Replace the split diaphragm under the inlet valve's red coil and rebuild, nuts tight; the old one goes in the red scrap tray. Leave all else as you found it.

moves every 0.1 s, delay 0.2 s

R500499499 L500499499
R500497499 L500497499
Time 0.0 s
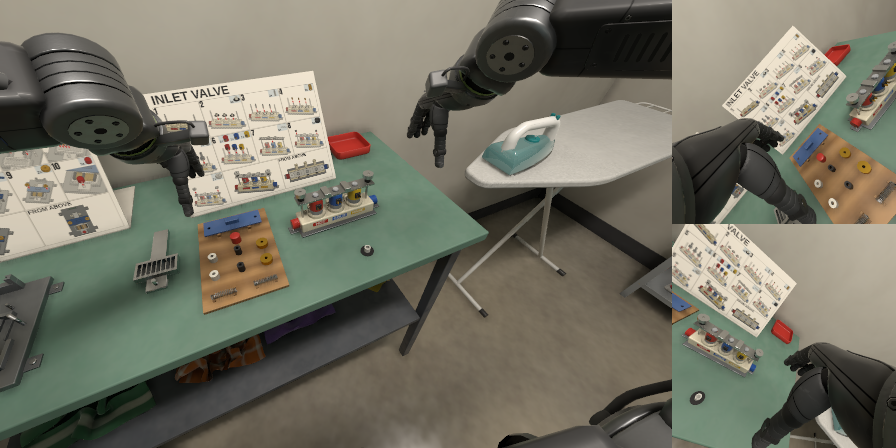C545 R538558354500600500478500598081t513490603i518589604m503590605r489590602l476588586e600507281 L444567335500600500522500402080t513510603i518411604m503410605r489410602l476412586e393515260 E487545

R500490499e499491501 L500491499e500491501
R500481498e499482501 L500481498e500482501
R500472498e499474501 L500472498e500474500
R500467498e498472500 L500467498e500472500
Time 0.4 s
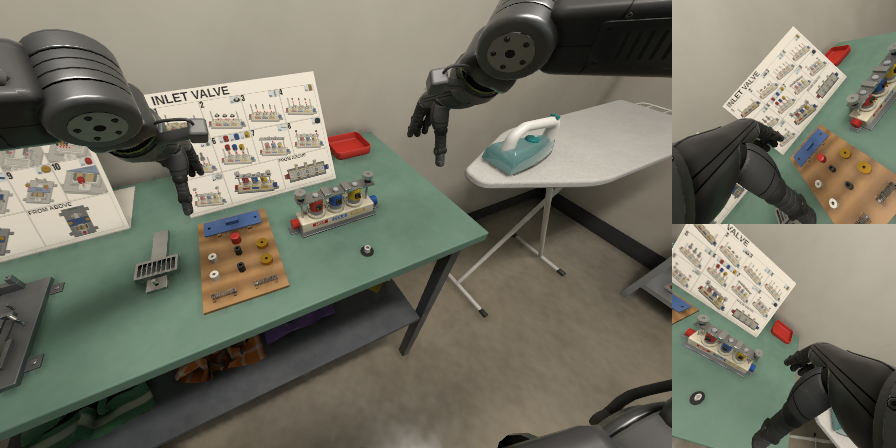C545 R538558354500600500478500597081t513490603i518589604m503590605r489590602l476588586e600508281 L444566335500600500522500402080t513510603i518411604m503410605r489410602l476412586e394515260 E487545

R499468499e498472501 L500469499e501473500
R499472499e498473501 L499472499e500475501
R500474499e499474502 L499474499e500475501
R500477499e500475502 L499477499e500475502
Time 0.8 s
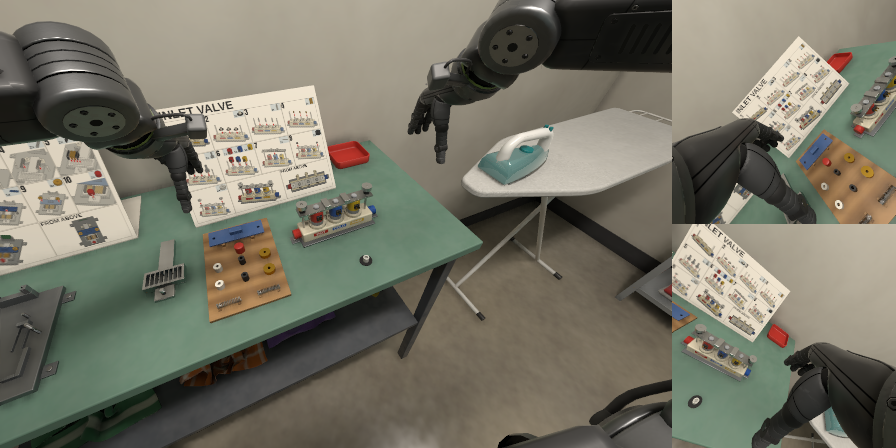C545 R538556354500600500478500598081t513490603i518589604m503590605r489590602l476588586e600508281 L444565335500600500522500402080t513510603i518411604m503410605r489410602l476412586e394515260 E487545

R500483499e500479502 L500484499e500479502
R500492498
hold
hold
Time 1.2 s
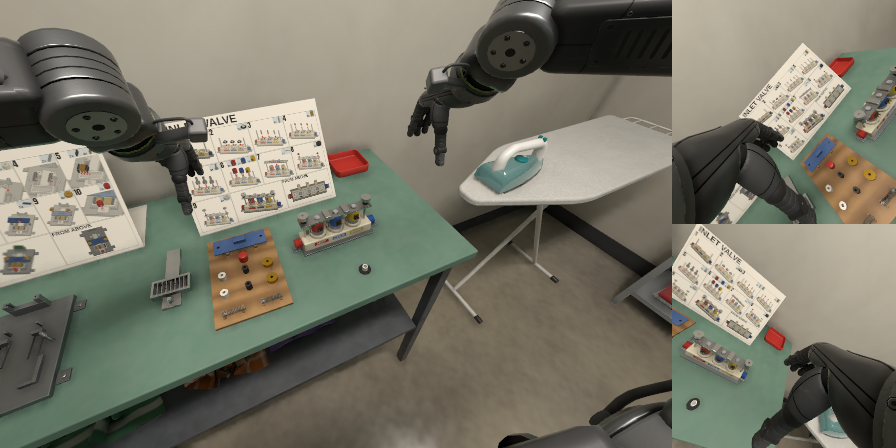C545 R538558354500600500478500597081t513490603i518589604m503590605r489590602l476588586e600508281 L444566335500600500522500402080t513510603i518411604m503410605r489410602l476412586e393515260 E487545

hold
hold
hold
B501498501
B506491504
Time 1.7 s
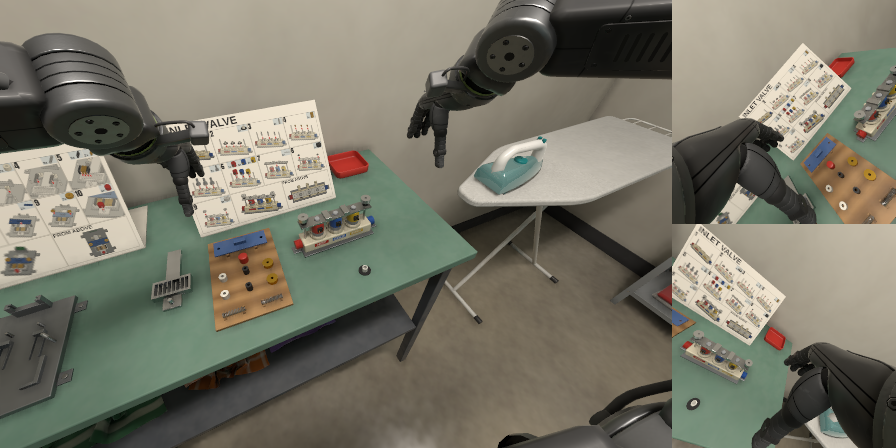C545 R538558354500600500478500597081t513490603i518589604m503590605r489590602l476588586e600507281 L444567335500600500522500402080t513510603i518411604m503410605r489410602l476412586e394515260 E487545

B513480509
B520470514
B526461519
B531454522
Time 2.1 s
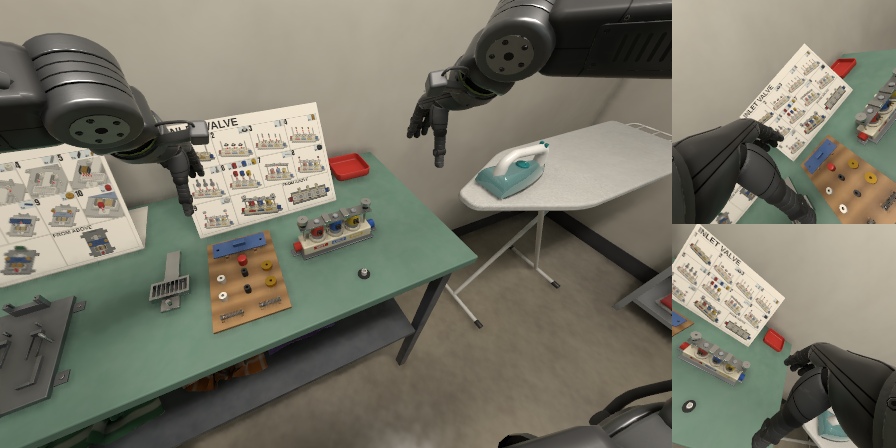C545 R538558354501600500478500597081t513490603i518589604m503590605r489590602l476588586e600507281 L444567336500600500522500402080t513510603i518411604m503410605r489410602l476412586e394515261 E487545

L502499500 B535448525
B537444526
B538443527
B538444527
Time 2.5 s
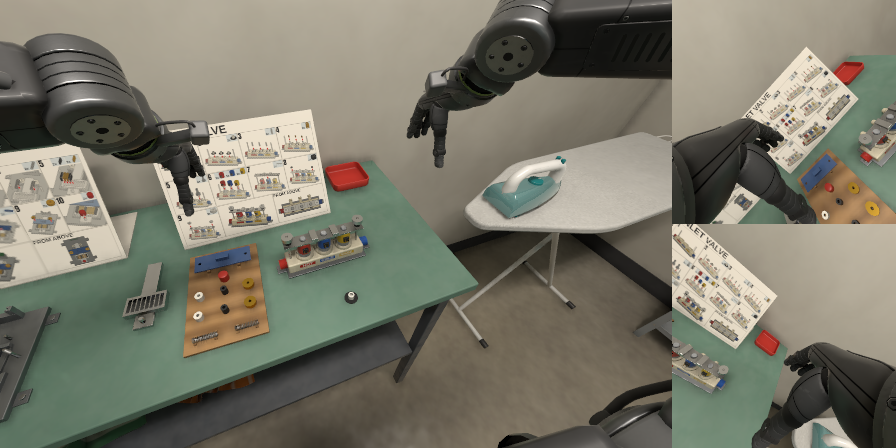C545 R538558354500600500478500598081t513490603i518589604m503590605r489590602l476588586e598507278 L444567335500600500522500402080t513510603i518411604m503410605r489410602l476412586e392515259 E487545

B536447525
B533451523
B528457520
B523465517
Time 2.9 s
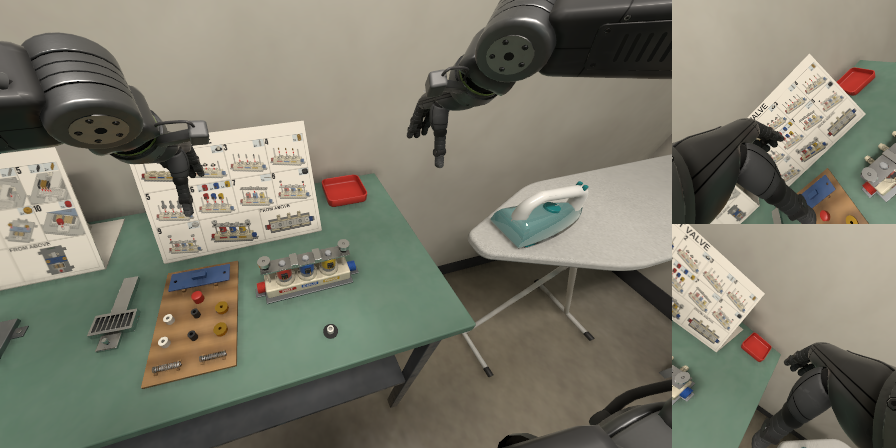C545 R538559354500600500478500597081t513490603i518589604m503590605r489590602l476588586e598507277 L444567335500600499522499402080t513510603i518411604m503410605r489410602l476412586e391515258 E487545

B516475512
B509486506
hold
hold
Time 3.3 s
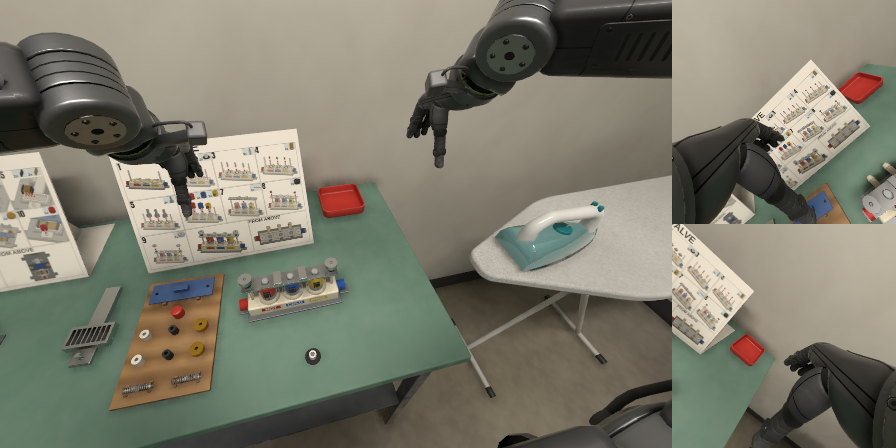C545 R537559353500600500478500598081t513490603i518589604m503590605r489590602l476588586e598507279 L443567334500600499522499402080t513510603i518411604m503410605r489410602l476412586e391514258 E487545

hold
hold
hold
hold
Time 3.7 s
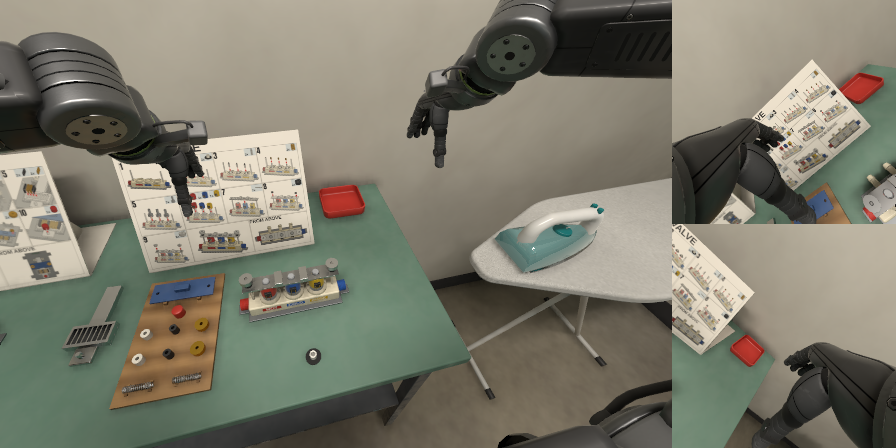C545 R538558354500600500478500597081t513490603i518589604m503590605r489590602l476588586e601507281 L444567335500600500522500402080t513510603i518411604m503410605r489410602l476412586e394515260 E487545

hold
hold
hold
hold
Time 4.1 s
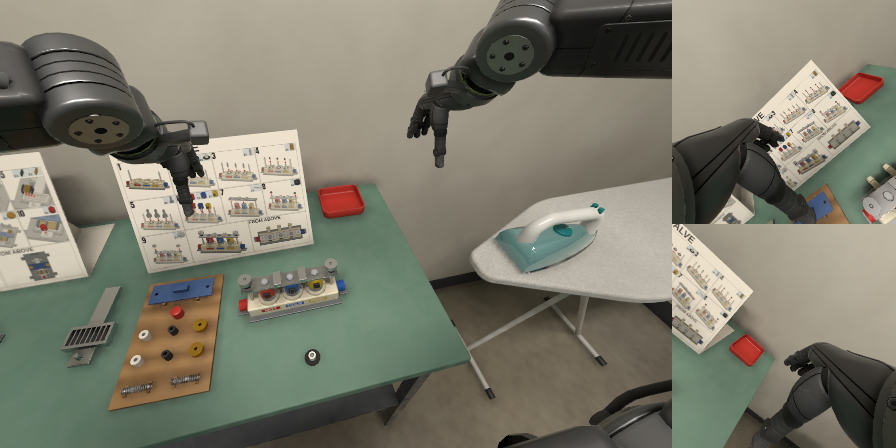C545 R538558354500600500478500597081t513490603i518589604m503590605r489590602l476588586e600507280 L444567335500600499522499402080t513510603i518411604m503410605r489410602l476412586e393515259 E487545

hold
hold
E506503
E524514
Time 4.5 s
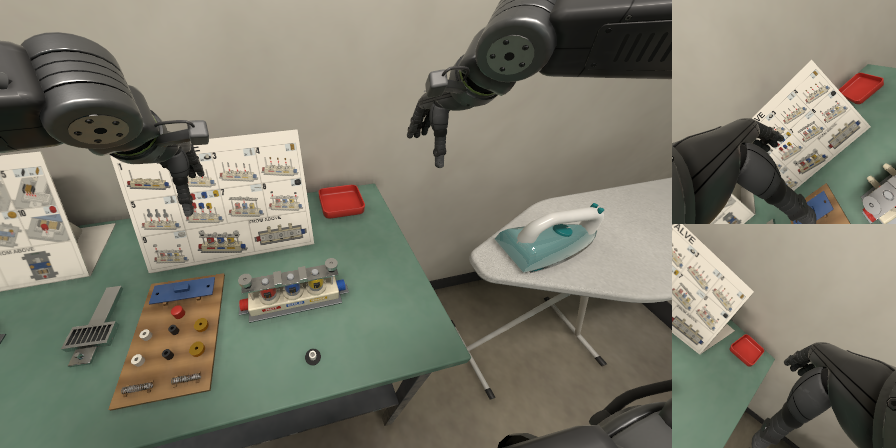C545 R538558354500600500478500597081t513490603i518589604m503590605r489590602l476588586e600507281 L444567335500600500522500402080t513510603i518411604m503410605r489410602l476412586e394515260 E487545

E545525
E554530
E543524
hold
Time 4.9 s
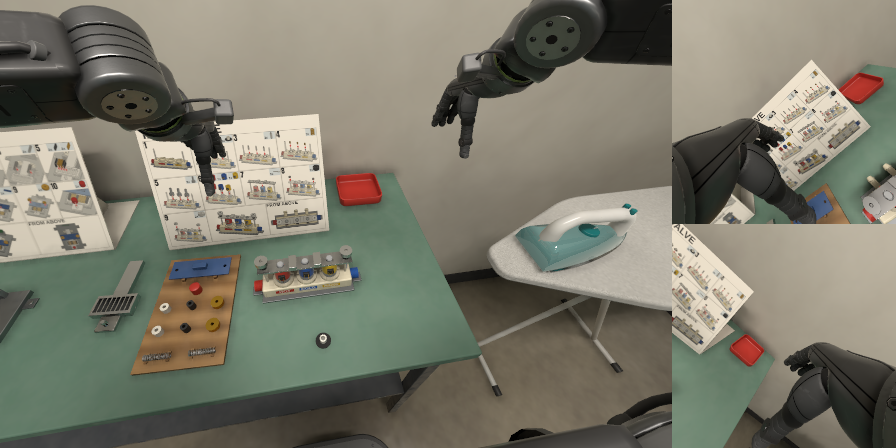C548 R551557350500600500488500599081t513490603i518589604m503590605r489590602l476588586e605506271 L455565341500600500512500401080t513510603i518411604m503410605r489410602l476412586e397513271 E493548

hold
hold
hold
hold
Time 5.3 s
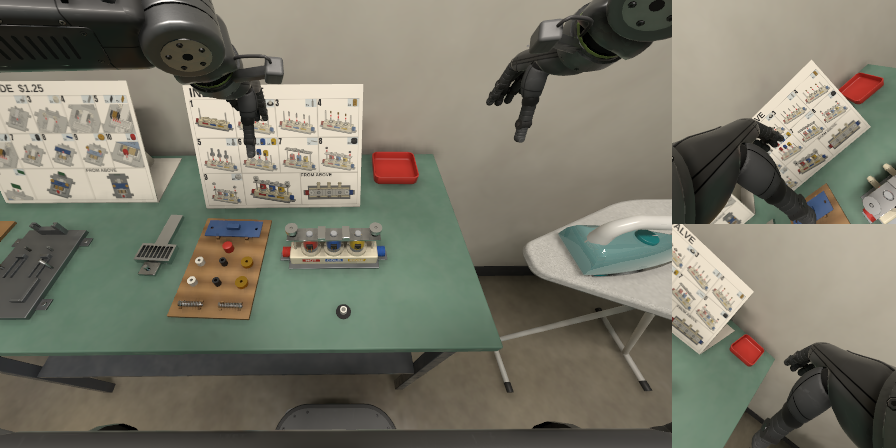C552 R564556344500600500500500600081t513490603i518589604m503590605r489590602l476588586e609505259 L468564346500600500500500400080t513510603i518411604m503410605r489410602l476412586e403512284 E500552

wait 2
Lr500501500
Li501500500r500515501l500505502
Li502500500m501500500r500540492l503528506
Lm502500500r502553468l506550491
Lr502540454l506549467
Lr502518462l502528460
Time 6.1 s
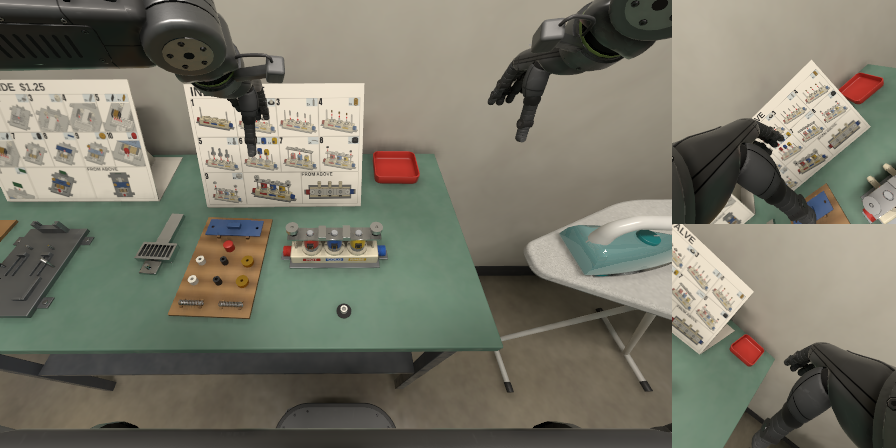C552 R564556344500600500500500600081t513490603i518589604m503590605r489590602l476588586e609505259 L469564346500600500500500400080t513510603i519411604m503410605r489426603l477420589e403512284 E500552

Lr501502481l501507474
Ll501499490
Ll500499497
Rr500499500
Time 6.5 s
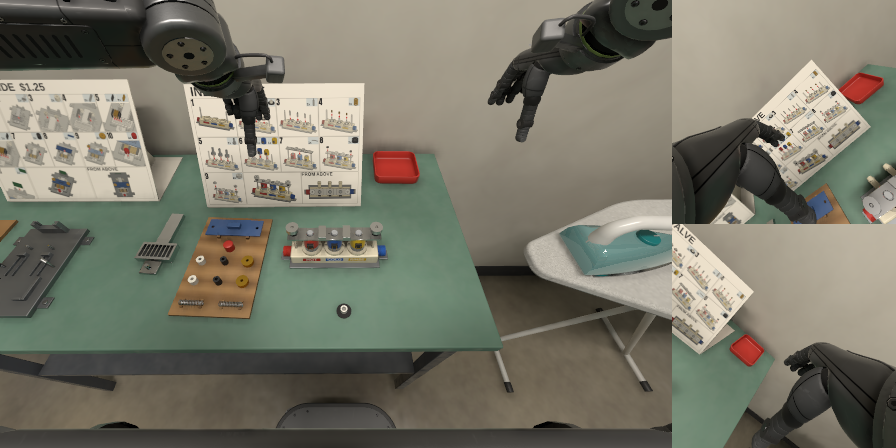C552 R564556344500600500500500600081t513490603i518589604m503590605r489590602l476588586e609505259 L469564346500600500500500400080t513511603i520411604m505410605r492466557l482468554e403512284 E500552

Ri501500500r500485501l500495502 Ll500500499
Ri502500500m501500500r501459492l503472506
Rm502500500r502447467l506450491
Rr502461457l506451467
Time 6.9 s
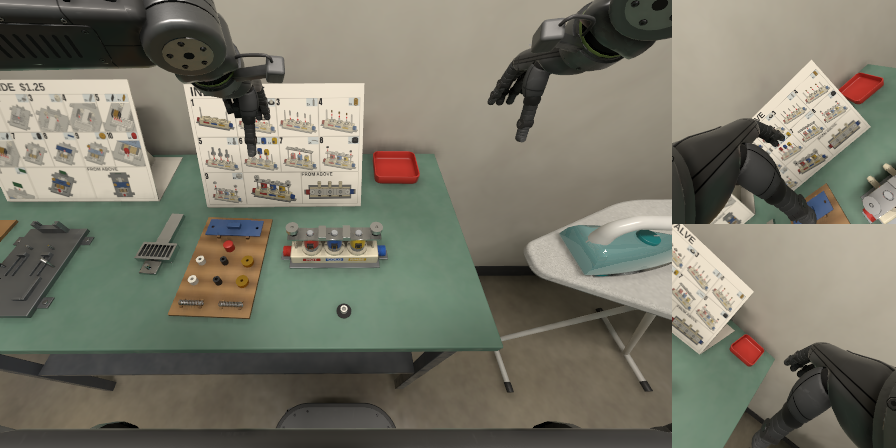C552 R564556344500600500500500600081t513490603i518589604m503590605r489582603l477585587e609505259 L469564346500600500500500400080t513511603i520411604m505410605r492466556l482467551e403512284 E500552

Rr501483465l502471461
Rl501494472
Rr500499494l501501491
Rr500500498 Lt500498501i500505501m500502500
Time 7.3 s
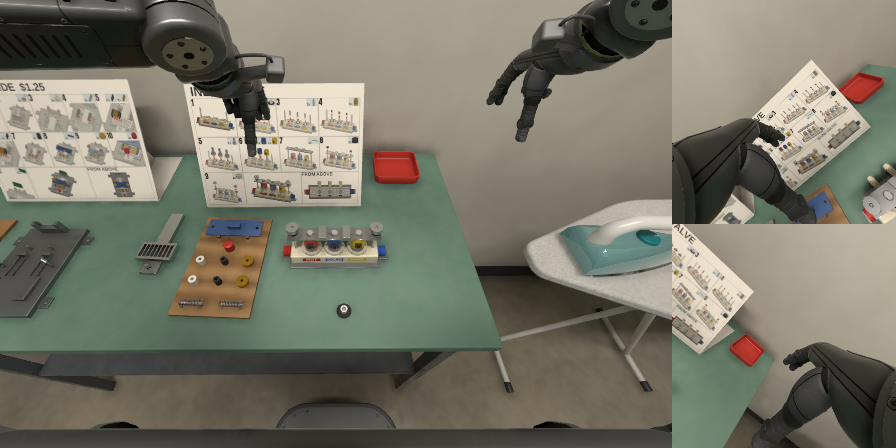C552 R564556344500600500500500600081t513490603i520589604m505590605r491534561l482531557e609505259 L469564346500600500500500400080t513511603i520411604m505410605r492466556l482468551e403512284 E500552

Rr500500498l500500498 L500502498500503500500t500493501i500511501m500508500
Rr500500498 L501506497500506500500t500489501i500514501m500512500
Rl500500499 L502512495500512500500t500488501i500512500m500512500
Rl500500499 L503517493500517500500t500488500i500511500m500512500
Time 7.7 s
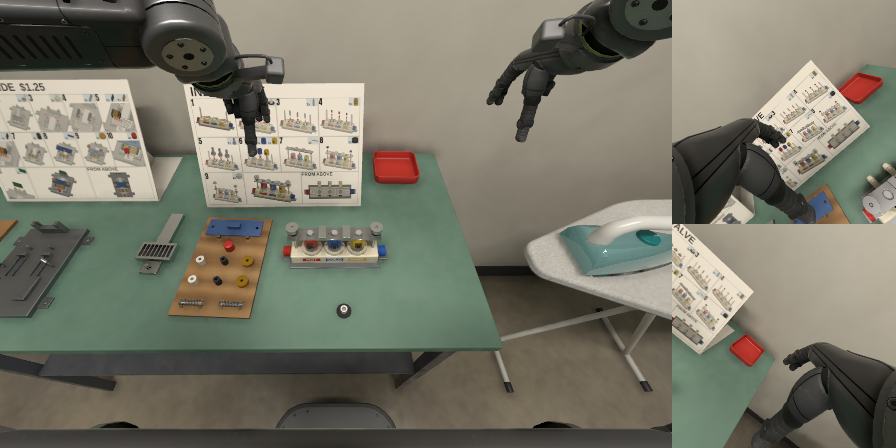C552 R564556344500600500500500600081t513489603i520589604m505590605r491533558l482532551e609505259 L469565346500600500498500400076t513506604i520419606m505415605r492466556l482468551e403512284 E500552

Rr500501499 L504521492500520500500t500488500i500511500m500512500
L505523492500522500500t500488500i500506500m500512500
L505523492500522499500t500495500i500505500m500505500
L505522492500522499500t500496500i500503500m500505500e490516500
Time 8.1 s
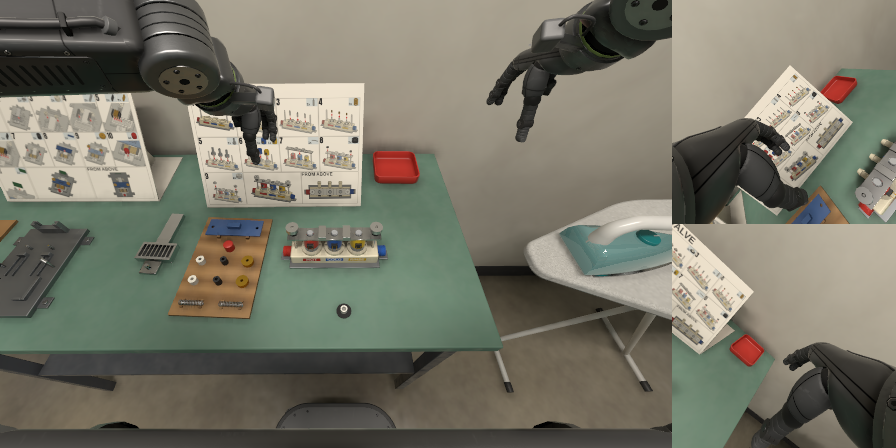C552 R564556344500600500500500600081t513489603i520589604m505590605r491534556l482532550e609505259 L470571344499600500479499402047t513492605i520433606m505430605r492466556l482468551e400516284 E500552

L504522492500522499500t500497500e491515500
L504522492501522500500e493514501
L505523492500522500500t500493499i500505499m500504499r500500499l500500499
L505523492500522500500t500499500i500501500m500501500
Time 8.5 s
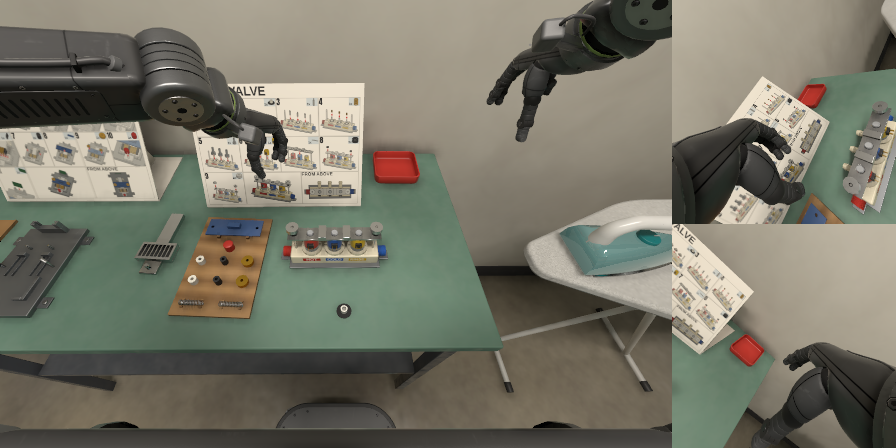C552 R564556344500600500500500600081t513489603i520589604m505590605r491534556l482532550e609505259 L472579342500600500454499411037t513486605i520437606m505437605r492466556l482468551e396522284 E500552

L505523492500522499500
L505523492500522499500t500502500i500498500
L505523492500522499500m500499500r500500501
L505522492500522500500
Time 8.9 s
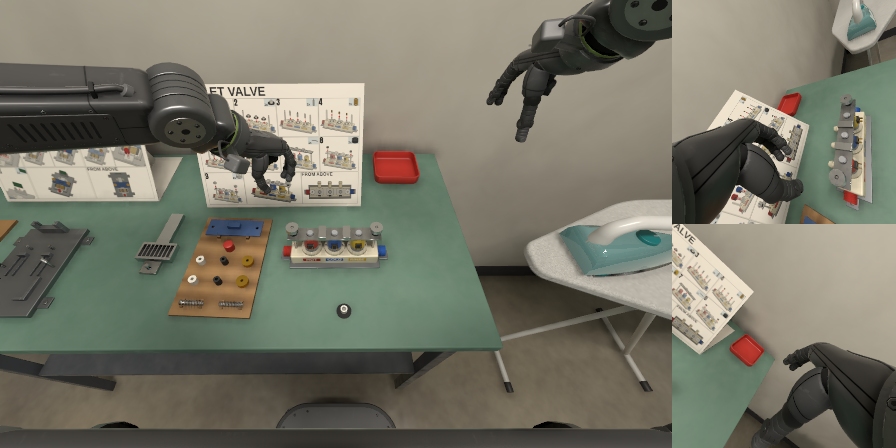C552 R564556344500600500500500600081t513489603i520589604m505590605r491534556l482532550e609505259 L474587340500600500432500427033t513484605i520438605m505438605r492466555l482468550e394527285 E500552

L505522492500522500500
L505522492500522500500e501517507
L505523492500522499500e503516508
L505522492500522499500
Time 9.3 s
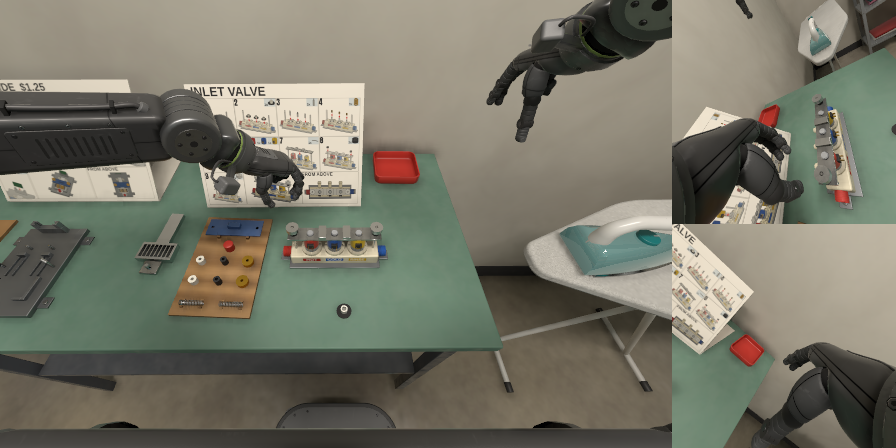C552 R564556344500600500500500600081t513489603i520589604m505590605r491534556l482532550e609505259 L476595337500600500415500447034t513484604i520438605m505437605r492466556l482468550e394533287 E500552

L504518493501519500500
L503514494501514500500
L501508496500508500500
hold
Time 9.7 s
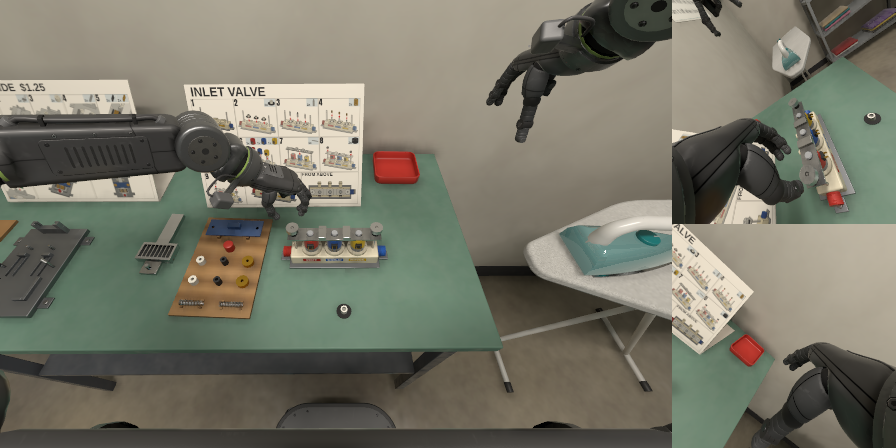C552 R564556344500600500500500600081t513489603i520589604m505590605r491534556l482532550e609505259 L477602335500600500405500470034t513484604i520438605m505437605r492466556l482468550e394539289 E500552

L500500499500501500500
hold
hold
hold
hold
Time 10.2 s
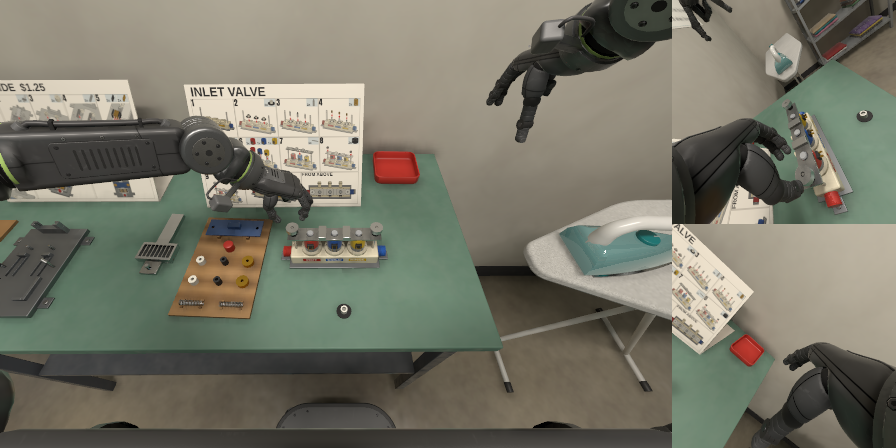C552 R564556344500600500500500600081t513489603i520589604m505590605r491534556l482532550e609505259 L478604335500600500403500474034t513484604i520438605m505437605r492466556l482468550e395541290 E500552

hold
hold
L499499498
hold
hold
L500499498
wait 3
R502499498500501500500
R509499497501503500500
R521499496501506501500
R534499494502509502500e512509483
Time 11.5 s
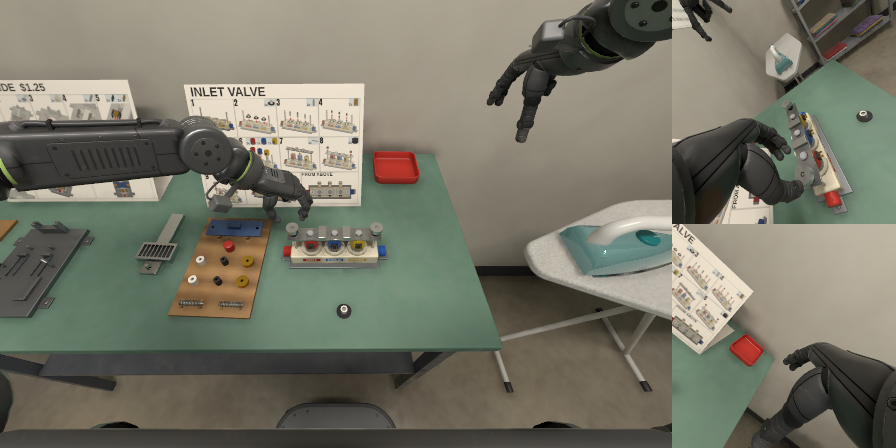C552 R565556344500600500500500600081t513489603i520589604m505590605r491534556l482532550e609505259 L477604334500600500403500474034t513484604i520438605m505437605r492466556l482468550e395541290 E500552

R546501490502513504500e516512476
R554505486502516505500e520517470
R558511482502518507500e524525468
R558519480501519509500e525533467
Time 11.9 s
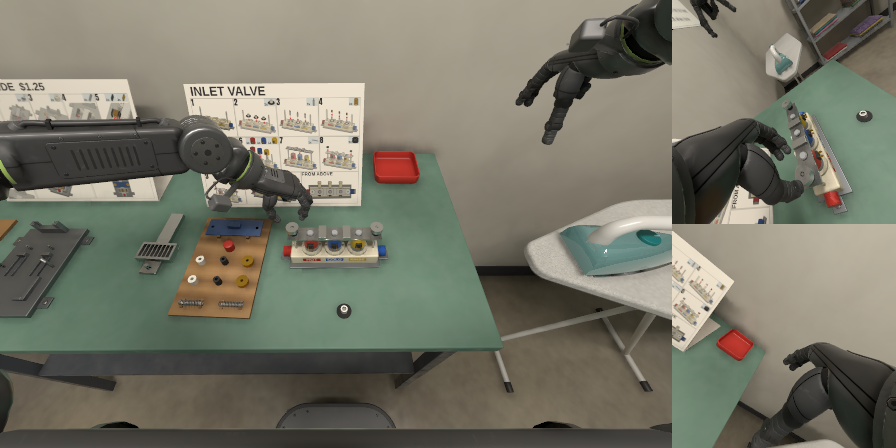C552 R577556342497600502512498599081t513489603i520589604m505590605r491534556l482532550e613507253 L477603334500600500403500474034t513484604i520438605m505437605r492466556l482468550e395541290 E500552

R553528479500519512500e526543469
R543539479499517514500e524550474
R527548482498514516500e521556482
R506556488497510517500e517563494
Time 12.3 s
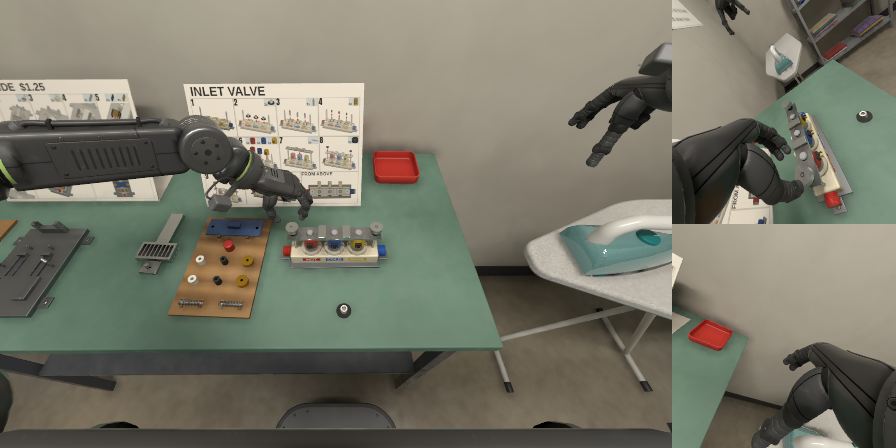C552 R596563336485599506533500594081t513489603i520589604m505590605r491534556l482532550e622519242 L477603334500600500403500474034t513484604i520438605m505437605r492466556l482468550e394541290 E500552

R483559496496505517500e513567507
R459557503496499516500
R437551510496494514500e501568537
R419542513496489510500e493558550
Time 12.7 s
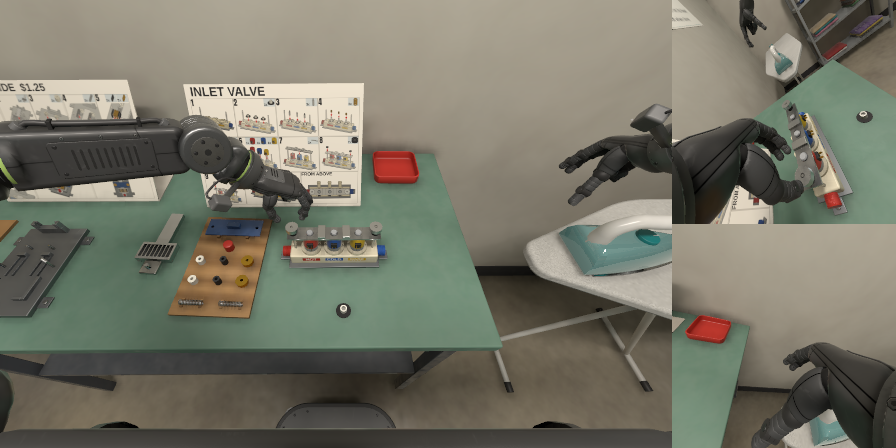C552 R597582333465594505543511590081t513489603i520589604m505590605r491534556l482532550e628539237 L477603334500600500403500474034t513484604i520438605m505437605r492466556l482468550e394541290 E500552

R406530514498484506500e485545561
R400519512500480501500e479527567
R400511506501479497500e473512570
R406505501503478492500e470498568
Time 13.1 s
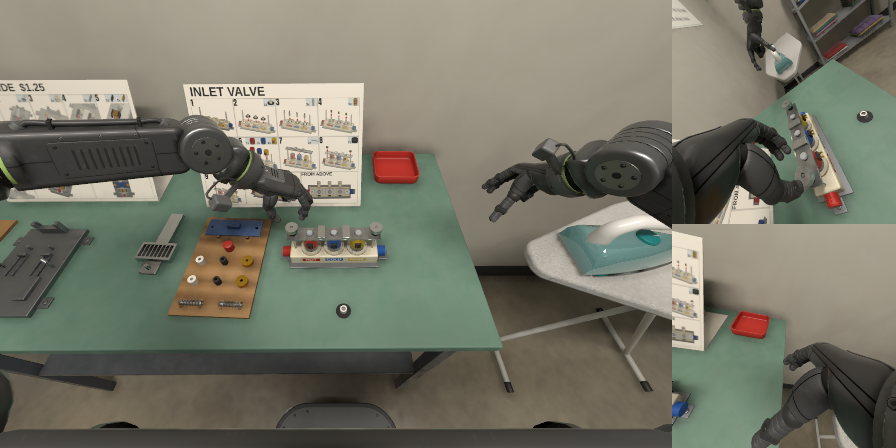C552 R569596337455589496528519594081t513489603i520589604m505590605r491534556l482532550e627560252 L477603334500600500403500474034t513484604i520438605m505437605r492466556l482468550e394541290 E500552

R416502496505479488500e467486564
R429500493507480485500e464477558
R443499491508482484500e465470549
R456499490508485483500e468467541
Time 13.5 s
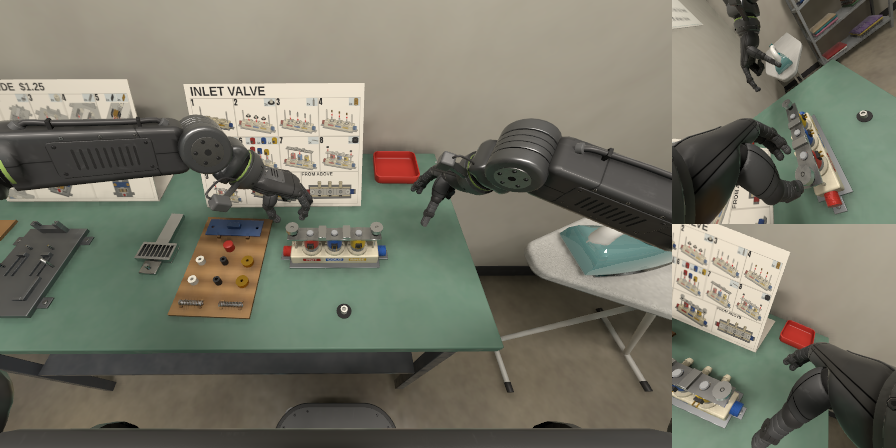C552 R538598338466593488505514599081t513489603i520589604m505590605r491534556l482532550e618561275 L477603334500600500403500474034t513484604i520438605m505437605r492466556l482468550e395541290 E500552

R468499492508487484500e471465531
R479500494508490485500e473467524
R487500496507492487500e478471517
R493499497506494489500e482477512
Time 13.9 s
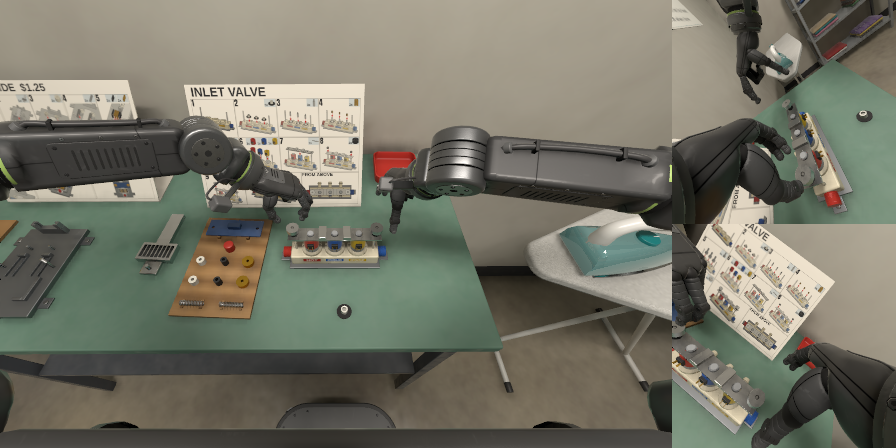C552 R524599335487599493489505599081t513489603i520589604m505590605r491534556l482532550e606551290 L477604334500600500403500474034t513484604i520438605m505437605r492466556l482468550e395541290 E500552

R496499498504496492500e487484508
hold
hold
hold
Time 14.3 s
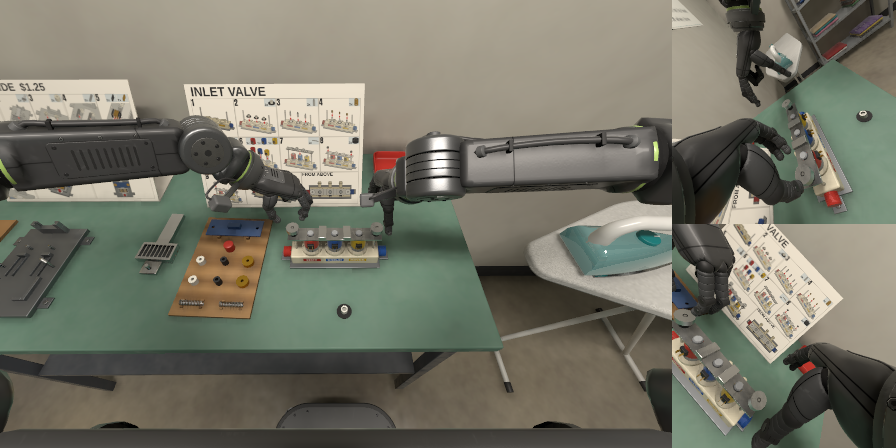C552 R522599335499600499483501598081t513489603i520589604m505590605r491534556l482532550e600542295 L477603334500600500403500474034t513484604i520438605m505437605r492466556l482468550e395541290 E500552

hold
hold
hold
R500498498
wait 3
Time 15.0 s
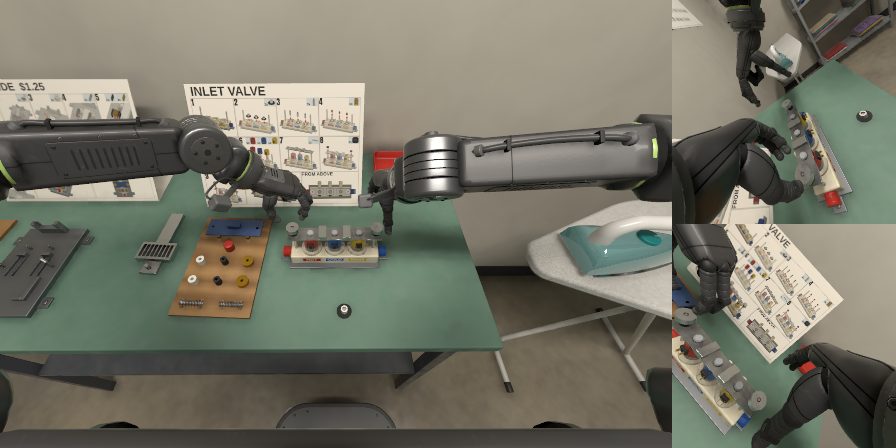C552 R522599335500600499482501598081t513489603i520589604m505590605r491534556l482532550e599541295 L477603334500600500403500474034t513484604i520438605m505437605r492466556l482468550e395541290 E500552

R501501499501502500500i500499500 L500500499500501500500
R501506499501508500500t500506501i500491501m500494500e492497505 L500501499500507500500
R500512499501516500500t500511501i500486501m500488500e485493510 L500502499500515500500
R499518500500523500500t500511501i500486501m500488500e475489515 L500504499500523500500
R499522500500528500500t500512500i500488500m500488500e468488518 L500505499500528500500
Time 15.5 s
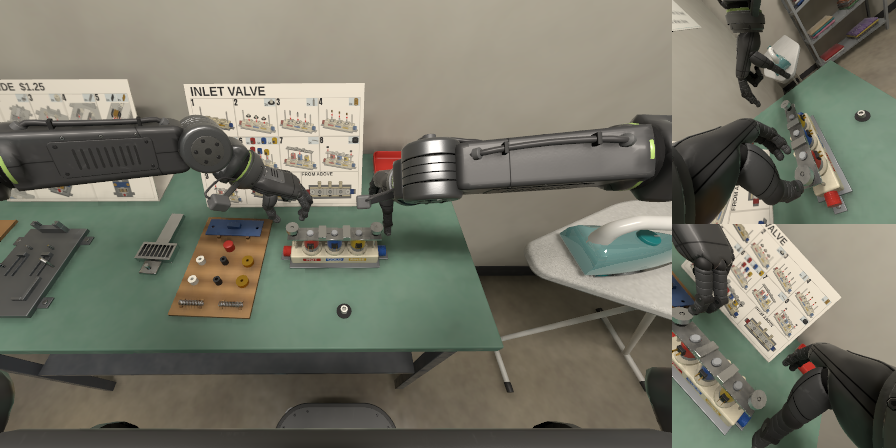C552 R522600335500600500487500599080t513492604i520584605m505587605r491534556l482532550e599541296 L477604334500600500402500478034t513484604i520438605m505437605r492466556l482468550e395541290 E500552

R500523500500528500500t500512500i500489500m500488500e467488517 L500506500500530500500
R500523500501524500500t500513500i500490500m500488500e469491515 L500505499500531500500
R501521499501516500500t500506500i500495500m500490500e476497511 L500505499500531500500
R501518499t500504500i500496500m500495500e485500507 L501505499500532500500
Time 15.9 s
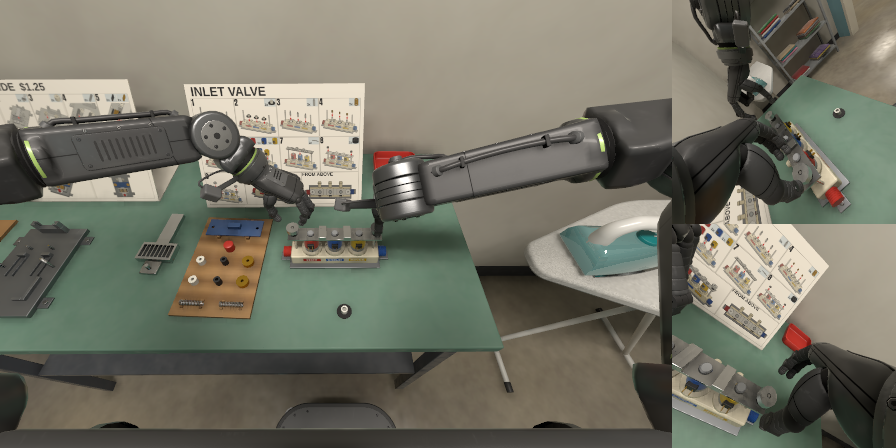C552 R522607335500600500519500598050t513507605i520568605m505571605r491534556l482532550e590537301 L477606334500600500401500511034t513484604i520438605m505437605r492466556l482468550e398546293 E500552

R501511499t500503500m500497500e491502504 L501505499501532500500
Rt500504500e496501502 L501506499501531500500
Rt500503500i500498500m500498500 L501507499501527501500
Rt501511498i500494499m500494498r500500498l501501499 L501510499500522501500e521503513
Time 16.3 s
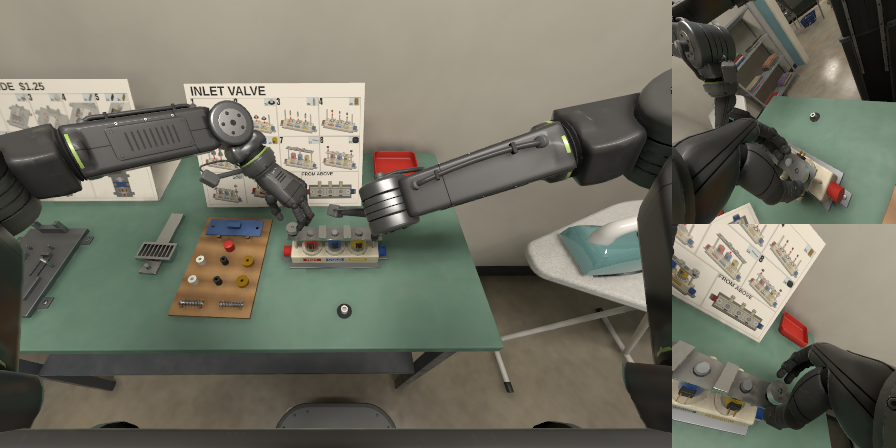C552 R522613335500600501529499596037t513513605i520563606m505564605r491534556l482532550e583536304 L477607334501600500412500547034t513484604i520438605m505437605r492466556l482468550e404550298 E500552

Rt500501500i500501500m500499500r500499500l501500500 L501512499500514501500e515500509
Ri500502500m500501500 L500514499e510499506
Rr500500501l500500501 L500510499
hold
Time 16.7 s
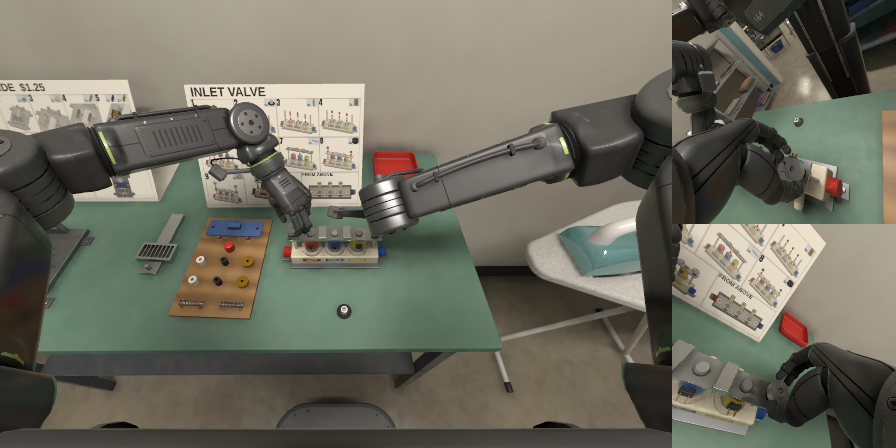C552 R522613335500600501529499596029t513519604i520560605m505560605r491534555l482533549e583536304 L477611334500600500426500567034t513484604i520438605m505437605r492466556l482468550e410552302 E500552

hold
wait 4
R500500498t500506500i500495500m500495500e498497500 Lt500495500i500504500m500505500
R500500498499499499500e496492500
R500500498499498499500t500506500i500495500e495490500 L500499498500498500500i500504500m500505500
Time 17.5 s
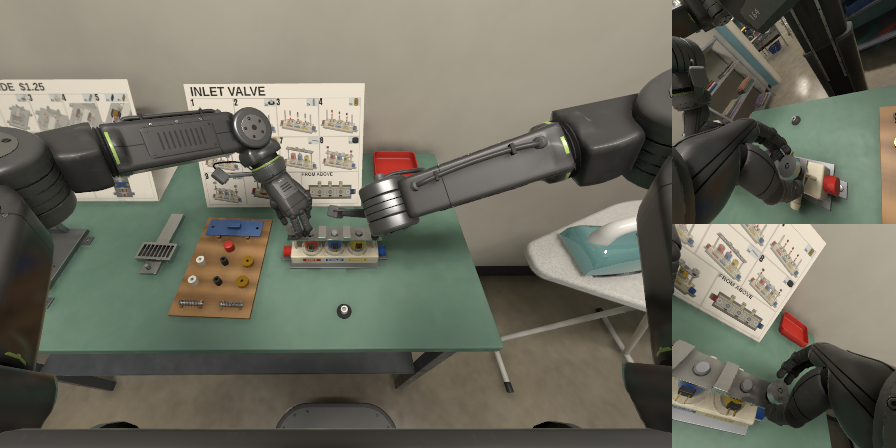C552 R522613335500600501528500596034t513516605i520563605m505562605r491534556l482533550e583536304 L477613334500600500426500567034t513484604i520438605m505437605r492466556l482468550e411551302 E500552

R500499499500496500500t500505500i500495500m500495500e497490499 L500499498500496500500t500496500i500504500m500505500
R500499499500493500500t500499500i500495500m500495500 L500500499500492500500t500497500i500504500m500505500
R500499499500487500500t500499500i500494500 L501500499500487500500t500496500i500504500m500505500
R500500499500476500500t500505498i500497499m500499499 L501500499500476500500t500501500i500504500m500499500
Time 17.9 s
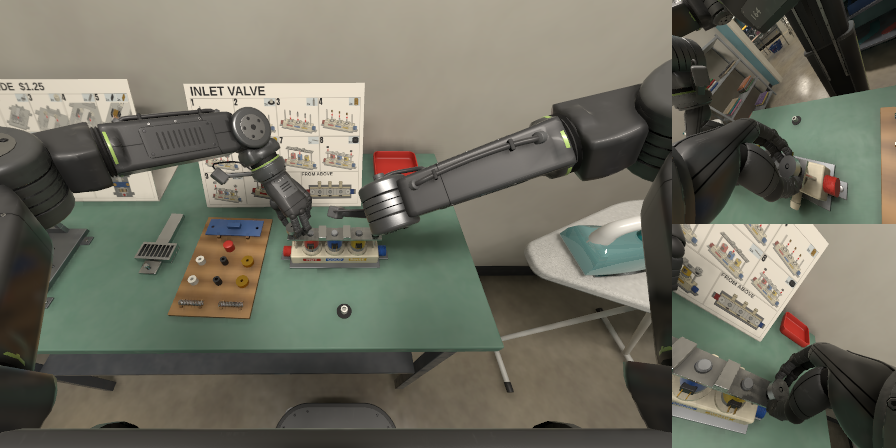C552 R522613335500600500526500596024t513521605i520557606m505557605r491534556l482533550e582533304 L477613334500600500425500566024t513480604i520442605m505443605r492466556l482468550e410551302 E500552

R500499498500464500500t501515496i499494498m500495498r500500498l500500498 L500499499500464500500t500495499i500501500m500503499r500500499e478493485
R500499498500454500500t502524492i498490496m500491496e539507481 L500499499500453499500t501486496i499505498m500507497r500500498l501499498
R501499498500447500500t501525492i498488496m500490496r500500497l501500498e542513478 L500499499501447499500t502477492i498509497m499512495r500500497
R501499499499443501500t500523492m499489495l501501498e540517478 L500499500501444499500t503478492i498510496m499513494
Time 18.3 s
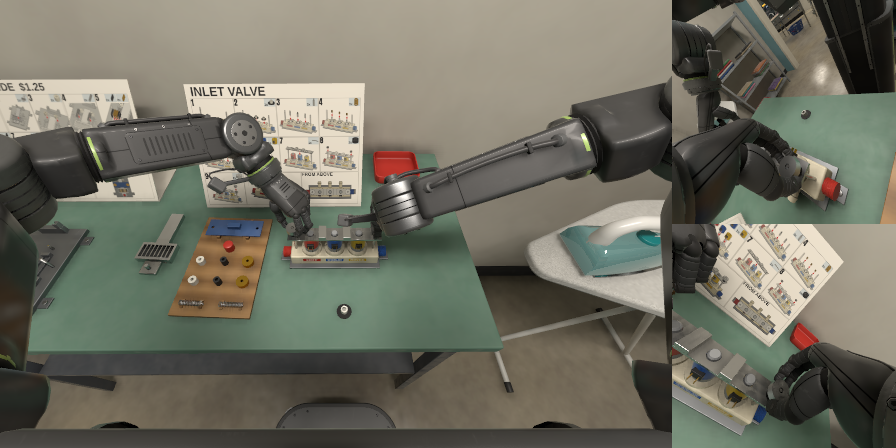C552 R521613335500600500502500600021t514522604i520555605m505555605r491534555l482533550e586532301 L478613334499600500411499546022t513479604i520445605m505444606r492466556l482468550e406550299 E500552

R501499499499443501500t500522492m499488495r500500498e532516481 L500499500501443499500t503478492i498511496m499514494r500500498l500500498
R501499499500447501500r500500498l501500498e520511487 L500499499500447499500t502479493i499511497m500513495r500500498e501459493
R501499500501452502500i499487496r500500498l500500498e509504494 L500498498500453499500t500479493r500500498l500500498e501476495
R501499500501461502500e504505498 L501498498500462499500r500500498l501499498e497500497
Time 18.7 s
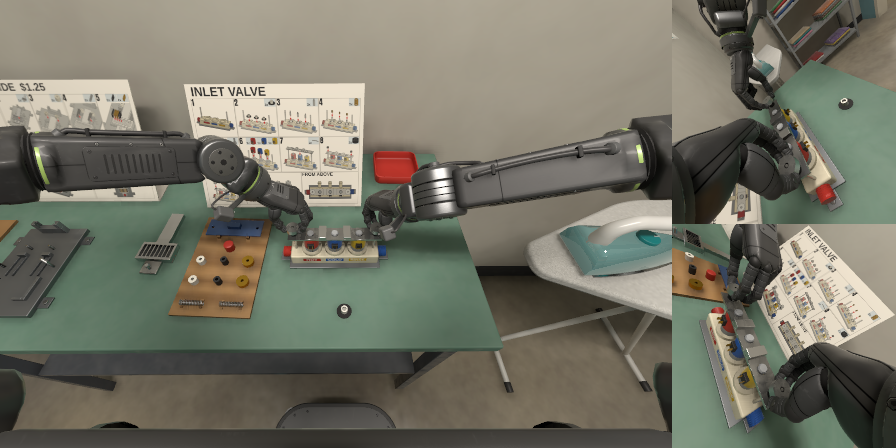C552 R522614335502600499442502581018t514525604i520555605m504555605r492534553l482534547e599536294 L477614335499600500402499482018t514476604i520445605m505445605r492466553l482467548e398541293 E500552

R500499500501475502500r500500498l500500498 L501498499500475499500
Lr500500498l500500498
hold
Rt500522492r500501498l500501499 L500499499r500500498l500500498
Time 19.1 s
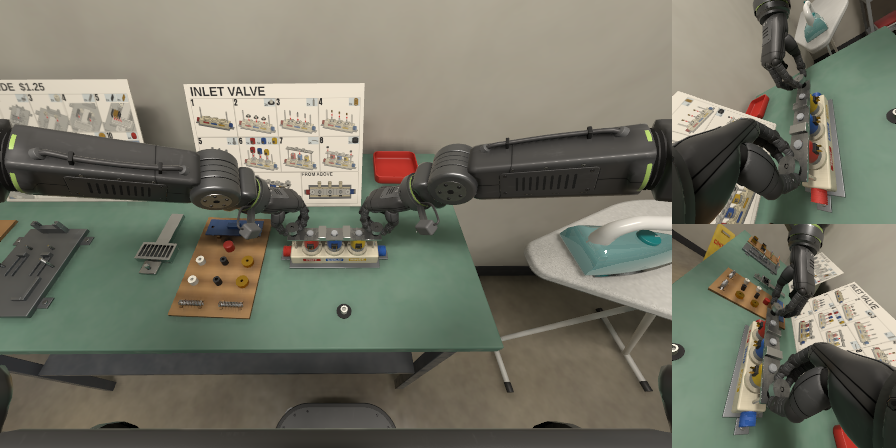C552 R522613335500600500410500544018t514524604i521554605m504555605r492534551l482534545e602538292 L478613334500600500421500439018t513476604i520446605m505445605r492466551l483466545e398537292 E500552

hold
hold
Lt502478492r499499499l500499500
R500499499
Rt499522492r500501499l500501499
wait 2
Rt499513496i498493498m500493497 Lt501486496i499506498m500508497
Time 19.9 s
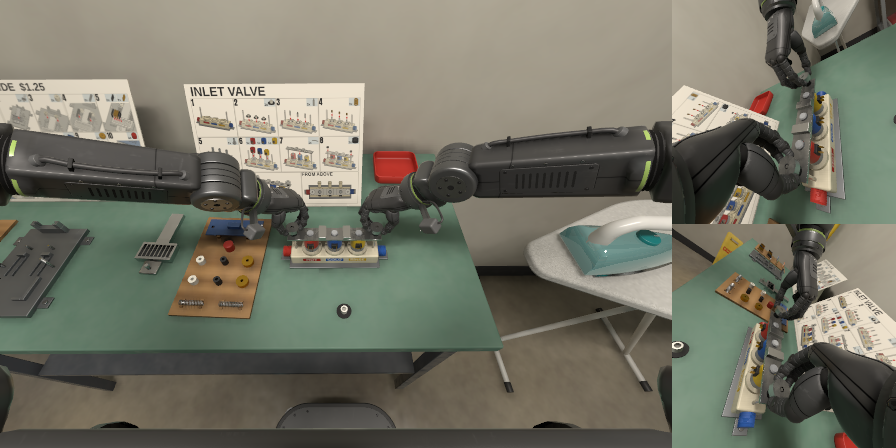C552 R522613335500600500409500542018t514524604i521554605m504555605r492535548l482535543e602539292 L477613334500600500423500437018t513476604i520446605m505445605r491465548l482465543e397538292 E500552

R499499497500502500500t500502500i500499500m500499500 L499499501500502500500t500498500i500501500m500501500
R492499482500507499500t500499500i500501500m500501500r500499500l500499501e501503500 L492499514500507500500t500501500i500499500m500499500e499503500
R485499472500512499500t500499500i500501500m500501500e500506501 L489498525500512500500t500501500i500499500m500499500e501506502
R484499491500511500500t501498500i500503500m500501500e493505506 L502498516501510499500t498501500i499499500m500497500e507503507
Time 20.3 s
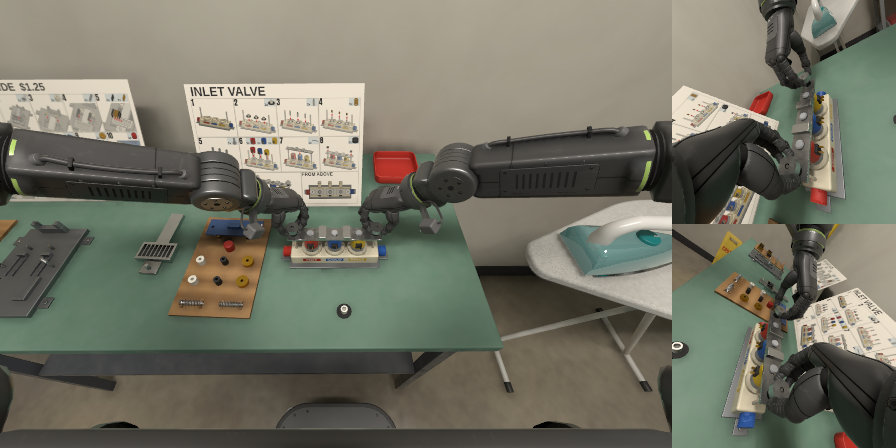C552 R521613335500600500410500543020t513523605i521555606m504556605r492535547l482535543e602539292 L477613335500600500422500438020t514478605i521445605m506444606r491465548l482465543e397537292 E500552

R492499522t500496500i500504500m500502499r500500501e486500511 L521499492501506499500t499502500i500497500m500496500r500500502l500500501
R512499541m500502500r500500503l501499503 L525499464i500497500r500501503l500501503
R529500535t499498500m501501500r500499503 L514500452
R531499506t492503500 L492499469t510495500e482505485
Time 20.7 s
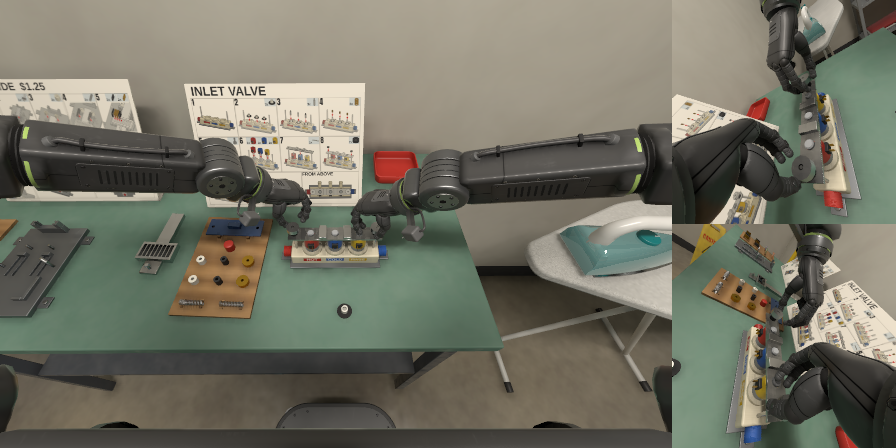C552 R518613334500600499415501552027t517519605i521558605m504558605r492535548l481534544e601540294 L479613338500600500416500446027t507482604i520443605m505442606r491465549l482465544e400538293 E500552

R517499474t489510499r500500502 L475500500r500500502l500500501e478508482
R490500457t496504499r500500502l500499502 L473500532t501499500i499499500l500500501
R470499461t498501500 L485500544l500500501
R470500489i500489499r500500502l500499502 L507500527i499501500m499507498r500500502l500500501
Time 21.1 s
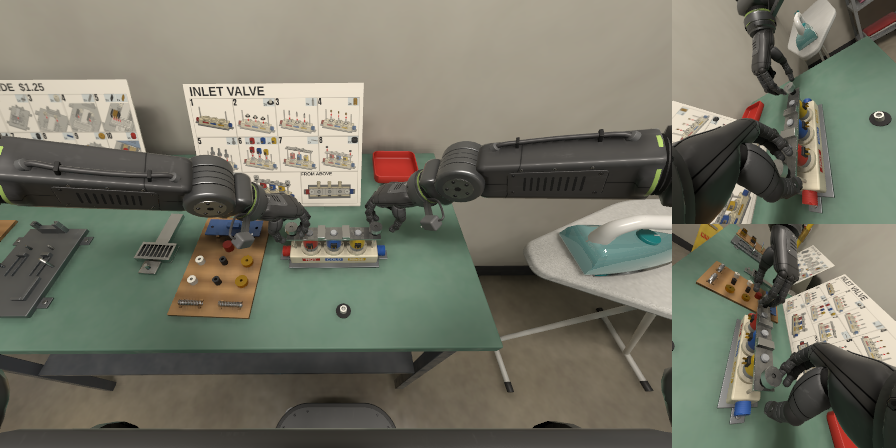C552 R525613336500600501415499553031t513519605i520567606m505559605r492534551l482533546e603540291 L476613331500600500416501446029t513481604i521442605m507436606r491466551l482466546e394539289 E500552

R485499522t501499500m501492498 L526499497l500500501
R511499541i499499500m500498500r500500502l500500501 L528499466m500501500r500500502l500500501
R529500536i500501500l500500501 L515499453r500500502l500500501e495498495
R530499506t492505500i500501500m500501500r500500502e515499487 L492499469t508494500l501500501
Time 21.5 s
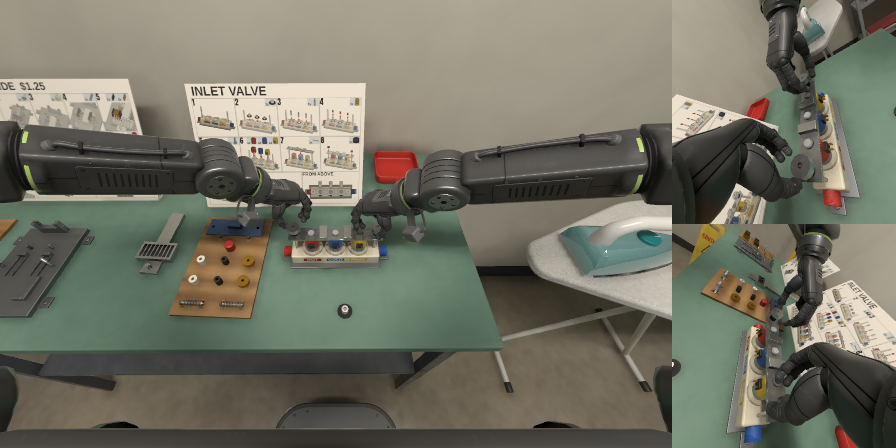C552 R518613334501600500415501553029t515517605i520558605m505559605r492534553l482532549e601539294 L480613338500600500416500446029t509483605i520441605m505441605r491466553l481466547e399540293 E500552

R516500474t491510499 L474499501e483501484
R490499456t498503500 L472500532t501499500e491507493
R470499461 L485499545l500500501
R470500489i500489499 L507500527m498507498
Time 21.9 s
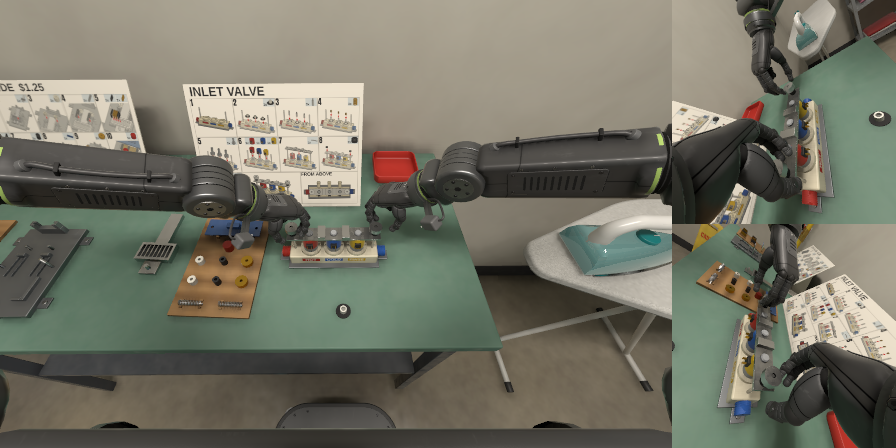C552 R525613336500600501415499553031t512520604i519567606m505559605r492534555l482532549e603539291 L476613330500600500416501446029t513481604i520441605m507436606r491466555l482466549e394539289 E500552

R484499522m501491498 L526499497
R510500541i500499500m500498500 L528499466m500500499l500501501
R529500536l500500501 L515499453m500499500
R530500506 L492499470t508494500e485498486
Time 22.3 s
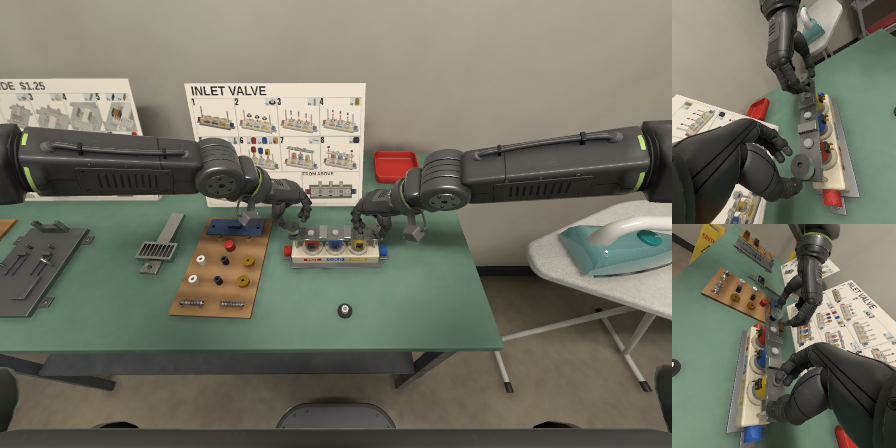C552 R518613334500600500415501553029t515517605i520558605m505559605r492534555l482532549e601538294 L479613338500600500416500446029t509483605i520441605m505441605r491466555l482466549e398541293 E500552

R516500474t491510499e522505482 L474500501
R490499456t498503499e511505491 L473500532t500498500
R471499461e496508505 L485499544m500501500
R471500490t501499500i500489499e482502516 L507499527t499500500m499508499
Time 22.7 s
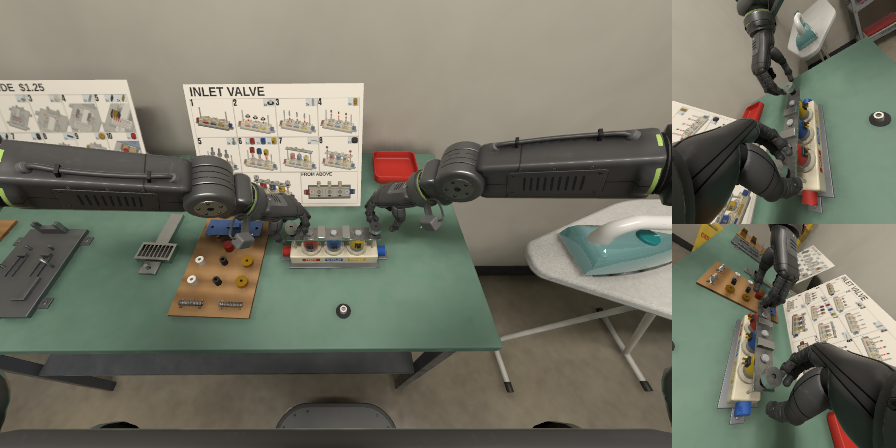C552 R525613335500600500415499553031t512520605i519567606m505559605r492534555l482532550e603539291 L476613330501600500416501446030t513481605i520441605m506435606r491466555l482467550e394540289 E500552

R484499523i500496499m501491498e479500518 L526499497m500502500
R510500541i500499500m500498499 L528499466
R529500536i500501500 L515499454
R530499506m500501500 L492499470t509494500
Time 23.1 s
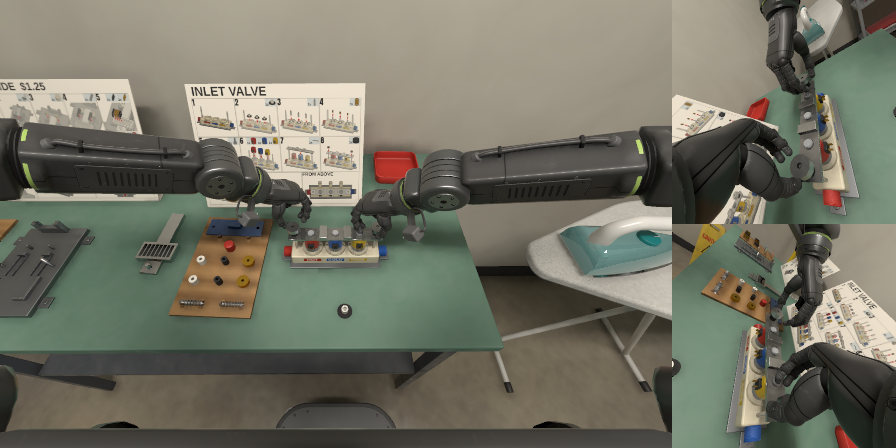C552 R518613334501600500415501553029t515517605i520558605m505559605r492534555l482532550e602540294 L479613338500600500416500446029t508483605i520441605m505441605r491466555l482467550e399539293 E500552

R516499474t491510499 L474500501e481505483
R489499456t498503499 L473500532t501499500e491507493
R471499461 L485500544e507507508
R470500489i501489499 L507500527m499507499e518502517
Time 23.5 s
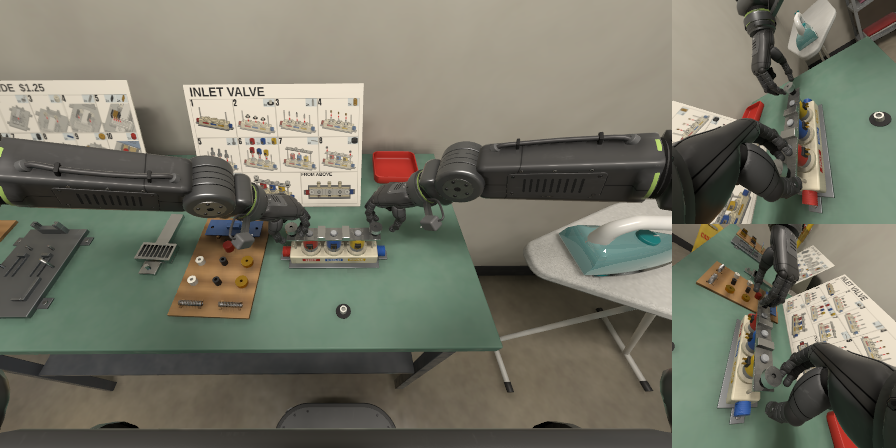C552 R525613336500600501415499553031t512519604i519567606m505559605r492534555l482532550e604541290 L476613330500600500416501446029t513480604i520441605m506436606r491466555l482467550e394539289 E500552

R485500522t500499500m501492498 L526499497
R510500541i500499500m500498500 L528499466
R529499536 L515499454m500499500
R530499506t492505500e516498486 L492499470t508494500m500499500
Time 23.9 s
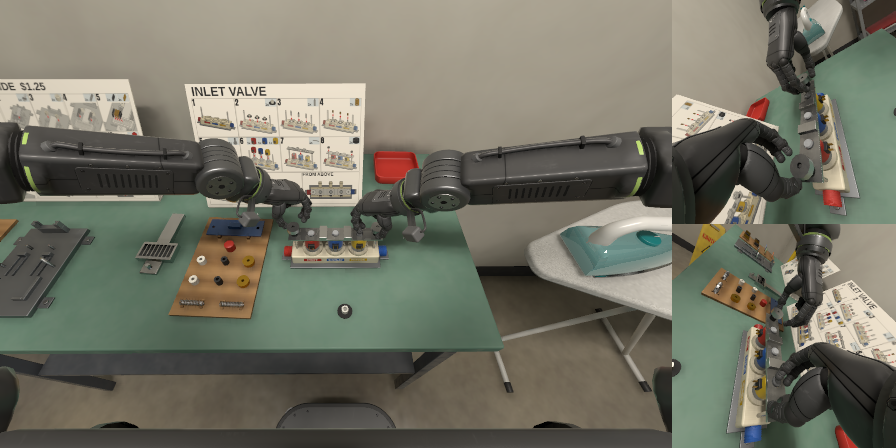C552 R518613334500600500415501553029t515518604i520558605m505559605r492534555l482532550e602541294 L480613338500600500416500446029t508483605i520441605m505441605r491466555l482467550e399540293 E500552

R516499474t491510499 L474500501
R489500456t498503500 L472500532
R470499461t500501500 L485499544e512495510
R471500489i500489499 L507499527m499507498
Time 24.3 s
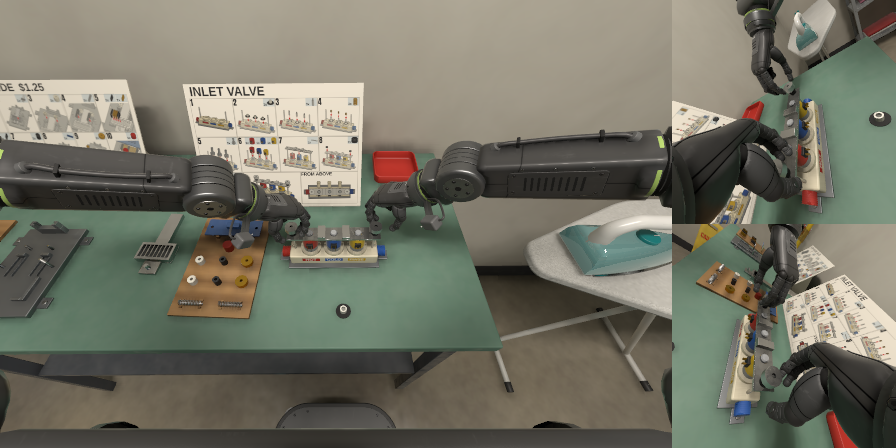C552 R525612335500600501415499553031t512520604i519567606m505559605r492534555l482532550e604540290 L476612330501600500416501446029t513481604i520441605m507436606r491466555l482467550e394540289 E500552

R485499523i500497499m501492498 L526498497
R511499541m500498499 L528499466m500501500
R529500536i500501500 L515499454
R530499506e515499487 L493499470
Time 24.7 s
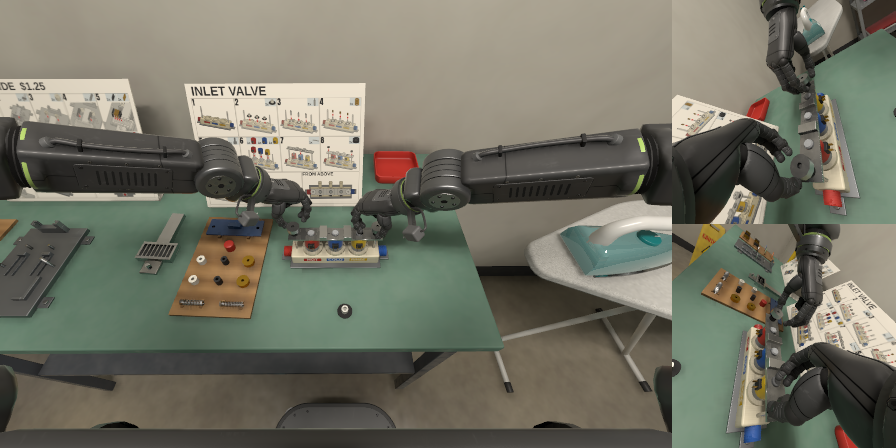C552 R518613334500600500415501553029t515518605i520558605m505559605r492534555l482532550e602540294 L479612338500600500416500446029t509483604i520441605m505441605r491466555l482467550e399538293 E500552

R516500474t491509499 L474500501e480507483
R490500456t498503499 L472500532e491506493
R470499461t500501500 L484500544e506506507
R470500489t501499500i501488499m501497500 L507500527e519499517
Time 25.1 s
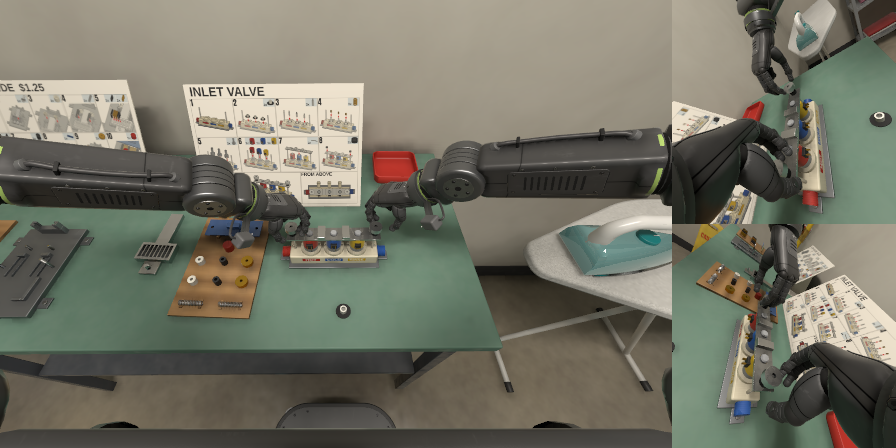C552 R525613335500600501415499553031t512520604i519567606m505559605r492534555l482532550e603539290 L476612330500600500416501446029t513480604i520441605m507436606r491466555l482467550e394539289 E500552

R484499522i500496500m501491499 L526499497e521498518
R511500541i500499500m500498500 L528498466e509497507
R529500536 L516499454e494501495
R530499506t492505500m500501500 L493499470e485499486
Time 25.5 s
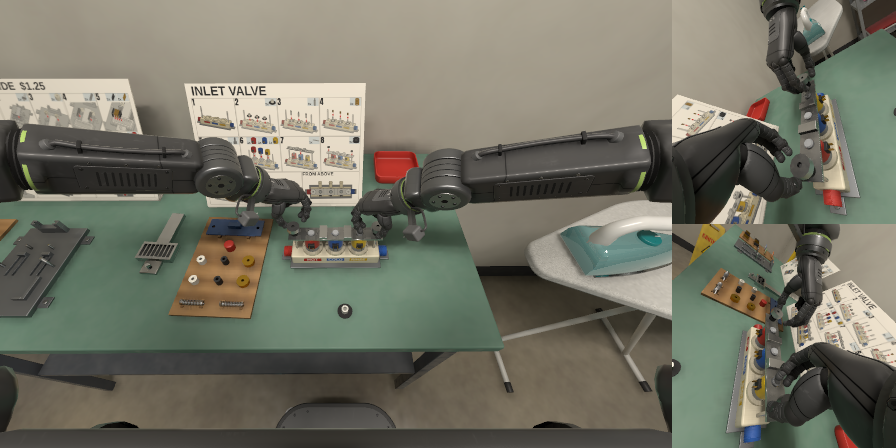C552 R518613334500600500415501553029t515517605i520558605m505559605r492534555l482532550e601538294 L479613338500600500416500446029t509483604i520441605m506441605r491466555l482467550e399539293 E500552

R515499474t492510499 L474500501e483498484
R489499456t498503500 L472500532
R470499461t500501500 L484499544
R470501489i501489499 L507500527
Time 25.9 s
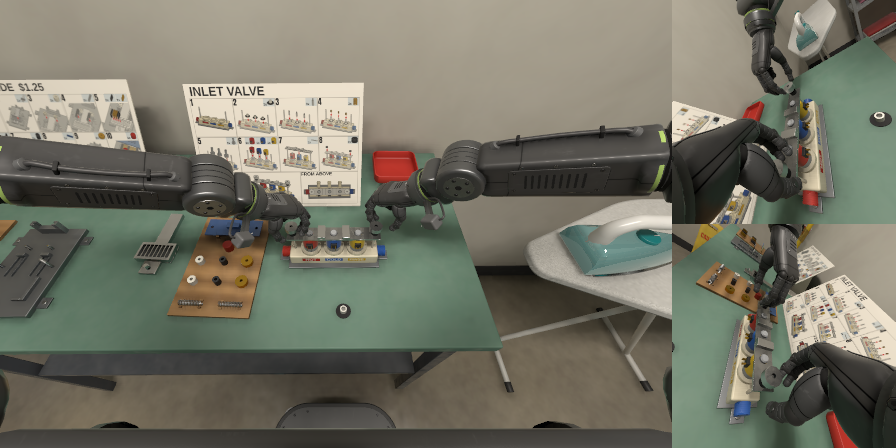C552 R525612336500600500415499553031t512520604i519566606m505559605r492534555l482532550e603538291 L476612331500600500416501446029t513480604i520441605m507436606r491466555l482467550e394539289 E500552

R485500523m501492498 L526499497
R511499541i500499500m500498499 L529499466
R529499536i500501500 L516499453e495498495
R530499506t492505499 L493499469e485499486
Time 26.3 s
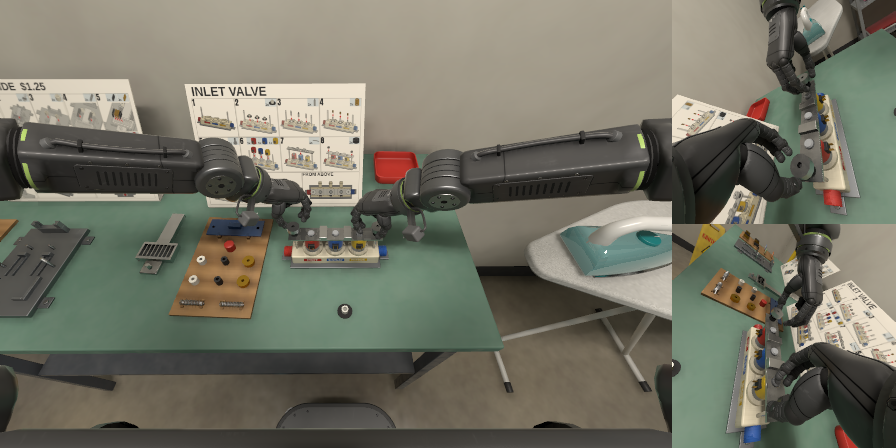C552 R518613334501600500415501553029t515518605i520558605m505559605r492534555l482532550e601538294 L479613338500600500416500446029t509483604i520441605m506441605r491466555l482467550e399539293 E500552

R516500474t491510499e522508482 L474500501e480505483
R490500456t498503499e512508491 L472500532e492506494
R472499460t499500500 L483499543
R479500485i500489499m501497500 L499500522
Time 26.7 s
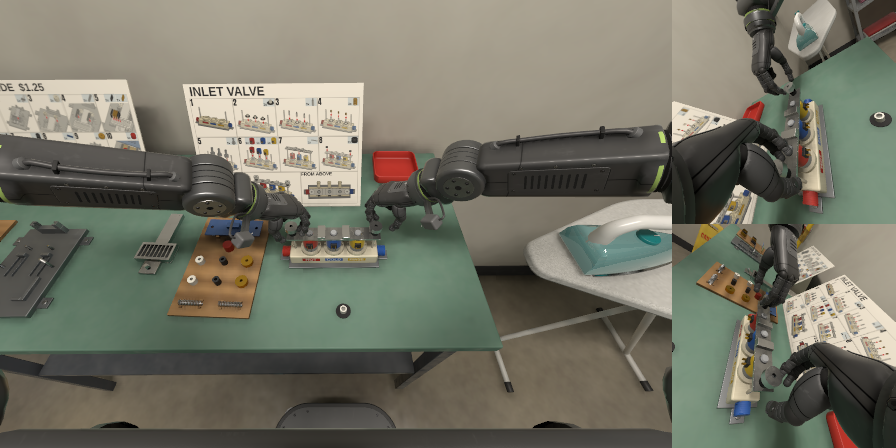C552 R525612335500600500415500553031t512520604i519567606m505559605r492534555l482532550e603538291 L476612331501600500416501446029t513480604i520441605m507436606r491466555l482467550e394538289 E500552

R497499513m501491499 L511499492
R509499522i500499500m501498500 L513499480
R508500515 L509499486
Rm500501500
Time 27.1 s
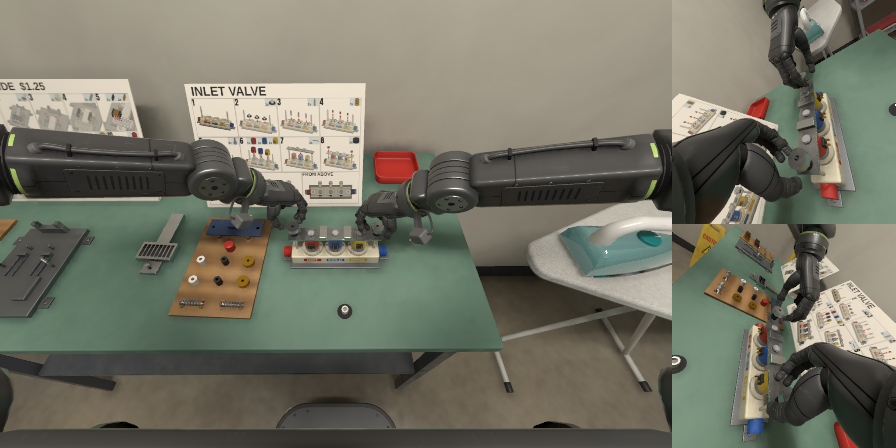C552 R521612333500600500415500553027t512519604i520558605m505559605r492534555l482532550e604540292 L477612336501600500416500446027t513480604i520441605m506441605r491466555l482467550e397539291 E500552

Rt501500500
R499499499
L500499498t499500500
hold
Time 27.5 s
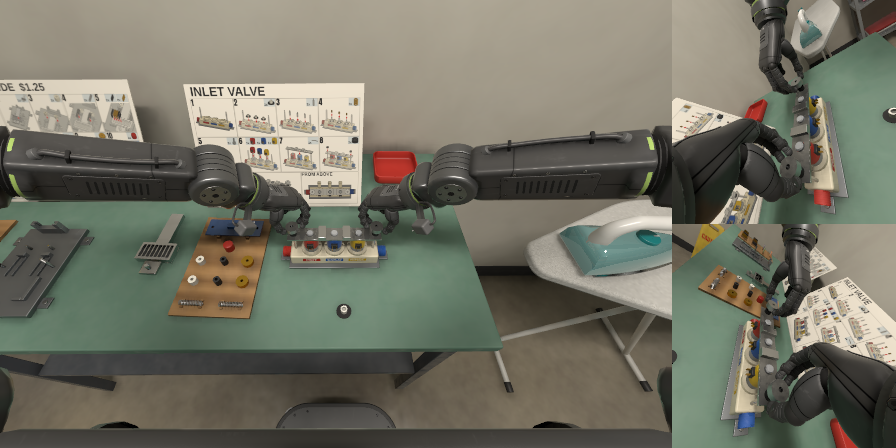C552 R521613335500600500415500553027t512519604i520559605m505559605r492534555l482532550e603540292 L477612335500600500416500446027t513480604i520441605m506441605r491466555l482467550e396539291 E500552

R499499496
R492500482
R485499471
R486499490e491498507
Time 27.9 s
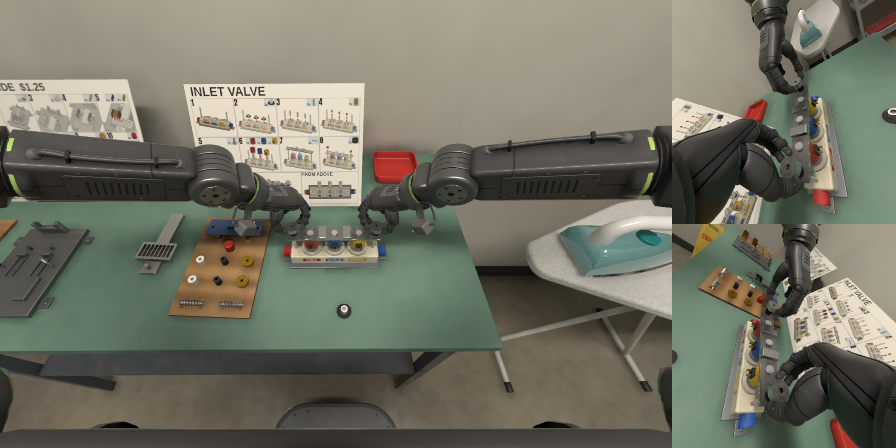C552 R521612335500600500415500552027t513520604i520559605m505559605r492534555l482532550e603540292 L478612335500600500416500446027t512480604i520441605m506441605r491466555l482467550e396539291 E500552

R494499521e484496512
R513500541
R528500537
R529499507t492504500
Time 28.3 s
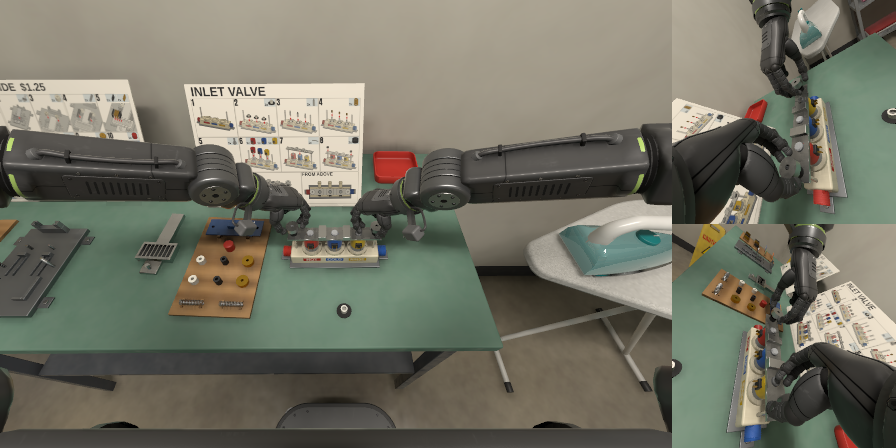C552 R518612334500600500415500552029t515518605i520559605m505559605r492534555l482532550e601540294 L478612335500600500416500446027t512480604i520441605m506441605r491466555l482467550e396539291 E500552

R515500474t492508499 L500500503
R490499455t498503500 L493499514
R472498460t500501500 L488498523
R472499489i500491499e480497516 L502498512t501499500e511497509
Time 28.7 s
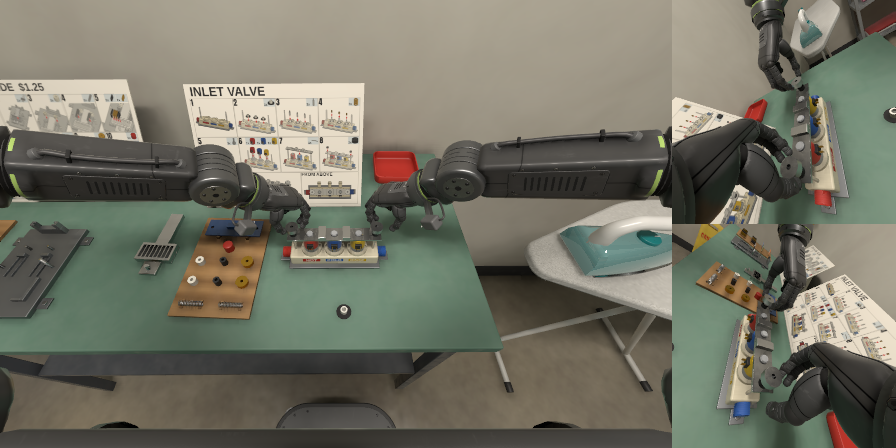C552 R525612335500600500415500553031t512519605i519565606m505559605r492534555l482532550e604540290 L477612335500600500416500446027t512481605i520441605m506441605r491466555l482467550e396539290 E500552

R485499523m501492499 L521499489
R510500542i500499500m500498500 L526500464
R529500537 L515500454
R530499506i500501500 L493500469
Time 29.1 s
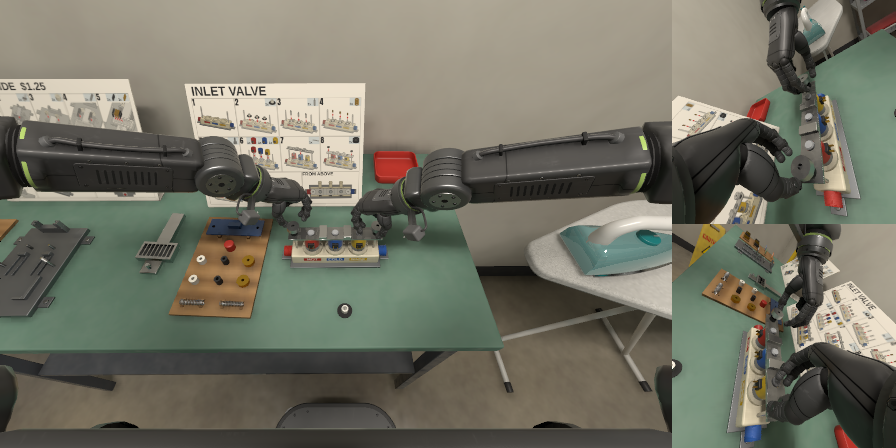C552 R518612334501600500415501553028t514518605i520559605m505559605r492534555l482532550e601539294 L479612338500600500416500446029t508483604i520441605m506441605r491466555l482467550e399538293 E500552

R516499474t491509499 L475499500t504496500e480506483
R490499456t498503499 L472500531t501499500e491506493
R471499461t500501500i500498500 L484499544
R471501490t501499500i500489499 L507500527m498507498
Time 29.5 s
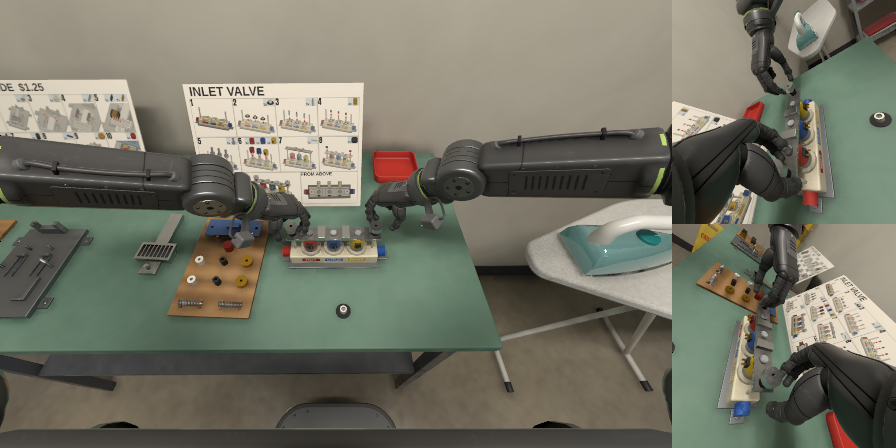C552 R525612335500600500415499553031t512520605i520567606m505559606r492534555l482532550e604539290 L476612330500600500416500446029t513480605i520441605m507436606r491466555l482467550e394539289 E500552

R485500524t501499500i500496500m501492498e477495518 L527499498
R510500542i500499500m500498499e489498509 L529499467
R529499536i500501500e504501497 L515499454
R530499505m500501500e517501486 L492499468m500499500
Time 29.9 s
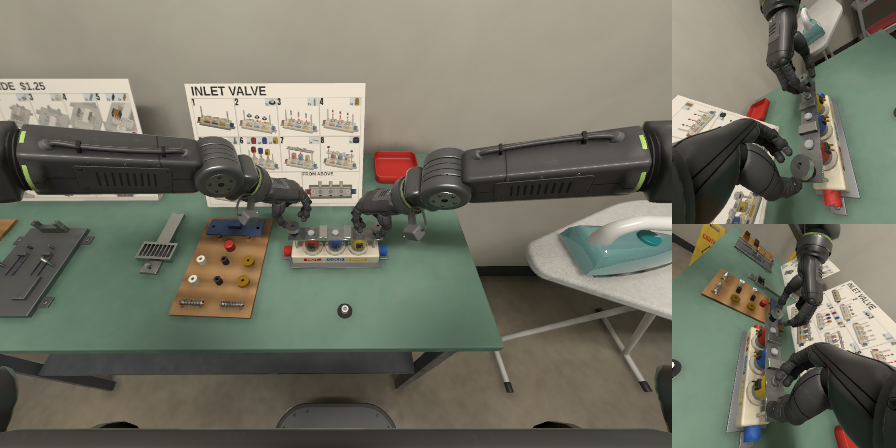C552 R518612334501600500415501552028t515518605i520558605m505559605r492534555l482532550e601539294 L479612338500600500416500446029t509483605i520441605m505441605r491466555l482467550e399540293 E500552

R516500473t494510499 L474500500t504495500
R489500456t498503500 L473500532t501499500
R471499461t500501500 L484500545m500501500
R471501490i499489499 L507500528m499508499e521495518
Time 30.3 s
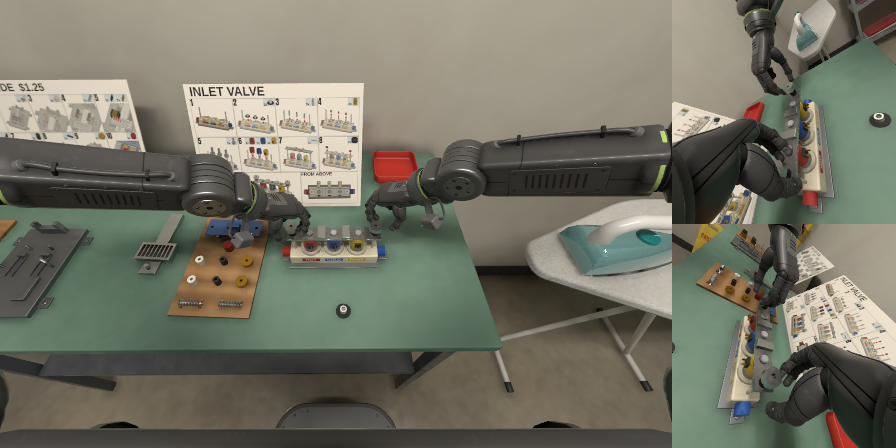C552 R525612335500600500415499553031t512520604i520567606m505559605r492534555l482532550e603538291 L476612330501600500416501446029t513480605i520441605m506436606r491466555l482467550e394539289 E500552

R485500524i500496500m501493499 L526499498m500502500
R510499542i500499500m500498500 L528499466
R529499535 L516499453
R530499505i500501500 L493499469t508494500
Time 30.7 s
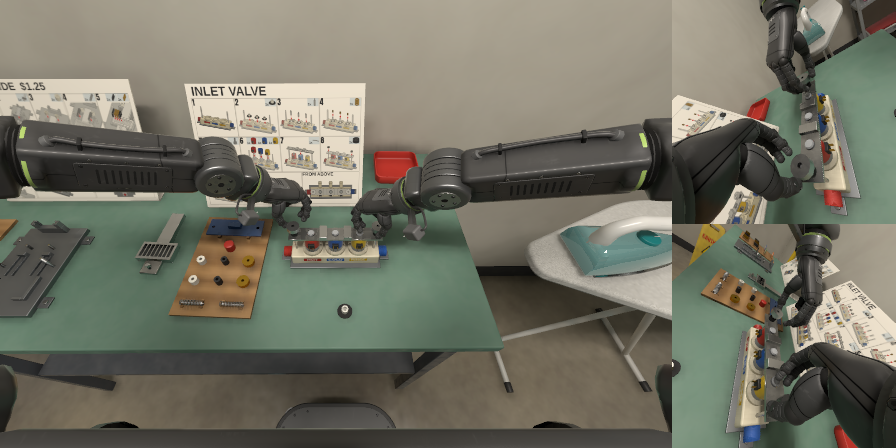C552 R518612334500600500415501552028t516518605i520558605m506559605r492534555l482532550e601538294 L479612338500600500416500446029t509483605i520441605m505441605r491466555l482467550e399538293 E500552

R515500473t492509499e521507483 L474500501e480507483
R489500456t498503500e511506492 L472500532e493507494
R472500460t500501500e497506504 L483500543
R480501486i499489499 L499500522m500507499
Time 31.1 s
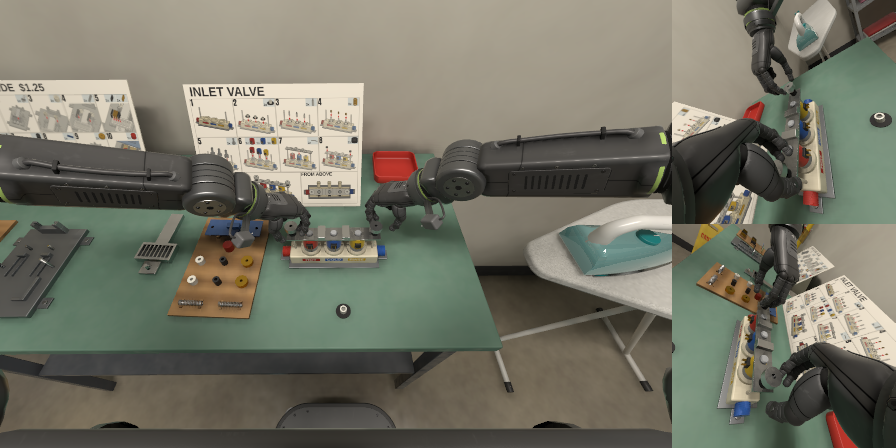C552 R524612335500600500415499553031t512520605i520567606m505559605r492534555l482532550e603539290 L476612331500600500416501446029t513480605i520441605m506436606r491466555l482467550e394538289 E500552

R499499514t501499500i500497500m501493499 L512499492
R510499524m500499500 L514499480
L509499485
Lt500501500m500499500
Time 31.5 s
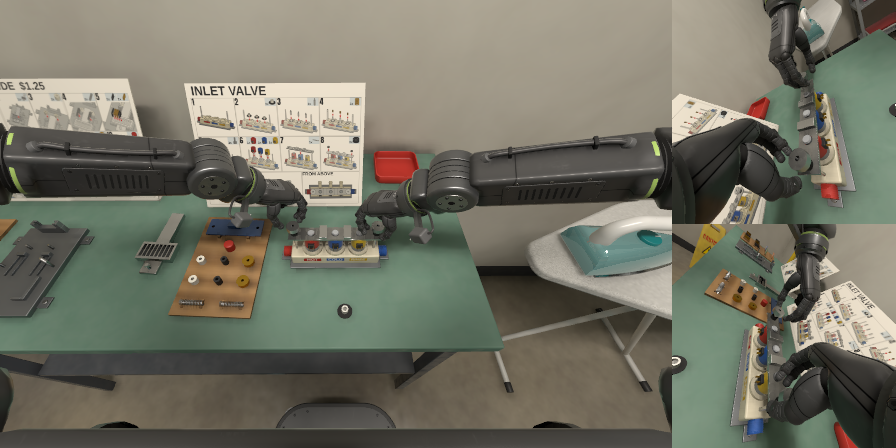C552 R521612332500600500415500553026t513520605i520558606m506558605r492534555l482532550e604540292 L477612337500600500416500446026t513480605i520441605m506441605r491466555l482467550e397539291 E500552

hold
hold
hold
hold
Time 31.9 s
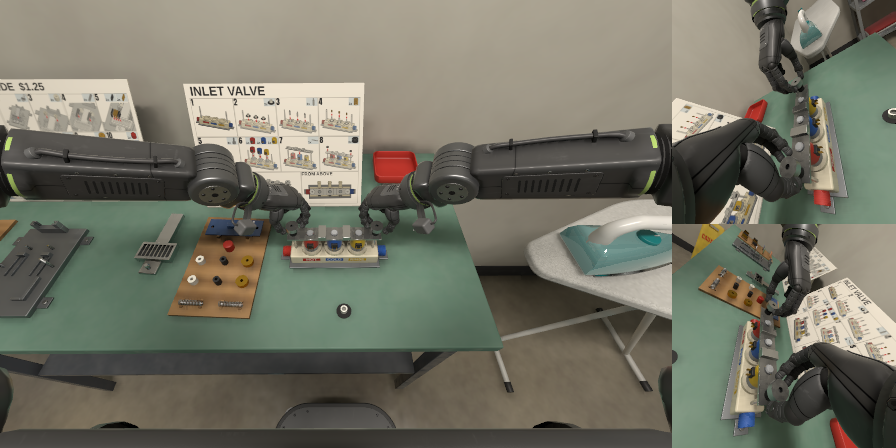C552 R522612335500600500415500553027t513519605i520559606m505559606r492534555l482532550e603540292 L478612335500600500416500446027t513481605i520441605m506441605r491466555l482467550e396539291 E500552

hold
hold
Rt500505500i500493500m500494500 Lt500495500i500506500m500505500
L500500499500501500500
Rt500505500i500493500m500494500 Lt500495500i500506500m500505500
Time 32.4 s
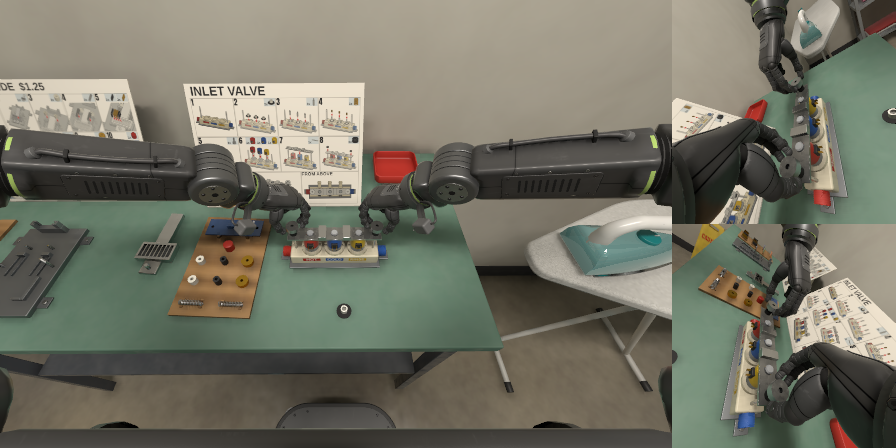C552 R521612335500600500415500552027t513519605i520559606m505559606r492534555l482532550e603539292 L478612335500600500416500446027t513481605i520441605m506440605r491466555l482467550e396539291 E500552

Rt500502499i499496499m500499499 Lt499500500i500501500m500503500
Rt501507498i499495498m500497498r500500499l501501499 Lt500494499i499504499m500502499
Rt501513496i499492497m500495497r500500498l501500498 L500499498500499500500t501489497i499506498m499504498r500500498l501500498
R500497499t502515496i499491497m500493497 L500497498t501486497i499507498m499505498
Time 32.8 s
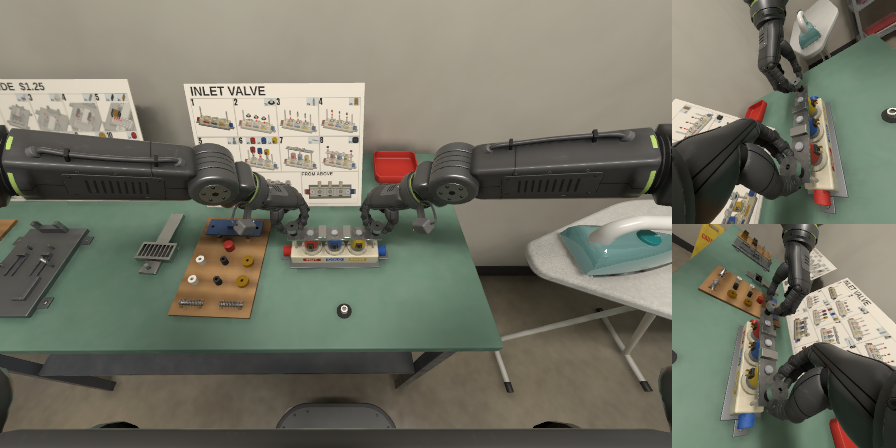C552 R521612335500600500415500553021t512521605i520555606m505555606r492534555l482532550e603539292 L478612335500600500415500447022t513479605i520445606m506445606r491466555l482467550e396539291 E500552

R500495499m500494498r500500497l501500498 L501495498t501489497i499505498m500504498r500500497
Rl501500498 L501495499i499506498l501500498
R500497498r500500498 Lr500500498
Rr500500498l500500498 Lr500500498l501500498
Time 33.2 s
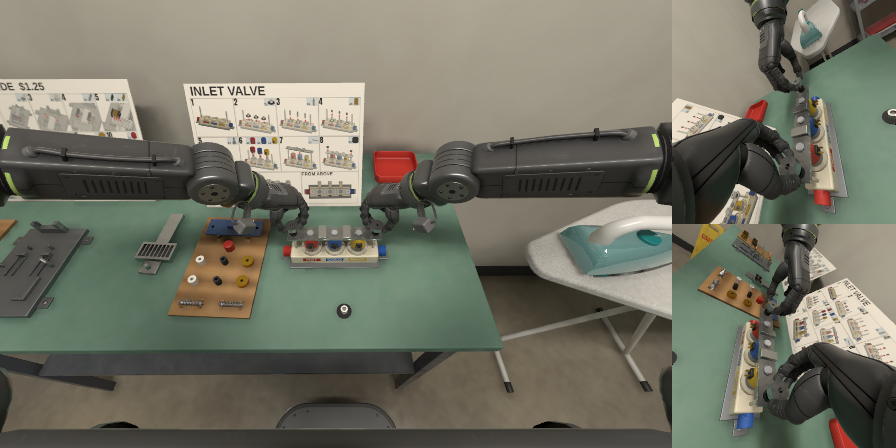C552 R521611335500600500415500553019t512522604i521554606m505554605r492534553l483533548e603539292 L478611334500600500416500446020t512477605i520445605m505445605r492466553l482467548e396539291 E500552

hold
Rr500500498l500500498 Lt502491498r500500498l500500498
hold
Rr500500498l500501498 Lr500500498l500500498
hold
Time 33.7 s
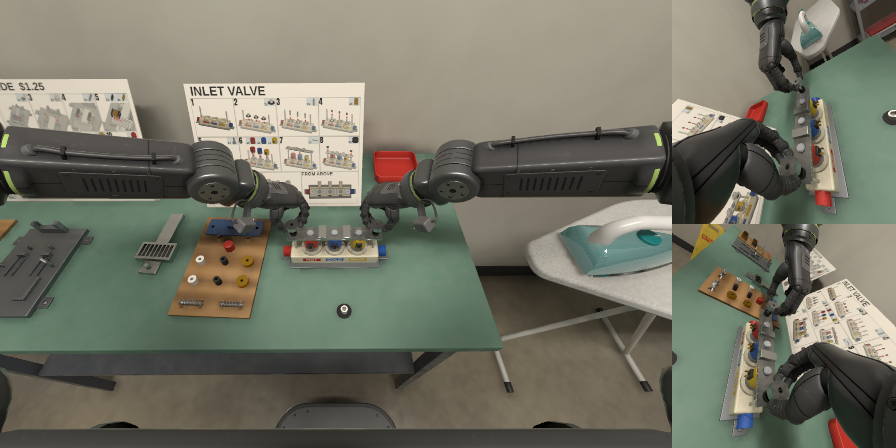C552 R521611335500600500415500552019t512522604i521554606m505554605r492534550l483533546e603539291 L478611335500600500416500446020t512478604i520445605m506445605r492467551l483467546e396538291 E500552

hold
R500492498t503514496r499501499l500501499 L500493498
R501486496 L499488496
R506488482 L496487486
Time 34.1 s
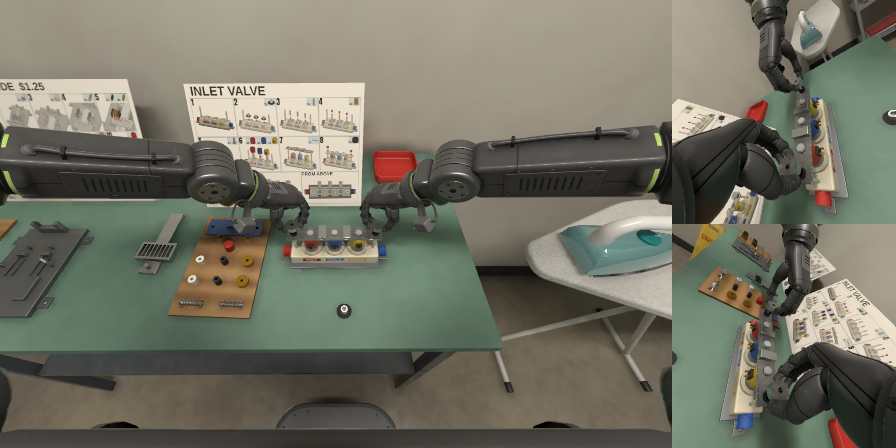C552 R521611335500600500415500553019t512522604i521554606m505554605r492534549l482534544e603539291 L478611335500600500416500446020t513478604i520445605m506445605r492467549l482467544e396538291 E500552

R513497466e518498482 L492493473e487496486
R518511453i498491497r500501499l500501499 L487503459e481502480
R520522447 L484513451t501489497r500499499l500499499
R519534449 L484523449t501487497i499507498m499504499
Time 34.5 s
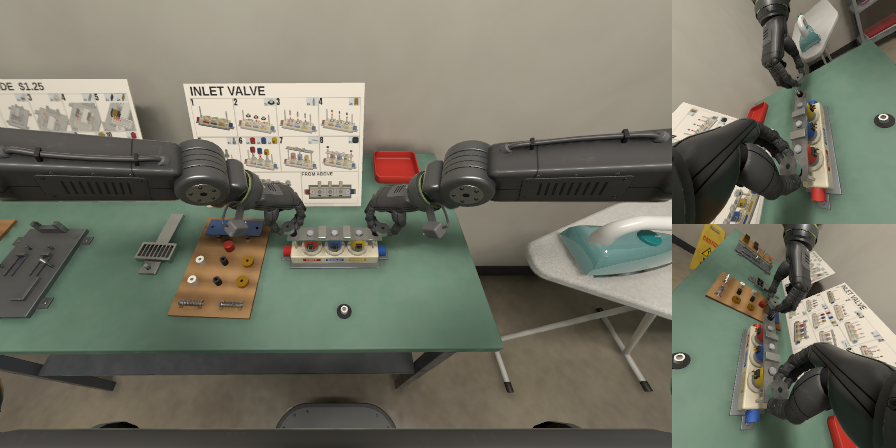C552 R524608328500600500415500553019t513522604i521554606m505554605r491534548l482534543e607538288 L476608329500600500416501446020t513478604i520445605m506445605r492467549l482467544e394537287 E500552

R517542454 L484531452t501486496i499508498m499505499
R514547463 L486538457r500499499l500499500e482535479
R510546472 L488542462m500505498e485536482
R506539483 L491542471
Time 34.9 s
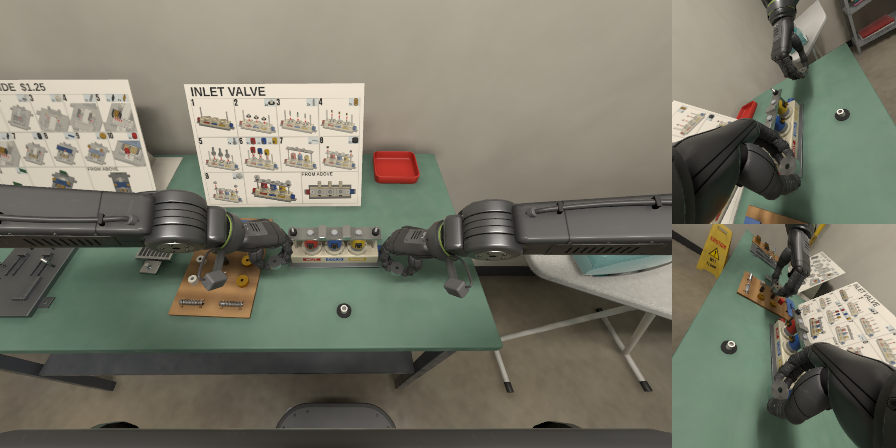C552 R531620312500600500415500553019t513522604i521554606m505554605r492535547l482535542e615546280 L470616313501600501416501446019t512477604i520445605m505445605r492466548l482466543e385543280 E500552

R503532491 L493538480
R501524496 L496531489r499499500
R500520498 L498526495
R500512499 L500521497
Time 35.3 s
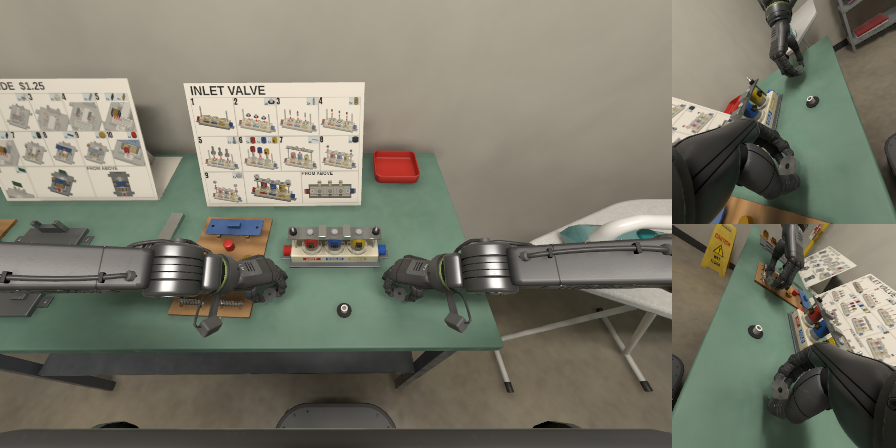C552 R533633307500600500415500553019t513522604i521554606m505554605r492535547l482535542e617555277 L467629304500600500416501446019t512477604i520445606m505445605r492465547l482465543e381554274 E500552

R500506499 L500517498
L500510498
hold
hold
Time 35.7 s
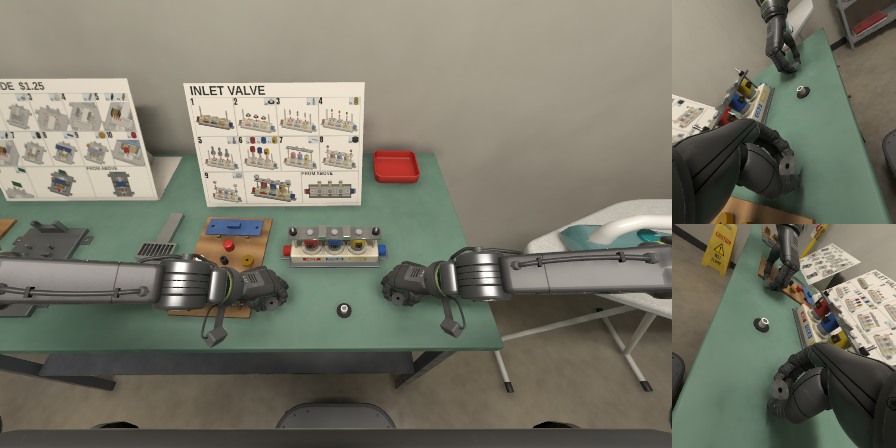C552 R533637306500600500415500552019t513522604i521554606m505554605r492535547l482535542e617558277 L467637303500600500416500446019t512477604i520445606m505445605r491465548l482465543e382559274 E500552

hold
hold
L500500500
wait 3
Rt501507498i499495499m500498499 Lt501493498i499505499m500502499
Rt501500500i500499500m500499500 Lt500501500i500501500m500501500
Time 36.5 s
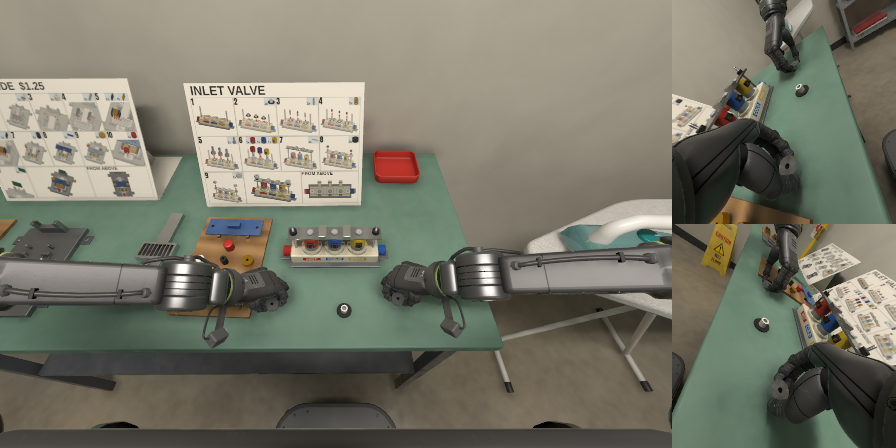C552 R533637306500600500415500553019t513522604i521554606m505554605r492535547l482535542e617558277 L467637303500600500416500446019t512477604i520445606m505445605r491465548l482465543e382560275 E500552

Rt500499500i500501500m500501500 L500499499500501500500i500499500m500499500
Rt500499500i500502500m500502500 Lt500501500i500498500m500498500
Rt500499500i500503500m500503500 Lt500501500i500497500m500497500
R500498499t500498500i500503500m500503500 L500498499t500502500i500497500m500497500
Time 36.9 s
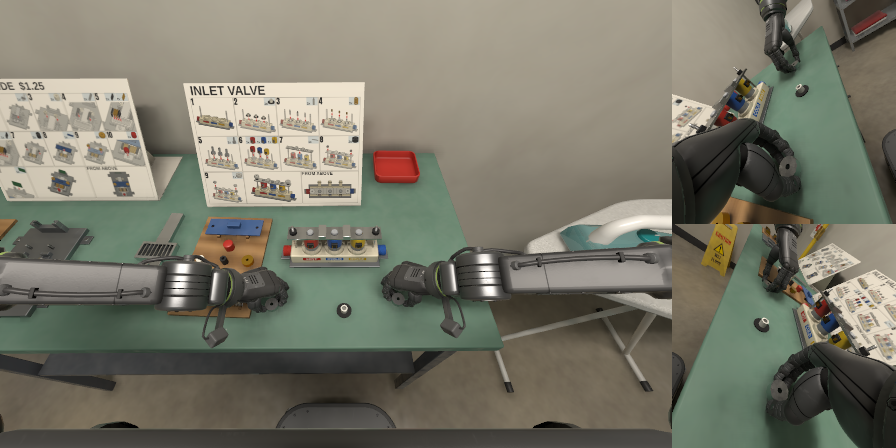C552 R533637306500600500415500553022t513520605i521555606m506554605r492535547l482535542e617558277 L467637303500600500415500447022t512479604i521444606m505444605r491465548l482465543e382559275 E500552

R500491499t500495500i500507500m500507500r500500502l500499503 L500491499500499500500t500505500i500494500m500495500r500500501l500500501
R499481501i499505500r500499503l500499502 L501481500r500501505l501502503
R497469507500499500500t500497500r500499506l501498505 L503468507500500500500i499497500l500502504
R494460514l500499502 L506459517m500498500r500501503l500501502
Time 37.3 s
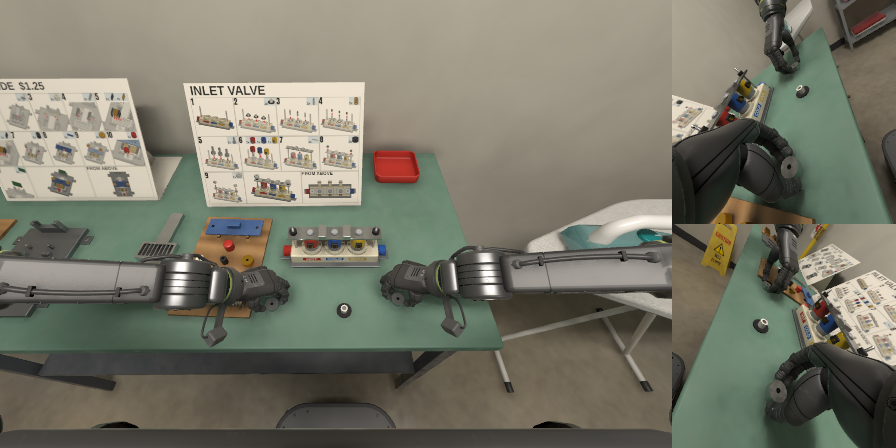C552 R533636306500600500415500553030t513517604i521561606m506560605r492535548l482535544e617558277 L467636303500600500416500446029t512482604i521439606m505440605r491465548l482465544e382559275 E500552

R490454525500498500500l501498503e492473510 L510454529500501500500r500500502l500500501
R486452534r500500502l500499502e488470516 L513452538500502500500r500500502l501500501
R484451539500498500500r500500502e484469519 L515451543
R483453540500498500500e481468520 L516453544500502500500r500500502l500500501
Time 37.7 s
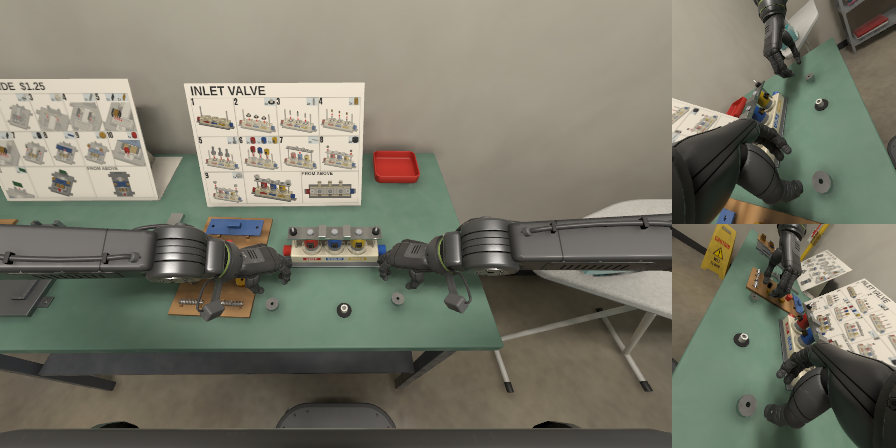C552 R531623313500600500414500551035t513515604i520562606m506563605r492534553l482533547e616551279 L469622310500600500415500447034t512484604i520437606m505437605r491466552l482467547e382552276 E500552

R483463541r500500502l500500501e479475521 L516463545l500500501
R483477541r500500501e475484524 L515477544501501500500l500500501
R486493534l500500501e479494521 L513493536501501500500r500500501l500500501
R490503524 L509504526l500500502
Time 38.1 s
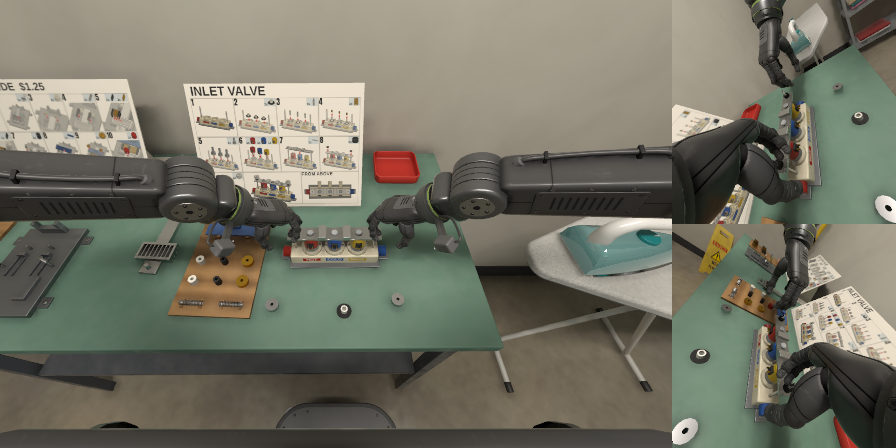C552 R525608327500600500413501549035t513515604i520562606m506563605r492534555l482532549e610540285 L474608325500600499414500449034t512484604i520437606m505437605r491466555l482467548e389540284 E500552

R495506512 L505507513
hold
R500501499
hold
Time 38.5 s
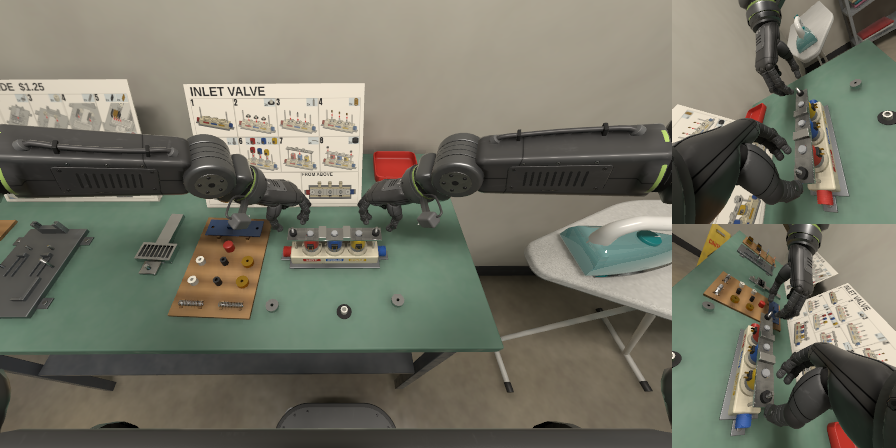C552 R522609335500600499413501549035t513515604i520562606m506563605r492534555l482532550e604539290 L477609334500600500414500450034t512484604i520437606m505437605r491466555l482467550e395539289 E500552

hold
hold
hold
hold
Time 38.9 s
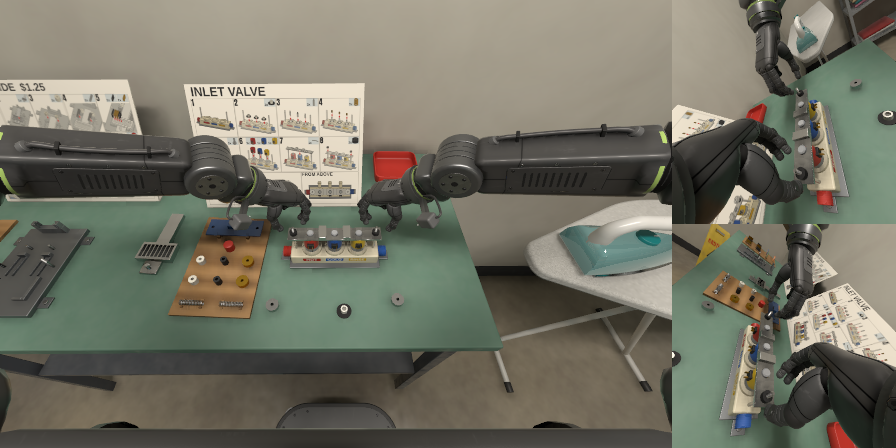C552 R522609335500600500413500550035t513515604i520562606m506563605r492534555l482532550e604540291 L477609334500600500414500449034t512484604i520437606m505437605r491466555l482467550e395539290 E500552

hold
R500503499t500505500i500496499m500496500 L500503499t500495500i500505500m500505500
R500508499m500498499 L500508499t501495499i500504499m500502499l501500499
R500512499t500502500m500498500 L500512499t500498500i500503500m500502500l501500500
R500514499t500501500i500499500m500499500 L500514499t500499500i500502500m500501500
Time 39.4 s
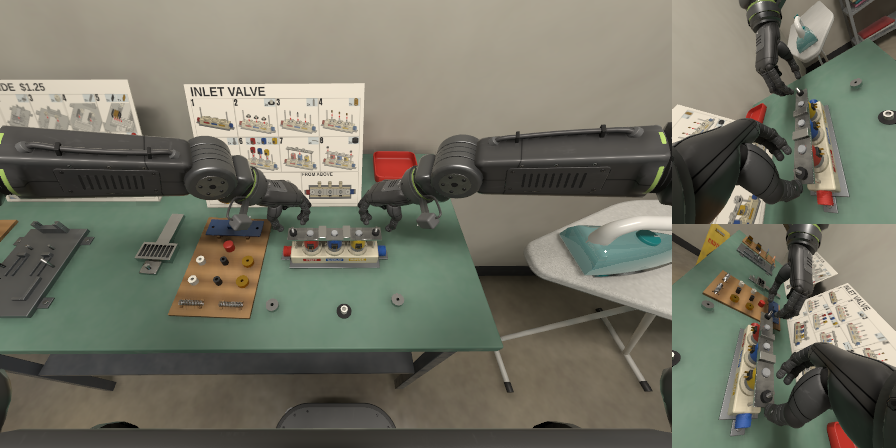C552 R522610335500600500413500550031t513517604i520561605m506561605r492534555l482532550e604540291 L477609334500600500414500449030t512482604i520439606m505439605r491466555l482467550e395539290 E500552

R500513498t500506499i500497500m500497500r500500499 L500514499t500495499i500504499m500503499r500500499l500500499
R500512498t499500500i500501500m499500500r500499500 L500512499t500501500i500501500m501500500r500501500l500499500
R500508498t500505499i500498500m500498500r500500499 L500508499t500495499i500502499m500502499r500500499l500500499
Rt500498500i500501500m500500501r500500501 Lt500502501i500498501m500500501r500500501l500500501e504499503
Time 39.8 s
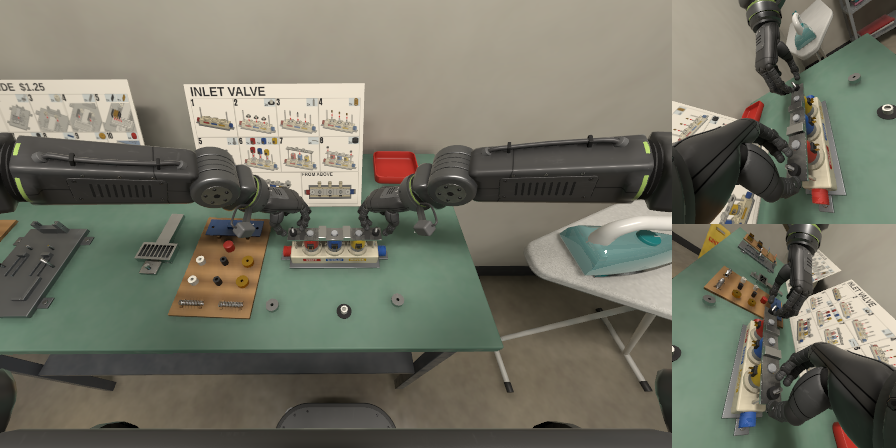C552 R522614335500600500413500550024t513522604i520558605m505559605r492534555l482532550e603542292 L477614334500600500414500449023t513478604i520443605m505442604r491466555l482467550e396541291 E500552

Rm500499500 Lt500498500i500501500m500501500r501500500l500501500
Lt500502501i500498501m500500501r500500501
Li500499500
hold
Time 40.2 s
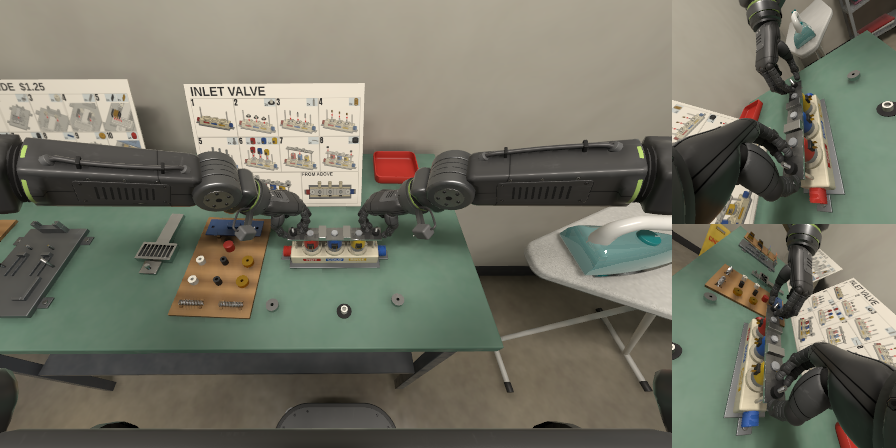C552 R522616335500600500413500550025t513521604i520558605m505558605r492534556l482532550e603543292 L477616334500600500414500449023t512478604i520443605m505442605r492466555l482467550e397542292 E500552

hold
Rt500504500i500496500m500496500 Lt500494500i500505500m500505500
hold
Rm500496500 Li500505500m500505500
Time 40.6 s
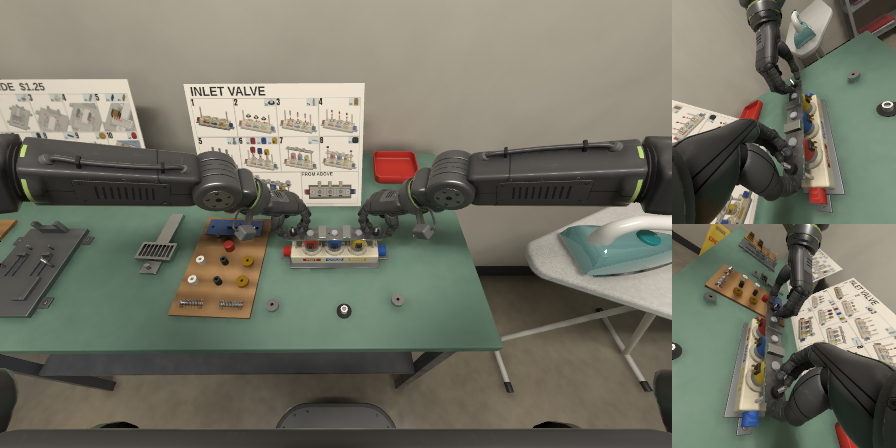C552 R522616335500600500413500550025t513520604i520558605m505558605r492534556l482532550e603543292 L477616334500600500414500449024t512479605i520442605m505442605r492466556l482468550e397541292 E500552

Rt500503500i500496500m500496500 Lt500495500i500506500m500505500
Rt500503500i500496500m500496500 Lt500495500i500505500m500505500
Ri500496500m500496500 Lt500499500i500506500m500505500
Rt499503500i500496500m500496500 Lt500501500i500501500
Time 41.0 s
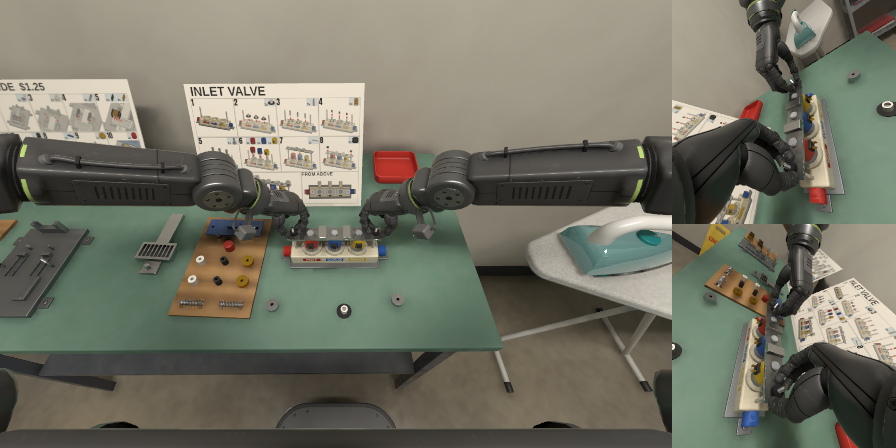C552 R522616335500600500413500550016t513525604i520554605m505553605r492534556l482532550e603543292 L477616334500600500414500449012t512473605i520449606m505448605r492466556l482468550e397541292 E500552

Rt499503500i500496500m500496500 Lt501494498i500503499m500502499r500500499l500499500
Rt500499500i500495500m500499500 Lt501489497i499503498m500502498r500500497l501499498
R500499499500499500500t500503499i500499499m500499499r500500499 L500498499
R500493499t501507498i499498499m500497498r500500497l501501498 L500492498t501490497i499504498m500503498
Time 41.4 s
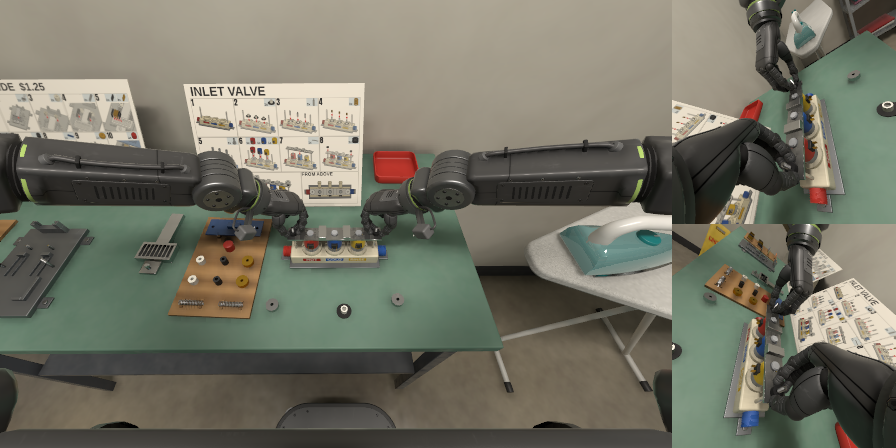C552 R522616335500600500413500550011t513527604i520550606m505549606r492534556l482532550e603543292 L477616334500600500414500449010t513473605i520451606m505451606r492466555l482467550e397541292 E500552

R501485499 L500484498i499505499m500504499r500500498l500500498
R500477497t501507498i499497499 L500478497r500500498
R500476493r500500498l500500498e503487495 L501476494r500500498l500500498
R498485477r500500498e507490492 L501485478
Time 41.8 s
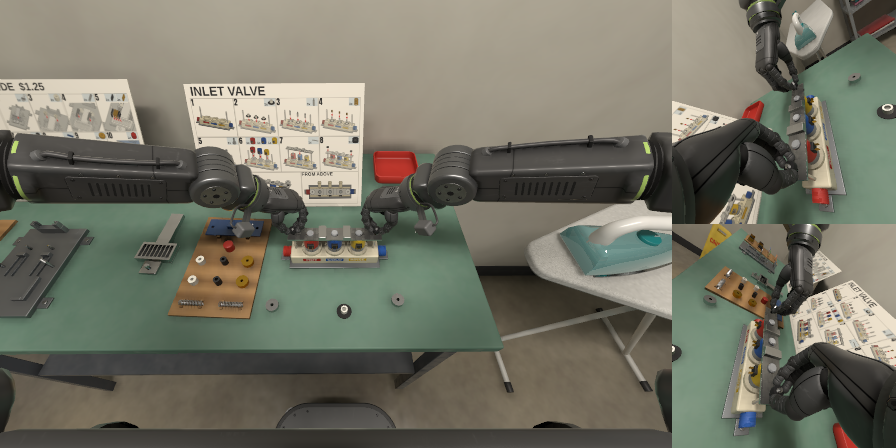C552 R522613335500600500413500549009t513528604i520550605m505549605r492534553l482533548e604542292 L477613334500600500414500449008t513471604i520450606m506450605r492466552l482467547e396540291 E500552

R498498460m500496499r500500498l500500498e510497490 L501498459m499505498r500500498l500499498
R497513446e514508489 L501513446
R497523442t500506499r500500498l500501498e513518491 L502523442
R497534446e509529495 L502535446
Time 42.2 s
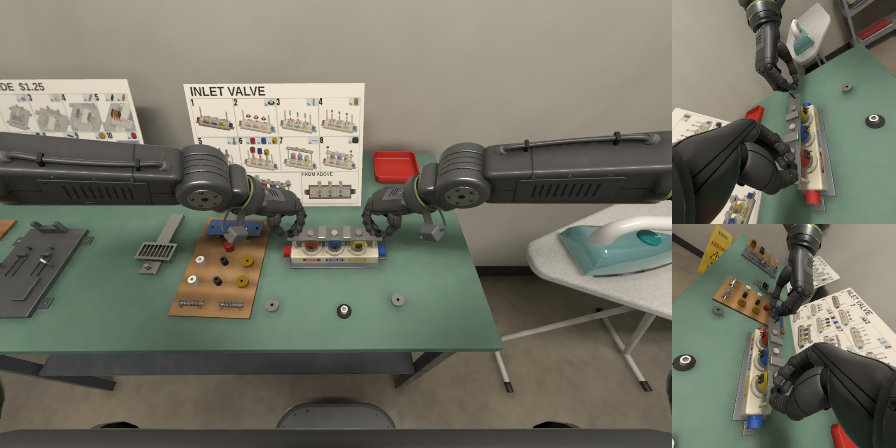C552 R521609327500600500413500549009t513528604i520550605m505549605r492534551l482533546e606539289 L477609326500600501414500449008t513471604i520451606m505450606r492466550l482466545e393538288 E500552

R497543453e506538498 L502543452t500492498r500499499
R498547462 L502547462
R498546471r500501499 L501546471
R499538482 L501538482
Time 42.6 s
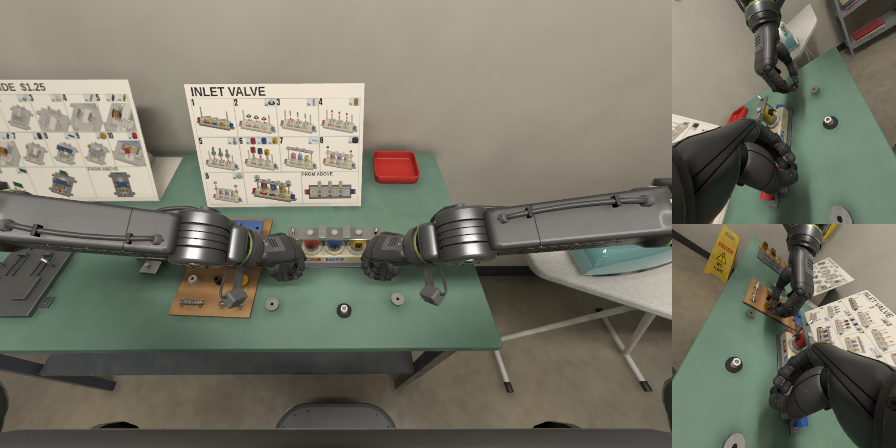C552 R520621309500600500413500549009t513528604i520550605m505548605r492534550l482534544e610548287 L478621309500600501414500449008t513471604i520451606m505451606r492466549l482466544e389547285 E500552

R500531490 L500531490
R500525496 L500525496
R500520498e496511502 L500520498
R500513499 L500513499
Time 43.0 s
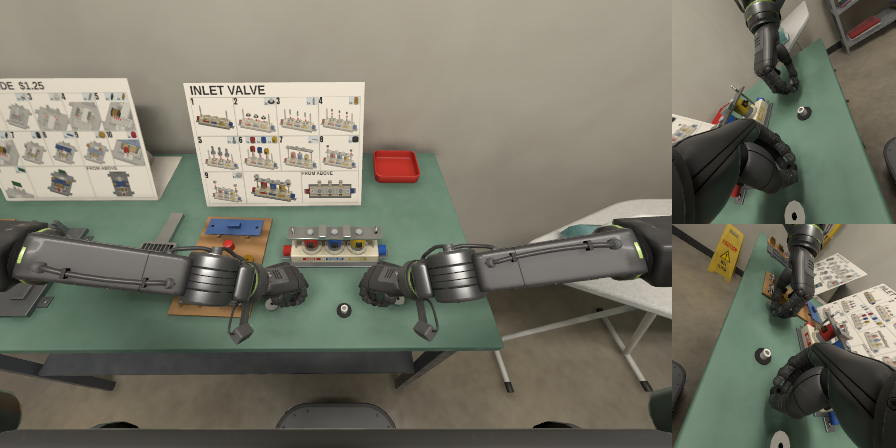C552 R520633303500600500413500549009t513528604i520550605m505548605r492535549l482534544e609559286 L478633303500600500414500449008t512472605i520451606m505451606r492465549l482466544e389559285 E500552

hold
hold
hold
hold
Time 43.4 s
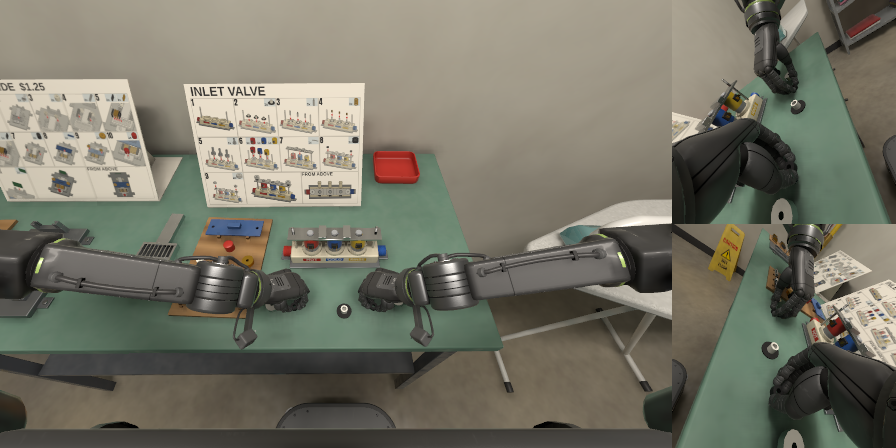C552 R520638303500600500413500549009t513528604i520550605m505548605r492535549l482534544e608563287 L478638303500600500414500449008t512472605i520451606m505451606r492465549l482466544e390563285 E500552

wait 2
Rt499503499i500498499m500499499 Lt500496499i500502499m500502499
R500499499500501500500t500501500i500499500m500499500 Lt500499500i500501500m500501500
Rt500499500i500501500m500501500 Lt500501500i500499500m500499500
Rt500498500i500502500m500502500 Lt500502500i500498500m500498500
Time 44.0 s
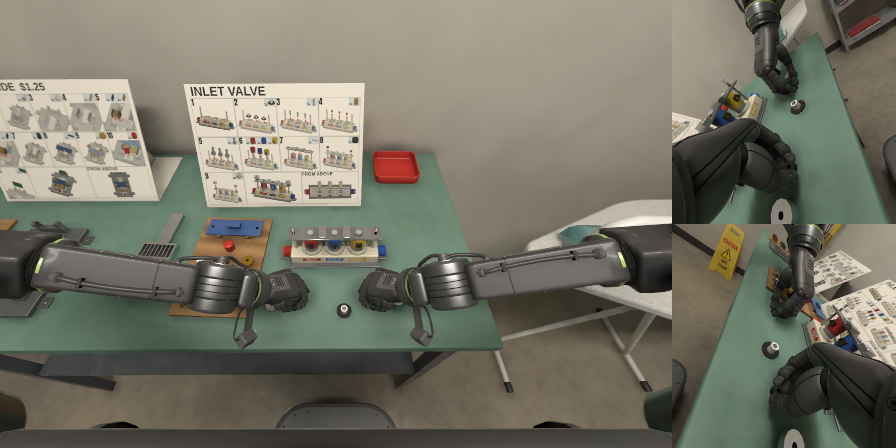C552 R520638303500600500413500549009t513528604i520550605m505549605r492535549l482534544e608563287 L478638303500600500414500449008t512472605i520451606m505451606r492465549l482466544e390563285 E500552

Rt500498500i500503500m500503500 Lt500502500i500497500m500497500
R500499499t500497500i500503500m500503500 L500498499t500503500i500497500m500497500
R500492499t500494500i500507500m500509500r500500502l500500501 L500492499t500507500i500491500m500492500r500500502l500500501
R500484499 L500484499l500500503
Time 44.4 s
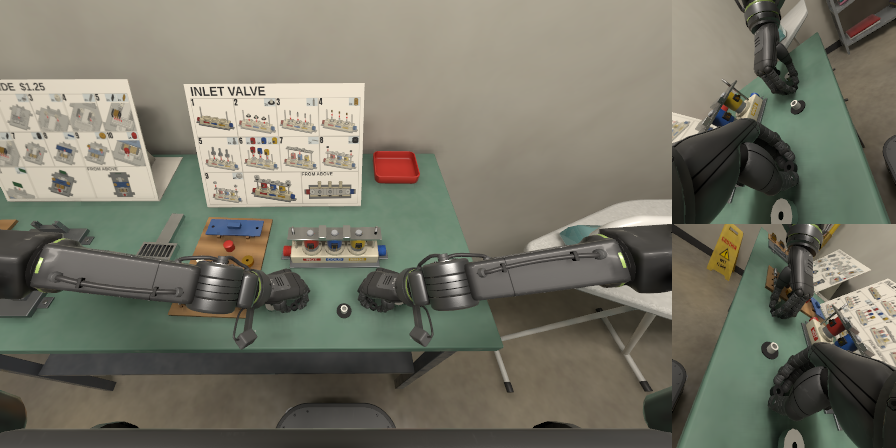C552 R520638303500600500413500550013t513525605i520552605m505551605r492535549l482534544e609563287 L478638303500600500414500449012t512474605i520449606m505449606r492465549l482466544e390563285 E500552

R500475500i500505500m500506500r500499505l500499505 L500475500500499500500i500495500r500501505l500501503e499482501
R499469502500502501500 L501469502499497499500l500500503e499478501
R499465506499507502500r500500504 L502465506498493498500m501500500r500501504
R498463511497512503500r500500502 L503463511497488497500r500500502l500500501
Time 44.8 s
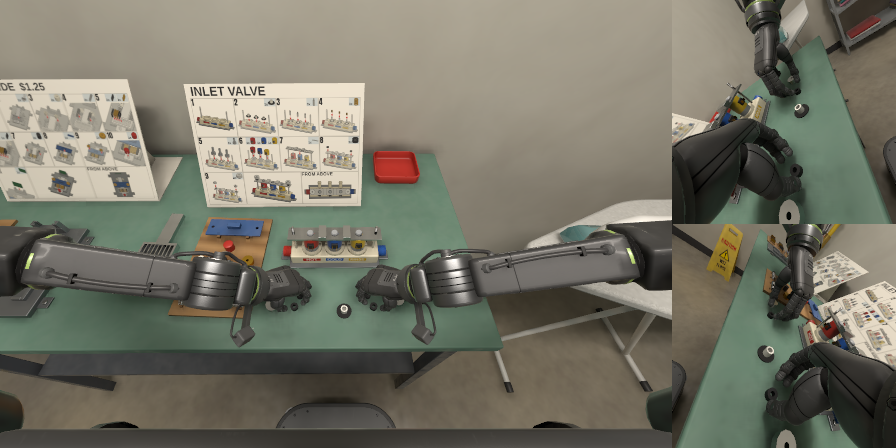C552 R520634303500600500413500550026t513520605i520558605m505559605r492534551l482534546e609561286 L478634303500600500414500449026t512480605i520441606m505441606r492466551l482466547e389560285 E500552

R497463517495519505500l501500501 L504463518496481496500l500500501
R496464523494524506500 L506464523494476494500l501501502
R496465526494527506500e497488504 L506465526494473493500
R496467526494527506500 L506467526494473493500
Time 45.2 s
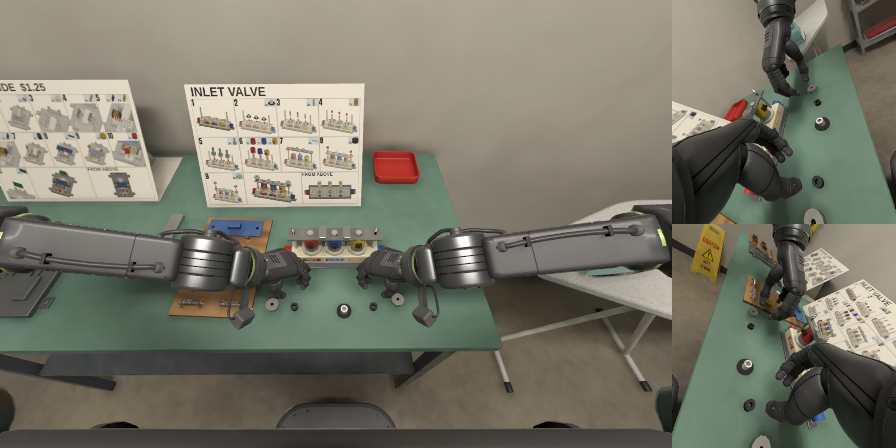C552 R519622307497600497420499560027t513520605i520559605m505559605r492534555l482533549e611555286 L479622306503600497421501439027t512481605i520441606m506441606r492466555l482466548e388554284 E500552

R497473521495523505500 L505473521495477495500
R498480514496517504500 L504480515496483496500
R499489507 L502488508
hold
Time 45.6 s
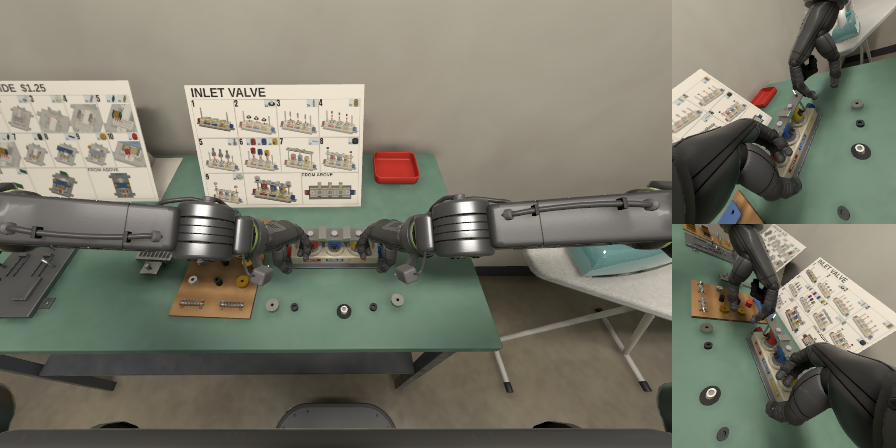C552 R518611315488599492442500582027t513519605i520559605m505559605r492534555l483533550e610551287 L481611315512599492444500417027t512481605i520441606m506441606r492466555l482467550e390551286 E500552

hold
hold
hold
Lt500503500i499495500m499503498
R500499499 Lt500512501i497486501m499514488
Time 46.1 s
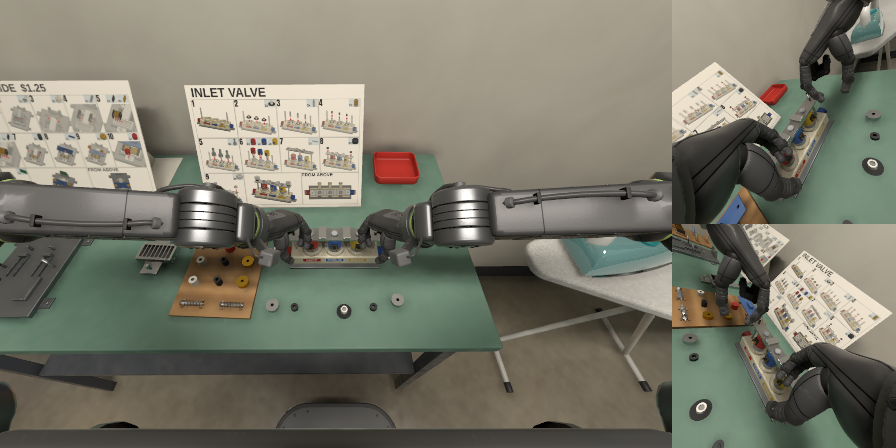C552 R517608317485599491449500586027t513519605i520559605m505559605r492534555l483533550e609551287 L482608317515598491450500413027t512481605i520441606m506441606r492466555l482467550e391550287 E500552

Lt500522500i495476500m499521474
Lt501526499i494475498m500519466
Lt501520498m501509472
L500500499500499500500m501502482
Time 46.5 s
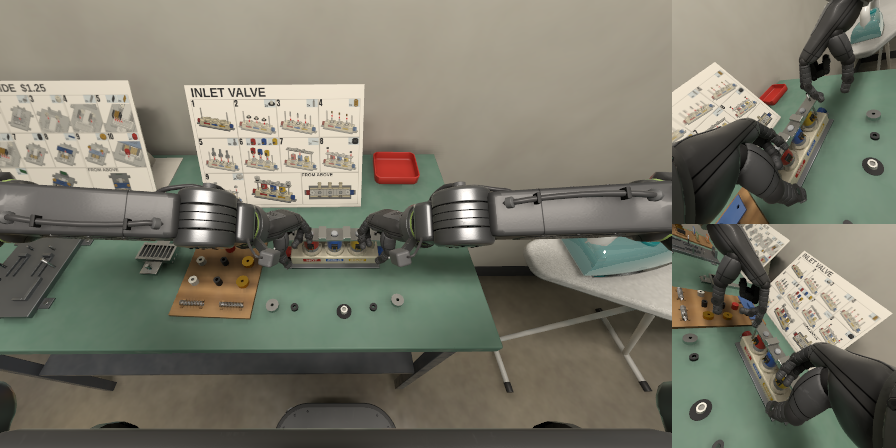C552 R517608317485599491449500586027t513519605i520559605m505559605r492534555l483533550e609550287 L482608317515598491450500413042t512495606i517422607m504459588r492466555l482467550e390550287 E500552

Li499497499
Lm500500496
hold
Rt499497500i499505501m500497498
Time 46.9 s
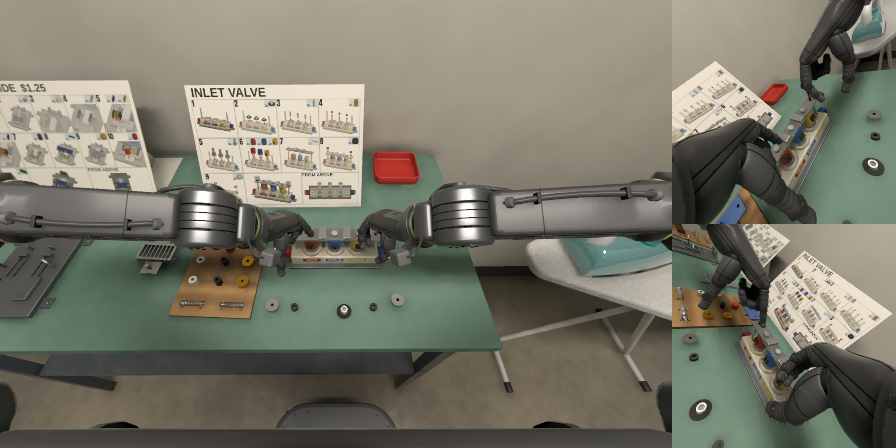C552 R517608317485599491449500586027t513519605i520559605m505559605r492534555l483533550e609550287 L482608317515598491451500413060t513510603i513412604m505464564r492466555l482467550e391550287 E500552

Rt499488502i497514502m499486489
Rt499478500i495524500m499478473
Rt500474499i494524498m500482467
Rt500480497i495517497m501491473
Rm501498483
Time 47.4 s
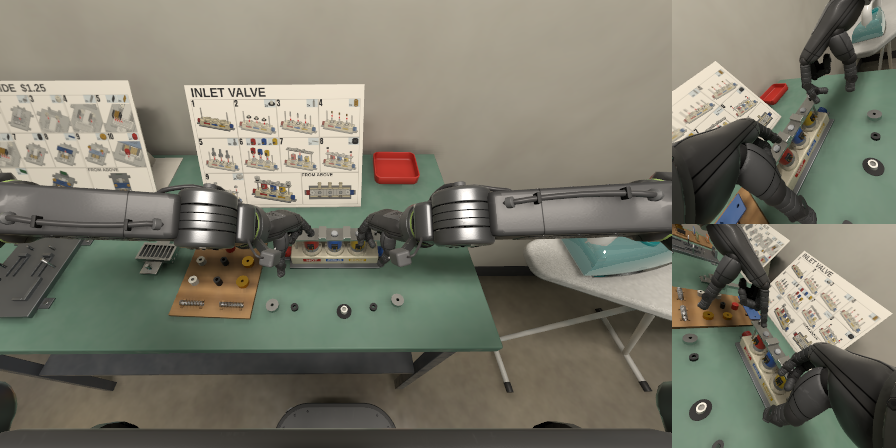C552 R517608317485599491449500586038t512509606i517572607m504546594r492534555l483533550e609550287 L482608317515598491451500413061t513511603i513411604m505464563r492466555l482467550e391550287 E500552

hold
Rt501499500m500500495
hold
R499500499500501501500t500503501i500497501 L501499499t500493501i500503501
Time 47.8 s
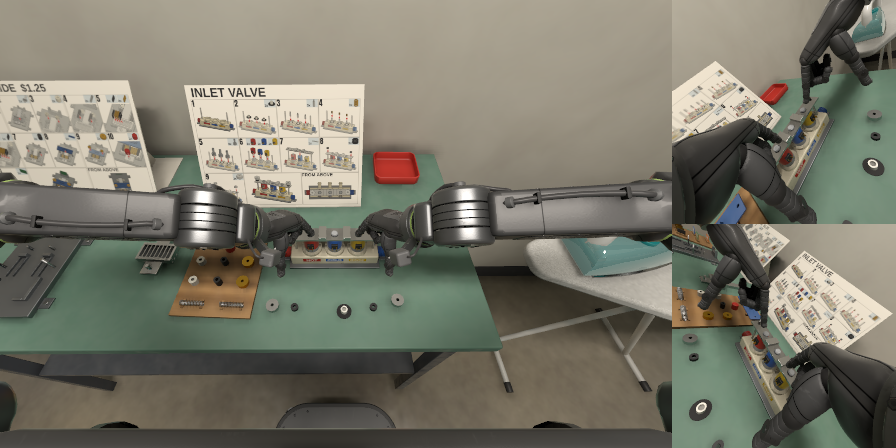C552 R517608317485599491449500586060t512489603i513588604m505537565r492534555l483533550e609550287 L482608317515598491451500413061t513511603i513411604m505464563r492466555l482467550e391550287 E500552

R498499503500504502500t500508501i500491501 L503499502500497499500t500487501i500508501
R495499507500507503500t500512501i500488501 L505499507500493497500t500485501i500511501
R492498514499513505500t500512501i500490500 L508499514500487495500t500487500i500512500e508503509
R488499519499517507500t500512500e488505513 L511498520499483493500t500489500i500513500
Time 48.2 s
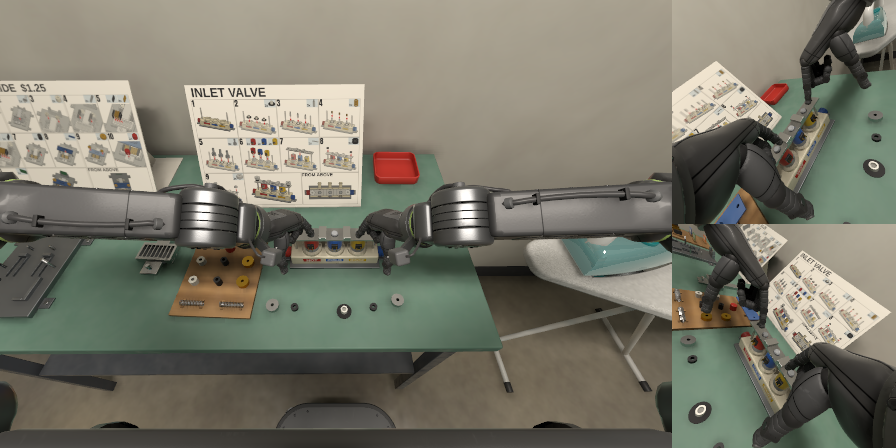C552 R517608318484598491451500587052t513494604i513581606m505537563r492534555l483533550e609551287 L483608318516598491453500412049t513502604i513417605m505464563r492466555l482467550e391550287 E500552

R486499523498521508500t500512500i500494499 L513498523499480491500i500507500
R485498524499522509500t500502500i500499500 L514497524499478491500i500506500
R485497524499522509500t501511499i501488499m500500498r500500499l500500499 L514497524499478491500t500496500
R486498523499521509500t500502500i500497500m500499500r500500501l500499500 L514499524499478491500t500487498i500512499m500500498r500500499l500500499
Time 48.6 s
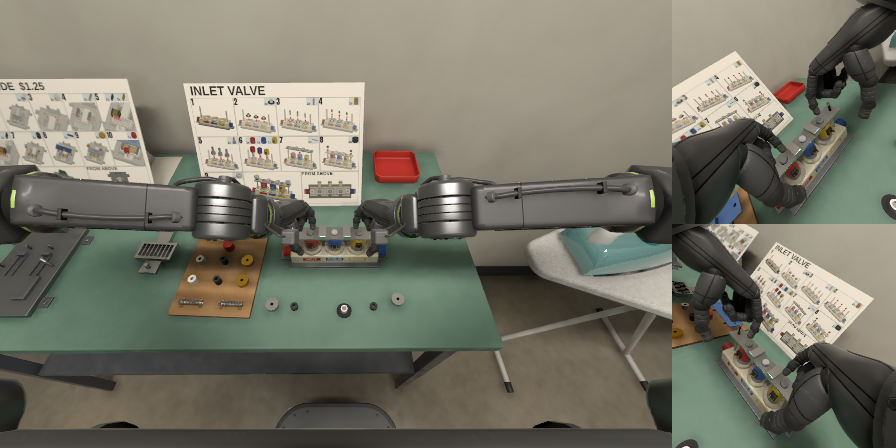C552 R513607325475597493469498595033t513509605i513572606m505537563r492534555l483533550e605551291 L487607325525597494471502404030t513489604i513430605m505464563r492466555l482467550e394551291 E500552

R488503520499518507500i500497500m500500501 L512504520499482492500t499500500i500502500m500500499r500500501l500501500
R491510515499514506500t499499500m500500501r500500501l500500501 L509510515500486494500t500502500l500501500
R494516508500509503500 L505516508500491497500m500500501r500500501l500500501
R497520503 L503520503e507512504
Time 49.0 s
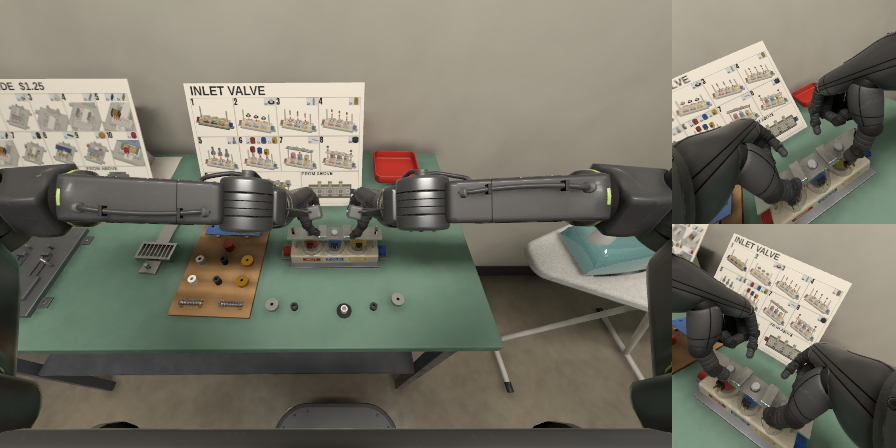C552 R508607333465593499493499600027t513512605i513567606m505536563r492534556l482532550e600555296 L491607333536593500495501400020t513483604i513437605m505464561r492466555l482467550e400555295 E500552

R499520500 L501520500e505510502
R500518499 L500518499t500501500
R500512498 L500512499
R500506499
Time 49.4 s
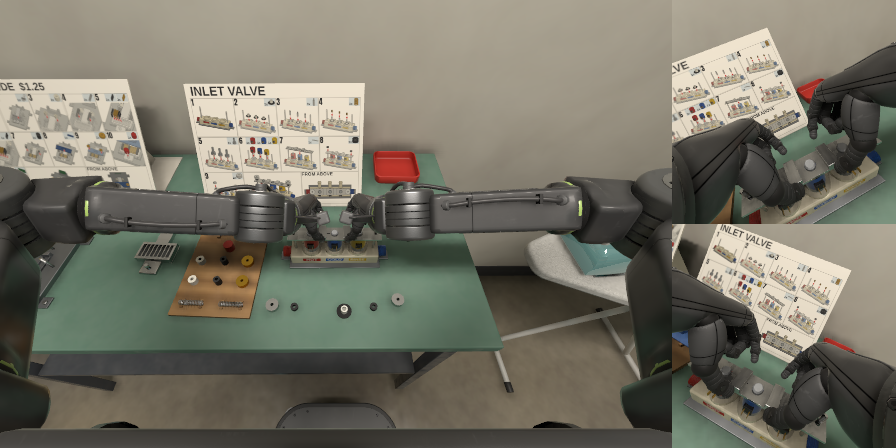C552 R506614335463593501499499600027t512512604i513567606m505537563r492534556l482533550e597561297 L493614335537593502501502400026t513487604i513433605m505464562r492466556l482467551e403560297 E500552

hold
hold
hold
hold
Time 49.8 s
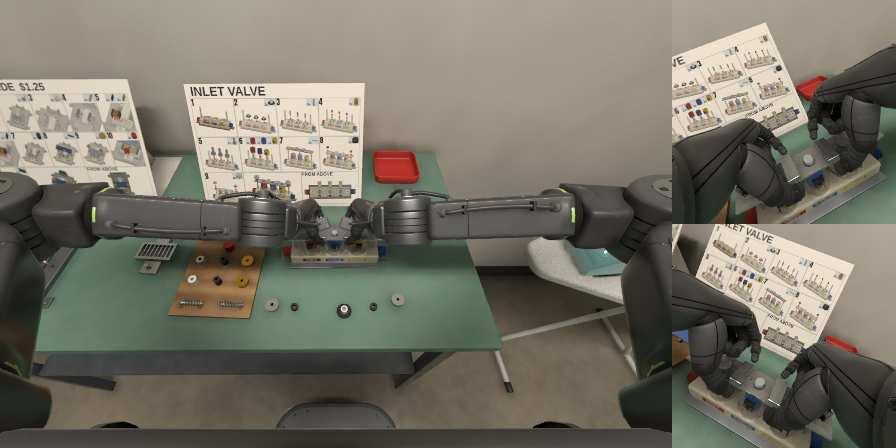C552 R506616335463593501499499600027t512512604i513567606m505537563r492534556l482533550e597563297 L493616335537593502501502400027t513488604i513433605m505464562r492466556l482467551e403561297 E500552

hold
Rt500505500i500495500 Lt500495500i500505500
hold
Rt500505500i500495500 Lt500495500
Rt500504500i500494500 Lt500496500i500504500
Rt500504500i500494500 Lt500496500i500504500
Rt500499500i500494500
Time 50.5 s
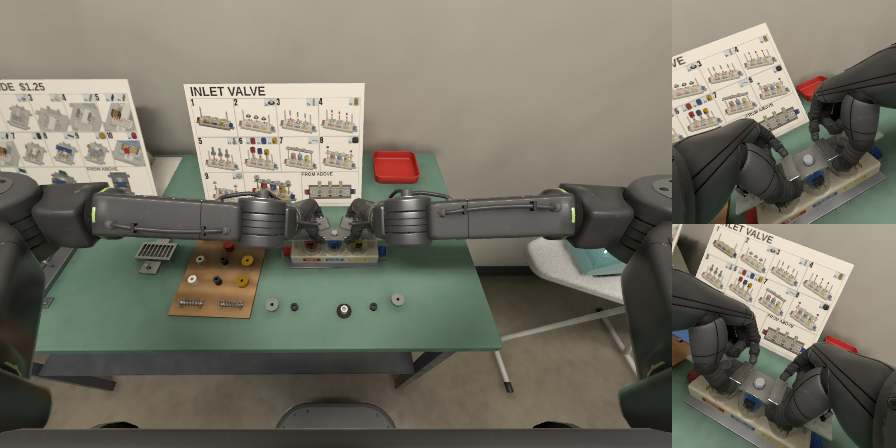C552 R506616335463593501499498600020t512517605i513562606m505537563r492534556l482533550e597563297 L493616335537593502501502400020t513483604i513438605m505464562r492466556l482467551e403561297 E500552

Rt500503499i500496499 Lt500501500i499500500
Rt501510498i501489497m500500498r500500498l500500498 Lt500494499i500506499m500500499r500500499l500500499
Rt502518496i502484495m500500497 Lt501486497i501512497m500500497r500500497l500500498
R500498498t501519495i502482494r500500497 L500498499t501481495i502517495l501500498
R500493498t501519495m500500497l501500498 L500494499m500500497l501500498
R500488499m500500497r500500498 L500488499t501482495i502517495m500500497r500500498l501500498
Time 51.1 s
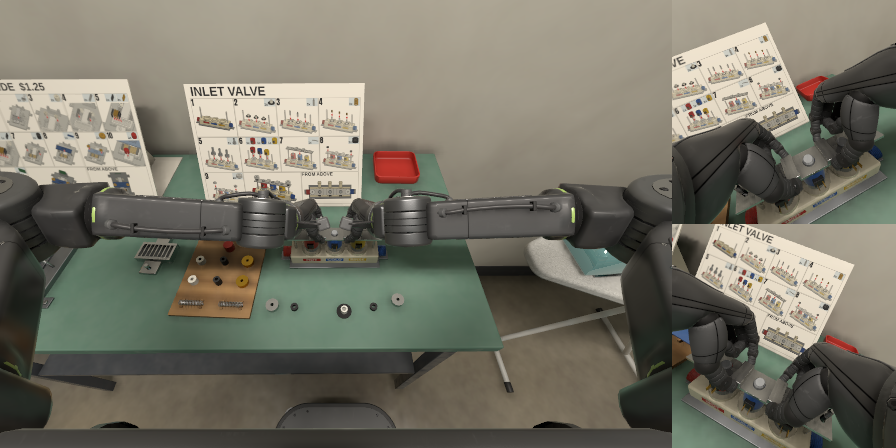C552 R506616335463593501499499600017t513518604i513558605m505537560r492534554l482533549e597563297 L493616335537593502501502400016t513481604i513441605m505464561r492466554l482467549e403561297 E500552

R500483499i503482494r500500498l501500498e501490501 L499483499r500500498
R500480498m500500497r500500498l500500498e502487501 L500479499m500500497r500500498l500500498
R500477497e502484501 L500477498r500500498l500500498
R501477493i503482495m500500497r500500498l500500498 L500476493
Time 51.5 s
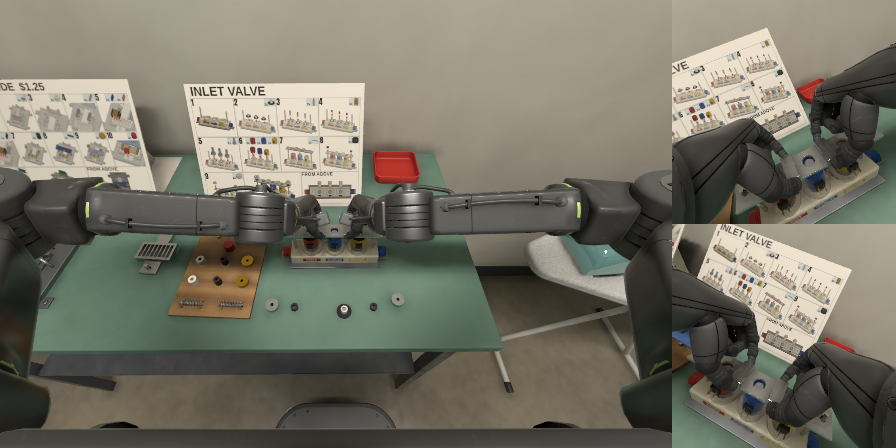C552 R506613335463593501499498600016t512519604i512558605m505537557r492534552l483533547e597561297 L493613335537593502501502400015t512481604i512442605m505464557r492467552l483467547e403560297 E500552

R501483478 L500484478m500500498r500500498l500500498
R501493462m500500498r499500498l500500498 L500493462e495498497
R501503451 L500504451e497507497
R500511450 L500511450m500499499r500499499l500499499e498512498
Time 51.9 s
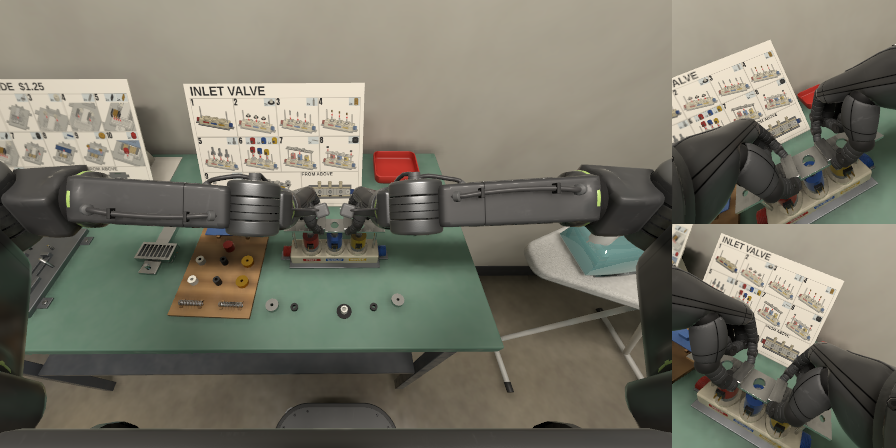C552 R507606331463593501499498600016t513519604i513558605m505537554r492533550l483533545e598556297 L493606331537593502501502400015t512481604i512442605m505464555r492467550l482467545e402556296 E500552

R500523461500500500500m500501499r500501499l500501499 L500523461e502519499
R500535475 L500536475e503526498
R500546488 L500547488m500499499r499499499l500499499e504530497
R500552495 L500552495e504532495
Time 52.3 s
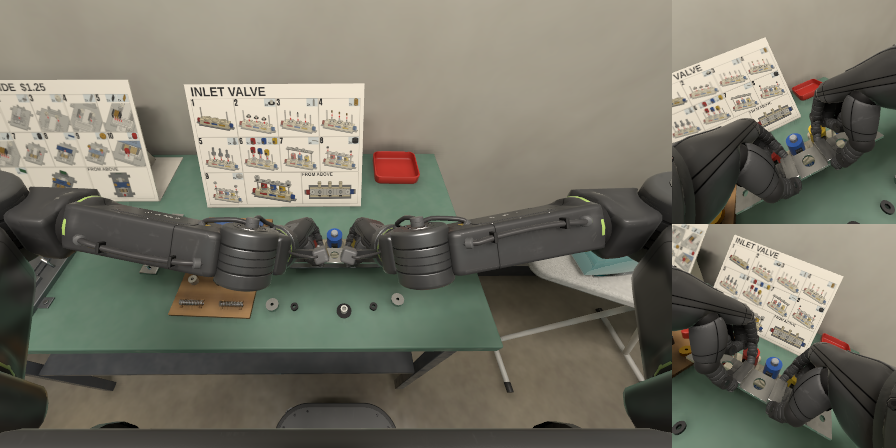C552 R507611316463593502499498600016t513519604i513558605m505537553r492534548l482534543e598561296 L493611316537593502501502400016t512481604i512442605m505463553r492466548l482466544e401560296 E500552

R500553497 L500553497e505530495
R501550498i503481494r500501499l500501500 L500550497e505529494
R501540498 L500539498r500499499e504522495
R501528499 L499527498e503515496
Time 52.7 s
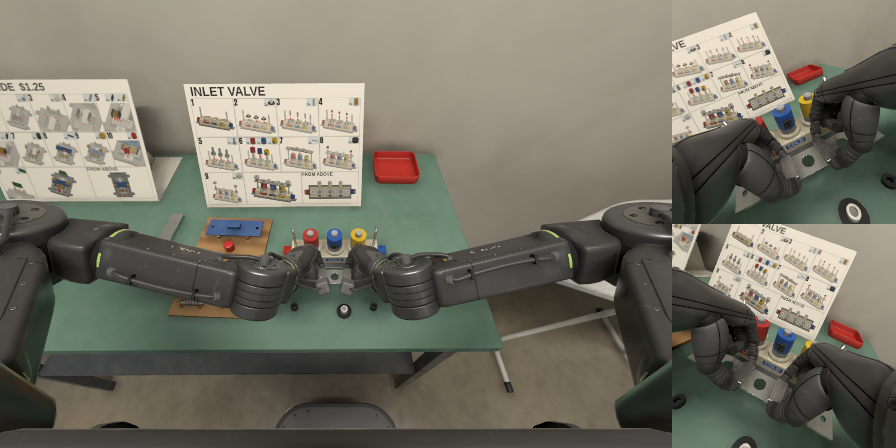C552 R506629314463593501499498600016t512519604i513558605m505538553r492534548l482534543e597571294 L493629314537593502501502400016t512481604i512442605m505462553r491465548l482465543e403570295 E500552

R500514499 L499514499
R500506499
L500501499
hold
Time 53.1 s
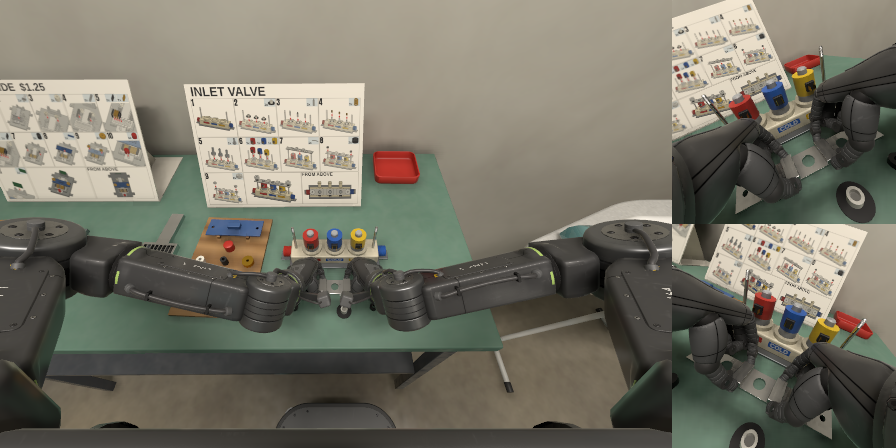C552 R507638314463593501499498600016t513519604i513558605m505538553r492535547l482535543e596577293 L493638314537593502501502400016t512481604i512442605m505462553r491464547l482465543e404577293 E500552

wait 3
Rt500509498i501490498 Lt501491498i502509498
Rt501500500i500499500 Lt499500500i500501500
Rt500499500i500501500 Lt500501500i500499500
Rt500498500i500502500 Lt500501500i500498500
Rt500498500i500502500 Lt500502500i500498500
R500498499t500498500i500502500 L500498499t500502500i500498500
R500490499t500495500i500506500m500499504r500499503l500500501 L500491499t500505500i500495500m500501504r500500502l500500502
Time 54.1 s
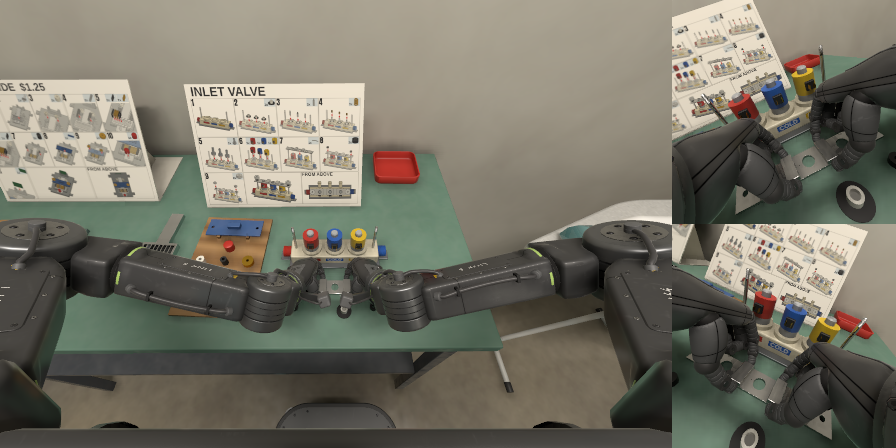C552 R507638314463593501499498600020t513517604i513561606m505538553r492535547l482535543e596578293 L493638314537593502501502400019t512483604i512439605m505462553r491464547l482465543e404577293 E500552

R500481499t500496500m500500505l500498504 L500481499m500502506r500501503l500501503
R501470499500498500500m500500505r500499506l500499503 L499470499500502501500i500496500m500502506r500501506l500502505
R503464499500495498500m500500505e508473504 L497463500501505502500m500500505r500501505e492473504
R507459500501488495500m500500504l501499503e513463502 L493460500501512505500m500500504l500500503e487463502
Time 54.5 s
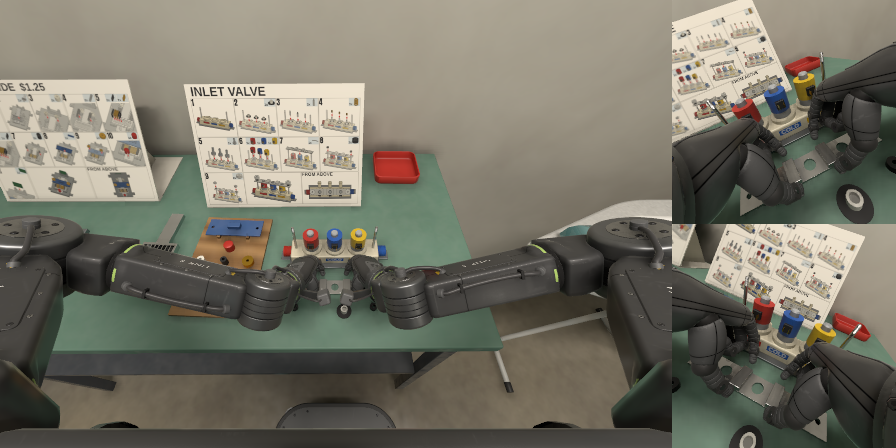C552 R507634314463593501499498600026t513513604i513566606m505537556r492534550l482534545e596576293 L493634314537593502501502400025t512487604i512435605m505464557r492465549l482466545e404576293 E500552

R512459500502481492500m500499504r500500502e517454499 L488459500501519508500l501500501e482454497
R515460500502474489500r500500502 L485459499501526511500m500500502r500500502l501500501e479450492
R517461499502471488500l500500502 L483461499501529512500l501500501e478449488
R514467499501474490500e513464492 L485467499501526510500l500500501e483457487
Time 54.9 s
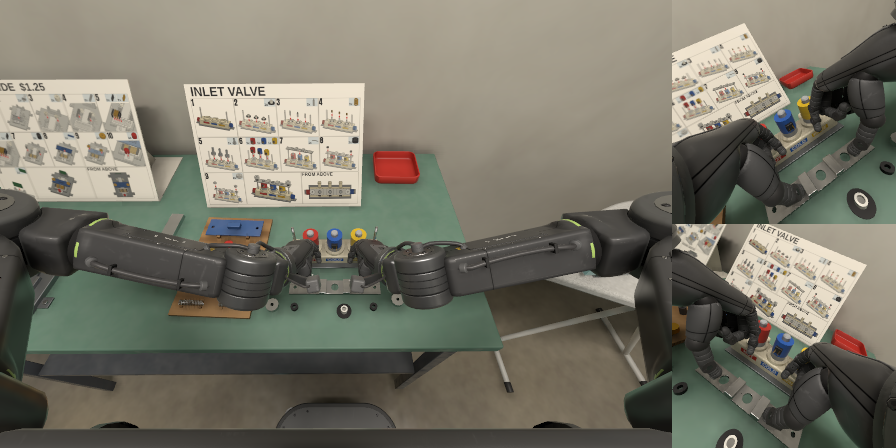C552 R510621314469595497484497599027t513512604i513567606m505537561r492534554l482533548e600565294 L490621314531595498486502401027t512488604i512434605m505464562r492466553l482467548e400565294 E500552

R511474499501480492500e511469490 L489474499501520507500l500500501e489467489
R506485500500488496500e506481494 L494485499501512504500
L497493499
hold
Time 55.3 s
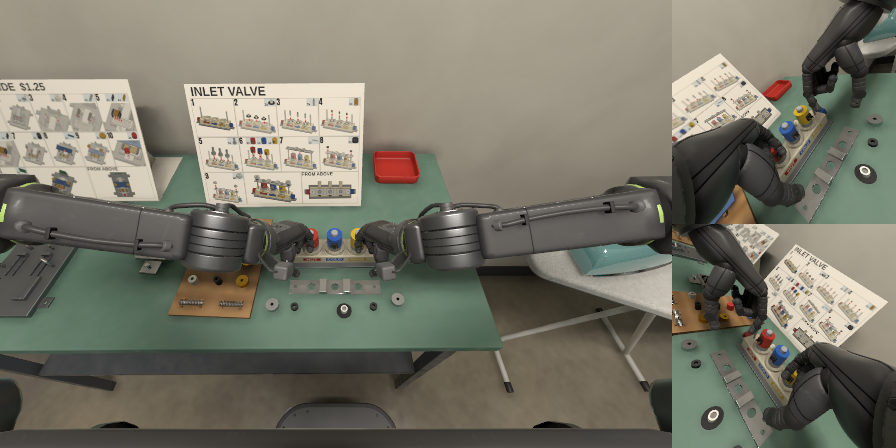C552 R515610314482598492456499590027t513512604i513567606m505536562r492534555l482533550e606551290 L485610314519598492458501409027t512488604i512434605m505464562r492466555l482467550e393549290 E500552

hold
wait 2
Lt501502501i501496501m500500504
Lt500509501i503489502m499496519
Lt500517500i506482500m499477536
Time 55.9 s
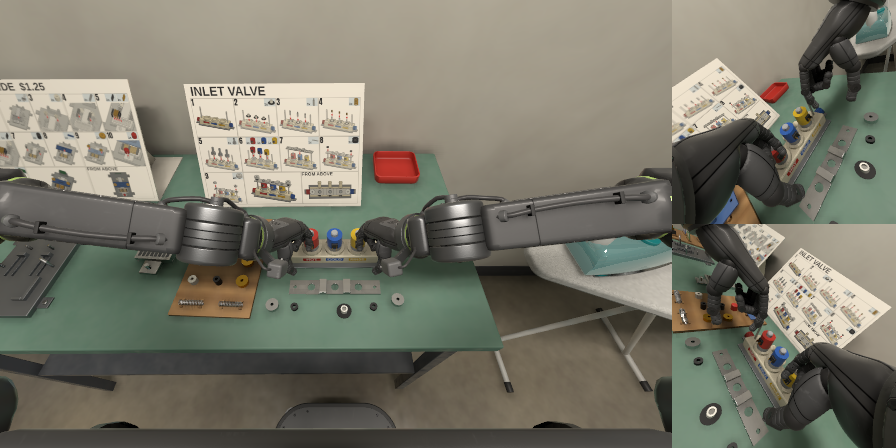C552 R515609314483598491454500589027t513512604i513567606m505536562r492534555l482533550e607548289 L484609314517598492455501411027t512488604i512434605m505464562r492466555l482467550e393547289 E500552

Lt500519499i505483499m500456538
Lt501515498i505488498m501452524
Lm501468507
Lm501484500
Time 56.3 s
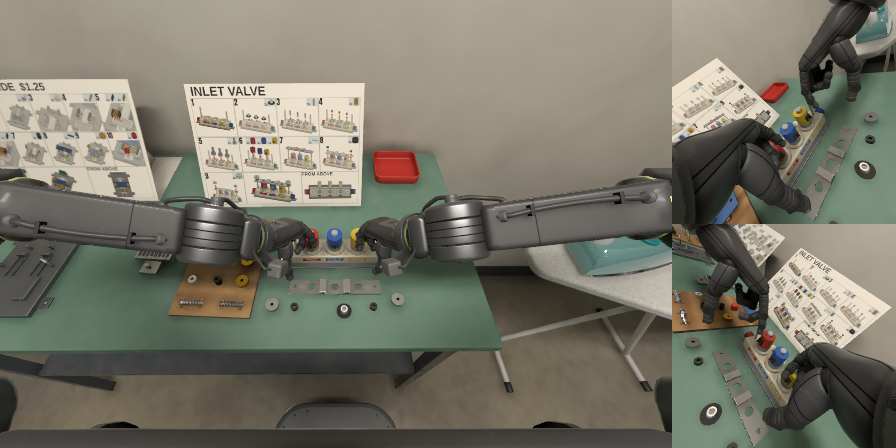C552 R515610314483598491454500589027t513512604i513567606m505536562r492534555l482533550e607548289 L484610314517598492455501411059t512503605i517417606m504445598r492466555l482467550e393547289 E500552

Lt500501500
hold
Rt500498501i500503501m500500504
Rt500491501i502511501m499504519
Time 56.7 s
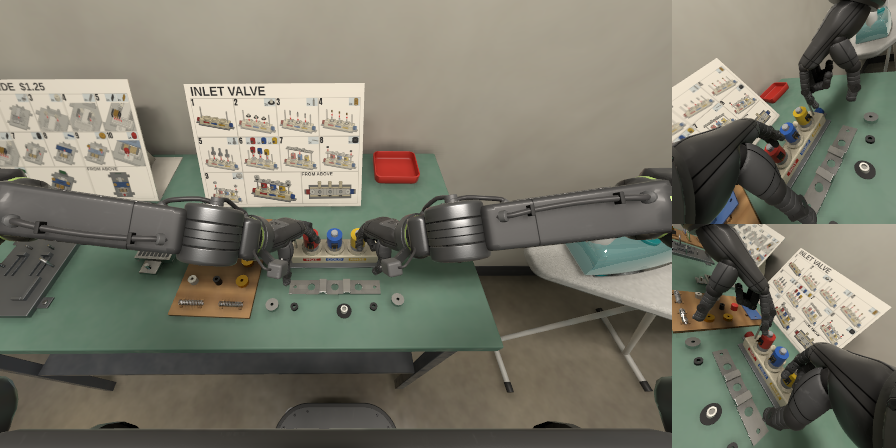C552 R515610314483598491454500589027t513512604i513567606m505536562r492534555l482533550e607548289 L484610314517598492455501411080t513511603i520411604m506411605r492466555l482467550e393547289 E500552

Rt500483500i505518499m499523536
Rt500481498i505518498m500544538
Rt500485498i505512498m501548525
Rm501532507
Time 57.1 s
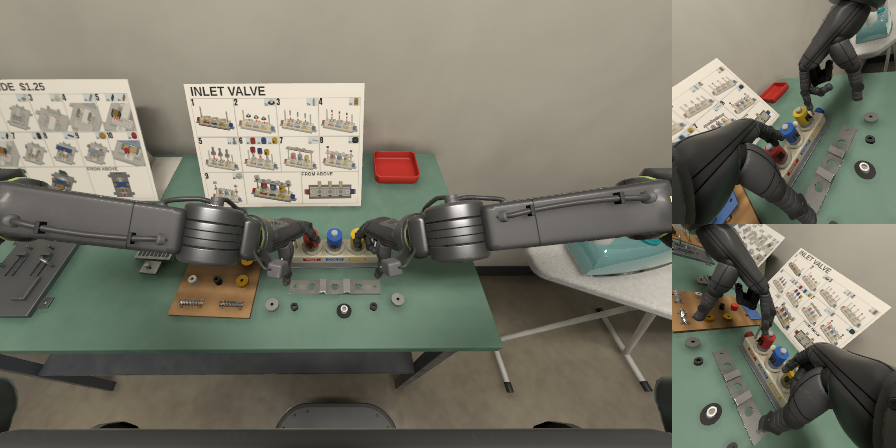C552 R515610314483598491454500589050t513501605i516580606m504546590r492534555l482533550e607548289 L484610314517598492455501411080t513511603i520411604m506411605r492466555l482467550e393547289 E500552

Rm501516500
hold
Rt500502501i500497501m500497500 L500499500t500495501i500505501m500503500
R500499500501497499500t500508501i500492501m500489500 L501499506501503502500t500490501i500511501m500508500
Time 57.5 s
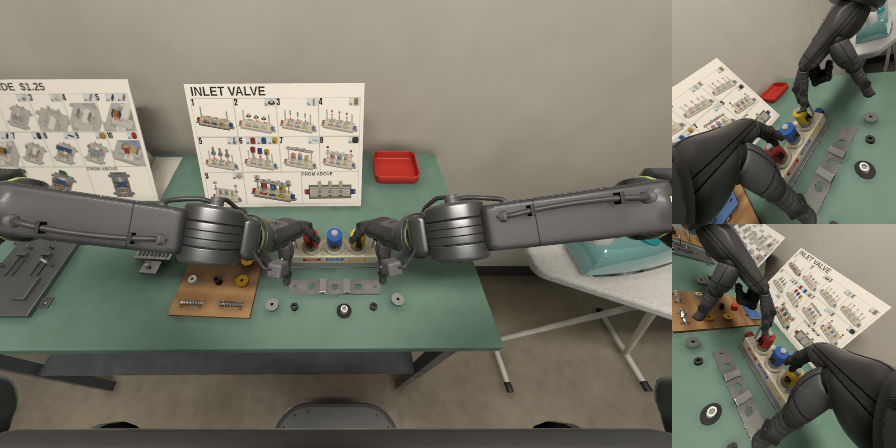C552 R515610314483598491454500589081t513489603i520588605m505587605r492534555l482533550e607548289 L484610314517598492455501411080t513511603i520411604m506411605r492466555l482467550e393547289 E500552

R500499502502494498500t500511501i500488500m500488500 L502498513502506503500t500487501i500514501m500512500
R500498506504488496500t500512501m500488500 L504497525504511506500i500512500m500512500
R500497509505483495500m500488500 L506495534505515508500i500511500m500512500
R500497511505480494500i501495499m500488500 L506496539506517509500i500504500m500511500
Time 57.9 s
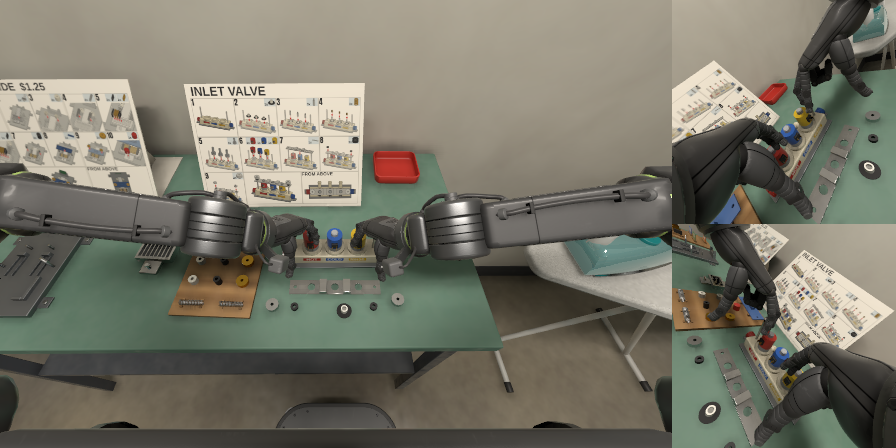C552 R515609315484598492450499587069t513497604i519577607m505578605r492534555l482533550e607548290 L484609317515599492452500413067t513501604i520423606m506420605r492466555l482467550e394546290 E500552

R500496511506479494500t500503498i500489500m500488500 L506498538507517509500t500497498i500504500m500505500e519483514
R500496511506479494500t500507499i500487500m500489500 L505506531506514507500t500492500i500503500m500504500e517492513
R499496510506480494500t500510500i500488500m500495500 L503513521504510505500t500494500i500505499m500504499e514499511
R499497508505483495500t500511500i500495500m500496500 L501520511t500499500i500501500m500502500e511508509
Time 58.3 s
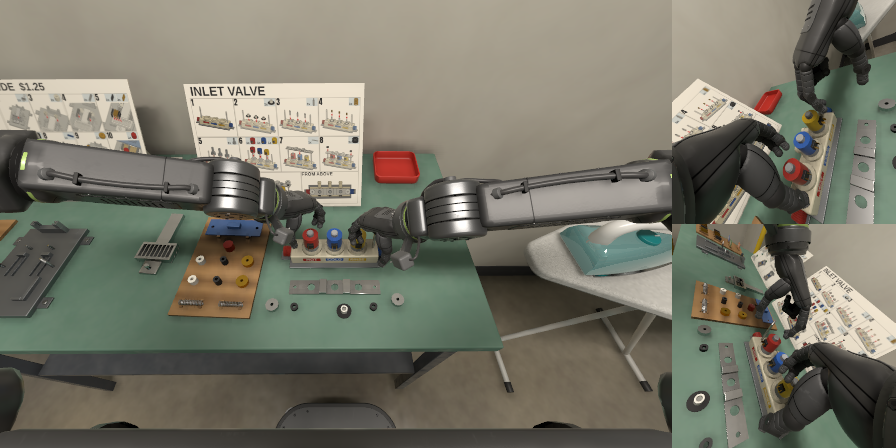C552 R515609319493600495431498572049t513505605i520568605m505563605r492534555l482533550e606544290 L486609330503600497435500424051t513495604i520431606m506431605r492466555l482467550e399541294 E500552

R499498506503488496500t500511500i500495500 L500524505502502501500t500499500i500501500m500501500
R499498503502493498500t500503499i500498499m500496499 L500524501501501500500t500488499i500505500m500505499r500500499l500500499
R500499501501497499500t501511498i499492499m500493498r500500498l500500498 L500521499t500498500i500499500m500499500r500501500l501500500
R500499499t500503500i500499500m500501500r500500501l501500500 L500513499t500499500i500498500
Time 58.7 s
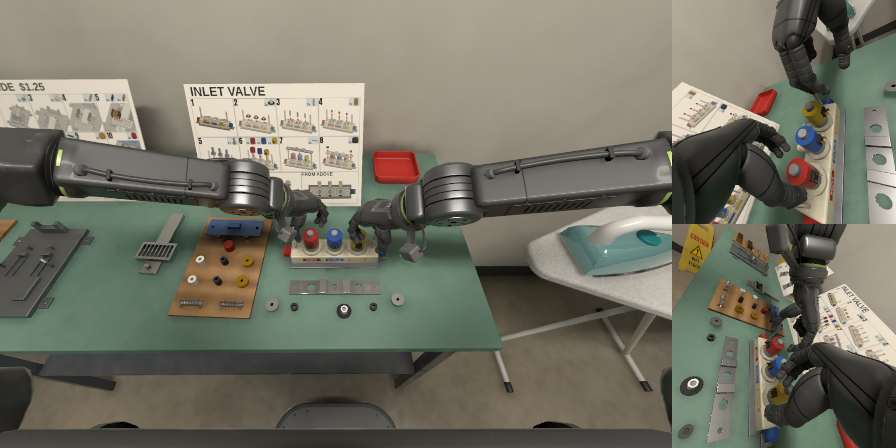C552 R515608322499600500418499558029t513517605i520559605m505558605r492534555l482533550e604539291 L486616335500600500430500428045t513491605i520434605m506433605r492466555l482467550e403542297 E500552

Rt500507499i500498500m500498499r499500500 Lr500500501l500500501
Rt501515496i500493498m500495498r500500498l500501499 L500501499t500502500i500499500
Rt500499501i500502501m500502501r500500501l500500501
Ri500503501r500500501
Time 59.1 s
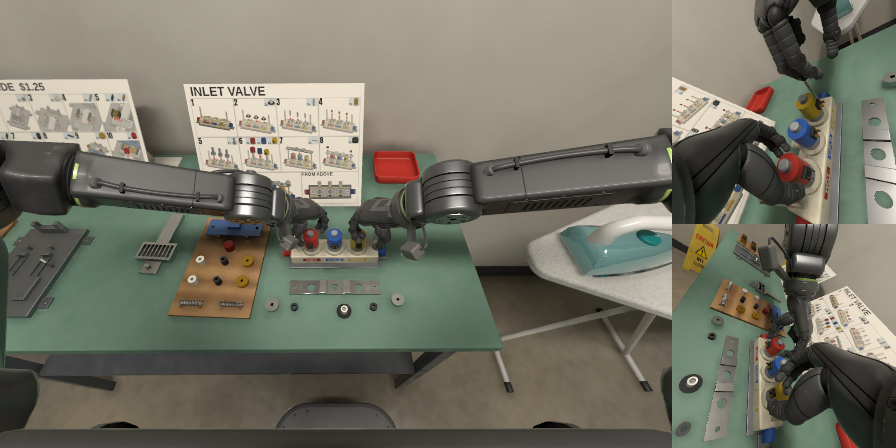C552 R515608322500600500418500557020t513523604i520556605m505555604r491534555l483533550e603539291 L487620335500600500430500429042t513488605i520433605m506433605r492466555l482467550e404546298 E500552

Rl500500501
hold
hold
Lt500495500i500505500m500505500
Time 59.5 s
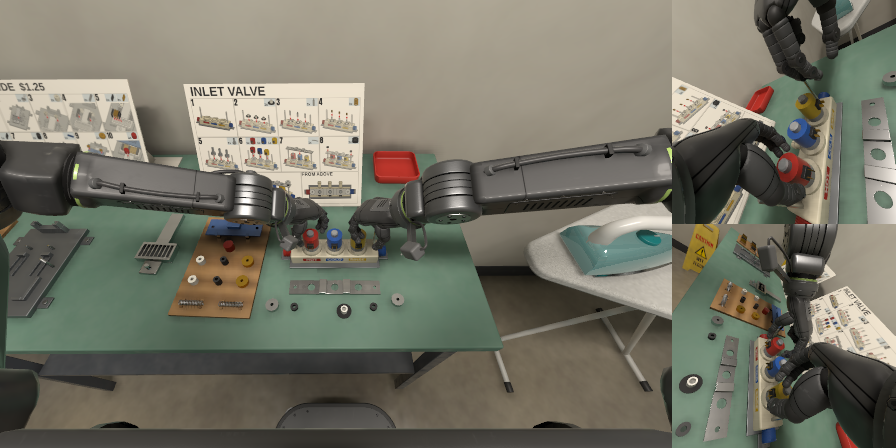C552 R515608322500600500418499557024t513522605i520557605m505557606r491534556l482533550e603539291 L487620335500600500430500429043t513488605i520433605m506433605r492466556l482467550e404546298 E500552

hold
Lt500495500i500505500m500505500
Lt500495500i500505500m500505500
Lt500495500i500505500m500505500
Lt500499500i500505500m500505500
Lt500501500i500501500m500502500
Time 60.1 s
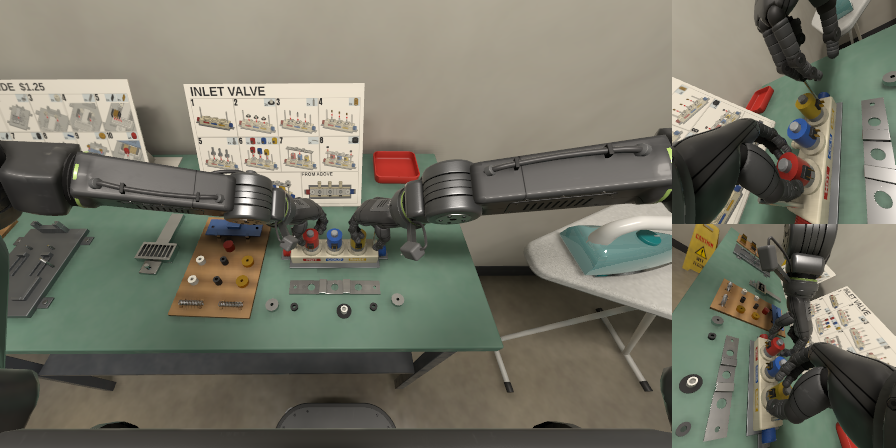C552 R515608322500600500418499557024t513521605i520557605m505557606r491534556l482533550e603539291 L487620335500600500430500429032t513484605i520439605m506438605r492466556l482467550e404546298 E500552

Lt500495499i500502499r500500499l500500499
Lt501488498i500503499m500502499r500500497l501500498
L500499499m500503499
L500492499i499505499m500504498l501500498
L500483499m500505498r500500498l501500498
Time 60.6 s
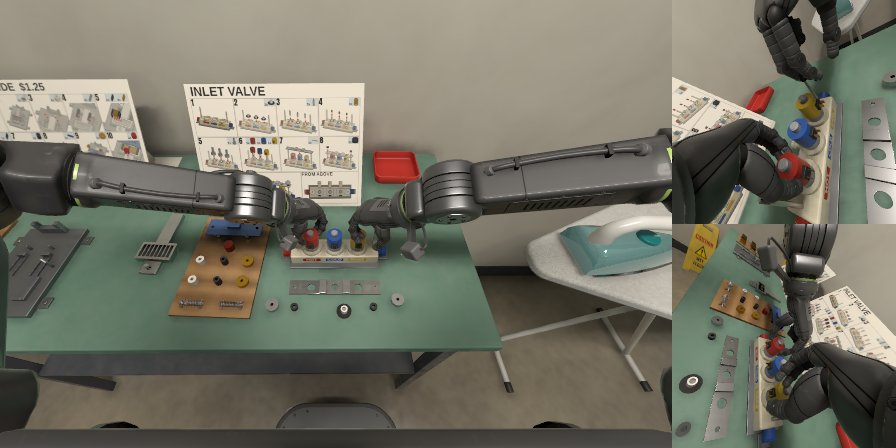C552 R515608322500600500418499557024t513521605i520557605m505557606r491534556l482533550e603539291 L487620335500600500430500429028t513482605i520441605m506441605r492466555l482467549e404546298 E500552

L500475498r500500498
L500470498r500500498l500500498
L497470495
L491474490500502500500r500500498l500500498e490482489
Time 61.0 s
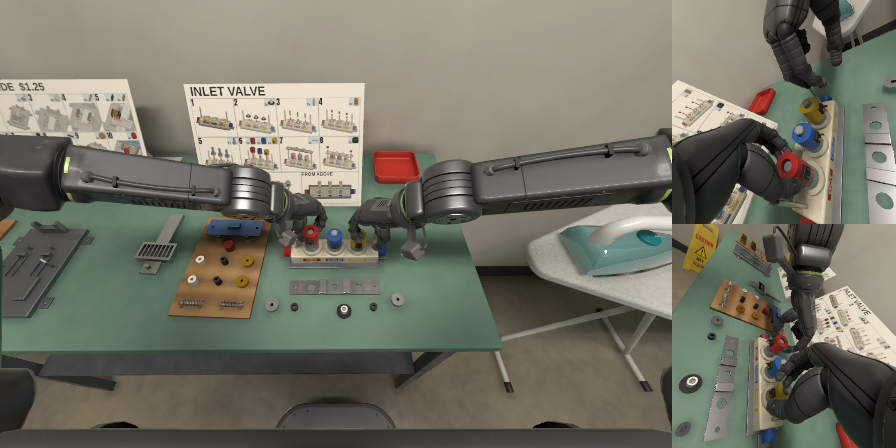C552 R515608322500600500418500557024t513521605i520557605m505558606r491534556l482533550e603539291 L486616335500600500430500429027t513481605i520441605m506441605r492466552l483467547e403544297 E500552

L477487478500504500500e477489479
L465502466500507500500
L460520461500507500500r500499498l500499498
L462534463
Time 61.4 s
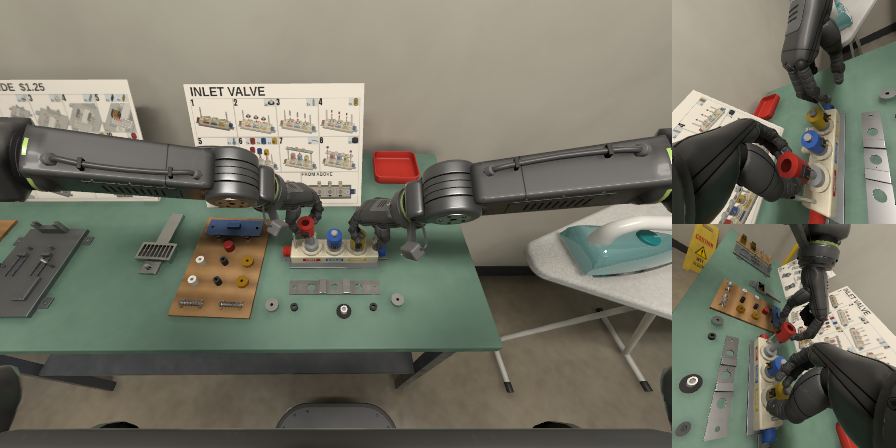C552 R515608322499600500418499557024t513521605i520557605m505558606r491534556l482533550e603539291 L484608332500600500429500430027t513481605i520441605m506441605r492466550l482467545e399538293 E500552

L468545469
L475549475
L485544483499501501500r499499499l500499500
L492535490
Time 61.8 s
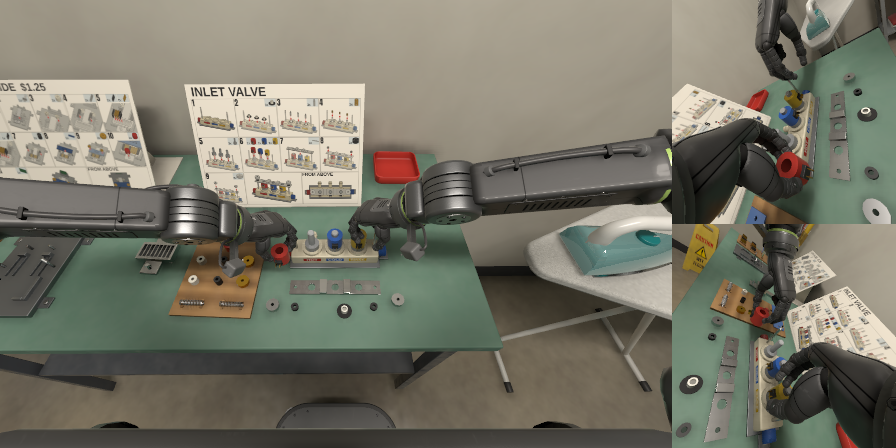C552 R516608323500600500418499557024t513521605i520557605m505558606r491534556l482533550e604539292 L471617320501600501424501434027t513481605i520441605m506441605r492465548l482466543e387545282 E500552

L498526496
L500520498
L500513499
hold
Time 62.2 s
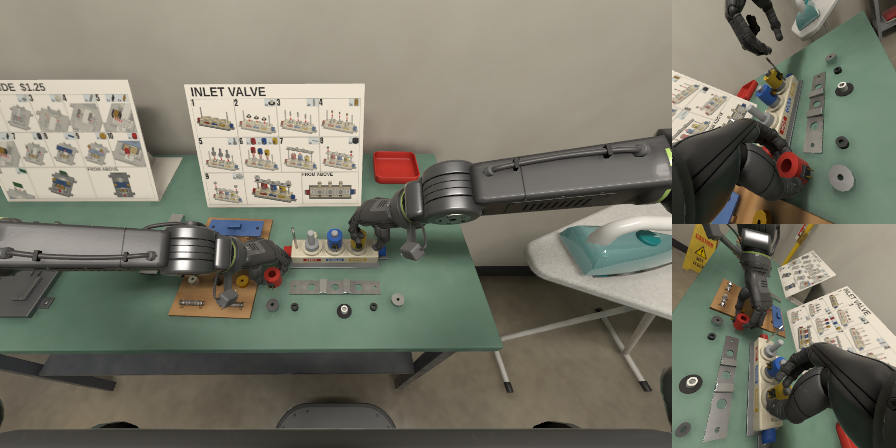C552 R515608323500600500418500557024t513521605i520557605m505558606r491534556l482533550e603539291 L467631316500600499424500435027t513481605i520441605m506441605r491465547l482465543e385553279 E500552

hold
hold
hold
hold
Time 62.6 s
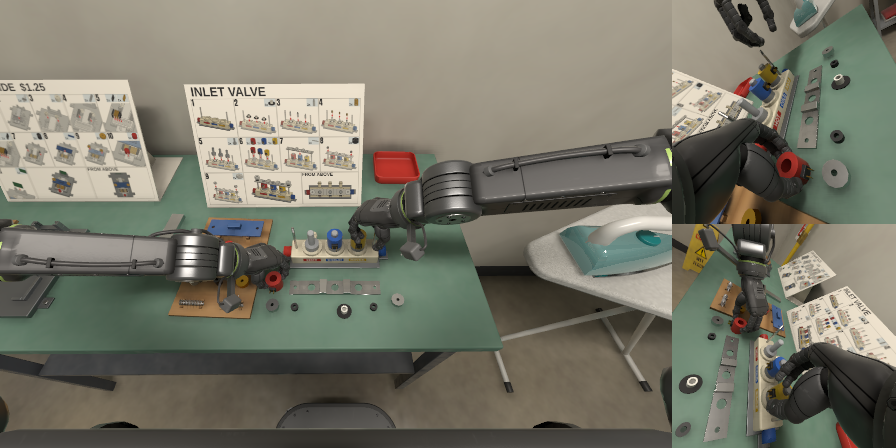C552 R515608323500600500418500557024t513521605i520557605m505558606r491534556l482533550e603539291 L466634316500600500424500435027t513481605i520441605m506441605r491465547l482465543e385556280 E500552

hold
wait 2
L501499499
hold
hold
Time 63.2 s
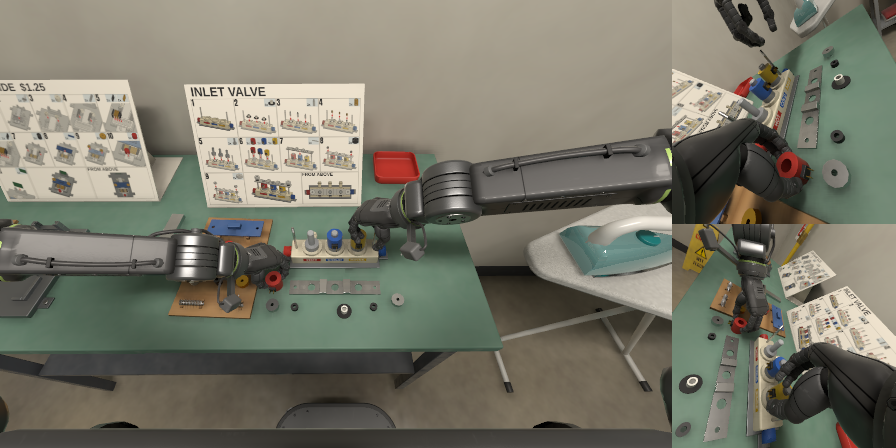C552 R515608323500600500418500557024t513521605i520557605m505558606r491534556l482533550e603539291 L466634316500600500424499435027t513481605i520441605m506441605r491465547l482465543e385556280 E500552

R491500503500503500500 Lt500495499i500503500m500502500
R480500507500508500500 Lt499500500i500501500m500501500
R462500514500514500500e462503529 Lt500501500i500499500m500499500
R450500520500519500500e447505535 L500500500t500502500i500498500m500498500
R442501523500522500500e437506536 Lt501502500i500497500m500497500e502497502
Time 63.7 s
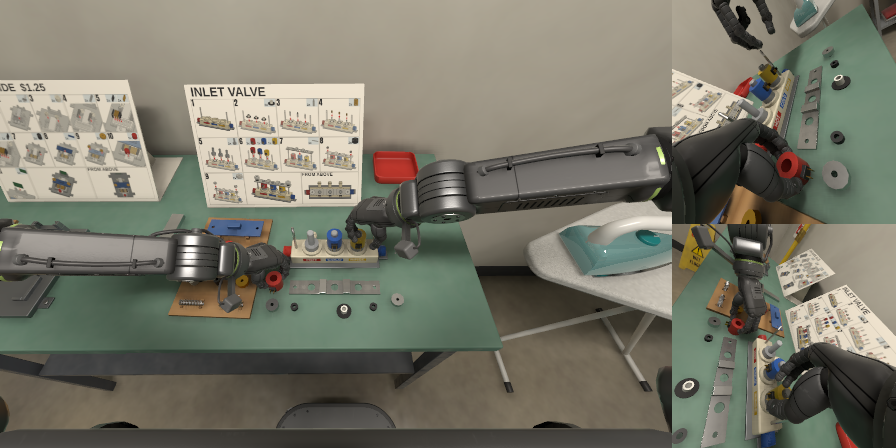C552 R513608324500600500419500559024t513521605i520557605m505558606r491534556l482533550e601539294 L466634316500600500424499435028t513482605i520441606m506441605r491465547l482465543e385556280 E500552

R442503523501522500500e437509531 L500498499t500503500i500497500m500497500
R454509518501518500500 L500491499t500506500i500494500m500494500r500500501l500500501
R469517511501512501500 L500482498t500505500r500501505l501502503
R484523505501507501500 L499470500t500503500l500502504
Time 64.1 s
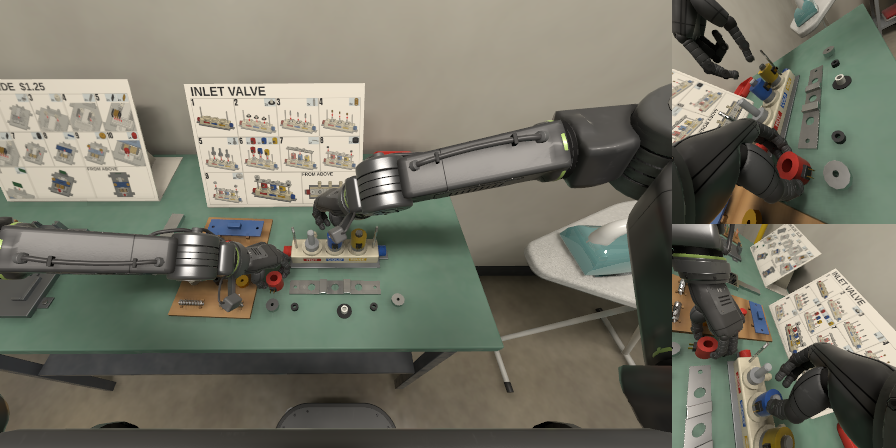C552 R495608331500600499436501576024t513521605i520557605m505558606r491534556l482533550e582541305 L467634316500600500424500435033t513484605i520438605m506438605r491465547l482465543e386555280 E500552

R494526501 L496462503501502500500r500501503l500501502e492481488
R499526500 L488454509500504500500r500500502l500500501e487479480
R501522500 L480450514500506500500r500500502l501500501e487481476
R501515499 L479454514500506500500
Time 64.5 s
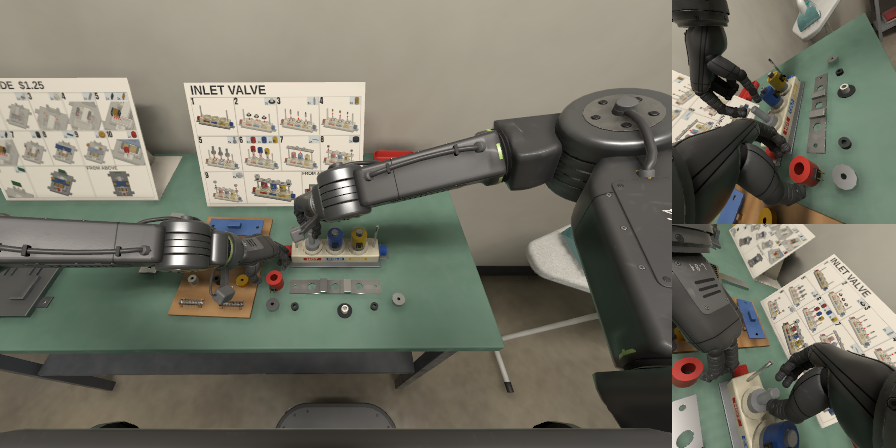C552 R487615334500600499445501583024t513521605i520557605m505558606r491534556l482533550e572546309 L466625316500600500424500435043t513489605i520433605m506433605r491466552l482467547e384550278 E500552

L484463511500506500500r500500502l500500501
L491478506l500500501
Ll500500501
Lr500500501l500500501
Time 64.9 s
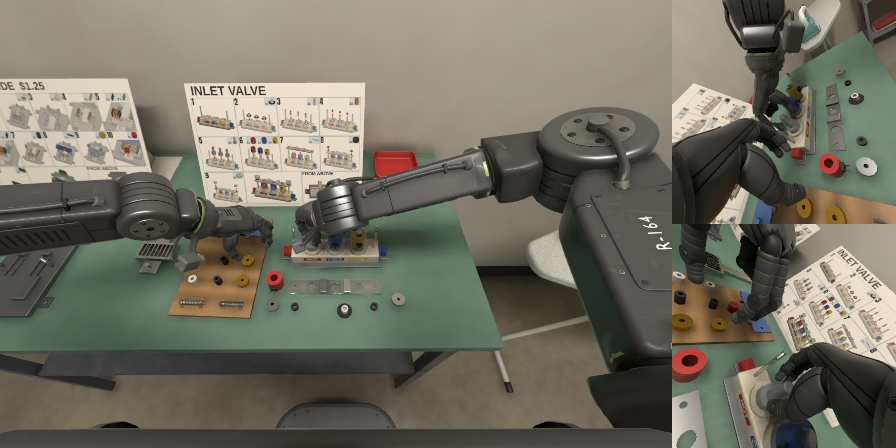C552 R487621335500600500445500583024t513521605i520557605m505558606r491534556l482533550e571551310 L459610321500600500419500441043t513489605i520433605m506433605r491466554l482467548e380544270 E500552

Ll500500501
hold
Ll501500501
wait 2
Rt500507500i500495500m500494500
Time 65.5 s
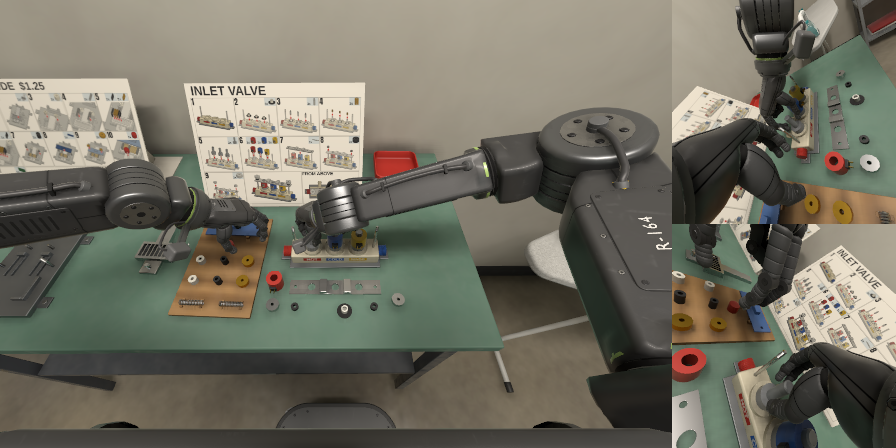C552 R487621335500600500445500583024t513521605i520557605m505558606r491534556l482533550e571551310 L458608322500600500419500442043t513489605i520433605m506433605r491466555l482467550e379544269 E500552

hold
Ri500495500m500494500
Rt500506500i500494500m500494500
Rt500506500i500495500m500494500
Rt500501500i500494500m500499500
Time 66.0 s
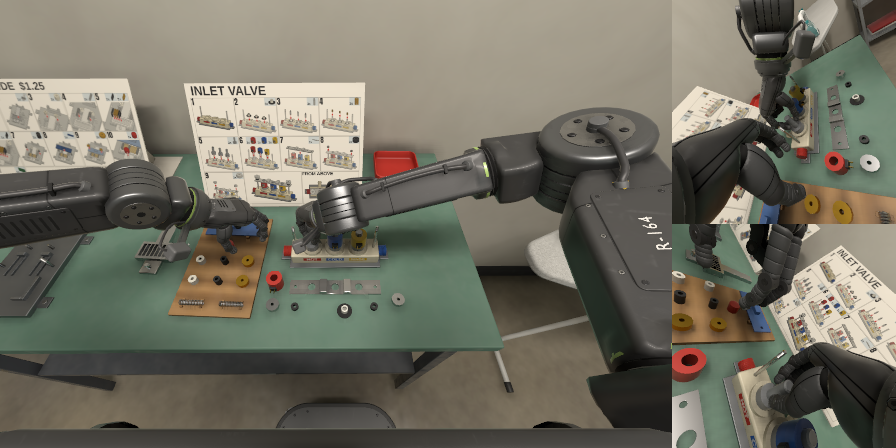C552 R487621335500600500445500583012t513528605i520552605m505552606r491534556l482533550e571551310 L458608322500600500419500442043t513489605i520433605m506433605r491466555l482467550e379544269 E500552

Rt500503499i500497500m500497499
Rt500509497i500497498m500495497r500500499
Rt501514496i499496498m499493497r500500497l500500498
Rt501512496i499497498m499494497
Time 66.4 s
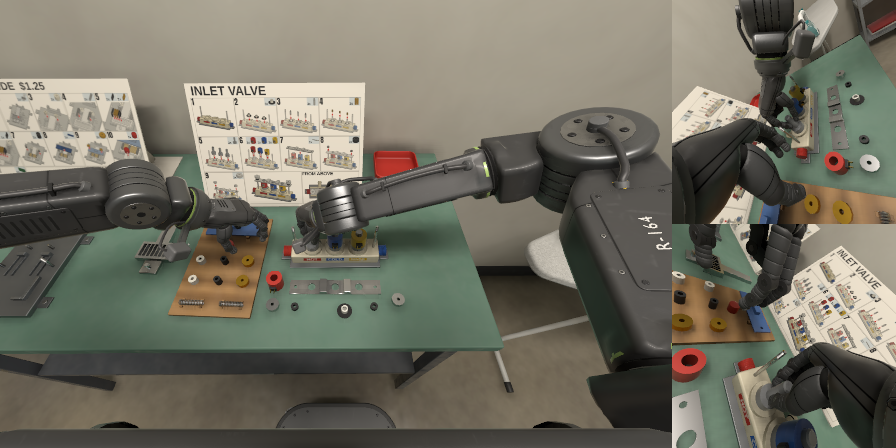C552 R487621335500600500445500583009t513528605i520548606m506550606r491534556l482533550e571551310 L458608322500600500419500442043t513489605i520433605m506433605r491466555l482467550e379544269 E500552

Rl501500498
R501496499i499496499r500500498l501501498 Lt500494500i500506500m500506500
R501489499t500510497i499495499r500500498 Lt500488500i500511500m500511500
R501480499r500500498l500500498 Lt500496500i500502500m500502500
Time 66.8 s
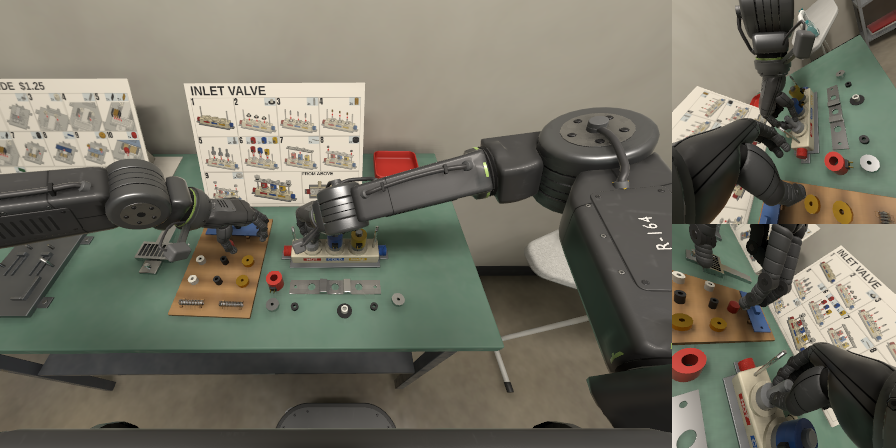C552 R487621335500600500445500583007t513530605i520549605m505550606r492534553l482533548e571551310 L458608322500600500419500442043t513489605i520433605m506433605r491466555l482467550e379544269 E500552

R501474499i499494498r500500498l500500498 Lt500491498i499504499m499504499r500500498l500500498
R501471498r500500498 Lt500497500i500504500m500504500r500501500l500500501
R501471498t501511497r500500498l500500498e501480498 Lt500498500i500503500m500502500l500500501
R501476488500498500500e504481497 Lt500496499i500503499m500503499r500500499l501500500
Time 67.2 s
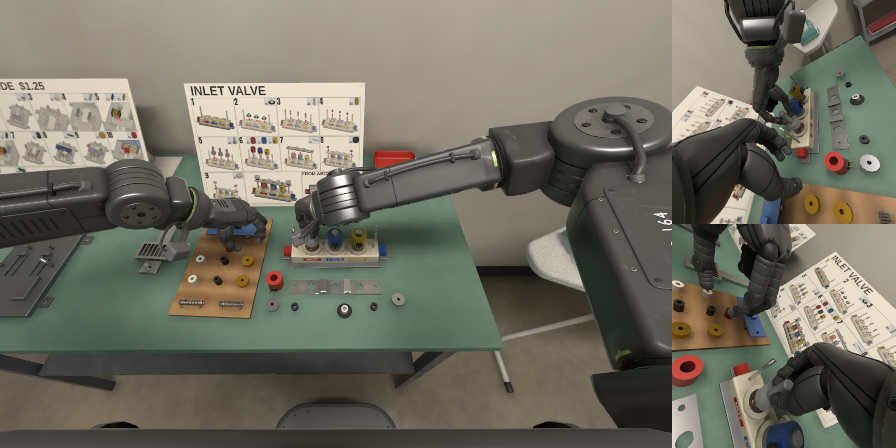C552 R487615335500600500445500583007t513530605i520549606m505549606r492534550l482534545e572548309 L458608322500600500419500442027t513479604i520440605m505440605r491466554l482467549e379544269 E500552

R502485472500494500500 Lt500501500i500501500m500501500r500500501l500500501
R504496455500490500500r500501499l500501499 Lt500496499i500503499m500503499r500499500l500500499
R506505445500488500500 Lt500500501i500500501m500501501r500500501l500500501
R506515443500490500500e504512500 L501499499t500498500m500501500
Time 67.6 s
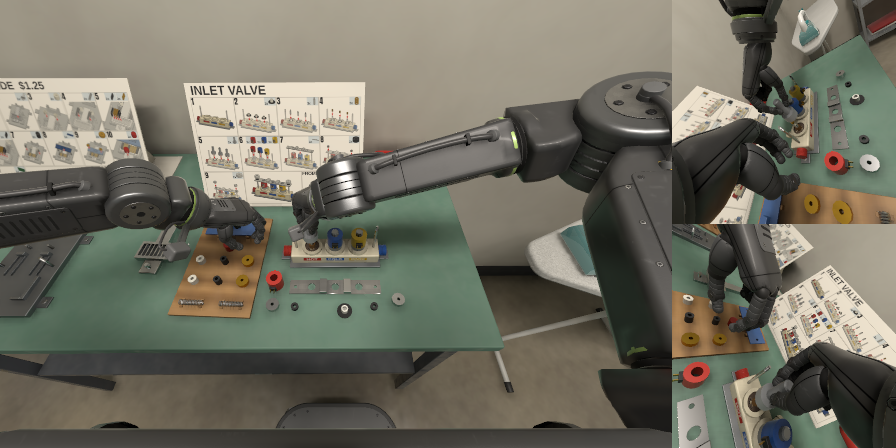C552 R487607329500600500442500581007t513530605i520548605m505549606r492534549l482534544e573541308 L458607322500600500419500442020t513477604i520444605m505443605r491466555l482467550e379543269 E500552

R505527445499493500500e500519503 Lt500494499i500502500m500502500r500500499l500500499
R505535452499496500500r500501499 Lt500501500i500501500m500501500r500500501l501500500
R504540459 Lr500500501l501500500
R503537470 Li500499500r500500501l500500501
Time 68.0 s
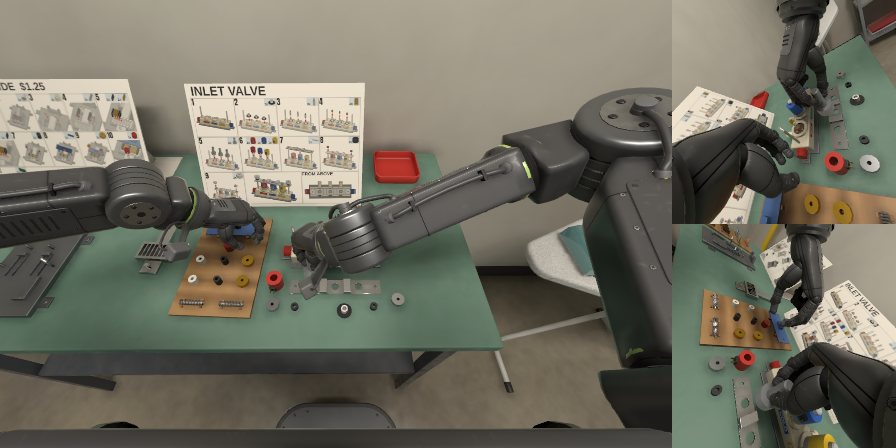C552 R489614311500600500433500574007t513530605i520548605m505549606r492534548l482535543e575545308 L458608322500600500419500442015t513473604i520445605m505445605r491466555l482467550e379544269 E500552

R502532482
R502525492
R501521497e498513500
R501515499
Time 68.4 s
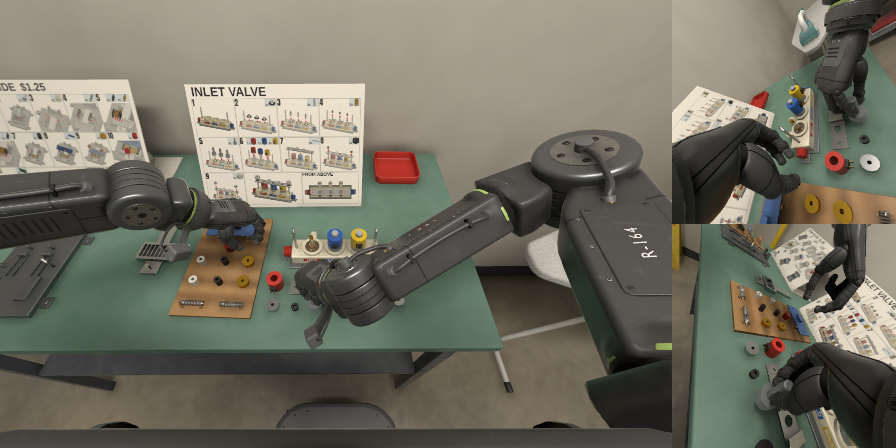C552 R489627302500600500432500574007t513530605i520548605m505549606r492535547l482535543e573557309 L458608322500600500419500442019t513477604i520445605m505445605r492466556l482467550e379544269 E500552

hold
hold
hold
hold
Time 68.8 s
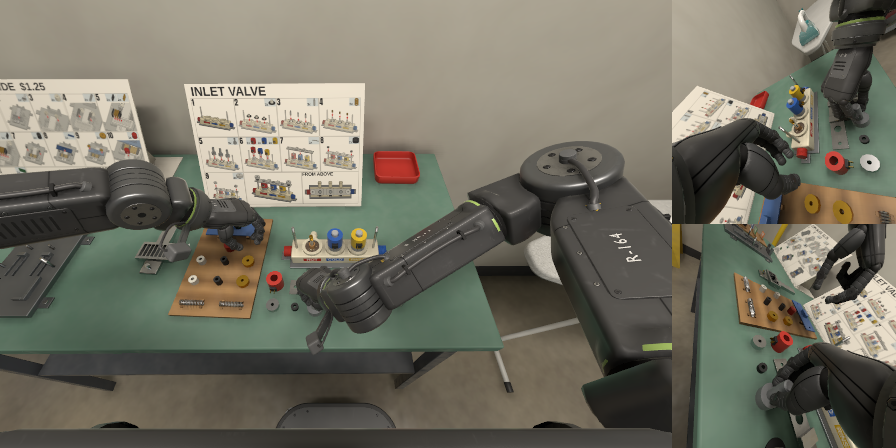C552 R489631302500600500432500574007t513530605i520548605m505549606r492535547l482535543e572561309 L458608322500600500419500442019t513477604i520445605m505445605r492466556l482467551e379544269 E500552

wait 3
Rt501506498i499497499m500497499
Rt499500500i500499500m500499500
Rt500499500i500501500m500501500
Rt500499500i500502500m500502500 L502499499
Rt500498500i500503500m500503500 L508500502500498500500
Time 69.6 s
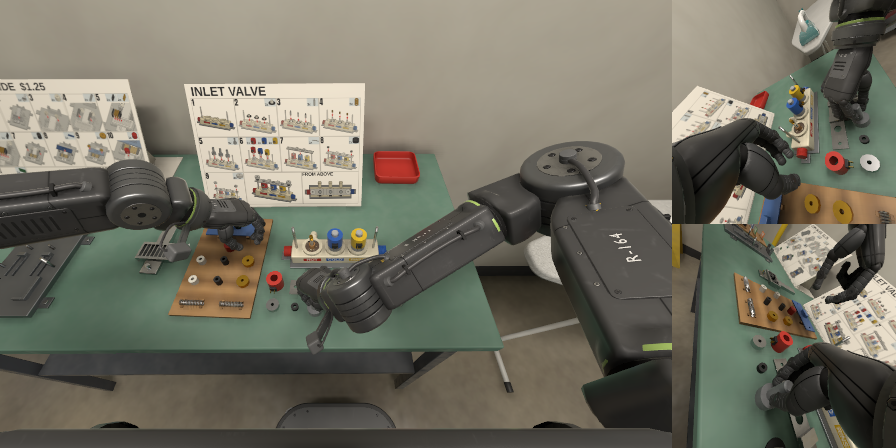C552 R489631302500600500432500574009t512528605i520549606m505550606r492535547l482535543e572561309 L458608322500600500419500442019t513477604i520445605m505445605r492466556l482467551e379544269 E500552

R501498499t500498500i500503500m500503500 L517500506500496500500
R501492499t500492499i500508499m500508499r500499503l500500501 L532501513500493500500
R501483499t500494499i500506500m500505499l501498503 L544502518500490500500
R502475500r500498504l500498504 L552502521501489500500
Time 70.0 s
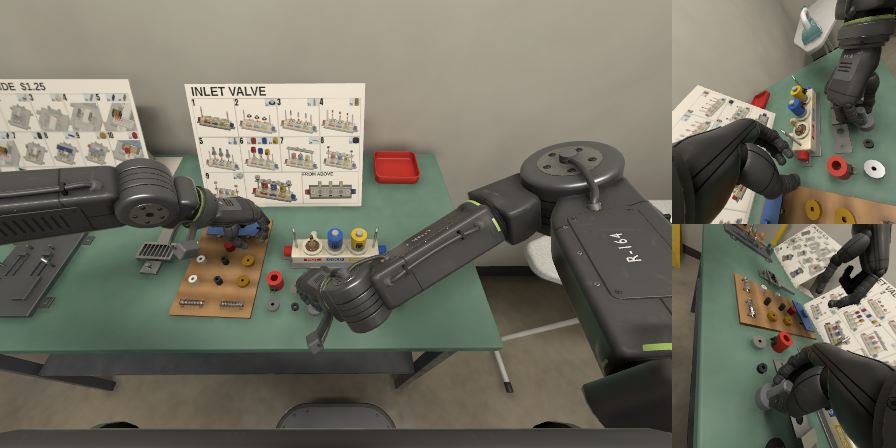C552 R489631302500600500432500574014t512526605i520552606m505553606r492535547l482535543e573561309 L461608324500600500420500440019t513477604i520445605m505445605r492466556l482467551e381543272 E500552

R504470501r500499505l500499502 L553504521501488500500
R511468507500497500500r500500504l500500501 L546507518501490499500
R520470514500495500500l501500501e529467490 L537513514501492499500
R533473525500492500500e545463481 L525518509501494499500e524512522
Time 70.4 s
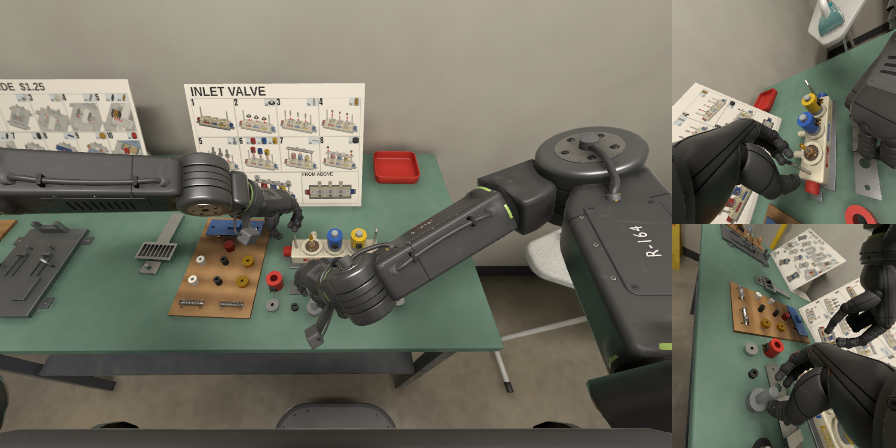C552 R490623302500600500432500574024t512521604i520557606m505558605r492533553l482533547e573556309 L478609331499600499429499430019t513477604i520445605m505445605r492466556l482467551e392543287 E500552

R543476532500490500500r500500501l500500501 L516522505
R549478537500488500500l500500501 L509524503
R549480537500488500500l500500501 L504525501501499500500
R540483532500490500500l500500501 L502523500
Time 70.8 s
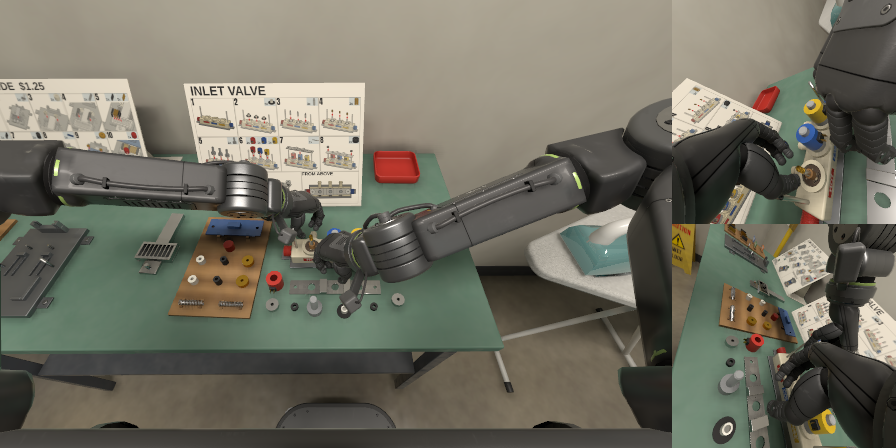C552 R501614311500600500425500567025t512521604i520557606m505558605r492534555l482533548e587544303 L486616334500600500433500426019t513477604i520445605m505445605r492466556l482467551e401546296 E500552

R529486524500493500500l500500502e519476480 L500519499
R517492514 L499512499
R507496506500498499500 L499506499500500500500
R502499501
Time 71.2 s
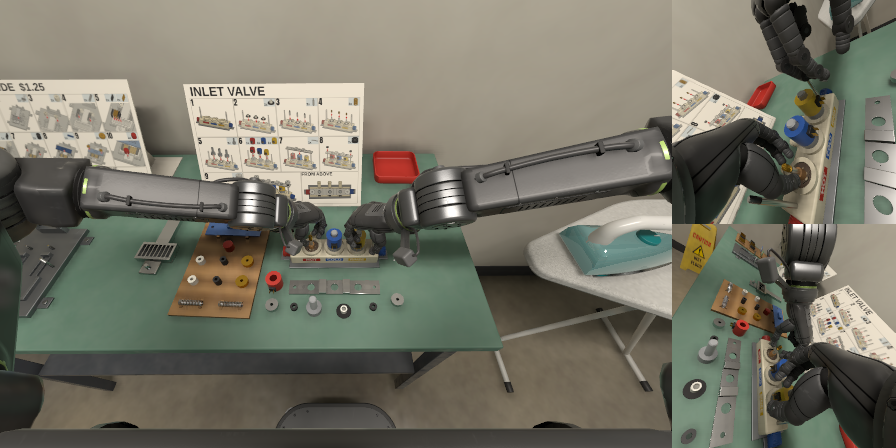C552 R514608321499600500418500557025t512521604i520557606m505558605r492534555l482533549e600535293 L487624335500600500434500425019t513477604i520445605m505445605r492466556l482467551e403552298 E500552

hold
hold
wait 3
Lt500497500i500502500m500503500
Lt500495500i500505500m500505500
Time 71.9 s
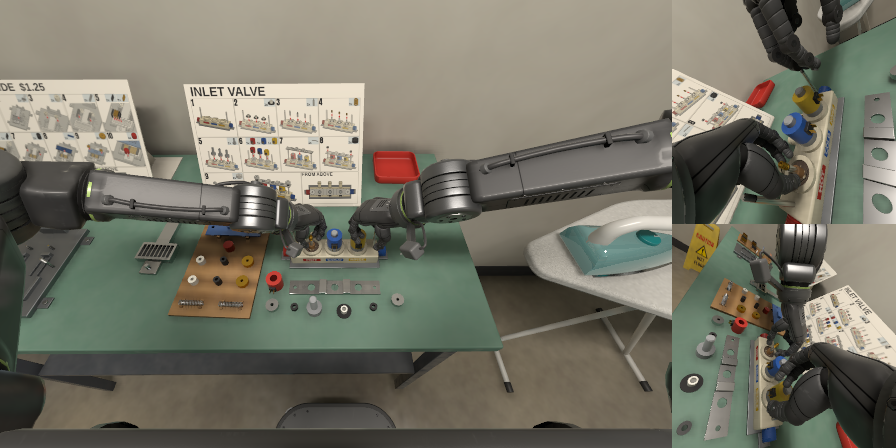C552 R515608322500600500418500557025t512521604i520557606m505558605r492534555l482533550e600532292 L487625335500600500434500425019t513477604i520445605m505445605r492466556l482467551e403553298 E500552

hold
Lt500496500i500505500m500505500
Lt500496500i500505500m500505500
Lt500496500i500505500m500505500
Lt500496500i500505500m500505500
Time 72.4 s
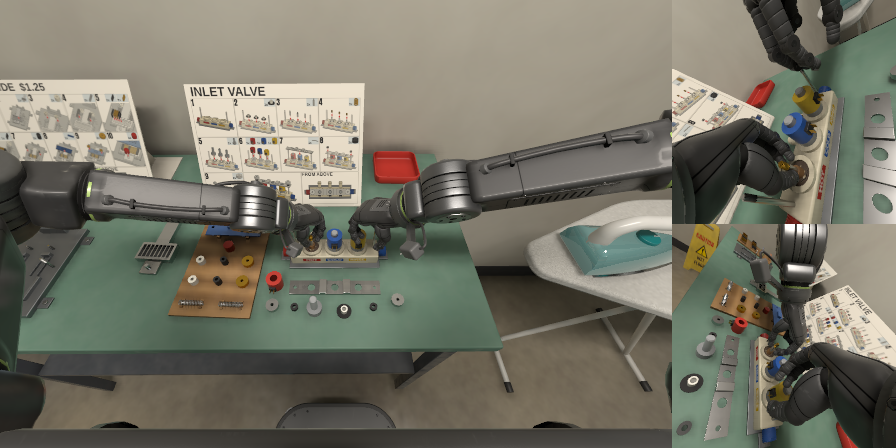C552 R515608322500600500418500557025t512521604i520557606m505558605r492534555l482533550e600532292 L487625335500600500434500425009t513472604i520450605m505450605r492466556l482467551e403553298 E500552

Lt500496500i500505500m500505500
Lt500498499i500501499m500501499r500500499l500500499
Ri500499500 L500499499
Rt501505499i499497499m500498499l500500499 L500495499r500500498l501500498
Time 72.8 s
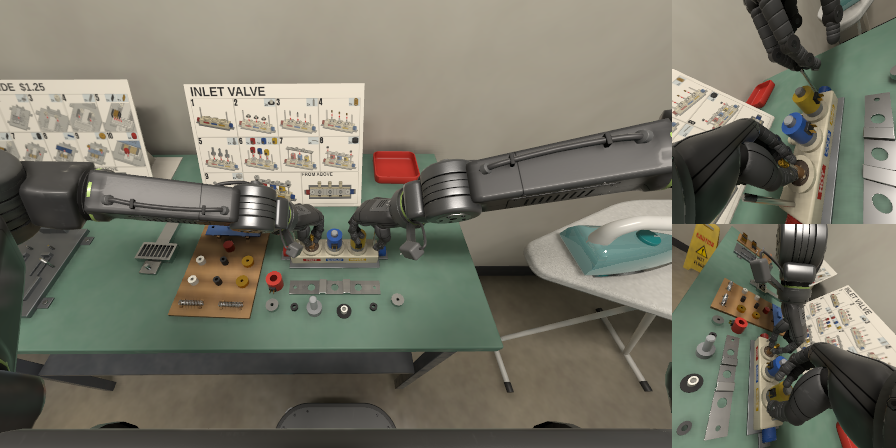C552 R515608322500600500418500557025t512521604i520557606m505558605r492534555l482533550e600532292 L487625335500600500434500425002t513469605i520455606m506455606r492466556l482467551e403553298 E500552

Rt501501500i500499500m501499500l501500500 L500490498
L500485498
L500480498
L499474497e496481497
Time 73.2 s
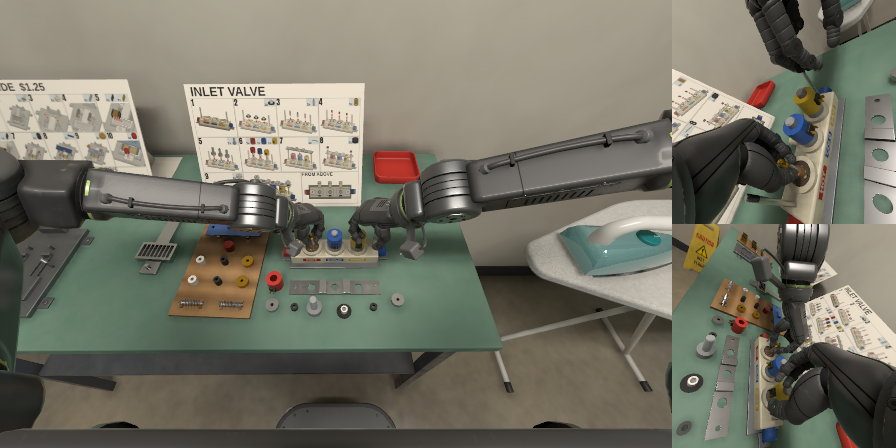C552 R515608322500600500418500557021t513523604i520555605m505557605r492534555l482533550e600532292 L487623335500600500434500425002t513469604i520454605m506455605r492466554l482467549e403552298 E500552

R499500499 L497468495
R492500502501503501500 L493470485
R482500506501507501500 L486475475500501500500
R466501512500513500500 L473484471500504500500
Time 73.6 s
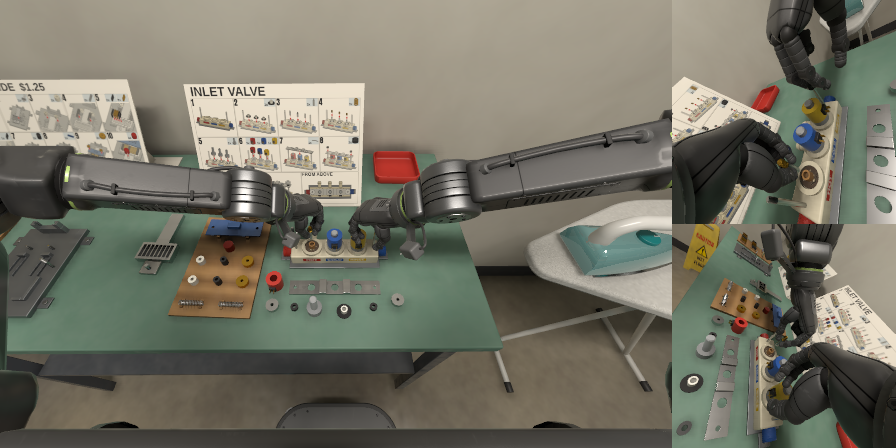C552 R515608322500600500418500557022t513522604i520556606m506557605r492534555l483533550e600532292 L486615334500600500434500425002t513469604i520454605m506455605r492466554l482467549e402547297 E500552

R453502518500518500500 L460490473500508500500
R447504521500520500500e446510533 L447495480499512500500
R448506520501519500500 L440498486499515500500e460496447
R457512516501516500500 L447499491499514500500
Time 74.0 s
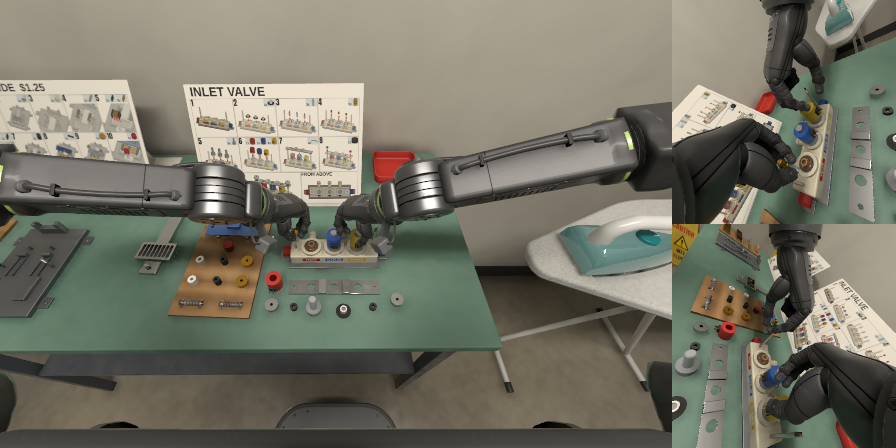C552 R506609326500600500425501566022t513522604i520556606m506557605r492534555l483533550e592535299 L478608326500600501431501428002t513469604i520454605m506455605r492466554l482467549e392544288 E500552

R467517511501513501500 L460499493500511500500
R479523508501509501500 L478499496500507500500
R488526506501506501500
R494528503
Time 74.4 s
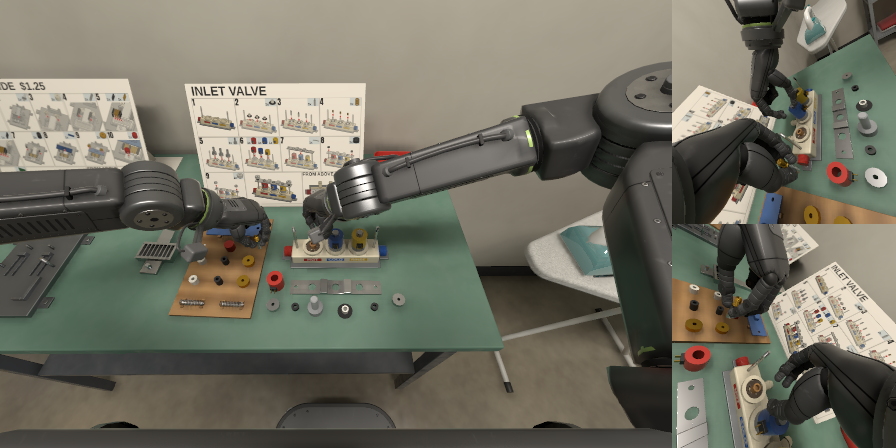C552 R491612333501600499440501580022t513522604i520556606m506557605r492534555l483533550e576539308 L461608322501600500420501439002t513469604i520454605m506455605r492466554l482467549e381543272 E500552

R497528501
R499526499e493519503 L500500499
R500522499e495516502
R501514499e496509501
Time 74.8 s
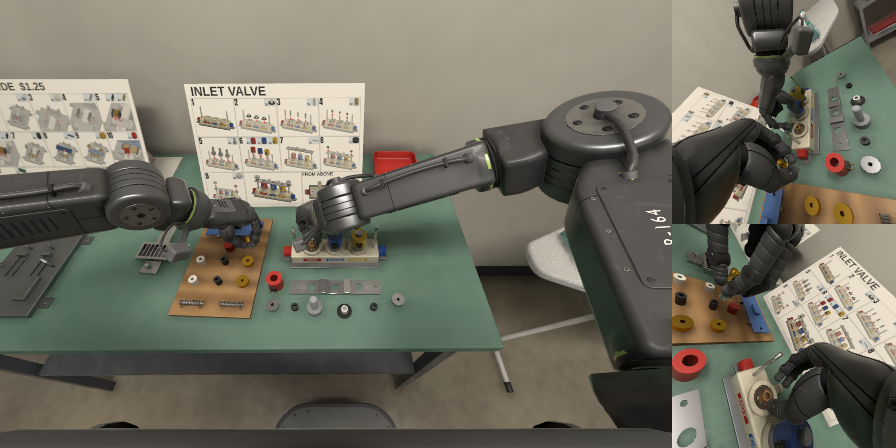C552 R487621334500600500444500583022t513522604i520556606m506557605r492534555l483533550e570547310 L458608322501600500419501442002t513469604i520454605m506455605r492466554l482467549e379544269 E500552

R501507499
R501501499
hold
hold
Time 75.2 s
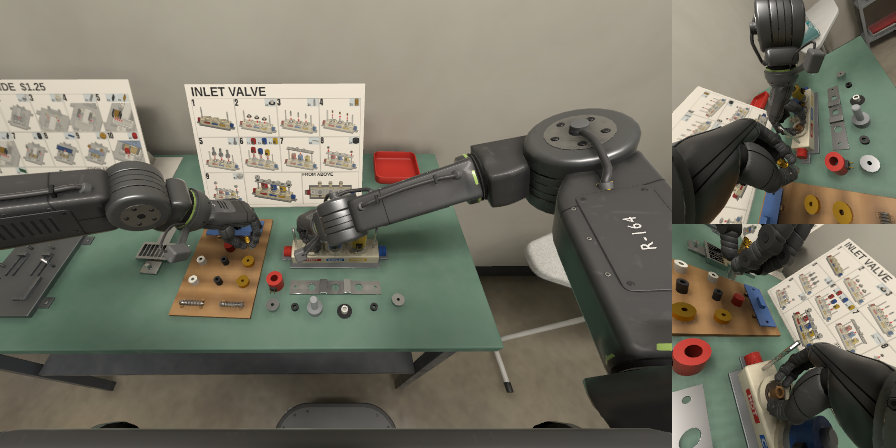C552 R487628335500600500444500583022t513522604i520556606m506557605r492534555l483533550e569551310 L458608322501600500419500442002t513469604i520454605m506455605r492466554l482467549e379544269 E500552

Ri500501500
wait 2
R501500499500501500500t500504500i500495500m500495500
hold
Rt500504500i500494500
Rt500504500i500494500m500495500
Rt499504500i500494500m500495500
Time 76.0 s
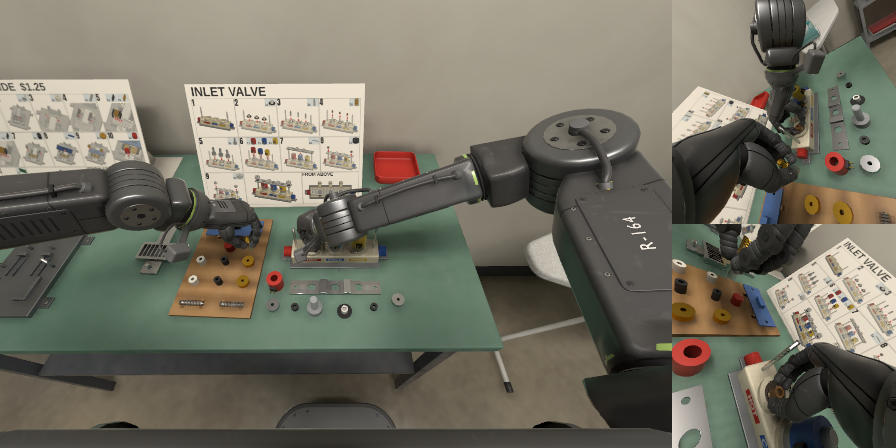C552 R487628335500600500445500584016t513525604i520553606m506553605r492534555l483533550e569551310 L458608322501600500419500442002t513469604i520454605m506455605r492466554l482467549e379544269 E500552

Ri500493499m500495500
Rt499500500i499493500m499500500
Rt500503499i499498499m499498499
Rt501507498i499498498m499496498r500500498l500500498
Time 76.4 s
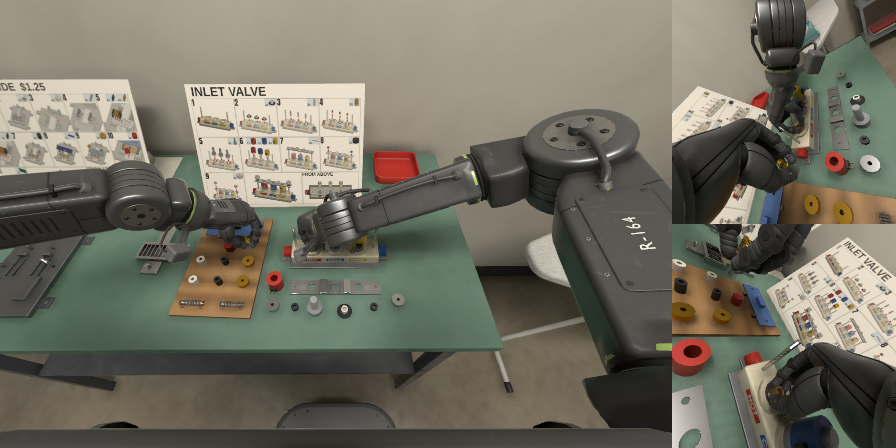C552 R487628335500600500445500584008t513527605i521547606m506549606r492534555l483533550e568552310 L458608322501600500419500442002t513469604i520454605m506455605r492466554l482467549e379544269 E500552

R502499499
R502495499t500504499i500499499m500497499r500500497l500500498
R501489499l500500498
R501483499i499498500
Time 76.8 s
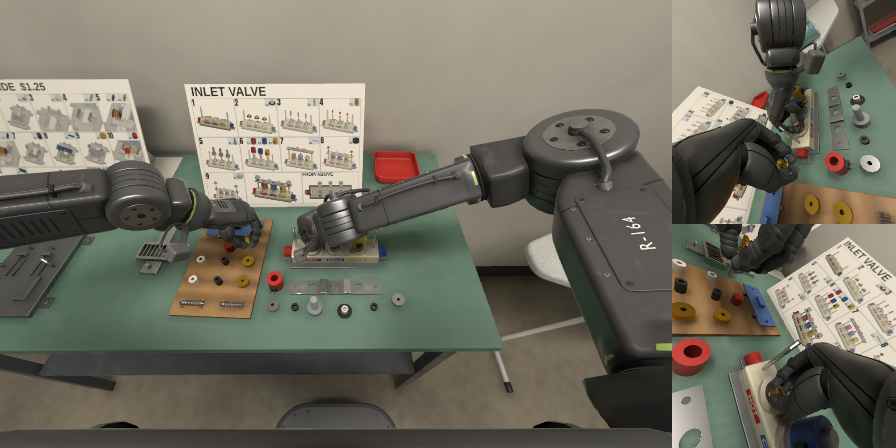C552 R487628335500600500445500584007t513528604i520547605m505549605r492534553l482533548e569552310 L458608322501600500419500442002t513469604i520454605m506455605r492466554l482467549e379544269 E500552

R500477499r500501499l500501499
R501465499e503476498
R502453500e504467496
R504446503e508462493
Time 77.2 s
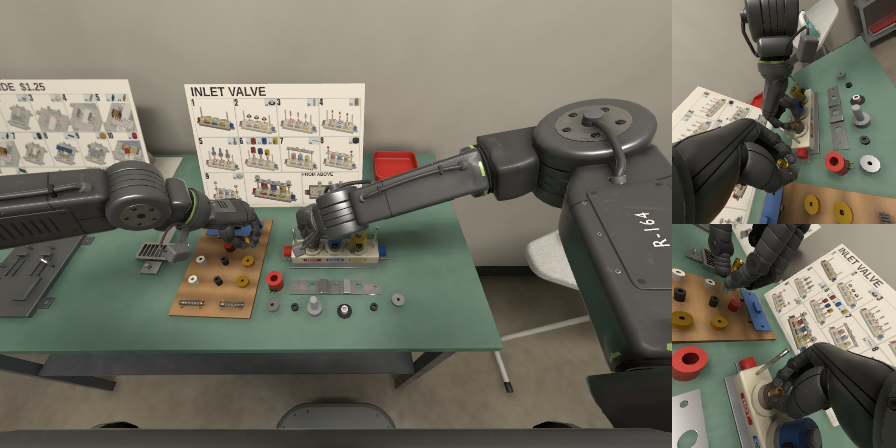C552 R487622334500600500445500584008t513528604i520547606m505549605r492534552l482533547e569549310 L458608322501600500419500442002t513469604i520454605m506455605r492466554l482467549e379544269 E500552

R508448508501501500500e512466491
R518462520503504501500t500505499r499500499l500500499e516478491
R528477533504507501500
R537492543505510502500t499504499
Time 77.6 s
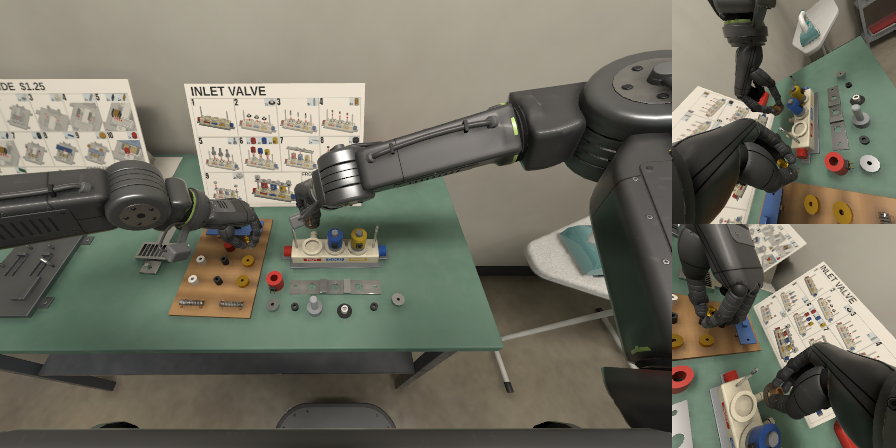C552 R488604337500600501446499584008t513528604i520547606m505549605r492534551l482534547e572537308 L458608322501600500419500442002t513469604i520454605m506455605r492466554l482467549e379543269 E500552

R540499549506511502500
R541506550506511502500
R541510549506510502500t500505498e514513497
R541514549506510502500t500506498e511514498
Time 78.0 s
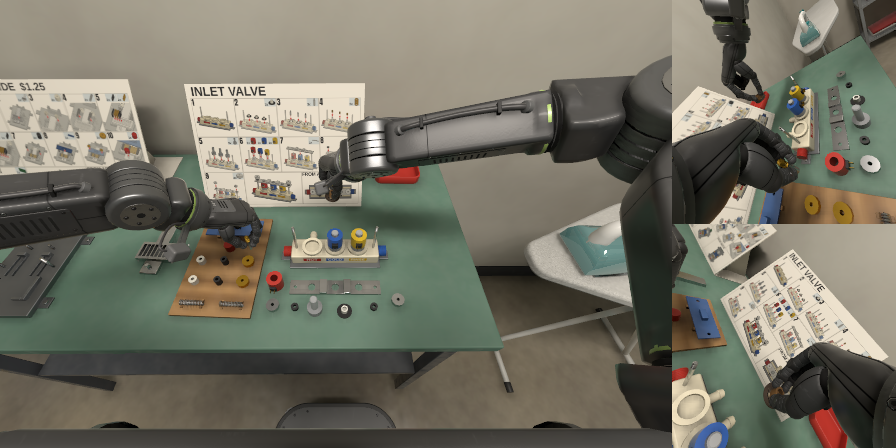C552 R500601352498600507456493589008t512528604i520546606m505549606r491534551l482534546e579535305 L458608322501600500419500442002t513469604i520454605m506455605r492466554l482467549e379544269 E500552

R540515549507511502500i500498499r500501499e508515499
R540516549507511502500m500496498
R540516549507511501500t500505499
R540517549507511501500
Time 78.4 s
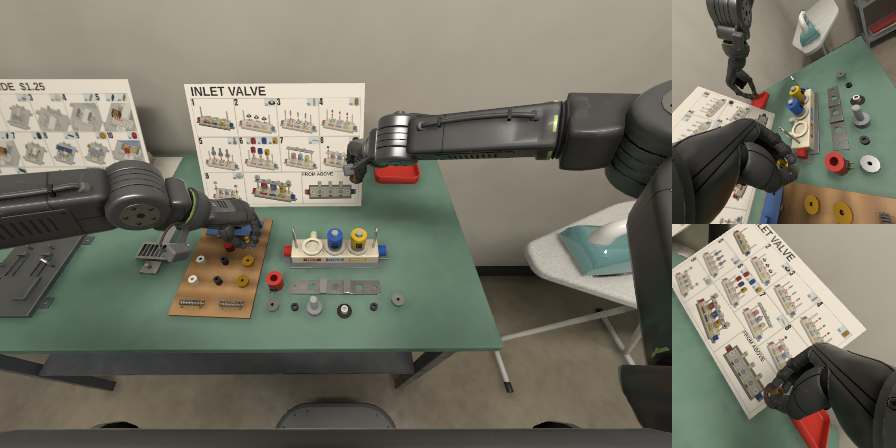C552 R513606369497599514467486593007t512528604i520546605m505549606r491535550l482534546e584540304 L458608322500600500419500442002t513469604i520454605m506455605r492466554l482467549e379544269 E500552

R540517549507511502500
R540517549507511502500e491522505
R539516548507510502500e486520507
R539516548507510501500
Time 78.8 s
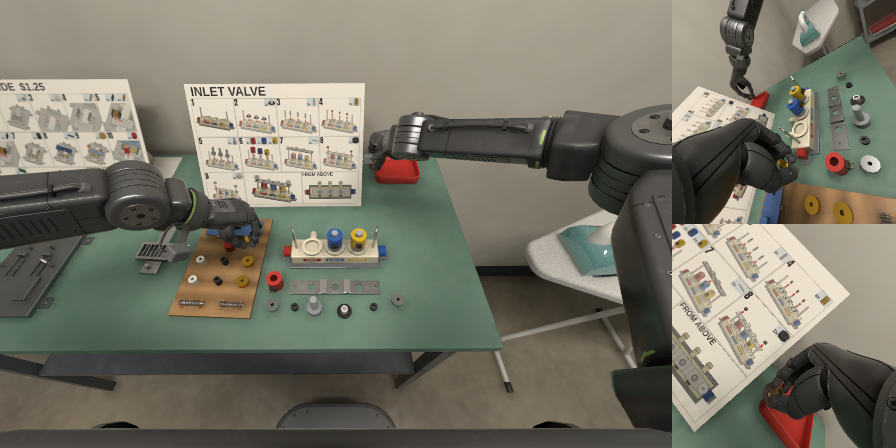C552 R527612387497598521480479596007t512528604i520546605m505549605r491535550l482534546e584547305 L458608322500600500419500442002t513469604i520454605m506455605r492466554l482467549e379544269 E500552

R538515547507510501500
R531512539506509501500
R523509529505507501500
R513505516
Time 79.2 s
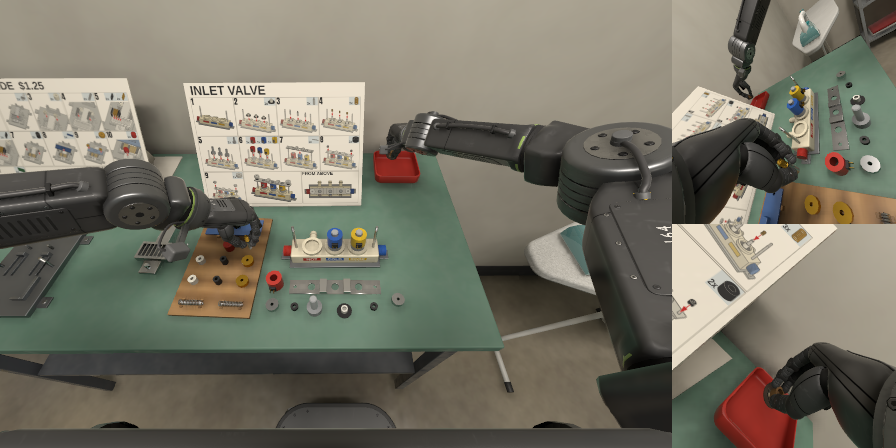C552 R540617404498596528491472596007t512528604i520546605m505549605r491535550l482534546e579553307 L458607322500600500419500442002t513469604i520454605m506455605r492466554l482467549e379543269 E500552

hold
hold
Rt500504499i500499500m500498499
hold
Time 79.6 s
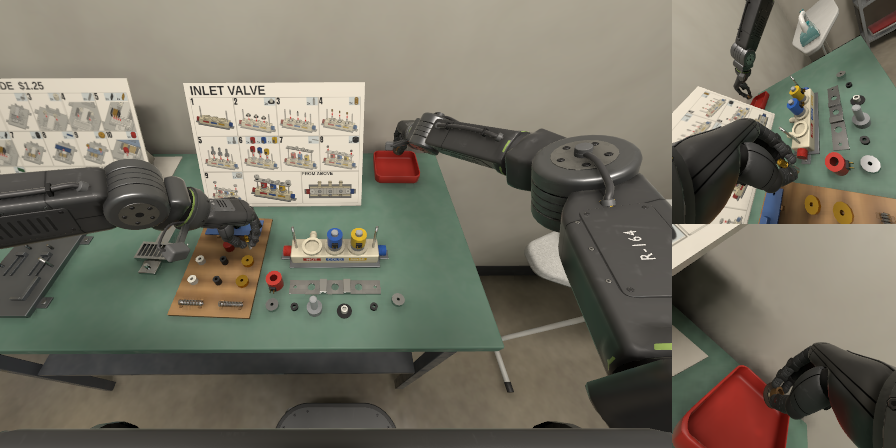C552 R545619410499595531496469595007t512528604i520546605m505549605r491535550l482534546e574558308 L458607322500600500419500442002t513469604i520454605m506455605r492466554l482467549e379543268 E500552

Rr500500501
Rm500497499
hold
hold
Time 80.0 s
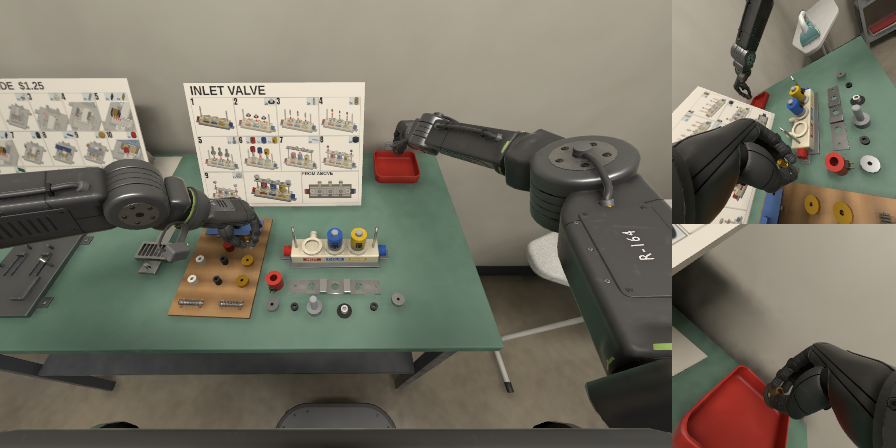C552 R545619410499595531496469595008t512528604i520546606m505549605r491535550l482534546e574558308 L458607322500600500419500442002t513469604i520454605m506455605r492466554l482467549e379543268 E500552

hold
hold
R501500498
R501500497
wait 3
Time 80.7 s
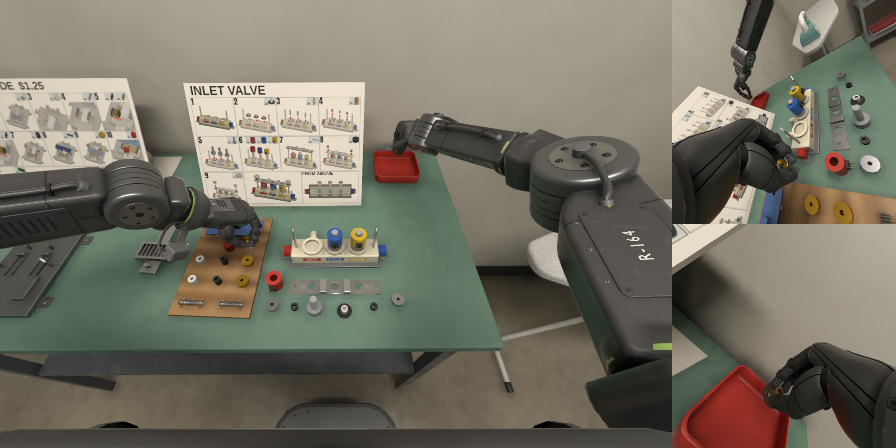C552 R545619410499595531496469595008t512528604i520546606m505549605r491535551l482534546e574559308 L458607322500600500419500442002t513469604i520454605m506455605r492466554l482467549e379543268 E500552

R500506498
R500513498
R500520498
R500523499
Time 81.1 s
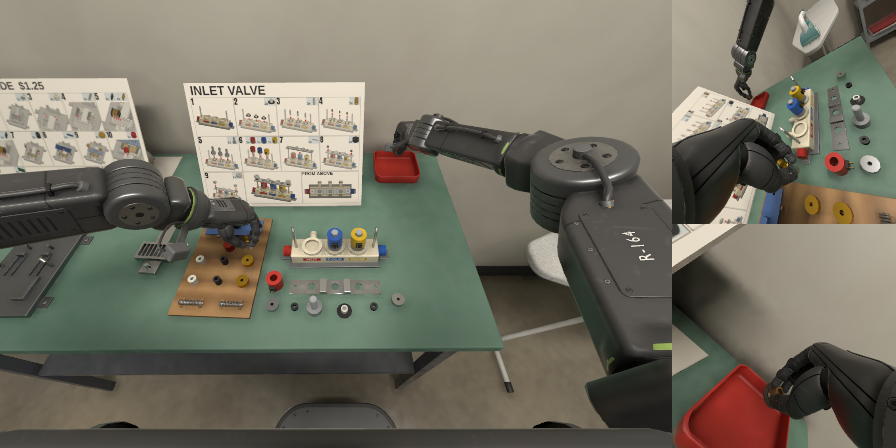C552 R545620410499595531496469595008t512528604i520546606m505549605r491535551l482534546e574559308 L458607322500600500419500442002t513469604i520454605m506455605r492466554l482467549e379543269 E500552

R500524498
R500523498
R501520498
R500517498
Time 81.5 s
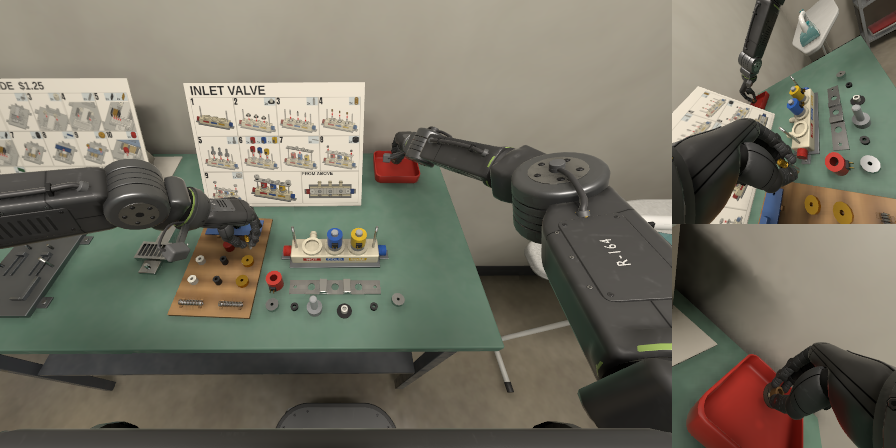C552 R545628410499595531496469595008t512528604i520546606m505549605r491535551l482534546e571564308 L458607322500600500419500442002t513469604i520454605m506455605r492466554l482467549e379543268 E500552

R501511498
Rt501505499
hold
hold
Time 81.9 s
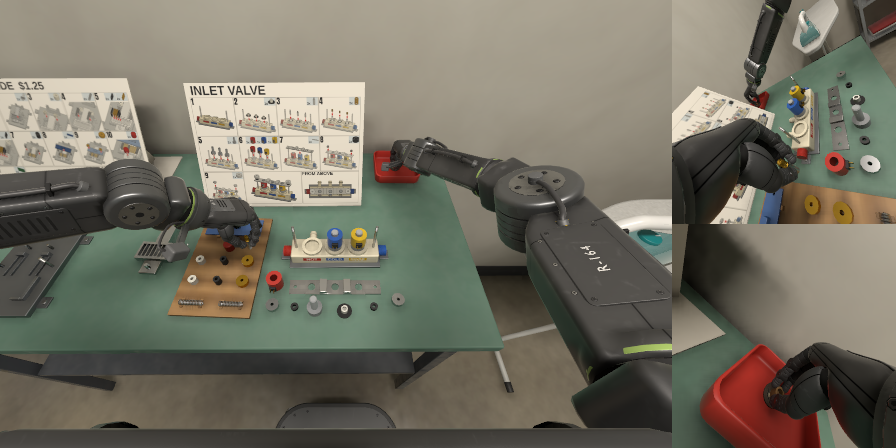C552 R545634410499595531496469595008t512528604i520546606m505549605r491535551l482534546e567569308 L458607322500600500419500442002t513469604i520454605m506455605r492466554l482467549e379543268 E500552

hold
hold
Rt500502499m500498499
Rt499500500i500499500m500499500
R500499497500501501500t500499500i500501500m500501500
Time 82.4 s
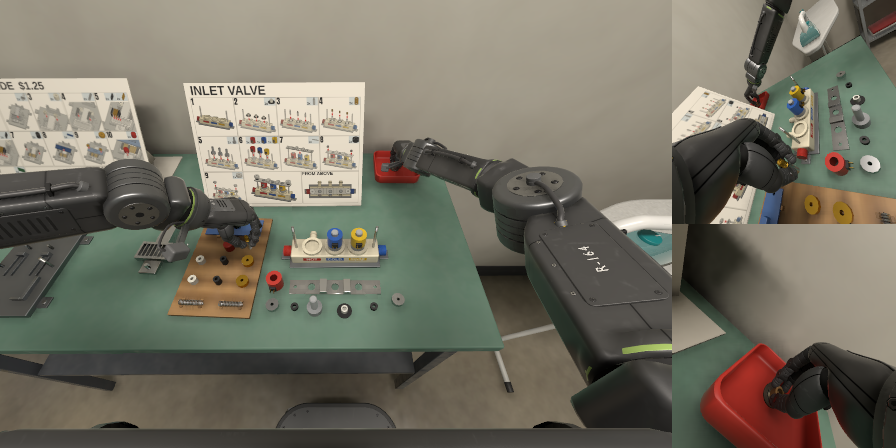C552 R545634410499595531496469595007t513528604i520546606m505549605r491535551l482534546e567570308 L458607322500600500419500442002t513469604i520454605m506455605r492466554l482467549e379543269 E500552

Rt500499500i500502500m500502500
R501499497500500500500t500498500i500503500m500503500
R501498498t500497500i500504500m500503500e495497501
R501490498t500493500i500510500m500507500r500500502l500500501
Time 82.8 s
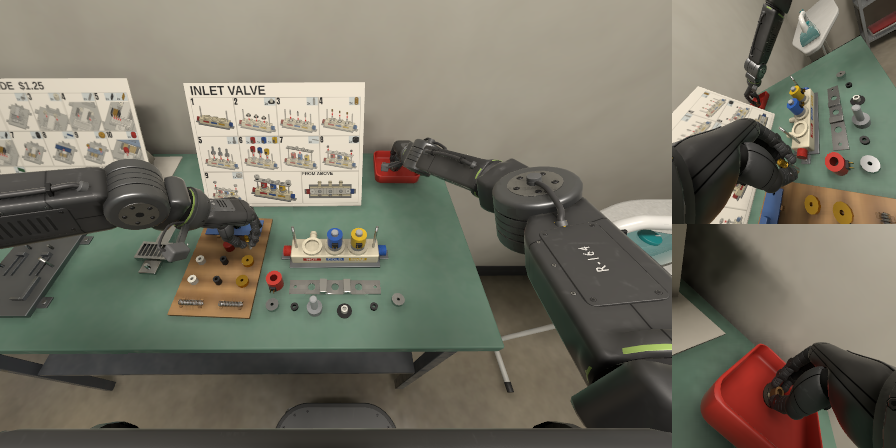C552 R545634410498595531497469595010t513527605i521547606m505550606r491535551l482534546e567570308 L458607322500600500419500442002t513469604i520454605m506455605r492466554l482467549e379543268 E500552

R500481497t500495500l500499502
R500471495t500497500l501499503
R498466491500499500500m500501500r500500502
R494466479499495499500l501499502
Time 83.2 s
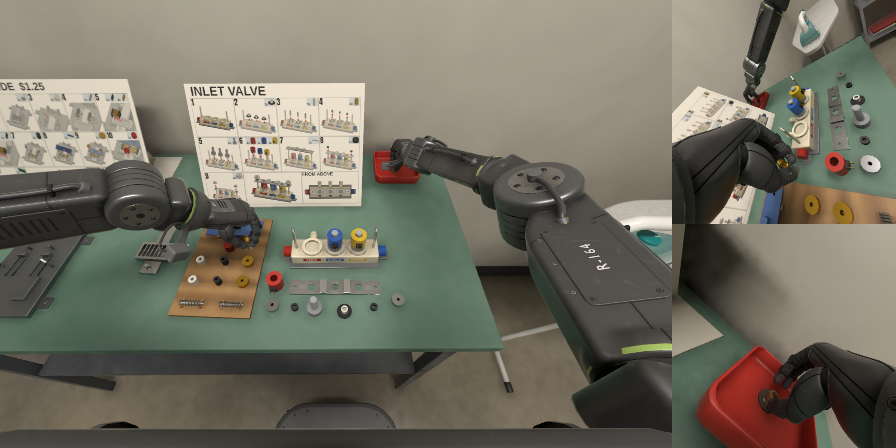C552 R545632410499595531496469595022t513521605i521556606m505557606r491535552l482534547e568567308 L458608322501600500419500442002t513469604i520454605m506455605r492466554l482467549e379544269 E500552

R489470464497491499500i499500500l500500502
R484474451496488498500r500500501e542468486
R481477443495486498500e539470485
R479479440495485498500r500499501e533472484
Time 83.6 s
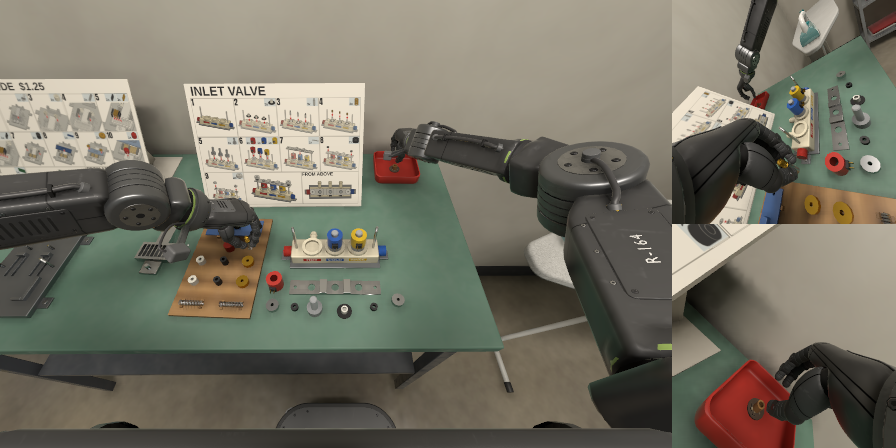C552 R543621405499595530492470595025t513521605i520558606m505558606r492535554l482532549e579558307 L458608322501600500419500442002t513469604i520454605m506455605r492466554l482467549e379544268 E500552

R479480439494485498500e529476484
R479480439494485498500e525477484
R479480439494485498500e520475485
R479480439494485498500
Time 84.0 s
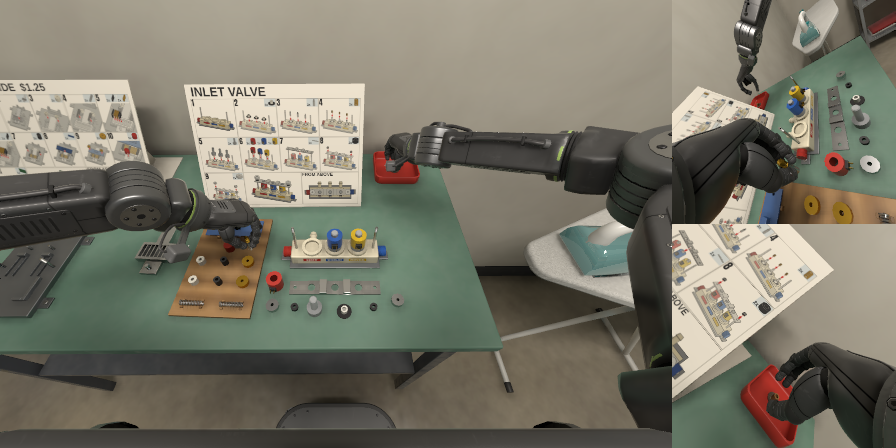C552 R536613386497597526476474594025t513521605i520558606m505558606r492534555l482533550e592549301 L458608322501600500419500442002t513469604i520454605m506455605r492466554l482467549e379544269 E500552

R479480439494484497500
R478482439494484497500
R478485439494484497500
R478490438494485498500e505485492
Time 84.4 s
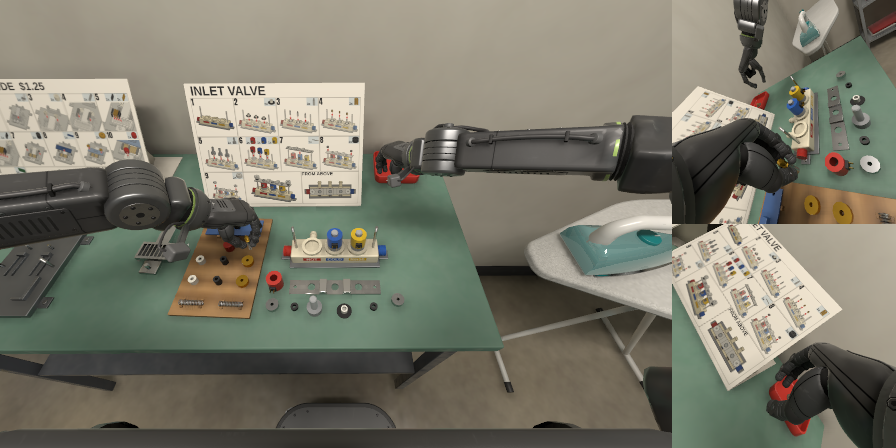C552 R529606365496598520459480589025t513521605i520558606m505558606r492534555l482533550e599541296 L458608322501600500419500442002t513469604i520454605m506455605r492466554l482467549e379543269 E500552

R477494437494484498500e503487494
R477498437494484497500e501489497
R478501437494484497500e499492499
R478505439495485497500e496495503
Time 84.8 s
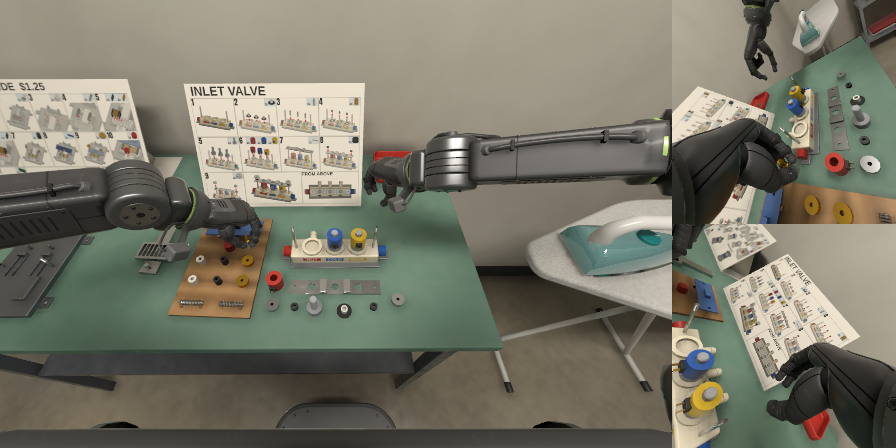C552 R521602344496599513443487581025t513521605i520558606m505558606r492534555l482533550e602536292 L458608322501600500419500442002t513469604i520454605m506455605r492466554l482467549e379544269 E500552

R479511440495485498500e493501506
R480523445495486498500
R482534450495487498500
R483543454495488498500
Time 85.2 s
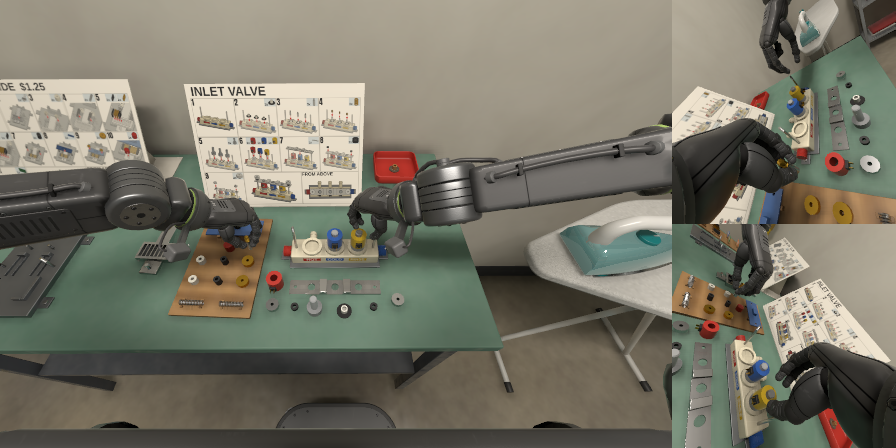C552 R513603324497600508429493570025t513521605i520558606m505558606r492534555l482533550e601534293 L458608322500600500419500442002t513469604i520454605m506455605r492466554l482467549e379544269 E500552

R485546457496489498500
R488546465497491499500e483539514
R491544474498494499500e486537511 Le499502500
R495538485e491532506
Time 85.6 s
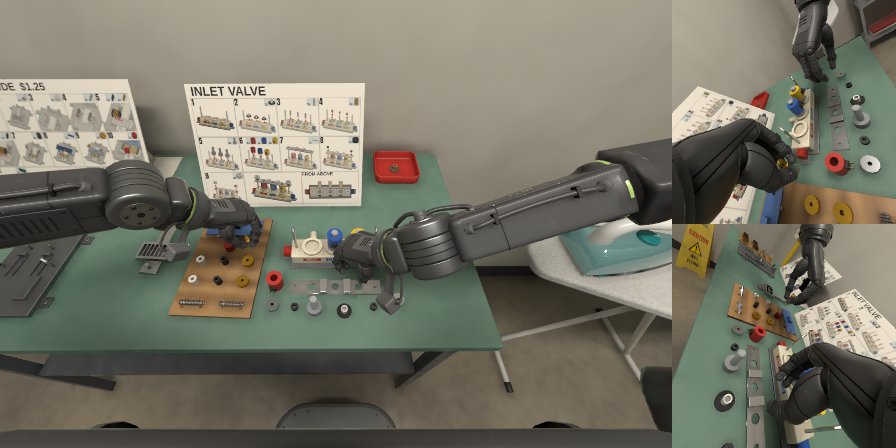C552 R507616307499600502420498559025t513521605i520558606m505558606r492534555l482533550e596544298 L458608322500600500419500442002t513469604i520454605m506455605r492466554l482467549e379544269 E500552

R498530492e496524503
R500519497
hold
hold
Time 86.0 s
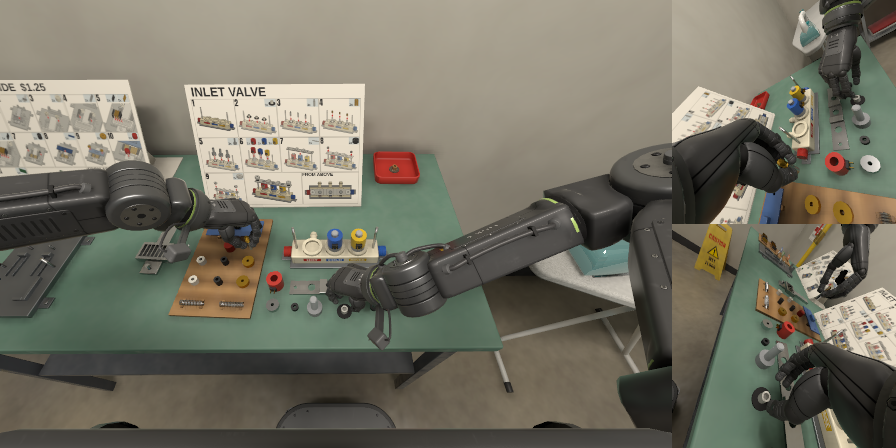C552 R505631301500600500416500555025t513521605i520558606m505558606r492534555l482533550e592556301 L458608322500600500419500442002t513469604i520454605m506455605r492466554l482467549e379545269 E500552

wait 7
R501499500
hold
hold
hold
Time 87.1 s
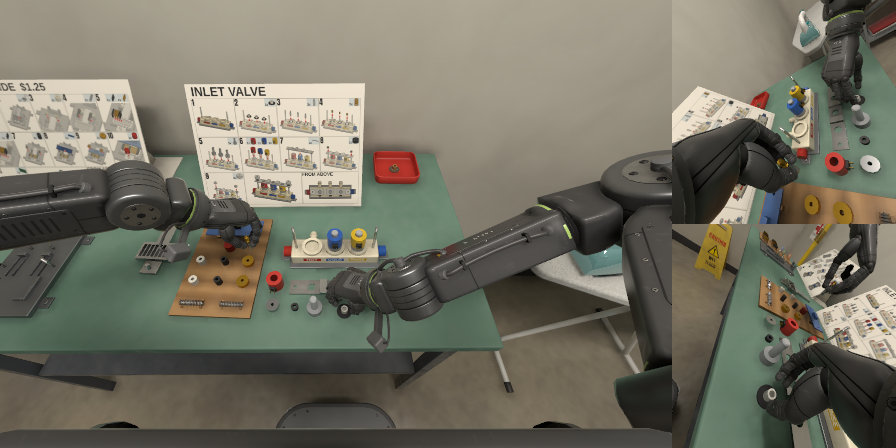C552 R505633301500600500417500555025t513521605i520558606m505558606r492534555l482533550e592557301 L458608322500600500419500442002t513469604i520454605m506455605r492466554l482467549e379544269 E500552

R500504499t500501500i500499500m500499500
R500508500
R500512500
R500511500
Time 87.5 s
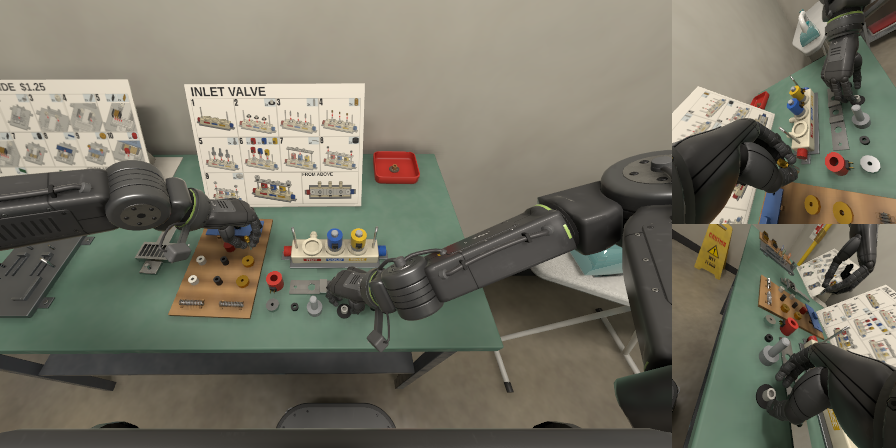C552 R505633301500600500417500555024t513521605i520557606m505557606r492534555l482533550e592557301 L458608322500600500419500442002t513469604i520454605m506455605r492466554l482467549e379544269 E500552

R500508499
hold
R501501499
hold
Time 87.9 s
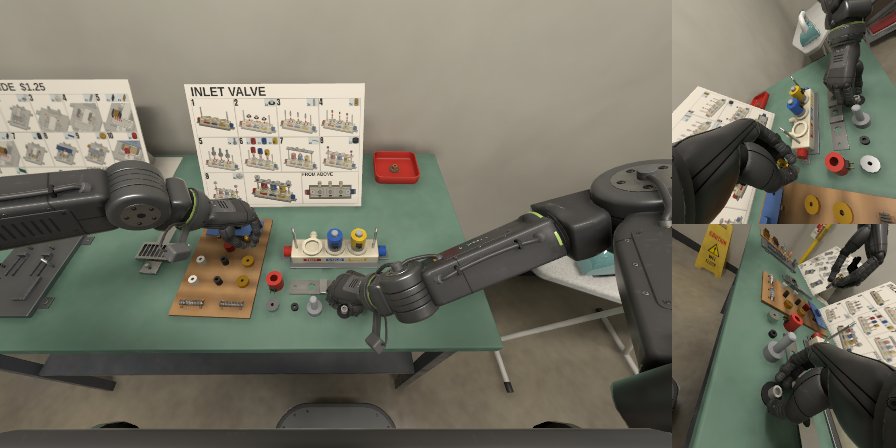C552 R505637301500600500417500555023t513522605i520557606m505557606r492534555l482533550e592561301 L458608322500600500419500442002t513469604i520454605m506455605r492466554l482467549e379544269 E500552

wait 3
Rt500505500i500494500m500494500
hold
Rt500505500i500494500m500494500
Rt500505500i500494500m500494500
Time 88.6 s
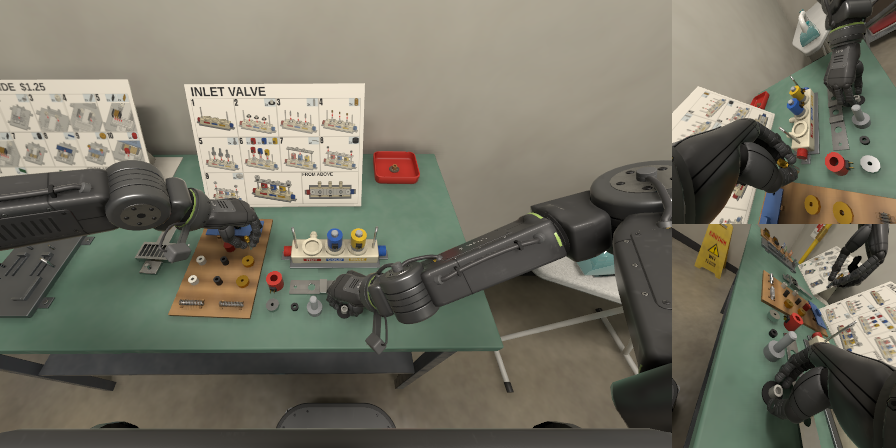C552 R505637301500600500417500555018t513524605i520554606m505554606r492534555l482533550e592561301 L458608322500600500419500442002t513469604i520454605m506455605r492466554l482467549e379544269 E500552

Rt500505500i500494500m500494500
Rt500505500m500494500
Rt500502499i500497499m500498499
Rt501507497i499495498m500497498r500500499l500500499
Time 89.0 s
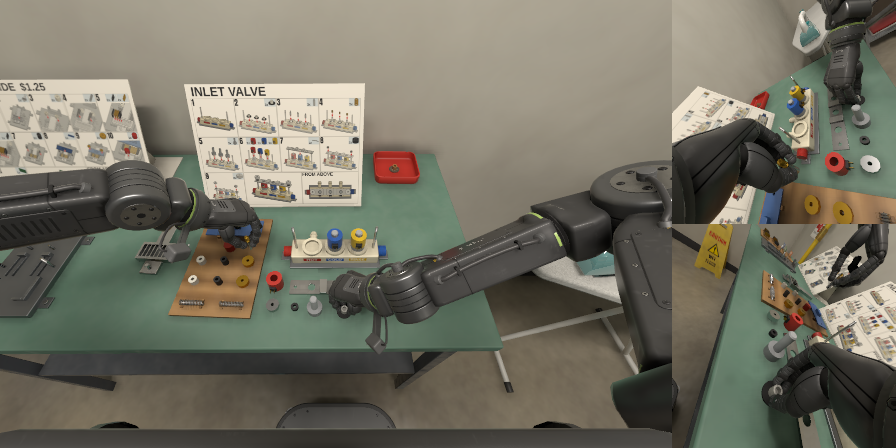C552 R505637301500600500417500555008t513528605i520549606m506548606r492534555l482533550e592561301 L458608322500600500419500442002t513469604i520454605m506455605r492466554l482467549e379544269 E500552

Rt501509497r500500497l500500498
R501498499l501500498
R500491499i499495498l501500498
R500482500r500500498l501500498
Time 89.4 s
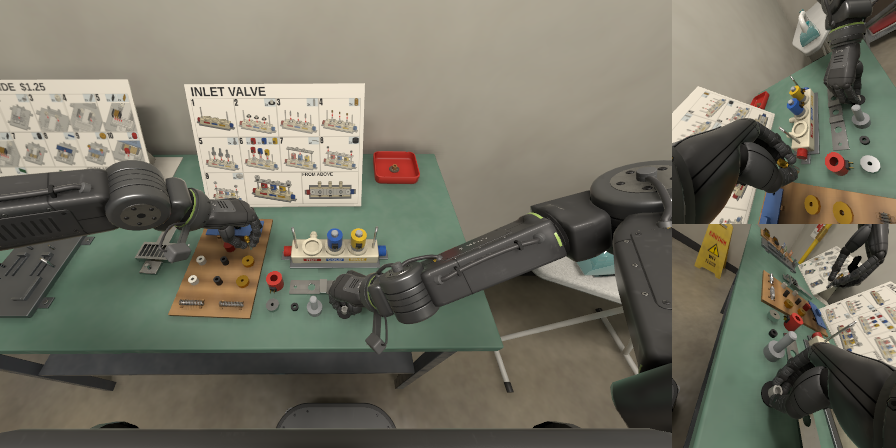C552 R505637301500600500417500555007t512528605i520548606m506546605r492534553l482533549e592561301 L458608322500600500419500442002t513469604i520454605m506455605r492466554l482467549e379544269 E500552

R498470504500501500500e498474503
R495461509500503500500e497467504 Le503496503
R490454519500507500500r500501498l500501499e490460506
R485451527500510500500 Le500497501
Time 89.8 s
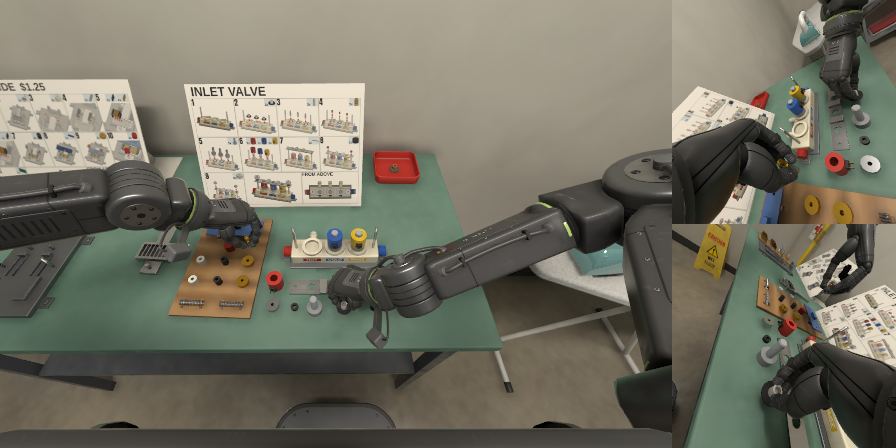C552 R504630302500600500417500556007t512529605i520548606m506546605r492534551l483533547e592557301 L458608322500600500419500442002t513469604i520454605m506455605r492466554l482467549e379544269 E500552

R482450533500512500500
R480452536500513500500
R478458540500514500500
R476468543501515501500e472478507
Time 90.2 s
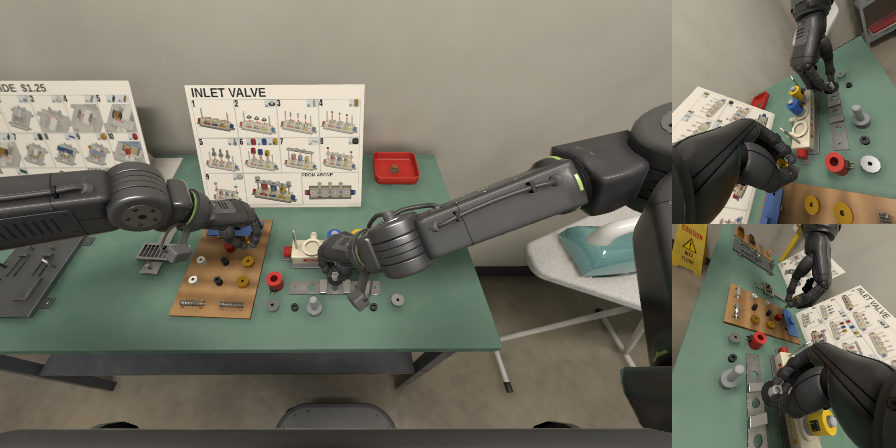C552 R499614312500600500424500565006t512529604i520548606m506546605r492535550l482534546e588544303 L458608322500600500419500442002t513469604i520454605m506455605r492466554l482467549e379544269 E500552

R475483546501516501500
R475496546501516501500
R481510535501513500500
R489521521501508500500
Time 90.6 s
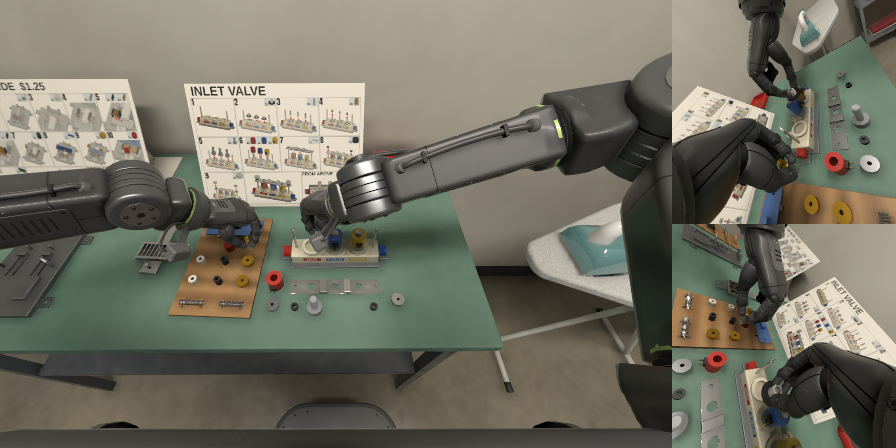C552 R491604327500600500437500577006t512529604i520549606m506546605r492535550l482534546e579535305 L458608322500600500419500442002t513469604i520454605m506455605r492466554l482467549e379544269 E500552

R496529508501504500500t503508498i499494498l500500499
R500532502e494520505
R502533499
R501532499
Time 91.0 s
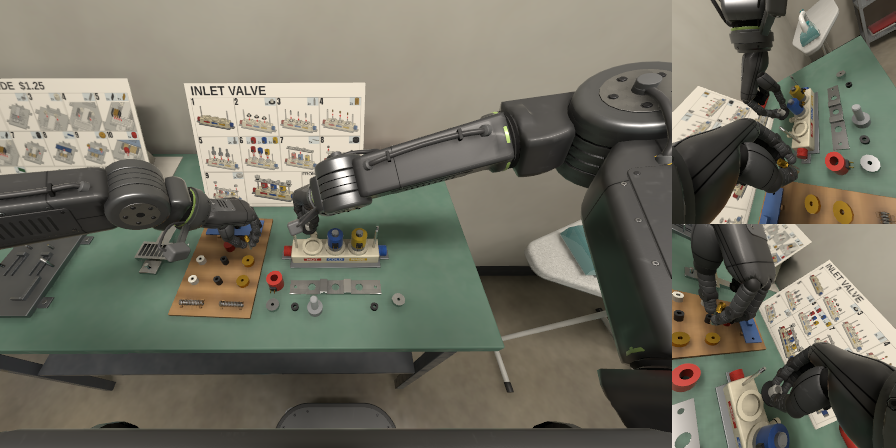C552 R487610335500600500445500583006t512529605i521549606m506546605r492535550l482534545e571539309 L458608322500600500419500442002t513469604i520454605m506455605r492466554l482467549e379544269 E500552

R501530499
R501525499
R501516499
hold
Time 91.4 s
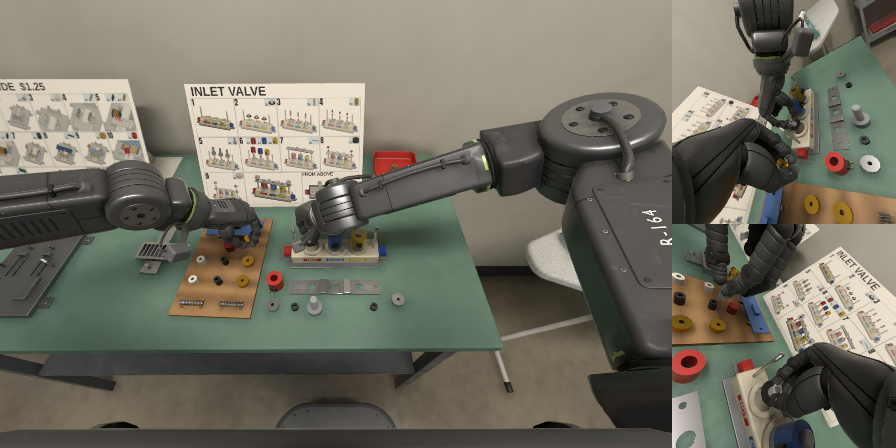C552 R487622335500600500445500583006t513529605i521549606m506546605r492535550l482534545e570547310 L458608322501600500419500442002t513469604i520454605m506455605r492466554l482467549e379544269 E500552

hold
hold
hold
hold
hold
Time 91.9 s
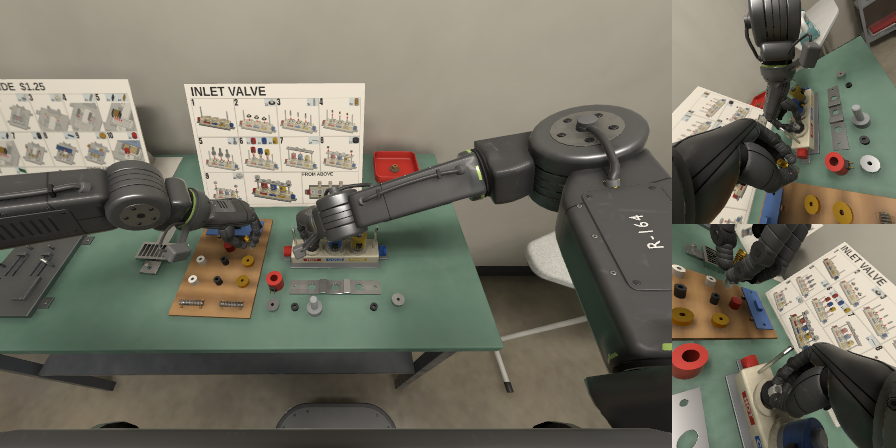C552 R487625335500600500445500583006t513529605i521549606m506546605r492535550l482534545e569550310 L458608322501600500419500442002t513469604i520454605m506455605r492466554l482467549e379544269 E500552

R502501500
R503502500
R503502500
hold
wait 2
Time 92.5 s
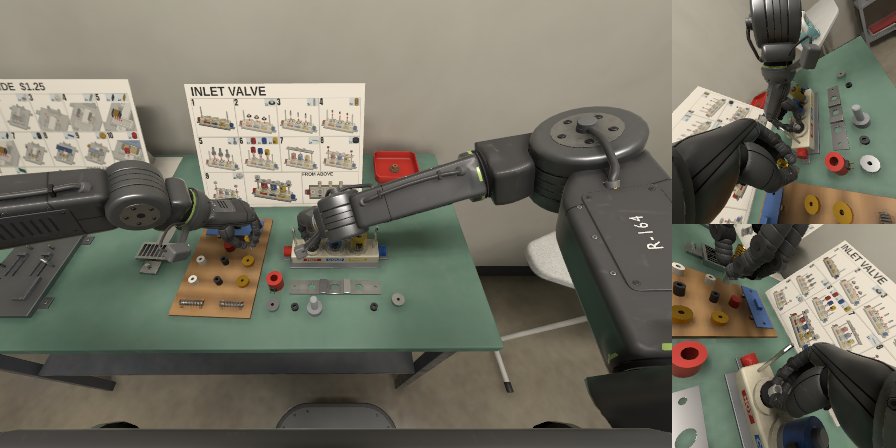C552 R487626335500600500445500583006t513529605i521549606m506546605r492535550l482534545e569551310 L458608322501600500419500442002t513469604i520454605m506455605r492466554l482467549e379544269 E500552

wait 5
R501500499
hold
R501501499
R501502499
R501502499i498493498m500499500
R501503499
hold
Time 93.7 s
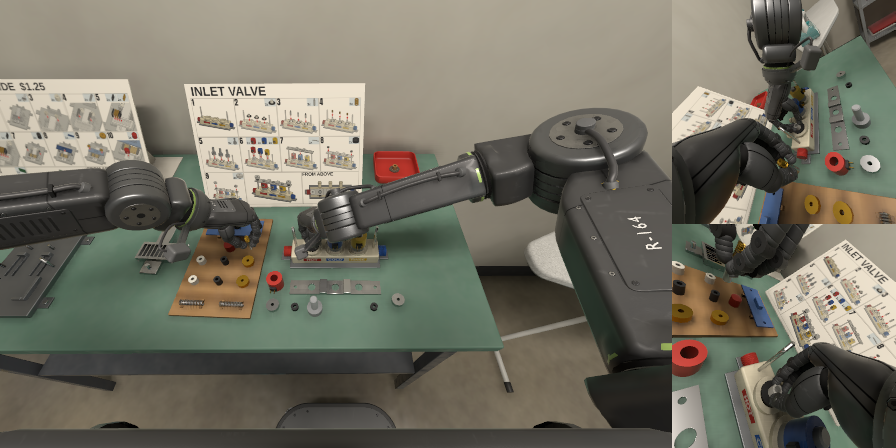C552 R487626335500600500445500583006t513529605i521549606m506546605r492535550l482534545e569551310 L458608322501600500419500442002t513469604i520454605m506455605r492466554l482467549e379544269 E500552

R501502499
R501501499
hold
hold
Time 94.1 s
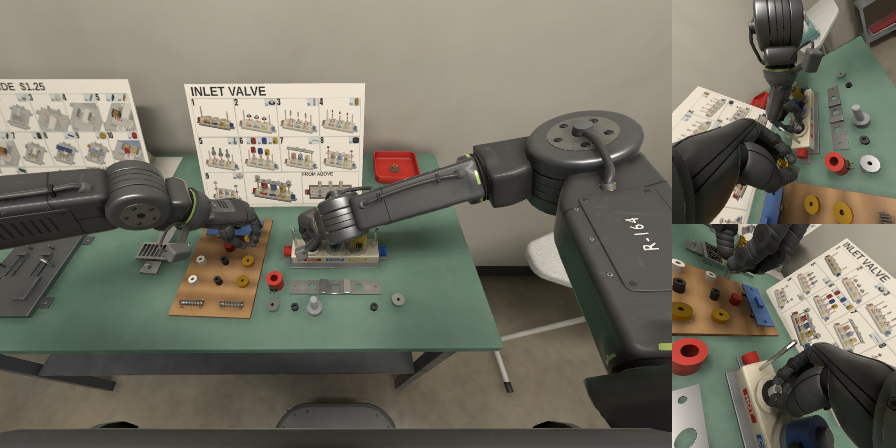C552 R487627335500600500445500583006t513529605i520549606m506546606r492535550l482534545e569552310 L458608322501600500419500442002t513469604i520454605m506455605r492466554l482467549e379544269 E500552

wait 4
R501500499
R501501499
hold
hold
hold
Rt502506498i499495498
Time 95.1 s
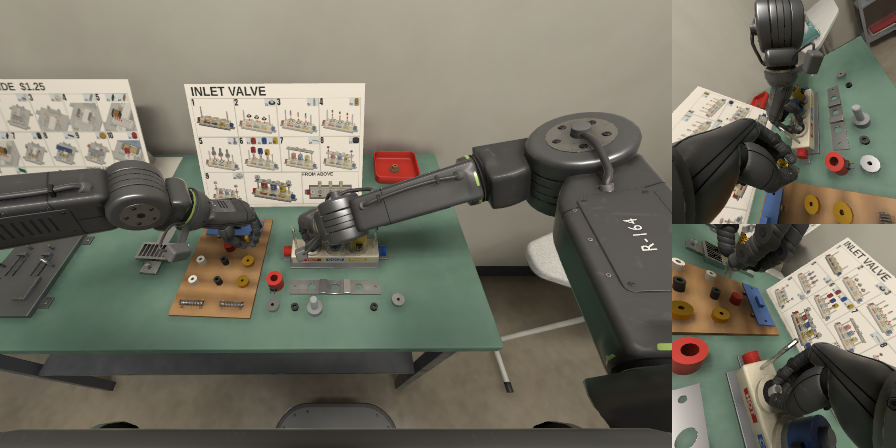C552 R487628335500600500445500583006t513529605i520549606m506546606r492535550l482534545e569552310 L458608322501600500419500442002t513469604i520454605m506455605r492466554l482467549e379544269 E500552

Rt501502500i500498500m500499500
Rt500499500i500501500m500501500
Rt500499500i500501500m500502500
Rt500498500i499502500m500503500
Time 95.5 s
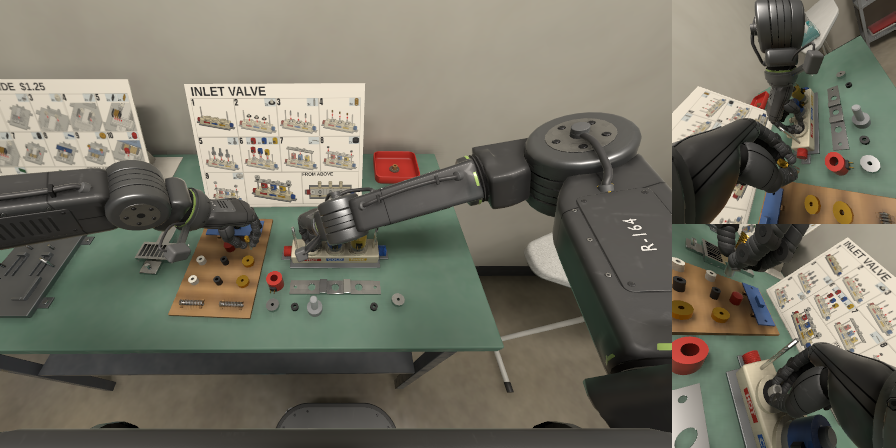C552 R487628335500600500445500583007t513528605i521549606m506546606r492535550l482534545e569552310 L458608322501600500419500442002t513469604i520454605m506455605r492466554l482467549e379544269 E500552

R501499499t500498500i500503500m500503500
R501494499t500495500i500507500m500507500r500500501l500500501
R501488499t500494500i500509499m500508500r500499502l500499502
R501482499r500498503e500484500
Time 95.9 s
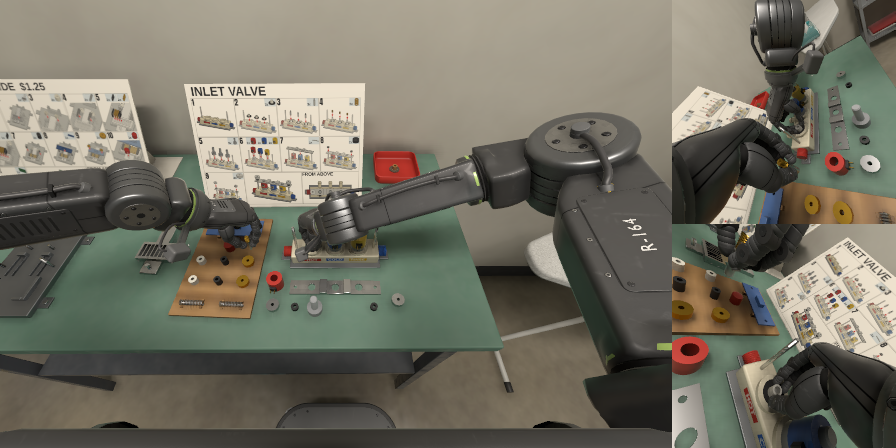C552 R487628335500600500445500583012t513526605i520551606m506549606r492535550l482534545e569552310 L458608322501600500419500442002t513469604i520454605m506455605r492466554l482467549e379544269 E500552

R501477499t500499500i499502499r500498503l501499502e502480499 L502499499
R501468499i500499500r500500502l501499502 L509499499501498500500
R503463498i500498500r500500502l500500501 L518500500501495500500
R510461495500496500500l500500502 L530499502502492500500
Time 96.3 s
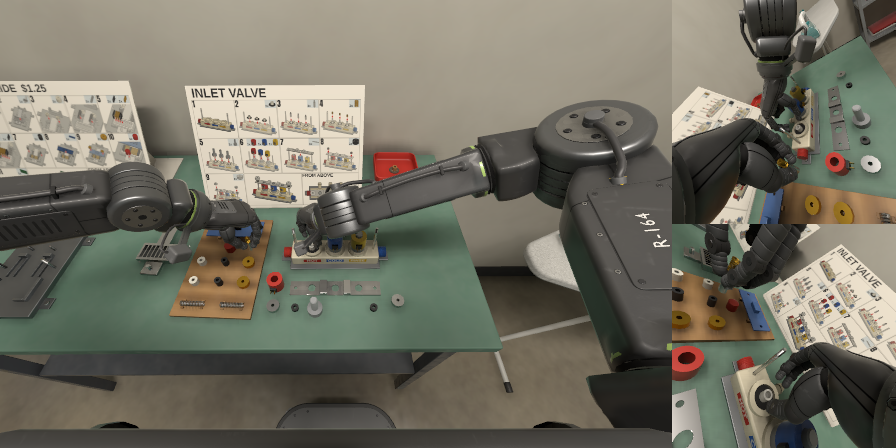C552 R487622335500600500445500583024t513521605i520559605m506557606r492533553l482533547e570549310 L458608322501600500419501442002t513469604i520454605m506455605r492466554l482467549e379544269 E500552

R521468490500492500500i500499500 L539499503503490500500
R536480484499486500500r500501501e541481483 L544499503503488500500e528498540
R548490478499482500500e552486477 L546500505504488499500e532500541
R555497474499479500500r500501501e559488470 L544503511503489499500
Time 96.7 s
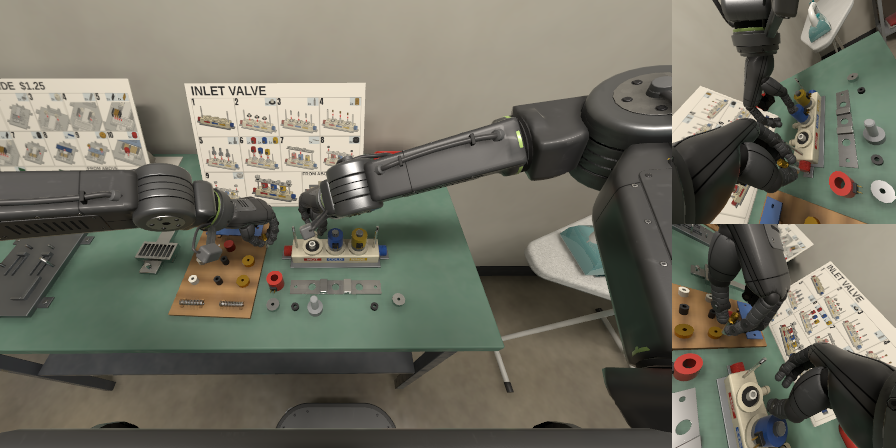C552 R491609333500600501440499580023t513522605i520557605m506557606r492533554l482532549e575540308 L468608323500600502425501434002t513469604i520454605m506455605r492466554l482467549e384543276 E500552

R556499474500479500500e556490466 L540507518503492499500
R546499478500482500500 L530514524502495499500
R534499483499487500500 L521520526
R518500490499492500500 L510524520
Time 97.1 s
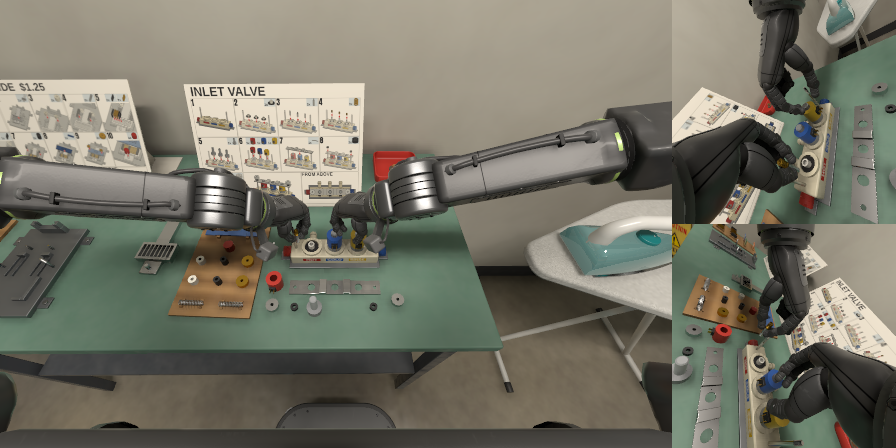C552 R509608326500600501423499564022t513522605i520557605m506557606r492534555l482533550e593535299 L482610328500600505433504426002t513469604i520454605m506455605r492466554l482467549e394544290 E500552

R508500495 L504526511
L500524504
R500500498 L499520500
L499512499
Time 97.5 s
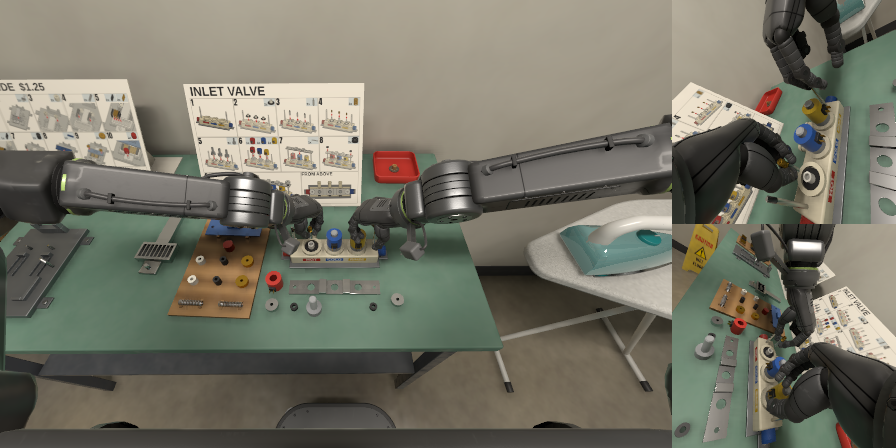C552 R515608323499600500417499556022t513522605i520557605m506557606r492534555l482533550e601534292 L486618334500600506434505425002t513469604i520454605m506455605r492466554l482467549e401549296 E500552

hold
L500502499
L500500499
hold
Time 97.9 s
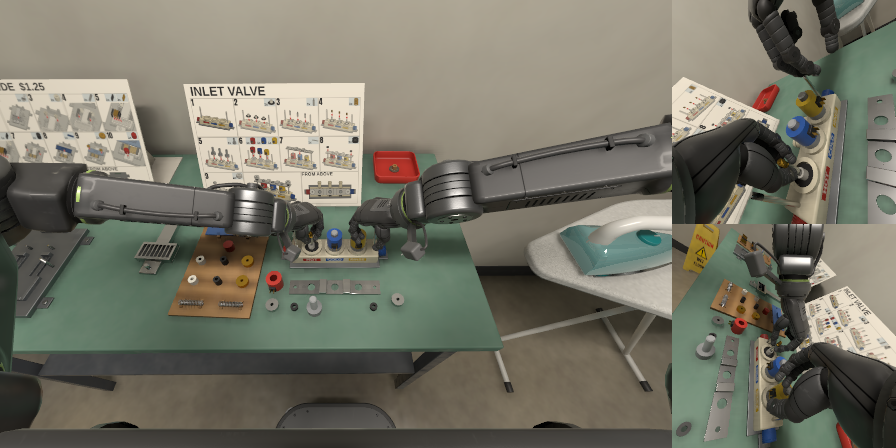C552 R515608322499600500417499557022t513522605i520557605m506557606r492534555l482533550e601534292 L486622334501600506434505425002t513469604i520454605m506455605r492466554l482467549e402552297 E500552

hold
hold
L499501499
L499502498
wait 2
L500501499
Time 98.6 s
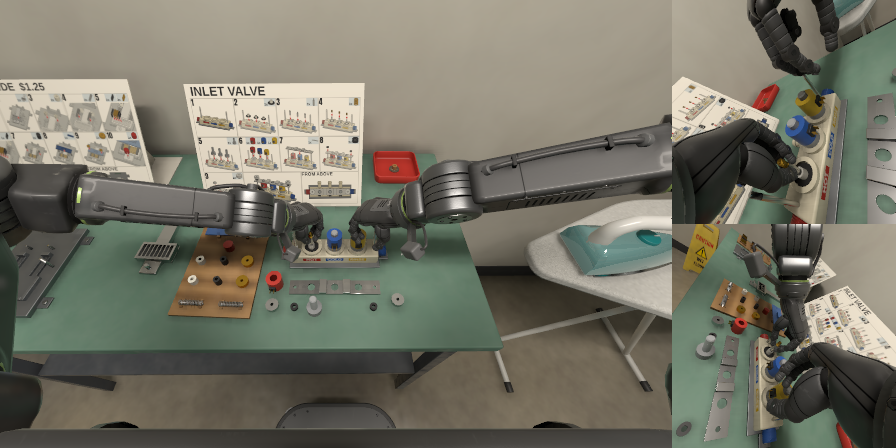C552 R515608322499600500418500557022t513522605i520557605m506557606r492534555l482533550e601534292 L486622334501600506434505425002t513469604i520454605m506455605r492466554l482467549e402553297 E500552

L500502499
L500503499
L500503499
hold
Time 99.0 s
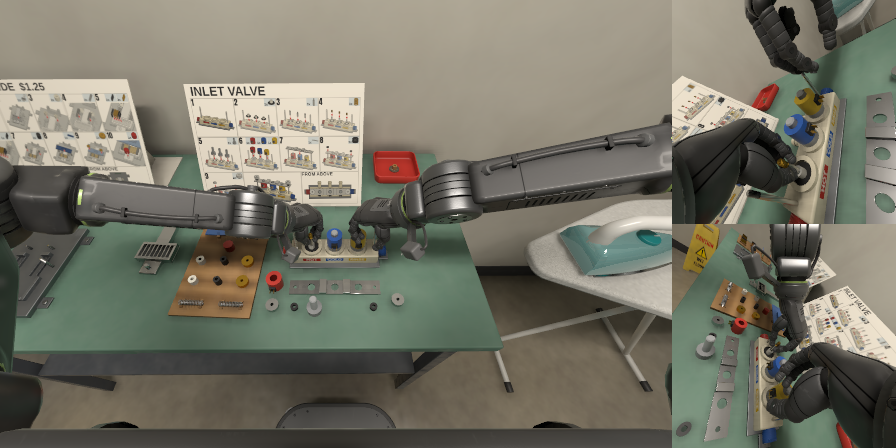C552 R515608322499600500418500557022t513522605i520557605m506557606r492534555l482533550e601534292 L486623334501600506434505425002t513469604i520454605m506455605r492466554l482467549e402553297 E500552

hold
L500500499
hold
hold
hold
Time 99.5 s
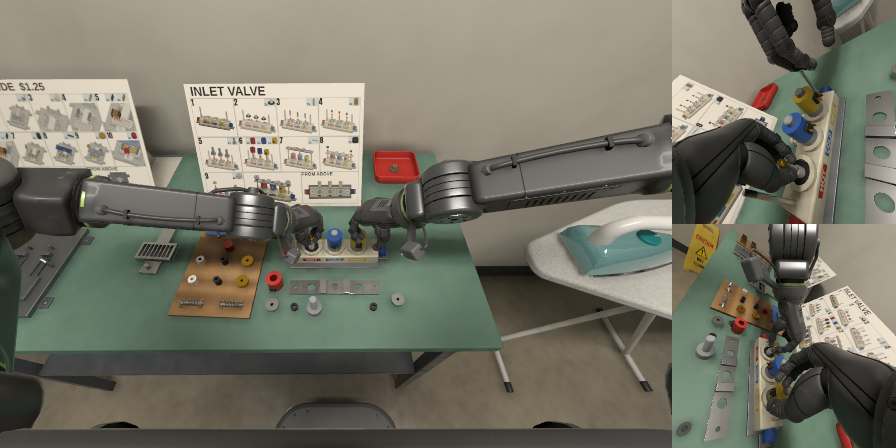C552 R515608322499600500418500557022t513522605i520557605m506557606r492534555l482533550e601534292 L486624334501600506434505425002t513469604i520454605m506455605r492466554l482467549e402554297 E500552

hold
L500501499
L500502499
hold
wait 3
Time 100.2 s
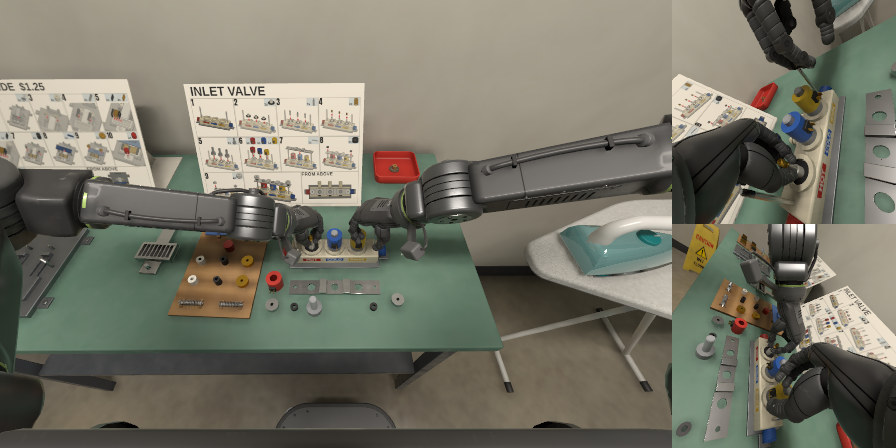C552 R515608322499600500418500557022t513522605i520557605m506557606r492534555l482533550e601534292 L486625334501600506434505425002t513469604i520454605m506455605r492466554l482467549e402555297 E500552

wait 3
Rt500499500i500501500m499501500 Lt500499500
Lt500499500m500501500
Lt500501500i500499500m500499500
Lt500502500i500498500m500498500
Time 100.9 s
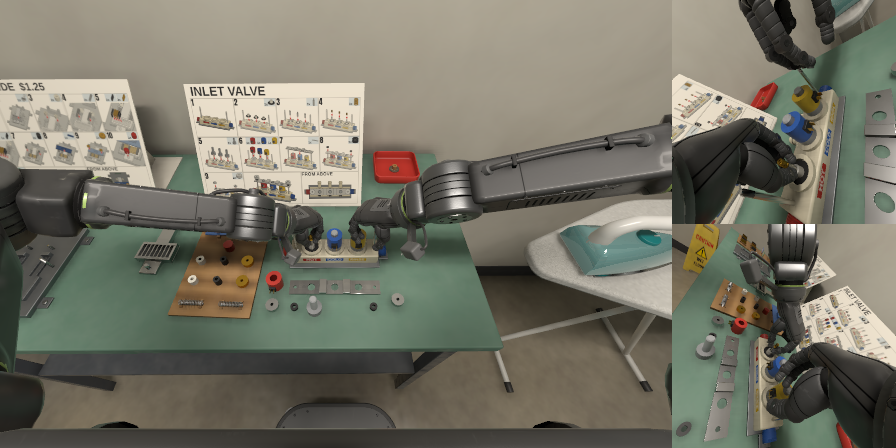C552 R515608322499600500418500557023t513522605i520557605m505557606r492534555l482533550e601534292 L486625334501600506434505425002t513469604i520454605m506455605r492466554l482467549e402555297 E500552

Lt500503500i500497500m500497500
Lt500503500i500496500m500496500
Lt500505500i500493500m500492500r500500501l500500501
hold
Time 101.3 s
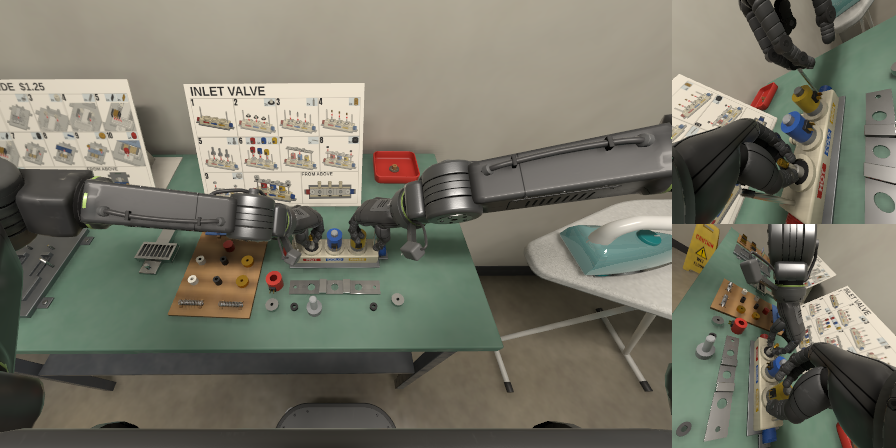C552 R515608322499600500418500557024t513521605i520558605m505558606r492534555l482533550e601534292 L486625334501600506434505425006t513471604i520452605m506452605r492466554l482467549e402555297 E500552

hold
L500499499t500502500r500500501l500500501
L500494499
R499500498 L500488499
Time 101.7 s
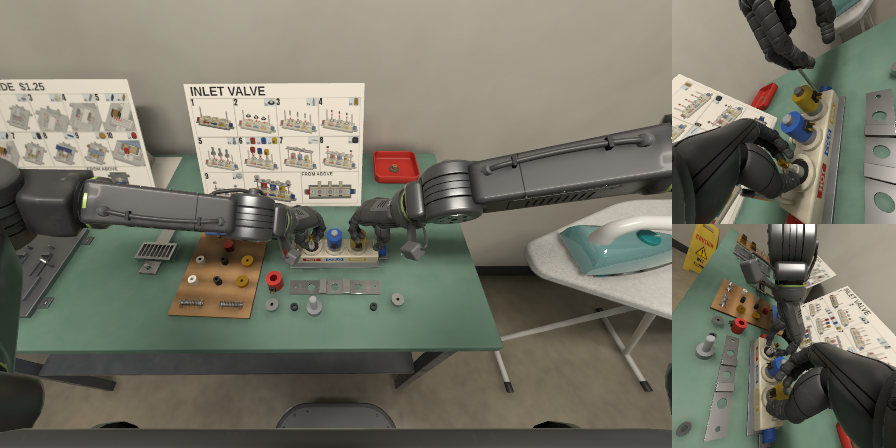C552 R515608322499600500418500557024t513521605i520558605m505558606r492534555l482533550e601534292 L486625334501600506434505425017t513475604i520446605m506445605r492466555l482467549e402555297 E500552

R493502493500502499500 L500482499e499486500
R484505486500504499500 L500479499e500484500
R470509476500507500500 L500476499e499482499
R459513467500510500500 L498474498e497482497
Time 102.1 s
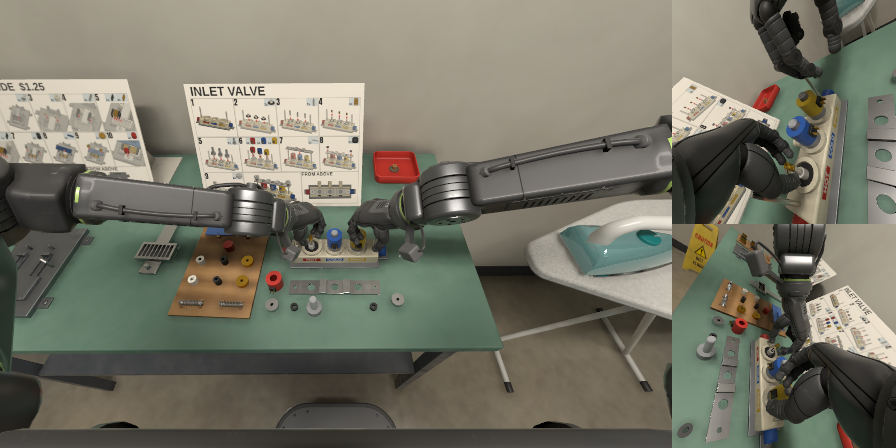C552 R514608321500600500418500558024t513521605i520558605m505558606r492534555l482533550e601534292 L486621334501600506434505425018t513476604i520445605m506445605r492467555l482467550e401553297 E500552

R452515461500512501500 L492472495499502500500
R450515460501512501500 L484473492499504500500
R455517464501511501500 L468480485498507500500
R464520471501509501500 L454489479497510501500
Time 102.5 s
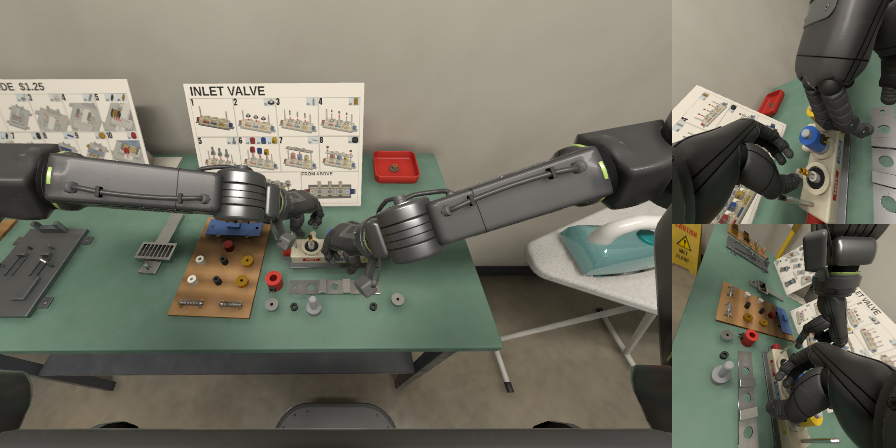C552 R501613311501600499425501567024t513521605i520558605m505558606r492534555l482533550e591541301 L485612334501600506433505426018t513476604i520445605m506445605r492467555l482467550e400546295 E500552

R478522481e467523512 L445495475496512501500
R490522490e482518505 L444498474496513501500
R499515497e493509501 L455499478497511501500
R502508499500500500500e500506500 L467499483498509501500
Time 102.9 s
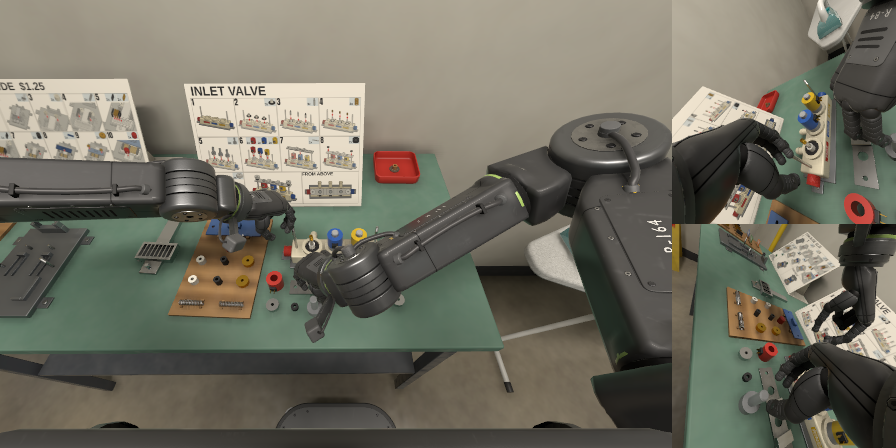C552 R490620302500600500432500574024t513521605i520558605m505558606r492534555l482533550e575552309 L470608327501600503425502434018t513476604i520445605m506445605r492467555l482467550e389542283 E500552

Re502501500 L482500490
hold
hold
hold
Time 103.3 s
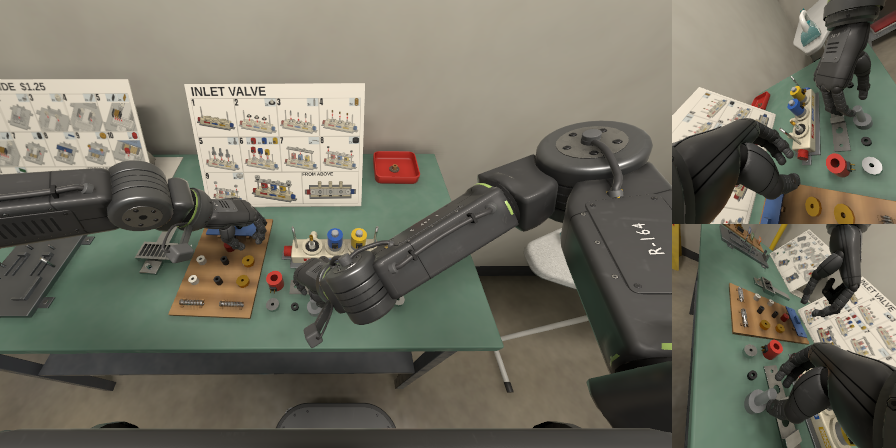C552 R489623302500600500432500574024t513521605i520558605m505558606r492534555l482533550e573554309 L459608322500600501419501442018t513476604i520445605m506445605r492467555l482467550e380543270 E500552

hold
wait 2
R501504499 L501499499
R501510499
R501515499
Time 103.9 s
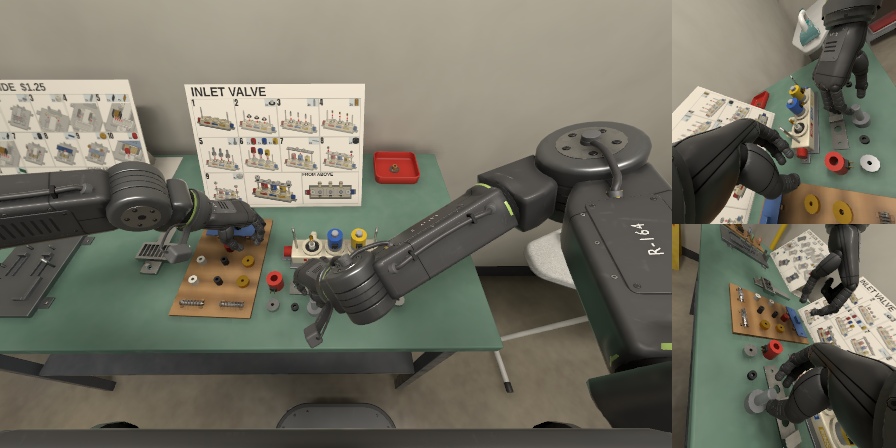C552 R489623302500600500432500574024t513521605i520558605m505558606r492534555l482533550e573554309 L458608322500600500419500442018t513476604i520445605m506445605r492467555l482467550e379543269 E500552

R501517499
R501517499
R501515499
R501510499
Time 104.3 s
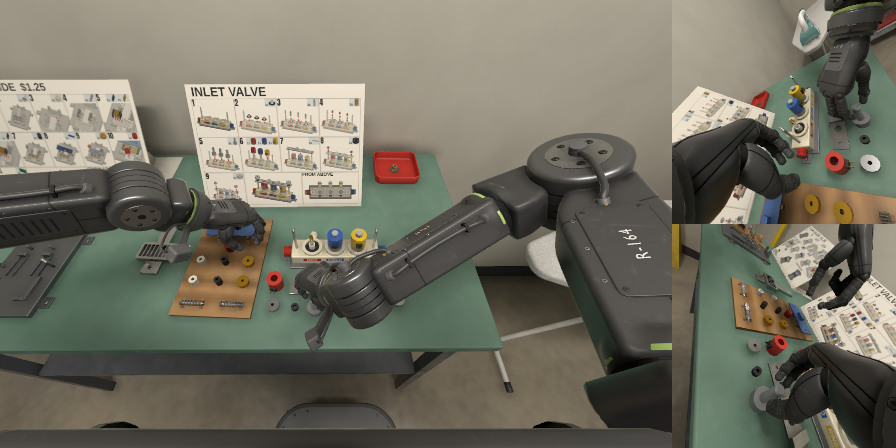C552 R489628302500600500432500574024t513521605i520558605m505558606r492534555l482533550e573558309 L458608322500600500419500442018t513476604i520445605m506445605r492467555l482467550e379543269 E500552

hold
hold
hold
hold
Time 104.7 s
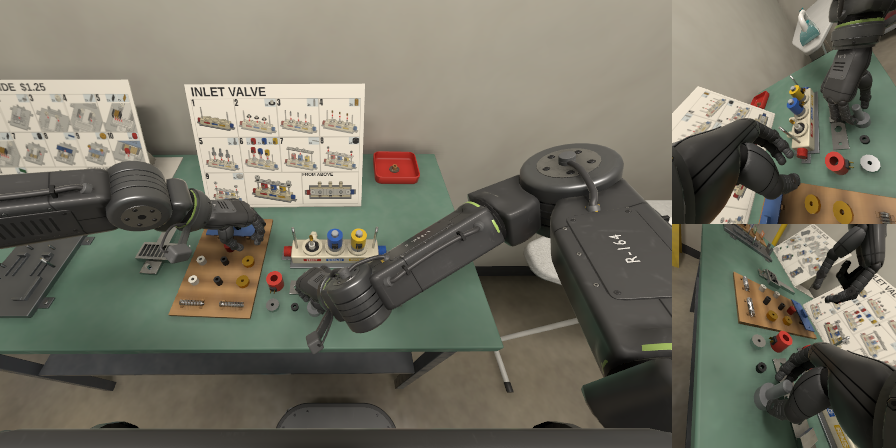C552 R489632302500600500432500574024t513521605i520558605m505558606r492534555l482533550e573561309 L458608322500600500419500442018t513476604i520445605m506445605r492467555l482467550e379543269 E500552

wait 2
Rt500507500i500495500m500494500
hold
Ri500494500m500494500
Rt500506500i500494500m500494500
Rt500506500i500494500m500494500
Rt500506500i500494500m500494500
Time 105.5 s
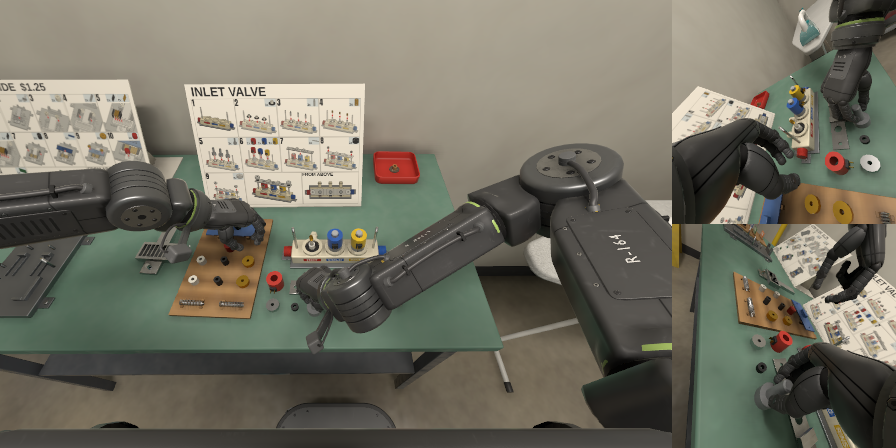C552 R489632302500600500432500574012t513527605i520552606m505552606r492534555l482533550e573561309 L458608322500600500419500442018t513476604i520445605m506445605r492467555l482467550e379543269 E500552

Rt500504498i499498499m500498498
Rt500509496i499496498m500497497r500500499l500500499
Rt501512496i499496498m500496497r500500497l501500498
R501498499t501511496i499495498
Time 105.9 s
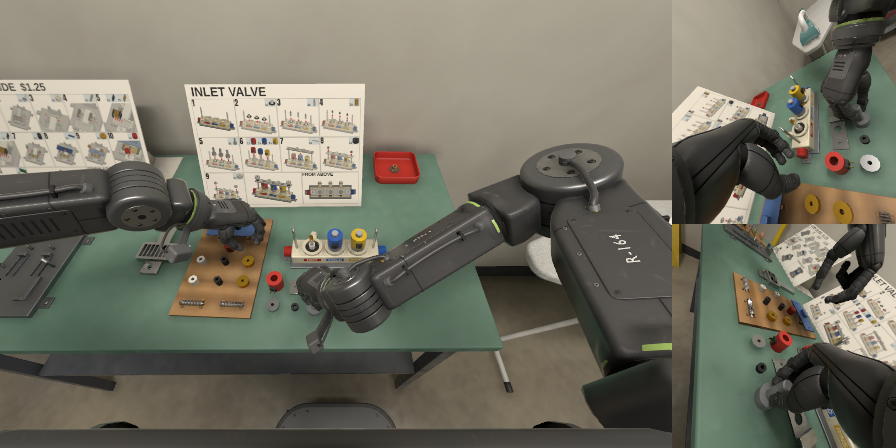C552 R489632302500600500432500574008t513529606i520549606m505549606r492534555l482533550e573561309 L458608322500600500419500442018t513476604i520445605m506445605r492467555l482467550e379543269 E500552

R501491499t501510497l501501498
R500482500m500495498r500500498l501500498
R500472505500501500500e502475502
R500464512500502500500r500500498l500500498
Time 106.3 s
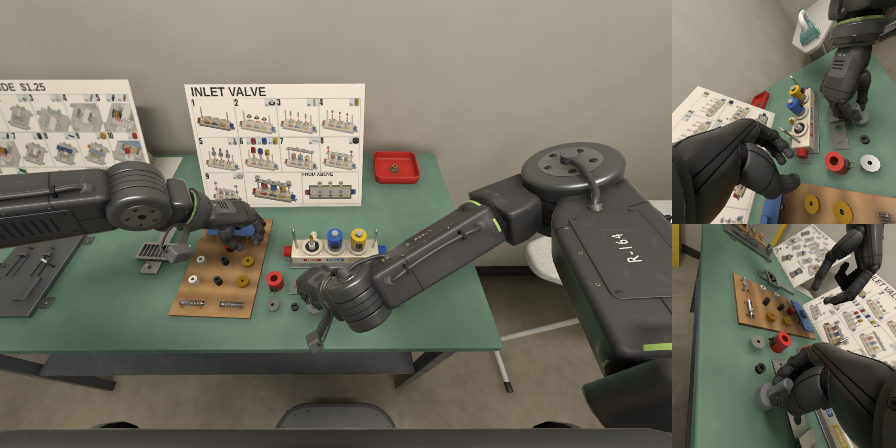C552 R489630302500600500432500574007t513530605i520550605m505549605r492534552l483533547e573561309 L458608322500600500419500442018t513476604i520445605m506445605r492467555l482467550e379543269 E500552

R499459524500503500500
R498458535500505500500r500500498l500500498
R497461545500506500500
R497466550500507500500r500500498l500501498e501472497
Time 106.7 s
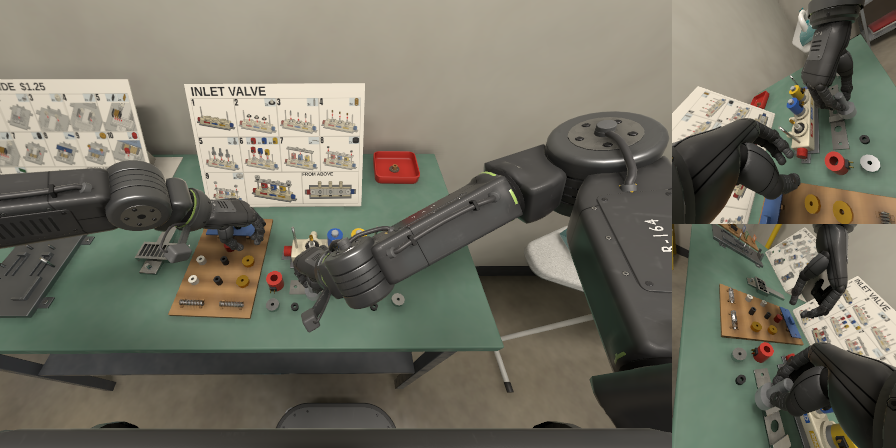C552 R489618307500600500434500575007t513530605i520550605m505549605r492534550l483533545e574551309 L458608322500600500419500442018t513476604i520445605m506445605r492467555l482467550e379543269 E500552

R496477554500508500500
R496487554500508500500
R497499543501506500500r499501499
R499506528501504500500
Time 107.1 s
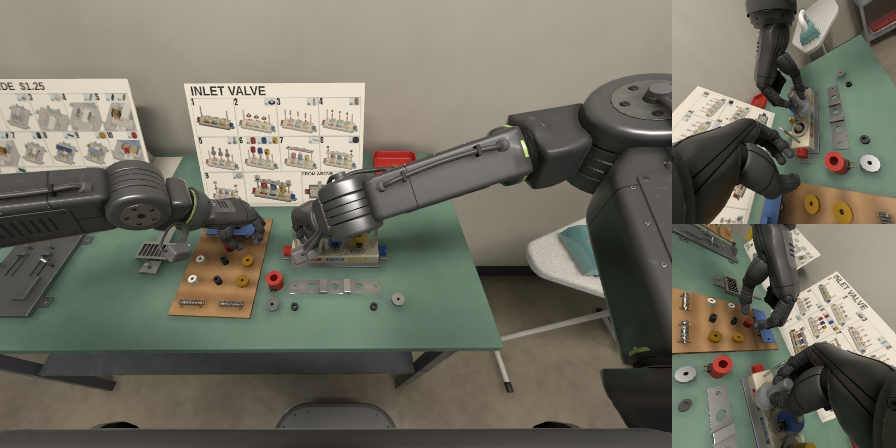C552 R487607325500600499441501581007t513530605i520550605m505549605r492534548l482534543e575541308 L458608322500600500419500442018t513476604i520445605m506445605r492467555l482467550e379543269 E500552

R501508512
hold
hold
hold
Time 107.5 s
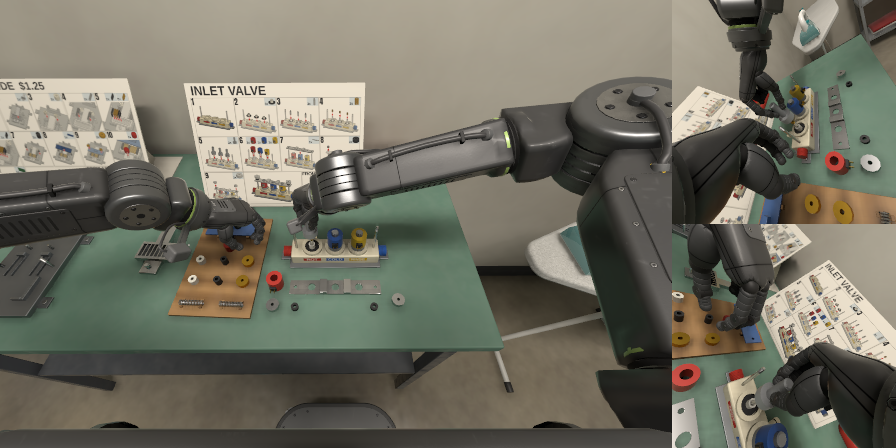C552 R487609335500600500445501583007t513530605i520550605m505549605r491535548l482534543e572543309 L458608322500600500419500442018t513476604i520445605m506445605r492467555l482467550e379543269 E500552

hold
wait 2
R502504499501500503500
R503508498502500504500
R503512498502500504500
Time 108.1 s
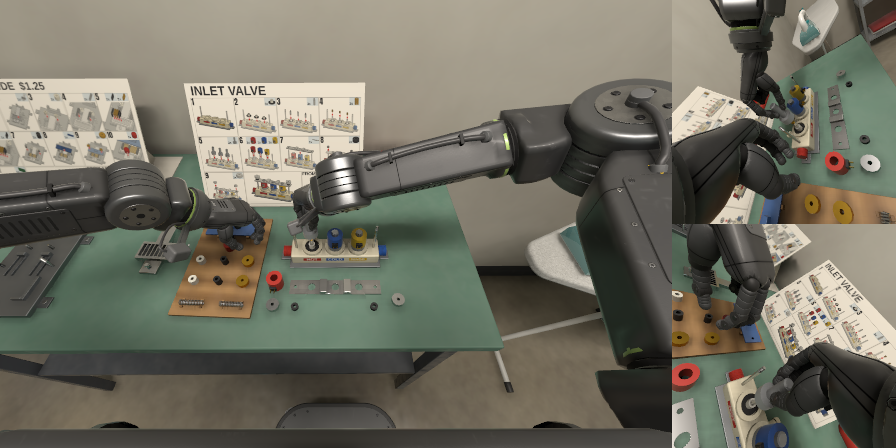C552 R487609335500600500445500583007t513530605i520550605m505549605r491535548l482534543e572543309 L458608322500600500419500442018t513476604i520445605m506445605r492467555l482467550e379543269 E500552

R502512498
R501508499
hold
hold
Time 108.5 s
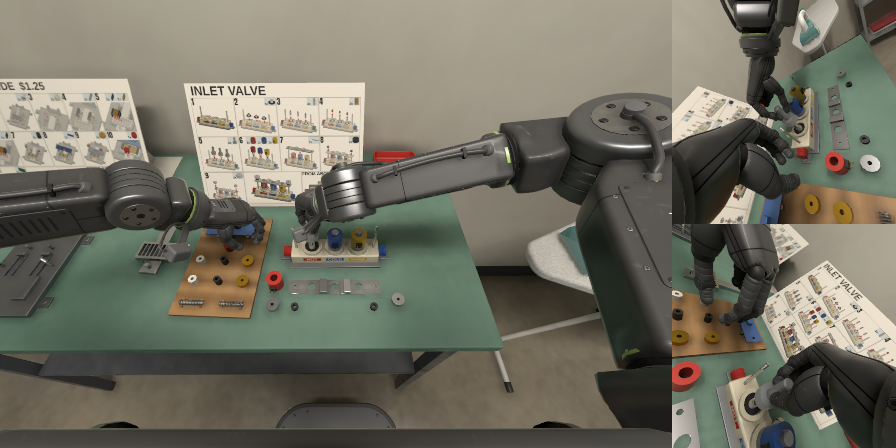C552 R487612334496600502445497583007t513530605i520550605m505549605r491535548l482534543e574547309 L458608322500600500419500442018t513476604i520445605m506445605r492467555l482467550e379543269 E500552

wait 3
R501500499
hold
hold
Rt502509497i499494498r500501499l500501500
R501500499
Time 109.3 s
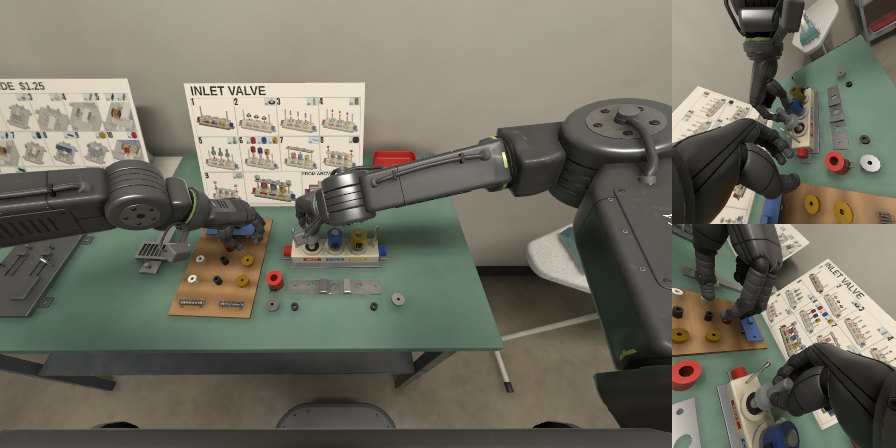C552 R487614334496600502445496583007t513530605i520550605m505549605r491535548l482534543e574548309 L458608322500600500419500442018t513476604i520445605m506445605r492467555l482467550e379543269 E500552

R501501499e500498500
R501502499e500499500
R501503499e499500501
R501503499 Le501499502
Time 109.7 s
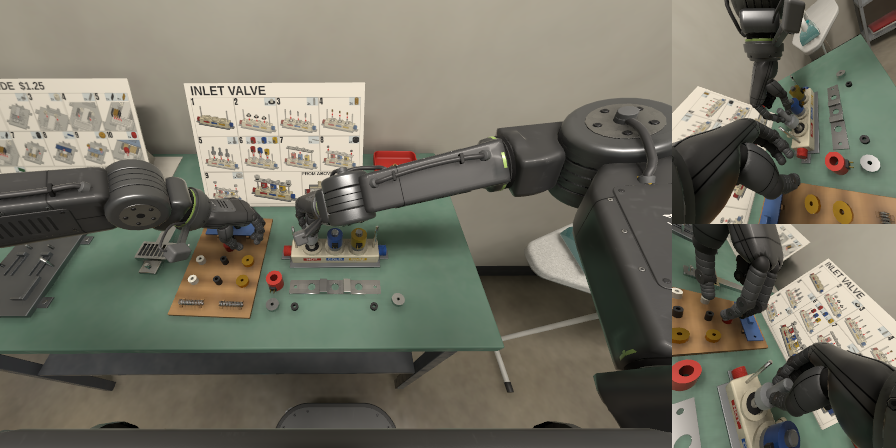C552 R487614335496600502445496583007t514530605i521549605m505549605r491535547l482535543e574547309 L458607322500600500419500442018t513476604i520445605m506445605r492467555l482467550e379542269 E500552

hold
hold
hold
hold
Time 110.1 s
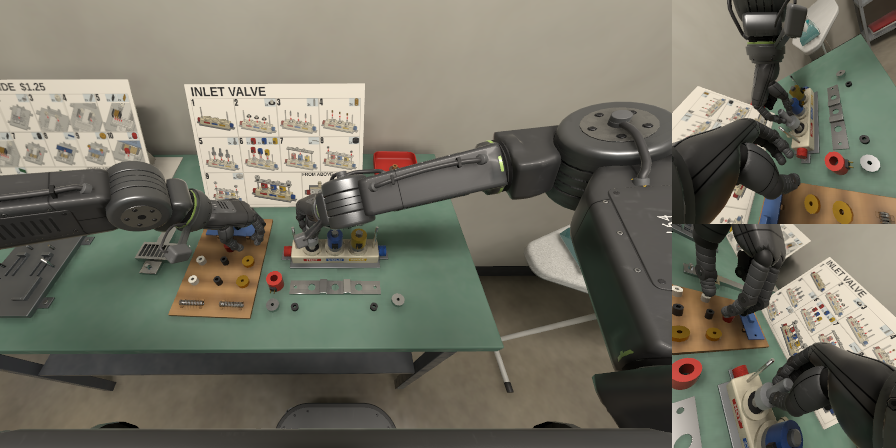C552 R487615335496600502445496583007t514530605i521549605m505549605r491535547l482535543e574548309 L458608322500600500419500442018t513476604i520445605m506445605r492467555l482467550e379543269 E500552

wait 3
R501502499
R501505499
R501508498
R502509498
R502509498
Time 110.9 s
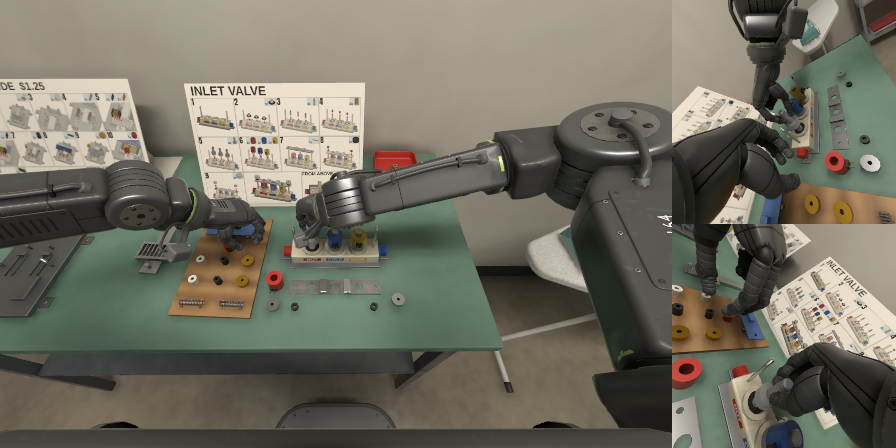C552 R487616335496600502445496583007t514530605i521549605m505549605r491535547l482535543e574549309 L458608322500600500419500442018t513476604i520445605m506445605r492467555l482467550e379543269 E500552

R502508499
R501505499
hold
hold
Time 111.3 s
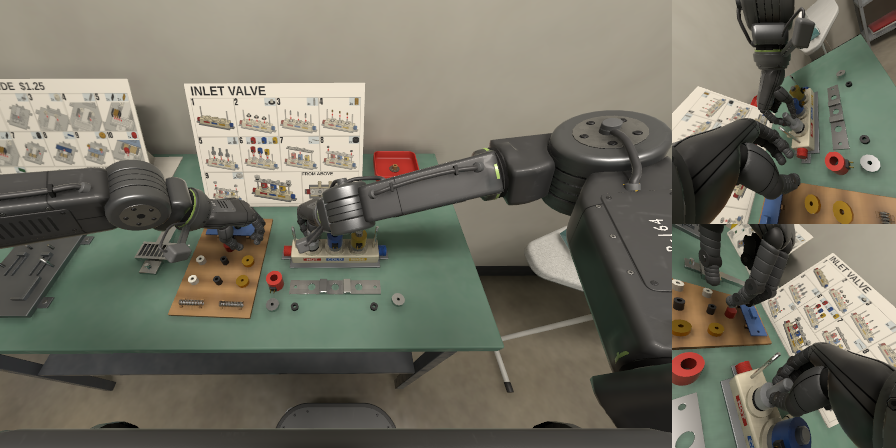C552 R487619334496600502445496583007t514530605i521549605m505549605r491535547l482535543e574551309 L458608322500600500419500442018t513476604i520445605m506445605r492467555l482467550e379543269 E500552

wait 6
R501500499
hold
R501502500
R501502500e497498501
R501503499
R501503499
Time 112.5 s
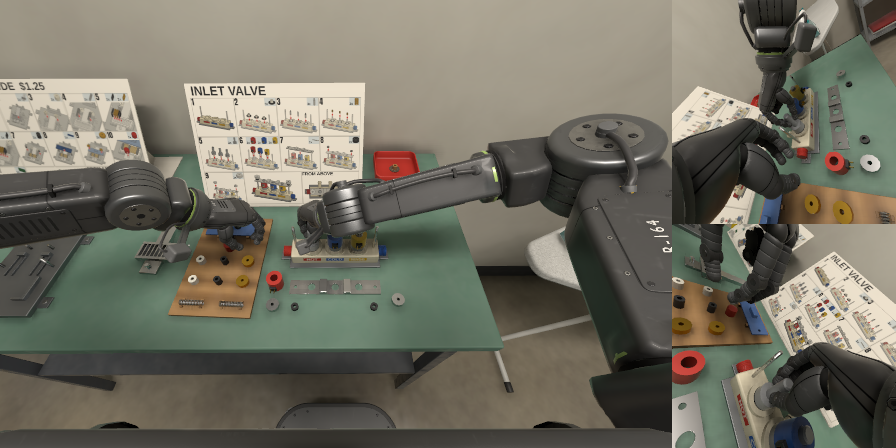C552 R487620334496600502445496583007t514530605i521549605m505549605r491535547l482535543e574552309 L458608322500600500419500442018t513476604i520445605m506445605r492467555l482467550e379543269 E500552

hold
hold
hold
hold
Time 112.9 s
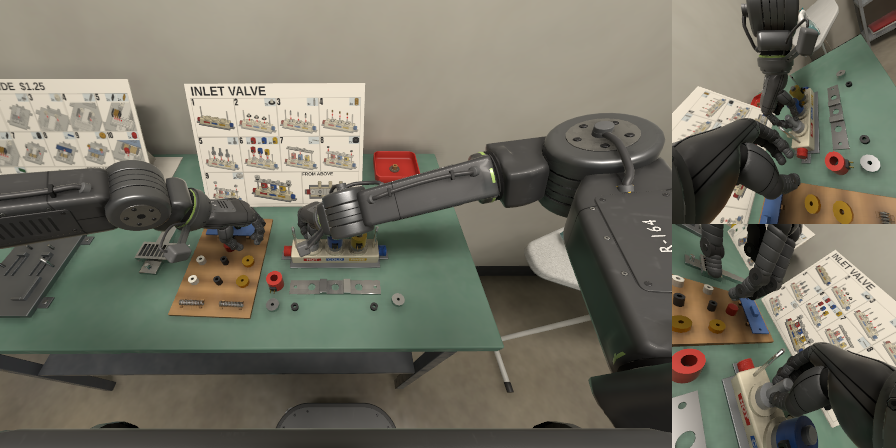C552 R487622335496600502445496583007t514530605i521549605m505549605r491535547l482535543e573552309 L458608322500600500419500442018t513476604i520445605m506445605r492467555l482467550e379543269 E500552

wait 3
Rt500505499i499497499m500498499 L505505496500499500500t500506500i500494500m500494500
Rt500499500i500499500m500499500 L509513493500498500500t500512500i500488500m500488500
Ri500501500m500501500 L517525488500496500500
Rt500499500i500502500m500502500 L522535485500494500500
Rt500499500i500503500m500503500 L523538485500494500500
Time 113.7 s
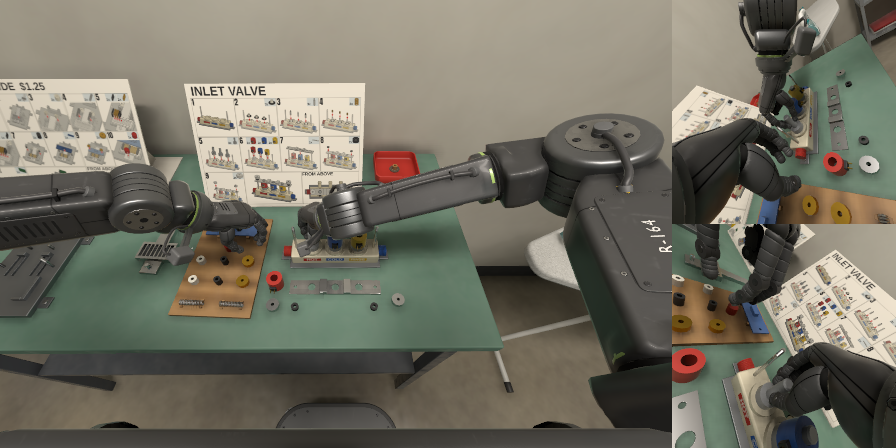C552 R487622335496600502445496583008t513529605i521550605m505549605r491535547l482535543e573552309 L459610321500600500419500441028t513481604i520440605m506440605r492467555l482467550e380544270 E500552

R501498499t500497500i500503500m500503500 L518537487500495500500
R500492499t500493500i500507500m500508500r500500502l500500501 L511530492
R500484499i499505500m500506500r500499503l500498504 L505523495
R500477499t499496500r500497504l500499503 L502514498
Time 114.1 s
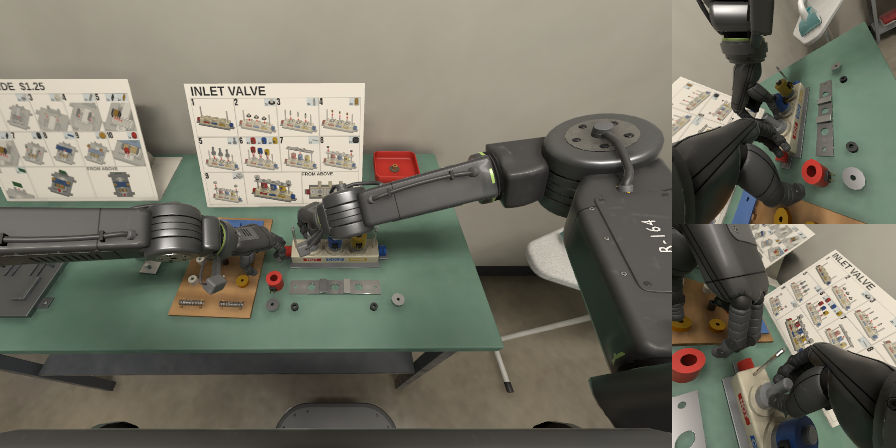C552 R487622335496600502445496583013t513527605i521553606m505552606r491535547l482535543e573552309 L466622317500600500423499436042t513488604i520433605m506433605r492467555l482467550e383550277 E500552

R502473498r500499505
R506472496500498500500l501499503
R513474494500495500500
R529481487500489499500r500500502e531482487
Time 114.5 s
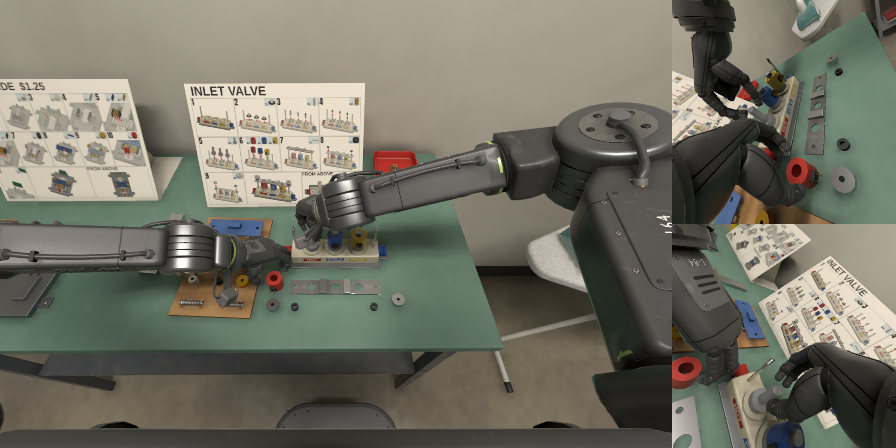C552 R487615335496600502445496583024t513522605i520557606m505557606r492533551l482534546e574548309 L467628316500600500424500435042t513488604i520433605m506433605r492467555l482467550e384554278 E500552

R545489481499483498500r500500502l500500502e548481478
R558496475499478497500e557484470
R560498474499477498500e558486464
R551499477499480498500
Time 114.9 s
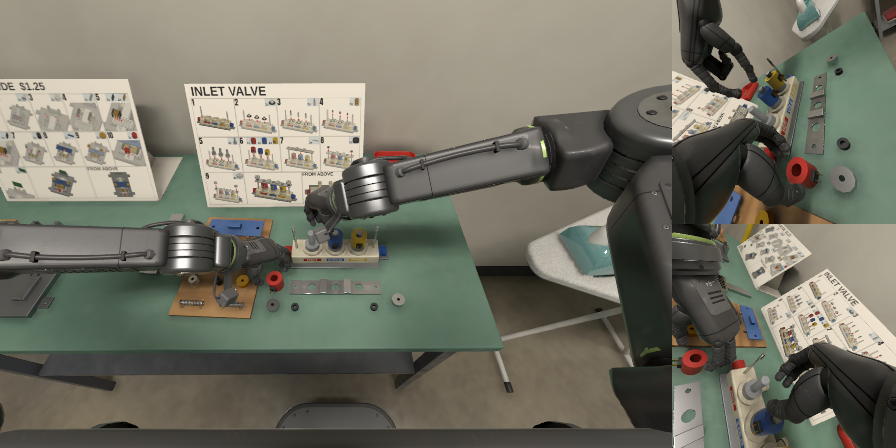C552 R495608331497600502436497577024t512521605i520558606m505558606r492534555l482533549e584542305 L467628316500600500424500435042t513488604i520433605m506433605r492467555l482467550e385554278 E500552

R538499482499485499500
R522500489499491499500
R510500495499496499500
hold
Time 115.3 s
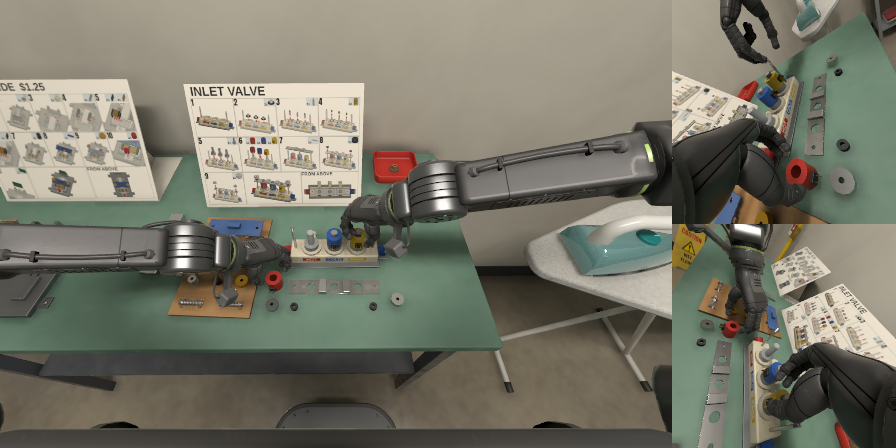C552 R513608324499600501420498559024t512521605i520558606m505558606r492534555l482533550e600538294 L467628316500600500424500435042t513488604i520433605m506433605r492467555l482467550e384554278 E500552

hold
hold
hold
hold
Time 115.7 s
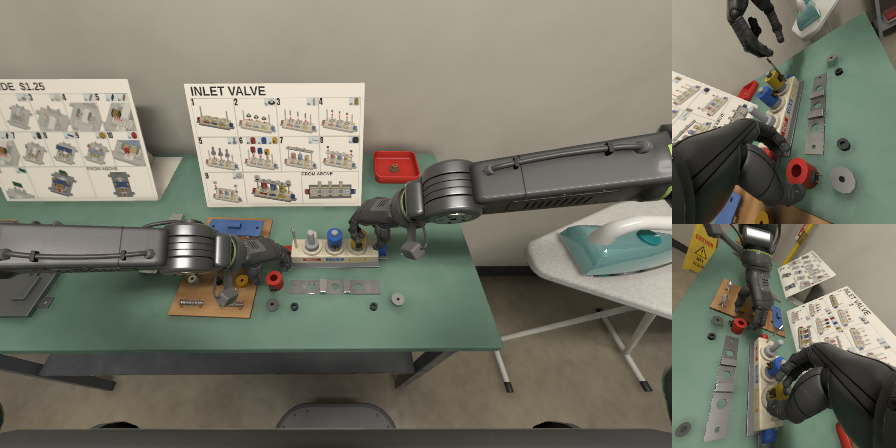C552 R515608323500600500418500557024t512521605i520558606m505558606r492534555l482533550e603537291 L467628316500600500424500435042t513488604i520433605m506433605r492467555l482467550e384554278 E500552

L501505499
L501511499
L501515499
L501515499
L501510499
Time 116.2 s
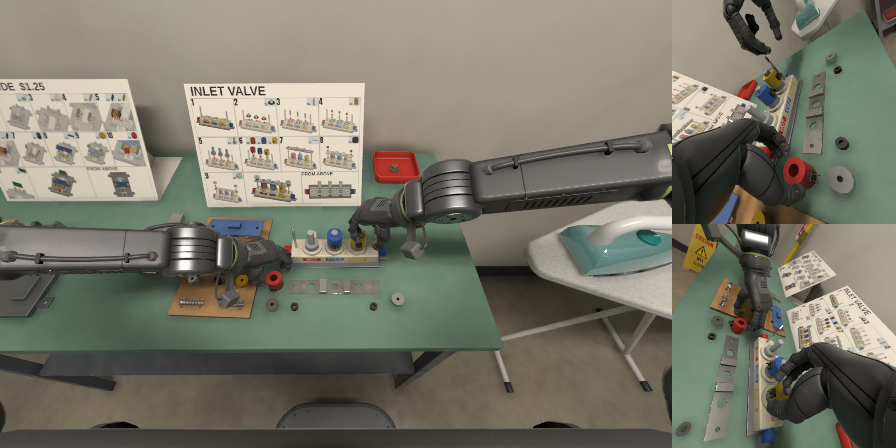C552 R515608323500600500418500557024t512521605i520558606m505558606r492534555l482533550e603537292 L467631316500600500424500435042t513488604i520433605m506433605r492467555l482467550e384555279 E500552

hold
L500501499
hold
hold
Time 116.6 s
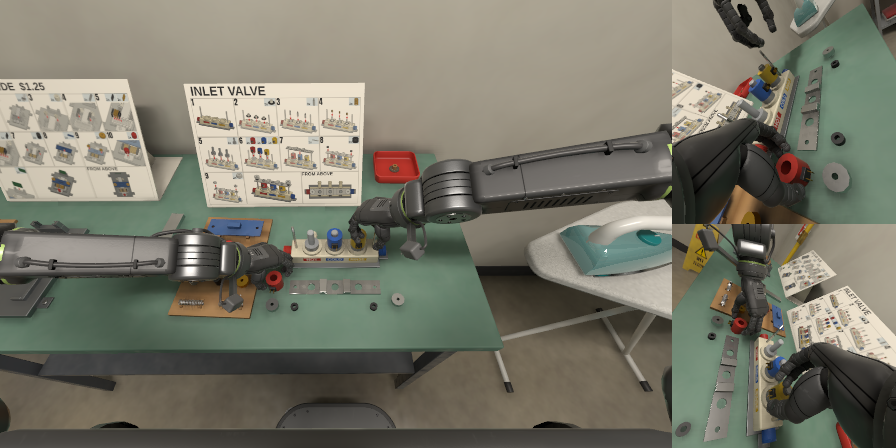C552 R515608323500600500418500557024t512521605i520558606m505558606r492534555l482533550e603537292 L467634316500600500424500435042t513488604i520433605m506433605r492467555l482467550e385558279 E500552

hold
hold
Lt500494500i500505500m500505500
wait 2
Lt500496500i500504500m500505500
Lt500496500i500504500m500505500
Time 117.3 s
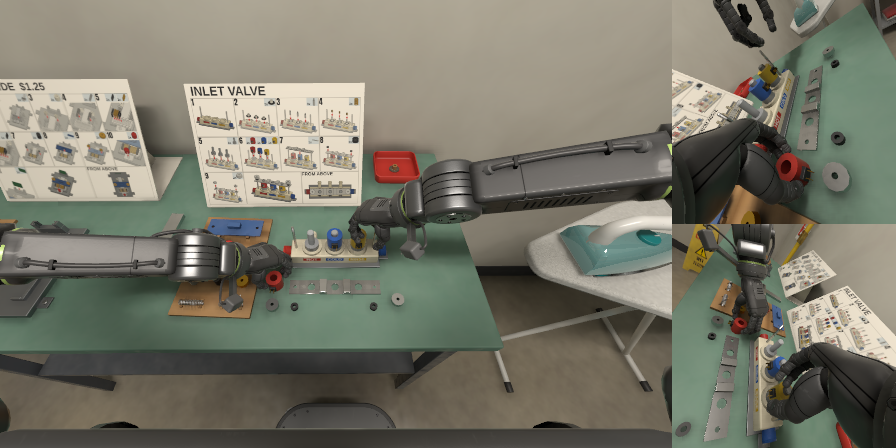C552 R515608323500600500418500557024t512521605i520558606m505558606r492534555l482533550e603537292 L467634316500600500424500435034t513484604i520437605m506437605r492467555l482467550e385558279 E500552

hold
Lt500501500i500504500m499500500
Lt500499500i500499500m500501500
Lt500495499i499501500m500503499r500500499l500500499
L500498499t500492499m500504499r500500498l500500498
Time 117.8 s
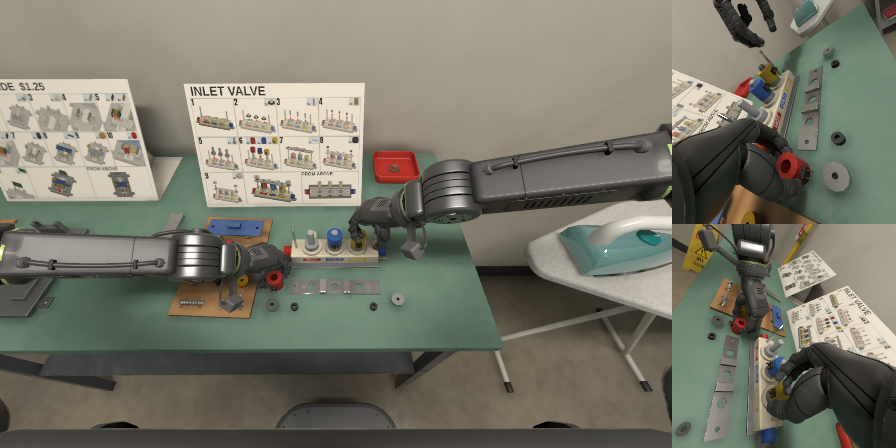C552 R515608323500600500418500557024t512521605i520558606m505558606r492534555l482533550e603537292 L467634316500600500424500435029t513483605i520442605m505440605r492467555l482467550e385558279 E500552

L500491499t500495499m500502499r500500497
L501480499m500503499l501500498e497485499
L502466500t500495499i500502499r500500498l501500498
L504454502t500494499i500503499m500504499r500499498
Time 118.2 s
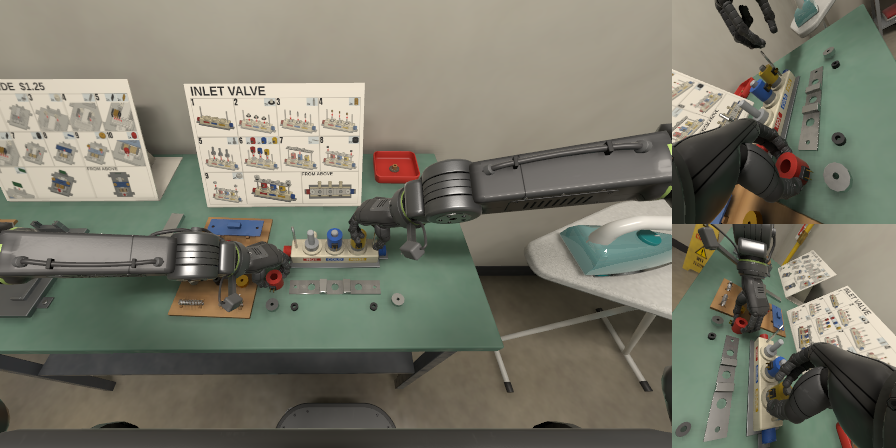C552 R515608323500600500418500557024t512521605i520558606m505558606r492534555l482533550e603537292 L467633316500600500424500435028t513481604i520441605m505440605r492467553l482467548e385557279 E500552

L507446505500499500500t501493499l500500498
L511443509t501492499i500503500m500505499r500500498
L520453517500497500500t501491499r500500498l500500498e515472517
L530467527500496500500t500491498r500500498
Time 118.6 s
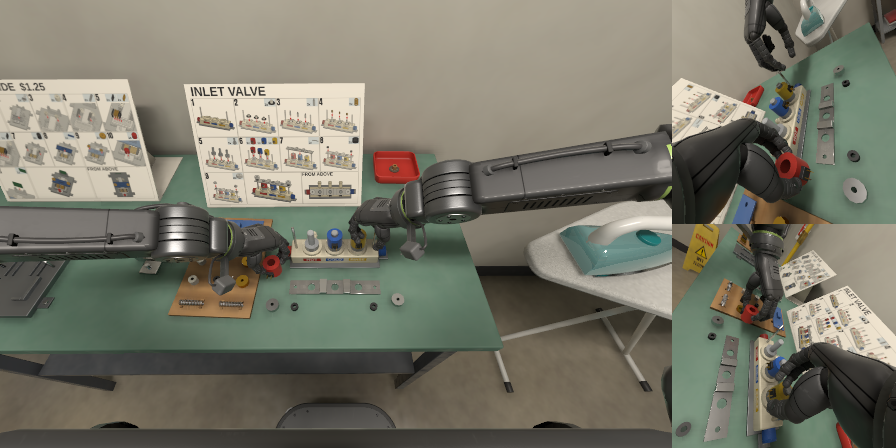C552 R515608323500600500418500557024t512521605i520558606m505558606r492534555l482533550e603537292 L468617317500600500425500434027t513481604i520441605m505441605r492466551l482467546e384550278 E500552

L540482537500495500500i499504499m499506498r500499498l500499498
L544493540500495500500
L536502533500496500500
L524507521501497499500
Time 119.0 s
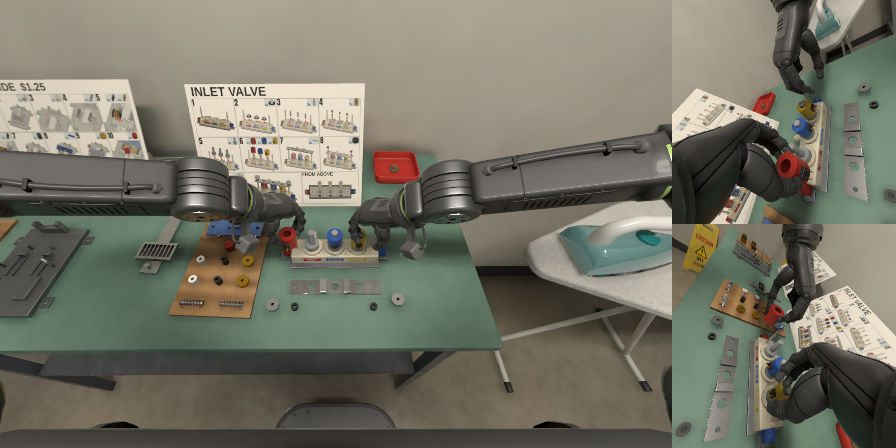C552 R515608323500600500418500557024t512521605i520558606m505558606r492534555l482533550e603537292 L479607327499600500428499431027t513480604i520441605m505441605r492466549l482467544e391541287 E500552

L511507509r500499499l500499499
L504504502501499499500
R499499498
hold
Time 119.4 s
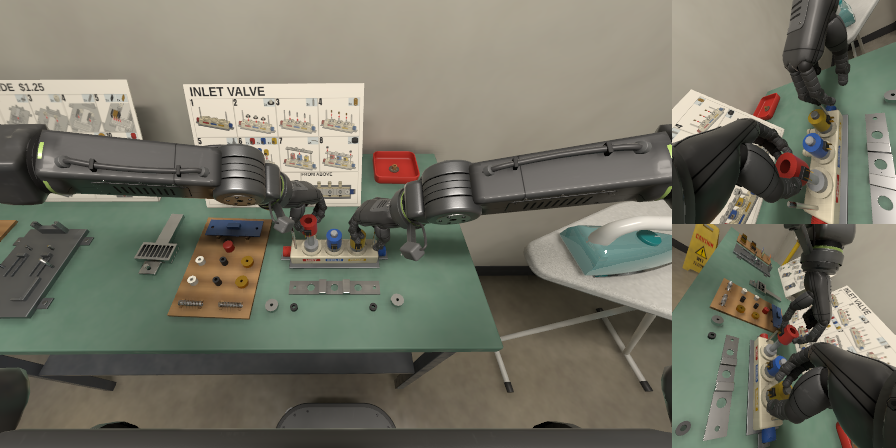C552 R515608322500600500418500557024t512521605i520558606m505558606r492534555l482533550e603537291 L487608334500600500430500429026t513481604i520442605m505441605r492465548l482466543e401542295 E500552

hold
hold
hold
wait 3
L499499499
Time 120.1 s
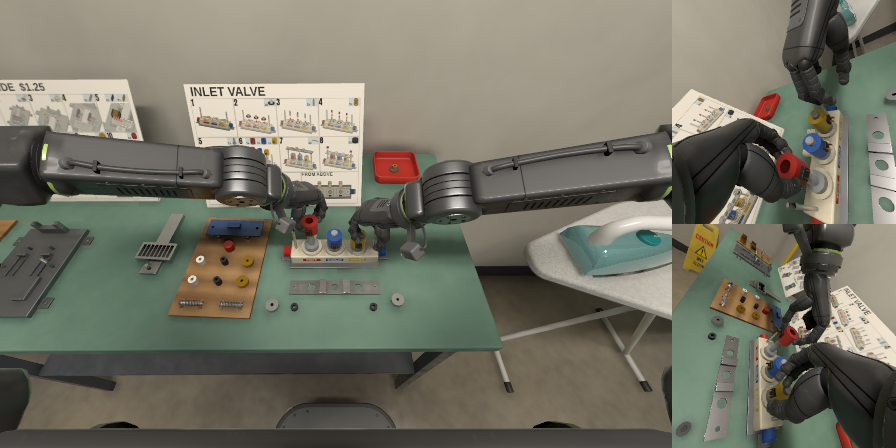C552 R515608322500600500418500557024t512521605i520558606m505558606r492534555l482533550e603537291 L487609335500600500430500429026t513481604i520442605m505441605r492464547l482465543e402543296 E500552

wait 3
L500502498500498500500
L500504497500496500500
L500506497
L500508498
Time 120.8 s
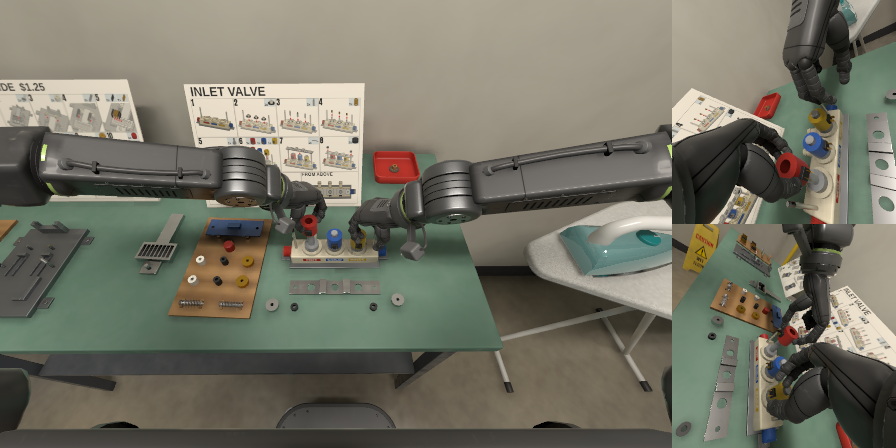C552 R515608322500600500418500557024t512521605i520558606m505558606r492534555l482533550e603537291 L487609334500600500431500428026t513481604i520442605m505441605r492464547l482465543e401543296 E500552

L500511498
L500514498e503506503
L500516499
L500518499
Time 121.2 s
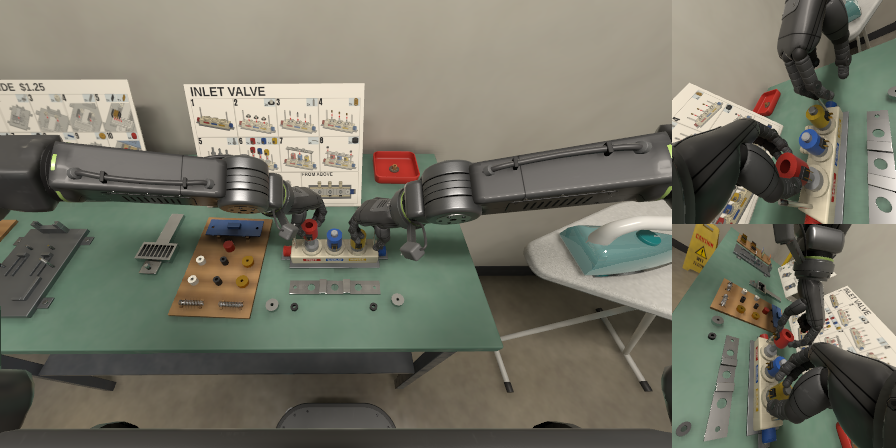C552 R515608322500600500418500557024t512521605i520558606m505558606r492534555l482533550e603537291 L487613334500600500433500426026t513481604i520442605m505441605r492464547l482465543e402545296 E500552

L500518499
L500515499
L500510499
L499504499
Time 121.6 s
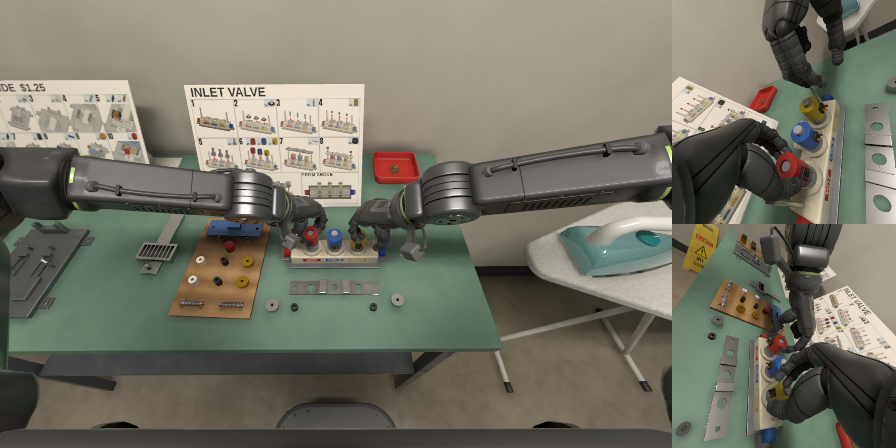C552 R515608322500600500418500557024t512521605i520558606m505558606r492534555l482533550e603538292 L487619334500600500433500426026t513481604i520442605m505441605r492464547l482465543e402548297 E500552

hold
hold
hold
hold
hold
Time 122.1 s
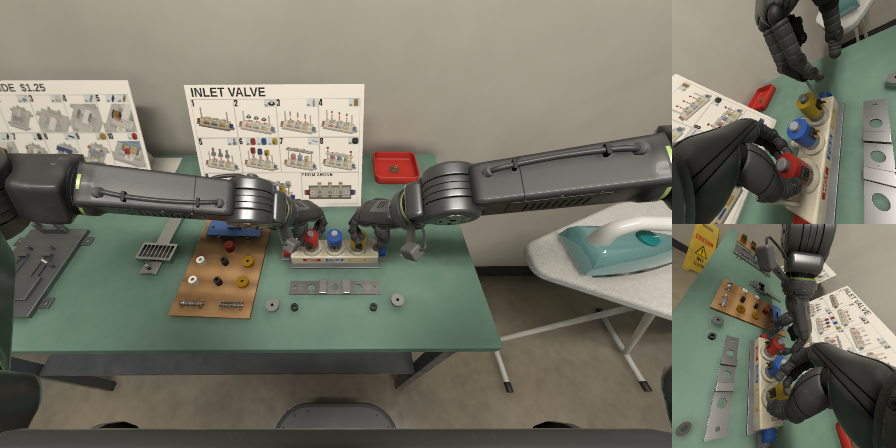C552 R515608322500600500418500557024t512521605i520558606m505558606r492534555l482533550e603538292 L486621334500600500433500426026t513481604i520442605m505441605r492464547l482465543e403550297 E500552

R500500497499503501500t500495500i500504500m500504500 L500500499t500495499i500502499m500503499
R500500495498507502500t500490500i500510500m500510500 Lt500499500i500501500m500501500
R501501492497512504500 Lt500501500i500499500m500499500
R501502490496517505500 Lt500502500i500498500m500498500
R501502488495520506500 Lt500502500i500497500m500497500
R500502487494521506500 L500498499t500503500i500497500m500497500
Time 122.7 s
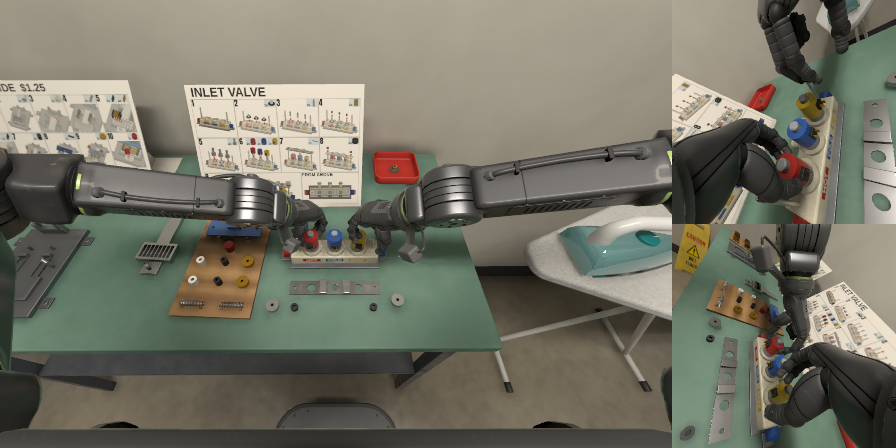C552 R515608321498600498422499562039t512514605i520565606m505565606r492534555l482533550e604539291 L487621334500600500433500426028t513482604i520441605m505441605r492464547l482465543e403550297 E500552

R500502487494521506500 L500493499t500505500i500494500m500494500r500500501l500500502
R500503487495520506500 L500486499t500505500r500501505l500501503
R500502489496517505500 L500478498i500496500l500502505
R501502491497512504500 L500474498m501498500r500501503
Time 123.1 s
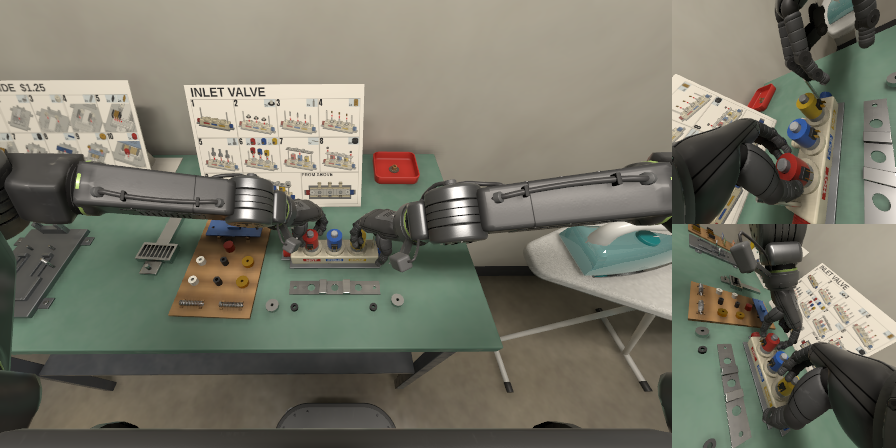C552 R515609317490599493439499579044t512512605i520567606m505567606r492534555l482533550e606545290 L487620334500600500433500426035t512485604i520437605m505437605r492464548l482465543e403550297 E500552

R500501495498507502500 L499474493499498499500r500500502l500500503e495484495
R500500497e499498501 L498478487498495497500l501500501e493488493
L497486476497491495500r500500502l501500501
L495494466495487492500r500501502l500500501
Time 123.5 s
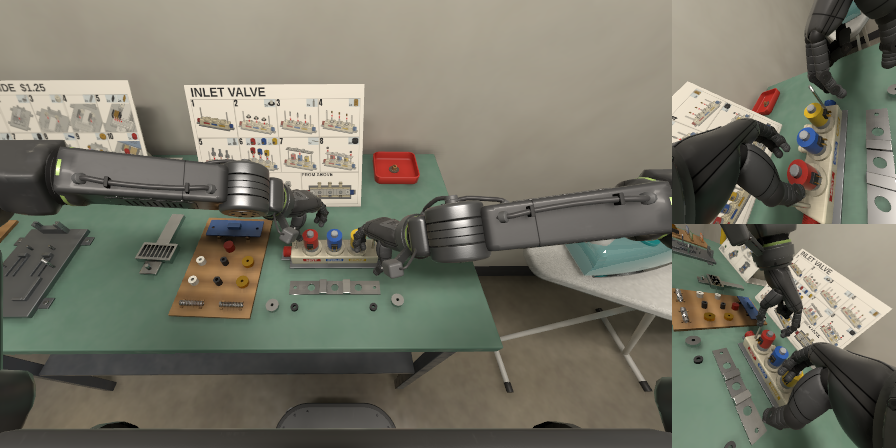C552 R515610314483598491453500588044t512512605i520567606m505567606r492534555l482533550e607548289 L486613334500600500433500426042t512488604i520434605m505433605r492466552l482467548e401545296 E500552

L494500459494484491500r499500502l500500501
L493502458493484491500l500500501
L494502466494487493500r500500501
L496501475496491495500
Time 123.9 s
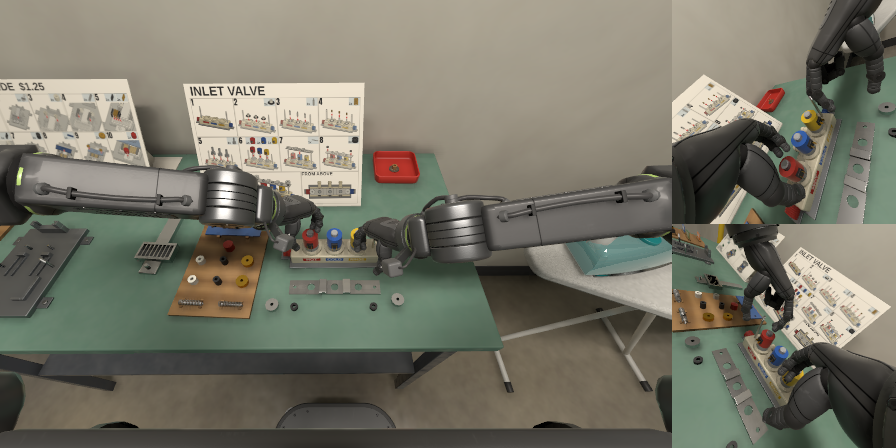C552 R515609314483598491454500589044t512512605i520567606m505567606r492534555l482533550e607547289 L485609324509600496444501417043t512489604i520434605m506433605r492466555l482467549e396546292 E500552

L498501486498495497500
hold
hold
hold
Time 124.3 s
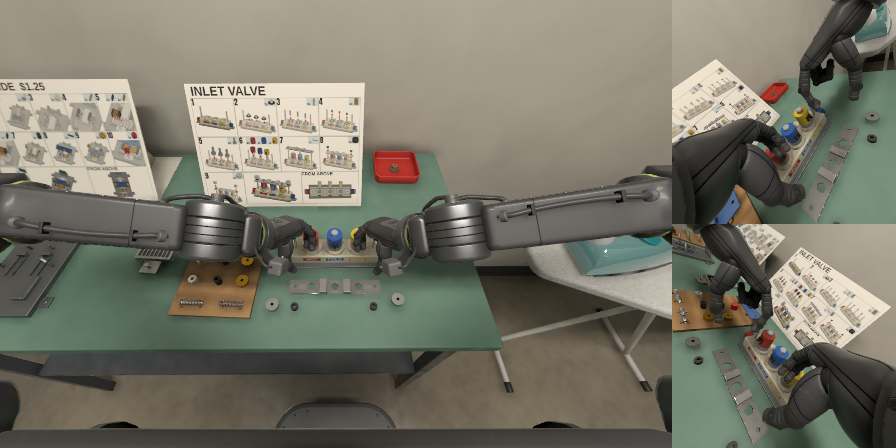C552 R515609314483598491454500589044t512512605i520567606m505567606r492534555l482533550e607547290 L484609314517598492455501411043t512489604i520434605m506433605r492466555l482467550e392550289 E500552

hold
hold
hold
R500500498
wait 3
Li500499500
Lt500502500i499496501m499504499
Lt500509501i497489502m499515491
Lt500516500i495482500m499526476
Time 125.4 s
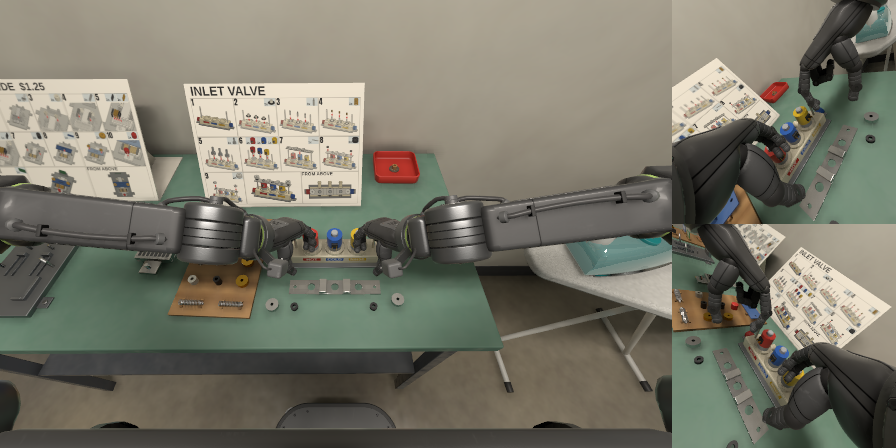C552 R515610314483598491454500589044t512512605i520567606m505567606r492534555l482533550e607547290 L484609314517598492455500411043t512489604i520434605m506433605r492466556l482467550e392550288 E500552

Lt500519499i494482498m500526464
Lt500514498m501515469
Lm501506481
Lm500501493
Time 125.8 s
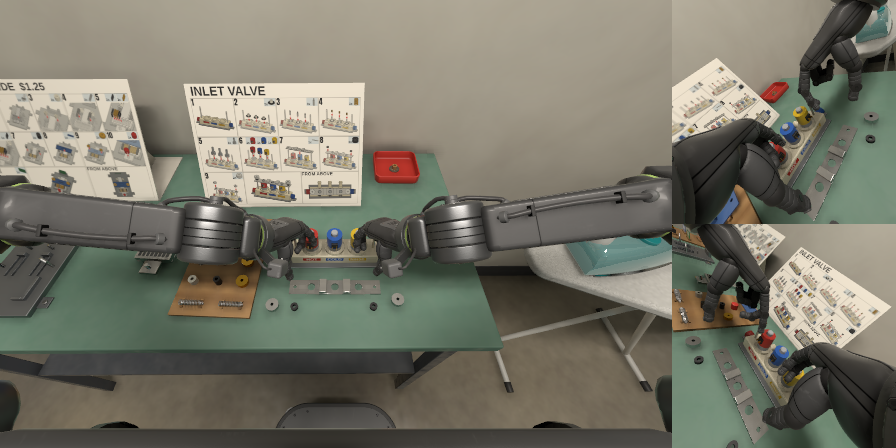C552 R515610314483598491454500589044t512512605i520567606m505567606r492534555l482533550e607547290 L484609314517598492455500411053t512503605i515416606m504458583r492466556l482467550e392550288 E500552

Lm500501496
Lm500500498
Rt500498500i499503500m500496498
Rt500491501i497510501m499482489
Rt500483500i495517500m499472473
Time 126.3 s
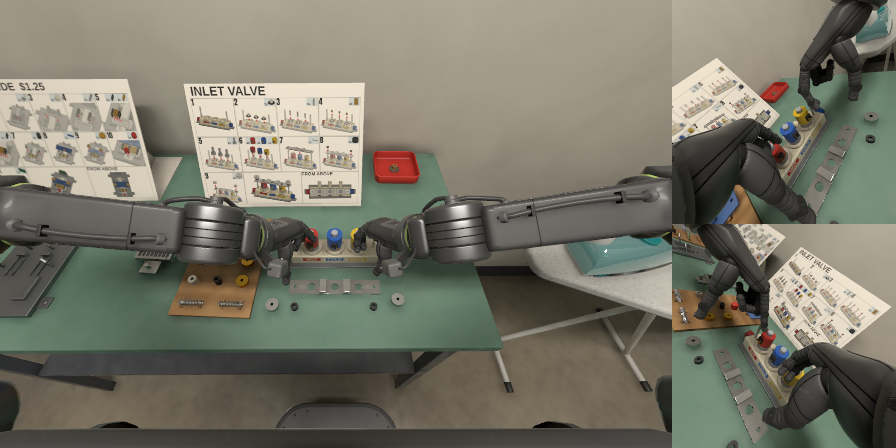C552 R515610314483598491454500589044t512512605i520567606m505567606r492534555l482533550e607547290 L484609314517598492455500411060t512510603i513412604m505464563r492466556l482467550e392550288 E500552

Rt501481498i495518498m500474466
Rt500486497i495511497m501486472
Rt500493498i497505498
Rm501498493
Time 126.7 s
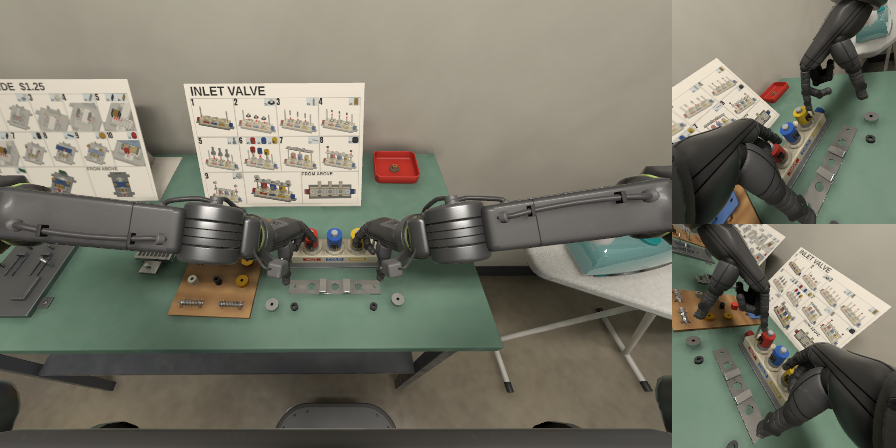C552 R515610314483598491454500589053t512497605i515584606m504540581r492534555l482533550e607547290 L484609314517598492455500411060t512510603i513412604m505463563r492466556l482467550e392550288 E500552

Rm500500495
hold
hold
hold
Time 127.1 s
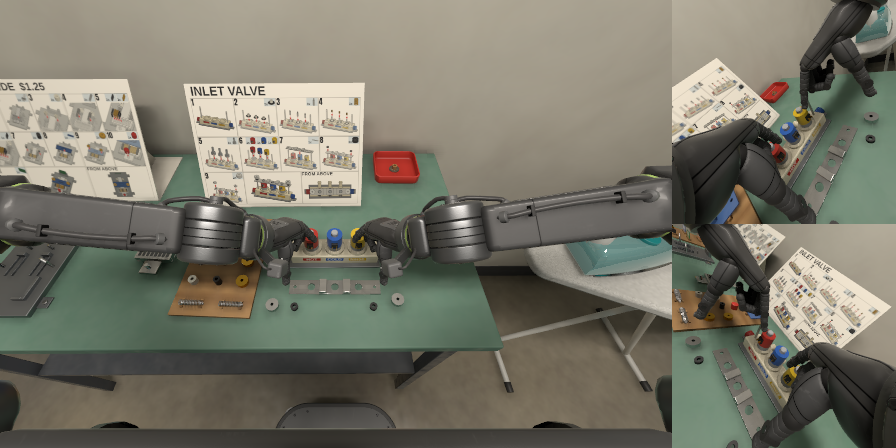C552 R515610314483598491454500589060t512490603i513589604m505536565r492534555l482533550e607547290 L484609314517598492455500411060t512510603i513412604m505463563r492466556l482467550e392550288 E500552

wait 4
R499500499t500502501i500498501 L501500499500499500500i500501500
R498503499500503501500t500511501i500489501 L502503499499496499500t500494501i499506501
R496507499500507503500t500516501i500484501 L504507499499493497500t500489501i499511501e504506505
R493513499499513506500t500512501i500486501 L507513499499488494500t500488501i500511500
R489517499499518508500t501506500i500488500 L510518498499483493500t500488500
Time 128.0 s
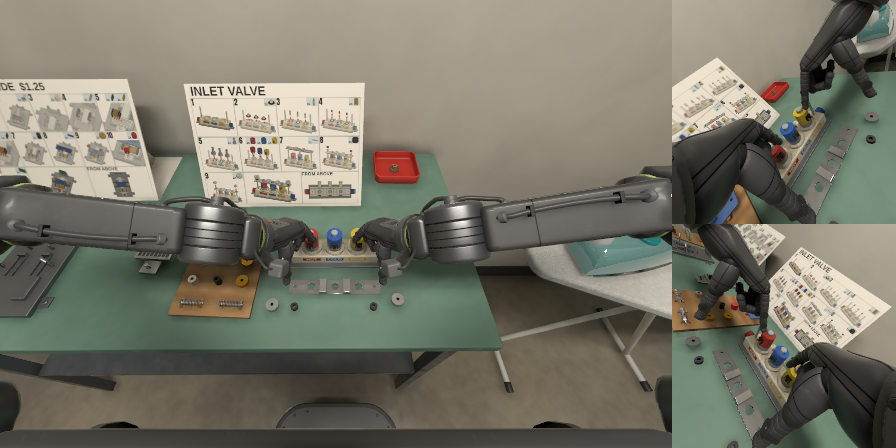C552 R515610314483598491454500589057t512491604i513586605m505536563r492534555l482533550e606547290 L484610314517598492457500410057t512509604i513416605m505463563r492466556l482467550e392551289 E500552

R487520498499521509500t501502499i500494500 L513521498499480491500t500488500i500507499
R487522498499522509500t500501498i500496500 L513522499499478491500t500497500i500501500
R487523498499522509500t500507499i500498500 L513523499500479491500t501488499i501513499m500500498r500500499l500500499
R488524498499521508500t500502500i501494500m500500499e481533508 L512524498500480492500t500497500i500504500m500500499r499500500l500500501
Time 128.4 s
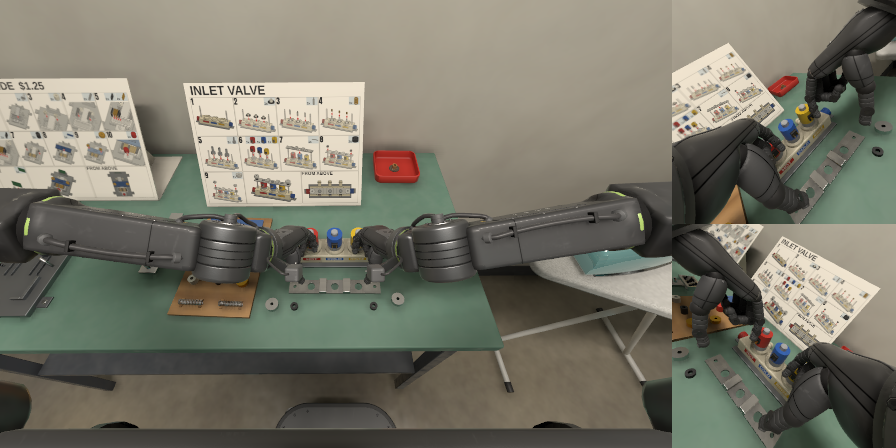C552 R512615314474596494472498596036t513504605i513569605m505536563r492534555l482533550e604555292 L487615314526596494473501404036t512494604i513427605m505463563r492466556l482467550e395557291 E500552

R491527498500516506500t500512500i501485498m500500498r500500498l500500498e484529505 L509528498500485494500t500497500i500503500m500500501
R494530498500510504500t500502500i500501500m500501500r500499500l501500500e489524502 L505530498500491496500t500501500m500500501r500500501l500500501
R497530498t500503500i500505500r500500501 L502530499500496498500
R499526499i499508501m500500501r500500501l500500501 L501525499
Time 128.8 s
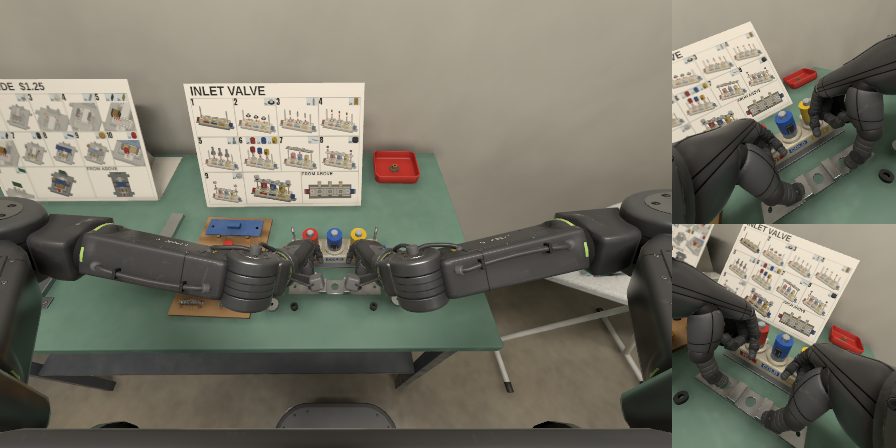C552 R507624314464593500496498600028t513509605i513562605m505536562r492534555l482533550e598567295 L492624314536593501496502400026t513488604i513434605m505463562r491466555l482467550e401569294 E500552

R500517499 L500516499
L500508498
L500502499
hold
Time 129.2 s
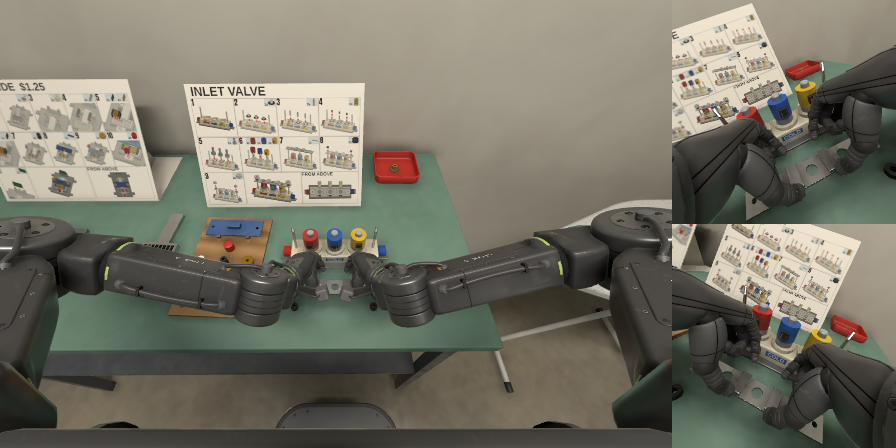C552 R506633314462593502500498600027t513512605i513567605m505537563r492534556l482533550e596574294 L493633314538593502500502400027t513488604i513433605m505463562r492466556l482467550e402575292 E500552

hold
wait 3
R500504499 L500504499
R501508499 L500508499e502502501
R501512499 L500512498e502504500
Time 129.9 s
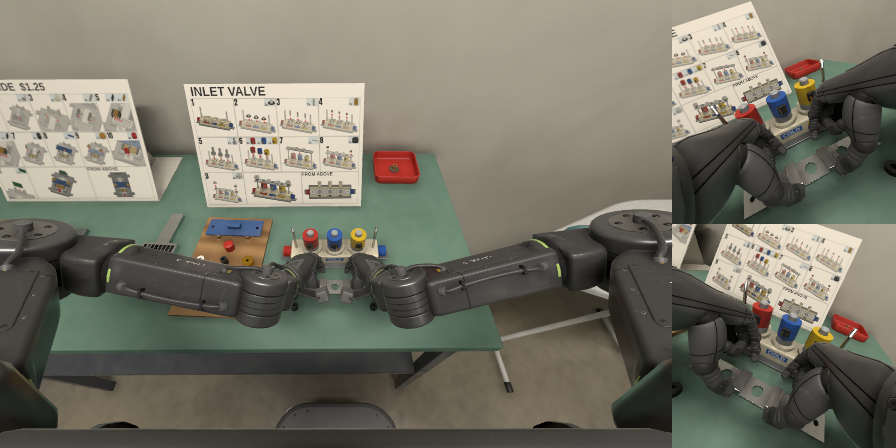C552 R507634314462593502500498600027t513512605i512567606m505536562r492534556l482533550e596574294 L493633314537593502500502400027t513488604i513433605m505463562r492466556l482467550e402576292 E500552

R500512499 L500512499e503504500
R500509498 L500509499
hold
hold
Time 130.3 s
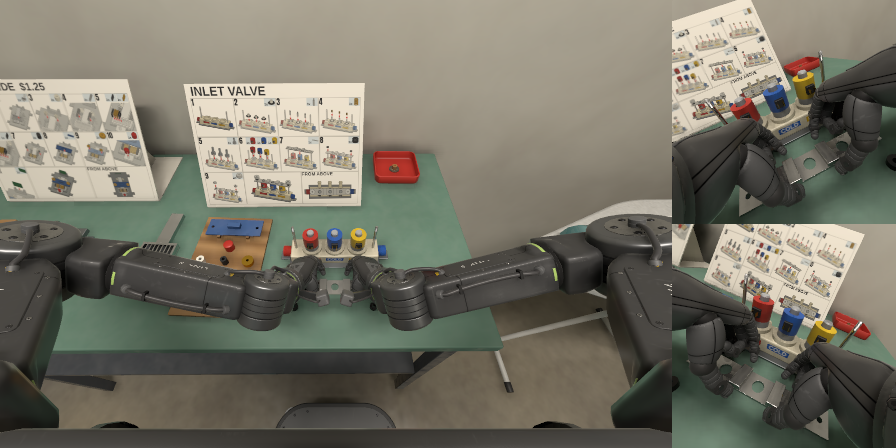C552 R507637314462593502500498600027t513512605i512567606m505536562r492534556l482533550e596576294 L493637314537593502500502400027t513488604i513433605m505463562r492466556l482467550e403577292 E500552

hold
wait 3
Rt499506500i500495500 Lt500495500i500505500
hold
Rt500506500i500494500 Lt500495500i500505500
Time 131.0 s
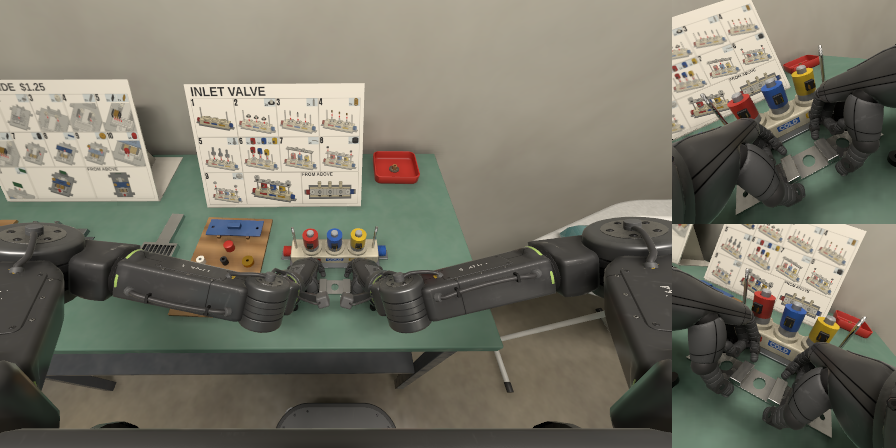C552 R507638314462593502500498600027t513512605i512566606m505536562r492534556l482533550e596577293 L493638314537593502500502400027t513488604i513434605m505463562r492466556l482467550e403578292 E500552

R500500500t500505500i500494500 Lt500496500i500506500
Rt500505500i500494500 Lt500496500i500506500
Rt500502500i500499500 Li500506500
Rt500507498i501493498m500500499 Lt500498500i500504499
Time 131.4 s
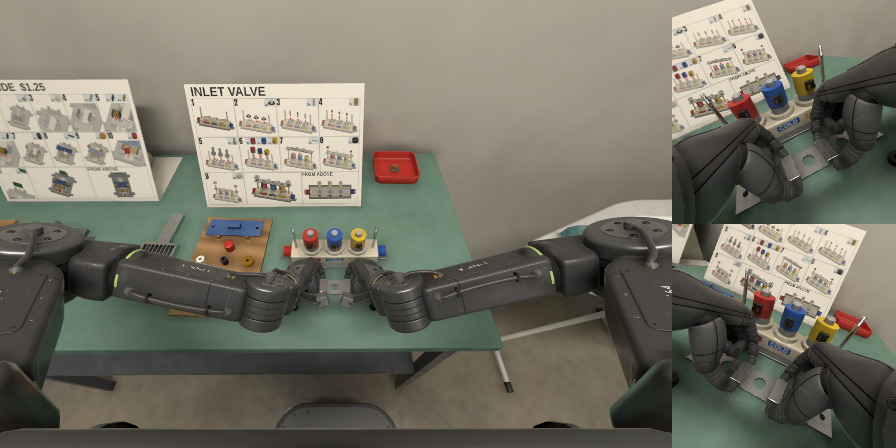C552 R507638314462593502500498600018t513518605i512561606m505536562r492534556l482533550e596577294 L493638314537593502500502400019t513483604i513440606m505463562r492466556l482467550e403578292 E500552

Rt501514496i502486496m500500497r500500498l501500498 Lt500491498i501510497m500500498r500500498l501500498
Rt501519494i502481494 Lt501484496i502517495m500500497
R500499499t500511498i501489498m500500497r500500497 L500499499t501482495i502518494r500500497
R500495499t500508499i501492499m500500497l501500498 L500495499t502481495i503518494m500500497l501500498
R500491499r500500498 L500491499t501482495m500500497r500500498
R500483499m500500497r500500498l500500498 L500483499i503518495r500500498l500500498
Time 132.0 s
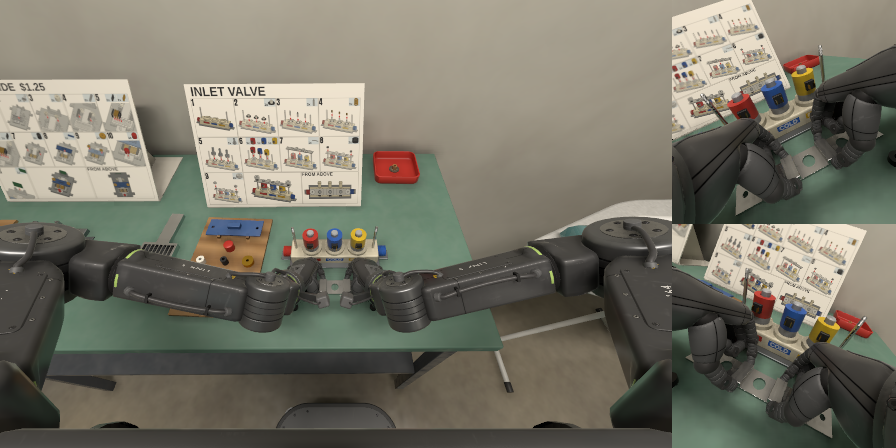C552 R507638314462593502500498600016t513519604i512559605m505536559r492534553l483533548e596577293 L493638314537593502500502400016t513481604i512442605m505463560r492466554l482467549e403578292 E500552

R500475499i501492498r500500498l500500498 L500476498m500500497r500500498l500500498
R500464499e503478506 L500464498e498480505
R500456499t501509498i501491498m500500498r500500498l500501498e503472507 L500455499500499500500m500500498r500500498l500500498e497475507
R500450499t501512497i502489497r500500498e504468507 L500449499m500500498r500500498e497470507
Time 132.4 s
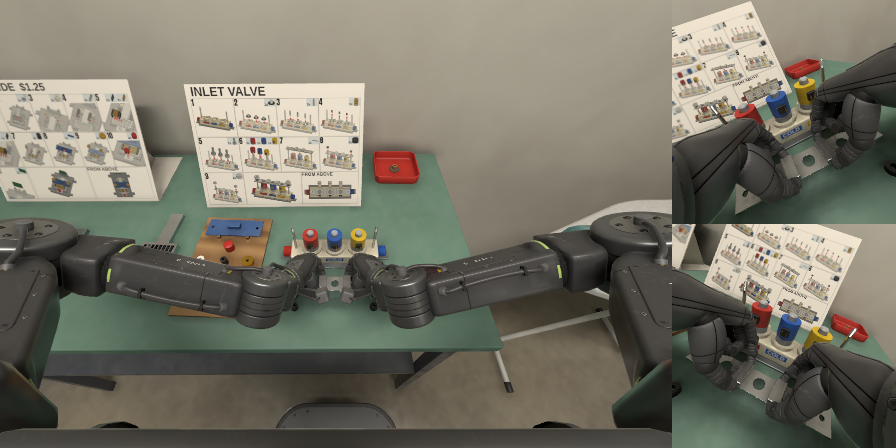C552 R507632314462593502500498600017t513519605i512559606m505536556r492533551l482533546e596575294 L493632314537593502500502400016t513481604i513442605m505463556r492466551l482467546e403576292 E500552

R500449500t501513497i502488497m500501498e504469505 L501449500e498471506
R500453504500499500500t501515496i502486496r500501498l500501499e504470503 L501453504m500499498r500499498l500499498e499467506
R500460511t501516496i502484496m500501499 L500460511e500462506
R499472524t501518495i502482495l500501499 L500472524e499468504
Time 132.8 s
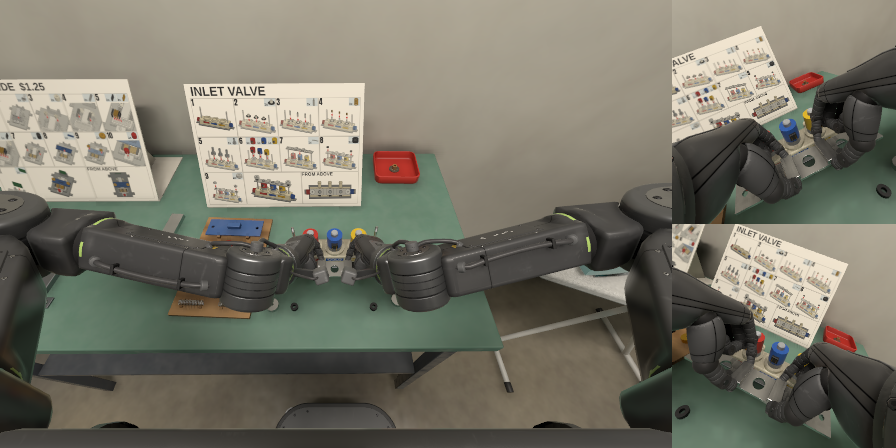C552 R507616314462593502500498600016t513519605i513559605m505537554r492533549l482534544e598565296 L493616314537593502501502400016t513481604i513442605m505463554r492466549l482467545e401567295 E500552

R499483536r500501499 L499484536e499476502
R499492545 L499493545r499499499l500499500
R499497546 L499497545
R500503534 L499502534e504504502
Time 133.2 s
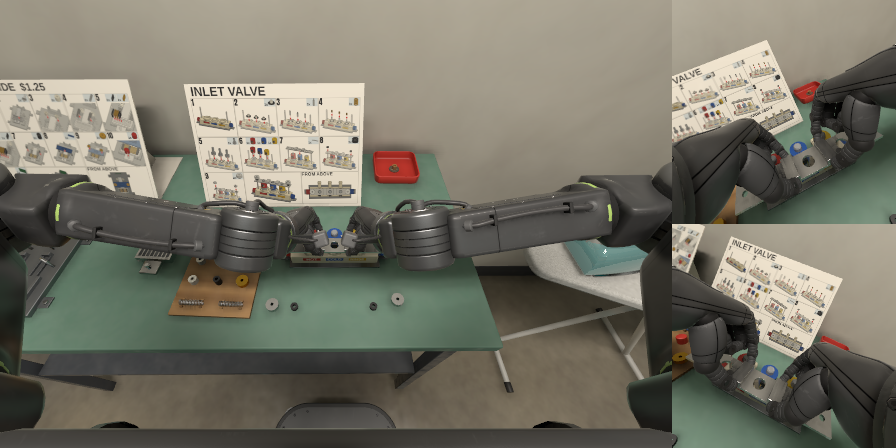C552 R506607323462593501499498600016t513520604i512559605m505538553r492535547l482535543e598557297 L493607323537593502501502400016t512481604i513442605m505462553r492465548l482466543e401556296 E500552

R500507519t502518495r499501499 L500506519e502509501
R501506506 L500507507
R500503501
hold
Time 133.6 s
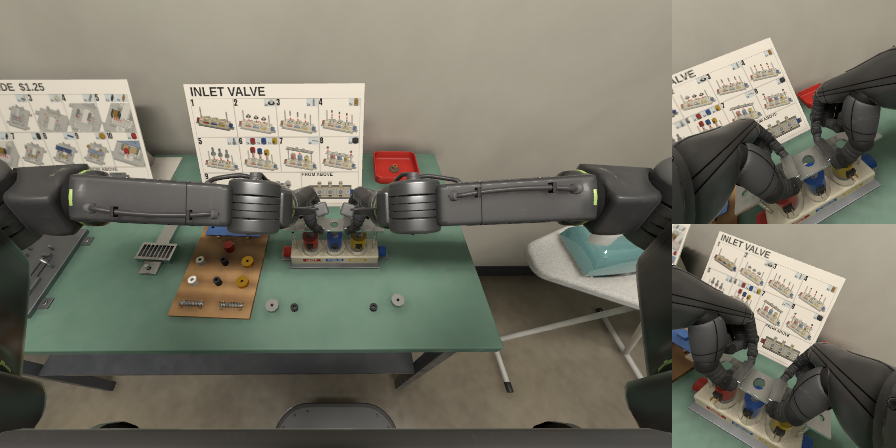C552 R506608334462593501499499600016t513520604i512559605m505538553r492535547l482535543e597556297 L492608334537593502501501400016t512481604i513442605m505462553r491465547l482465543e402555296 E500552

R500500499
hold
hold
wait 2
R501500499 L501501498
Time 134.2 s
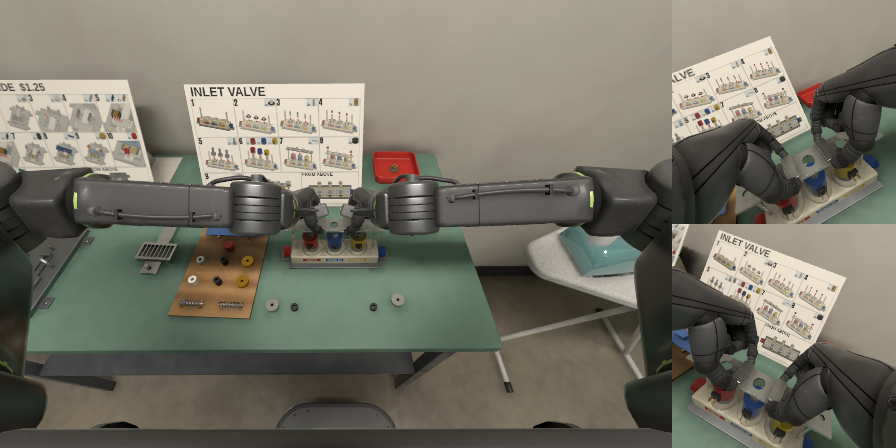C552 R506609335462593501499498600016t513520604i512559605m505538553r491536547l482535543e597557297 L492609335537593502501502400016t512481604i513442605m505462553r491465547l482465543e402557297 E500552

R501502499 L501502498
R500504499 L500504499
R500505499 L500504499
R500505499 L500506499
R500506499 L500506498
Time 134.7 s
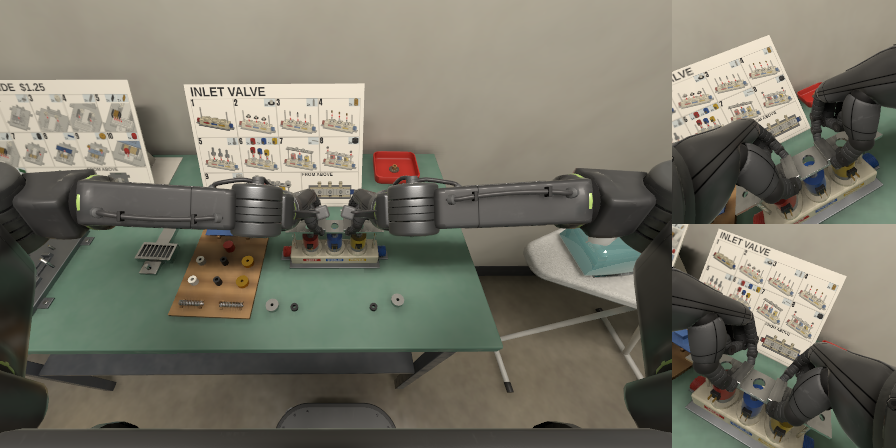C552 R507610335462593501499498600016t513520604i512559605m505538553r491536547l482535543e597557297 L493610335537593502501502400016t512481604i513442605m505462553r491465547l482465543e402557297 E500552

R500506499 L500507498
R500505498
L500502499
hold
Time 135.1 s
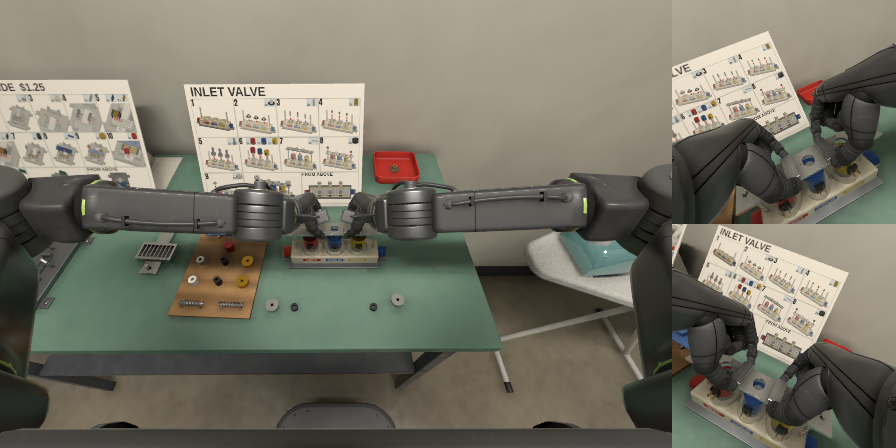C552 R507612335462593501499498600016t513520604i512558605m505538553r491536547l482535543e597559297 L493612334537593502501502400016t512481604i513442605m505462553r491465547l482465543e402559297 E500552

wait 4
R500500499 L500500499
R500501500 L500501499
R500502500 L500502499
R500502500 L500503500
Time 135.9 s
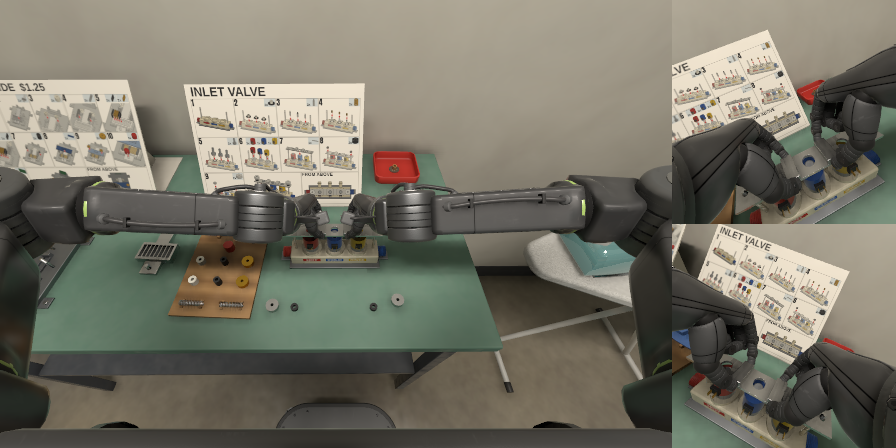C552 R507613335462593501499498600016t513520604i512559605m505538553r491536547l482535543e597559297 L493613335537593502501502400016t512481604i513442605m505462553r491465547l482465543e403559297 E500552

R500502498 L500503498
R500502497 L500503497
R500503498 L500502497
R500504499 L500503499
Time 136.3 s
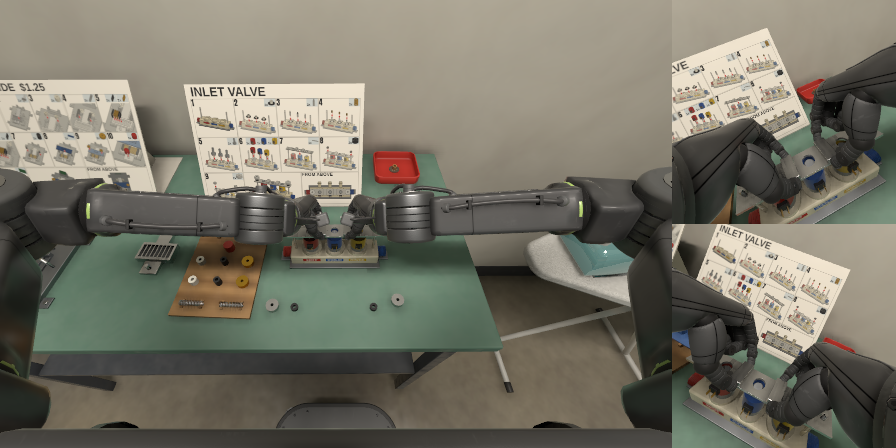C552 R507614335462593501499498600016t513520604i512559605m505538553r491536547l482535543e597560297 L493614335537593502501502400016t512481604i513442605m505462553r491465547l482465543e403560297 E500552

R500505500 L500504500
R500505499e499500501 L500505499
R500504499 L500504499
hold
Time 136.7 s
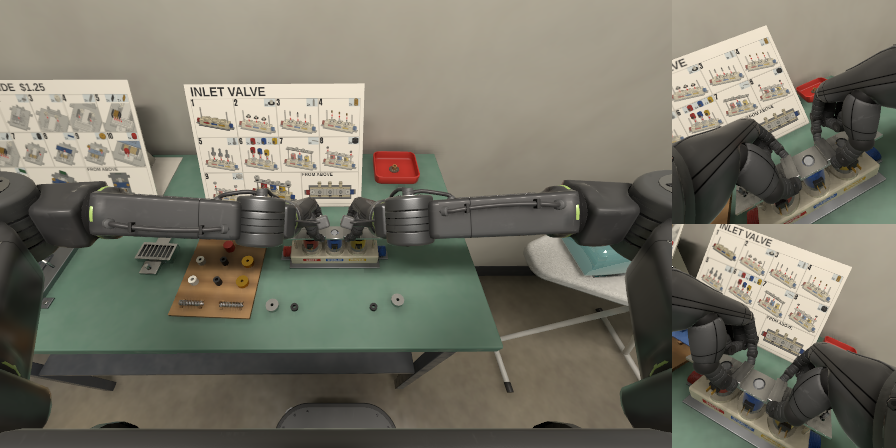C552 R507616335462593501499498600016t513520604i512559605m505538553r491536547l482535543e597561297 L493616335537593502501502400016t512481604i513442606m505462553r491465547l482465543e403561297 E500552

hold
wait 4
Rt500509498i501491498 Lt501491499i501510498
Rt501500500i500499500 Lt501500500i500501500
Rt500499500i500501500 Lt500501500i500499500
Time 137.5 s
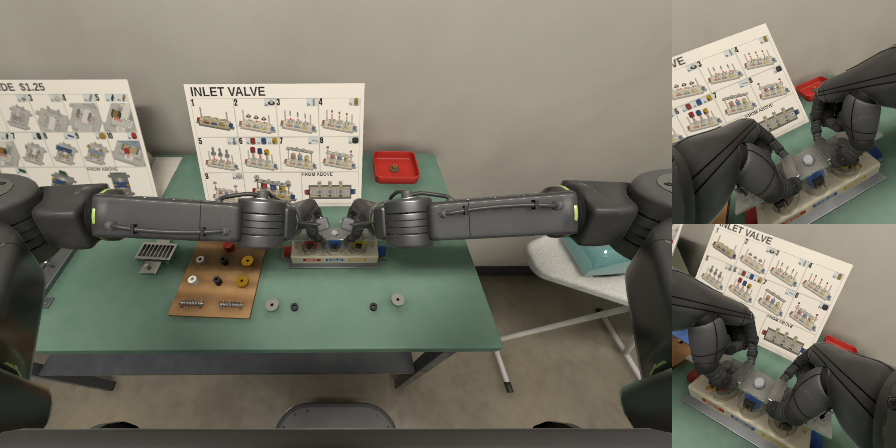C552 R507616335462593501499498600016t513520604i512559605m505538553r491536547l482535543e597561297 L493616335537593502501502400016t512481604i513442606m505462553r491465547l482465543e403562297 E500552

Rt500499500i500502500 Lt500501500i500498500
Rt500498500i500502500 Lt500502500i500498500
R500498499t500498500i500503500 L500498499t500502500i500498500
R500493499t500494500i500506500m500499503r500500502l500500502 L500493499t500506500i500493500m500501503r500500501l500501502
R500486499t500495500m500499506r500499503l500499503 L500486498t500504500i500494500m500501506r500501505l501502503
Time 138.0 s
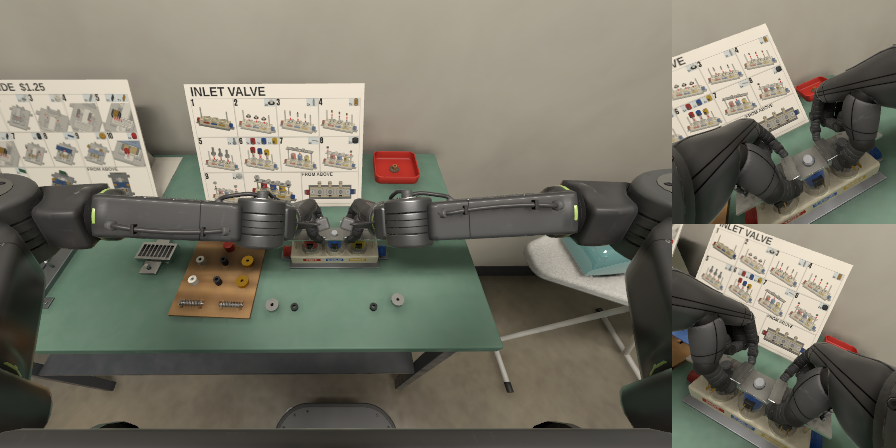C552 R507616335462593501499498600020t513517605i512561606m505538553r491536547l482535543e597561297 L493616335537593502501502400020t512484604i512439606m505462553r491465547l482465543e403562297 E500552

R500479498m500499506r500498506l501497504 L499479498m500501507l501502505e499485501
R501475496500498499500t500499500m500500505r500499503l501498504 L499475496500502501500m500500505r500501503l500500503
R505478490501492497500m500500504l500500503 L495479490500508503500m500500504r500500502l500500502
R510485482501485494500r500500502l500500502 L491485482501515506500r500500502l500500501
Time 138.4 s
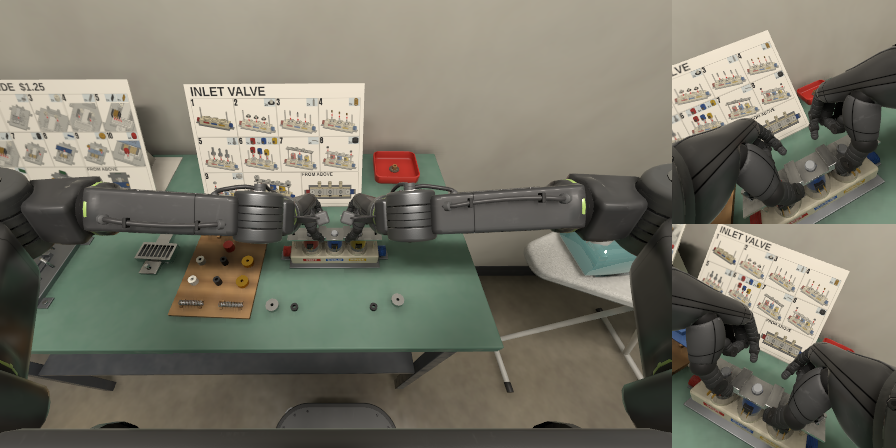C552 R507611335462593501499498600027t512512605i512567606m505536559r491534551l482533546e597559297 L492612334537593502501502400027t512488604i512433606m505464559r491466552l482467547e402560297 E500552

R514494474502479491500e518483487 L486493475501521509500l501501502
R517498470502475490500l501500501 L484497470502524510500r500500502l500500501
R518500469502474489500r500500502l501500501 L483500468502526511500l500500501
R517501470501474490500 L483502469502526510500l500500501
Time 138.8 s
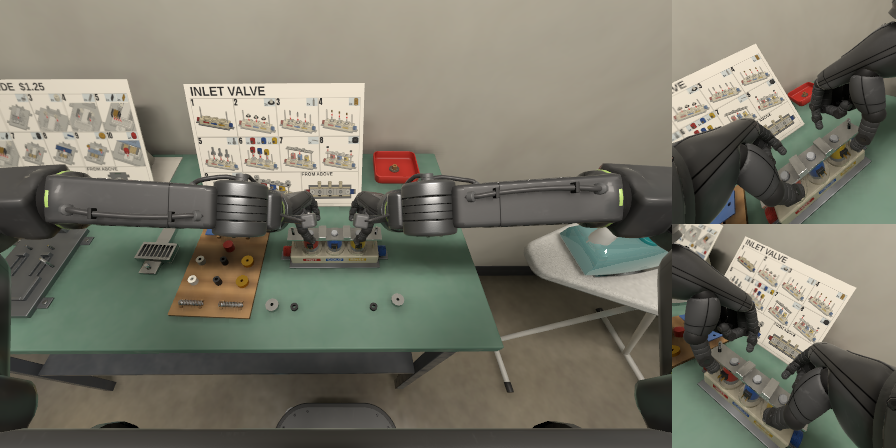C552 R510607329469595497481497598028t512512605i512567606m505536562r491534553l482533549e601554294 L489607328530595497483503401027t512488604i512433606m505464562r491466554l482467549e398554294 E500552

R514501475501478491500l500500501 L486502474501522509500r500500501
R510501481501484494500r500500501 L490501481500516506500
R505501489500491496500 L495500489500509504500
hold
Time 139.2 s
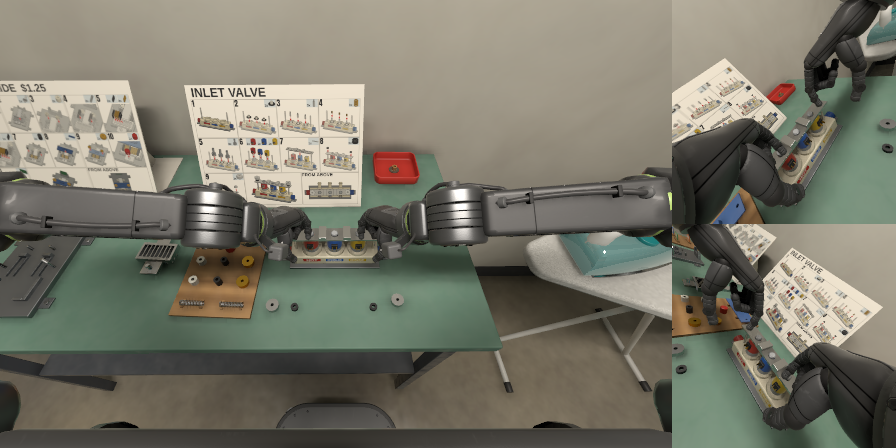C552 R516608319482598492454499589028t512512605i512567606m505536562r491534555l482533550e608550289 L483608319518598493456502410027t512488604i512433606m505464562r491466555l482467550e392551288 E500552

R501500498
hold
hold
hold
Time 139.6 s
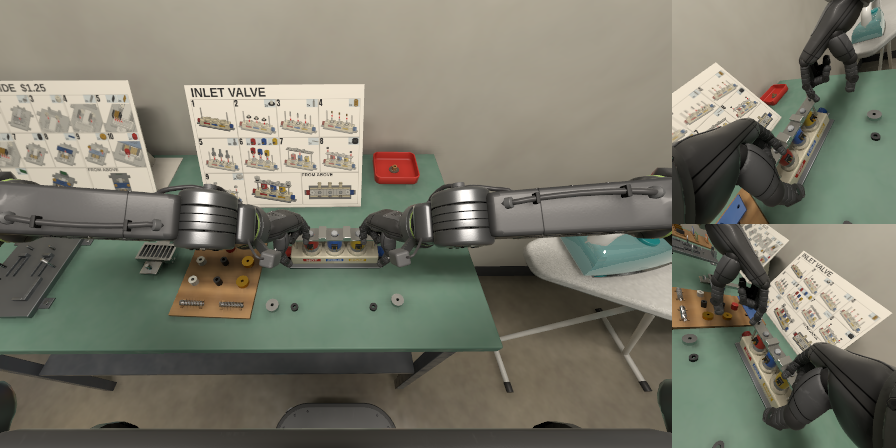C552 R517608317485598491449500586028t512512605i512567606m505536562r491534555l482533550e609549288 L482608317515599492451500413027t512488604i512433606m505464562r491466555l482467550e391549287 E500552

hold
Lt500501500i501499500m500500501
Lt500505501i502494501m499499510
Lt500513501i504486501m499489529
Lt500519499i505482499m499463540
Lt500517498i503485498m500451533
Li504492498m501460515
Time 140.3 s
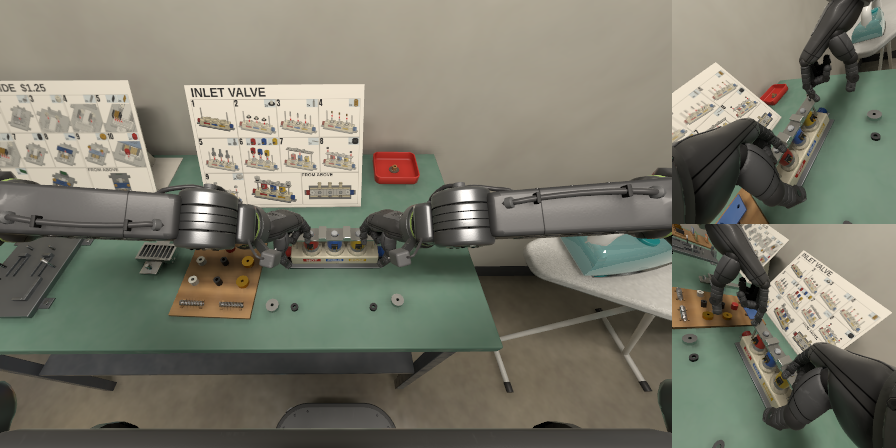C552 R517608317485598491449500586028t512512605i512567606m505536562r491534555l482533550e609549288 L482608317515599492451500413036t512493605i514426607m504463573r491466555l482467550e391549287 E500552

Li503496499m501476502
hold
Lt501501500
hold
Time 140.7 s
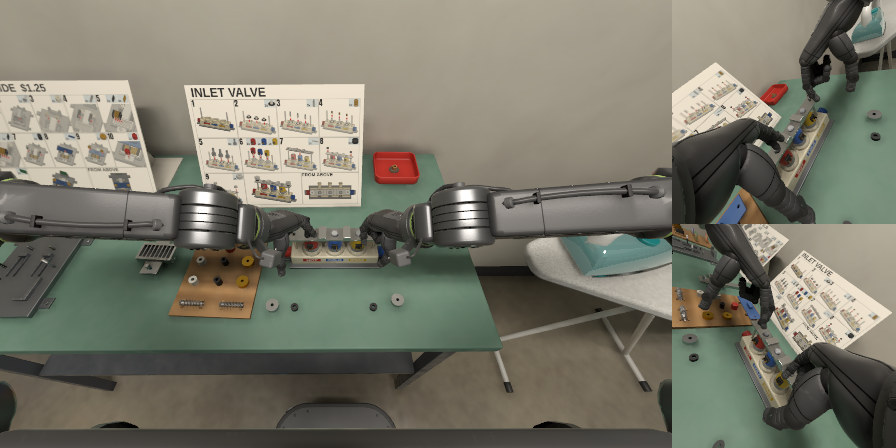C552 R517608317485598491449500586028t512512605i512567606m505536562r491534555l482533550e609549288 L482608317515599492451500413080t512510603i519411605m505415606r491466555l482467550e391549287 E500552

Rt500499500i501501500m500500501
Rt500495501i502506501m499501510
Rt500487501i504514501m499511529
Rt500481499i505518499m499537540
Rt500483498i505515498m500549533
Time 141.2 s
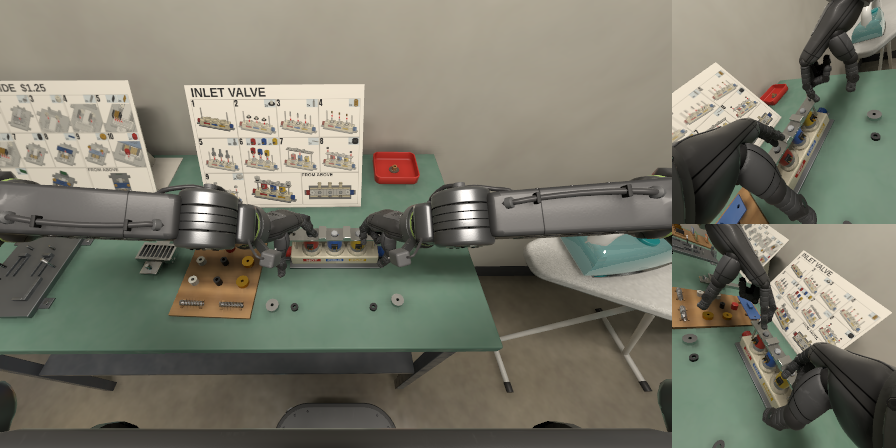C552 R517608317485598491449500586029t512511605i513569606m505536564r491534555l482533550e609549288 L482608317515599492451500413080t513511603i520411604m505411605r491466555l482467550e391549287 E500552

Ri504509498m501539516
Rm501524502
hold
hold
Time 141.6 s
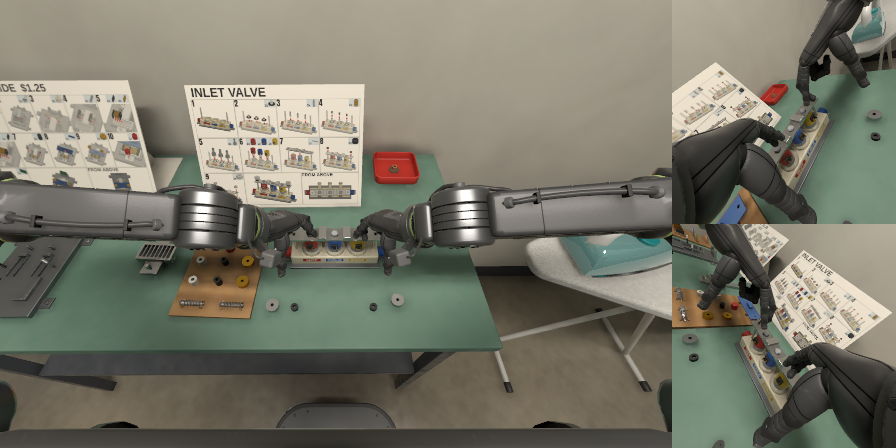C552 R517608317485598491449500586080t512491604i519588605m504580606r491534555l482533550e609549288 L482608317515599492451500413080t513511603i520411604m505411605r491466555l482467550e391549287 E500552

R500500498501497500500t500504501i500495501m500494500 L499501498500503500500t500495501i500505501m500506500
R501502497502494499500t500510501i500489501m500488500 L498502497501506501500t500489501i500511501m500511500
R502504495503488497500t500515501i500488501m500488500 L497504495503511503500i500512501m500512500
R502505494504484496500t500512500i500489500m500489500 L496505493504516504500t499488500i500511500m500512500
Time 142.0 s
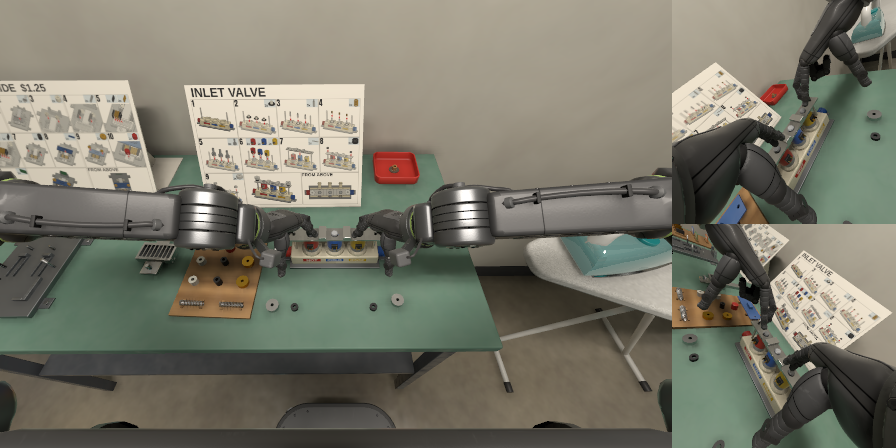C552 R517608317485598491449500586081t512491604i520588605m505588605r491534555l482533550e609549288 L482608317515599492450500413080t513510604i520412605m505412605r491466555l482467550e391549287 E500552

R503506493505481495500t500510500i500489500m500488500e501494498 L496506492505519505500t499488500i500511500m500512500e498495497
R503507492505480495500t500511500i500490500m500488500e501493499 L496507492505520505500t500487500i500510500m500512500e499494497
R503507492505480495500t500513500i500489500m500488500e500493499 L496507492505520505500t500487500i500511500m500512500e498493498
R503508492505480496500t500511500i500489500e501494499 L495508492504520505500t500488500i500511500m500511500
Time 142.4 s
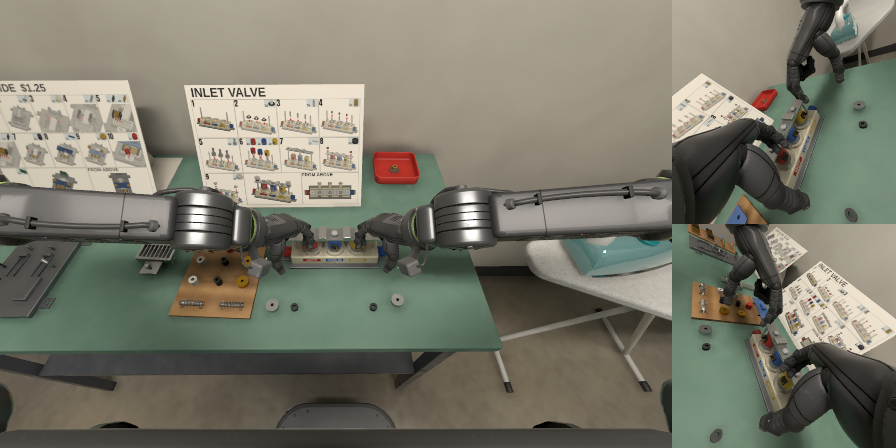C552 R518610316491599493435499576055t512506605i519573606m505573606r491534555l482533550e610548287 L481610315510599494437501423055t512495604i520427606m505427605r491466555l482467550e389549285 E500552

R502511489504481496500t500505500i500495500m500495500 L496511490504519505500t500494499i500503499m500503499
R502516486504484496500t500503500i500495500m500496500 L496516486504516504500t500501500i500502500m500501500
R502525479502489497500t500502499i500497499m500497499 L498525479503512503500t500498500i500502500m500502500
R501534474502493498500t501512497i500492498m500493498r500500499l500500498 L498535474t501492499i499507499m500505499r500500499l501500499
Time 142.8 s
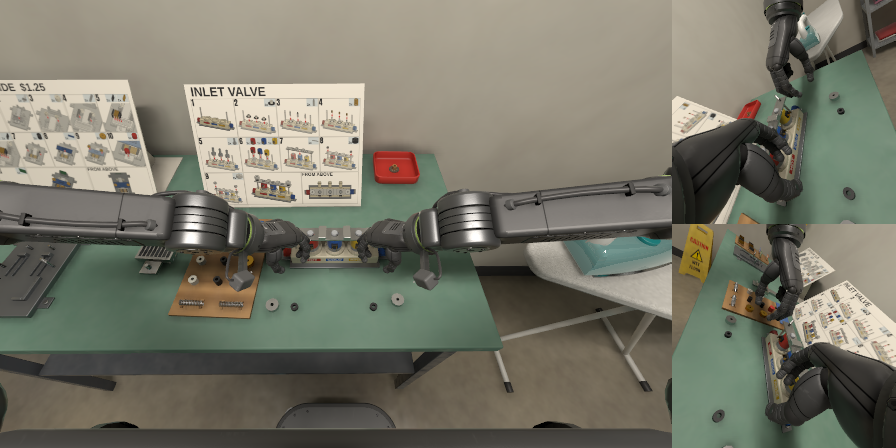C552 R519613313497600498419499558030t512518605i520560606m505561606r491534555l482533550e610546286 L479613313503600498420501440029t512482604i520439606m505440605r491466555l482467550e389547285 E500552

R501541474t500503499i500498499m500498499r501500500l501500500 L500540474t500499500i500502500m500501500r500501500l501500500
R500541478t501510498i500495499m500495499r500500499l500500499 L500542478500501500500t500496499i500503499m500502499
R500536486t500495501i500503501m500503501r500500501l500500501 L500536486t501488497i500506499m500506499r500500499l500500499
R500528493 L500528493t500498500i500501500m500501500r500499500l500499500
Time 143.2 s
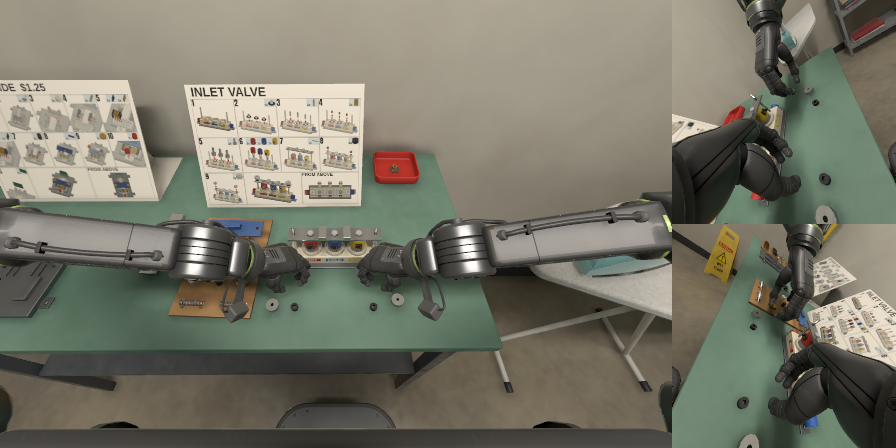C552 R520624306500600500413500549018t513525603i520555604m505555604r492534555l482533549e610553286 L478623306500600500414500449022t513478604i519443605m505442604r491466555l482467550e388554284 E500552

R500517498 L500517498t501492498i499504499m500504499r500499498l500500499
Lt499508502i500495501m500496501r500500501l500500501
hold
Li501496501
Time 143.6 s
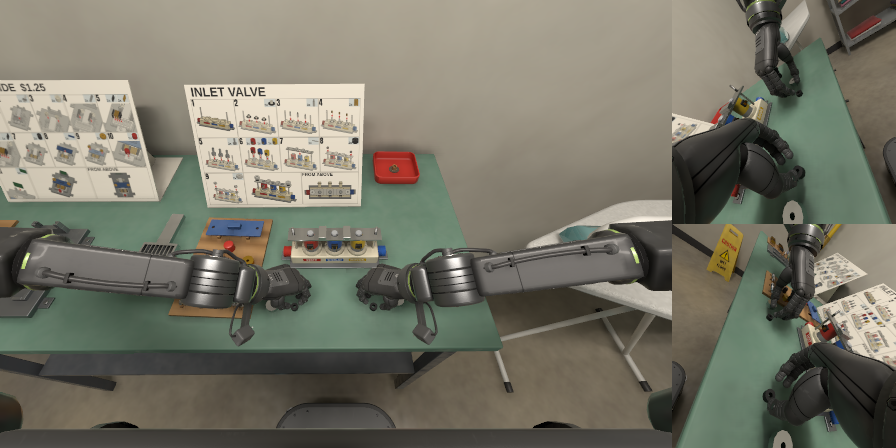C552 R520634303500600500413500549024t513521604i520557605m505558605r492534556l482533550e609561286 L478634302500600500414500449015t513473603i520446605m505445604r492466555l482467549e389562284 E500552

hold
hold
hold
R500504499 L500503499
R501507498 L500507498
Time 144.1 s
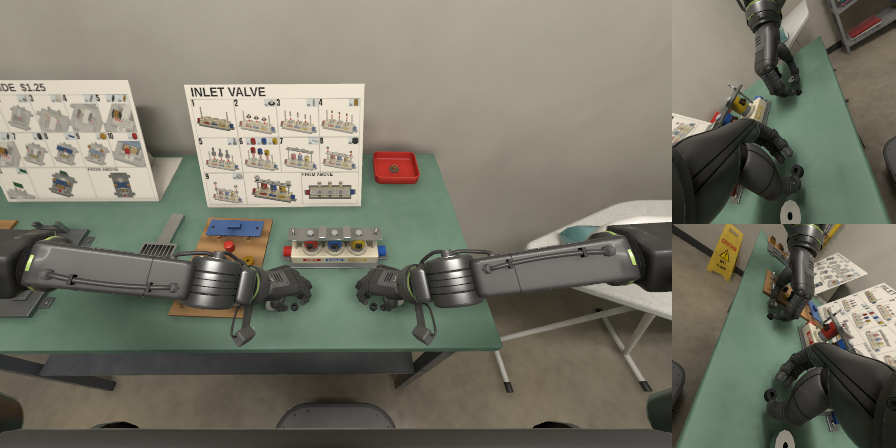C552 R520635303500600500413500549025t513520604i520558605m505558605r492534556l482533550e609562286 L478635303500600500414500449024t512479604i520442605m505442605r492466555l482467550e389562284 E500552

R501510498 L500510498
R501510499 L500510499
R500508499 L500507499
hold
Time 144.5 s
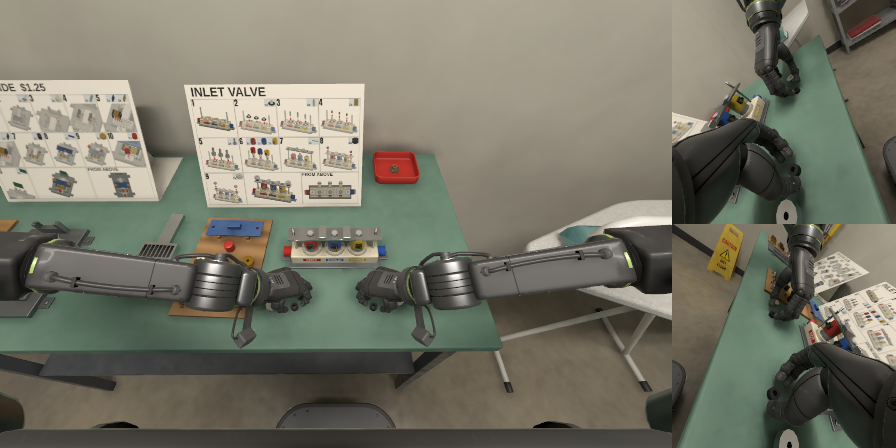C552 R520637303500600500413500549025t513520604i520558605m505558605r492534556l482533550e609563286 L478637302500600500414500449025t512479604i520442605m505442605r492466555l482467550e389563284 E500552

L500501499
hold
hold
Ri501501500
hold
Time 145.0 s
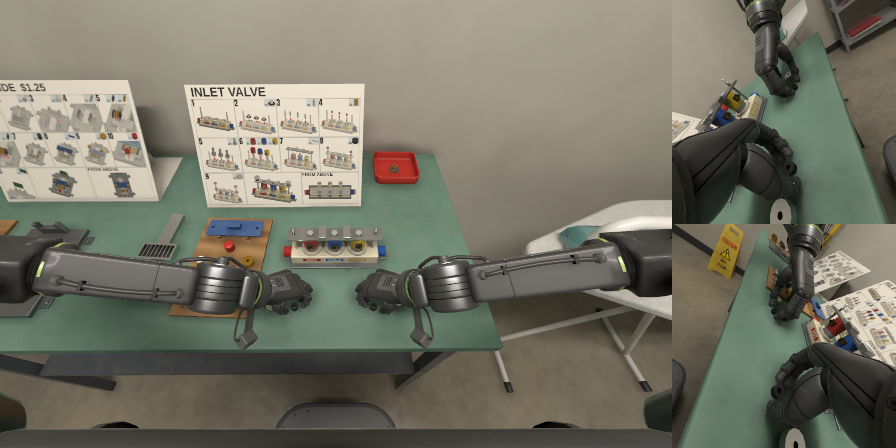C552 R520639303500600500413500549025t513520604i520558605m505558605r492534556l482533550e609564286 L478639302500600500414500449025t512479604i520442605m505442605r492466555l482467550e389565284 E500552

hold
Rt500504500i500496500m500495500 Lt500494500i500505500m500504500
hold
Li500505500m500504500
Rt500503500i500495500m500495500 Lt500495500i500505500m500504500
Rm500495500 Lt500496500i500505500m500504500
Rt500503500i500496500 Lt500496500i500505500m500504500
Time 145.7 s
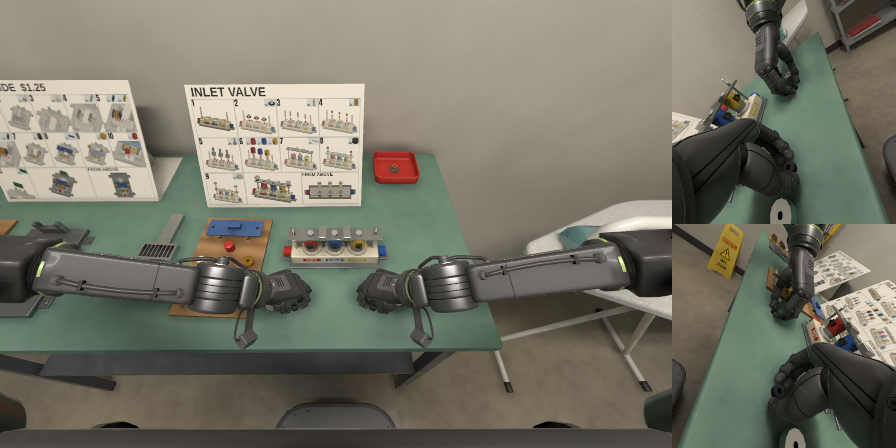C552 R520639303500600500413500549018t513524604i520554605m505554605r492534556l482533550e609564286 L478639302500600500414500449016t512474605i520447605m505445605r492466555l482467550e390565284 E500552

Rt500503500i500495500m500495500 Lt500499500i500506500m500504500
Rt500503500i500495500m500495500 Lt500497499i499502499m501500500
Rt500499500i500495500m500497500 Lt501493498i499503499m500502499r500500499l500500499
R500499499t500502499i499499499m500499499 L500498499t501490497i499502498r500500497l501500498
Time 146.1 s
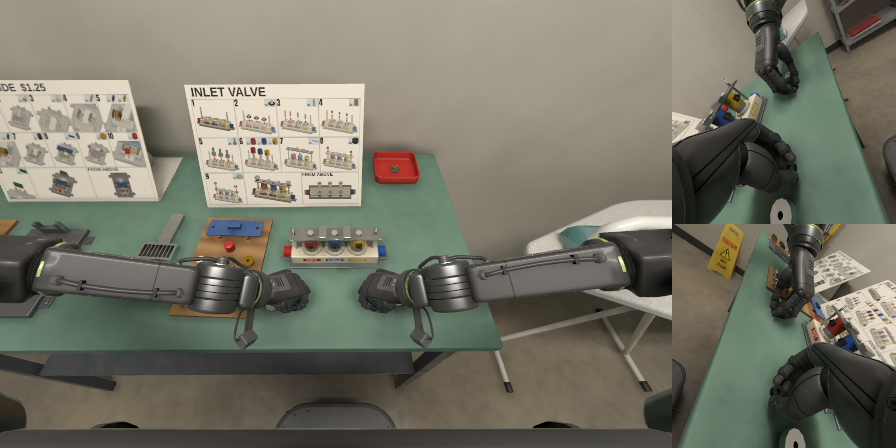C552 R520639303500600500413500549011t513526604i520550605m505549605r492534556l482533550e609564286 L478639303500600500414500449010t512472605i521451606m505449605r492466555l482467550e390565284 E500552

R500491499t500508498i499498499m500498498r500500498l501500498 L500490499i499504498m500504498e501490503
R500481500t501510498e501484502 L500480501l501500498e499484503
R501468506i499497499r500500497 L500469506i499505499r500500498l500500498
R501460515t500507499m500497499l501500498 L500460514r500500498
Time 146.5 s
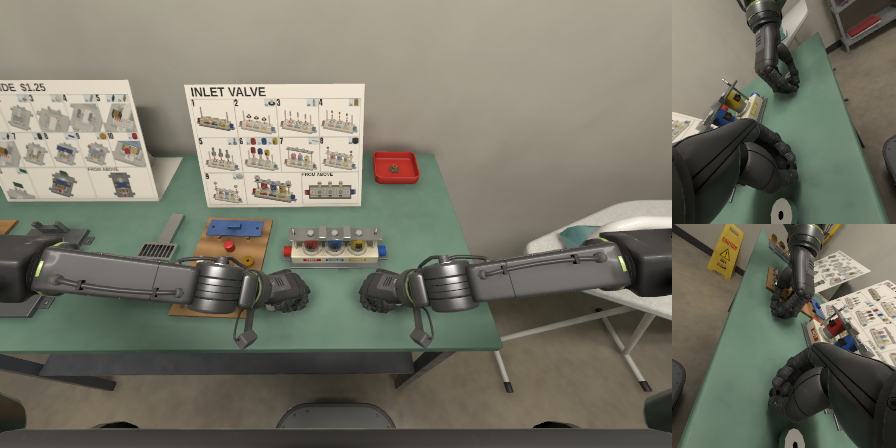C552 R520638303500600500413500549010t513525604i520548605m505547605r492534555l482533550e609564286 L478638302500600500414500449008t513471604i520451605m505449605r492466553l482467549e389564284 E500552

R501453528t500506498m500496498r500500498 L500454527
R501451538r500500498l500500498 L499451537r500500498l501499498
R501450544r500500498l500500498 L499450544
R502452546e490456505 L499451546e510458505
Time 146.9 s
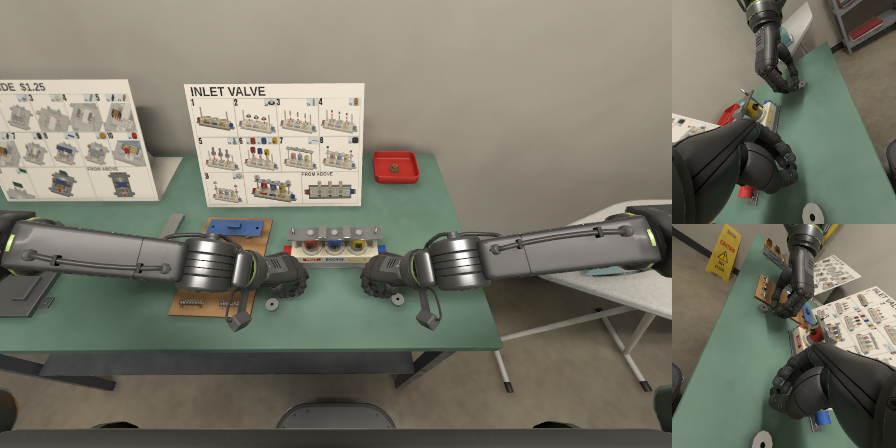C552 R520626308500600500413500549009t513527604i520549605m505548605r492534552l483533547e610554287 L478625307500600500414500449008t513471604i520451606m506449605r492466551l482467547e389554285 E500552

R502462547m500497499r500500498l500501498 L499462547e512468508
R502476546 L499475546r500499499l500499499e515478511
R502492539 L499492538
R501503528 L499503528
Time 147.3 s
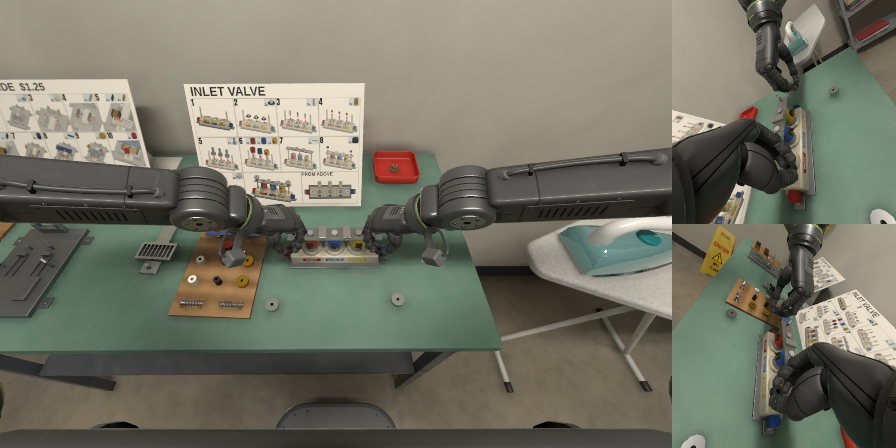C552 R521610323500600500413500549009t513527604i520549605m505547605r492534550l482533545e607539288 L478609323500600500414500449008t513471604i520451606m506449605r492466550l483466545e391540287 E500552

R501506515r500501499l500501499 L499507514
Lr500499499
hold
hold
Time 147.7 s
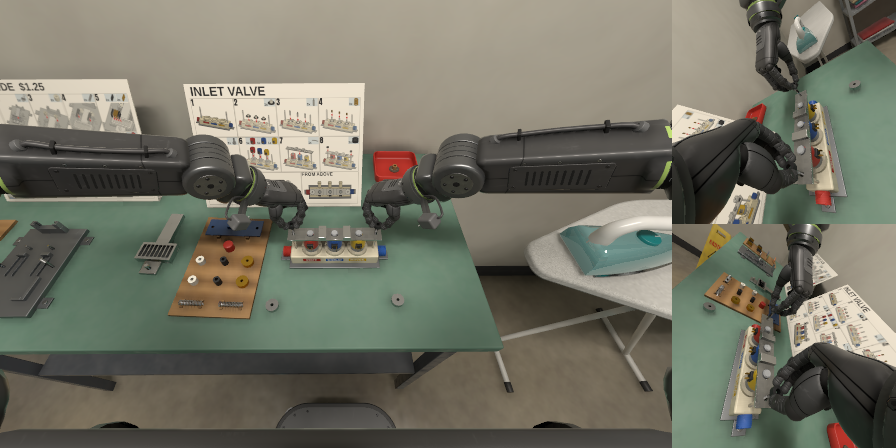C552 R521609334500600500413500549009t513527604i520549605m505548605r492534549l482534544e603538291 L477609334500600500414500449008t513471604i520451606m506449605r492465549l482465544e395538289 E500552

hold
hold
hold
hold
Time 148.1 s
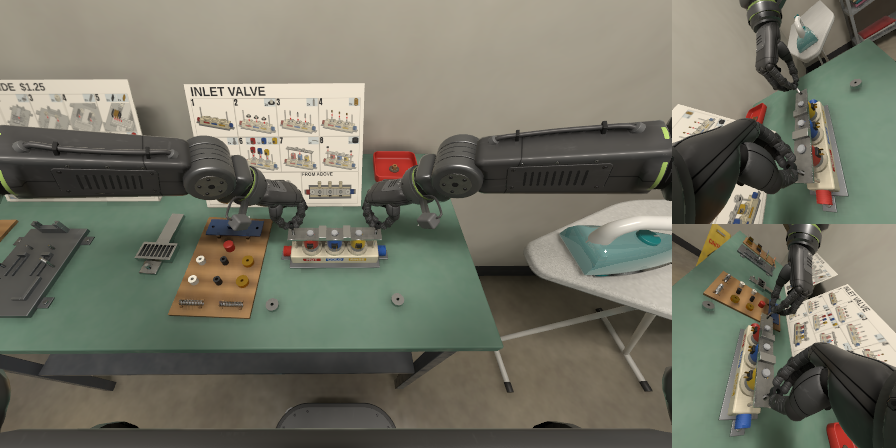C552 R522609335500600500413500549009t513527604i520549605m505548605r492535548l482535544e603538291 L477609334500600500414500449008t513471604i520451606m506449605r492465548l482465544e395539290 E500552

R500501499 L500501499
R499502499 L500502499
R499505500 L500506499
R499508500 L500508499
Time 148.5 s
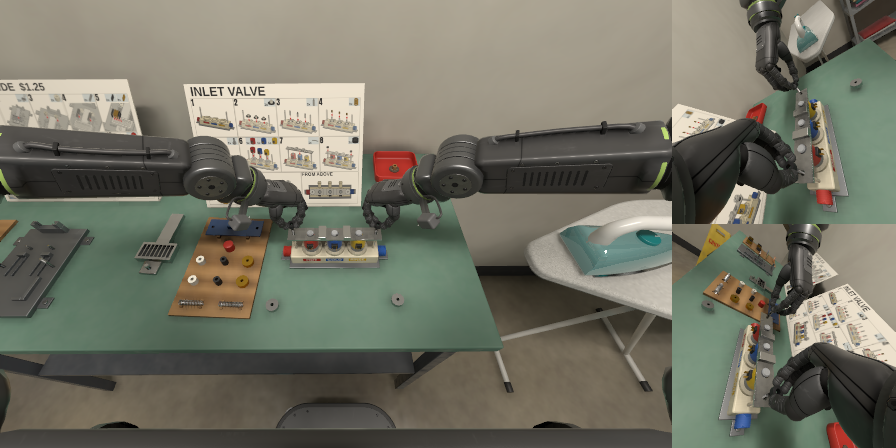C552 R522609335500600500413500549009t513527604i520549605m505548605r492535548l482535544e603538291 L477609334500600500414500449008t513471604i520451606m506449605r492465548l482465544e395539290 E500552

R499511499 L500511498
R500512498 L500512498
R500512498 L500512498
R500511499 L500511499
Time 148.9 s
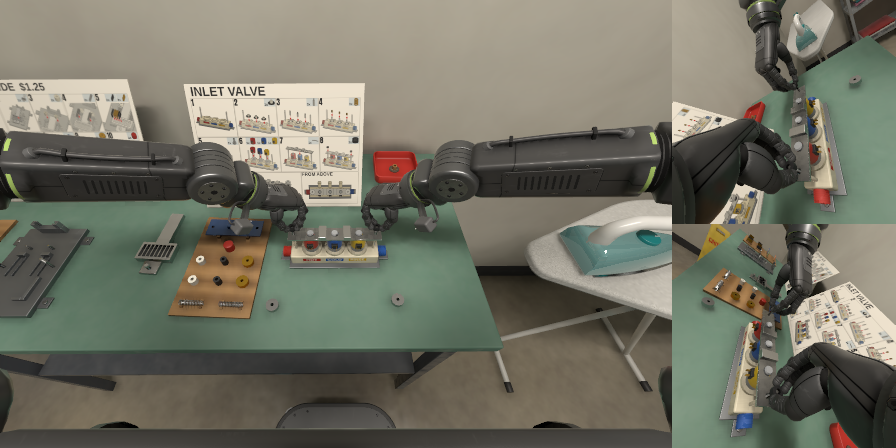C552 R521612335500600500413500549009t513527604i520549605m505548605r492535548l482535544e603539292 L477612334500600500414500449008t513471604i520451606m506449605r492465548l482465544e395540290 E500552

R500508499
hold
hold
hold
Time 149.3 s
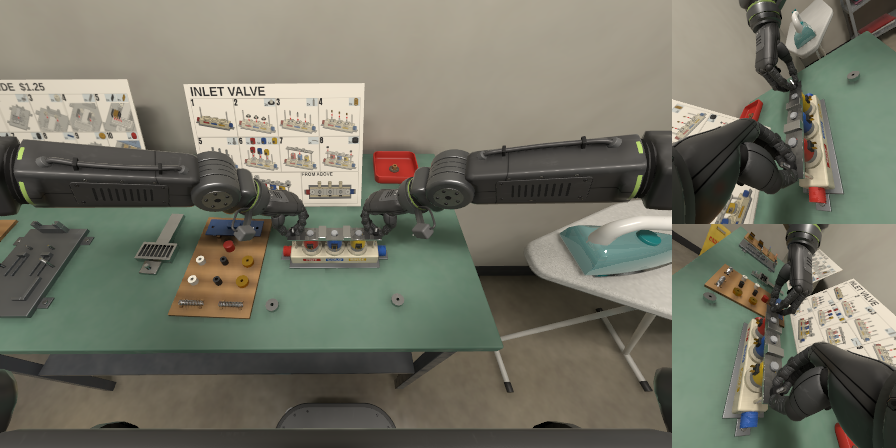C552 R521616335500600500413500549009t513527604i520549605m505548605r492535548l482535544e602541293 L477616334500600500414500449008t513471604i520451606m506449605r492465548l482465544e396542291 E500552

L501500499
hold
hold
hold
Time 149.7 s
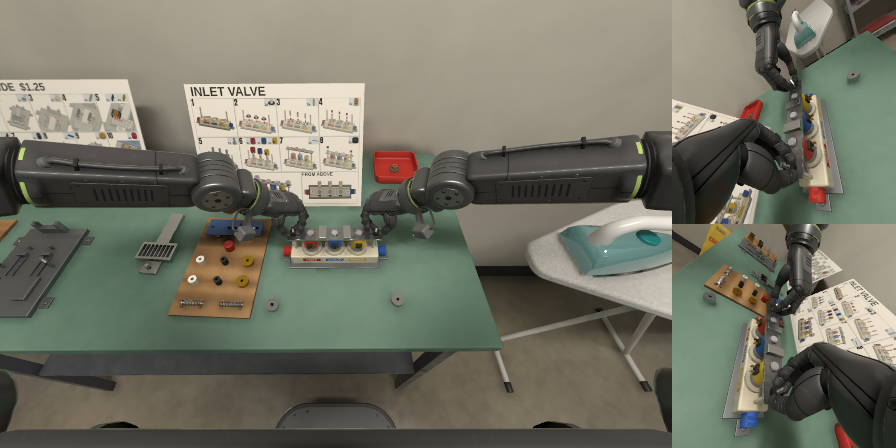C552 R521616335500600500413500549009t513527604i520549605m505548605r492535548l482535544e602542293 L477616334500600500414500449008t513471604i520451606m506449605r492465548l482465544e396542291 E500552

Rt499505499i500498499m500498499r500501500 Lt501494499i499503499m499503499
Rt500502500i500499500m500499500 Lt500498500i500501500m500501500
Rt500499500i500501500m500501500r500499500 Lt500501500i500499500m500499500
Rt500499500i500502500m500501500r500499500 Li500499500m501498500
Rt500498500i500502500m500502500 Lt500502500i500498500m500498500
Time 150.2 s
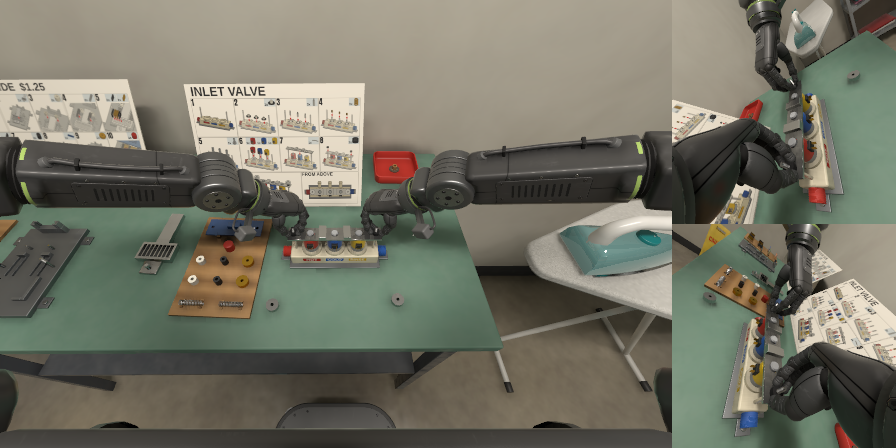C552 R521616335500600500413500549009t513527604i520549605m505548605r492535548l482535544e602542293 L477616334500600500414500449009t512471605i520451606m505449605r492465548l482465544e396542291 E500552

R500499499t500498500i500503500m500503500 L500498499t500502500i500497500m500497500
R500493499t500494500i500509500m500509500r500500501l500500501 L500492499t500506500i500492500m500494500r500500501l500500501
R500485498i500510500m500511500r500500503l500499503 L500485498t500506500i500491500m500494500r500500503l500500502
R501478496t500497500i500507500m500507500r500499503e503488495 L499478495i500494499m500497500r500501503l500500503
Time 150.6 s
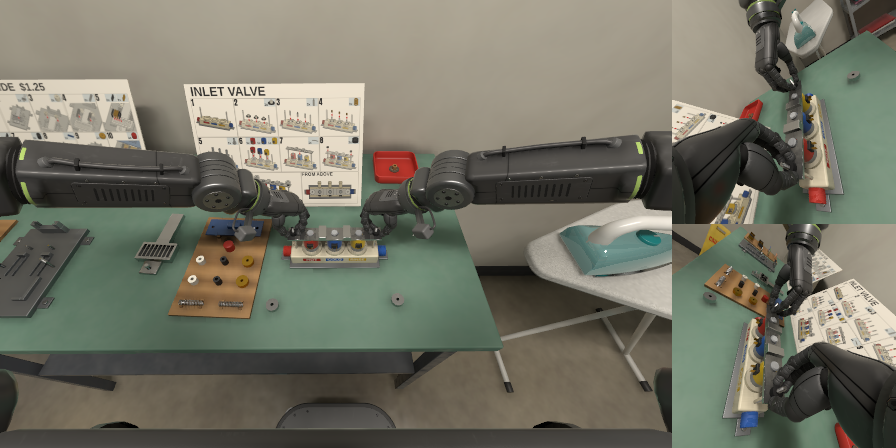C552 R521616335500600500413500549013t513524604i520550605m505549605r492534548l482535543e602542293 L477616334500600500414500449013t512473605i520449606m506446605r492465548l482465544e396542291 E500552

R503476491i500502500r500499503l501498503e505485492 L496477490l500502504
R511487477500501500500r500499503l501499503 L489487475500499500500r500500502
R519501463500502500500m500499500r500500502 L482501460500498500500r500500502e477502475
R525513452499502500500r500500502 L477513449l500500501e471510468
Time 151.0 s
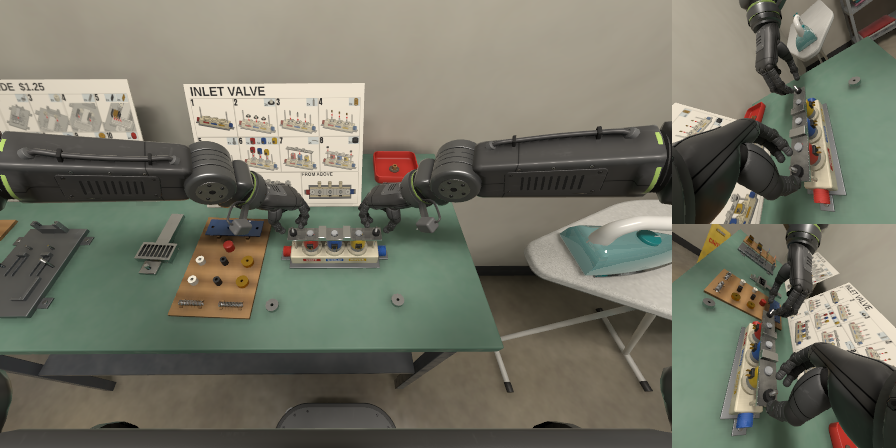C552 R522610334500600501413500549027t513520604i520559605m505559605r492533552l482533546e604538291 L477610333500600500414500449025t512479605i520442605m506441605r492465551l482466547e394540289 E500552

R525519448499502500500l500500501e532523466 L478519445500498500500r499500502l500500501e472516467
R520528450r500500501l500500501e527533470 L483528448499498500500
R513536456r500500501l500500501e521535477 L489536453
R507542465499501500500l500500501e510531489 L494542462r500500501
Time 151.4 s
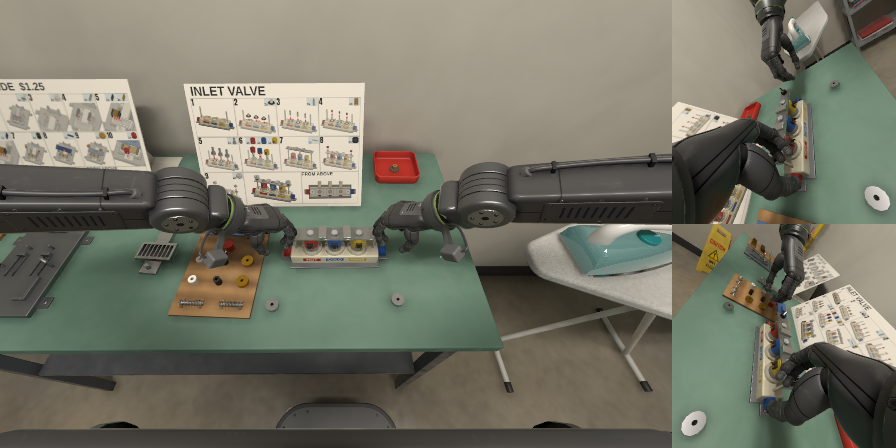C552 R529612321500600501414500551026t513520604i520559605m505558605r492533554l483533549e613540281 L470612319500600501415500447025t512479605i520441605m506442605r492465553l482467549e385542279 E500552

R503543475 L498543472
R501538485 L499538483r500501501
R500529492 L500529492
R500517497 L500517497r500501501
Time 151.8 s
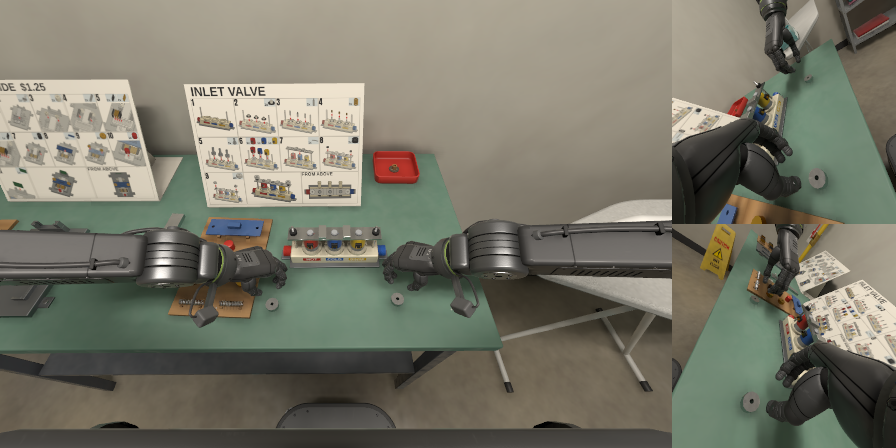C552 R533625308500600500415500552026t513520604i520559605m505558605r492533555l482533550e618552276 L467625305500600500416500446025t512479605i520441605m506442605r491465555l482467550e381552274 E500552

R500508498
hold
R500500499
L500500499
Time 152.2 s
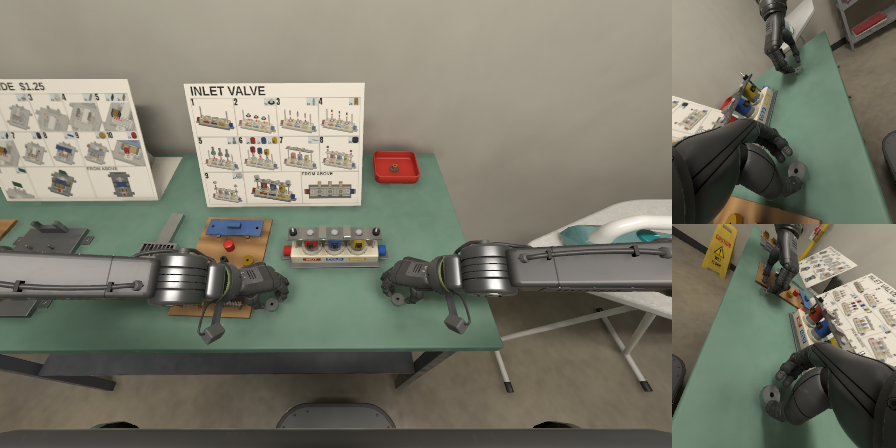C552 R533633306500600500415500552026t513520604i520559605m505558605r492533555l482533550e618556276 L467633303500600500416500446025t512479605i520441605m506442605r491466556l482467550e382556274 E500552

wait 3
Rt500497500i500503500m500504500 Lt500503499i499498500m500498500
Rt500496500i500504500m500505500 Lt500505499i499496500m500496500
Lt500504500
R500500499 L500500499
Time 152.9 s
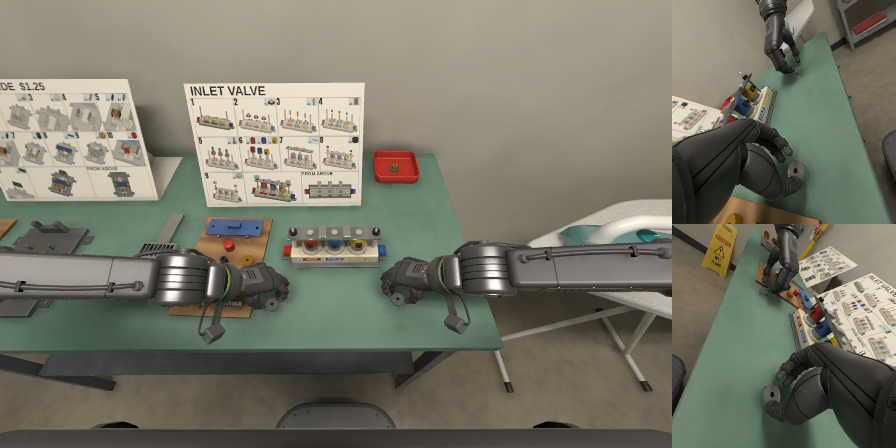C552 R533633306500600500415500552027t513520604i520559605m505558605r492533555l482533550e618557276 L467633303500600500416500446026t512480605i520441605m506441605r491467556l482467550e382557274 E500552

R500504499 L500504499
R500509499 L500509499
R500512499 L500512499
R500512499 L500512499
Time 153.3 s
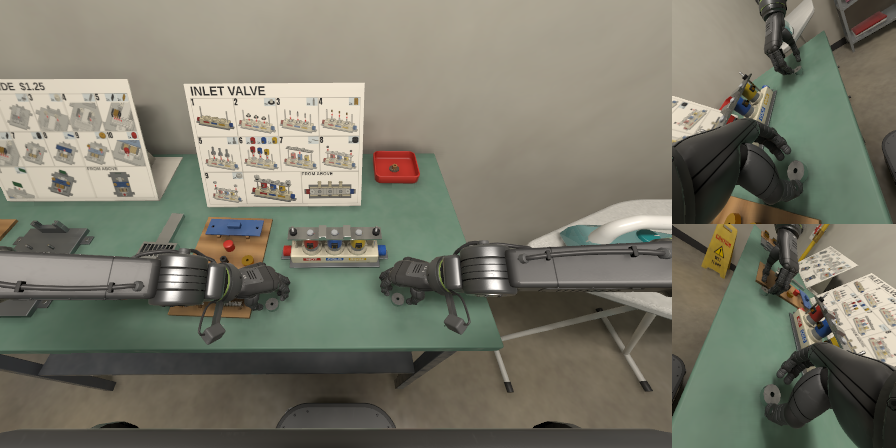C552 R533633306500600500415500552034t513516604i520562605m505563605r492533555l482533550e618557276 L467633303500600500416500446033t512484605i520438605m506438605r491467556l482467550e382557275 E500552

R500508498 L500509499
R500504499
hold
hold
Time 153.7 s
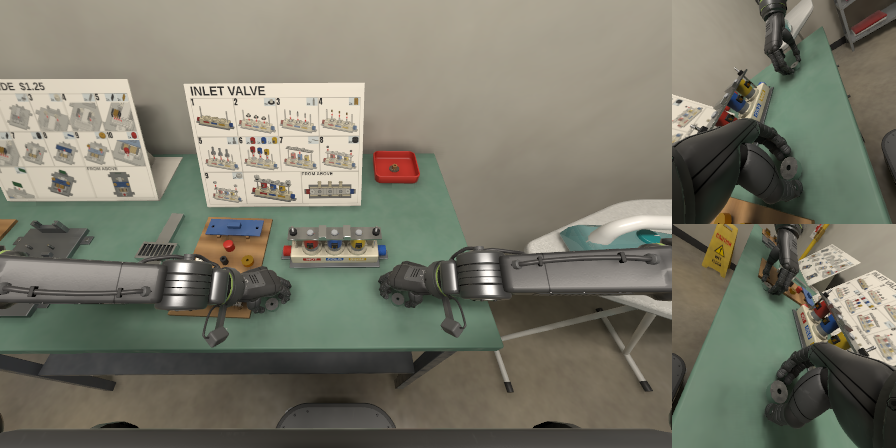C552 R533637306500600500415500552034t513516604i520562605m505563605r492533555l482533550e617559277 L467637303500600500416500446033t512484605i520437605m506438605r491467556l482467550e382559275 E500552

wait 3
Rt500505500i500496500m500495500 Lt501493500i500504500m500505500
hold
Rt500505500i500496500m500495500 Lm500505500
Rt500504500i500496500m500495500 Lt500495500i500504500m500505500
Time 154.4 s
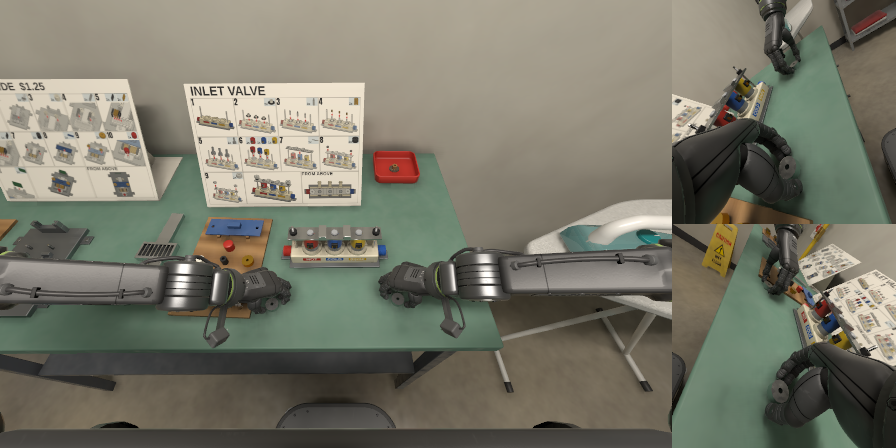C552 R533638306500600500415500552030t513518604i520561605m505561605r492533555l482533550e617559277 L467638303500600500416500446029t512481605i520439605m506440605r491467556l482467550e382560275 E500552

Rt500504500i500496500m500495500 Lt500500499m500503500
Rt500504500i500496500m500495500 Li500504501m499500500
Rt500501500i499500500m500499500 Lt500497499i500499500m500501499
Rt500506499i499498500m500498499r500501500 Lt501491499i500501500m500503499r500500499
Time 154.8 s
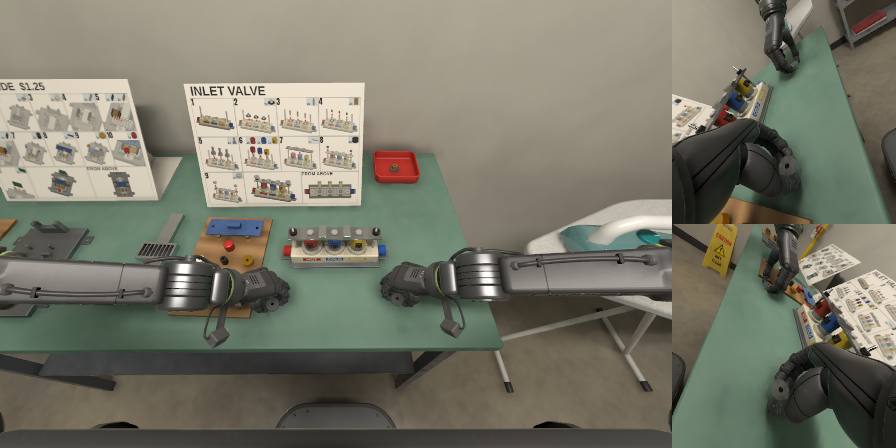C552 R533638306500600500415500552022t513522605i520557605m505556606r492533555l482533550e617559277 L467637303500600500416500446022t513478605i520443605m506443606r491467556l482467550e382560275 E500552

Rt501511497i499496499m500496498r500500498l500500498 Lt501486497i500503498m500506498r500500497l501500498
R500498499t501514496i500494498m500494497 L500498499t500492498i500503499m500505499
R500491499r500500497l501500498 L500490499t500492498i499504499
R499481500t501514496i499493498m499492497l501500498 L501480501t500492498m500506498r500500498l501500498
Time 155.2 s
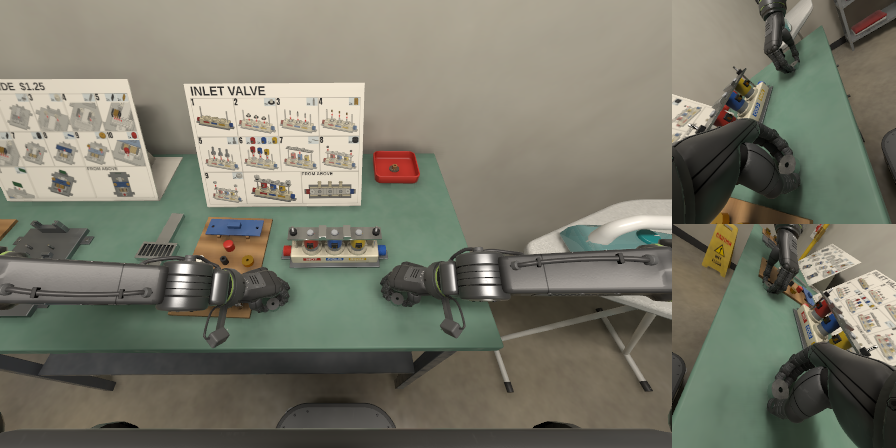C552 R533637306500600500415500552020t513523605i519556605m505555605r492534554l482533549e617559277 L467638303500600500416500446020t513476604i520443605m505443605r491466554l482467549e382560275 E500552

R497469506t501513496r500500498 L503468508r500500498e499477503
R494459514r500500498l500500498e499485502 L506459517i500504499r500500498l500500498e504471509
R490453526m500493498r500500498l500500498e500491503 L510453528t501491498r500500498l500500498e510465515
R487451534e485462520 L513450537e515463519
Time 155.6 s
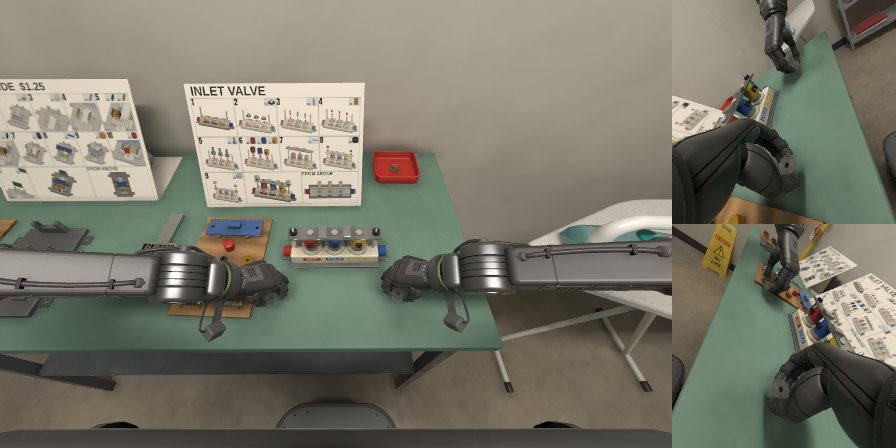C552 R532631307500600500415500552019t513524604i520556605m505555605r492533552l483533547e617557276 L467630305500600500416500446020t513476604i519443605m506444605r492467552l483467546e382556275 E500552

R485450539r499500498l500500498e478452526 L515449543t501490498r500500498l500499498
R484451542 L515451545
R483462542 L515463545
R482475541501500500500 L516477543t501489497i499505499m499506498r500499499l500499499
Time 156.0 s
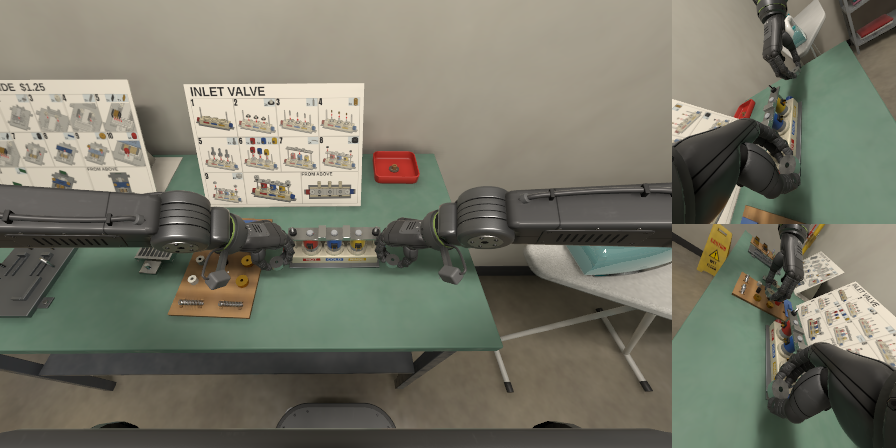C552 R528614319500600499415500552019t513524604i519556605m505555605r492533549l482533545e614546281 L472614318500600500416500446020t513476605i520443605m506444605r492467550l482467544e386544280 E500552

R486493534t500513496r500501499l500501499 L514493536t501488497m499507498r500499499
R490503525 L510504526t501487496i499506498
R495507512 L505506514r500499499l500499499
hold
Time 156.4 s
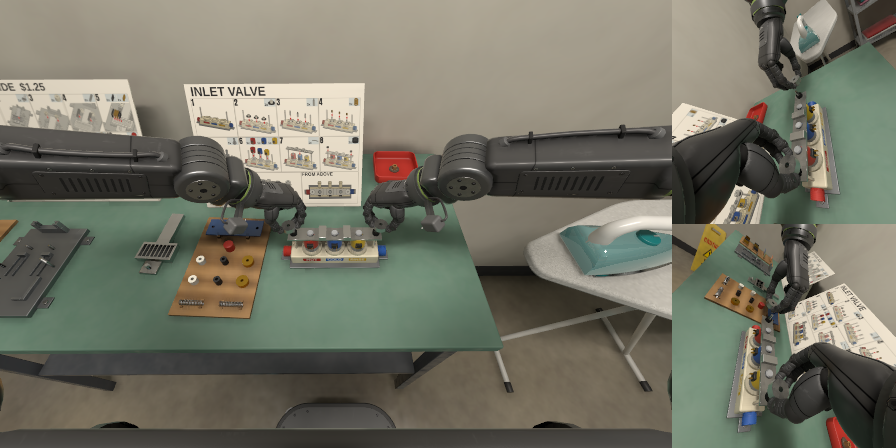C552 R522607333500600499415500552019t513524604i519556605m505555605r492534548l482533544e606539289 L477607332500600499416499446019t513476605i520443605m505444605r492466548l482465543e393537288 E500552

R499500499 Lr500499499
Rr500501499l500501499 L500500498501500500500t501490497i499505499m500506498r500499499
Lt500492498i500504499m500505498
Lr500499500
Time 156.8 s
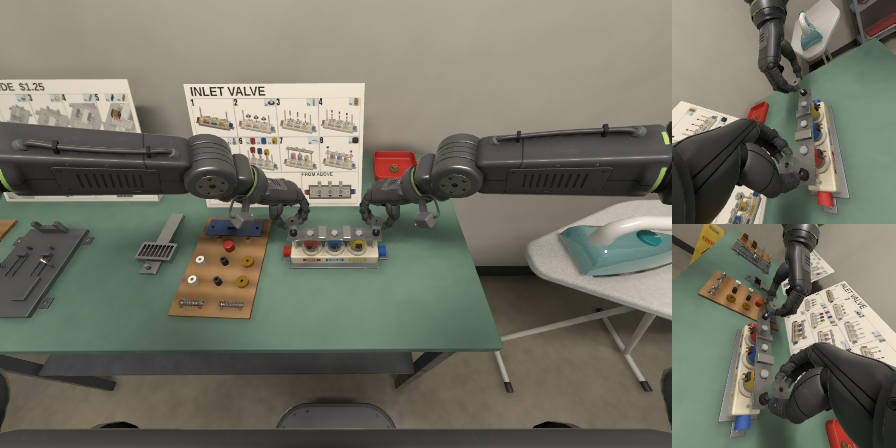C552 R521608335500600500415500552019t512524604i519556605m505555605r492534548l482534543e604540291 L478608334500600500416500446019t513475604i520443605m505444605r492465547l481465542e396538290 E500552

R500500499
Rr500501500
L500499498
hold
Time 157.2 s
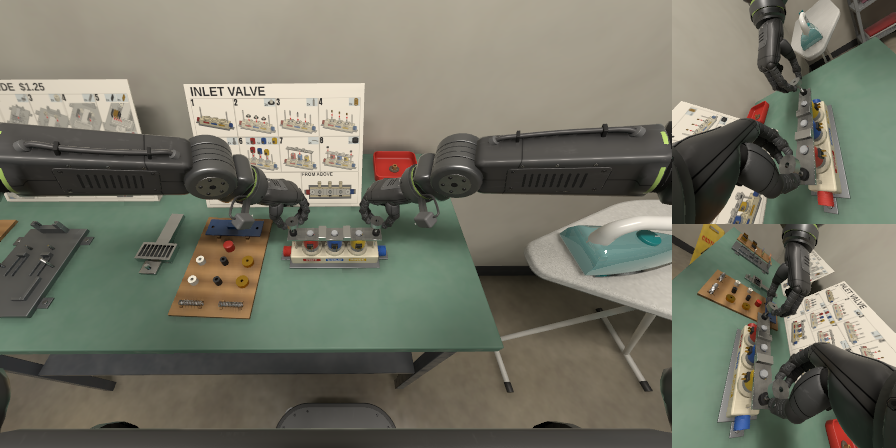C552 R521608335500600500415500552019t512524604i519556605m505555605r492535547l482535542e604540291 L478608334500600500416500446019t513476605i520443605m505445605r492464547l481465542e396538290 E500552

hold
R500501499 L499500499
R501502499 L499502499
R501504499 L498504498
R501506499 L499506498
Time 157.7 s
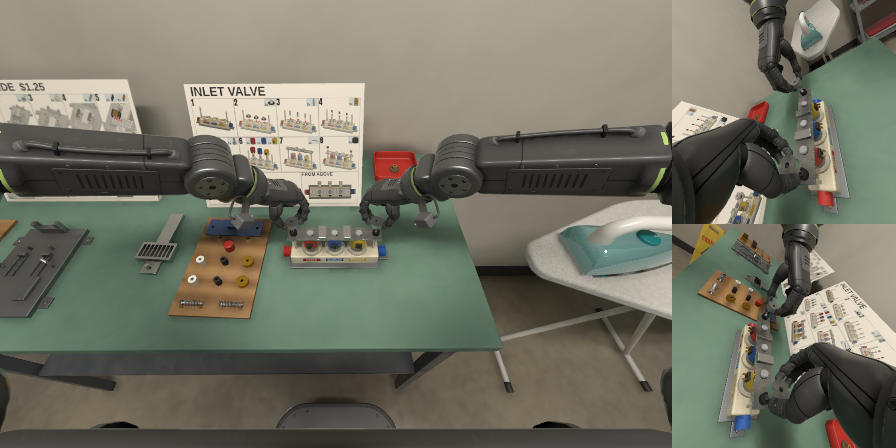C552 R521609335500600500415500552019t512524604i519556605m505555605r492536547l482535542e604540291 L477608334500600500416500446019t513476605i520443605m505445605r492464547l481465542e396538290 E500552

R501508498 L499508498
R500509498e497502503 L500508499e503502503
L500506499e503500503
hold
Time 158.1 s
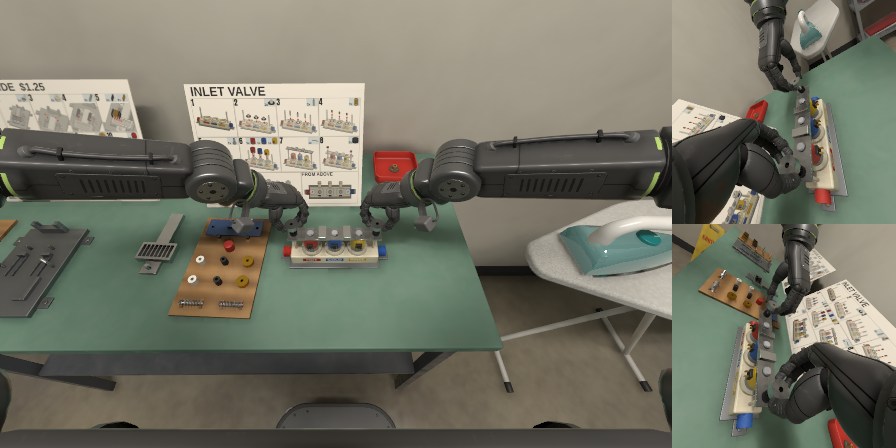C552 R522611335500600500415500552019t512524604i519556605m505555605r492536547l482535542e604541291 L477611334500600500416500446019t513476605i520443605m505445605r492464547l481465542e395539290 E500552

R500500499
hold
hold
L500499498
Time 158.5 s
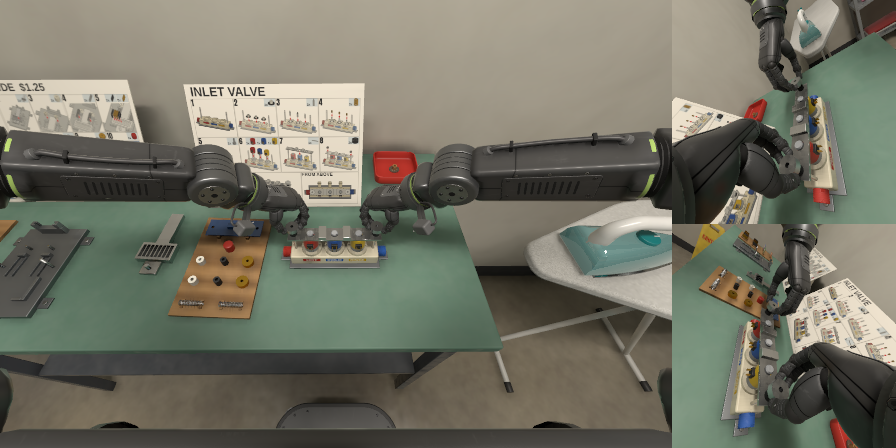C552 R522612335500600500415500552019t512523604i519556605m505555605r492536547l482535542e603541291 L477612334500600500416500446020t513476605i520443605m505444605r492464547l481465542e396539290 E500552

Lt501490497i499505499
Lt501489497
Lt501488497m500506498
Lt501489497i499506499
hold
Rt501510498i500495499m500495498 Lt501492498i499504499m500505498
Rt500503499i500498499m500498499 Lt500497499i500501499m500502499
R501499501t500499500i500501500m500501500 L502499496t500501500i500499500m500499500
R507499514t500499500i500502500 L510499482t500501500i500499500m500499500
R510499525t500499500i500502500m500502500 L517499473t500502500i500498500m500498500
R496499514t500498500i500502500m500503500 L517500491
R479500491m500504500r500499502l500500501 L507499523t500503500i501500500r500500501l500500501
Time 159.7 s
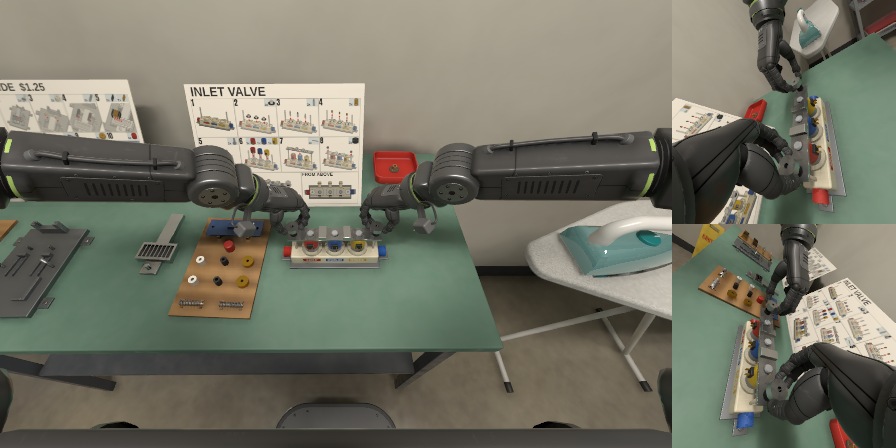C552 R522612336500600500415500552022t512521604i520557605m505555605r492536547l482535542e604541291 L478612333500600500416500446023t512477605i520442605m504441606r492464547l481465542e396539291 E500552

R475500464r500498505l500498504 L486500541i500501500l500501503
R487500453r500499505l500499503e507497494 L470500535r500502505l501503504
R508500468t510505500e515497486 L469499505t492497500l501502504e485498486
R525500500t506505500r500500503l501500501 L484500474t489490499
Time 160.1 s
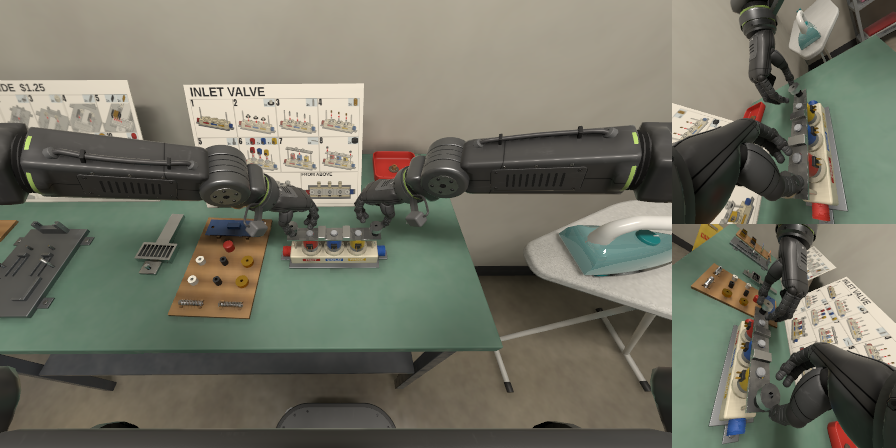C552 R519612337500600500415500552031t504515604i520559605m505559605r492535549l482534544e600541294 L481612335500600499416499446029t522483605i520441605m505441605r492464548l481465543e398540293 E500552

R526500532t501501500 L511500457t497496499r500501502l500500502
R515499545m500499500l500500501 L530500461t499499500i500502500m501499500r500500502
R493499527m499493499r500500502l500500501 L530501490i501511499m501503499l500500501
R474499496m500498500l500500501e478493517 L515499523i500503500m501508498l500500501
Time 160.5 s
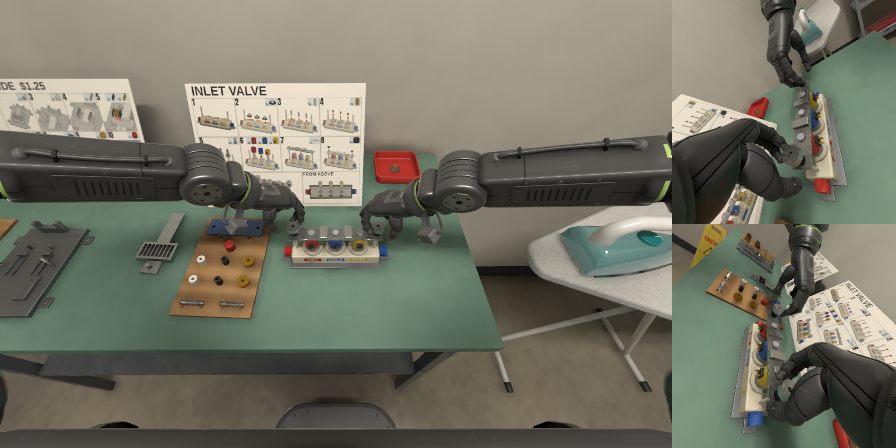C552 R524612333500600500415500552031t513520604i520560605m506565606r492534553l482533546e606540289 L475612333500600501416501446032t513480604i519432606m504438606r492466552l482467547e395539289 E500552

R472499465l500500501e490493507 L489499541m500502500r500500501l500500501
R485500453l500500501e506497495 L470499536i500499500r500500502l500500501
R508499469t508506500l500500501e516499486 L470499505
R526500501l500500501 L484500474t491490499
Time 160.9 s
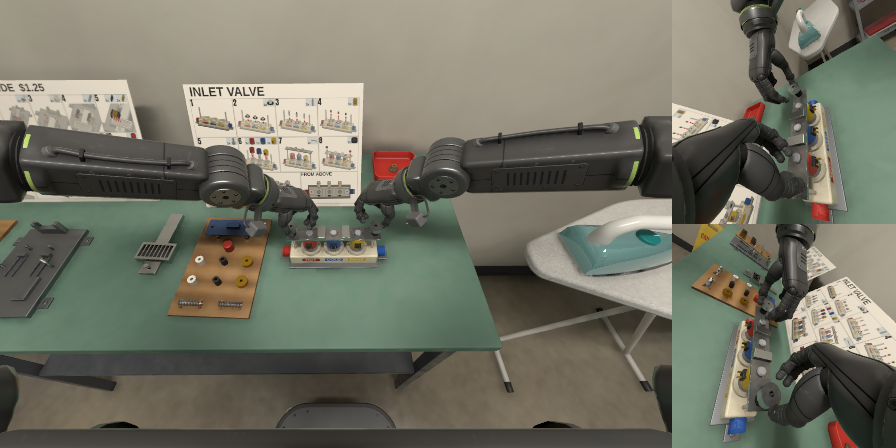C552 R518612337500600500415500552032t505514604i520559605m505559606r492534555l482533547e599538294 L481612335499600499416499446030t521485605i520442605m505441605r492466554l482467549e399539294 E500552

R527500532t501501500l501499502 L511500456t497497499
R515500545 L530500461t499499500i500502500
R492500527m499493498l500500501 L530501490i500510499
R474499496 L515499523m501508498e522496518
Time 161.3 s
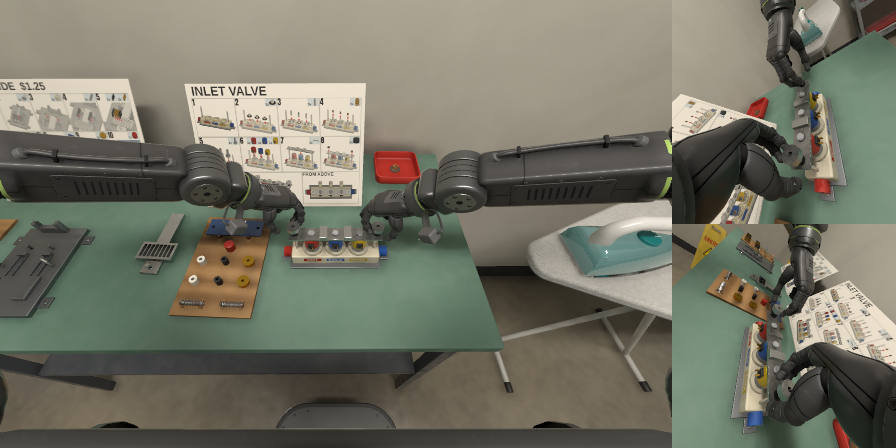C552 R524612333500600500415500552031t513520604i520561605m506565607r492534555l482533549e605538290 L475612333500600501416501446033t513480605i520432606m504437606r492466556l482467549e395538289 E500552

R472499465 L489499541i500501500m500502499l501500501
R486499453e505497495 L470499536
R508499470t508506500m500501500e518502486 L470499505t492495499e482506485
R526500501e520506484 L485500474t491490498m500499500e479510482
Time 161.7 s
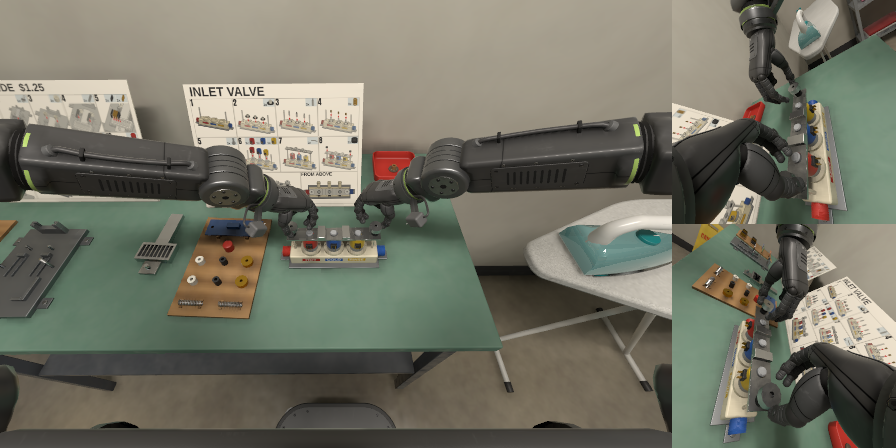C552 R518612337500600500415500552032t505514604i520559605m505559605r492534555l482533550e599537294 L481612335500600499416499446031t520485605i520442605m505441605r492466556l482467550e399538294 E500552

R527501532e507507495 L511500456t498497499
R515500544 L530500462
R492500527m499493499 L530501490t501501500i500510499
R474499497t499500500 L516499523m501509498
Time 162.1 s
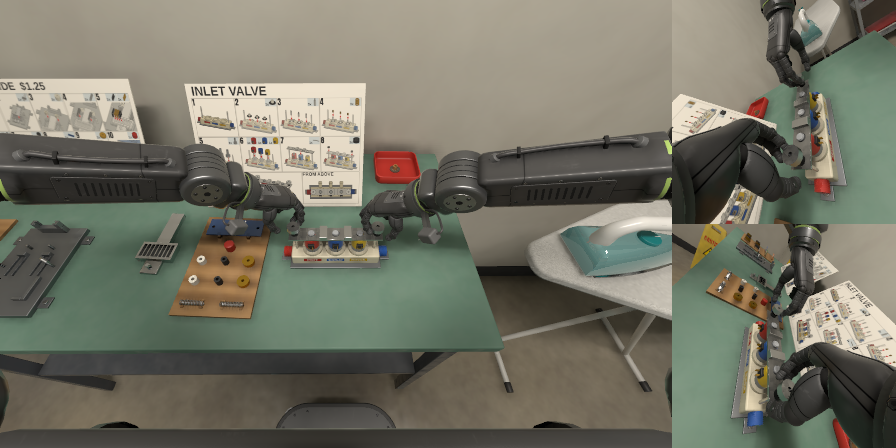C552 R524612333500600500415500552031t513520604i520561605m507566606r492534555l482533550e606538290 L475612333500600501416501446032t512479604i520432606m504437606r492466556l483467550e394540288 E500552

R472499466 L489500541i500501500m500502500
R486499453 L470499535
R508499469t509505500 L469499505t492495500i500499500
R525500501e520505484 L484500474t491490500e482498483
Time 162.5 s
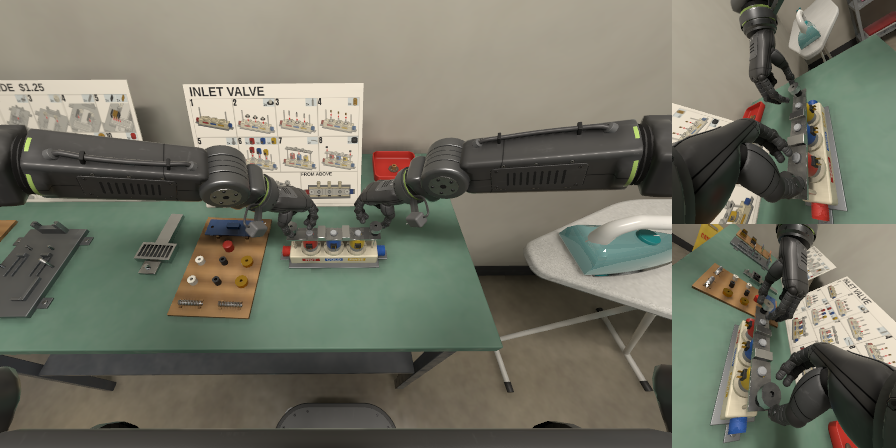C552 R518612337500600500415500552032t505515604i520559605m506559605r492534555l482533550e599538294 L481612335500600499416499446031t521485605i520442605m505442605r492466556l483467550e398540293 E500552

R526500533t501501500e507506495 L511500457t497497500
R515500545e491506509 L531500462
R493500527 L530501490i501511499
R474499496 L515499523m501508498
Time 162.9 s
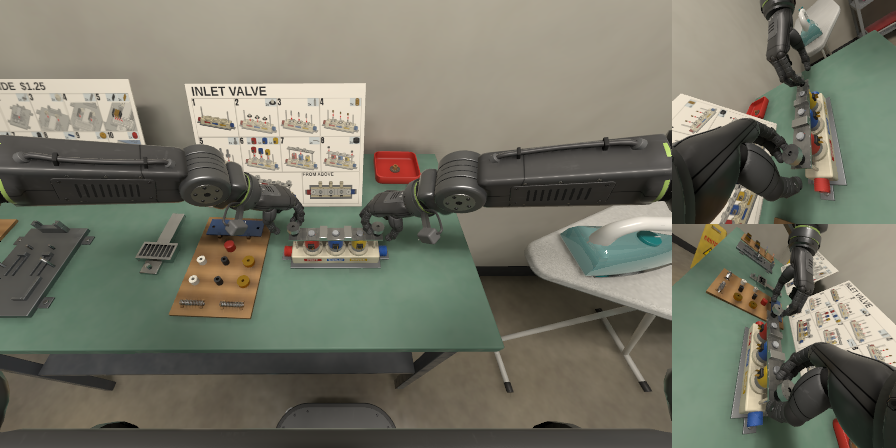C552 R524612333500600500415500552031t513520604i520560605m507565606r492534555l482533550e606540290 L475612333500600501416501446033t513480605i519431606m504437606r492466556l483467550e394540288 E500552

R472499465 L489499541i500501500m501502499
R486499453 L470499535
R508499469t509505500 L470499505t492495499
R526500501t504504500e516497485 L484500474t491490498e482498483
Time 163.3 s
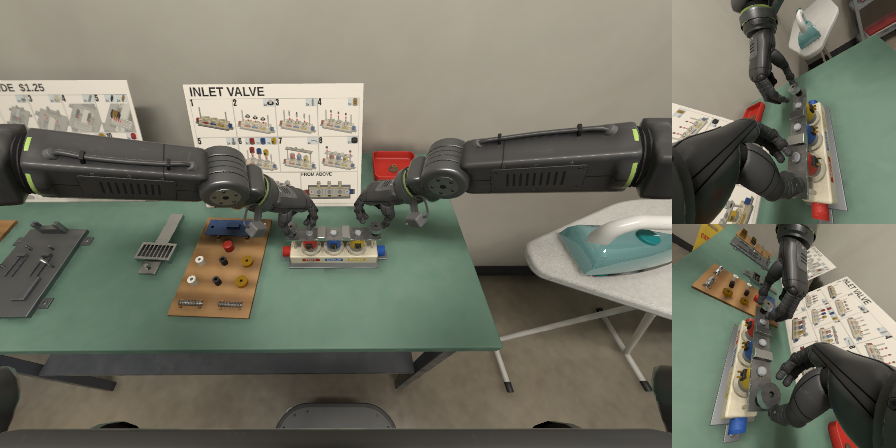C552 R518613337500600500415500552032t505514604i520559605m506559605r492534555l482533550e599539294 L481612335500600499416499446031t521485605i520442605m505441605r492466556l483467550e398540293 E500552

R527500532 L511500457t498497499
R514500545 L530500461
R492500527 L531501489t501501501i501511499m500504500
R474499496 L516500522i500504500m500508499
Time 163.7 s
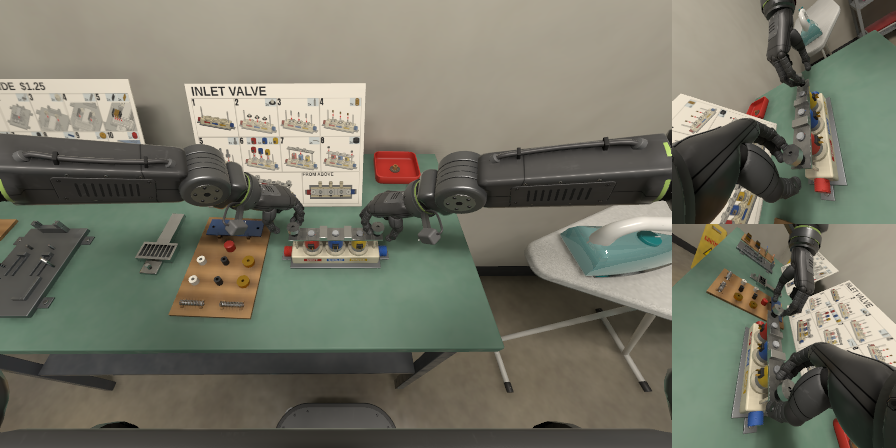C552 R524613333500600500415500552031t513520604i520561605m507566606r492534555l482533550e606539290 L475612333500600501416501446032t512480604i519432606m505437606r492466556l483467550e395539288 E500552

R473499465e489494507 L489499541i500501500m500502500
R486499453e505496495 L470499536i500499500
R508499470e517504486 L469499506t492495499m500499500
R525499501e521508483 L484500474t491490499
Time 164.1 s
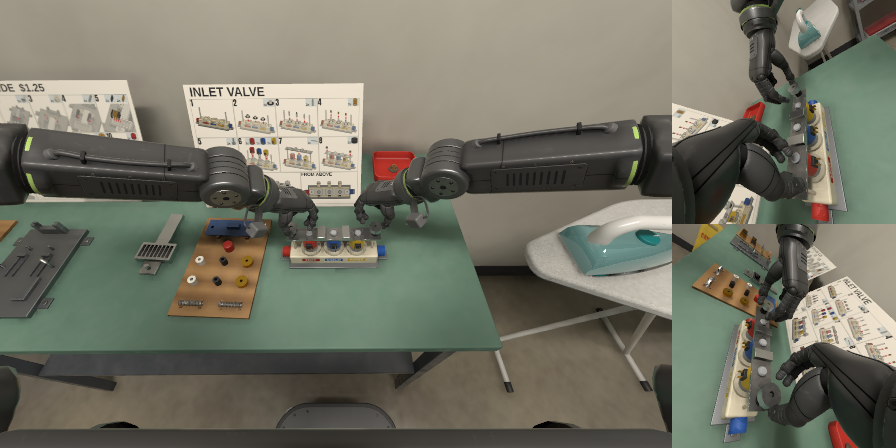C552 R518613337500600500415500552032t505515604i520559605m506559605r492534555l482533550e599538294 L481613335499600499416499446031t520485605i520442606m505442605r492466556l483467550e398539294 E500552

R527501533 L511500456t497497499
R515500544 L531500461t499499500
R493500527 L531500490i500511499m501504499e520498518
R474499496 L515500523m501509498e523495519
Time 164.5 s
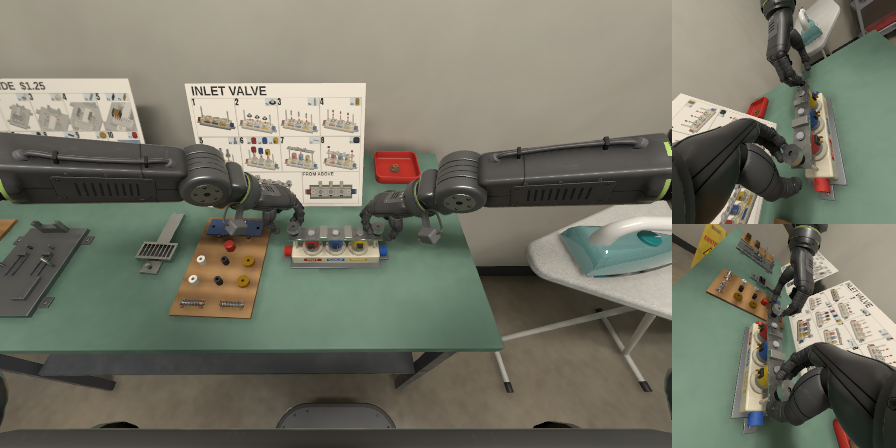C552 R524612333500600500415500552031t513520605i520560605m507565606r492534555l482533550e606539290 L475612333500600501416501446033t512480604i520431606m504437606r492466556l483467550e395539288 E500552

R472499466 L489499541t501500500i500501500m500502500
R485500453 L470500535
R508500469 L470499505
R525500501 L484500474t491491499
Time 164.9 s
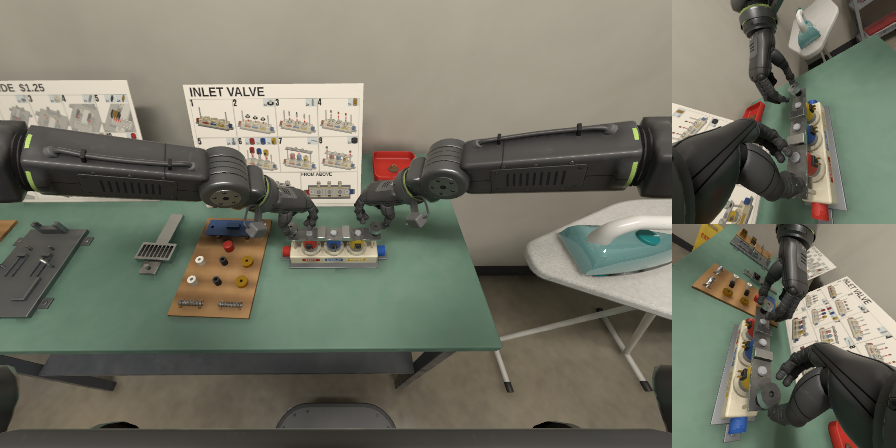C552 R518613337500600500415500552032t505514604i520559605m506559605r492534555l482533550e599539294 L481613335500600499416499446030t521485605i520442605m505442605r492466556l483467550e399538294 E500552

R527500533e508506494 L511500457t497497499
R514499545 L530500461t499499500
R493500527 L530500490i500511499m501504499e519499517
R474499496 L516499523i500504499m501508497e522494518
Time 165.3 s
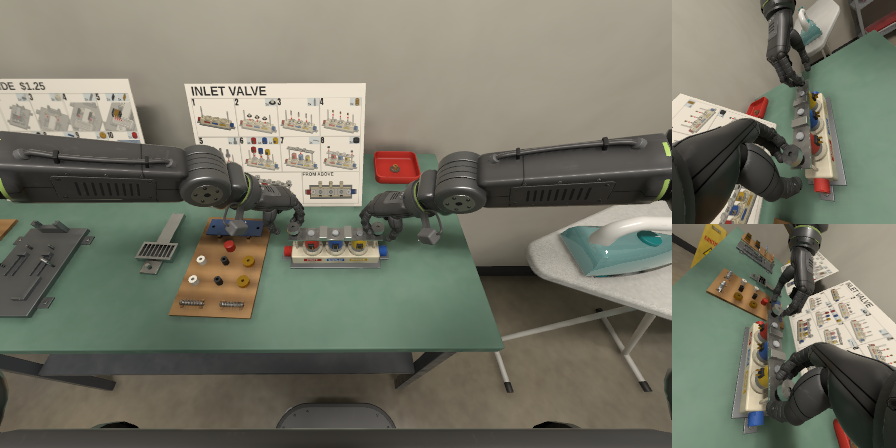C552 R524613333500600500415500552031t513520605i520560605m507565606r492534555l482533550e606539290 L475612333500600501416501446033t513480604i520432606m504437606r492466556l483467550e395539289 E500552

R473499465 L489500541i500501500m500502499
R486500453 L470500536i500499500
R508500469 L470499505e481507485
R525500501 L484500474t491490499e478511482
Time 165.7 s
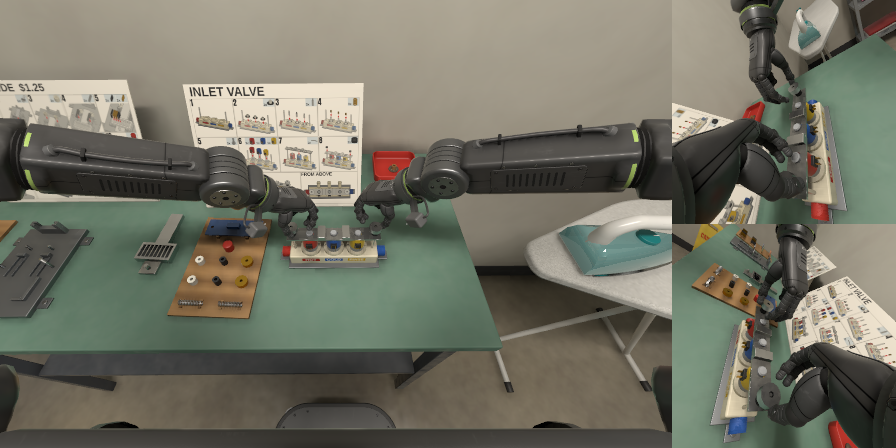C552 R518613337500600500415500552032t505515604i520559605m506559605r492534555l482533550e599540294 L481613335500600499416499446030t521485605i520442605m505442605r492466556l483467550e399538294 E500552

R526500533 L511500456t498497499
R516499544 L529500461
R501500523e487497511 L522500486t500501500i501511499
R490499492e492494506 L503499513m501508498
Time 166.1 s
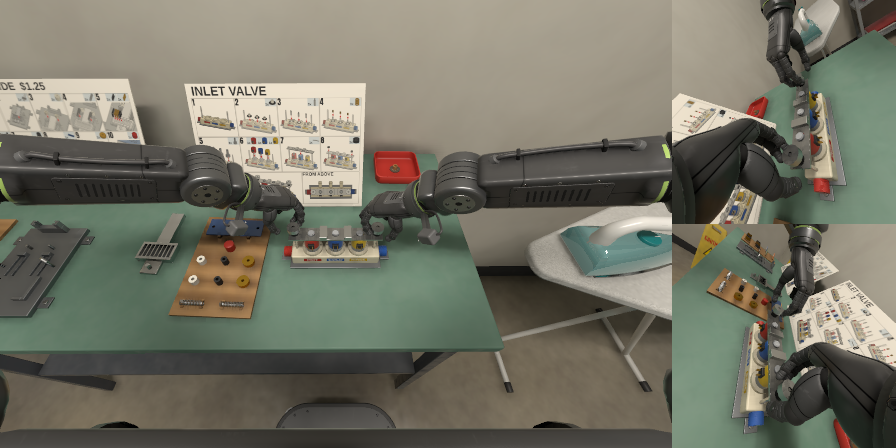C552 R524613333500600500415500552031t513520605i520560605m507565606r492534555l482533550e606540290 L475613333500600501416501446033t512480604i519432606m504437606r492466556l483467550e394540288 E500552

R487498479e494493503 L490499522i500501500m500502500
Re498497501 L491500514i500499500
hold
R500500498
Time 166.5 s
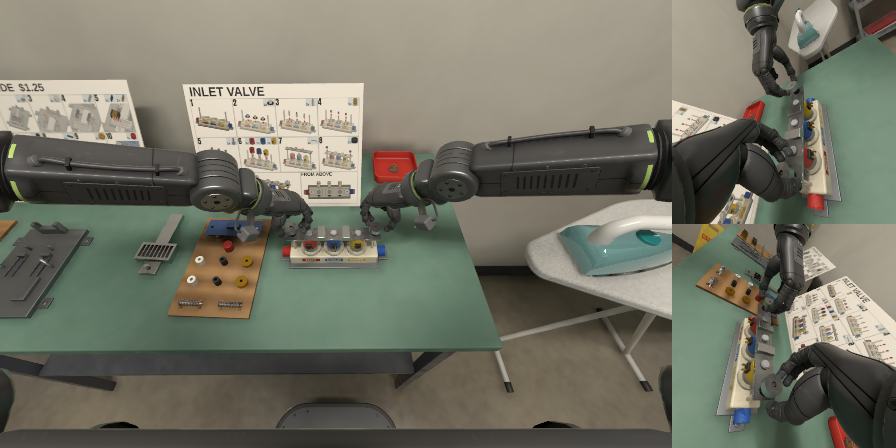C552 R522613336500600500415500552027t513520605i520559605m506559605r492534555l482533550e602538292 L478613333500600500416500446026t512481604i520442605m505441605r492466556l483467550e396540291 E500552

hold
hold
hold
L508499482
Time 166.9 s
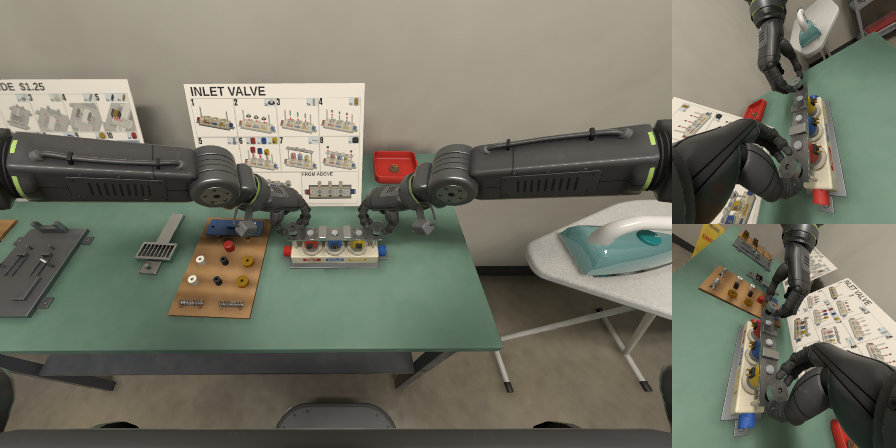C552 R521613335500600500415500552027t513520605i520559605m506559605r492534555l482533550e602538292 L478613334500600500416500446027t512481604i520441605m505441605r492466556l483467550e396540291 E500552

L515499472
L515499490
L506500522m500499500e515496512
L487500541
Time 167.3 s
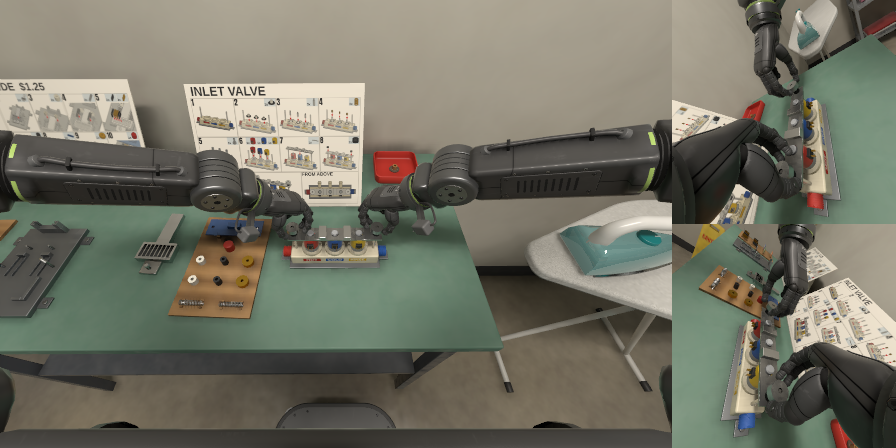C552 R521613335500600500415500552027t513520605i520559605m506559605r492534555l482533550e602538292 L480613330500600500416500446027t512481604i520441605m505441605r492466556l483467550e396540291 E500552

L472500536
R499500500 L471499506t492495499
L485500474t493490499
L510500455t499497500
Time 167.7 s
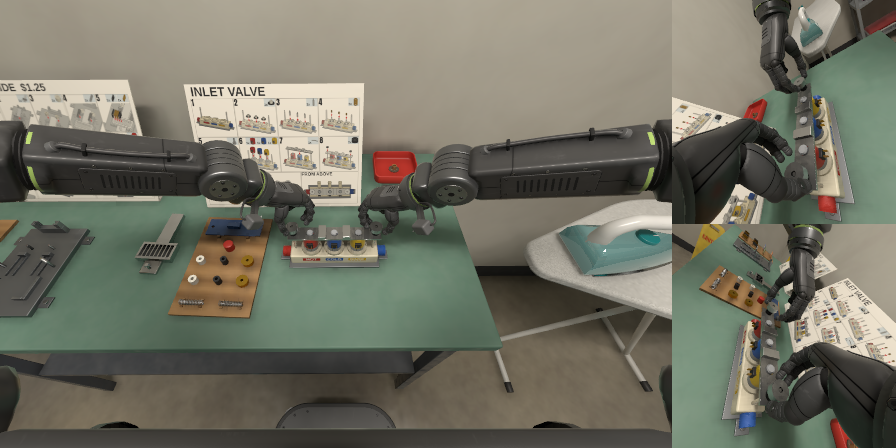C552 R521613335500600500415500552027t513520605i520559605m506559605r492534555l482533550e602538293 L478613339500600500416499446035t518488605i520441605m505441605r492466556l483467550e398540294 E500552

L529499460
Rt499501500 L529500490t501501500i500509499m501503499e518499517
R502499500 L515499523i500503500m501507499e521495518
R507501515 L489500542i500501500m500502500e510495508
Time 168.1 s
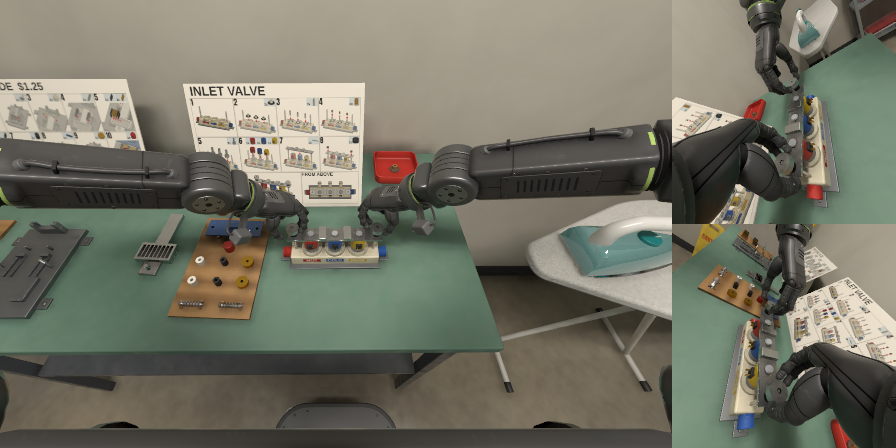C552 R521613335500600500415500552028t513519605i520559605m506559605r492534555l482533550e602538292 L478613329500600500416500446030t512480605i520439605m504435606r492466556l483467550e395540289 E500552

R510502527 L471500537e497499497
R495501515 L471499507t492496500
R477500492 L485500475t491492499
R475499463 L511499455t498497500
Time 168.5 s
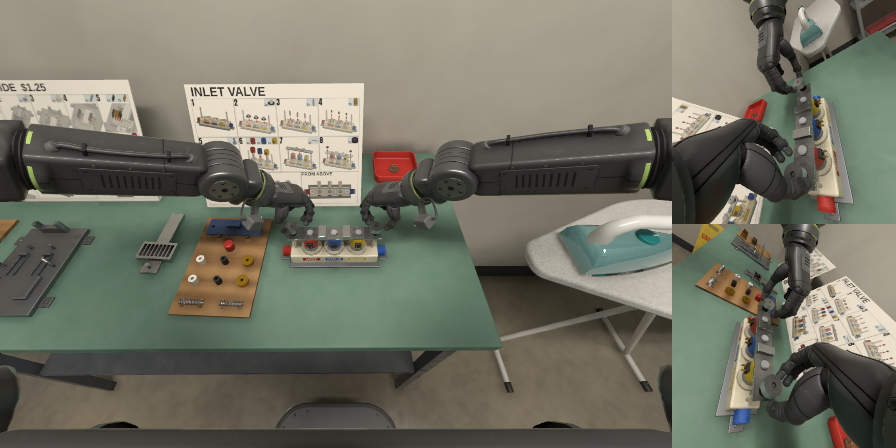C552 R523613340500600500415500552027t512520605i520559605m506559605r492534555l482533550e601538294 L478613339500600500416499446033t519487605i520442605m505441605r492466556l483467550e398539294 E500552

R489498450 L528499459
R510498465t511504500 L528499489t501500500
R526498496t512508500e520506484 L514499522
R526500532t503502500e507506495 L489500542
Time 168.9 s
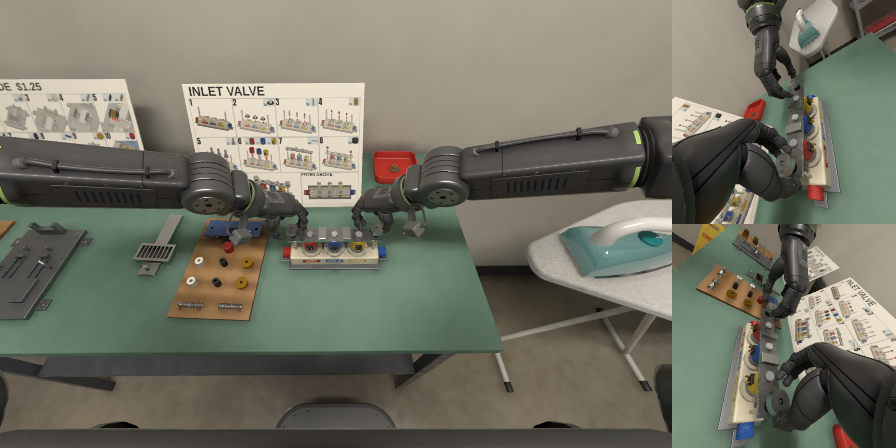C552 R518613331500600500415500552033t504513604i520559605m506559605r492534555l482533550e600538292 L478613329500600500416500446029t512480605i520439605m504437606r492466556l483467550e395539288 E500552

R513502548e492505508 L472501539
R491502532t498499500 L472501508
R474501501m499496499 L487501475t495495499e478505481
R474498465m500499500 L512499454t499499500e489505491
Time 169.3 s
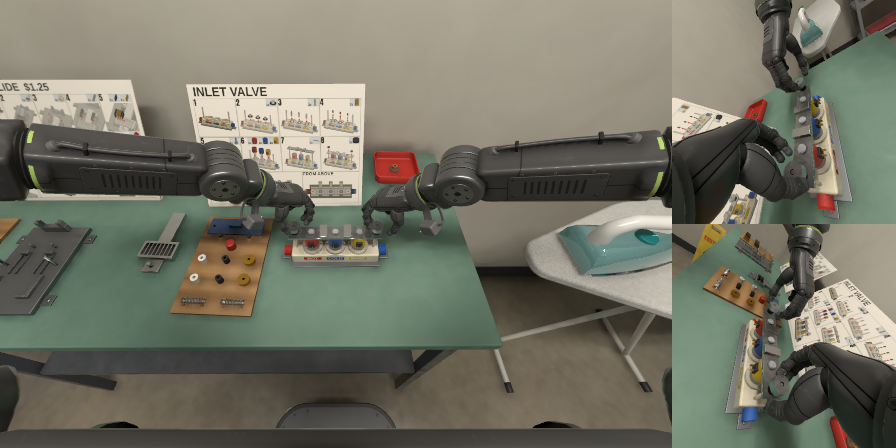C552 R525613338500600500414500552030t514520605i521563606m506562606r492534555l482533550e604540293 L478613340500600500416500446031t517485605i520441605m505441606r492466556l483467550e399539295 E500552

R488497449 L528497458e503507505
R510497464t510504500m500501500 L528498489e518503517
R526498497t509507500e520508484 L514498522e521499519
R526501533t502502500e508510495 L489500543
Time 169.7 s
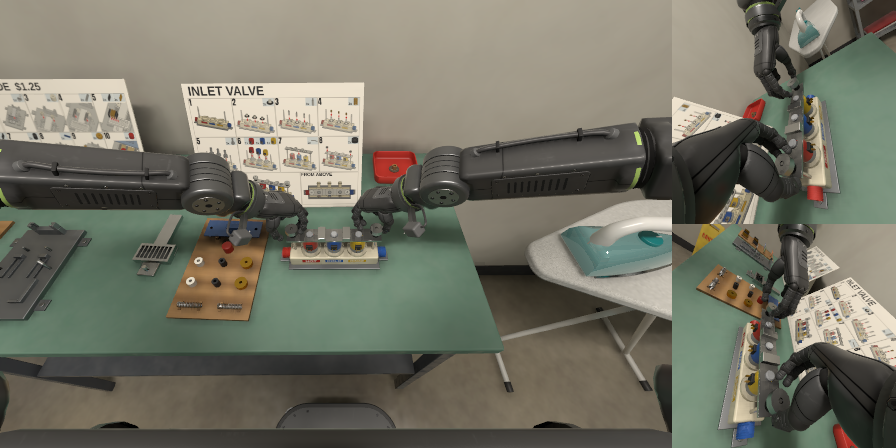C552 R518613331500600500415500552033t505514604i520559605m506559605r492534555l482533550e600538292 L478613329500600500416500446029t512481605i520440605m504437606r492466556l483467550e394541288 E500552

R514502549e493509508 L473501540
R500503528m498490498e489501510 L480501514
R489501497m499496499 L498501488t492494499
R488498479m500499500 L509499476t498498500
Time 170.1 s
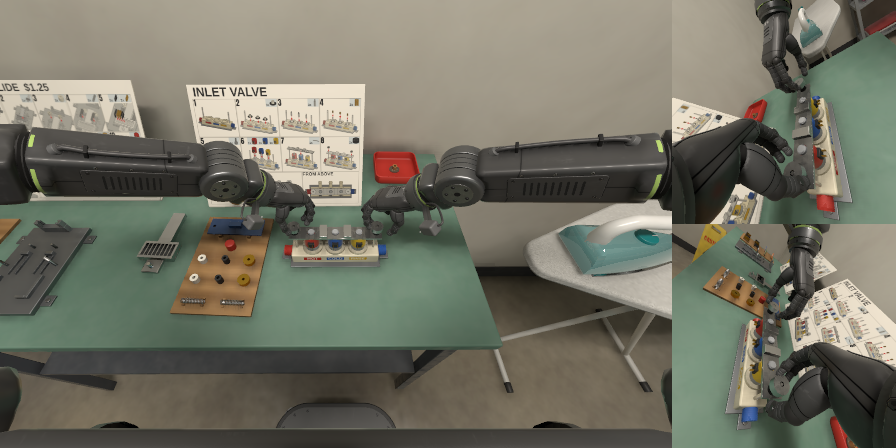C552 R525613338500600500414500552031t513520604i521564606m506562606r492534555l482533550e604541293 L478613340500600500416500446032t519486605i520441605m505441606r492466556l483467550e398541295 E500552

Lt500499500
R498498491 L503498491t501500500
hold
hold
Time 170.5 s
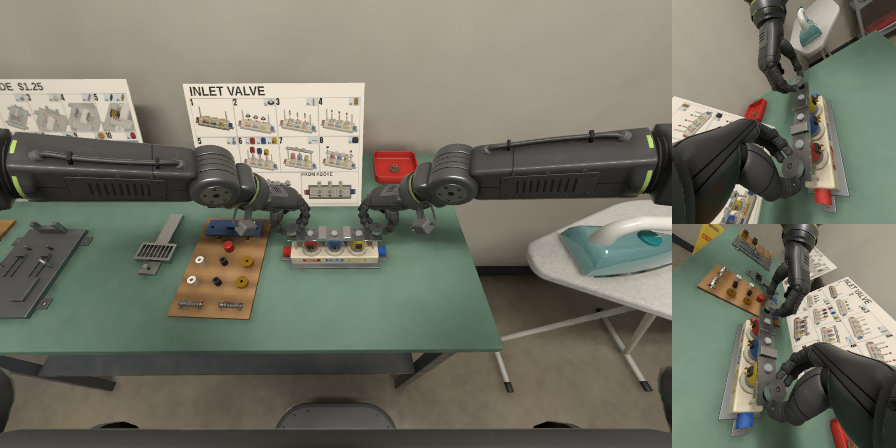C552 R521613335500600500415500552027t513519605i520559605m505559605r492534555l482533550e603539292 L477613335500600500416500446027t512480605i520441605m505441606r492466556l483467550e396540291 E500552

hold
hold
hold
hold
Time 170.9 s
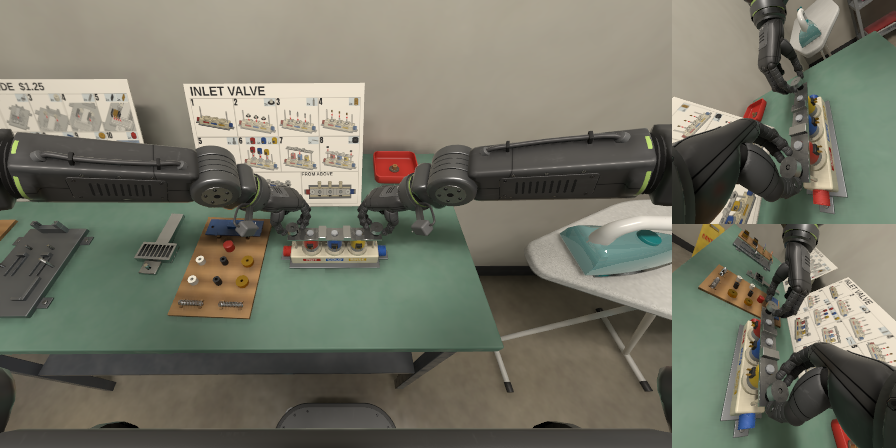C552 R521613335500600500415500552028t513519605i520559605m506559605r492534555l482533550e602539292 L478613335500600500416500446027t513481605i520441605m505441606r492466556l483467550e396540291 E500552

R501500499500493500500t500497500i500503500m500504500 L499500498500492500500t500503500i500496500m500496500
R501500499500484500500 L499500498500483500500
R501500499500469499500i500503500 L499500498500467500500
R500499499500458500500 L500500499500455500500e505513507
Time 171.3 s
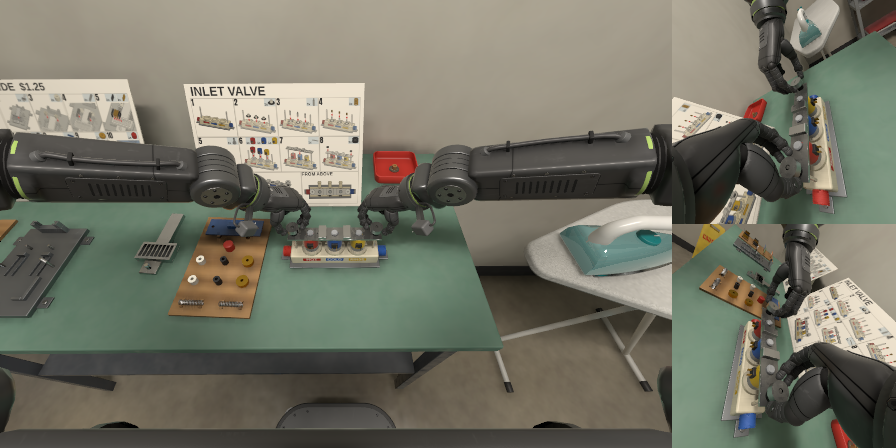C552 R521613335500600500414500551028t513519605i520559605m506560605r492534555l482533550e602539292 L478613335500600500417500445028t513481605i520441605m505440606r492466556l483467550e396540291 E500552

R500499498500449500500 L501499500501445500500
R499499498500445501500 L501498500501441500500
R499500499500443501500 L501498500501439500500e536499527
R499500499499443501500 L501499499501439500500e551478531
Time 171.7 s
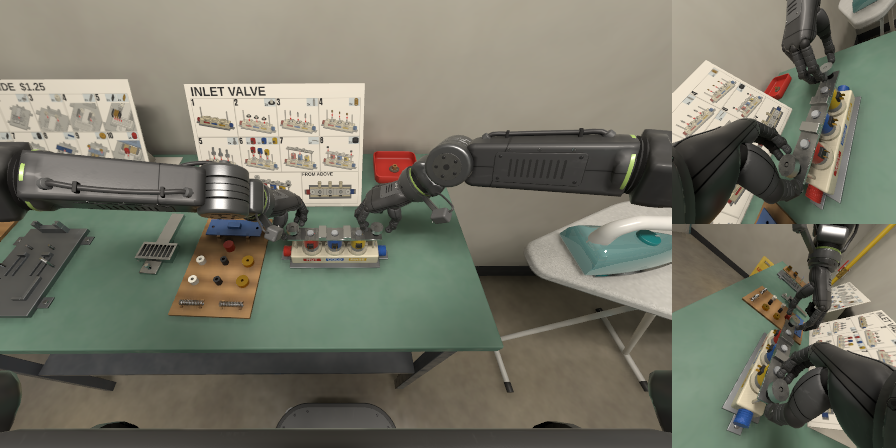C552 R522613335501600500401501510034t513516605i520562605m506563605r492534555l482533550e602546294 L477613334500600499450499413034t513484605i520437605m505437606r492466556l483467550e397545293 E500552

R500499499499443501500e460509525 L501500499501440501500e566457531
R500498498500445500500e456495524 L500499499501442501500e574447524
R500499498500460500500 L499498499501457502500e559457514
hold
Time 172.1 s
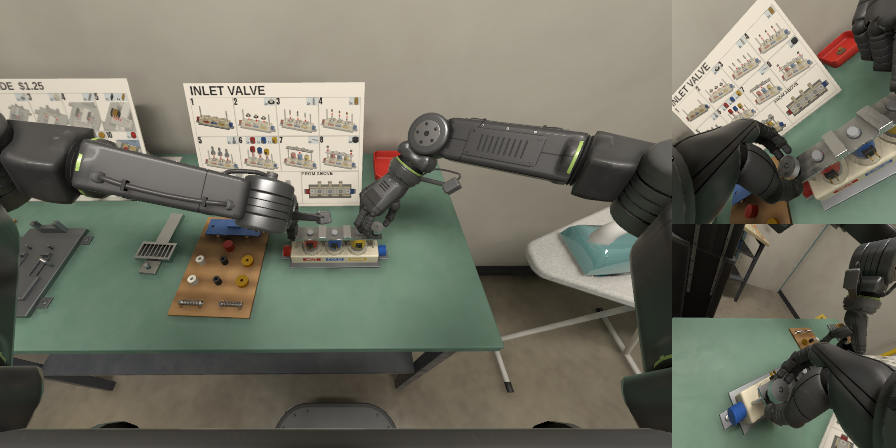C552 R522613335500600500416500446034t513516605i520562605m506563605r492534555l482533550e592553301 L478613334501600499520499402034t513484605i520437605m505437606r492466556l483467550e412540302 E500552

R500499499501493499500
hold
hold
Rt500503500i500499500m500498500e496495502 Lt500496500i500502500m500503500e503496500
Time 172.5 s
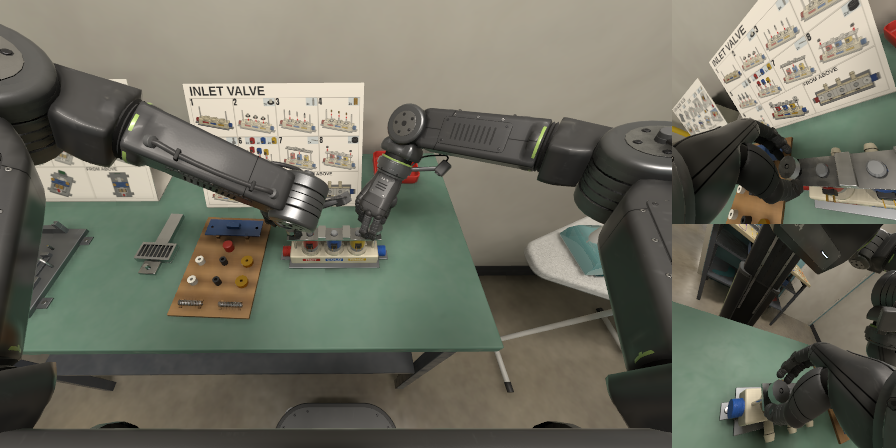C552 R521613335499600499440499420034t513516605i520562605m506563605r492534555l482533550e584551305 L477613334500600501554500416034t513484605i520437605m505437606r492466556l483467550e426529305 E500552

R500500499500501500500t500506500i500496500m500495500 L501499499500501500500t500494500i500505500m500506500
R500500499500502500500e497491501 L501499499500502500500t500494500e506491499
R500500499500504500500t500505500i500496500m500495500e499493500 L500499498500503500500t500495500i500505500m500506500e505490498
R500499499500508500500t500504500i500496500m500495500e502494499 L499500498500507500500t500498500i500505500m500506500e505485496
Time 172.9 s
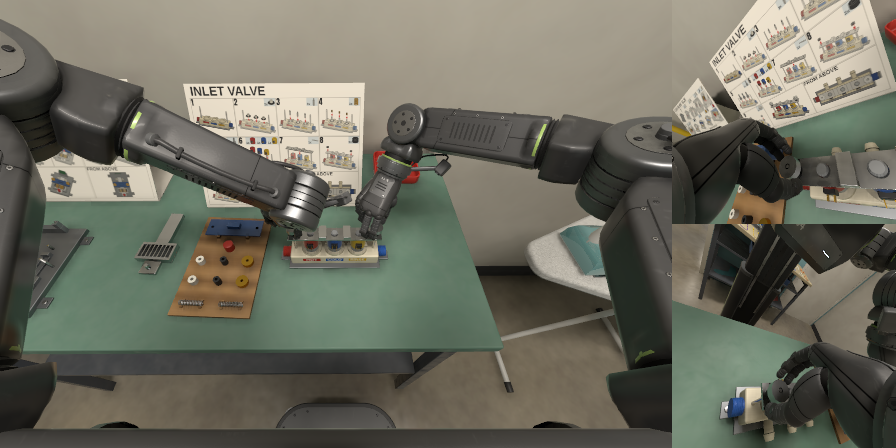C552 R521613335500600500440500420031t513518605i520561605m506561605r492534555l482533550e584550305 L477613334500600500554500416029t513481605i520439605m505439606r492466556l483467550e427528305 E500552

R499499499500513500500t500502500i500496500m500495500 L499500499500512500500t500501500i500505500m500501500
R500499498500524500500t500499500i500496500m499500500 L500499499500522500500t500499499i500501500m500502499
R500499499500536500500t500502499i500501500m500499499 L500499499500533500500t501490498i499504499m500505498r500500499l500500499
R500499499500548500500t501511497i499497499m500495498r500500499 L500499498500544500500t501482495i498508498m500509497r500500497l500500498e457510488
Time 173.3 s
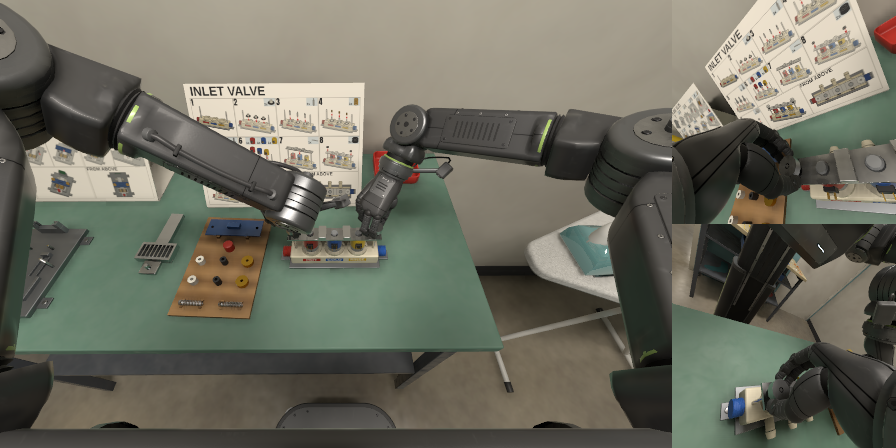C552 R521613335500600500433500425022t513522605i520556605m506556606r492534555l482533550e585548304 L477613334500600500548500412022t513479605i520444606m505444606r492466556l483467550e428524304 E500552

R500499499500556500500t502519495i499493498m500491497r500500497l501500498 L500499498500550500500t501480494i498510497m500510496e443525484
R500499499500560500500t503523492i499489497m499489496 L500499499500554500500t499485495i499508497m500509496l500500498e436537480
R500499498501559501500i499489497e519470482 L499499499500553500500t498484495m500510496r500500498l500500498e444534478
R499498498501548501500i498489497m499489496r500500498l500500498 L499499499501544499500t497482494i499509497m500510496r500500498
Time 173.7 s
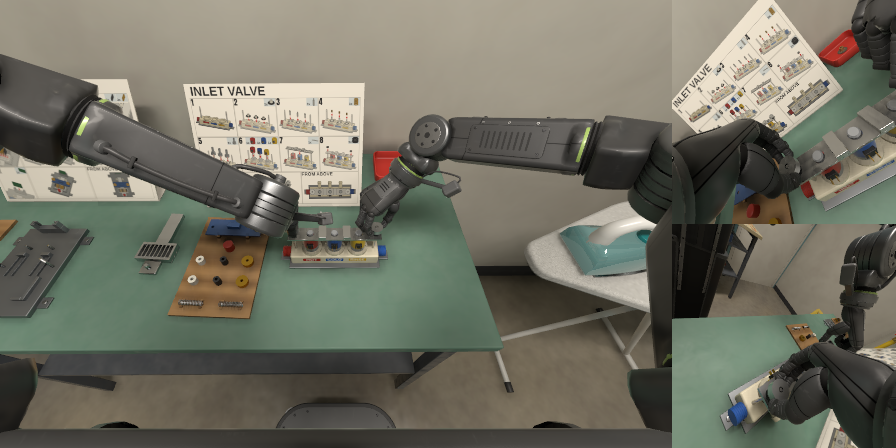C552 R521613335501600500406501467020t511524604i520556605m506555605r492534554l482533549e594545299 L478613334499600500504500400018t515476604i519445605m505445606r492466554l482467549e416526300 E500552

R499498498501535501500t505521493r500500498 L499499499501532499500t496480493m501511495r500500498l501500498e476514486
R499499498500525501500t506521493r500500498l500500498 L500499499500523499500i499510497r500500498e483510490
R499499499500522500500 L500499499500520499500t493481493m501510496r500500498l500500498e489509493
R500499499500521500500t508520493i498491497m500492497r500500498l501501498e469457503 L500499499500520499500r499500498l500500498e492506495
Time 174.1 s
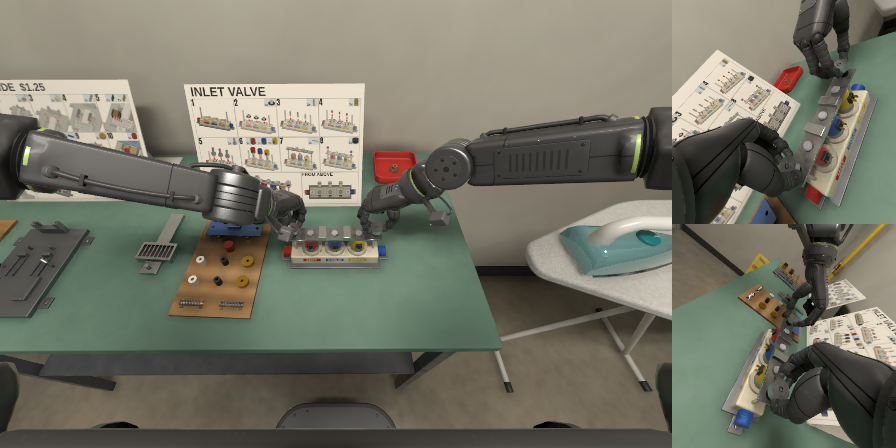C552 R522613335501600500403500526018t509524604i520554605m505554605r492534552l482533547e599535294 L477613334499600500452500412017t518475604i519445605m504446605r492466551l482467547e402535294 E500552

R500499497499523500500t508522492i498490497m500491496r500500498e483477502 L500499499500522500500t491480492r499500498e494505496
R499500496499528500500r500500498l500501498e514518498 L500499498500527500500
R499500498500536500500r500501498e532549497 L500499498500533500500e502494500
R500499500502543500500t510522492 L500499499500538500500t489481493r500499499l500499499e500505501
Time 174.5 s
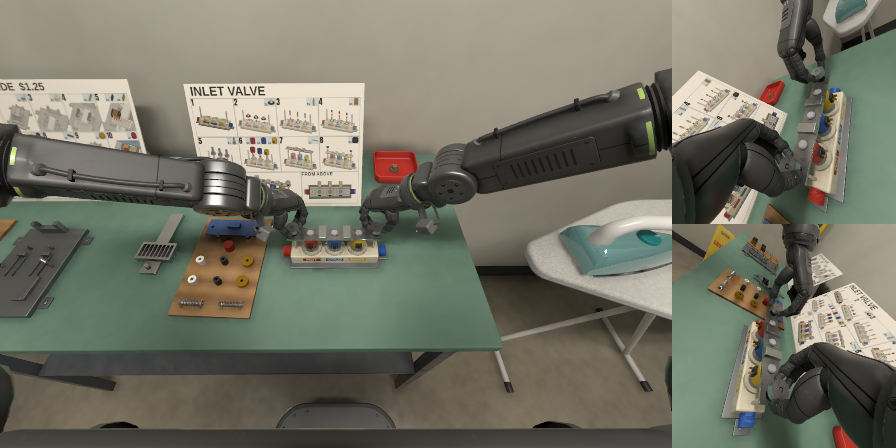C552 R522613335500600500413500550018t510524604i520554605m505554605r492534549l483534545e591522294 L478613334500600500432500426016t518475604i520445605m505446605r492466549l482467544e398537292 E500552

R501498500502550500500 L500499499500543500500e496528502
R500498500501555500500t512521493m500489496r499501499l500501499 L499499499500548500500t487480492
R499499500501558500500 L499499499500553499500
R499499500501556499500e464501524 L499499499500552498500
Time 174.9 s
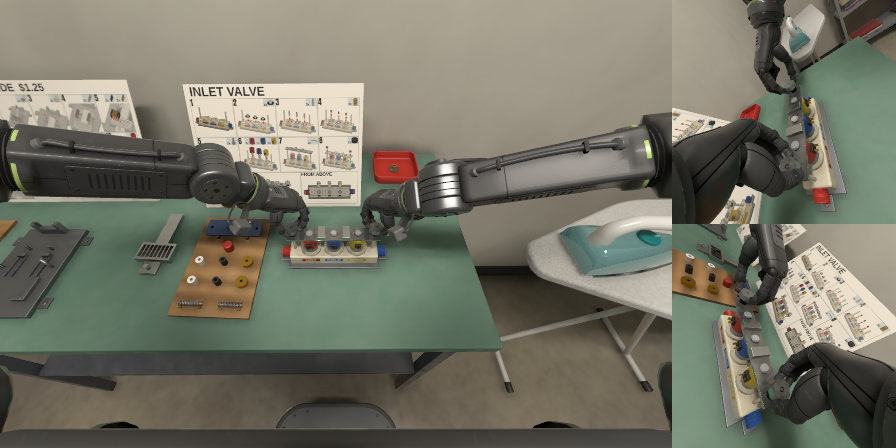C552 R521613335500600499444501583018t509525604i520555605m505555605r492535548l482534543e598536294 L477613334498600500409498460016t520475604i520445605m504447605r492466548l482466543e397539292 E500552

R499499500501539499500 L500499499500538498500
R500498500501521499500 Li499506498m500511495r500499499l500499499
Rt512522492i498489496r500501500 Lt494483494i499507498m500510496
R500499500
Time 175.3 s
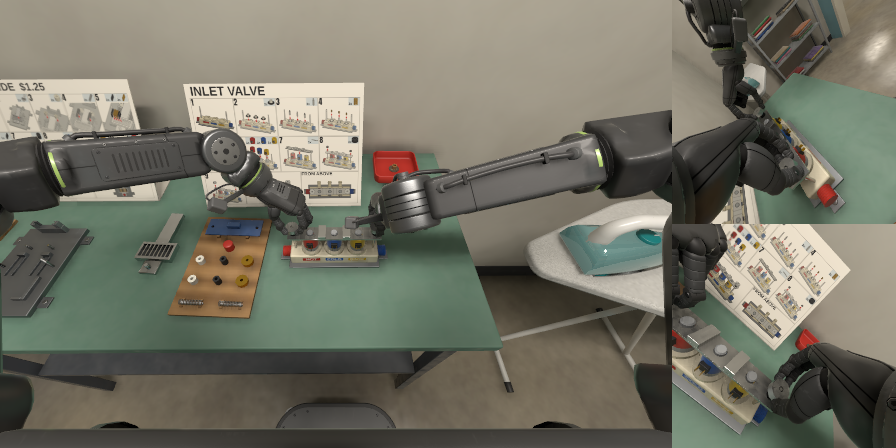C552 R521613335499600500503500600018t509525604i520555605m505555605r491535547l482535543e590538301 L477613334500600500401500515012t522472603i520448604m505446605r492466548l482466543e399550295 E500552

hold
R499499499500504499500e493495503
R499499499499515499500e480484507
R499499500499527499500e463475511
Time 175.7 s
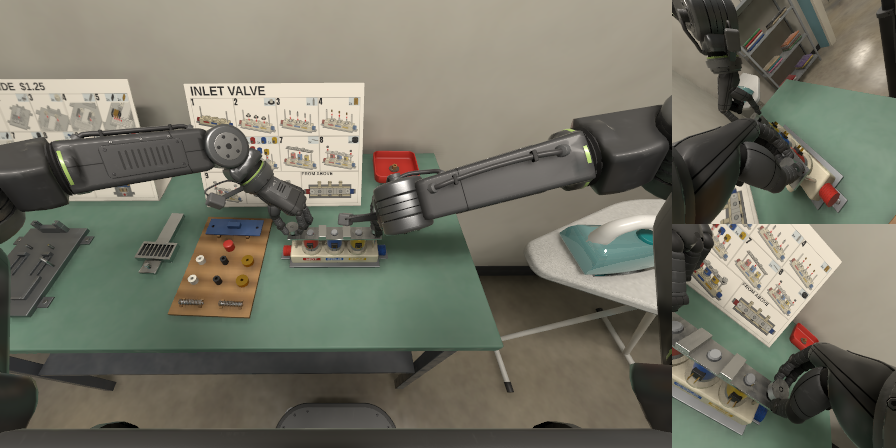C552 R521613335499600500509500600018t510524604i520555605m505555605r491536547l482535543e588538302 L477613334501600500402501521010t524470603i520448604m505446605r492465547l482465542e400551296 E500552

R499499500500535500500t513522492m499489495e453469511
R499498500500536499500e452470508
R500498500501526499500
R500498500500514499500
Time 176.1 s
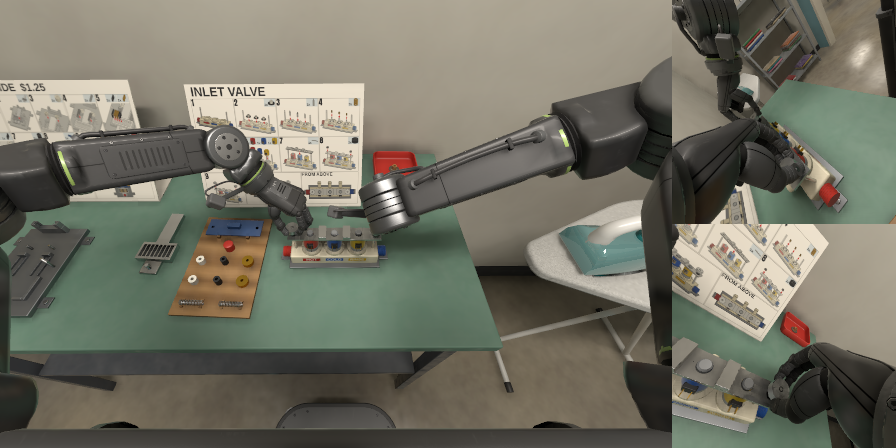C552 R521614335499600500532501595018t510524604i520555605m505555605r491536547l482535543e579532305 L477613334501600500402501521010t525470603i520448604m505446605r492465547l482465542e400551296 E500552

hold
hold
Rt512521492m500490496e496497500 Lt494486494r500499500
Rt506511497i499495498m500495498 Lt493489495i499505498m500507496r500499501l500500501
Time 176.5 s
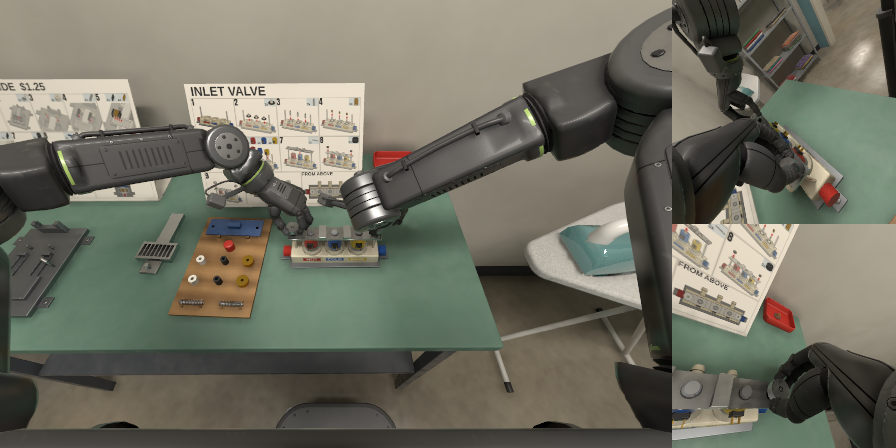C552 R522613335500600500552500585018t511524604i520555605m505554605r491536547l482535543e571527306 L478613334501600500402501521010t525470603i520448605m505446605r492465547l482465542e400551296 E500552

Rt499500500i500501500m500500501e493493499 Lt492500500i499498500m500499499r500500503l501501503
Rt500499500m500501500 Lt492513502i500490501m500491500r500502507l501502506
Rt501498500i500502500m500502500 Lt491516502i500489501m500489501r500501504l501502506
Rt502498500i500502500m500502499e495497500 Lt489517501i500489500m500490500
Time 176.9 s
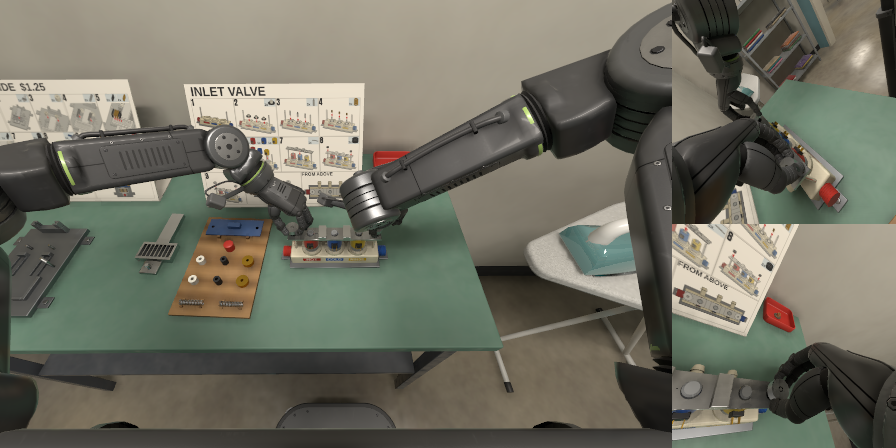C552 R521613335500600500552500585019t510524604i521555605m505555605r491536547l482535543e570526306 L478613334501600500402501521011t525470603i520447604m505446605r492464548l482465543e400551296 E500552

R501498500t502497500i500503500m500503499e494493499 L501499499t492509500i500495500m500495500r500500502
R501491499t502491500i500508500m500508500r500500502l500499501e492484495 L500493498t496503500m500499500l500500501
R501483498t503491500i500506500r500499503l500498504e492476491 L500485497t498499500l500500501
R502475497500498500500t502494500r500497504l500499503e499474488 L499477497500499501500i500501500r500500502
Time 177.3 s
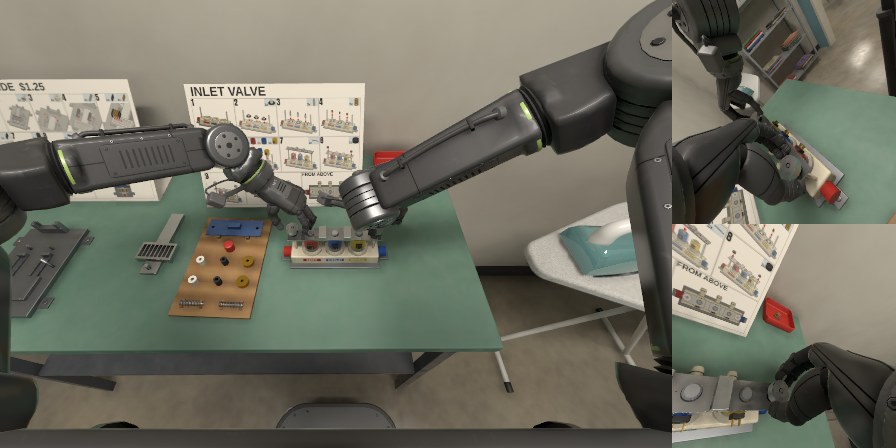C552 R521613335500600500553500585026t510520604i521558605m505558605r491536547l482535543e569524305 L478613334501600500402500521039t514487604i520435605m505435605r492465553l482467549e400551295 E500552

R505471497500494500500t501499500r500498505l501499505e509475485 L496472496500497500500t500499500
R511474495500483500500i499501500r500500503e528483483 L484470492500491500500
R519479493500473500500r500500503l501499503e546491479 L471471488500483500500
R524484490500465500500t500501500e563503476 L459472483500477500500
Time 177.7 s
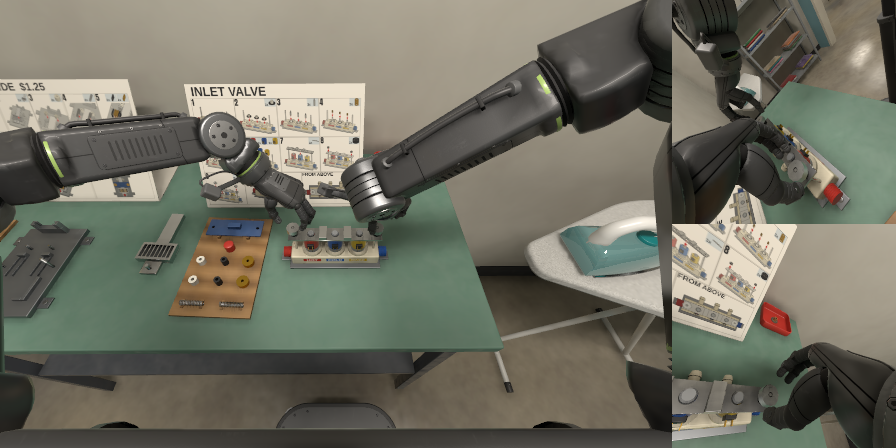C552 R522606334500600500551500586040t513512604i521564605m505565605r492534551l482534546e568515301 L477607334500600500402500520038t512486604i520435605m505435605r492466555l482467550e400548294 E500552

R526486489500461500500r500500502l500500501e575518472 L455475481499475500500
R527487489500460500500l500500501e580531466 L461479483499478500500
R527487490500460500500r500500501e578540460 L471485488499483500500
R527488491500461500500e569543456 L484492494
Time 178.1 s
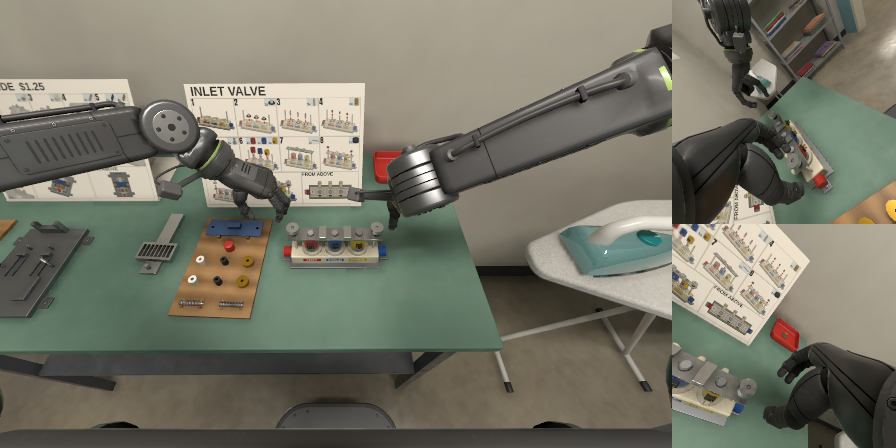C552 R529600332500600500516500599039t513514604i520565605m505565605r492534554l482533549e587515293 L465597330500600501400500497038t512486604i520436605m505435605r492466555l482467550e387543282 E500552

R526488491500462500500e558543455
R523490492500468500500
R517492494501475501500
R509495496501485501500 L500499498
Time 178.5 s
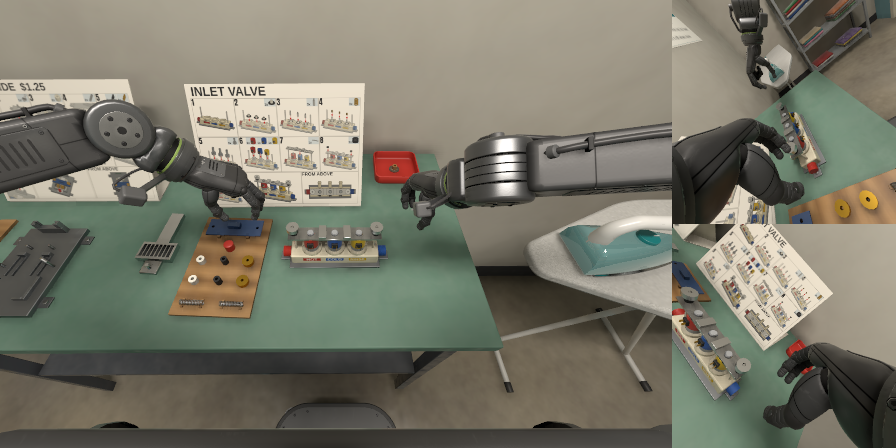C552 R537595329500600500470500595039t513514604i520565605m505565605r492534555l482533550e611528279 L457593327501600500402501482038t512486604i520436605m505435605r492466555l482467550e381543273 E500552

hold
hold
R500499499
hold
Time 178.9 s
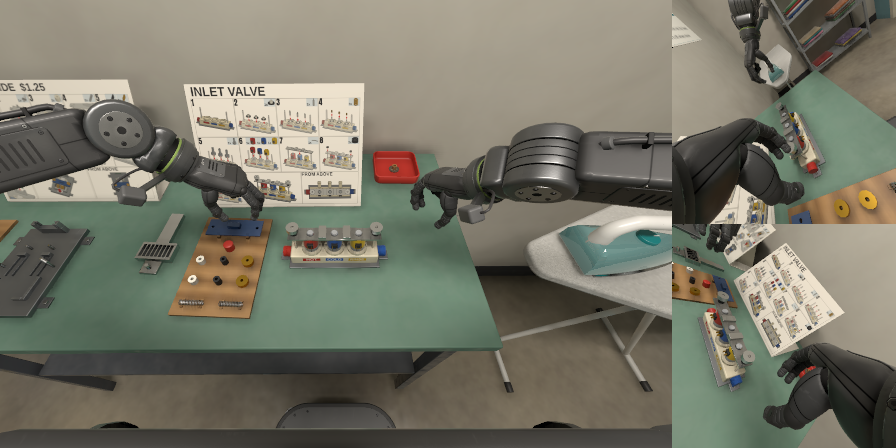C552 R542593328499600501449499586039t513514604i520565605m505565605r492534555l482533550e618533271 L457593327500600500402500482038t512486604i520436605m505435605r492466555l482467550e381542273 E500552

hold
hold
hold
hold
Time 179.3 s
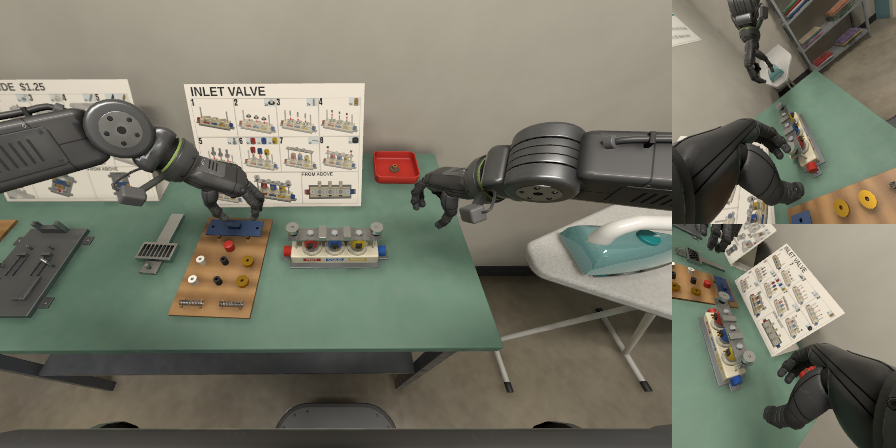C552 R542593328499600501449499586039t513514604i520565605m505565605r492534555l482533550e618533271 L457593327500600500402500482038t512486604i520436605m505435605r492466555l482467550e381542273 E500552

hold
hold
hold
hold
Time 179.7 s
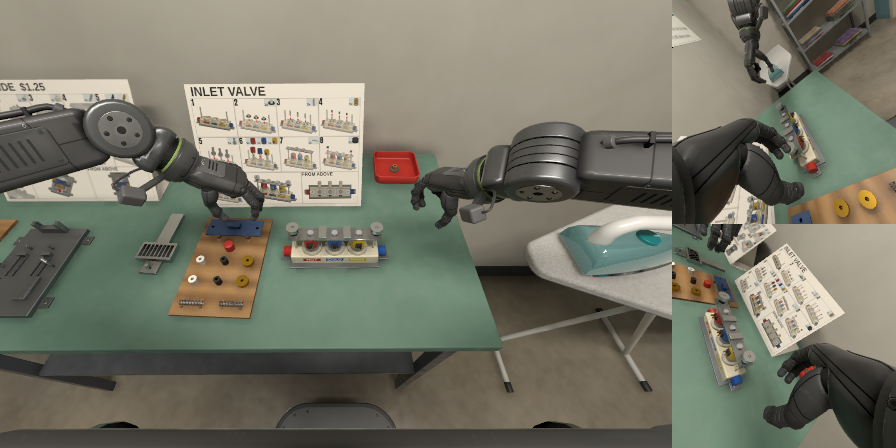C552 R542593328499600501449499586039t513514604i520565605m505565605r492534555l482533550e618533271 L457593327500600500402500482038t512486604i520436605m505435605r492466555l482467550e381542273 E500552

done
